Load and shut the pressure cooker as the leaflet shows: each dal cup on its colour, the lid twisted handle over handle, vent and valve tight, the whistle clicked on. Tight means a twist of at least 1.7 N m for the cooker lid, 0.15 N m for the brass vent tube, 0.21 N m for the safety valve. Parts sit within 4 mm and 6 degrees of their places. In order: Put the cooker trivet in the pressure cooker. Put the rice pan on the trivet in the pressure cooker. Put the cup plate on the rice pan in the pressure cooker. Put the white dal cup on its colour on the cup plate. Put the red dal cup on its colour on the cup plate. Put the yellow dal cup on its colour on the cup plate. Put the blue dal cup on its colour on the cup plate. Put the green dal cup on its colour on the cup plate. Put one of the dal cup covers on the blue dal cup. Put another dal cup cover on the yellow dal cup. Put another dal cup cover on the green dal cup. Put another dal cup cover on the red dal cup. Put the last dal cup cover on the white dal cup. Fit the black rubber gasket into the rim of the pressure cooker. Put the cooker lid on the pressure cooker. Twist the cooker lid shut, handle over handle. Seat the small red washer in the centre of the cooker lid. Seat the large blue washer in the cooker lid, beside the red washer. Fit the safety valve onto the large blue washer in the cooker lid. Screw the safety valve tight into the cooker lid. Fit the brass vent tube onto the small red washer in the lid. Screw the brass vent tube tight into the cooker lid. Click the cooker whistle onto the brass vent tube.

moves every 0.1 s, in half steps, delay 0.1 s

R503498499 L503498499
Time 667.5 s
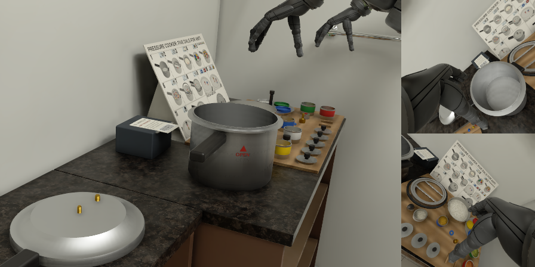C518 R601542592500600500408500538081t513490603i518589604m503590605r489590602l476588586e695483604 L542535496500600500592500462081t513510603i518411604m503410605r489410602l476412586e580506414

R503492499 L503494499
R503478499e498482499 L503480499e499482502
R501462498e498464499 L503462499e499466502
R501450498e496450500 L503448499e499452502
R503450499e496446500 L503448499e499448502
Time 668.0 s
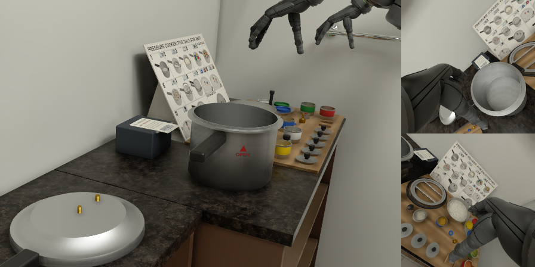C518 R601540592500600500408500538081t513490603i518589604m503590605r489590602l476588586e695481604 L542533496500600500592500462081t513510603i518411604m503410605r489410602l476412586e580504414

R503462499e496458500 L501462498e500460500
R503478499e496474500
hold
hold
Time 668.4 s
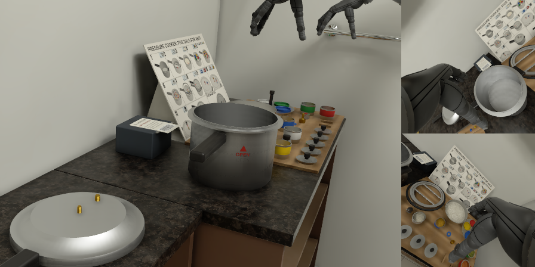C518 R601533592500600500408500538081t513490603i518589604m503590605r489590602l476588586e695474604 L542526496500600500592500462081t513510603i518411604m503410605r489410602l476412586e580497414

hold
hold
L494504489500502500500e504500491
L480516476500506500500e511496481
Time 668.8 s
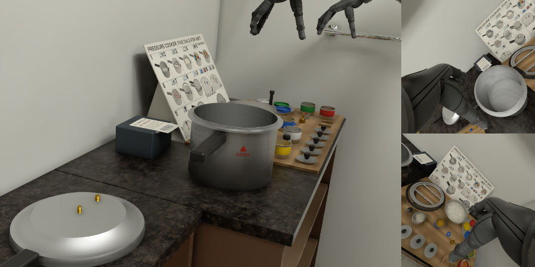C518 R601533592500600500408500538081t513490603i518589604m503590605r489590602l476588586e695473604 L542526496500600500592500462081t513510603i518411604m503410605r489410602l476412586e580497414

L458532456500512500500e518500464
L436550435500518500500e520514454
L413566414502524501500
L398580399502528501500
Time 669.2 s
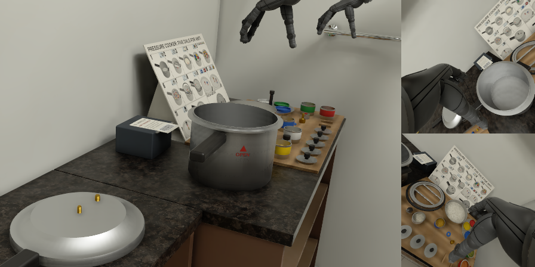C518 R601533593500600500408500538081t513490603i518589604m503590605r489590602l476588586e695473604 L535532490501600500590499456081t513510603i518411604m503410605r489410602l476412586e582497410

L387588390501530503500
L385590387501530503500
L392584392499528502500
L404574404499524502500
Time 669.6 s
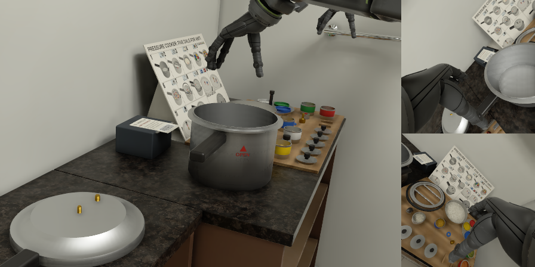C518 R601533592500600500408500538081t513490603i518589604m503590605r489590602l476588586e695474604 L518545473501600500581499442081t513510603i518411604m503410605r489410602l476412586e585506403

L426558424498520504500
L449542447500514504500
L472524470
L487510485
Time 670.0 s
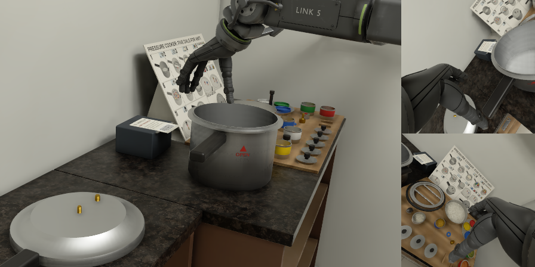C518 R601533592500600500408500538081t513490603i518589604m503590605r489590602l476588586e695474604 L506554462500600500574500433081t513510603i518411604m503410605r489410602l476412586e584512403

hold
L501498498500500500500
hold
hold
hold
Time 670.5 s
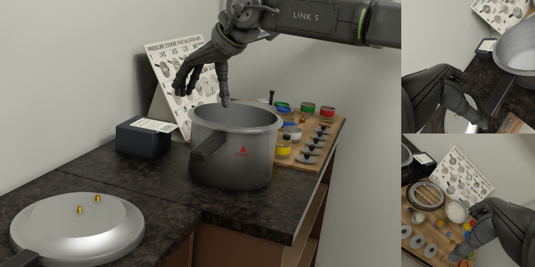C518 R601533592500600500408500538081t513490603i518589604m503590605r489590602l476588586e695473604 L505555461500600500574500433081t513510603i518411604m503410605r489410602l476412586e583513403

R505498504
R510496513498504504500
R519494528496508505500
R527494542492514509500e540528513
R536496557488518512500e555540515
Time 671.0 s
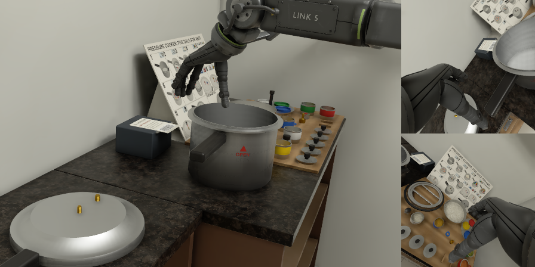C518 R603532595499600499409499540081t513490603i518589604m503590605r489590602l476588586e697475605 L505555461500600500574500433081t513510603i518411604m503410605r489410602l476412586e583513403

R542500564485520515500e566556520
R546510566479522517500e573576523
R543522558475520517500e567598527
R532536542468516519500e554618530
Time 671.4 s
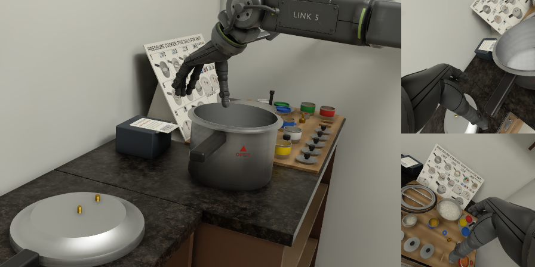C518 R608533604490599490414496550081t513490603i518589604m503590605r489590602l476588586e707483608 L505555461500600500574500433081t513510603i518411604m503410605r489410602l476412586e583513403

R516548518463508519500e537634531
R492558488462498518500e512646533
R466560453462486518500e476652535
R437556414464474517500
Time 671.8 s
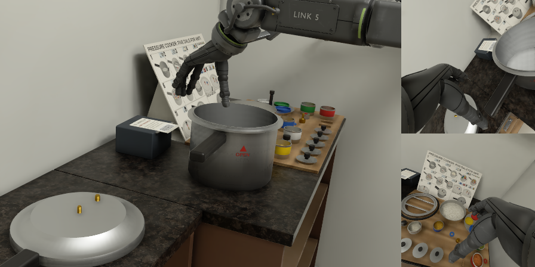C518 R610540607479593472416497555081t513490603i518589604m503590605r489590602l476588586e715503612 L505555461500600500574500433081t513510603i518411604m503410605r489410602l476412586e583513403

R416544376469462515500e404644530 L501500498
R401528341478450515500e370616522
R397508309490440513500e343566515
R403494286502432512500e319538504
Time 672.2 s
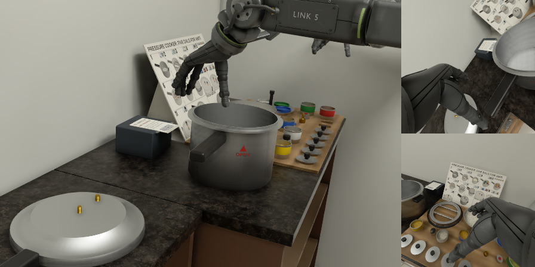C518 R597547588479586453407498537081t513490603i518589604m503590605r489590602l476588586e703526617 L505555461500600500574500433081t513510603i518411604m503410605r489410602l476412586e583513403

R420484278513430510500e313504493
R440480282525430509500e316472481
R460484295534432508500e324446467
R479490317543438508500e340422457
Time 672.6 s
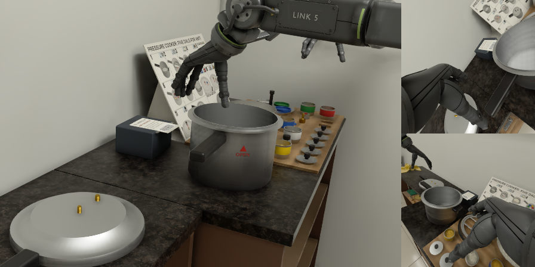C518 R585545554493588453400493500081t513490603i518589604m503590605r489590602l476588586e674530617 L504555461500600500574500433081t513510603i518411604m503410605r489410602l476412586e583513403

R493498345547444507500e363410449 Le498498504
R504506375550452506500e388400447
R508510405550460506500e410402446
R510512432545468507500e431412448
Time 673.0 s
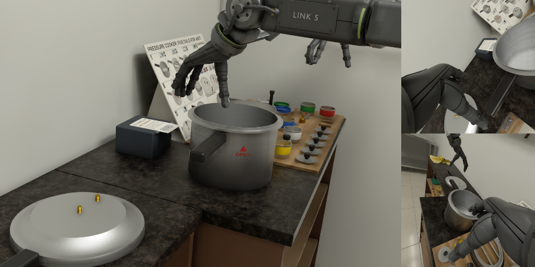C518 R583546530501597476405493469081t513490603i518589604m503590605r489590602l476588586e651518610 L504555460500600500574500433081t513510603i518411604m503410605r489410602l476412586e583512403

R509512454539476506500e448428454
R506510470531482505500e462446462
R505508483521488502500e476464474
hold
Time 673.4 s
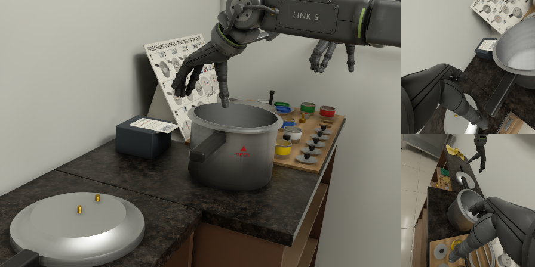C518 R584548523500600497411499455081t513490603i518589604m503590605r489590602l476588586e642505602 L505555460500600500574500433081t513510603i518411604m503410605r489410602l476412586e583512403

hold
hold
hold
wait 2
R506496501
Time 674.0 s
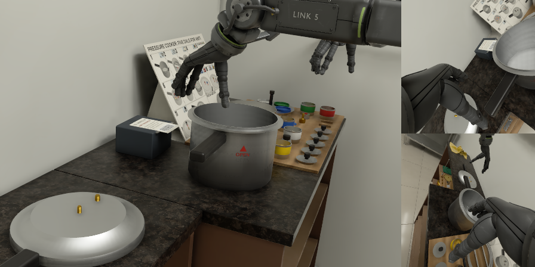C518 R584548522500600500411500453081t513490603i518589604m503590605r489590602l476588586e640503600 L505555460500600500574500433081t513510603i518411604m503410605r489410602l476412586e583512403

hold
hold
hold
hold
B502499499
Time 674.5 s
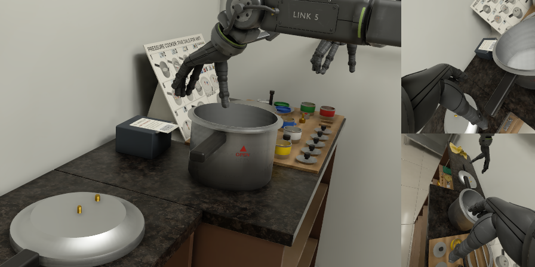C518 R584548522500600500411500453081t513490603i518589604m503590605r489590602l476588586e640502601 L505555460500600500574500433081t513510603i518411604m503410605r489410602l476412586e583512403

B510496497
B521490493
B532485490
B541481487
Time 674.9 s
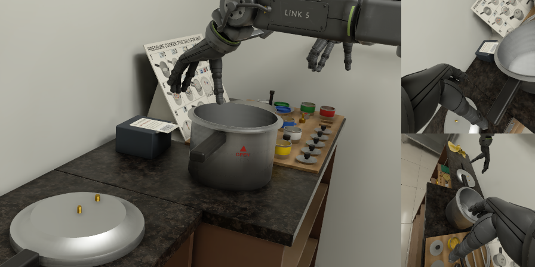C518 R581547527500600500411500455081t513490603i518589604m503590605r489590602l476588586e638503604 L501555466500600501573501432081t513510603i518411604m503410605r489410602l476412586e579512407

B547479485
B549478484
R505498498 B547479485
B542481487
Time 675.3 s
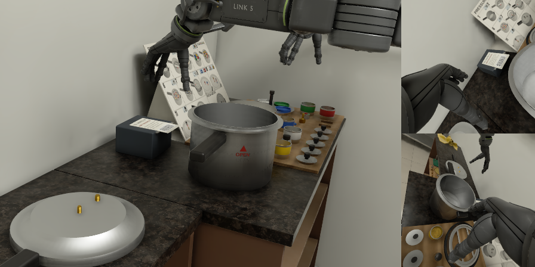C518 R567548549501600500409500459081t513490603i518589604m503590605r489590602l476588586e630503621 L484556492500600500570500429081t513510603i518411604m503410605r489410602l476412586e562512427

B533484489
B523489492
B511495496
hold
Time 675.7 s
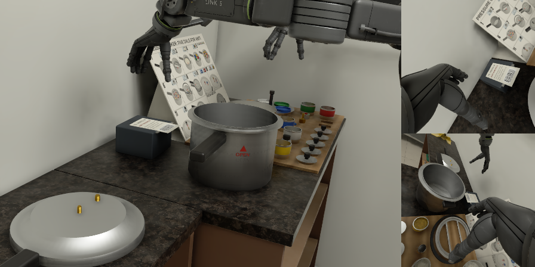C518 R560548563500600499408500461081t513490603i518589604m503590605r489590602l476588586e623502634 L475555508500600500568500427081t513510603i518411604m503410605r489410602l476412586e550512442

hold
hold
hold
hold
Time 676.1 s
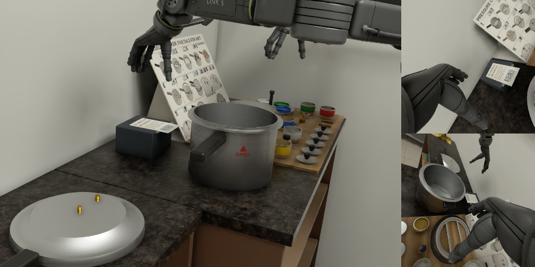C518 R561548561500600500408500461081t513490603i518589604m503590605r489590602l476588586e623502635 L476555506500600501568501427081t513510603i518411604m503410605r489410602l476412586e550512442

hold
hold
hold
hold
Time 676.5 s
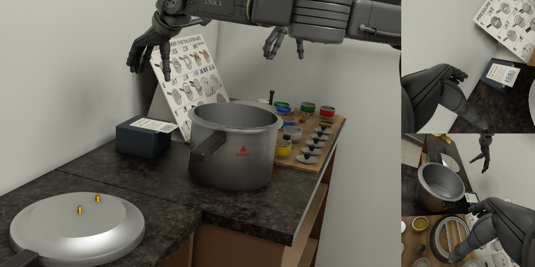C518 R560548562500600500408500461081t513490603i518589604m503590605r489590602l476588586e623503635 L476555507500600500568500427081t513510603i518411604m503410605r489410602l476412586e549512443

Rr500496501
Ri501500500m501500500r500476499l501487505
Ri502500500r501449481l504461502
Rm502500500r502450459l506447481 L504498502
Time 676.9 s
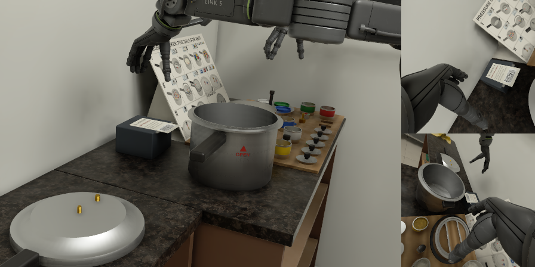C518 R560548562500600500408500461081t513490603i518589604m504590605r489575603l477581589e623503635 L476555507500600500568500427081t513510603i518411604m503410605r489410602l476412586e549512443

Rr503470456l505460462
Rl503483464
Rl501498482
Rr500501497
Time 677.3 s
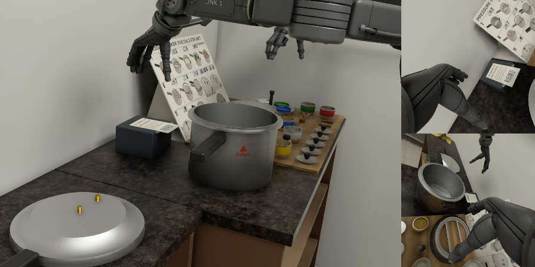C518 R560548562500600500408500461081t513489603i520589604m505590605r492533558l482532554e623502635 L476555507500600500568500427081t513510603i518411604m503410605r489410602l476412586e549512443

R501502503500502500500t500504501i500493501m500496500l500500497
R493510506500506500500t500510501i500487501m500490500r500500499 L504498500
R483524510498514499500t500511501i500486501m500488500
R468542514497522497500t500513500i500489500m500488500 L503496497
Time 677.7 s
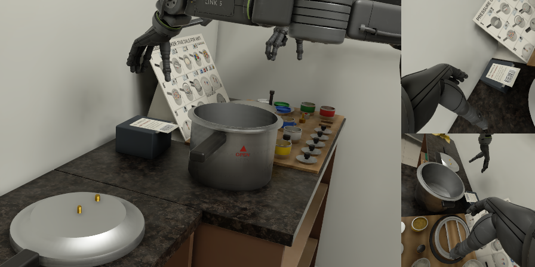C518 R560549562500600500407500463072t513496605i520579606m505583605r492534556l482532550e623503635 L476555507500600500568500427081t513510603i518411604m503410605r489410602l476412586e549512443

R454560519497532497500t500512500i500489500m500488500
R439580526497542497500t500512500i500489500m500488500
R427594532495552496500t500513500i500489500m500488500
R419604535495556496500t500512500m500488500e450558465
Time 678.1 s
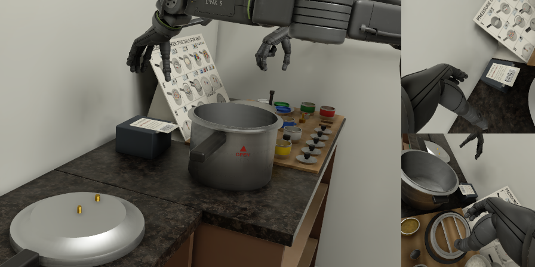C518 R552558565503600498402502479044t513510605i520565606m505568605r492534555l482532550e619507633 L476555507500600500568500427081t513510603i518411604m503410605r489410602l476412586e549512443

R417606536495558496500t500509500i500494500m500495500e449558461
R415608535495560496500t500503500i500496500m500495500e446558455
R417608536497558497500i500499500m500499500
R425606533497554497500t500506499i500496499m500495499r500500499
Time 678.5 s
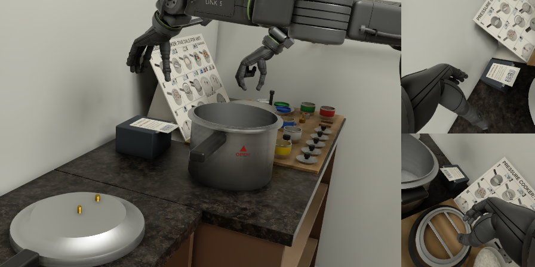C518 R538575571505600494401506510026t513520605i520558606m505559605r492534555l482532550e611516628 L476555507500600500568500427081t513510603i518411604m503410605r489410602l476412586e549512443

R435598529499548497500t500501500i500499500m500499500r500501500
R451586522498538499500t500505499i500497499m500497499
R464570517498528499500t500499500i500501500m500500501r500500501
R480550511
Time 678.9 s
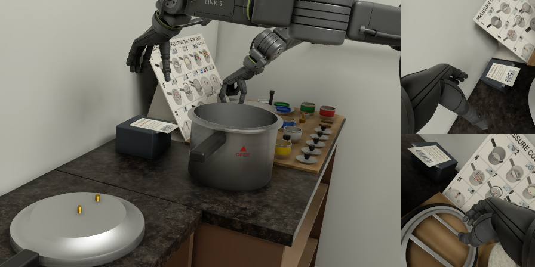C518 R528590575506599491406509534020t513523604i520556605m505557605r492534555l482532550e605526620 L476555507500600500568500427081t513510603i518411604m503410605r489410602l476412586e550512442

R491532507m500501500
R497516501
hold
R502502501
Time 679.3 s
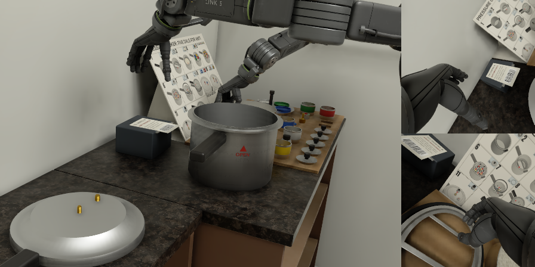C518 R526596576506599490408509539023t513522604i520557605m505557605r492534556l482532550e603530617 L476555507500600500568500427081t513510603i518411604m503410605r489410602l476412586e550512442

hold
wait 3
L506496501
L508496501
hold
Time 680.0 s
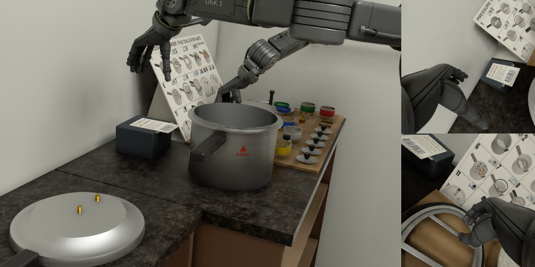C518 R526596576505599490408509539023t513522604i520557605m505557605r492534556l482532550e603530617 L476555507500600500568500427081t513510603i518411604m503410605r489410602l476412586e550512442

hold
hold
R504504502
R504512502
R504524500
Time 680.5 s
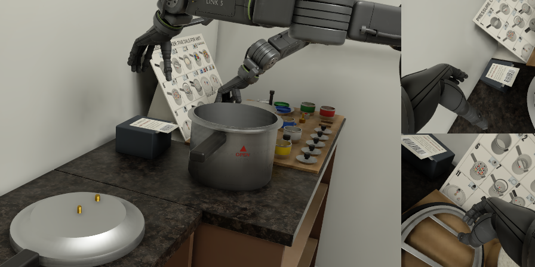C518 R526596576505599490408509539023t513522604i520557605m505557605r492534556l482532550e603530617 L476555507500600500568500427081t513510603i518411604m503410605r489410602l476412586e550512442

R503534499e498514490
R503544499
R503552499
R503550499
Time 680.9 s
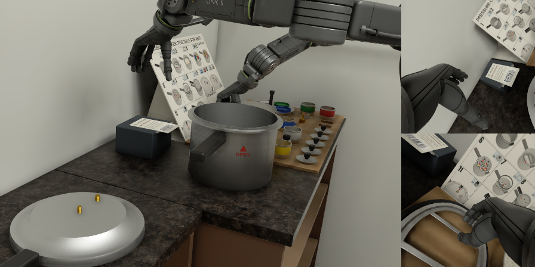C518 R526601576506599490408509539023t513522604i520557605m505557605r492534556l482532550e603532616 L476555507500600500568500427081t513510603i518411604m503410605r489410602l476412586e550512442

R504544500
R504532500
R504522502499502502500
R502512501
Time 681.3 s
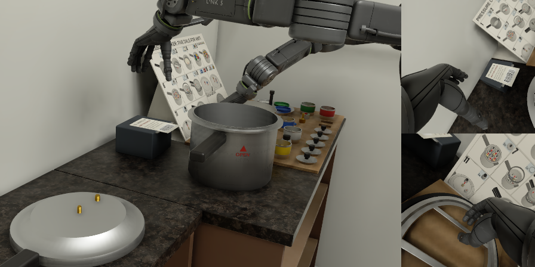C518 R526608575506599490408509539023t513522604i520557605m505557605r492534556l482532550e603537614 L476555507500600500568500427081t513510603i518411604m503410605r489410602l476412586e550512442

R502506501
hold
Rt500502500i500498500m500498500
Rt500504500i500496500m500496500
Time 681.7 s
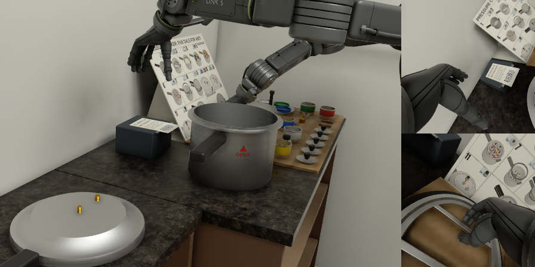C518 R526610575505599490409509540023t513522604i520557605m505557605r492534556l482532550e603538614 L476555507500600500568500427081t513510603i518411604m503410605r489410602l476412586e550512442

Rt500504500m500496500 L504498502
Rt500504500i500496500m500496500
Rt500503500i500496500m500496500
Rt500503500i500496500m500496500
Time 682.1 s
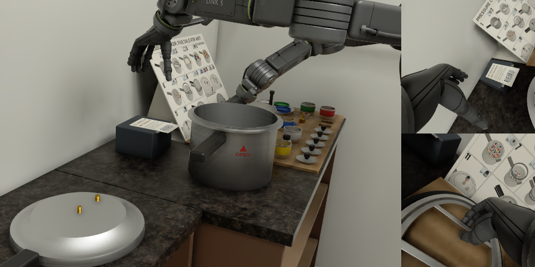C518 R526610575505599490409509540014t513526604i520552605m505553605r492534556l482532550e603538614 L476555507500600500568500427081t513510603i518411604m503410605r489410602l476412586e550512442

Rt500503500i500496500m500496500
Rt500503500i500495500m500495500
Rt500504500i500495500m500495500
Ri500498500m499500500
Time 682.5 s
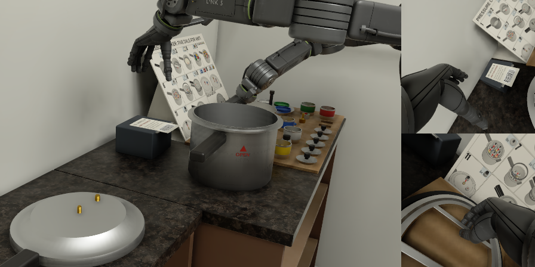C518 R526610575505599490409509540006t513529604i520548606m505548605r492534556l482532550e603538614 L476555507500600500568500427081t513510603i518411604m503410605r489410602l476412586e550512442

Rt501515494i499493497m499493496r500500498l501501499
Rt504531483i497485492m499486491l501500498
Rt507540472i495479488m499480487r500500497
Rt506538474l500500498
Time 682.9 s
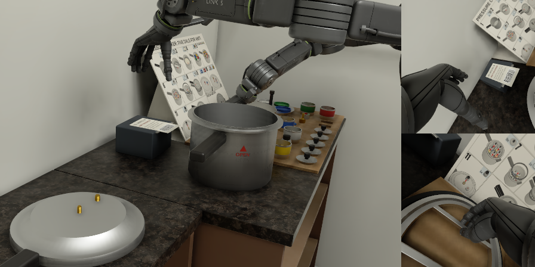C518 R526610575505599490409509540002t513531604i522546605m504547604r492534554l482533549e603538614 L476555507500600500568500427081t513510603i518411604m503410605r489410602l476412586e550512442

Rt506539473m500480487r500500498l501500498
R504490500t506538474i494479489m499480488r500500498
R504482502r500500498l501500498
R504464502
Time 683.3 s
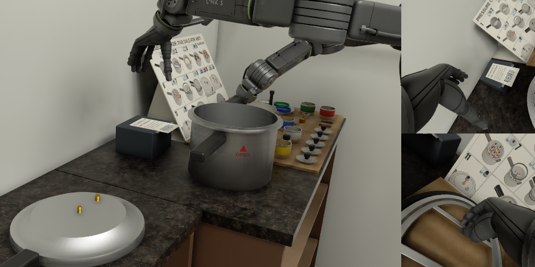C518 R526610575505599490409508540002t513532604i520546605m505547604r492534552l483533547e603538614 L476555507500600500568500427081t513510603i518411604m503410605r489410602l476412586e550512442

R504446502i495478488r500500498l500500498e498466510
R504422502
R504404500
R503388499t507538474r500501498l500501499
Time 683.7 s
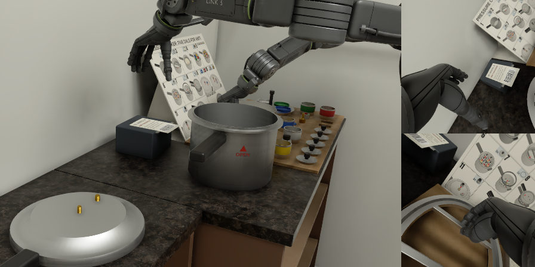C518 R526601576505599490409508540002t513532604i520546605m505546605r492533550l483533545e603534615 L476555507500600500568500427081t513510603i518411604m503410605r489410602l476412586e550512442

R503380499
R502374501e500432511
R503374497501498498500e498430506
R500384485e495438496
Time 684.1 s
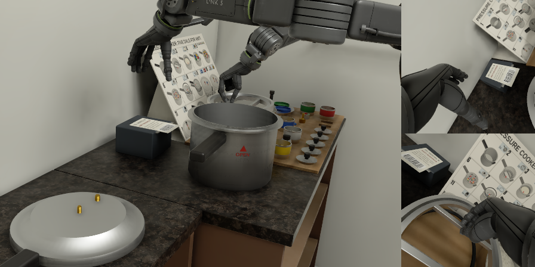C518 R526581575505599490409508540001t513532604i519546605m505546604r492534548l482534544e604522619 L476555507500600500568500427081t513510603i518411604m503410605r489410602l476412586e550512442

R498398469r499501499l500501499e488436482
R496424444e475442461
R491444420e467452444
R489466399
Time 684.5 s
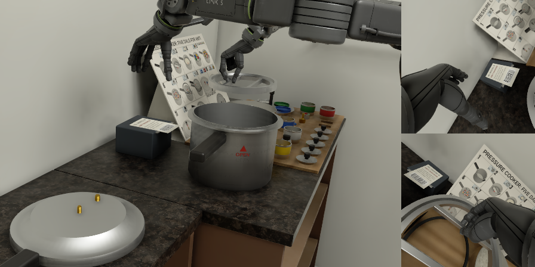C518 R525568570505599490408509539001t513532604i519546605m505546604r491535548l482535543e602514617 L476555507500600500568500427081t513510603i518411604m503410605r489410602l476412586e550512442

R486478387
R485486380
R484488375499498502500
R484490375
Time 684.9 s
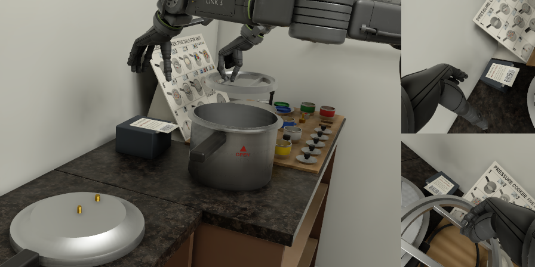C518 R522565552506599490408509539001t513532604i519546605m505546604r491535547l482535543e595511605 L476555507500600500568500427081t513510603i518411604m503410605r489410602l476412586e550512442

R487490374
R486490376
R486490376
R487492385
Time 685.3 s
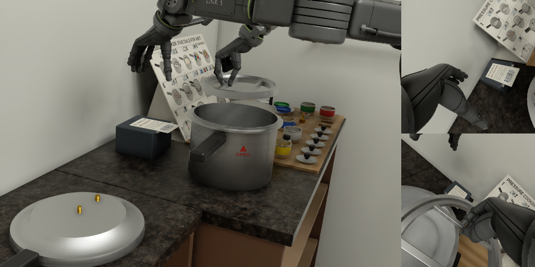C518 R519563533506599490408509538001t513532604i519546605m505546604r491535547l482535543e590512588 L476555507500600500568500427081t513510603i518411604m503410605r489410602l476412586e550512442

R491492405e493538401
R498494440e496544435
R501496472e497536466
Re499520487
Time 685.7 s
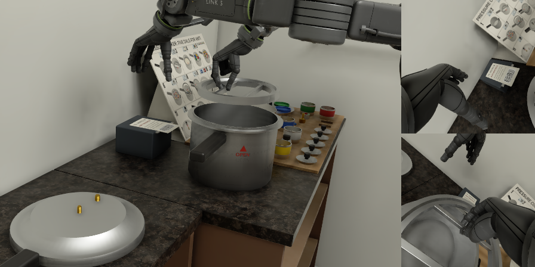C518 R518563518505599490408509538001t514532604i519546605m505546604r491535547l482535543e588516572 L476555506500600500568500427081t513510603i518411604m503410605r489410602l476412586e550512442

hold
hold
Rt505538474m498482489r500501499
R504498502
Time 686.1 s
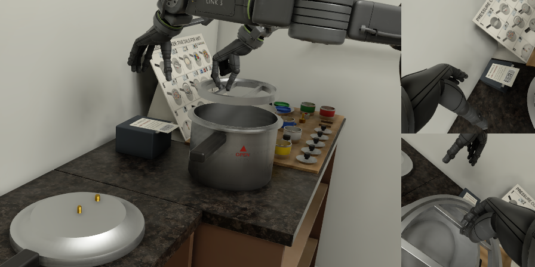C518 R517563518505599490408508538001t514532604i519546605m505546604r491535547l482535543e588518571 L476555507500600500568500427081t513510603i518411604m503410605r489410602l476412586e550512442

R505498509 B500500502
R505498519500502500500 B500501507
R506498531500506500500e499494522 B500502512
R507498540500508500500e500488530 Le498498504 B500502516
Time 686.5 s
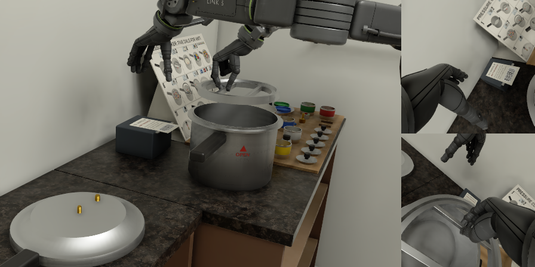C518 R517563518505599490408508537001t513532604i519546605m506546605r491536547l482535543e588519571 L476555504500600500569500427081t513510603i518411604m503410605r489410602l476412586e550512441

R507496549500510500500e499488537 B500502518
R507496555500510500500e501488542 B500502520
R508496558500510500500e501488542 B500503520
R507498555500510500500e501486538 B499503518
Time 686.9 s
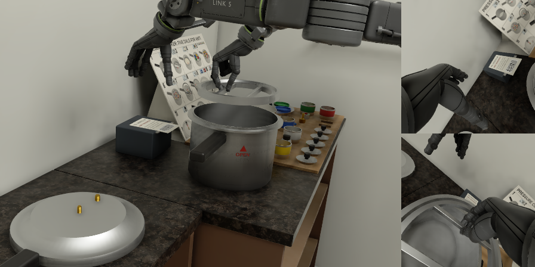C518 R517563516505599490408508537001t513532604i519546605m506546605r491536547l482535543e584517573 L477555494500600500573500431081t513510603i518411604m503410605r489410602l476412586e554511435

R505498548500508500500e504488537 B499502515
R505496539501506498500e502488525 B500501512
R506496527 B500501507
hold
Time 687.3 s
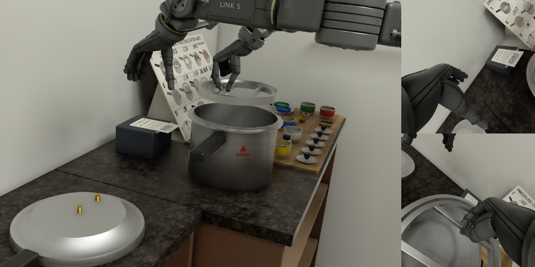C518 R518563517505599491408508537001t513532604i519546605m506546605r491536547l482535543e582515575 L478555485500600500575500434081t513510603i518411604m503410605r489410602l476412586e558512430

R503498508498502499500
hold
R504498502
R504498502500500500500
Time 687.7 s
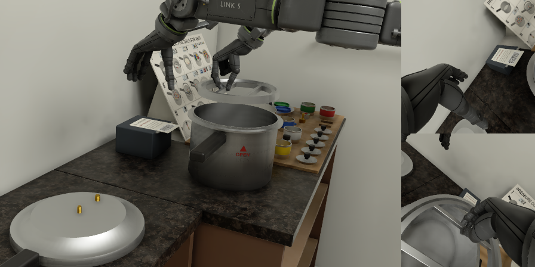C518 R517563518505599490408509538001t513532604i519546605m506546605r491536547l482535543e582514576 L478555485500600500575500434081t513510603i518411604m503410605r489410602l476412586e558512429

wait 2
R503502499
R502506496e501496492
R501516492501498503500
R500522489
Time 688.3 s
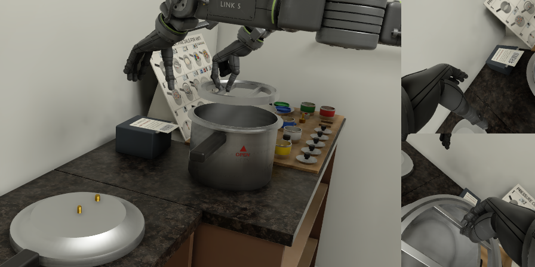C518 R517563518505599490408508538001t513532604i519546605m506546605r491536547l482535543e582514576 L478555485500600500575500434081t513510603i518411604m503410605r489410602l476412586e558512429

R499530487500498504500
R499534487500498504500
R500536489500498504500
R500532491
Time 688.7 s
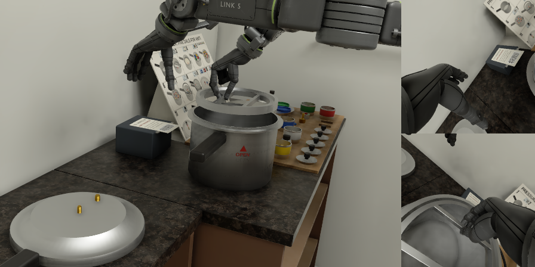C518 R517568516503600491407506537001t513532604i519546605m506546605r491536547l482535543e582516574 L478555485500600500575500434081t513510603i518411604m503410605r489410602l476412586e558512429

R502530494501498503500
R503526497
R503522499
R504516502
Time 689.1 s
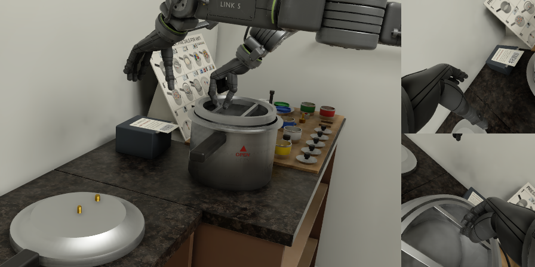C518 R516573514502600492407505536001t513532604i519546605m506546605r491536547l482535543e582519572 L478555485500600500575500434081t513510603i518411604m503410605r489410602l476412586e558512429

R504512502
R503508503
hold
hold
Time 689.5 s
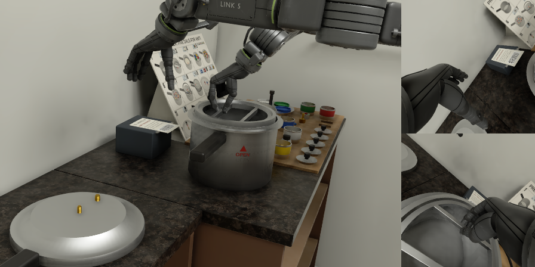C518 R516576514502600492407505536001t513532604i519546605m506546605r491536547l482535543e582520572 L478555485500600500575500434081t513510603i518411604m503410605r489410602l476412586e558512429

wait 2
R504504502
R504514500
R504532500
R504546500e503542493
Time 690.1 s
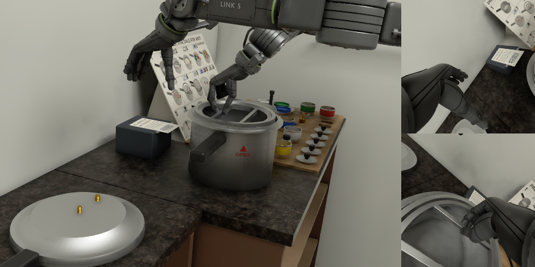C518 R516577514502600492407505536001t513532604i519546605m506546605r491536547l482535543e582521572 L478555485500600500575500434081t513510603i518411604m503410605r489410602l476412586e558512429

R504564502e506560492
R504574502e507570488
R504584502e513576486
R504588500e517580481
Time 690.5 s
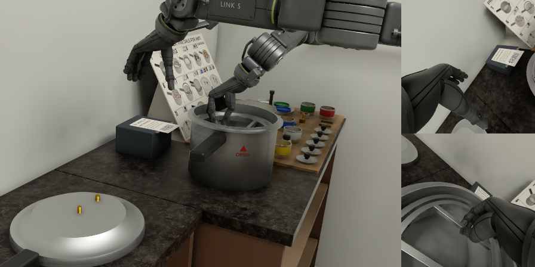C518 R516586514502600492407505536001t513532604i519546605m506546605r491536547l482535543e582528571 L478555485500600500575500434081t513510603i518411604m503410605r489410602l476412586e558512429

R504588500e518578477
R504584500e522576475
R504576500
R504564502
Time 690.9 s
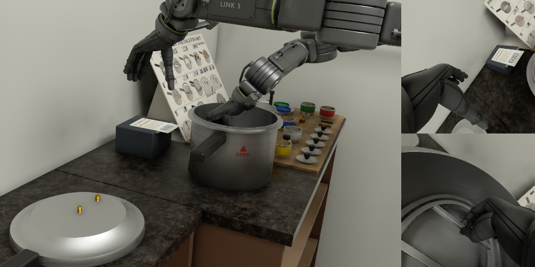C518 R516600514502600492407505536001t513532604i519546605m506546605r491536547l482535543e585540568 L478555485500600500575500434081t513510603i518411604m503410605r489410602l476412586e558512429

R504550502
R504536502
R504522502e510524487
R504512502e509522489
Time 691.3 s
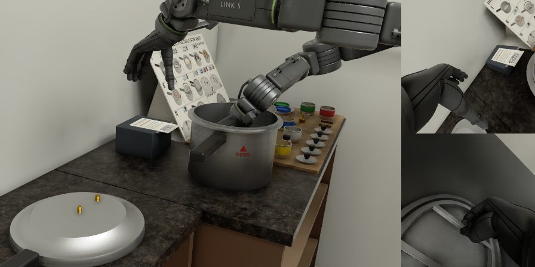C518 R516609514502600492407505536001t513532604i519546605m506546605r491536547l482535543e587547566 L478555485500600500575500434081t513510603i518411604m503410605r489410602l476412586e558511429

R504506502
hold
hold
hold
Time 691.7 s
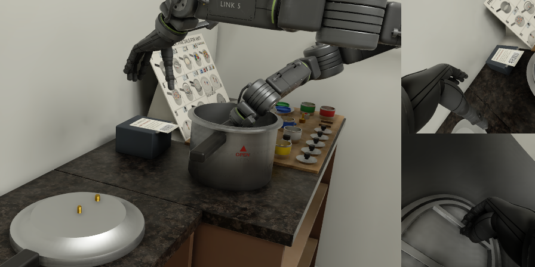C518 R516611514502600492407505536001t513532604i519546605m506546605r491536547l482535543e588549565 L478555485500600500575500434081t513510603i518411604m503410605r489410602l476412586e558511429

Rt503530484i497483492m498486492
Rt501511496i499494498m499495498
Rt500499500i501500500m500501500
Rt500499500i501501500
Rt500499500i500502500m500502500
Rt500499500i500502500m500502500
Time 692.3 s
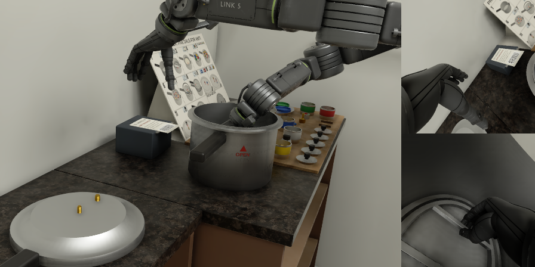C518 R516611514502600492407505536006t513529604i520548605m506548605r491536547l482535543e588549565 L478555485500600500575500434081t513510603i518411604m503410605r489410602l476412586e558511429

Rt500496500i500505500m500505500r500499501l500500501
Rt500495500l501498502
Rt500496500r500499505l500499504
Rr500499504l500499503
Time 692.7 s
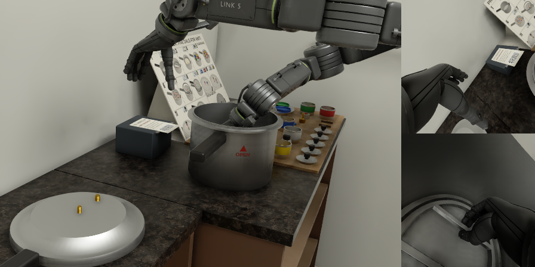C518 R516611514502600492407505536014t513526604i520553605m506553605r491535548l482534544e588549565 L478555485500600500575500434081t513510603i518411604m503410605r489410602l476412586e558511429

hold
R504492502m499501500r500498503l500500501
R504486502t500497500i500503500m499504500r500499503l500500501
R504470502t500493500i500507500m500507500
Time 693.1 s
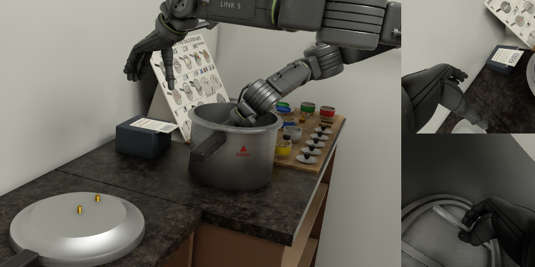C518 R517611514502600492407505536016t513524604i520553605m505554605r492533553l482533547e588549565 L478555485500600500575500434081t513510603i518411604m503410605r489410602l476412586e558511429

R504456502l501500501
R504432502t500496500m500504500r500501501l501500501
R502410501l500500501e483458519
R502388501l500500501e475430522
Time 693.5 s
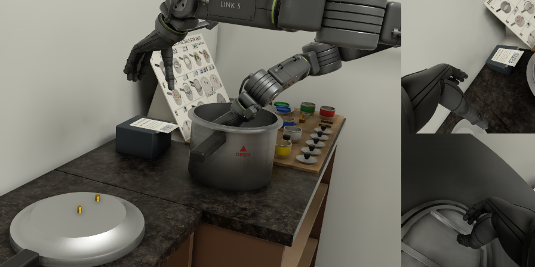C518 R517604514502600492407505536029t513518604i520560606m505560605r492533555l482533548e587547567 L478555485500600500575500434081t513510603i518411604m503410605r489410602l476412586e558511429

R502374501r500500501l500500501e472406520
R504364502e475388522
R504360502l500500501e480376515
R506368502e487384510
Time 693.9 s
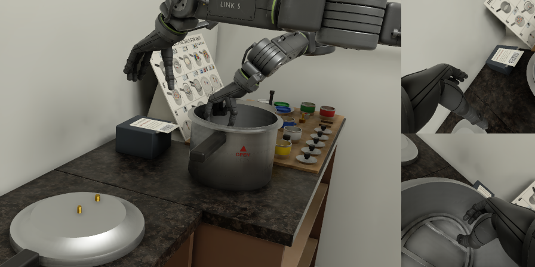C518 R516585514501600491407504536030t513518604i520560606m505561605r492534556l482533549e583535571 L478555485500600500575500434081t513510603i518411604m503410605r489410602l476412586e558512429

R506384502e493398501 Le498498504
R504410502e500422500
R504436502e500446496
R504460502e501466494 Le499504502
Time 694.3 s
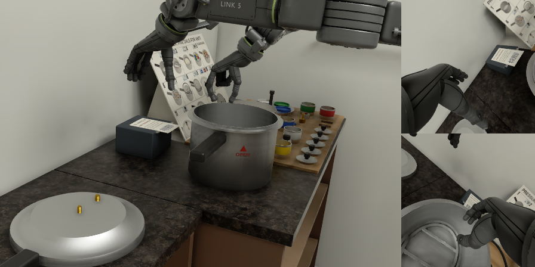C518 R516567514501600491407504536030t513518604i520560606m505561605r492534556l482533550e582518573 L478555485500600500575500434081t513510603i518411604m503410605r489410602l476412586e558511429

hold
R504492502
hold
hold
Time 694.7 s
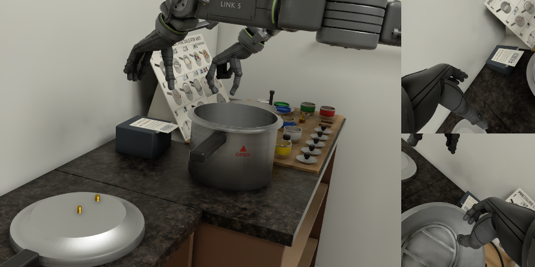C518 R517564514502600491407505536030t513518604i520560606m505561605r492534556l482533550e582514573 L478555485500600500575500434081t513510603i518411604m503410605r489410602l476412586e558511429

hold
B500500495
B501498482
B501497469
B501496465
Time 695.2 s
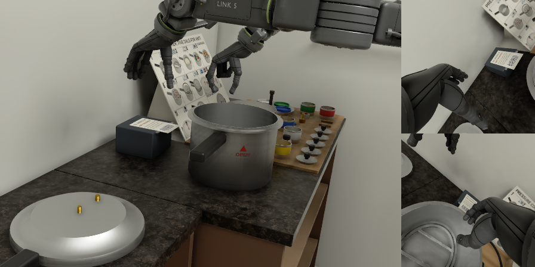C518 R517564519502600492408505539030t513518604i520560606m505561605r492534556l482533550e583514574 L477555491500600501573501432081t513510603i518411604m503410605r489410602l476412586e556512431

B501497475
hold
hold
hold
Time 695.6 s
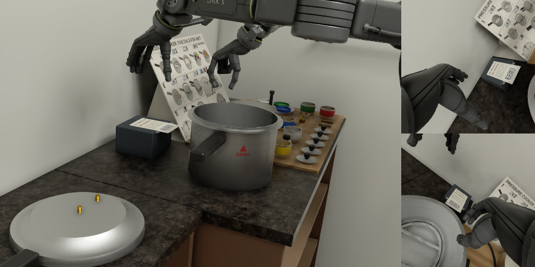C518 R517564529501600491411505544030t513518604i520560606m505561605r492534556l482533550e587514581 L476555504500600500569500428081t513510603i518411604m503410605r489410602l476412586e550512440

hold
hold
hold
hold
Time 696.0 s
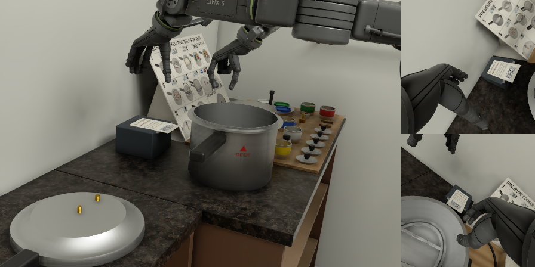C518 R517564528501600491411505544030t513518604i520560606m505561605r492534556l482533550e587514581 L476555503500600500569500428081t513510603i518411604m503410605r489410602l476412586e551512440

hold
hold
Rt504502501i501504500m500501500
Rt523512499i502519499m500511503r500500504l500500501
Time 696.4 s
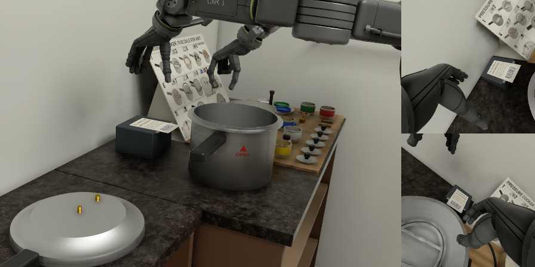C518 R517564528501600491411505544030t513518604i520560606m505561605r492534556l482533550e587514580 L476555503500600500569500428081t513510603i518411604m503410605r489410602l476412586e551512440

Rt540530488i502538493m500533502r499506526l500500514
Rt540545474i502551479m499549493r496540545l494519535
Rt519553463i501540478m498551482r494577529l484555530
Rt497544466r495578503l482569507
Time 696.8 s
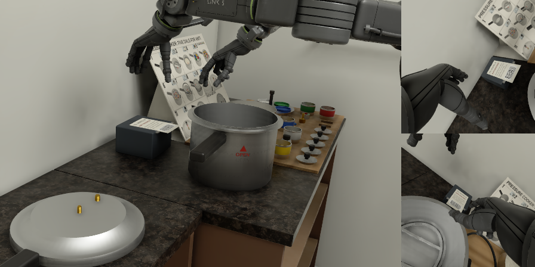C518 R517564528501600491411505544039t557551589i522605595m505600605r490551595l481539576e587514581 L476555503500600500569500428081t513510603i518411604m503410605r489410602l476412586e551512440

R504498502t487527480i500509492r497549485l489551489
Rt494510491i500501499m500503497l497520488
Rt497503497i499486509m500492505r500501499l501504496
Rt502498501i498465512m500473510r501484508l502494504
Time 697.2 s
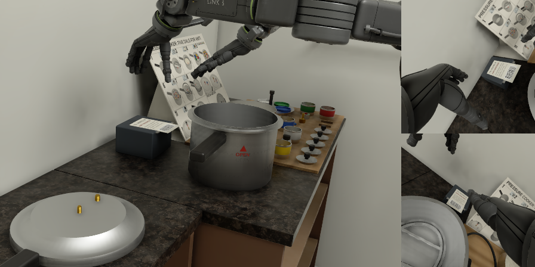C518 R517564528501600491411505544023t550586562i522619584m503623591r485617587l466601575e587514581 L476555503500600500569500428081t513510603i518411604m503410605r489410602l476412586e551512440

Rt503496503i497457505m500457506r503464509l505477509
Rt504495504i498464496m501458497r503456501l506464505
Rt503496504i499482495m501475494r502466494l505467497
Rt502498502i500493497m500491496l503480494
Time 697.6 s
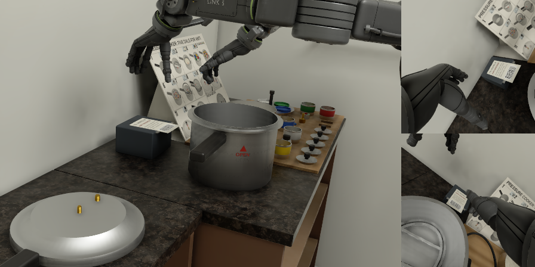C518 R517564528501600491411505544000t553582565i519572590m504577597r489576594l471571583e587514581 L476555503500600500569500428081t513510603i518411604m503410605r489410602l476412586e551512440

Ri500498499m500497498l501492496
Rr500499499l501497498
Lt504498501i500498499
Lt528480501i501489495m500493499r500498499
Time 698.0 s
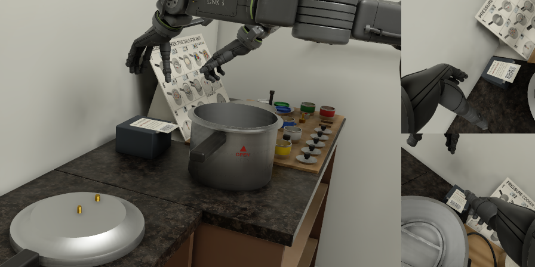C518 R517564528501600491411505544000t554581567i519568588m504571594r489566589l474558577e587514581 L476555503500600500569500428081t513510603i518411604m503410605r489410602l476412586e551512440

Lt548454491i503481490m500483496r499490496l498497498
Lt545432474i504472480m500468486r497480490l495494496
Lt515424461m500470483r497477487l492489491
Lt489442466m500483490r497479485l492487488
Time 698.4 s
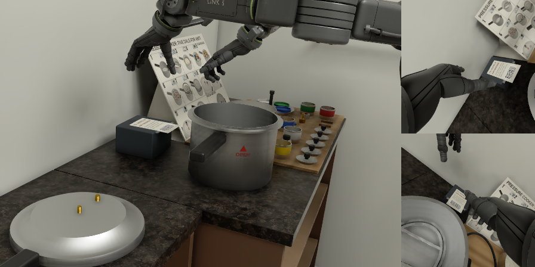C518 R517564528501600491411505544000t554581567i519568588m504571593r489566589l474558576e587514581 L476555503500600500569500428058t565459590i521390592m503386598r488396596l473409584e551512440

Li501494494m500493494r498488489l495492492
Lt490491496i501498497l497495494
Lt496498500i500512507m501507504r500501501l499499498
Lt501502502i498534510m501527511r501517510l501507505
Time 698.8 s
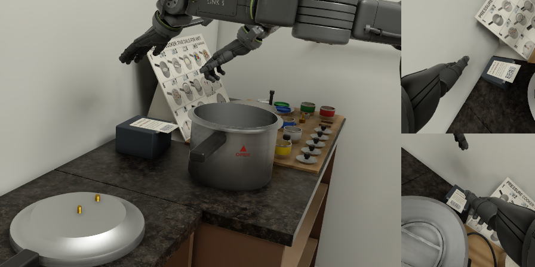C518 R517564528501600491411505544000t554581567i519568588m504571593r489566589l474558576e587514581 L476555503500600500569500428024t551415564i522383585m503374589r485380583l467399574e551512440

Lt502503502i498542504m501544508r503538512l504524510
Lt502503502i498534497m500544499r503545503l506536506
Lt503503502i499517495m500527495r502535495l505533497
Lt502502501r501519494l503520494
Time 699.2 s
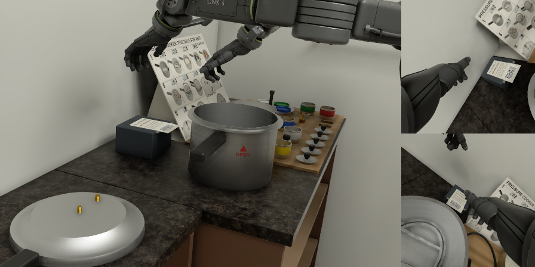C518 R517564528501600491411505544000t554581567i519568588m504571593r489566589l474558576e587514581 L476555503500600500569500428000t552418566i520428591m504422597r488422593l472428583e551512440

Li500503497m500504498
Lr500503499l500503498
R508498508500496500500
R514496519503492499500
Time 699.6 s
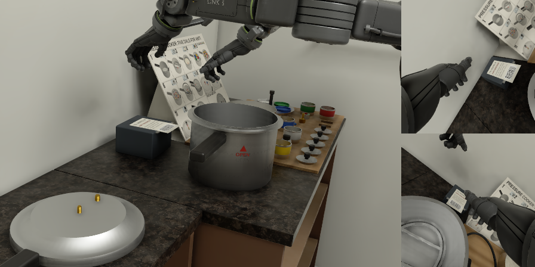C518 R517564528501600491410505544000t554581567i519568588m504571593r489566589l474558576e587514581 L476555503500600500569500428000t554420567i519432588m504429593r489434589l474442577e551512440

R524494541506482496500 L505498504
R536492568510470491500 L508498506
R550490596514456489500e530474607 L517498516497504501500
R564488619517444486500e545446622 L531498533493510501500
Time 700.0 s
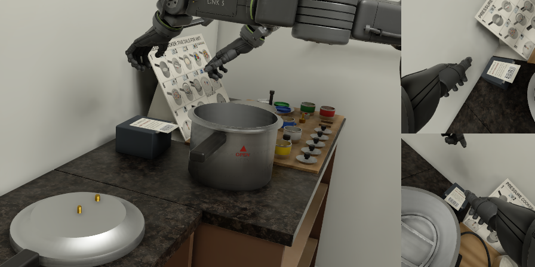C518 R520563535504600495406506535000t554581567i519568588m504571593r489566589l474558576e588513587 L476555503500600500569500428000t554420567i519432588m504429593r489434589l473442576e551512440

R573488634518436484500e559432626 L552498555488516502500
R578490643519434482500e571442627 L572498579485524500500
R573496647520432480500 L590498598482528501500
R568506649521432481500 L603498614478534501500
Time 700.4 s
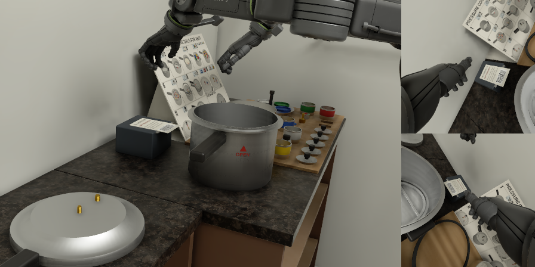C518 R531562556511599508401511503000t554581567i519568588m504571593r489566589l474558576e596504607 L484555512499600494562496422000t554420567i519432588m504429593r489434589l473442576e550510441

R558518652521430481500 L611500622476536500500
R549530652521430481500 L615500626476536500500e473472578
R544540654521430481500 L615498626476536500500e474466591
R541544653521432481500 L617498627476536500500
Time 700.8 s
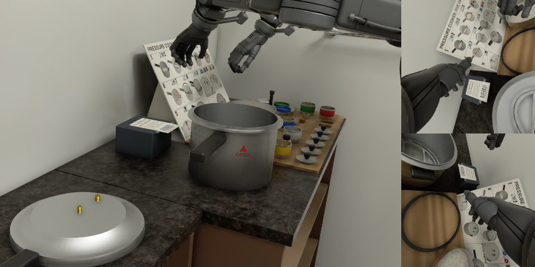C518 R540565580515596525408522468000t554581567i519568588m504571593r489566589l474558576e609504624 L500555530496598482547486413000t554420567i519432588m504429593r489434589l473442576e546507449

R540546655521432481500 L616500624476538500500
R540548655522432484500 L618500625476538500500
R540548655522432484500 L616502624478538501500e490476633
R538548654522432484500 L615504626478538501500e499478643
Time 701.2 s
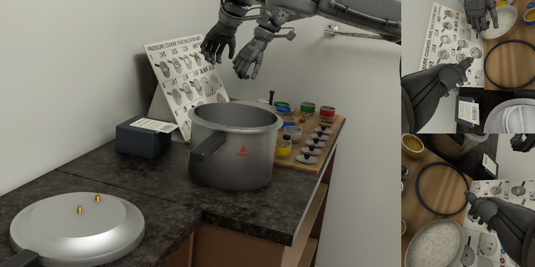C518 R545572605511591540428535441000t554581567i519568588m504571593r489566589l474558576e619509635 L518555550491595470529474408000t554420567i519432588m504429593r489434589l473442576e543502466

R539548652522432484500 L608514623478538501500e508486647
R539546650521432483500 L598528621476538500500e518496654
R537548640521436483500 L582550618476536500500e530504657
R533552625519442486500 L564574615477536503500e538524658
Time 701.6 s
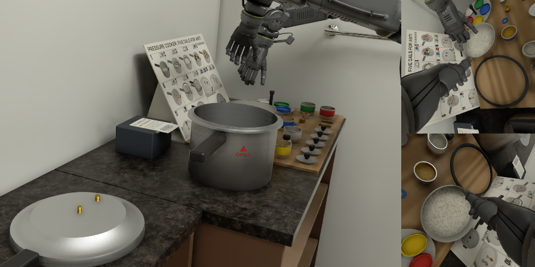C518 R551579629502585553456548424000t554581567i519568588m504571593r489566589l474558576e627514640 L533558569483590460510461408000t554420567i519432588m504429593r489434589l473442576e543499488

R526554596516454489500 L548594610477536503500e547548653
R519552567512468492500 L536606607479536504500e554580648
R512546538507480494500 L528612597481534503500e556614631
R505536518e493514497 L522610584484530502500e563630612
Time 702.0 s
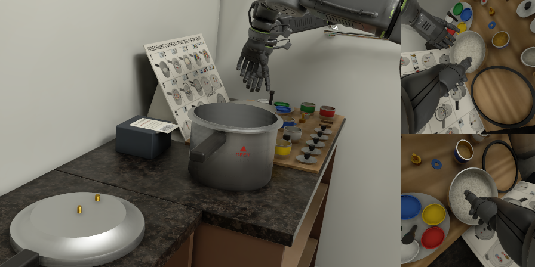C518 R554588645493581559479556420000t554581567i519568588m504571593r489566589l474558576e630518642 L541572587474584452493449414000t554420567i519432588m504429593r489434589l473442576e550505513

R503524503503496499500e493514497 L517600562487524501500e562622588
L511586540491516500500e554592561
L506566520
L504548506
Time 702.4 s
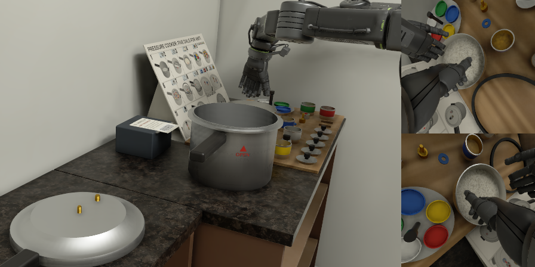C518 R554592647492580559481557420000t554581567i519568588m504571593r489566589l474558576e630520641 L543587598468580450482443420000t554420567i519432588m504429593r489434589l473442576e559523528

L500528500
L499514497
hold
hold
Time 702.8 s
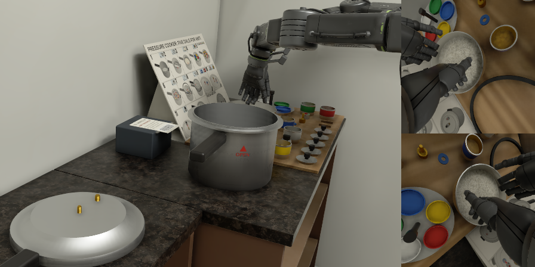C518 R554592646492580559481557420000t554581567i519568588m504571593r489566589l474558576e630520641 L543592599467580450482443420000t554420567i519432588m504429593r489434589l473442576e562527531

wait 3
L501498494
R500498496 L500498491
hold
L499498493
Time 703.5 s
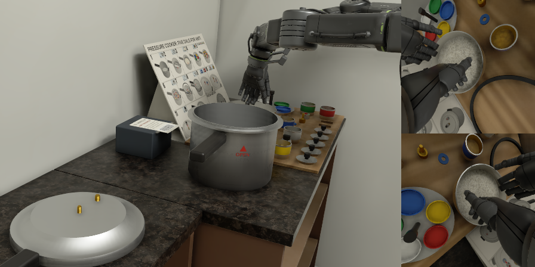C518 R554592646492580559481557420000t554581567i519568588m504571593r489566589l474558576e630520641 L543592598467580450482443420000t554420567i519432588m504429593r489434589l473442576e561527530

hold
R502498496
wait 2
R502502496 L502504496
R502508496 L502510496500502500500
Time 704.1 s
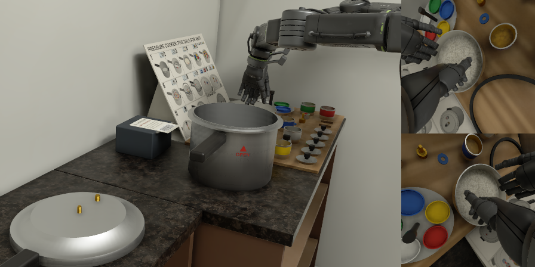C518 R554592646492580559481557420000t554581567i519568588m504571593r489566589l474558576e630520641 L543592598467580450482443420000t554420567i519432588m504429593r489434589l473442576e561527530

R502520496 L504520495
R502528496 L504528495
R502538496 L505536493e509534504
R503542499 L503542493
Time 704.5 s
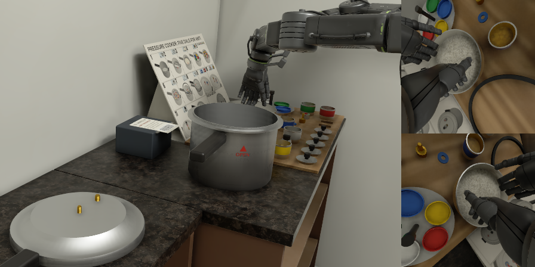C518 R554595646493580559481557420000t554581567i519568588m504571593r489566589l474558576e629522641 L543595598467580450481442420000t554420567i519432588m504429593r489434589l473442576e561529530

R504540502 L502540490
R505534504 L499536487
R504522506 L498524484
R504514511 L499516482
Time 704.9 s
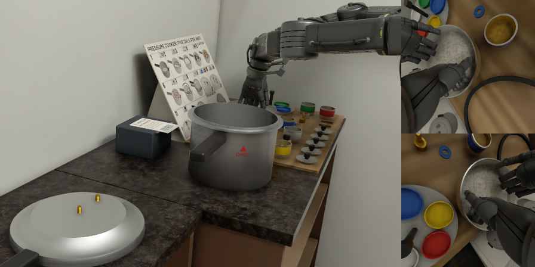C518 R555601647493580559481557420000t554581567i519568588m504571593r489566589l474558576e628525640 L543601597467580450481443420000t554420567i519432588m504429593r489434589l473442576e562534530

R505506513 L497506481
R505502513 L499502482
R506500511i500499500 L498500484
R506500511 L498500484
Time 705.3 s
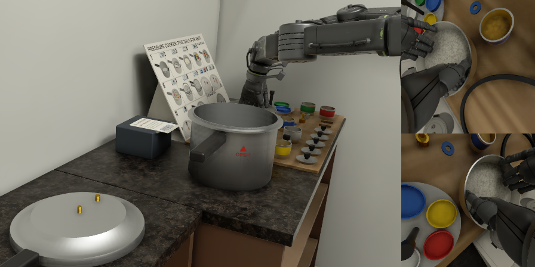C518 R555603648492580559482557420000t554581567i519569588m504571593r489567589l474558576e628526640 L543603595467580451481443420000t553419567i519431588m504429593r489433589l473442576e561535528

Ri500497500 L497502486t502501500i501503501m500501500
Rt501499501i500496500m500499500r500497500 Li501504501
R505502509i500495500 Lt503502501i501505501r500504500
Rt501498501r500496500 Li501506501m500502500
Rt502498501i500494500r501495500 Lt504502501i501507501r500505500
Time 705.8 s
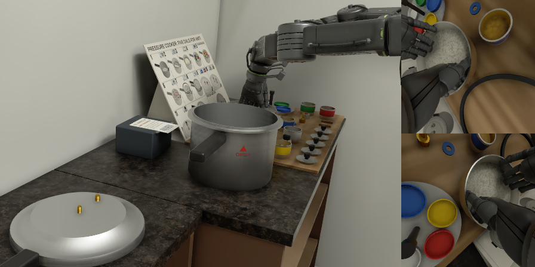C518 R555603648492581559481557420000t553581566i519570588m504572593r489568589l474558576e629526641 L543603595467581451481443420000t552419567i519429588m504428593r489432589l473442576e560535527

Rm500498500 Lm500503500
Ri500493500r501494500 Li501508500r500505500
R504498511t502498501 L497500486t505503501r500505500
R504494511t503498501i500492500r500494500 L497494486t506504500r500506500
R504484511 L496484485i500508500
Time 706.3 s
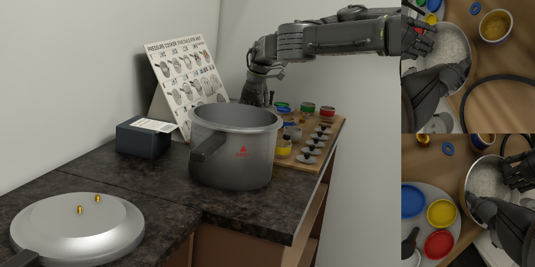C518 R555603648492581558482556420000t553581567i519570588m504571593r489568589l474558576e629526640 L543603595467581451481444420000t553419567i519430588m504429594r489433589l473442576e560535527

R506474507t503498501r500493500 L495474482t504503500i500509500
R503462497i500491499 L492464473i500510499m500502499
R502452486i500490498m500498499r500492499 L489456460t503503500r500507499
R497444466502504501500e498470499 L483446443497502501500t504503500i500511498e456462450
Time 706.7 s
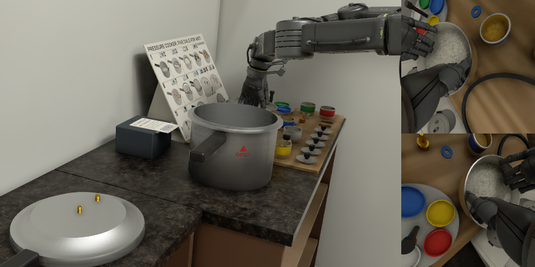C518 R555599647492581559482557420000t553581567i519570589m504571594r489568589l474558576e629525641 L543599594467581451481443420000t553419567i520430589m504429593r489432590l473442576e558533526

R494438449i500490498r500492499e488466497 L478440425r500507498e448440438
R491434431503506499500i500489498r500492499 L474438408497504501500t503502501i500512498r500507498e444422423
R490432422503506499500t503497501r500492499 L473436397t505503501i499512497r500507498e445420411
R491432415503506499500 L472434390498504499500e452426405
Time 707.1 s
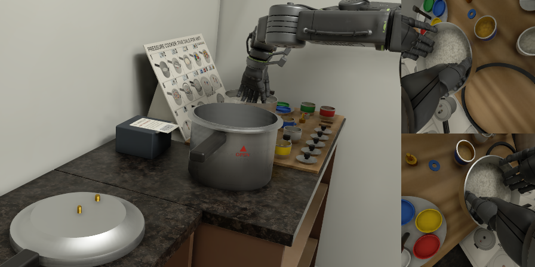C518 R553590637493581559480557420000t554580567i519569589m504570593r489567589l474558576e629520641 L540590585465581452480444420000t554420567i520430589m504431593r489433589l473442576e551525517

R490432413503506499500i500489497m500501501r500492499 L471432387t503502501m500500501r500507499e461420404
R490434413503506499500 L471434387496504500500i500512497e472416405
R488432412503506499500t503499500 L471434387496504500500e480418406
R487432414503506499500i500489497 L471434387e486428402
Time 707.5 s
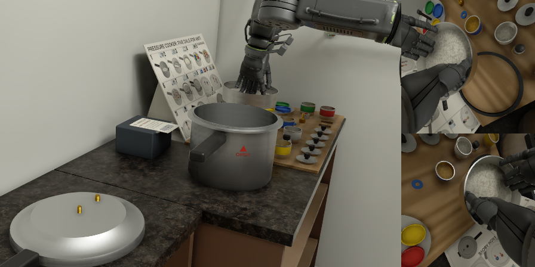C518 R551579622494580559478557421000t553580567i519569588m504570593r489566589l474558576e625514638 L536579570464581453478444420000t554420567i519431588m504430593r489434588l473442576e545512503

R488432412503506499500e461450465 L471434387496504498500m500499500
R488434412502506501500t504498501e458444460 L471436387
R489440410501508498500i500489497e457438453 L470440384496504500500e502448396
R488448408e455442448 L470448382i500512497e507456394
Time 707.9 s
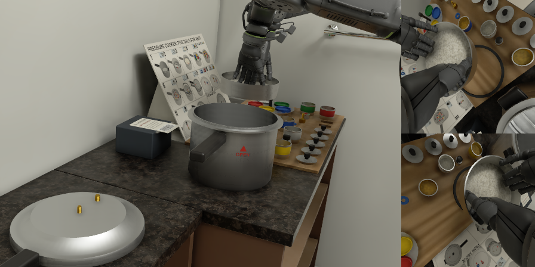C518 R548569607496580559476557421000t554581567i519568588m504570594r489566589l474558576e618506633 L532569555463581454475444421000t554420567i519431588m504429593r489434588l473442576e543501488

R489458406503506499500t502498501i500489497e452454444 L469460380497504501500t503501500e511466394
R488472403502506501500t501499501e451468442 L468474377
R487484400502506501500i500488498e448482438 L467484375497504501500i501513497r500507500
R484494397503506499500t502498501e446492433 L466492372496504500500
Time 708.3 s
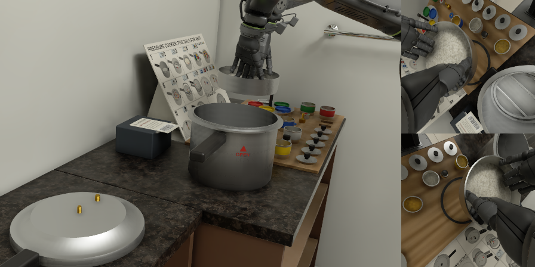C518 R545562590497580559474557422000t554581567i519568587m504570594r489566589l474558576e611498624 L528563539462581455473444422000t554420567i519432588m504429593r489434588l473442576e544495472

R484498397503506499500t501499500e444498428 L465498369496504500500t503502501
R484500395503506499500e448500425 L465500369i500513497
R484502395502506501500t504497500e451500422 L465502369496504500500t502502501
R486502396502506501500t503497500 L467502370t503503501r499508499
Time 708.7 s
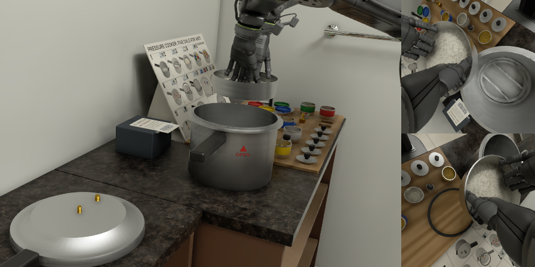C518 R542562571500580560472557423000t554581567i519568588m504570594r489566589l474558576e602497613 L523562521461581456471444422000t555420567i520432588m504429593r489434589l473442576e547497455

R486502396502506501500 L467502370496504500500
R486502396t504497501 L467502370t502502501
R485502398500506500500i500487498e460540422 L466502372497504501500i500513497
R488502408t505497501e465544426 L469500380
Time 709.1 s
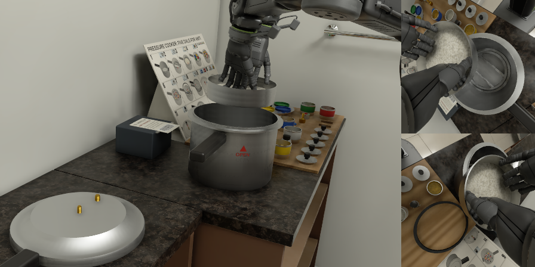C518 R538562552501580560470557424000t553580567i519568588m504570594r489566589l474558576e594497599 L519562502460581457469444423000t555420567i519432588m504429593r489434589l473442576e553501439

R491502420502504501500 L473500392497502501500i500513497
R494502443t503498501 L478502414496502500500t502501500
R498502464502502501500 L482502436
R502502486 L488500458
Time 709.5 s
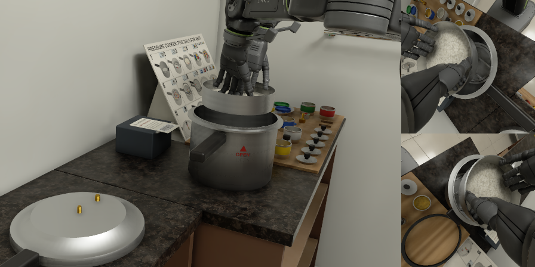C518 R536562537503581559468557424000t553580567i519568588m504570594r489566589l474558576e590503586 L515562488459581458467444424000t555420567i519432588m504429593r489434589l473442576e560506428

R504502502 L490500472
hold
Lt501501500
hold
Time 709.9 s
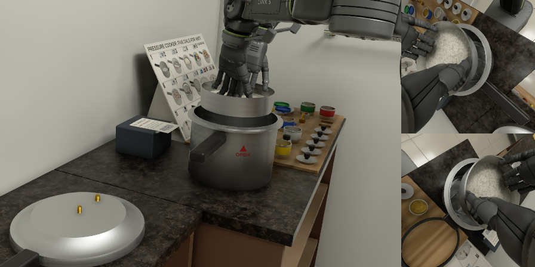C518 R536562535503581559468556424000t553580567i519568588m504570594r489566589l474558576e589503583 L514562485459581457467443425000t555420567i519432588m504429593r489434589l473442576e562507426

Rr499493498 Lt501500500i500514497
Ri500486498
Rt504498501
R507504518 L496502489r500507500
R506510520 L496508489t502501500
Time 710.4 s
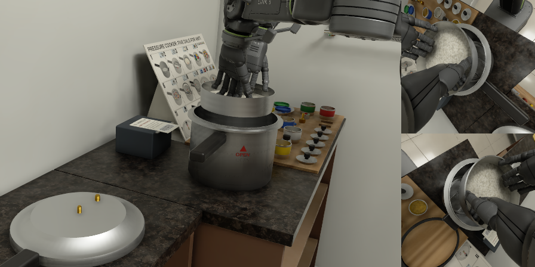C518 R536562534503581559468556424000t554580567i520568588m504570594r488566588l474558576e589503583 L514562485459581457467443425000t555420567i519432588m504429593r489434589l473442576e562507426

R506516520r501493499 L496514489
R506530520t504497501 L496528489
R506544520 L494542489t501501500
R506562520t504497501e493550510 L494562489
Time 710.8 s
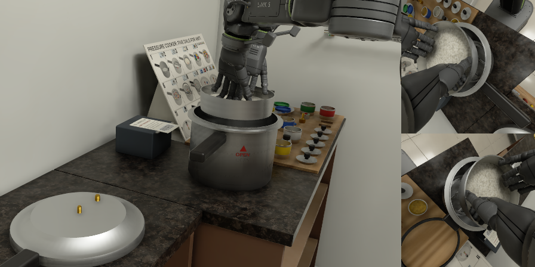C518 R535565535503581559467556424000t555581567i520568588m504570594r488566588l474558576e589505583 L514565486459581457467443424000t555420567i519432588m504429593r489434589l473442576e561508426

R505576518e493568510 L494576489
R505588518e495580511 L494588489
R507594518i499485497r501494499e497578507 L495592487t500501500r499508499e491516505
R507598518r501494499e500582504 L497596488e490526509
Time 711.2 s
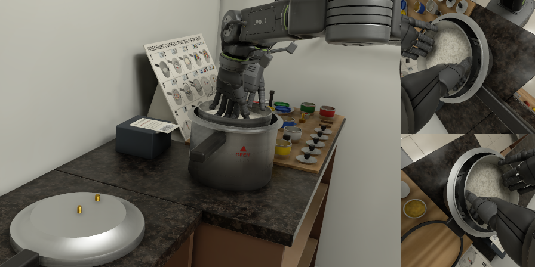C518 R535576535503581559467556424000t555580567i520568588m504570594r488565589l474558576e588513583 L514576486459581457467443425000t555420567i519432588m504429593r489434589l473442576e560510427

R508596517e502582501 L497596486
R508592517t503497501e507580503 L497590486t500500501r500508499
R508580517e507574499 L495580487e491532511
R507564518t504497501 L495562487e493528506
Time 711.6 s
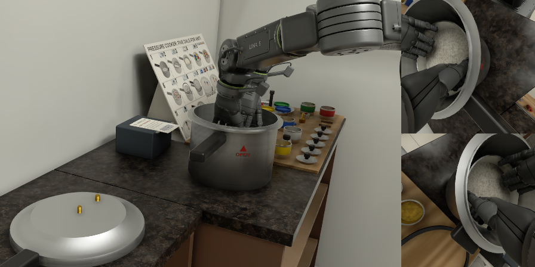C518 R535590535503581559467556424000t554580567i520568588m504570594r489565588l474558576e588525583 L514590486459581457467443425000t554420567i519432588m504429593r488434589l473442576e558514429

R507546518t503497501i499485496r501495500 L497546488e495528502
R507528518 Lt500500499
R507516518 L495514487
Rt503497500i499485496 L495506487
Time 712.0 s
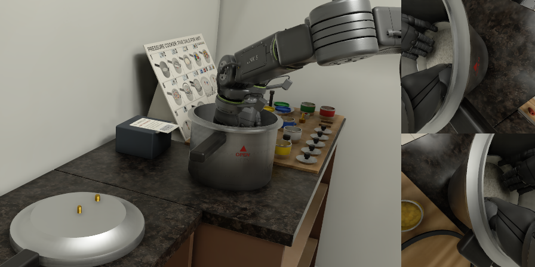C518 R535597535503581559467556424000t554580567i519568588m504570594r489565589l474558576e588532582 L514597486459581457467443425000t554420567i519433588m504429593r489434589l473442576e557517430

hold
Rt503498500 Li500513498
R505502518t504497501
Rt504498501
R505506518r500496500 L495504487
R505510518 L495508487
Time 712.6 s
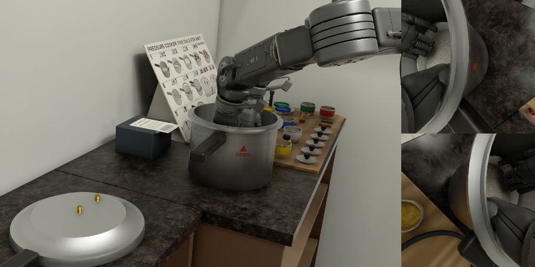C518 R535598535502581559467556424000t553580567i519568588m504570594r490565589l474558576e588532582 L514598486459581457467443424000t554420567i519433588m504429593r489434589l473442576e556518430

R505514518t504498501 L495512487
R505516518r499496500 L495514487
R505516518 L495514487r501507499
R505514518t505498501i501485496 L493512486i500512498r501506499
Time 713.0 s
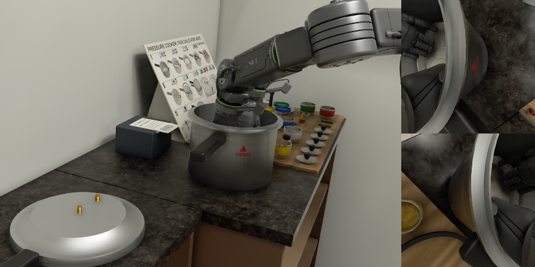C518 R535599535502581559468556424000t553580567i518568588m504570594r489565589l474558576e589533581 L514599486459581457467443424000t554420567i520433588m504429593r489435589l473442576e556518431

L496510485
R506506516e504516506
R510506517r500497500e505520509 L498506484
Rt504497500i500486496e508524512 L499504487
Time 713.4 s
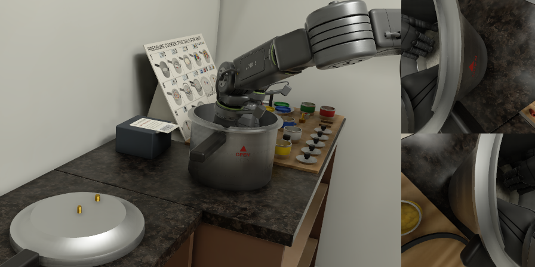C518 R535601535502581559467556424000t555580567i520567588m504570594r489565588l474558576e589535581 L514601486459581457467443424000t554420567i520433588m504429593r489435589l473442576e556519431

R508506521t505497500 L497504488
R506506522t504497501 L496504489r500506500
R504506521t503498501r500498501 L492506488
Li499512498r499505500
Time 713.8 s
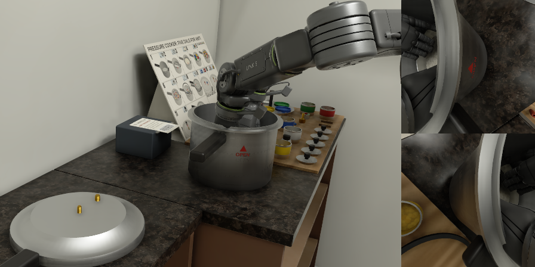C518 R536601535502581559467556424000t555580567i520567587m504570594r489565588l474558576e589537581 L514601486459581458467443424000t554420567i520433588m504429593r489435588l473442576e556519431

R505506519t504497501
Rt502498501i500487497r500499501 Li499511498
R505506518t501498501
Lr500504501
Rt502497501i499487498r500499501
Rt502498501 Li500510499
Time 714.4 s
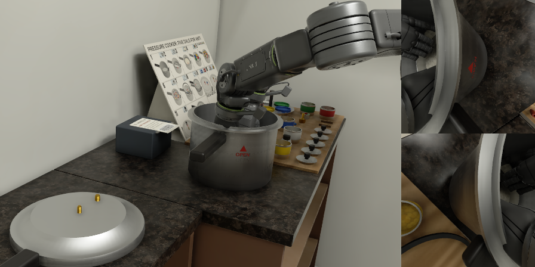C518 R535601535502581559467556424000t555580567i520567587m504570594r489565588l474558576e589537581 L514601486459581458467444424000t554420567i519433587m504429593r488435588l473442576e556519431

Rr500499501 Lr500503501
Rr500499501
Ri500488499 Lr500503502
R504504515 L496504489i500510499
R503504512 L497502492i500509499
R500502509 L498502495r501503502
R501502507t502499500 L499500497i500509499r501502501
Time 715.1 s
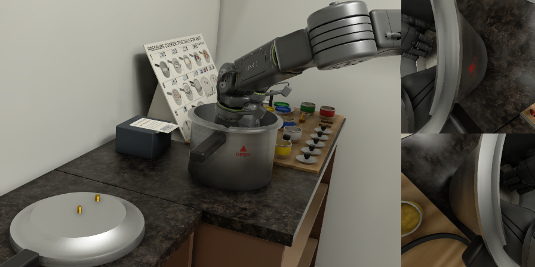C518 R535601535503581559467556424000t555580568i519566587m504570594r489565590l474558576e589537581 L514601486459581458467443424000t554420567i519434588m504429593r489435589l473442576e556519431

R501502507i500489499 Li500508499
Ri500490499r500501499
Rt499501499i500492499 Lr500501500
R505500509t498501499 Li500507499
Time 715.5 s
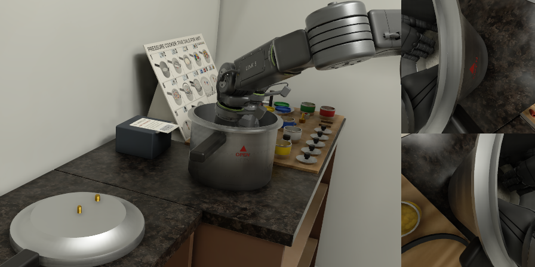C518 R535601535503581559467557424000t556579568i520564588m504570594r489565589l474558576e589538580 L514601487459580457467443424000t554420567i519434588m504429593r489436590l473442576e556519432

Ri499493499 Li500506499
Rt499501500i499494500 Lr499500500
Ri500495500 Li500505500
hold
Ri500496500
L500500496i500504500r500500499
Ri500497500
Lr500499499
Ri500497500 L502500496
R503500503i500498500 L501500498i500503500
R502500501 L500500500
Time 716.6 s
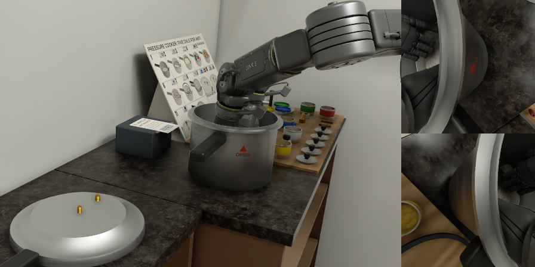C518 R535601535503581559468557424000t554580567i519565588m504570594r489566589l474558576e589537580 L514601486459580457468443425000t554420567i519434588m504429593r488434588l473442576e556519432

R499498497i500499500 L500496504
R496494494 L499488506i500502500
R493482491 L500474509
R495468491i500502500 L501456507i500499500
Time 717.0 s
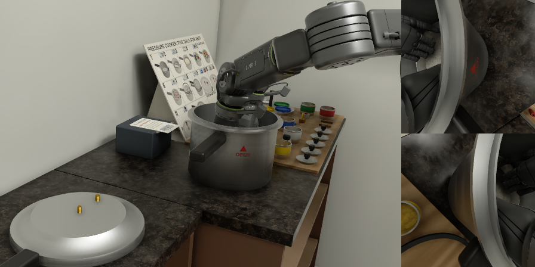C518 R535601534503580560468557425000t554580567i519564588m504570594r489566589l474558576e589537579 L514601487459580456468443425000t554420567i519436588m504429593r488434588l473442576e555519432

R496448494i500503500 L502434505i500497500
R500428496e491458500 L503412503e511472485
R501406498e489434506 L503392503i500498500e511468485
R504392502e489412506 L501378503e515466487
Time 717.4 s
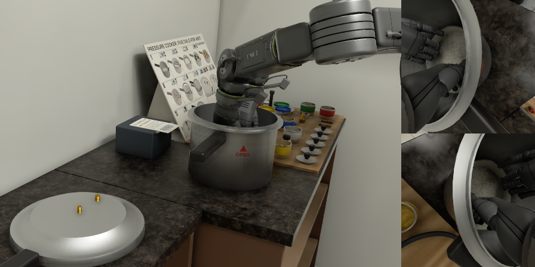C518 R533595533503580560468557425000t554580567i519567588m504570594r489566589l474558576e588534578 L514592488459580457468443425000t554420567i519434588m504429593r488434588l473442576e556517430

R504382502e493404506 L499374502502496501500e515466487
R504378502500504500500e497404503 L494378504504492500500e509470493
R502386496495510502500e500412500 L481394509510480498500
R500400491489518504500e504430502 L468414514517470496500
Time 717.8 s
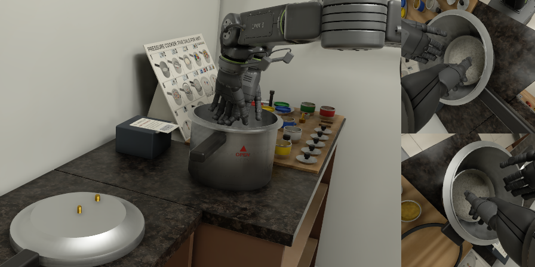C518 R533577533502580560467557425000t554580567i519567588m504570594r489566589l474558576e587520580 L514574488459580457469443424000t554420567i519433588m504429593r488434588l473442576e559512428

R496420485482530507500 L450440520524456495500
R493440482476540511500 L438460523530448496500
R492458479470548513500 L431472524532442496500
R491468476467552516500 L428476525535438495500
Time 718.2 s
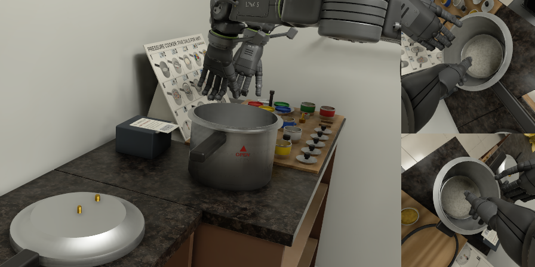C518 R533564531507585552456550426000t554580567i519567588m504570594r489566589l474558576e588511581 L507563490470586459484453413000t554420567i519433588m504429593r488434588l473442576e558509430

R491474474464556517500 L428480525537436496500
R492476473462558516500 L428480525537436496500
R492476473462558516500e505494524 L426482525537436496500
R492478473464556517500 L426482525537436496500
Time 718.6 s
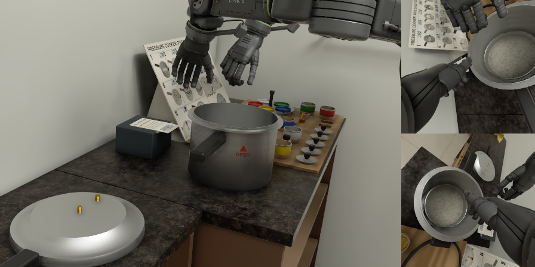C518 R531559525512595530428530437000t554580567i519567588m504570594r489566589l474558576e588509586 L494559495487595470518473406000t554420567i519433588m504429593r488434588l473442576e554509434

R493480475467552516500 L426482525537436496500
R494484478470546513500 L429484524536436498500
R496486483476534511500e502512512 L434484521533440499500
R498490488483524508500 L444486519531448498500e485500524
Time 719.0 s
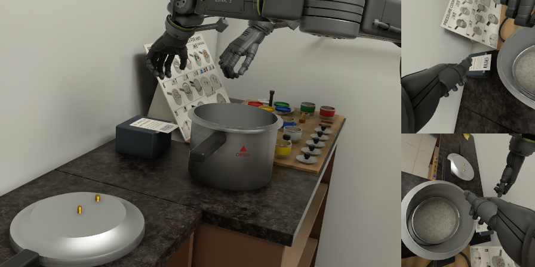C518 R529556521510599512413515454000t554580567i519567588m504570594r489566589l474558576e589508588 L484557499497599484546487412000t554420567i519433588m504429593r488434588l473442576e552509437

R501494494489514504500 L456488516524458500500
R503496499495508502500 L469492511518470499500
L482494507
hold
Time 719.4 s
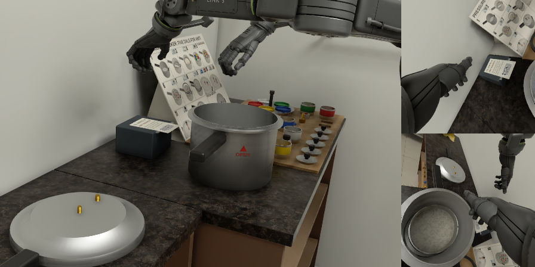C518 R528555519508600504408509462000t554580567i519567588m504570594r489566589l474558576e589510590 L476556502500600498566498425000t554420567i519433588m504429593r488434588l473442576e551509440

hold
hold
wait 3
L506498502
R505498504 L507498505
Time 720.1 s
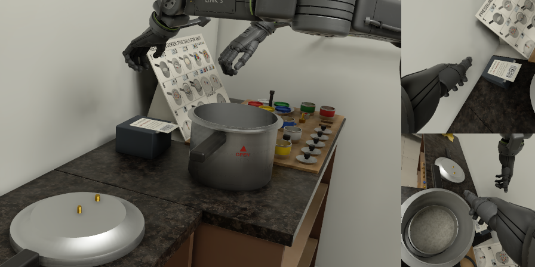C518 R528555519508600503408509463000t554580567i519567588m504570594r489566589l474558576e589510590 L475555502500600500569500427000t554420567i519433588m504429593r488434588l473442576e550509441

hold
hold
hold
hold
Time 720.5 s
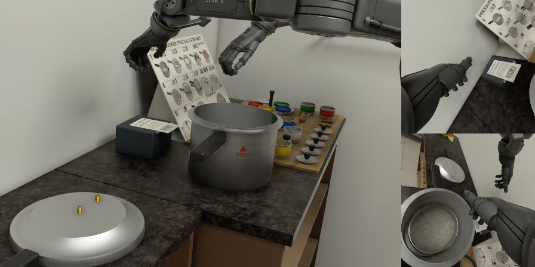C518 R529555520508600503408509463000t554580567i519567588m504570594r489566589l474558576e589510590 L475555503500600500569500427000t554420567i519433588m504429593r488434588l473442576e550509441

hold
R504494502 L504492502
R504480502e499484497 L504478502e498482504
R504460502e499464497 L504458502e498462504
R504444502e500448496 L504442502e498446504
R504438500e500444496 L506436501e498444504
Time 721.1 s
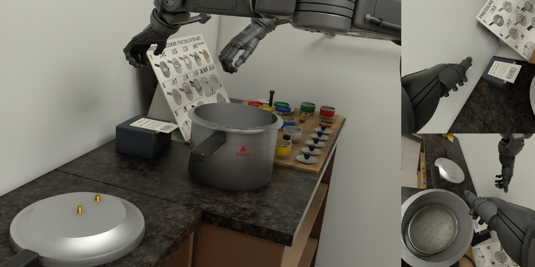C518 R528553520508600503408509463000t554580567i519567588m504570594r489566589l474558576e589507590 L475553503500600500569500427000t554420567i519433588m504429593r488434588l473442576e550507441

R504442500e500448496 L506440501e498448504
R504456502e497458497 L504456502e498454504
R502474501
hold
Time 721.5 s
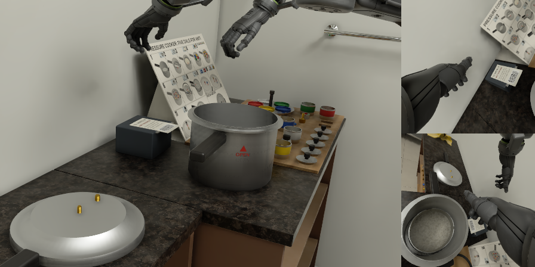C518 R529544520508600503408509463000t554580567i519567588m504570594r489566589l474558576e589499590 L475544503500600500569500427000t554420567i519433588m504429593r488434588l473442576e550498441

hold
hold
hold
hold
B498507500
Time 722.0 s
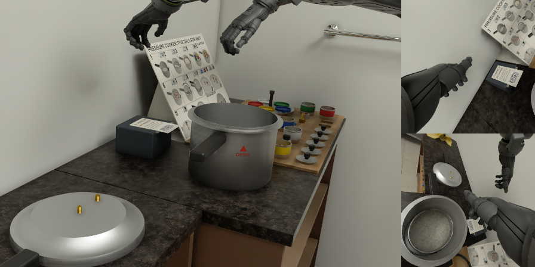C518 R528543520508600503408509463000t554580567i519567588m504570594r489566589l474558576e589497590 L475543503500600500569500427000t554420567i519433588m504429593r488434588l473442576e550496441

B494519500
B490532501
B487541502
B485545502
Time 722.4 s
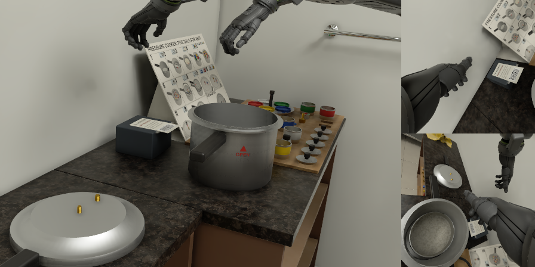C518 R528543514508600502408508463000t554580567i519567588m504570594r489566589l474558576e588497583 L474543497500600499569499427000t554420567i519433588m504429593r488434588l473442576e549496434

B486543501
B489536501
B493523501
R504498515
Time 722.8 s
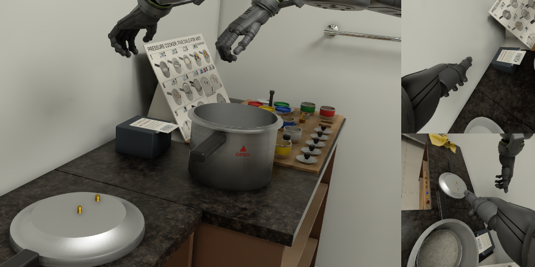C518 R525543492508600504408509462000t554580567i519567588m504570594r489566589l474558576e585497565 L471543475500600501569500428000t554420567i519433588m504429593r488434588l473442576e547496415

hold
hold
hold
hold
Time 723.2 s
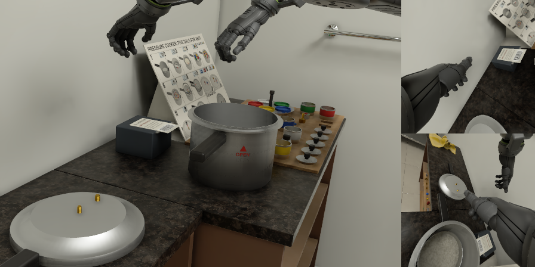C518 R525543493508600503408508462000t554580567i519567588m504570594r489566589l474558576e585497563 L471543476500600500569500428000t554420567i519433588m504429593r488434588l473442576e546496413

hold
hold
hold
hold
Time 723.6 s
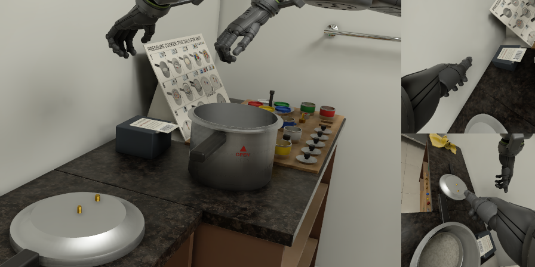C518 R524543491508600504408509462000t554580567i519567588m504570594r489566589l474558576e585497562 L471543474500600500569500428000t554420567i519433588m504429593r488434588l473442576e547496413

hold
hold
hold
hold
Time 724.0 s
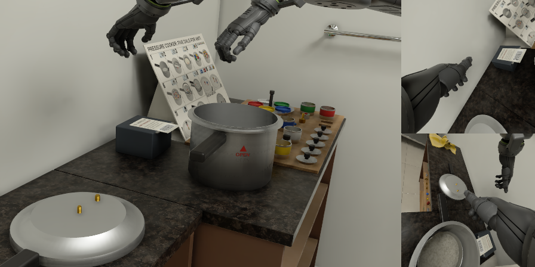C518 R524543492508600503408509462000t554580567i519567588m504570594r489566589l474558576e585497562 L471543474500600500569500428000t554420567i519433588m504429593r488434588l473442576e547496413

hold
Rt503496502i500501503m500501500
Rt510477515i500507511m500504503r500494498l500498500
Rt502450530i500515516m500507506r501481490l501491497
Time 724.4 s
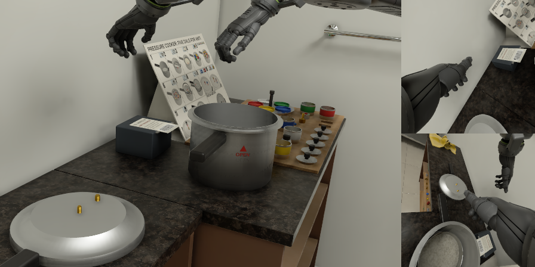C518 R524543491508600503408509462000t556579568i519568590m504571594r489565589l474558576e585497562 L471543474500600500569500428000t554420567i519433588m504429593r488434588l473442576e547496413

Rt476429535i501518513m501513510r502472477l505480490
Rt455434524i500511506m501512508r502476474l508478479
Rt457456509i500503501r502487479l509486479
Rt473475499i500502500m501506502l506495486
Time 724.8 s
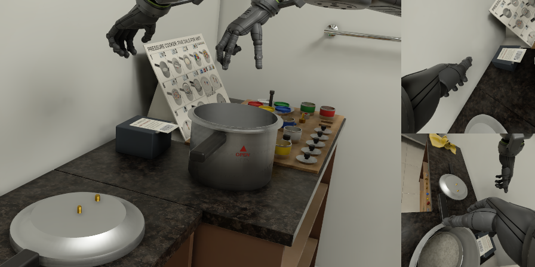C518 R524543491508600503408509462058t541514605i520588605m505584603r490539569l477538566e585497562 L471543474500600500569500428000t554420567i519433588m504429593r488434588l473442576e547496413

Rt488488497r501499495
Rr500499497l501499497
Rt498501500i500497501m500498500
R506498511t499508501i500490501m500492500
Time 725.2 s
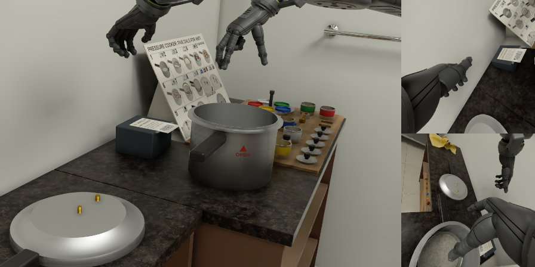C518 R524543491508600503408509462081t513490604i520589604m506590605r492534557l482533552e585497562 L471543474500600500569500428000t554420567i519433588m504429593r488434588l473442576e547496413

R509498524t500511501i500485501m500488500r500500499l500500499
R515498550t500513500i500488500m500488500
R519498576t500511500i500490500m500488500
R526498605499502502500t500511500i500489500m500488500
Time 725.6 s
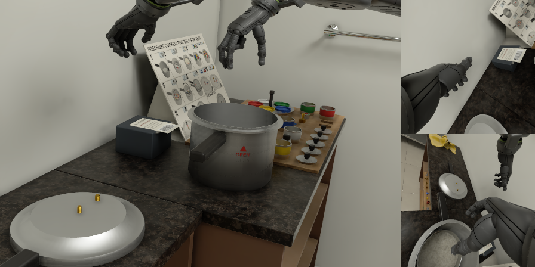C518 R525543494508600503408509462063t513501605i520575605m506578605r492534556l482533550e585497565 L471543474500600500569500428000t554420567i519433588m504429593r488434588l473442576e547496413

R532498627t500513500i500489500m500488500e547500608
R535500641499502502500t500512500i500490500m500488500
R538500648t500509499i500497499m500496499l500500499
R538500649500502500500t500499500i500498500m500499500l500499500
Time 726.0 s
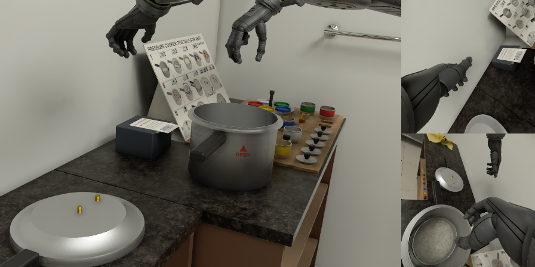C518 R529543512506600503407507463035t513515605i520562606m506564605r492534555l482533550e592498581 L471543474500600500569500428000t554420567i519433588m504429593r488434588l473442576e547496413

R539498650500502500500t500502500i500498500m500498500l500499500
R539500652500504500500t501512497i499492499m499492498r500500499l500500499e588506595
R539502652t499500500i500499500m500499500r500500501l500501500
R539506650499502502500t500499500m500500501r500500501
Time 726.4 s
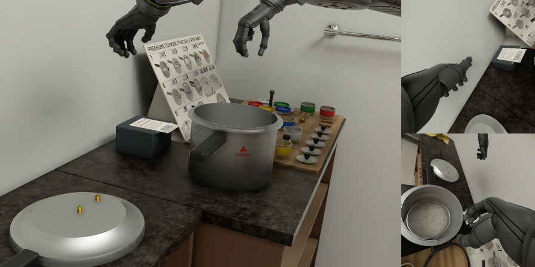C518 R534543535506600502407506464026t513520604i520558605m505559605r492534555l482532550e605499599 L471543474500600500569500428000t554420567i519433588m504429593r488434588l473442576e547496413

R540514648499502502500m500502501
R541524646
R545532644500502500500r500500499
R545540642500502500500e596526546
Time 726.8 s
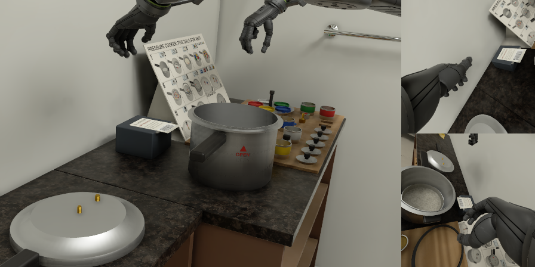C518 R540545558505600501406505465027t513519604i520559605m505559605r492534556l482533550e620502611 L471543474500600500569500428000t554420567i519433588m504429593r488434588l473442576e547496413

R546544640499504502500e592520540
R546546640
R548546641
R549548639502502501500
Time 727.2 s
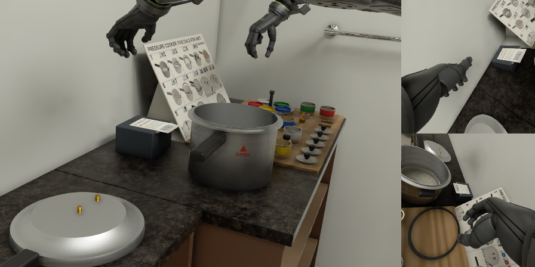C518 R546551581504600501406504466027t513519604i520559605m505559605r492534555l482533550e635506618 L471543474500600500569500428000t554420567i519433588m504429593r488434588l473442576e547496413

R546548640501502503500
R547548638
R547548638499504502500
R547548638
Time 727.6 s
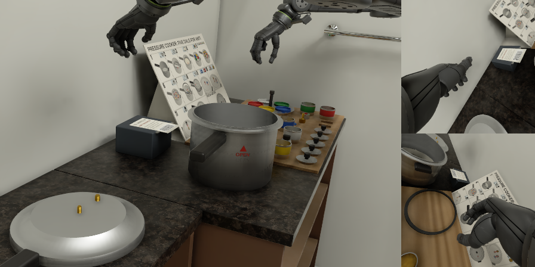C518 R553559602503600501406503467027t513519604i520559605m505559605r492534555l482533550e647510621 L471543474500600500569500428000t554420567i519433588m504429593r488434588l473442576e547496413

R546548640501504503500e530516502
R544548639e515516500
R546548640501502503500e507514499
R545548637501502503500
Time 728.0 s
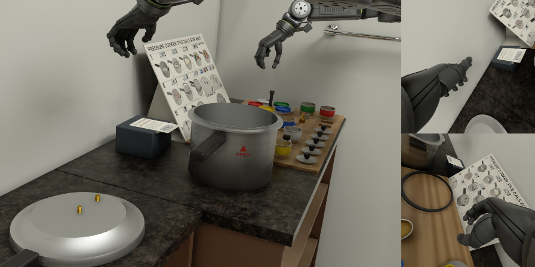C518 R560567624502600500405502469027t513519604i520559605m505559605r492534555l482533550e653513621 L471543475500600500569500428000t554420567i519433588m504429593r488434588l473442576e547496413

R545548637
R544548630501502503500
R541550622
R535550600
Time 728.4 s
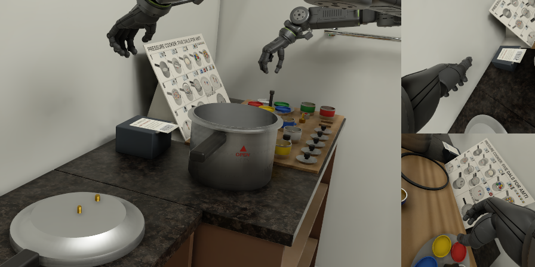C518 R567574646501600500405501470027t513519604i520559605m505559605r492534555l482533550e651516621 L471543475500600500569500428000t554420567i519433588m504429593r488434588l473442576e547496413

R527548577502502501500
R519542547
R511532524
R505522509
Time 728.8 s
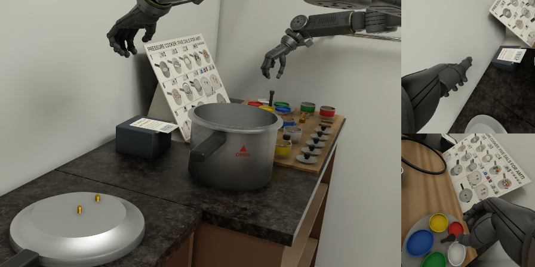C518 R571582661500600499404500470027t513519604i520559605m505559605r492534555l482533550e643522618 L471543475500600500569500428000t554420567i519433588m504429593r488434588l473442576e547496413

hold
hold
hold
hold
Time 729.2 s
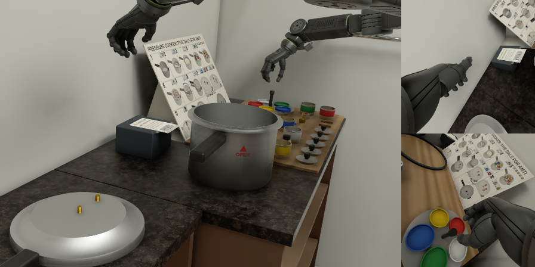C518 R572585662500600500404500471027t513519604i520559605m505559605r492534555l482533550e640523617 L471543475500600500569500428000t554420567i519433588m504429593r488434588l473442576e547496413

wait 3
R502496494
hold
hold
R502498496
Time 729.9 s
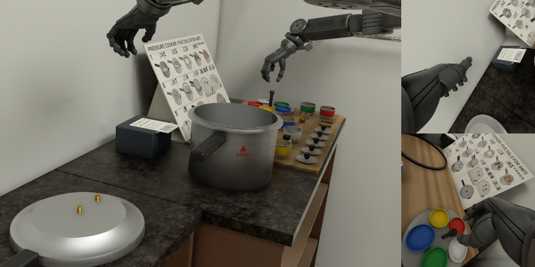C518 R571585662500600500404500470027t513519604i520559605m505559605r492534555l482533550e641523617 L471543475500600500569500428000t554420567i519433588m504429593r488434588l473442576e547496413

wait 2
R502504496500508500500
R503512497500516500500
R506526496500524500500
R507538494499530502500
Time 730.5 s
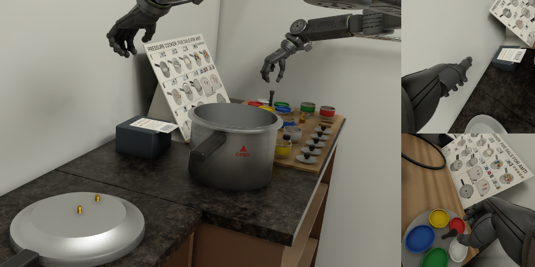C518 R571586662500600500404500474027t513519604i520559605m505559605r492534555l482533550e642524618 L471543475500600500569500428000t554420567i519433588m504429593r488434588l473442576e547496413

R506546496499528502500
R506546496499524502500
R503538497
R503528497
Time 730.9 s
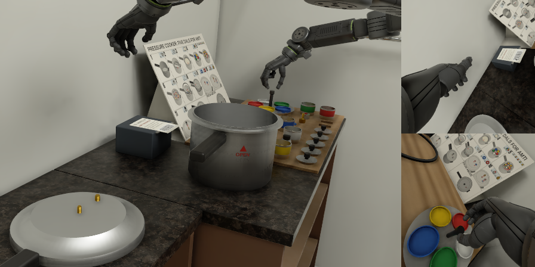C518 R572592661500600500401500488027t513519604i520559605m505559605r492534555l482533550e646526618 L471543475500600500569500428000t554420567i519433588m504429593r488434588l473442576e547496413

hold
hold
hold
Rt500502500i500497500m500498500
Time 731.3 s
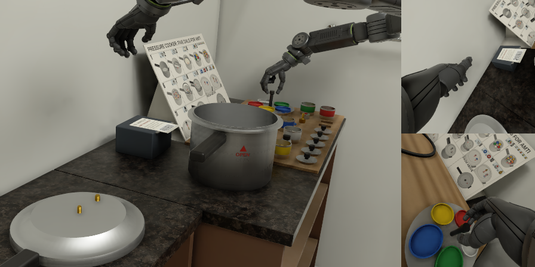C518 R572596661500600500400500491027t513519604i520559605m505559605r492534555l482533550e646528617 L471543475500600500569500428000t554420567i519433588m504429593r488434588l473442576e547496413

Rt500504500i500495500m500495500
Ri500495500
Rt500503500i500495500m500495500
Rt500503500i500495500m500495500
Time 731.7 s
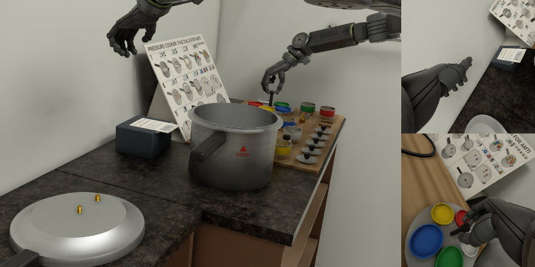C518 R572596661500600500400500491019t513523604i520555605m505555605r492534555l482533550e646528617 L471543475500600500569500428000t554420567i519433588m504429593r488434588l473442576e547496413

Ri500495500m500495500
Rt499503500i500495500m500495500
Rt499503501i500494500m500501500
Rt500503499i500498499m500498499
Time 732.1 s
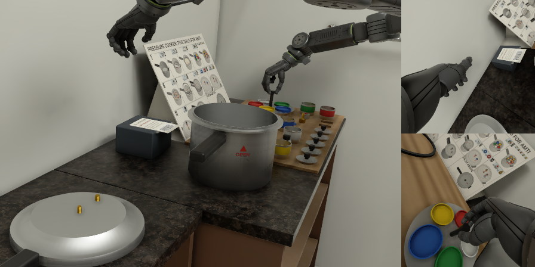C518 R572596661500600500400500491013t513524604i520550606m505551606r492534555l482533550e646528617 L471543475500600500569500428000t554420567i519433588m504429593r488434588l473442576e547496413

Rt501512496i499495497m500494497r500500498l501500498
Rt502516494i498493496m500491496
Rt502514495i498493497r500500497
Rt502514496i498492498m499491497l500500498
Rr500500498
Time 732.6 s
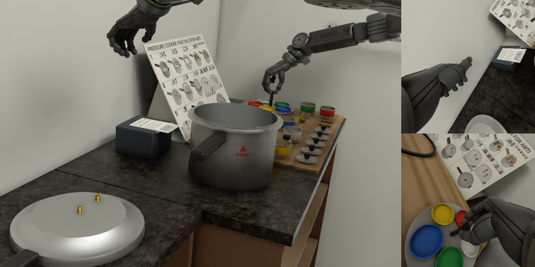C518 R572596661500600500400500491011t513526604i520549605m505550605r492534553l482533548e646528617 L471543475500600500569500428000t554420567i519433588m504429593r488434588l473442576e547496413

Rr500500498l500500498
R503496499500502500500t501515495r500500498l501500498
R503496499500504500500
R503494499501516498500i499493497r500500498l500501498
R503494499501532498500e520478509
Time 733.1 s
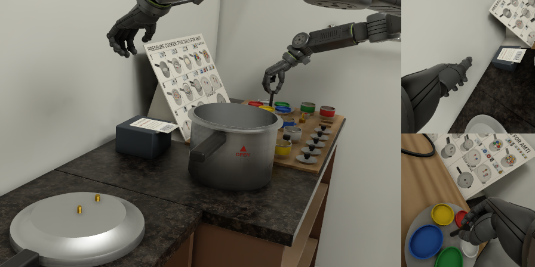C518 R572596661500600500400500492010t513526604i519548605m504550606r492533550l483533545e646528618 L471543475500600500569500428000t554420567i519433588m504429593r488434588l473442576e547496413

R503492499501552498500
R502494496500570500500t502516495m501492496r500501499l500501498
R502496496500584500500t502518493i498492497m500491495r500501499
R502496494499590502500t502520493i498491497m500490495
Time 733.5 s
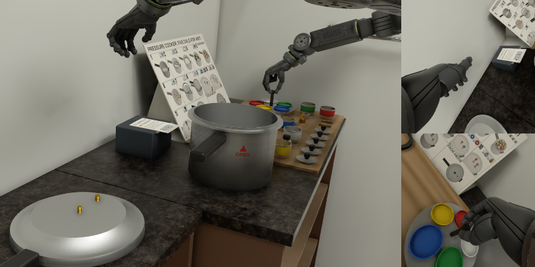C518 R572596662502600500402502521010t513526604i520548605m505550606r492534549l482535543e650523619 L471543475500600500569500428000t554420567i519433588m504429593r488434588l473442576e547496413

R501496494498590504500t502521492m500489495r500501499
R500496496500588504500i498491496
R499496497503578503500
R500498500503564503500
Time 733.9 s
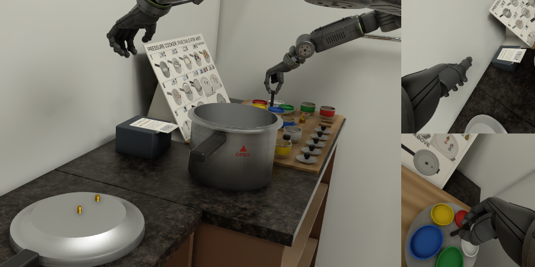C518 R573596661501600499422502563010t513526604i519547605m506550605r492535547l482535543e652518621 L471543475500600500569500428000t554420567i519433588m504429593r488434588l473442576e547496413

R499498502503542503500r499501499
R500500500502524501500t502516494i499493498m499491496
Rt500506499i500498500m499497499r500501500
Rt500499500i500501500m500501500r501499501
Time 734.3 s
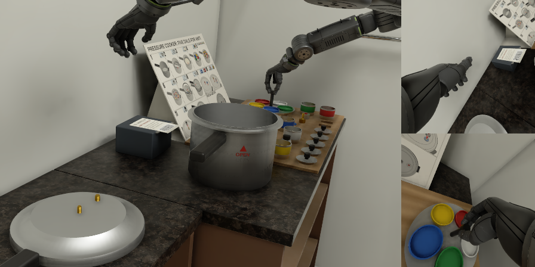C518 R572596661500600500439500579010t513526604i520548605m506550606r491536547l482535542e651518620 L471543475500600500569500428000t554420567i519433588m504429593r488434588l473442576e547496413

Rt500499500m500501500
Rt500498500i499502500m501502500
Rt500498500i500502500m500502500
Rt500495500i500507500m500507500r500500501l500499501
Rt500493500i500510500m500508500r499499503l501498502
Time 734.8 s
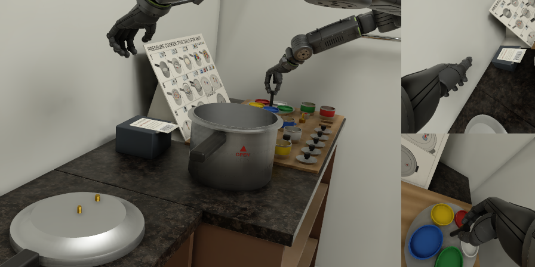C518 R572596661500600500440500580016t513523605i519551605m506553606r492535548l482535542e651518620 L471543475500600500569500428000t554420567i519433588m504429593r488434588l473442576e547496413

Rt500496500i500508500m499506499l500499503
Rr499499505l500499503
Rr500500504l500499505
hold
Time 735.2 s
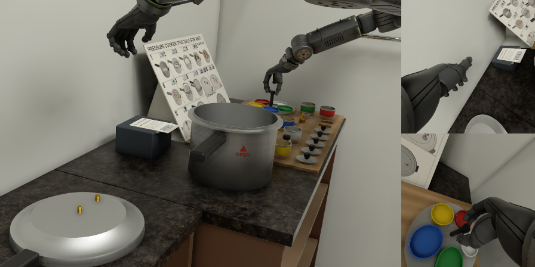C518 R572596661500600500440500580029t513518604i519560605m505560605r491534551l482534545e651518620 L471543475500600500569500428000t554420567i519433588m504429593r488434588l473442576e547496413

R503498499500498500500r500500502
R503498499500484500500r500500502e497494501
R503498499500466500500l500500501
R503500497498444499500
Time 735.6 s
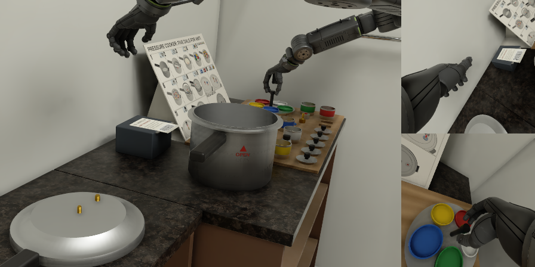C518 R572596661500600500437500577029t513518604i519560605m505560605r492534555l482532549e651517620 L471543475500600500569500428000t554420567i519433588m504429593r488434588l473442576e547496413

R503498497498428499500
R503498499499416502500
R499496502501410503500
R497496501503406503500e489556486
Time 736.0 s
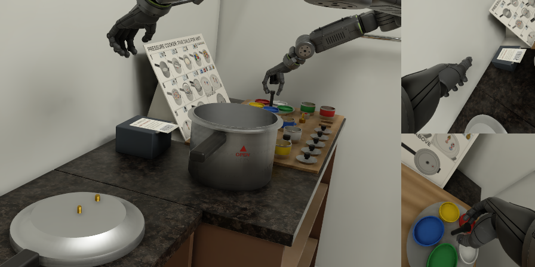C518 R573596661502600499413502548029t513518604i519560605m505560605r492534556l482532550e652519620 L471543475500600500569500428000t554420567i519433588m504429593r488434588l473442576e547496413

R498496499500410504500
R502498496500420504500
R502498496499438506500
R502498496500460504500
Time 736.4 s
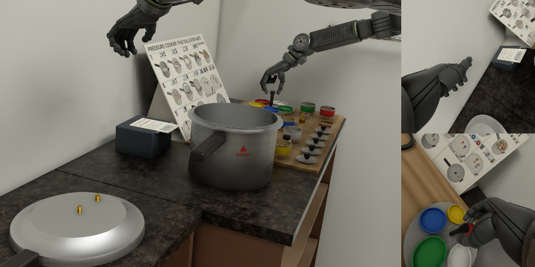C518 R572596662501600500400501509029t513518604i519560605m505560605r492534556l482532550e649525619 L471543475500600500569500428000t554420567i519433588m504429593r488434588l473442576e547496413

hold
R503498497
hold
hold
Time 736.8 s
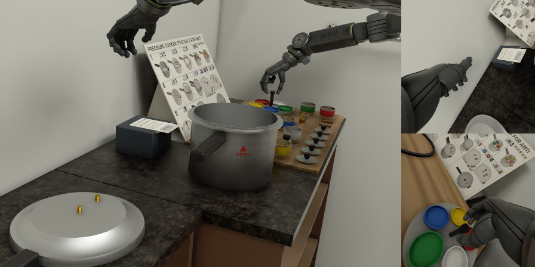C518 R572596661499600500400499492029t513518604i519560605m505560605r492534556l482532550e646528617 L471543475500600500569500428000t554420567i519433588m504429593r488434588l473442576e547496413

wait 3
R503498499
hold
R505498498
R505498498
Rt500503500i500497500m500498500
Rt500505500i500495500m500496500
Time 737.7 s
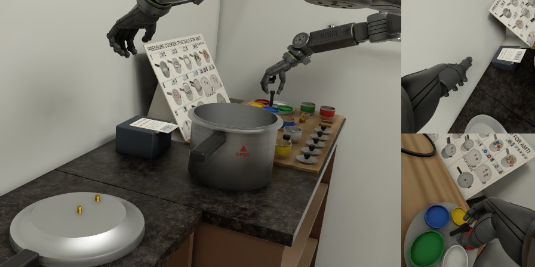C518 R573596661500600500400500491029t513518604i519560605m505560605r492534556l482532550e646528617 L471543475500600500569500428000t554420567i519433588m504429593r488434588l473442576e547496413

Rm500496500
Rt500505500i500495500m500496500
Rt500504500i500495500m500496500
Rt500504500i500495500m500496500
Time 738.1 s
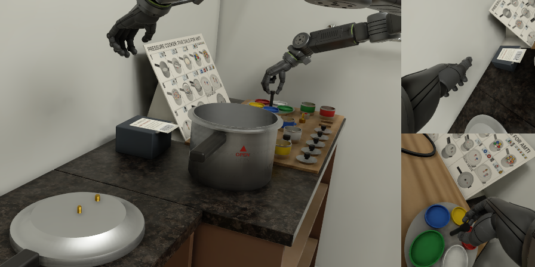C518 R573596661500600500400500491018t513524605i519554605m505555605r492534556l482532550e646528617 L471543475500600500569500428000t554420567i519433588m504429593r488434588l473442576e547496413

Rt500504500i500495500m500496500
Rt499500500i500499500m500496500
Rm500495500
Rt500506498i500496498m500499499
Rt501515496i499492498m500496498r500500498l501501498
Rt502519494i499491497m500495497
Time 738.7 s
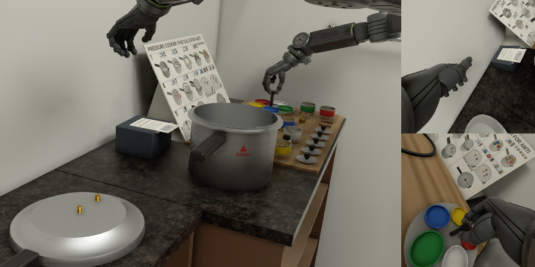C518 R573596661500600500400500491012t513525605i520550605m505551605r492534556l482532550e646528617 L471543475500600500569500428000t554420567i519433588m504429593r488434588l473442576e547496413

Rt502517494m500494497r500500497
Ri498491497m500493497l500500498
Rr500500498
R503490499m499493497r500500498l500500498
R503482497r500500498l501500498
R502468496
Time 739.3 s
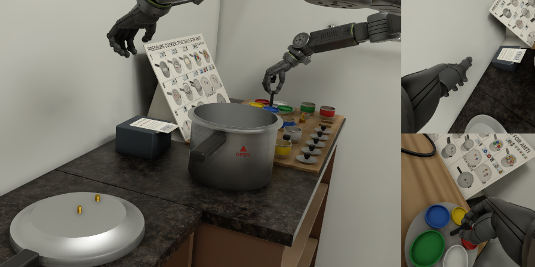C518 R573596661500600500400500491010t513527604i520550606m506551605r492534552l482533547e646528617 L471543475500600500569500428000t554420567i519433588m504429593r488434588l473442576e547496413

R500454489t502515495r500500498l500501498
R495442476500502500500
R490438458500504500500t502517494i498489496m500492496r500500498
R482442436500506500500t502519493i498488496m500491496r500501498l500501499
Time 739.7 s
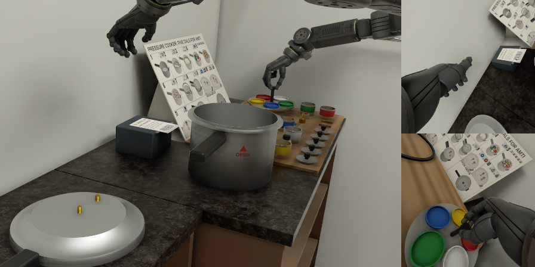C518 R572590660500600500400500492010t513528604i520550606m505551605r492534550l482534544e650524619 L471543475500600500569500428000t554420567i519433588m504429593r488434588l473442576e547496413

R476446415500508500500t502522491i498487495m500490495l500501499
R471452400500510500500
R467456390498512499500r500501499l500500499
R465456385497512501500e511472505
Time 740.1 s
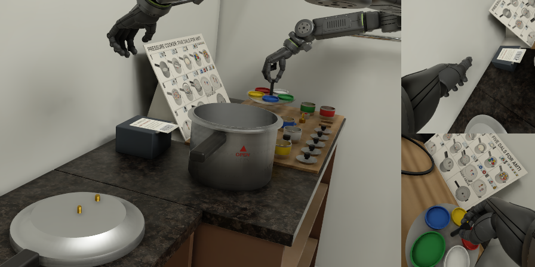C518 R569582649500600501400500496010t513528604i520549606m505551605r492535548l482535543e656519621 L471543475500600500569500428000t554420567i519433588m504429593r488434588l473442576e547496413

R464458382497512501500e498476504
R466458383497512501500e492476503
R466458383500512500500e484484502
R466458383500512500500
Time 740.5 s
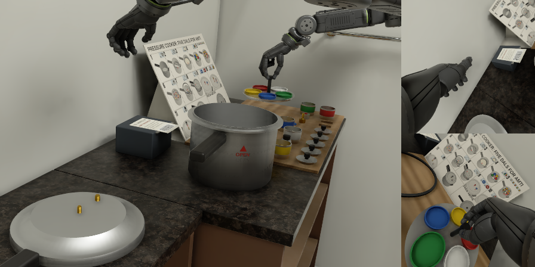C518 R563576632500600500400500502009t513528604i521549605m505551605r492535547l482535543e658515621 L471543475500600500569500428000t554420567i519433588m504429593r488434588l473442576e547496413

R465458385500512500500
R465458385499512502500
R465458385499512502500
R465460385497512501500t504521491r499501500
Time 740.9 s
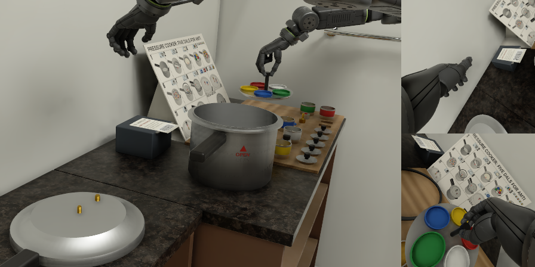C518 R558570614500600501400500509009t513528604i521549605m505551605r492535547l482535543e654513621 L471543475500600500569500428000t554420567i519433588m504429593r488434588l473442576e547496413

R465460385498512499500
R465458385500512500500
R465458385500512500500e418494482
R466460383499512502500e410490476
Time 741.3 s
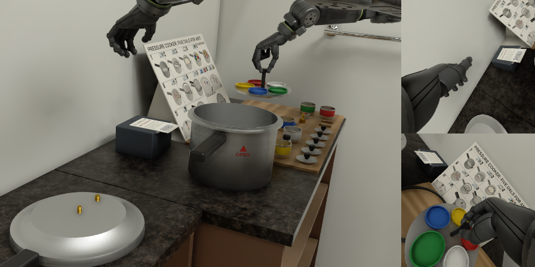C518 R552564596500600500401500516009t513528604i521549606m505551605r491536547l482535543e645513620 L471543475500600500569500428000t554420567i519433588m504429593r488434588l473442576e547496413

R466460383499512502500
R466466383500512500500
R466468383500512500500e395468456
R464478382500512500500e392448449
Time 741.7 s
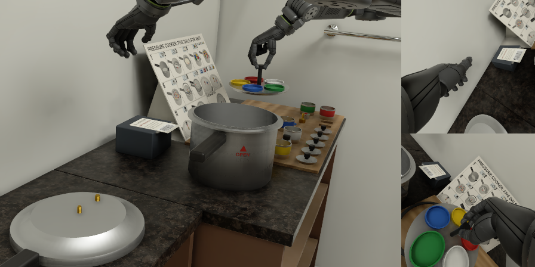C518 R546558578500600500402500522009t514528604i521549606m505551605r491536547l482535543e631512616 L471543474500600500569500428000t554420567i519433588m504429593r488434588l473442576e547496413

R464484382500512500500e392426438
R464490382500512500500e393418425
R465494380500512500500e398414414
R464494382500512500500e400414398
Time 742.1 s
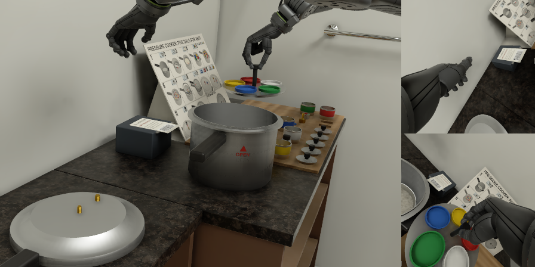C518 R540556559500600500404500529009t514528604i521549606m505551605r491536547l482535543e615503607 L471543474500600500569500428000t554420567i519433588m504429593r488434588l473442576e547496413

R466496383500512500500e408416386
R466496383499512502500e417442385
R466496383499512502500e426474389
R464496382499512502500e430510391
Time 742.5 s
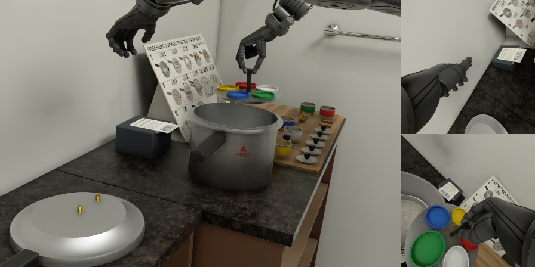C518 R534556540501600500406501535009t514528604i521549606m505551605r491536547l482535543e600490591 L471543474500600500569500428000t554420567i519433588m504429593r488434588l473442576e547496413

R466498383499512502500
R468498392499510502500
R474498404499510502500e456542411
R480498426e469540432
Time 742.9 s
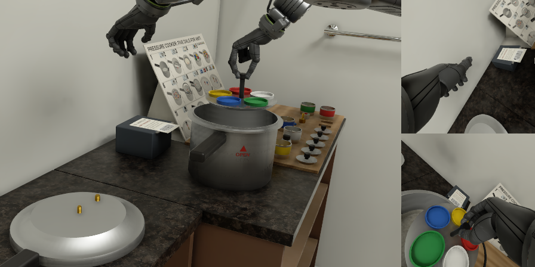C518 R527555522500600500409500541009t514528604i521549606m505551605r491536547l482535543e590491574 L471543474500600500569500428000t554420567i519433588m504429593r488434588l473442576e547496413

R488496447500506500500
R494496469
hold
hold
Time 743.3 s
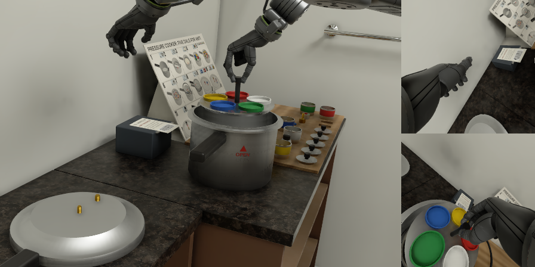C518 R524555511501600500410501544009t514528604i521549606m505551605r491536547l482535543e585496565 L471543474500600500569500428000t554420567i519433588m504429593r488434588l473442576e547496413

hold
hold
Rt503521492i497487494
hold
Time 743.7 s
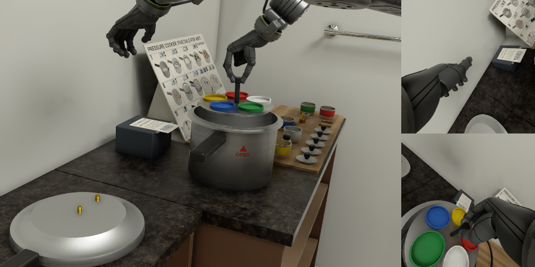C518 R524555511501600500410501545009t514528604i521549606m505551605r491536547l482535543e585496564 L471543474500600500569500428000t554420567i519433588m504429593r488434588l473442576e547496413

R505498504
R504498506
hold
hold
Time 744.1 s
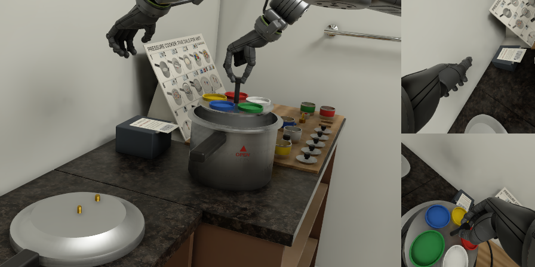C518 R524555511501600500410501544009t513527604i521549605m505550604r491536547l482535543e585496565 L471543474500600500569500428000t554420567i519433588m504429593r488434588l473442576e547496413

hold
hold
R504500500499500502500
R504506500
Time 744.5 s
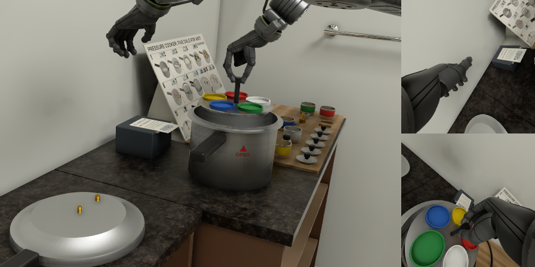C518 R524555511501600500410501544009t513527604i521549605m505550604r491536547l482535543e585496565 L471543474500600500569500428000t554420567i519433588m504429593r488434588l473442576e547496413

R506518501498500504500
R506532501
R506550501497498503500e498548506
R504564500e498564506
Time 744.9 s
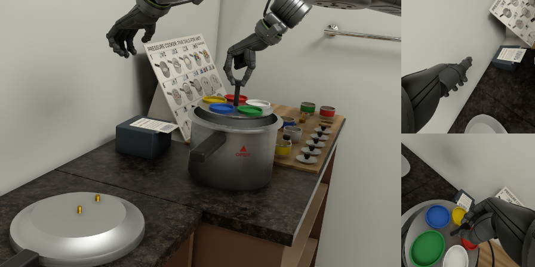C518 R524558511499600499410500544009t513527604i521549605m505550604r491536547l482535543e585498565 L471543474500600500569500428000t554420567i519433588m504429593r488434588l473442576e547496413

R504576500e500584504
R504580502e500586496
R504580502e505586498
R504574502e507580494
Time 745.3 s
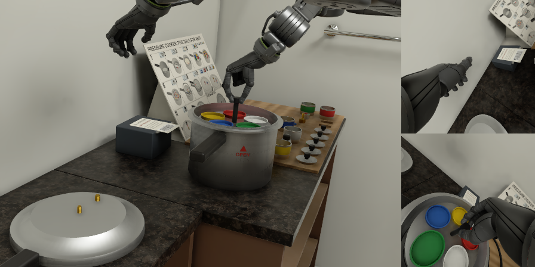C518 R525569511499600498410500544009t513527604i521549605m505550604r491536547l482535543e585509566 L471543474500600500569500428000t554420567i519433588m504429593r488434588l473442576e547496413

R504564500e508570492
R504550502e508556492
R504534500e507544494
R504520502e506534496
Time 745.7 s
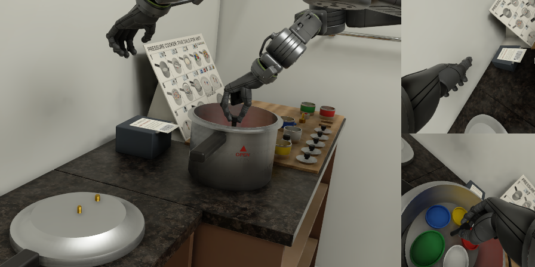C518 R525580511499600498410500544009t513527604i521549605m505550604r491536547l482535543e586520565 L471543474500600500569500428000t554420567i519433588m504429593r488434588l473442576e547496413

R504510502
hold
hold
hold
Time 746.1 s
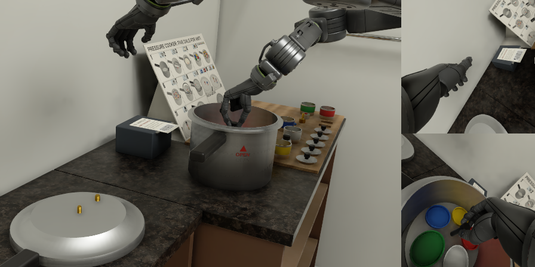C518 R525583511499600498410500544009t513527604i521549605m505550604r491536547l482535543e587524565 L471543474500600500569500428000t554420567i519433588m504429593r488434588l473442576e547496413

R504500502m500492496
R504502502
R504506502
R502506501
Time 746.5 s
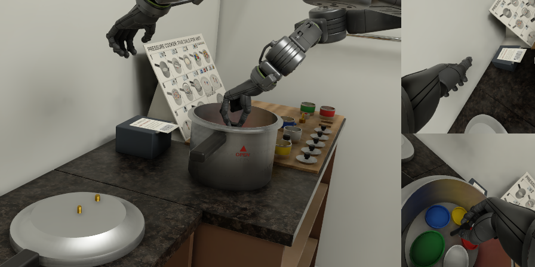C518 R525584511499600498410500544010t513527604i521549605m506550604r491536547l482535543e587525565 L471543474500600500569500428000t554420567i519433588m504429593r488434588l473442576e547496413

hold
hold
hold
hold
R504498502t501511497i498494498m500496499
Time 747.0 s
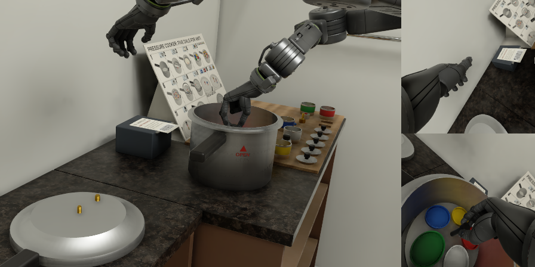C518 R525585511499600498410500544011t513527604i520549605m506551605r491536547l482535543e587525565 L471543474500600500569500428000t554420567i519433588m504429593r488434588l473442576e547496413

Rt501500500i500499500m500499500
Rt500499500i500501500m500501500
Rt500499500i500501500m500502500
Rt500499500i500502500m500502500
Rt500498500i500503500m500503500
Rt500494500i500508500m500506500r500498502l500499503
Rt499495500i499507500r501498503
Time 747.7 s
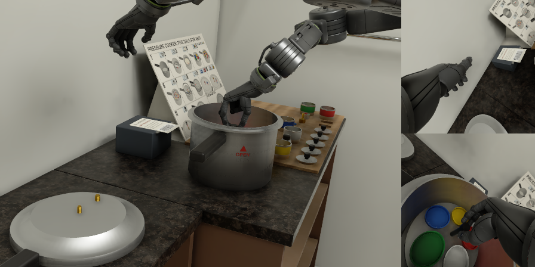C518 R525585511499600498410500544017t513524605i521553605m506554605r491536547l482535543e587525565 L471543474500600500569500428000t554420567i519433588m504429593r488434588l473442576e547496413

Rr500499505l501498505
Rr500499504l500500503
Rm499500500l500500503
Rr500500502
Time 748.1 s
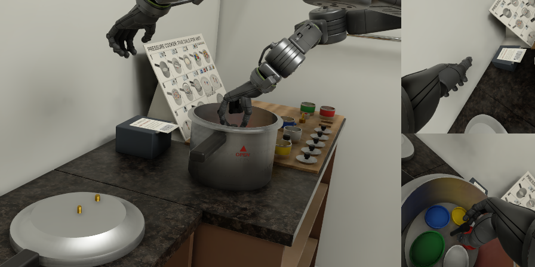C518 R525585511499600498410500544026t513520605i520559605m506559605r491534553l481534548e587525565 L471543474500600500569500428000t554420567i519433588m504429593r488434588l473442576e547496413

R504496500r500500502
R504490500t500501500l501500501
R504474500r500500502
R504454502e493460506
R502434501l500499501e488434503
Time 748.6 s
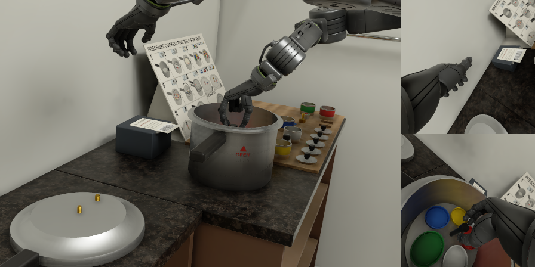C518 R525583511499600498410500544026t513520605i520559605m505558605r491534555l482534549e587525565 L471543474500600500569500428000t554420567i519433588m504429593r488434588l473442576e547496413

R502420501e489420506
R502420501e490420502
R504432502e495436502
R504452502e497454501
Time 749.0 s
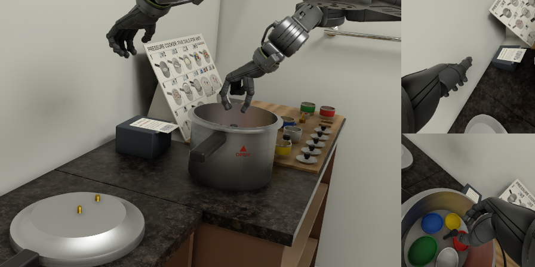C518 R525571511498600498410499544026t513520605i520559605m505558605r491534556l482533550e586514566 L471543474500600500569500428000t554420567i519433588m504429593r488434588l473442576e547496413

R504472502
hold
hold
hold
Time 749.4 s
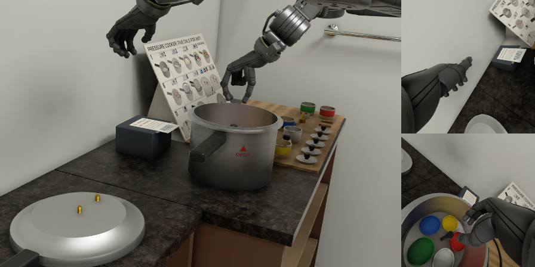C518 R525567511499600498410500544026t513520605i520559605m505558605r491534556l482533550e585508566 L471543474500600500569500428000t554420567i519433588m504429593r488434588l473442576e547496413

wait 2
Rt500496501i500504501m500497498
Rt500487502i498514502m499486489
Rt500477500i495524500m499478473
Rt500474498i494525498m500483468
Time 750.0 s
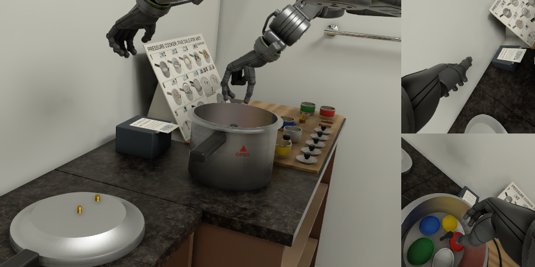C518 R525567511499600498410500544033t513513606i519568607m504549598r491534556l482533550e585508566 L471543474500600500569500428000t554420567i519433588m504429593r488434588l473442576e547496413

Rt500481497i495516496m501493473
Rm501499483
hold
Rm500500496
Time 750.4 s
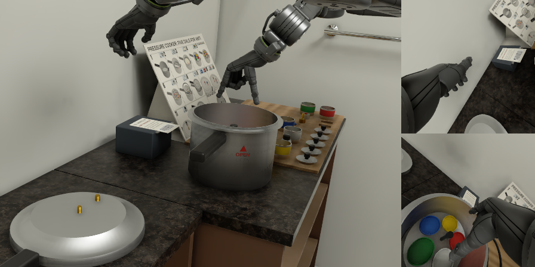C518 R525567511499600498410500544058t513491604i513585605m505537565r491534556l482533550e585508566 L471543474500600500569500428000t554420567i519433588m504429593r488434588l473442576e547496413

R504498502t500502501i499498500
R510498511500498500500t500508501i499495500m500500499
R521498522500494500500t500510501i499496500
R538498543500490500500t500504501i500500499e517474551 Le498502504
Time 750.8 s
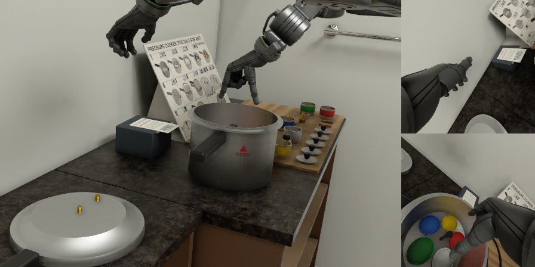C518 R525567512499600498410500543052t512494604i512579607m505537563r491534556l482533550e585508567 L471543474500600500569500428000t554420567i519433588m504429593r488434588l473442576e547496413

R555498563502484501500t500501500i500503499e530446572
R574498586502480501500t500501499i500503498e543432591
R588500604501476498500i500508498
R598500617501474498500t500499500i500507499
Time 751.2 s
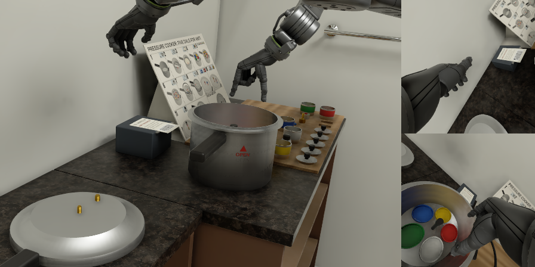C518 R533567521498600499406498535046t513499605i512577607m505537562r491534556l482533550e589502577 L471543474500600500569500428000t554420567i519433588m504429593r488434588l473442576e547496413

R601502620502472496500t500504501i500499500m500500499r500500499l501500499
R601508618502470496500t500501500i500502499m500499500r501500500l501500500
R598516615501470498500i500498499m500500501r501500500
R596532611501470498500i500499499m500500501r500500501
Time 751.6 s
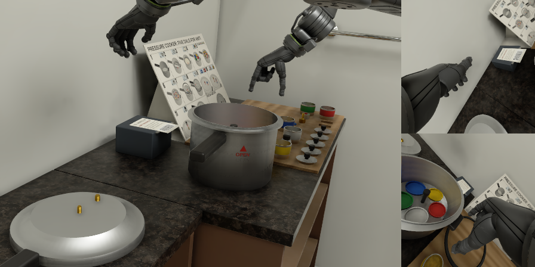C518 R548567540499600499402499521045t513501605i513581606m505536562r492534555l482533550e603498597 L471543474500600500569500428000t554420567i519433588m504429593r488434588l473442576e547496413

R593546608501470498500t500504500i500495501m500500499r499500500e630522591
R590564604501470498500t501515500i501485501m500500497r499500498l500500498e627524575
R587574601501472498500t500502500i500496500m500500499r500500499l499500500
R581582594501472498500t500506500i500492500m500500499r500500498l500500499e622542551
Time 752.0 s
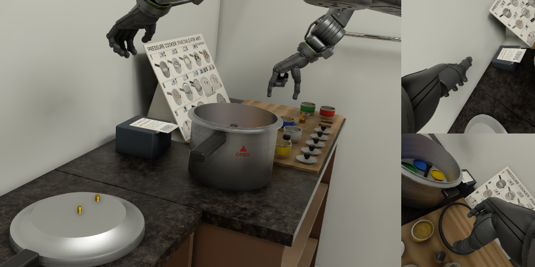C518 R562575557499600499400499504033t513508605i513571607m505536561r491534555l482533549e623501613 L471543474500600500569500428000t554420567i519433588m504429593r488434588l473442576e547496413

R574584585501476498500t499491499i499509499m500500502r500500501l500500501e614550539 Le498500504
R562578568501480498500e592548525
R549568554500484500500i500508499e569544512
R531554535
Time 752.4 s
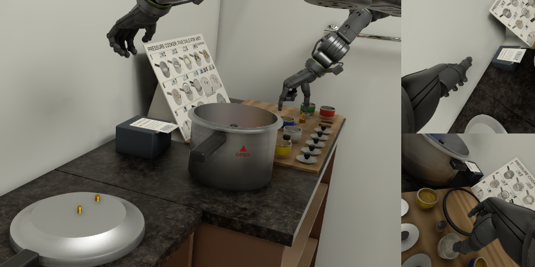C518 R573588570500600500400500492042t512502605i512577606m505536562r492533555l482533550e641508620 L471543474500600500569500428000t554420567i519433588m504429593r488434588l473442576e547496413

R518538519500494500500
R508522508
hold
hold
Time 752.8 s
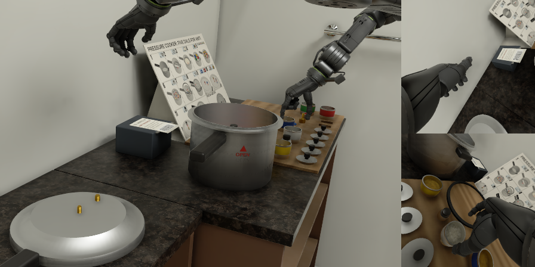C518 R575594573500600500401500488045t512500604i513579605m505536563r492534555l482533550e647512620 L471543474500600500569500428000t554420567i519433588m504429593r488434588l473442576e546496413

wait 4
R501500498
hold
hold
hold
R502506501
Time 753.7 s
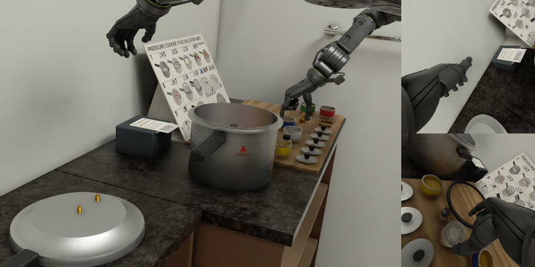C518 R575594573500600500401500488045t512500604i513579605m505536563r492534555l482533550e646512620 L471543474500600500569500428000t554420567i519433588m504429593r488434588l473442576e547496413

R504514502
R504528502
R506538501
R504546500
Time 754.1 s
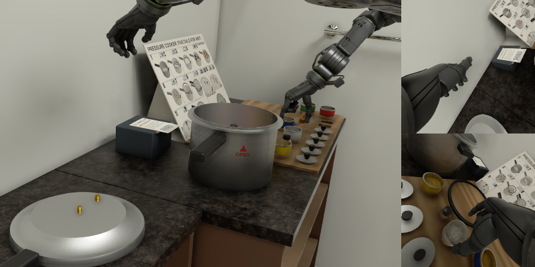C518 R575597573500600500401500488045t512500604i513579605m505536563r492534555l482533550e646513620 L471543474500600500569500428000t554420567i519433588m504429593r488434588l473442576e547496413

R504546500
R504538500
R502528501t500504500i500497500
R503516499t500506500i500495500
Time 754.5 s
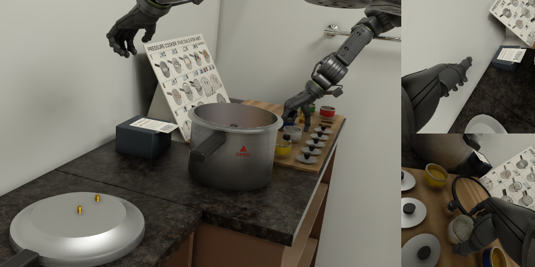C518 R575604573500600500401500488045t512500604i513579605m505536563r492534555l482533550e645518619 L471543474500600500569500428000t554420567i519433588m504429593r488434588l473442576e547496413

R502508501i500495500
Rt500505500i500495500
Rt500505500i500495500
Ri500495500
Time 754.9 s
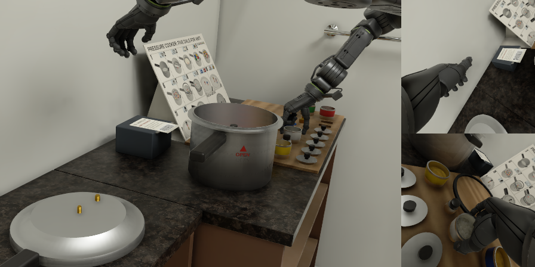C518 R575605573500600500401500488035t512507604i513572605m505536563r492534555l482533550e645519619 L471543474500600500569500428000t554420567i519433588m504429593r488434588l473442576e547496413

Rt500504500i500495500
Rt500501500i500498500
R503498499t501507500i501492500m500500499r500500499l500500499
R503490499t501513499i501487499m500500497r500500497l501500498
R503480499t501515498i501485498
R501462498t501517498i501484498m500500497l501501498
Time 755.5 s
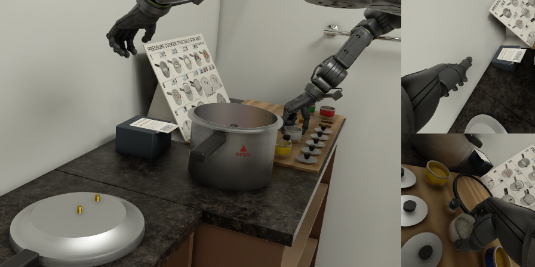C518 R576605573500600500401500488031t512509604i513569605m505537561r492534554l482533549e645519619 L471543474500600500569500428000t554420567i519433588m504429593r488434588l473442576e547496413

R498444495500496500500m500500497r500500498l501500498e499460506
R490426483500488500500r500500498e486448503
R478412471502478501500m500500497r500500498l500500498e478442501
R462404451500464500500e462440497
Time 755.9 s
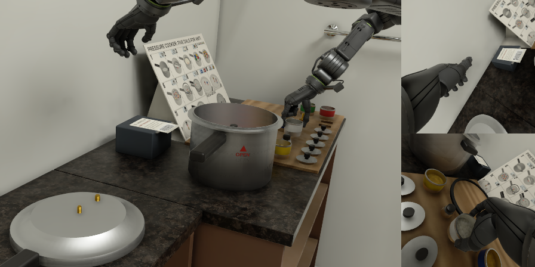C518 R575598573500600500401500486030t512510604i513569605m505537558r492533552l483533547e645514620 L471543474500600500569500428000t554420567i519433588m504429593r488434588l473442576e547496413

R450400435500452500500m500500497r500500498l500500498e437428486 Le498500504
R438398423500444500500e417422475
R433398414500438500500e405414463
R429404408500436500500m500501498r500501498l500501499e402426455
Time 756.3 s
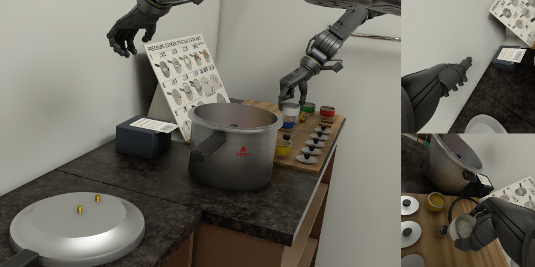C518 R568583564500600500407500464030t512510604i513569605m505537555r492533549l482533545e638504619 L471543474500600500569500428000t554420567i519433588m504429593r488434588l473442576e547496413

R429412402500434500500e402438449
R429426393499432502500e397460440
R430442385497432501500
R432464375497432501500
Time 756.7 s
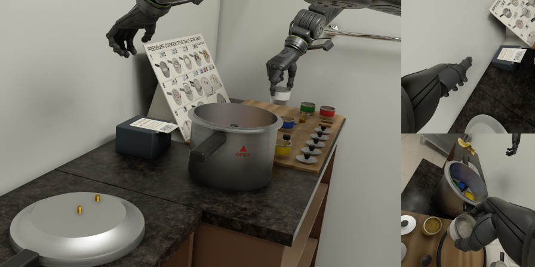C518 R556569549500600501425501434031t512510604i513569605m505538553r492534548l482534544e622493611 L471543474500600500569500428000t554420567i519433588m504429593r488434588l473442576e547496413

R435480369497432501500
R438496371497436501500e396560413
R444508378497440501500e406564409
R455526398497452501500e422564414
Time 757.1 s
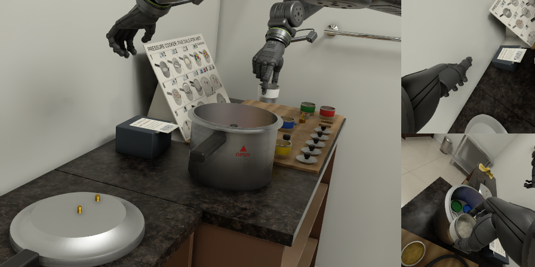C518 R545565530500600501453501412031t512510604i513569605m505538553r492534548l482534544e606498599 L471543474500600500569500428000t554420567i519433588m504429593r488434588l473442576e547496413

R468544423497462501500e442566427
R481564453499476502500e464566447
R491580476e477564462
R500584491e489558476
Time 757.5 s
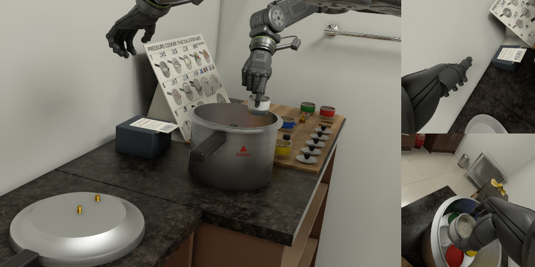C518 R538570515500600500475500403031t512510604i513569605m505538553r492534548l482534544e595507587 L471543474500600500569500428000t554420567i519433588m504429593r488434588l473442576e547496413

R503580499e495552482
R504562500e498544488
R504544500e500532491
R504526502e497516492
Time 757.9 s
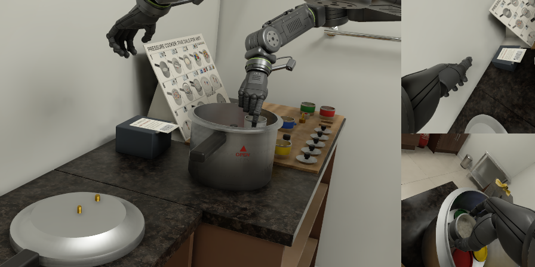C518 R538583514500600500477500403031t512510604i513569605m505538553r492534548l482534544e594515584 L471543474500600500569500428000t554420567i519433588m504429593r488434588l473442576e547496413

Re498510495
hold
hold
hold
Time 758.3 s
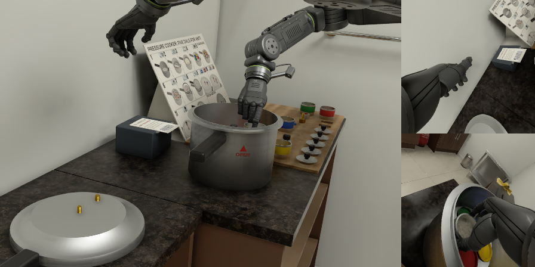C518 R538586514500600500477500403031t512510604i513569605m505538553r492534548l482534544e594517583 L471543474500600500569500428000t554420567i519433588m504429593r488434588l473442576e547496413

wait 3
Rt500516498r500501499l500501499
hold
hold
R506500502
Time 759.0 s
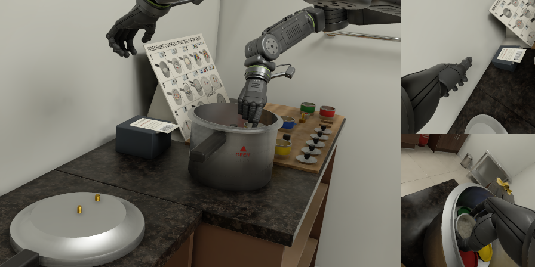C518 R538586514500600500477500403031t512510604i513569605m505538553r492535547l482535543e594518583 L471543474500600500569500428000t554420567i519433588m504429593r488434588l473442576e547496413

R506504501501500498500r499501500
R506512501
R507516499503500497500
R504518500
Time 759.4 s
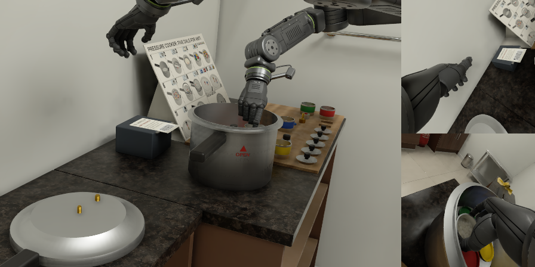C518 R538587514501600501477501403031t512510604i513569605m505538553r491536547l482535543e594518583 L471543474500600500569500428000t554420567i519433588m504429593r488434588l473442576e547496413

R504516500
R503512499
R504508500
hold
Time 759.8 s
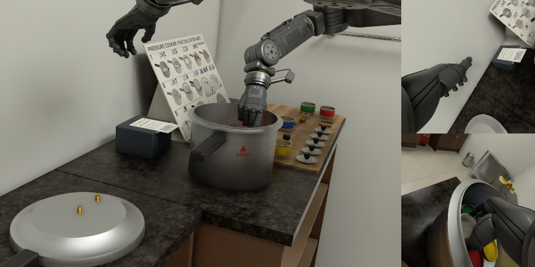C518 R538590514501600502477502403031t512510604i513569605m505538553r491536547l482535543e593519582 L471543474500600500569500428000t554420567i519433588m504429593r488434588l473442576e547496413

R504502502
hold
hold
hold
Rt501512499i501488499
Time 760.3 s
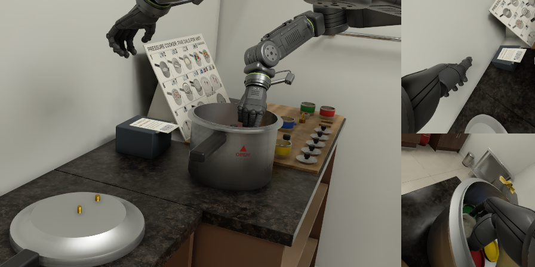C518 R538591514501600502477502403031t512509604i512569605m505538553r491536547l482535543e593520582 L471543474500600500569500428000t554420567i519433588m504429593r488434588l473442576e547496413

Rt500504500i500496500
Rt500499500i500501500
Rt500499500i500501500
Rt500498500i500502500
Rt500498500i500502500
Rt500496500i500504500
Ri500503500m500500501r500499501l500500501
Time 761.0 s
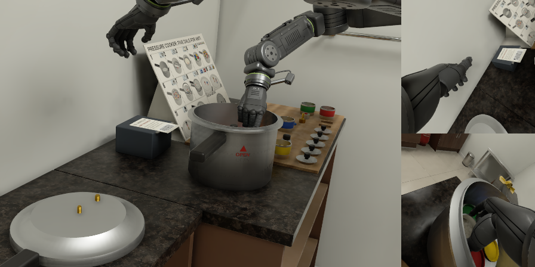C518 R538591514501600502477502403036t511506604i512573605m505538553r491536547l482535543e593520582 L471543474500600500569500428000t554420567i519433588m504429593r488434588l473442576e547496413

Rt501498500m500499505r500498503
R503494499m500498506r500499505l500498504
R503486499m500499506l500499503
R503470499m500500505r500500502l501499505
R504454502t500497500i500503500r500500502e498472506
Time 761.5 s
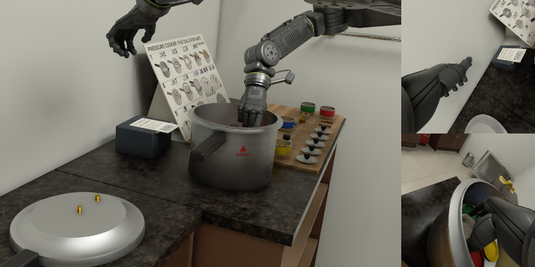C518 R538590514501600502477502403038t512504604i512574605m505536558r491534551l481533546e593520582 L471543474500600500569500428000t554420567i519433588m504429593r488434588l473442576e547496413

R505432504t500496500i500504500l501499502e503458514
R508414512500502500500m500500501r500500502l500500501e503444519
R514410528500506500500r500500502l500500501
R524416550502512501500
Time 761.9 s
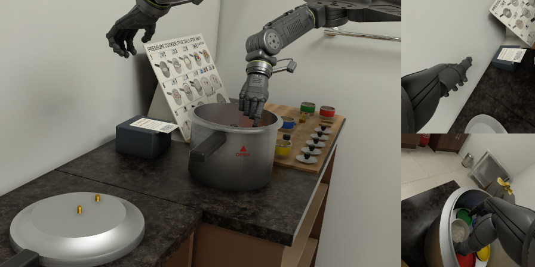C518 R539581515501600502477502403044t512501604i512578605m505536562r491534553l482533549e594514584 L471543474500600500569500428000t554420567i519433588m504429593r488434588l473442576e547496413

R536436579504520502500
R546458605503526503500r500500501e567448581
R555478624505532504500
R561490636505536504500
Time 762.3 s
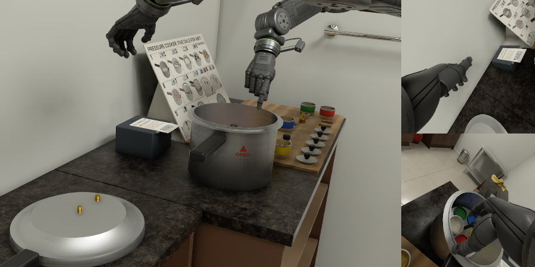C518 R543570525500600503468503405045t512500604i512578605m505536562r491534555l482533550e600504594 L471543474500600500569500428000t554420567i519433588m504429593r488434588l473442576e547496413

R568500639505536504500
R573506638505538504500e613476577
R581514635507536505500
R585518631507538505500
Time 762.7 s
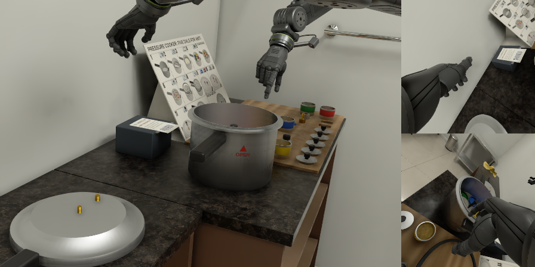C518 R552569546498600506451504413045t512500604i512578605m505536562r491534555l482533550e617499609 L471543474500600500569500428000t554420567i519433588m504429593r488434588l473442576e547496413

R591522627507538505500
R592524625505538504500
R595526624506538502500e649532538
R594528626506538502500
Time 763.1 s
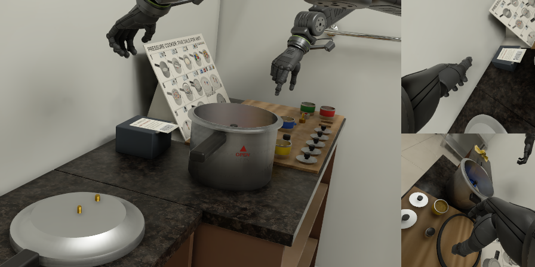C518 R565572566496599509434504425045t512500604i512578605m505536562r491534555l482533550e638498618 L471543474500600500569500428000t554420567i519433588m504429593r488434588l473442576e547496413

R595528624507538503500
R594528626507538505500
R595528624507538505500
R596528626507538503500
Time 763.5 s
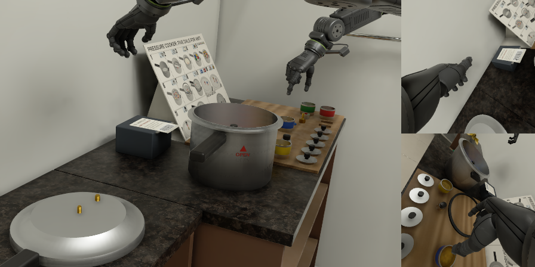C518 R579576586496599513420504440045t512500604i512578605m505536562r491534555l482533550e662504622 L471543475500600500569500428000t554420567i519433588m504429593r488434588l473442576e547496413

R596528626507538503500
R596528626507538503500
R594528626507538503500
R595528624507538503500
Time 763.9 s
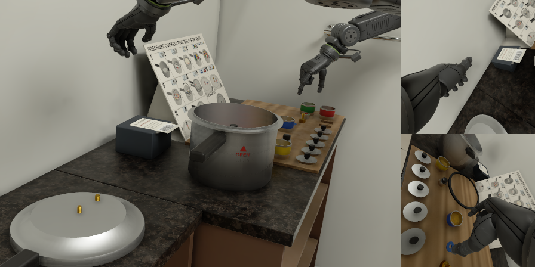C518 R593581606496599516409503458045t512500604i512578605m505536562r491534555l482533550e684508618 L471543475500600500569500428000t554420567i519433588m504429593r488434588l473442576e547496413

R595528624507538503500
R593528623507538505500
R588530619507536505500
R583532610507532505500
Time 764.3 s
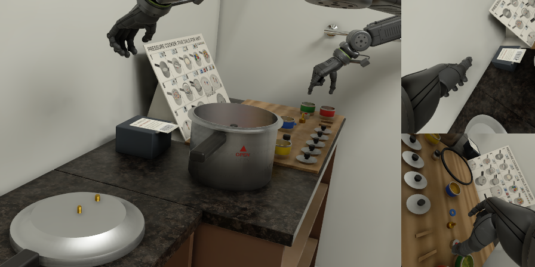C518 R607585625497598520403502477045t512500604i512578605m505536562r491534555l482533550e697511612 L471543475500600500569500428000t554420567i519433588m504429593r488434588l473442576e546496413

R569534591507528503500
R553534569506522502500
R536532544
R520526524
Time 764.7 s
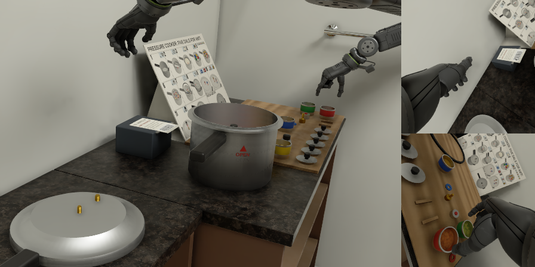C518 R618590641498597523400500493045t512500604i512578605m505536562r491534555l482533550e702511609 L471543475500600500569500428000t554420567i519433588m504429593r488434588l473442576e546496413

hold
R505508504
hold
hold
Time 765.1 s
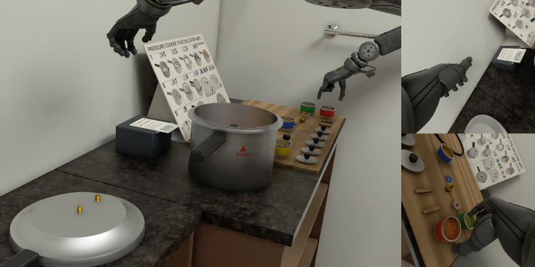C518 R621594644499597524400500496045t512500604i512578605m505536562r491534555l482533550e701511609 L471543475500600500569500428000t554420567i519433588m504429593r488434588l473442576e546496413

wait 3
R500498496
hold
hold
R499500497
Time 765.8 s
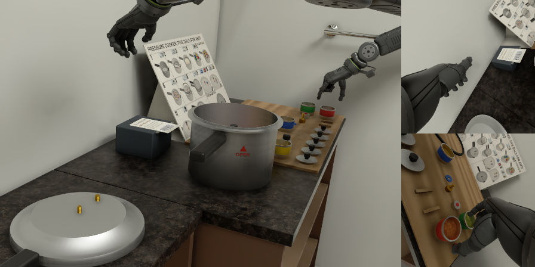C518 R621594644499597524400500496045t512500604i512578605m505536562r491534555l482533550e701511610 L471543475500600500569500428000t554420567i519433588m504429593r488434588l473442576e546496413

hold
R501500498
hold
hold
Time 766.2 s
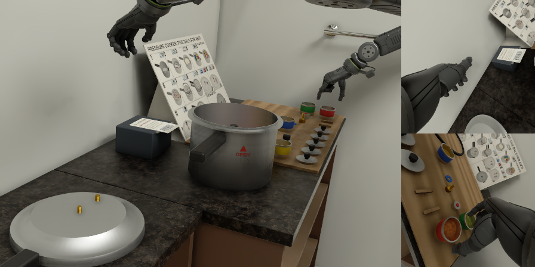C518 R621594644499597524400500496045t512500604i512578605m505536562r491534555l482533550e700511610 L471543475500600500569500428000t554420567i519433588m504429593r488434588l473442576e546496413

R502504496
R502512496
R502526496
R502538496
R503546497
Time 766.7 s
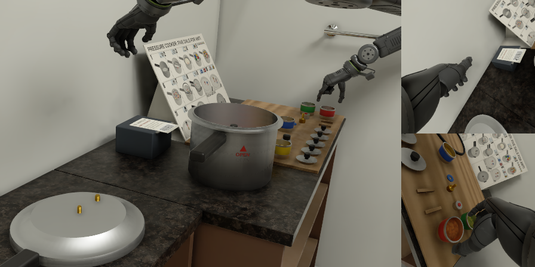C518 R621597643499597524400500496045t512500604i512578605m505536562r491534555l482533550e699511610 L471543475500600500569500428000t554420567i519433588m504429593r488434588l473442576e546496413

R503546497
R503538497
R502526496t500503500i500498500
R503514497500502500500t500505500i500496500
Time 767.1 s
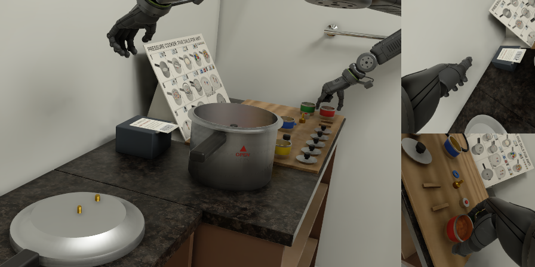C518 R621604643499597524400500496045t512500604i512578605m505536562r491534555l482533550e695511613 L471543475500600500569500428000t554420567i519433588m504429593r488434588l473442576e546496413

Rt500505500i500496500
R503502499t500505500i500496500
Rt500504500i500496500
Rt500504500i500496500
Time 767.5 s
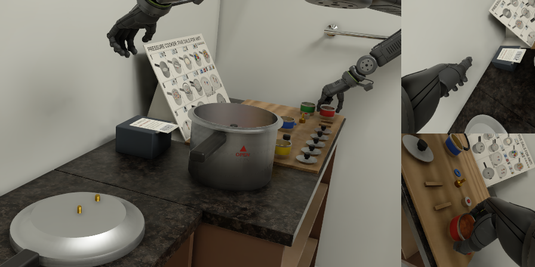C518 R621605643499597524400500497036t512506604i512573605m505536562r491534555l482533550e694511613 L471543475500600500569500428000t554420567i519433588m504429593r488434588l473442576e546496413

Rt500504500i500495500
Ri500495500
R501496498t500502500i500498500
R501490498t501507500i501492500m500500499r500500499l500500499e502496501
R501480498t501514499i501487499m500500497r500500497l501500498e508494497
R500462496t501515499i502485499e518488495
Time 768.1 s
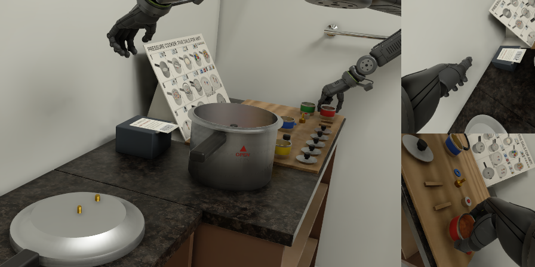C518 R621605643499597524400500497032t512508604i512570605m505536562r491534555l482533550e694511613 L471543475500600500569500428000t554420567i519433588m504429593r488434588l473442576e546496413

R496446489t501517498i502484498m500500497l501500498e528488486
R484434476m500500497r500500498l500500498
R472430459r500500498
R454436434502498501500m500500497r500500498l500500498
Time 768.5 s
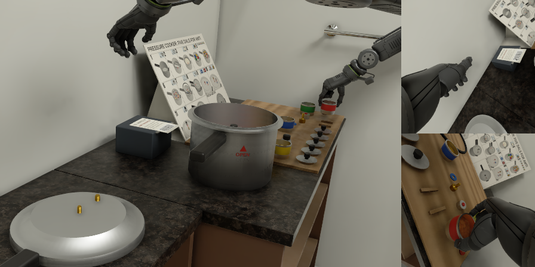C518 R620598642499597524400500497031t513509605i513569606m505536558r491534552l482533547e697509612 L471543475500600500569500428000t554420567i519433588m504429593r488434588l473442576e546496413

R438444412
R426452394500498500500m500500498r500500498l501501498
R418456384500498500500
R413460379i500484498m500501498r500501498l500501498
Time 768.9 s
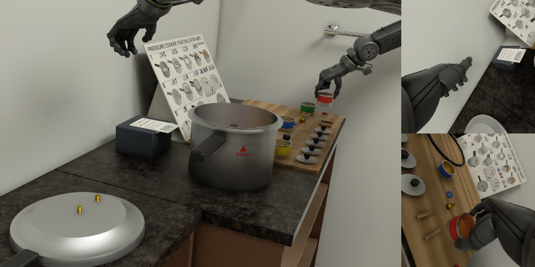C518 R612589630499597524400500496031t513509605i513569606m505536555r492534550l482533545e698509611 L471543475500600500569500428000t554420567i519433588m504429593r488434588l473442576e546496413

R412460377500498500500
R412460377499498502500
R413460375499496502500
R413462375m500501499r500501499l500501499e372494538
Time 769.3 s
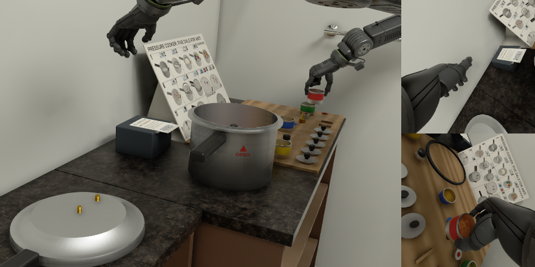C518 R598583611499597524400501495031t513509605i512569605m505537553r492535548l482534543e688509616 L471543475500600500569500428000t554420567i519433588m504429593r488434588l473442576e546496413

R413462375499496502500
R414462376
R414462376
R414462376499496502500e331486497
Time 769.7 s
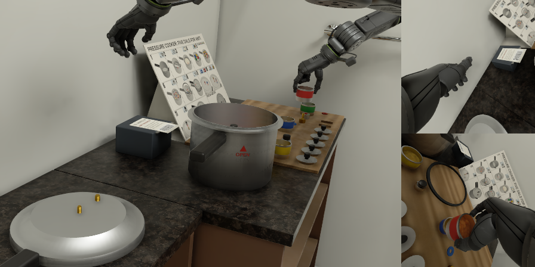C518 R583577592498597524400500493032t513509605i512569605m505538552r492536547l482535543e668509621 L471543475500600500569500428000t554420567i519433588m504429593r488434588l473442576e546496413

R413460375
R413460375
R414460376500496500500
R413462375e340484437
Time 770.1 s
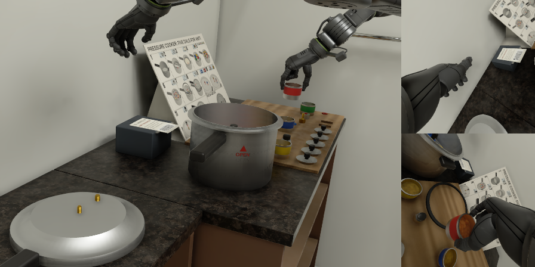C518 R569571573498597524400500492032t513509605i512569605m505538552r492536547l482535543e641507620 L471543474500600500569500428000t554420567i519433588m504429593r488434588l473442576e547496413

R412466377e346474422
R408470380e355460411
R404476384499496502500e367470399
R398482388e383482397
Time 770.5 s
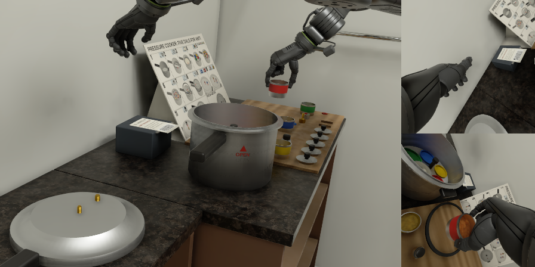C518 R555566553498597524400500491032t513509605i512569605m505538552r492536547l482535543e616503609 L471543474500600500569500428000t554420567i519433588m504429593r488434588l473442576e547496413

R394490393
R395498400
R401508407499496502500t500517498i502484498r500501499
R418526423
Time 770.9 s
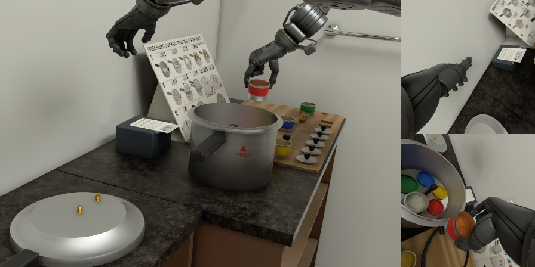C518 R538564536498597524401501489030t513510605i512568605m505538552r492536547l482535543e599501592 L471543474500600500569500428000t554420567i519433588m504429593r488434588l473442576e547496413

R436542442e452532425
R461564465e472550449
R479578484e487560470
R493584497
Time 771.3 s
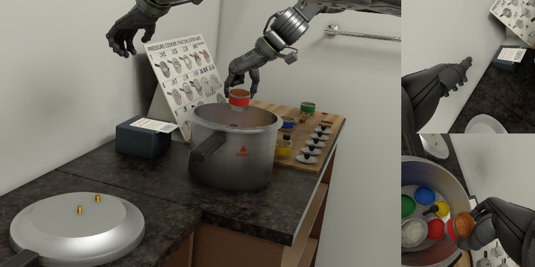C518 R527570525498597524401501488030t512511605i512568605m505538552r492536547l482535542e590506579 L471543474500600500569500428000t554420567i519433588m504429593r488434588l473442576e547496413

R499580502
R503564503
R504546502
R504526502
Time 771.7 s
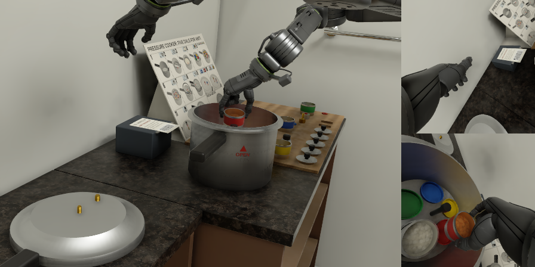C518 R525582524497597524401500488030t512511605i512568605m505538552r492536547l482535542e590515577 L471543474500600500569500428000t554420567i519433588m504429593r488434588l473442576e547496413

hold
hold
hold
R504500502
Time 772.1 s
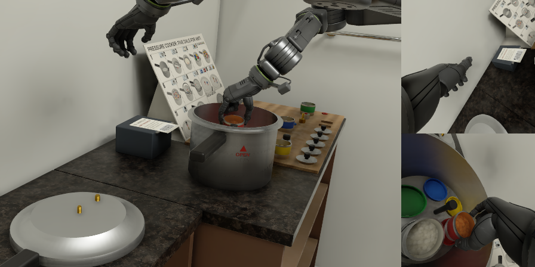C518 R525586524497597524401500488030t512511605i512568605m505538552r492536547l482535542e590517577 L471543474500600500569500428000t554420567i519433588m504429593r488434588l473442576e547496413

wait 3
R504498502
R505498504
hold
hold
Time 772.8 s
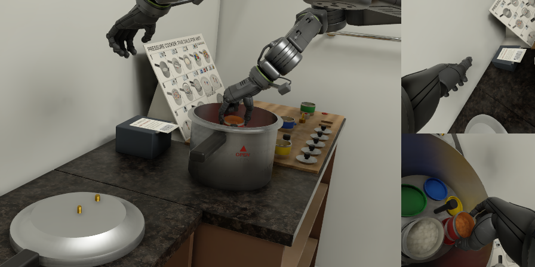C518 R525586524497597524401500488030t512511605i512568605m505538552r492536547l482535542e590518577 L471543474500600500569500428000t554420567i519433588m504429593r488434588l473442576e547496413

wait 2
R504500502497500501500
R503502503493500501500
R503506508485500500500
R504510511478500499500
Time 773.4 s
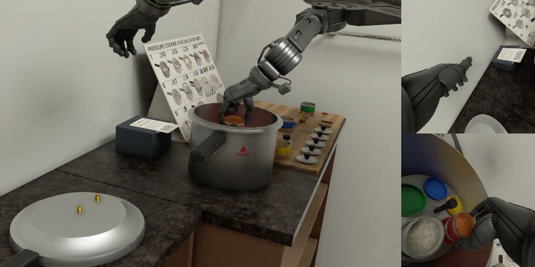C518 R525586525497597523401500488030t512511605i512568605m505538552r492536547l482535542e590518578 L471543474500600500569500428000t554420567i519433588m504429593r488434588l473442576e547496413

R503512512477500499500
R502514512478500499500
R501516507
R503518503491500500500
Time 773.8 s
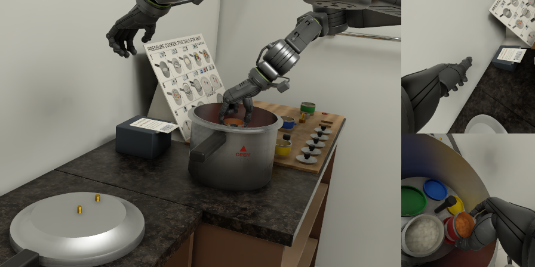C518 R526588526497599512401499488030t512511605i512568605m505538552r492536547l482535542e593520582 L471543474500600500569500428000t554420567i519433588m504429593r488434588l473442576e547496413

R504514502
R504510502
R504506502t502516498
hold
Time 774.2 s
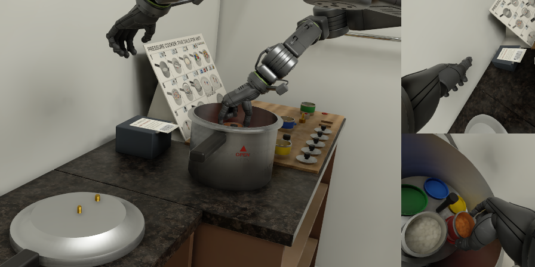C518 R525591526497600508401498488030t512511605i512568605m505538552r492536547l482535542e594523583 L471543474500600500569500428000t554420567i519433588m504429593r488434588l473442576e547496413

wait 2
Rt501508499i501492499
Rt499500500i500499500
Rt500499500i500501500
Rt500498500i500501500
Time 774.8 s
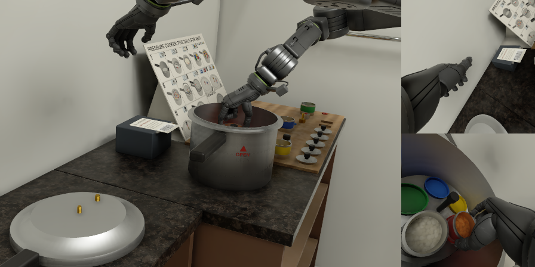C518 R526591526497600508401498488032t512510605i512569605m505538552r492536547l482535542e594523583 L471543474500600500569500428000t554420567i519433588m504429593r488434588l473442576e547496413

Rt500498500i500502500
Rt500497500i500502500
Rt500496500i500505500m500499504r500499503l500499503
Ri500503500m500499505
Rm500500505r500498506l501498507
Rm500500505r500499503l500499505
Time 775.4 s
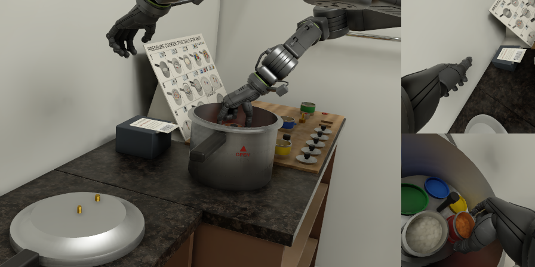C518 R526591526497600508401498488038t512505605i512574605m505537556r492535549l482534545e594523583 L471543474500600500569500428000t554420567i519433588m504429593r488434588l473442576e547496413

R501496503m500500504r500500503l501498506
R501492503m500499504r500500502l500500505
R501480503l500500505e496480500
R503464503r500500502e495472502
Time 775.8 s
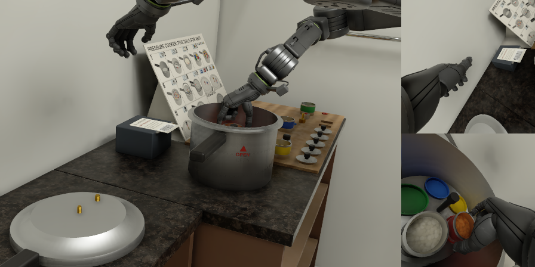C518 R526591526497600508401498488039t512504605i512574605m505537561r492535554l483532551e594523582 L471543474500600500569500428000t554420567i519433588m504429593r488434588l473442576e547496413

R505442504t500496500i500504500r500500501
R507418505500498500500r500499501l500500502
R519406511500494500500
R539406515502486501500l500500499
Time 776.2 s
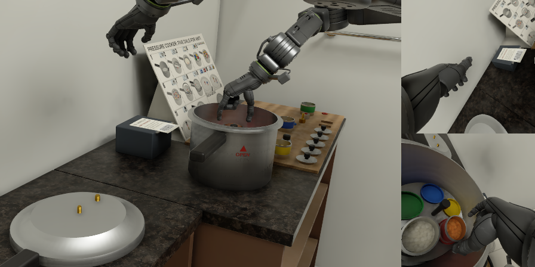C518 R526582526497600508401498487043t512501605i512578606m505537562r492534555l482533554e594518584 L471543474500600500569500428000t554420567i519433588m504429593r488434588l473442576e547496413

R567422522504474502500l500500498
R597444533507462503500e556450577
R619468543509452504500l500500498
R635488550512444503500
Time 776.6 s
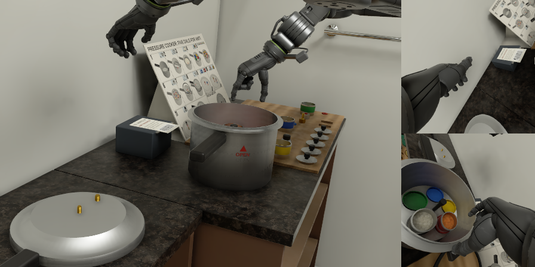C518 R536570530494599510404497474045t512500605i512578605m505537562r492534555l482533553e599509593 L471543474500600500569500428000t554420567i519433588m504429593r488434588l473442576e547496413

R633510549512440503500l500500498
R621532544512438503500
R595560532512440503500e568510549
R567588522510442502500l500500499e541526526
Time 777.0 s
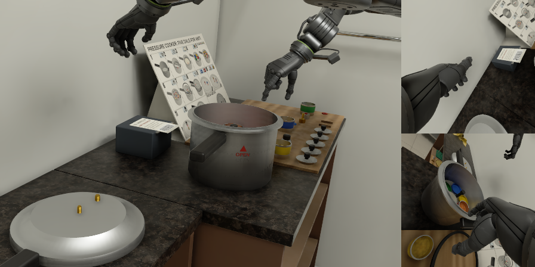C518 R555572538487598514417497445045t512500605i512578605m505537562r492534555l482533551e613506606 L471543474500600500569500428000t554420567i519433588m504429593r488434588l473442576e547496413

R541602511510450502500e516536509
R524604506507460503500e501540498
R514588504506472502500e494538493
R508564501502482501500e494530493
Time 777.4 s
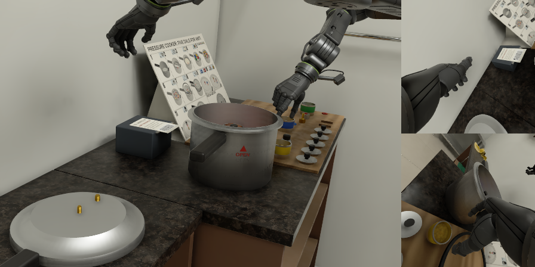C518 R561587540482597515434499425045t512500605i512578605m505537562r492533555l482533550e618511609 L471543474500600500569500428000t554420567i519433588m504429593r488434588l473442576e547496413

R504538500
R504518500500496500500
hold
hold
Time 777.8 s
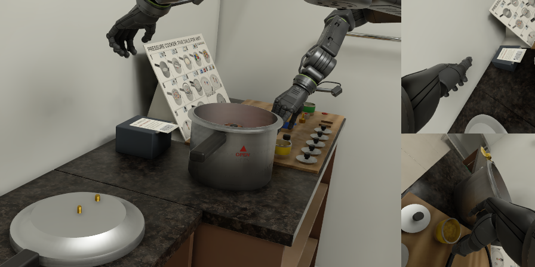C518 R561594540481597515438500421045t512500605i512578605m505537562r492533555l482533550e617515609 L471543474500600500569500428000t554420567i519433588m504429593r488434588l473442576e547496413

R502500501
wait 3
R504506502
R504514502
R504528502
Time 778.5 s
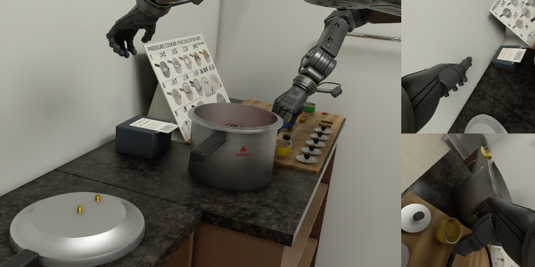C518 R561594540481597515438500421045t512500605i512578605m505537562r492533555l482533550e617516609 L471543474500600500569500428000t554420567i519433588m504429593r488434588l473442576e547496413

R504538502
R504546502
R504546502
R504538502
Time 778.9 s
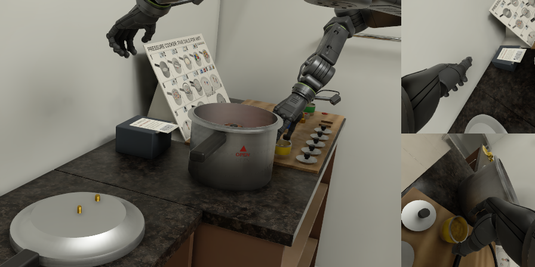C518 R561600540481597515438500421045t512500605i512578605m505537562r492533555l482533550e617520608 L471543474500600500569500428000t554420567i519433588m504429593r488434588l473442576e547496413

R504528502t500502500i500498500
Rt500504500i500496500
Ri500496500
R503502499t500504500i500496500
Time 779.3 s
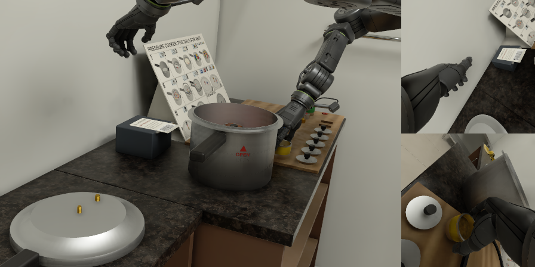C518 R561605540481597515438500421041t512502605i512575605m505537562r492533555l482533550e618524607 L471543474500600500569500428000t554420567i519433588m504429593r488434588l473442576e547496413

Rt500503500i500496500
Rt500503500i500496500
Rt500503500i500496500
Rt500503500i500496500
R502498501t500503500i500495500
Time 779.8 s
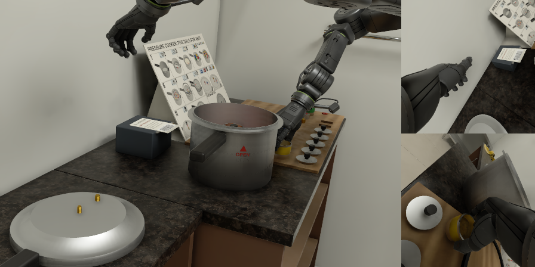C518 R561605540481597515438500421034t512506605i512570605m505537562r492533555l482533550e618524607 L471543474500600500569500428000t554420567i519433588m504429593r488434588l473442576e547496413

R504490502t501500500i500499500
R504480502t501505500i501494500r500500499
R504460502t501512499i501489499m500500497r500500498l501500498
R502440501t500516499i501485498r500500497
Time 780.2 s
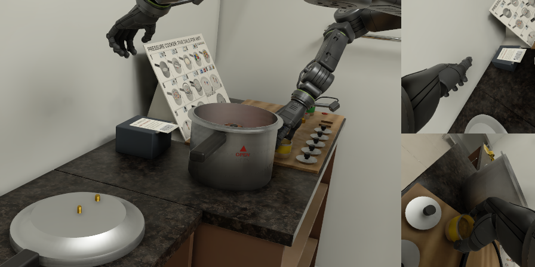C518 R561604540481597515438500421033t513507605i513568606m505537562r492533555l482533550e618524607 L471543474500600500569500428000t554420567i519433588m504429593r488434588l473442576e547496413

R502412501500496500500i501486498e495426511
R503392499500494500500t500517498i501484497m500500497r500500498l501500498e495404511
R503372499500490500500r500500498e495378507 Le498502504
R501364498500486500500m500500497r500500498l500500498
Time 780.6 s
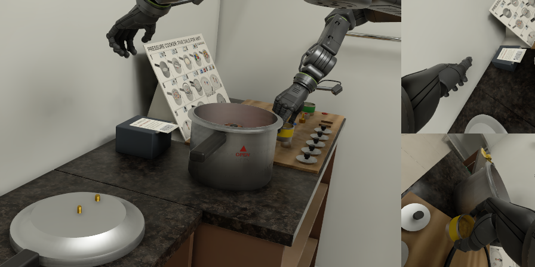C518 R561590540480597515440500420031t512508605i512567605m505537558r492533552l483533547e618514609 L471543474500600500569500428000t554420567i519433588m504429593r488434588l473442576e547496413

R488368493500484500500i502484498m500500497r500500498l500500498
R471382485500482500500
R443410471501482498500m500500498r500500498l500500498
R417436460501480498500e437420429
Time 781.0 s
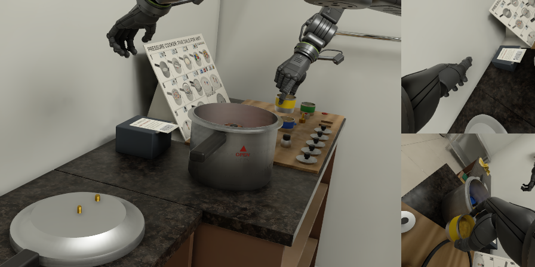C518 R559571539479597513447500415031t512509605i512568605m505537555r492533550l483533545e617494608 L471543474500600500569500428000t554420567i519433588m504429593r488434588l473442576e547496413

R392462447500482500500e418464417
R374480439499482502500m500501499r499501499l500501499e414512421
R366490433499482502500e414552426
R365496430499480502500e415582424
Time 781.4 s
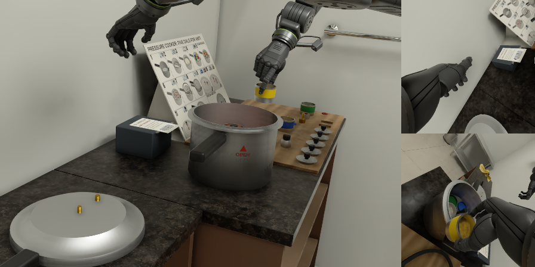C518 R542565531479597512456501410031t512509605i512568605m505537554r492534548l482533544e606485597 L471543474500600500569500428000t554420567i519433588m504429593r488434588l473442576e547496413

R372502433497482501500e421594420
R381508437497482501500m500500499r500501499l500501499
R402524449497486501500
R424542458499490502500
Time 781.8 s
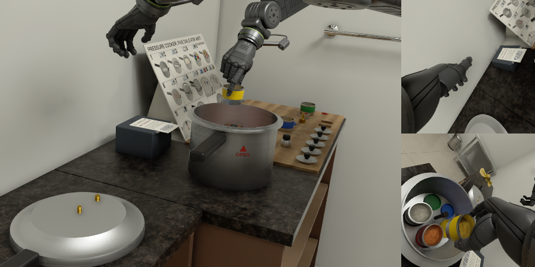C518 R521565521478597509465501406031t512509605i512568605m505538553r491535548l482534543e594497584 L471543474500600500569500428000t554420567i519433588m504429593r488434588l473442576e547496413

R454566476498494504500
R475582487
R493586497
R500582500e497558477
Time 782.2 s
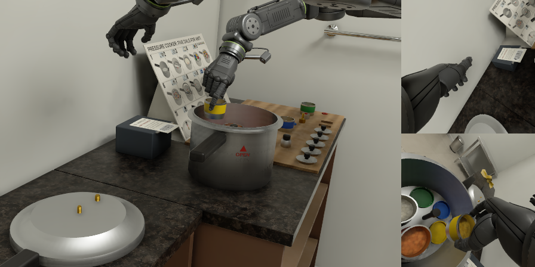C518 R512577516477597507469500405031t512509605i512568605m505538552r492535547l482535543e588513573 L471543474500600500569500428000t554420567i519433588m504429593r488434588l473442576e547496413

R504564502e499542482
R504546502
R504526502
hold
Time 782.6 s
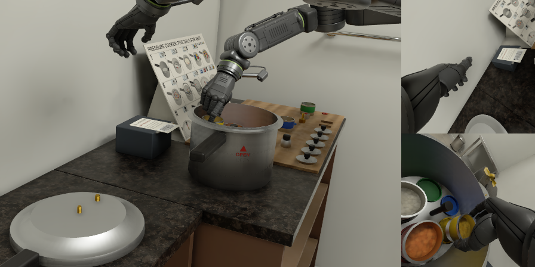C518 R512585516477597507469500405031t512509605i512568605m505538552r492535547l482535543e588517572 L471543474500600500569500428000t554420567i519433588m504429593r488434588l473442576e547496413

hold
hold
hold
R504502500501500498500
R504506500
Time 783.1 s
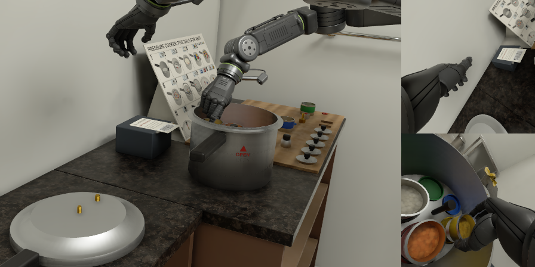C518 R512586516477597507469500405031t512509605i512568605m505538552r492535547l482535543e588518571 L471543474500600500569500428000t554420567i519433588m504429593r488434588l473442576e547496413

R503512497500500496500
R503518499
R503520499
R504518500501500498500e503530488
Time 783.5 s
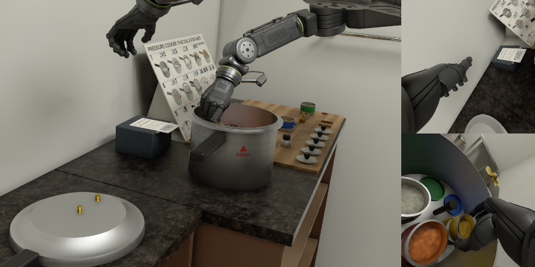C518 R512588516479597507469500405031t512509605i512568605m505538552r492535547l482535543e588520570 L471543474500600500569500428000t554420567i519433588m504429593r488434588l473442576e547496413

R504514500e504528491
R504510500e502528490
Re501520492
hold
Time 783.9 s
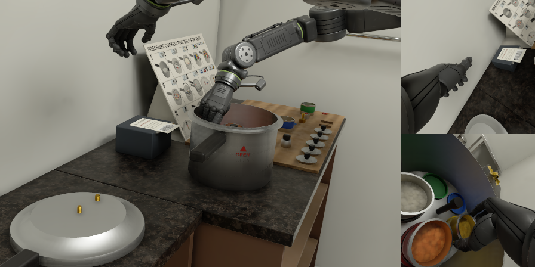C518 R512591516479598508469501405031t512509605i512568605m505538552r492535547l482535543e588524569 L471543474500600500569500428000t554420567i519433588m504429593r488434588l473442576e547496413

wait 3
Rt500508499i501492499r500501500
Rt500501500i500500501r500500499
Rt500499500i500501500r500499500
Rt500499500i500502500r500499500
Rt500498500
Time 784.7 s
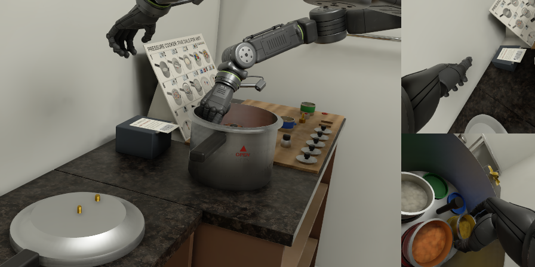C518 R512591516479598508469501405034t512507604i512570606m505538552r492534547l482535543e588525569 L471543474500600500569500428000t554420567i519433588m504429593r488434588l473442576e547496413

R504498502t500497500i500502500
Rt500496500i500503500
Rt500498500i500503500m500499502r500500501l500500501
Rm500500505r500499503l500499504
Rm500500505r500500506
R504496502m500500505r500500505
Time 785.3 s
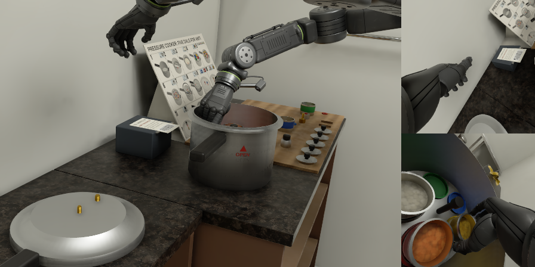C518 R512591516479598508469501405039t512504604i512573605m505537554r492534548l482534544e589525569 L471543474500600500569500428000t554420567i519433588m504429593r488434588l473442576e547496413

R504490500m500500505r500500503l501498503
R504478500r500500502l501499503
R504462500m500500503r500500502e502492510
R506440502t500496500i500505500e500480515
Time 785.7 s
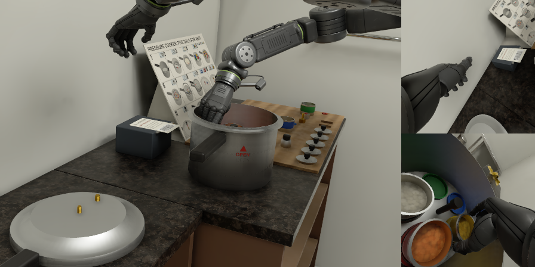C518 R512590516479598508469501405039t512504604i512574605m505537561r492534553l482532548e588524569 L471543474500600500569500428000t554420567i519433588m504429593r488434588l473442576e547496413

R508420506r500500501l500500501e500464524
R517408516498502499500r500500501e507448540
R532408531497506497500
R554422552497510497500
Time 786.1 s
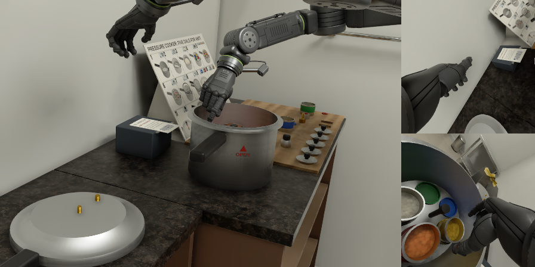C518 R513580516479598508469501405044t512500605i512578605m505537562r492534555l482532550e589519573 L471543474500600500569500428000t554420567i519433588m504429593r488434588l473442576e547496413

R575446574496514494500
R593468593494518493500e568462610
R605484604495520491500e587468616
R613494612495520491500e597474612
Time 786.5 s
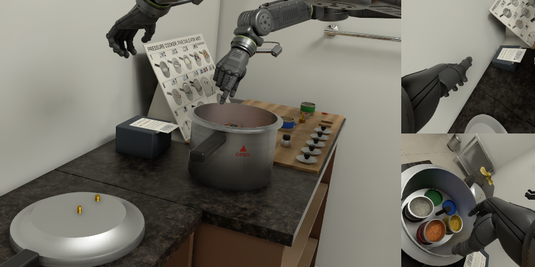C518 R522570526481598507462500407045t512500604i512578605m505537562r492534556l482532550e596511588 L471543474500600500569500428000t554420567i519433588m504429593r488434588l473442576e547496413

R616500614493520491500e607480605
R614506615493522491500
R608512617493522491500
R601522620494522489500
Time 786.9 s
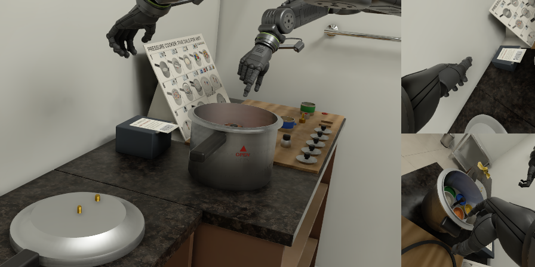C518 R539569543486599506452499412045t512500604i512578605m505537562r492534556l482532550e612507605 L471543474500600500569500428000t554420567i519433588m504429593r488434588l473442576e547496413

R592532625494522489500
R586544629496522489500e614518549
R583550630495522491500e611520540 Le498500504
R581554631495522491500e609522530
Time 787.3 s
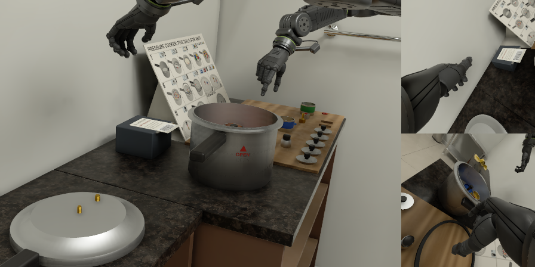C518 R554573562491600504442498419045t512500604i512578605m505537562r492534556l482532550e631509616 L471543474500600500569500428000t554420567i519433588m504429593r488434588l473442576e547496413

R578554632495522491500e602520522
R575556628495522491500
R571558622495520491500
R562556608497518492500
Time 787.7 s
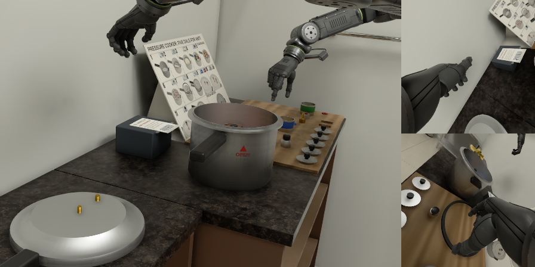C518 R566582583496600502433499426045t512500604i512578605m505537562r492534556l482532550e648512621 L471543474500600500569500428000t554420567i519433588m504429593r488434588l473442576e547496413

R551554588498514495500
R536548562500510496500
R523538536499506497500
R513526516
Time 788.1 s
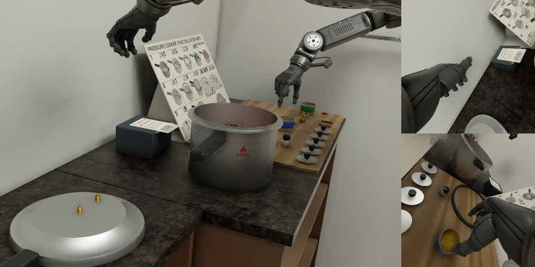C518 R574590598499600500427499432045t512500604i512578605m505537562r492534556l482532550e657515621 L471543475500600500569500428000t554420567i519433588m504429593r488434588l473442576e547496413

hold
hold
hold
hold
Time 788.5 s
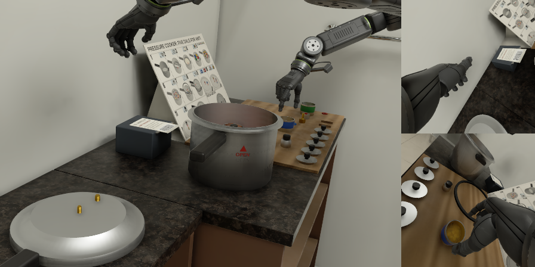C518 R575594600500600500426500433045t512500604i512578605m505537562r492534556l482532550e657516621 L471543475500600500569500428000t554420567i519433588m504429593r488434588l473442576e547496413

hold
hold
R501500498
R499498497
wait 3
R503506499
R503514499
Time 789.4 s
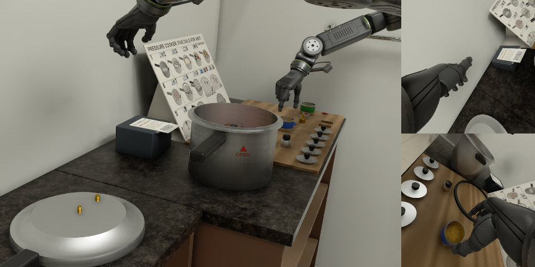C518 R575594600500600500426500433045t512500604i512578605m505537562r492534556l482532550e657517621 L471543475500600500569500428000t554420567i519433588m504429593r488434588l473442576e547496413

R503528499
R501540498
R501546498
R503548499e480518496
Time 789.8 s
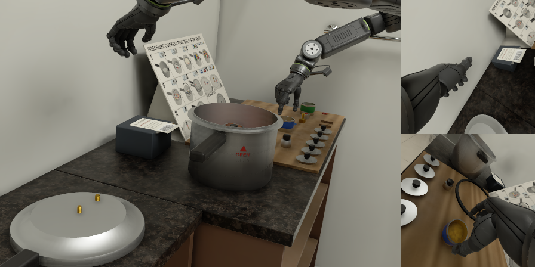C518 R575597600500600500426500433045t512500604i512578605m505537562r492534556l482532550e656518621 L471543474500600500569500428000t554420567i519433588m504429593r488434588l473442576e547496413

R503538499
R503528499t500503500i500498500
R503516499t500505500i500496500
Ri500496500
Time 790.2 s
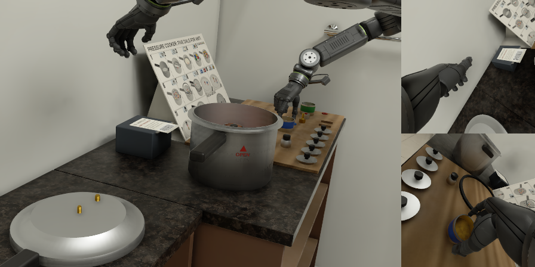C518 R575604600500600500426500433045t512500604i512578605m505537562r492534556l482532550e653521620 L471543475500600500569500428000t554420567i519433588m504429593r488434588l473442576e547496413

Rt500504500i500496500
Rt500504500i500496500
Ri500496500
Rt500504500i500496500
Ri500496500
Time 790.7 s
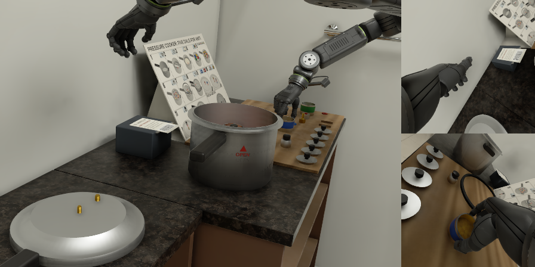C518 R575605600500600500426500433034t512508604i512571605m505537562r492534556l482532550e653521620 L471543474500600500569500428000t554420567i519433588m504429593r488434588l473442576e547496413

R501496498t501500500i500501500
R501490498t501504500i501495500r500500499
R503480499t501511499i501489499m500500497r500500498l500501498
R501464498t500515498i501484498r500500497l501500498
R499448493500502500500t500515499
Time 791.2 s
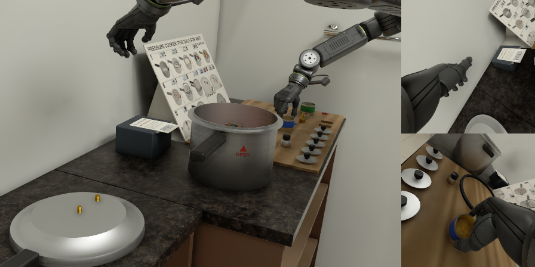C518 R575604600500600500426500433032t513509604i513569605m505537561r492534554l482533549e653521620 L471543475500600500569500428000t554420567i519433588m504429593r488434588l473442576e547496413

R493434482500504500500t500517498i501484498m500500497r500500498l501500498
R482424466500508500500r500500498
R470422443500512500500i502484498m500500497r500500498l500500498
R457422423500516500500m500500497r500500498l500500498e464458502
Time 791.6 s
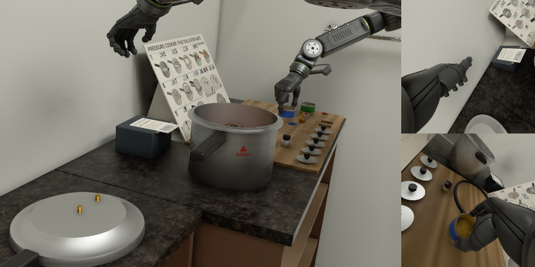C518 R573594597500600500424500435031t512509604i512569605m505537557r492534552l483533547e655517621 L471543475500600500569500428000t554420567i519433588m504429593r488434588l473442576e547496413

R448426403500520500500e446458498
R442428392500522500500m500500498r500500498l500500498
R438428386499524502500
R437430383499524502500t502516498m500501498r500501498l500501499
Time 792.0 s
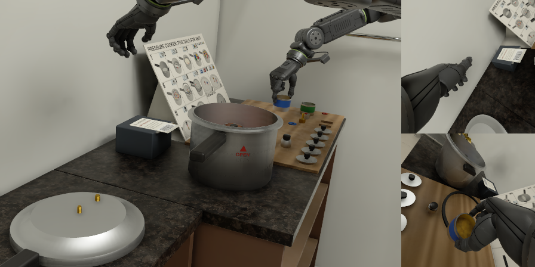C518 R565583582500600501418501443031t512509604i513569605m505537554r492534550l482533544e649511621 L471543475500600500569500428000t554420567i519433588m504429593r488434588l473442576e547496413

R438430382497524501500
R438432382497526501500
R436436381499526502500e393482460
R434444382499526502500r499501499l500501499e388484451
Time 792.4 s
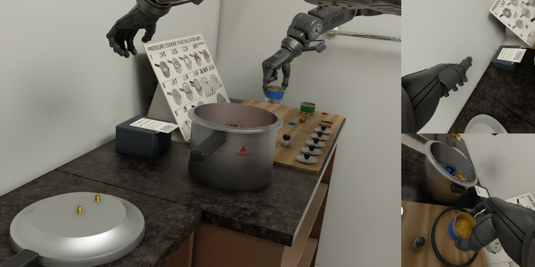C518 R555572564500600500411501454031t512510604i513569605m505538553r492534548l482534544e635507618 L471543474500600500569500428000t554420567i519433588m504429593r488434588l473442576e547496413

R433456379499524502500e384488441
R429466378499524502500e378498425
R428480375499526502500e380506415
R426490374499526502500e383510403
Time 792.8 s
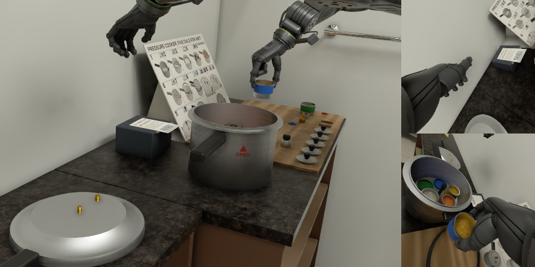C518 R544565545500600500406501467031t513510604i513569605m505538553r491535547l482535543e617505609 L471543474500600500569500428000t554420567i519433588m504429593r488434588l473442576e547496413

R424496373499526502500e387510390
R424498373499524502500
R424498373499524502500
R425498376499524502500
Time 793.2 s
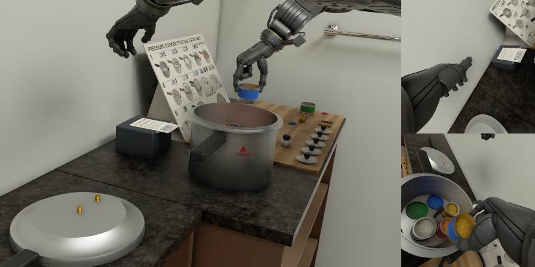C518 R531565525501600500402501480031t513510604i513569605m505538553r491535547l482535543e599506593 L471543474500600500569500428000t554420567i519433588m504429593r488434588l473442576e547496413

R431506383499524502500
R439514395499522502500
R452532416499518502500e464556393
R464548438499512502500e482580416
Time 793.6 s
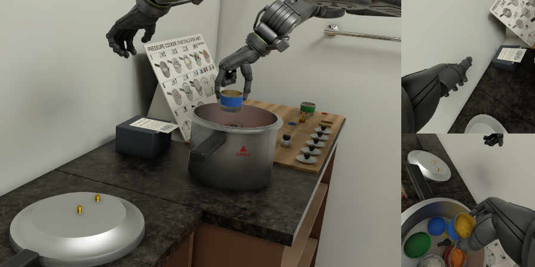C518 R520566507501600500400501492031t513510604i513569605m505538553r491535547l482535543e588509573 L471543474500600500569500428000t554420567i519433588m504429593r488434588l473442576e547496413

R478566464e497596442
R491580485499504502500e506592461
R499584497
R502578501e511566479
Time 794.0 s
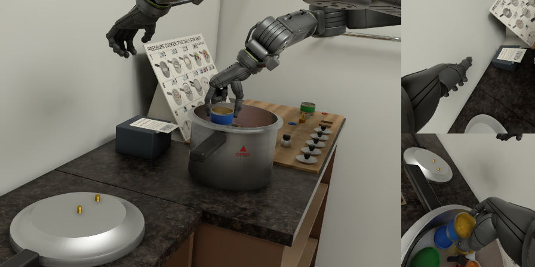C518 R516576500500600500400500496031t513510604i513569605m505538553r491535547l482535543e586521562 L471543474500600500569500428000t554420567i519433588m504429593r488434588l473442576e547496413

R504562502e512554483
R504544502e510544487
Re508528492
R504512502
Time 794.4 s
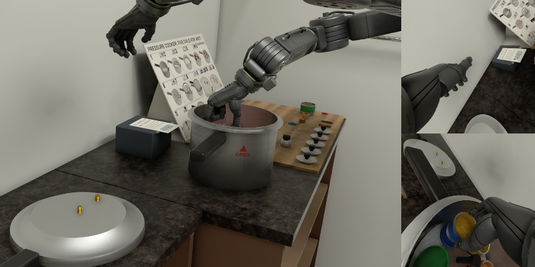C518 R516585500500600500400500496031t513510604i513569605m505538553r491535547l482535543e588530560 L471543474500600500569500428000t554420567i519433588m504429593r488434588l473442576e547496413

hold
hold
R504498502
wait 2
R503500503498500499500
R502506505496500500500
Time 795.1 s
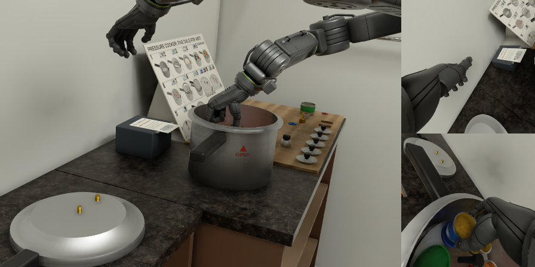C518 R516586500500600500400500496031t513510604i513569605m505538553r491535547l482535543e588532559 L471543474500600500569500428000t554420567i519433588m504429593r488434588l473442576e547496413

R503512508494500499500
R503516508493500501500
R504518506494500499500
R503516503
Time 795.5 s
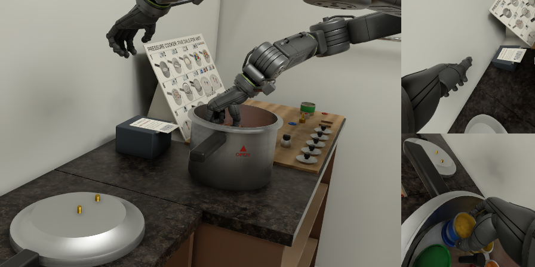C518 R516588501500600497400500496031t513510604i513569605m505538553r491535547l482535543e589533561 L471543474500600500569500428000t554420567i519433588m504429593r488434588l473442576e547496413

R503514503
R504510502
hold
hold
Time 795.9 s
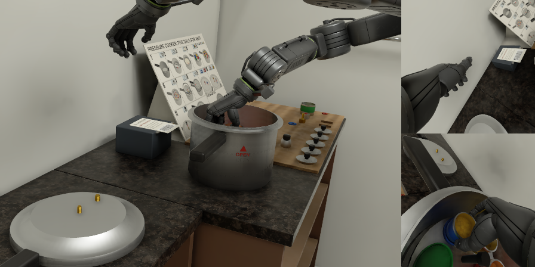C518 R516591501501600495400500497031t513510604i513569605m505538553r491535547l482535543e590535561 L471543474500600500569500428000t554420567i519433588m504429593r488434588l473442576e547496413

hold
R502498501
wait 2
Rt501512499i501488499
Rt500504500i500496500
Rt500499500i500501500
Rt500499500i500501500
Rt500498500i500502500
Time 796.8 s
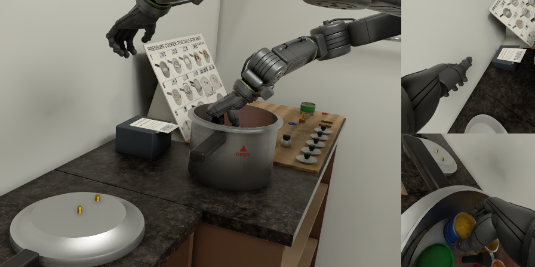C518 R516591501500600495400500496033t512508604i513570605m505538553r491535547l482535543e590535560 L471543474500600500569500428000t554420567i519433588m504429593r488434588l473442576e547496413

Rt500498500i500502500
Rt500496500i500504500
Rt500497500i500503500m500500501r500500501l500500501
Rm500499505r500498503l501498502
Rr500499505l500498504
Rm500500505r500499503l500499503
R504494502t500501500m500500505r500500502l500500502
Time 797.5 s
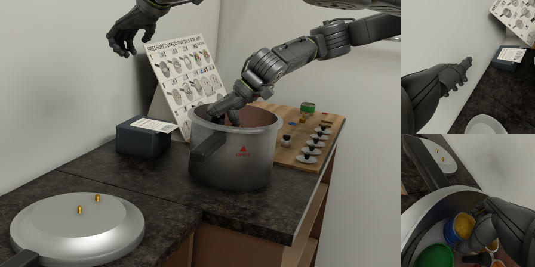C518 R516591501500600495400500496039t512504604i513574605m505537556r491534550l482533545e590535560 L471543474500600500569500428000t554420567i519433588m504429593r488434588l473442576e547496413

R504486502t500501500r500500502l500500501
R504470502m500499503l500500501
R504454502t500497500i500503500r500500502l500500501
R505432504t500496500i500504500m500500501r500500502l501500501
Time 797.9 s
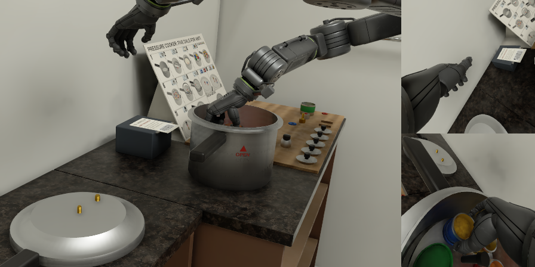C518 R516590501500600495400500496038t512504604i513574605m505537561r491534553l482533547e589535561 L471543474500600500569500428000t554420567i519433588m504429593r488434588l473442576e547496413

R508416508t500496500l501500501e491458520
R518408523i500502500r500500502l501500501e495454537
R530412541500502500500r500500501l500500502e504456556
R547432568e520470580
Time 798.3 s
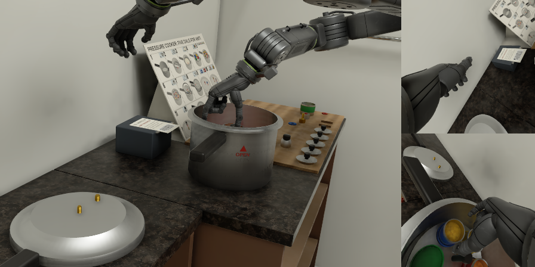C518 R516578502500600495400500497044t512500604i513578605m505537562r491534555l482533549e588529564 L471543474500600500569500428000t554420567i519433588m504429593r488434588l473442576e547496413

R561454592500504500500e534470602
R574476611e548464617
R582488623503504499500e561468620
R586496629e576478620
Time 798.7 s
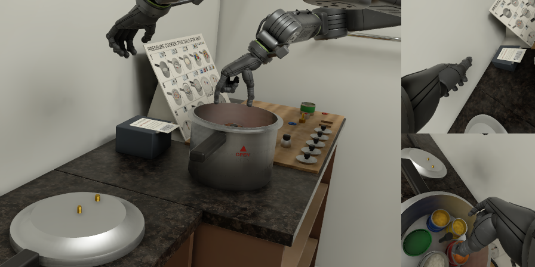C518 R524569514499600495400499498045t512500604i513579605m505537562r491534555l482533550e593524579 L471543474500600500569500428000t554420567i519433588m504429593r488434588l473442576e547496413

R589498632502504496500e590488615
R589500632502506496500e601494609
R588502634e609488602
R586506633501504498500
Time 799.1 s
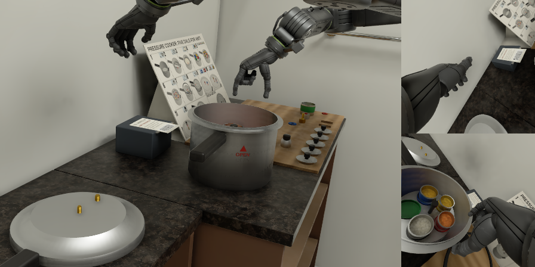C518 R537569535499600496400499500045t512500604i513579605m505537562r491534555l482533550e606521598 L471543474500600500569500428000t554420567i519433588m504429593r488434588l473442576e547496413

R586510633501504498500
R584514632501506498500
R582518634
R582522634503504499500
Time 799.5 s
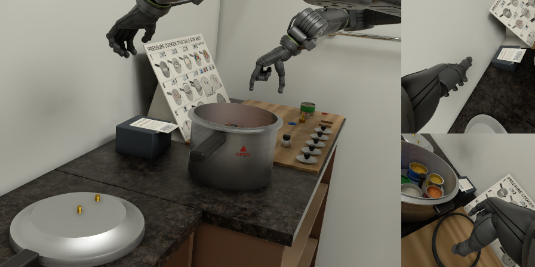C518 R549570555499600497400499503045t512500604i513579605m505537562r491534555l482533550e625520612 L471543474500600500569500428000t554420567i519433588m504429593r488434588l473442576e547496413

R579524635503504499500
R579526635503504499500
R579526635501506498500
R579526635
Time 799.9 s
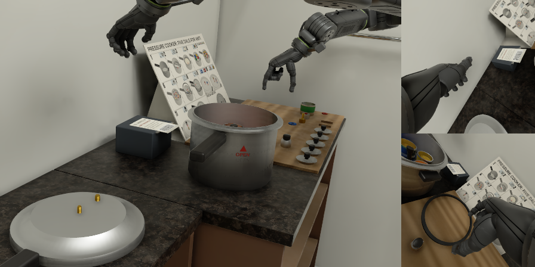C518 R563574579499600498400500505045t512500604i513579605m505537562r491534555l482533550e652518621 L471543474500600500569500428000t554420567i519433588m504429593r488434588l473442576e547496413

R577526634503506499500
R577524634
R578524632502504501500
R578524632502504501500
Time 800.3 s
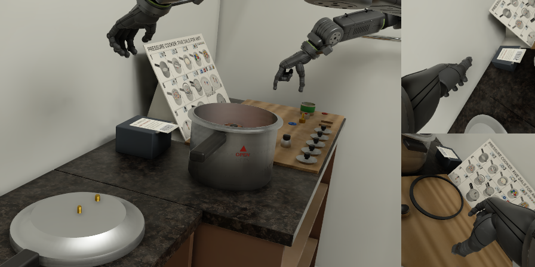C518 R573578597500600498400500508045t512500604i513579605m505537562r491534555l482533550e666515621 L471543475500600500569500428000t554420567i519433588m504429593r488434588l473442576e547496413

R578524632502506501500
R577524634
R577526634503506499500
R575524633
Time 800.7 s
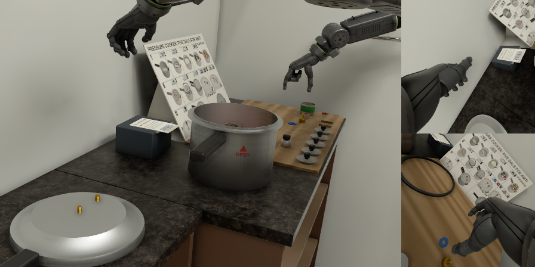C518 R585582618500600499400500510045t512500604i513579605m505537562r491534555l482533550e679512619 L471543475500600500569500428000t554420567i519433588m504429593r488434588l473442576e546496413

R576526631503506499500
R572526625
R568530615502504501500
R557532595502504501500
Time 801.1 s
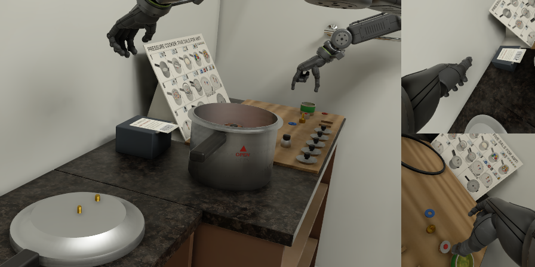C518 R597586639500600499401500512045t512500604i513579605m505537562r491534555l482533550e684511618 L471543475500600500569500428000t554420567i519433588m504429593r488434588l473442576e546496413

R544534574
R528530547
R516526524
R507516509
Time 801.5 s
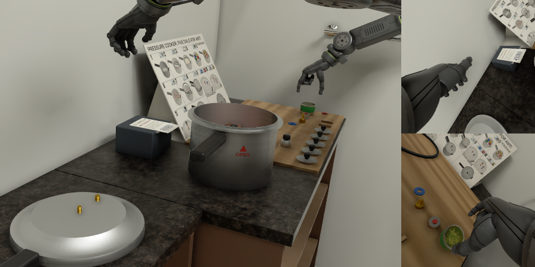C518 R604591652500600499401500514045t512500604i513579605m505537562r491534555l482533550e683512618 L471543475500600500569500428000t554420567i519433588m504429593r488434588l473442576e546496413

hold
hold
hold
hold
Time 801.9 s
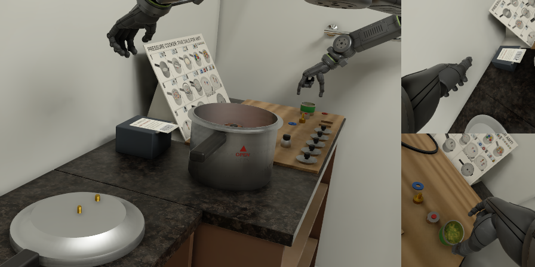C518 R605594654500600500401500514045t512500604i513579605m505537562r491534555l482533550e682513618 L471543475500600500569500428000t554420567i519433588m504429593r488434588l473442576e546496413

R501504498
R502510496
R504518495
R504526495502500501500
R504536495
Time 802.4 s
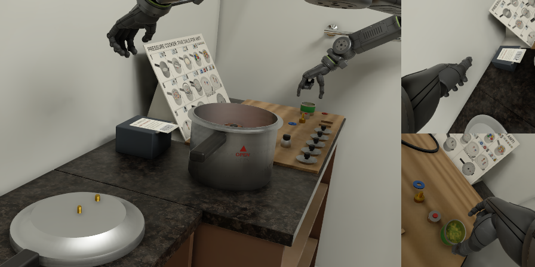C518 R605596653500600500401500514045t512500604i513579605m505537562r491534555l482533550e682513618 L471543475500600500569500428000t554420567i519433588m504429593r488434588l473442576e546496413

R504542495
R504542495e478512506
R503536497
R501526498
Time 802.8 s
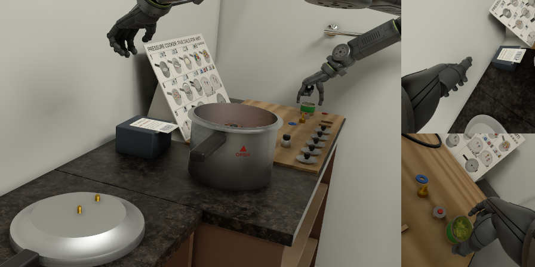C518 R605602653500600500401500514045t512500604i513579605m505537562r491534555l482533550e680515618 L471543475500600500569500428000t554420567i519433588m504429593r488434588l473442576e546496413

R501518498
hold
R503504499
hold
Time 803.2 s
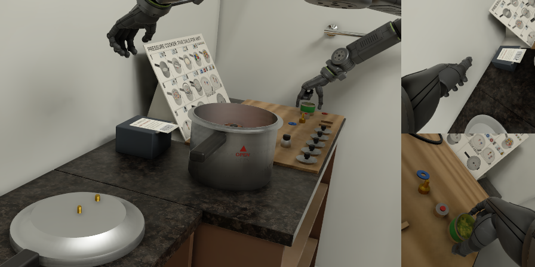C518 R605605653500600500401500514045t512500604i513579605m505537562r491534555l482533550e678516619 L471543475500600500569500428000t554420567i519433588m504429593r488434588l473442576e547496413

hold
Rt500503500i500497500
Rt500505500i500495500
Rt500505500
Rt500504500i500495500
Rt500504500i500495500
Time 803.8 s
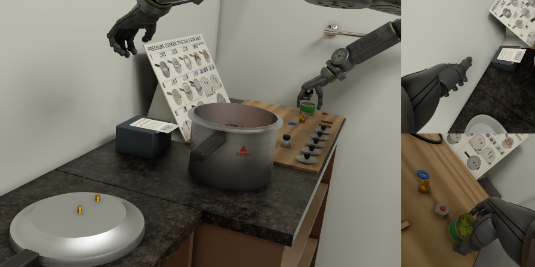C518 R605605653500600500401500514038t512504604i513574605m505537562r491534555l482533550e678516619 L471543475500600500569500428000t554420567i519433588m504429593r488434588l473442576e547496413

Rt500504500i500495500
Rt500504500i500495500
Rt500504500i500499500
R501490498t500503500i500496500
R502480496t501508500i501490500m500500498r500500498l500500498
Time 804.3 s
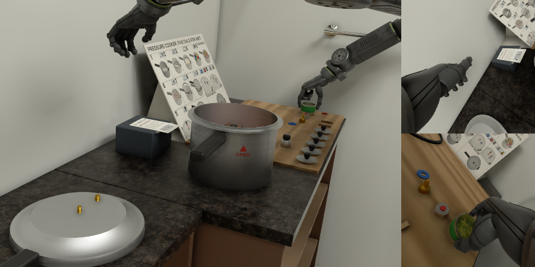C518 R605605653500600500401500514033t512508604i513570605m505537562r491534555l482533550e678516619 L471543475500600500569500428000t554420567i519433588m504429593r488434588l473442576e546496413

R500464496t501514499i501484498m500500497l501500498
R500448491500498500500t501515499r500500497
R489436476500492500500t501517498i501484498m500500497l501501498
R479432458500486500500r500500498
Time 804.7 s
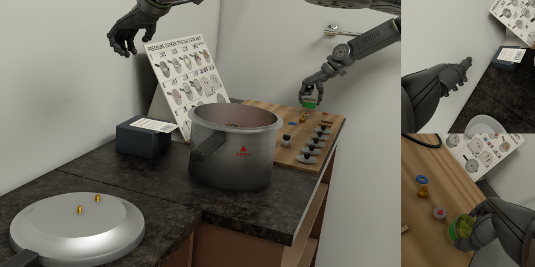C518 R605600652500600500401500514031t512508605i512567605m505537560r492534553l482533548e680514618 L471543475500600500569500428000t554420567i519433588m504429593r488434588l473442576e547496413

R464436432500476500500m500500497r500500498l500500498
R449444410500468500500r500500498l500500498
R439452390500460500500
R433458379500456500500m500500498r500500498l500500498
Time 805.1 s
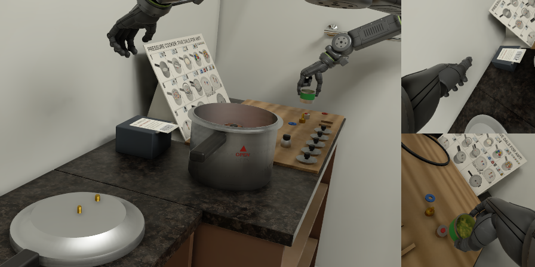C518 R599590642500600501400500501031t513509605i512568606m505537556r492534551l482534546e683511618 L471543475500600500569500428000t554420567i519433588m504429593r488434588l473442576e546496413

R429460371498454499500
R428462369498454499500
R428462369498454499500m500500498r500501498l500501499
R428462369500454500500e435508513
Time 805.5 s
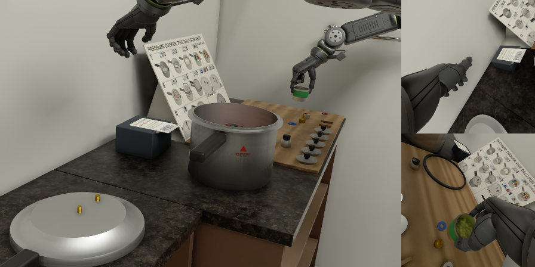C518 R588584622500600501403500477031t513509605i512568606m505537555r492534549l482533544e679512619 L471543475500600500569500428000t554420567i519433588m504429593r488434588l473442576e546496413

R428462369499454502500e423508512
R428462369499454502500e415506511
R430462369500454500500
R429462371500454500500
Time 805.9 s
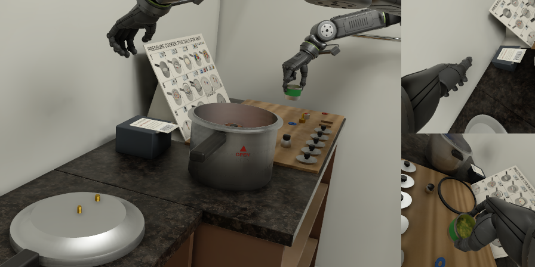C518 R576579602500600501411500453031t513509605i512568606m505537553r492534548l482534543e669513621 L471543475500600500569500428000t554420567i519433588m504429593r488434588l473442576e547496413

R428462370500454500500
R428462369497454501500
R428462369497454501500e376504483
R430462369499454502500e373498476
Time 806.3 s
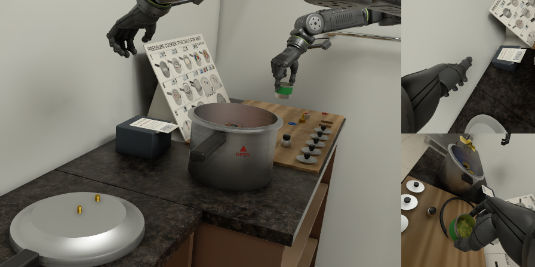C518 R563573579500600500428500431031t513509605i512568606m505537553r492534548l482534543e648515620 L471543475500600500569500428000t554420567i519433588m504429593r488434588l473442576e547496413

R430462369500454500500
R432464370500454500500
R435468367500454500500
R439474364499454502500
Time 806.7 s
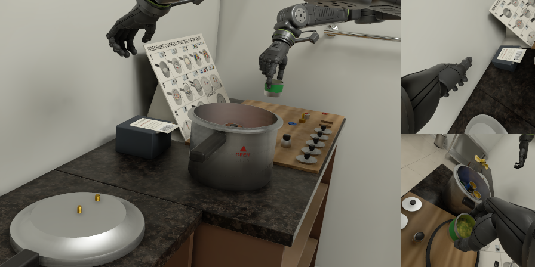C518 R554568562501600501445501417031t513509605i512568606m505537553r492534548l482534543e632514616 L471543474500600500569500428000t554420567i519433588m504429593r488434588l473442576e547496413

R445480361499454502500e376504424
R450486358499454502500t500516498i502484497m500501499r500501499l500501499e384502417
R455492356499454502500e386506405
R458496355499454502500e393510395
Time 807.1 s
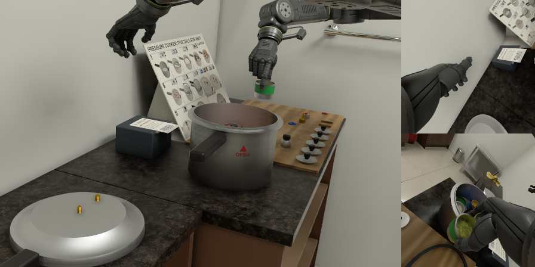C518 R544565540501600501468501405031t512509605i513568605m505537553r492535547l482535543e613515606 L471543474500600500569500428000t554420567i519433588m504429593r488434588l473442576e547496413

R459498354499454502500e399514382
R460500356499454502500e404514369
R464504362499458502500e417514366
R467512375499462502500e430516365
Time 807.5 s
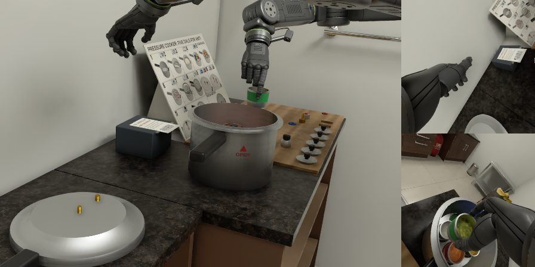C518 R537565517501600501493501400031t512509604i513568605m505538552r492535547l482535542e596516588 L471543474500600500569500428000t554420567i519433588m504429593r488434588l473442576e547496413

R475528397499468502500e452520383
R481544424499476502500
R489564454499484502500
R495578476
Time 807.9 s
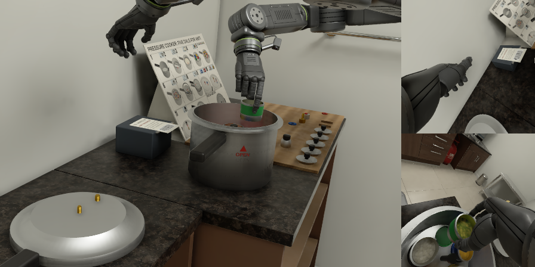C518 R533570501501600500510500400031t512509604i513568605m505538552r492535547l482535542e587519569 L471543474500600500569500428000t554420567i519433588m504429593r488434588l473442576e547496413

R500582491
R503576499
R504560502
R504542502
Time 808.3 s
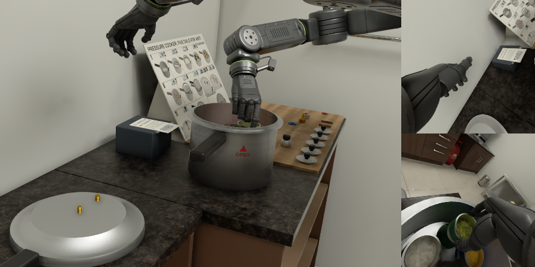C518 R532582499500600500512500401031t512509604i513568605m505538552r492535547l482535542e587526562 L471543474500600500569500428000t554420567i519433588m504429593r488434588l473442576e547496413

R504524502
hold
hold
hold
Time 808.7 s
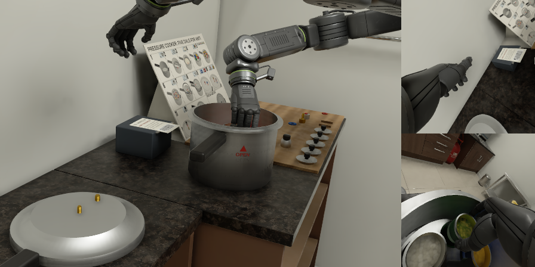C518 R532587499500600500512500401031t512509604i513568605m505538552r492535547l482535542e588529561 L471543474500600500569500428000t554420567i519433588m504429593r488434588l473442576e547496413

Rt502516498r500501500
hold
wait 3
R506498502
hold
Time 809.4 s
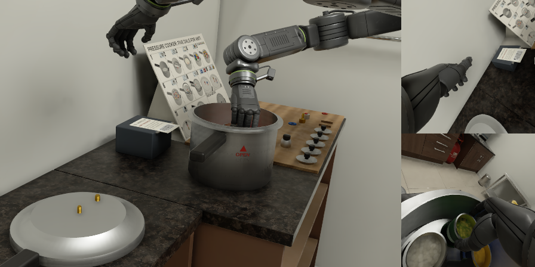C518 R532587499500600500512500401031t512509604i513568605m505538552r492536547l482535542e588529561 L471543474500600500569500428000t554420567i519433588m504429593r488434588l473442576e547496413

hold
hold
R504500502
R504504502
R504512502
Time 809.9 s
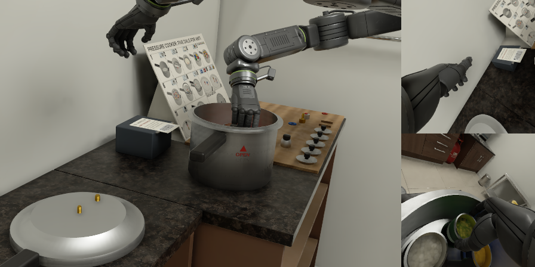C518 R532587499500600500512500401031t512509604i513568605m505538552r492536547l482535542e588529561 L471543474500600500569500428000t554420567i519433588m504429593r488434588l473442576e547496413

R504516502
R504518502
R504516502
R504514500
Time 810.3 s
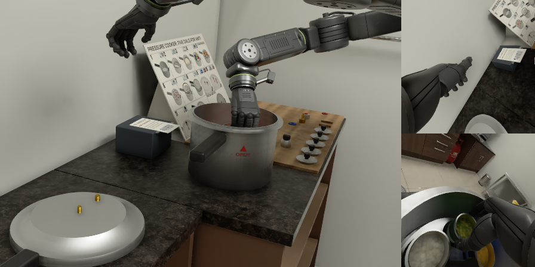C518 R532589499500600500512500401031t512509604i513568605m505538552r492536547l482535542e588531561 L471543474500600500569500428000t554420567i519433588m504429593r488434588l473442576e547496413

hold
R504504500
hold
hold
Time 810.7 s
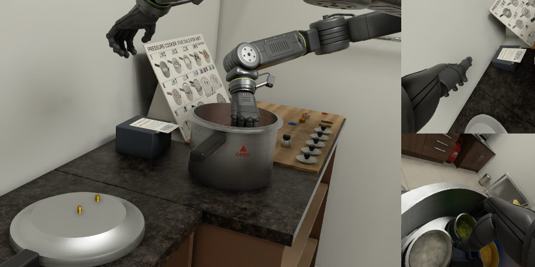C518 R532591499500600500512500401031t512509604i513568605m505538552r492536547l482535542e588532560 L471543474500600500569500428000t554420567i519433588m504429593r488434588l473442576e547496413

hold
Rt501512499i500488499
Rt500504500i500496500
Rt500499500i500501500
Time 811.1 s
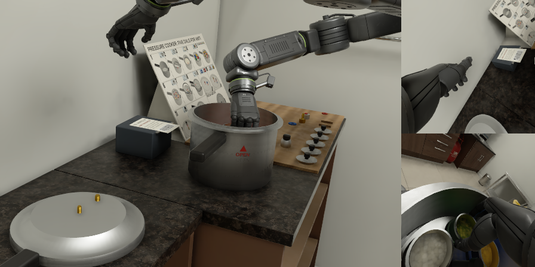C518 R532591499500600500512500401031t512509604i513568605m505538552r492536547l482535542e588532560 L471543474500600500569500428000t554420567i519433588m504429593r488434588l473442576e547496413

Ri501501500
Rt500498500i500502500
Rt500498500i500502500
Rt500496500i500504500
Rt500497500m500499502r500500501l500500501
Rt500499500m500499505r500498503l500499503
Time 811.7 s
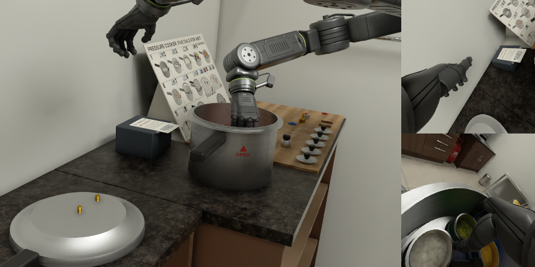C518 R532591499500600500512500401037t512505605i513572605m505538552r492536547l482535542e588532560 L471543474500600500569500428000t554420567i519433588m504429593r488434588l473442576e547496413

Rm500498506r500498505l501497504
Rm500499506r500499503l500499503
R504494502m500500505r500500502l501498503
R504486502r500500502
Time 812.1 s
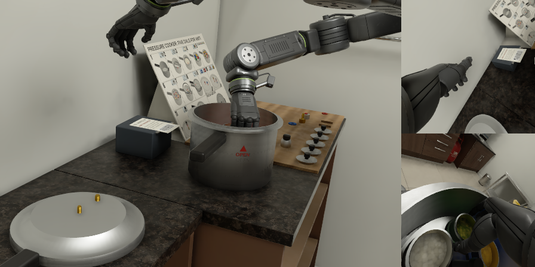C518 R532591499500600500512500401038t512504605i513574605m505536558r492534551l482533546e588532560 L471543474500600500569500428000t554420567i519433588m504429593r488434588l473442576e547496413

R504470502m500501502l501499502e492482503
R504454502t500502500i499497500r500499504l500500503e493470510
R506432502t500508500i499491500m500500501
R510414507500502500500t500511500i500488500
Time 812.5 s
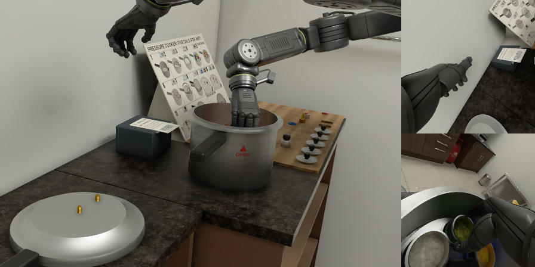C518 R532588499500600500512500401038t512504605i513574605m505537562r492534554l482532549e588530561 L471543474500600500569500428000t554420567i519433588m504429593r488434588l473442576e547496413

R524408519500508500500t500511500i500488500
R542412534500514500500t500510500i500495500
R568432555500522500500t500498500i500498500e535460611
R589454571498528499500t501503499i501493499m500500499r500500499l500500499e554464628
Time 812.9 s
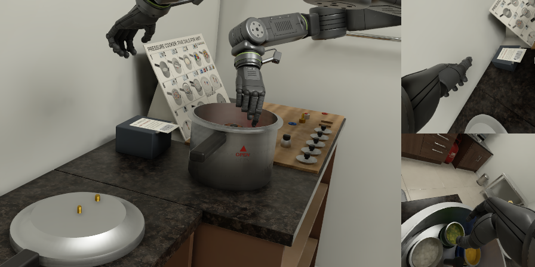C518 R535575501500600501509501400020t512516605i512561605m505536562r492533556l482532550e588523569 L471543474500600500569500428000t554420567i519433588m504429593r488434588l473442576e547496413

R609476586498532499500t500501500i500498500m500501500e577472640
R619490593499536497500t500504500i500497500m500501500
R624500595499538497500t501509499i501493499m500500499r500501499l500501499
R623510593499540497500t500501500i500499500m500500501r500500501l500500501
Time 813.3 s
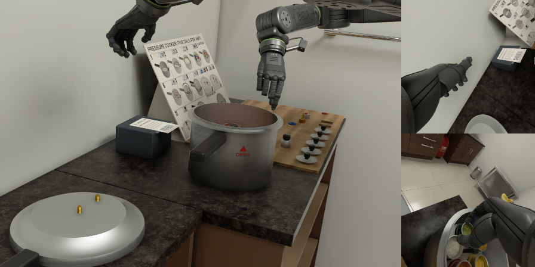C518 R551569515499600501490501401016t513519604i513558605m505537562r492533555l482532550e603517596 L471543474500600500569500428000t554420567i519433588m504429593r488434588l473442576e547496413

R616530585499540497500t499500500i500502500
R606550572499538497500t499497501m500500501
R591578557499536497500e592526555
R576596542499534497500
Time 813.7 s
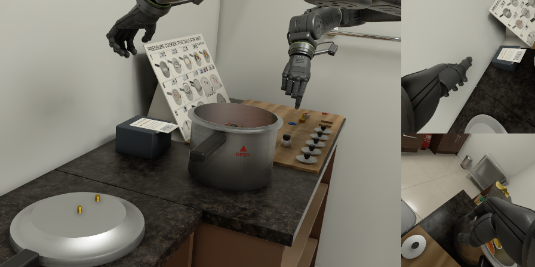C518 R566573527499600501471500404014t512520604i513557605m505537563r492533556l482532550e616517608 L471543474500600500569500428000t554420567i519433588m504429593r488434588l473442576e547496413

R558598527498528499500
R545590517500522500500
R530570511500514500500
R517548505
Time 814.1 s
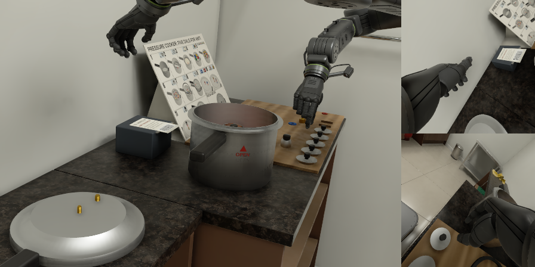C518 R576587533500600500456500410015t512520605i513558605m505537563r492533556l482532551e627524612 L471543474500600500569500428000t554420567i519433588m504429593r488434588l473442576e547496413

R509526504
R504512500
hold
hold
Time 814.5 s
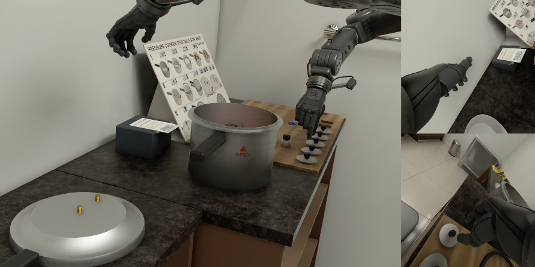C518 R578594533500600500453500412015t512520605i513558605m505537563r492533556l482532551e629527612 L471543474500600500569500428000t554420567i519433588m504429593r488434588l473442576e547496413

hold
hold
hold
R502500501
hold
hold
R503500499
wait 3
R502504501
R502512501
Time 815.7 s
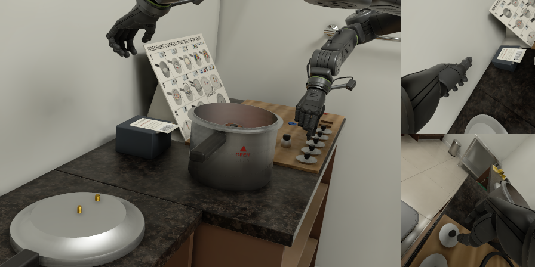C518 R578594533500600500453500412015t512520605i513558605m505537563r492533556l482532551e629528612 L471543474500600500569500428000t554420567i519433588m504429593r488434588l473442576e547496413

R502524501
R502534501
R502544501
R502550501
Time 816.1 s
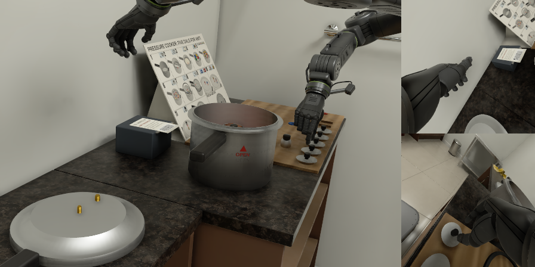C518 R578598533500600500453500412015t512520605i513558605m505537563r492533556l482532551e629529611 L471543474500600500569500428000t554420567i519433588m504429593r488434588l473442576e547496413

R502550501
R502544501
R502532501
R502522501t500506499i499498500
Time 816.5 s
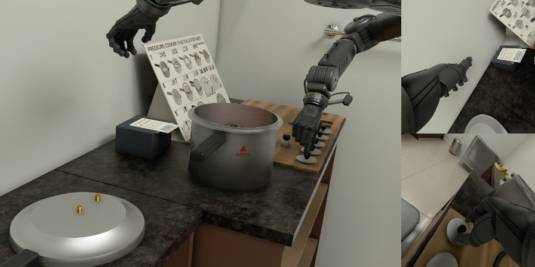C518 R578605533500600500453500412015t512520605i513558605m505537563r492533556l482532551e628533610 L471543474500600500569500428000t554420567i519433588m504429593r488434588l473442576e547496413

Rt500508499i499496500
R504506500t500507500i500496500
Ri500495500
Rt500503500i500495500
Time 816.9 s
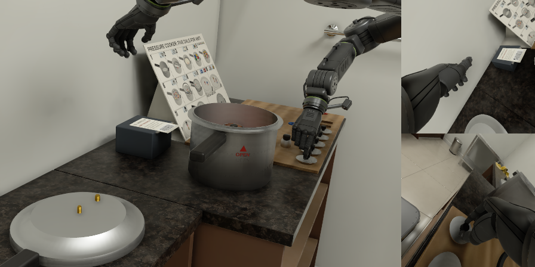C518 R578608533500600500453500412007t512526605i513555605m505537562r492533556l482532551e628535609 L471543474500600500569500428000t554420567i519433588m504429593r488434588l473442576e547496413

Rt500505500i500495500
Rt500503499i500497499
Rt501509497i501492497m500500499r500501498l501501498
R502498501t501514495i502487495m500500497r500500497l501500498
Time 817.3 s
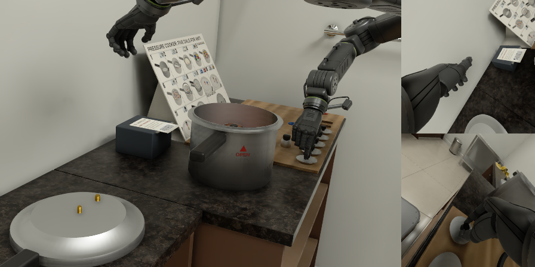C518 R578608533500600500453500412005t512527605i513553606m505537563r492533556l482532551e628535609 L471543474500600500569500428000t554420567i519433588m504429593r488434588l473442576e547496413

R502492501t502516495i503486495
R502480501t502515495m500500497r500500498l500500498
R503464499i502486495m500500497r500500498
R501444498r500500498l501500498e493468510
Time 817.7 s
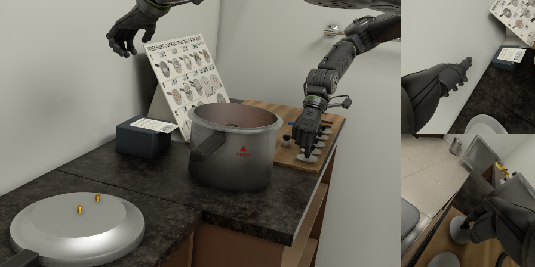C518 R578606533500600500453500412003t512529604i514552605m505537559r492534553l482533548e628534609 L471543474500600500569500428000t554420567i519433588m504429593r488434588l473442576e547496413

R495422496m500500497r500500498l501500498e490456513
R487402494e484448511
R478386490500502500500m500500497r499500498l500500498e479442508
R469376486e471438502
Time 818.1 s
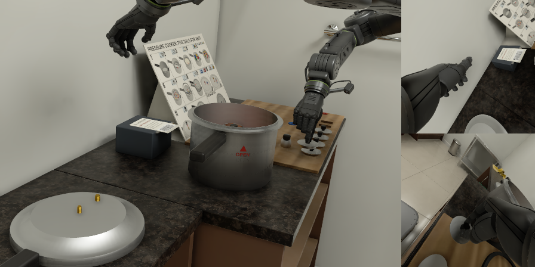C518 R576594533500600500453500412003t513529604i513552605m506537556r492534551l483533546e628529611 L471543474500600500569500428000t554420567i519433588m504429593r488434588l473442576e547496413

R459376480500504500500m500500498r500500498l500500498e460436496
R448382473500504500500
R433400464500504500500
R419422456500504500500m500501499r500501499l500501499
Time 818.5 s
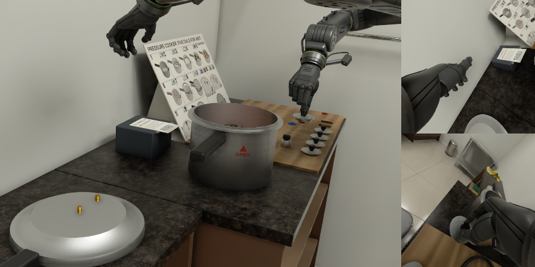C518 R569575530500600500451500413003t513529604i513552605m506537554r492533549l482533544e622519611 L471543474500600500569500428000t554420567i519433588m504429593r488434588l473442576e547496413

R401450446498504499500
R387470438500504500500
R377486431499504502500
R374494428499504502500r499501499l500501500e406502400
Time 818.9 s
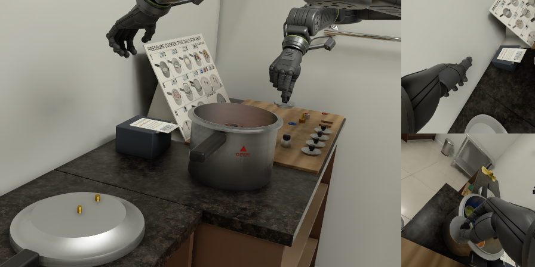C518 R554567521501600500449501414003t513529604i513552605m506538553r492534548l482534543e610515603 L471543474500600500569500428000t554420567i519433588m504429593r488434588l473442576e547496413

R372498427499506502500
R374500428
R379504432
R388512436500504504500
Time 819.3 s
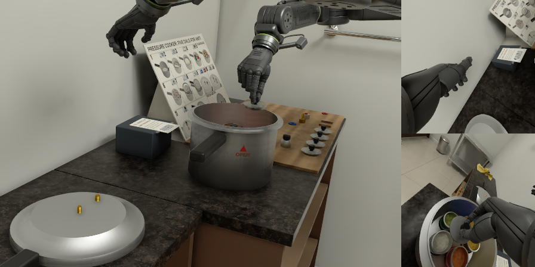C518 R533567510502600500447501415003t513529604i513552605m506538553r491535547l482535543e595515587 L471543474500600500569500428000t554420567i519433588m504429593r488434588l473442576e547496413

R407526449500504504500
R430542461500504504500
R456554476
R477558488
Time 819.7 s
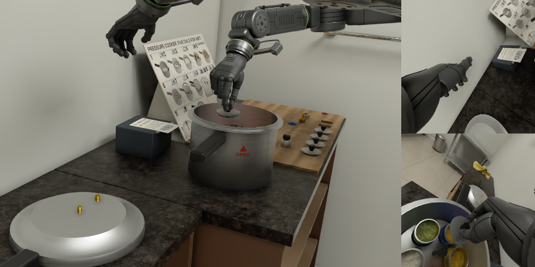C518 R518571501501600500446501416003t513529604i513552605m506538553r491535547l482535543e587519570 L471543474500600500569500428000t554420567i519433588m504429593r488434588l473442576e547496413

R493552497
R500540500
R502526501
hold
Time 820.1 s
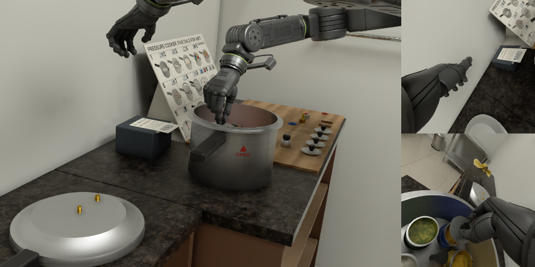C518 R516579500500600500446500416003t513529604i513552605m506538553r491535547l482535543e587524564 L471543474500600500569500428000t554420567i519433588m504429593r488434588l473442576e547496413

hold
R504500502
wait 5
R506498502
hold
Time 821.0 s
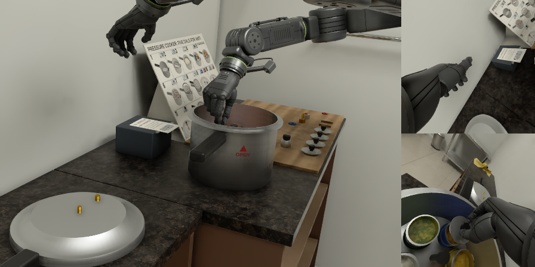C518 R516580500500600500446500416003t513529604i513552605m506538553r491535547l482535543e587525564 L471543474500600500569500428000t554420567i519433588m504429593r488434588l473442576e547496413

hold
hold
hold
R502502501
R502506501
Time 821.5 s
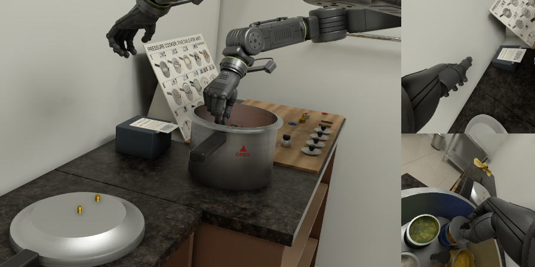C518 R516580501500600500446500416003t513529604i513552605m506538553r491535547l482535543e587525564 L471543474500600500569500428000t554420567i519433588m504429593r488434588l473442576e547496413

R502514501
R502518501
R502520501e498508488
R502520501e498506488
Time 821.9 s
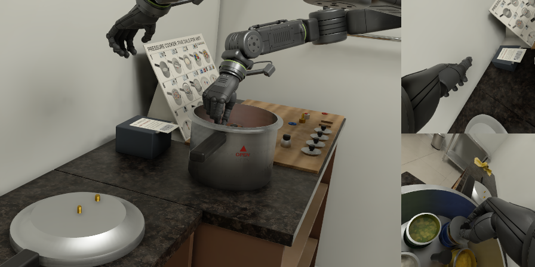C518 R516582501500600500446500416003t513529604i513552605m506538553r491535547l482535543e587526564 L471543474500600500569500428000t554420567i519433588m504429593r488434588l473442576e547496413

R502516501
R504510502
R504506502
hold
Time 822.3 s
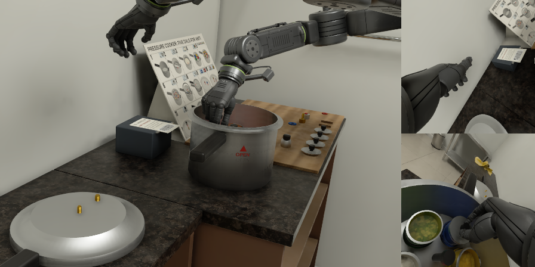C518 R516585501500600500446500416003t513529604i513552605m506538553r491535547l482535543e587527563 L471543474500600500569500428000t554420567i519433588m504429593r488434588l473442576e547496413

R504500502
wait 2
Rt501507498i501493498r500501500
Rt499500500i500499500r500500499
Rt500499500i500501500r500499500
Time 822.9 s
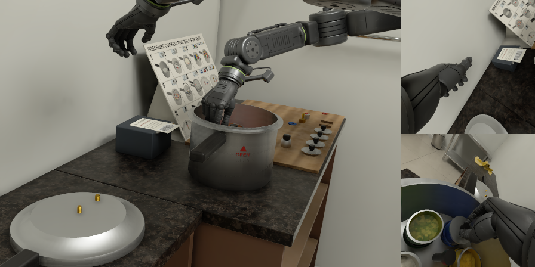C518 R516585501500600500446500416004t512528605i513552605m506538553r491535547l482535543e587527562 L471543474500600500569500428000t554420567i519433588m504429593r488434588l473442576e547496413

Rt500499500i500502500r500499500
Rt500498500i500502500
Rt500498500i500503500r500501500
Rt500497500i500503500
Rt501496500i500501500m500499504r500500503l500499503
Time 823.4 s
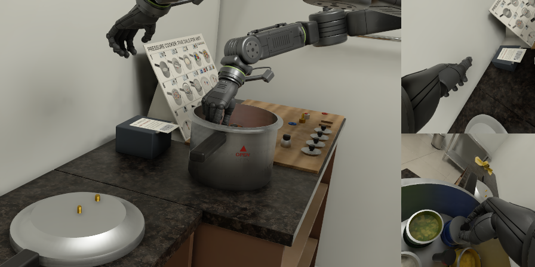C518 R516585501500600500446500416009t512525605i513556605m506538553r492535547l482535543e587527562 L471543474500600500569500428000t554420567i519433588m504429593r488434588l473442576e547496413

Ri500501500m500498506
Rm500499506r500499506l501498503
R504494502t500499500m500500505l500499503
R504488502m500500504l500499503
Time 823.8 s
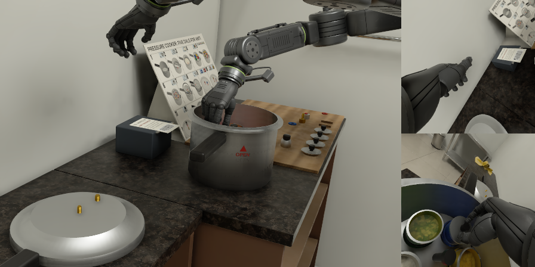C518 R516585501500600500446500416012t513522605i513557605m506536559r492534552l482533546e587527562 L471543474500600500569500428000t554420567i519433588m504429593r488434588l473442576e547496413

R504472502t500498500i500501500m500500502r500500502l500500503
R506454502m500500502r500500502
R514436508500502500500
R528426516500504500500
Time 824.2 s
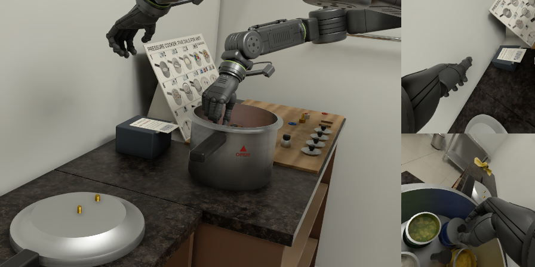C518 R516581501500600500446500416014t513520605i513558605m506536562r492534555l482533550e587525564 L471543474500600500569500428000t554420567i519433588m504429593r488434588l473442576e547496413

R548428534500506500500
R574442552500510500500e530456596
R594460569498512499500e546460614
R613478582499514497500
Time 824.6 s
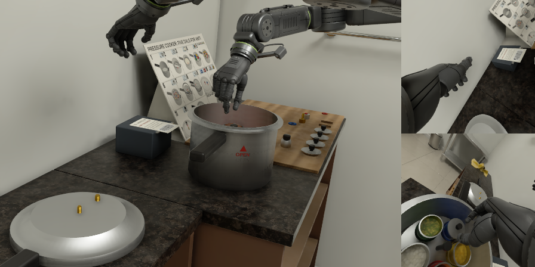C518 R523571506499600501442500418015t513520605i513558605m506536563r492534555l482533550e589519574 L471543474500600500569500428000t554420567i519433588m504429593r488434588l473442576e547496413

R625490589499516497500
R630496591499516497500
R632500592499516497500
R632502592499516497500
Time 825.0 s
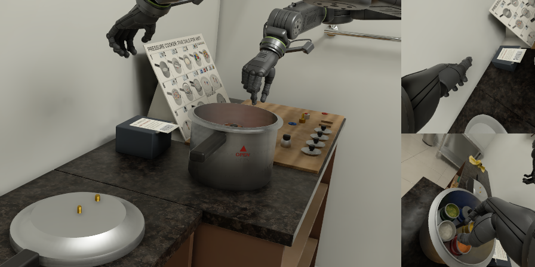C518 R541569520499600500436499424015t513520605i513558605m506536563r492534555l482533550e600514594 L471543474500600500569500428000t554420567i519433588m504429593r488434588l473442576e547496413

R630510591499516497500
R627520588501518498500e620506580
R623538584502518496500e621514568
R617556577502518496500e621520557
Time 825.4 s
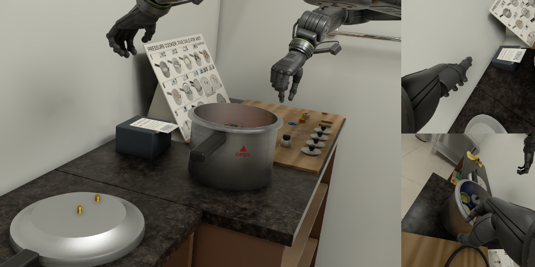C518 R561570534499600500429499430015t513520605i513558605m506536563r492534555l482533550e618515609 L471543474500600500569500428000t554420567i519433588m504429593r488434588l473442576e547496413

R609574569499516497500
R601586563499516497500
R588588553501512498500
R571582542501510498500
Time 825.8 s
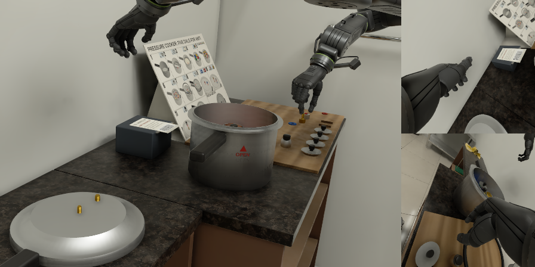C518 R577582545499600500423499437015t513520605i513558605m506536563r492534555l482533550e637519617 L471543474500600500569500428000t554420567i519433588m504429593r488434588l473442576e547496413

R551568529
R531550518500504500500
R516532509
R507516503
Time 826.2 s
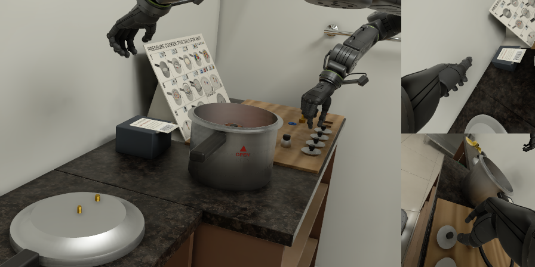C518 R585592550500600500420500439015t513520605i513558605m506536563r492534555l482533550e648524619 L471543474500600500569500428000t554420567i519433588m504429593r488434588l473442576e547496413

hold
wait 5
R501500498
hold
hold
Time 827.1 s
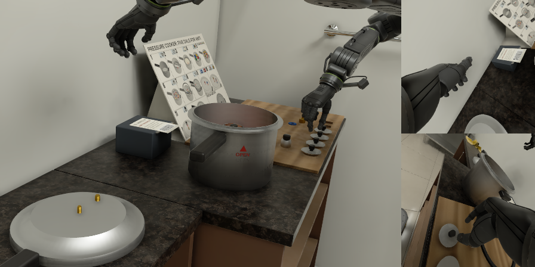C518 R585594550500600500420500440015t513520605i513558605m506536563r492534555l482533550e649525619 L471543474500600500569500428000t554420567i519433588m504429593r488434588l473442576e547496413

hold
R502506501
R502512501
R502524501
R502534501
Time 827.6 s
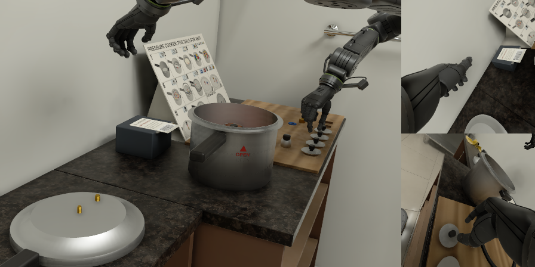C518 R585594550500600500420500440015t513520605i513558605m506536563r492534555l482533550e648526618 L471543474500600500569500428000t554420567i519433588m504429593r488434588l473442576e547496413

R502546501
R503552499
R504550500
R504544500
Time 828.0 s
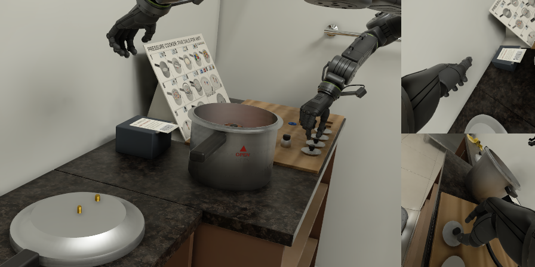C518 R585601550500600500420500440015t513520605i513558605m506536563r492534555l482533550e648529617 L471543474500600500569500428000t554420567i519433588m504429593r488434588l473442576e547496413

R504532502
R502522501t500504500i500497500
R502512501t500506500i500495500
Rt500506500i500495500
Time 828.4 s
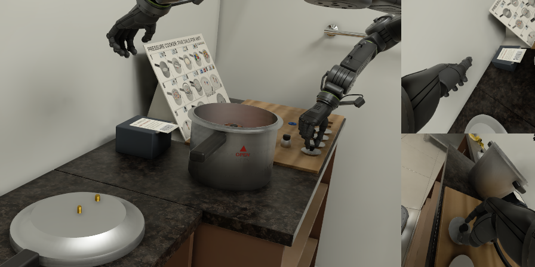C518 R585607550500600500420500440014t513521605i513558605m506536563r492534555l482533550e648532616 L471543474500600500569500428000t554420567i519433588m504429593r488434588l473442576e547496413

R503502499t500506500i500494500
Rt500505500i501494500
Rt500505500i501494500
Rt500505498i501494498m499500499
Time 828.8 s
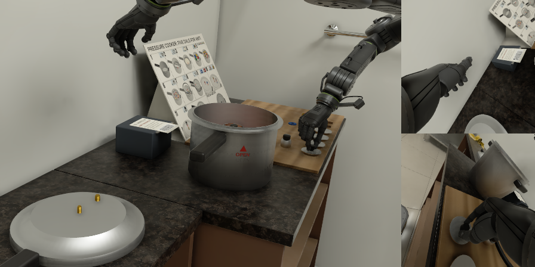C518 R585608550500600500420500440005t513527605i513552606m506536563r492534555l482533550e648533616 L471543474500600500569500428000t554420567i519433588m504429593r488434588l473442576e547496413

Rt501511496i501489496m500500498r500500498l501500498
Rt501516494i502485494m500500497
R502492501t502516494r500500497
R502480501t502517494i503485494m500500497l501500498e494486504
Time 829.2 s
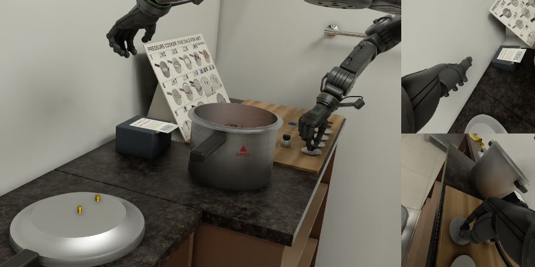C518 R585608550500600500420500440003t513527605i513551606m505537561r492534554l482533548e648533616 L471543474500600500569500428000t554420567i519433588m504429593r488434588l473442576e547496413

R500462500500502500500r500500498e494474508
R497444497t502516495m500500497r500500498l500500498e494470508
R487424490500508500500e488468508
R476408481500514500500m500500497r500500498l500500498e479474504
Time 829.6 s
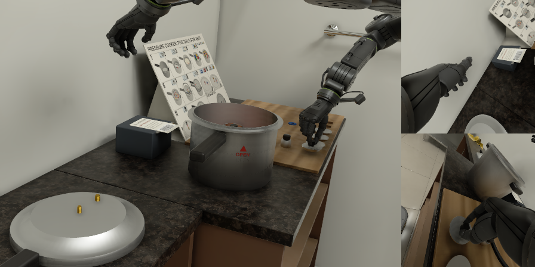C518 R585603550500600500420500440003t513528604i514551605m506537558r492534552l483533546e647530617 L471543474500600500569500428000t554420567i519433588m504429593r488434588l473442576e547496413

R458396471500522500500e457476499
R443390460500528500500m500500498r500500498l500501498
R431388453500534500500
R422388449500538500500m500501498r500501498
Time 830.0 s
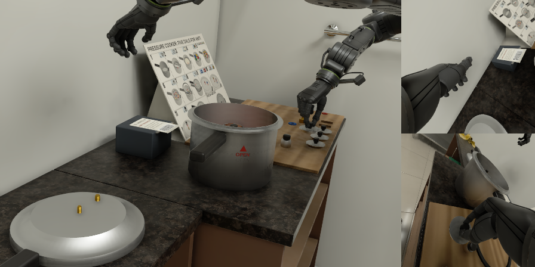C518 R579588546500600500414500448003t513528605i514551605m506537555r492534550l482533544e642526617 L471543474500600500569500428000t554420567i519433588m504429593r488434588l473442576e547496413

R412400447500540500500
R402414444500542500500
R389438443500542500500e373488432
R379458443501542503500e373476421
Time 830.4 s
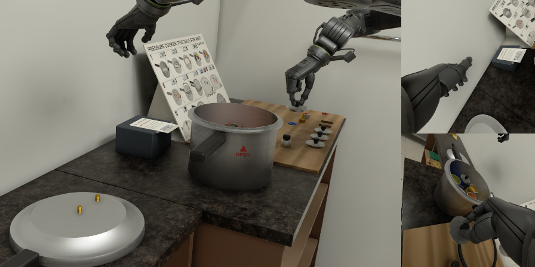C518 R565572538501600500405501467003t513528605i514551605m506538553r492535548l482534543e625524611 L471543474500600500569500428000t554420567i519433588m504429593r488434588l473442576e547496413

R371476442501540503500e373454410
R365488444501540503500t503516494r499501499l500501499e380446400
R363494445501542503500e388440391
R360498446501542503500e402456383
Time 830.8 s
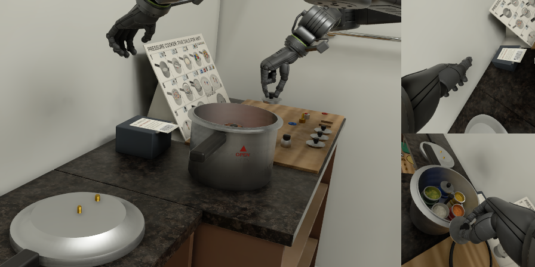C518 R545567529501600500401501489004t513528605i514551605m506538553r492535548l482534543e605518598 L471543474500600500569500428000t554420567i519433588m504429593r488434588l473442576e547496413

R366502448501540503500
R375508452500536504500
R395524461500532504500
R419538471500524504500
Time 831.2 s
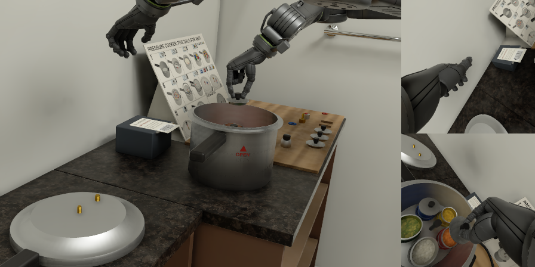C518 R524568520502600500401502511003t513528604i514551605m506538553r491535547l482535543e591513580 L471543474500600500569500428000t554420567i519433588m504429593r488434588l473442576e547496413

R447554481501516503500
R471558492e494554454
R488554497499504502500t504516495r500501500e503556473
R497542503e506550485
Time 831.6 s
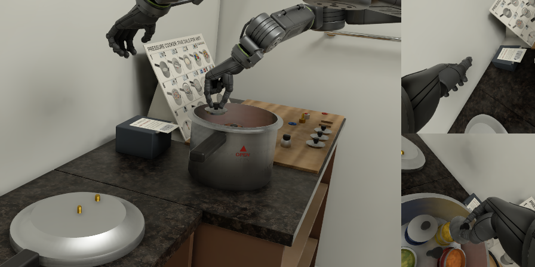C518 R513574516501600500402501522003t513528604i514551605m506538553r491535547l482535543e586518567 L471543474500600500569500428000t554420567i519433588m504429593r488434588l473442576e547496413

R501528503
hold
R504504502501500503500
hold
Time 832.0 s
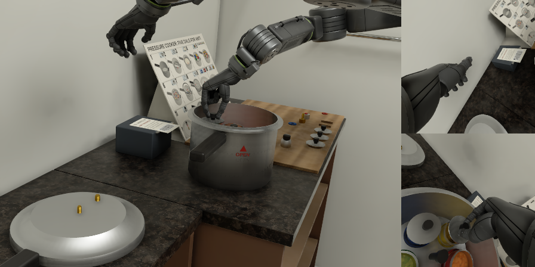C518 R512580516501600500403501523003t515528605i514551605m506538553r491536547l482535543e587524566 L471543474500600500569500428000t554420567i519433588m504429593r488434588l473442576e547496413

hold
R504500502
hold
R504504502t500516494
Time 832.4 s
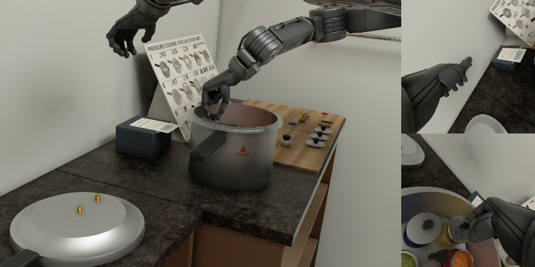C518 R512580516500600500403500523003t515528605i514551605m506538553r491536547l482535543e588525566 L471543474500600500569500428000t554420567i519433588m504429593r488434588l473442576e547496413

R504506502
R503514503
R505520504
R505522504
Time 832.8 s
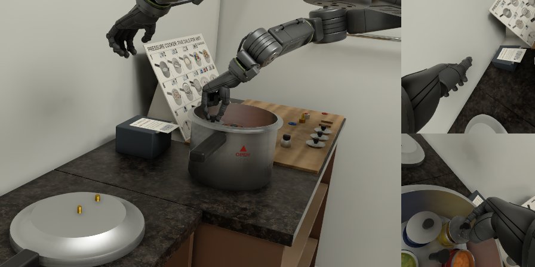C518 R512582516500600500403500523003t514528605i514551605m506538553r491536547l482535543e588525566 L471543474500600500569500428000t554420567i519433588m504429593r488434588l473442576e547496413

R503520503
R503514503
R504510502
R504506502
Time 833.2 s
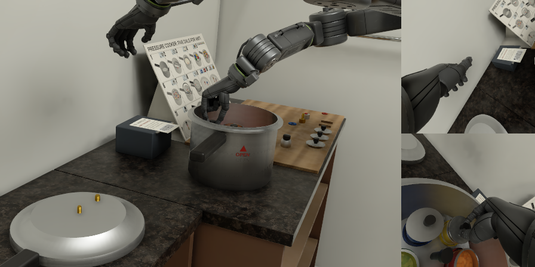C518 R512585517500600500403500523003t514528605i514551605m506538553r491536547l482535543e588527565 L471543474500600500569500428000t554420567i519433588m504429593r488434588l473442576e547496413

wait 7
R504500502
hold
hold
Rt501508498i500492498
Rt500499500i500499500
Ri500501500
Rt500498500i500501500
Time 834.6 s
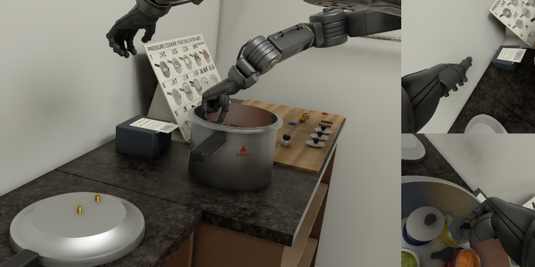C518 R512586517500600500403500523005t514527605i514552606m506538553r491536547l482535543e588528565 L471543474500600500569500428000t554420567i519433588m504429593r488434588l473442576e547496413

Rt500498500i500502500
R504498502t500498500i500502500
Rt500495500i500505500m500499503r500498502l500499503
Rt499496500i499503500m500499506r500498503
Rm500499506r500498505l500498505
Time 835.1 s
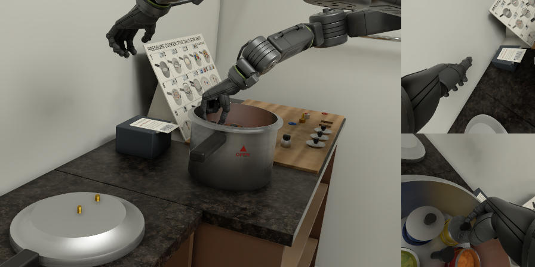C518 R512586517500600500403500523011t514523605i514556606m506537555r491535548l482534544e588528565 L471543474500600500569500428000t554420567i519433588m504429593r488434588l473442576e547496413

Rm500500505r500500504l500499503
Rm500500504r500500503
Rm500500502l501500501
R504494502m500500502r500500502l501500501
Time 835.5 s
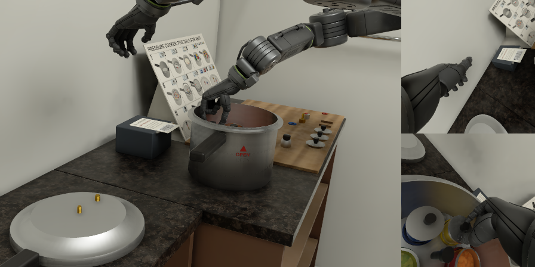C518 R512586517500600500403500523013t513521605i513557606m506536561r491534553l481533548e588528565 L471543474500600500569500428000t554420567i519433588m504429593r488434588l473442576e547496413

R504488502l501500501
R504474502t500499500i500501500r500500502l500500501
R504456502l500500502
R513438506500498500500
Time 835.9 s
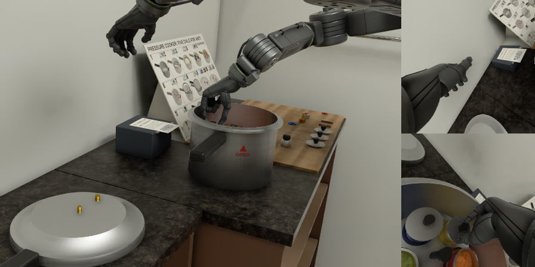C518 R512584517500600500403500523013t513521605i513558606m506536562r491534555l482533549e588527566 L471543474500600500569500428000t554420567i519433588m504429593r488434588l473442576e547496413

R526428511500494500500
R547430523500488500500e512452562
R572440536500482500500e521442581
R597456549500476500500e539448602
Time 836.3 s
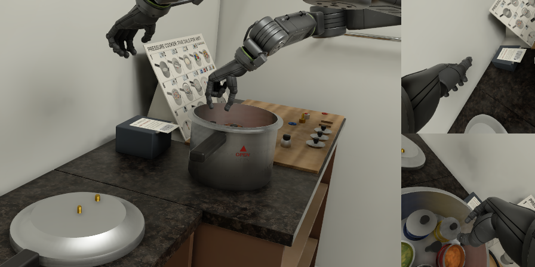C518 R516573519499600500402499519014t513520605i513558606m506536562r491534555l482533550e589523571 L471543474500600500569500428000t554420567i519433588m504429593r488434588l473442576e547496413

R619476558499472497500e559466615
R632488564499468497500e576482620
R639496567499466497500e589488617
R641500568499466497500e599488613
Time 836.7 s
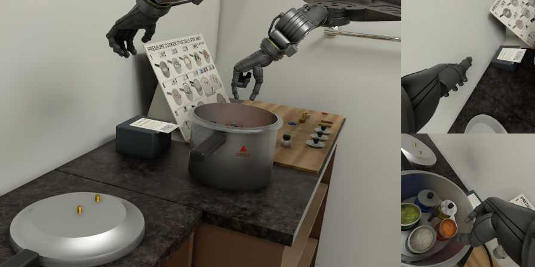C518 R533569528499600500400499504014t513520605i513558606m506536562r491534555l482533550e596516588 L471543474500600500569500428000t554420567i519433588m504429593r488434588l473442576e547496413

R640504569499466497500
R637510570500464496500e623502599
R632518573501464498500
R628530577501464498500
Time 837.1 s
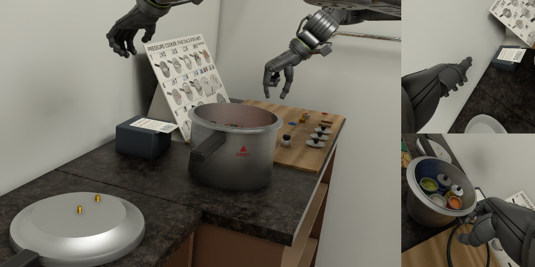C518 R554570538499600500401499486014t513520605i513558606m506536562r491534555l482533550e613515606 L471543474500600500569500428000t554420567i519433588m504429593r488434588l473442576e547496413

R622544581501466498500
R616554583499466497500
R614564584499466497500
R608568584499466497500
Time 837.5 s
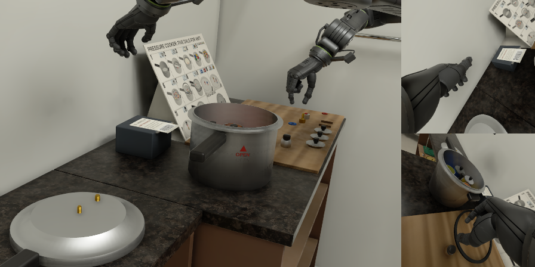C518 R573576551499600500405499467014t513520605i513558606m506536562r491534555l482533550e636516617 L471543474500600500569500428000t554420567i519433588m504429593r488434588l473442576e547496413

R599568578501468498500
R586566568500472500500
R568560554500478500500
R548552536500486500500
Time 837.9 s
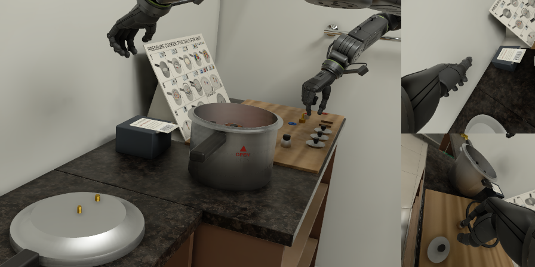C518 R587587563500600500412500452014t513520605i513558606m506536562r491534555l482533550e658516621 L471543474500600500569500428000t554420567i519433588m504429593r488434588l473442576e547496413

R530540522501492498500
R516528509e499496502
Re493496501
hold
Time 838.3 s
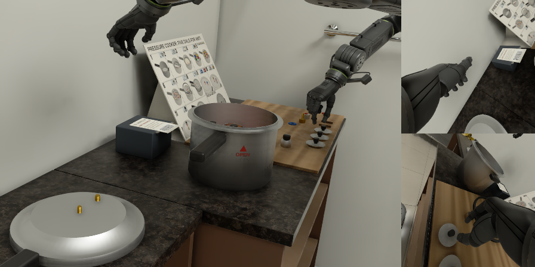C518 R592594567500600500415500447014t513520605i513558606m506536562r491534555l482533550e664516621 L471543475500600500569500428000t554420567i519433588m504429593r488434588l473442576e546496413

hold
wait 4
R499498497
hold
hold
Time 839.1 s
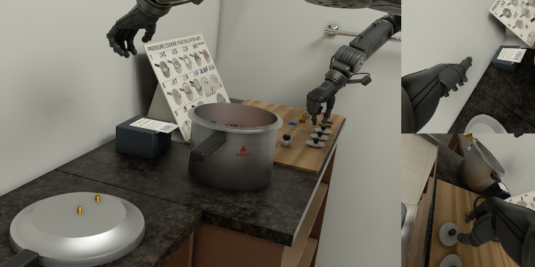C518 R592594567500600500415500447014t513520605i513558606m506536562r491534555l482533550e663516621 L471543474500600500569500428000t554420567i519433588m504429593r488434588l473442576e546496413

hold
R503500499
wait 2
R503506499
R503512499
R503524499
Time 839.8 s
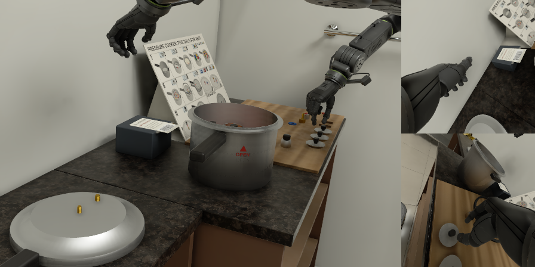C518 R592594567500600500415500447014t513520605i513558606m506536562r491534555l482533550e663516621 L471543474500600500569500428000t554420567i519433588m504429593r488434588l473442576e546496413

R503534499
R503544499499500502500
R503550499
R503550499
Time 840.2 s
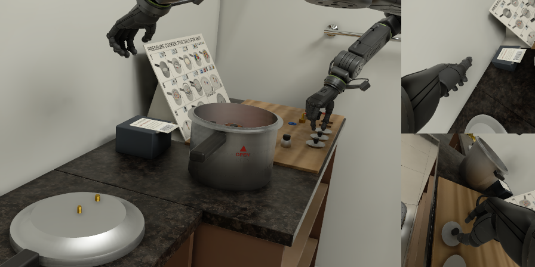C518 R592599566500600500415500447014t513520605i513558606m506536562r491534555l482533550e661518621 L471543474500600500569500428000t554420567i519433588m504429593r488434588l473442576e546496413

R503544499
R503532499
R503522499t500504500i500495500
R503512499t500506500i500493500
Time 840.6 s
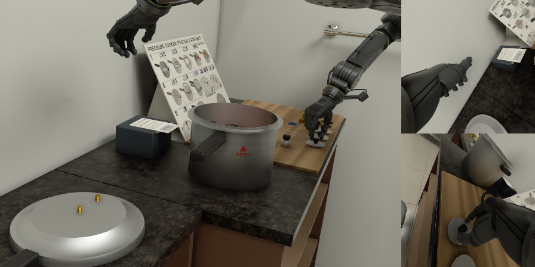C518 R592606566500600500415500447014t513520605i513558606m506536562r491534555l482533550e659522620 L471543474500600500569500428000t554420567i519433588m504429593r488434588l473442576e546496413

Rt499506500i500493500
Rt500506500i501492500
Rt500506500i501492500
Rt500504499i501494498
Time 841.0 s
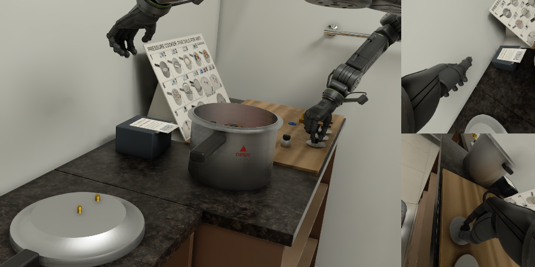C518 R592608566500600500415500447006t513526605i513552606m506536562r491534555l482533550e659523620 L471543474500600500569500428000t554420567i519433588m504429593r488434588l473442576e546496413

Rt501510496i502489495m500500498r500500498l501500498
Rt502516494i503484493m500500497
R502498501t502517494r500500497
R502492501i502484494m500500497l501500498
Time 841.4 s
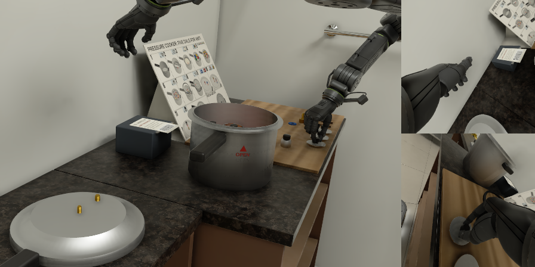C518 R592608566500600500415500447004t513526605i514550606m506536561r491534554l482533549e659523620 L471543474500600500569500428000t554420567i519433588m504429593r488434588l473442576e546496413

R503482499m500500497r500500498
R501464498r500500498l500500498
R498448495m500500497r500500498l500500498
R488432488
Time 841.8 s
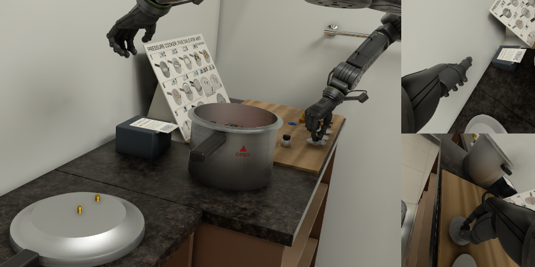C518 R592606566500600500415500447004t513527604i513550606m506537557r492534552l483533547e660522620 L471543474500600500569500428000t554420567i519433588m504429593r488434588l473442576e546496413

R475420476m500500497r500500498l500500498
R456414461
R440412448e426472500
R425412437m500501499r500501498l500501499e404476495
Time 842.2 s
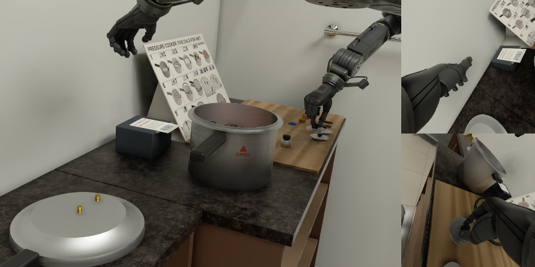C518 R589594564500600500415500447004t513527604i513550606m506537554r492534549l482533545e659518621 L471543474500600500569500428000t554420567i519433588m504429593r488434588l473442576e546496413

R417412429e389474489
R413414425
R412416422
R412422416
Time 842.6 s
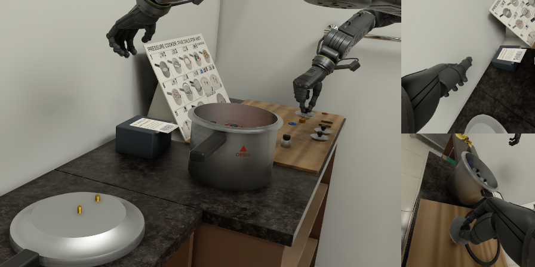C518 R576581553500600500415500447004t513527604i513550606m506538553r492535548l482534544e643514620 L471543474500600500569500428000t554420567i519433588m504429593r488434588l473442576e547496413

R412432412
R413446403e375480441
R415462395e374486428
R416476387e378492419
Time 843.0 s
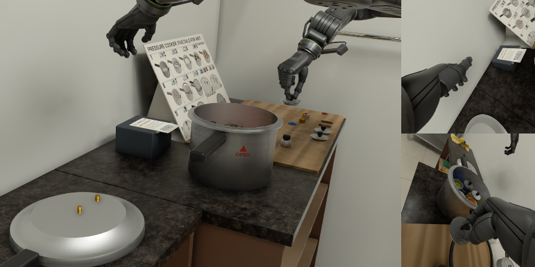C518 R562570540500600500415500447004t513527604i513550606m506538553r492535548l482534544e624510613 L471543474500600500569500428000t554420567i519433588m504429593r488434588l473442576e547496413

R418488382
R417494379
R419498380
R424504384e415512394
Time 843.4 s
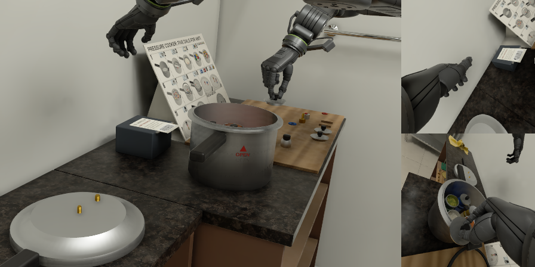C518 R548567522501600500415501447004t513527604i513550606m506538553r492535548l482534544e605510599 L471543474500600500569500428000t554420567i519433588m504429593r488434588l473442576e547496413

R431512394
R443526414
R456540435
R474554460
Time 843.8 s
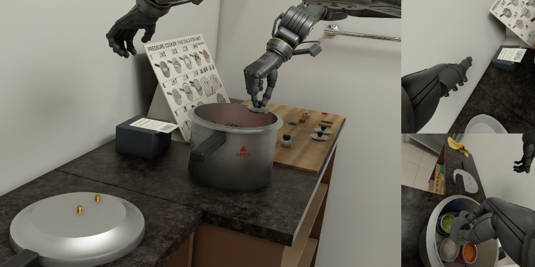C518 R536568505501600500415501447004t513527604i513550606m506538553r492535548l482534544e592512582 L471543474500600500569500428000t554420567i519433588m504429593r488434588l473442576e547496413

R487558479
R497552492
R501540498
hold
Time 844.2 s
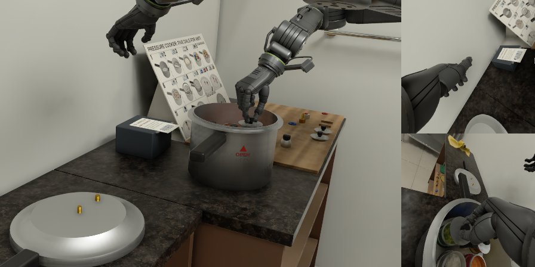C518 R533577499500600500415500447004t513527604i513550606m506538553r492535548l482534544e590517576 L471543474500600500569500428000t554420567i519433588m504429593r488434588l473442576e547496413

hold
hold
hold
R504500502
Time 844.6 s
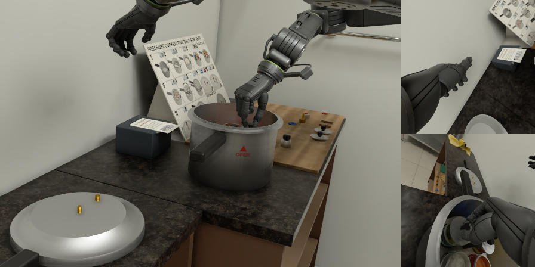C518 R532580499500600500415500447004t513527604i513550606m506538553r492535548l482534544e590520575 L471543474500600500569500428000t554420567i519433588m504429593r488434588l473442576e547496413

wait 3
R504498502
R503498503
hold
hold
R504498502
hold
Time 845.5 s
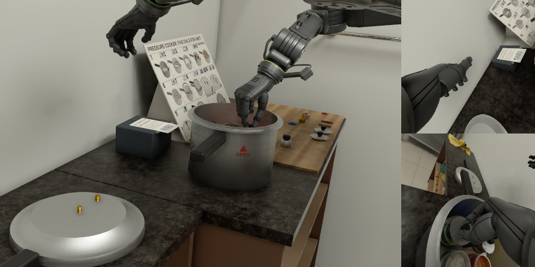C518 R533580500500600500415500447004t513527604i513550606m506538553r492535548l482534544e590520576 L471543474500600500569500428000t554420567i519433588m504429593r488434588l473442576e547496413

hold
R503502499
R503508499
R501516498
R501522498
R501524498e498508490
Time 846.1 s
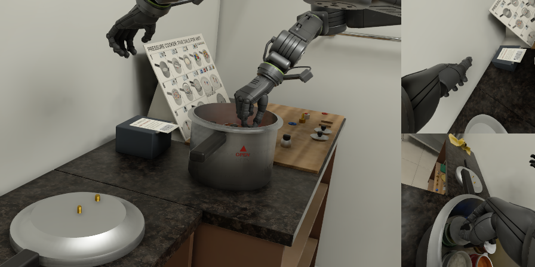C518 R532581499500600500415500447004t513527604i513550606m506538553r492535548l482534544e590520575 L471543474500600500569500428000t554420567i519433588m504429593r488434588l473442576e547496413

R503522499
R503516499
R502512501
hold
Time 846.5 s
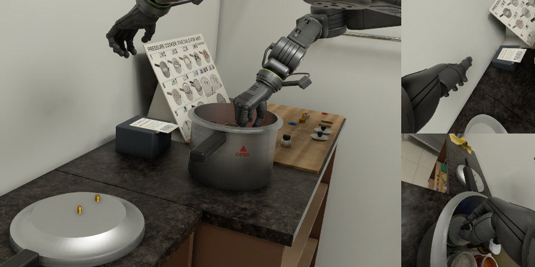C518 R532585499500600500415500447004t513527604i513550606m506538553r492535548l482534544e590522574 L471543474500600500569500428000t554420567i519433588m504429593r488434588l473442576e547496413

hold
R504500502
hold
hold
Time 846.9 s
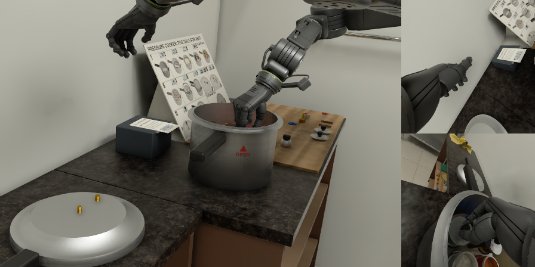C518 R532586499500600500415500447004t513527604i513550606m506538553r492535548l482534544e590522574 L471543474500600500569500428000t554420567i519433588m504429593r488434588l473442576e547496413

Rt501508498i501492498
Rt500499500i500499500
Ri500501500
Rt500498500i500501500
Rt500498500i500502500
Rt500498500i500503500
Rt500495500i499506499m500500502r500500502l500500501
Rt500497500m500497504r500499503l501498502
Rt500499500m500499506l500499504
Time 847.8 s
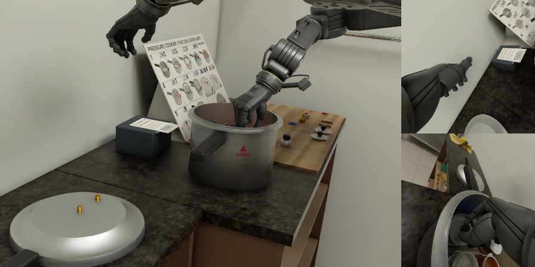C518 R532586499500600500415500447011t513523605i513554606m506538554r492535548l482534544e590522574 L471543474500600500569500428000t554420567i519433588m504429593r488434588l473442576e547496413

Ri500501500m500500503r500499505l500500503
R502496501m499500502r500500504l500500503
R504488502m499500502
R504474502t500499500i500501500r500500502
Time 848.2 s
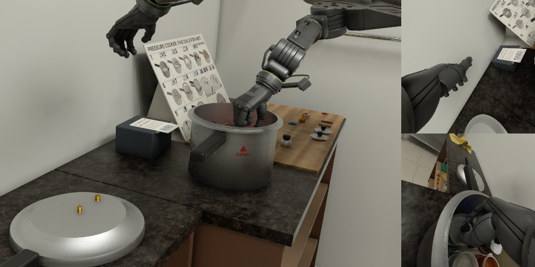C518 R532586499500600500415500447013t513521605i512558605m506536558r492533553l482533548e590522574 L471543474500600500569500428000t554420567i519433588m504429593r488434588l473442576e547496413

R504456502m500500502l500500502
R509438508m500500502r500500501
R516426522
R529428543m500501501
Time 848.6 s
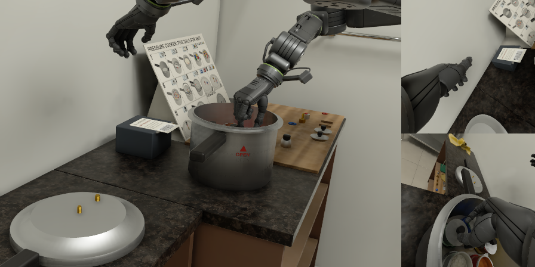C518 R532580499500600500415500447014t512521605i512559605m505536561r492533555l482533550e590519575 L471543474500600500569500428000t554420567i519433588m504429593r488434588l473442576e547496413

R541440566m500501501e531458568
R557458590e551464590
R568474610
R577488623
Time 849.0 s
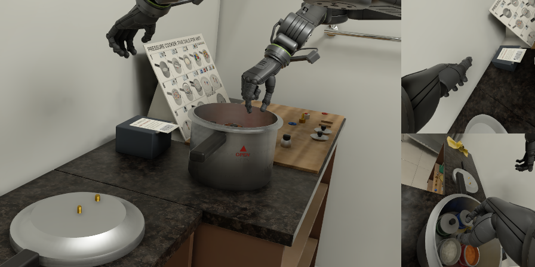C518 R537570508499600500415499448015t512521605i512559605m505536562r492534555l482533550e594513585 L471543474500600500569500428000t554420567i519433588m504429593r488434588l473442576e547496413

R581496629
R583502630e607484601
R583506630e618488595
R587510625e625490585
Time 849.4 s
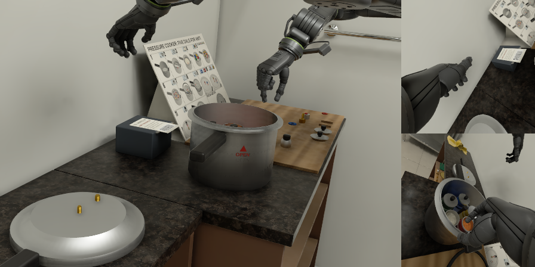C518 R549569527499600500415499447015t512521605i512559605m505536562r492534555l482533550e608511603 L471543474500600500569500428000t554420567i519433588m504429593r488434588l473442576e547496413

R592518620e631496574
R598528615e636498563
R601538609
R604544606
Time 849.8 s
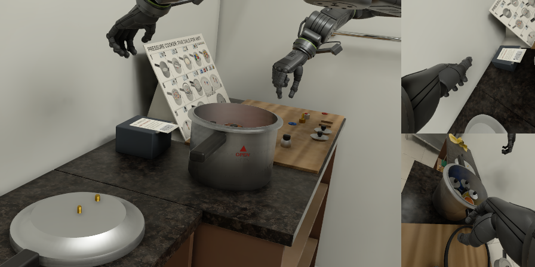C518 R562571546499600500415499447015t512521605i512559605m505536562r492534555l482533550e629510615 L471543474500600500569500428000t554420567i519433588m504429593r488434588l473442576e547496413

R606550603
R609552602
R607552601
R604554597
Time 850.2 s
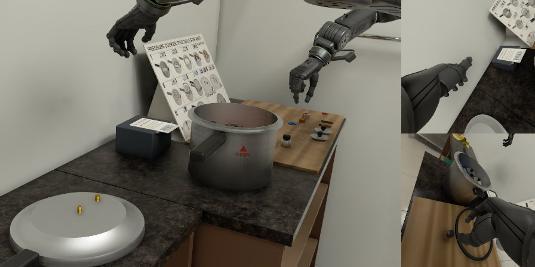C518 R578578563499600500415499447015t512521605i512559605m505536562r492534555l482533550e652511621 L471543474500600500569500428000t554420567i519433588m504429593r488434588l473442576e547496413

R598554591
R584554578
R567552562
R546544544
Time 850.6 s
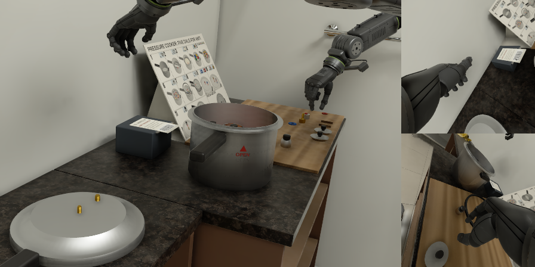C518 R593587577499600500415499447015t512521605i512559605m505536562r492534555l482533550e673511620 L471543475500600500569500428000t554420567i519433588m504429593r488434588l473442576e546496413

R528536525
R514524513
hold
hold
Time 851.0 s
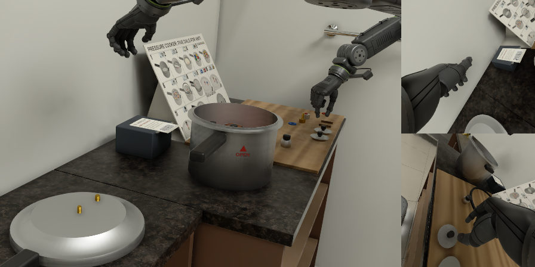C518 R599593583499600500415499447015t512521605i512559605m505536562r492534555l482533550e678512619 L471543475500600500569500428000t554420567i519433588m504429593r488434588l473442576e546496413

hold
R503500499
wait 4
R502498496
hold
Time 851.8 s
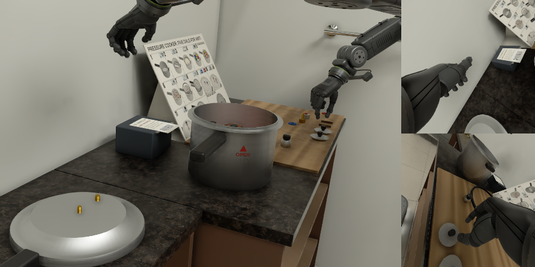C518 R599594583500600500415500447015t512521605i512559605m505536562r492534555l482533550e678512619 L471543475500600500569500428000t554420567i519433588m504429593r488434588l473442576e546496413

hold
R501500498
hold
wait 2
R503504499
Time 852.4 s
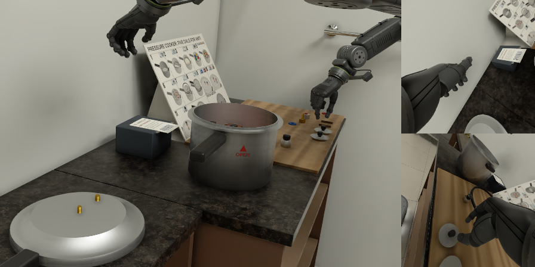C518 R599594583500600500415500447015t512521605i512559605m505536562r492534555l482533550e677512619 L471543475500600500569500428000t554420567i519433588m504429593r488434588l473442576e546496413

R503512499
R503522499
R503534499500498500500
R503544499e469508506
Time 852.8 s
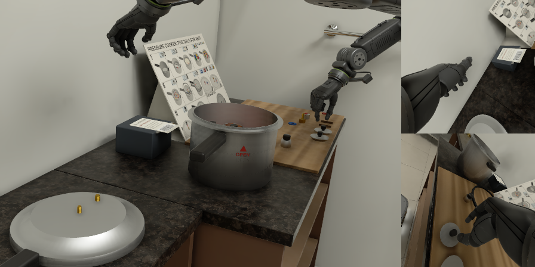C518 R599596583500600500415500447015t512521605i512559605m505536562r492534555l482533550e677513619 L471543474500600500569500428000t554420567i519433588m504429593r488434588l473442576e546496413

R503550499
R503548499500500500500
R503542499
R503532499
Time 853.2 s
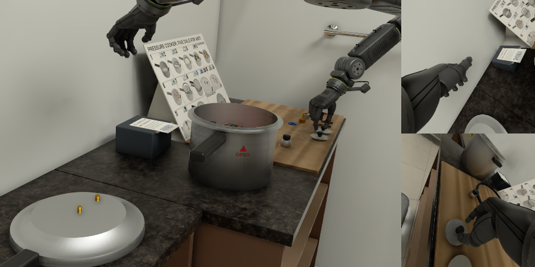C518 R599604583500600500415500447015t512521605i512559605m505536562r492534555l482533550e672514620 L471543475500600500569500428000t554420567i519433588m504429593r488434588l473442576e546496413

R503522499t500503500i500496500
Rt500506500i500494500
R503506499
Rt500505500i501494500
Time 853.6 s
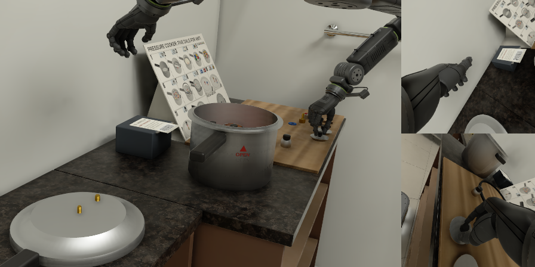C518 R599607583500600500415500447009t513524605i512555606m505536562r492534555l482533550e670516620 L471543475500600500569500428000t554420567i519433588m504429593r488434588l473442576e547496413

Rt500505500i501494500
Rt500505500i501494500
Rt500504499i500495499
Rt501509496i501490496m500500498r500501498l501500498
R500498500t502515494i503485494m500500497r500500497
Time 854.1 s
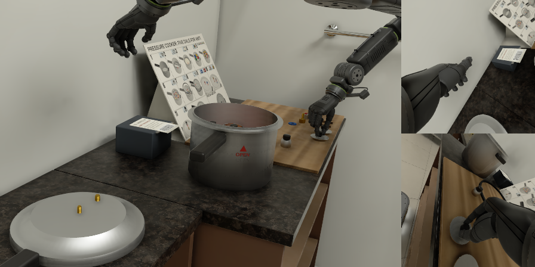C518 R599608583500600500415500447005t512527605i513552606m505537562r492534555l482533550e670516620 L471543474500600500569500428000t554420567i519433588m504429593r488434588l473442576e546496413

R500492500t502516494
R501480498i502485495m500500497r500500498l501500498
R502464496i501485494m500500497r500500498
R498448495r500500498l500500498
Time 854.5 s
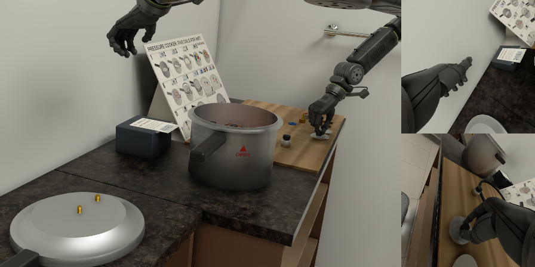C518 R599607583500600500415500447003t513528604i514551606m505537559r492534553l483533548e670516620 L471543475500600500569500428000t554420567i519433588m504429593r488434588l473442576e546496413

R487434485m500500497r500500498l500500498
R473426471
R453424451m500500498r500500498l500500498
R436424435m500500498r500500498
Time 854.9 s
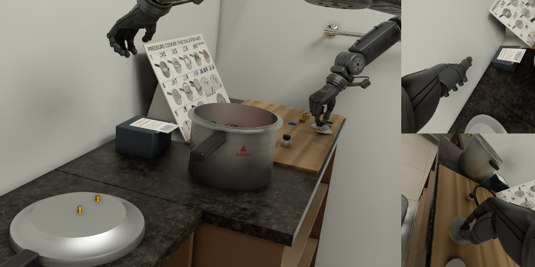C518 R597598581500600500415500447003t513528604i513551605m505537556r492534550l482533546e673513620 L471543475500600500569500428000t554420567i519433588m504429593r488434588l473442576e547496413

R422426423
R414430412e390492507
R409432408m500501499r499501499l500501499
R406432405
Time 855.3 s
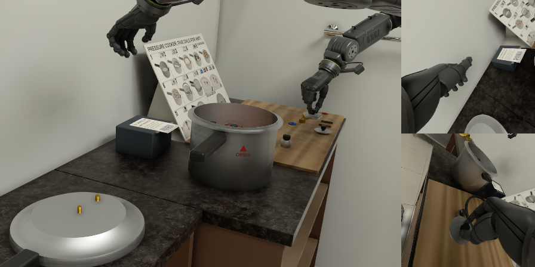C518 R586586571500600500415500447003t513528604i513551605m505537554r492534548l482533544e662513621 L471543475500600500569500428000t554420567i519433588m504429593r488434588l473442576e546496413

R406432405
R406432405
R405436407r500501499l500501499
R402442409e368478453
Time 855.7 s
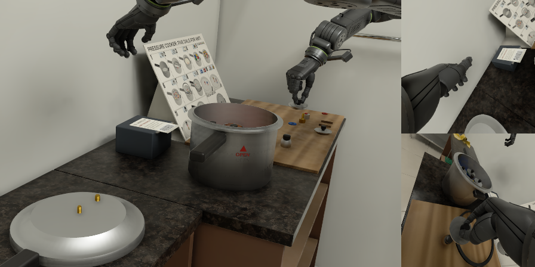C518 R571576556500600500415500447004t513528604i513551605m505538553r491534548l482534543e641511619 L471543474500600500569500428000t554420567i519433588m504429593r488434588l473442576e547496413

R395454411e368478443
R389466415
R383480419
R379488421
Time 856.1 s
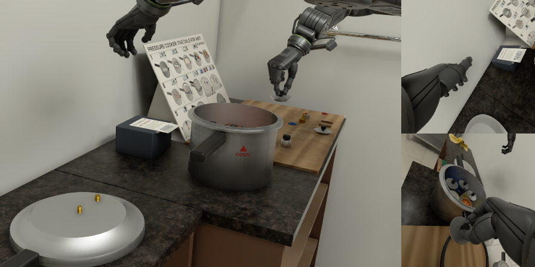C518 R555568542501600500415501447004t513528604i513551605m505538553r491535547l482535543e620508611 L471543474500600500569500428000t554420567i519433588m504429593r488434588l473442576e547496413

R383498428
R392510433
R410526446
R431540459e444524432
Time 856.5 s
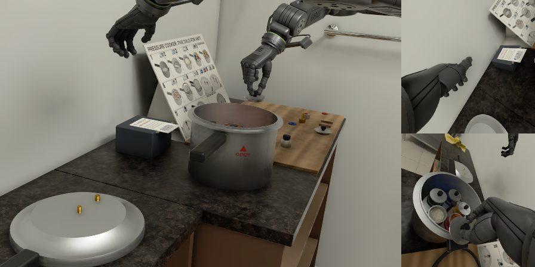C518 R536567530501600500415501447004t513528604i513551605m505538553r491535547l482535543e604509598 L471543474500600500569500428000t554420567i519433588m504429593r488434588l473442576e547496413

R457552475e464528452
R477558488e482534471
R490552498e494536484
R499542502e496526489
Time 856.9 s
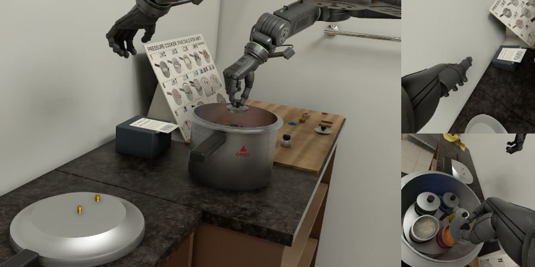C518 R526574524501600500415501447004t513528604i513551605m505538553r491535547l482535543e597513589 L471543474500600500569500428000t554420567i519433588m504429593r488434588l473442576e547496413

R501524503e500516496
R504512502
hold
hold
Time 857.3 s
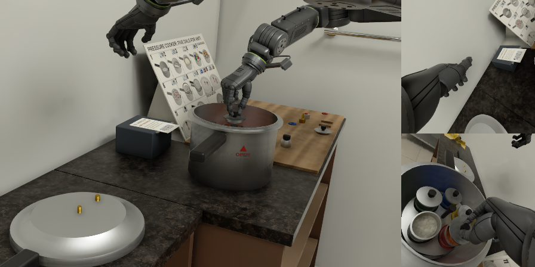C518 R526580524500600500415500447004t513528604i513551605m505538553r491535547l482535543e596516588 L471543474500600500569500428000t554420567i519433588m504429593r488434588l473442576e547496413

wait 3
R506498502
hold
hold
R504498502
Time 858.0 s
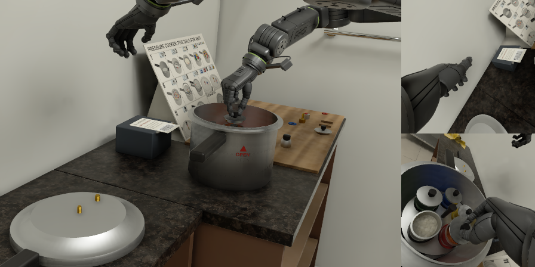C518 R526580524500600500415500447004t513528604i513551605m505538553r491535547l482535543e597516589 L471543474500600500569500428000t554420567i519433588m504429593r488434588l473442576e547496413

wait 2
R502502501
R502508501499500502500
R501516503
R503522503497500503500
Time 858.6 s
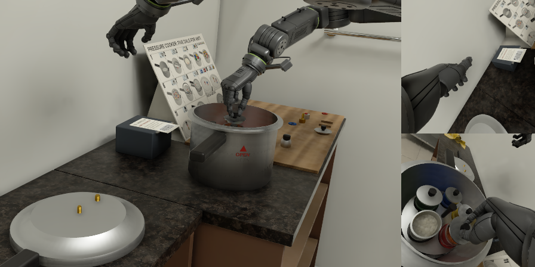C518 R526581524500600500415500447004t513528604i513551605m505538553r491535547l482535543e597516589 L471543474500600500569500428000t554420567i519433588m504429593r488434588l473442576e547496413

R504524502
R504522502
R502516501499500502500
R502512501
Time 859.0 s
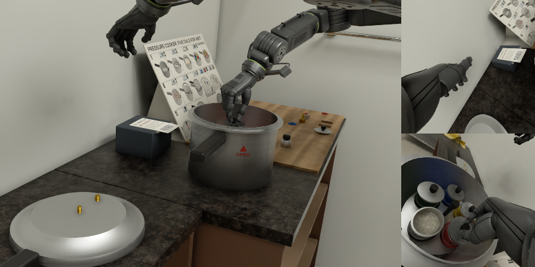C518 R526584525499600498415498447004t513528604i513551605m505538553r491535547l482535543e597519589 L471543474500600500569500428000t554420567i519433588m504429593r488434588l473442576e547496413

hold
hold
hold
hold
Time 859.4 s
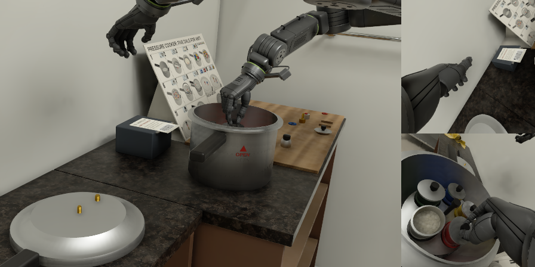C518 R526586525498600498415498447006t513526604i513552606m505538553r491535547l482535543e597520588 L471543474500600500569500428000t554420567i519433588m504429593r488434588l473442576e547496413

Rt501508498i501492498
Rt500499500i500499500
Ri500501500
Rt500498500i500501500
Rt500498500i500502500
Rt500498500i500503500
Rt500496500i500505500m500499503r500500502l500500502
Rt500497500i500504500r500499503l500499503
Rm500499506r500499506l501498505
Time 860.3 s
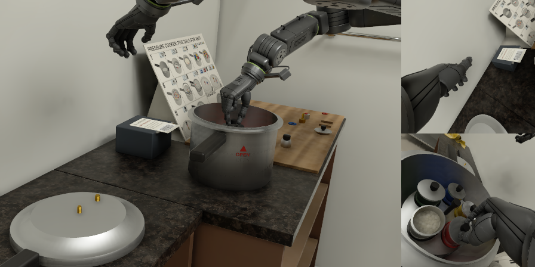C518 R526586525498600498415498447011t512523604i513556606m505537555r491535548l481535543e597520588 L471543474500600500569500428000t554420567i519433588m504429593r488434588l473442576e547496413

Rm500500504l500499503
R504494500m500500504l500500503
R504488500r500500502l500500502
R504474502t500498500i499501499m500500502r500500502
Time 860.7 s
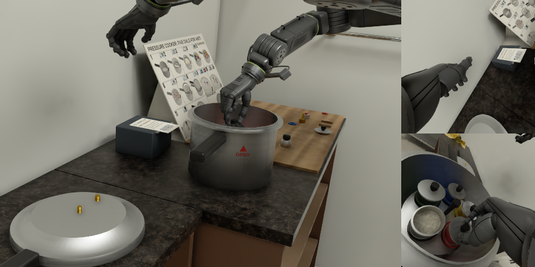C518 R526585525498600498415498447013t512522604i513558606m505537560r492534553l481533548e597520588 L471543474500600500569500428000t554420567i519433588m504429593r488434588l473442576e547496413

R504456502m500500502
R512438507500498500500i500501500r500500502l501500501
R526426516500496500500r500500501e514456528
R546428531500492500500e530452546
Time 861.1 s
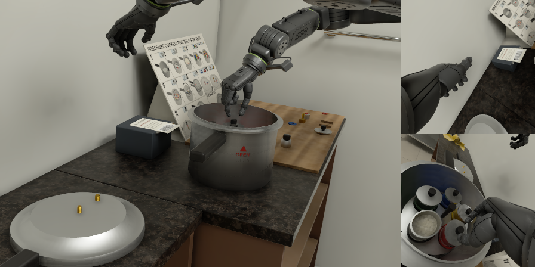C518 R526579525498600499416498446015t512520604i513559605m505537562r492534555l482533549e598517590 L471543474500600500569500428000t554420567i519433588m504429593r488434588l473442576e547496413

R570440545500488500500e551458564
R591460561500484500500e570464576
R609478576501480498500e590478585
R620492585501478498500e603486584
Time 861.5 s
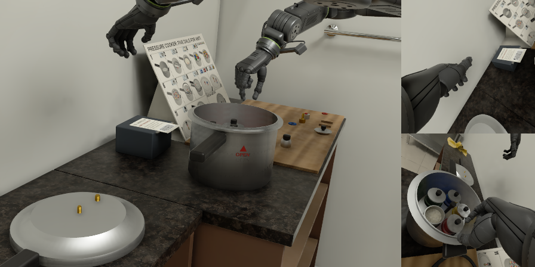C518 R536570532497600499419497441015t512520604i513559606m505537562r492534555l482533550e604510599 L471543474500600500569500428000t554420567i519433588m504429593r488434588l473442576e547496413

R625502589502476496500e614494580
R623510593501476498500e621498572
R619518597499474497500e627500564
R615526602499474497500e633502555
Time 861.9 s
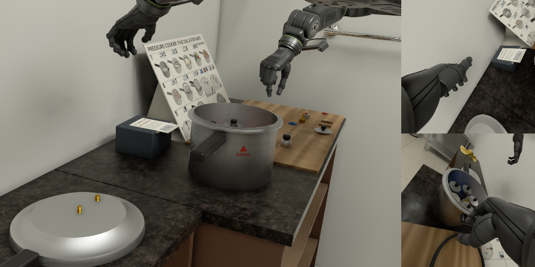C518 R555570546498600499427498432015t512520604i513559606m505537562r492534555l482533550e622509612 L471543474500600500569500428000t554420567i519433588m504429593r488434588l473442576e547496413

R611532607499476497500
R608538608501476498500
R605540609501476498500
R605542609501476498500
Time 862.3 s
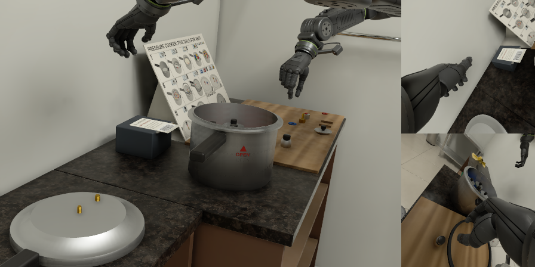C518 R571575563498600499437498423015t512520604i513559606m505537562r492534555l482533550e643509620 L471543474500600500569500428000t554420567i519433588m504429593r488434588l473442576e547496413

R603542610501476498500
R603542610502476496500
R605542611502476496500
R602542607501476498500
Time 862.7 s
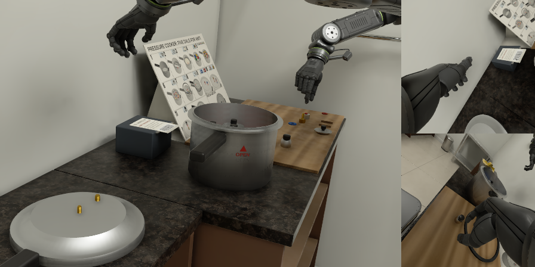C518 R587581580499600499447499415015t512520604i513559606m505537562r492534555l482533550e662512621 L471543474500600500569500428000t554420567i519433588m504429593r488434588l473442576e547496413

R595544602501476498500
R584546589501480498500
R567546571503484499500
R548542549
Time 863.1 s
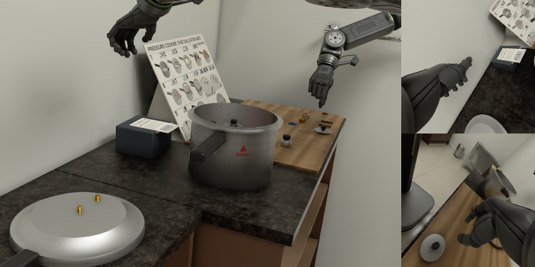C518 R601588595500600499458499409015t512520604i513559606m505537562r492534555l482533550e674512620 L471543475500600500569500428000t554420567i519433588m504429593r488434588l473442576e546496413

R529534528501494498500
R516524513
hold
hold
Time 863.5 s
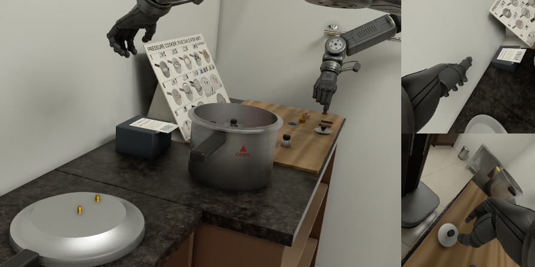C518 R606593600500600499461499408015t512520604i513559606m505537562r492534555l482533550e676513620 L471543475500600500569500428000t554420567i519433588m504429593r488434588l473442576e546496413

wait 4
R499500497
hold
hold
R501498498
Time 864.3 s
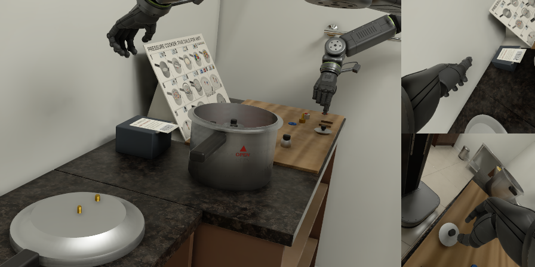C518 R606594600500600500461500408015t512520604i513559606m505537562r492534555l482533550e676513620 L471543475500600500569500428000t554420567i519433588m504429593r488434588l473442576e546496413

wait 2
R503504499
R503512499
R503524497
R503534497e483504504
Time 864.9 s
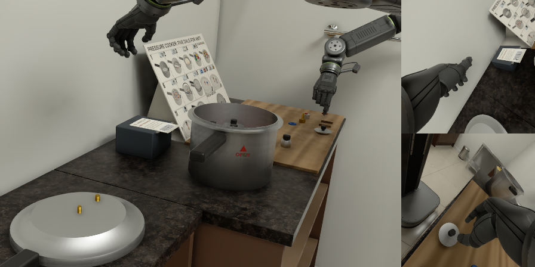C518 R606595600500600500461500408015t512520604i513559606m505537562r492534555l482533550e676513620 L471543475500600500569500428000t554420567i519433588m504429593r488434588l473442576e546496413

R503544497
R503548499
R503548497
R503542499502500501500
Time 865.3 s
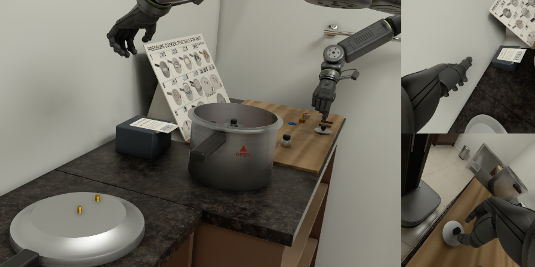C518 R606601600501600499461500408015t512520604i513559606m505537562r492534555l482533550e673515620 L471543475500600500569500428000t554420567i519433588m504429593r488434588l473442576e546496413

R503532499
R503522499t501503500i500496500
Rt500505500i500494500
Ri500494500
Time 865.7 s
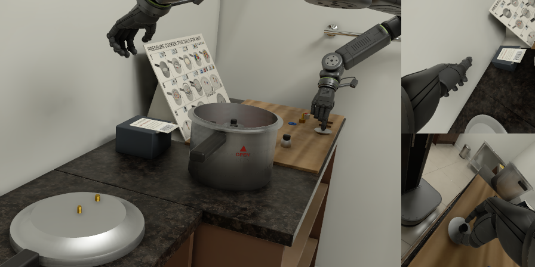C518 R606607600500600500461500408015t512520604i513558606m505537562r492534555l482533550e670517620 L471543475500600500569500428000t554420567i519433588m504429593r488434588l473442576e546496413

Rt500504500i500494500
Rt500504500i500494500
Rt500504500i501493500
Rt500502499i501496498
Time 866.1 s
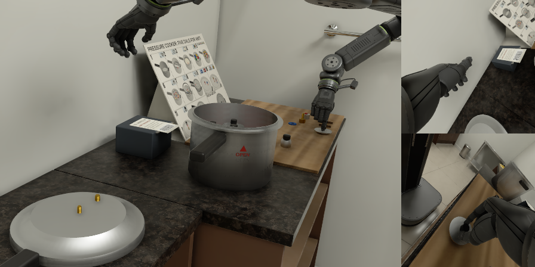C518 R606608600500600500461500408006t513525605i513552606m505537562r492534555l482533550e670517620 L471543475500600500569500428000t554420567i519433588m504429593r488434588l473442576e546496413

Rt501508497i502491496m500500499r500500499l500500499
Rt501514495i502486494m500500497r500500497l500500498
R501492498t502516495i502486495
R501480498m500500497l501500498
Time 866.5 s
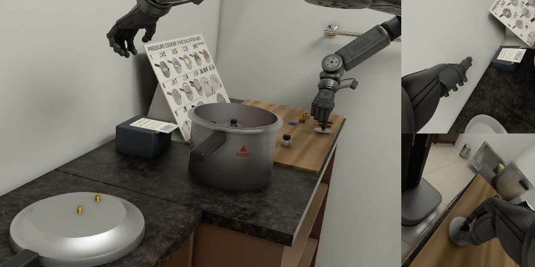C518 R606608600500600500461500408005t513526604i513549605m506537561r492534554l482533549e670517620 L471543475500600500569500428000t554420567i519433588m504429593r488434588l473442576e547496413

R499464497m500500497r500500498l501500498
R496448494499498502500t501510498i501491497r500500498
R487436484500496500500t501506498i501494498m500500497r500500498l500500498
R474428469500492500500r500500498l500500498
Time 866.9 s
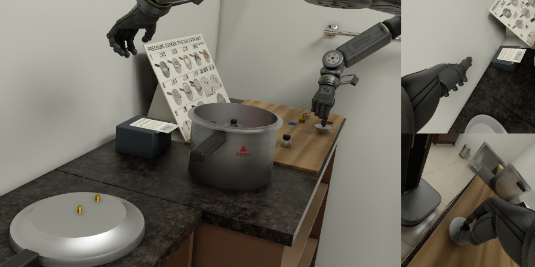C518 R606603599500600500461500408004t513526604i513550605m506537557r492534552l483533546e672516620 L471543475500600500569500428000t554420567i519433588m504429593r488434588l473442576e546496413

R455428448500488500500t501507498i501493498m500500498r500501498
R437432429500484500500t501506498i501494498l500501499e444490508
R423438412500480500500
R414442402500478500500r500501499
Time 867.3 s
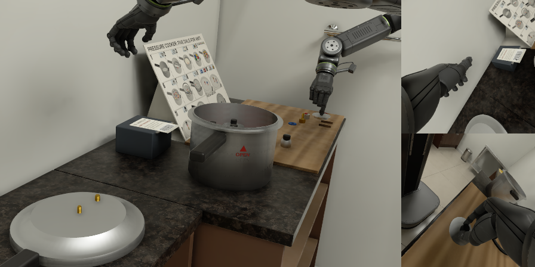C518 R600592593500600500466500406005t513526604i513550605m506537555r492534549l482533545e670514621 L471543475500600500569500428000t554420567i519433588m504429593r488434588l473442576e546496413

R409442397500478500500
R408442395499478502500
R408442395499478502500e375490487
R409444393499476502500t501507499i501493498e368486478
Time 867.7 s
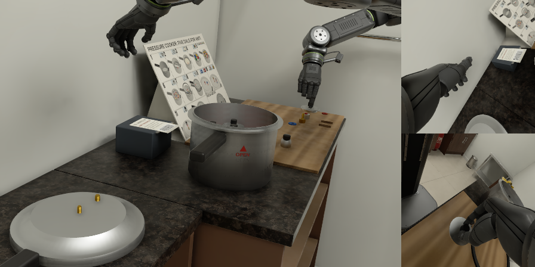C518 R586583577500600501477501403005t513525604i513550605m506537555r492535549l482534544e654513621 L471543475500600500569500428000t554420567i519433588m504429593r488434588l473442576e546496413

R408444395500476500500t501509498i501492497e362486466
R406444394500476500500t501511498i502490497m500501499r500501499l500501499e364488456
R407446392499478502500t501512496i502489496m500501498e366488446
R411450389497478501500t501513496i502488496e372488438
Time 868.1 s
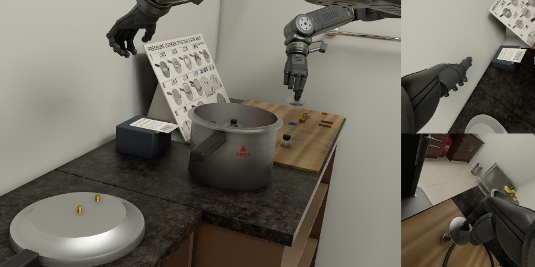C518 R571575561501600501490501400005t513526604i513550605m506537555r492536548l482534544e633511617 L471543474500600500569500428000t554420567i519433588m504429593r488434588l473442576e547496413

R414460386499478502500t501514495i502486494r499500499e373492425
R418468384499478502500e381498418
R420478378499476502500e381502403
R425488376499478502500i502486495e390508396
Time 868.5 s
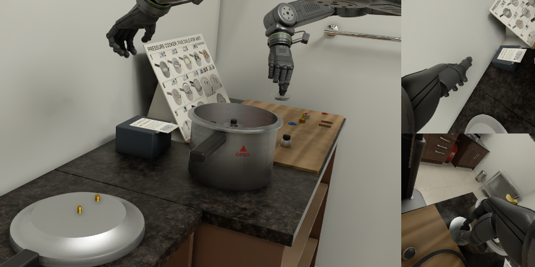C518 R556568544501600500503500400005t513526604i513549605m506538553r491536547l482535543e613509606 L471543474500600500569500428000t554420567i519433588m504429593r488434588l473442576e547495413

R429498378499478502500e402514390
R436510385499480502500e412518386
R447524405499484502500
R460538426499488502500
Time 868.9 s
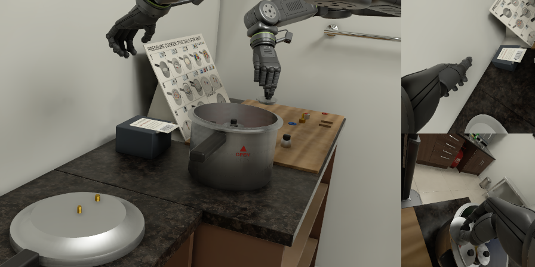C518 R544567524501600500515500401004t512527604i513550605m506538553r491536547l482535543e597511590 L471543474500600500569500428000t554420567i519433588m504429593r488434588l473442576e547496413

R476552455499492502500
R489558476
R497554492
R501540498t502511497i502488496
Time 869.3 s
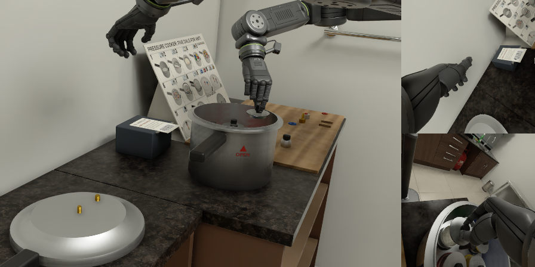C518 R539574514501600500521500402004t512527604i513550605m506538553r491536547l482535543e591516578 L471543474500600500569500428000t554420567i519433588m504429593r488434588l473442576e547495413

R502524501t502510497i502489496l500500499
R504512502501500503500t501505499i501494498
Rm500500501l500500501
R504500502r500500501
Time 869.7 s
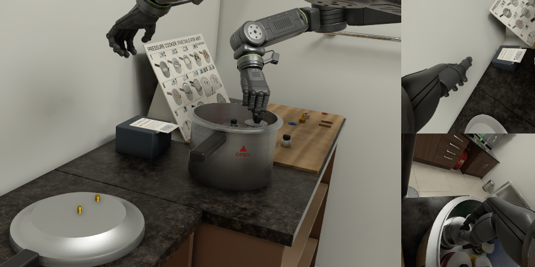C518 R538580514501600500521500402005t513526604i513550605m506538553r491536547l482535543e590519577 L471543474500600500569500428000t554420567i519433588m504429593r488434588l473442576e547495413

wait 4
R504498502
hold
R506498502
hold
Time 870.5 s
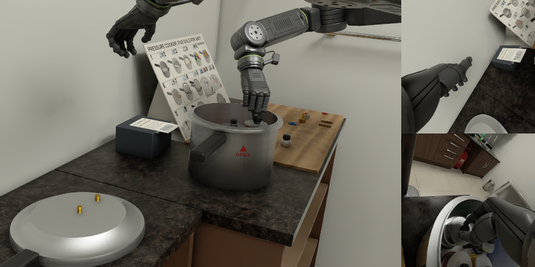C518 R538580514500600500521500402006t513525604i513550605m506538554r491536548l481535544e591519577 L471543474500600500569500428000t554420567i519433588m504429593r488434588l473442576e547495413

R504498502
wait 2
R503502499
R503508499
R503516499
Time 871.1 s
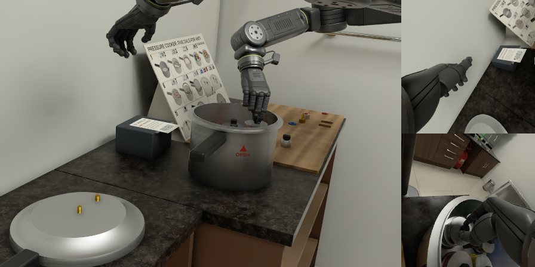C518 R539580514500600500521500402006t513525604i513550605m506538554r491536548l481535544e591519577 L471543474500600500569500428000t554420567i519433588m504429593r488434588l473442576e547495413

R504522500
R504522500
R504522500
R503516499
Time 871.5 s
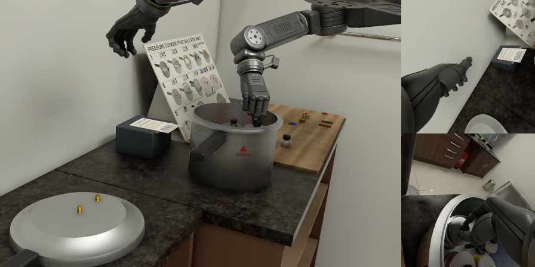C518 R539583514500600500521500402006t513525604i513550605m506538554r491536548l481535544e591521576 L471543474500600500569500428000t554420567i519433588m504429593r488434588l473442576e547495413

R503512499e497504492
Re496500494
R504502502
hold
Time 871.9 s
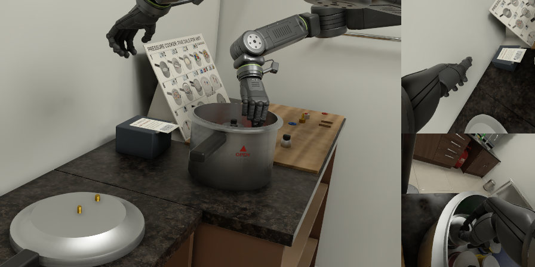C518 R539585514500600500521500402006t513525604i513550605m506538554r491536548l481535544e590522576 L471543474500600500569500428000t554420567i519433588m504429593r488434588l473442576e547496413

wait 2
Rt501505499i501496499m500500501
Rt500502500i500499500
Rt500499500i500501500m500500499
Ri500501500m500500499
Rt500498500i500502500
Rt500497500i499502500
Rt500496500i499503500
Rt500498500i500504500m500499503r500500501l500500501
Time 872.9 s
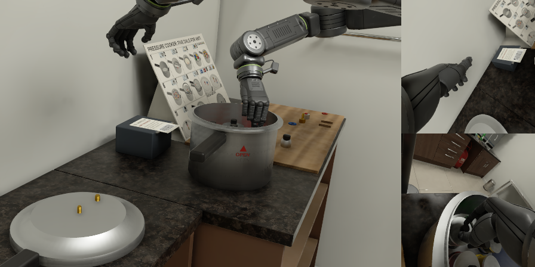C518 R539585514500600500521500402009t513523604i513552606m506538553r491536548l481535544e590522576 L471543474500600500569500428000t554420567i519433588m504429593r488434588l473442576e547496413

Ri500504500m500498504r500500503l501498504
Rm500498504r500498505
Rm499500505r500499503l500499502
R504492502m499501505l500500501
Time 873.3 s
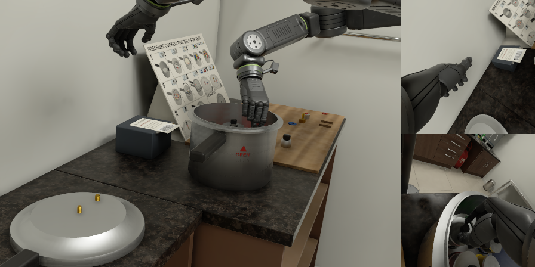C518 R539585514500600500521500402013t513521604i513557606m506536557r491535551l482533547e590522576 L471543474500600500569500428000t554420567i519433588m504429593r488434588l473442576e547496413

R504484502m500500502r500500502l500500501
R504466502m500500502l501499502
R503450499
R503434499r500500501
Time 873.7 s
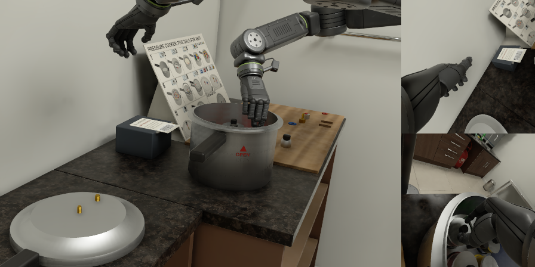C518 R539584514500600500521500402013t513521604i513557606m505536561r491534554l482533549e590521576 L471543474500600500569500428000t554420567i519433588m504429593r488434588l473442576e547496413

R504428502l500500501e495460507
R504434502e496464505
R504446502r500499501e497468503
R504464502
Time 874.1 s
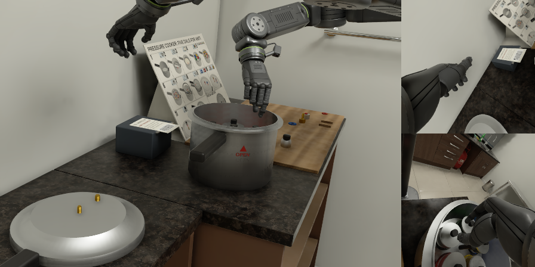C518 R539573514500600500521500402013t513521604i513557606m505536562r491534555l482532550e590515578 L471543474500600500569500428000t554420567i519433588m504429593r488434588l473442576e547496413

hold
hold
hold
hold
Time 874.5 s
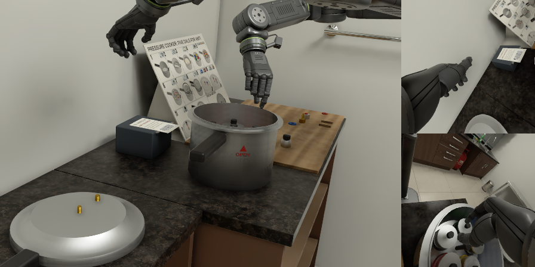C518 R539569514500600500521500402013t513521604i513557606m505536562r491533556l482532550e590512579 L471543474500600500569500428000t554420567i519433588m504429593r488434588l473442576e547496413

hold
Rt500497501i500504501
Rt500487502i499515502
Rt500477501i500525500
Rt500473498i500526497
Rt500480497
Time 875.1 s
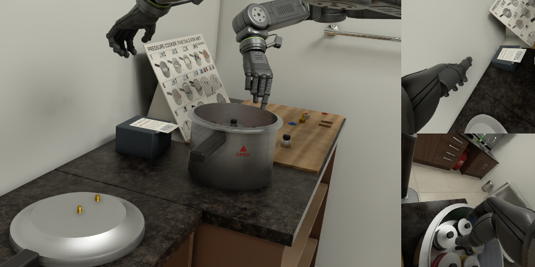C518 R539569514500600500521500402032t512510607i512572608m505536562r491533556l482532550e590512579 L471543474500600500569500428000t554420567i519433588m504429593r488434588l473442576e547496413

hold
hold
hold
R503498512500506500500t500506501i500497501
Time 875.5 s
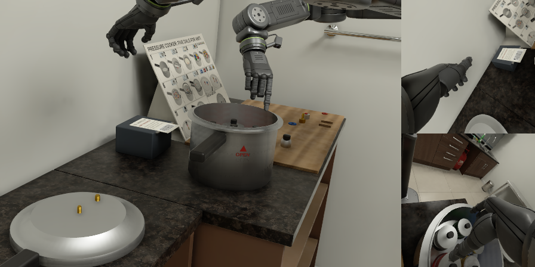C518 R539569514500600500521500402060t513490603i513588604m505536562r491533556l482532550e590512579 L471543474500600500569500428000t554420567i519433588m504429593r488434588l473442576e547496413

R506498527500512500500t500510499i500492501
R509498554500524500500t500513494i500489496
R511498579500534500500t500512488i500488491
R515498607500548500500t500510488i500489487e557488586
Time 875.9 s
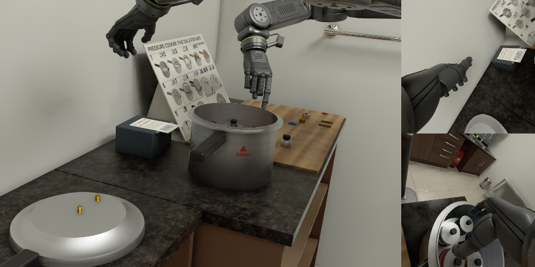C518 R539569519500600500513500401042t513502601i513578603m505536562r491533556l482532550e592512582 L471543474500600500569500428000t554420567i519433588m504429593r488434588l473442576e547496413

R517500627498556499500t501511491i501490490e575484598
R520502640498564499500t501511496i501490495e582480597
R520506644500566500500t501509499i501490499
R524512641500566500500t500504500i500495500
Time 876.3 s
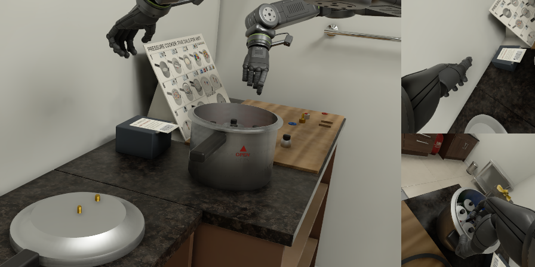C518 R541569538500600500483500401022t514516591i513564592m505536562r491533556l482532550e603510597 L471543474500600500569500428000t554420567i519433588m504429593r488434588l473442576e547496413

R530526637500566500500i501495500
R536544629500568500500i501496500e590496563
R542558625500568500500
R544570619500568500500t501503500
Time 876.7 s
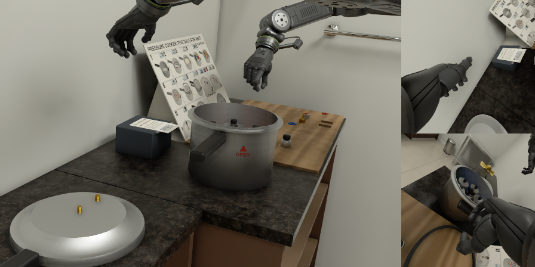C518 R545574559500600500449500414016t514518591i515558592m505536562r491533556l482532550e618508609 L471543474500600500569500428000t554420567i519433588m504429593r488434588l473442576e547496413

R548576615500566500500t500501499i500498499
R546580605500562500500t500504499i500496498m500500499r500500499l501501499
R544582595500556500500t500501500i499500500m500500501r500501500l501500500e545508517
R535574576500546500500t500503499i500498499m500501500r500500499l500500499e528508510
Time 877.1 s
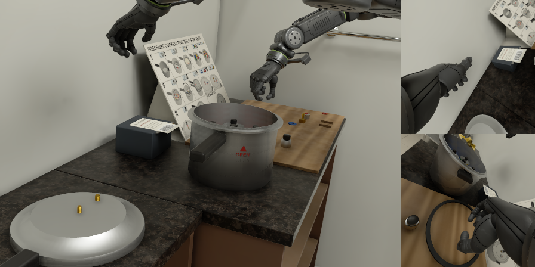C518 R552586577500600500422500437012t514521590i515554591m505536561r491534555l482533550e630509616 L471543474500600500569500428000t554420567i519433588m504429593r488434588l473442576e547497413

R527566558500536500500t500501500i499502501m500500501r500500501l500500501e514512504
R519550537
R511534520502512501500
R507520509i500501500
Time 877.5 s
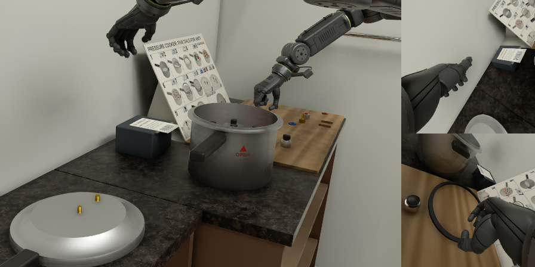C518 R555596586500600499412500453011t514522590i514556592m505536562r491534556l482533550e634511618 L471543474500600500569500428000t554420567i519433588m504429593r488434588l473442576e547496413

R504510502
Rr500500499
R503500499500500500500
hold
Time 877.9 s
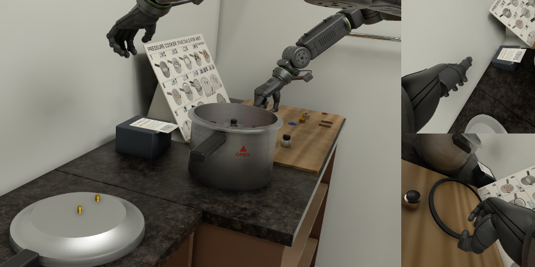C518 R556598587500600500411500454011t514522590i514557591m505536562r491534556l482533551e634512617 L471543474500600500569500428000t554420567i519433588m504429593r488434588l473442576e547496413

R503498499
hold
R503504499
R503512499
R503528497
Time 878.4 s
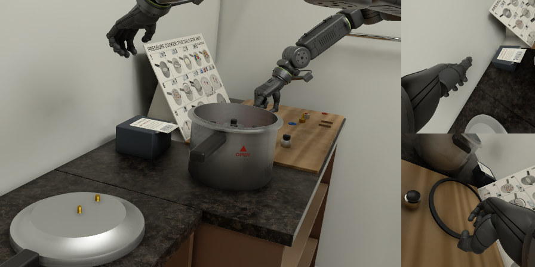C518 R556598587500600500411500454011t514522590i514557591m505536562r491534555l482533551e634512617 L471543474500600500569500428000t554420567i519433588m504429593r488434588l473442576e547496413

R506540496
R506552496
R506558496
R506558496
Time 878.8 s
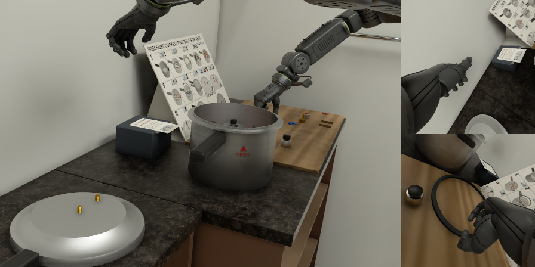C518 R556604587500600500411500454011t514522590i514557591m505536562r491534555l482533551e633515617 L471543474500600500569500428000t554420567i519433588m504429593r488434588l473442576e547496413

R505552498
R504538500
R503526499
hold
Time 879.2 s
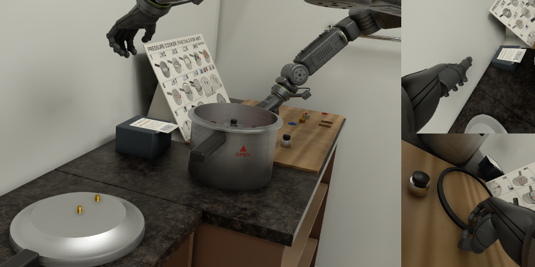C518 R557612586500600500411500454011t514522590i514557591m505536562r491534555l482533551e631521615 L471543474500600500569500428000t554420567i519433588m504429593r488434588l473442576e547496413

R503506499
hold
Rt500502500i500497500
Rt501504500i501495500
hold
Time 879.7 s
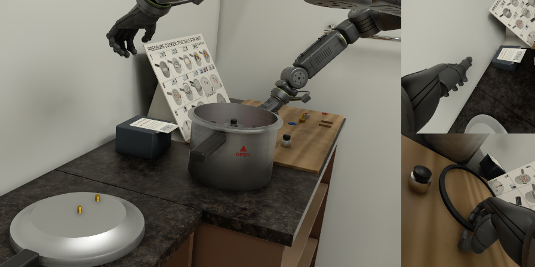C518 R557614587500600500411500454011t514523590i514556591m505536562r491534555l482533551e631522615 L471543474500600500569500428000t554420567i519433588m504429593r488434588l473442576e547496413

Rt500503500i500495500
Rt500502500i500495500
Rt500502500
Rt500502500i500495500
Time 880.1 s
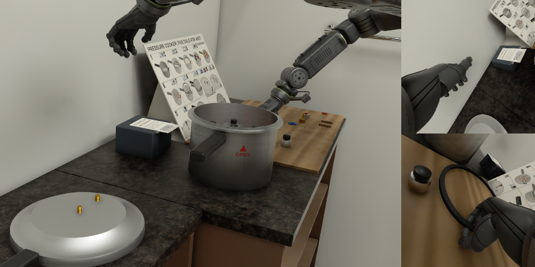C518 R557614587500600500411500454004t514527590i515550591m505536562r491534555l482533551e631522615 L471543474500600500569500428000t554420567i519433588m504429593r488434588l473442576e547496413

Rt500502500i500501500
Rt500503500
Rt501503498i501496498l500500499
Rt501510494i502488494m500500498r500500498l500500498
Rt502517489i504482488m500500497
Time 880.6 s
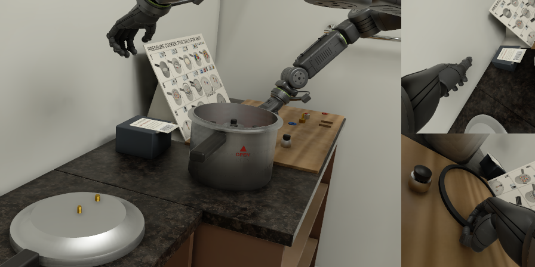C518 R557614587500600500411500454000t515530590i516548591m505536562r491534555l482533550e631522615 L471543474500600500569500428000t554420567i519433588m504429593r488434588l473442576e547496413

Rt502518488i503482487r500500497l501500498
Rt502519488i502481487m500500497l501501498
Rm500500497r500500498
R503494499i504481486r500500498l500500498
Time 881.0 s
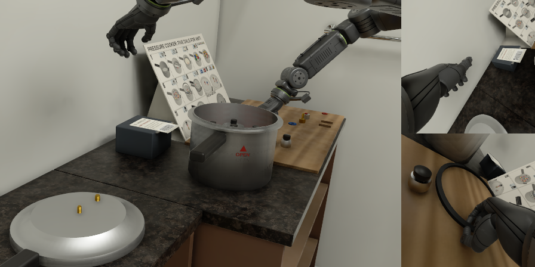C518 R557614587500600500411500454000t514530590i516547592m505536559r492534552l482533547e631522615 L471543474500600500569500428000t554420567i519433588m504429593r488434588l473442576e547496413

R503486499t504520487i504481485m500500497r500500498l500500498
R503474499
R504460500m500500497r500500498l500500498e516484509
R504446506
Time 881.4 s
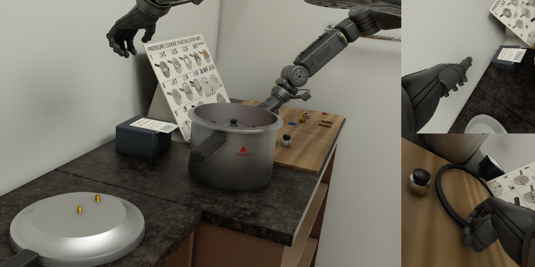C518 R557612587500600500411500454000t513530590i516547592m505536555r492534550l482534545e631521615 L471543474500600500569500428000t554420567i519433588m504429593r488434588l473442576e547496413

R505436513
R506430527t505519487m500501499r500501499l500501499
R507426534
R507420538
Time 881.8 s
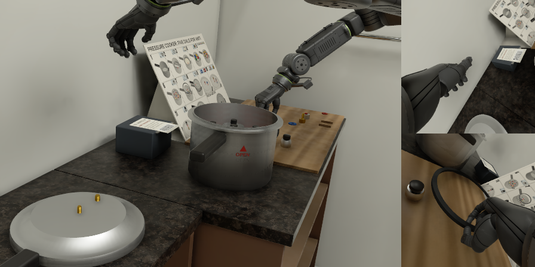C518 R557603589500600500411500455000t513530590i516547592m505537553r492534549l482534544e636517617 L471543474500600500569500428000t554420567i519433588m504429593r488434588l473442576e547496413

R508410536
R508402527i504481484r500501499l500501499
R505392518e528456510
R502386510e525454507
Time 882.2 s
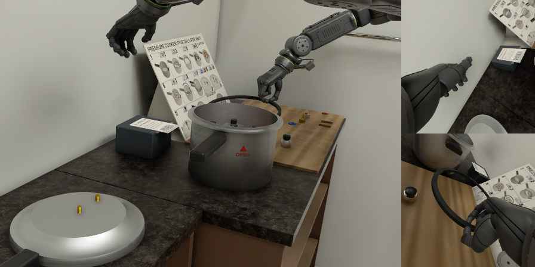C518 R558589595500600500411500454000t513530590i516547592m505537553r492535548l481535543e642512620 L471543475500600500569500428000t554420567i519433588m504429593r488434588l473442576e547496413

R503384503e520456504
R502392501e523460503
R503406499e513464501
R503426499e511472500
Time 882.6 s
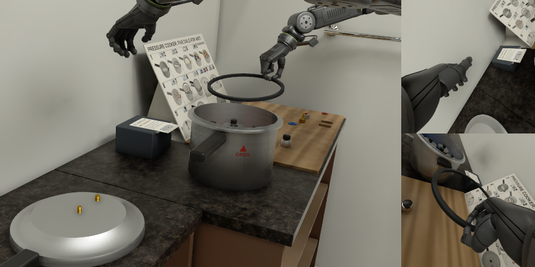C518 R558571596500600500411500454000t513530590i516547592m505537553r492535547l481535543e647505621 L471543474500600500569500428000t554420567i519433588m504429593r488434588l473442576e547496413

R503446499e504482500
R503468499e500494500
hold
Rt506519488i505480483r500501499
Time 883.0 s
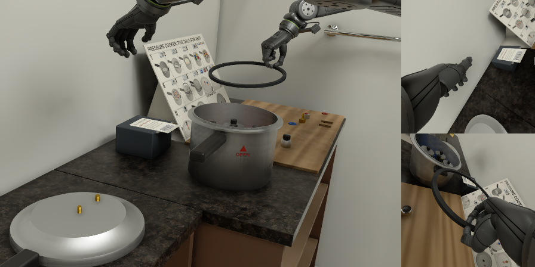C518 R558563596500600500411500454000t513530590i516547592m505537553r492535547l481535543e649502621 L471543474500600500569500428000t554420567i519433588m504429593r488434588l473442576e547496413

hold
hold
hold
hold
hold
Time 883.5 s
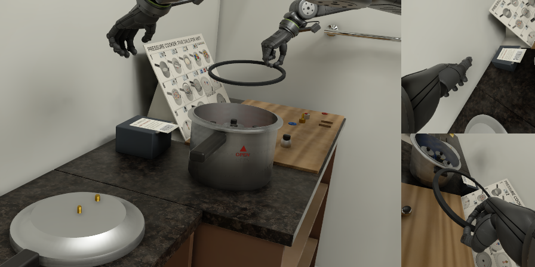C518 R558563596500600500411500454000t513530590i515547592m505537553r492536547l481535543e649502621 L471543474500600500569500428000t554420567i519433588m504429593r488434588l473442576e547496413

R501498498
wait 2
R500498489
R499498478
R495498456500500500500
R490498437499500497500
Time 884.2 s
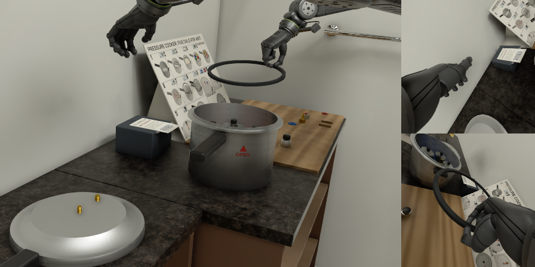C518 R558563594500600500411500454000t513530590i515547592m505537553r492536547l481535543e648501621 L471543475500600500569500428000t554420567i519433588m504429593r488434588l473442576e547496413

R485500415
R482500401499500497500e441482485
R480500391499500497500
R481500389
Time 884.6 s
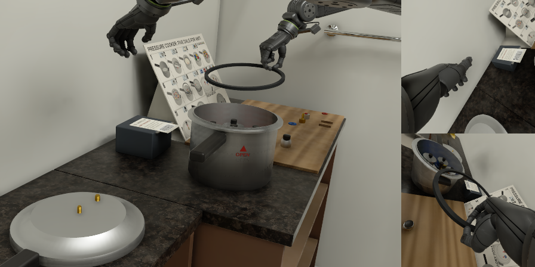C518 R555563581502600500411501454000t513530590i515547592m505537553r492536547l481535543e643500620 L471543474500600500569500428000t554420567i519433588m504429593r488434588l473442576e547496413

R479498388499500497500
R480498386499500497500
R480498386499500497500t506519489e417488464
R481500387499500497500e414488456
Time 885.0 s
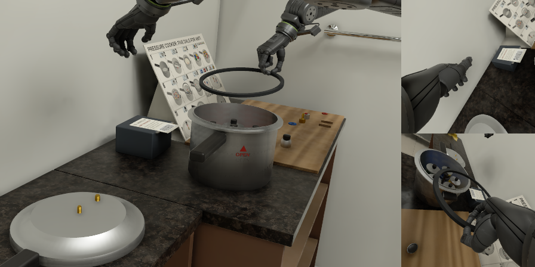C518 R551563564504600500411503455000t513530590i515547592m505537553r492536547l481535543e631497616 L471543474500600500569500428000t554420567i519433588m504429593r488434588l473442576e547496413

R481500387499500497500
R481500387499500497500
R480498386499500497500
R481498389
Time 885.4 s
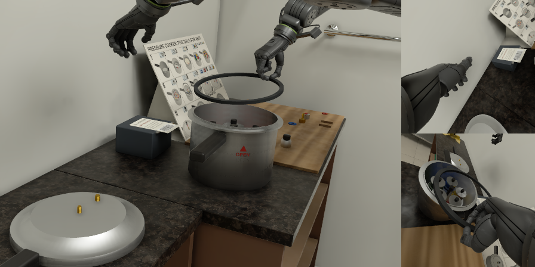C518 R548563546506600500411505455000t513530590i515547592m505537553r492536547l481535543e618496609 L471543474500600500569500428000t554420567i519433588m504429593r488434588l473442576e547496413

R481500398499500497500
R484500410e436502442
R489498430
R493498451
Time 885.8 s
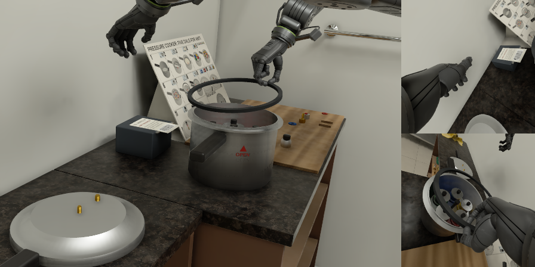C518 R544563530508600500411507455000t513530590i515547592m505537553r492536547l481535543e606496600 L471543474500600500569500428000t554420567i519433588m504429593r488434588l473442576e547496413

R499498471
hold
hold
Rt507519489i505481482
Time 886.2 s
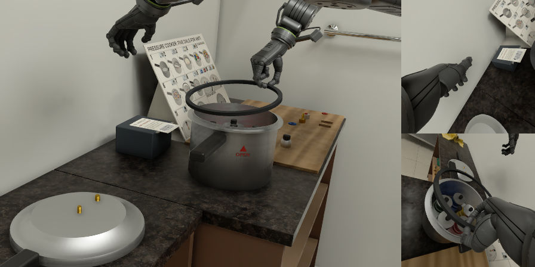C518 R544563525508600500411507455000t513530590i515546592m505537553r492536547l481535543e602496596 L471543474500600500569500428000t554420567i519433588m504429593r488434588l473442576e547496413

hold
hold
R502504501501500498500
R504510502
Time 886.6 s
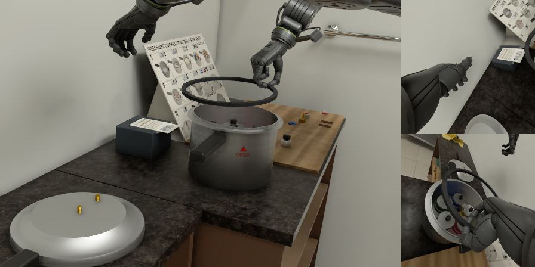C518 R544563525508600499411507455000t516529590i516546592m505537553r492536547l481535543e602496595 L471543474500600500569500428000t554420567i519433588m504429593r488434588l473442576e547496413

R504520502500500496500
R504526502500500496500
R504528502
R506526502
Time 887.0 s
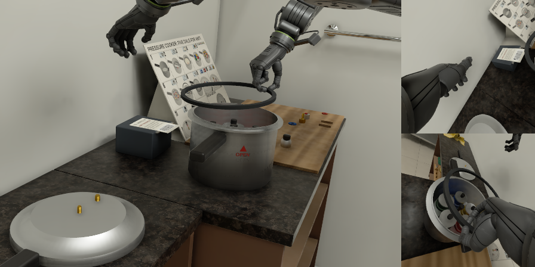C518 R544567525510599500411509455000t516529590i516546591m505537553r492536547l481535543e601497595 L471543474500600500569500428000t554420567i519433588m504429593r488434588l473442576e547496413

R507518503
R509512504
R512506507
R512502507
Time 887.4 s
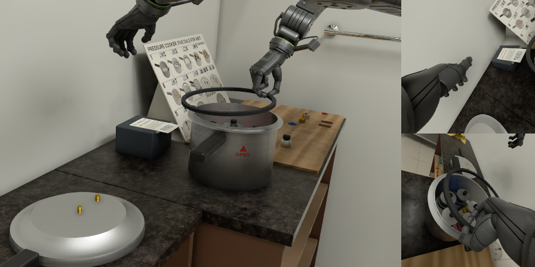C518 R544570525511599500411509455000t516529590i516546591m505537553r492536547l481535543e601500595 L471543474500600500569500428000t554420567i519433588m504429593r488434588l473442576e547496413

R512500507
hold
R507498503
hold
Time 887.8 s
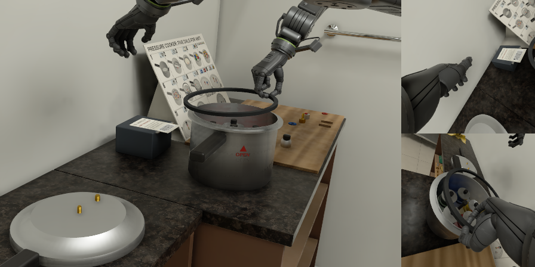C518 R546570526511599500411509455000t516529590i516546591m505537553r492536547l481535543e602500596 L471543474500600500569500428000t554420567i519433588m504429593r488434588l473442576e547496413

hold
R504498502
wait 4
R504498502
hold
hold
R502492501
R500486500
R499478497
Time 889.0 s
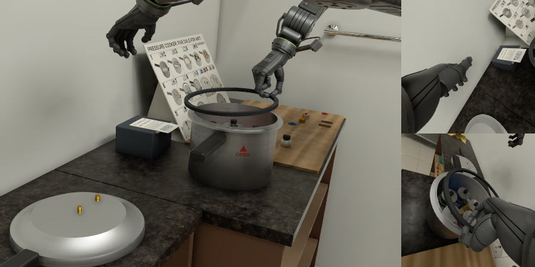C518 R546570527511599500411509455000t516529590i516546591m505537553r492536547l481535543e602500596 L471543474500600500569500428000t554420567i519433588m504429593r488434588l473442576e547496413

R499474493503500499500
R502478486505500493500e484480478
R505486478507500490500e477476468
R507496475508500486500e475484467
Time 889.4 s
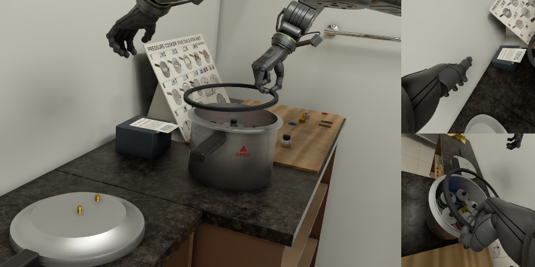C518 R545567526512599501411511455000t516529591i516546591m505537553r492536547l481535543e602498595 L471543474500600500569500428000t554420567i519433588m504429593r488434588l473442576e547496413

R509506474508500486500e475492467
R508514482
R507520490t503520489
R508520497
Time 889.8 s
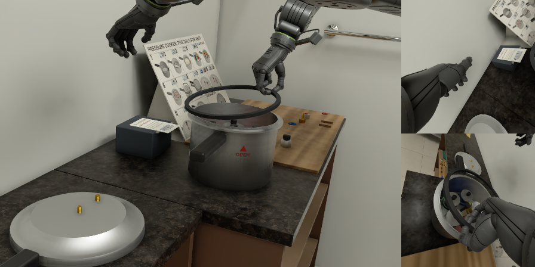C518 R546567522519598505413519455000t516529591i516546591m505537553r492536547l481535543e598495590 L471543474500600500569500428000t554420567i519433588m504429593r488434588l473442576e547496413

R510516502
R511510505
R513504506
R513500506
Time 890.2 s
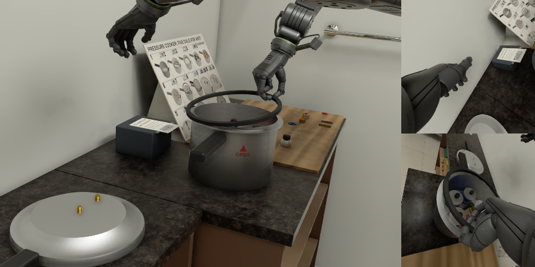C518 R547570522520598505413520456000t516529591i516546592m505537553r492536547l481535543e597497590 L471543474500600500569500428000t554420567i519433588m504429593r488434588l473442576e547496413

R513498506
hold
hold
hold
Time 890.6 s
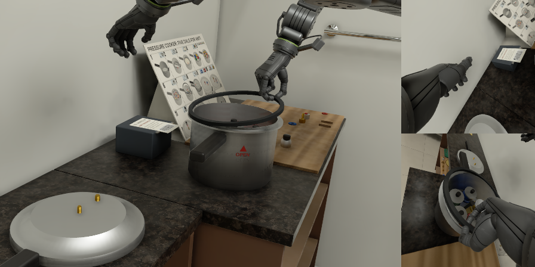C518 R549570522520598505413520456000t516529591i516546592m505537553r492536547l481535543e598497591 L471543474500600500569500428000t554420567i519433588m504429593r488434588l473442576e547496413

hold
R504502500
R504506500498500504500
R504512500498500506500
R504516502496500509500
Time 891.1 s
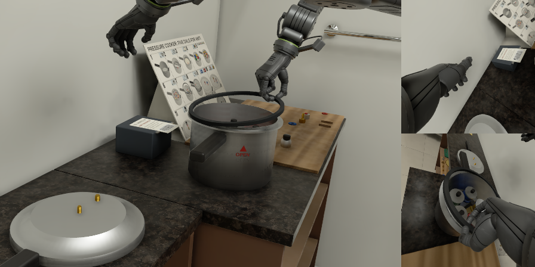C518 R549571522519598505412519456000t516529591i516546592m505537553r492536547l481535543e598497591 L471543474500600500569500428000t554420567i519433588m504429593r488434588l473442576e547496413

R506520502496500509500
R506524502493500510500
R506524501493500510500
R506524501493500510500
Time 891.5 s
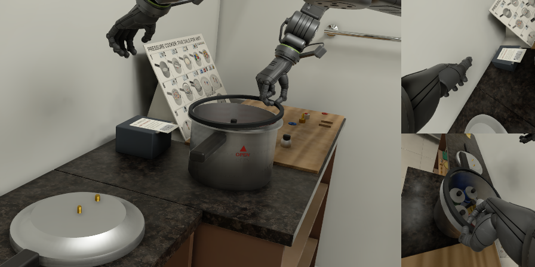C518 R549574522514599503412514455000t516529591i516546591m505537553r492536547l481535543e599500593 L471543474500600500569500428000t554420567i519433588m504429593r488434588l473442576e547496413

R506518501496500509500
R506514501497500507500t502515492i504485488
Rt500505498i501494497
Rt500499500i500501500
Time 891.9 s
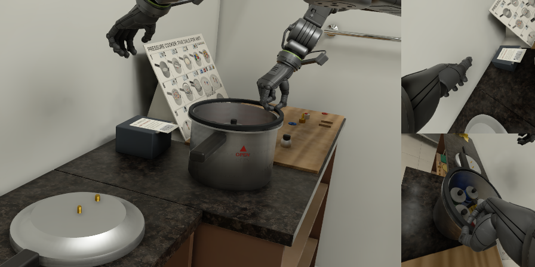C518 R549577522510600500411509455000t516529591i516546591m505537553r492536547l481535543e600504594 L471543474500600500569500428000t554420567i519433588m504429593r488434588l473442576e547496413

Rt500498500
R502500501t500498500i500502500
Rt500498500i500502500
Rt499495500i499508500m500500501r500499501l500499501
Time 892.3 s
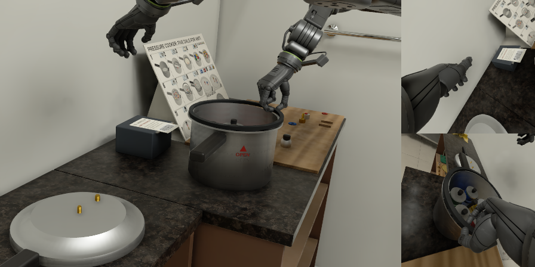C518 R549578522509600500411508455003t516527591i516548592m505537553r492536547l481535543e600505594 L471543474500600500569500428000t554420567i519433588m504429593r488434588l473442576e547496413

Rt499494500i499509499m500499505l501498504
Rt499496500i499507500m500500505r500500504l500499503
Rt499499499m500500505r500499504l501499504
Rm500500505r500499506l500499503
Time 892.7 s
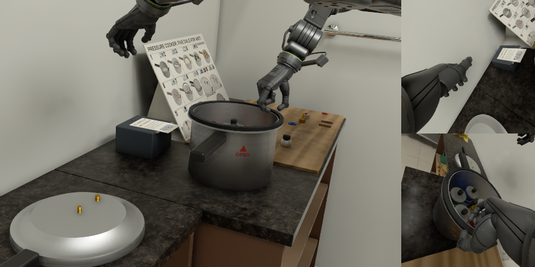C518 R549578522509600500411508455012t515522591i515557591m505537558r492535549l482534546e600505594 L471543474500600500569500428000t554420567i519433588m504429593r488434588l473442576e547496413

R504492502l501499503
R502484501r500499504
R500468500m500500501r500500502l500500501e499474497
R497454497l500500501e498466495
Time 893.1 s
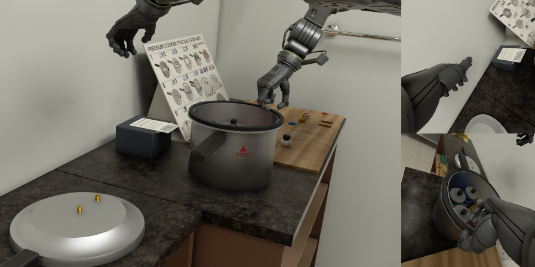C518 R549576522509600500411508455012t515522590i514557592m505536562r492534555l482533549e600504595 L471543474500600500569500428000t554420567i519433588m504429593r488434588l473442576e547496413

R490436493e496454489
R481424489
R475418487
R473418486
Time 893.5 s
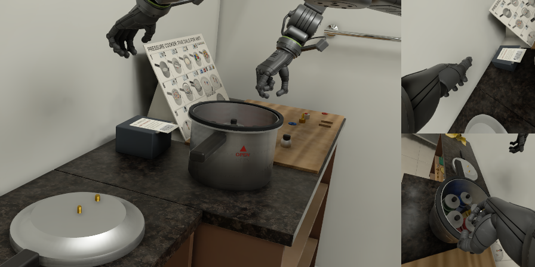C518 R547567521509600500411508455012t515522590i514557592m505536562r492534555l482533550e600498594 L471543474500600500569500428000t554420567i519433588m504429593r488434588l473442576e547496413

R479430489
R484446491
R491466496
R496482498
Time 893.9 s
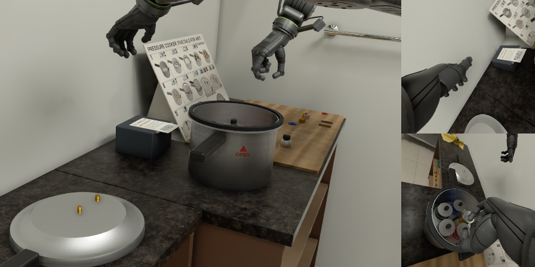C518 R543556519509600500411508455012t515522590i514557592m505536562r492534555l482533550e600492591 L471543474500600500569500428000t554420567i519433588m504429593r488434588l473442576e547496413

hold
hold
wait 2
Rt500498504i499503505m500500504r500500501
Rt500489511i500513512m499501518r500498510l501499503
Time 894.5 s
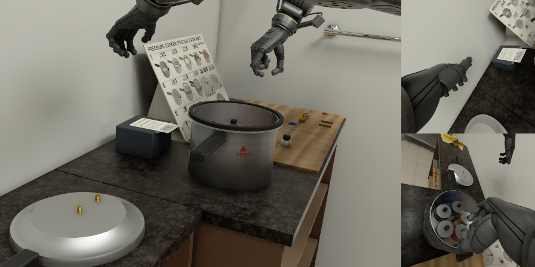C518 R542555519509600500411508455012t515522590i514557592m505536562r492534555l482533550e599491591 L471543474500600500569500428000t554420567i519433588m504429593r488434588l473442576e547496413

Rt501477514i501525513m498519536r498509534l501501522
Rt499473509i502525507m498547537r497534545l498520539
Rt499478503i504518500m499546525r497556535l493549534
Rt498489499m500534508r499543515l492551516
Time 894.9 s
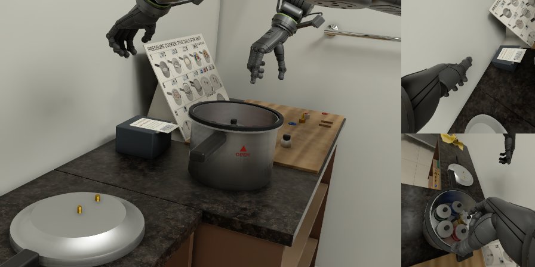C518 R542555519509600500411508455063t514498604i515584606m503564603r489551597l481539582e599491591 L471543474500600500569500428000t554420567i519433588m504429593r488434588l473442576e547496413

Rt499495499m500516500r501527500l497534498
Rr501510498l500514494
Rl501506497 Li500499500
Lt509508504i500494503m500498500r500500501
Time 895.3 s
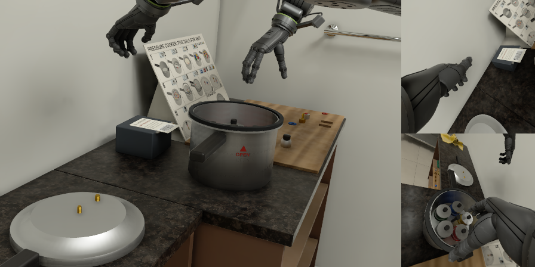C518 R542555519509600500411508455081t513490604i518589604m503589605r490589602l477583588e599491591 L471543474500600500569500428000t554420567i519433588m504429593r488434588l473442576e547496413

Lt515535518i499481507m500489502r500493504l500498502
Lt503566530i499467505m500478504r501479506l501485507
Lt471587526i498465498m499471501r501466502l501466504
Lt448580508m499472496r501465496l501460495
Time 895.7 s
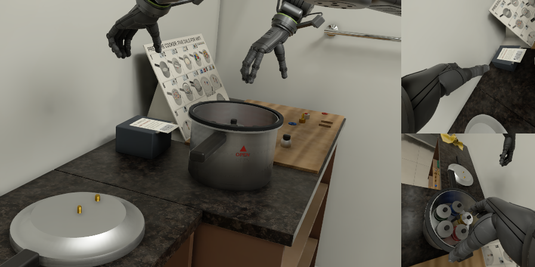C518 R542555519509600500411508455081t513490603i518589604m503589605r490590602l476587586e599491591 L471543474500600500569500428040t567463590i519407596m504414597r489421594l473433582e547496413

Lt454548496i499489495r501480495l501469487
Lt473525488m500490495r500490495l500485488
Lt489510492r500494497
Lt497505496
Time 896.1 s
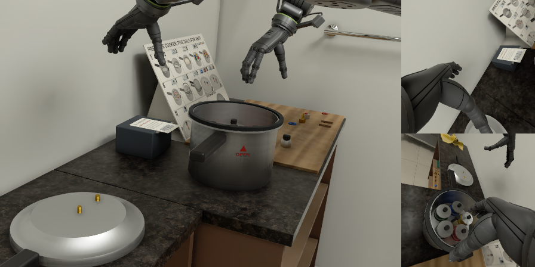C518 R542555519509600500411508455081t513490603i518589604m503589605r490590602l476587586e599491591 L471543474500600500569500428081t516528591i517390590m503390592r490393589l474396571e547496413

Ll500499499
Lt499500499 B500502500
B500507501
B501515503
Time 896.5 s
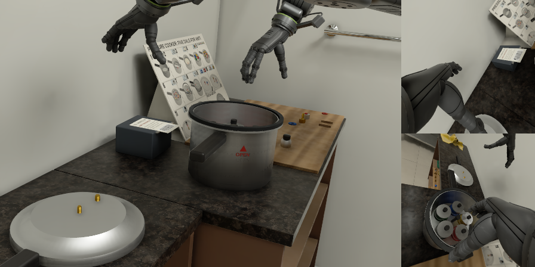C518 R542555519509600500411508455081t513490603i518589604m503589605r490590602l476587586e599491591 L471543474500600500569500428081t513531589i517390590m503389591r489389588l474395570e546496413

B501523504
B501531505
B501538506
B501544508
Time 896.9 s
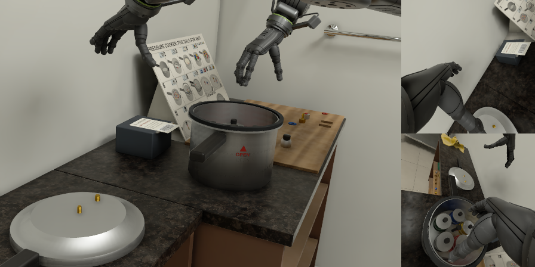C518 R537555508509600500412508454081t513490603i518589604m503589605r490590602l476587586e594491582 L466543463500600500570500429081t513531589i517390590m503389591r489389588l474395570e543496404

B501550509
B502554509
B502558509
B502561510
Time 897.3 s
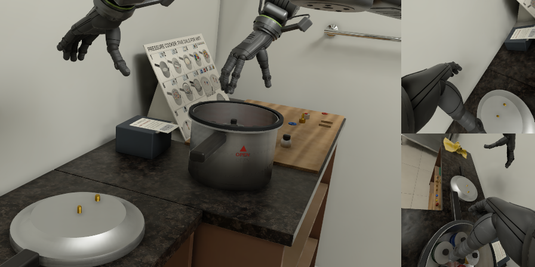C518 R527555486509600500413508452081t513490603i518589604m503589605r490590602l476587586e583491563 L457543439500600500572500430081t513531589i517390590m503389591r489389588l474395570e536496383

B502563511
B502563511
B502563511
B502562510
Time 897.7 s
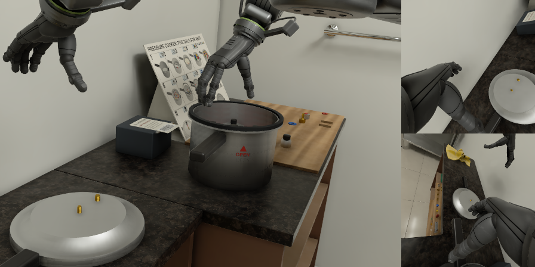C518 R515555459509600501414508449081t513490603i518589604m503589605r490590602l476587586e568491538 L447543409500600500574500433081t513531589i517390590m503389591r489389588l474395570e527496357

B501559510
B501555509
B502550509
B502545508
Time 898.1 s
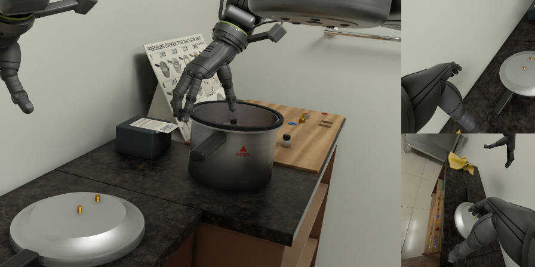C518 R505555433509600501416508447081t513490603i518589604m503589605r490590602l476587586e556491514 L438543382500600500576500435081t513531589i517390590m503389591r489389588l474395570e520496331

B501538507
B501531505
B501524504
B500517503
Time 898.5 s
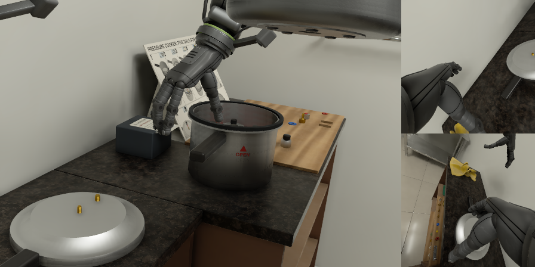C518 R499555417509600501417508445081t513490603i518589604m503589605r490590602l476587586e548491497 L433543365500600500577500436081t513531589i517390590m503389591r489389588l474395570e515496314

B500508501
hold
hold
hold
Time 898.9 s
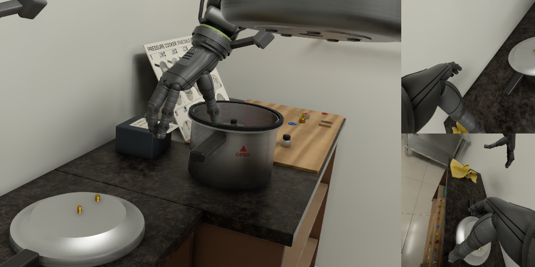C518 R498555414509600501417508445081t513490603i518589604m503589605r490590602l476587586e546491493 L432543361500600500577500436081t513531589i517390590m503389591r489389588l474395570e514496309

hold
hold
hold
R498504510499504502500t500507501i500493501m500496500r500497500l500498501 L506508511500498500500t500497503i500503503m500503503r500504503l501503504
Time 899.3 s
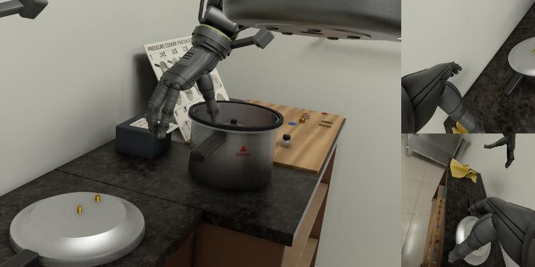C518 R497555414509600501417508445081t513490603i518589604m503589605r490590602l476587586e546491492 L432543361500600500577500436081t513531589i517390590m503389591r489389588l474395570e514496309

R491512525497512501500t500513501i500487501m500491500r500491500l500493503 L507520525500496500500t500491507i500509507m500509507r500510507l502507508
R479526543497522503500t500515501i500485501m500488500r500488500l500492504 L510544542500492500500t500489509i500512509m500512509r500513509l502510510
R466540557495532502500t499512500i500488500m500488500r500489500 L512564558500488500500t500491507i500513509m500513509r500512509l502511510
R452554575494542504500t499511500i500488500m500488500r500488500l500494503 L516588573500486500500i500512508m500512508r500511507l501511509
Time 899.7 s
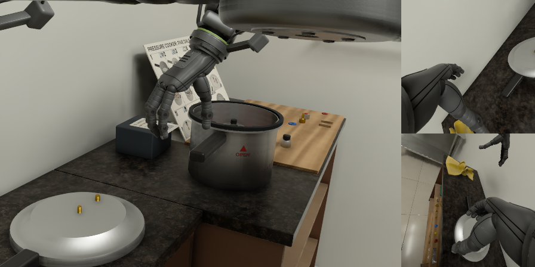C518 R495557418509600499413507451061t513503605i518575605m503579605r490579602l476581589e546492494 L433547365500600500579500438081t512522596i517399597m503399598r490399595l476403579e514496310

R444564589492552503500t500513500i500489500m500488500r500488500l500491502 L519604587500482500500t500497502i500512507m500512506r500511506l501510507
R438572602491558505500t500513500i500488500m500488500r500488500l500490501e512552527 L520616596499482502500t500496502i500514504m500513503r500512503l500510506e461522564
R436576607491560505500t500504500i500495500m500488500r500488500l500488500 L522620601499480502500t500494503i500513502m500513501r500511502l500509505e458524576
R435578609492562508500t500503500i500495500m500495500r500495500l500489500 L522620601501480503500t500492504i500509501m500512500r500511500
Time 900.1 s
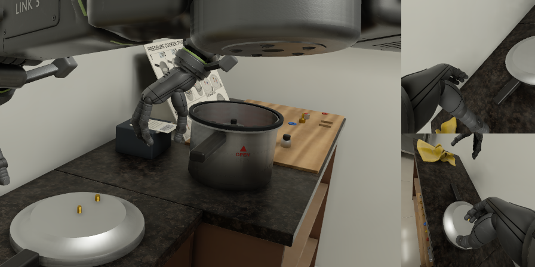C518 R486567431506600493403504476033t513517605i518561605m503564605r490565602l477570592e548499498 L435563378501600500584499446081t512517600i517416605m503414605r490413602l477416588e509499316

R433578608493562506500t500503500i500498500m500496500r500495500l500495500 L522620601502480501500t500491504i500510500m500512500r500512500l500504502
R434576607493562506500t501509498i500494499m500499499l500496500 L520618594502482501500t500488503i500511500m500511500r500512500l500507502
R435576605491562505500t500501500i500499500m500498500 L520614585502484501500t500489501i500504500m500505500r500505500l500509502
R441576596493556506500t500506499i500497500m500498500e497560488 L516602568502486501500t500490500i500504500m500504500r500505500l500503501
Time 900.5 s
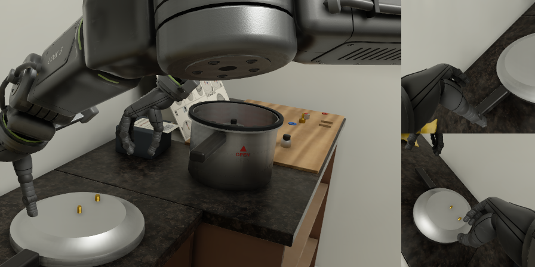C518 R475580448501599487400502508023t513522604i518556605m503559605r490559602l476562592e550508501 L437582393501600500590499456064t512505605i517429605m503429605r490427602l477424591e503505329

R448576584493550506500t500498501i500502501m500499501e492558479 L513588551t500490500l500504500
R461570566496538505500i500502500 L509564530499494502500t500497500i500501500m500501500
R473562547498528506500i500502500 L507544514499496502500t501488500i500507499m500504499
R485548529498518504500 L505524504t500499500i500501500m500501500
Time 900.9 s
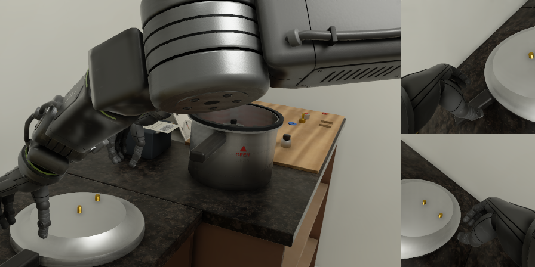C518 R466592460495599484406501534023t513522605i518558606m503558606r490558602l476561592e549517499 L439596401501600500592499460052t513495605i517430605m503431605r490431602l477429592e501514339

R493534512 Lt500496500
L502502501
hold
R502502501
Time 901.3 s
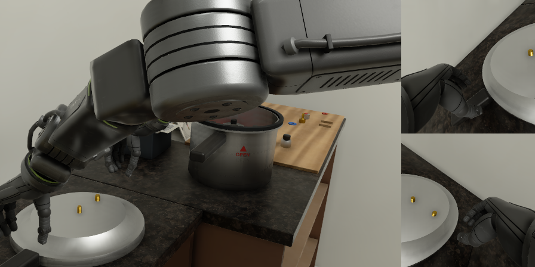C518 R465597463493598484408500539024t513521605i518558605m503558606r490558602l476560592e549522497 L439598402500600500592500461046t513491605i517432605m503432605r490431602l477430591e501517340

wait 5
L503498499
hold
L503498497
hold
hold
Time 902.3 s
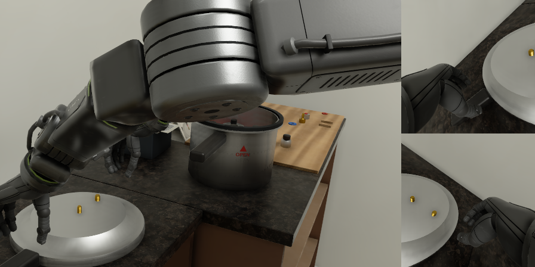C518 R465597463493598484408500539024t513521605i518558605m503558606r490558602l476560592e549522497 L439598401500600500592500461046t513491605i517432605m503432605r490431602l477430591e501517340

hold
R504502502 L502502501
R504508502 L501506503
R501516503 L500516504
R500524504 L501524507
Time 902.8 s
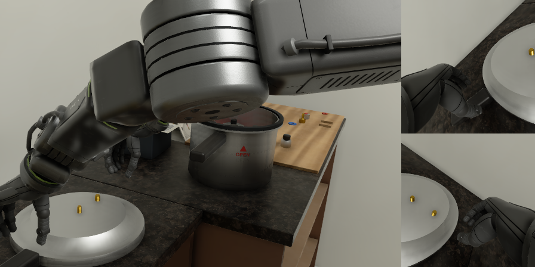C518 R465598463493598484408500539024t513521605i518558605m503558606r490558602l476560592e549523497 L438599401500600500592500461046t513491605i517432605m503432605r490431602l477430591e501517341

R499532506 L499532506e499520528
R500540504 L499536508
R500542504 L499540506
R501542503 L500540504
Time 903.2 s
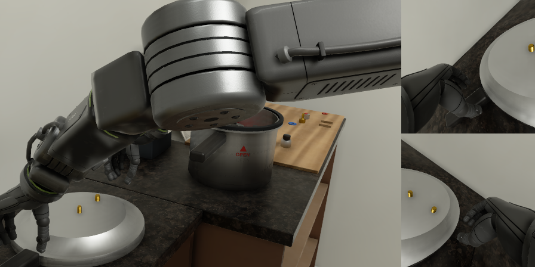C518 R464603464493598484408500539024t513521605i518558605m503558606r490558602l476560592e549526495 L438603402500600500592500461046t513491605i517432605m503432605r490431602l477430591e501520344

R503538503e494520480 L501536503
R504530502 L504532502
R503522499 L504524502
R502516501 L504516500
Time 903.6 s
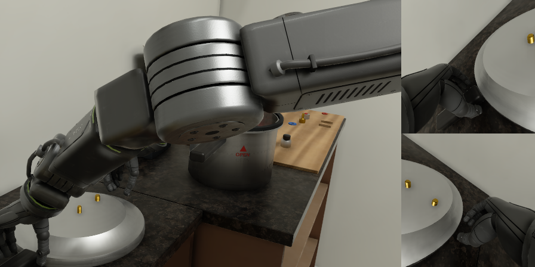C518 R464609464493598484408500539024t513521605i518558605m503558606r490558602l476560592e548529493 L438609403500600500592500461046t513491605i517432605m503432605r490431602l477430591e502524347

hold
L503502499
hold
Lt500498500i500503500m500503500r500503500l500504500
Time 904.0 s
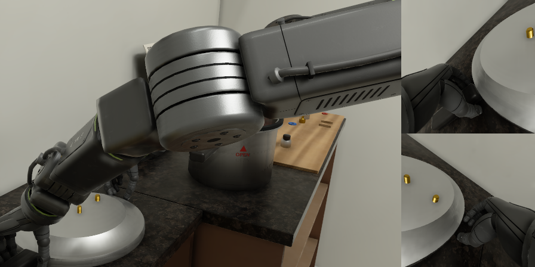C518 R464611464493598484408500539024t513521605i518558605m503558606r490558602l476560592e548530492 L438612403500600500592500461046t513491605i517432605m503432605r490431602l477430591e502525348

Lt500496500i500505500m500505500r500505500l500506500
Lt500495500m500505500r500505500l500506500
Lt500496500i500505500m500505500r500505500l500506500
Lt500496500i500505500m500505500r500505500l500506500
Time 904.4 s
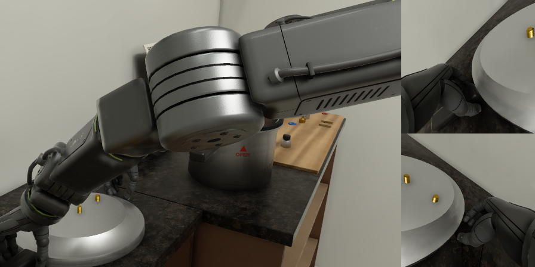C518 R464611464493598484408500539024t513521605i518558605m503558606r490558602l476560592e548530492 L438612403500600500592500461038t513487605i517436605m503437605r490435602l476436591e502526348

Lt500495500i500505500m500505500r500505500l500506500
Lt500495500i500505500m500505500r500505500l500506500
Lt500495500i500505500m500503500r500505500l501505500
Lt500491498i500504499m500502499r500506500l501501500
Lt502473491i500512496m500506497r500503499l501501500
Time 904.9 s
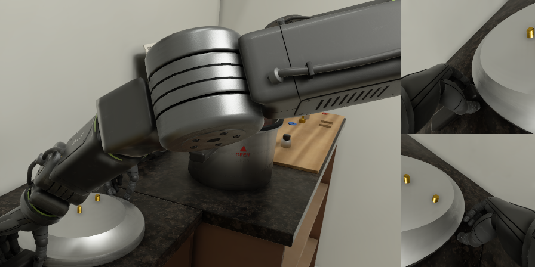C518 R464611464493598484408500539024t513521605i518558605m503558606r490558602l476560592e548530492 L437612403500600500592500461029t513484605i517442606m503442606r490442602l476443592e502526348

Lt505459481i500520493m500511496r500505498l500502500
Lt506456477i500523491m500512495r500507498
Lt506456476i499524490m501514495r501506498
Ll500504500
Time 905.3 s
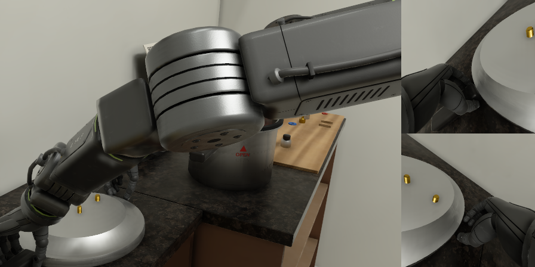C518 R464611464493598484408500539024t513521605i518558605m503558606r490558602l476560592e548530492 L438612403500600500592500461026t513481604i519443605m503442605r489442602l476442592e502526348

Lr501507498
R503498497 Lt506457477m500514495r500506498l501504499
R501498494
R500498489
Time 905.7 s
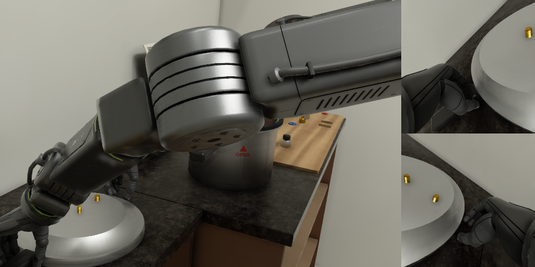C518 R464611464493598484408500539024t513521605i518558605m503558606r490558602l476560592e548530492 L438612403500600500592500460025t513481605i514443605m503442605r489442602l476443592e502526348

R497498486
R496498483
R495498481
R495498481
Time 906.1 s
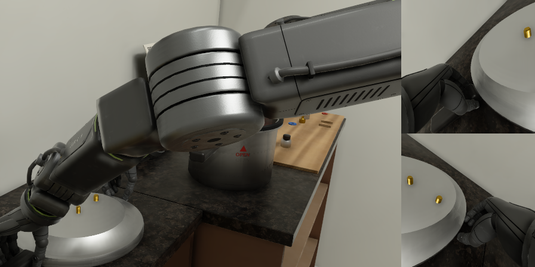C518 R463611463493599484408500539025t513521605i517559605m503558606r490558602l476560592e547531490 L438612403500600500592500460025t512481605i514443605m503442605r489442602l476443591e502525348

hold
R499500487
R501500487i502498500
hold
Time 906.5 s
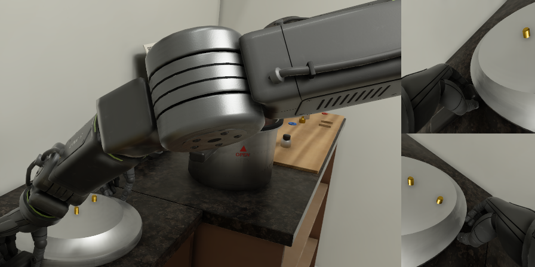C518 R462611462493599485408500540025t513521605i516559605m503558606r490558602l476560592e547531489 L437612402500600500592500461025t512481604i513443605m503442605r489442602l476443591e502525348

hold
R502496490 L504494506t506456476i504525490l500503500
R502492490i503497500 L504490506
R502486490i503496499 L504484506
R502478490i503496499 L506474507
R504468491i503496499 L508466508t508456476l502504500
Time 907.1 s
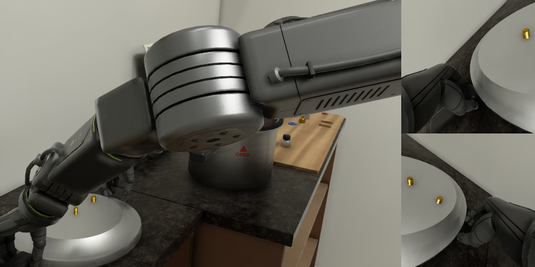C518 R462611461493599485408500540025t513521605i516559606m503558606r490558602l476560592e547531489 L437612402500600500592499461025t510481604i512443605m502442605r489442602l474443592e502525347

R502460490i503497500 L510458507
R502452486499496502500 L513452499502498501500
R500448480499492502500i503497500 L517444492502494501500e496462474
R497438472499488502500i503498499 L521436481502490501500m501513495l501505499
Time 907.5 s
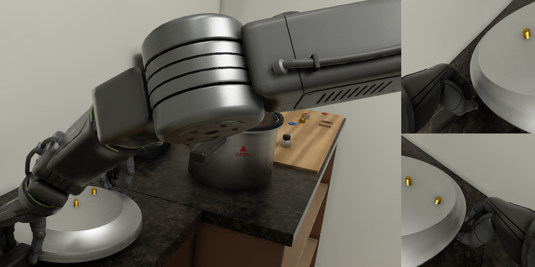C518 R462606461493599485408500540024t513521605i517558605m503558606r490558602l476560592e547528491 L437607401500600500592500461025t510481604i513443605m502442605r489442602l474443592e501522344

R496432463497484501500i503498499e488458502 L525430472501486498500
R494426458498482499500 L530424465501484498500
R493422456498480499500 L535420461501482498500
R492420453498478499500 L535418459500482500500
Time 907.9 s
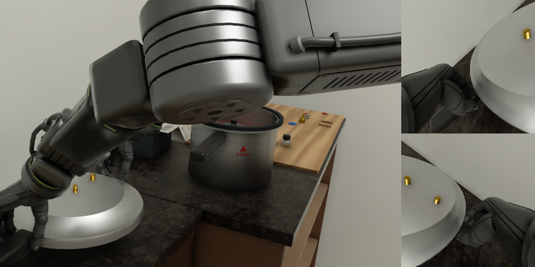C518 R461596458494599485406500535024t513521605i518557605m503558606r490558602l476560592e546522492 L440597396500600500594500467026t510481604i513443605m502443605r489442602l474444592e502515336

R493418451497478501500 L535418459502482501500
R493420451497478501500i502499500 L535418461502482501500
R494420449497478501500e494478493 L535418461501482498500t510456476i504525490r500504499l502505499e520456450
R494420449497478501500e489460486 L536418461501480498500
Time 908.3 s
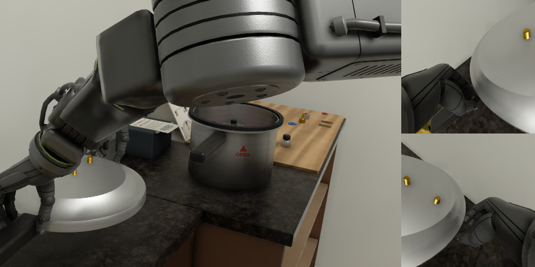C518 R460585452496599484403500525024t513521605i518558605m503558606r490558602l476560592e545516492 L445586389499600500597501476026t510481604i512443605m502443605r489443602l474444592e505509325

R494420449497476501500e487456484 L536418461501480498500
R494418449497476501500e486452481 L536418461501482498500i497520493
R494420449497478501500i502499500 L536418463500482500500
R496426450497480501500 L532424466500484500500
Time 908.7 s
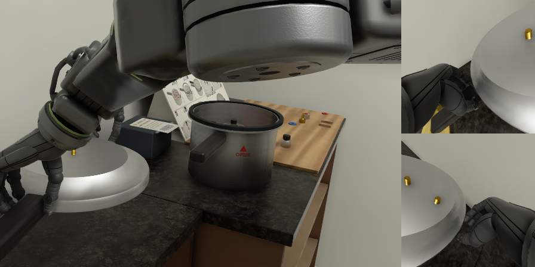C518 R458573445498599484401500515024t513521605i518557605m503558606r490558602l476560592e543509491 L450574381500600500599500487026t511482605i522444605m502443605r489443602l475444592e509502316

R496436455497482501500 L529432473500486500500
R498448464497484501500i502499500 L523446482501488498500i496521492l503505499
R499462471 L517460490501492498500
R502476481 L512474498
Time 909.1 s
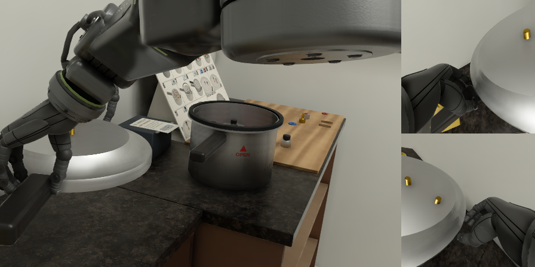C518 R457563439499599483400500506024t513521605i518558605m503558606r490558602l476560592e542504489 L454564375500600500600500495026t510481604i520443605m502443605r489443602l474444592e514499309

L507484503500498500500t511455475i498522491l503504499
Ri502498500
hold
Ri502497500
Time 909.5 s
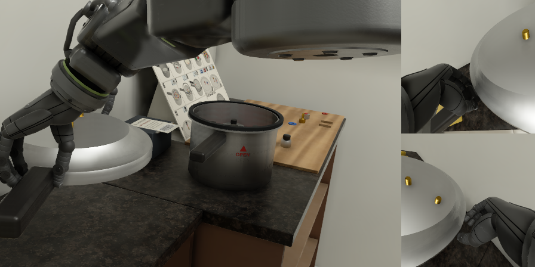C518 R456560438499599483400500504025t513521605i517559606m503558606r490558602l476560592e542504488 L455561374500600500600500497026t510481604i518443605m502443605r489443602l475444592e515498308

hold
R506496492500496500500
Ri502497499 B499496501
B496488502
Lt512455475i499523491m502512496l502503500 B493479504
B490471506
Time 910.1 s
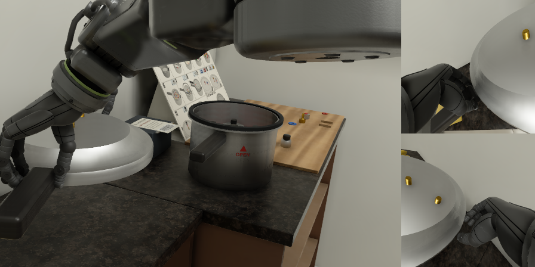C518 R457560438500599484400501503024t513521605i517558605m503558606r490558602l476560592e542503489 L455562374501600500600499497026t510481604i518443605m502443605r489443602l475444592e516498309

B487463508
B485455510
R506496492497498501500 B483449512
B481444513
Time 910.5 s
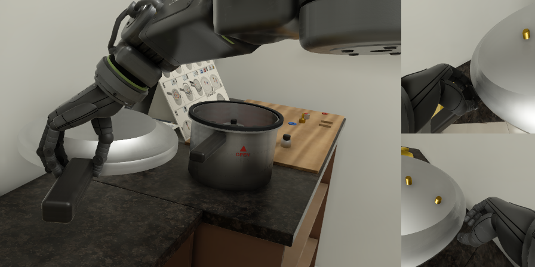C518 R466560448500599484400500501024t513521605i517558605m503558606r490558602l476560592e550503500 L466561384500600500600500500026t510481604i519443605m503443605r489443602l476444592e528498320

Ri503497500 B479439513
Lt513455475l502504499 B479435514
B478433514
B477431515
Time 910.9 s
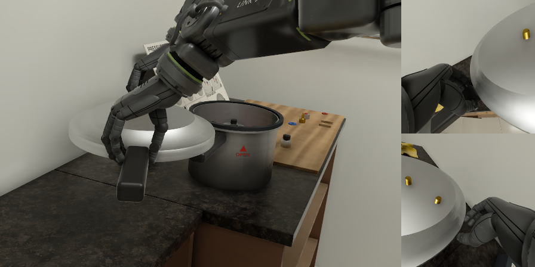C518 R480560463501599484400500497024t513521605i518558605m503558606r490558602l476560592e562503519 L483561399500600500600500504026t511481604i519443605m503443605r489443602l476444592e547498338

B477431515
B478432515
B478434514
Ri502498499 B479437514
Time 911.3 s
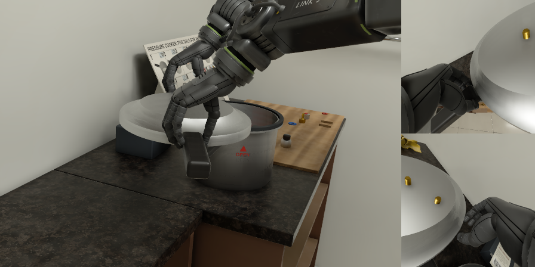C518 R496560482501599484400500493024t513521605i518558606m503558606r490558602l476560592e575503540 L501561418500600500600500508026t511481605i519443605m503443605r489443602l476444592e568498359

B480441513
B482447511
B484453510
Lt513455474 B487460509
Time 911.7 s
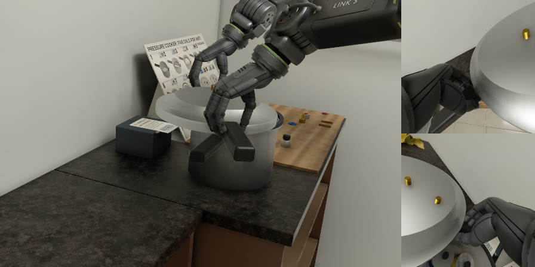C518 R508560499502599484401500489025t513521605i518558605m503558606r490558602l476560592e586503560 L516561435500600500599500512026t511481605i519443605m503443605r489443602l476444592e585498378

B489467507
B492476505
B495485504
B498493502
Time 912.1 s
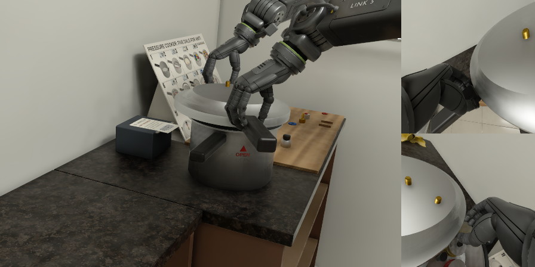C518 R515560509502599484401500487025t513521605i517559605m503558606r490558602l476560592e591504571 L525561445500600500599500514026t512481605i519443605m503443605r489443602l476444592e595498390

Ri503496500
hold
hold
hold
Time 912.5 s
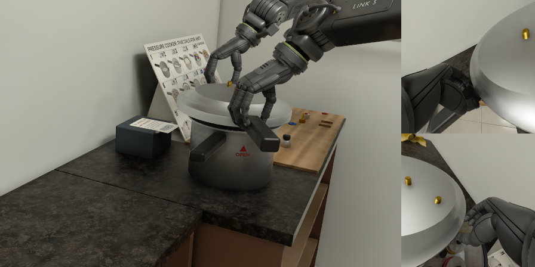C518 R516560509502599484401500487025t513521605i518559606m503558606r490558602l476560592e592504573 L525561445500600500599500514026t513481605i519443605m503443605r489443602l476444592e596498391

hold
Li498524490l503504499
hold
hold
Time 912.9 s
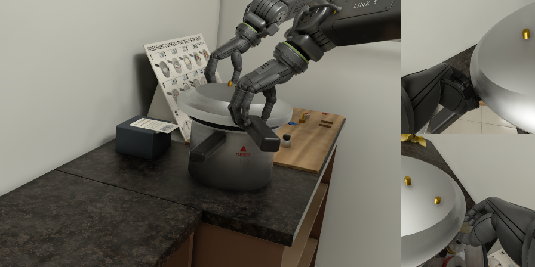C518 R516560510502599484401500487024t513521605i518558606m503558606r490558602l476560592e592503573 L526561446500600500599500514026t513481605i521443605m503443605r489443602l476444592e596498391

Lt504455476i492522491m500512495r501505499l500502500
hold
hold
Ri502499500 Li501524490
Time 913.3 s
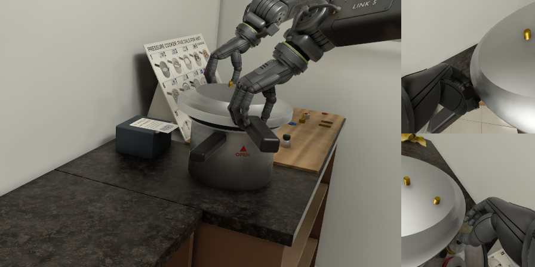C518 R516560509502599484401500487024t513521605i518557605m503558606r490558602l476560592e592503573 L525561446500600500599500514026t510482604i516443605m503443605r489443602l477444592e596498391

hold
R508496497i501500500 L503494512
R511496500497496501500i501500499 L504492521t512455476i503525490l500503500
R513498510 L506492537
R515502526 L506496553
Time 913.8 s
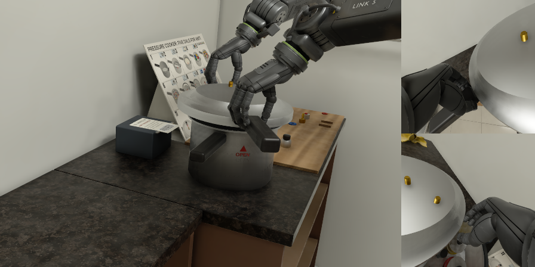C518 R516560509502599484401500487024t513521605i518558605m503558606r490558602l476560592e592503573 L526561446500600500599500514026t508481604i516443605m503443605r489443602l476444592e595498392

R516506539496496498500i502500500 L508500567t508455476i496523491l501504499
R516508548 L508502578
R516508555 L510504583
R517510557 L510504583
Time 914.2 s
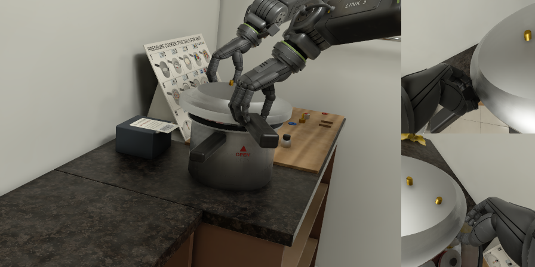C518 R517561516503599483401500486024t513521605i516558605m503558606r490558602l476560592e594504579 L526562453501600500599500515026t510482604i521444605m504443605r490443602l477444592e591498396

R516510559 L512504584501504498500e458494556
R516510559 L512504584e459492559
R516510559496498498500i504499501e520504539 L511504585
R516510559i505499501 L511504585
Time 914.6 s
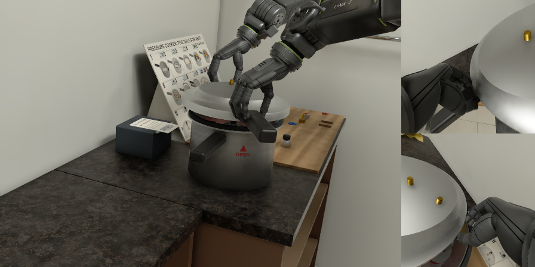C518 R519563527503599483401501486025t513521605i516559605m503558606r490558602l476560592e597505587 L527564464501600499599499515026t510482604i521444605m503443605r489443602l477444592e586498403

R517510557 L511506581502504501500
R515512550i505498500 L509506576
R515512537498496499500 L508508562
R510514522i505497500 L507510549
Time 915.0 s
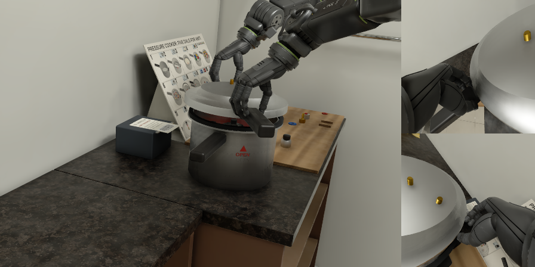C518 R520565538503598483401501487025t513521605i516559606m503558606r490558602l476560592e601506593 L528565475502600499599499515026t510482604i521444605m503443605r489443602l477444592e581498411

R509512508 L506510535
R508510497i506498500 L505508524
R507506488 L504504517
hold
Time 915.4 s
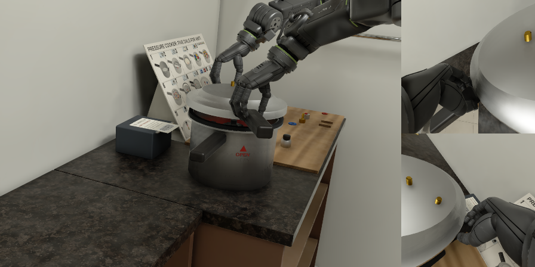C518 R521568543504598483401502487024t513521605i517557606m503558606r490558602l476560592e603507596 L529568479501600499599499515025t509482604i521444605m503443605r489443602l477444592e579500415

R507500483
Ri505500500
hold
Ri505501500
hold
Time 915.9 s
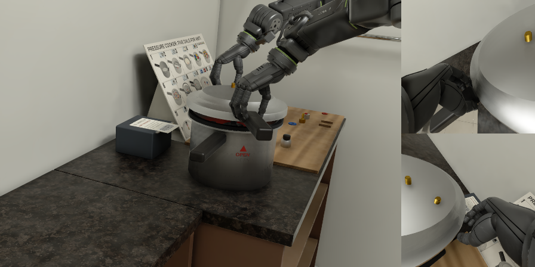C518 R521569543504599483401502487024t513521605i518557605m503558606r490558602l476560592e603508596 L529569479501600499599499515025t509482604i521444605m503443605r489443602l477444592e578500415

Ri505502500
L503494514503504499500
R505496483i505502500 L503494512
R506494481498496499500 L502494512
R504494480 L502496510
R504496480 L502498510504502500500
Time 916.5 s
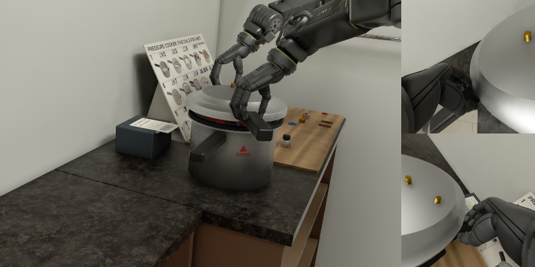C518 R521568543504599484401502487024t513521605i518558605m503558606r490558602l476560592e603508596 L529569479502600499599498514025t509482604i521444605m503443605r489443602l477444592e579500415

R504500480i505502501 L502502510
R506506481 L503504512
R507510483 L503508514
R507514483i505500500 L503508514
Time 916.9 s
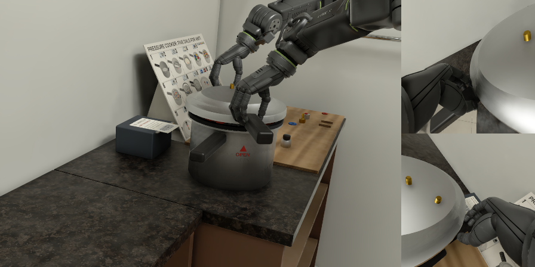C518 R520569542505599484401503488025t513521605i518559605m503558606r490558602l476560592e602508595 L529570479503600500599497515026t509482604i521444605m503443605r489443602l477444592e579501415

R507514483 L503510514
R505514483 L503512514
R505514483 L503512514
R507514483 L503512514
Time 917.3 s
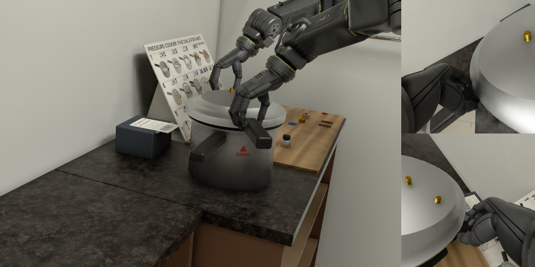C518 R520572542505599484401503488025t513521605i518559605m503558606r490558602l476560592e602509595 L529573479503600500599497515025t509482604i521444605m503443605r489443602l477444592e579502415

R507512483 L503508514
R507510483i505500501 L503506514
hold
hold
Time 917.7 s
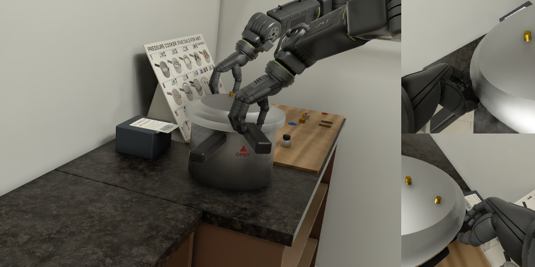C518 R520574542505599484401503488024t513521605i518558606m503558606r490558602l476560592e602511594 L529575479503600500599497515025t509482604i521444605m503443605r489443602l477444592e578504415

hold
hold
R509498484498498499500 L501494513502506501500
R512496483497500501500 L499492513502508501500
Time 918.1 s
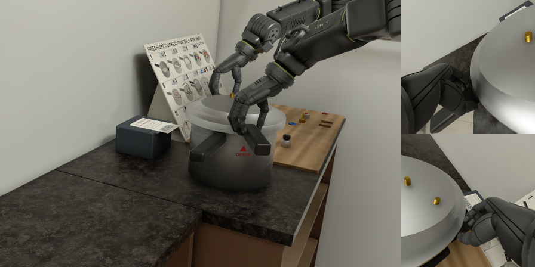C518 R520575542505599484401503488024t513521605i518558606m503558606r490558602l476560592e602511594 L529575479503600500599497515026t509482604i521444605m503444605r489443602l477444592e578504415

R516496483497504501500i504501500 L493492512502512501500
R520498485497508501500e500490500 L488492512502516501500
R526498485497512501500e501492503 L482492512502522501500
R529498484498516499500i505500500 L479492513502524501500
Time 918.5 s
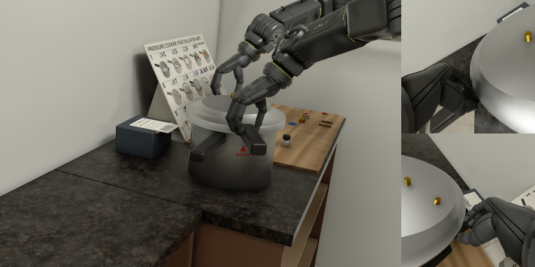C518 R522575542504599484400502492024t513521605i518558606m503558606r490558602l476560592e602510595 L527575479503600500599498510026t509482604i521444605m503444605r489443602l477444592e578504415

R531498485498518499500 L477494514502526501500e497496507
R531498485496518498500 L477494514502528501500e497494507
R529498484496518500500 L478494515502526501500
R527498483496516500500 L480494515502524501500
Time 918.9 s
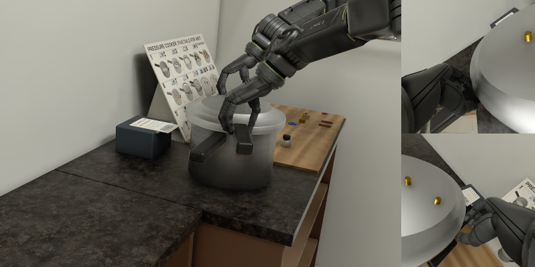C518 R526575542502599484400503504025t513521605i518559606m503558606r490558602l476560592e603509596 L524576478503600500600497498026t509482604i521444605m503444605r489444602l477444592e579504414

R521498483497512501500i504499499 L485494515502520501500
R516498483i504498499 L489494515
L494494515502510501500
hold
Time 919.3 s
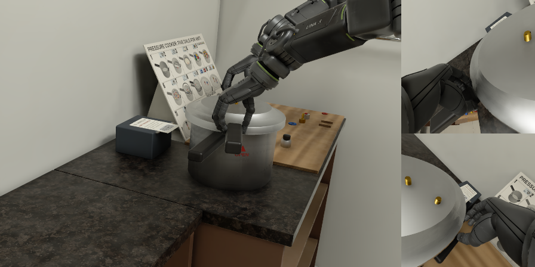C518 R528575542500599484401502513025t513521605i518560605m503558606r490558602l476560592e604509597 L521576478502600500599497490026t509483604i521445605m503444605r489444602l477445592e579503414

Ri504496500
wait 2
R505498489i504495500 Lt504474492i497511496m500506498r500503499l500501500
R506498492 L503494512t501500500i500501500m500501500r500501500l500501500
R505500498i504495499 Lt500501500i501499500m500499500r500499500l500499500
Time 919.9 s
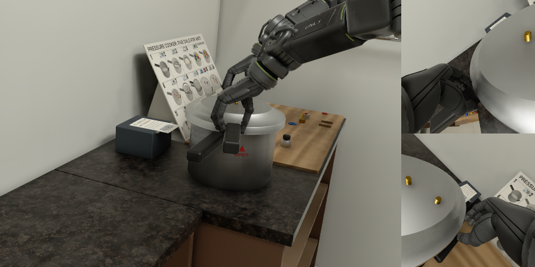C518 R528575542500599484401503513025t513521605i518560606m503558606r490558602l476560592e604509597 L520576479502600500599498489026t508483604i519445605m503444605r489444602l476444592e579503415

R506500502i503495499 L504494506t501501500i501498500m500498500r500498500l500498500
R505500504 L505494504t501500500i502497500m500497500r500497500l500497500
R507498505498498499500i502495499 L503494503i502496500r500497500l500497500
R507490505i500495499 L503492503t502505499i502490500m500493500r500492500l500491500
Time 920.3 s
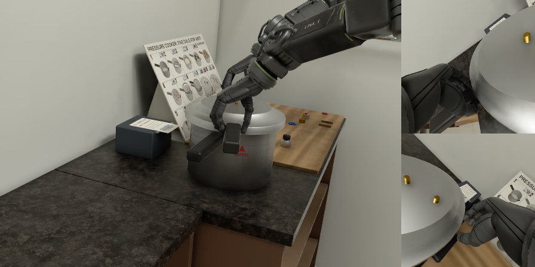C518 R528575543500599483401502512025t513521605i520559606m503558606r490558602l476560592e605509598 L520575479502600500599498488031t508486604i519444605m503442605r489442602l476443592e579503414

R507478505 L502486505t503508500i501483500m500488500r500487500l500487500
R505458509i499497499 L502476505t503511500i500476499m500483500r500483500l500484499
R503440512i498501500e507466509 L500464504t502513500i499472497m500482500r500484500l500484497e499494502
R503426512500498500500i498503501e509458510 L496456498500502496500t501515500i498477497m500482500r500485500l500485495e503474497
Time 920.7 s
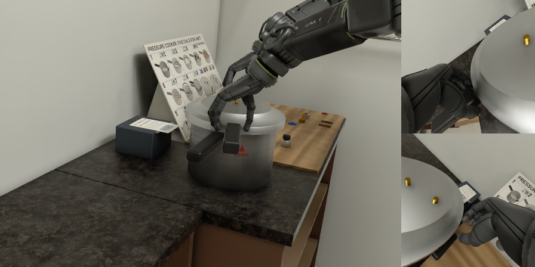C518 R529572543501598483401503512022t513521605i520554605m503558606r490558602l476560592e606508599 L520574479502600500599498488051t511493604i520428605m503430605r489429602l476430592e579503414

R508420508502496501500i498504501e510458511 L491454490499504493500t501516498i498486497m500482498r500482498l500487494
R512422492506486502500e507460505 L481462479497506486500t501516495i499492496m500483495r500483496l500486492
R519430476509476504500 L472474470495508481500i499498498m500490496
R526442455514464504500 L463484464494512473500i500496498
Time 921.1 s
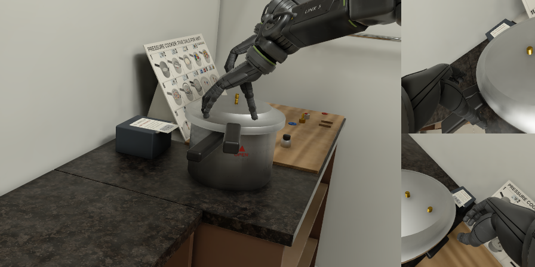C518 R530561545501599483400502509024t513521605i518558605m503558606r490558602l476560592e607502601 L519568478506600500599494486081t512512603i518406602m503408604r489408601l476412585e579499414

R531452439515458505500 L458490462495512472500i500496497
R534458432518454503500 L458492462495512472500
R533460434517454505500 L461492464494512473500i500497498
R529468443514460504500 L469492471496510479500
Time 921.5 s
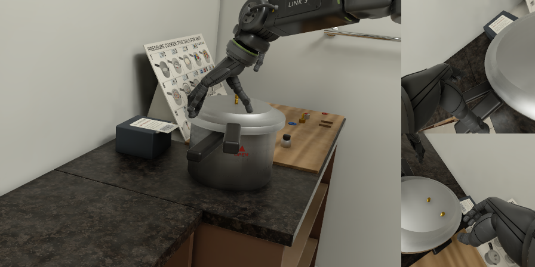C518 R533552537501600492401500489024t513521605i518558605m503558606r490558602l476560592e607497600 L513566472520598496596479481081t513518600i518405602m503403601r489403598l476406581e578499416

R523476458510470502500 L479494478496508485500
R516486474506482501500
R509492489 L496498494
hold
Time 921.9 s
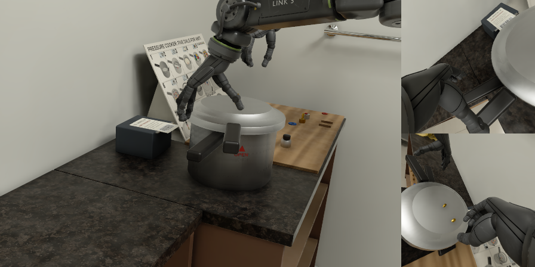C518 R537548530500600498404500471024t513521605i518558605m503558606r490558602l476560592e605494597 L509565468530595493592469477081t513518600i517405602m503403601r489403598l476406581e576501420

L502498501500500500500
L502498501
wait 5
R503498499
hold
hold
L505504498t500502498i500495496m500497498r500497498l500497498
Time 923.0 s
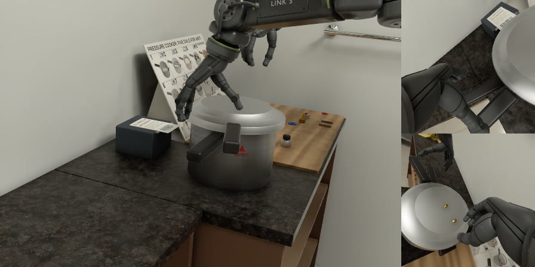C518 R537548529500600499405500470024t513521605i518558605m503558606r490558602l476560592e605494597 L508565468530595492592469477081t513518600i517405602m503403601r489403598l476406581e576501421

L508514497t498502498i500495496
L511526496501502503500t500502498
L511538494
L514544493501502503500t501501500
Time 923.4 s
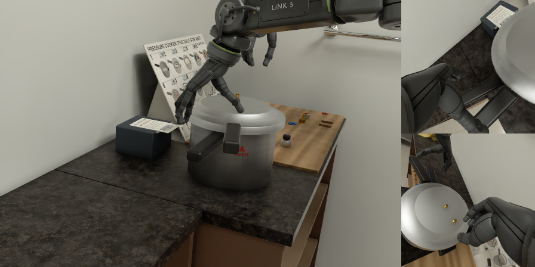C518 R537548529500600499405500470024t513521605i518558605m503558606r490558602l476560592e605494597 L509567468530595492592469476081t512520598i517403601m503400599r489400596l476404580e576502420

L514544493e502516496
L516542494
L517540496
R502500501 L514532497
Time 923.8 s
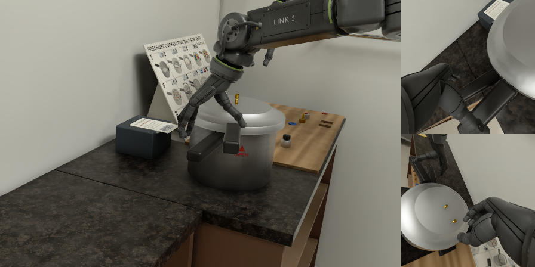C518 R537548529500600499405500470024t513521605i518558605m503558606r490558602l476560592e605494597 L511574466529595492592470475081t513520598i517403601m503400599r489400596l476404580e577504419

L510524498
L507514499
hold
hold
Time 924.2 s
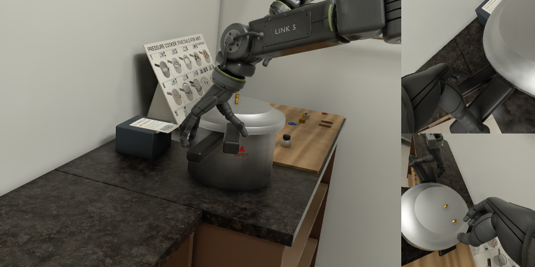C518 R537548529500600499405500470024t513521605i518558605m503558606r490558602l476560592e605494597 L512578466529595492592470475081t513521598i517403601m503400599r489400596l476404580e577506418

Lt500497501i500505502m501503502r500503502l500506505
Lt500495503i500506503m501505503r500506503
Lm500505503
Lt500501500m500505503r500505503
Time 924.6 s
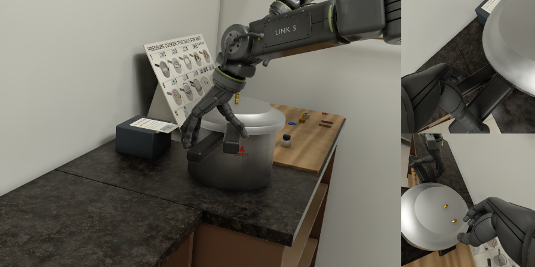C518 R537548529500600499405500470024t513521605i518558605m503558606r490558602l476560592e605494597 L512579466529595492592470475081t513519599i517409604m504404602r489404598l476410584e577506418

Lt500498500i500503501m500500499r500507503l500502502
Lt500491503i500507503m500501500r500507503l500503502
Lt500486505i500509503m500502500
Lt500480505i500511503m500505501r501505501
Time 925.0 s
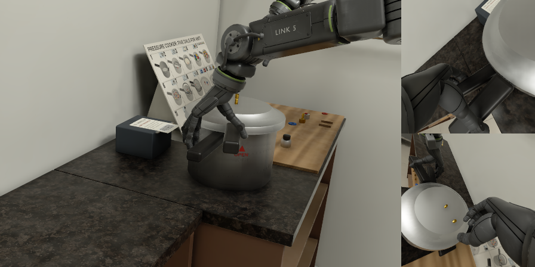C518 R537548529500600499405500470024t513521605i518558605m503558606r490558602l476560592e605494597 L512579466529595492592470475081t513517600i517413605m503406602r489410602l476413586e577506418

Lt501478505i500512503m500505501r501505501
Lt501478504i500516503m500507502r500506501l500501501
Lt501482502i500517502m500506502r500507502l500503502
Lt501482502i499519501m500507502r500508502l500504502
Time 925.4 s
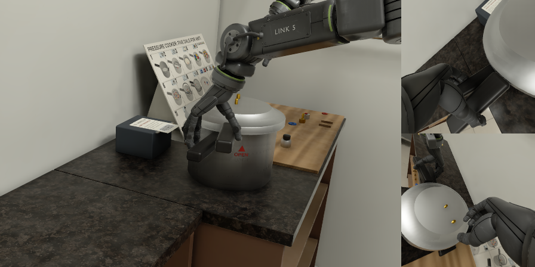C518 R537548529500600499405500470024t513521605i518558605m503558606r490558602l476560592e605494597 L512578466529595493592470475078t512505603i518416606m504413604r490412602l476415587e577506418

Lt501504500i500495498m500499501r500499500l500498499
Lt501509499i500493498m500496501r500496500l500495497
Lt501510498i500491497m500494500r500495499
Lt500506499i500495499r500497499
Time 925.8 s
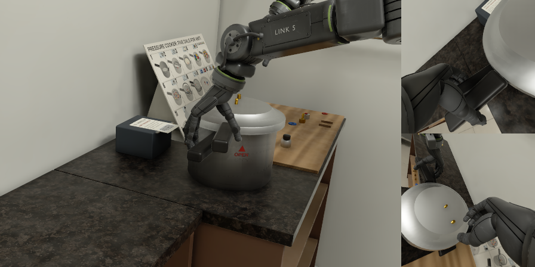C518 R537548529500600499405500470024t513521605i518558605m503558606r490558602l476560592e605494597 L512579466529595492592470475081t513508604i518412604m504411606r489411602l477414587e577506418

Lt500501500i500499500m500499500r500499500
Li500501501m500501500r500501500
Lt500497501i500503501m500504500r500503500l499500500
L500498500500502500500t500496502i500505502m500504500
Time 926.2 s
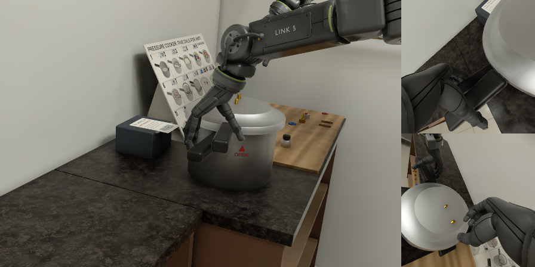C518 R537548529500600499405500470024t513521605i518558605m503558606r490558602l476560592e605494597 L512579466529595492592470475081t513511603i518410604m503410605r489410602l477414587e577506418

L497498501499504497500t500496501i500502501r500503500l500501501
L496498500500504496500i500503501m500503500r500501500
L495498502498504495500i500503501m500502500r500502501l500502501
L493500501498504495500t500491502i500506501m500503500r500502501l500503502
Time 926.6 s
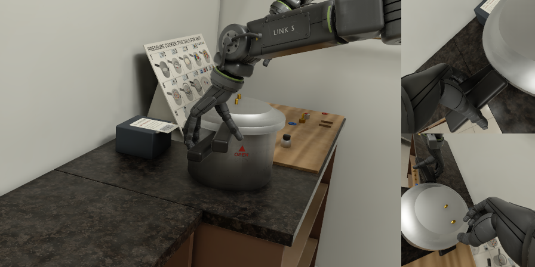C518 R537548529500600499405500470024t513521605i518558605m503558606r490558602l476560592e605494597 L512579466530595492591469474081t513511603i517414605m504413605r490412602l477416588e577506419

L493500501498506495500t500491503i500504501
L491500500498506495500
L490500502498506495500t499490503
L490500502498504495500
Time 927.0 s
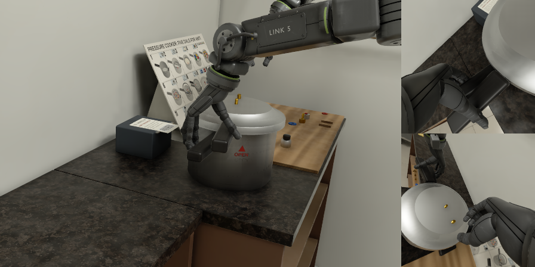C518 R538548529500600499405500470024t513521605i518558605m503558606r490558602l476560592e605494597 L511578466533594490590465472080t514510603i517418606m504416605r490414603l477420590e576507421

L490500502498504495500i500502500
L490500502498504495500t499490502i500503500m500501500
L490500502498506495500t499489502
L492500503498506495500t499487503i500503501m500502501
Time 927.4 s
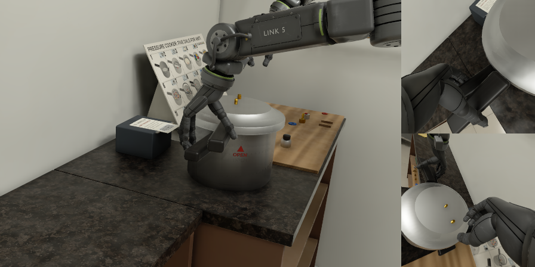C518 R537548529500600499405500470024t513521605i518558605m503558606r490558602l476560592e605494597 L509579466536593488588462470078t514508604i517419606m504416605r490414603l477420590e575508425

L492498503498506495500t499487503i500503501
L492500503497504492500t499483503i500507500m500505500l500502501
L490500502497504492500i500507500r500501500
L489502504497504492500t499482503i500507500
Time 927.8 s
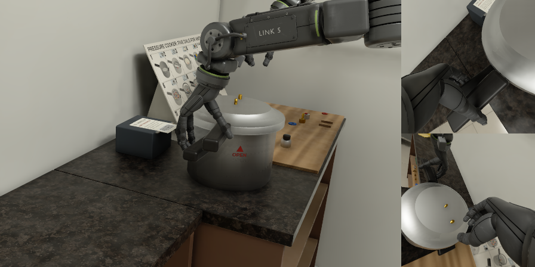C518 R538548529500600499405500470024t513521605i518558605m503558606r490558602l476560592e605494597 L508578467538591486586459468071t514505605i518422607m504420606r490414603l477421590e574510428

L490502502497506492500t500486502i500505500
L491502505495506491500t500482502i500506500m500502500r500501500
L490502502495506491500t500485502i500503500m500501500
L489502504494504489500t500480501i500505500m500502500r500502500
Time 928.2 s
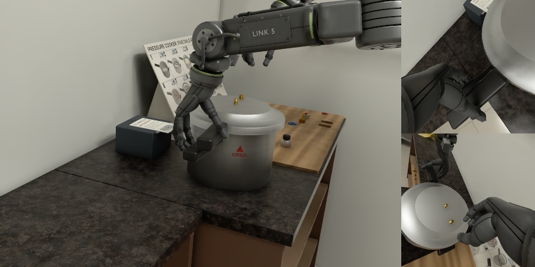C518 R538548529500600499405500470024t513521605i518558605m503558606r490558602l476560592e605494597 L506578467542589483583455466064t514501606i518426606m504422605r490415603l477422591e573511434

L491502505494504489500t500480501i499506500
L496502505t500477499i499509500m500504500r500502500l500502501
Lt500484499i499507500
Lt501484499i500508500m500503500r500502500l500502501
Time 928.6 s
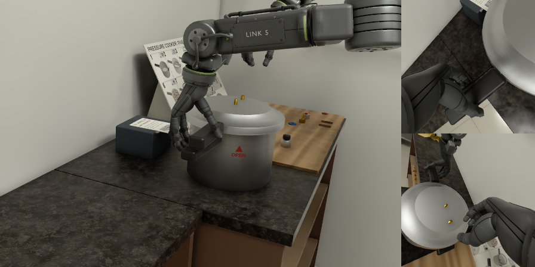C518 R537548529500600499405500470024t513521605i518558605m503558606r490558602l476560592e605494597 L505579467546586480579450466053t513493606i517429606m504425605r490417603l477423591e572514443

Lt502485498i500509499r500502500
Lt502481497i500511498m500505499r500502500l500502500
Li500512498m500505499r500502500l500504500
Lt502480496i500515497m500508499r500502500l500507500
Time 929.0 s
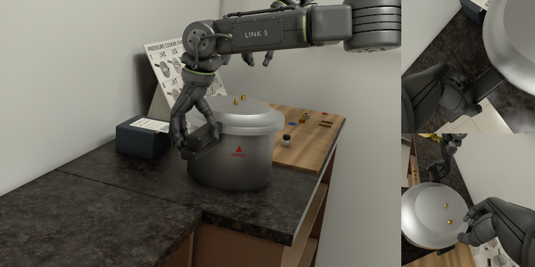C518 R537548529500600499405500470024t513521605i518558605m503558606r490558602l476560592e605494597 L505579467547586480579449466045t513488605i517431606m504429605r490419603l477426592e572514445

Lt502479495i500519497m500510499r500502500l500509500
Lt502480495i500519496m500510499r500502500l500509500
Lt502482495i499520496m500510498r500502500l500507500
Lt502482495i499519496m500510498r500503500l500505500
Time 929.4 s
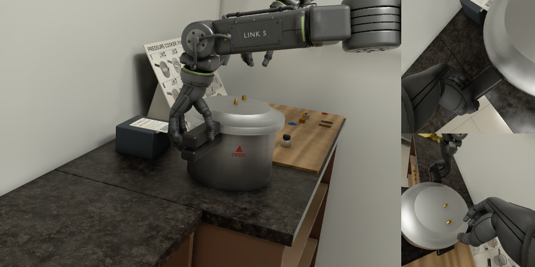C518 R537548529500600499405500470024t513521605i518558605m503558606r490558602l476560592e605494597 L504579468546586480579450466034t513481604i518435605m504434605r490422603l477436592e572514445

hold
Lr500503500
L509498500499500497500r500503500
Lt503481495i500518496
Lr500503500
Lr500503500
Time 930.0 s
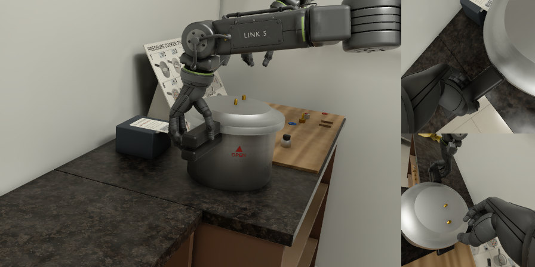C518 R537548529500600499405500470024t513521605i518558605m503558606r490558602l476560592e605494597 L504579468546586480579450466035t513482604i517436605m504434605r490426602l477439592e572514444

hold
Lr500503500
hold
Lr500503499
Lr500503499
hold
Lr500503500
Lt503476493i499520495m500510498r500503500
Lt504473491i499522494m500511497r500504500
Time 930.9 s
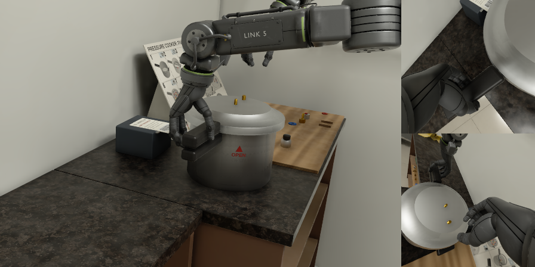C518 R537548529500600499405500470024t513521605i518558605m503558606r490558602l476560592e605494597 L504579468546586480579450466035t514482604i517436605m504434605r490434602l477439592e572514444

Lt504472490m500512497r500504500
hold
Li500523494r500504500
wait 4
Lt503479494i500517496m500509498
Lt501493499i500506500m500503500r500501500
Lt500501500i500499500m500499500r500499500l500499500
Lt500501500i500499500m500498500r500498500l500498500
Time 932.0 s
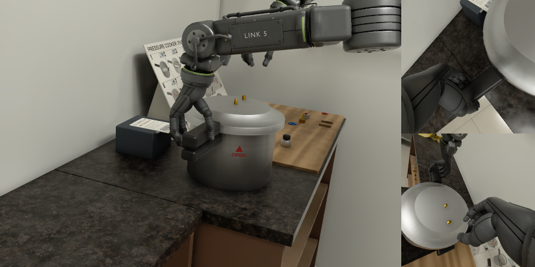C518 R537548529500600499405500470024t513521605i518558605m503558606r490558602l476560592e605494597 L504579468546587480579450465035t514483603i517436605m503434605r490435602l477439592e572514444

Lt500501500i500499500m500498500r500498500l500497500
Lt500502500i500498500m500498500r500497500l500497500
Lt500507500i500495500m500494500r500494500l500493500
Lt500513501i500489500m500488500r500490500l500488500
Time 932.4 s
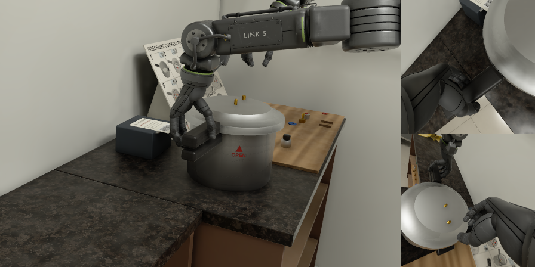C518 R537548529500600499405500470024t513521605i518558605m503558606r490558602l476560592e605494597 L504579468547586480579449466040t513485603i517433605m503432605r490433602l477437592e572514445

Lt500511501m500491500r500493500
L505498498i500496500m500497500
Lm500502500l500497499
hold
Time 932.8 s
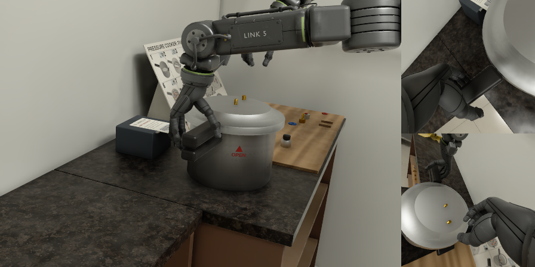C518 R537548529500600499405500470024t513521605i518558605m503558606r490558602l476560592e605494597 L505579468547586480579449466062t513497604i517423606m503422605r490424602l477425592e572514445

Lt500503500i501498500m500498500r500496500l500495498
L504492500t500505500i501496500m500496500r500495500l500495498
L501486503
L494474504
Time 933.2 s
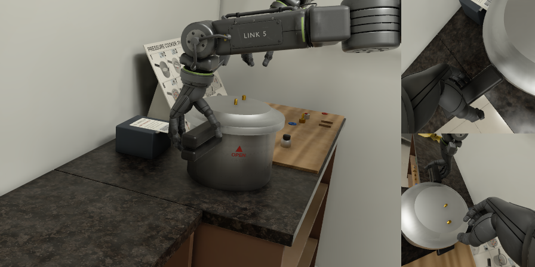C518 R537548529500600499405500470024t513521605i518558605m503558606r490558602l476560592e605494597 L505579467547586480579449466065t513500605i518422606m503422605r490421602l477421590e572514446

L489464506501500503500e505504583
L487450510504502506500e500486539
L487438510505502513500e494464478
L488426502510504522500e493440405
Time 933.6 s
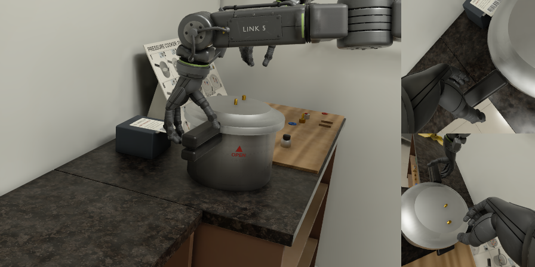C518 R537548529500600499405500470024t513521605i518558605m503558606r490558602l476560592e605494597 L502574469546586480579450466070t513502604i518420606m503420605r490419602l477419589e572514454

L493422491514506528500e505438373
L504426467518508534500e515448350
R503498497 L511434444519508537500
L520448415520508535500
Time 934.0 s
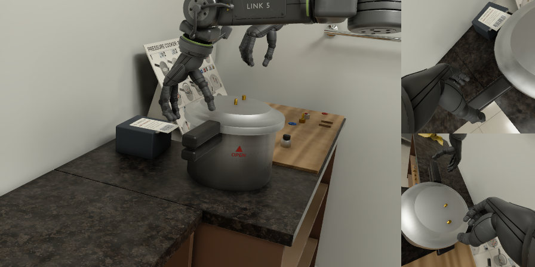C518 R537548529500600499405500470024t513521605i518558605m503558606r490558602l476560592e605494597 L499564468534593484584463461070t513502604i518420606m503420605r490419602l477419589e572505436

L525462391519506532500
L529476373518506529500
L530484365516506529500e574508369
L530490371513506525500e574508390
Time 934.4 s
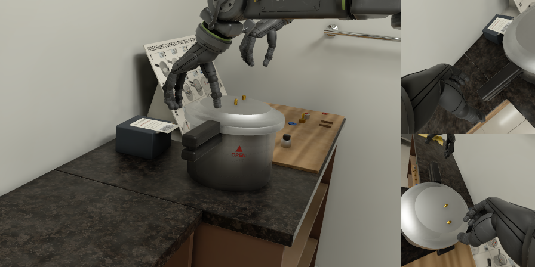C518 R537548529500600499405500470024t513521605i518558605m503558606r490558602l476560592e605494597 L501557453515598492587483455070t513502604i518420606m503420605r490419602l477419589e581502411

L526490385513504521500
L520492413508504517500
L516494439506502511500
L509496465
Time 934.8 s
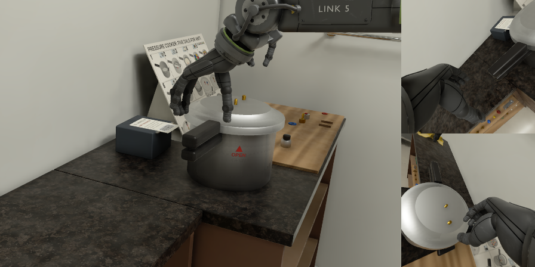C518 R537548529500600499405500470024t513521605i518558605m503558606r490558602l476560592e605494597 L504556435503600499587497452070t513502604i518420606m503420605r490419602l477419589e592503395

hold
L504498495
hold
hold
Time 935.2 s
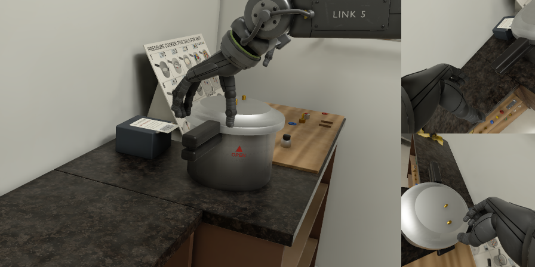C518 R537548529500600499405500470024t513521605i518558605m503558606r490558602l476560592e605494597 L505556430500600500587500451070t513502604i518420606m503420605r490419602l477419589e595504392

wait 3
L503498503
hold
hold
B502501495
B508505482
B515510465
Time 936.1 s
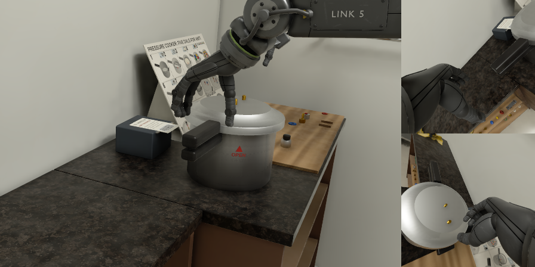C518 R537548530500600499404500471024t513521605i518558605m503558606r490558602l476560592e605494597 L504555432500600500587500450070t513502604i518420606m503420605r490419602l477419589e594504392

B522514449
B527516439
B529516436
B526515441
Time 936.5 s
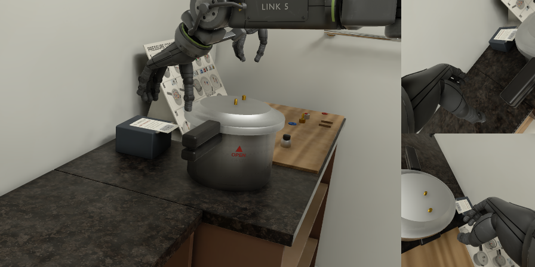C518 R533548546500600499401500485024t513521605i518558605m503558606r490558602l476560592e610494602 L485556454500600500578500438070t513502604i518420606m503420605r490419602l477419589e571504401

B521512452
B514509468
B506504486
hold
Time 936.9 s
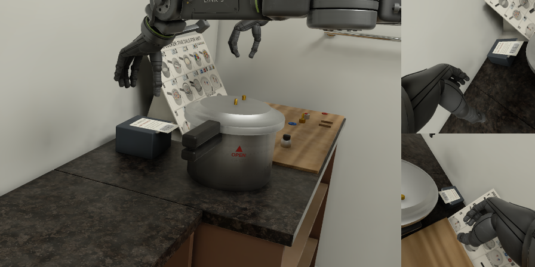C518 R532548560500600499400500498024t513521605i518558605m503558606r490558602l476560592e616494607 L473556475500600500570500429070t513502604i518420606m503420605r490419602l477419589e550504412

hold
hold
hold
hold
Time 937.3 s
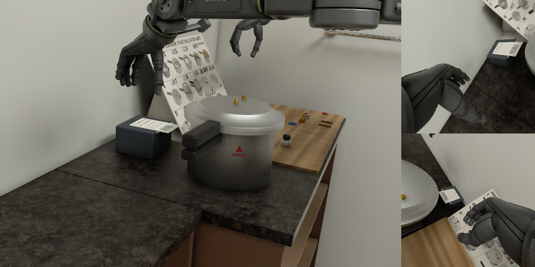C518 R532548560500600499400500497024t513521605i518558605m503558606r490558602l476560592e616494607 L474555474500600500570500429070t513502604i518420606m503420605r490419602l477419589e549504412

hold
hold
hold
hold
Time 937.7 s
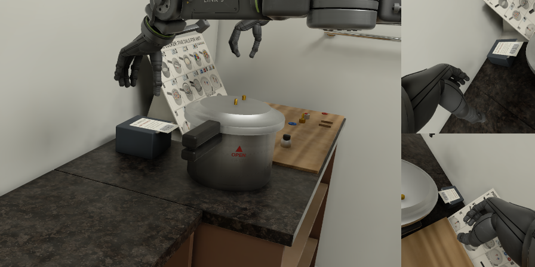C518 R532548560500600499400500497024t513521605i518558605m503558606r490558602l476560592e616494607 L474556474500600500570500429070t513502604i518420606m503420605r490419602l477419589e549504413

hold
hold
Rt500498500i500502500m500499499
Rt500491501i499510502m500491493r500495498l501498500
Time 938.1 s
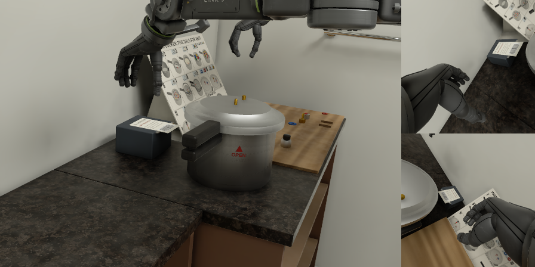C518 R532548560500600499400500497024t513521605i518558605m503558606r490558602l476560592e616494606 L474556474500600500570500429070t513502604i518420606m503420605r490419602l477419589e549504413

Rt500480501i497521501m501481479r500483486l503487495
Rt500474499i496525499m502482468r501476469l505476483
Rt500477497i496521496m501490468r502482462l505475465
Rm501496478r501492470l504486466
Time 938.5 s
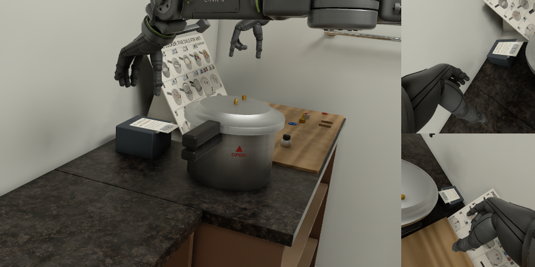C518 R532548560500600499400500497048t513500606i515582606m505538579r491537580l479541581e616494606 L474556474500600500570500429070t513502604i518420606m503420605r490419602l477419589e549504413

Rm500499490r501499486l501496479
Rm500499495l500500490
Rt500499500i500503499m500500498r500500498
Rr500500496
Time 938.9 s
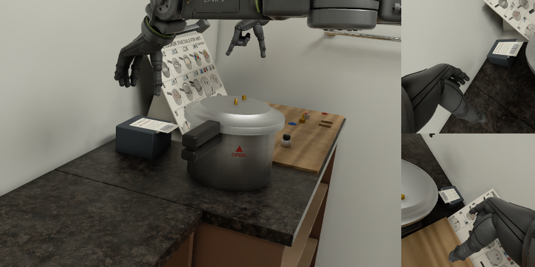C518 R532548560500600499400500497059t513490603i513586605m505537563r492533559l482532552e616494606 L474556474500600500570500429070t513502604i518420606m503420605r490419602l477419589e549504413

R508500506500502500500t500509500i500494499
R516506513500506500500t500513496i500488493
R532514531500514500500t500516490i500488492
R551524553502522501500t500513487i500489487
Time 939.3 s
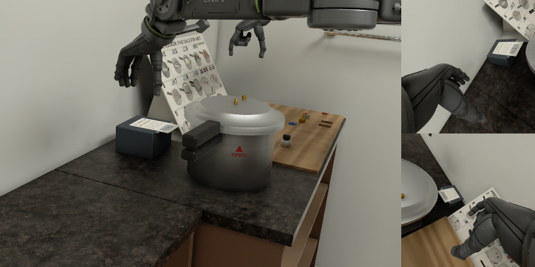C518 R533548561500600499400500499044t513500602i513576602m505537563r492533556l482532550e616494607 L474556474500600500570500429070t513502604i518420606m503420605r490419602l477419589e549504413

R570532574500530500500t500511491i500490492
R587540592500536500500t501510495i501490495e580518546
R597546603500540500500t500505499i500496499m500500499l500501499
R604550608501542498500t500502499m501500500l500501500
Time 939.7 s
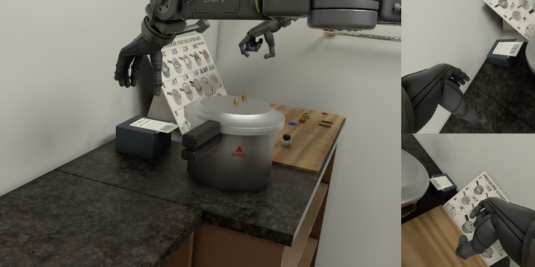C518 R543554573499600499401499515024t513514591i513564592m505537562r492533555l482532550e626496613 L474556474500600500570500429070t513502604i518420606m503420605r490419602l477419589e549504413

R606550612501544498500t500503499i501495499m500500499
R606552612501546498500t501513497i502486495m500500498r500500498l500500498e611528535
R606552612501546498500t500501500i500499500m500500501r500501500l500499500e611526526
R606552612501546498500t501505499i501495499m500500499r500501499l500500499e608524518
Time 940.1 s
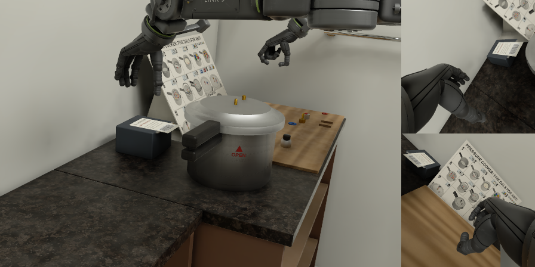C518 R559562590499600499407500538012t514522589i515555589m505537561r492533554l482533549e643501620 L474555474500600500570500429070t513502604i518420606m503420605r490419602l477419589e549504413

R606554612501544498500t500495501i499507502m500500501r500500501l500500501
R606552612501544498500
R606552612500544500500m500500501
R606552612500546500500
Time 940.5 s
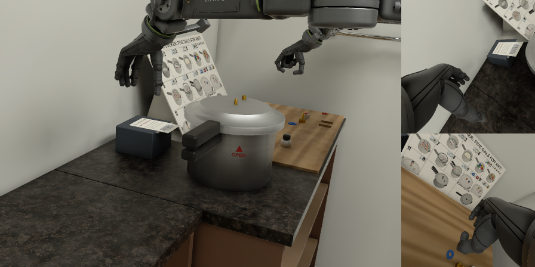C518 R575570608500600499419500559018t514519590i514561591m505537562r492534555l482533550e660505622 L474555475500600500570500429070t513502604i518420606m503420605r490419602l477419589e549504413

R605552611500546500500t500499500
R605552609501546498500
R605550609501544498500
R606550612503544499500
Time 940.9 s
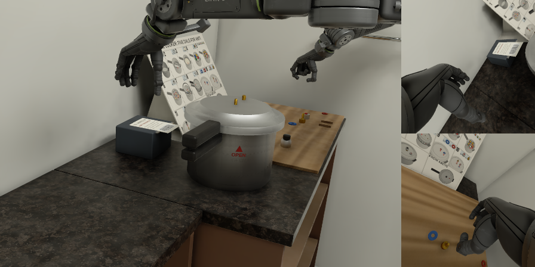C518 R591578625500600499436500577019t514517590i514562591m505537562r492534555l482533550e676508621 L474555475500600500570500429070t513502604i518420606m503420605r490419602l477419589e549504413

R606550612503544499500
R605550611503546499500
R602552607501544498500
R598554601500542500500
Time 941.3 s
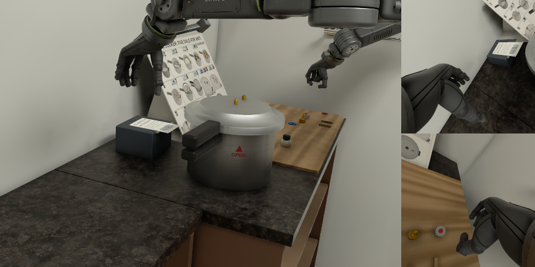C518 R608587643500600500457500590019t514517590i514562591m505537562r492534555l482533550e686509618 L474555475500600500570500429070t513502604i518420606m503420605r490419602l477419589e549504413

R587554590500538500500
R571552572502530501500
R550544550503522499500
R531536529
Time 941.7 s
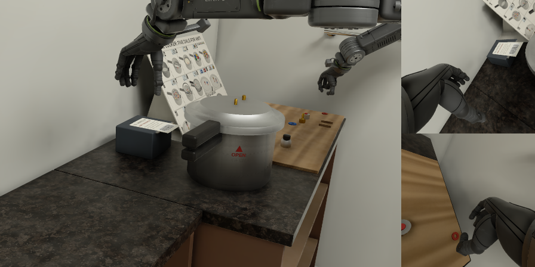C518 R621595657500600499475501597019t514517590i514562591m505537562r492534555l482533550e688509617 L474555475500600500570500429070t513502604i518420606m503420605r490419602l477419589e549504413

R516524513
hold
hold
hold
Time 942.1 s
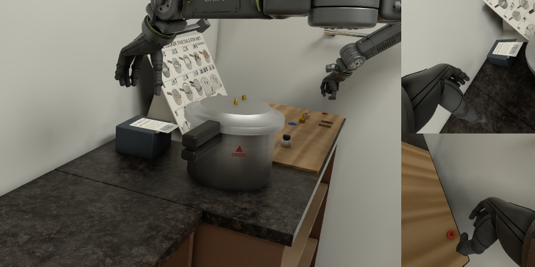C518 R623599660500600500479500598019t514517590i514562591m505537562r492534555l482533550e687510618 L474555475500600500570500429070t513502604i518420606m503420605r490419602l477419589e549504413

hold
hold
hold
R499498497
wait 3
R501506498
R501512498
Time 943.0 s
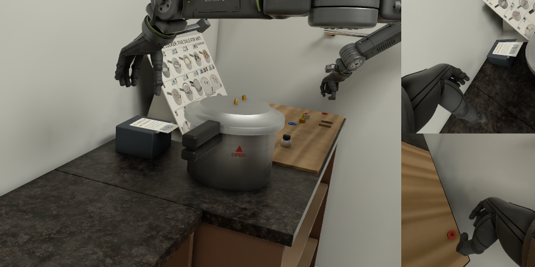C518 R623599659500600500479500598019t514517590i514562591m505537562r492534555l482533550e687510618 L474555475500600500570500429070t513502604i518420606m503420605r490419602l477419589e549504413

R502526496
R501536494
R501548492
R501554492
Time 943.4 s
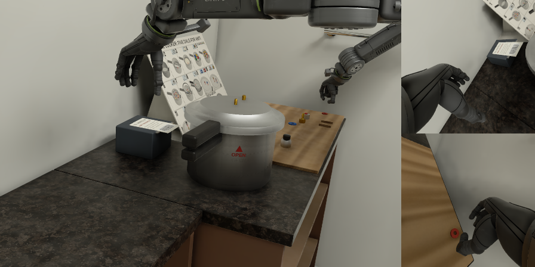C518 R623604659500600500478500598019t514517590i514562591m505537562r492534555l482533550e685511619 L474555475500600500570500429070t513502604i518420606m503420605r490419602l477419589e549504413

R503554493
R502546494
R502534496
R502524496
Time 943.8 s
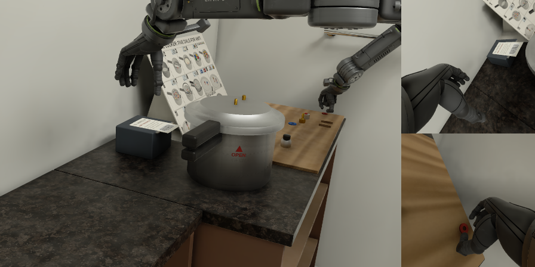C518 R623612658500600500478500598019t514517590i514562591m505537562r492534555l482533550e680514620 L474555475500600500570500429070t513502604i518420606m503420605r490419602l477419589e549504413

hold
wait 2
R503500499t500502500i500498500
Rt500505500i500496500
Rt501505500
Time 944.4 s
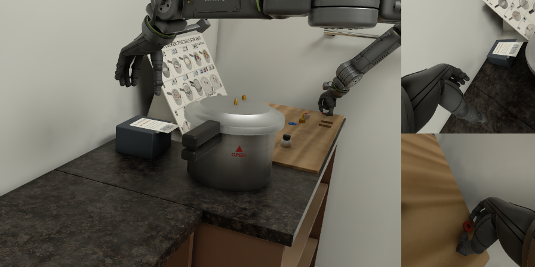C518 R623614658500600500479500598019t514518590i514562591m505537562r492534555l482533550e678515620 L474555475500600500570500429070t513502604i518420606m503420605r490419602l477419589e549504413

Ri501496501
Ri500496501
Ri500496501
Rt500502500i500495500
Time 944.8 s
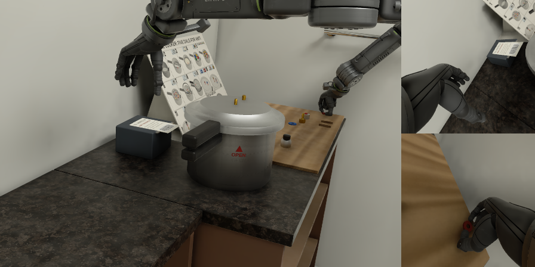C518 R623614658500600500479500598012t514522590i514557591m505537562r492534555l482533550e678515620 L474555475500600500570500429070t513502604i518420606m503420605r490419602l477419589e549504413

Rt500503500i501495500
Rt500503500i501495500
Rt500499500i500499500
Rt500502499i500497499m500500499r500500499l500500499
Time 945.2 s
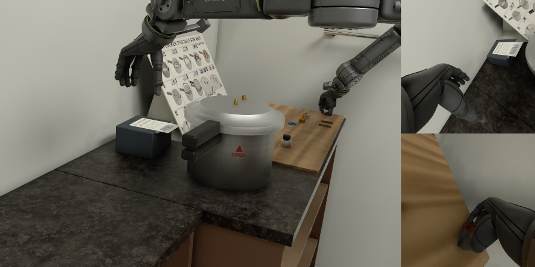C518 R623614658500600500479500598009t515524591i515553592m505537562r492534555l482533550e678515620 L474555475500600500570500429070t513502604i518420606m503420605r490419602l477419589e549504413

Rt500504498i500496498m500500497r500500497l501500498
hold
Rt501506498i501495498m500500497l501500498
Rm500500497r500500498l500500498
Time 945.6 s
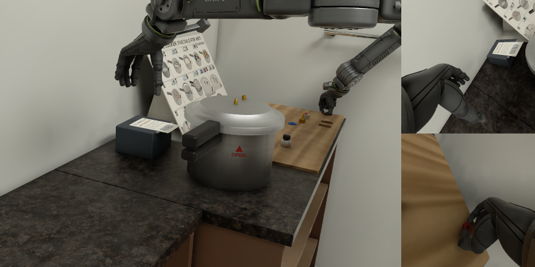C518 R623614658500600500478500598008t514524591i515553591m505537559r492534553l483533548e678515620 L474555475500600500570500429070t513502604i518420606m503420605r490419602l477419589e549504413

R500498500r500500498
R500494500m500500497r500500498l500500498
R500486500
R501474498t500505498m500500498r500500498l500501498
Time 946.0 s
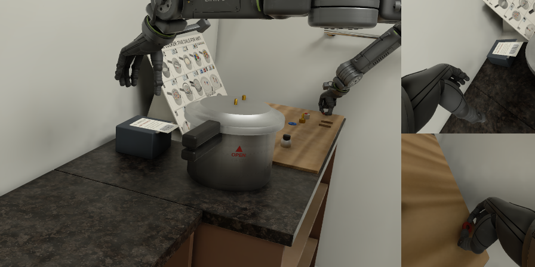C518 R623614658500600500478500598008t515524591i515553592m505537556r492533551l482533546e678515620 L474555475500600500570500429070t513502604i518420606m503420605r490419602l477419589e549504413

R500458496m500500498r500500498
R496446489
R485438474499494502500
R473436458500490500500m500501499r499501499l500501499
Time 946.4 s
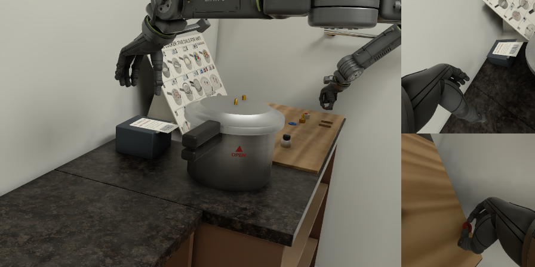C518 R622608657500600500479500598008t515524591i515553592m505537554r492533549l482534544e681513619 L474555475500600500570500429070t513502604i518420606m503420605r490419602l477419589e549504413

R457438433500482500500
R442444412500478500500
R432448396500472500500
R425454387500470500500r500501499l500500499
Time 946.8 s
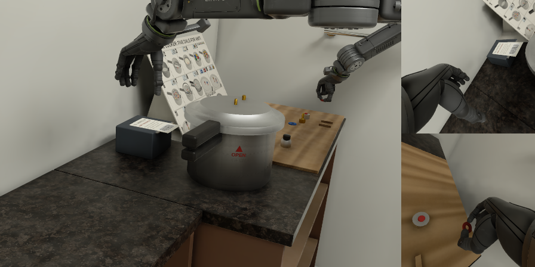C518 R616598647500600501470500595009t515524591i515553591m505538553r491534548l482535543e685511618 L474555475500600500570500429070t513502604i518420606m503420605r490419602l477419589e549504413

R421456381497470501500
R420458378497470501500e452500514
R420456378497468501500
R421456381500468500500
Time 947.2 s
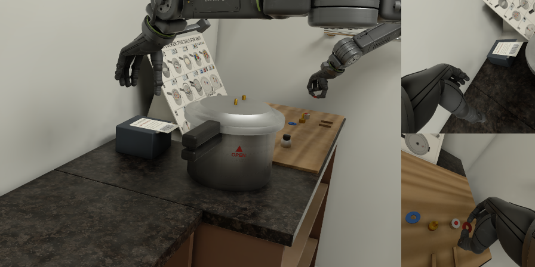C518 R603592629500600500455500589009t515524591i515553591m505538553r491535547l482535543e681511620 L474555475500600500570500429070t513502604i518420606m503420605r490419602l477419589e549504413

R421456381500468500500
R422458379500468500500
R422456379500468500500
R422456379500468500500e396502503
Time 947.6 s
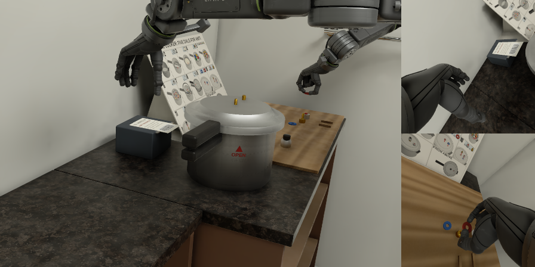C518 R590585610500600500440500580009t515524591i515553591m505538553r491535547l482535542e670512622 L474555475500600500570500429070t513502604i518420606m503420605r490419602l477419589e549504413

R422456379500468500500e388500497
R422458379498470499500e381492492
R422458379497470501500e372472484
R422456379497470501500e363450473
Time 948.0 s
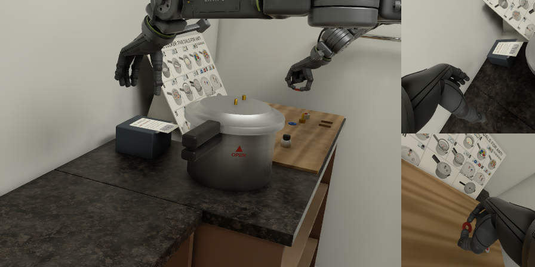C518 R578578591500600500427500569009t515524591i515553591m505538553r491535547l482535542e654512622 L474555475500600500570500429070t513502604i518420606m503420605r490419602l477419589e549503413

R422456379499468502500e358428460 Le498500506
R421456381500468500500e358416445
R423456381500468500500e367414434
R423456381500468500500e380422426
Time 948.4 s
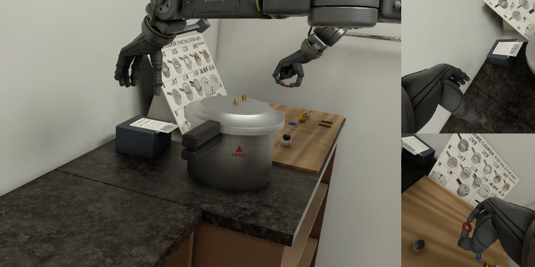C518 R565572572500600500417500555009t515524591i515553591m505538553r491535547l482535542e632503617 L474556475500600500570500429070t513502604i518420606m503420605r490419602l477419589e549503413

R423456381500470500500e391442420
R421460381500470500500e404462424
R422464379499468502500e412478421
R420470378499468502500e418492418
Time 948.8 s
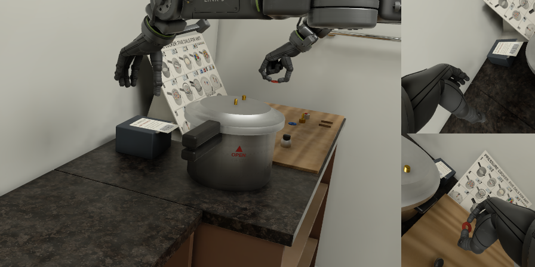C518 R552565554501600500409500541009t515524591i515553591m505538553r491535547l482535542e614493605 L474556474500600500570500429070t513502604i518420606m503420605r490419602l477419589e549503413

R420476378499468502500e422496414
R420482378499468502500e425514411
R421484376497470501500
R420486378497470501500
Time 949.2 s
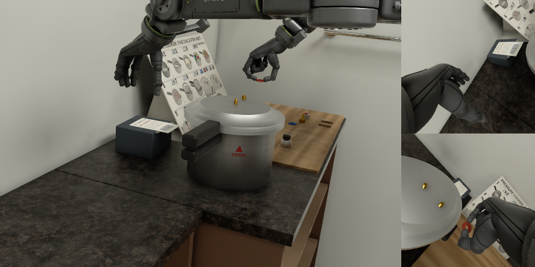C518 R539562534501600501403500525009t515524591i515553591m505538553r491535547l482535542e601491591 L474556474500600500570500429070t513502604i518420606m503420605r490419602l477419589e549503413

R427486388497472501500
R436488402499474502500
R451490427498480504500
R466492448498486504500
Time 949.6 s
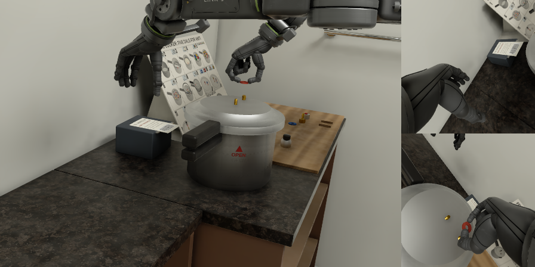C518 R527560517501600501401501510009t515524591i515553591m505538553r491535547l482535542e592494577 L473556474500600500570500429070t513502604i518420606m503420605r490419602l477419589e549503413

R481496472
R492498488
hold
hold
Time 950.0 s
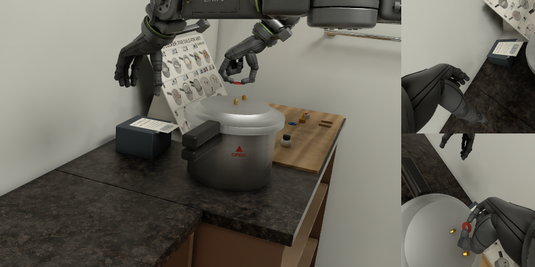C518 R524559511500600500400500505009t515524591i515553591m505538553r491535547l482535542e589496571 L474556474500600500570500429070t513502604i518420606m503420605r490419602l477419589e549503413

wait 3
R505498504
hold
R505498504
hold
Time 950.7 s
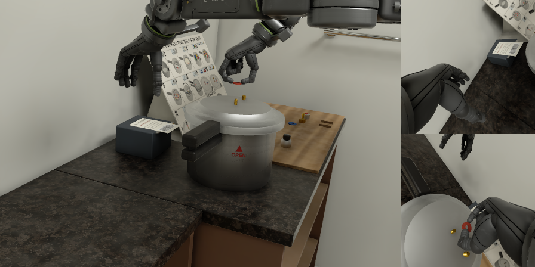C518 R524559512500600500400500505009t515524591i515553591m505538553r491535547l482535542e589496571 L474556474500600500570500429070t513502604i518420606m503420605r490419602l477419589e549503413

hold
hold
R504504500e497498492
R505510498
R504520495
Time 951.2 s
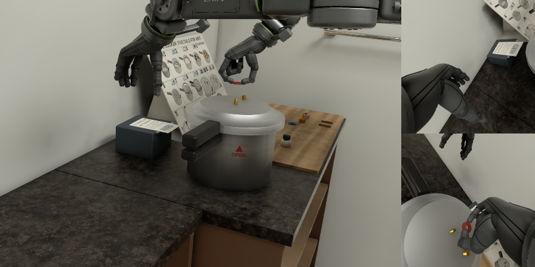C518 R524560512500600500400500505009t515524591i515553591m505538553r491535547l482535542e589496572 L474556474500600500570500429070t513502604i518420606m503420605r490419602l477419589e549503413

R505528493e494530493
R503534493e495542496
R505534493e495542496
R504530495e497534497
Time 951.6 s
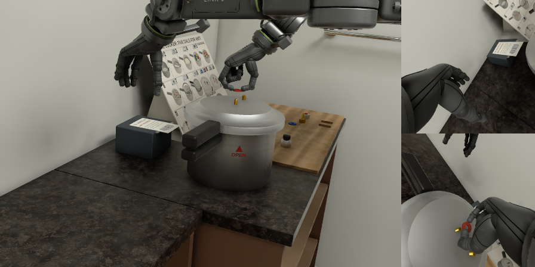C518 R524564511500600500400500505009t515524591i515553591m505538553r491535547l482535542e589499571 L474556474500600500570500429070t513502604i518420606m503420605r490419602l477419589e549503413

R505526498e497530497
R503522499e497528497
R504520502e500532500
R502516501e499530497
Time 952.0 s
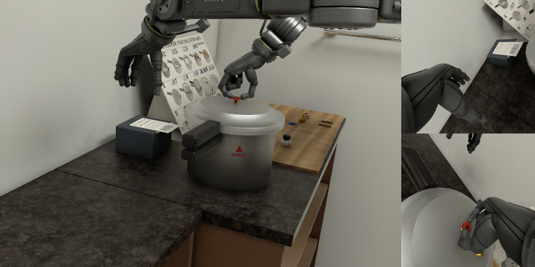C518 R524568510500600500400500505009t515524591i515553591m505538553r491535547l482535542e588504570 L474556474500600500570500429070t513502604i518420606m503420605r490419602l477419589e549503413

R504514502e500532500
hold
hold
hold
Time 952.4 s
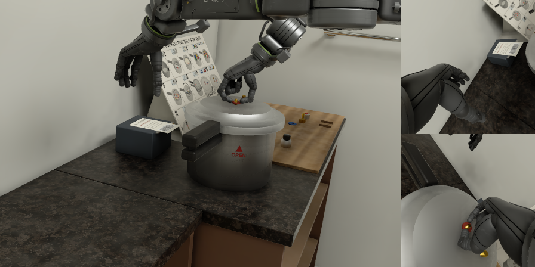C518 R524571510500600500400500505009t515524591i515553592m505538553r491535547l482535542e589508571 L474556474500600500570500429070t513502604i518420606m503420605r490419602l477419589e549504413

hold
Rt500504498i500496499r500501500
Rt500501499i500499499
Rt500499500i500501500r500499500
Rt500498500i500501500r500499500
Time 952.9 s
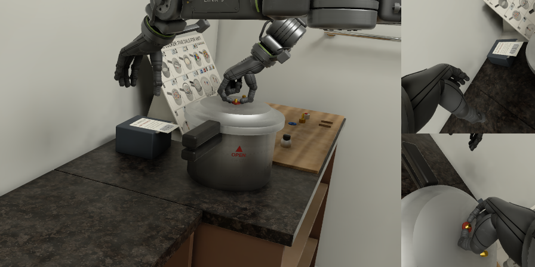C518 R524571510500600500400500505009t515524591i515553592m505538553r492536547l482535542e589508571 L474556474500600500570500429070t513502604i518420606m503420605r490419602l477419589e549504413

Rt500497500i500502500
Rt499495500i499506500m500499503r500500502l500499502
Rt499497500m500500505r500499505l501499504
Rm500500505r500499504l500499503
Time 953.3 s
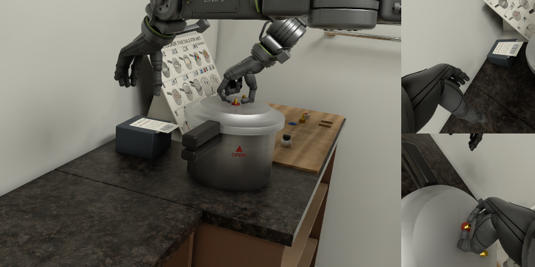C518 R524571510500600500400500505013t515521590i515555592m505538554r492535547l481535543e589508571 L474556474500600500570500429070t513502604i518420606m503420605r490419602l477419589e549504413

Rm500500505l501499505
R504492502m500499504r500500502
R504486502t500498500i500503500m500499503
R505470504500498500500t499494500i499506500m500500502r500500502
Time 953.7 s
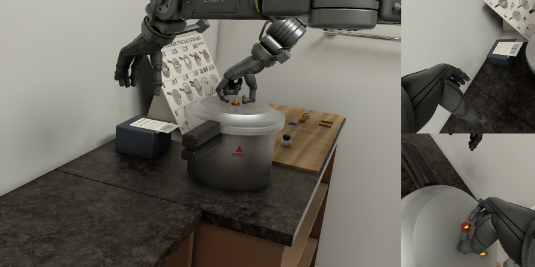C518 R524571510500600500400500505016t514519591i514559592m505537560r492534552l482533548e589508571 L474556474500600500570500429070t513502604i518420606m503420605r490419602l477419589e549504413

R507454509m500500501r500500502l500500501
R516444524500492500500
R527442542500486500500t500499500r500500502
R543452571500476500500e543464586
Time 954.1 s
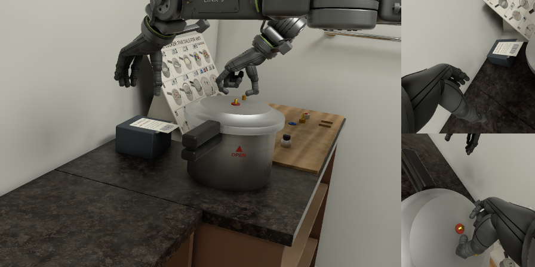C518 R525565511500600500400500504025t513514591i513565592m505537562r492534554l482533550e589505573 L474556474500600500570500429070t513502604i518420606m503420605r490419602l477419589e549504413

R558464597500468500500
R571478618500462500500
R577490629500458500500
R581498635501456498500e612494623
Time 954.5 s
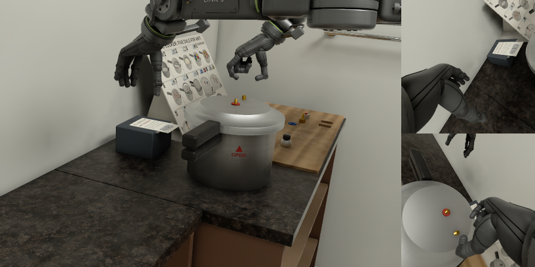C518 R532559524499600500401499489025t513513591i513565592m505537562r492534555l482533550e598501589 L474556474500600500570500429070t513502604i518420606m503420605r490419602l477419589e549504413

R581506635501454498500e620496611
R581516635501454498500e625496598
R580528633499454497500e626506585
R578542632498454499500e621514568
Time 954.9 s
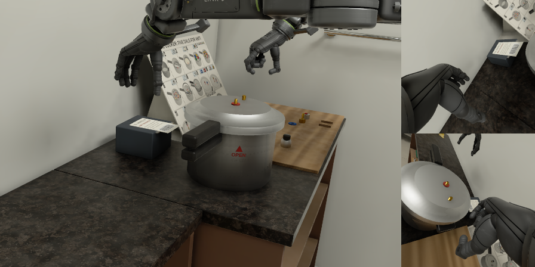C518 R544559545499600501406500466025t513513591i513565592m505537562r492534555l482533550e616500607 L474556474500600500570500429070t513502604i518420606m503420605r490419602l477419589e549504413

R574552630498456499500 Le498498506
R575562628500456500500
R573562628500456500500
R573566628500456500500
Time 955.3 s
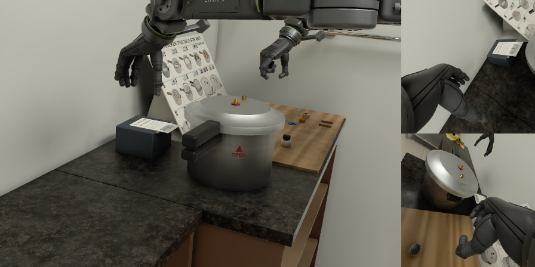C518 R555566565500600500417500444025t513513591i513565592m505537562r492534555l482533550e634502618 L474555474500600500570500429070t513502604i518420606m503420605r490419602l477419589e549504413

R573566628500454500500
R574564626500454500500
R574564626500454500500
R572564625500454500500
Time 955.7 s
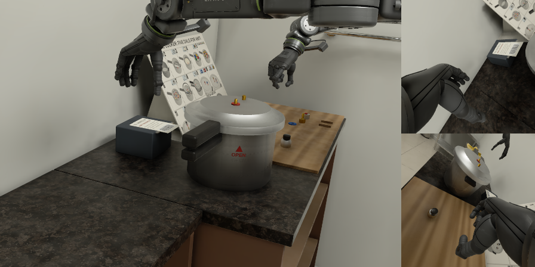C518 R566577585500600500433500426025t513513591i513565592m505537562r492534555l482533550e648510621 L474555475500600500570500429070t513502604i518420606m503420605r490419602l477419589e549503413

R573564623500454500500
R568566619500456500500e506528496
R564566608502458501500e493526495
R554564591502466501500
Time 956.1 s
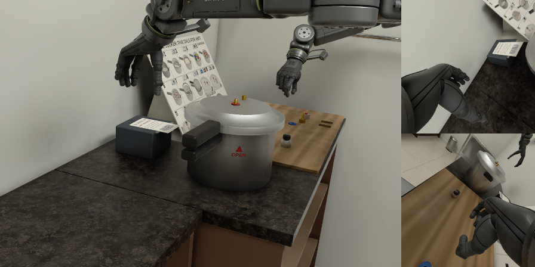C518 R578588607500600499455499411025t513513591i513565592m505537562r492534555l482533550e654516621 L474555475500600500570500429070t513502604i518420606m503420605r490419602l477419589e549503413

R542558568502474501500
R527546544503482499500
R516534524
hold
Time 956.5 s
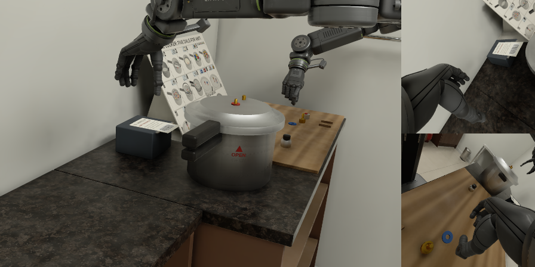C518 R584596618499600499467499406025t513513591i513565592m505537562r492534555l482533550e652520620 L474555475500600500570500429070t513502604i518420606m503420605r490419602l477419589e549503413

R504510502
hold
hold
hold
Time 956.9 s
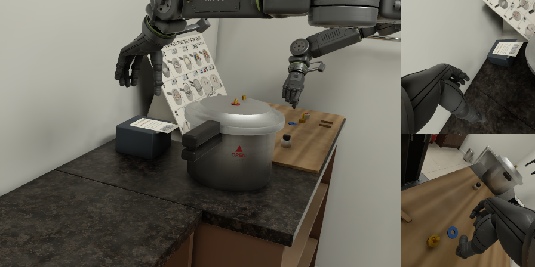C518 R585599619500600500469500405025t513513591i513565592m505537562r492534555l482533550e651521620 L474555475500600500570500429070t513502604i518420606m503420605r490419602l477419589e549503413

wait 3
R502498496
hold
hold
R501498498
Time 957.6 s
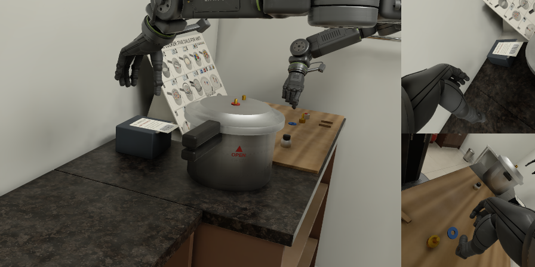C518 R585599618500600500469500405025t513513591i513565592m505537562r492534555l482533550e651521620 L474555475500600500570500429070t513502604i518420606m503420605r490419602l477419589e549503413

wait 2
R501504498
R503512499
R503526499
R501538498
R501548498
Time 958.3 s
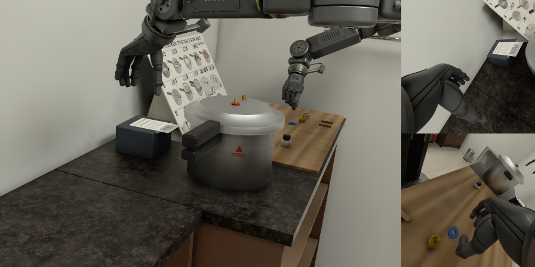C518 R585601618500600500469500405025t513513591i513565592m505537562r492534555l482533550e650522620 L474555475500600500570500429070t513502604i518420606m503420605r490419602l477419589e549503413

R501554498
R501552498
R503546499
R503536499
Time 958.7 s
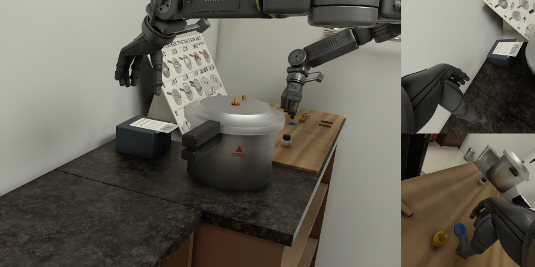C518 R585609618500600500469500405025t513513591i513565592m505537562r492534555l482533550e647527618 L474555475500600500570500429070t513502604i518420606m503420605r490419602l477419589e549503413

R503524499
R503514499
hold
hold
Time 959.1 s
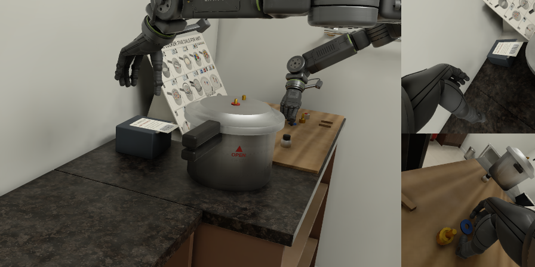C518 R585614618500600500469500405025t513513591i513565591m505537562r492534555l482533550e646530617 L474555475500600500570500429070t513502604i518420606m503420605r490419602l477419589e549503413

Rt500503500i500497500
Rt501505500i501495500
hold
Ri501495500
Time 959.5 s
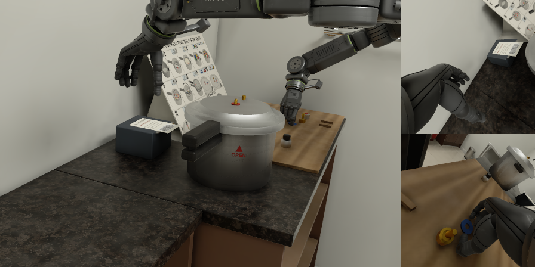C518 R585614618500600500469500405020t514517591i514562591m505537562r492534555l482533550e645530617 L474555474500600500570500429070t513502604i518420606m503420605r490419602l477419589e549503413

Ri500495500
Rt500501500
Rt500502500i500496501
Rt500503500i500496501
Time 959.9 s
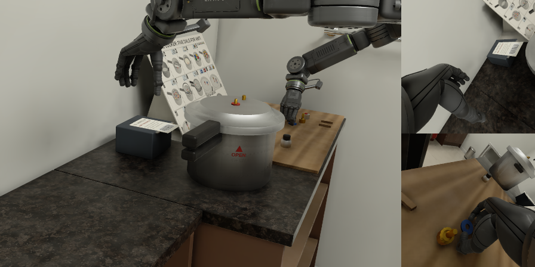C518 R585614618500600500469500405015t514519591i514557591m505537562r492534555l482533550e645530617 L474555475500600500570500429070t513502604i518420606m503420605r490419602l477419589e549503413

Rt500504500i500496501
Rt500501499i500499499
Rt500503499i501496498m500500498r500500498l500500499
Rm500500497l500500498
Rt500504499i501495498r500500497
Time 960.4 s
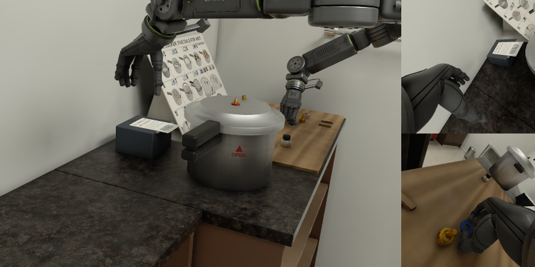C518 R585614618500600500469500405013t514520590i514556592m505537562r492534555l482533550e645530617 L474555474500600500570500429070t513502604i518420606m503420605r490419602l477419589e549503413

Rm500500497l501500498
R501500498t500504499i501494498r500500498l501501498
R501498498m500500497r500500498e494496499
R501494498e493494501
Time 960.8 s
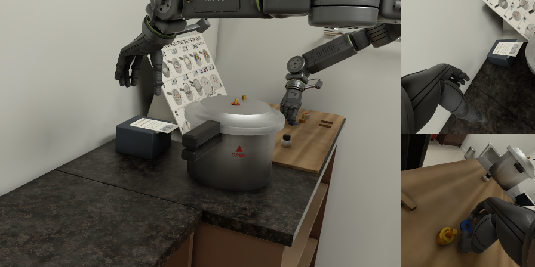C518 R585614618500600500469500405013t514521591i515556592m505537558r492534552l483533547e646530617 L474555475500600500570500429070t513502604i518420606m503420605r490419602l477419589e549503413

R503484499i501493497m500500497r500500498l500500498e498488504
R503472499
R501454494
R495440487t500505498m500501498r500501498l500500498
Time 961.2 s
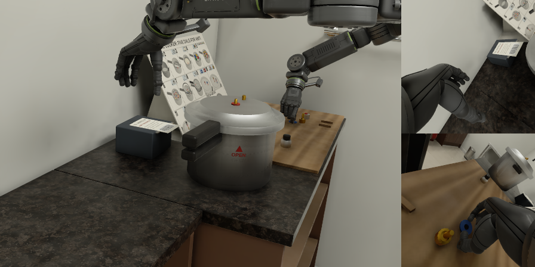C518 R585611618500600500469500405013t514521591i515556592m505537555r492533550l482534545e646528617 L474555475500600500570500429070t513502604i518420606m503420605r490419602l477419589e549503413

R485430469
R474422449499502502500
R461422424e500464509
R448424403498502499500i501494498r499501499l500501500e485466504
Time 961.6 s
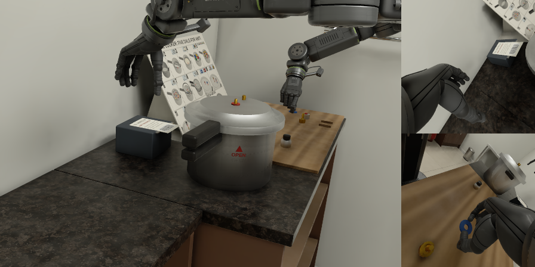C518 R582601613500600501469500405013t515521591i515555592m505538553r492534548l482534543e649523619 L474555475500600500570500429070t513502604i518420606m503420605r490419602l477419589e549503413

R439426389498504499500e471468501
R434428380e456472496
R434430375e453474493
R434430375499502502500e439472489
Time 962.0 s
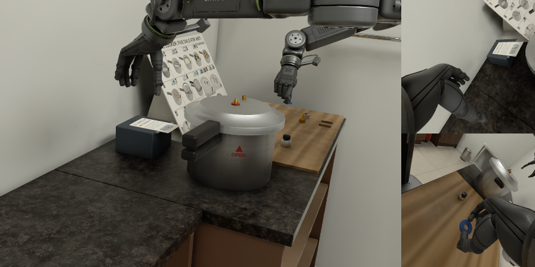C518 R572590597500600501467501405013t515521591i515556592m505538553r491535547l482535543e646517620 L474555475500600500570500429070t513502604i518420606m503420605r490419602l477419589e549503413

R434430375499504502500
R434430375
R434428375498504499500
R434430375
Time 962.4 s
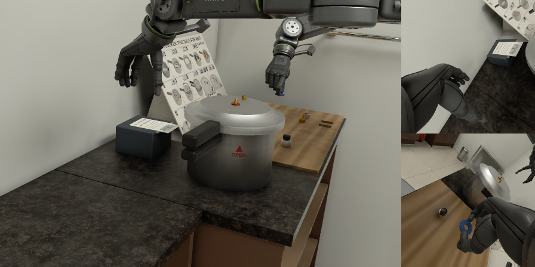C518 R562579577500600501466501406013t515521591i515556592m505538553r491535547l482535543e637513618 L474556475500600500570500429070t513502604i518420606m503420605r490419602l477419589e549503413

R434432375497504501500e409470458
R434434375499504502500e408464451 Le498502506
R432440375e405464443
R431448372499504502500e404472434
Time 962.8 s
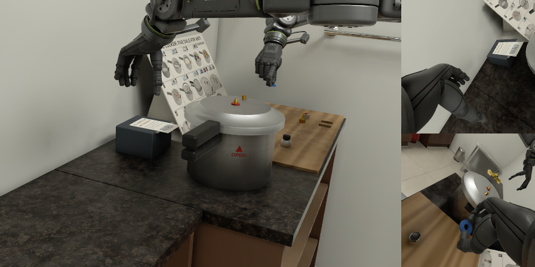C518 R551568558500600500464500407013t515521591i515556592m505538553r491535547l482535543e623508612 L474555475500600500570500429070t513502604i518420606m503420605r490419602l477419589e549503413

R428456370e403480423
R428466370e401486411
R431474378499502502500e411488409
R439480390499504502500
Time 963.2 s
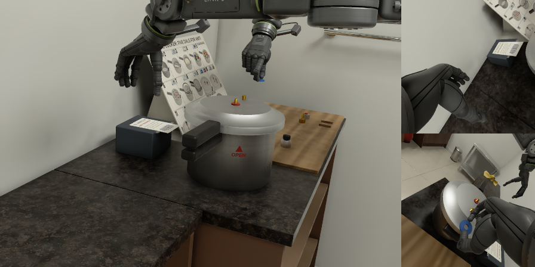C518 R539562537501600500463500407013t515521591i515556592m505538553r491535547l482535543e608504601 L474556474500600500570500429070t513502604i518420606m503420605r490419602l477419589e549503413

R454484415
R467490440
R482494466
hold
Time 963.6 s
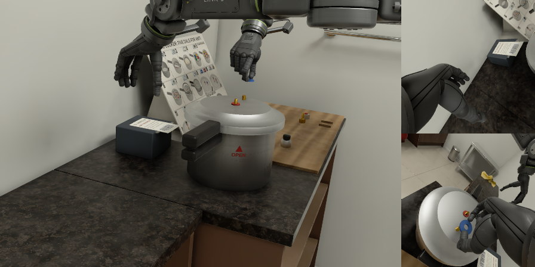C518 R531560524500600500461500408013t515521591i515556592m505538553r491535547l482535543e598502589 L474556474500600500570500429070t513502604i518420606m503420605r490419602l477419589e549503413

hold
hold
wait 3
R506498502
hold
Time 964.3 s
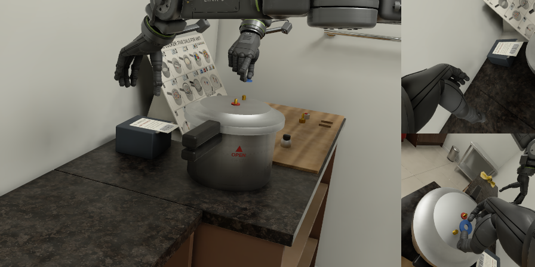C518 R530560523500600500461500408013t515521591i515556592m505538553r491535547l482535543e597503587 L474556474500600500570500429070t513502604i518420606m503420605r490419602l477419589e549503413

hold
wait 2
R502504501
R502512501
R500522500
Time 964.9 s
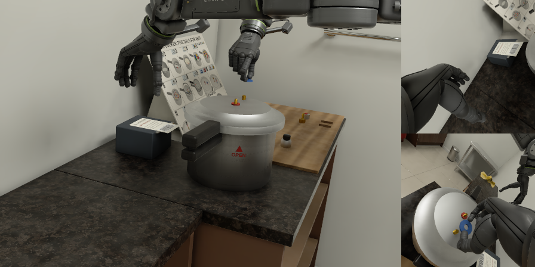C518 R530560523500600500461500408013t515521591i515556592m505538553r491535547l482535543e597503588 L474556474500600500570500429070t513502604i518420606m503420605r490419602l477419589e549503413

R500530500
R500534500
R500534500
R502528501
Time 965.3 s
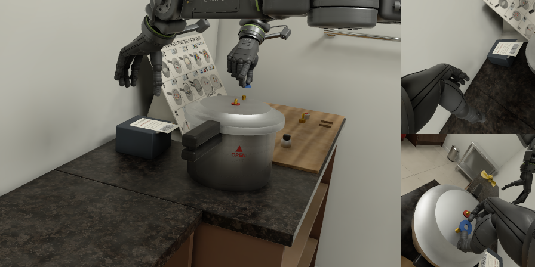C518 R530564523500600500461500408013t515521591i515556592m505538553r491535547l482535543e596505587 L474556474500600500570500429070t513502604i518420606m503420605r490419602l477419589e549503413

R502526501
R504522502
R504520502e496510494
R504516502e496506494
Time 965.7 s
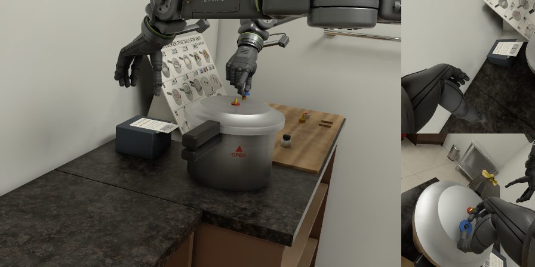C518 R530568523500600500461500408013t515521591i515556592m505538553r491535547l482535543e596508586 L474556474500600500570500429070t513502604i518420606m503420605r490419602l477419589e549503413

R504512500
hold
R504504500
hold
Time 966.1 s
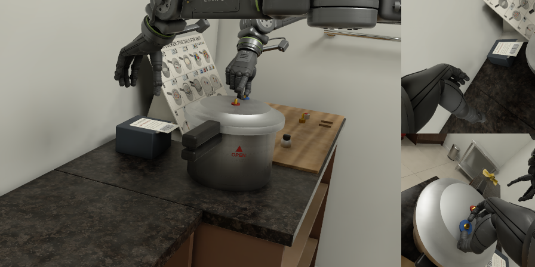C518 R530571523500600500461500408013t515521591i515556592m505538553r491535547l482535543e596509586 L474556474500600500570500429070t513502604i518420606m503420605r490419602l477419589e549503413

hold
R502498501
hold
Rt499504498i501496498r500501499
Rt499501499i500498499r500501500
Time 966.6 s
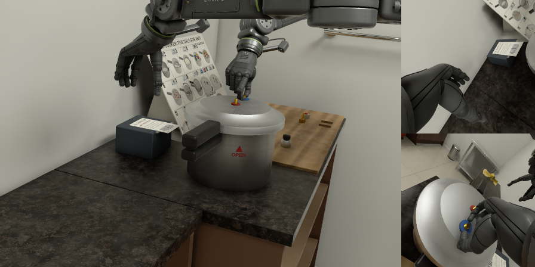C518 R530571523500600500461500408013t515521591i515556592m505538553r491535547l482535543e596509586 L474556474500600500570500429070t513502604i518420606m503420605r490419602l477419589e549503413

Rt500499500i500501500r500499500
Rt500498500i500501500r500499500
Rt500497500i500502500
Rt499494500i499507500m500499503r500500501l500499502
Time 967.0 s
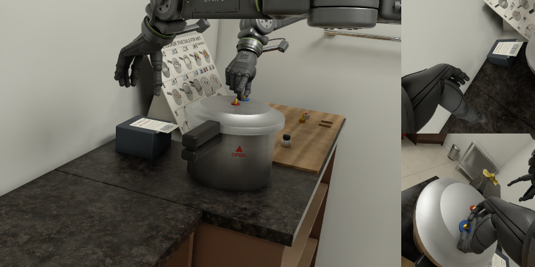C518 R529571523500600500461500408015t514520591i515556592m505538553r491535548l482535543e596509586 L474556474500600500570500429070t513502604i518420606m503420605r490419602l477419589e549503413

Rt499496500m500500505r500499505l500499503
Rm500500505
Rm500500505l501498503
Rm500500504r500500502l501498503
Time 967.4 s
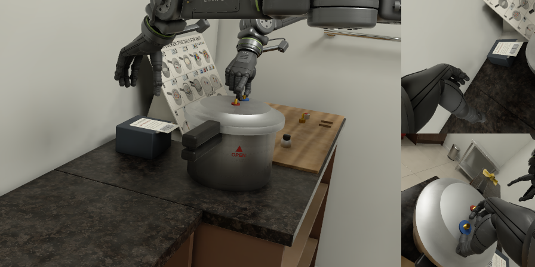C518 R529571523500600500461500408022t513515591i514563592m505537558r491534552l481534546e596509586 L474556474500600500570500429070t513502604i518420606m503420605r490419602l477419589e549503413

R504498502m500499504r500500502
R504494502
R504488502r500500502l500501501
R504474502
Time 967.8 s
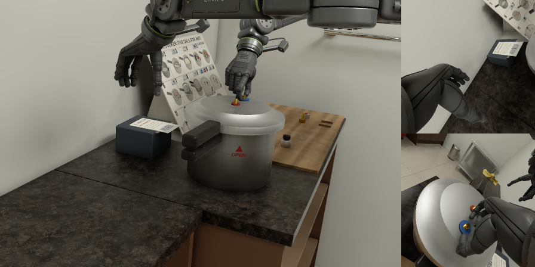C518 R530571523500600500461500408022t513515591i514563592m505536562r491534554l482532549e596509586 L474556474500600500570500429070t513502604i518420606m503420605r490419602l477419589e549503413

R504462502
R504450500l500500501
R504446500
R504450500
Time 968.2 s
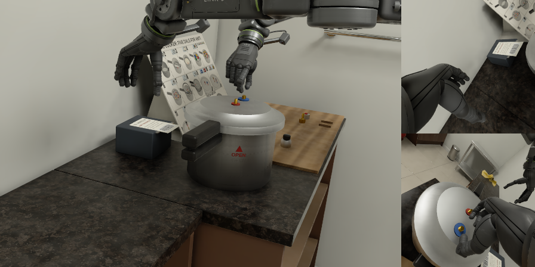C518 R530565523500600500461500408022t513515591i514563592m505536562r491534555l482533550e596506587 L474556474500600500570500429070t513502604i518420606m503420605r490419602l477419589e549503413

R504456502
R504470502
hold
hold
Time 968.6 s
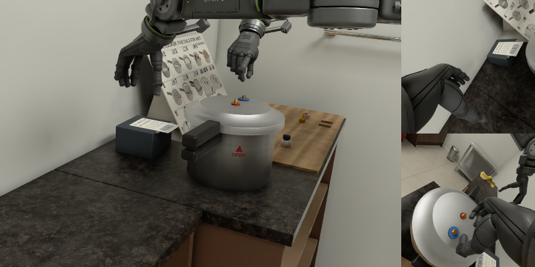C518 R530559523500600500461500408022t513515591i514563592m505536562r491534555l482532550e597503587 L474556474500600500570500429070t513502604i518420606m503420605r490419602l477419589e549503413

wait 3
Rt500499503i499503504
Rt501492510i499511511
Rt501483513i499520512
Rt499477509i500521507
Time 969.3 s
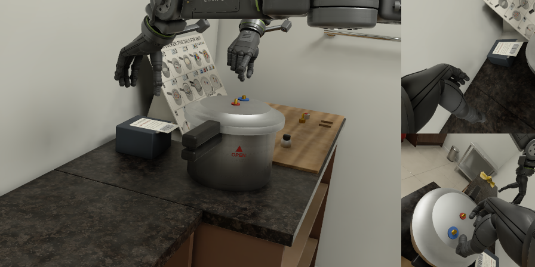C518 R530558523500600500461500408026t513513595i513567597m505536562r491534555l482532550e597503587 L474556474500600500570500429070t513502604i518420606m503420605r490419602l477419589e549503413

Rt500483503
Rt499491499i501506499
Rt499496499
hold
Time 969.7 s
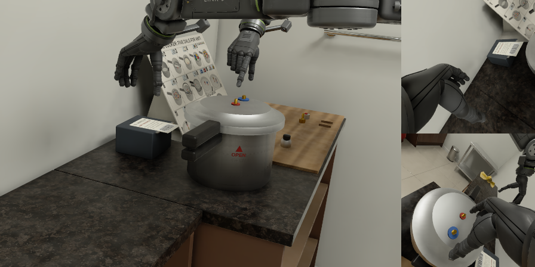C518 R530559523500600500461500408058t514491604i513588604m505536562r491534555l482532550e597503587 L474556474500600500570500429070t513502604i518420606m503420605r490419602l477419589e549503413

hold
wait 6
R510498511t501504501i500490502e506492507
R519498526t501509502i500485502
R537498551500502500500t500512501i499483501
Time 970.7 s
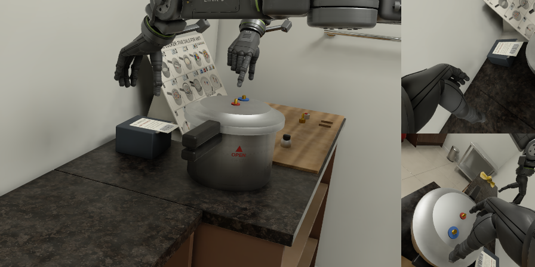C518 R530559523500600500461500408056t513491604i513584605m505536562r491534555l482532550e597502588 L474556474500600500570500429070t513502604i518420606m503420605r490419602l477419589e549503413

R551498574500504500500t500514500i500488500
R568500599t500511500i500489500
R580502617500506500500t500511500i500495500e589500591
R586508629t500505500i500496500e599500589
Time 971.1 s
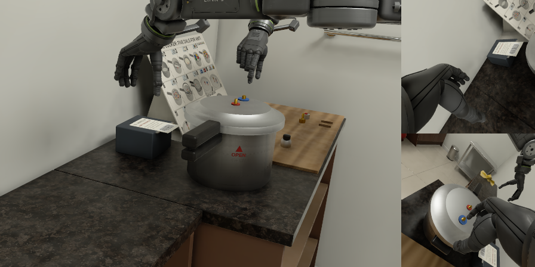C518 R537559535499600500460500409033t513506605i513567605m505536562r491534555l482532550e604501596 L474556474500600500570500429070t513502604i518420606m503420605r490419602l477419589e549503413

R587516631501506498500t500503500
R586526633501506498500t500503500
R584534632t500500499i500499500
R584540632499506497500t500505499i500494499m500500499r500500499l501501499e610526554
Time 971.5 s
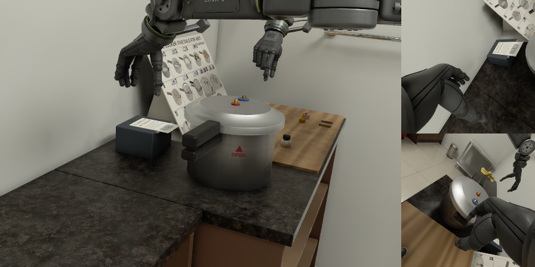C518 R550561555499600500456500410026t513511605i513565605m505536562r491534555l482532550e620502610 L474556474500600500570500429070t513502604i518420606m503420605r490419602l477419589e549504413

R582544634t500502500i500499500m500501500r500500501l501500500e609526545
R582546634501506498500t500504500i500497500r501500500e602524536
R582548634t500500501i500503501m500500501r500500501e601522529
R582548632501506498500i500502500
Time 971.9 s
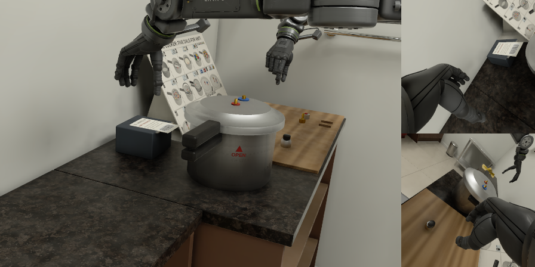C518 R563568576499600499454499411022t513515604i513562605m505537562r492534555l482533550e638506619 L474555475500600500570500429070t513502604i518420606m503420605r490419602l477419589e549503413

R582548632501506498500
R581548631500506500500
R581548631500506500500
R581546631e560514502
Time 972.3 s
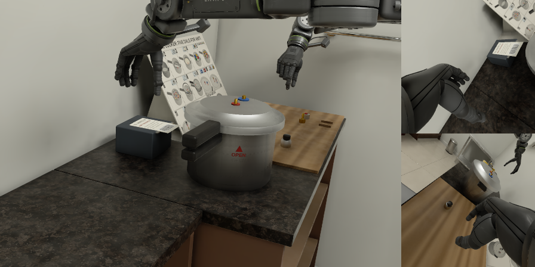C518 R575576597499600499451499413024t513514605i513564605m505536563r492534556l482532550e653510622 L474555475500600500570500429070t513502604i518420606m503420605r490419602l477419589e549503413

R581546631501506498500e550508500
R581546631503506499500e535508500
R580546628503506499500
R577548625503506499500
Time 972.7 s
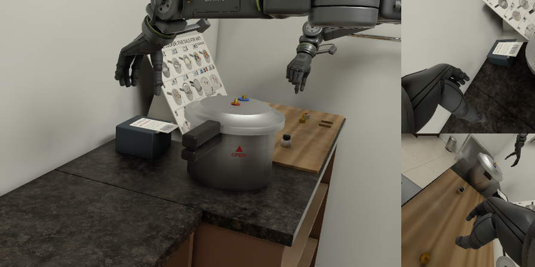C518 R587583617500600499448499414024t513514605i513564605m505536563r492534556l482532550e662512622 L474555475500600500570500429070t513502604i518420606m503420605r490419602l477419589e549503413

R572550616
R559550595500504500500
R545548572
R530540546502502501500
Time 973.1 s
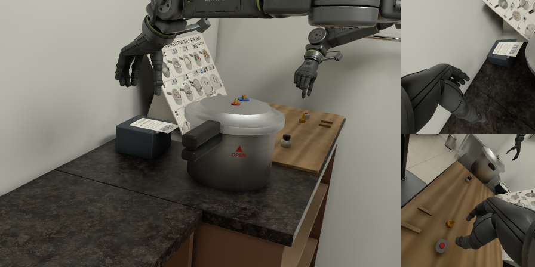C518 R598591635500600499446499416024t513514605i513564605m505536563r492534556l482532550e664515622 L474555475500600500570500429070t513502604i518420606m503420605r490419602l477419589e549503413

R517532525503502499500
hold
hold
hold
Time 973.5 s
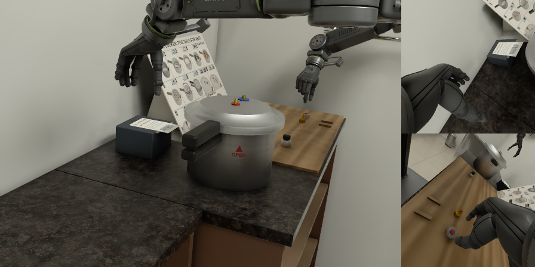C518 R600596640500600499446499416024t513514605i513564605m505536563r492534556l482532550e662518621 L474555475500600500570500429070t513502604i518420606m503420605r490419602l477419589e549503413

R501500498
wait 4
R500498496
hold
hold
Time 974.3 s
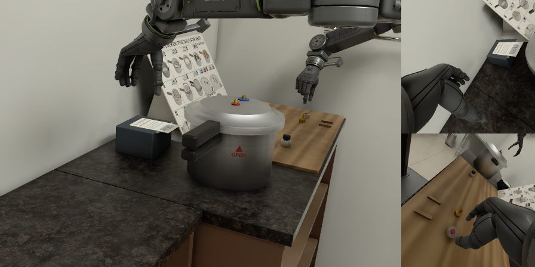C518 R600596640500600500446500416024t513514605i513564605m505536563r492534556l482532550e662518621 L474555475500600500570500429070t513502604i518420606m503420605r490419602l477419589e549503413

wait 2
R501504498
R502512496
R503522497
R503532497
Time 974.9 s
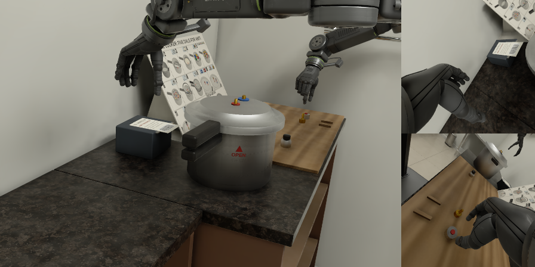C518 R600597639500600500445500416024t513514605i513564605m505536563r492534556l482532550e662518621 L474555475500600500570500429070t513502604i518420606m503420605r490419602l477419589e549503413

R503542497
R503550497
R503548497e472524494
R503542497
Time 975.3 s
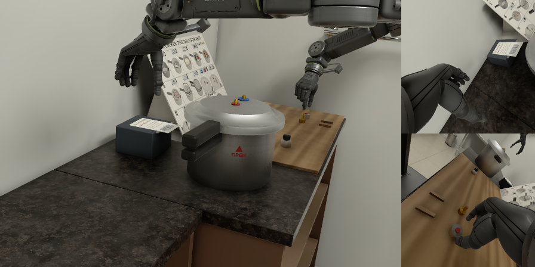C518 R600603639500600500446500416024t513514605i513564605m505536563r492534556l482532550e660521621 L474555475500600500570500429070t513502604i518420606m503420605r490419602l477419589e549503413

R503532497
R502522496t500504499i500498500
Rt500506499i500495500
R501504498t500506500
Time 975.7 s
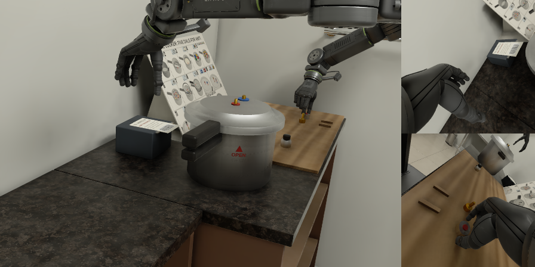C518 R601609639500600500445500416023t513514605i513564605m505536563r492534556l482532550e657524620 L474555475500600500570500429070t513502604i518420606m503420605r490419602l477419589e549503413

Ri500496500
Rt500503500i500496500
Rt500504500i500496500
Rt500505500i500496500
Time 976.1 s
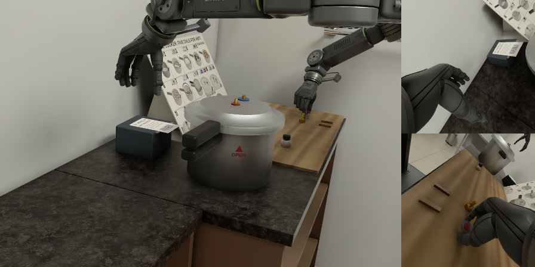C518 R601610639500600500446500416015t513520605i513559605m505536563r492534556l482532550e656525620 L474555475500600500570500429070t513502604i518420606m503420605r490419602l477419589e549503413

Rt500503499i500497499
Rt500508498i501492498m500500498r500500498l500501499
R501490498t501513496i502487496m500500497l500500498
R501480498t501514496i502486496r500500497
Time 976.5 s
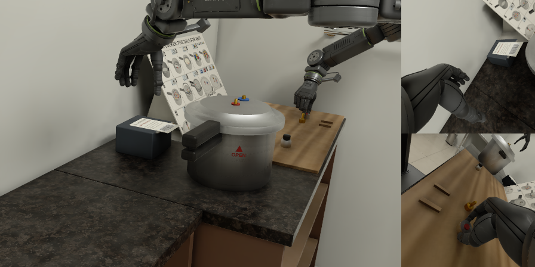C518 R601610639500600500446500416012t513522604i513557605m505536562r492534555l482533550e656525620 L474555475500600500570500429070t513502604i518420606m503420605r490419602l477419589e549503413

R502464496t501515496i502485496m500500497l501500498
R499450493500498500500t501514496m500500497r500500498l501500498
R493436482500496500500r500500498
R480428465500494500500i502486496m500500497r500500498l500500498
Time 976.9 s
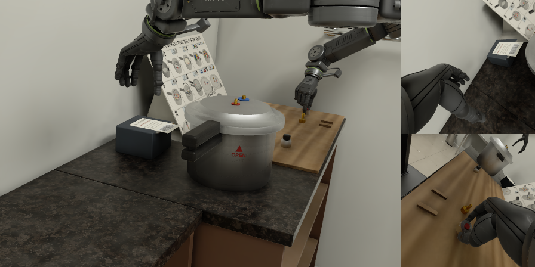C518 R600604639500600500446500416011t513522604i513557605m506537558r492534552l483533547e659522620 L474555475500600500570500429070t513502604i518420606m503420605r490419602l477419589e549503413

R467430440500490500500
R454434419500486500500m500500497r500500498l500500498e504466506
R443440399500482500500
R437442390498480499500
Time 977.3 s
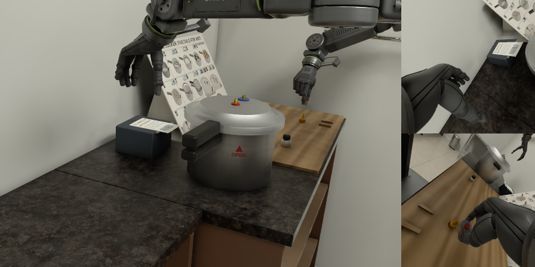C518 R595594630500600501451501413011t513523604i513557605m506537555r492533550l482533545e662517622 L474555475500600500570500429070t513502604i518420606m503420605r490419602l477419589e549503413

R434444382497480501500t502514496m500501498r500501498l500501499
R433446379497480501500
R431448378499480502500e446484498
R431446378500480500500e434486495
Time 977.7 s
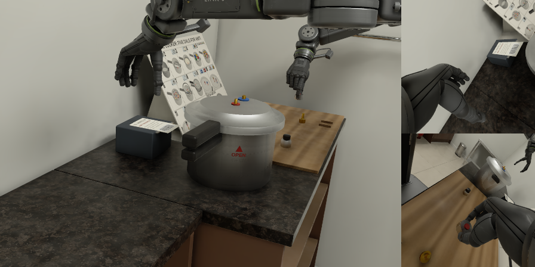C518 R584586612500600500460500408012t513523604i513557605m506537553r492534548l482534544e659513622 L474555475500600500570500429070t513502604i518420606m503420605r490419602l477419589e549504413

R431448378500478500500e423482493
R431448378498478499500e418484488
R433448379497478501500e413484484
R433446379499480502500
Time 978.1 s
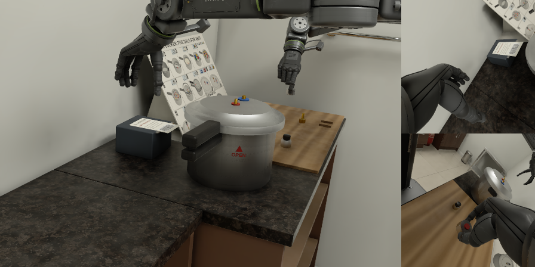C518 R573578593500600500471500404012t513523604i513557605m506538553r492534548l482534544e648511621 L474556475500600500570500429070t513502604i518420606m503420605r490419602l477419589e549503413

R433446379499480502500
R433446379499480502500
R433446379500480500500e396482457 Le498502506
R433448379500478500500e392478449
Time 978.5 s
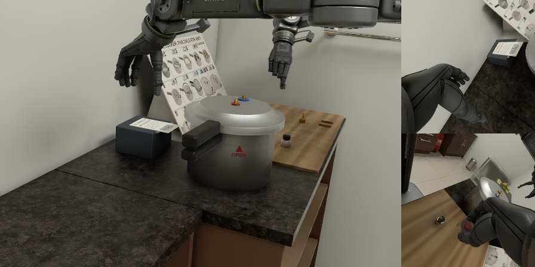C518 R562569574500600500482500402012t513523604i513557605m506538553r492534548l482534544e634508617 L474555475500600500570500429070t513502604i518420606m503420605r490419602l477419589e549503413

R431450378500478500500e391480440
R431454378499480502500e394486432
R429460378499480502500e395492422
R429466378499480502500e397496412
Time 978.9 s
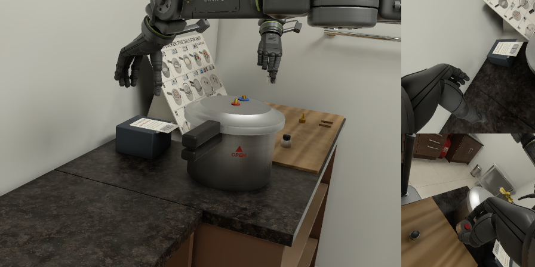C518 R549561553500600501495501400012t513523604i513557605m506538553r492534548l482534544e614505606 L474556474500600500570500429070t513502604i518420606m503420605r490419602l477419589e549503413

R427476377499480502500e398500399
R426482379499480502500e403504388
R433490388499482502500e413508388
R440492402499484502500e428510390
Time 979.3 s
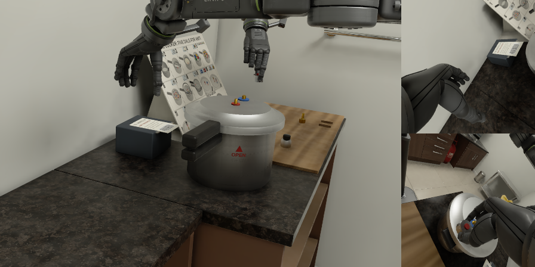C518 R538558536501600500505500400012t513523604i513557605m506538553r492534548l482534544e602504594 L474556474500600500570500429070t513502604i518420606m503420605r490419602l477419589e549503413

R455494424499488502500e449506410
R468496447499490502500
R484498471
hold
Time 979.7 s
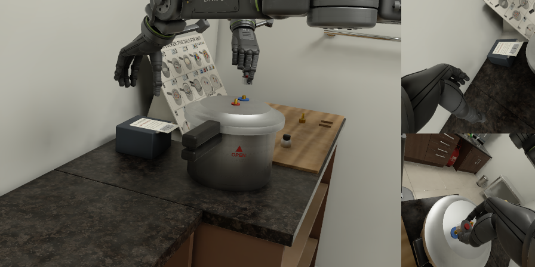C518 R531557524501600500512500401012t513523604i513557605m506538553r492534548l482534544e592505579 L473556474500600500570500429070t513502604i518420606m503420605r490419602l477419589e549503413

hold
Rt503514496i501486496r500501499l500501499
hold
hold
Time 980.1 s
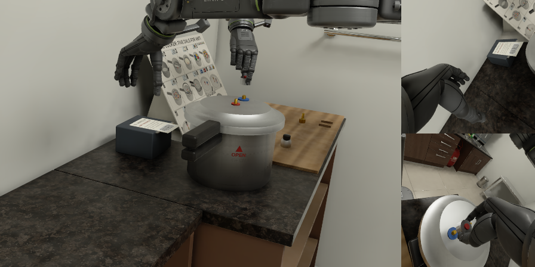C518 R530558523500600500513500401012t514523604i513557605m506538553r492535548l482534543e591505577 L474556474500600500570500429070t513502604i518420606m503420605r490419602l477419589e549503413

hold
hold
R506498502
Rt500514496r499501499
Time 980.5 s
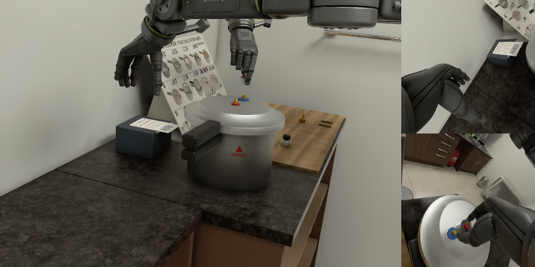C518 R530558523500600500513500401012t515523604i512557605m506538553r492535547l482535543e591505577 L474556474500600500570500429070t513502604i518420606m503420605r490419602l477419589e549503413

hold
hold
R504498502
R504502502
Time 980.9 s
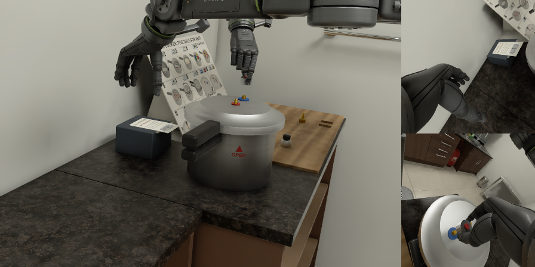C518 R530558523500600500513500401012t514523604i512557605m506538553r491536547l482535543e591505577 L474556474500600500570500429070t513502604i518420606m503420605r490419602l477419589e549503413

R503504503
R503508503
R503510503
R504512502t499514496
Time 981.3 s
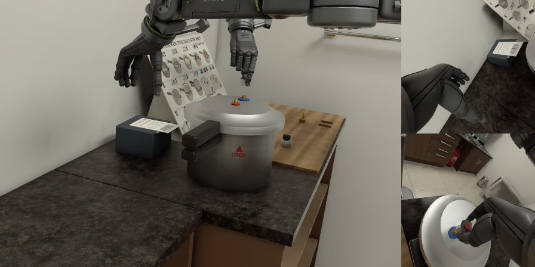C518 R530558523500600500513500401012t514523604i512557605m506538553r491536547l482535543e591506577 L474556474500600500570500429070t513502604i518420606m503420605r490419602l477419589e549503413

R502514501
R502514501
R502512501
R504512502
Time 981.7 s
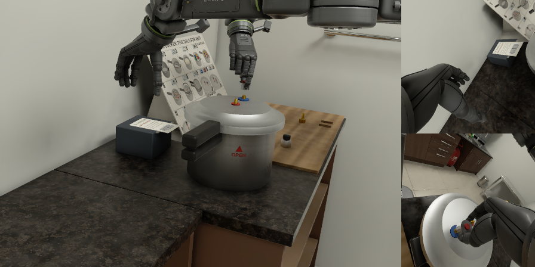C518 R530561523500600500513500401012t512523604i512557605m506538553r491536547l482535543e591507577 L474556474500600500570500429070t513502604i518420606m503420605r490419602l477419589e549503413

R504512502
R504514502
R504514500
R504514500
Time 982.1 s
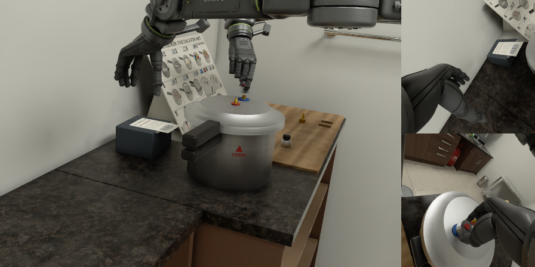C518 R530563523500600500513500401012t512523604i512557605m506538553r491536547l482535543e591509576 L474556474500600500570500429070t513502604i518420606m503420605r490419602l477419589e549503413

R504512500
R504512502
R504510502
R504498502
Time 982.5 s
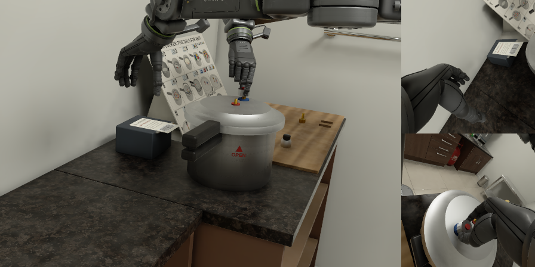C518 R530565523500600500513500401012t512523604i512557605m506538553r491536547l482535543e591510576 L474555474500600500570500429070t513502604i518420606m503420605r490419602l477419589e549503413

hold
hold
hold
Rt503513497
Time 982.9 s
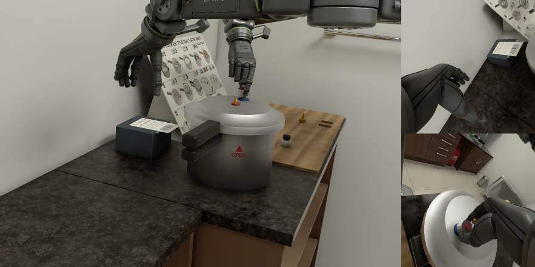C518 R530565523500600500513500401012t512523604i512557605m506538553r491536547l482535543e591510576 L473556474500600500570500429070t513502604i518420606m503420605r490419602l477419589e549503413

hold
hold
hold
R506498502
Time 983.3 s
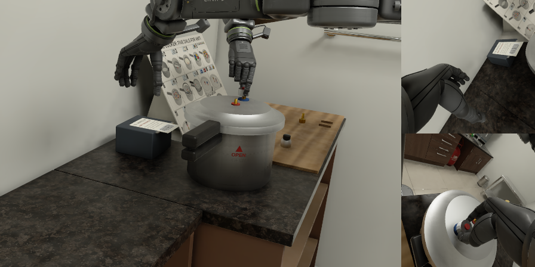C518 R530565523500600500513500401012t513523604i512557605m506538553r491536547l482535543e591510576 L474556474500600500570500429070t513502604i518420606m503420605r490419602l477419589e549503413

R506500501
R506502501
R506504501
R506506501
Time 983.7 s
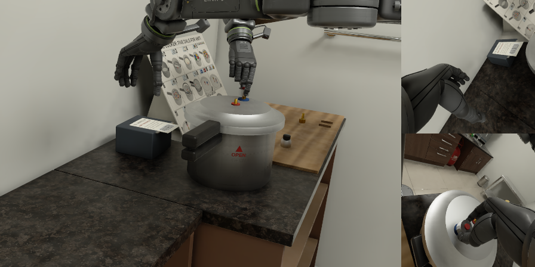C518 R530565523500600500513500401012t513522604i512557605m506538553r491536547l482535543e591510576 L474556474500600500570500429070t513502604i518420606m503420605r490419602l477419589e549503413

hold
R504498502t500514496
hold
hold
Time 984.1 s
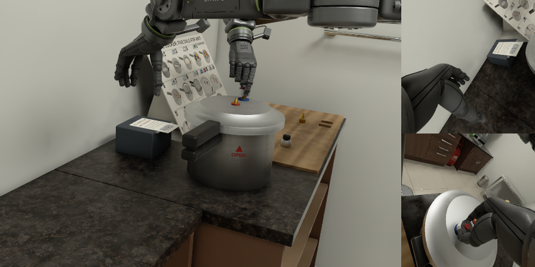C518 R530565523500600500513500401012t513522604i512557605m506538553r491536547l482535543e591510577 L474556474500600500570500429070t513502604i518420606m503420605r490419602l477419589e549503413

hold
hold
hold
R504500502500544500500
R504500502502588501500e531466564
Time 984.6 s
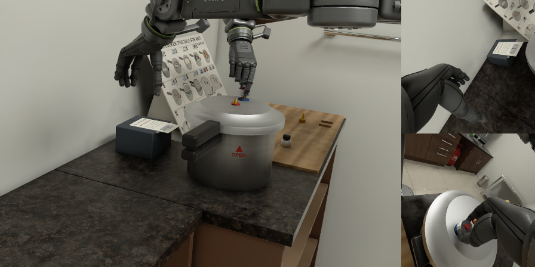C518 R530565523500600500512500401012t512523604i512557605m506538553r491536547l482535543e591510577 L474556474500600500570500429070t513502604i518420606m503420605r490419602l477419589e549503413

R504500502502626501500
R506500502499638502500e532394547
R506498501495624502500e517372505
R506498501494604504500
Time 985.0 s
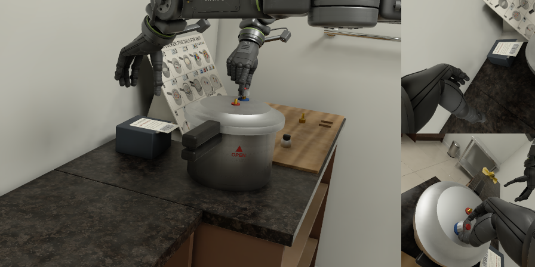C518 R530565523501600503451503413012t512523604i512557605m506538553r491536547l482535543e596502586 L474555474500600500570500429070t513502604i518420606m503420605r490419602l477419589e549503413

R506498501495588502500e496356420
R507498503497582501500e494382413
R507498503498586499500e494446449
R506498502497594501500e493512495
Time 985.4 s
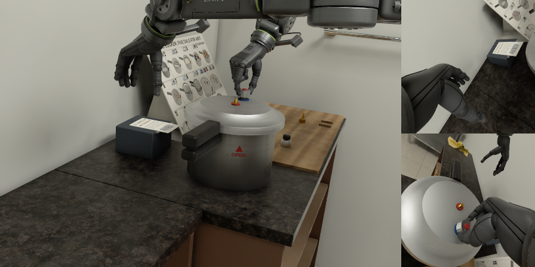C518 R530565523500600501415501447012t513523604i512557605m506538553r491536547l482535543e596480577 L474556474500600500570500429070t513502604i518420606m503420605r490419602l477419589e549503413

R503498503498604504500e487562520
R500496504500620504500t502511497i503484495e477588512
R500494504500634504500
R501494503501644503500e460578448
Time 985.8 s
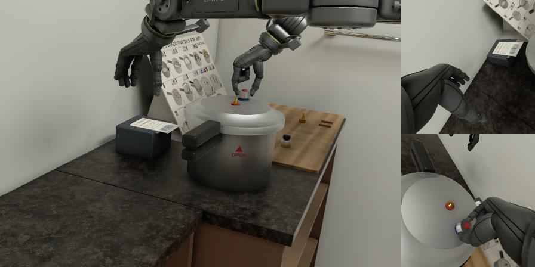C518 R530566523501600500400501500011t513523604i513557605m506538553r491536547l482535543e594484577 L474556475500600500570500429070t513502604i518420606m503420605r490419602l477419589e549503413

R504496502501632503500
R506496501502592501500t500515496i501487496
hold
R506496502500520500500
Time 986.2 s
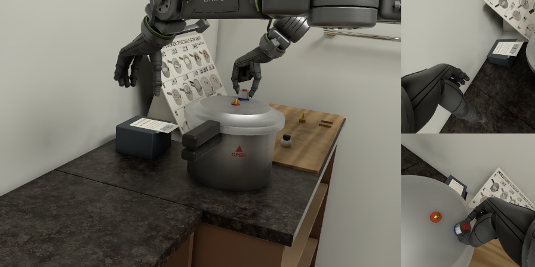C518 R530566523500600500420500560012t512521604i513555605m506538553r491536547l482535543e589494569 L473556474500600500570500429070t513502604i518420606m503420605r490419602l477419589e549503413

Rt503515496
hold
hold
R504498502
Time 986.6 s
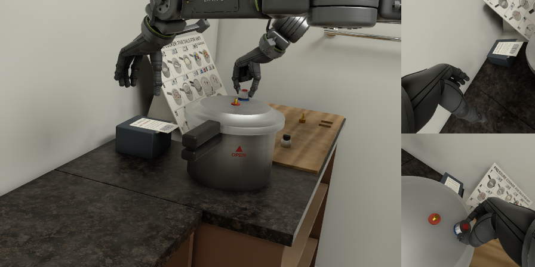C518 R530566523500600500423500564012t513521605i513555605m506538553r491536547l482535543e588495568 L474556474500600500570500429070t513502604i518420606m503420605r490419602l477419589e549503413

hold
hold
hold
R504498502
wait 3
R504496502500502500500t501513497i502490498
R504496502500496500500t500505499i500496499
R504496500500460500500t500499500i500501500e510508533
R503498497500416500500
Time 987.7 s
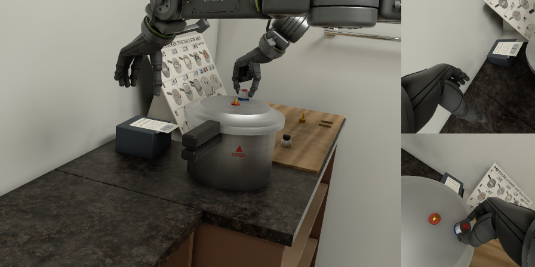C518 R530566523500600500422500563013t513521605i513556605m506538553r491536547l482535543e588495568 L474556474500600500570500429070t513502604i518420606m503420605r490419602l477419589e549503413

R505498498500380500500t500498500i500501500e535500585
R506498501499362502500t500498500i500502500
R506498501497354501500t500496500i500503500e542492579
R506498501497354501500
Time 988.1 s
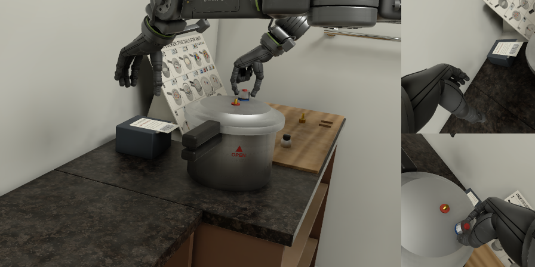C518 R530566523501600501400501508017t513519605i513559605m506538553r491536547l482535543e592495578 L474556475500600500570500429070t513502604i518420606m503420605r490419602l477419589e549503413

R504496502497360501500
R499494502497370503500
R496492500496374505500i501499499e506586522
R497494501494368504500e497622503
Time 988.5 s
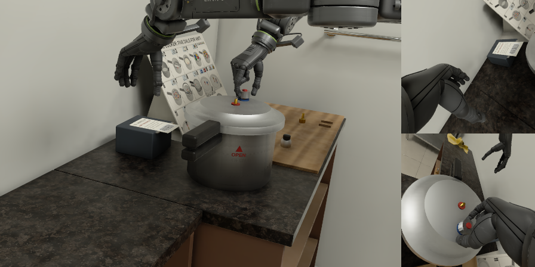C518 R531566523502600502422503438021t513516605i512562605m506538553r491536547l482535543e597495587 L474556474500600500570500429070t513502604i518420606m503420605r490419602l477419589e549503413

R502496501495360502500t500506500i500496500m500499510r500498509l501498507
R504498502494354499500i499497501
R505498498494374499500
R506498496494412499500t499505500i500502500
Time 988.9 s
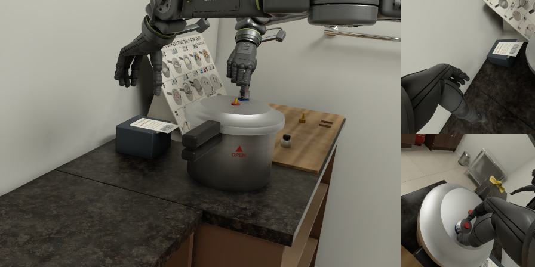C518 R530566523500600502484502401015t513521605i512560605m506536561r491534554l482533549e595511585 L474556475500600500570500429070t513502604i518420606m503420605r490419602l477419589e549503413

R507498499496476500500t499505500
R506498501499546502500t500504499i501495499e516484538
R506498502501600503500t501510497i501488498m500500498r500500498l500500499
R504498502501628503500t502515495i502483496m500500497l500500498
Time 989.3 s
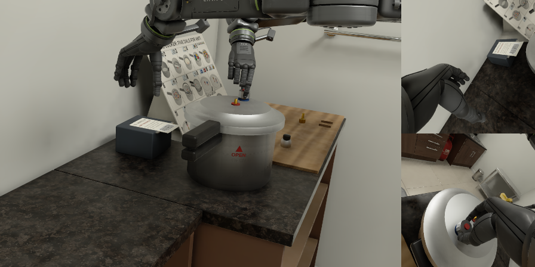C518 R530566523500600501494501400014t512522605i513559605m506537562r491534555l482533550e593515579 L473556474500600500570500429070t513502604i518420606m503420605r490419602l477419589e549503413

R506498501499636502500r500500497
R507496499497632503500i502485496m500500497l501500498
R508498497495628502500m500500497r500500498l501501498e504428502
R507498499495630502500r500500498
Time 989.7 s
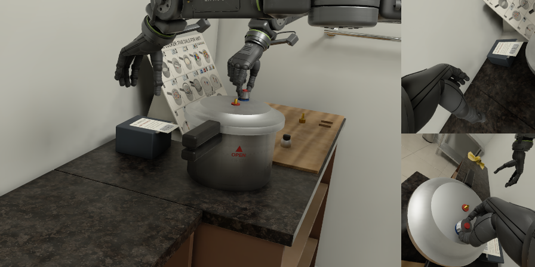C518 R530566523501600503430503429011t512524604i513558605m506537559r491534553l482533547e597503588 L474555474500600500570500429070t513502604i518420606m503420605r490419602l477419589e549503413

R505496498497636503500m500500497r500500498l500500498
R503496499498644506500
R503496499499648506500m500500497r500500498l500500498e457498423
R503496499502648505500e451480396
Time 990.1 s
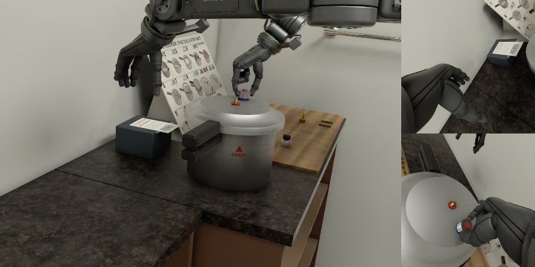C518 R531566523503600500400503493011t511524604i513558605m506537555r491534550l482533545e596498585 L473556474500600500570500429070t513502604i518420606m503420605r490419602l477419589e549503413

R502496501502642505500t502509498i501488497
R502494501505606504500t500503499i500496499m500500501l500500501e465486409
R502496501503558503500t499500500i500501500r500500501
R504496502504486502500t500499500i500502500e503500508
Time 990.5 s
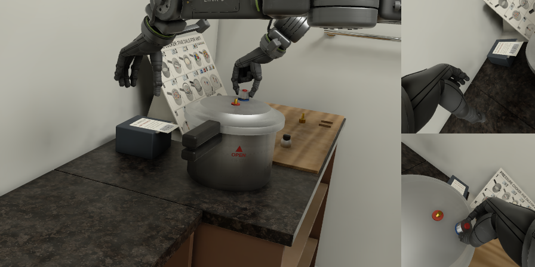C518 R530566523501600499419501559012t511523604i513558605m506537554r491534549l482533545e589497571 L473556474500600500570500429070t513502604i518420606m503420605r490419602l477419589e549503413

R504496502502424501500t501499500i500502500
R503498503500382500500t501498500i500503500
R503498503499362502500t500498500e543496591
R504498502499354502500
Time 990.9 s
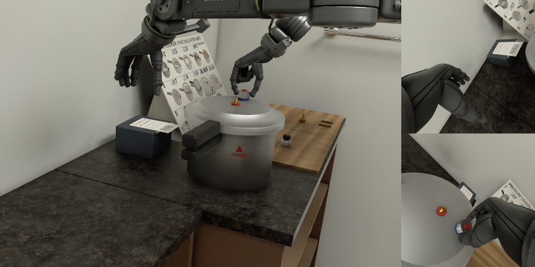C518 R530566523501600500404501527016t511521604i513561605m506537555r492534550l482533545e591496575 L474555474500600500570500429070t513502604i518420606m503420605r490419602l477419589e549503413

R504496500499354502500t500497500m500500503r500500502l500500501
R504496500497360501500t501497500m500500505l501499503
R501494503497370503500t501497500m500500505
R497494501496372505500r500500502e506578520
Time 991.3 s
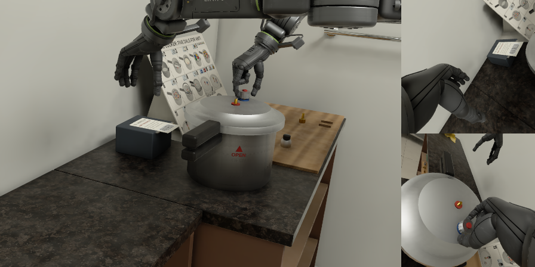C518 R531566523503600502412504452019t512518604i513563605m506536559r492534552l482533547e597495586 L474556474500600500570500429070t513502604i518420606m503420605r490419602l477419589e549503413

R497494501494368504500m500500502l500500501
R500496500495360502500t501505500i500496500m500500502r500500503l500500502
R502496501493354501500t501504500
R505496498493372501500t501504500i500496500
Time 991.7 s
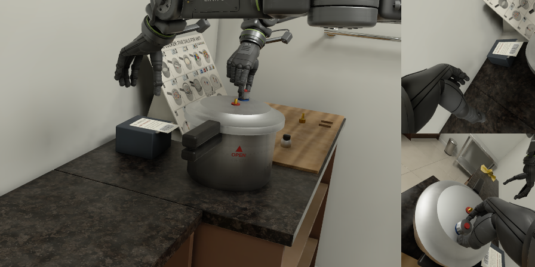C518 R530566523501600503465503407017t512519604i513561605m506536562r492534554l482532549e597508587 L474556475500600500570500429070t513502604i518420606m503420605r490419602l477419589e549503413

R506498496493412501500t500503500i500501500
R507498499497478501500t500503500i500501500
R506500501500548500500t500501500i500498500e519490537
R506498502502600501500t500507499i501491499m500500499r500500499l500501499
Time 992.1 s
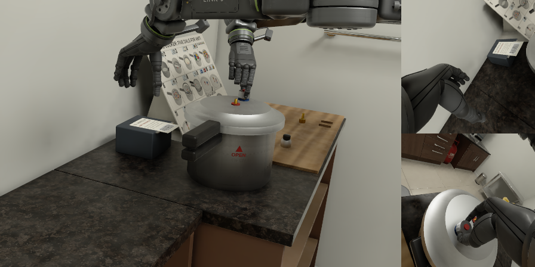C518 R530566523500600500505500400016t513520604i513561605m506537562r492534555l482532550e592515578 L473556474500600500570500429070t513502604i518420606m503420605r490419602l477419589e549503413

R504498502500628500500t501512497i501486497m500500497r500500497l501500498
R504498500499634502500t501514496i502485496e527414549 Le498500506
R505498498497632503500t502513496i502484495m500500497l501500498e516408524
R507498499497626503500m500500497r500500498l500500498e503434503
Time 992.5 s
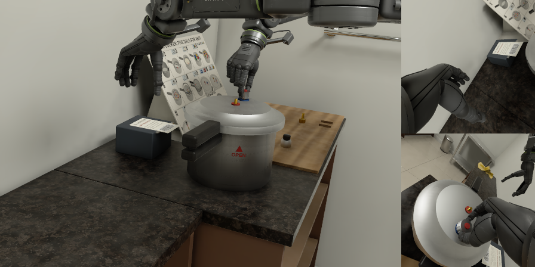C518 R530566523501600503444503418011t512523604i513557605m506537559r492534553l483533548e597508588 L474555474500600500570500429070t513502604i518420606m503420605r490419602l477419589e549503413

R507496499497630503500i502485496r500500498
R504496500496636505500m500500497r500500498l500500498
R503496499498644506500e470500450
R503496499499648506500m500500497r500500498l500501498e457494423
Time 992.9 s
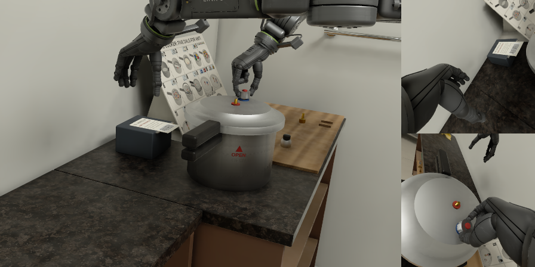C518 R531566523503600501404503474011t511524604i513558605m506537556r492533551l482533546e597500587 L473556474500600500570500429070t513502604i518420606m503420605r490419602l477419589e549503413

R503496499502648505500e451480398
R502496501503642503500t502509498i501488497e452476385
R502496501503606503500t500503499i500496499m500500501r500500501l500499500
R504496502504558502500t500500499i500501500l500499501
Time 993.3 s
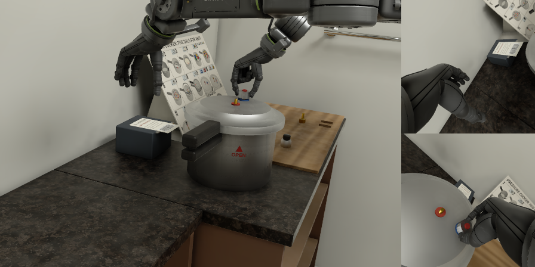C518 R530566523501600499413501549011t512523604i513557605m506537554r492533549l482534544e591498575 L474556474500600500570500429070t513502604i518420606m503420605r490419602l477419589e549503413

R504496502504486502500t500499500i500502500
R504496502502424501500t501499500i500503500
R505496504500382500500t500498500i500503500
R506498502500362500500t500498500
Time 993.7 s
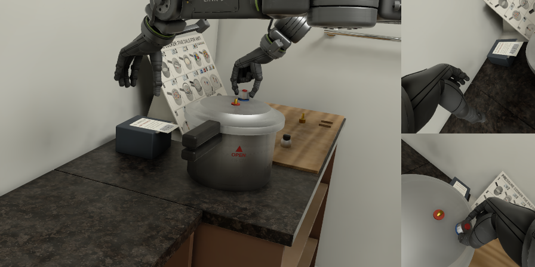C518 R530566523500600500410500544015t512521604i513560605m506537555r492533550l482533545e589496572 L474556474500600500570500429070t513502604i518420606m503420605r490419602l477419589e549503413

R506498502499354502500e543498582
R504498500499352502500t500498500m500500503r500500502l500500501
R504496502497360501500t501497500m500500505
R499494502497370503500m500500505
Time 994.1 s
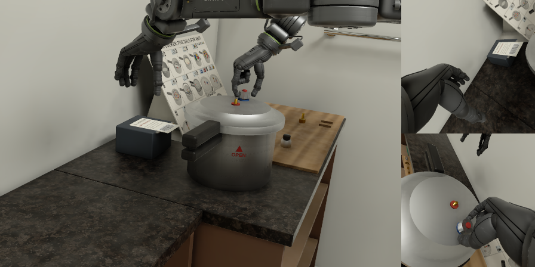C518 R531567523502600502405503468018t511519604i513563605m506537556r492533551l482533546e596496584 L474556474500600500570500429070t513502604i518420606m503420605r490419602l477419589e549503413

R497492501496374505500r500500502l501500501e508580523
R497494501494368504500t500499501l501500501e497612501
R500496500495358502500t501504501i500495500m499500502r500500503l500500504
R502498501493352501500l500500503
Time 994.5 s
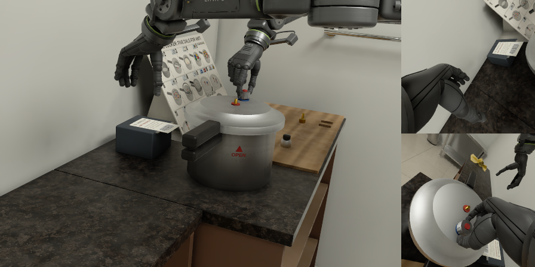C518 R530566523501600503447503415020t512516604i513562605m506537560r492533554l482533547e597504588 L474556474500600500570500429070t513502604i518420606m503420605r490419602l477419589e549503413

R505498498493372501500t501505500i500495500
R506498496493414501500t500505500i500501500m500500501
R507496499496454500500t500505500i500501500
R506498501t500503499i500496499
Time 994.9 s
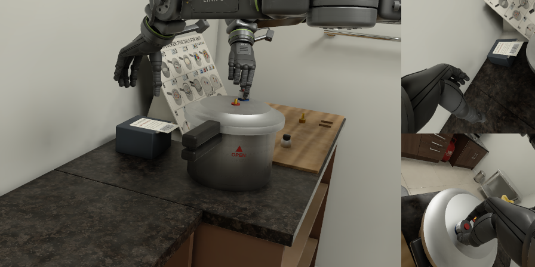C518 R530566523500600500508500400015t513520605i513560606m505536562r492533555l482533550e593515579 L473556474500600500570500429070t513502604i518420606m503420605r490419602l477419589e549503413

Rt500508498i501490498m500500499r500501499l500500499
Rt501514496i502485496m500500497r500500497l501500498
Rt501515496i502485496
Rm500500497l501500498
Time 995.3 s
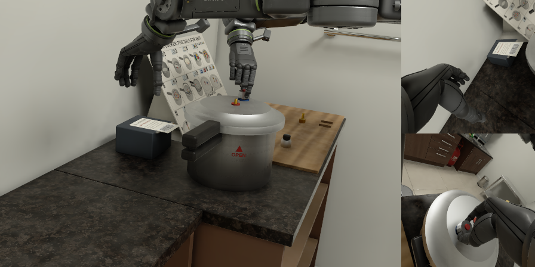C518 R530566523500600499513499401012t513522605i513557605m505536560r492534554l482533549e592516576 L474556474500600500570500429070t513502604i518420606m503420605r490419602l477419589e549503413

Rt501516496m500500497r500500498l500500498
R504498502502524501500t502516495r500500498l500500498
R504498502502566501500m500500497r500500498l500500498e526480555
R504498502502606501500
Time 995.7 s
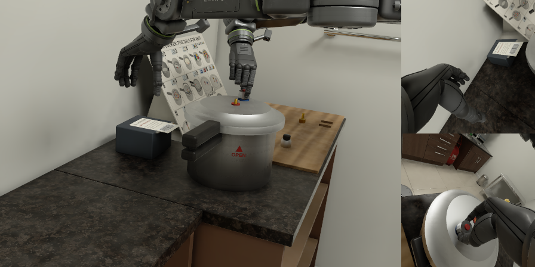C518 R530566523500600500507500400012t512522605i513556605m505536557r492533551l483533546e592516577 L474556474500600500570500429070t513502604i518420606m503420605r490419602l477419589e549503413

R504498502499630502500m500500497r500500498l500501498
R504498502497636503500
R504498500495632502500
R506498501495628502500t501514496m500501499r500501498l500501499e505432504
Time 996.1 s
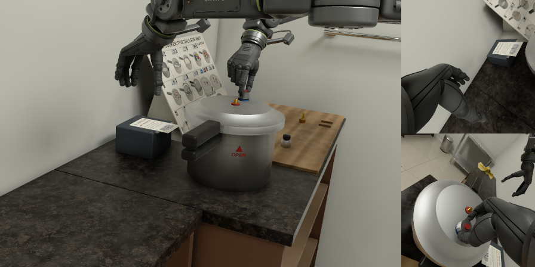C518 R530566523500600503444502418011t513523604i513557605m505536554r492533549l482533544e597508588 L474555474500600500570500429070t513502604i518420606m503420605r490419602l477419589e549503413

R506498501495630502500
R504498500497636503500
R502498501498644504500
R502496501500648504500t502512497m500501499r499501499l500501499e455500422
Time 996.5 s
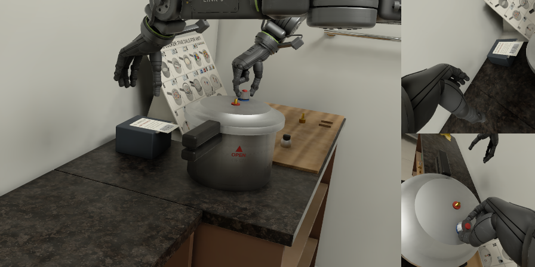C518 R531566523502600500404502474011t513524604i513558605m505537553r492534548l482534543e597499588 L473556474500600500570500429070t513502604i518420606m503420605r490419602l477419589e549503413

R502498501500650504500e451480398
R502498501503642503500t501510497i501488497r500501500e452476385
R504498502504608502500t500504499i500496499m500499500r501500500l500499500e464482406
R506498502504558502500t500501500i500501500m500499501r501499501l500499501
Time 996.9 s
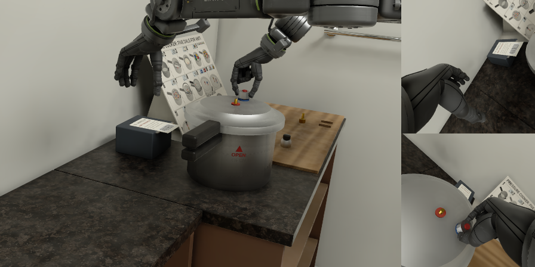C518 R530566522500600499416501555013t513522604i513557605m505538552r492535547l482535543e589497571 L474556474500600500570500429070t513502604i518420606m503420605r490419602l477419589e549503413

R506498502502486501500t500499500i500502500e504502511
R505498504500424500500i500502500
R505498504500382500500t500498500i500503500
R506498502500362500500t500497500i500503500e542494588
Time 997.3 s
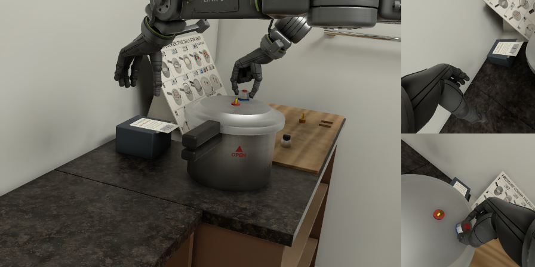C518 R530566523500600500410500544015t513521604i513560605m505537553r492534548l482534543e590497572 L474556474500600500570500429070t513502604i518420606m503420605r490419602l477419589e549503413

R504498500500354500500i500501500
R504498500500354500500t500497500m500500502r500500501l500500501
R504496502499360502500i500500501m500500505r499500503
R501494503497370503500t500498500i500501500m500499506r499499503l501499504
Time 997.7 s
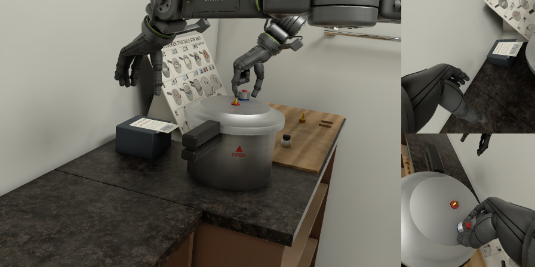C518 R531567523503600502405503468019t513518604i513562605m505537554r492534549l482534544e596496584 L474555474500600500570500429070t513502604i518420606m503420605r490419602l477419589e549503413

R497492501496374505500e506578520
R497494501494368504500r500500502e497612501
R500496500495360502500t500505500i500495500m500500503r500501504l500499503
R502498501494354499500i500496500
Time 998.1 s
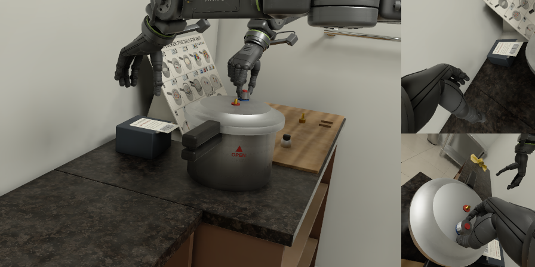C518 R530566523501600503447503415020t513517604i513563605m505536560r492533552l482533547e597503588 L474556474500600500570500429070t513502604i518420606m503420605r490419602l477419589e549503413

R505496498494372499500i500496500r500500503l500500502
R506496496494412499500t500504500i500501500
R508498497496476500500t500504500e490506478
R506500501499548502500t500501500i500498500
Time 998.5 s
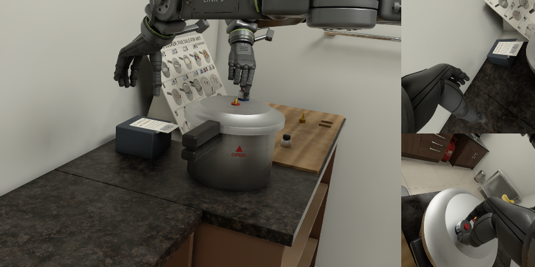C518 R530566523500600500507500400015t513521605i513560605m505536562r492534555l482533550e592515579 L473556474500600500570500429070t513502604i518420606m503420605r490419602l477419589e549503413

R506500502502600501500t500508498i500491498m500500499r500500499l500500499
R504498502501628503500t501513496i501485496m500500497r500500497l500500498e535438570
R504496500499636502500t502514496i502485496l501500498
R504496500497632503500i502485496m500500497l501500498e514410523
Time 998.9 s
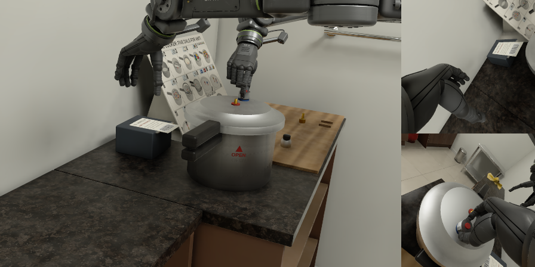C518 R530567523501600503460503408011t513523604i513558605m505536560r492534554l482533549e596511586 L474555474500600500570500429070t513502604i518420606m503420605r490419602l477419589e549503413

R507496499495628502500t501513496m500500497r500500498l501500498e506438507
R507496499494630504500r500500498
R504496500496636505500m500500497r500500498l500500498
R502496501498644506500e470498450
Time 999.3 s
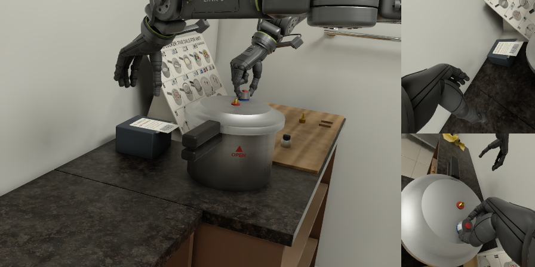C518 R531567523502600501410503456010t512524604i513558605m505536557r492533551l483533546e598500589 L473556474500600500570500429070t513502604i518420606m503420605r490419602l477419589e549503413

R502496501500648504500m500500498r500500498l500500498e458496425
R502496501502648505500e451478398
R502496501503642503500t501509498i501489498m500500499e452476385
R502496501503606503500t500503499i500496499r500500501l500500501
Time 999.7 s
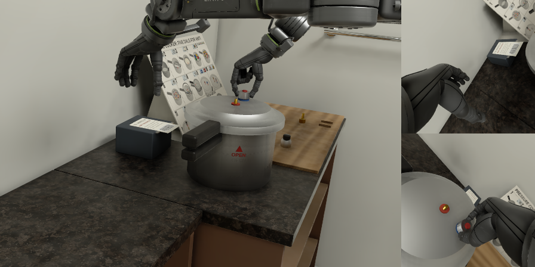C518 R530567523501600499405502533011t513524604i513558605m505536555r492533549l482533544e592499579 L474555474500600500570500429070t513502604i518420606m503420605r490419602l477419589e549503413

R504496502504558502500t500501500i500501500m500500501
R506496502502486501500t500500499i500502500
R506496502502424501500t501499500i500503500
R503496503502382501500t501499500i500503500
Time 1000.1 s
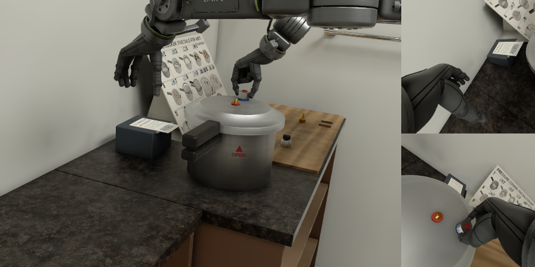C518 R530566523500600499417500556014t512522604i513560605m505536555r492533550l482533546e589497570 L473556474500600500570500429070t513502604i518420606m503420605r490419602l477419589e549503413

R504498502502362501500t500498500i500503500
R504498502500354500500i500501500
R506498501498352499500e535494561
R504496502497360501500t500497500m500500503r500500502l500500501
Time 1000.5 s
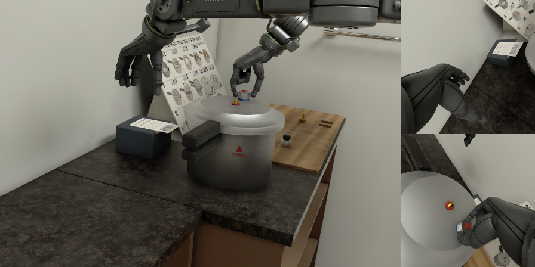C518 R531567523502600501401502488017t512520604i513562605m505536555r492533551l482533546e594496582 L474555475500600500570500429070t513502604i518420606m503420605r490419602l477419589e549503413

R501494503497370503500m500500505r500500503l500500503
R497492501496372505500m500500504l500500502e506580520
R497494501494366504500e499618502
R500496500495358502500t500504500i500496500m500500503r500501502l500500502
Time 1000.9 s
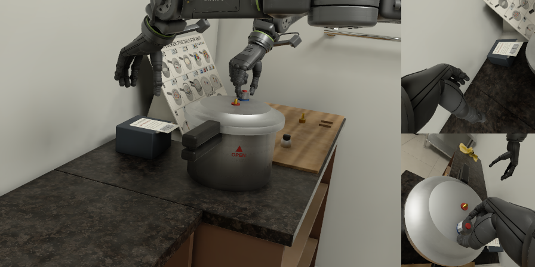C518 R531566523502600503433503426019t512517604i513562605m505536560r492533553l482533548e597499588 L474556474500600500570500429070t513502604i518420606m503420605r490419602l477419589e549503413

R502498501493354501500
R505498498493374501500i500496500
R506498496493414501500t500503500i500501500
R507498499496478500500t500503501i500501500e489506480
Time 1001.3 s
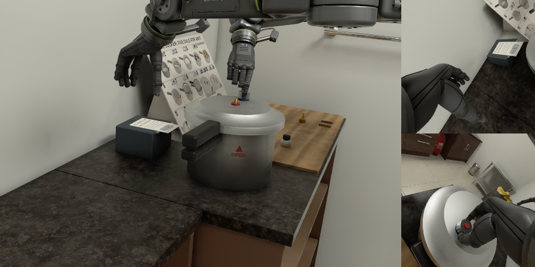C518 R530566523500600501499501400014t512521604i513560605m505536562r492534555l482533550e594514581 L473556474500600500570500429070t513502604i518420606m503420605r490419602l477419589e549503413

R506498501500546500500t500502500i500497500
R504498502502598501500t501508498i501490498m500500498r500500499l501500499e532464566
R504498502502628501500t502513496i502485496m500500497r500500497l501500498
R504498500499636502500t501513496i502485496
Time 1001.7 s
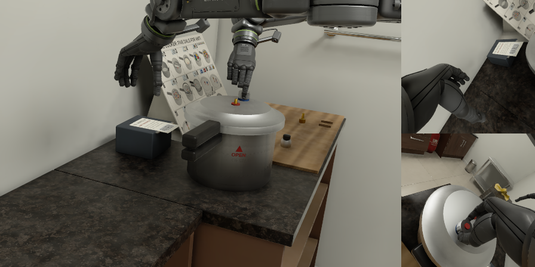C518 R530567523501600502469502405011t512523604i513558605m505536561r492534554l482533549e596511586 L474555474500600500570500429070t513502604i518420606m503420605r490419602l477419589e549503413

R507498499497632503500t502513497i502485496m500500497l500500498
R507496499494626504500m500500497r499500498l500500498e506432507
R507496499496630505500r499500498
R504496500497636503500m500500497r500500498l500500498
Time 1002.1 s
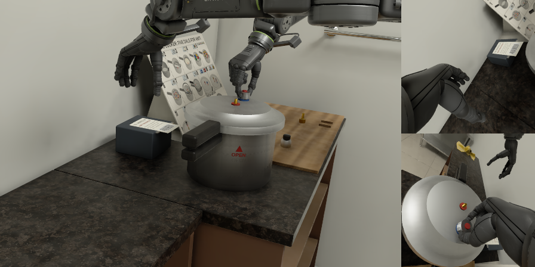C518 R530567523502600502419502441011t512524604i514558605m505536558r492534551l482533547e598501589 L474556474500600500570500429070t513502604i518420606m503420605r490419602l477419589e549503413

R503496499498644504500
R503496499499648506500t503511497m500500497r500501498l500501498e458498425
R503496499502650505500e451484398
R502496501502642505500t502509498i501488497r500500499l500500499e452474385
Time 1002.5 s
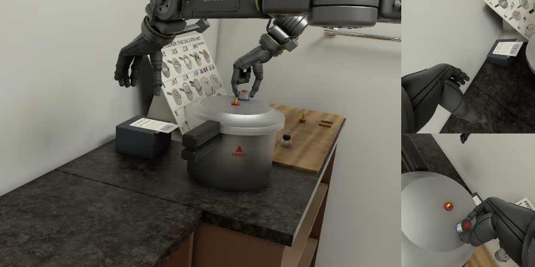C518 R531567523502600499401502513011t512524604i514558605m505536554r492534549l482534545e594500583 L474556474500600500570500429070t513502604i518420606m503420605r490419602l477419589e549503413

R502496501503606503500t500503499i500496499m500500501r500499500l500499500
R504496502503564503500t499500500i500501500r500499501l500499501e479486438
R504496502504530502500t500499500i500502500
Rt501499500i500502500
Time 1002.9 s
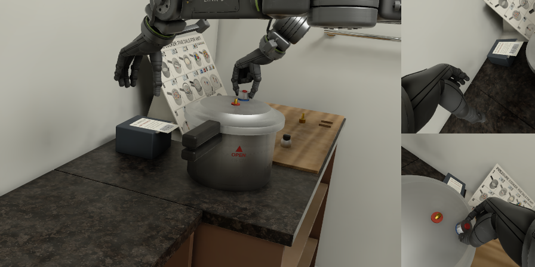C518 R530567522500600499422501563013t511522604i514559605m505536555r492534549l482533545e589497569 L473556474500600500570500429070t513502604i518420606m503420605r490419602l477419589e549503413

Rt501498500i500503500
Rt501497500i500504500
Ri500501500
Rt501497500m500500502r500500502l501500501
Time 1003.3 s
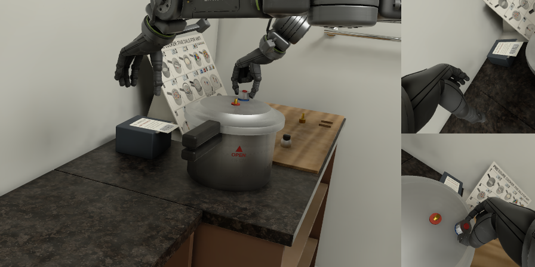C518 R530566523500600500425500566017t512519604i514562605m505536555r492534550l482533545e588496567 L474556474500600500570500429070t513502604i518420606m503420605r490419602l477419589e549503413

R504500502500492500500t500497500i499500500m500500505r500500503
R504500502500456500500t500498500m500500505r500500503l500500501e512510538
R504500502500412500500m500500505r500501503l500500501
R504498502500378500500r500500503l500500501
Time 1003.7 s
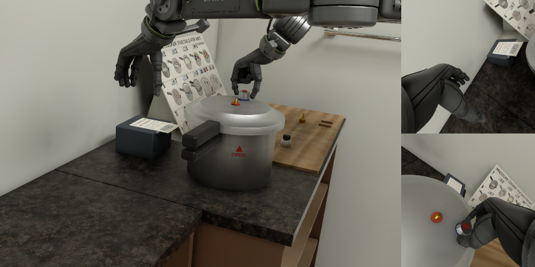C518 R530567522500600500418500557020t512517604i513562605m505536560r492534553l482533546e588496568 L474556474500600500570500429070t513502604i518420606m503420605r490419602l477419589e549503413

R506496502500360500500r500500502l500500501
R506496502497354501500l500500501e543494582
R506498502497354501500r500500501l500500501
R504496502497362501500l500500501
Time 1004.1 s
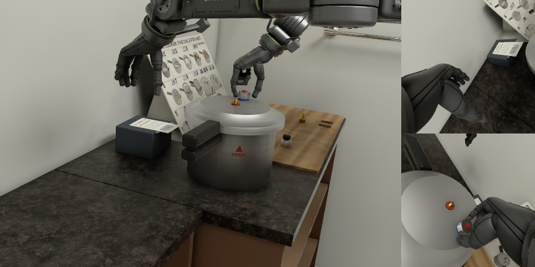C518 R531567523502600501401502487020t512517604i513563605m505536562r492534555l482533547e594496582 L474555475500600500570500429070t513502604i518420606m503420605r490419602l477419589e549503413

R499494502497370503500l500500501
R496492500496374505500l500500501e506580520
R497494501494368504500l500500501e497616501
R499496502495360502500t500505500i500495500l501500502
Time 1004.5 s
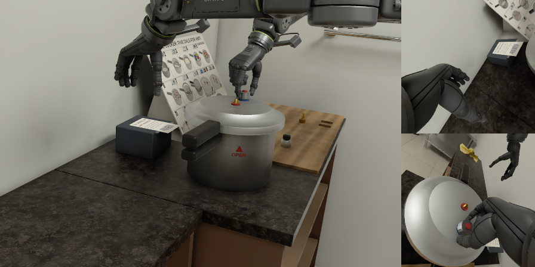C518 R530567523501600503433503426020t512517604i513563605m505536562r492534556l482533549e597499588 L474556474500600500570500429070t513502604i518420606m503420605r490419602l477419589e549503413

R504498502494354499500
R505498498493372501500i500495500
R506498496493412501500t500504500i500499500
R505498498496478500500t500504500
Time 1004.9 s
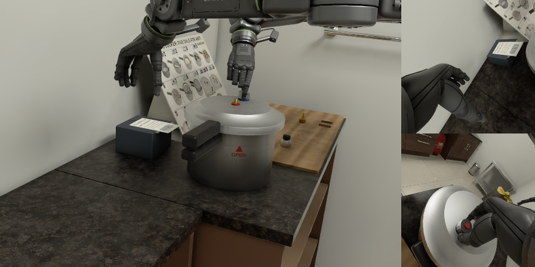C518 R530566523500600501499501400014t512521604i512560606m505536562r492534556l483533550e594514581 L473556474500600500570500429070t513502604i518420606m503420605r490419602l477419589e549503413

R506498501500548500500t501503499i501496499e515488535
R506498502502600501500t501509498i501490498m500500499r500500498l500500498
R506498502502628501500t502514496i502485496m500500497e536438572
R506498501499634502500t502514496i502485496r500500497
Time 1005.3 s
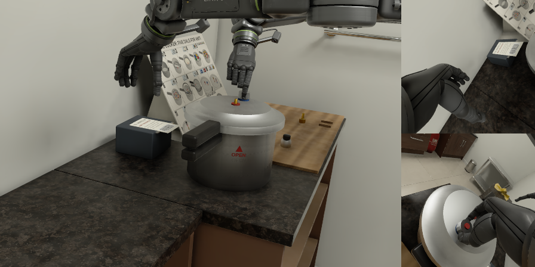C518 R530567523501600502477502403012t512523604i513558605m505536561r492534555l482533549e595514583 L474556475500600500570500429070t513502604i518420606m503420605r490419602l477419589e549503413

R507498499497632503500i502484496m500500497l501500498
R507498499495626502500m500500497r500500498e503434503
R507498499497630503500r500500498l500500498
R504496500496636505500m500500497r500500498l500500498
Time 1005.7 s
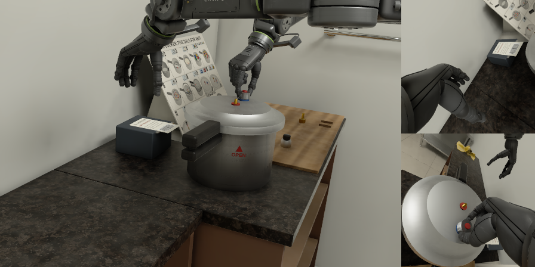C518 R530567523502600502419503441011t512524604i513558605m505536557r492534552l483533547e598501589 L474556474500600500570500429070t513502604i518420606m503420605r490419602l477419589e549503413

R503496499499644506500e471504452
R503496499499648506500t503511497m500500497r500500498l500500498e458498425
R503496499500650504500e451480398
R502496501503642503500t501509498i501488497e452476385
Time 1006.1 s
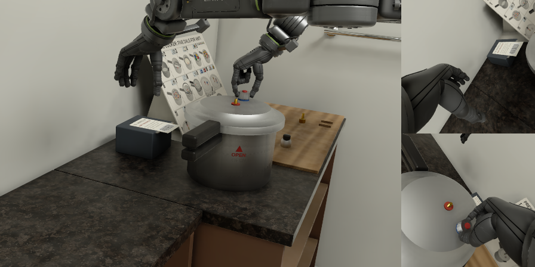C518 R531567523502600499401502513011t512524604i513558606m505536554r492533550l482533545e594500583 L474556474500600500570500429070t513502604i518420606m503420605r490419602l477419589e549503413

R502496501503606503500t500503499i500496499m500500501r500500501l500500501e464478406
R504496502503558503500t500500499i500501500
R504496502504486502500t501500500i500502500e503502508
R504498502502424501500t501499500i501502500
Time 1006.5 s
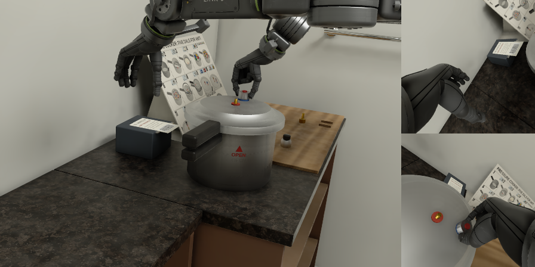C518 R530567522500600499421501562013t512522604i513559606m505536555r492533551l482533545e589497569 L473556474500600500570500429070t513502604i518420606m503420605r490419602l477419589e549503413

R503498503502382501500t500498500i500503500
R506498502499362502500t500497500i500504500e541498587
R506498502499354502500t500497500i500503500
R506498501499352502500i500501500m500500502r500500501l500500501
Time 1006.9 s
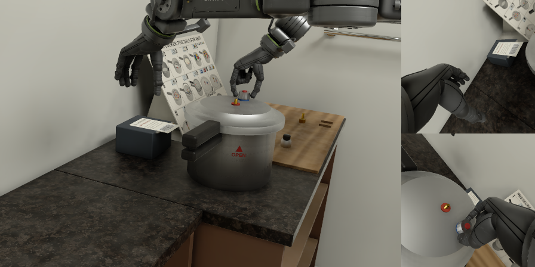C518 R530567523501600500400501508017t512520604i513563606m505536555r492533551l482533546e592497579 L474555475500600500570500429070t513502604i518420606m503420605r490419602l477419589e549503413

R504496502499360502500t500498500m500500504r500500502
R499494502497370503500m500500505l500500501
R495492502496374505500m500500504r500500502l500500501e505576518
R497494501494368504500t500499501m500500503l500499502e499610502
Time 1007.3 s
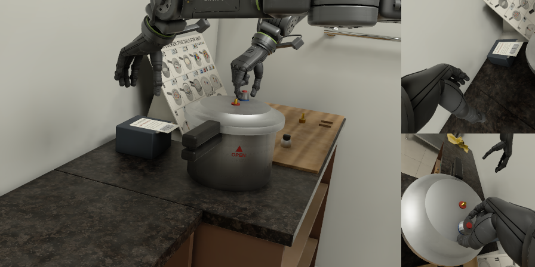C518 R531567523502600502422503438019t512517604i513563606m505536559r492533552l482533547e597497587 L474556474500600500570500429070t513502604i518420606m503420605r490419602l477419589e549503413

R500496500495360502500t500504501i499495500m500500503r499500503l500500503
R504496502494354499500
R505496498493372501500t501505500i500494500
R506496496493412501500t500506500i500498500
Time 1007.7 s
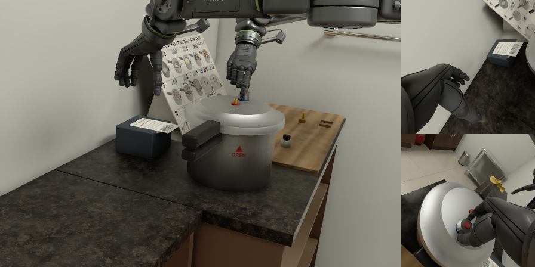C518 R530567523500600502484502401015t512520605i512560606m506536562r491533555l482533550e595512585 L474556475500600500570500429070t513502604i518420606m503420605r490419602l477419589e549503413

R505498498496476500500t500505500
R506500501500548500500t500505499i501494499e519486537
R504500502502600501500t501510497i502489497m500500498r500501498l501500499
R504500502502628501500t502516495i502484495m500500497r500500497l501500498
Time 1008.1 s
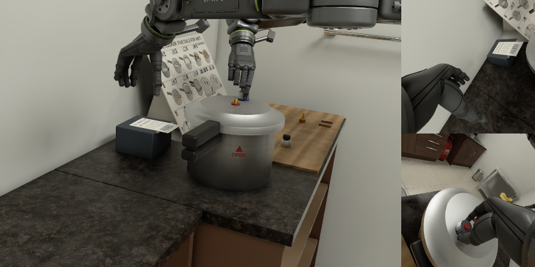C518 R530567523500600501494501400013t512521605i513558606m506536562r491533556l482533550e593516580 L473556474500600500570500429070t513502604i518420606m503420605r490419602l477419589e549503413

R504498500499636502500i502483495e527412549
R507498499497632503500m500500497r500500498l501500498e514406523
R507498499497628503500m500500497r500500498l501500498e506434507
R507498499495630502500i502485496r500500498
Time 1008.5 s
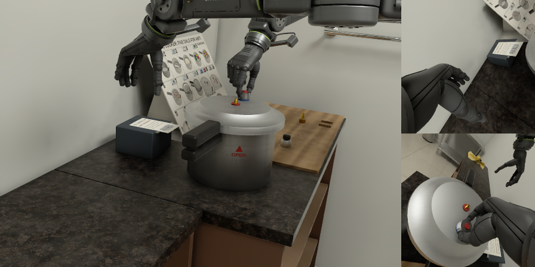C518 R530567523501600503430503429011t512523604i513557605m506536559r491534553l483533547e597504588 L474555474500600500570500429070t513502604i518420606m503420605r490419602l477419589e549503413

R504496500496636505500m500500497r500500498l500500498
R504496502498644506500e470500450
R503496499499648506500t504512496m500500497r500500498l500500498e458496425
R503496499502648505500e451480398
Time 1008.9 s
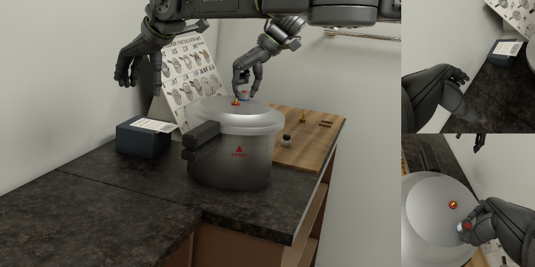C518 R531567523502600500400502493010t512524604i513558606m506536555r492533550l482533545e596500586 L473556474500600500570500429070t513502604i518420606m503420605r490419602l477419589e549503413

R503496499503642503500t502509498i501488497e452476385
R502496501503606503500t500504499i500496499m500500501l500500501
R504496502503558503500t499500500i500501500r500500501
R504496502504486502500t500499500i500502500
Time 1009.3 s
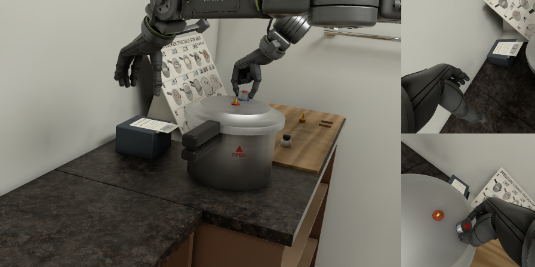C518 R530567522501600499419501559012t511523604i513558605m506536554r492533549l482533545e589498571 L473556474500600500570500429070t513502604i518420606m503420605r490419602l477419589e549503413

R504498502502424501500i500502500
R503498503502382501500t500498500i500503500
R506498502500362500500t500495500i500504500m500500501r500500501l500500501
R506498502499354502500t501494500i500503500m500500504r500500503
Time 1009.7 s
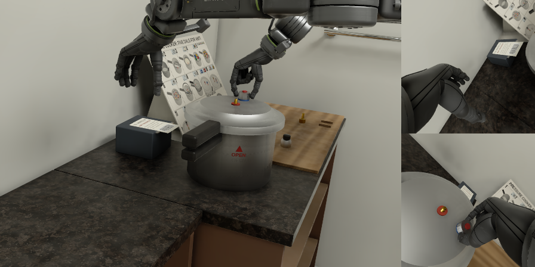C518 R530567523501600500404501527016t512520604i513561606m506536555r492533550l482533545e591497575 L474555474500600500570500429070t513502604i518420606m503420605r490419602l477419589e549503413

R506498502499352502500t501496500i500501500m500500505l501499502e535494561
R504496502497360503500m500500505r500501503l501499502
R499492502497370503500r500501503l501499502
R496492500496374505500m500501502r500500502e508580521
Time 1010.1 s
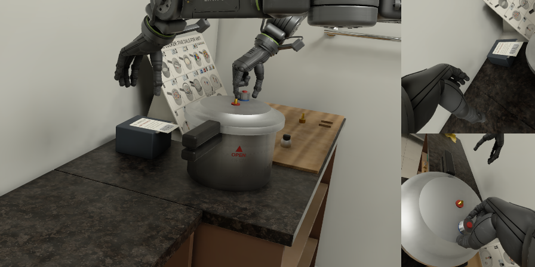C518 R531567523503600502413503452021t512516604i513563606m506536561r492533554l482532548e596496586 L474556474500600500570500429070t513502604i518420606m503420605r490419602l477419589e549503413

R496494500496368505500r500500501l500500501e499612502
R499496502495360502500t500505500i499494500l500501502
R504496502494354499500
R505498498494372499500i500494500
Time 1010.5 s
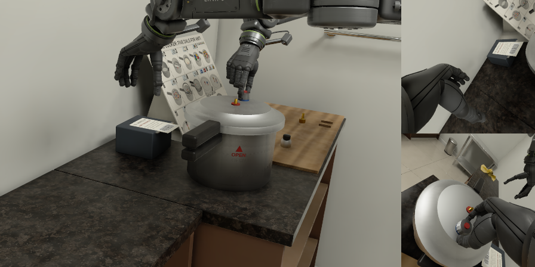C518 R530567523501600503465503407018t512518604i512561606m506537562r492534555l482532549e597508587 L474555474500600500570500429070t513502604i518420606m503420605r490419602l477419589e549503413

R506498496493412501500t500504500i500498499
Rt500504500
Rt500501500i500496499
R506498502500494500500t500506499i501491499l500500499
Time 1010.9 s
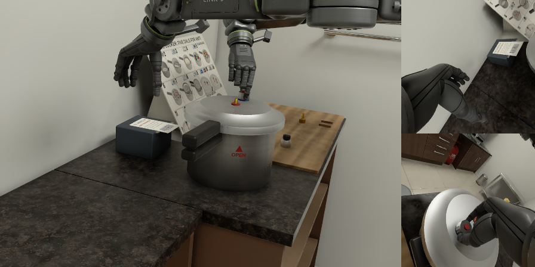C518 R530567523500600500511500401015t512520605i512558605m506537562r492534555l482533550e592516577 L473556474500600500570500429070t513502604i518420606m503420605r490419602l477419589e549503413

Rt501511497i502486497m500500497r500500498l500500498
Rt502512497i503485497
Rt502507498i502491498r500500497l501500498
Rt501506499i501494499m500500497l501500498
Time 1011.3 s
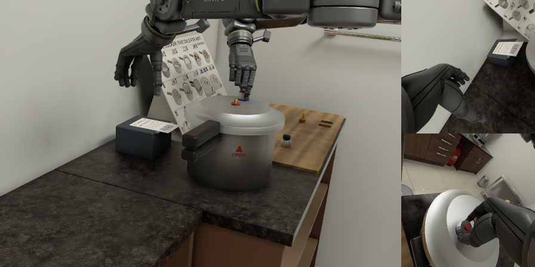C518 R530567523500600500512500401012t512521604i513556606m506537559r492534554l482533548e592516576 L474556474500600500570500429070t513502604i518420606m503420605r490419602l477419589e549503413

R506498502502524501500i500494498r500500498
R504498502502566501500m500500497r500500498l500500498e523482552
R504498502502606501500m500500497r500500498
R504498502499630502500t502507498i501492498
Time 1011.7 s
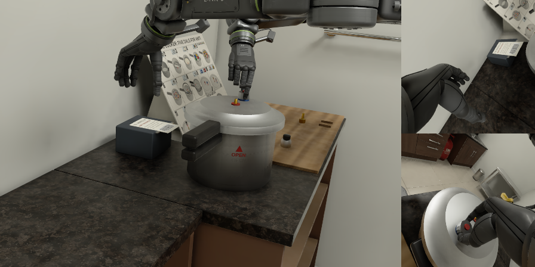C518 R530567523500600501495501400013t512521604i513557605m506537556r492533551l483533546e593515579 L474556474500600500570500429070t513502604i518420606m503420605r490419602l477419589e549503413

R506498502497636503500t501509498i501490498r500501498l500501498e528412551 Le498502504
R506500501495632502500t501510498i501487497m500501499e514408523
R508500501495626502500t501511497i502486496m500501499e503434503
R506500501495630502500t501512497i502484496m500501499r500501499l500501499
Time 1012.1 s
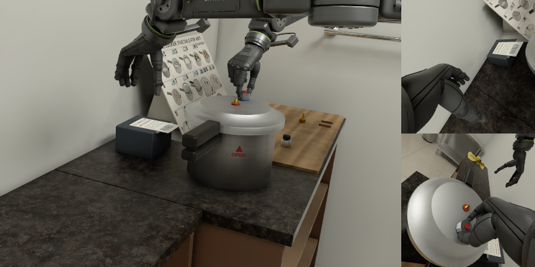C518 R530567523501600502430502429012t513522604i512557605m506538554r492534549l482534544e597504588 L474555474500600500570500429070t513502604i518420606m503420605r490419602l477419589e549503413

R506498501497638503500i503484495m500500499
R504498502498644506500r499501499l500501499
R502496501499648506500r499501499e458498425
R502498501502648505500e451480398
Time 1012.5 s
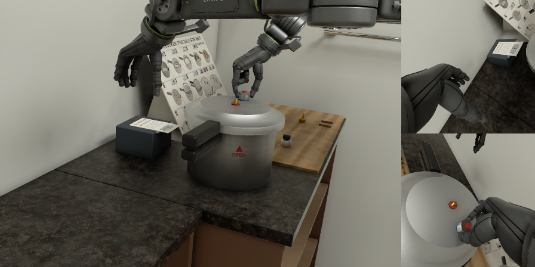C518 R530567523502600500400502493012t513523604i513558605m506538553r492535548l482535543e596500586 L473556474500600500570500429070t513502604i518420606m503420605r490419602l477419589e549503413

R503498499503642503500t501508498i501487497e452474385
R504498500504608502500t500503499i500496499
R504496500504558502500t500501500i500501500
R506498502502486501500t500499500i500502500
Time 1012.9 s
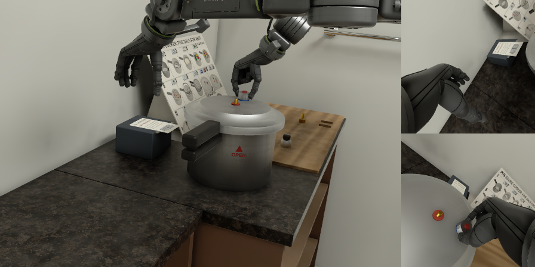C518 R530567523500600499419501559013t512522604i513558605m506538553r491536547l482535543e589498571 L474556474500600500570500429070t513502604i518420606m503420605r490419602l477419589e549503413

R506498502502424501500i500502500
R505498504500382500500t500498500i500502500
R504498502499362502500t500497500i500503500
R504498502499354502500t500496500m500500501r500499501l500500501e542494579
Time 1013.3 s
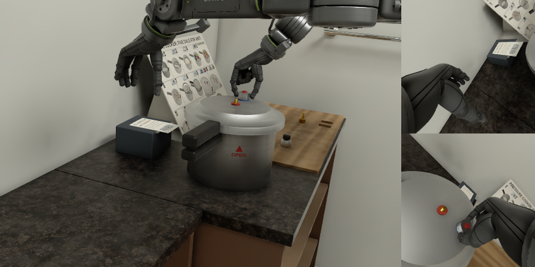C518 R531567523501600500404501527016t512520604i513561605m506538553r491536547l482535543e591497575 L474555474500600500570500429070t513502604i518420606m503420605r490419602l477419589e549503413

R504498502499354502500m500499504r500500502l500499503
R504496502499360502500m500499506r500500503
R499494502497370503500m500499506r500499503l501498504
R497492501496374505500r500500502e508582521 Le498502504
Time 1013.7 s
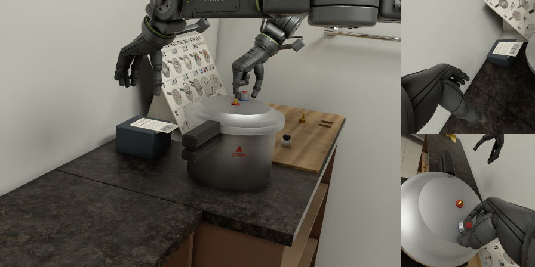C518 R531568523503600502413503452020t512517604i513563605m506537558r491535550l482534546e596496586 L474556474500600500570500429070t513502604i518420606m503420605r490419602l477419589e549503413

R497494501494372504500m499500503r500500502e500614504
R499496502495364502500t501505500i500495500m499500503r500499504l500500503
R502498501494358499500
R505496498493372501500i499495500m500500501
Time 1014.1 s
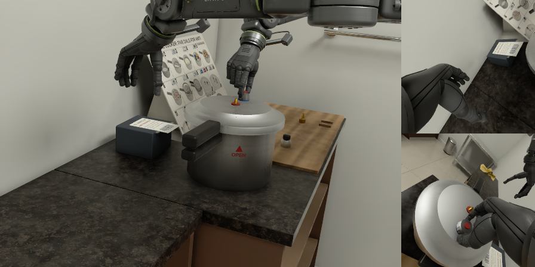C518 R530567523501600503463503407017t512519604i513561606m505536562r491534554l482533549e597508587 L474556474500600500570500429070t513502604i518420606m503420605r490419602l477419589e549503413

R506496496493410501500t500503500i500500499
R507496499496470500500t500503500
R506498502500540500500i501494499e515488531
R504500502502594501500t500510498i501488498m500500498r500501498l500500498
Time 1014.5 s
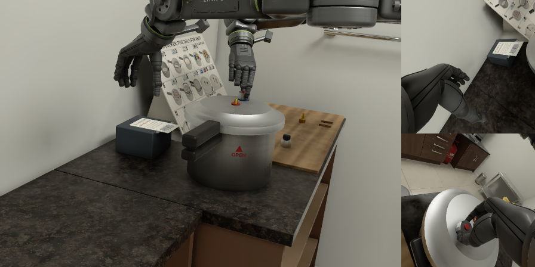C518 R530567523500600499506499400015t513521605i513560605m505536562r491534555l482533550e592516578 L473556474500600500570500429070t513502604i518420606m503420605r490419602l477419589e549503413

R504500502502626501500t501515496i502483496m500500497r500500497l501500498
R504498500499634502500e528414551 Le498500506
R506498501497630503500m500500497r500500498l501501498
R506498501497624503500r500500498l501500498e506426507
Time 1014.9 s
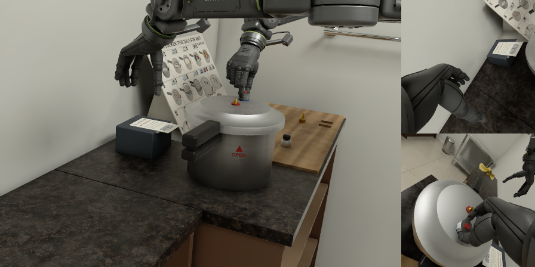C518 R530567523501600503445503416011t512523604i514557605m505536560r492534553l482533548e597509587 L474555474500600500570500429070t513502604i518420606m503420605r490419602l477419589e549503413

R506498501497626503500m500500497r500500498
R504498500497634503500t503513496r500500498l500500498
R504498500498642506500
R503496499499646506500m500500498r500500498l500500498e461504433
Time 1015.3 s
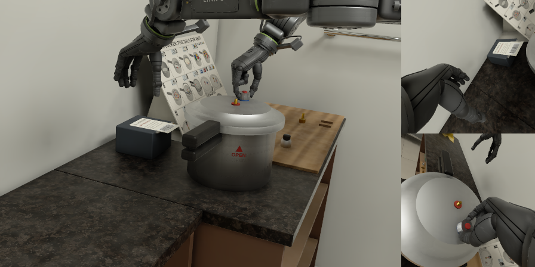C518 R530567523503600501405503470010t512524604i513558605m505536556r492534550l482533546e597500587 L473556474500600500570500429070t513502604i518420606m503420605r490419602l477419589e549503413

R503498499500648504500e451488402
R503498499503646503500t502510497i501486496m500500498r500500498l500500499e451480387
R504496500503614503500t501505499i500494499m500500501r500501500e461480400
R504496502t500501500i500501500r500500501l500500501
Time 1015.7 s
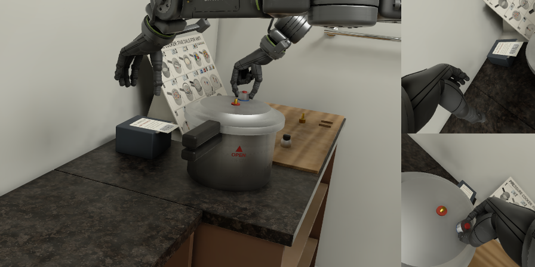C518 R530567523501600498411502546011t512523604i513557605m505536554r492534548l482533544e591499576 L474556474500600500570500429070t513502604i518420606m503420605r490419602l477419589e549503413

R506498502504500502500t501499500i500502500e498498495
R505498504502436501500t501499500i500502500e516504544
R503498503502390501500t501498500i500502500
R504498502500364500500t500497500i500503500
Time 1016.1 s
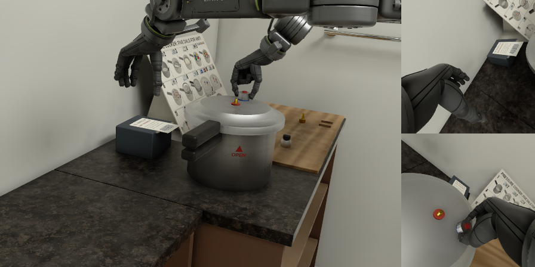C518 R530567523500600500412501547014t512521604i513560605m505536556r492534550l482533545e589497571 L474556474500600500570500429070t513502604i518420606m503420605r490419602l477419589e549503413

R504498502499354502500i500502500e543492582
R504498500499352502500t500498500
R504496502497358501500t500497500m500500503r500500503l500500501
R502494501497368503500m500500505l501499502
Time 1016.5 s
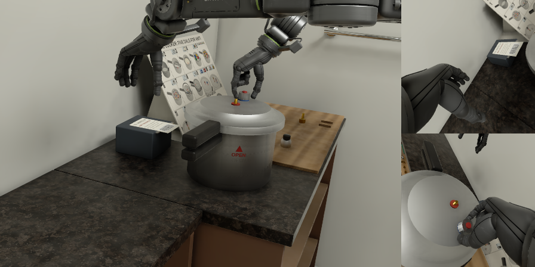C518 R531568523502600501404503472018t512519604i513562605m505536556r492534550l482533545e595496584 L474556474500600500570500429070t513502604i518420606m503420605r490419602l477419589e549503413

R497492503496376505500
R497494503496378505500r500500502l500500501e499584506
R499494502494372504500m500500501r500500502l500500501
R503496499495366502500m500500501l500500502
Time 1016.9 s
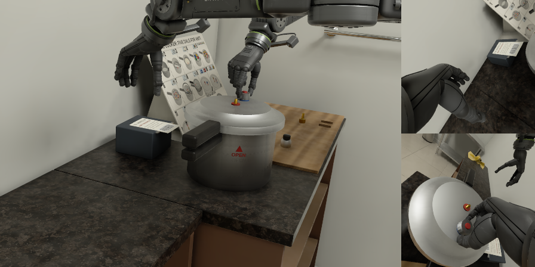C518 R530567523501600503443503418020t512517604i513562605m505536561r492533553l482533547e597502588 L474555474500600500570500429070t513502604i518420606m503420605r490419602l477419589e549503413

R503498497494364499500m500500501r500500502
R506498496494396499500m500500501
R506498496496436500500l500500501
R507498499497470501500
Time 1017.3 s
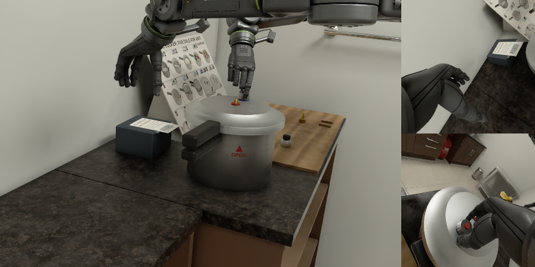C518 R530567523500600500504500400020t512516604i513562605m505536562r492533555l482532549e593514579 L473556474500600500570500429070t513502604i518420606m503420605r490419602l477419589e549502413

R506498502
hold
hold
hold
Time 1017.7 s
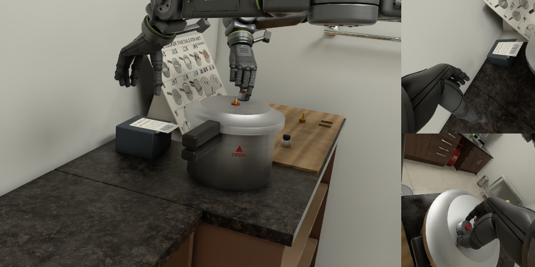C518 R531567523500600499513499401020t512516604i513562605m505536562r492533555l482532550e592515577 L474555474500600500570500429070t513502604i518420606m503420605r490419602l477419589e549502413

hold
hold
R502496501
R501496503502502501500t501502500i500498500
Rt501505500i500496500
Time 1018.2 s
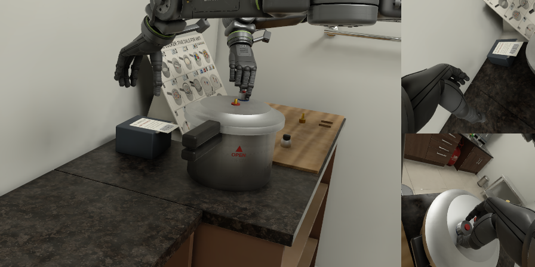C518 R530567523500600500513500401020t512516604i513562605m505536562r492533555l482532550e592515576 L474556474500600500570500429070t513502604i518420606m503420605r490419602l477419589e549502413

R502496501i499496500
Rt500504500i499496500e497492497
Rt500503500i500495500
Rt500499500i500499500
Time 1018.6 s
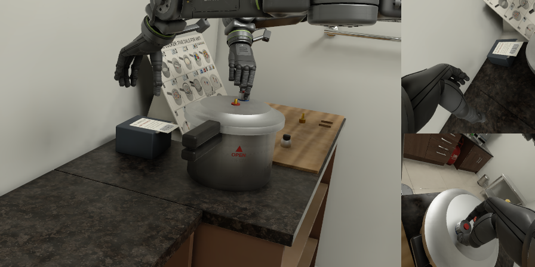C518 R530567523500600501512501401015t513520604i512559605m505536562r492533555l482532550e591514576 L474556474500600500570500429070t513502604i518420606m503420605r490419602l477419589e549503413

R504498502t501511497i502488497m500500499r500500499l500501499
Rt502523492i504477491m500500497r500500498l501501498
Rt503531487i505469486r500500497
Rm500500497l501500498
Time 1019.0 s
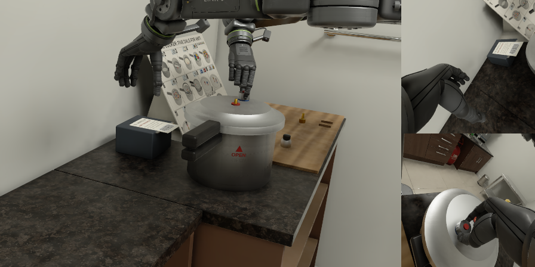C518 R530567523500600501512501401012t513522604i513557605m505536561r492533555l482533549e591513576 L474556474500600500570500429070t513502604i518420606m503420605r490419602l477419589e549503413

Rt503530488m500500497r500500498l500500498
Rr500500498l500500498
Rm500500497r500500498l500500498
hold
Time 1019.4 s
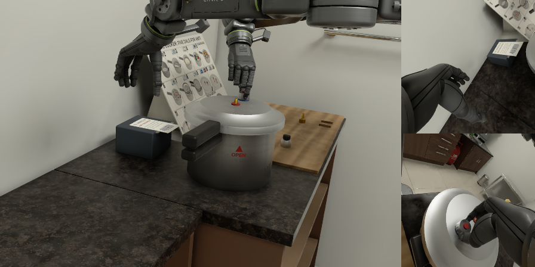C518 R530567523500600501512501401011t512523604i514557605m505536557r492533551l482533546e591513576 L473556474500600500570500429070t513502604i518420606m503420605r490419602l477419589e549503413

Rt505529487m500500498r500500498l500500498
hold
Rm500501498r500501498
hold
R506498501500508500500
R506498501500516500500
R506498501500524500500r499501499l500501499
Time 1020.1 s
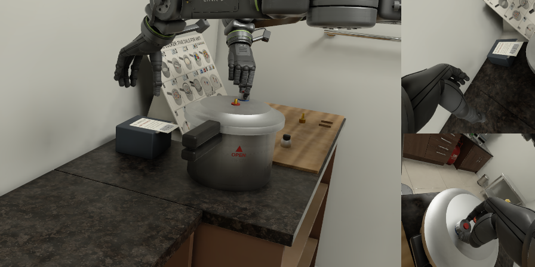C518 R530567523500600500511501401011t512523604i514557605m505537553r492534549l482533544e591513577 L473556474500600500570500429070t513502604i518420606m503420605r490419602l477419589e549503413

R506498501500528500500
R506498501500528500500t507529487
R506498501500528500500
R504498500500530500500
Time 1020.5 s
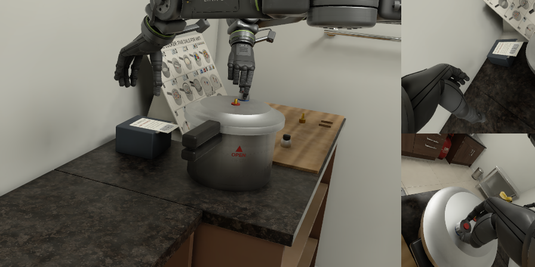C518 R530567523500600501498501400011t509524603i514556605m505537553r491535548l482534543e593513580 L474556474500600500570500429070t513502604i518420606m503420605r490419602l477419589e549503413

R504498500499530502500t511529487r500501499l500501500
R506498501499530502500
R506498501499530502500
R506496501500530500500e507484514
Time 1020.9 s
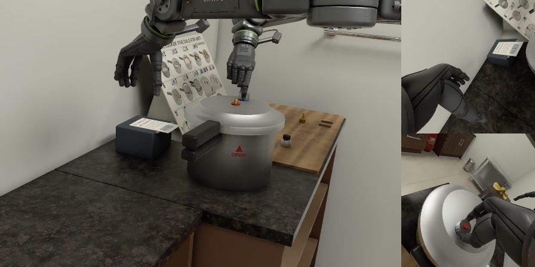C518 R530567523500600501482501402010t509524603i514556605m505537553r491536547l482535543e595512584 L473556474500600500570500429070t513502604i518420606m503420605r490419602l477419589e549503413

R506498501500530500500
R506498501498530499500t513529487
R506498501498528499500
R504498500498524499500
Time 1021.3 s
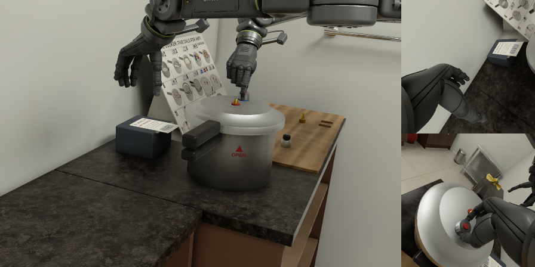C518 R530567523500600501467501406011t509523604i515556605m505537553r491536547l482535543e596509586 L473556474500600500570500429070t513502604i518420606m503420605r490419602l477419589e549503413

R504496500500518500500
R504496500500514500500
R504496500502512501500
R504496502500510500500
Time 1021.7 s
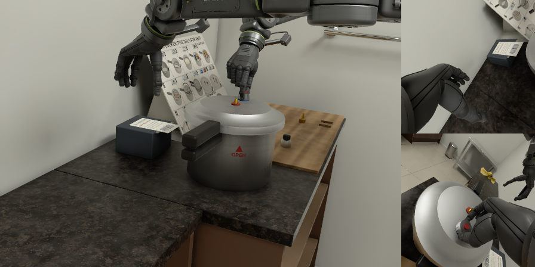C518 R530567523500600500457500410011t513523604i515556605m505537553r491536547l482535543e597508587 L473556474500600500570500429070t513502604i518420606m503420605r490419602l477419589e549503413

R504496502500510500500e500486500
R504496502499510502500
R504496502502512501500
R504496500502512501500
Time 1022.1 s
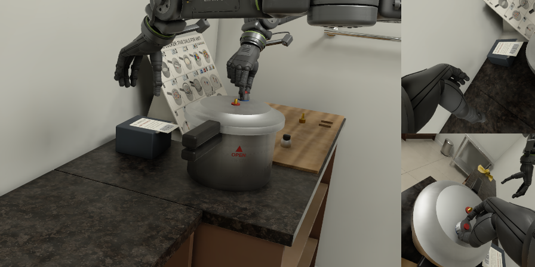C518 R530567523500600500452500412011t513523604i515556605m505537553r491536547l482535543e597506588 L474556474500600500570500429070t513502604i518420606m503420605r490419602l477419589e549503413

R504496500500512500500
R504496500500510500500
R504496502500510500500t510530486i503472487
hold
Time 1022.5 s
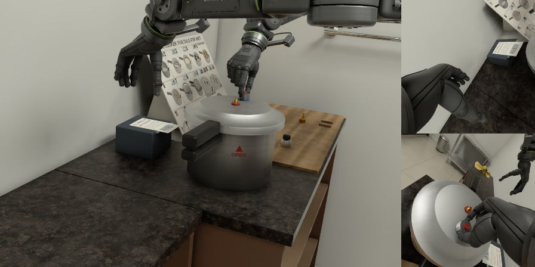C518 R530567523500600500448500415011t512523604i515556605m505537553r491536547l482535543e597504588 L473556474500600500570500429070t513502604i518420606m503420605r490419602l477419589e549503413

hold
hold
hold
Rt511531486
hold
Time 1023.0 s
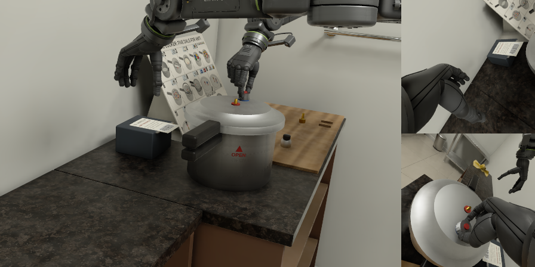C518 R530567523500600500446500416011t513523604i514556605m505537553r491536547l482535543e597503588 L473556474500600500570500429070t513502604i518420606m503420605r490419602l477419589e549503413

R504494500
hold
hold
Rt509524491i502478492
Rt503508498i500492498
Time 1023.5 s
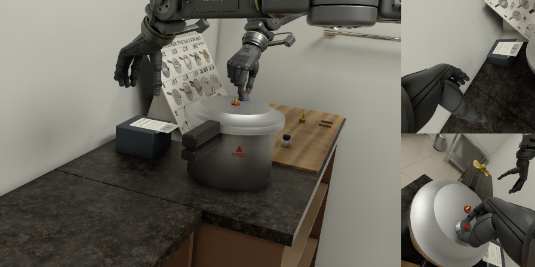C518 R530567523500600500446500416011t513523604i514556605m505537553r491536547l482535543e597503588 L473556474500600500570500429070t513502604i518420606m503420605r490419602l477419589e549503413

Rt500499500i501500500
Rt499499500i502501500
Rt499499500i501502500
Rt499499500i500502500
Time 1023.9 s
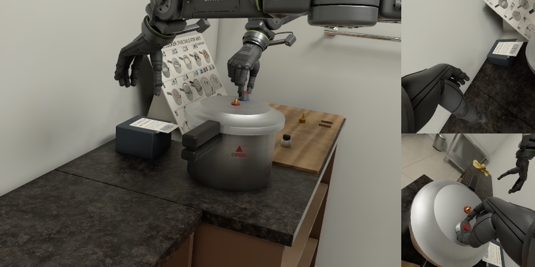C518 R530566523500600501445500416015t514520604i514558605m505537553r491536547l482535543e597503588 L474555474500600500570500429070t513502604i518420606m503420605r490419602l477419589e549503413

R504498502t500494500i500505500m500500501r500499501l500499501
Rt499492500i499507500m500499505r500498503l500500502
Rt500495500i499505500m500499506r500499505l500499503
Ri499501500m500499506r500499503l501498504
Rt500501500i499499500m500500505r500500502l501498504
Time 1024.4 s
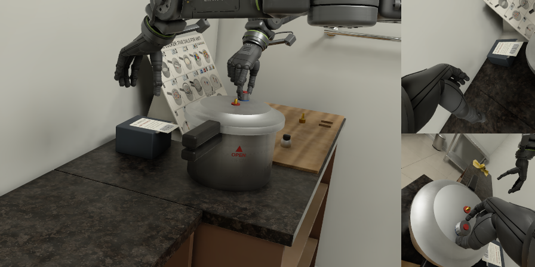C518 R530566523500600501445500416024t513514604i514565605m505536557r491534550l481535545e597503588 L474556474500600500570500429070t513502604i518420606m503420605r490419602l477419589e549503413

Rr500500502l500500502
Rl500500502
Rr500500502
Rr500500502
Rl501500501
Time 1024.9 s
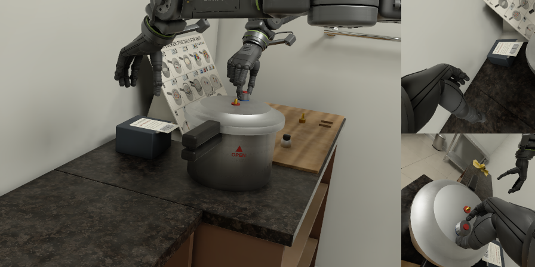C518 R530566523500600501445500416023t513514604i513564605m505536562r492534554l482533549e597503588 L474556474500600500570500429070t513502604i518420606m503420605r490419602l477419589e549503413

Rr500500502
hold
hold
hold
R502500501
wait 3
R504500502500470500500i500499500
R504498500500440500500t500505499i501495499r500500499
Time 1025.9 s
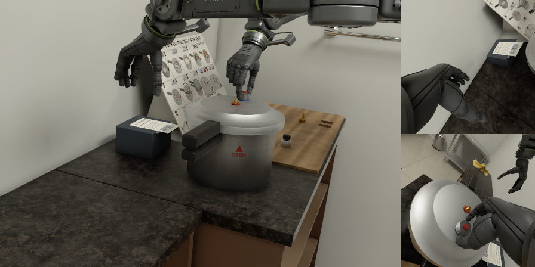C518 R530566523500600501445501416023t513514604i513564605m505536562r492534556l482533550e597503588 L474556474500600500570500429070t513502604i518420606m503420605r490419602l477419589e549503413

R504498500500414500500t500502500i500499500r500499500
R503498499498408499500t500505499i500495499r500500499
R504498500497430501500t499499500i499502500r500500501
R505498498497458501500
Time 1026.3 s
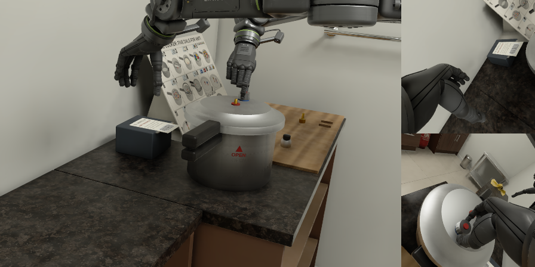C518 R530567523500600501484501401018t513518604i513560605m505536562r492534555l482533550e595511584 L474556474500600500570500429070t513502604i518420606m503420605r490419602l477419589e549503413

Rt500498501
hold
R504498502r500500499
hold
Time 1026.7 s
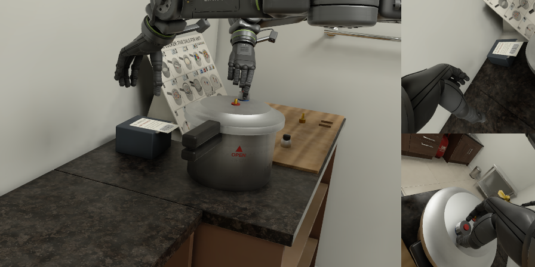C518 R530566523500600500497500400021t513516605i512563605m505536562r492534556l482533550e593513581 L474555474500600500570500429070t513502604i518420606m503420605r490419602l477419589e549503413

hold
R503500503501500498500
Rt500504500i500498501
Rt500506500i500496501
R504500502t500506500i500495500
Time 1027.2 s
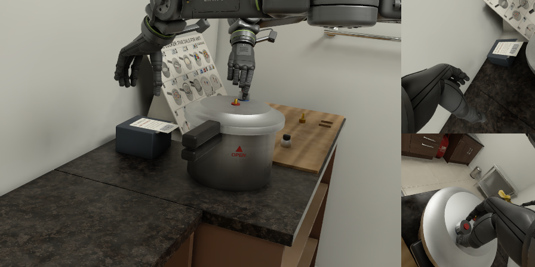C518 R530567523500600500497500400019t513518605i512562606m505536562r492534555l482533550e593513580 L474556474500600500570500429070t513502604i518420606m503420605r490419602l477419589e549503413

R504500502t500506500i500493500
Rt500505500
Rt501511497i502487497m500500499
Rt502523491i504476491m500500497r500500498l500500498
Rt504532485i506468484
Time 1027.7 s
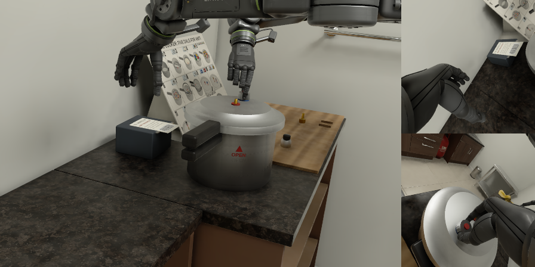C518 R530567523500600500497500400012t513523605i513558606m505536562r492534555l482533550e593514580 L474556474500600500570500429070t513502604i518420606m503420605r490419602l477419589e549503413

Rt504531486i505469485m500500497r500500497
Rt504532485i505468485m500500497l501500498
Rr500500498
Rm500500497r500500498l501500498
hold
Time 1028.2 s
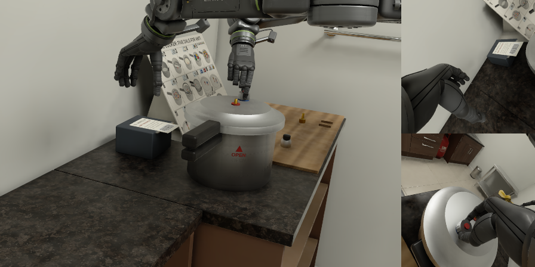C518 R530567523501600500497500400010t512524604i514557605m505536557r492534552l483533547e593514580 L474556474500600500570500429070t513502604i518420606m503420605r490419602l477419589e549503413

Rt505531486m500500497r500500498l500500498
hold
Rm500501498r500500498l500500498
hold
Re499490497
R504498502500508500500
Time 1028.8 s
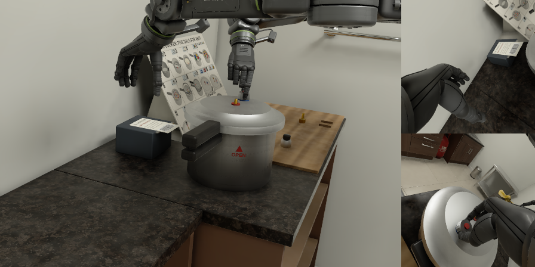C518 R530567523501600500497500400011t512524604i514557605m505537553r492533549l482533544e593514580 L474556474500600500570500429070t513502604i518420606m503420605r490419602l477419589e549503413

R504498502500516500500r500501499l500501499
R504498502500524500500
R504498502500528500500
R504498502500530500500t507531485i504468485r499501499l500501500
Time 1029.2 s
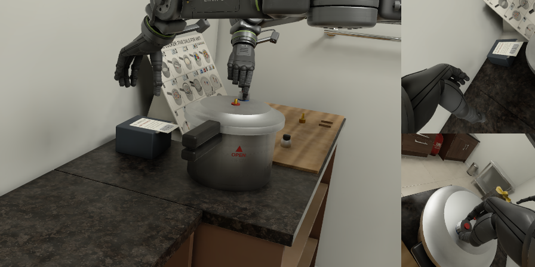C518 R530567523501600500489500401011t511524604i514557605m505537553r492534548l482534543e594512582 L474556474500600500570500429070t513502604i518420606m503420605r490419602l477419589e549503413

R504498502500530500500
R504498502500530500500
R504498502500530500500t510532485r500501499
R504498502500530500500
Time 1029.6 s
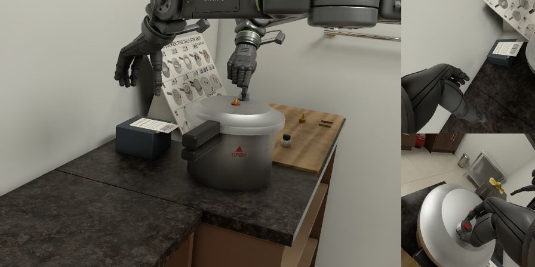C518 R530567523501600500473500404010t509524604i514557605m505537553r491535547l482535543e595510585 L474556474500600500570500429070t513502604i518420606m503420605r490419602l477419589e549503413

R506496501500528500500
R507496499502528501500
R507496499502528501500t511531486r500501500
R507496499500530500500
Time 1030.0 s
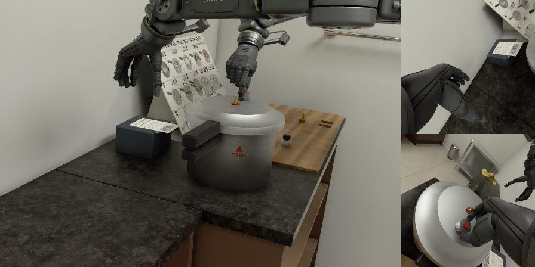C518 R530567523501600501458501409010t509525604i514557605m505537553r491536547l482535543e597508587 L473556474500600500570500429070t513502604i518420606m503420605r490419602l477419589e549503413

R506498501499530502500
R506498501499530502500t514531486e500468500
R508498501500530500500
R509498500500530500500
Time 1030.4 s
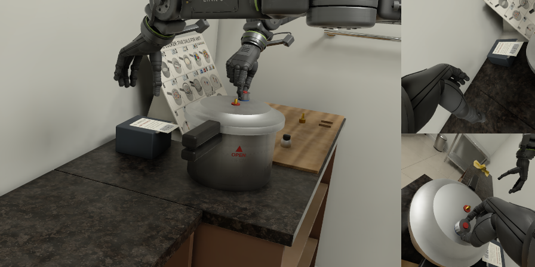C518 R529567523500600500445500417009t508525604i514556605m505537553r492536547l482535543e597504588 L473556474500600500570500429070t513502604i518420606m503420605r490419602l477419589e549503413

R509498500500528500500t515531485
R506496501500520500500
R506496501500512500500
Rt515532485i504469486
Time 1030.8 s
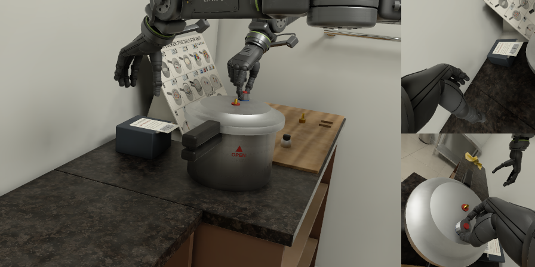C518 R530567523500600500434500425010t509524604i515556605m505537553r492536547l482535543e597499588 L473556474500600500570500429070t513502604i518420606m503420605r490419602l477419589e549503413

hold
hold
hold
R504498500500500500500
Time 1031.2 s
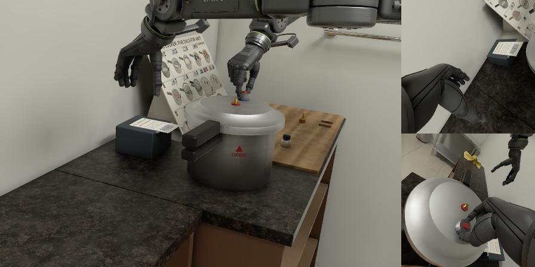C518 R530567524500600500433500426009t514524604i513555605m505537553r492536547l482535543e598498588 L473556474500600500570500429070t513502604i518420606m503420605r490419602l477419589e549503413

Rt505531485i505475488
Rt494519490i503487492
Rt491507498i501493497
hold
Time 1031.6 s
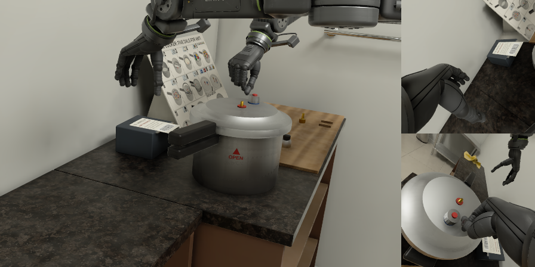C518 R530567523500600500433500426000t524548595i516533597m505537553r492536547l482535543e597498588 L474555474500600500570500429070t513502604i518420606m503420605r490419602l477419589e549503413

Rt493507497i502491496
Ri502490494
Ri501489494
R504498500t494506496i501491494
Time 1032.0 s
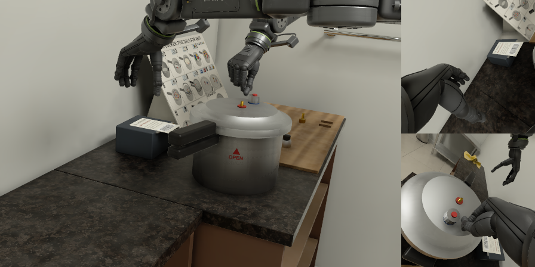C518 R530567523500600500433500426000t524548596i516535599m505537553r492536547l482535543e597498588 L474556475500600500570500429070t513502604i518420606m503420605r490419602l477419589e549503413

Rt493495503i499502500m500500502r500499502l500500501
Rt493479507i496520504m500499506r500499503l500499503
Rt492468508i495529506r500498507l500499504
Rt493468507i495527505
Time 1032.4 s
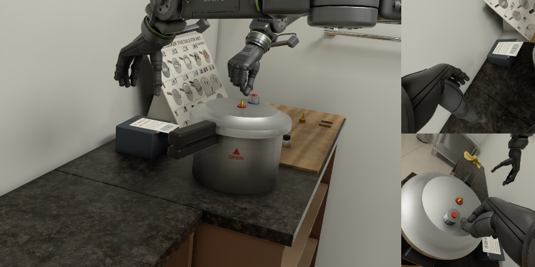C518 R530567523500600500433500426000t523542598i515542601m505537557r492535549l482534545e597498588 L474556474500600500570500429070t513502604i518420606m503420605r490419602l477419589e549503413

Rt495479503m500500502
Rt497491501m500500502r500500502l500500501
Rt497497500i500501500m500500503l500500501
Rr500500501l500500501
Rt498500500l500500501
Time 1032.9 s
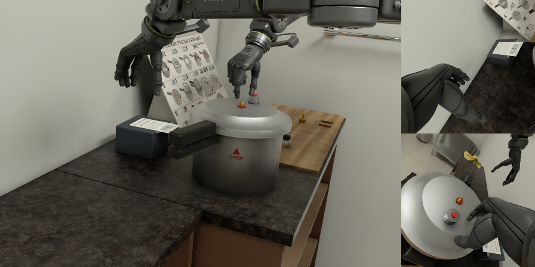C518 R530567523500600500433500426024t515514604i511565605m505536561r492534555l482534548e597498588 L474556474500600500570500429070t513502604i518420606m503420605r490419602l477419589e549503413

Rl501499502
hold
Ri501499500
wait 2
R504492502 L512502497500498500500t500496500i500503500m500504500r500504500l500503501
R504486500 L526506491500496500500t500495500i500504500m500505500r500505500l500504502
R504474500 L546516481500492500500t500495500i500504500m500505500r500505500
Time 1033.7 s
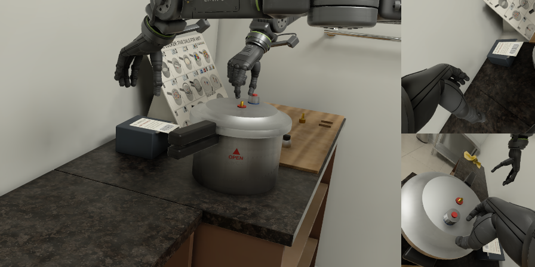C518 R530567523500600500433500426024t513514604i512564605m505536562r492534555l482533550e597498588 L474556474500600500570500429069t513502604i518420606m503420605r490420602l477420590e549503412

R505466498500496500500 L565524471500490500500t499495500i500504500m500504500r500504500l500503501
R508464497500488500500 L581532463500486500500i500501500m500501500
R509468495500476500500 L591536461500486500500t500487500i500506500m500504500
R512478492500460500500 L585540465500486500500t500498500i499500500m500501500
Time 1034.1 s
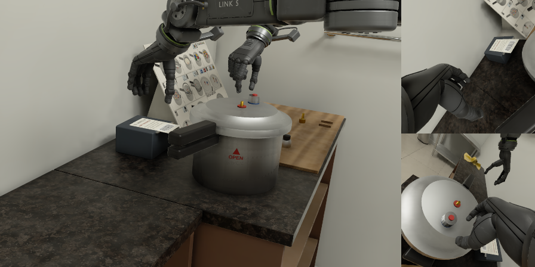C518 R530562523500600500435500424024t513514604i512564605m505536562r492534555l482533550e598497588 L482559470500600500574500433057t513495605i518425606m503426605r490426602l477424591e554504405

R514486489500448500500 L574544471501488498500t501490500i500506500m500504500
R516494487500440500500 L553550479501492498500t500505500i500499500m500499500
R517498486500436500500e484542478 L533552488m500499500
R518498484500434500500e480536470 L518550495
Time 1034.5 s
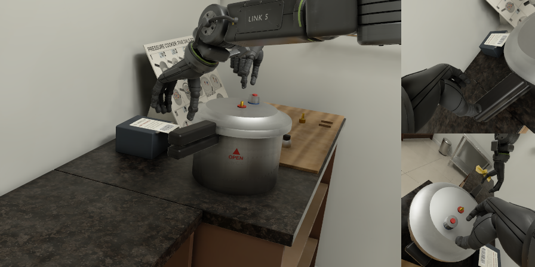C518 R532560521500600501455501411024t513514604i512564605m505536562r492534555l482533550e597502588 L493566465499600500578500438046t513488605i518429606m503429605r490426602l477425591e561506396

R518498484500434500500e478532464 L510548498
R518498484498436499500e479528463 L504538500
R517498486498442499500e478522460 L504530500t500498500i500502500m500503500r500503500l500504500e492504508
R514498489498452499500 Lt500496500i500504500m500505500r500505500l500506500e492500508
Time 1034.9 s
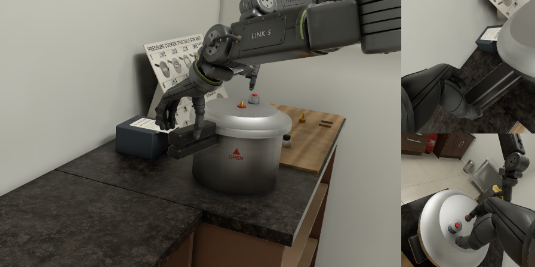C518 R534560519500600501488501401024t513514604i512564605m505536562r492534555l482533550e595507584 L495574464500600500579500438054t513494605i518427606m503427605r490426602l477425591e561508396

R512498492500464500500 Lm500505500r500505500l500506500
Lt500496500i500504500m500505500r500505500l500506500
Lt500496500i500504500m500505500r500505500l500506500
L504498502t500496500i500505500m500505500r500505500l500506500
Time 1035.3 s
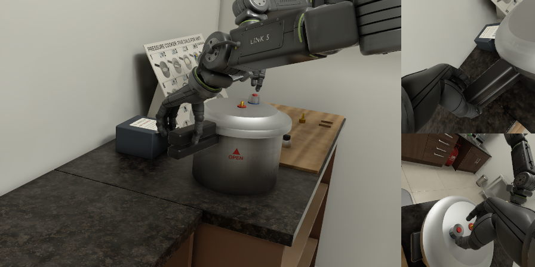C518 R536560517501600500511500401024t513514604i512564605m505536562r492534555l482533550e592509580 L495576464500600500579500438046t513490605i518431606m503432605r490432602l477432591e561508397

Lt500496500i500505500m500505500r500505500l500505500
Lt500496500i500505500m500505500r500505500l500505500
Lt500499500i500506500m500505500r500505500l500505500
Lt500501500i500506500m500505500r500505500l500505500
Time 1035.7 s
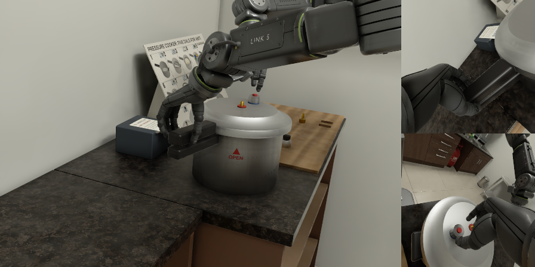C518 R536560517501600500512500401024t513514604i512564605m505536562r492534555l482533550e592509579 L495576464500600500579500438036t513486605i518437606m503438605r490438602l477439591e561508397

Li500506500m500505500r500505500l500505500
Li500506500m500505500r500505500l500505500
Li500506500m500505500r500505500l500504500
R504500502 Lt500498500i500503500m500501500r500506500l500504500
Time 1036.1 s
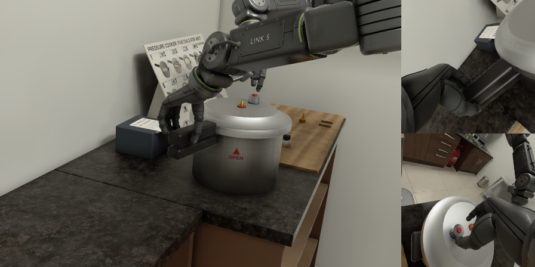C518 R536560517501600501512500401024t513514604i512564605m505536562r492534555l482533550e592509579 L495576464500600500579500438031t513487605i518444606m503444605r490444602l477445592e561508397

R504510502 Lt501486498i500507498m500502499l500501500
R504520502499500502500 Lt502474494i499512496m500505498r500503499
R502530501 L504498500500498500500t503467490i499515494m500507497r500505498l500502500
R502532501 Lt502469490r500506498
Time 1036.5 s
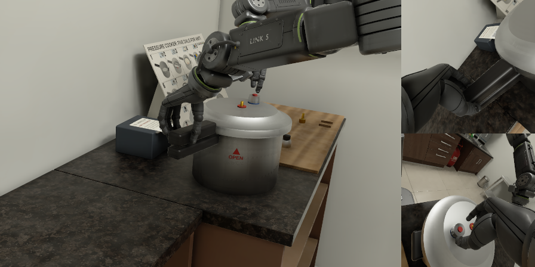C518 R536561517500600500512500401024t513514604i512564605m505536562r492534555l482533550e592510579 L495576464500600500579500438027t513486605i518446606m503445605r490446603l477446592e561508397

R502528501 Lt503468489i500518493m501510496
R504520502 Lr501506498l501503499
R504512500 Ll501504499
Lm500509497
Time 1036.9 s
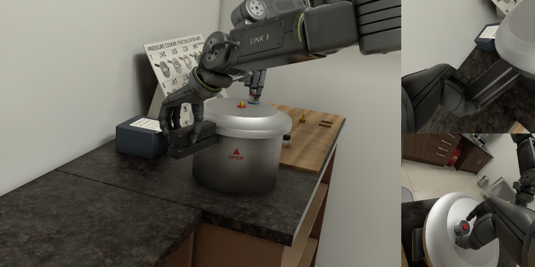C518 R535566517500600500512500401024t513514604i512564605m505536562r492534555l482533550e592513579 L495576464500600500579500439026t513485605i519446606m504446605r489446603l477447592e561508397

hold
Rt499503500i500497500
Rt499505500i500496500
Ri500496500
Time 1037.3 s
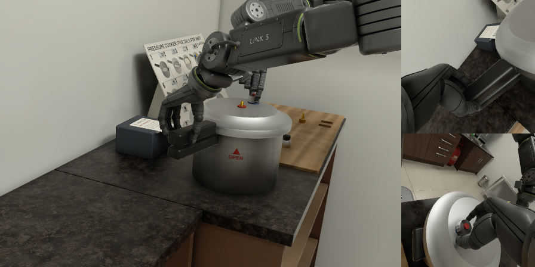C518 R536567517500600500512500401022t513515604i512563605m505536562r492534555l482533550e592513579 L495576464500600500579500439026t513485605i519446605m504446605r490446603l477447592e561508397

Rt500504500i500496500
Rt500504500i500496500
Rt500504500i500496500
R504498502t500504500i500501500
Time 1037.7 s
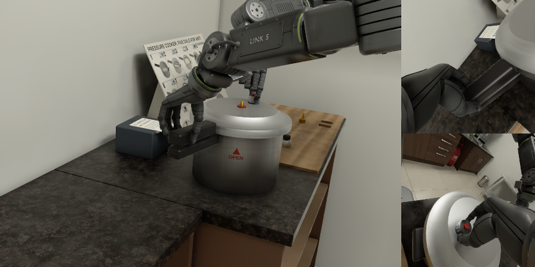C518 R536567517500600500512500401015t513520605i512559605m506536562r492534555l482533550e592513579 L495576464500600500579500439026t513485605i519446605m504446605r490446603l477447592e561508397

Rt500505500i500501500
Rt500507498i501492498
Rt502519494i503479494m500500498r500500498l500500498
Rt503529487i505469487m500500497
Rt503530487i505470487r500500497
Ri505470487m500500497l501500498
Rr500500498
Rm500500497r500500498l501501498
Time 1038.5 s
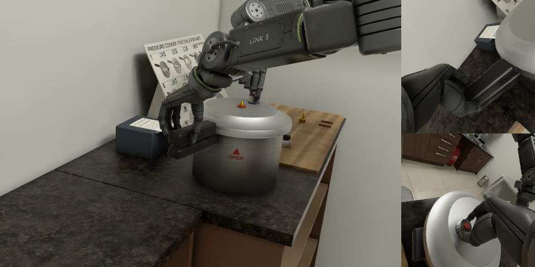C518 R535567517500600500512500401010t513524604i513557605m506536558r492534552l482533547e592513579 L495576464500600500579500439026t513485605i519447605m504446605r490446603l477447592e561508397

Rt503530486r500500498l500500498
hold
Rm500500498r500500498l500500498
Ll502503499
hold
Rm500501498r500501498l500501499
Ll500501500
hold
R504496500
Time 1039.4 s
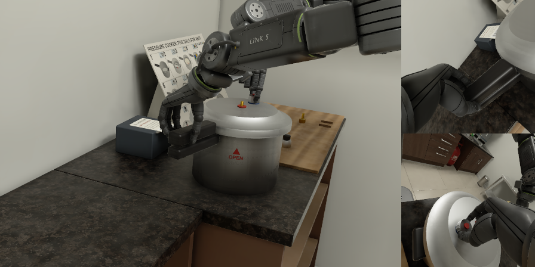C518 R536567517500600500512500401010t513524604i513557605m506537553r492535548l482534543e592513579 L495576464500600500579500439026t513485605i519447605m504446605r490446603l478446592e561508397

hold
Rr499501499l500501500
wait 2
R504496500500508500500
R504496500500516500500
R506494501500524500500
R504494500500528500500
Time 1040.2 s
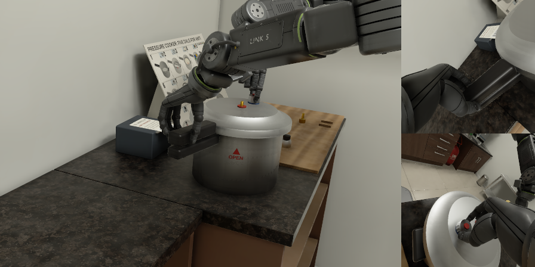C518 R536567517500600500509500400011t513524604i513557605m506537553r491536547l482535543e593513580 L495576464500600500579500439026t513485605i519447605m504446605r490446603l478446592e561508397

R504496500499528502500e511488520
R504496502499528502500
R504496502499528502500
R504494502500530500500
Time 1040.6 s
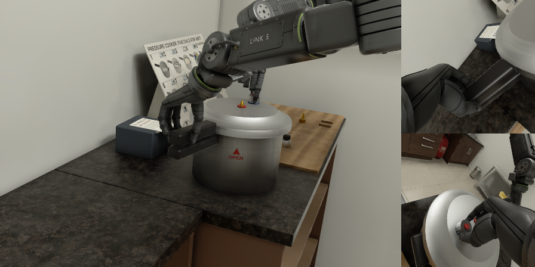C518 R536567517500600500494500400011t510524604i513556605m506537553r491536547l482535543e594512583 L495576464500600500579500439026t513485605i519446605m504446605r490446603l478446592e561508397

R504494502500530500500t508530487r500501500
R504494502500530500500
R502494501500528500500t510530487
R504496502500530500500e503476508
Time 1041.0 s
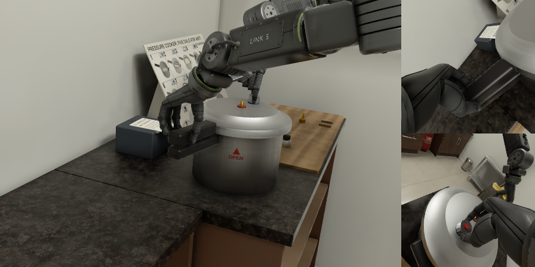C518 R536567517500600500478500402010t508524604i514556605m506537553r491536547l482535543e596510586 L495576464500600500579500439026t513485605i519446605m504446605r490446603l478446592e561508397

R504496502500530500500t512530486
R504494502499530502500
R504494502499530502500
R504494502500528500500t515530487
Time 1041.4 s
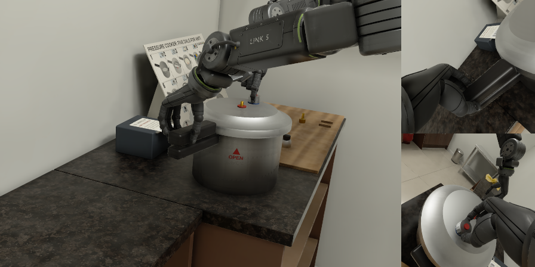C518 R536567517500600500464500407010t507524604i514556605m506537553r491536547l482535543e597506587 L495576464500600500579500439026t513485605i519446605m504446605r490446603l478446592e561508397

R506494502500524500500
R509494500500518500500 Lr501507497l500502499
R510496498500512500500
R511496494500510500500t501521489i504480490
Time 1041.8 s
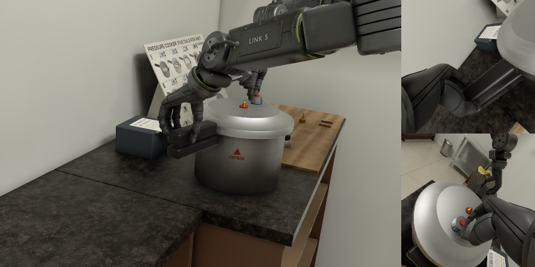C518 R535567518500600500451499413000t515535601i514545602m506537553r491536547l482535543e597502588 L495576465500600500579500438026t512486605i519447605m504446605r490446603l478446592e561508397

R506498496500510500500 Lt505466489i497515494m500508497r500506498
R503498497500510500500t496491503i498510504m500499510r500497508l501498507
Rt497491503i499505503
Ri499504503
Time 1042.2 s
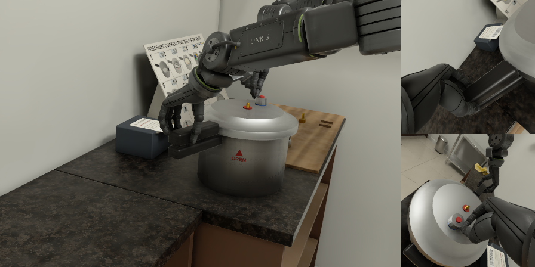C518 R536566517500600499446499416000t515535601i514543602m506537554r491535549l482535544e597501588 L495576465500600500579500438026t511486604i517447605m503446605r490446602l478445591e561508397

R504500500 Lt506467489i500514495l500502500
Ri500497501
Ri501495500
Rt500501500i501494499
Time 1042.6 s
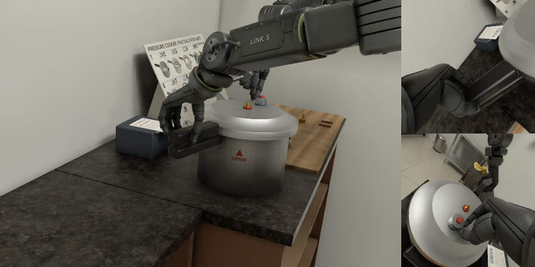C518 R536566517500600499445499417002t513527604i513547606m506536563r491533555l482533550e597500588 L495576465500600500579500438026t512486604i517447605m503446605r490446602l478445592e561508397

Rt502515496i503486494m500500498r500501499l500500499
Rt503526490i505476487m500500497r500500498l500500498 L502498501500500500500
Rt504530485i506472482r500500497
Rm500500497l501500498
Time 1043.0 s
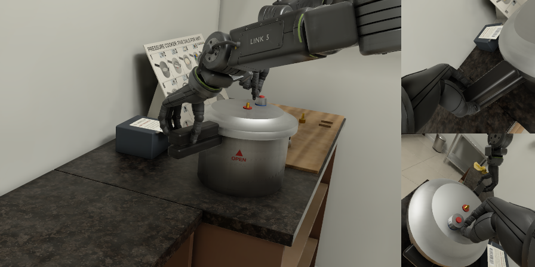C518 R536566517500600499445499417000t513534603i516541604m506536561r491534554l482533549e597500588 L495576465500600500578500438026t512486604i517447605m503446605r490446602l478445592e561508397

Rt505523486i506475483m500500497r500500498l501500498 Lt507467489i499515495l499503500
Rr500500498
Rt507513492i504488490
Rt504499501i500505501m500500501r500501500
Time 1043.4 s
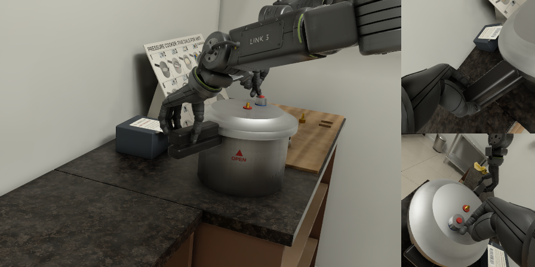C518 R536566517500600500445499417000t509546596i518525595m506537558r492533552l483533547e597500588 L495576465500600500578500437026t512486604i517447606m503446605r490446602l477446592e561508397

Rt502478508i497528509m500500502r500500502l500500501 Ll500504499
Rt499468509i496540509l500499502
Rt499470507m500500504
Ri498533507r500500502
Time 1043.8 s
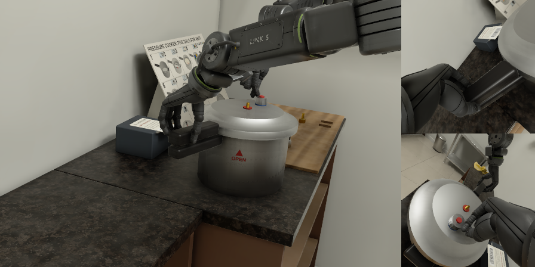C518 R536566517500600499445499417003t507527604i515548602m506537559r492533553l482533548e597500588 L495576465500600500578500437026t512486604i517448606m503447605r490446602l477446592e561508397

Rt504492501i500512501l500500501 L503498499
Rt504497500i500502500l500500501
Rt503499500r500500501
Ri499497500r500500501l500500501
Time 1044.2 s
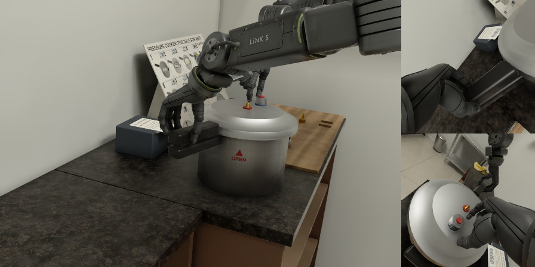C518 R536566517500600500445499417026t511514605i514568605m506537562r492533554l482532549e597500588 L495576465500600500578500437026t512486604i517448606m503447605r490446602l477446592e561508397

hold
Rt501501499i499498501
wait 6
R502500501
hold
hold
hold
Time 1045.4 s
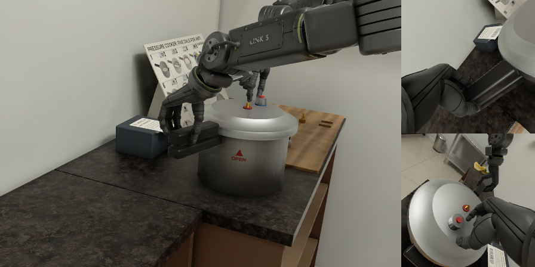C518 R536567517500600500445499417023t512514604i513564605m506537562r492533555l482532550e597500588 L495576465501600500578500437026t512486604i517447606m503447605r490446602l477446592e561508397

R504490500
R504478500
R504464500500496500500
R502456501500488500500
R502462501500470500500
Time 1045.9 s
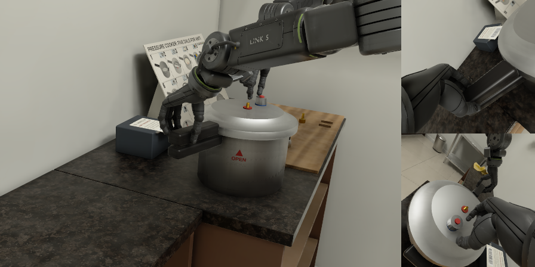C518 R536564517500600499445499416023t512514604i513564605m506537562r492533555l482532550e598499588 L495576465501600500578500437026t512486604i517447606m503447605r490446602l477446592e561508397

R502474501500452500500
R504486500500436500500
R504494500500430500500e480544472
R504496500500436500500
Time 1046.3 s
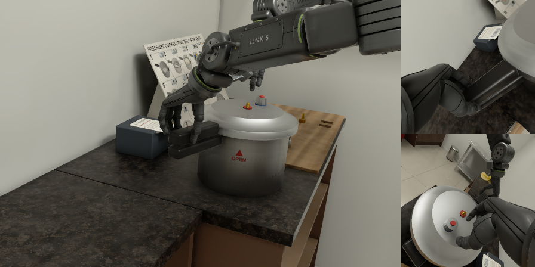C518 R536559517500600500464500407023t512514604i513564605m506537562r492533555l482532550e597503588 L495576465500600500578500437026t512486604i517447606m503447605r490446602l477446592e561508397

R503498499500448500500 Lt508466489i500514495l499503499
R503498499500466500500
hold
hold
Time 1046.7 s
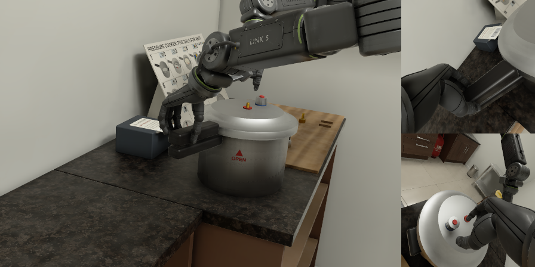C518 R536559517500600500495500400023t512514604i513564605m506537562r492533555l482532550e594508583 L495576465501600500578500437026t513486605i517447606m503446605r490446602l476446591e561508397

hold
R504498502
hold
R504500500 Ll502503500
R513508495
R523520488
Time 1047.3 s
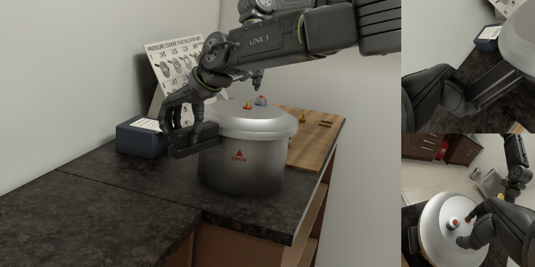C518 R536559517500600500497500400023t512514604i513564605m506537562r492533555l482532550e594508583 L495576465501600500578500437026t513486605i517447606m503446605r490446602l475446591e561508397

R528530486
R526536485
R519532491
R511524496
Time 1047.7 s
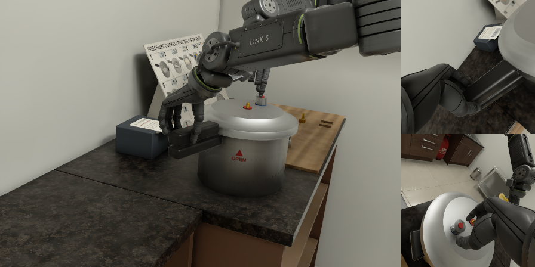C518 R539563515500600500497500400023t512514604i513564605m506537562r492533555l482532550e595510584 L495576465500600500578500437026t513486605i517447606m503446605r490446602l476446592e561508397

R507514499 Lt507466489l502504499
R504506500499500502500
hold
Rt500502500i500497500
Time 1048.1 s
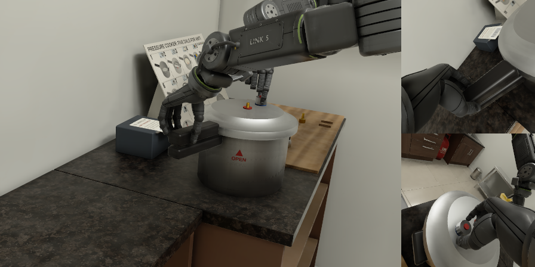C518 R540566514500600500497500400023t512514604i513564605m506537562r492533555l482532550e595512584 L495576465500600500578500437026t513486605i517447606m503447605r490446602l476446592e561508397

Rt500504500i500495500
Rt500504500i500495500
Rt500504500i500495500
Rt500504500i500495500 Lr500506498l503503499
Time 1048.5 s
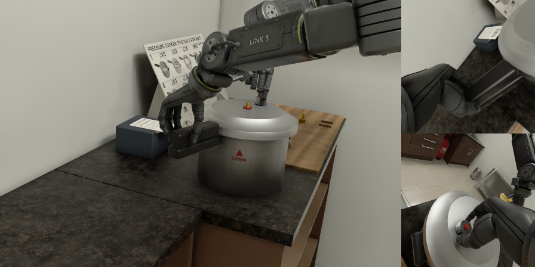C518 R540567514500600500497500400018t512517604i513560605m506537562r492533555l482532550e595512584 L495576465501600500578500437026t513486605i517447606m503447605r490446602l476446592e561508397

Rt500504500i500499500
Rt500504500
Rt501500500i500497499
Rt501511497i502485496m500500499r500501499l500501499 Ll501502499
Rt502523492i504474490m500500497r500500498l501501498
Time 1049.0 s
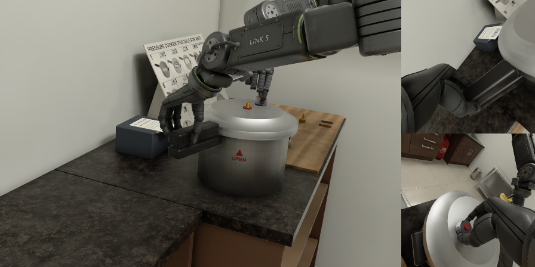C518 R540566514500600500497500400014t513521605i513558605m506537562r492533555l482532550e595512584 L495576465501600500578500437026t513486605i517447606m503447605r490446602l478446591e561508397

Rt503531487i506467485r500500497
Ri506469485m500500497l501500498
Rm500500497r500500498l500500498
Rr500500498l500500498
Rm500500497r500500498l500500498
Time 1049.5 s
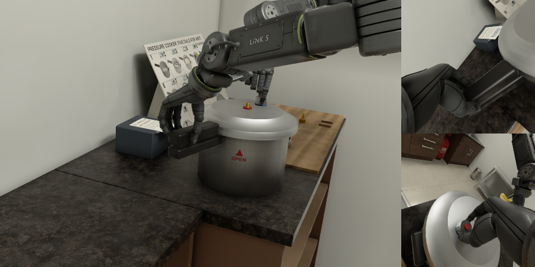C518 R540567514500600500497500400011t512523604i512556605m506537558r492534552l483533547e595512584 L495576465501600500578500437026t513486605i517447606m503446605r490446602l478446591e561508397

hold
Rm500500498r500500498l500501498
Rm500500498r500500498 Ll500501500
hold
R504496502500502500500
R504496502500510500500m500501498r500501499l500501499
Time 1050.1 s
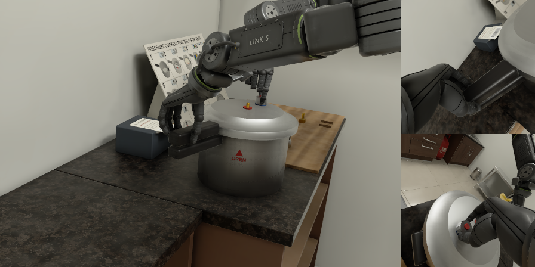C518 R540567514500600500497500400011t512523604i512556605m506537554r492533549l482534544e595512584 L495576465501600500578500437026t513486605i517447606m503446605r490446602l477445591e561508397

R504496502500518500500
R504496502500524500500
R504496502500528500500e506478511
R503496503500528500500t505529487r500501499
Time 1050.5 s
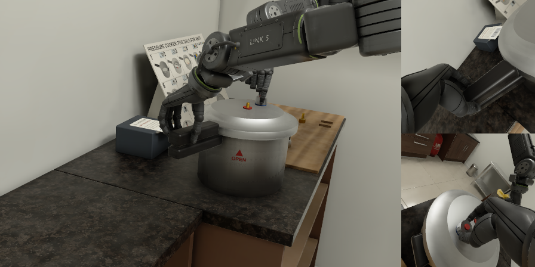C518 R540567514500600500488500401011t511523604i512556605m506538552r492534548l482535543e596511585 L495576465500600500578500437026t513486605i517447606m503446605r490446602l477445591e561508397

R501496503500530500500
R501496503500530500500
R501496503500530500500t508529487i506470486r499501499
R503496503500530500500
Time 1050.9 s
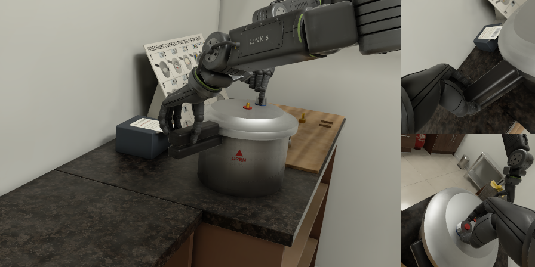C518 R540567514500600500472500404011t508523604i513556605m506538552r492535547l482535543e597508587 L495576465500600500578500437026t513486605i517447606m503446605r490446602l477445591e561508397

R503496503500530500500
R503496503500530500500t510529487
R503496503502528501500
R501496503502524501500t511530487
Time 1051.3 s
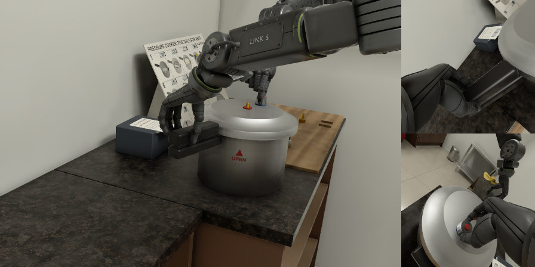C518 R540567514500600499458499409011t508523603i513556605m506538552r491536547l482535543e597504588 L495576465500600500578500437026t513486605i517447606m503446605r490446602l477445591e561508397

R501496503502518501500
R501496503500514500500e498480495
R503496503500512500500t514530487
R503496503500512500500
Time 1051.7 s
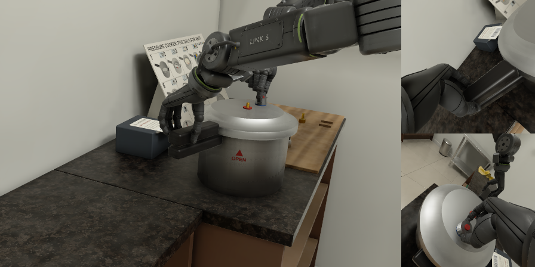C518 R540567514500600499450500414011t507523603i514556605m506538552r491536547l482535543e597501588 L495576465500600500578500437026t513486605i517447606m503446605r490446602l477445591e561508397

R503496503502512501500 Ll499502500
R503496503502512501500
R503496503502512501500t515530486
R503496503500512500500 Ll501503500
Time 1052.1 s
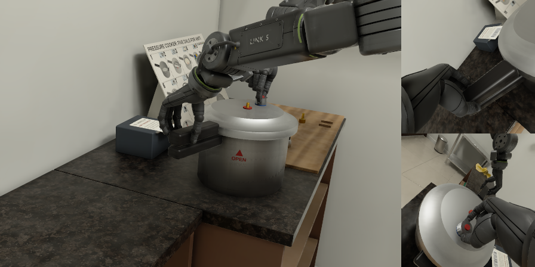C518 R540567514500600500445500416011t507523603i514556605m506538552r491536547l482535543e597498588 L495576465500600500578500437026t513486605i517447606m503446605r490446602l476445591e561508397

R504498502500498500500 L504498502500500500500
Rt516531486
hold
hold
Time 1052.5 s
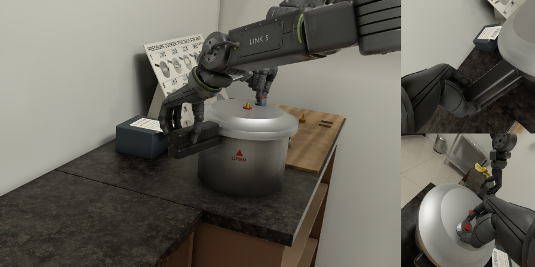C518 R540567514500600499445499416011t508523604i514556605m506538552r491536547l482535543e597498588 L495576465501600500577500437026t513486605i517447606m503447605r490446602l477446592e561508397

Rt517531486i505471487
Rt513523492i503478492 Ll501504499
R504498502t504507499i501493499
Rt499500500i500501500
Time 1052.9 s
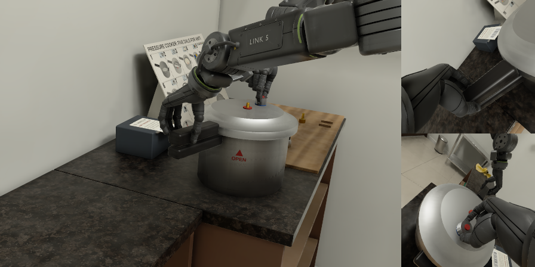C518 R540567514500600499446500416011t509523604i516556605m506538552r491536547l482535543e597499588 L495576465501600500577500437026t513486605i517447606m503447605r490446602l477446592e561508397

Rt498498500i498501500
Rt499498500i499502500
Rt500498500i499502500
Rt502493500i499506500m500499502r500500501l500500501
Rt503493500i498507499m500499506r500499503l500498502
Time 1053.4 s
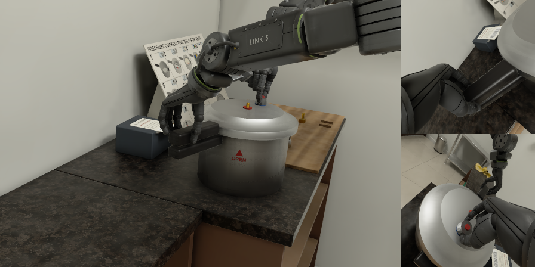C518 R540567514500600500445500416016t507520604i514559606m506538552r491536547l482535543e597498588 L495576465501600500577500437026t513486605i517447606m503447605r490446602l477446592e561508397

Rt504495500i499505499m500498506r500498506l501497503
Ri499501500m499499506r500500504l500499503
Rt502500500m499500505r500500502l500500502
Rr500500502l500500502
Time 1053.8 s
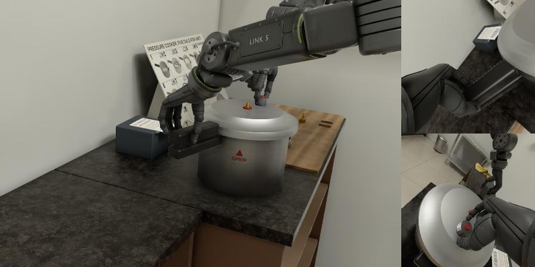C518 R540567514500600500445500416024t511514604i513565605m506536559r491534551l482533546e597498588 L495576465501600500577500437026t513486605i517447606m503447605r490446602l477446592e561508397

hold
hold
R504498502500518500500r500500502l501500501
R504498502500536500500l501500501
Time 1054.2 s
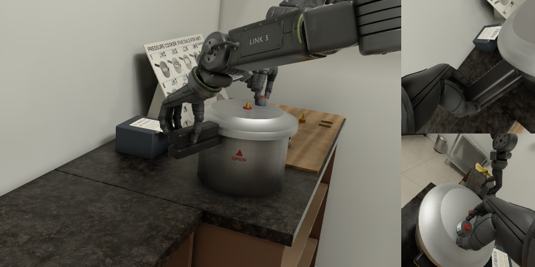C518 R540567514500600500445500417024t512514604i513564606m505536562r491534553l482533548e597498588 L495576465501600500577500437026t513486605i517447606m503447605r490446602l477446592e561508397

R506500501500564500500l501500501e497468488
R504500500500584500500r500500501l500500501
R504498500499602502500l500500501
R500496500499612502500
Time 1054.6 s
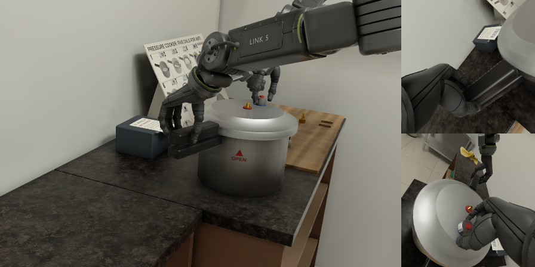C518 R540567514501600500421501439024t512514604i513564606m505536562r491534555l482533549e597494586 L496576465501600500577500437026t513486605i517447606m503447605r490446602l477446592e561508397

R500494500500616504500
R500494500500618504500e467516444
R502496501501618503500e463498425
R502496501501614503500e462486412
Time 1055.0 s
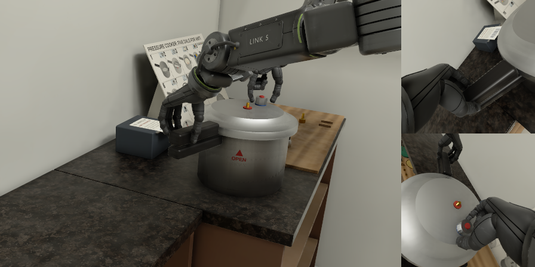C518 R540567514501600499400501496024t512514604i513564606m505536562r491534555l482533550e594497582 L496576465501600500577500437026t513486605i517447606m503447605r490446602l477446592e561508397

R502496501502600501500
R504498502502582501500t501502501i500497500e475492428
R504498502502554501500t501505501i500495500
R505498504502530501500i500494500
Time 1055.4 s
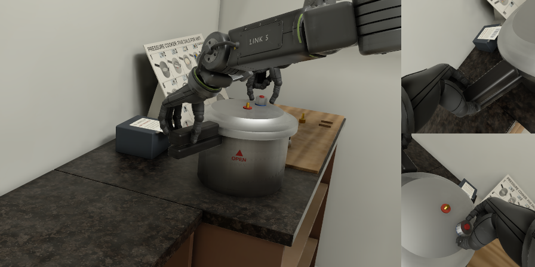C518 R540567514500600499412500547022t512515604i513563606m505536562r491534555l482533550e589495570 L495576465501600500577500437026t513486605i517447606m503447605r490446602l477446592e561508397

R504498502t500505500i500494500
Rt500506500i500494500
Rt500506500i500494500
Rt500506500i500499500
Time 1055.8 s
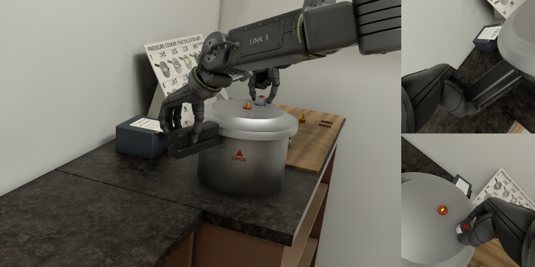C518 R540567514499600500416500554014t513521605i513558606m505536562r491534555l482533550e588495567 L496576465501600500577500437026t513486605i517447606m503447605r490446602l477446592e561508397

Rt501506498i501492498
Rt501512496i502485495m500500498r500500498l500501498
Rt502518494i503479493m500500497l501500498
Rr500500498
Ri503481494m500500497r500500498l501500498
Rr500500498
Rm500500497r500500498l500500498
hold
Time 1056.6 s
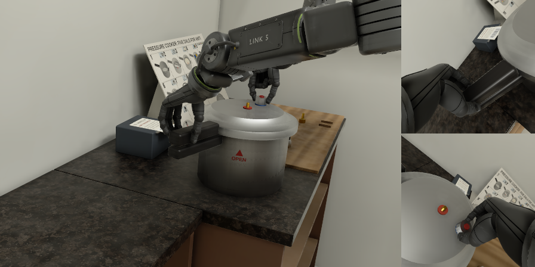C518 R540567514500600500416500554011t513522604i514556606m505537558r492534552l482533547e588495567 L496576465501600500577500437026t513486605i517447606m503447605r490446602l477446592e561508397

Rm500500497r500500498l500500498
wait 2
R504498502500498500500m500501498r500501498l500501499
R501498503 L504498500500496500500
R499498506500494500500 L507498499500492500500
R496498509500492500500e503512514 L509498500500490500500
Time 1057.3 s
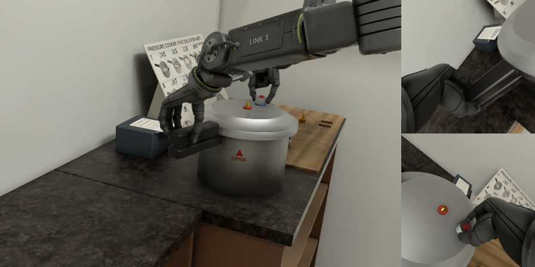C518 R540567514500600500416500554012t513522604i514556606m505537553r492535549l482534544e588495567 L496576465501600500577500437026t513486605i517447606m503447605r490446602l477446592e561508397

R492496514500490500500r500501499l500501499e505512519 L512498498499486502500
R488498517500488500500e505504518 L512498497499486502500
R488498519500488500500t502519494i501484494r500501499e506496516 L512498498500484500500
R485498520500486500500e506488511 L512498498500484500500
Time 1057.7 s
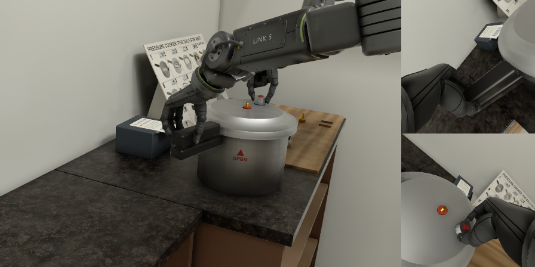C518 R539567516500600500413500550013t513521605i514554605m505538553r492536548l482535543e589496569 L497576464500600500581500441026t512486605i517448606m503447605r490446602l477446592e561508396

R483498519500486500500e507488514 L512498498500482500500
R482496521500486500500 L512498498500482500500i500512496
R482496521499486502500i502487495 L511498500500484500500
R485496520499486502500 L511498500500484500500
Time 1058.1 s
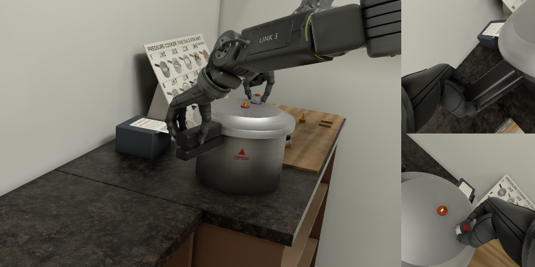C518 R536567518500600500410500543013t513520605i513554605m505538553r492536547l482535543e590494571 L499576463501600500585499447026t512486605i518448606m503447605r490446602l477446592e562508395

R486496518499486502500 L513498501499484502500
R483496519500486500500 L513498499499482502500
R483496519500486500500 L513498501499484502500
R484496517500486500500e505512518 L513498501500484500500
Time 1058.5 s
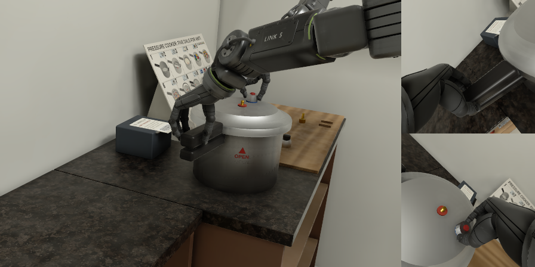C518 R534567521500600500407500536013t513520605i513554605m505538553r492536547l482535543e591494574 L500576463501600500589500454026t513486605i519448606m503447605r490446602l477446592e563508395

R487496516499488502500 L513498501502484501500
R487496514499490502500 L513498501500486500500
R491496511499492502500 L510498502500488500500
R494496508500494500500
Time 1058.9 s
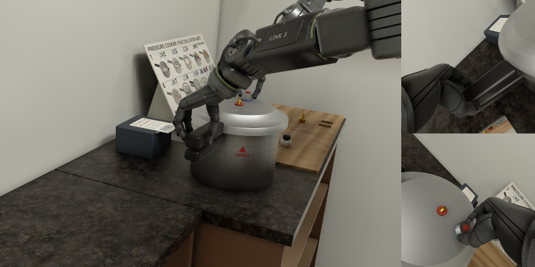C518 R531567523500600500404500529013t513520605i513554605m505538553r492536547l482535543e592496577 L502576463501600500592500460026t513486605i519448606m503447605r490446602l477446592e564508394

hold
hold
R498496504
hold
hold
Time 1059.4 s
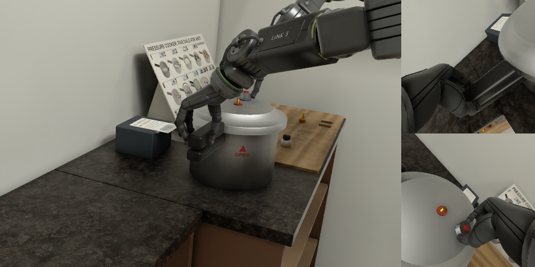C518 R531567524500600500404500526013t513520605i513554605m505538553r492536547l482535543e592496578 L503576463501600500593499463026t513486605i519448606m503447605r490446602l477446592e564509394

hold
R501496503t502516496i502489497
R504496502t500505499i500496499
R504496500t500499500i500501500
R507498499t500499500i500501500
R510498498t500498500i500502500
R510498498t500498500i500502500
Rt500495500i500505500m500500501r500499501l500500501 Lt508466489m500507498l502503499
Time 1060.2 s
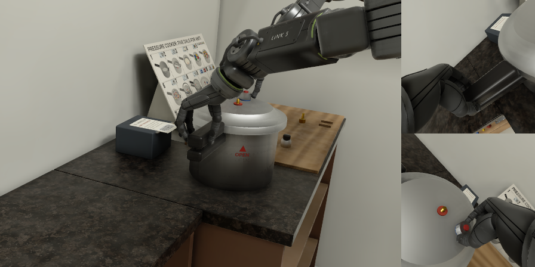C518 R531567523500600500404500527017t513518605i513557605m505538553r492536547l482535543e592496578 L503576463501600500593499463026t513486605i519448606m503447605r490446602l477446592e564508394

Rt500495500i500507500m500499505r500499504l500500502
R504494500t500497500i500507500m500500505r500499503l500499503
R504486502t500503500i501500500m500499508r500499507l501498506
R504474502t500510499i501492499m500500505r500499505
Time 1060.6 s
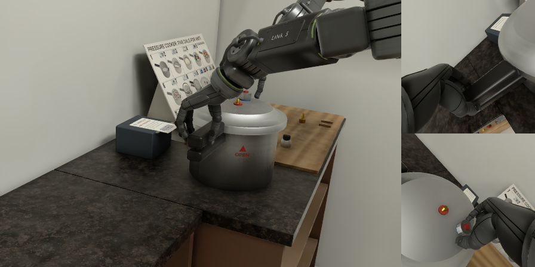C518 R532566523500600500404500527025t513513605i512564605m505537557r492535550l481535545e592496578 L503576463501600500593499463026t513486605i519448606m503447606r490446602l478446591e564509394

R506462507t500504500i500498500m500500504
R514456519t500503500i500498500 Ll501502499
R524454535t500499500e525464533
R542464560
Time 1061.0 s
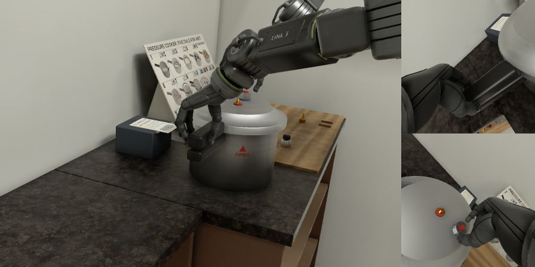C518 R532562524500600500404500527017t513519605i513561605m505537562r492534555l482533550e593493579 L503576463501600500593499463026t513486605i519448606m503447606r490446602l478446591e564509394

R556474581
R571486603 Li498513495l500501500
R579498615500502500500e583488599
R584508624e594498600
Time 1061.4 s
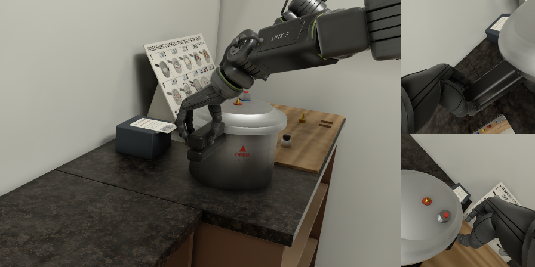C518 R539557534500600500404500527017t513519604i513560605m505537562r492534555l482533550e601489590 L503576463501600500593499463026t513486605i518448606m503447606r490446602l478446591e564509394

R583518625e601504594
R583530625e611512592
R580538626501502498500
R580544626
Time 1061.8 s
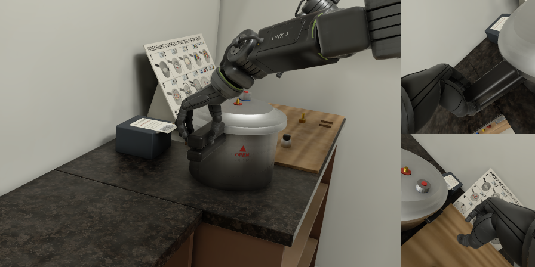C518 R551559554499600500404499527017t513519604i513560605m505537562r492534555l482533550e616489606 L503576463501600500593499463026t513486605i517448605m503447606r490446602l478446591e564509394

R578546626
R579548624 Li500512496m501507497l499502500
R579550624500502500500
R579550624e645558537
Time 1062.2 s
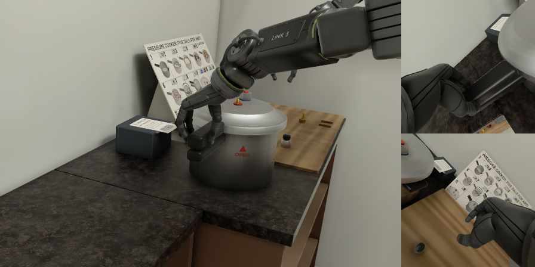C518 R563566573499600500404499528017t513519604i513560605m505537562r492534555l482533550e636494617 L503576463501600500593499463026t513486605i517448605m503447606r490446602l477446591e564509394

R578548626500502500500e645558524
R578548626501502498500e639552512 Ll500503499
R578548626e630542502
R577548625500502500500e618534490
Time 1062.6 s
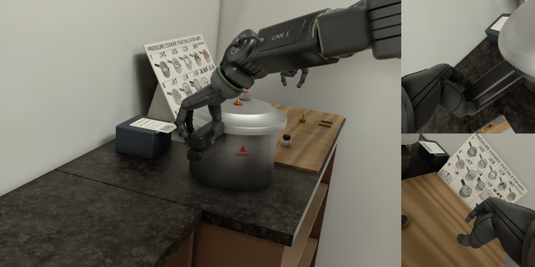C518 R575574593499600500404500529017t513519604i513560605m505537562r492534555l482533550e659503622 L503576463501600500593499463026t513486605i518448606m504447605r490446602l477446591e564509394

R577548625
R573550619502504501500
R569552608
R556552587
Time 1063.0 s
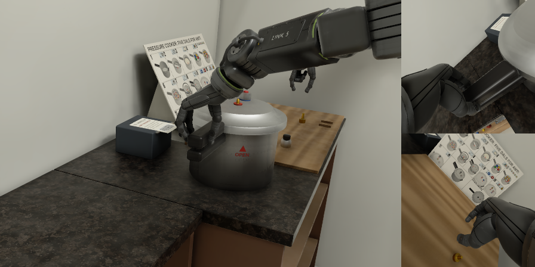C518 R587581612500600499404500529017t513519604i513560605m505537562r492534555l482533550e677507621 L503576463501600500593499463026t513486605i518448606m504447605r490446602l476446591e564509394

R543546567
R529538543 Ll502503500
R516530524
R509520510
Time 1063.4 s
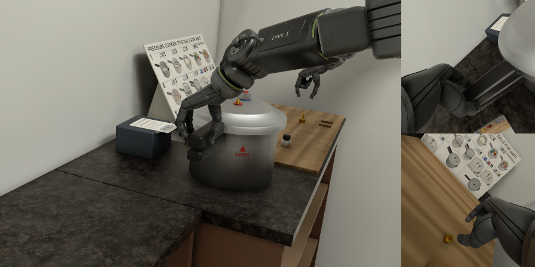C518 R594589624499600500405499530017t513519604i513560605m505537562r492534555l482533550e682509619 L503576463501600500593499463026t513486605i518448606m504447605r490446602l477446591e564509394

R503510503500500500500
hold
hold
hold
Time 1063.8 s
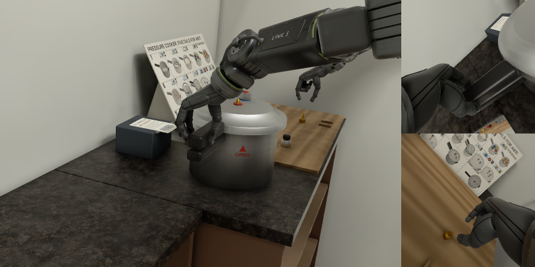C518 R595592625500600500405500530017t513519604i513560605m505537562r492534555l482533550e682509620 L503576463501600500593499463026t513486605i518448606m504447605r490446602l478446592e564509394

hold
hold
R500500500
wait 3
R502504501 Ll500503499
R502510501
R502522501
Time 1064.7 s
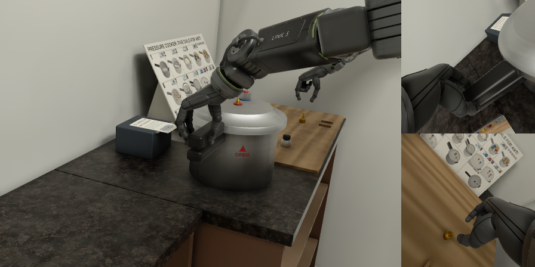C518 R595592625500600500405500531017t513519604i513560605m505537562r492534555l482533550e681509620 L503576463501600500593499463026t513486605i518448606m504447605r490446602l477446591e564509394

R503534499
R503546499
R503554497
R503558499
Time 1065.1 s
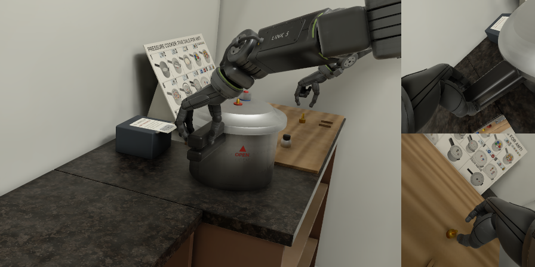C518 R595599625500600500405500531017t513519604i513560605m505537562r492534555l482533550e678511620 L503576463501600500593499463026t513486605i518448606m504447605r490446602l477446591e564509394

R503558499
R503552499
R501544498
R503532499
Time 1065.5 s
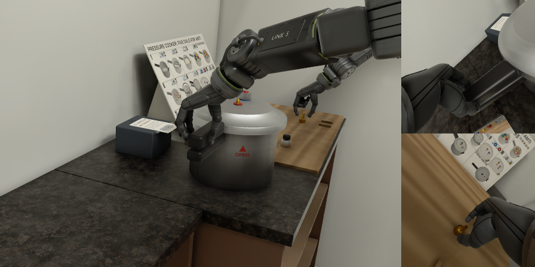C518 R595606625500600500405500530017t513519604i513560605m505537562r492534555l482533550e674513621 L503576463501600500593499463026t513486605i518448606m504447605r490446602l477446591e564509394

R502522501t500502500i499498500
R502512501t500505500i499496500
hold
Rt500504500i500495500
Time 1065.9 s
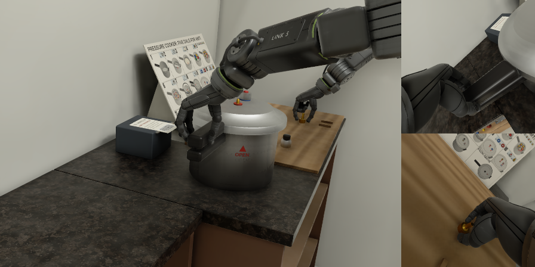C518 R595610625500600500405500530013t513522604i512558605m505537562r492534555l482533550e672515621 L503576463501600500593499463026t513486605i518448606m504447605r490446602l477446591e564509394

Rt500504500i501495500
Ri501495500
Rt500499500i500499500
Rt500505498i500494498
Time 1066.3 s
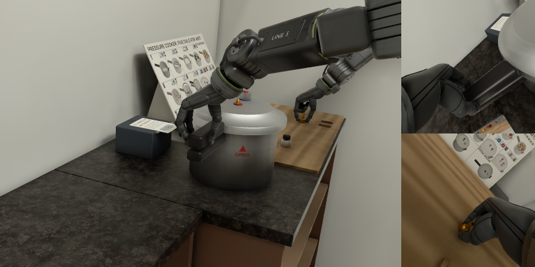C518 R595610625500600500405500530009t513524605i513555606m505537562r492534555l482533550e672516621 L503576463501600500593499463026t513486605i518448606m504447605r490446602l477446591e564509394

Rt501511497i501489497m500500497r500500498l500500498
R503492499t501515495i502486495
R501480498r500500497l501500498
R499462497t501515496i502486496m500500497l501500498
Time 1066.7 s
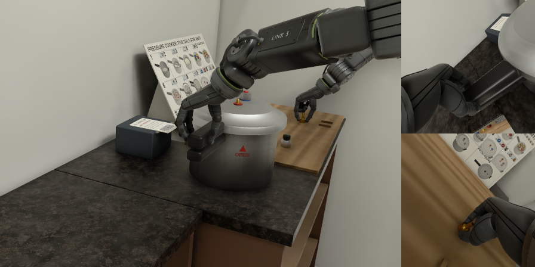C518 R595610625500600500405500531007t513525604i513553605m505537560r492534554l482533548e672515621 L503576463501600500593499463026t513486605i518448606m504447605r490446602l477446591e564509394

R497446492500496500500r500500498
R488430477500488500500m500500497r500500498l500500498
R477422457500478500500m500500497r500500498l500500498
R461424433500466500500
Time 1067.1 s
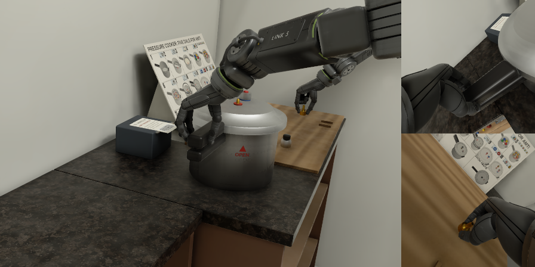C518 R593600622500600500403500526007t512526604i513553606m505537556r492534551l482533546e676511621 L503576463501600500593499463026t513486605i518448606m504447605r490446602l477446591e564509394

R448428410498454499500i503486495m500500498r500500498l500501498
R437432394498444499500m500500498r500500498
R431434383498438499500
R429436378500436500500
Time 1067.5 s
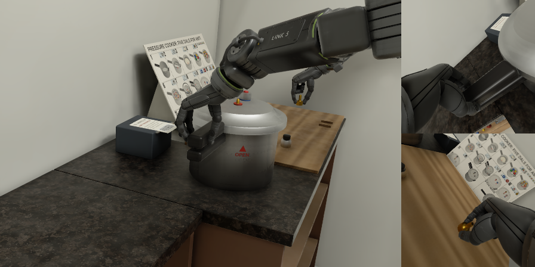C518 R585590610500600500400500504007t512526604i514553605m505537554r492534549l482534544e674509621 L503576463501600500593499463026t513486605i518448606m504447605r490446602l477446591e564509394

R428438375500436500500t503514495i501486495m500501499r499501499l500501499
R428438375500436500500
R426438374497436501500
R426436374497434501500
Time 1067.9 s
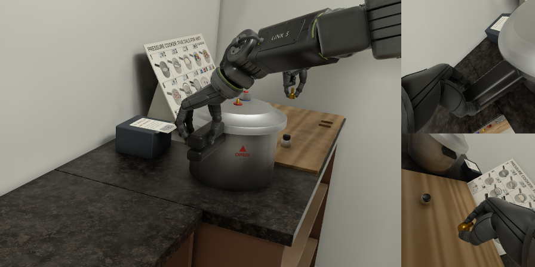C518 R574580591500600501405500470007t513526604i513553605m505538553r491535548l482535543e661506622 L503576463501600500593499463026t513486605i518448606m504447605r490446602l477446591e564509394

R428436375497434501500r500501499
R427436377499436502500
R428436375499436502500
R426438374500436500500e376488455
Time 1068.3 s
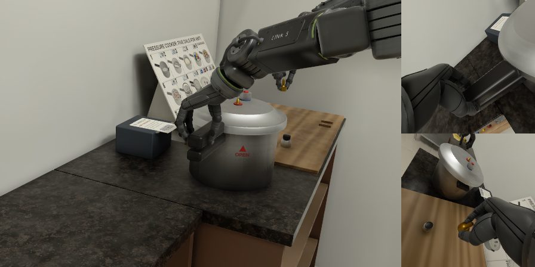C518 R562570571500600501421500439007t513526604i513553605m505538553r491535547l482535543e643501620 L503576463501600500593499463026t513486605i518448606m504447605r490446602l477446591e564509394

R426442374498436499500e375496446
R425450372497436501500e374506434
R425460372497436501500e373512421
R424472369499436502500e371522405
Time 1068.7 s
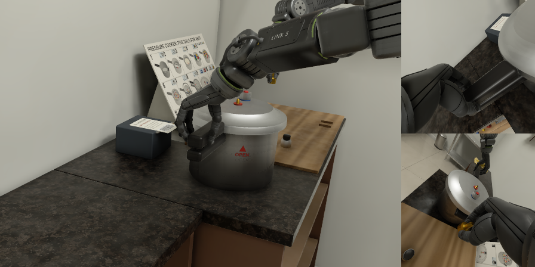C518 R550562551501600501447501415007t513526604i513553605m505538553r491535547l482535543e623500612 L503576463501600500593499463026t513486605i518448606m504447605r490446602l477446591e564508394

R422480368499436502500e370532387 Lm499508497l500502500
R423488366499436502500e377538372
R423492366499436502500e385536352
R430494376499440502500e400530343
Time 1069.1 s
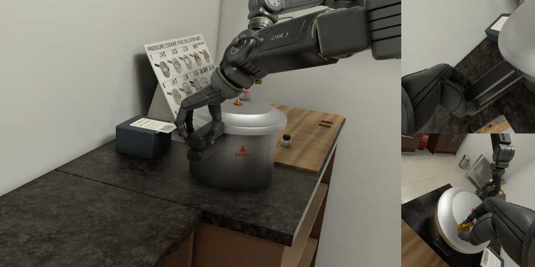C518 R537559531501600501479501402007t514526604i513553605m505538553r491535547l482535543e603504596 L503576463501600500593499463026t513486605i518448606m503447605r490446602l477446591e564509394

R437494390499448502500e420524343
R452496414499460502500e440518361
R467496440499472502500
R484498467499484502500
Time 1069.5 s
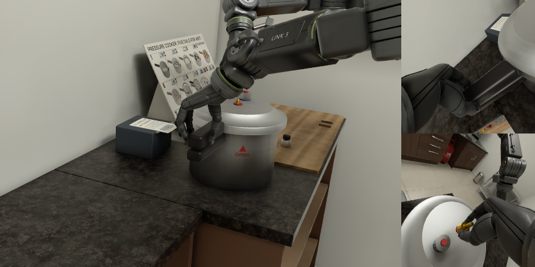C518 R527558513501600500507500400007t514526604i513553605m505538553r491535547l482535543e589508572 L503576463501600500593499462026t513486605i518448606m503447605r490446602l477446591e564509394

hold
R499500497
hold
R502498501
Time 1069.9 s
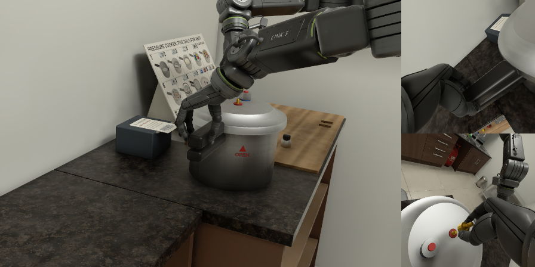C518 R525558510500600500512500401007t514526604i513553605m505538553r491535547l482535543e587509564 L503576463501600500593499462026t513486605i518448606m503447605r490446602l477446592e564508394

hold
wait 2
R505498504
hold
hold
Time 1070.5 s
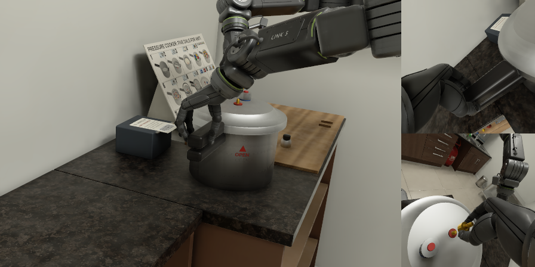C518 R525558510500600500512500401007t514526604i513553605m505538553r491535547l482535543e587509564 L503576463501600500593499462026t513486605i518448606m503447605r490446602l477446591e564508394

R503498503
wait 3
R504500502
R504504502
R504508502
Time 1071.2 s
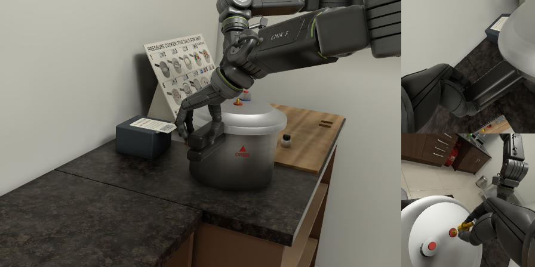C518 R525558511500600500512500401007t514526604i513553605m505538553r491535547l482535543e587509564 L503576463501600500593499462026t513486605i518448606m503447605r490446602l477446592e564508394

R502510501
R502512501
R502514501
R502514501
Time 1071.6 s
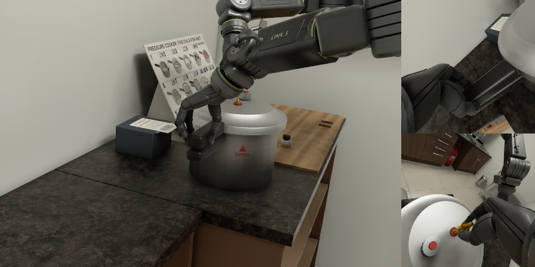C518 R525560511500600500512500401007t514526604i513553605m505538553r491535547l482535543e587510564 L503576463501600500593499462026t513486605i518448606m503447605r490446602l477446591e564508394

R502514501
R504514502
R504514502
R504514502
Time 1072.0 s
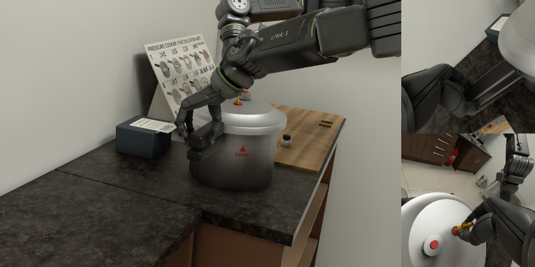C518 R525562511500600500512500401007t514526604i513553605m505538553r491535547l482535543e587511563 L503576463501600500593499462026t513486605i518448606m503447605r490446602l477446592e564508394

R504512502
R504514500
R504514500
R504514502
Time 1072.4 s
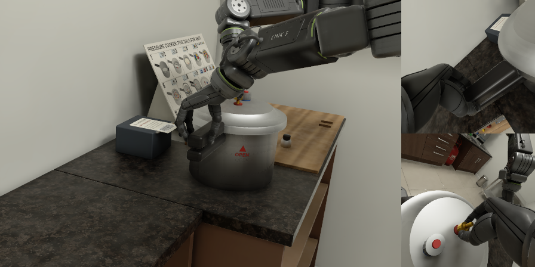C518 R525565511500600500512500401007t514526604i513553605m505538553r491535547l482535543e587512563 L503576463501600500593499462026t513486605i518448606m503447605r490446602l477446592e564508394

R504512502
hold
hold
R504498502t500514496r500501500 L502498501500500500500t507466489i499511497l500503499
hold
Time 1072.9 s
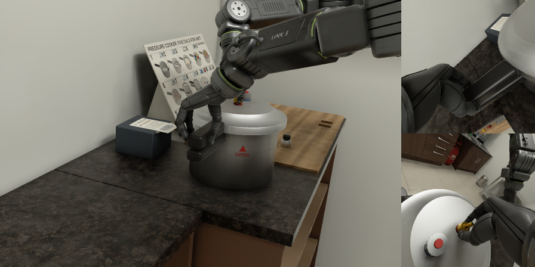C518 R525566511500600500512500401007t514525604i513553605m505538553r491535547l482535543e587514563 L503576463501600500593499462026t513486605i518448606m503447605r490446602l477446592e564508394

hold
hold
hold
hold
R502500501502544501500
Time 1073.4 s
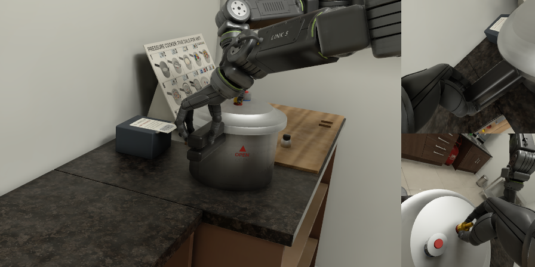C518 R525566511500600500512500401007t513525604i513553605m505538553r491536547l482535543e587514563 L503576463501600500592499461026t513486605i517447606m503447605r490446602l477447591e564508394

R501500503502588501500e523490582
R501500503500624500500
R504498502497636503500 Li500512495m501508496
R504498500495632502500
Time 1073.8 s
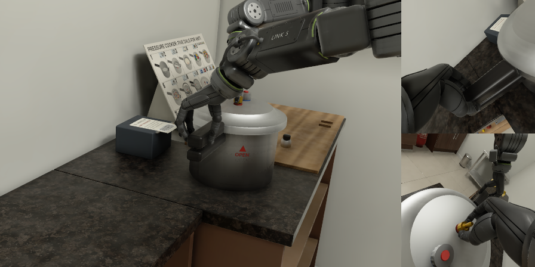C518 R525566511501600503468503405007t513526604i513553605m505538553r491536547l482535543e589512572 L503576463501600501592499461026t513486605i517447606m503447605r490446602l477446591e564508394

R506500501494626504500e505410509
R507500499495622502500e499450493
R505500498497630503500
R503498499497638503500
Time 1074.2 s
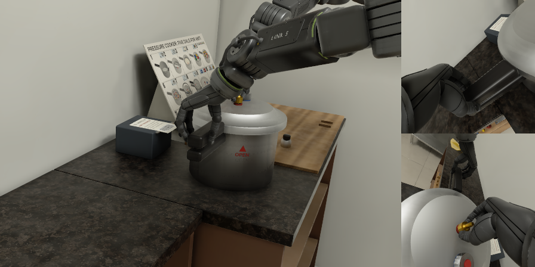C518 R525567511501600502415502447007t512526604i513553605m505538553r491536547l482535543e591499577 L503576463501600500592499462026t513486605i518447605m503447605r490446602l477446591e564508394

R500498500498646506500e476536444
R500498500499648506500t504513496e473568427 Le497500503
R501500498501650503500e468530397 Le497502503
R503500499501630503500t503508498i501493498e473480381
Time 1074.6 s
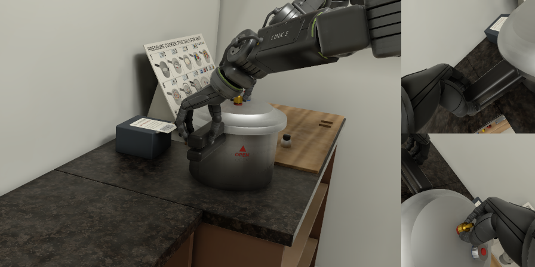C518 R525566511501600500402501521008t511525604i513552605m505538553r491536547l482535543e588502570 L503576463501600500592499462026t513486605i518447605m503447605r490446602l477446591e564508394

R503498499502590501500t500502500i500501500
R504498500502530501500t500501500i500502500
R504498502500460500500t501499500i500502500e505518535
R506500502500406500500t501499500i500502500e521556592 Le497498501
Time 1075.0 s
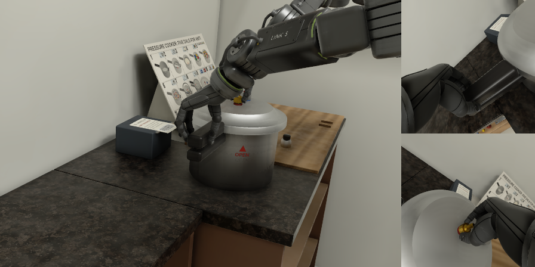C518 R525566510500600500420500560010t510524605i513554605m505538553r491536547l482535543e585500557 L503576463501600500592499461026t513486605i518447605m503447605r490446602l477447591e564508394

R503498503500372500500t501498500i500503500e529564613
R503498503499360502500t500497500i500504500
R503496503499354502500t501497500i500502500m500499502r500500501l500500501
R503498503499354502500i500501500
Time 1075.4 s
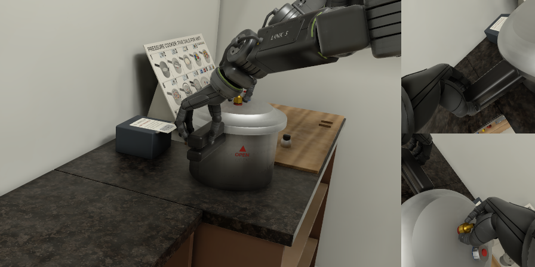C518 R525567510501600500400501500014t511521605i513558605m505538553r491536547l482535543e589507571 L503576463501600500592499462026t513486605i518448605m503447605r490446602l477447591e564508394

R503496503498354504500m500500505r500500503l501498502
R500496504497356503500t501499500m500500505r500498504l500499503 Lt505466489i499511497
R499494502495356502500i499501500m500500505r500499503l501498504
R497494501495356502500t501506500i499497500m500499505r500498506l500499505
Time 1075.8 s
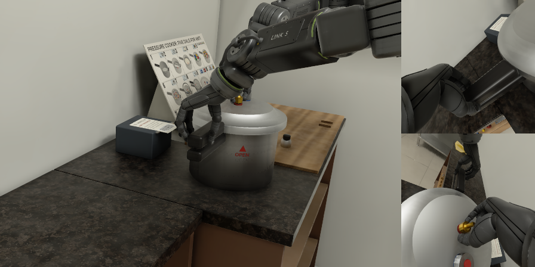C518 R526567511501600503429503429015t512520605i513558605m505537558r492535551l482533545e592510579 L503576463501600500592499462026t513486605i518447606m503447605r490446602l477446591e564508394

R501496498493352501500t501506500i500496500e468546408
R503496497493366501500i500495500r500499503e465514391
R506496496493404501500t500505500i500495500m500500501
R505496498495464502500t500504500i500500499
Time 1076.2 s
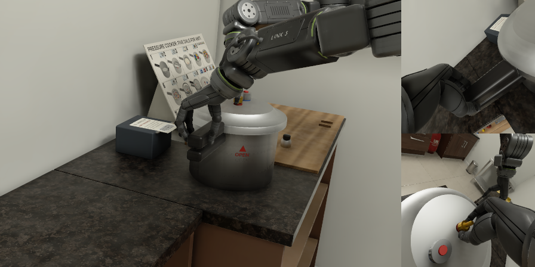C518 R525567511500600502497502400008t513525605i513556606m505536562r492534555l482532550e589517569 L503576463501600500592499462026t512486605i517447606m503447605r490446602l477446591e564508394

R504498500499534502500t500505499i501496499
R504498502502590501500t501511496i502491497m500500498r500500498l500501499
R504498502500624500500t501515495i502485496m500500497l501500498
R504498500497634501500r500500497
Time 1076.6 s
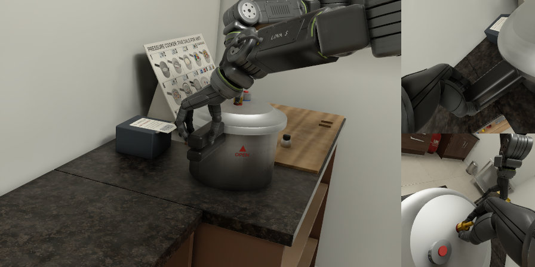C518 R525567511500600502481502402007t512526604i513554605m505536561r492534555l482533549e589516570 L503576463501600500592499462026t512486605i517447606m503447605r490446602l477446591e564508394

R507498499495634502500m500500497l501500498
R507498499495630502500t502514495m500500497r500500498l501500498e505452519 Le496500505
R505498498495634502500r500500498
R503498497497640503500m500500497r500500498l500500498
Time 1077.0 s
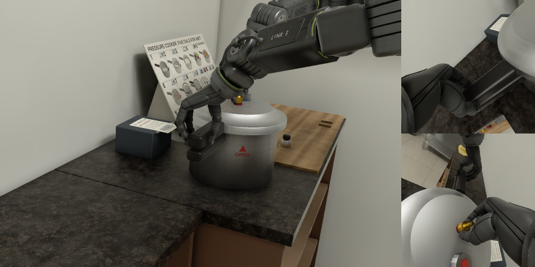C518 R525567511501600502421502439006t512526604i513553605m506536557r492533552l483533547e592507579 L503576463501600500592499462026t512486605i517447606m503447605r490446602l477446591e564508394

R501496498498646504500
R501496498499648506500t504514496m500500497r500500498l500500498e472528425
R502498496500648504500e466508398
R503498497501644503500t504512497i502490497e467454370 Le496496505
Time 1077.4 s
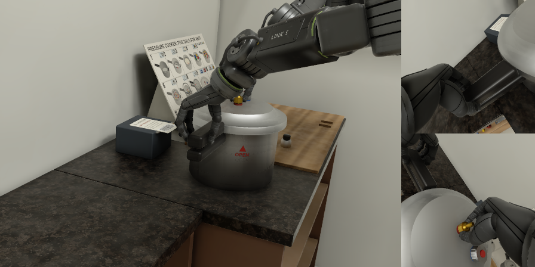C518 R525567511501600500401501511007t511525604i513553605m506536554r492533550l482533545e589506573 L503576463501600500592499462026t512486605i517447606m503447605r490446602l477446591e564508394

R503496499502610501500t502505499i501496499m500500501e473434381
R502496501504564502500t501500500i500501500r500500501l500500501
R502496501502494501500t501499500i500501500e499494497
R504498502502432501500t501499500i500502500e512538568
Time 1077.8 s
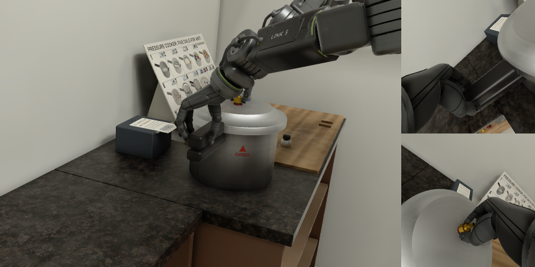C518 R525567510500600500421500561009t510524605i513554605m506536555r492533550l482533545e585500557 L503576463501600501592499462026t513486605i517447606m503447605r490446602l477446591e563507394

R503498503500386500500t501498500i500502500e526564607
R503498503500364500500t501497500i500504500 Le502508501
R503498503499356502500t500497500
R504498502499354502500
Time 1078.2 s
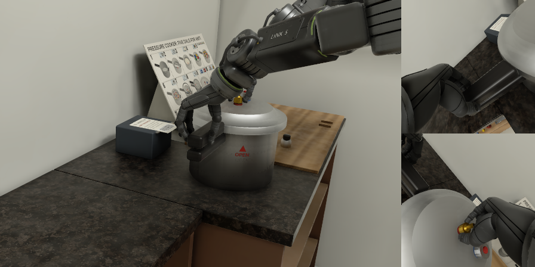C518 R525567510501600500400501509013t511521605i513557605m506536555r492533550l482533545e588506569 L503576463501600500592499462026t512486605i517447606m503447605r490446602l477446591e563507394

R504496502499354502500t500499500m500500503r500500502l500500501
R501494503497356503500t501499500m500500505r500500503 L502498501
R498494504495358502500m500500503l500500501
R497496501495360502500t502502500i500499500m499500506r500501504l500500504 Lt506466489i500512496m501507498l502503500
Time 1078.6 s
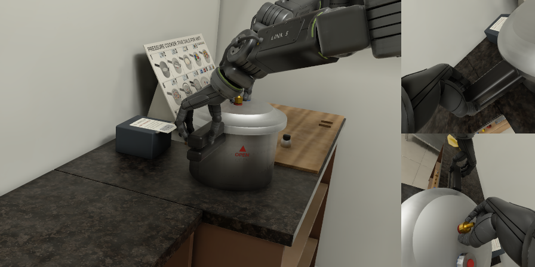C518 R526567511502600503423503436015t511520605i513559605m506536558r492533552l482533546e592508579 L503576463501600500592499462026t512486605i517447606m503447605r490446602l477446591e564508394

R500496500495358502500t501506500i500495500
R503498499494356499500e467530396
R505498498493382501500t500505500i500495500
R505496498493424501500t500504500i500499500
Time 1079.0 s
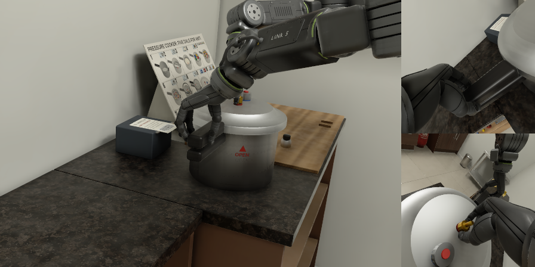C518 R525567511501600503488503401009t513525605i513556606m505536562r492534556l482533550e590517572 L503576463501600500592499462026t513486605i518447606m504447605r490446602l478446592e564508394

R505496498497494503500t500501499i500498499
R504498502500560500500t500508498i500493498m500500499r500500499l500500499
R504498502502606501500t501513496i502487496m501500497r500500497l501500498
R504498502499630502500t501516495i502486496e526448585
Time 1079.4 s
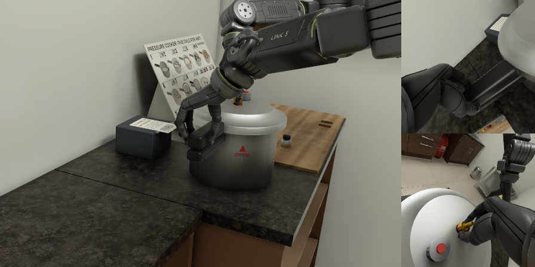C518 R525567511500600501491501400007t512525605i513554605m505536562r492534555l482533549e588517567 L503576463501600500592499462026t513486605i518447606m504447605r490446602l478446592e564508394

R506496501497634503500m500500497l501500498
R507498499495632502500i502486495m500500497r500500498l500500498e511438535 Le498502504
R507498499495630502500t502515495r500500498e503466508 Lt506466489m500508497l500503499e497500503
R505498498495636502500m500500497r500500498l500500498
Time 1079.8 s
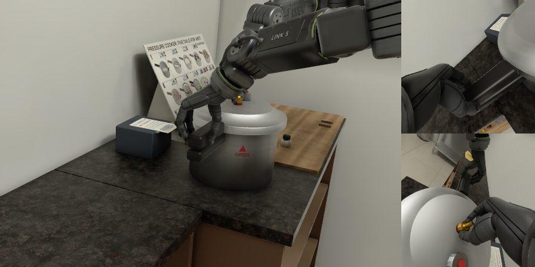C518 R525567511501600502428502431006t511526604i514553605m505536558r492534552l483533547e592508579 L503576463501600500592499462026t513486605i518447606m504447605r490446602l478446592e564508394

R503496499497642503500
R501496498498646506500t505513496m500500497r499500498l500501498
R501496498500648504500
R502498496501648503500e461480383
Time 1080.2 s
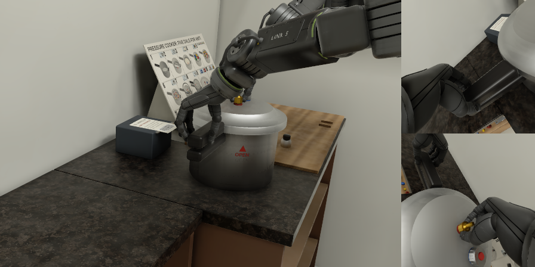C518 R525567511502600500400502499006t510526604i514553605m505536555r492534550l482533545e590507575 L503576463501600500592499462026t513486605i518447606m504447605r490446602l477446591e564508394

R503496497501634503500t504509498i501492498r500500499e466442367
R503496499503596503500t501502500i500499500m500500501r500500501e477436392
Rt501500500i500501500l500499501
R502496501502524501500t500499500i500502500
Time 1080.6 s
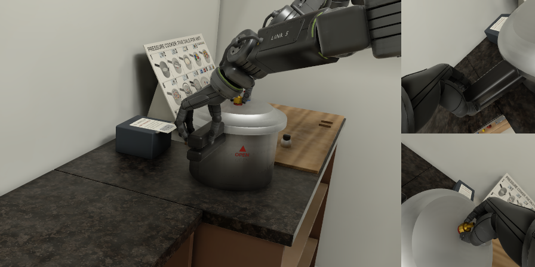C518 R525567510500600499420500560008t509525604i514554605m505536555r491534550l482534544e586501559 L503576463501600500592499462026t513486605i518447606m504447605r490446602l477446591e564508394

Rt501499500i500502500
Rt501498500i500503500
Ri500502500
R504498502t500498499i500501500
Rt501498500m500500502r500500501l501500501
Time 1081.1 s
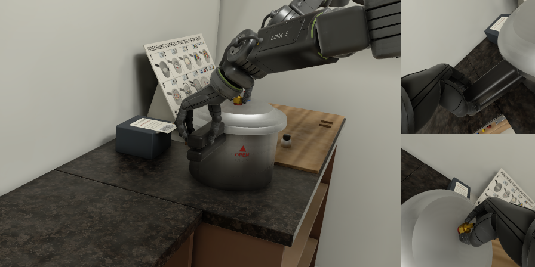C518 R525567510500600500424500565012t510522604i514557605m505536555r491534550l482533545e585499555 L503576463501600500592499462026t513486605i518447606m504447605r490446602l477446591e564508394

R504498502500484500500i499501500m500500504r500500502
R504500502500442500500t502498500m500500505r500500503l500500501e507530555
R504500502500400500500t502499500i499502500m500500504r500501503l500500501e521560598 Le495496502
R503500503500372500500m500500502r500500502l500500501e529570615
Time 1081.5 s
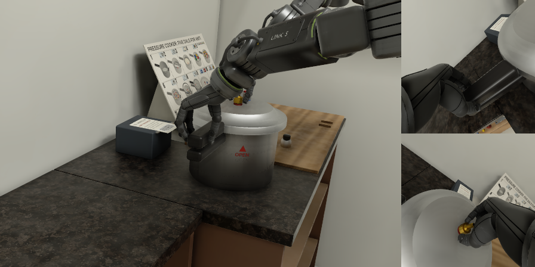C518 R525567510500600500415500553014t511520604i513558605m505536559r492534553l482533546e585499557 L503576463501600501592499462026t513486605i518447606m504447605r490446602l477446591e564508394

R502500505499360502500m500500503r500500502l500500501 Le499502502
R501500503499354502500l500500501
R504500502498352504500m500501503l500500501
R503498499497354503500m500501504l501500501
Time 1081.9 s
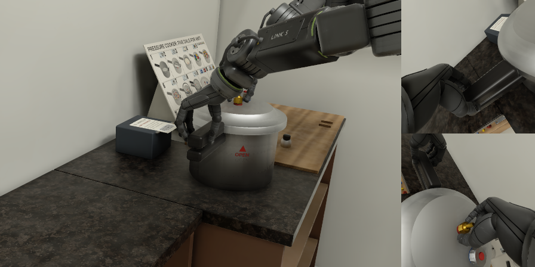C518 R525567511502600501402502482015t512519604i513559605m505536560r492534555l482533548e590507574 L503576463501600500592499462026t513486605i518448606m504447605r490446602l477446591e564508394

R502496501497358503500l501500501
R500496500497360503500l500500501
R498496499497360503500t500503500i500497500l500500502
R500498500495356502500t500505500i500496500m499500500
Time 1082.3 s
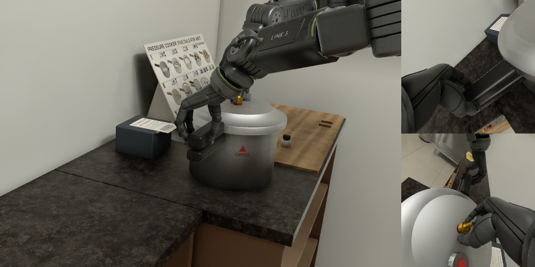C518 R525567511502600503442503419016t512519604i513559605m506537563r492534555l482533549e592511579 L503576463501600500592499462026t513486605i518447606m504447605r490446602l477446591e564508394

R503498499493362501500i500496500m500500499e466520392
R505498498493398501500t500504500i500496500m500500499
R505496498495448502500t500504500i500499500
R504496500499522502500t500501500i500501500
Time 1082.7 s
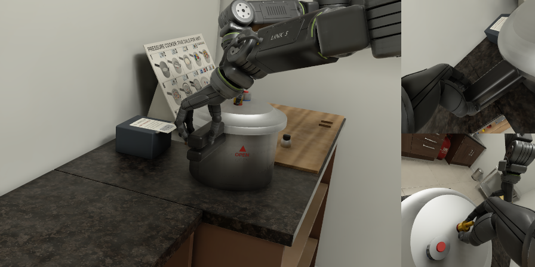C518 R525567511500600500505500400009t512524604i513555605m505537563r492534555l482533550e588517566 L503576463501600500592499462026t513486605i518447606m504447605r490446602l477446591e564508394

R504498502502580501500t501505499i501495499m500500499l500500499
R506498502502620501500t501510497i501489497m500500497r500500498l500500498
R506496501499634502500t502514495i502485495l501500498
R507496499495634502500t502513496m500500497r500500497l501501498e517432551
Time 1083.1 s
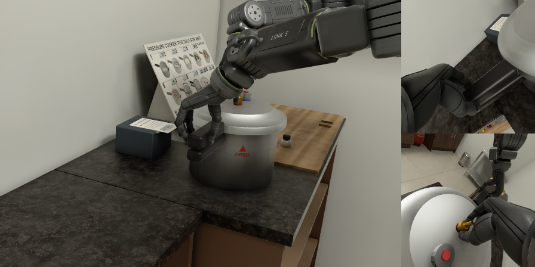C518 R525567511500600503467503406006t512526604i513553605m505537561r492534554l482533549e590515573 L503576463501600500592499462026t513486605i518448606m504447605r490446602l477446591e564508394

R510496498494630504500t503513496i502487496m500500497l501501498e509454526 Le496500505
R508496497494632504500r500500498e500486500
R506496496497638503500m500500497r500500498l500500498e489492476
R504496495498644506500t505512496i502486495r500500498l500500498
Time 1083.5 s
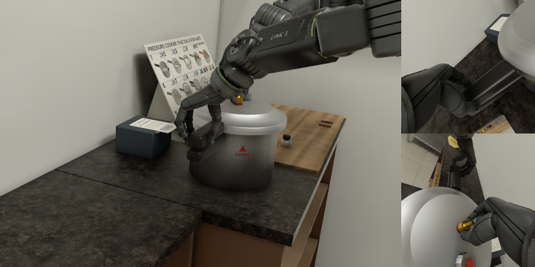C518 R525567511502600502413503451005t510527603i513553605m506537558r492534552l483534547e592507579 L503576463501600500592499462026t513486605i518448606m504447605r490446602l477447591e564508394

R502494494499648506500e470514424
R502496494500648504500t506512496m500500498r500500498l500500498e466510402 Lt507466489l500502500
R502496494501646503500t506511497i502488496e464456371 Le497496503
R502496496503618503500t503506499i501495499m500500499l500500499e473430377
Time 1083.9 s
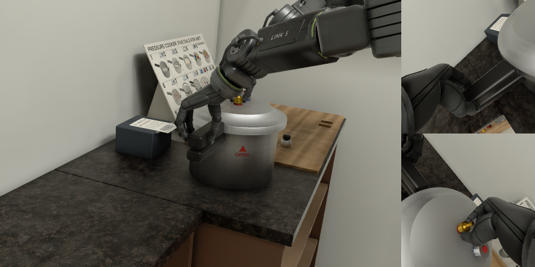C518 R525567511502600499404502527006t509526604i513552604m506537555r492534549l482534544e589508571 L503576463501600500592499462026t513486605i518448606m504447605r490446602l477446591e564508394

R502494496505576504500t501500500i500501500m500500501r500500501l500500501
R501494498503508503500t501499500i500501500e498482484
R500496500501442503500t501499500i500501500e509530554
R501498503499392502500t501499500i500501500e524562604
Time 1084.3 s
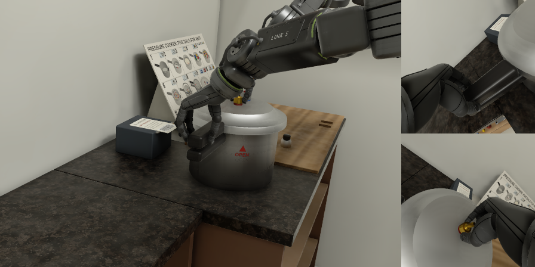C518 R525567510501600500419501558009t509525604i513555605m506537555r492534550l482534545e585500557 L503576463501600501592499462026t513486605i518447606m504447605r490446602l477446592e564508394

R502498505499366502500t500498500i500502500
R502498505499356502500t500498500
R503496503498354504500i500501500m500500501
R504496502498356504500
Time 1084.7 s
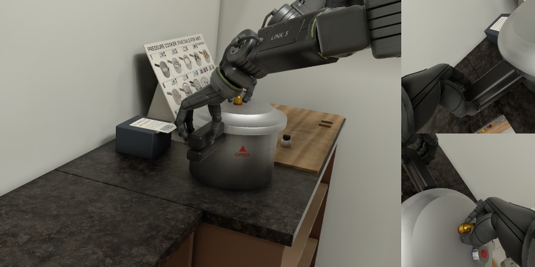C518 R525567510502600501400502493012t509522604i513557605m506537555r492534550l482534545e589507572 L503576463501600500592499462026t513486605i518447606m504447605r490446602l477446592e564508394

R501494503497360503500
R499496502497362503500
R497496501497362503500
R499496502494360504500t504505500i500496500m500500506r500500506l500499505
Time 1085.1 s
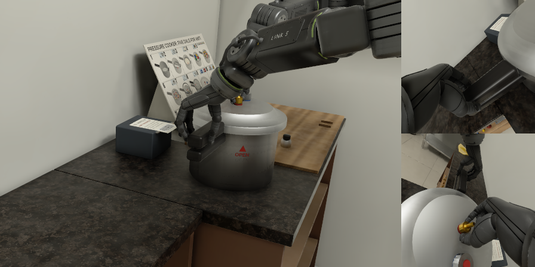C518 R525567511502600503432503427012t509522604i513557605m506537556r492534550l482534545e592510579 L503576463501600500592499462026t513486605i518447606m504447605r490446602l477446592e564508394

R502496501493356501500e467540405
R504498500493372501500i500496500e463514390
R506496496495410502500t501503501i500501500
R505496498497470503500t501501500i501496499
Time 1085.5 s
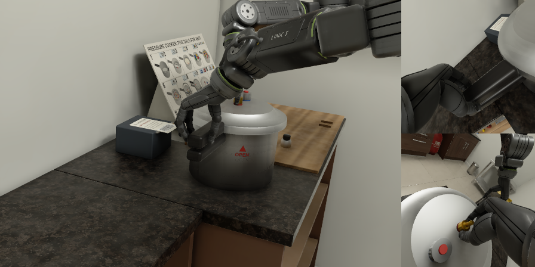C518 R525567511501600501498501400008t512526604i512556606m506537562r492534556l482532550e589517569 L503576463501600500592499462026t513486605i518448606m504447605r490446602l477446592e564508394

R504496500499542502500t501507498i502491498m500500499r500500498l501501499
R504498502502596501500t502512496i502487496m500500497l501500498 Ll501503499
R504498502500626500500t501511497i501490497r500500497
R506498501497634501500t502512496i501488496m500500497l501500498e524430571
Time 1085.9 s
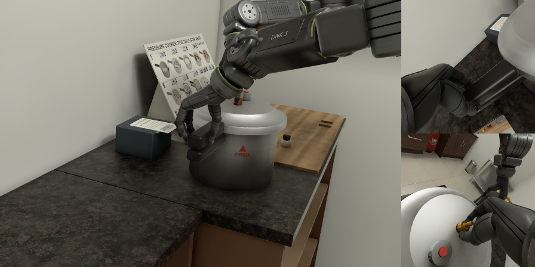C518 R525567511500600502479502402006t512526604i513553605m506537560r492534554l482533549e589516570 L503576463501600500592499462026t513486605i518448606m504447605r490446602l478446591e564508394

R509496500495634502500t503513496i502487496m500500497r500500498l501500498e514438543
R510496498494630504500r500500498e505456518 Le496504505
R508498497496634505500m500500497r500500498l500500498e498492495
R506496496498640506500r500500498l500500498e486494468
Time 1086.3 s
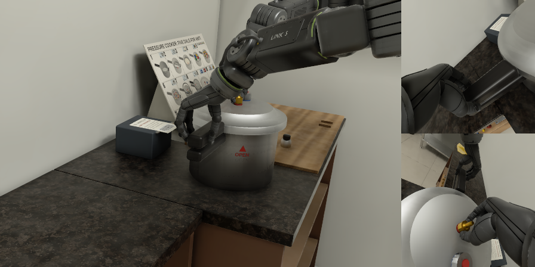C518 R525567511502600502420502440006t510527604i513553605m506537557r492534552l483533547e592508579 L503576463501600500592499462026t513486605i518448606m504447605r490446602l478447591e564508394

R502496496498646506500
R502496496499648506500t506511496m500500498r500500498l500500498e469520417
R502498494500648504500e463494390
R502498494501640503500t505510497i501491497e466444367 Le496502505
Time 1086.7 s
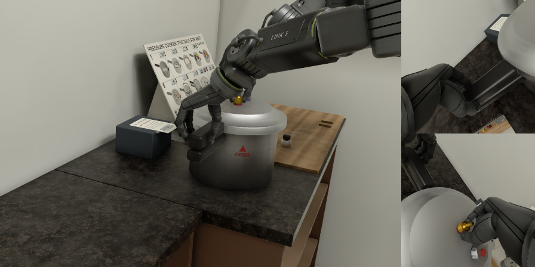C518 R525567511502600500401502514006t510526604i514552605m506537554r492533550l482533544e589508573 L503576463501600500592499462026t513486605i518447606m504447605r490446602l478446591e564508394

R502496496503606503500t502504499i500497499m500500501r500500501l500500501e474432384
R502494496503558503500t500501500i500501500
R501496498503486503500t501499500i501501500e503494508
R502496501501424503500t502499500i501501500e514540574 Ll500502500
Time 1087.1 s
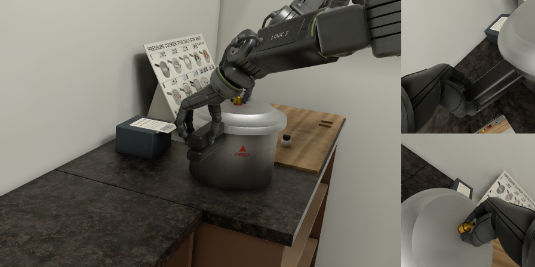C518 R525567510501600500421501561008t508525604i513555605m506537555r492533550l482533545e585500557 L503576463501600501592499462026t513486605i518447606m504447605r490446602l478446591e564508394

R503498503499382502500t501498500i500502500e527566610
R502496505499362502500t501497500i500503500
R502496505499356502500t500497500
R503498503498354504500i500501500m500500501r500500501l500500501
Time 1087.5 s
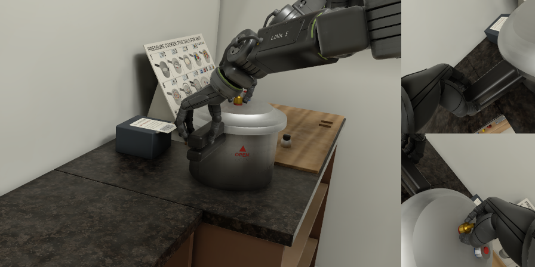C518 R525567510502600500400502507012t510522604i514557605m506537555r492533550l482533545e588507570 L503576463501600500592499462026t513486605i518448606m504447605r490446602l478446592e564508394

R504496502498356504500t501498500i499501500m500499504r500500503
R501496503497360503500t502499501m500499505l500500501
R499496502497362503500m499500506r500500503l500500501
R497496501495362502500t502500500i500499500m499501507r499500503l500500504
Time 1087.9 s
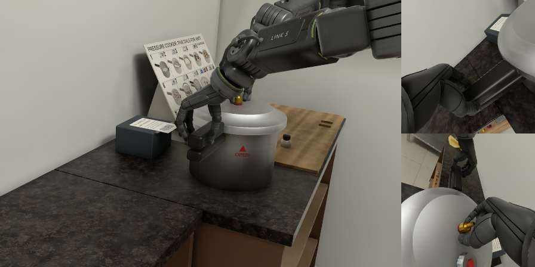C518 R526567511502600502424503436015t511520604i513558605m506536558r492533553l482533546e592509579 L503576463501600500592499462026t513486605i518447606m504447605r490446602l478446592e564508394

R500496500495360502500t502506500i500496500m500501504
R503498499493356501500t501506500e465528395
R505498498493382501500i500495500
R506496496495422502500t500504500i500499500
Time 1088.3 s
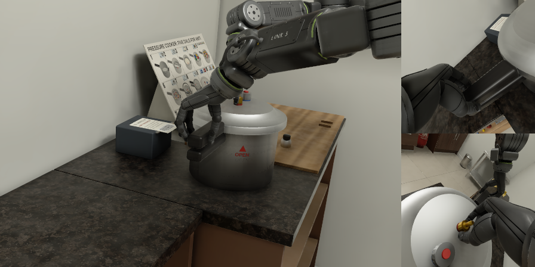C518 R525567511501600502488502401009t513525604i513556605m506537563r491533555l482533550e590517572 L503576463501600500592499462026t513486605i518448606m504447605r490446602l478446592e564508394

Rt500502500
Rt501506499i501495499m500500499
Rt501511497i501489497m500500497r500500498l500500498
R504498502500498500500t501516494i502485495l501500498
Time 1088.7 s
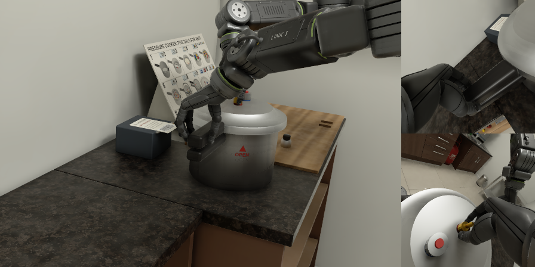C518 R525567511500600500512500401008t513525605i513554605m506537562r491533555l482533550e587517563 L503576463501600500592499462026t513486605i518448606m504447605r490446602l478446592e564508394

Rt501515495i502487496m500500497r500500497
Rt501511497i501491498m500500497l501501498
Rt501508498i501494498r500500498
Rm500500497r500500498l500500498
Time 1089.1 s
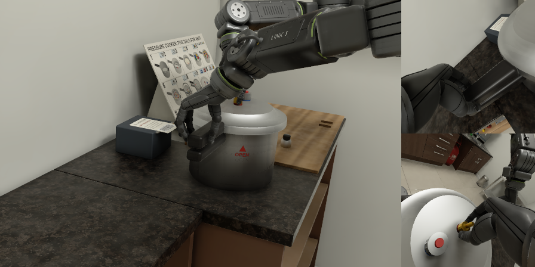C518 R525567511500600500513500401007t512525605i513553605m506537558r491533553l482533547e587517563 L503576463501600500592499462026t513486605i518447606m504447605r490446602l478446592e564508394

Rr500500498l500500498
Rm500500498r500500498
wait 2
R504498500500544500500e511492546
R502498501502590501500
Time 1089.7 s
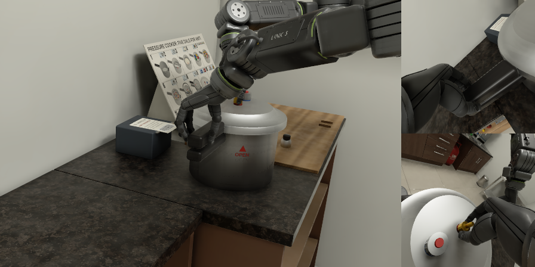C518 R525567511500600500512500401008t512525605i513553605m506537555r491533550l482534545e587517563 L503576463501600500592499462026t513486605i518448606m504447605r490446602l478446592e564508394

R504498502500624500500
R506498501497636501500t501510497i501492498r500501499l500501499e524430580
R509498500495636502500t502511497i501491498m500501499e514412548
R510498498495632502500t503512497i501490498m500501498r500501498l500501499e507442525
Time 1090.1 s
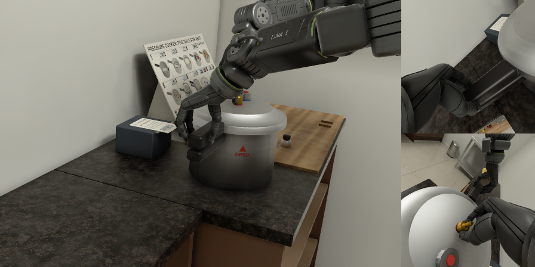C518 R524567511500600503451503413006t511526604i513553605m506537555r492534550l482534544e591512576 L503576463501600500592499462026t513486605i518448606m504447605r490446602l478446592e564508394

R510498498495632502500t504514496i502489497l500501499e500472500 Le497498503
R506496496497636503500t505515496i502486496r500501499
R504496495498642506500t506514496i502484495r500501499
R502496494499646506500e472528429
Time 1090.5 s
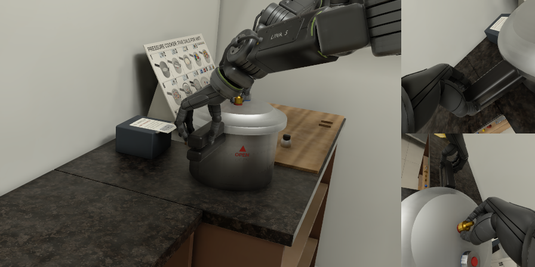C518 R525567511502600501406503466006t509527604i513554605m506538553r492535548l482535543e591504578 L503576463501600500592499462026t513486605i518448606m504447605r490446602l478446592e564508394

R502498494499648506500t507514496r500501499
R502498494501648503500t507514496i502486495e465478376 Le499506502
R502498496501624503500t504507498i501494498e473442377
R502496496503582503500t500501500i500501500r500499500
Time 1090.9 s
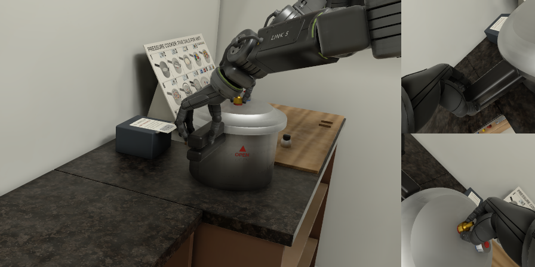C518 R526568511502600499410502543006t509526604i513553605m506538553r492536547l482535543e587507567 L503576463501600500592499462026t513486605i518447606m504447605r490446602l477446592e564508394

R501496498503516503500t501499500i500501500e496480474
R503496499502448501500t502498500i500501500e509528550
R503498503500396500500t501498500i500501500e522560599
R502498505500368500500t500497500i500502500
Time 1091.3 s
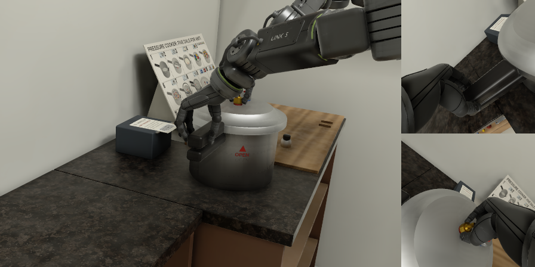C518 R525567510501600500413501549010t509524604i512556606m506538553r492535547l482535543e586501559 L503576463501600500592499462026t513486605i518447606m504447605r490446602l478446592e564509394

R502498505499358502500t501495500i500504500m500499504r500500503l500500501
R503498503498354504500t502496500i500503500m500500505r500499503l501498503
R503498503498356504500t503497500m499500505r500499506l500499503
R503496503497358503500m499501504l501498504
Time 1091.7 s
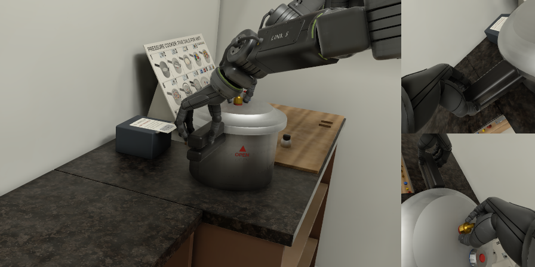C518 R526567510502600501403502476016t510520604i512560606m506537556r492534550l482534545e590507575 L503576463501600500592499462026t513486605i518447606m504447605r490446602l478446592e564509394

R499496502497362503500m499501505l500500503
R499498502497362503500t501500500m500500504r500500502l500500501
R498498499495360502500t500505500i500494500m500499505r500500502l500499502
R500498500495356502500i500493500
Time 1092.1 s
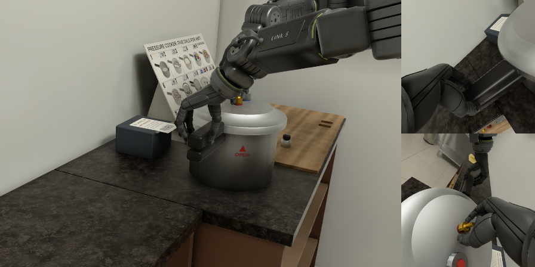C518 R525567511501600503445503416017t512519604i513560606m505538560r492533554l482534548e592512579 L503576463501600500592499462026t513486605i518447606m504447605r490446602l478446592e564509394

R503498499493370501500t500505500i500493500e463518390
R505496498493406501500t501504500i501493500
R507496499496464500500t500504500i500498499
R506496501499534502500t500502499i501494498
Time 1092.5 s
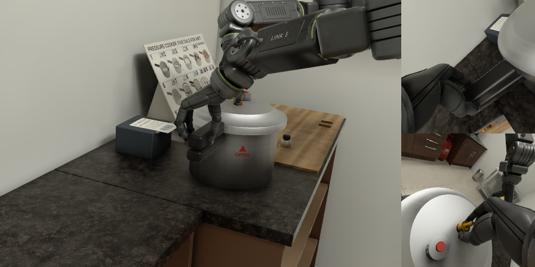C518 R525567510500600500506500400009t513524605i513554606m505537563r492533556l482532550e588517566 L503576463501600500592499462026t513486605i518448606m504447605r490446602l478446592e564508394

R506498502502590501500t501509498i502490497m500500498r500501499l500501499
R506498502502626501500t502514496i503485496m500500497r500500497l501500498
R506498501499640502500t503516495i503484494
R509498500497640503500i502484494m500500497l501500498e517438547
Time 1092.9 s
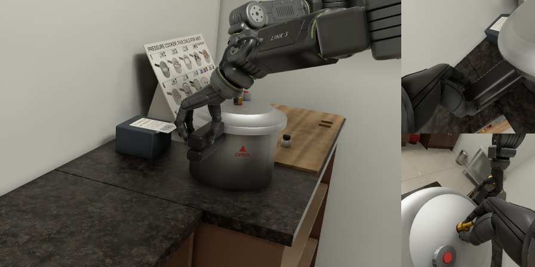C518 R525567511501600503463503407007t511526604i514553606m505537561r492534554l482533548e590515574 L503576463501600500592499462026t513486605i518447606m504447605r490446602l478446592e564508394

R510498498494638504500t504514495m500500497r500500498l501500498e505468518
R508496497494638504500r500500498e494478489
R506496496496642505500t505513496m500500497r500500498l500500498
R503496497498646506500
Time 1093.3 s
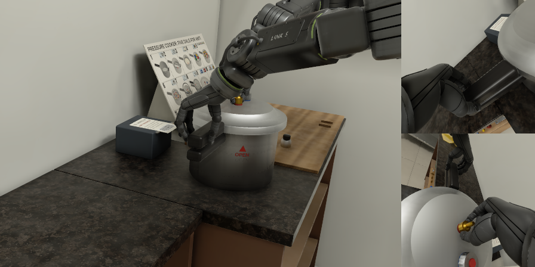C518 R525568511502600502410503458006t510527604i513553606m505537558r492533551l483533546e592507579 L503576463501600500592499462026t513486605i518448606m504447605r490446602l478446592e564509394

R502496496499648506500t506512496m500500498r500500498l500500498e471524420
R502496494500648504500t506513496m500500498r500500498l500501498e463490390
R502496494500638504500t504510498i501488497l500500499e465444369 Le495498502
R504496495502602505500t501504499i500497499m500500501r500500501l500500501e475430387
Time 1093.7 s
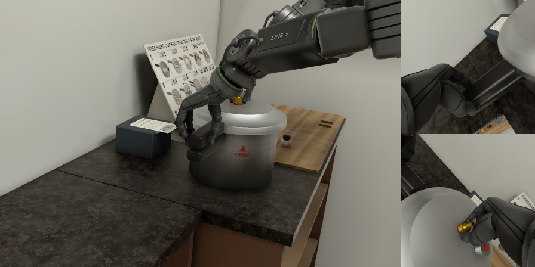C518 R525568511502600499406502534007t510525604i513552605m505537555r492533549l482533544e588508569 L503576463501600500592499462026t513486605i518448606m504447605r490446602l477446592e564508394

R502494496503552503500t500501500i500501500
R503496499501480503500t501499500i500501500e503500514
R502498501500420500500t501498500i500501500e516548579 Le496500505
R503498503499380502500t501498500i501501500e528566612
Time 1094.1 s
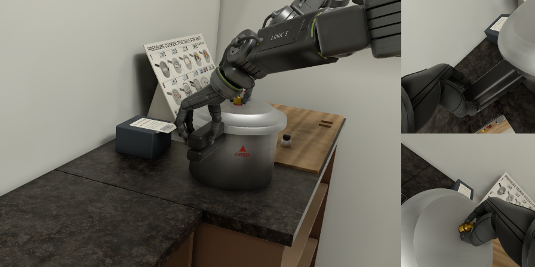C518 R525567510501600500416501555009t510524604i512556606m505537556r492533550l482533545e585500557 L503576463501600501592499462026t513486605i518447606m504447605r490446602l478446592e564508394

R503498503499362502500t501495500i501504499m500500501r500500501l500500501
R503498503500356504500t502496500i500504499m500499504r500500503
R504498502498354504500m500500506l500499502
R504498502498356504500i499501500m500500507r500501503l500499502
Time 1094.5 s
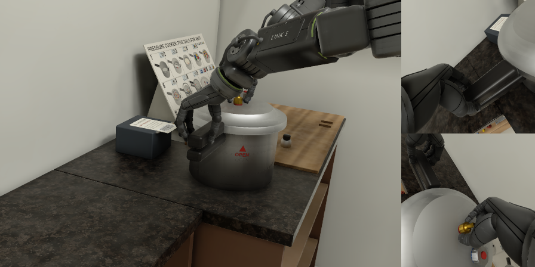C518 R525568510502600501401502486015t511520604i513559605m505536557r492533552l482533546e590508574 L503576463501600500592499462026t513486605i518447606m504447605r490446602l478446592e564508394

R502498501497360503500t501500500m500501507r500501502 Li498513495m499509496r501506498l500503499
R498498499497362503500i500499500m500500506l500500501
R499500497495362502500t501501500m500501505r499500501l500501502
R499498497495358502500t500504500i500495500m500500501l500501502 Li500512496m501508497
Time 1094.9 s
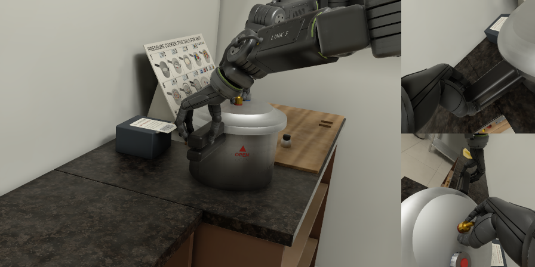C518 R525567511501600503438503422015t512520604i513560605m505536563r492534555l482532548e592511579 L503576463501600500592499462026t513486605i517448606m503447605r490447602l477447591e564508394

R503498499496358500500e466528393
R505496498493386501500i500495500
Rt500503500i500495500m500500499
R505496498497500503500i500499500e499492502
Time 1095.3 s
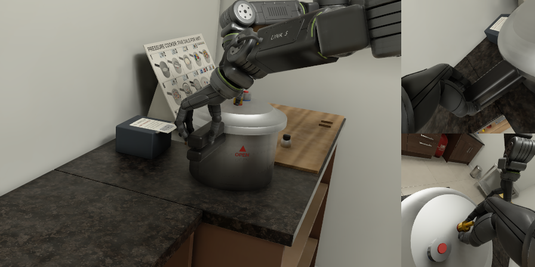C518 R525568511501600501502501400010t512523604i513555605m505536563r491534555l482533550e588517567 L503576463501600500592499462026t513486605i518448606m503447605r490447602l477447591e564508394

R504498502501564503500t501500500i500498500e519488563
R503498503502612501500t501506499i501493498m500500499r500500499l501500499
R506498502500636500500t501512497i502487496m500500497r500500497l501500498
R506498501497640501500t501514496i502486495
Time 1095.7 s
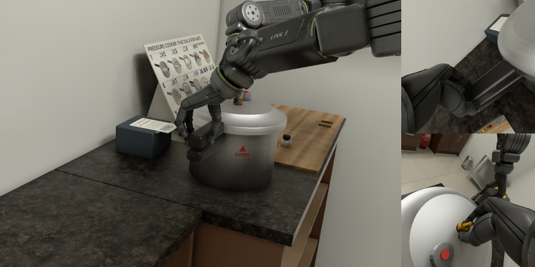C518 R525568511500600503472503404008t512524604i513553605m505536562r491534555l482533549e590516572 L503576463501600500592499462026t513486605i518448606m503447605r490447602l477447591e564508394

R510498498495638502500t502514496i502485495m500500497l501500498e511444531 Le497500503
R510496498494636504500m500500497r500500498l500500498e502480505
R508496497496640505500t504513496r500500498e490492478
R504496495498644506500m500500497r500500498l500500498
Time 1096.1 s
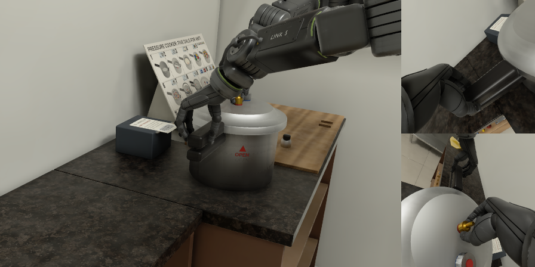C518 R525568511502600502414503449006t510527604i513553605m506537558r491534552l482533547e592507579 L503576463501600500592499462026t513486605i518448606m503447605r490447602l477447591e564508394

R502496496499648506500
R502496494499648506500t506512497m500500497r500500498l500501498
R502498494500648504500t506512497l500500499e464464373 Le497500503
R502496494502622505500t503506499i501493498m500500499r500500499e471438376
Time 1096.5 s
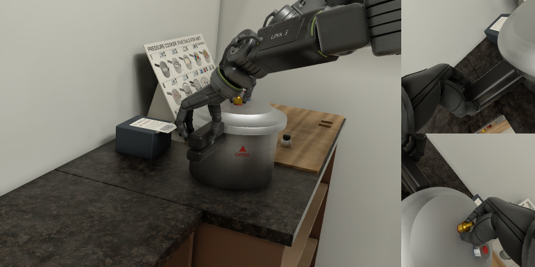C518 R525568511502600499403502525006t510526604i513552605m506537555r491533550l482534545e589508571 L503576463501600500592499462026t513486605i518448606m503447605r490447602l477447591e564507394

R502496496503582503500t500501500i500501500m500500502r500500501l500500501e481436402
R501496498503544503500t500500499i500501500m500500502l500500501
Rt500499500i500501500
Rt500498500i500501500
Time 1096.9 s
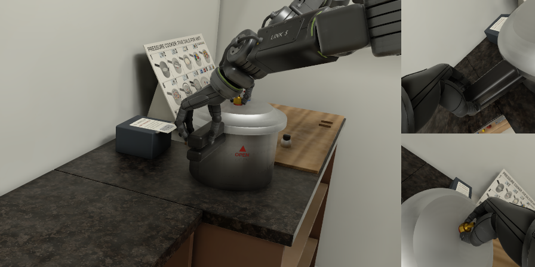C518 R525568510500600499423501564009t509525604i513555606m506537556r492533550l482533545e585500556 L503576463501600500592499462026t513486605i518448606m503447605r491447602l477447591e563507394

Rt500497500i500503500
R504498502t500496500i500503500
Rt500498500
hold
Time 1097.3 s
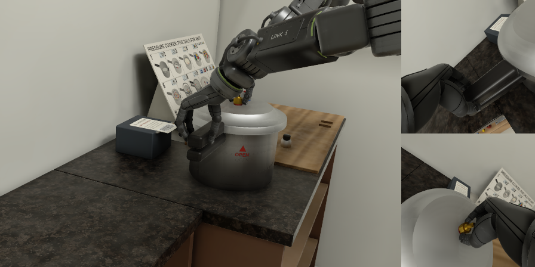C518 R525568510500600500424500566013t509521604i513558606m506537556r492533550l482533545e585499555 L503576463501600500592499462026t513486605i518448606m503447605r491447602l477447591e564508394

R504498502500472500500e502512525
R504498500500428500500e510540572
R504498502500388500500e523568608
R503498503499366502500
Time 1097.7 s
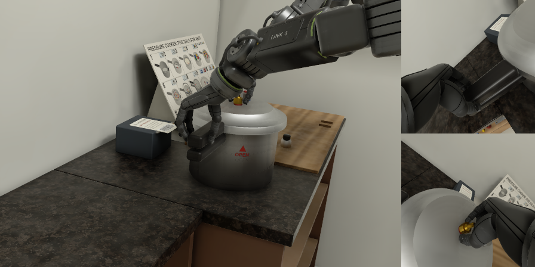C518 R525567510501600500413501549014t509521604i513558606m506537556r492533550l482533545e586501558 L503576463501600501592499462026t513486605i518448606m503447605r491447602l477447591e563508394

R502500505499358502500
R503498503498354504500
R504498502498354504500
R502496501497358503500
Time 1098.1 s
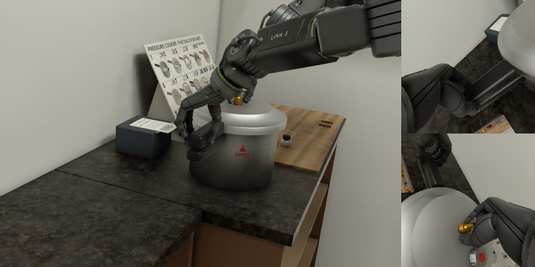C518 R526568510502600501403502476014t509521604i513558606m506537556r492533550l482533545e590508575 L503576463501600500592499462026t513486605i518448606m503447605r490447602l477447591e564508394

R500496500497362503500
R498496499495364502500
R498496499495362502500t503505501i500494500m500500507r500500505l501499505
R502498501495356502500e471546411
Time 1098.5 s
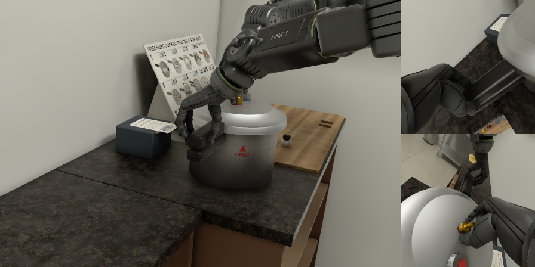C518 R525568511501600502445503416014t509521604i513558606m506536556r492533550l482533545e592512579 L503576463501600500592499462026t513486605i518448606m503447605r490447602l477447591e564508394

R504498500495368502500t503505500i501493499e465516391
R505496498495406502500t501506500i500498500
R505496498495464502500t501504499i501494499
R504496500499534502500t501510497i502489497m500500498r500501499l500501499
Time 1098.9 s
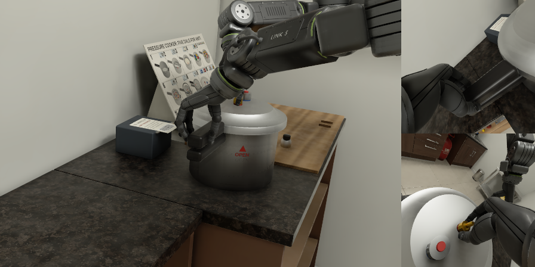C518 R525568511500600500506500400008t512524605i513554606m506537563r492533555l482532550e588517566 L503576463501600500592499462026t513486605i518448606m503447605r491447602l477447591e564508394

R504498502502590501500t502516495i503485495m500500497r500500497l500500498
R506498502502626501500i502486495l501500498
R506496501499640502500t503517494i502485494m500500497r500500498l501500498
R509496500495640502500m500500497r500500498l501500498e516440548
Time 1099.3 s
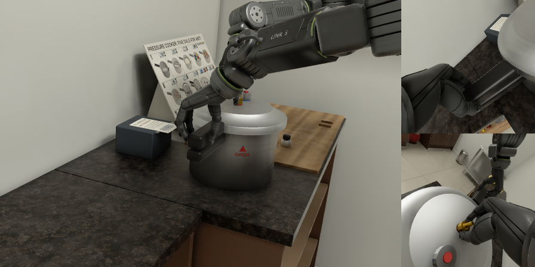C518 R525568511501600503463503407006t511526605i513552606m506537560r492534553l483532548e590515573 L503576463501600500592499462026t513486605i518448606m503447605r490447602l477447591e564507394

R510496498494636504500i502485495r500500498l500500498e505454518 Le499504502
R508496497494638504500m500500497r500500498l500500498 Lt505466489m500508496r500505498
R506496496496642505500
R502496496498646506500t505514496m500500497r500500498l500500498
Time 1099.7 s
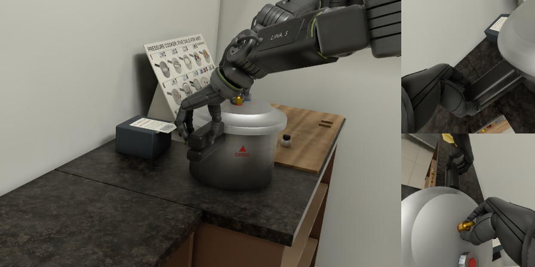C518 R525568511503600501410503457005t510527604i513554606m506537556r492534551l482533546e592507579 L503576463501600500592499462026t513486605i518448606m503447605r490447602l477447591e564508394

R502496496499648506500e471528420
R502498494502648505500e465492391
R504498495502640505500t504511497i502489497l500501499e465444369 Le497506501
R503496497502602505500t501504499i500497499l500500501e473430386
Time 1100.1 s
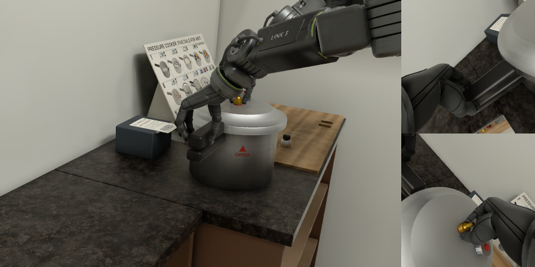C518 R525568511502600499406502534006t509526604i513553605m506537554r492533549l482533544e588509569 L503576463501600500592499462026t512486605i518448606m503447605r490446602l477446591e564508394

R503496499503552503500t501500500i500501500m500500501r500500501l500500501
R503496499501480503500t502499500i500501500e503500514
R502496501499420502500t501498500i500501500e516546579 Le499502502
R503498503499380502500t500498500i500501500e530566616
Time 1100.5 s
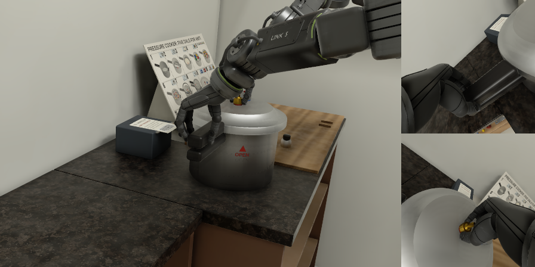C518 R525568510501600500417501555009t510525604i512556606m506537555r492533550l482533545e585500557 L503576463501600501592499462026t513486605i518448606m503447605r490446602l477446591e564508394

R503498503499362502500t501495500i500504499m500500502r500500501l500500501
R503498503500354504500t502496500m500501504r500500503
R504498502498352504500i500503500m499500505l501499502
R502498501498356504500i500501500m499500505r500501503l501499502
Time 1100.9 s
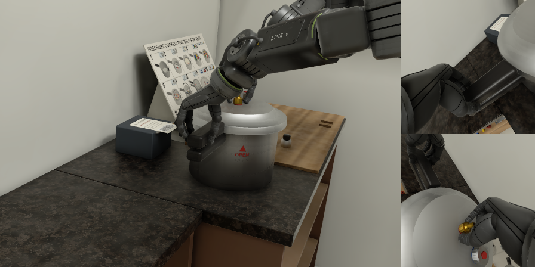C518 R526568510502600501401502486015t511520604i513559605m506537556r492533552l482533546e590508573 L503576463501600500592499462026t512486605i518448606m503447605r490446602l477446591e564508394

R500498500497360503500t501499500m499500505r500501503l500500501
R500498500497362503500i500499500m500500506r500500502l500500501
R498498499495362502500t501502500i500498500m500500507r500500502l500501503
R501498498495358502500t501505500i500495500m500500503
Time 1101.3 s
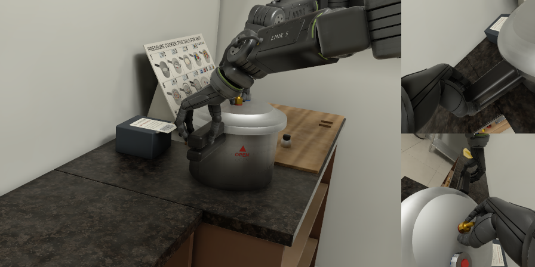C518 R525568511502600503438503422016t512520604i513560605m505536561r492534555l482532548e592511579 L503576463501600500592499462026t512486605i518448606m503447605r490446602l477446591e564508394

R503498499493358501500i500495500e465528395
R505496498493386501500t500504500i500495500
R505496498495430502500t500504500i500495500
R505496498498500504500t500499500i500499500
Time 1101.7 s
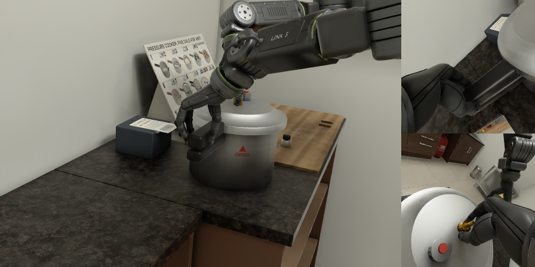C518 R525568511501600501503501400009t513524604i513555606m505536563r492534556l482533550e588517567 L503576463501600500592499462026t513486605i518448606m503447605r490446602l477446591e564509394

R504496502501566503500t501505498i501494498m500500499r500500499l500500499
R504498502502610501500t501511497i502491497m500500497r500500497l500500498
R504498502499632502500t502515495i502487495
R507498499497636503500t502514496i502487496m500500497l501500498
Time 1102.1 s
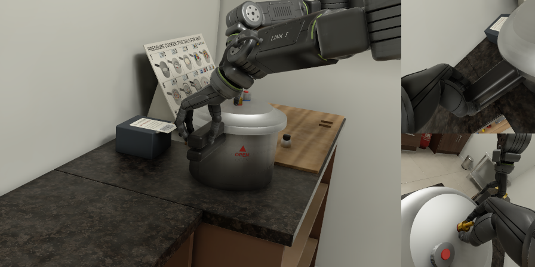C518 R525568511500600503472503404007t512525604i513553605m505536561r492534554l482533549e590516572 L503576463501600500592499462026t513486605i518448606m503447605r490446602l477446591e564509394

R510498498495632502500i502487496m500500497r500500498l501500498e510444533 Le496500505
R508496497494632504500r500500498e503476508
R506496496494636504500t504513496m500500497r500500498l500500498e492490483
R503496497496642505500r500500498l500500498 Le493496506
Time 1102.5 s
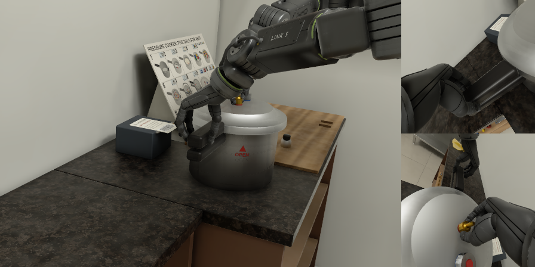C518 R525568511502600502416503446006t510526604i514553605m505537558r492534552l483533547e592507579 L503576463501600500592499462026t513486605i518448606m503447605r490446602l477446591e564509394

R501496498498646506500
R501496498500648504500t506513496i501486495m500500498r500500498l500500498e470522413
R502498496501648503500e462478381 Lt507466489r500504499l500502500
R503498497503630503500t503508498i500493498e470442374
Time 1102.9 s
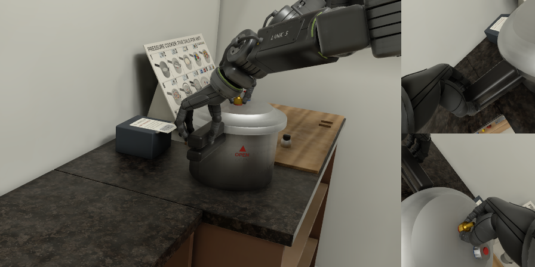C518 R525568511502600499402502521006t511526604i514553605m505537555r492534549l482533545e589508571 L503576463501600500592499462026t513486605i518448606m503447605r490446602l477446591e564508394

R503496499503590503500t500501500i501500500m500500501r500500501l500500501e477436396
R502496501505530504500t500499500i501501500e492468457
R502496501501460503500t500498500i501501500e506516535
R504498502501406503500t500498500i500501500e521556592 Le499504502
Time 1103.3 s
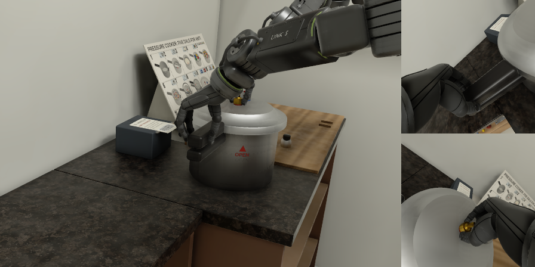C518 R525568510501600500420501560009t511524604i514555605m505537555r492534550l482533545e585501557 L503576463501600501592499462026t513486605i518447606m503447605r490446602l477446591e563508394

R503498503499372502500t500498500i500502500
R503498503499360502500t500498500i500503500m500500501
R503498503499354502500
R504498502498354504500i500501500
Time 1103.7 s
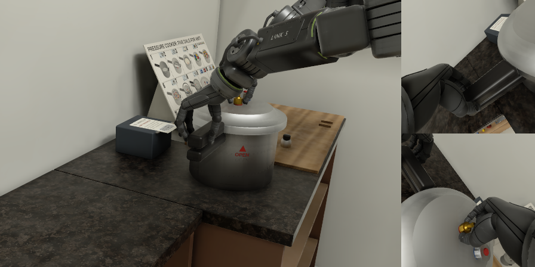C518 R525568510502600501400502500012t511522604i514558605m505537555r492534550l482533545e589507571 L503576463501600500592499462026t513486605i518447606m503447605r490446602l477446591e564508394

R502498501497358503500m500500501
R500496500497362503500
R498496499497362503500
R498496499495360502500m500500501
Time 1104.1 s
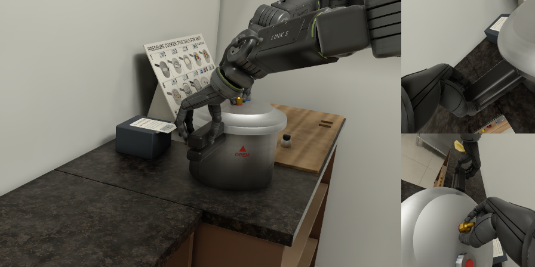C518 R526568511502600502428503430013t511522604i514558605m505537556r492534550l482533545e592509579 L503576463501600500592499462026t513486605i518447606m503447605r490446602l477446591e564508394

R500498500495358502500t501499500m500500502r500500501l500500501e472552418
R503498499493364501500i499500500m500500503r500500503l500500502e465522391
R505496498493398501500t501498500i499501500m500500504r500500503l500500503
R506496496495438502500r500500503
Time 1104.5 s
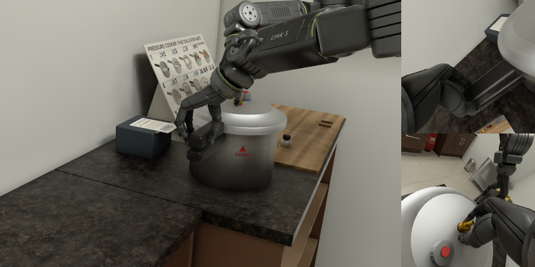C518 R525568511501600502494502400013t511521604i514558605m505536558r492534552l482533547e589517570 L503576463501600500592499462026t513486605i518447606m503447605r490446602l477446591e564508394

Rt501499500
Rm500500502r500500502l500500501
Rl500500501
Rl500500501
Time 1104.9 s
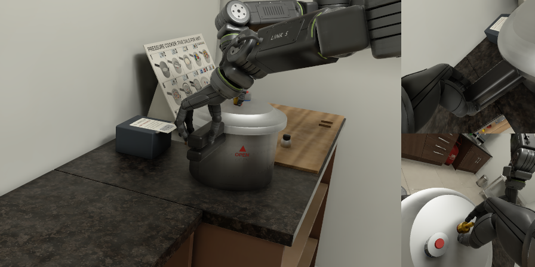C518 R525568510500600500512500401015t512520604i513559605m505536561r492534555l482533549e587517563 L503576463501600500592499462026t513486605i518447606m503447605r490446602l477446591e564508394

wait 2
R505496504
R506492507t500502501i499498500
Rt500504501i499495500
hold
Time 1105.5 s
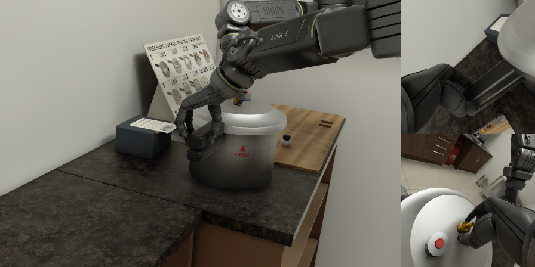C518 R525567511500600500512500401015t512520604i513559605m505536562r492534555l482533549e587517563 L503576463501600500592499462026t513486605i518447606m503447605r490446602l477446591e564508394

R505498504t500505500i500495500 Lt505466489m501508497l500503499
Rt500506500i500499500
Rt500506500
Rt501506498i501492498
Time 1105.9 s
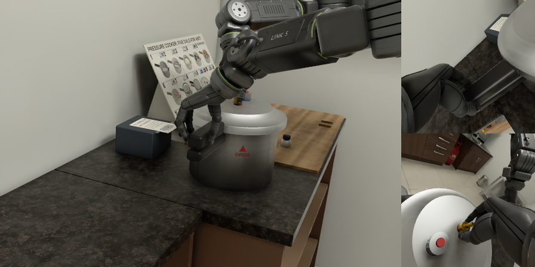C518 R525567511500600500512500401008t512525605i512556606m505536562r492534555l482533549e587516564 L503576463501600500592499462026t513486605i518447606m504447605r490446602l477446591e564508394

Rt502516494i503480493m500500498r499500498l501500499
Rt503525488i505471487m500500497l501500498
Rt503527487i506470486r500500497
Rt503527487m500500497l500500498
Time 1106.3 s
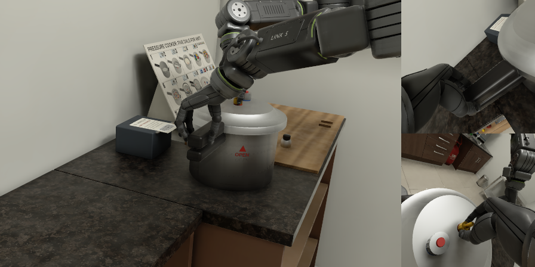C518 R525567511500600500512500401005t513527604i513554605m505536560r491534553l482533548e587516564 L503576463501600500592499462026t513486605i518447606m504447605r490446602l477446591e564508394

Rr500500498l500500498
Rm500500497r500500498
Rr500500498l501501498
hold
Rm500500498r500500498l500501498
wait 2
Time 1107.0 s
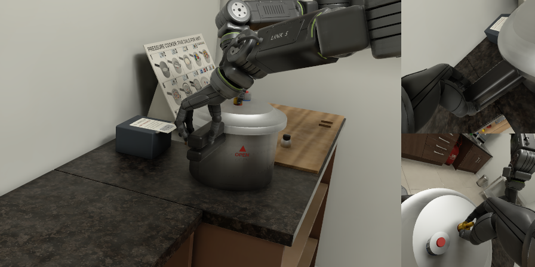C518 R525567511500600500512500401005t512528604i513554605m505537555r492533549l482534544e587516564 L503576463501600500592499462026t513486605i518447606m504447605r490446602l477446591e564508394

R504498502500508500500m500501498r500501499l500501499e498492504
R504498502500516500500
R504498502500522500500
R504498502500524500500 Lt506466489r500505498l502503500
R504498502500526500500r499501499
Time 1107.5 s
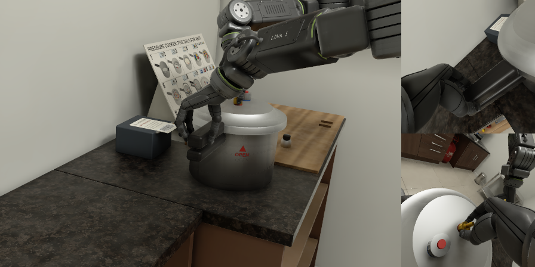C518 R525567511500600500506500400005t512528604i513554605m505537553r492534548l482535543e588515566 L503576463501600500592499462026t513486605i518447606m504447605r490446602l477446591e564508394

R504498502500526500500
R504498502500526500500
R504498502500526500500
R504498502500526500500
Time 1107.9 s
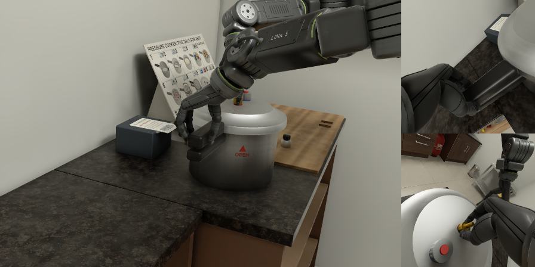C518 R526567511500600500492500400005t511528604i513554605m505538553r491535547l482535543e589515570 L503576463501600500592499462026t513486605i518447606m504447605r490446602l478446592e564508394

R504498502500526500500
R504498502500526500500
R503498503500526500500t507527488r500501499 Lr500504499l500503499
R503498503500526500500
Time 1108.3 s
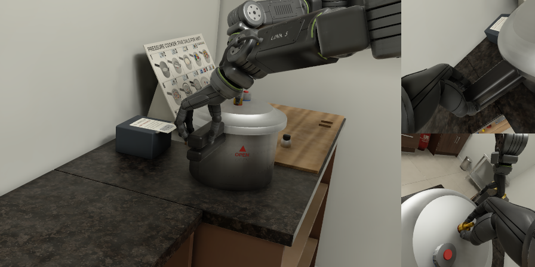C518 R526567511500600500478500402005t510528604i513554605m505537553r491535547l482535543e590514574 L503576463501600500592499462026t513486605i518447606m504447605r490446602l478446592e564508394

R503498503499524502500e504484515
hold
R504498502500510500500
R504498502500504500500
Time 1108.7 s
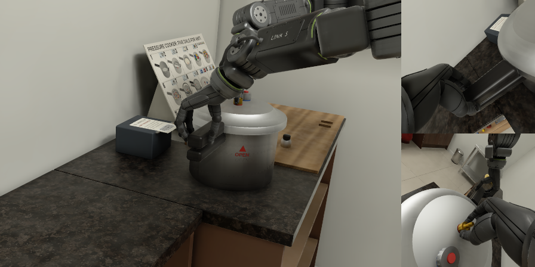C518 R526567511500600500466500406005t511528604i513554605m505537553r491536547l482535543e591512576 L503576463501600500592499462026t513486605i518447606m504447605r489446602l478446591e564508394

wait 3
Rt503514495i502485495
Rt501500500i500499500
Rt500499500i500501500
Rt500499500i500501500 Ll499502500
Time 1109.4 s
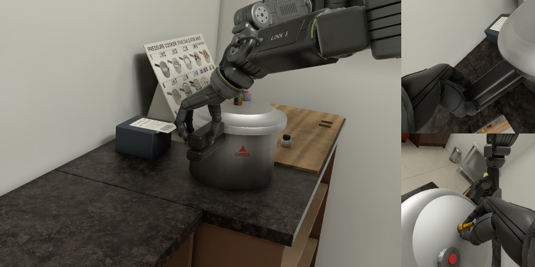C518 R526567511500600500464500407007t511527604i513554605m505538553r491536547l482535543e591511577 L503576463501600500592499462026t513486605i518447606m504447605r489446602l478446591e564508394

Rt500498500i500501500
Rt500497500i500502500
Rt501492500i500506500m500499503r500499503l500499502 Lm500507498l500503499
Rt501493500m500499506
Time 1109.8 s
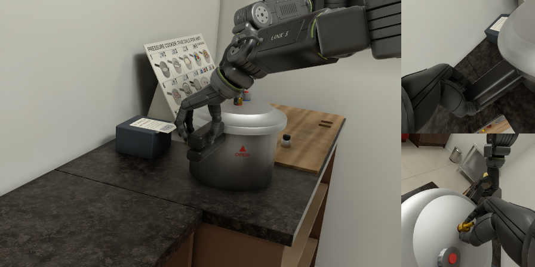C518 R526567511500600500464500407011t511524604i513558606m505537553r491536547l482535543e591511577 L503576463501600500592499462026t513486605i518447606m504447605r489446602l477446592e564508394

Ri500503500m500499506r500499506l501498505
Rt501499500i500499500m500500505r500499504l500499503
Rm500500504r500500503l500500503
Ri500499500r500500502l500500501
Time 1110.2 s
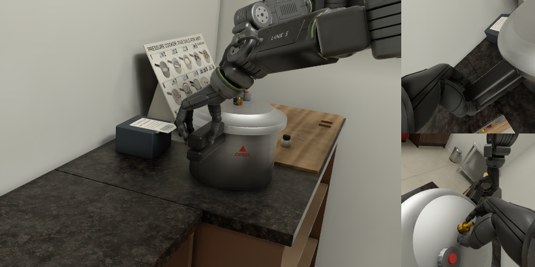C518 R526567511500600500464500407018t512518604i513561606m505536560r491534553l482533548e591511577 L503576463501600500592499462026t513486605i518447606m504447606r489446602l476446591e564508394

Rl500500501
Rr500500502l500500501
Rm500501501
hold
Rm500501502r500499501
Rt500504501i500494500m500500501l501499501 Lm500508497l501503500
hold
Rt500505500i500494500
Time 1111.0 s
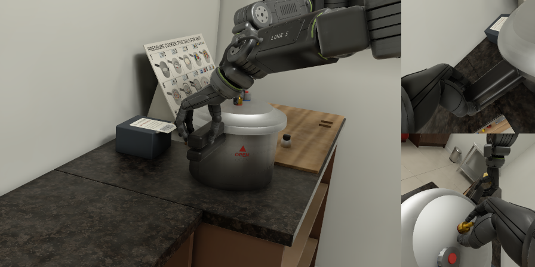C518 R526567511500600500464500407017t512519604i513560606m505537562r492534556l482533549e591511577 L503576463501600500592499462026t513486605i518447606m504447606r489446602l477446591e564508394

Rt500506500i500493500
Rt500506499i500498499
Rt500505500i500499499
Rt500501500i501495499
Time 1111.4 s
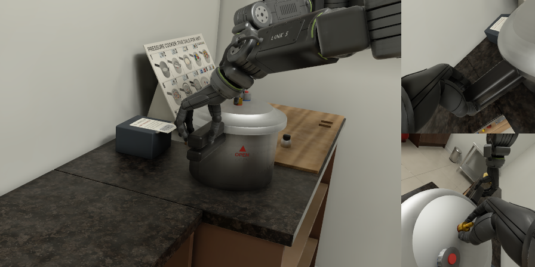C518 R526567511500600500464500407008t512525605i512555606m505537562r492533556l482533550e591511577 L503576463501600500592499462026t513486605i518447606m503447605r489446602l477446592e564508394

Rt501506498i502488498m500500499r500500499l500500499
Rt501512496i502483496m500500497r500500497l500500498
Rt502515495i503480494l501500498
R503498503500518500500m500500497l501500498
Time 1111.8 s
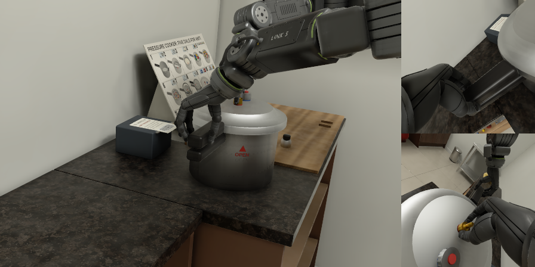C518 R526567511500600500464500407006t512526604i513554606m506537561r492533555l482533549e591511576 L503576463501600500592499462026t513486605i518447606m503447605r489446602l477446592e564508394

R503498503502546501500m500500497r500500498l501500498
R503498503502576501500r500500498
R503498503500592500500t502515495m500500497r500500498l500500498e502410501
R505500504497600501500
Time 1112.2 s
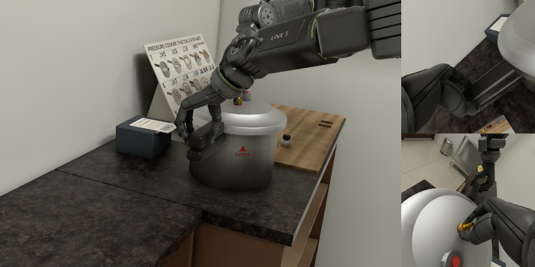C518 R526567511500600501448501415006t512526604i513554606m506537557r492533552l483533547e592507578 L503576463501600500592499462026t513486605i518447606m503447605r489446602l477446592e564508394

R505500504497602501500t504515495m500500497r500500498l500500498e494436478
R505498504499604502500
R503498503499604502500
R502498505500606504500t507514496i502481493m500501498r500501498l500501499
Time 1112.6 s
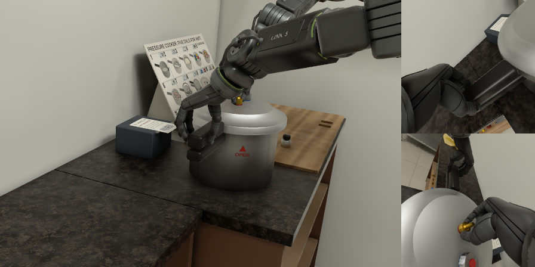C518 R526567511501600501412502453006t509527604i514554607m506537554r492533550l482533545e591496576 L503576463501600501592499462026t513486605i518447606m503447605r489446602l477446592e564508394

R503498503500606504500e482528457
R503496499500588504500t504506498i502490497m500500499r500500499e481542459
R504496495499558502500t499499500i501502501m500499501r500499501l500499501
Rt500498500i501503501
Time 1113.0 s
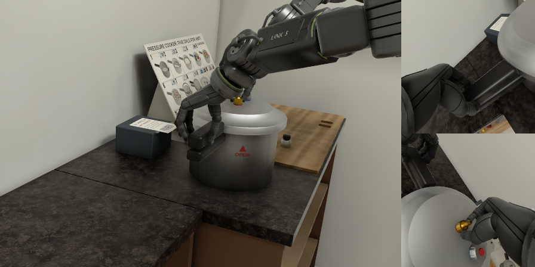C518 R526567512501600500400500506004t509529604i513552606m506538553r492534548l482534544e589498571 L503576463501600500592499462026t512486605i518447606m503447605r489446602l477446592e564508394

Rt500498500i500504500
Rt501498500i500503500
Rt500497500i499503500
Rt502493500i500506499m500500503r500500502l501500501
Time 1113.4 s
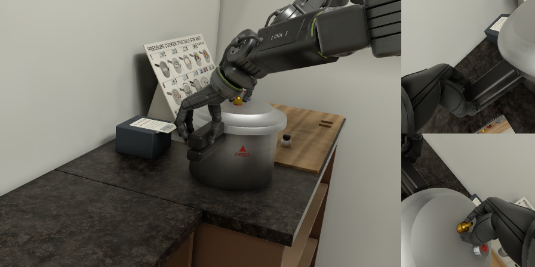C518 R526567511500600500402500519009t508525604i514557606m506537554r492533550l482533545e588500569 L503576463501600500592499462026t513486605i518447606m503447605r489446602l477446592e564508394

Rt503495501i500503499m500500505
Ri500501499m500499506r500501504l500501503
Rt502499500m500500505l500500503
R504498502500478500500i499499500m500500504r500501503e506520520
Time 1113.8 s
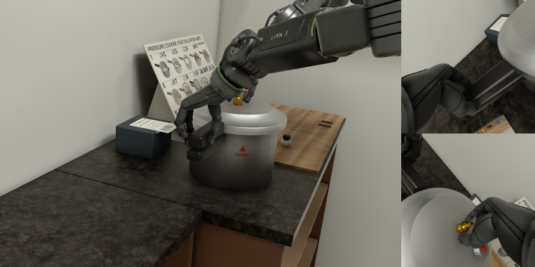C518 R526567511500600500402500519016t511520605i513561606m506536558r492533552l482533546e588500569 L503576463501600500592499462026t513486605i518447606m503447605r489446602l477446592e564508394

R504498502500438500500t501500500r500500502
R504500502500400500500l500500501
R504498502500376500500l500500501
R502498501497368501500l500500501
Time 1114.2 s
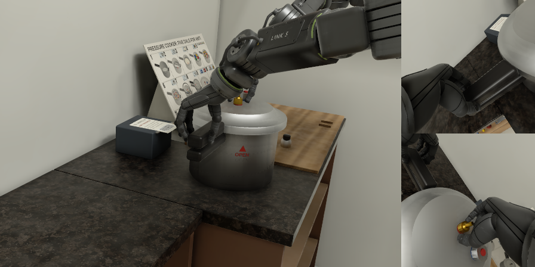C518 R526567511501600501400501494016t512519604i512560606m506536562r492533555l482533549e590503574 L503576463501600500592499462026t513486605i518447606m503447605r489446602l477446592e564509394

R501496503497366503500l500500501
R499494502495366502500
R498496499495366502500m499501501
R500496500495364502500
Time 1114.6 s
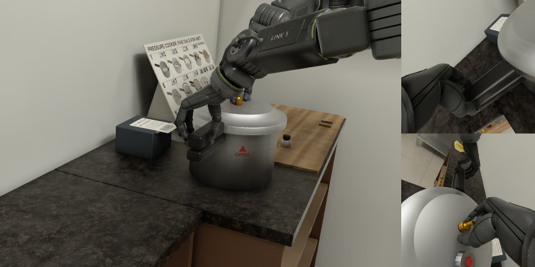C518 R526567511502600502428503431016t512519605i512560606m506536562r492533555l482533550e592507580 L503576463501600500592499462026t513486605i518447606m503447605r489446602l477446592e564509394

R503498499495360502500e471546411
R505498498495378502500
R505496498495414502500
R505496498
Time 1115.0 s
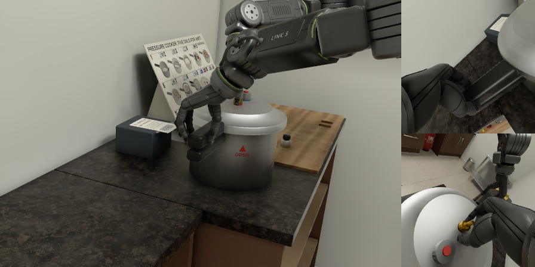C518 R525567512501600502492502400016t512520605i512560606m505537563r492533555l482533550e589516570 L503576463501600500592499462026t513486605i518447606m503447605r489446602l477446592e564508394

R504498500499480502500
hold
hold
Rm501499500
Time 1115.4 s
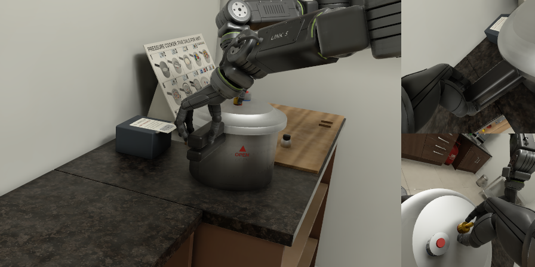C518 R525567511500600500512500401016t512520605i512560606m505537563r492533555l482533550e587516564 L503576463501600500592499462026t513486605i518447606m503447605r489446602l477446592e564508394

Lt505466489l501504499
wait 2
R505500504
Rt500505500i500493500m499500500
hold
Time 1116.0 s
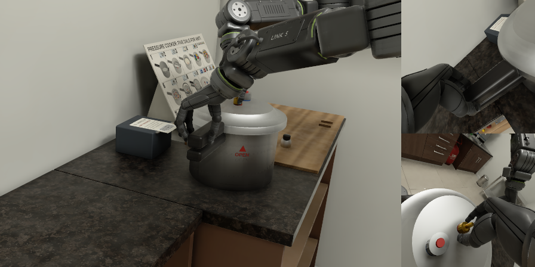C518 R525567511500600500512500401016t512520605i512560606m506536562r492533555l482533550e587516564 L503576463501600500592499462026t513486605i518447606m503447605r489446602l477447592e564508394

Rt500505500i500493500
Rt500505500i500498499
Rt500505500
Rt500503500
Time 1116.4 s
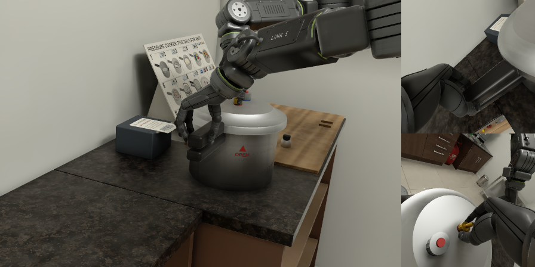C518 R525567511500600500512500401008t512525605i512556606m505536562r492533555l482533550e587516564 L503576463501600500592499462026t513486605i518447606m503447605r489446602l477447592e564508394

Rt501509497i502485496m500500499l500500499
Rt502519492i504475491m500500497r500500498l500500498
Rt503528487i506467485l501500498
Rt503527487m500500497r500500497l501501498
R503498503500500500500i503470485m500500497l501501498
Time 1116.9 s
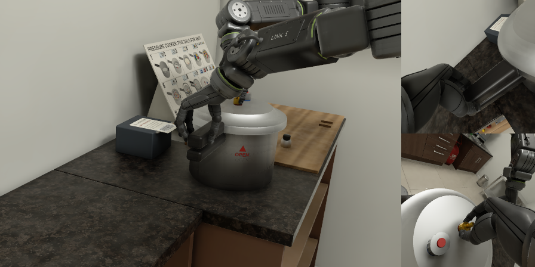C518 R526567511500600500512500401005t513528604i515553606m505536560r492533554l482533548e587516564 L503576463501600500592499462026t513486605i518447606m503447605r489446602l477447592e564508394

R501498503r500500498
Rm500500497r500500498l500500498
hold
Rt504526488m500500497r500500498l500500498 Ll499504499
hold
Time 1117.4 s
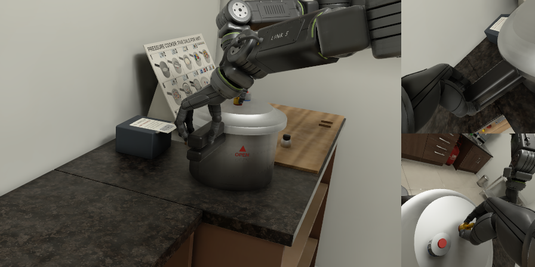C518 R526567511500600500513500401004t513528604i514553605m505536556r492533551l482533545e587516564 L503576463501600500592499462026t513486605i518447606m503447606r489446602l477447592e564508394

Ri505471486r500500498l500501498
Rm500501499r499501498
hold
R498498504500504500500 Lr501505499l502504499
R498498504500512500500
R498498504500520500500
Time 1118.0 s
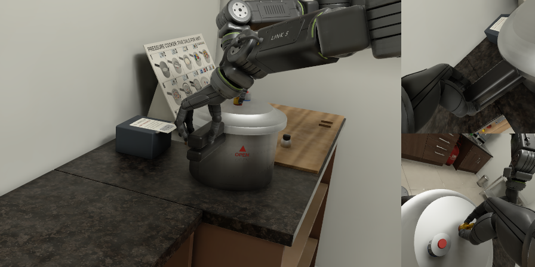C518 R526567511501600500512500401005t514528604i513553605m505537553r491534548l482534543e587516564 L503576463501600500592499462026t513486605i518447606m503447606r490446602l476447591e564508394

R498498504500524500500m500501499r500501499l500501499
R498498504499526502500
R498498504499526502500
R499498502499526502500
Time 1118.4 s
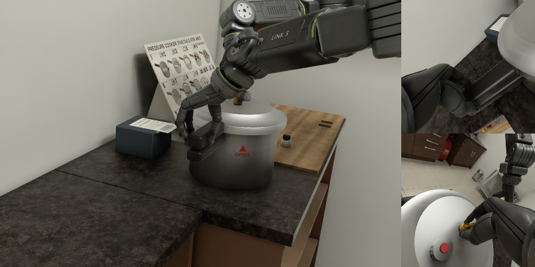C518 R526567511501600500500500400005t513528604i513553605m505538552r491535547l482535542e588517567 L503576463501600500592499462026t513486605i518447606m503447606r490446602l477446591e564508394

R498498504499528502500
R497498503499528502500
R497498503500528500500e508488521
R497498503500528500500
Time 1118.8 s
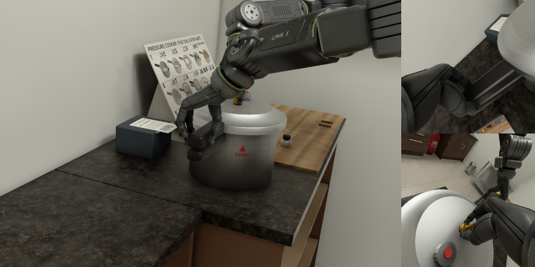C518 R526567511500600500487500401005t511528604i514553605m505538552r491535547l482535542e590516571 L503576463501600500592499462026t513486605i518447606m503447606r490446602l477447591e564508394

R497498503500528500500
R496498505501528503500t509527487r500501500
R496498505499528502500
R496498505499524502500
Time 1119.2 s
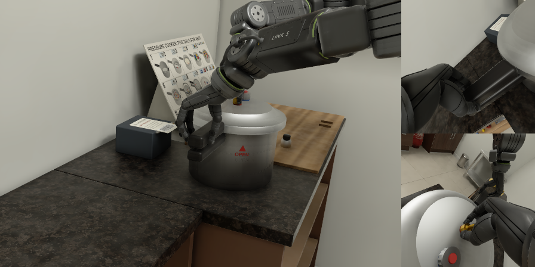C518 R527567511501600500473500404000t515532603i514547604m505538552r492535547l482535542e591514575 L503576463501600500592499462026t513486605i518447606m503447606r490446602l477447591e564508394

Rt499515493i504483491
Ri504482490
Rt494494504i499504503m500498510r500498508l501497508 Lt502466489l501502499
Rt495496504i499503503
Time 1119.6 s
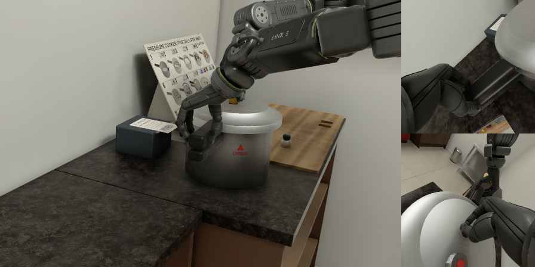C518 R526567511500600500465500406000t517537601i514543603m505538552r492536547l482535543e591513577 L503576463501600500592499462026t514486605i518447606m503447605r490447602l477448591e564508394

Rt496498503i499502502r500499507
R502500501t498503501i500498501l500500502 L502498501500500500500
Rt500507497i501494497
Rt501518492i503483492m500501499r500500498l500500498
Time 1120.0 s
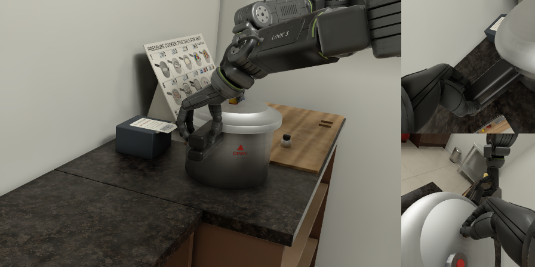C518 R526567511500600500465500406000t513533605i514544606m505536560r492534555l482532550e591513577 L503576463501600501592499462026t514486605i518447606m503447605r490447602l477448591e564508394

Rt503526485i505475485m500500498
Rt503526485i505476485m500500497r500500497l501500498 Lt501467489m500508496r500505498
Rt503526485m500500498
Rt502522489i503481489l501500499
Rt500505497i500498498m500500502r500500501l500500501
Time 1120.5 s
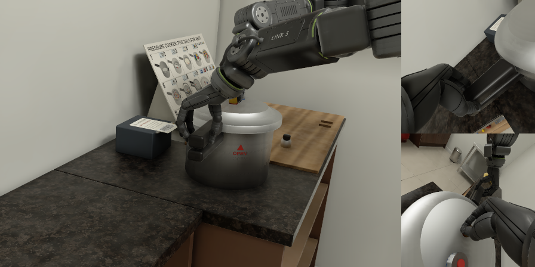C518 R526567511500600500465500406000t514536603i515540603m505536557r492534553l483532548e591513577 L503576463501600501592499462026t514486605i517447606m503447605r490447602l477448591e564508394

Rt500488501i498516502m500500502r500500502
Rt500483501i498520502
Rm500500503r500500502l500500501
Ri499511501m500500503l500500501
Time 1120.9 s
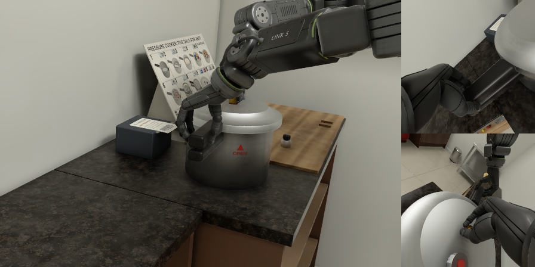C518 R526567511500600500465500407004t513528604i513551605m505537558r492534554l483532549e591513577 L503576463501600501592499462026t514486605i517447606m503447605r490447602l477448591e564508394

Ri500503500m500500504
Ri500501500m500500504 Lt500467489r501504499l501501500
Rm500501505
Rm500501505
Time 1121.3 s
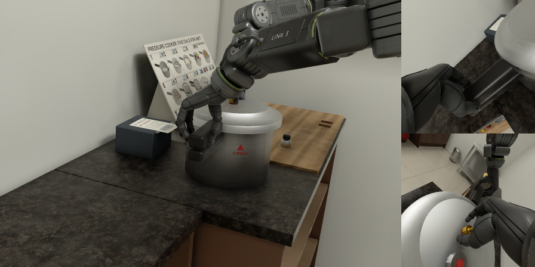C518 R526567511500600500465500407018t513518604i513561606m506536561r492534555l482532550e591513577 L503576463501600501592499462026t513486605i517447606m503447605r490447602l477447591e564508394

Rm499501505
Rm499501505
Rm499502505
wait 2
R502492501m500502504
R503480499
R503464499500492500500
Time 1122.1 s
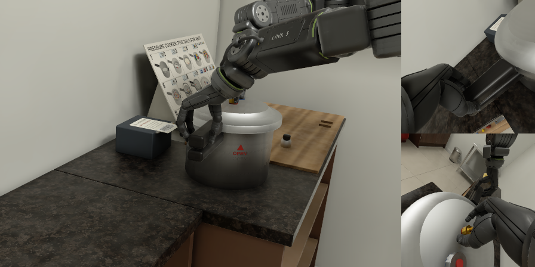C518 R526566512500600500465500407018t513518604i513561606m505537564r492534555l482532550e591513577 L503576463501600501592499462026t513486605i517447606m503447605r490447602l477447591e564508394

R504456500500484500500m500501500
R504462502500474500500m500499498
R504476502500470500500m500499497
R502488501498476499500
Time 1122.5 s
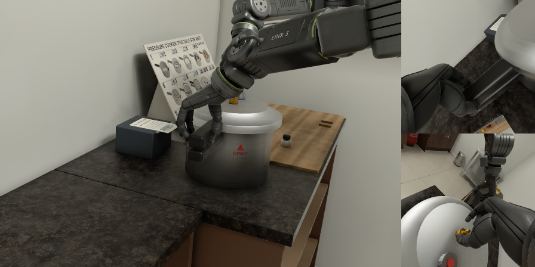C518 R526560511500600500473500404018t513518604i513561606m505537565r492534555l482532550e591511576 L503576463501600501592499462026t513486605i517447606m503447605r490447602l477447591e564508394

hold
R502498501500494500500 Lt499467489i500514495r500505498
R504498500
hold
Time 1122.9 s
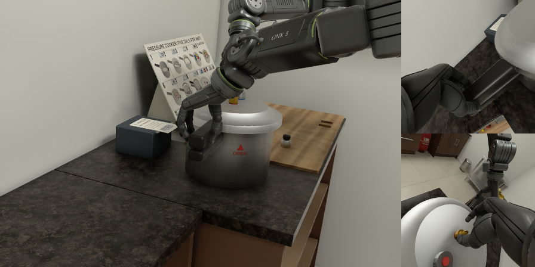C518 R526560511500600500481500402018t513518604i513561606m505537563r492534555l482532550e590512574 L503576463501600501592499462026t513486605i518447606m503447605r490447602l477447591e564508394

hold
R496510505
R489522506
R486534507
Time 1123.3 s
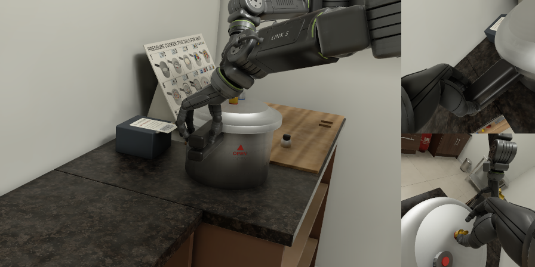C518 R525560512500600500481500402018t513518604i513561606m505537563r492534555l482532550e590512574 L503576463501600501592499462026t513486605i519447606m503447605r490447602l478447591e564508394

R487536505
R493532506
R498524504
hold
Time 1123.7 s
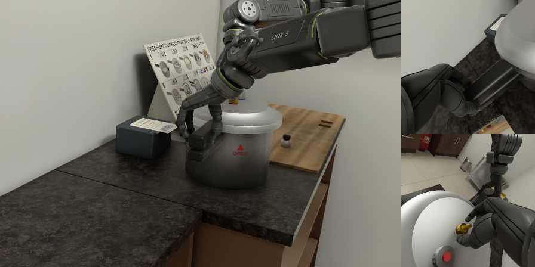C518 R523566512501600500481500402018t513518604i513561606m505537563r492534555l482532550e590515571 L503576463501600501592499462026t513486605i519447606m503447605r490447602l478447591e564508394

hold
hold
Rt500502500i500497500
Rt500505500i500495500
Ri500495500
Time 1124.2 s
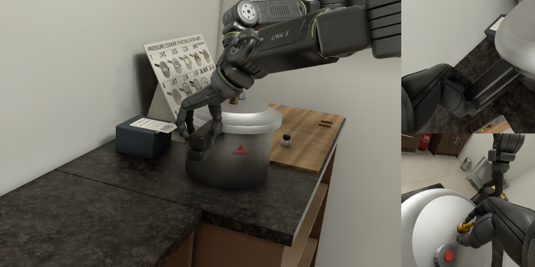C518 R523567512500600500481500402017t513519604i513560606m505537563r492534555l482532550e590516571 L503576463501600501592499462026t513486605i519447606m503447605r490447602l478447591e564508394

Rt500504500i500494500
Rt500504500i500494500
Ri500496500
Rt500504500i500499499
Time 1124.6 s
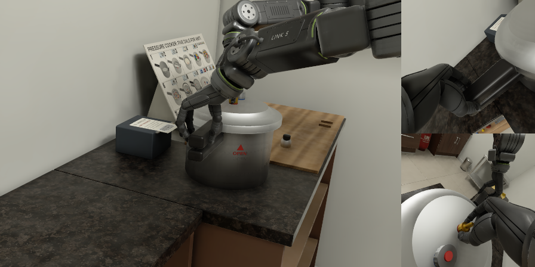C518 R523567512500600500481500402009t513524604i513555606m505537563r492534555l482532550e590516571 L503576463501600501592499462026t513486605i519447606m503447605r490447602l478447591e564508394

Rt500504499i501492498
Rt501515495i503481493m500500498r500500498l500501499
Rt503524490i505472488m500500497l500500498
Rt503527488i505469485r500500497l501500498
Rm500500497l501500498
Rr500500498l501500498
Rm500500497r500500498l500500498
Rr500500498l500500498 Lt498467489m501508497l500501500
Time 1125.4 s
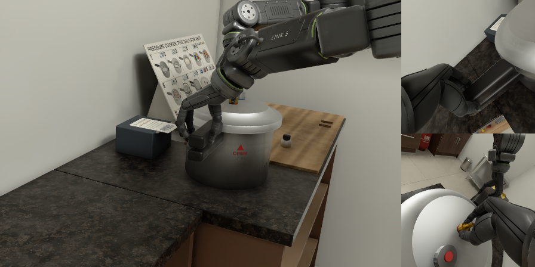C518 R523567512500600500481500402006t512527604i513553606m505537558r492534552l483533547e590516571 L503576463501600501592499462026t513486605i519447606m503447605r490447602l478447591e564508394

hold
Rt504526488m500500498r500500498l500501498
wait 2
R502498501500508500500m500500498r500501499l500501499
R504498502500516500500e500492509
R504498502502522501500
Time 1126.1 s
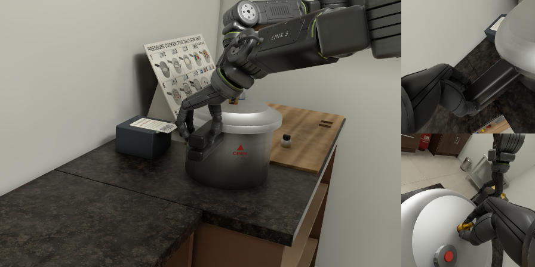C518 R523567512500600500480500402006t512527604i514553606m505537555r492534549l482534544e590516571 L503576463501600501593499462026t513486605i519447606m504447605r490447602l477447591e564508394

R504498502501524503500i505471486m500501498r499501499l500501499
R502498501499526502500
R501498503500526500500t506527488
R501498503500526500500
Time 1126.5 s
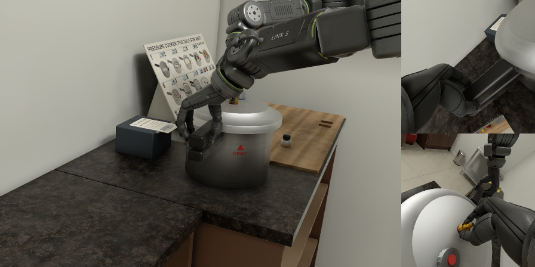C518 R523567512500600500467500406006t510526604i513553606m505538552r491535547l482535543e591514575 L503576463501600501593499462026t513486605i519447606m504447605r490447602l477447591e564508394

R501498503500526500500
R501498503500526500500
R501498503500526500500t509527488r500501499e504478511
R501498503500522500500
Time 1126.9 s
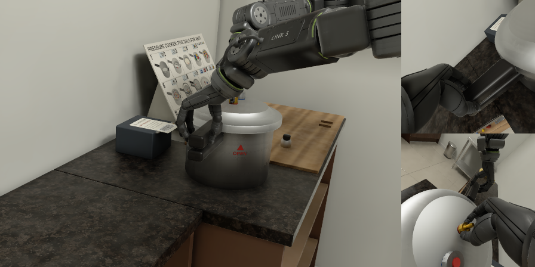C518 R523567512500600500456500410006t509526604i514552606m505538552r491535547l482535543e591513576 L503576463501600501593499462026t513486605i519447606m504447605r490447602l477447591e564508394

R501498503500518500500
R500498504500514500500t511528487
R499498506501510503500
R499500506501510503500
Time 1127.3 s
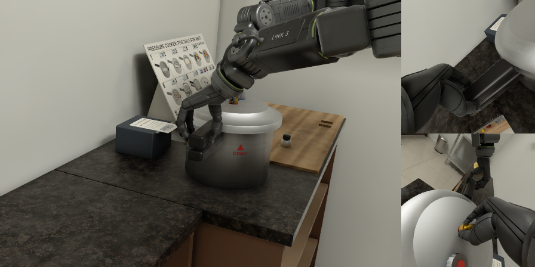C518 R523567512500600500447500415006t514526604i514551605m505538552r491536547l482535542e592510577 L503576463501600501593499462026t513485605i519447606m504447605r490447602l477447591e564508394

R499498506500510500500t504527488
R497498507500510500500t499522489
R500498511500510500500t495508496i505475486
R502498510502510501500t495507497i505475487
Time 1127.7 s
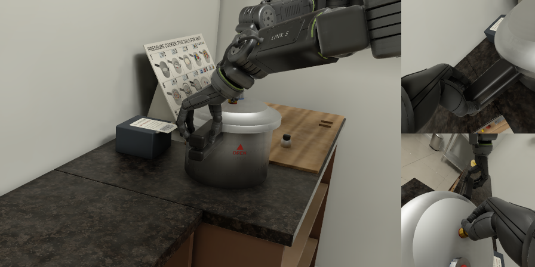C518 R523567511500600500443500418000t521545597i514546604m505538552r491536547l482535542e592509578 L503576464501600501592499462026t514485605i519447606m504447605r490447602l477447591e563508394

R502498510502508501500
R502498510502506501500t495509496i505475486
Ri505474486
Rt495510495
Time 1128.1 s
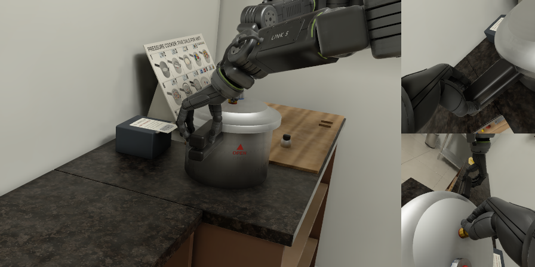C518 R523567511500600500440500420000t521544598i514546604m505538552r491536547l482535542e592508578 L503576464501600501592499462026t514485605i519446606m504447605r490447602l477447591e563508394

R502498512500502500500t495509495
Rt494502500i503481492m500501498r500501498l500501499 Lt496467489i498515495r500504499l501502500
R504498502500500500500t493493503i501490497 L503498503
Rt493487504i500497499m500500499r500501499
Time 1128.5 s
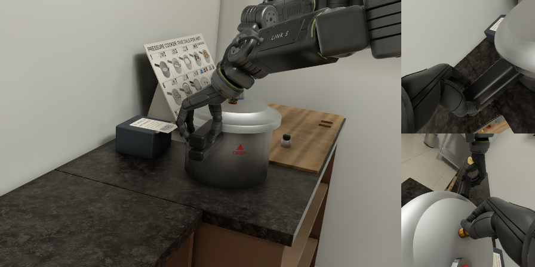C518 R523567511500600500439500421000t521544599i514546605m505539551r491537546l482536542e592508578 L503576464501600501592499462026t514485605i518446606m504447605r490447602l478447591e563508394

Rm500499503r500499502l501499502
R502500505m500498504r500499503l501498503 L502498501
Ri500497500m500499505r500498504l501498503
R504498502t495499500i502489496r500499503l500499503
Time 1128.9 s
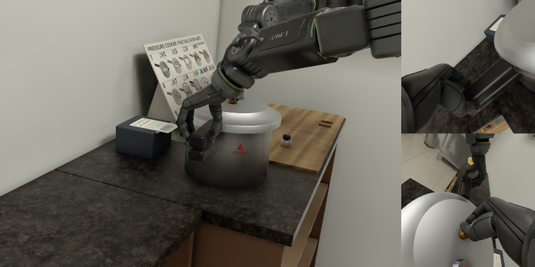C518 R523567511500600500439500420000t519540600i514546605m505537554r492536548l482535544e592508578 L503576464501600501593499462026t513485605i517446606m504446605r490447602l478447592e563508394

Rt496509496i504479490l500500501
Rt497516492i505474484m500500499r500501499
Rm500500498l500501498
Ri505475485r500501498
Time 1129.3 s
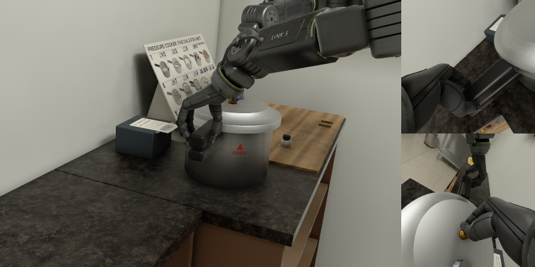C518 R523567510500600500439500421000t519540600i514544605m505537555r492535549l482534545e591508578 L503576464501600501593499462026t513485605i517447606m504447605r490447602l478448592e563508394

R503498503t496513494i504478487r500500499l500500499
Rt495500499i501492495m500500502r500499502l500500501
Rt494483503i499510501m500499506r500500503l501498503
Rt494476504i498518502m500499504r500499504l500499504
Rt494476504m500500502
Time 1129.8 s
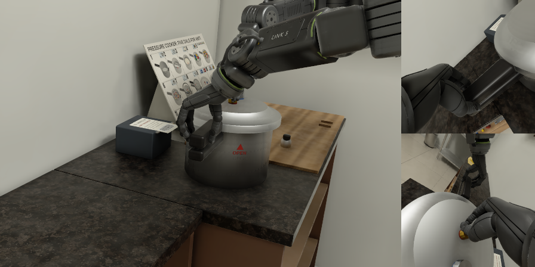C518 R523567510500600500439500421000t519538600i514547604m505537558r492535550l482534546e591508578 L503576464501600501593499462026t513485605i517446606m504446605r490447602l478448592e563508394

Rt493478503m500500502 Lr501505498l500502499
Rr500500502l500500501
Rt499498500m500500502l501500501
Rt500503501m500500502
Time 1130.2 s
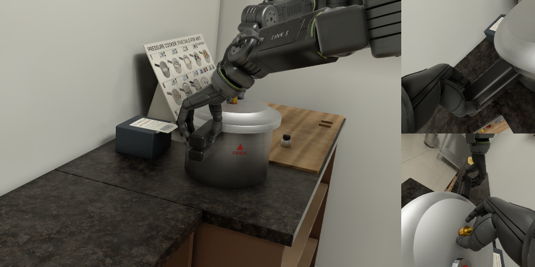C518 R523567511500600500439500421023t512514604i512562606m505536560r492535553l481534548e592508578 L503576464501600501593499462026t513485605i517447606m504447605r490447602l477448591e564508394

Rr500500501l500500501
Rt500503500l500500501
hold
Rr500499501
Rl500499501
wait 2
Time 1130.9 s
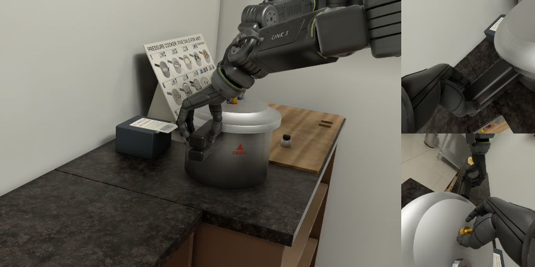C518 R523567511500600500439500420019t513518604i512562606m505536562r492534555l482533550e591508578 L503576464501600501593499462026t513485605i517447606m504447605r490447602l477448591e564508394

R503490503l501500500
R502480505
R502466505500494500500
R503458503500486500500
R502464501500468500500
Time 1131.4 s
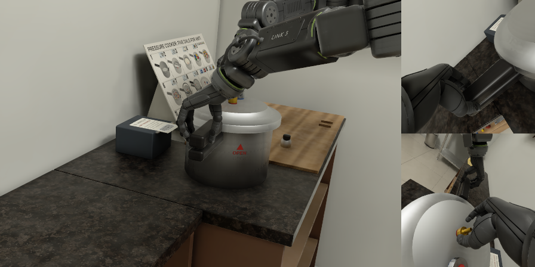C518 R523564511500600500440500420019t513518604i512562606m505536562r492534555l482533550e592507578 L503576464501600501593499462026t513485605i517447606m504447605r490447602l477448591e564508394

R503474499500450500500
R503486499500436500500
R504494502500426500500
R504498500500422500500
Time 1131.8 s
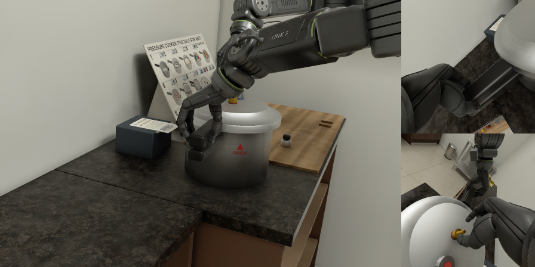C518 R523560511500600501463501407019t513518604i512562606m505536562r492534555l482533550e591509576 L503576464501600501593499462026t513485605i517447606m504447605r490447602l477448591e564508394

R504500500498424499500e476514424
R504500500498434499500
R504498500497448501500e480492435
R504496500499466502500
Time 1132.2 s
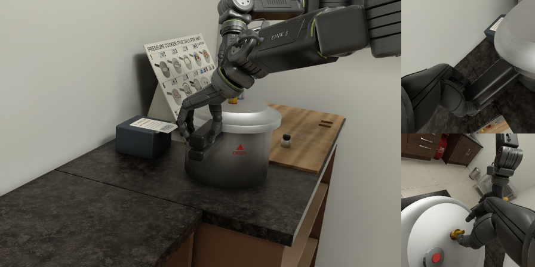C518 R523560511500600500501500400019t513518604i512562606m505536562r492534555l482533550e588512566 L503576464501600501593499462026t513485605i517447606m504447605r490447602l477448591e564508394

hold
hold
hold
hold
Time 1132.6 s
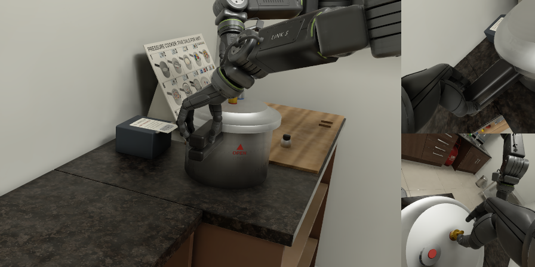C518 R523560511500600500513500401019t513518604i512562606m505536562r492534555l482533550e586511561 L503576464501600501593499462026t513485605i517446606m504447605r490447602l477448591e564508394

Li500515494r500504499l500501500
R504502502
R499510506
R500522511
R499532513
R500536511502500501500
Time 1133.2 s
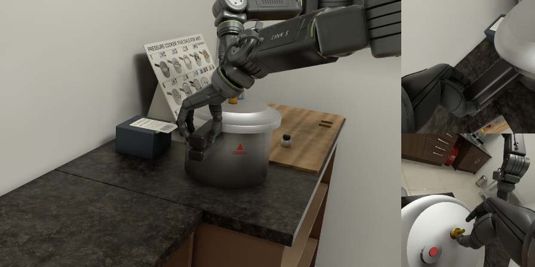C518 R523561512500600500512500401019t513518604i512562606m505536562r492534555l482533550e586512561 L503576464501600501593499462026t513485605i518447606m504446605r490447602l477447591e563508394

R501532507
R503524503
hold
hold
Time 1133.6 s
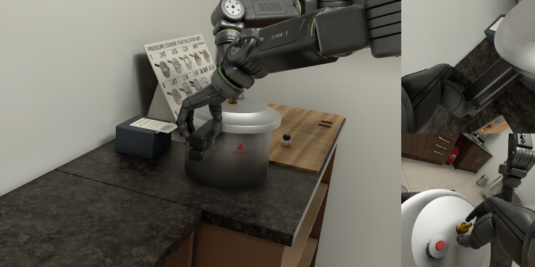C518 R522566513500600500512500401019t513518604i512562606m505536562r492534555l482533550e586515560 L503576464501600501593499462026t513485605i518447606m504446605r490447602l477447591e563508394

hold
Rt500501501i500493500
Rt500504501i500491500
Ri500490500
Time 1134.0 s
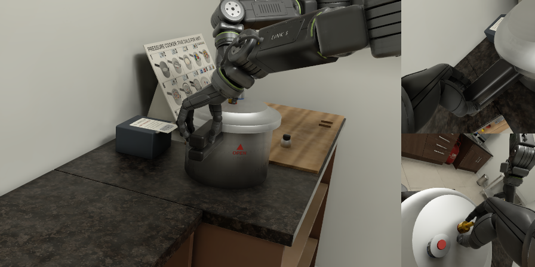C518 R522567513500600501512501401017t513518604i512559607m505536562r492534555l482533550e586515559 L503576464501600500593499462026t513485605i518447606m504446605r490447602l477447591e563508394

Rt500505500i501490500
Rt500506499i500496499
Rt500505500i500497499
Rt500504500i501497499
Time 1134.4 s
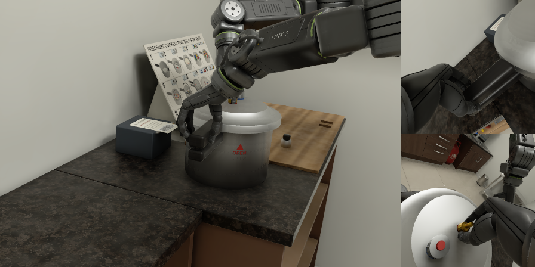C518 R522567513500600501512501401009t513524605i512554608m505536562r492534555l482533550e586515559 L503576464501600501593499462026t513485605i518446606m504446605r490447602l477447591e563508394

Rt500505499i502483496
Rt501516494i505472490m500500498r500500498l500500498
Rt502526488i507463482m500500497
Rt503529487i508462481r500500497
Rm500500497l501500498
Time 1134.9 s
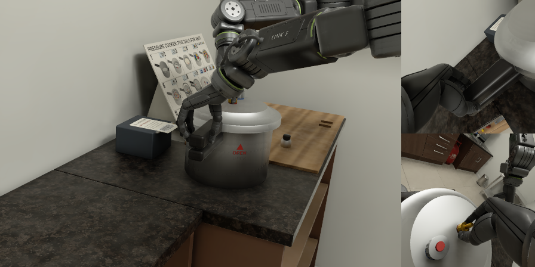C518 R522567513500600500512500401006t513525604i513551607m505536560r492534554l482533548e586515559 L503576464501600501593499462026t513485605i518446606m504446605r490447602l477447591e563508394

Rm500500497r500500498
Ri508462480r500500498l501500498
Rm500500497r500500498l500500498
hold
Rm500500498r500500498l500500498
hold
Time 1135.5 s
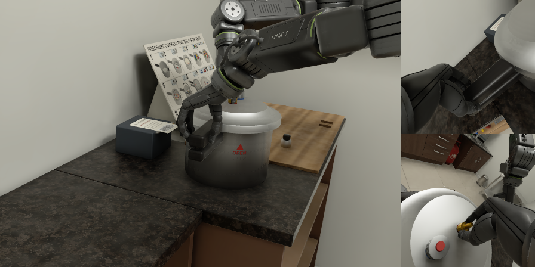C518 R522567513500600500512500401006t514525604i513552607m505537555r492533550l482533545e586515559 L503576464501600501593499462026t513485605i518446606m504446605r490447602l477447591e563508394

Rm500501498r500501498l500501498
R504498506500502500500
R504500506500508500500
R504500506500516500500
R504500506502522501500r499501499l500501499 Lt498467489l501502500
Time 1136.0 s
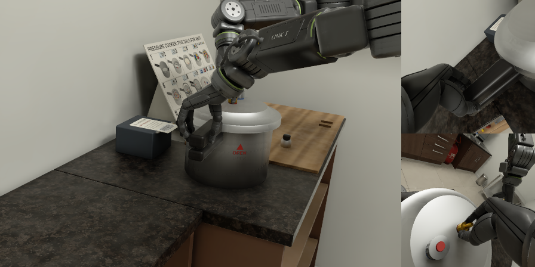C518 R522567513500600500510500401006t513526604i513552607m505538553r492534548l482534543e586515560 L503576464501600501593499462026t513485605i518446606m504446605r490447602l477447591e563508394

R504498506502524501500e506492531
R504498506500526500500
R504498506500526500500
R502498505500526500500
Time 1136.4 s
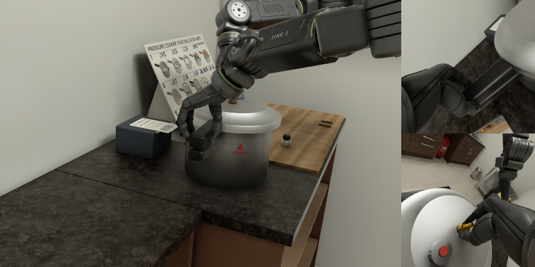C518 R522567513500600500498500400006t512526604i513552607m505538553r491535547l482535543e587515565 L503576464501600501593499462026t513485605i518446606m504446605r490447602l478447592e563508394

R502498505500526500500
R502498505500526500500
R502498505500528500500
R502498505500528500500
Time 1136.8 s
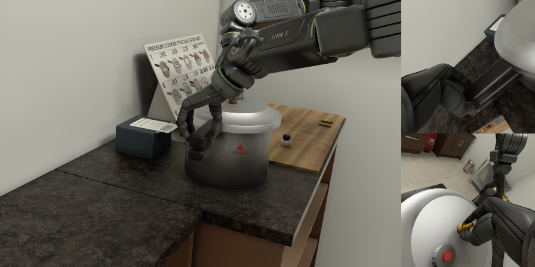C518 R522567513500600500484500401006t510526604i513552607m505538553r491535547l482535543e589514569 L503576464501600501593499462026t513485605i518446606m504446605r490447602l478447592e563508394

R502498505500528500500t508528487r500501499
R502498505502526501500
R502498505502524501500
R501498507502518501500t511528488i507463481
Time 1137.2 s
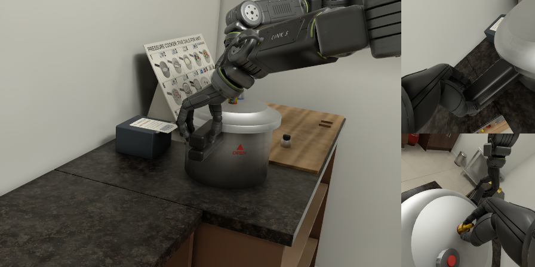C518 R523567513500600500470500404006t508526604i514551607m505538553r491536547l482535542e590513573 L503576464501600501593499462026t513485605i518446606m504446605r490447602l478447592e563508394

R501498507500512500500
hold
hold
Rt513528487
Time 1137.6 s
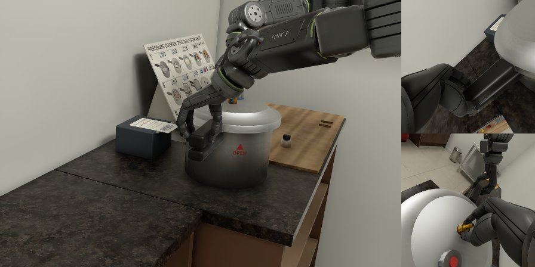C518 R522567513500600500465500406006t508526604i514551607m505538553r491536547l482535542e590512574 L503576464501600501593499462026t513485605i518446606m504446605r490447602l478447592e563508394

hold
R504498502500500500500
hold
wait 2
R504498502500500500500t513529487
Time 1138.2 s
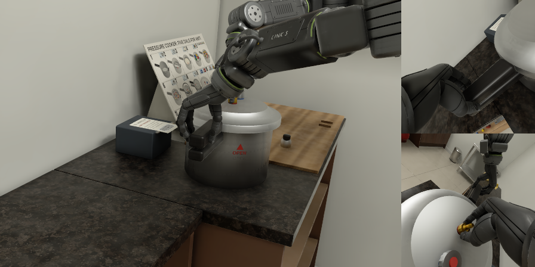C518 R522567512500600500465500406006t509525604i514551607m505538553r491536547l482535542e590512574 L503576464501600500593499462026t513485605i518447606m504447605r490447602l478447592e563508394

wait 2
Rt514529486i507465482
Rt513528488
Rt507514496i502483495
Rt499500500i501500500
Rt499499500i501501500
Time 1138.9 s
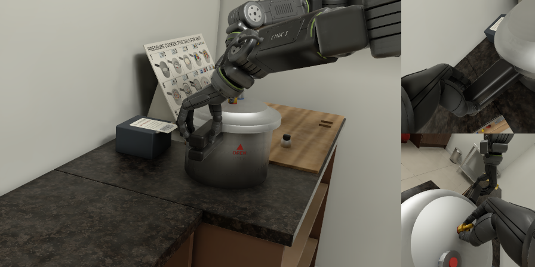C518 R522567512501600500466500406007t511524604i513551607m505538553r491536547l482535542e590512574 L503576464501600500593499462026t513485605i518447606m504446605r490447602l478447592e563508394

Rt499499500i500501500
Rt500499500i499502500
Rt500497500i499503500
Rt502492499i498513498m500499504r500500501l500500502 Lt499467489l499502499
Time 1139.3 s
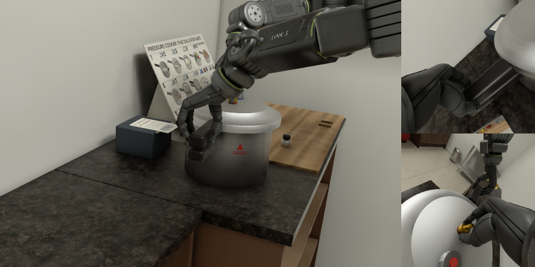C518 R523567512501600500465500406010t509522604i514552607m505538553r491536547l482535542e590512574 L503576464501600501593499462026t513485605i518446606m504446605r490447602l478447592e563508394

Rt503491500i499515496m500500505r500498505l500499502
Rt503495500i499511495m500500503r500499504l501498505
Rt502500500i500502498m500500505r500499506l500499503
Rt501503500i500497501
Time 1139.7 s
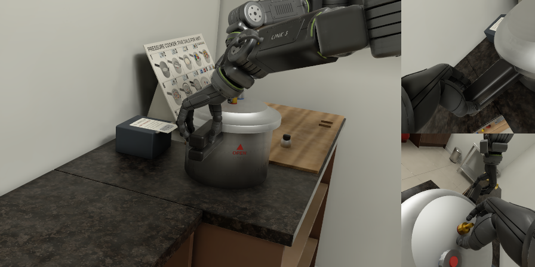C518 R522567513501600500465500406024t512514604i513565604m505537557r491534551l482533546e590512574 L503576464501600500593499462026t513485605i518447606m504447605r490447602l477448591e564508394

Rt500503500i500496502m500500504r500499504l500500501
Ri500497501m500500502r500500502l500500501
hold
Rm500500501l500500501
Rl501500501
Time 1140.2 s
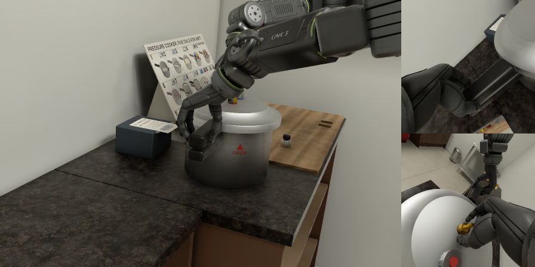C518 R523567513501600500465500406019t512517604i513561605m505537562r492534555l482533548e590512574 L503576464501600501593499462026t513485605i518447606m504446605r490447602l477448591e564508394

Rl501500501 Ll501502500
Rl500500501
Rl500500501
Rl500500501
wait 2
R503500503502466501500t500502500i500498500
R502500505502436501500t501506499i501494499
R502500505500434500500t501514497i501486496m500500498r500500498l500500499
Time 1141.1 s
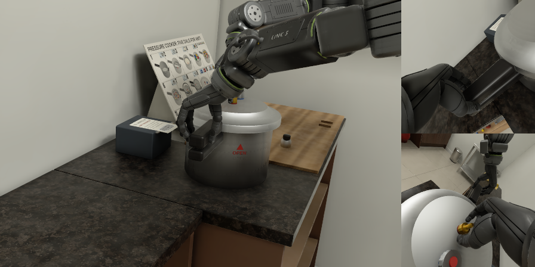C518 R522567513500600500468500405018t512518604i513561605m505537562r492534555l482533549e590512574 L503576464501600500593499462026t513485605i518446606m504446605r490447602l477448591e564508394

Rt502521494i503479493m500500497l501500498
R504498502499480502500t499496501i499504501m500500501r500500501l500500501
Rt499492502m500500502l500500501
Rt499491502i499507502
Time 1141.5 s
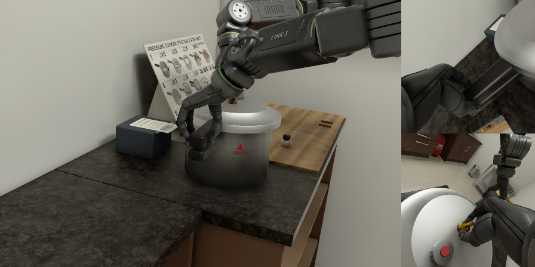C518 R522567513500600500496500400007t513526603i513555604m505537560r492534554l482533548e588515566 L503576464501600501593499462026t513485605i518447606m504447605r490447602l477448591e563508394

Rt500496501i500503501
hold
R504498500t500501499i500499499
R506498501t500506499i500494499
Rt500507500i500493500
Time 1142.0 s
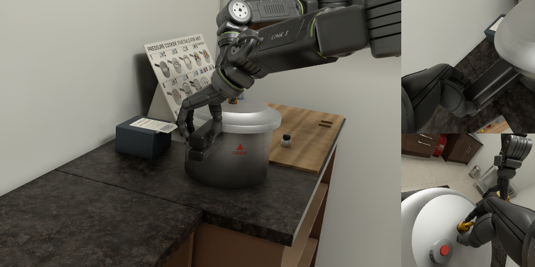C518 R522567513500600501496501400017t513519605i513560606m505537562r492534556l482533550e588515566 L503576464501600501593499462026t513485605i518447606m504447605r490447602l477448591e564508394

R506498502499500497500t500504500i500495500
R504498502t500503500i500499500
Rt500504500i500500499
R504498502500500500500
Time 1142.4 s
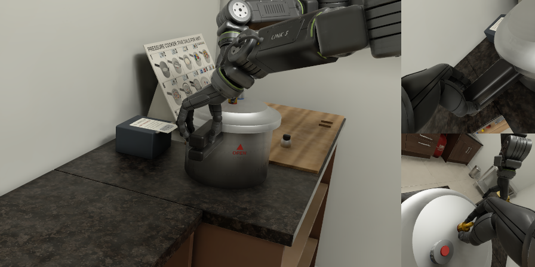C518 R522567513500600500496500400009t513524604i513556606m505537562r492534556l482533550e588515566 L503576464501600501593499462026t513485605i518447606m504446605r490447602l477448591e564508394

Rt500504500
Rt501509497i502488497m500500499r500500499
Rt502519492i504478492m500500497r500500497l501500498
Rt503527487i505471487
Rm500500497
Rm500500497r500500498l500500498
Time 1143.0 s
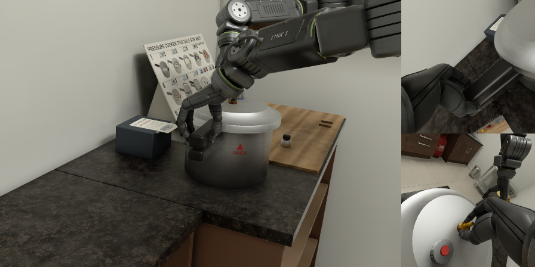C518 R522567513501600500496500400005t513528604i514554605m506537560r492534553l482533548e588515566 L503576464501600501593499462026t513485605i518447606m504447605r490447602l477448591e564508394

Rr500500498
Rm500500497r500500498l500500498
hold
Rm500500498r500500498l500501498
Rm500500498r500500498
hold
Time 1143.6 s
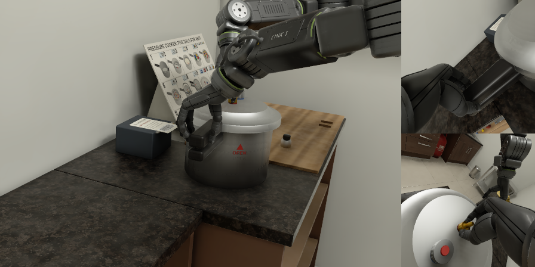C518 R522567513501600500496500400005t513528604i513554605m506537555r492534550l482534545e588515566 L503576464501600500593499462026t513485605i518447606m504447605r490447602l477448591e564508394

Rt503526488m500500498r500501498l500501498
hold
R504498500500508500500
R504498500500516500500
R504498502500522500500m500501499r500501499
R504498502499524502500
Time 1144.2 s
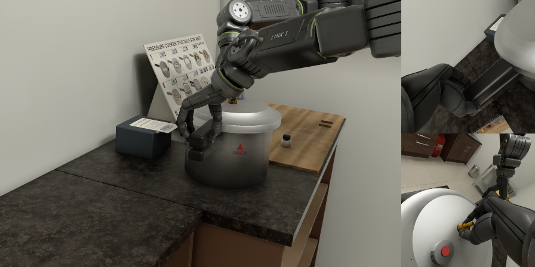C518 R522567513501600500493500400005t513528604i513554605m506537553r492535548l482535543e588515567 L503576464501600501593499462026t513485605i518447606m504447605r490447602l477448591e564508394

R504498502499524502500e504490521
R504498500499526502500
R504498502500526500500
R502498501500526500500t506526488i504473488
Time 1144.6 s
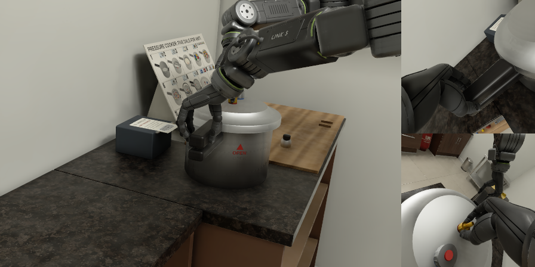C518 R523567513500600500480500402005t511528604i514554605m506538552r492536547l482535543e589514571 L503576464501600501593499462026t513485605i518446606m504446605r490447602l477448591e563508394

R502498501500526500500
R502498501500526500500
R502498501500526500500t509526487i504474488
R502498501500524500500
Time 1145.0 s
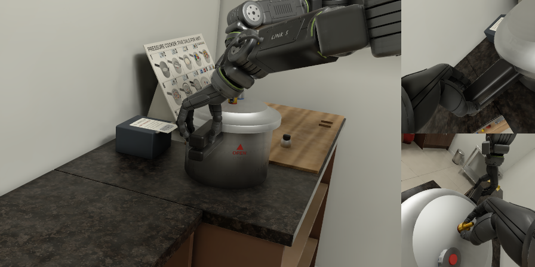C518 R523567513500600500467500406005t509528604i514554605m506538552r492536547l482535543e590513574 L503576464501600501593499462026t513485605i518446606m504446605r490447602l477448591e563508394

R503498503500520500500
R503498503500516500500
R503498503502512501500
R501498503502510501500t511527487
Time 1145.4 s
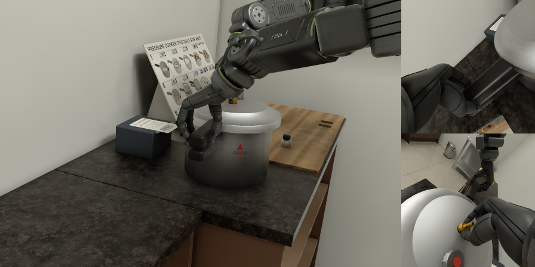C518 R523567513501600500456500410005t509528603i514554605m506538552r492536547l482535543e591511576 L503576464501600501593499462026t513485605i518446606m504446605r490447602l477448591e563508394

R501498503502510501500
R504498502500500500500
hold
hold
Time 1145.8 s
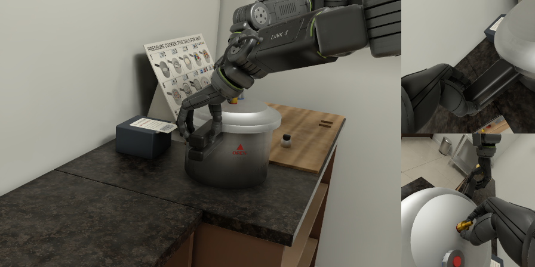C518 R522567514500600501452501412005t511528603i513553605m506538552r492536547l482535543e591510577 L503576464501600500593499462026t513486605i518447606m504447605r490447602l477448591e563508394

Rt509526488i505475489
Lt498467489i498514495r501505498l501502499
R504498500500500500500
hold
hold
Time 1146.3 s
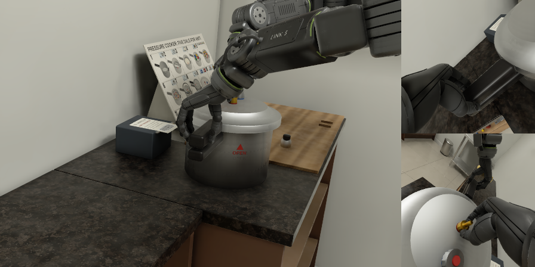C518 R522567514500600500454501411004t512529603i513554605m506538552r492536547l482535543e591510577 L503576464501600500592499462026t513485605i517447605m504447605r490447602l478448591e564508394

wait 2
Rt504513496i502486496
Rt499500500i500499500
Rt500499500i500501500
R507498499t500499500i500501500
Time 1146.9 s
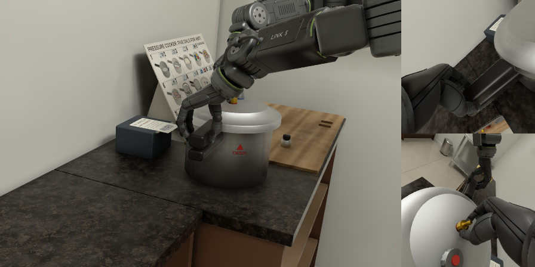C518 R522567514500600500453501411006t512527604i512555605m506538552r492536547l482535543e591510577 L503576464501600501592499462026t513485605i516447605m504447605r491447602l478448591e564508394

Rt501499500i500501500
Rt501498500i500502500
Rt501492500i500506500m500499504r500500502l500499503
Rt501490500i500506500m500498506r500499503 Lr500504499l500501500
Rt500494500i500503500m500499507r500498504l500498505
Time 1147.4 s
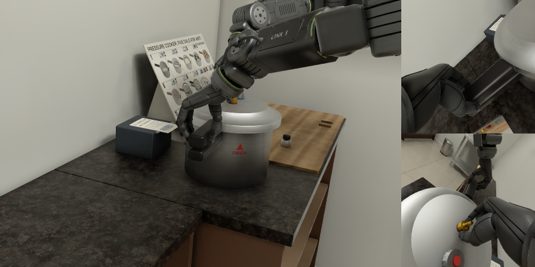C518 R522567514500600501454501411011t512524604i512558605m506538553r492536547l482535543e591510577 L503576464501600501592499462026t513485605i516446605m504447605r491447602l478448591e564508394

Ri500499500m500500505r500500504
Rm500500504r500500503l500500502
Rr500500503l501500501
Rl501500501
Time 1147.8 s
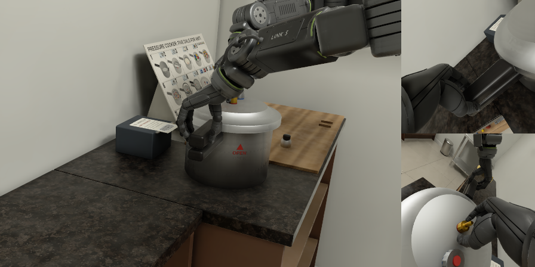C518 R522567514500600500454501411018t512518604i512561605m506536560r492535552l481533548e591510577 L503576464501600501592499462026t513485605i516446605m504446605r490447602l477447591e563508394

Rl501499502
Rr500500502l500500502
Rm500501501
hold
R504498500
R511498496
R511498496499498502500t500504501i500495500
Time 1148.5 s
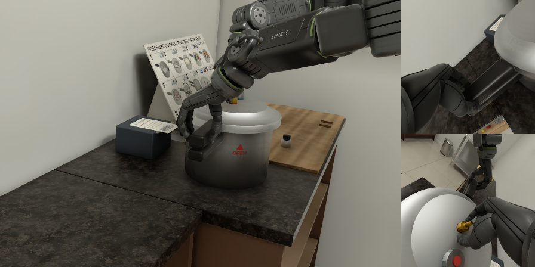C518 R522567514500600500454501411018t512518604i512560605m506537562r492534556l482533550e591511577 L503576464501600501592499462026t513485605i516446605m504446605r490447602l477447591e563508394

R511498496
Rt500504500i500494500
R507500499500500500500t500505500i500494500
Rt500505500i500499500
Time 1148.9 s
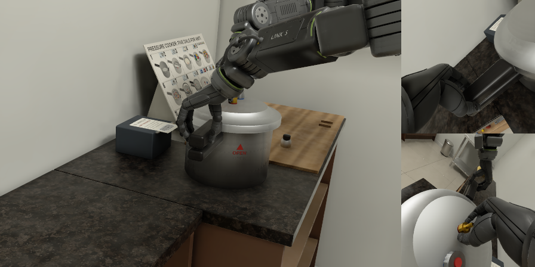C518 R523567513500600500454500411013t513521605i512556606m506537562r492534556l482533550e591510577 L503576464501600501592499462026t513485605i516446605m504447605r490447602l477447591e563508394

hold
Rt500505500
Rt500506498i501491498
Rt502518493i504478492m500499498r500500498l500500498
Rt503529486i506468485m500500497
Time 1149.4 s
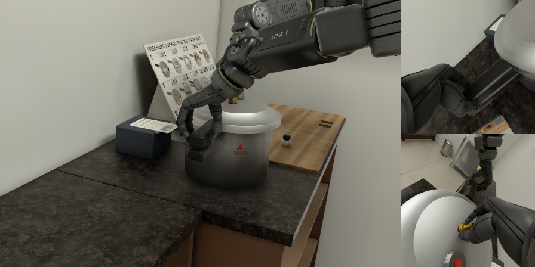C518 R523567513500600500454500411008t513526605i512556606m506537562r492534556l482533550e591510577 L503576464501600501592499462026t513485605i516446605m504446605r490447602l477447591e563508394

Rt504531484i507467482r500500497l501500498
Rt504528487i505472486m500500497l501500498
Rt503529486i505471485r500500498
Rt503530485i506470484m500500497r500500498l500500498
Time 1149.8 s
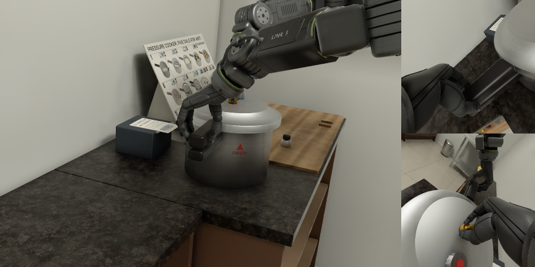C518 R524567512500600500454500411004t513528604i513552605m506537558r492534553l483533548e591510577 L503576464501600501592499462026t513485605i516446606m504446605r490447602l477447591e563508394

Rr500500498l500500498
Rm500500498r500500498
Rm500500498r499500498l500500498
hold
Rm500500498r500500498l500501498
R498500504500504500500
R498500504500512500500
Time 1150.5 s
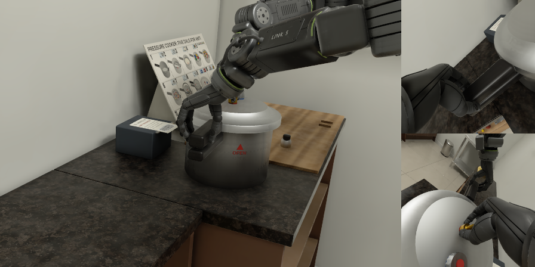C518 R524567512500600500454500411004t513528604i513552605m506537554r492534549l482534544e591510577 L503576464501600501592499462026t513485605i516446606m504446605r490447602l477447591e563508394

R498500504500520500500t504530485m500501499r500501499l500501499
R500500504500524500500
R500500504500526500500
R500500504501526503500
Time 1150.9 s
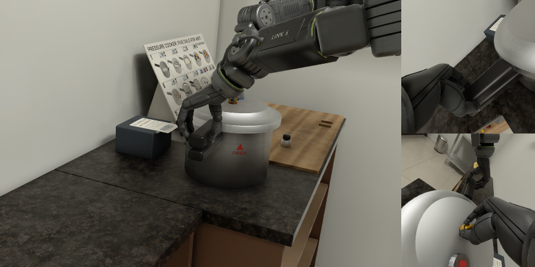C518 R524567512501600500446500416000t516531603i514550605m506538553r492535547l482535543e592509578 L503576464501600501592499462026t513485605i516446606m504446605r490447602l477447591e563508394

R499498508502526501500t500517491i505477487r499501499 Li501515495r500505498l499502500
R499498506500526500500t499516491e499472502
R499498506500528500500t494489505i499506503m499498510r500499508l501498507
R499500508500528500500t493494505i499502503 Lt497468489i499514496l500503499
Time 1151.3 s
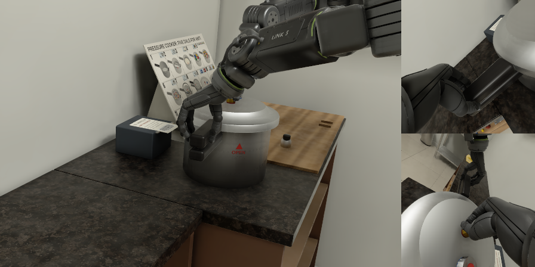C518 R524567512501600500435500424000t520542600i514542603m506538553r491536547l482535543e592506578 L503576464501600501593499462026t514485605i518446606m504446605r490447602l476448591e563508394

R499498508499522502500t493495504
R499500508t495500502i500496500m500501503
Rt499510496i502488495m500501501 Lt496468489i500515495l501503500
R497502507502504501500t501523489i504475488m500501499r500500498l500500498
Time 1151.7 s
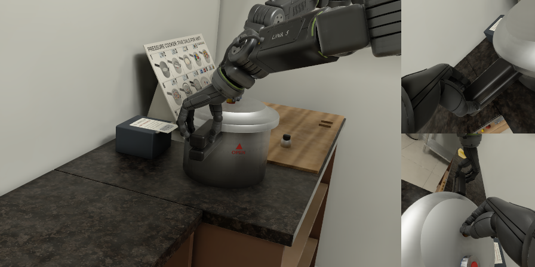C518 R524567512500600499427499431000t514535605i514544606m505536561r492534555l482533550e592502578 L504576464501600501592499462026t514485605i518446606m504446605r490447602l476448591e563508394

Rt502530484i506469482m500500498
Rt503531481i507468479m500500497r500500498
Rr500500498l501500498 Ll502504499
Rt502529483i506470481m500500497r500500498
R501500503500500500500r500500498l501500498 L502500501
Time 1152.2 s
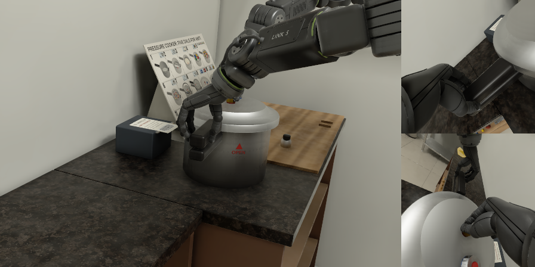C518 R524567512500600500427500432000t515537604i514542605m505537557r492534552l483533547e592501578 L503576464501600501593499462026t514485605i519446606m504446605r490447602l477448592e563508394

Rt502528484i506471482m500500497r500500498l500500498
Rt502526485i506473483r500500498
Rm500501498r500500498 L502498501
Rt502527484i506471482r500501498l500501499
R502498501t503530482i507468479
Rl500501499
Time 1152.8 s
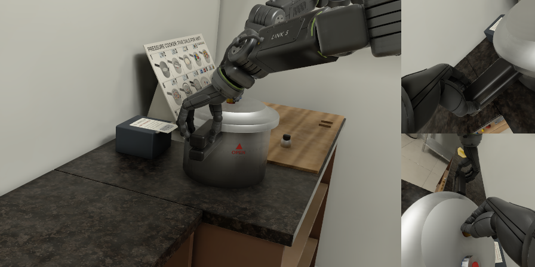C518 R524567512500600500427500432000t514538604i514543605m505537554r492534549l482533544e592501578 L503576464501600501593499462026t514485605i519446606m504446605r490447602l477449592e563508394

Rm500500499r499501499
Rt503529483i507468480l500501499
hold
Rr500501499
Rt503528483i507469481
Rt502527483i507470481 Lt495467489r500504499l502503499
Rt502526483
Rt501518488i505478487m500500502r500499501l500500501
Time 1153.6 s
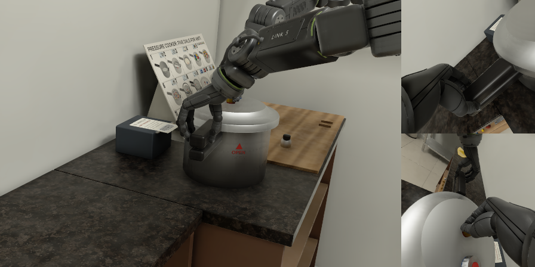C518 R524567512500600500427500432000t515538604i514544606m505537553r491536547l482535543e592501578 L503576464501600501593499462026t514485605i519446606m504446605r490447602l477449592e563508394

Rt499498497i501498498m500500505r500498503l500500503
Rt498480500i499517501m500501507r500498506l501498506
Rt498476501i498521502m500499507r500499504l500499503
Ri498522502l500499502
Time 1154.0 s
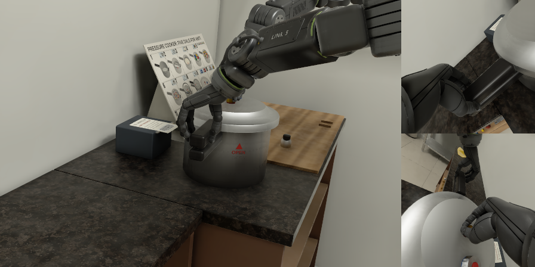C518 R524567512500600500427500432002t514529602i514550606m505538558r492534552l482534547e592501578 L503576464501600501593499462026t513485605i519446606m504447605r490447602l478449592e563508394

R504500500t499490500i499511500m500499503r500500502l500500501
R504500500t500498500i500503500
Ri500499500m500500503l500500501 Li498515495l502502499
Rt500502501i500497500r500500502l500500501
Ri500497499
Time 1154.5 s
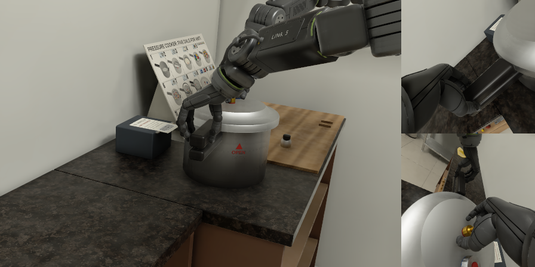C518 R524567512500600500427500432022t513515603i512565607m505536562r492534554l482533549e592501578 L503576464501600501593499462026t513485605i518446606m504447605r490447602l478448591e563508394

hold
Ri500498499l501500501 Ll501501499
Rt500501500m500501502
hold
Rm500501503 Ll501500500
hold
Rt500501501i500499500
R498502504m499501502 Lt496468489l499500500
R494502508
R488502512500492500500
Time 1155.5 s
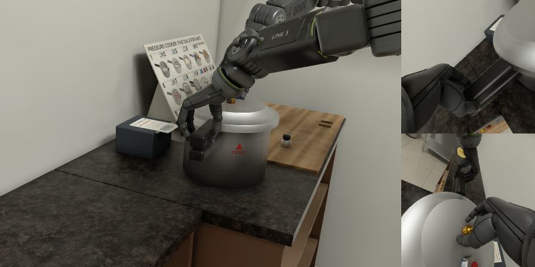C518 R524566512500600500427500432018t513517605i513561606m505536562r492534556l482533550e592501578 L504576464501600501593499462026t513485605i518446606m504446605r490447602l479447591e563508394

R487504514500482500500m500501502
R488504512500460500500
R494502508500440500500
R498502504500422500500
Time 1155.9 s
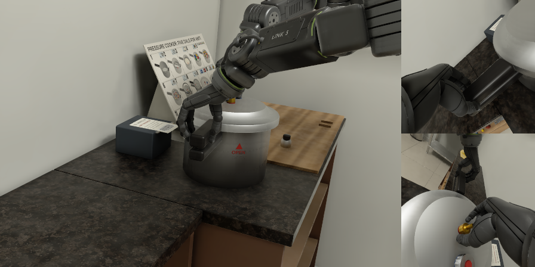C518 R522567514500600500433500426018t513518605i513561606m505537563r492534556l482533550e592504578 L503576464501600501593499462026t513485605i518446606m504446605r490447602l478447591e563508394

R502500501498412499500m500500499
R503498499498408499500
R503498499497408501500
R504498500499420502500
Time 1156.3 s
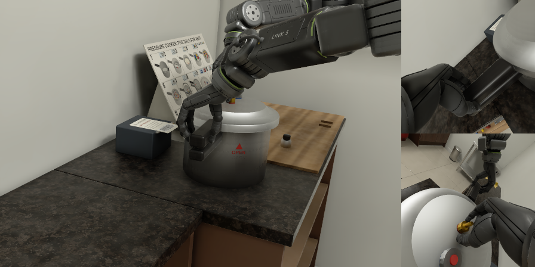C518 R521567514500600501470501405018t513518605i513561606m505537563r492534556l482533550e590514572 L503576464501600501593499462026t513485605i518446606m504446605r490447602l478447591e563508394

R504500500499436502500
hold
R504498500500488500500
R504498500500506500500
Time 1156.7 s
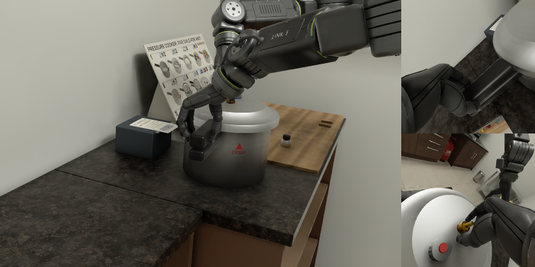C518 R521567514500600500508500400018t513518605i513561606m505537563r492534556l482533550e587516560 L503576464501600501593499462026t513485605i518446606m504446605r490447602l478447591e563508394

R504498500500516500500e504494521
R504498500500514500500
hold
hold
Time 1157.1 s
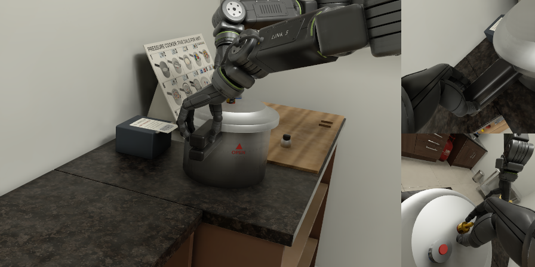C518 R521567514500600500504500400018t513518605i513561606m505537563r492534556l482533550e587515562 L503576464501600501593499462026t513485605i518446606m504446605r490447602l478447591e563508394

hold
hold
Rt500506500i500495500
Ri500494500
Rt500506500i500494500
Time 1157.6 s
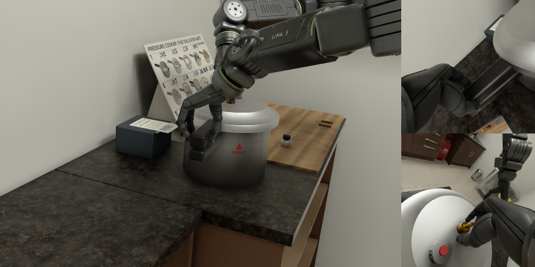C518 R521567514500600500502500400017t513519605i513560606m505537563r492534556l482533550e587515563 L503576464501600501593499462026t513485605i518446606m504446605r490447602l478447591e563508394

Rt499506500i500494500
Rt499506500i500494500
Rt500504499i500495499
Rt502516494i503484494m500500498r500500498l500500499
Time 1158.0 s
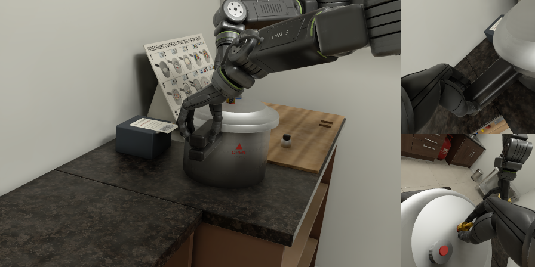C518 R521567514500600500502500400008t512525606i512554606m505537563r492534556l482533550e587515563 L503576464501600501593499462026t513485605i518446606m504446605r490447602l478447591e563508394

R504500502t503527488i505473487m500500497l500500498
Rt504532484i506469483r500500497
Rm500500497l500500498
Ri506469484r500500498l500500498
Rm500500497r500500498
Rr500500498l501500498
hold
Rm500500498r500500498l500501498
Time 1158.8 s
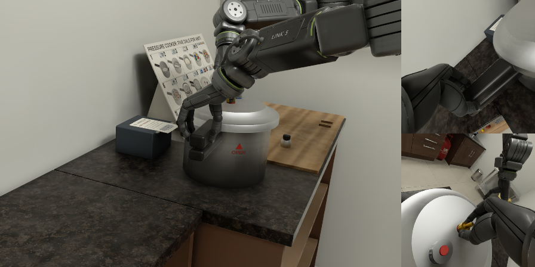C518 R521567514500600500502500400005t513527604i513553605m505537557r492534551l482533546e587515563 L503576464501600501593499462026t513485605i518446606m504446605r490447602l478447591e563508394

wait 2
R504498502502508501500m500500498r500501498l500500498
R504498502502516501500
R504498502500522500500
R504498502500524500500m500500498r500501499l500501499
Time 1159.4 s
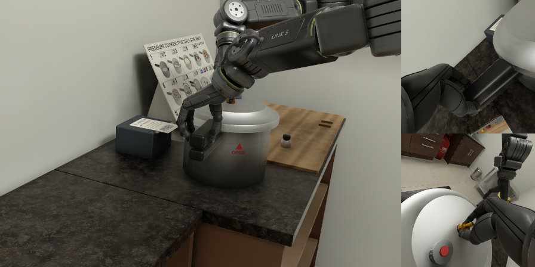C518 R521567514500600500499500400006t513527604i513553605m505537554r492534548l482534543e587515564 L503576464501600501593499462026t513485605i518446606m504446605r490447602l478447591e563508394

R504498502500526500500 Lt495468489i499516494l499500501
R502498501500526500500
R502498501500526500500
R501498503499526502500 Lr501505498l500502500
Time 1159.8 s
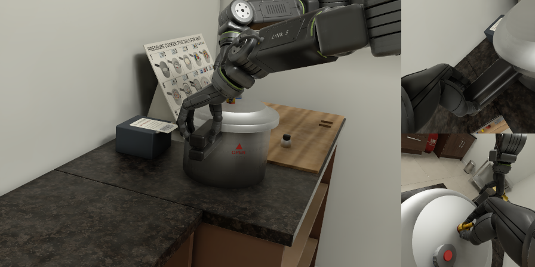C518 R522567514500600500485500401005t511527604i513553605m505537552r492535547l482535542e589515569 L503576464501600501593499462026t513485605i518446606m504446605r490447602l477447592e563508394

R501498503499526502500
R501498503499526502500
Rt509531485r499501499
hold
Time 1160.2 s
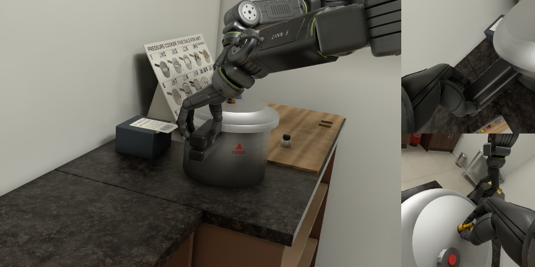C518 R522567514500600500472500404005t509527604i513553605m505537552r492535547l482535542e590514573 L503576464501600501593499462026t513485605i518446606m504446605r490447602l477448592e563508394

Lr500504499l500502499
R501498503500502500500
hold
Rt511531485
R502498501500500500500
hold
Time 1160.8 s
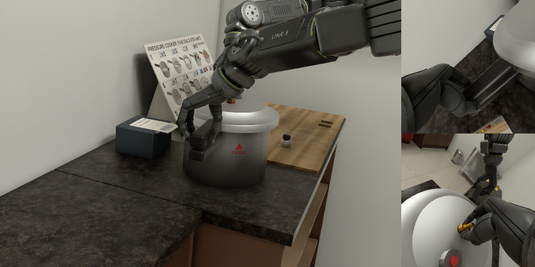C518 R522567514500600500468500405005t509527604i513553605m505537552r491536547l482535542e590514574 L503576464501600501593499462026t513485605i518446606m504446605r490447602l477448591e563508394

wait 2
Rt512531484
hold
Ll501501500
hold
Rt512530485i506471485
Rt506515495i502485495
Rt499500500i500500501
Rt500499500i500501500
Rt500499500i500501500
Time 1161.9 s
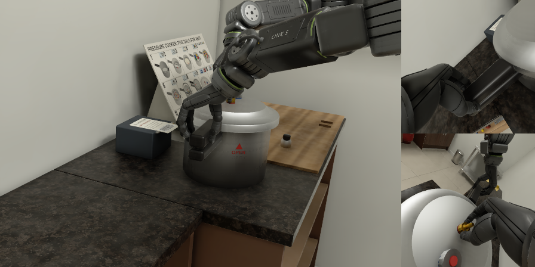C518 R522567514500600500468500405008t509525604i513554606m505537552r491536547l482535542e590514573 L503576464501600501593499462026t513485605i518446606m504446605r490447602l477448592e563508394

Rt501498500i500501499
Rt501497500i500503500
Rt502492500i500507499m500499504r500500501l500499501
Rt503494500m500498506r500498505l500498504
Ri499503500m500499507r500499504
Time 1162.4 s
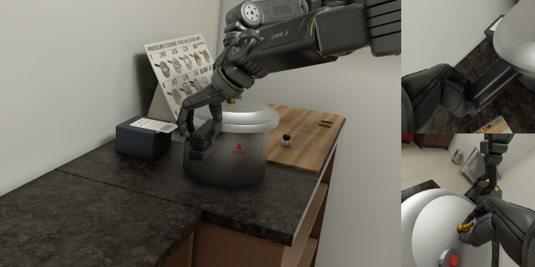C518 R521567514500600500468500405013t510522604i513558606m505537553r491536547l481535542e590514574 L503576464501600501593499462026t513485605i518446606m504446605r490447602l477448592e563508394

Rm500500505r500499506l501499505
Ri500499500m500501504
Rm500500502r500499504l501500503
Rm500500502r500500502
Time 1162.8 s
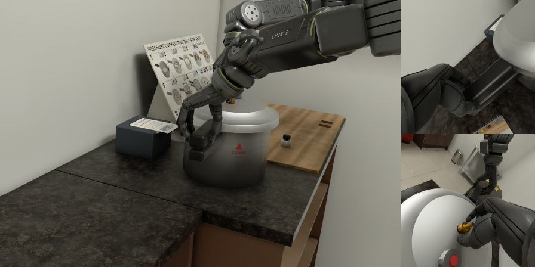C518 R521567514500600500468500405018t512518604i512562606m505536560r491534553l482533548e590514574 L503576464501600501593499462026t513485605i518446606m504446605r490447602l477448592e563508394

hold
Rm500501501r500500501l500500501
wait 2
R504498502500504500500
R502498501500510500500
R501498503500512500500t501505500i500496500
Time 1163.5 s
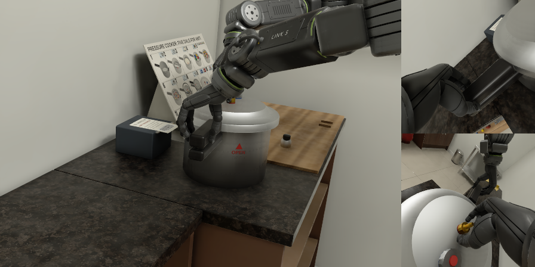C518 R521567514500600500468500405019t512518604i513561605m505537562r491534556l482533550e590514574 L503576464501600501593499462026t513485605i518446606m504446605r490447602l477448592e563508394

hold
Rt500504500i500496500
Rt500504500i500496500
Ri500496500
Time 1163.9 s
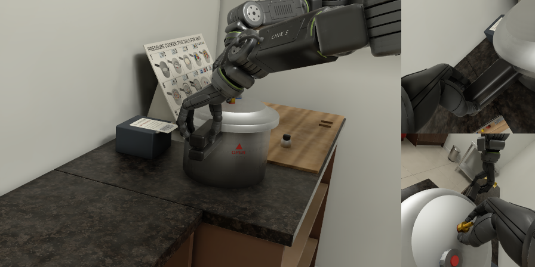C518 R521567514500600500463500407013t513522604i513558605m505537562r491534556l482533550e591513574 L503576464501600501593499462026t513485605i518446606m504446605r490447602l477448592e563508394

Rt500503500i500495500
Rt500503500i500501500
Rt499500500i500498500
Rt501511497i502487496m500500499r500500499l500500499
Rt502521492i504476491m500500497r500500497l501500498
Rt503528488i505471486 Ll499501500
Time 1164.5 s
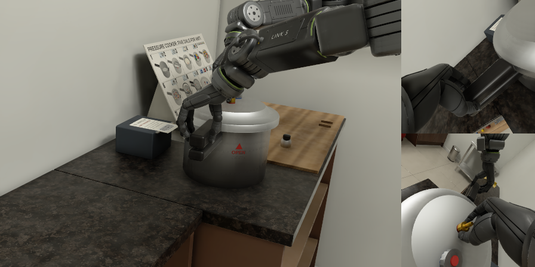C518 R521567514500600500463500407008t513525604i513555606m505537562r491534556l482533550e591513575 L503576464501600501593499462026t513485605i518446606m504446605r490447602l477448592e563508394

Rm500500497l501500498
Rt504518493i498481492m500500497r500500498l501500498
Rt505516495i500484494r500500498
Rt506519493i501481493m500500497r500500498l500500498
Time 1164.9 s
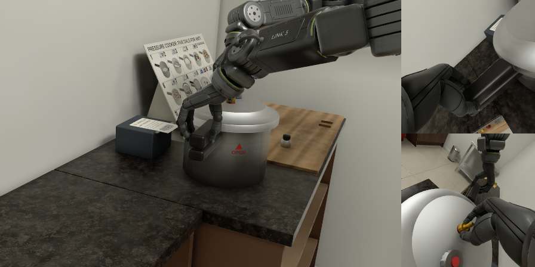C518 R522567514500600500463500407006t510527604i515553605m505537558r491534553l483533547e591513575 L503576464501600501593499462026t513485605i518446606m504446605r490447602l476448592e563508394

Rt506522491i502478491r500500498l500500498
Rt507525489i504476489m500500498r500500498 Ll501502500
Rt508527488i505473487m500500498r500500498l500500498
Rt506522491i501476489m500500498r500501498l500501498
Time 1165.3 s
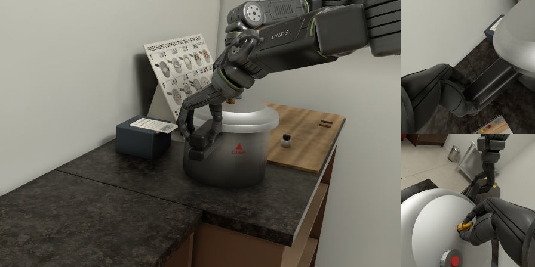C518 R521567514500600500463500407006t512527604i516553606m505537556r492534550l482533545e591513575 L503576464501600501593499462026t513485605i518446606m504446605r490447602l476448592e563508394

Rt506520492i502479491m500500498
Rt507524490i504476490m500501498r500501499
R501498503500506500500t508527487i505473487r500501499l500501499
R501498503502514501500
R501498503502522501500r500501499
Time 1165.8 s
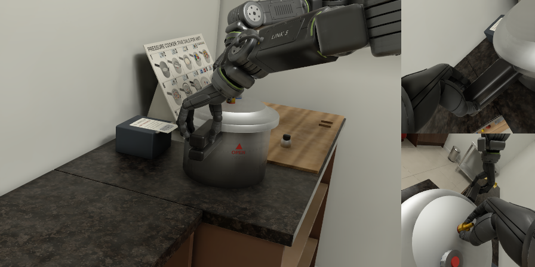C518 R522567514500600500463500407007t511526604i513553605m505538553r492535548l482534543e591513575 L503576464501600501593499462026t513485605i518446606m504446605r490447602l477448592e563508394

R501498503502526501500
R500498504499528502500
R500498504499526502500t501525489
R500498504500526500500
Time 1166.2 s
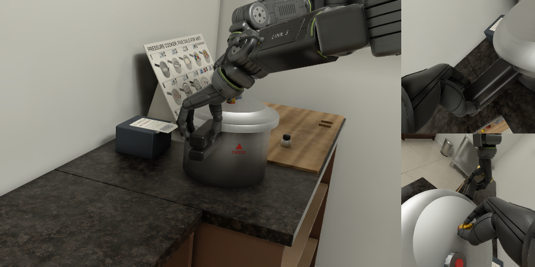C518 R522567513500600500452500412005t516527603i514553605m505538552r492536547l482535543e591512576 L503576464501600501593499462026t513485605i518446606m504446605r490447602l477448592e563508394

R500498504500528500500
R498498504500528500500e502472505
R498498504500528500500
R497498507502528501500t497521490
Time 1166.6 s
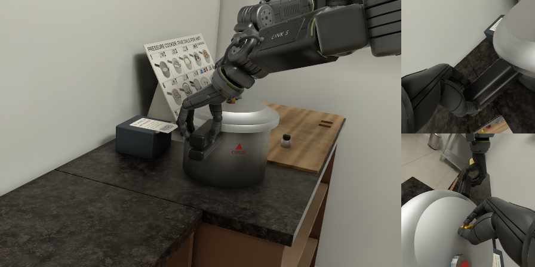C518 R522567513500600500441500419000t519531603i514550604m505538552r492536547l482535542e592509578 L503576464501600501593499462026t513485605i518446606m504446605r490447602l477448592e563508394

R499498513502528501500t495509496i504478489
R503498512502526501500r500501500
R503498512500526500500
R502498512500522500500t495506497i504478488
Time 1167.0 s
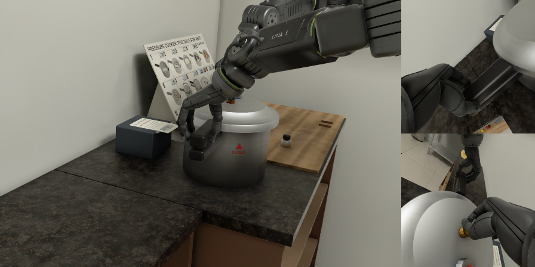C518 R522567512500600500430500429000t521546597i514547604m505538552r492536547l482535542e591504578 L504576464501600501593499462026t513485605i518446606m504446605r490447602l477448592e563508395

hold
hold
Rt495508496i504476487
Rt494503499i503481491m500500499r499501498l500501499
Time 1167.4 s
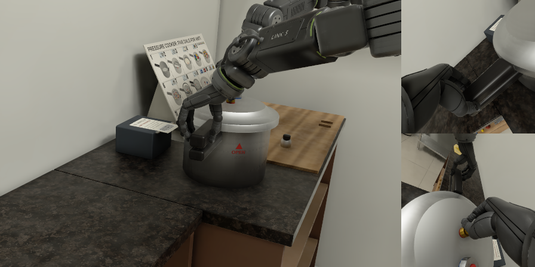C518 R522567512500600500424500435000t522546597i514547604m505538552r492536547l482535542e591502578 L504576464501600501593499462026t513485605i518446606m504446605r490447602l477448592e563508395

Rt492495503i501489496m500501498
R503498503500500500500t492486505i499498500l500501499 L503498503
Rt492486505i499499501m500500501r500499501l500500501
Ri500499500m500499504r500499502l501499502
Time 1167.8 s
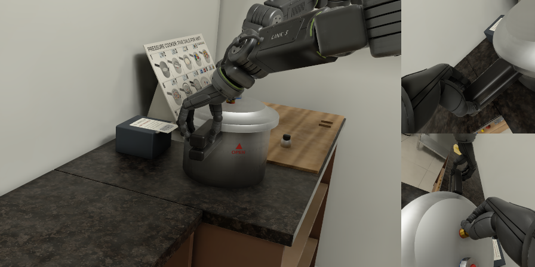C518 R522567512500600499424500435000t520542600i514547605m505539550r491537546l481536541e591502578 L504576464501600501593499462026t513485605i518446606m504446605r490447602l477448592e563508395

Rt494491503m500498505r500498503l501498503
Rt494494502i500497499m500499504r500499503l501499503
R504498502500500500500t496503499i502489496m500499503r500499503
Rt496513495i504479490m500500501r500500501
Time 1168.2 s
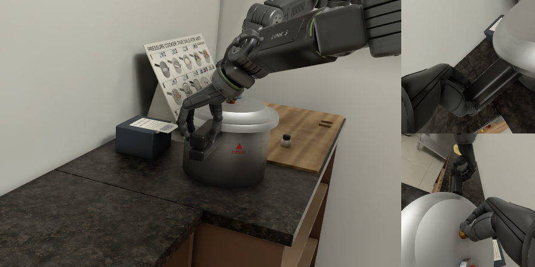C518 R522567512501600499424500435000t519539601i514547605m506537556r491535549l482534545e591502577 L504576464501600501593499462026t513485605i518446606m504446605r490447602l477448592e563508395

Rt497518491i505475485m500500499r500500499l500500499
Rm500500498r500501498
Rm500500498
R504498502m500501498r500501498l500501499
Rt497515491i504478487l500501499
Rt497514491
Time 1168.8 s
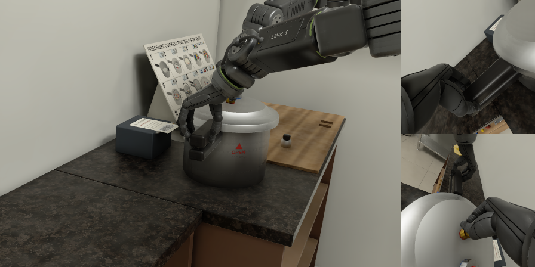C518 R522567511501600499424500435000t520542600i514544604m506537554r491536548l482535544e591502577 L504576464501600501593499462026t513485605i518446606m504447605r490447602l477448592e563508395

Ri504479488m500500499
R504498502t497513491
hold
Rt497512490i503480488
Ri503481489
Rt498511491i502482489
Rt497502496i500493496m500499502r500500501l500500501
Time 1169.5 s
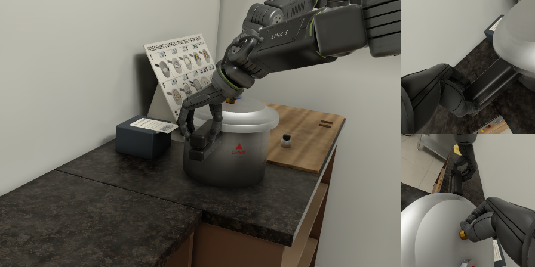C518 R522567511501600499424500435000t521540598i515542603m506538553r491536547l481535543e591502577 L504576465501600501593499462026t512485605i518446606m504447605r490447602l477448592e563508395

Rt494485502i497511503m500498506r500499503l501498504
Rt494475503i496523505m500500507r500498507l501498506
Rt495477504i496522505m500500505l500499503
Rt497484503l500500501
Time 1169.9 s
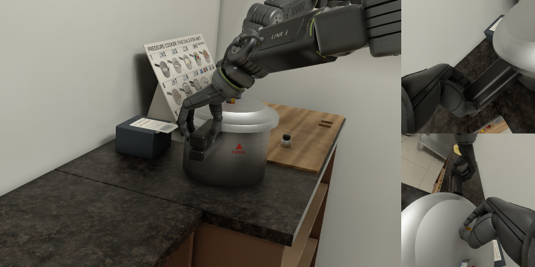C518 R522567511501600499424500435010t516524601i512557607m506537559r491534552l482533548e591502577 L504576465501600501593499462026t512485605i517446606m504447605r490447602l477448592e563508395

Rt498495502m500500502r500500502l500500501
Ri500501500
Rt499502501m500500502
Rl500500501
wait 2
Rt499501501l501500501
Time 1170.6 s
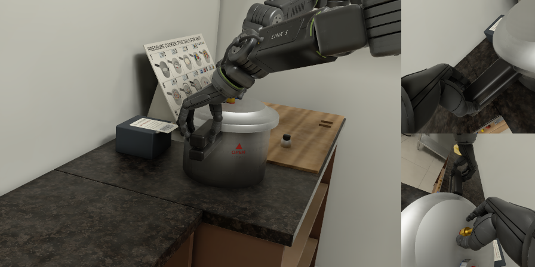C518 R522567511501600499424500435022t513517604i511566608m506537562r491534555l482533550e591502577 L504576465501600501593499462026t512485605i517446606m504447605r490447602l477448592e563508395

hold
hold
Rt500501500
hold
hold
hold
Lm500508497l501503499
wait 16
R500502509
R499504517500498500500
R498504521499488502500
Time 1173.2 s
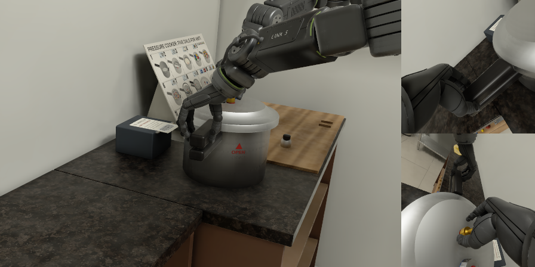C518 R522567512501600499424500435021t513518604i511566608m506537562r492534555l482533550e591502577 L504576465501600501593499462026t512485605i517446606m503447605r490447602l477449592e563508395

R498504521499474502500m499500501
R499504517500452500500
R500502509500430500500
R503500503500416500500
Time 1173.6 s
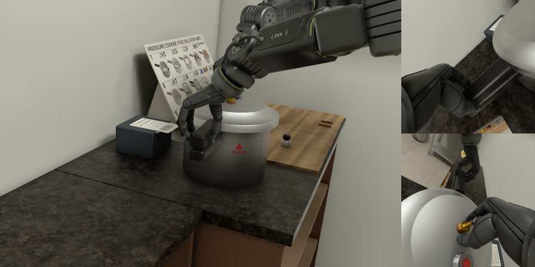C518 R521567515501600500435500424021t513518604i511566608m505537562r492534555l482533550e592506579 L504576465501600500593499462026t512485605i517446606m503447605r490447602l477449592e563508395

R504498502499408502500
R504498502499404502500
R504498502499406502500
R504500500499418502500
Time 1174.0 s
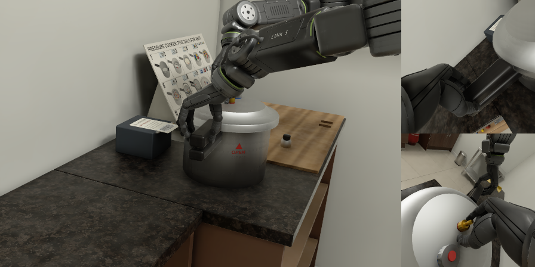C518 R521567515501600501478501402021t513518604i511566608m505537562r492534555l482533550e590515572 L504576465501600501593499462026t512485605i517446606m503447605r490447602l477449592e563508394

R505500498499436502500
R505498498499464502500
R506498501500488500500
R506498502502506501500
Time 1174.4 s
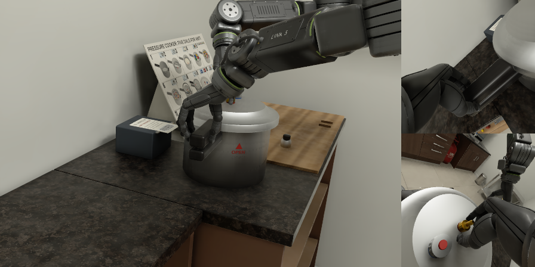C518 R521568515500600500511500401021t513518604i511566608m505537562r492534555l482533550e586516558 L504576465501600501593499462026t512485605i517446606m503447605r490447602l477449592e563508395

R506498502502512501500
hold
R504498500500506500500
hold
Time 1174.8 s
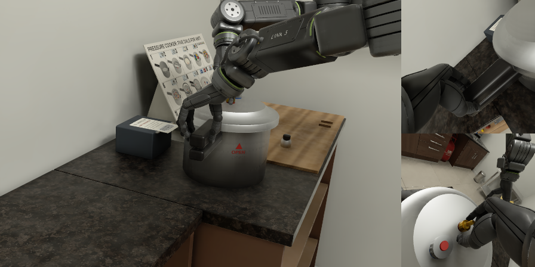C518 R521568515500600500506500400021t513518604i511566608m505537562r492534555l482533550e587517560 L504576465501600501593499462026t512485605i517446606m503447605r490447602l477449592e563508395

Lt497467489l502502499
hold
hold
Ll501501500
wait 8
Ll500501500
hold
hold
hold
Ll500502499
hold
hold
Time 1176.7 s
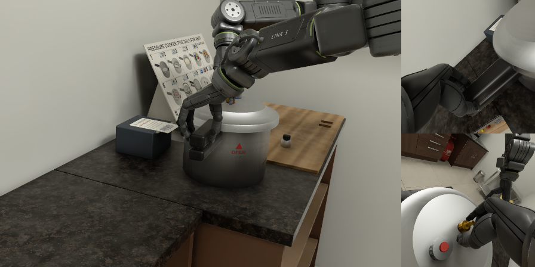C518 R521568515500600500505500400021t513518604i511566608m505537562r492534555l482533550e587517561 L504576465501600501593499462026t512485605i517446606m503446605r490447602l476448591e563508395

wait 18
R504496500500504500500t500506501i500494500e503492503
R505494498499508502500t500500501i499502499
Rt500496500i499506499
hold
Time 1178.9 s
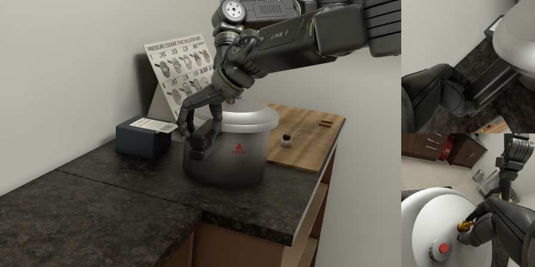C518 R521567514500600500503500400017t513520605i511563608m505537562r492534555l482533550e587516562 L504576465501600501593499462026t512485605i517446606m503446605r490447602l476448591e563508395

hold
hold
hold
hold
hold
hold
hold
hold
hold
hold
Lt498468489l501501500
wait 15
Ll499501500
hold
hold
hold
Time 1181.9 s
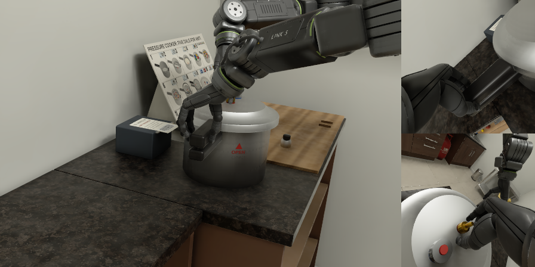C518 R521567514499600500502500400024t513515604i511566608m505537563r492534555l482533550e587516563 L503576465501600501593499462026t512485605i517446606m503446605r490447602l477448592e563508394

hold
Ll501502500
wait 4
R504490502 Le501510498
R504480502
R504464502
R504454502
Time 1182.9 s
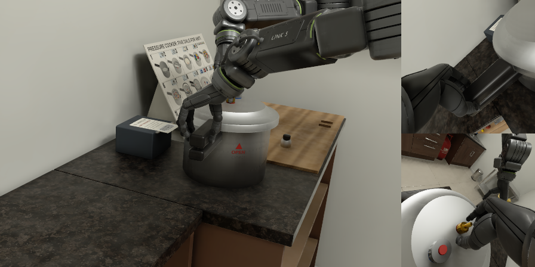C518 R521566514499600500502500400024t513515604i511566608m505537563r492534555l482533550e587516563 L504576465501600501593499462026t512485605i517446606m503446605r490447602l477448592e563509394

R504454500
R504462500t500508500i500497499e495478496
R504474502t500502500i500501500e499480497
Rt500495500i500507499
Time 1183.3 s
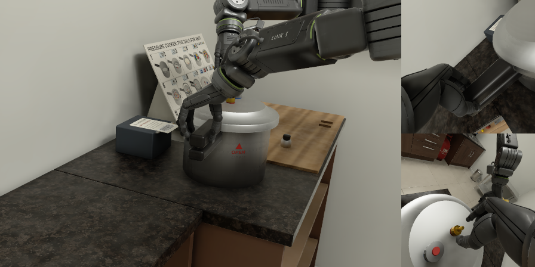C518 R521559514499600500502500400019t513518604i511563608m505537563r492534555l482533550e587513564 L503576465501600501593499462026t512485605i517446606m503446605r490447602l477448592e563509394

Rt500487500i500515498
Rt500483500i500519497
Rt500485500i500517497
hold
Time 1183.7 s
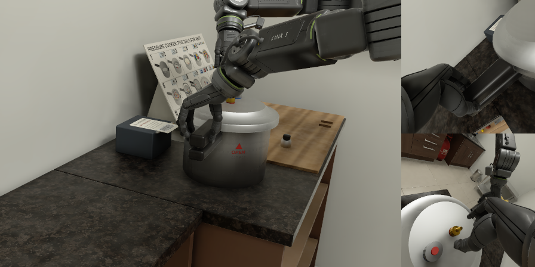C518 R521558514499600500502500400039t513505605i512575607m505537563r492534555l482533550e587511565 L503576465501600501593499462026t512485605i517446606m503446605r490447602l477448592e563509394

hold
Rt500499500
Ri500502499
Ri500501499
Ri500500499
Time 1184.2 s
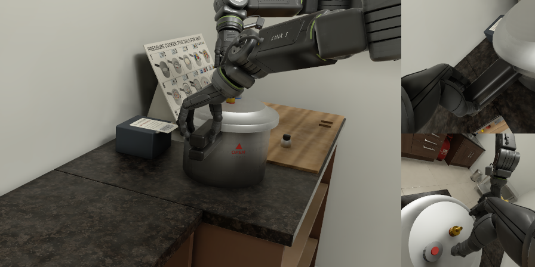C518 R521558514499600500502500400049t513498605i512582606m505537562r492534555l482533550e587511565 L503576465501600501593499462026t512485605i517446606m503446605r490447602l477448592e563509394

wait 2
Rt500506500
Rt500511500i500498500
Rt500512500i500497500
Rt500511500
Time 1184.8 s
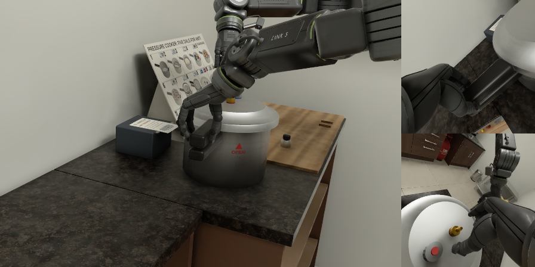C518 R521558514499600500502500400042t513503605i512578607m505537562r492534555l482533550e587511565 L503576465501600501593499462026t512485605i517446606m503446605r490447602l477448592e563509394

Rt500510500
Rt500508500i500504499
Rt500503499i500506499m500500499l500500499
Rt500498500i500512497m501500500l500499500
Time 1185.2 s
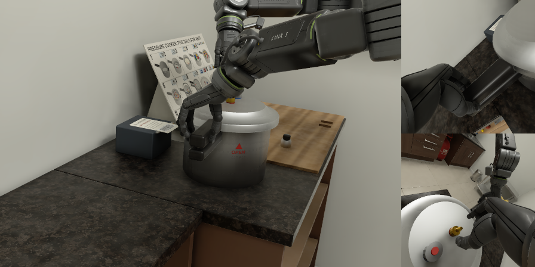C518 R521558514499600500502500400027t513515605i512573608m505537562r492534555l482533550e587511565 L503576465501600501593499462026t512485605i517446606m503446605r490447602l477448592e563509394

Rt500501500i499506499
Ri499499499
hold
Ri500496500
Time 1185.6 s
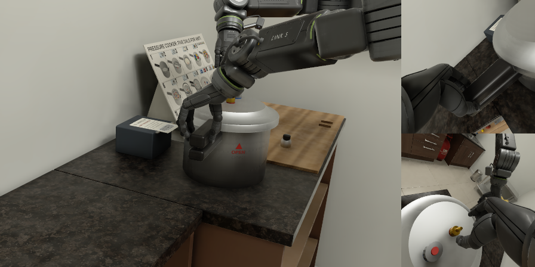C518 R521558514499600500502500400029t513516604i512579607m506537562r492534555l482532550e587511565 L503576465501600501593499462026t512485605i517446606m503446605r490447602l477448592e563509394

Ri501496500
Ri501495500
Ri501495499
Ri500495499
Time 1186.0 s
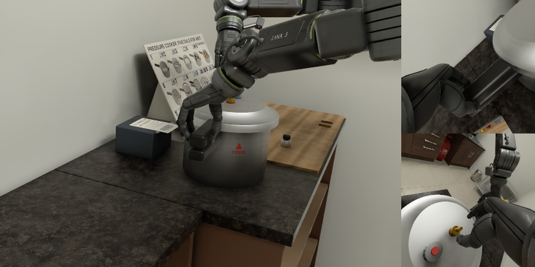C518 R521558514499600500502500400023t513518604i512571606m506537562r492534555l482532550e587511565 L503576465501600501593499462026t512485605i517446606m503446605r490447602l477448592e563509394

Ri500494499
Rt500501500
Rt501514497i502488498m499500499r500500499l500501499
Rt500501500i500498500m499500500r500499500l500501500
Rt500501500i500497500
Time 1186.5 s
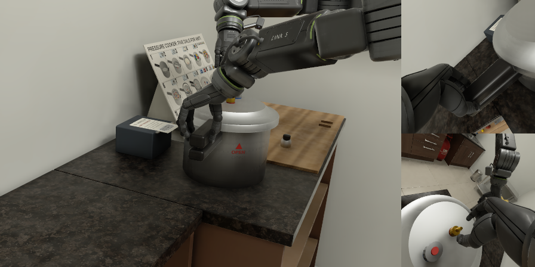C518 R521558514499600500502500400017t513520604i513563605m506537562r492534555l482533550e587511565 L503576465501600501593499462026t512485605i517446606m503446605r490447602l477448592e563509394

Rt499493501i499501501r500500501
R504504500
R504512500500498500500
R504524500500494500500
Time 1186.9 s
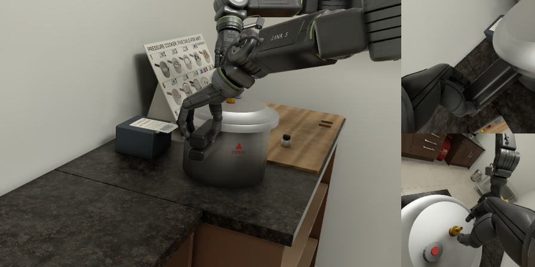C518 R521558514499600500502500400017t512519604i513561605m505537562r492534556l482533550e587511565 L503576465501600501593499462026t512485605i517446606m503446605r490447602l477448592e563509394

R504536502500492500500
R506540502500490500500 Lt499468489r500503499l500503499
R506538502500490500500
R504528500500494500500
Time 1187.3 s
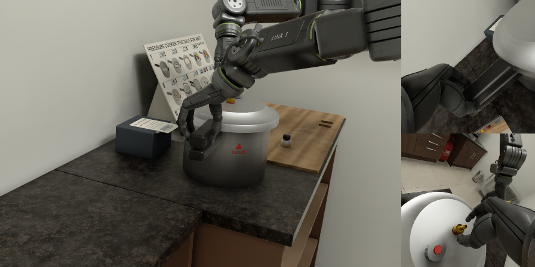C518 R521563514500600500505500400018t512518604i513561605m505537562r492534556l482533550e587514562 L503576465501600501593499462026t512485605i517446606m503446605r490447602l477448592e563509394

R504516500500502500500
R504506500500508500500
R506500502500512500500
R506498502500510500500
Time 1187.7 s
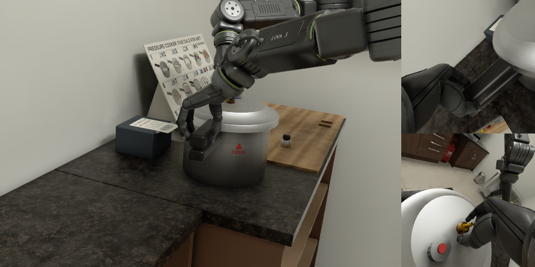C518 R521567514500600500507500400018t512518604i513561605m505537562r492534556l482533550e587516561 L503576465501600501593499462026t513485605i517446606m503446605r489447602l476449592e563509394

hold
hold
R504498502
hold
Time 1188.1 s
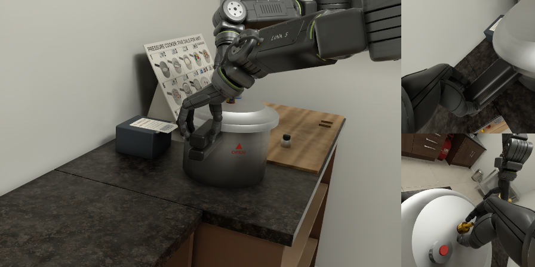C518 R521567514500600500502500400018t512518604i513561605m505537562r492534556l482533550e587516563 L503576465501600501593499462026t513485605i517446606m503446605r489447602l476449592e563509394

hold
R502498501500502500500
R502498501500504500500t500503500i500497500
Rt500505500i500494500
hold
Rt500504500i500494500
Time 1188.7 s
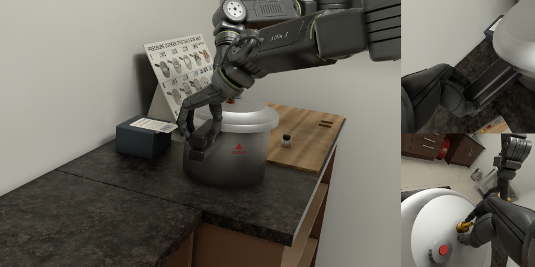C518 R521567514500600500501500400013t512521604i513558606m505537562r492534556l482533550e587516563 L503576465501600501593499462026t513485605i517446606m503446605r489447602l476449592e563509394

Rt500504500i500494500
Ri500496500
Rt500503500i500499499
Rt500505499i501491498
Rt502517494i504479492m500500498r500500498l500500498
Rt503527488i506469486
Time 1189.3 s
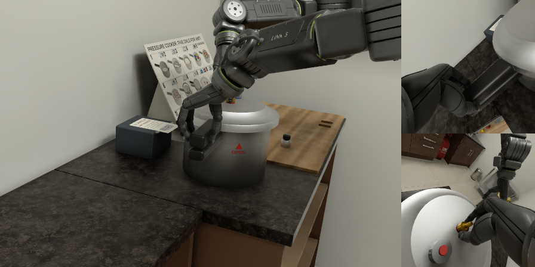C518 R521567514500600500500500400008t512525605i513555606m505537562r492534556l482533550e587516563 L503576465501600501593499462026t513485605i517446606m503446605r489447602l476449592e563509394

Rt504530486i506467483m500500497r500500497l501500498
Rm500500497l501501498
Rr500500498
Rm500500497r500500498l500500498 Lt498468489l502502499
Rr500500498l500500498
hold
Rm500500498r500500498l500500498 Ll500501500
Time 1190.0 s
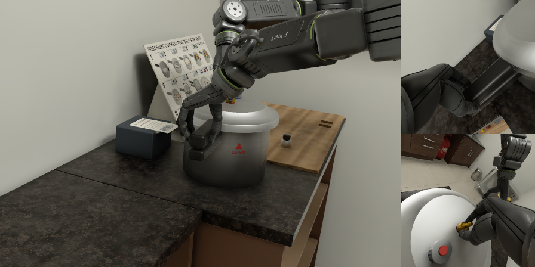C518 R521567514500600500500500400005t513527604i513553606m505537557r492534551l482534546e587516563 L503576465501600501593499462026t513485605i517446606m503446605r489447602l477448591e563509394

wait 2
R504498502499508502500m500500498r500501498l500501498
R506498502499516502500
R506498502500522500500
R506498502500526500500
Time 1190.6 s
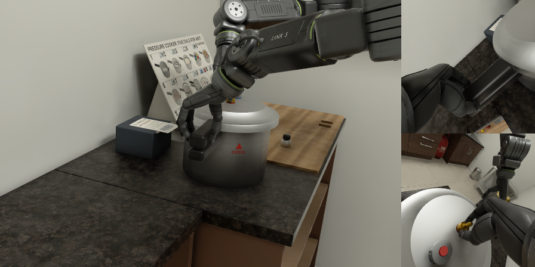C518 R521567514500600500496500400005t512527604i513553606m505537554r492535548l482535543e588516566 L503576465501600501593499462026t513485605i517446606m503446605r489447602l477448592e563509394

R504498502500526500500e509488526
R504498502500526500500m500501499r500501499
R504498502500526500500
R504500502500526500500
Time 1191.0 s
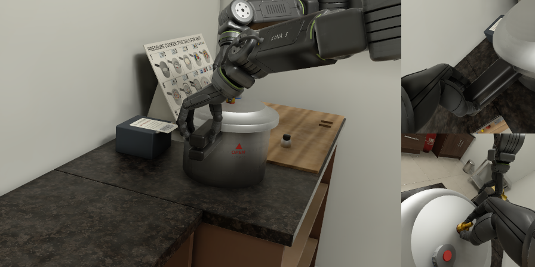C518 R521567514500600500484500401005t510527604i513553606m505537553r492535547l482535543e589515569 L503576465501600501593499462026t513485605i517446606m503446605r489447602l477448592e563509394

R503498503500526500500
R503498503500526500500t508529485r499501500
R503498503500526500500
R503498503499526502500t510529486
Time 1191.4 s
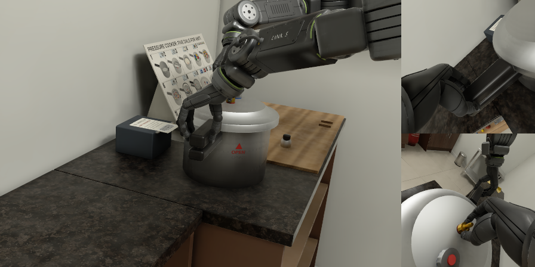C518 R521567514500600500471500404005t508527604i514553606m505538552r492536547l482535543e590513573 L504576465501600501593499462026t513485605i517446606m503446605r489447602l477448592e563509394

R503498503499520502500
hold
Rt512529486
hold
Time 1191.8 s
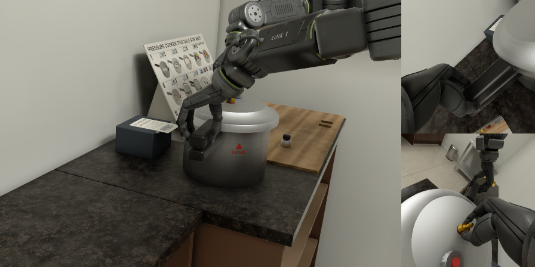C518 R521567514500600499460499408005t507527603i514552606m505538552r491536547l482535543e591512576 L504576465501600501593499462026t513485605i517446606m503446605r489447602l477448592e563509394

Rt513530486
hold
R504498502500500500500
Rt514530485
hold
hold
R504498502500500500500
Rt515530485i505470484
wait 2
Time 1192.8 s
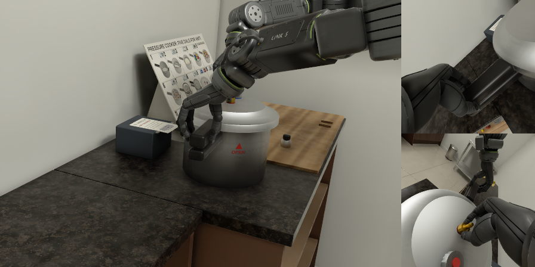C518 R521567514500600499460499408006t509527604i514552606m505538552r491536547l482535543e591512576 L503576465501600501593499462026t513485605i517446606m503446605r489447602l477448592e563509394

Rt514529486i505470485
Rt507515495i501485495
Rt499500500i500500501
Rt499499500i500501500
Rt500499500i500501500
Rt501498500i500501499
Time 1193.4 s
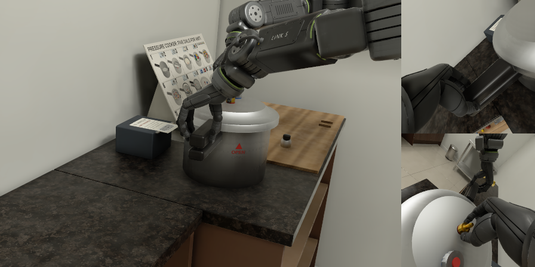C518 R521567514500600499460499408009t508525604i514555606m505538552r491536547l482535543e591512576 L503576465501600501593499462026t513485605i517446606m503446605r489447602l477448592e563509394

Rt501497499i500502499
Rt503492500i500507499m500499504r500500502l500499501
Rt503494500m500500505r500498505l500498504
Rt503496501i499504500m500500506r500499503l500499503
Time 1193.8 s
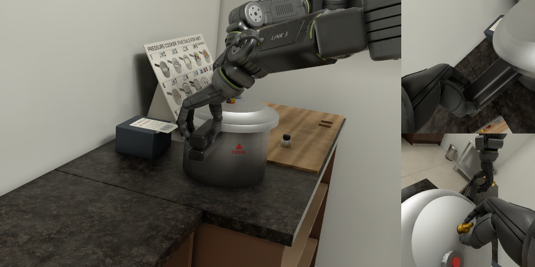C518 R521567514500600499460499408015t510520604i514559605m505537554r491536548l481534543e591512576 L503576465501600501593499462026t513485605i517446606m503446605r489447602l477448592e563509394

Rm500500505r500498505l501499505 Lt497468489r500504499l499502500
Ri499499500m500500504r500499504
Rm500500502l501500503
Rm500500502 Ll501503499
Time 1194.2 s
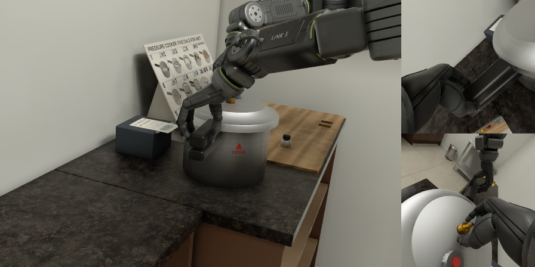C518 R521567514500600499460499408019t512517604i513561605m505537560r491534554l482533548e591512576 L503576465501600501593499462026t512485605i517446606m503446605r489447602l476448592e563509394

Rr500500501l500500501
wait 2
R502498501502482501500m500500501
R501498503502464501500
R501498503502444501500
R504500502500434500500
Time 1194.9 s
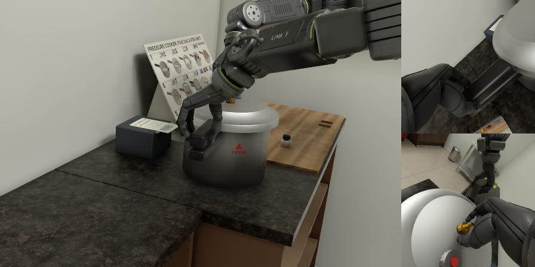C518 R521567514500600500467500406019t512518604i513561605m505537562r491534555l482533550e590513574 L503576465501600501593499462026t512485605i517446606m503446605r489447602l476448592e563509394

R504500502500436500500
R504500500500448500500
hold
R504498500500490500500
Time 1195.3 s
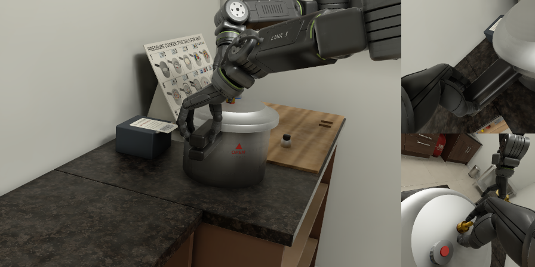C518 R521567514500600500499500400019t512518604i513561605m505537562r491534555l482533550e587516564 L503576465501600501593499462026t512485605i517446606m503446605r489447602l476448592e563509394

R506498501500504500500
R506498502500510500500
hold
Rt501503500i500497500
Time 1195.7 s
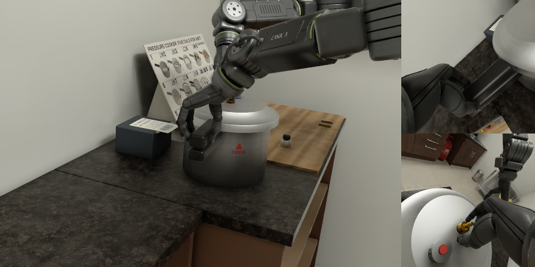C518 R521567514500600500502500400019t512518604i513561605m505537562r491534555l482533550e587516563 L503576465501600501593499462026t512485605i517446606m503446605r489447602l476448592e563509394

Rt501505500i500495500
Ri500495500
Rt500504500i500495500
Rt500504500i500495500
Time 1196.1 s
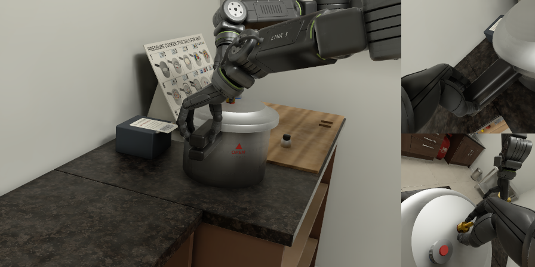C518 R521567514500600500501500400013t513521604i513557605m505537562r491534555l482533550e587516563 L503576465501600501593499462026t512485605i517446606m503446605r489447602l476448592e563509394

Rt500504500i500495500
R504498502t500504500i500499500
Rt500501500i500498499
Rt501511497i502486496m500500499r500500499
Rt502522491i504474489m500500497r500500498l501500498
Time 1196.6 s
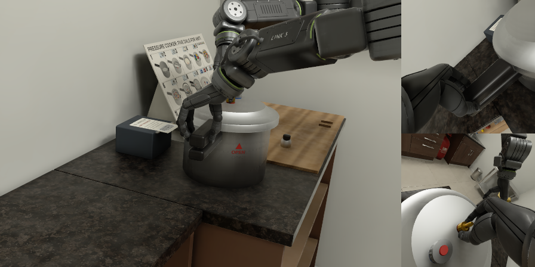C518 R521567514500600500501500400008t513525605i512555606m505537563r491534555l482533550e587516563 L503576465501600501593499462026t512485605i517446606m503446605r489447602l476448592e563509394

Rt504530486i507467484
Rt503529486m500500497r500500498
Rt503529486i504468483m500500497r500500498l501500498
Rr500500498
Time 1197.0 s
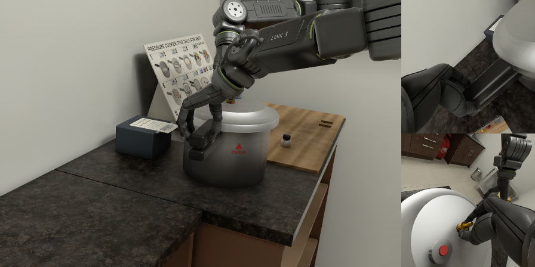C518 R521567514500600500500500400005t513527604i513553605m505537559r491534553l482533548e587516563 L503576465501600501593499462026t512485605i517446606m503446605r489447602l476448592e563509394

Rm500500497r500500498l500500498
hold
Rm500500498r500500498l500500498
Rm500500498r500500498
hold
R504498502499502502500m500500498r500501498l500501499
R504498502499508502500
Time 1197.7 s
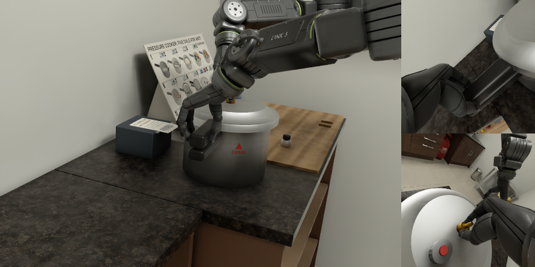C518 R521567514500600500500500400005t513527604i513553605m505537554r492533549l482533544e587516563 L503576465501600501593499462026t512485605i517446606m503446605r489447602l476448592e563509394

R504498502500516500500
R504498502500524500500e505492524
R504498502500526500500
R504498502500528500500
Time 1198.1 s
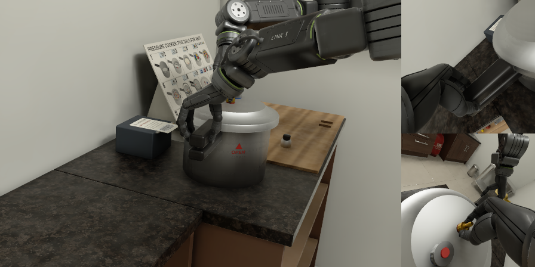C518 R521567514500600500492500400005t512527604i513553605m505537553r492534548l482534544e588516566 L503576465501600501593499462026t512485605i517446606m503446605r489447602l476448592e563509394

R504498502500528500500m500501499r500501499l500501499
R504498502500528500500
R504498502500528500500
R501498503499528502500t507529486r500501499
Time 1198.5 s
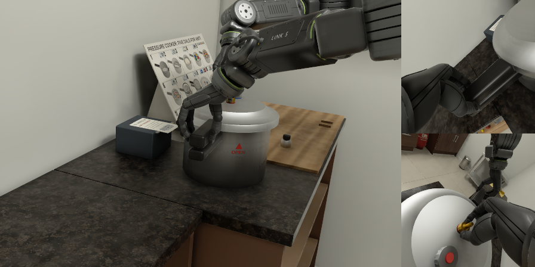C518 R521567514500600500477500403006t510527604i514553605m505538552r492535547l482535543e589515571 L503576465501600501593499462026t512485605i517446606m503446605r489447602l476448592e563509394

R501498503499528502500
R501498503499528502500t509529486i505469484
R501498503500528500500 Lt496468489i500517494r501505498l501502500
R501498503500528500500
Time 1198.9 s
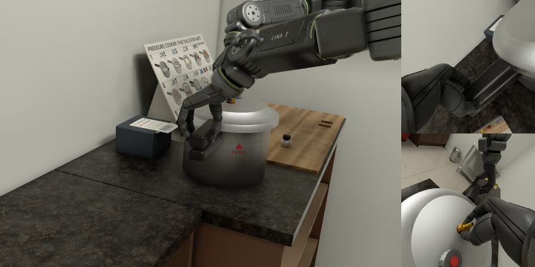C518 R521567514500600500463500407005t509527604i514552605m505538552r492536547l482535543e590513574 L503576465501600501593499462026t512485605i517446606m503446605r489447602l476448592e563509394

R501498503500528500500t511530485i505470484e502480510
hold
R500498504500512500500
Rt513529485
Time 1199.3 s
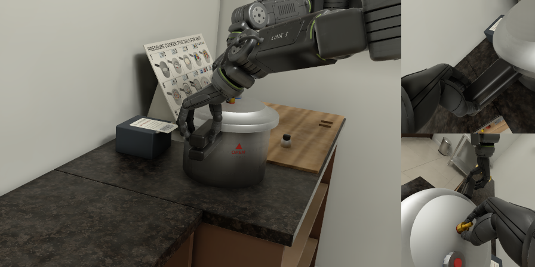C518 R521567514500600500452500413004t509528604i513552605m505538552r492536547l482535543e591511577 L503576465501600501593499462026t512485605i519446606m503447605r490447602l477448592e563509394

R507496499500502500500 Li498515494r500503499
hold
hold
R504498500
hold
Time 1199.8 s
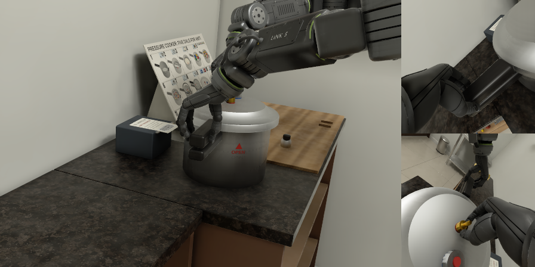C518 R520567515500600500450500413004t512528603i513552605m505538552r492536547l482535543e591510577 L503576465501600500593499462026t512485605i517447606m503447605r489447602l476449592e564509394

hold
Rt507527486i506472485
Rt501519490i504481489
R508496497t499518491 Lt500468490l501504499
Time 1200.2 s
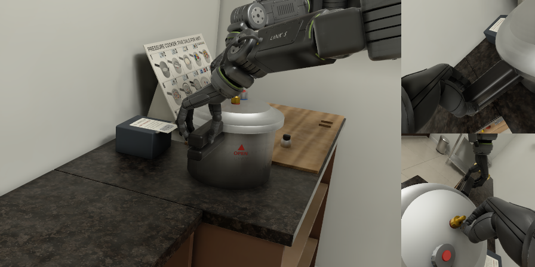C518 R520567515500600500450500413000t518538600i515541602m505538552r492536547l482535543e591510577 L503576465501600500592499462026t510485604i517447605m503446605r489446602l476447592e564509394

hold
R504498500t500518490i505478487
Rt500517489i505478486
Rt500516489
R504498500i505478486
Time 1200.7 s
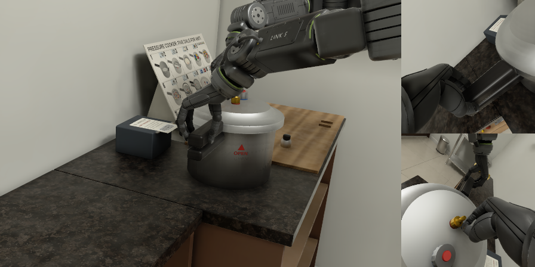C518 R520567515500600500450500413000t517539600i514544604m505538552r492536547l482535543e591510577 L503576465501600500592499462026t510485604i517447605m503446605r489446602l476447592e564509394

Rt501515490i505479487 Lt501468490
Rt500514490i504480487
Ri504481488
Rt500513490
Ri504482489
Rt500510492i503486491m500500501r500500501
Rt498497499i501500500m500500502r500500503l500500501 Lt502468490l500504499
Rt497480503i498518505m500499505r500498507l501498505
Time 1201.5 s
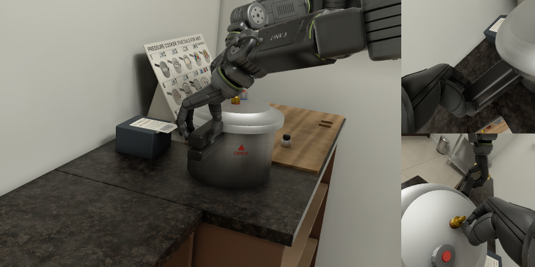C518 R520567515500600500450500413000t517538597i515542602m505538553r492536547l482535543e591511577 L503576465501600500592499462026t511485604i517447605m503446605r489446602l476447592e564509394

Rt497475504i497526506m500499505r500499505l501497505
Rt498478504l501499505
Rt499489503m500500502r500500502l500500503
Rt499497502m500500502
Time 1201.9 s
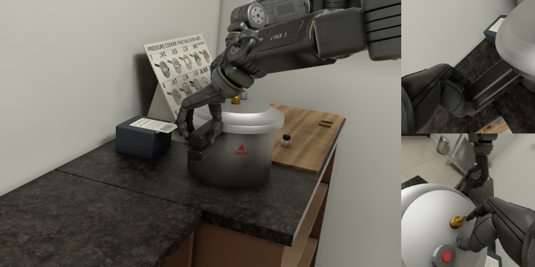C518 R520567515500600500450500413025t514514601i512567608m505537558r492535553l482533548e591511577 L503576465501600500592499462026t511485604i517447605m503446605r489446602l476447592e563509394

Rt499501502r500500502
Rt499502501m500500502r500500501l500500501
Rt500502501m500500502
Rt500502501r500499501 Lt503467490i500515495
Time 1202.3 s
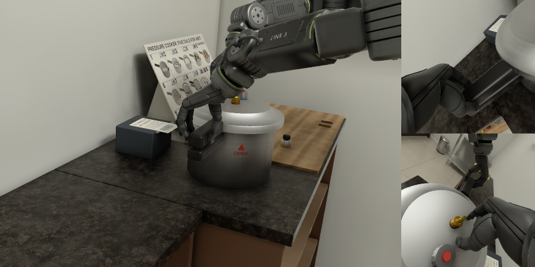C518 R520567515500600500450500413026t513514603i512569608m505537560r492534555l482533550e591511577 L503576465501600500592499462026t511485604i517447605m503446605r489446602l476447592e563509394

Rm500500502
hold
Rt500501500 L504498500
hold
hold
hold
hold
Rt500501500
hold
hold
Rt499501500 Lt504468490
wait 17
R507492499 Lt504472492i498513496m501508497
R511484496 Lt501488498i499506498m500503499r500502500l500501500
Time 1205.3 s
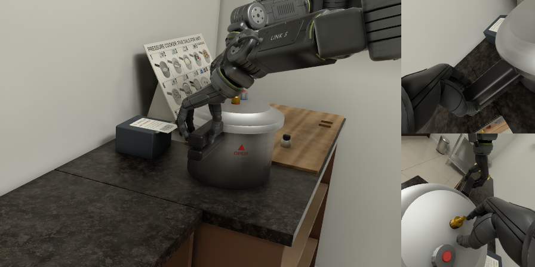C518 R520567515500600500450500413023t512517604i512569608m505537562r492534556l482533550e591511577 L503576465501600500592499461026t512485605i519446606m503446605r489446602l476447592e563509394

R511472496 Lt500501500i501500500m500499500r500499500l500499500
R508462497t500484500i500515497 Lt500501500i501499500l500499500
R506454502500504500500t500481500i500517496 Lt500501500i501498500m500498500r500498500l500498500
R506452507500510500500 Lt500502500i500498500m500498500r500498500l500498500
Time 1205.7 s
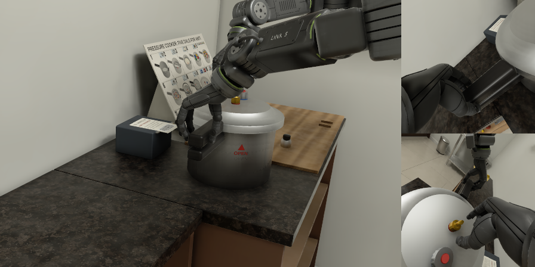C518 R521563514500600500450500413033t512510605i512574607m505537562r492534556l482533550e591509577 L503576465501600500592499462030t512487605i519445606m503444606r489445602l477445592e564509394

R510454513500520500500 Lt500504500i500495500m500495500r500495500l499495500
R513462521500530500500i500504499 Lt500505499i499489499m500490499r500490500l500489500
R514468528500542500500i500502499e519444528 L502492501t501508499i499486499m500486499r500488500l499483500
R518474534498550499500e519436526 L502484501t501506500i499487500m500487500r500488500l500486500
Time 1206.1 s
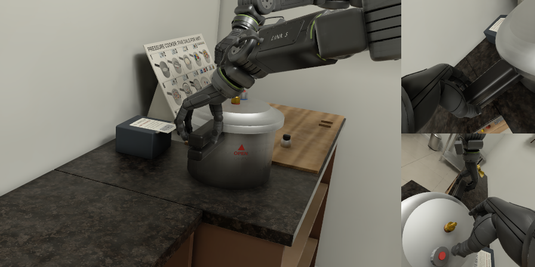C518 R522557516500600500441500419049t512498604i512583606m505537562r492534556l482533550e593503580 L504576464501600501592499462042t512491604i518437606m503437605r489437603l477437592e564509394

R518476534498552499500i501500500 L502470501t501503500m500492500r500491500l501493499
R518478534498550499500 L503456499i500497500l501497499
R514482528500540500500i500502500 L499444502500502500500t500499500
R513488521500530500500 L489438506500506500500
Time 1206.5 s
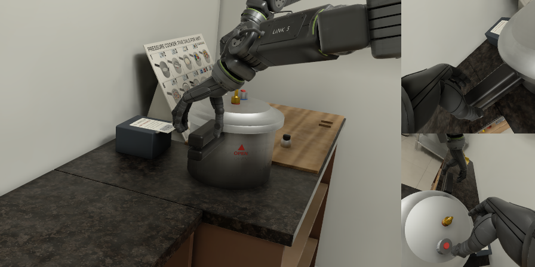C518 R524553521500600500421500438048t512498604i513580606m505537562r492534556l482533550e596493584 L503572464501600501592499462056t513495604i518427606m503427605r489427603l477426592e564508394

R508494512500518500500i500501499 L467440516500516500500
R506496507 L442446527500526500500t500499500
L418452538502536501500
Ri500500499 L400460544502544501500
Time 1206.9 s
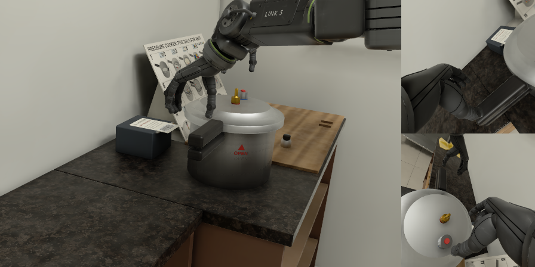C518 R525552523500600500415500447048t512498604i513581606m505537562r492534556l482533550e598489585 L498563467502600500589499454055t513495604i518427605m503427605r489426603l477425591e563507395

Ri500499500 L392462547501548503500e434488582
L398466545501546503500e436492588
L415470540501538503500e448492580
L439478530503528503500
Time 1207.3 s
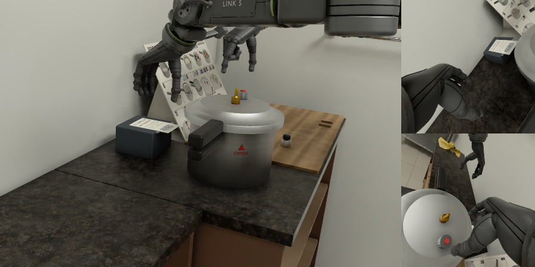C518 R525552523500600500415500447048t512498604i513581605m505537562r492534556l482533550e598488585 L481558474502600500574498433055t513495604i518427605m503427605r489426603l477425591e553505406

L464484517501518503500
L485492509
hold
hold
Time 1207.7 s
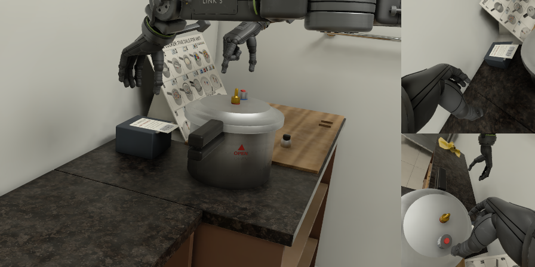C518 R525552523500600500415500447048t512498604i513580605m505537562r492534556l482533550e598488585 L475556476502600501567499426055t513495604i518427605m503427605r489426603l477425591e548505413

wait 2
Ri500501500m500500501
Rt500498500i502503500m499500510
Rt500495500i505506500m498511529
Rt500493499i506507499m499537540
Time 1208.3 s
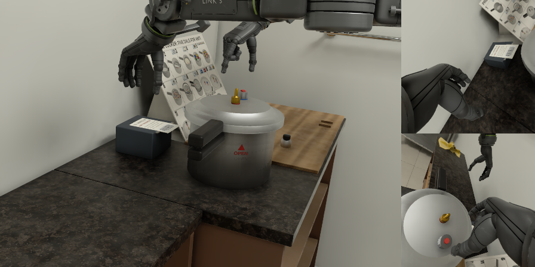C518 R525552523500600500415500447049t512498604i513582605m505536565r492534556l482533550e598488585 L474556477501600501567500426055t513495604i518427605m503427605r489426603l477425591e548505414

Rt500494499i505505499m500549532
Ri503503499m501541514
Rm502523502
Rm501509499
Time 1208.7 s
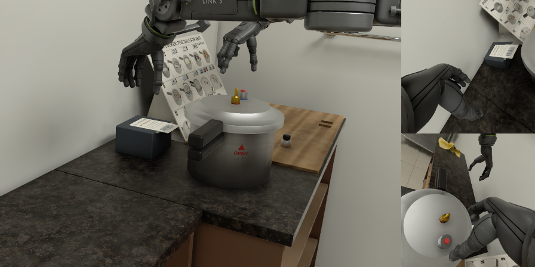C518 R525552523500600500415500447081t512490603i519589604m504581606r492534556l482533550e598488585 L474556477501600501567500426055t513495604i518427605m503427605r489426603l477425591e548505414

hold
hold
hold
R514498508500502500500t500508501i500492501m500496500
R527498518t500514501i500487501m500490500
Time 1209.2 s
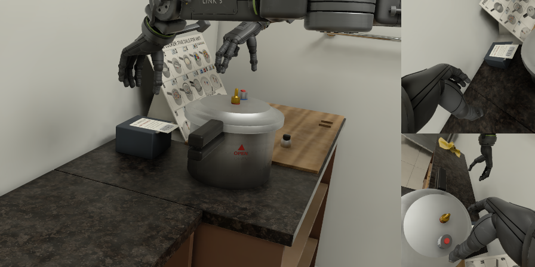C518 R525552523500600500415500447081t512490603i520589604m505590605r492534556l482533550e598488585 L474556477501600501567500426055t513495604i518427605m503427605r489426603l477425591e548505414

R551498538500506500500t500515501i500485501m500488500
R574500552500508500500t500513500i500488500m500488500e549474554
R598500571500512500500t500512500i500488500m500488500e568470569
R613500582500512500500t500507500i500495500m500488500e586470579
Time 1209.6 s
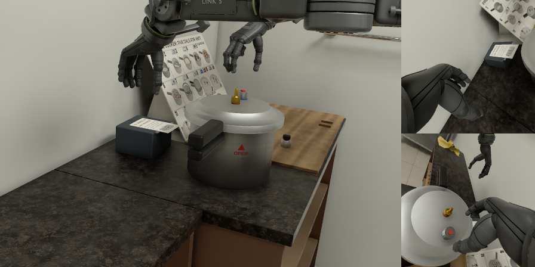C518 R530552528500600500414500449058t512505605i520573605m505578605r492534556l482533550e602486590 L474556477502600501567500426055t513495604i518427605m503427605r489426603l477425591e548505414

R621510587501514498500t500505500i500495500m500495500
R619524587499514497500m500495500
R607548581499516497500t501507499i500496499m500498499r500500499l500500499
R594572576499516497500t500501500i500499500m500498500r499500500l501500500
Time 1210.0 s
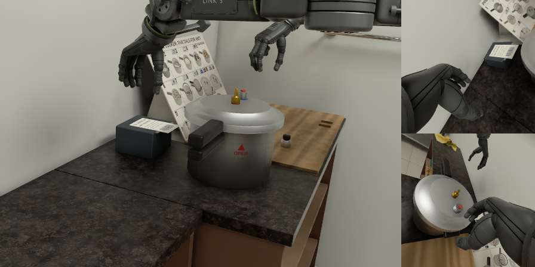C518 R547553541499600500410499456041t512513604i520566605m505568605r492534556l482533550e616483603 L475556477501600501567500426055t513495604i518427605m503427605r489426603l477425591e548505414

R581598570501516498500t500506500i500496500m500497500r500500499
R571616563501514498500t500497500i500501500m500499500r500500501
R562624558501514498500i500501500e547588538
R556624553500512500500t500496500m500501500e544586530
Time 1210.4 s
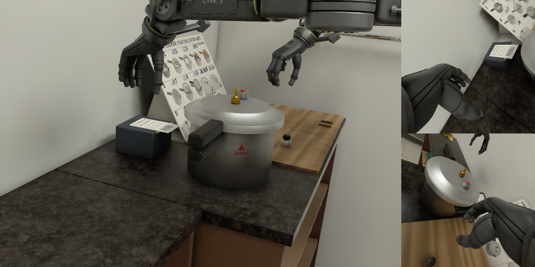C518 R560566552500600500407500463034t513517604i520563605m505564605r492534555l483533550e628493613 L475556477501600501567500426055t513495604i518427605m503427605r489426603l477425591e548505414

R546614544500512500500
R536598533
R524572521500506500500
R515548511
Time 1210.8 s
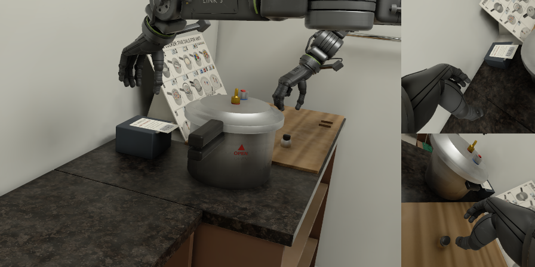C518 R568585560500600500405500469039t513514604i520565605m505565605r492534556l483533550e634506617 L475556477501600501567500426055t513495604i518427605m503427605r489426603l477425591e548504414

R507526503
R504512502
hold
hold
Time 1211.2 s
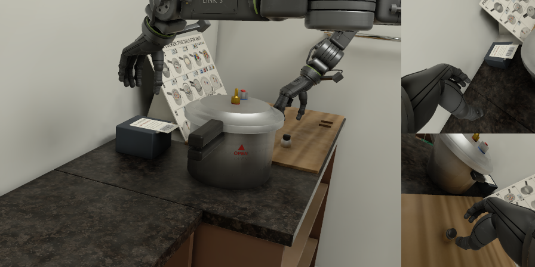C518 R569591561500600500404500471039t513514604i520565605m505565605r492534556l483533550e635510618 L475556477501600501567500426055t513495604i518427605m503427605r489426603l477425591e548504414

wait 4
R501500498
hold
hold
hold
R503504499
R503510499
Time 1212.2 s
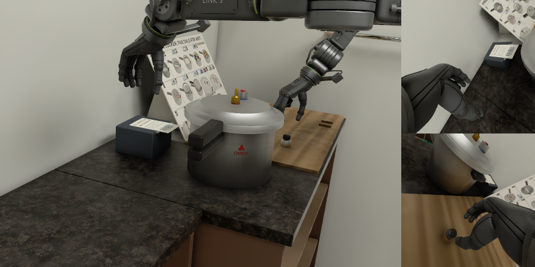C518 R569591561500600500404500471039t513514604i520565605m505565605r492534556l483533550e635511618 L475556477501600501567500426055t513495604i518427605m503427605r489426603l477425591e548504414

R503522499
R502532501
R502546501
R504554502
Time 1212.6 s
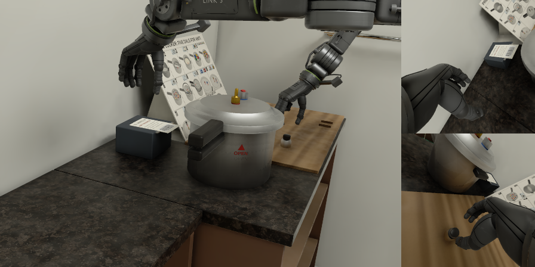C518 R569595561500600500404500471039t513514604i520565605m505565605r492534556l483533550e635513617 L475556477501600501567500426055t513495604i518427605m503427605r489426603l477425591e548504414

R504560502
R504558500
R503552499e487532490
R503542499e487526490
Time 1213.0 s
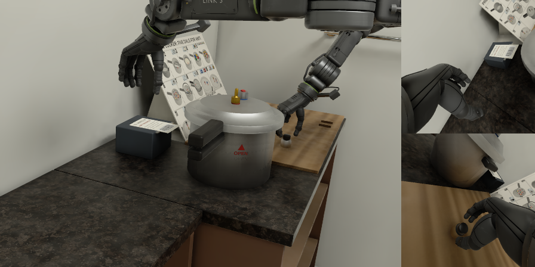C518 R569604561500600500404500471039t513513604i520565605m505565605r492534556l483533550e634519616 L475556477501600501567500426055t513495604i518427605m503427605r489426603l477425591e548504414

R503532499e490516493
R502520501t500503500i500498500m500498500e494516493
R502512501t500505500i500496500m500495500
Rt500505500i500496500
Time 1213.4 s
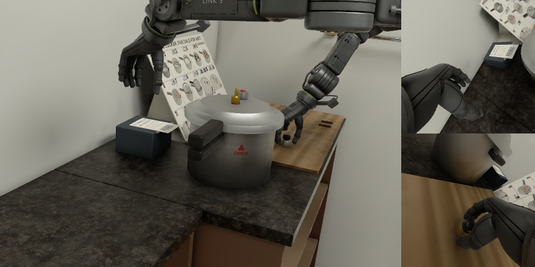C518 R569609561500600500404500471037t513515604i520564605m505564605r492534556l483533550e633523615 L475556477501600501567500426055t513495604i518427605m503427605r489426603l477425591e548505414

Rt500504500i500495500m500495500
Rt500504500i500496500m500495500
Rt500504500i500496500
Rt500504500i500496500m500495500
Rt500499500i500496500m500501500
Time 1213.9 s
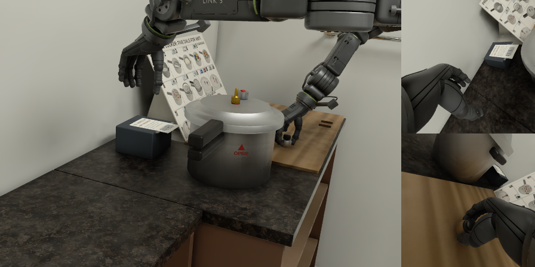C518 R569610561500600500404500471025t513520605i520558605m505558605r492534556l483533550e633523615 L475556477501600501567500426055t513495604i518427605m503427605r489426603l477425591e548505414

Rt500504499i500499500m500498499r500500499
R504490500t501512497i499496499m500495498r500500498l500500498
R503480499t501517495i499495498m500492497r500500497
R503462499t501513497m500494498l500500498
R499442497i499494498m500493498r500500497l500500498
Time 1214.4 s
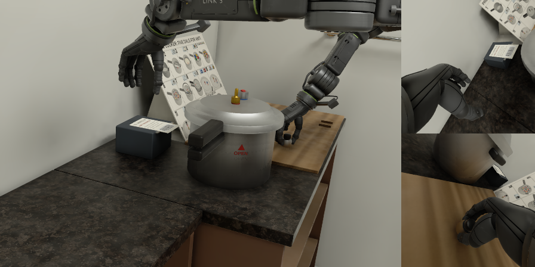C518 R569609561500600500404500471023t513521604i520557605m505558605r492533554l482533549e633523615 L475556477501600501567499426055t513495604i518427605m503427605r489426603l477425591e548505414

R495420491t501512497
R486402483t501514496i499493498m500492497r500500498l501500498
R475386472t501516495i499492498m500491497r500500498l501501498e471420496
R468376462t501517495r500500498
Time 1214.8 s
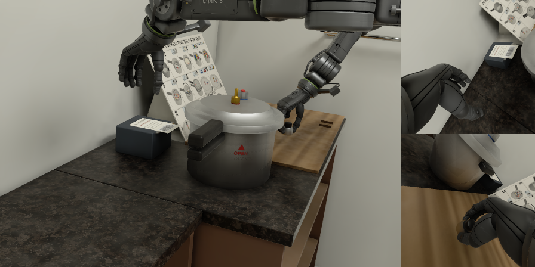C518 R568598560500600500404499471023t513521604i520557605m505557605r492533551l482533547e633516616 L475556477501600501567500426055t513495604i518427605m503427605r489426603l477425591e548505414

R461370455r500500498l500500498
R457368449r500501498l500500498
R453372443
R446380438501500498500e439414454
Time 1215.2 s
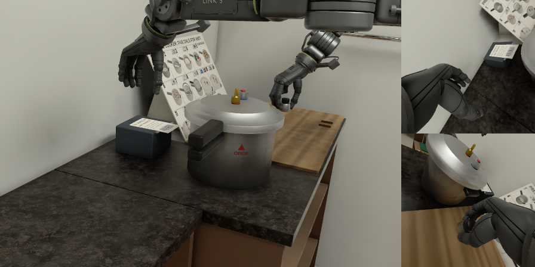C518 R562578554500600500404499471023t513522604i520557605m506557605r492533549l482533544e627503614 L474556477501600501567499426055t513495604i518427605m503427605r489426603l477425591e548505414

R437396429e431422444
R428416419i499492498r499501499l500501499
R418438408
R409456397
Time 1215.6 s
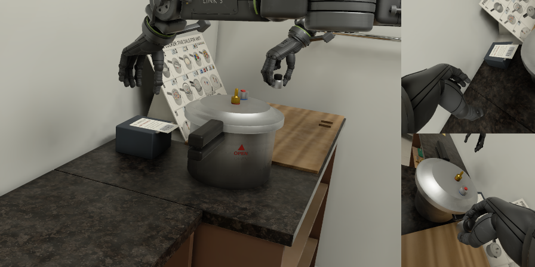C518 R552562543501600500404501471023t513522604i520557605m506557605r492534548l482534543e617491607 L475556477501600501567499426055t513495604i518427605m503427605r489426603l477425591e548505414

R405468393e406490400
R404476391r500501499l500501500e409500393
R409478397e421506396
R422482409e435510404
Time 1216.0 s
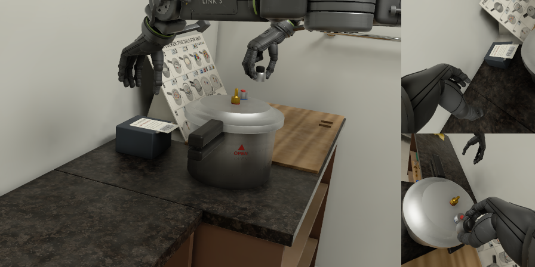C518 R537556527501600500404501471023t513522604i520557605m506557605r491535547l482535543e603488592 L474556477501600501567499426055t513495604i518427605m503427605r489426603l477425591e548505414

R439486430e453510423
R458490451
R474494474
R490496489
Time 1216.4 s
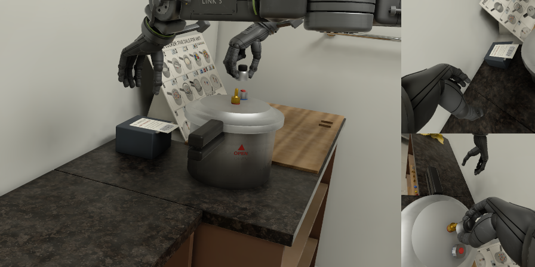C518 R526553514501600500404501471023t513522604i520557605m506557605r491536547l482536543e594488578 L474556476501600501567500426055t513495604i518427605m503427605r489426603l477425591e548505414

hold
hold
hold
hold
hold
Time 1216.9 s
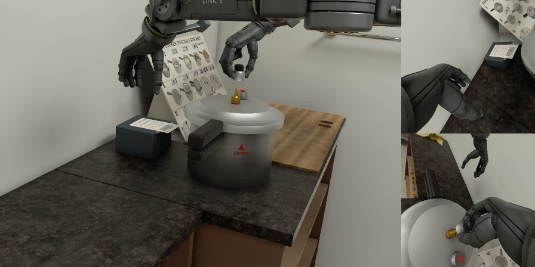C518 R524553513500600500404500471023t513522604i520557605m506557605r491536547l482536543e593489577 L474556477501600501567500426055t513495604i518427605m503427605r489426603l477425591e548505414

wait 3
R504500502
R504504502
R503508503
R501512503
R501512503
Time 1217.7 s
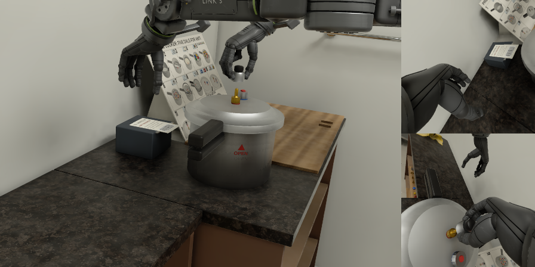C518 R524554513500600500404500471023t513522604i520557605m506557605r491536547l482536543e593489577 L474556477501600501567500426055t513495604i518427605m503427605r489426603l477425591e548505414

R502514501
R502512501
R504514502
R504514502
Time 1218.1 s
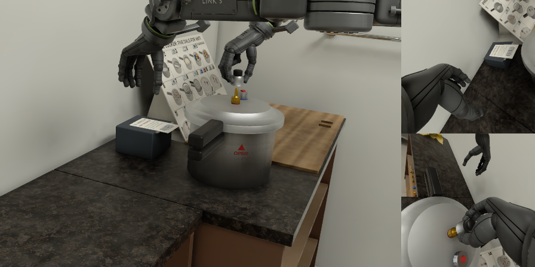C518 R524556513501600500404500471023t513522604i520557605m506557605r491536547l482536543e593491576 L474556477501600501567500426055t513495604i518427605m503427605r489426603l477425591e548505414

R504514502
R504514500
R504514500
R503514499
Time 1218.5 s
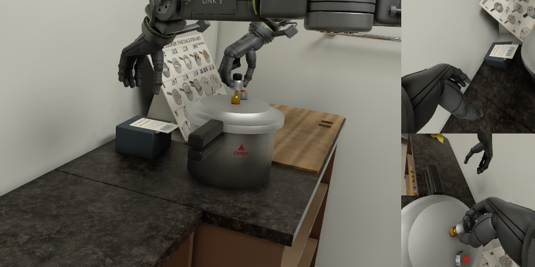C518 R524559513501600500404501471023t513522604i520557605m506557605r491536547l482536543e592492576 L474556477501600501567500426055t513495604i518427605m503427605r489426603l477425591e548505414

R502514501
R504514502
R504514502
R504514502
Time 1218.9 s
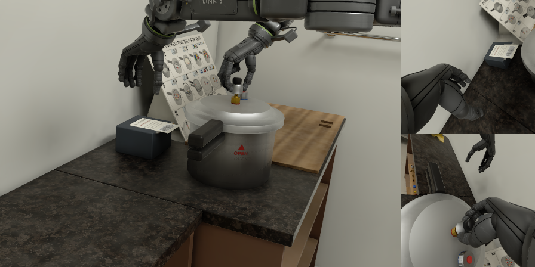C518 R524561513500600500404500471022t513522604i520557605m506557605r491536547l482536543e592494576 L475556476501600501567500426055t513495604i518427605m503427605r489426603l477425591e548505414

R503512503
R503508503
hold
hold
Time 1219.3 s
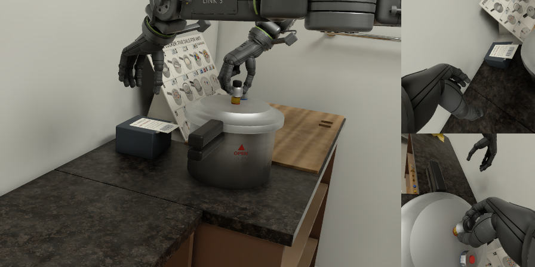C518 R524563513500600500404500471022t513522604i520557605m506557605r491536547l482536543e592495576 L475556476501600501567500426055t513495604i518427605m503427605r489426603l477425591e548505414

hold
R503502503
R504500502
R504496502 L502498501
hold
R504496502
hold
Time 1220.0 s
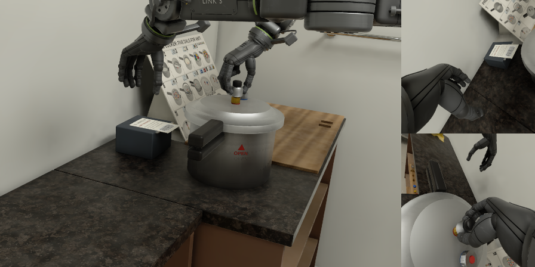C518 R524563513500600500404500471022t513522604i520557605m506557605r491536547l482536543e592495576 L474556476501600501567500426055t513495604i518427605m503427605r489426603l477425591e548505414

hold
Rt500509498i499496499m500495499
Rt500499500i500499500m500499500
Ri500501500m500501500
Rt500499500i500502500m500502500
Rt500498500i500502500
Rt500497500i500503500m500503500
R504498502t500493500i500507500m500507500r500499503l500498502
Rt499494500l500499502
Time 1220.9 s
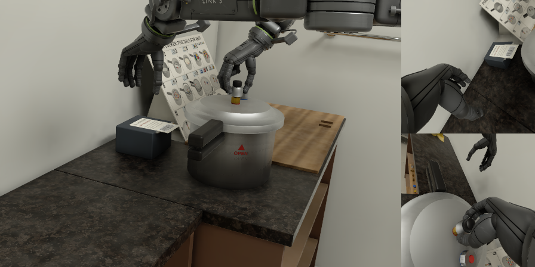C518 R524562513500600500404500471029t513519604i520560605m506560605r491536547l482536543e592495576 L474556477501600501567500426055t513495604i518427605m503427605r489426603l477425591e548505414

Rr500499506l501498505
Rr500499504l500499503
Rt500499500r500500503
Rr500500502l500500501
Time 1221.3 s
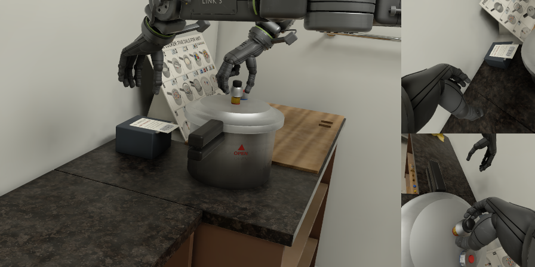C518 R524562513500600500404500471041t513513604i520566605m506566606r491534552l482533547e592495576 L474556476501600501567500426055t513495604i518427605m503427605r489426603l477425591e548505414

R504496502l501500501
R504490502r500500502
R504478502l500500501e502482496
R502464501l500500501e503476497
R507452503t500495500i500505500m500505500r500499501l500500501
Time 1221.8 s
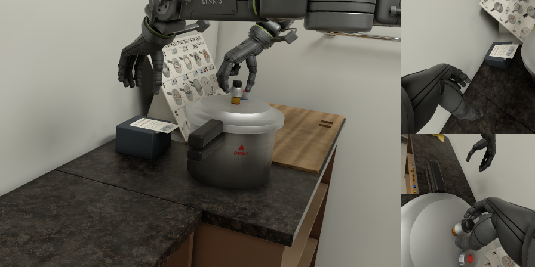C518 R524561513500600500404500471041t513512604i520566605m506566606r492534555l482533548e592494576 L474556476501600501567500426055t513495604i518427605m503427605r489426603l477425591e548505414

R515442506t500491500i500509500m500509500l500500501
R529438513
R547438523
R566440533
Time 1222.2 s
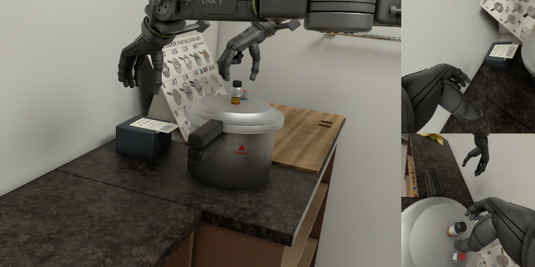C518 R526553514500600500404500471055t513505604i520574605m506574606r492533556l482533549e594489578 L474556476501600501567500426055t513495604i518427605m503427605r489426603l477425591e548505414

R584444543t500499500e553454560
R597448549e563454566
R602450551e569456567
R601454548
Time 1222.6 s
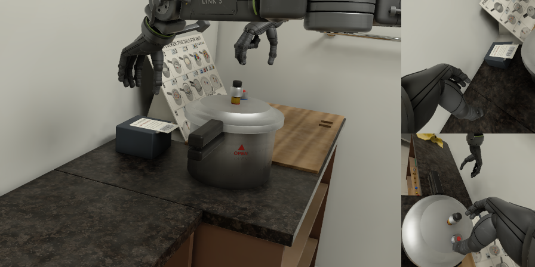C518 R536544519500600500404499471059t513503604i520575605m506575606r492533556l482533550e601482587 L474556477501600501567500426055t513495604i518427605m503427605r489426603l477425591e548505414

R594458545
R579466539
R559474530
R540484519
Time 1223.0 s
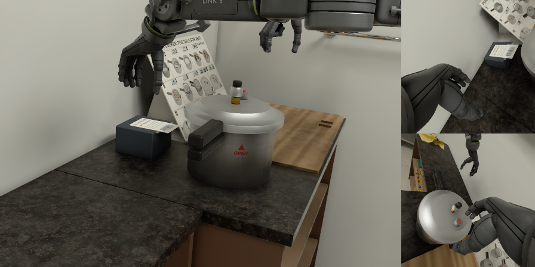C518 R551537526499600500404499471059t513503604i520575605m506575606r492533556l482533550e612476597 L475556477501600501567500426055t513495604i518427605m503427605r489426603l477425591e548505414

R524490510
hold
hold
hold
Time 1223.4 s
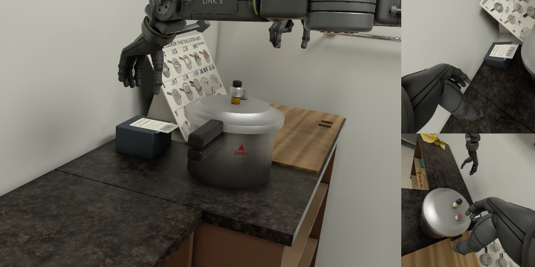C518 R555535529500600500404500471059t513503604i520575605m506575606r492533556l482533550e616475600 L474556476501600501567500426055t513495604i518427605m503427605r489426603l477425591e548505414

hold
hold
hold
hold
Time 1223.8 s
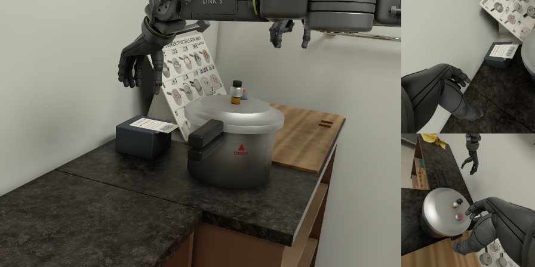C518 R556535529500600500404500471059t513503604i520575605m506575606r492533556l482533550e616475600 L474556476501600501567500426055t513495604i518427605m503427605r489426603l477425591e548505414

hold
hold
hold
hold
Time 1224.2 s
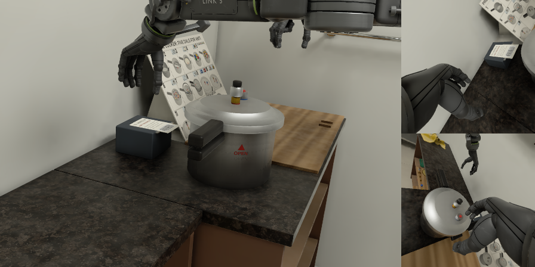C518 R556535529500600500404500471059t513503604i520575605m506575606r492533556l482533550e616475600 L474556476501600501567500426055t513495604i518427605m503427605r489426603l477425591e548505414

done
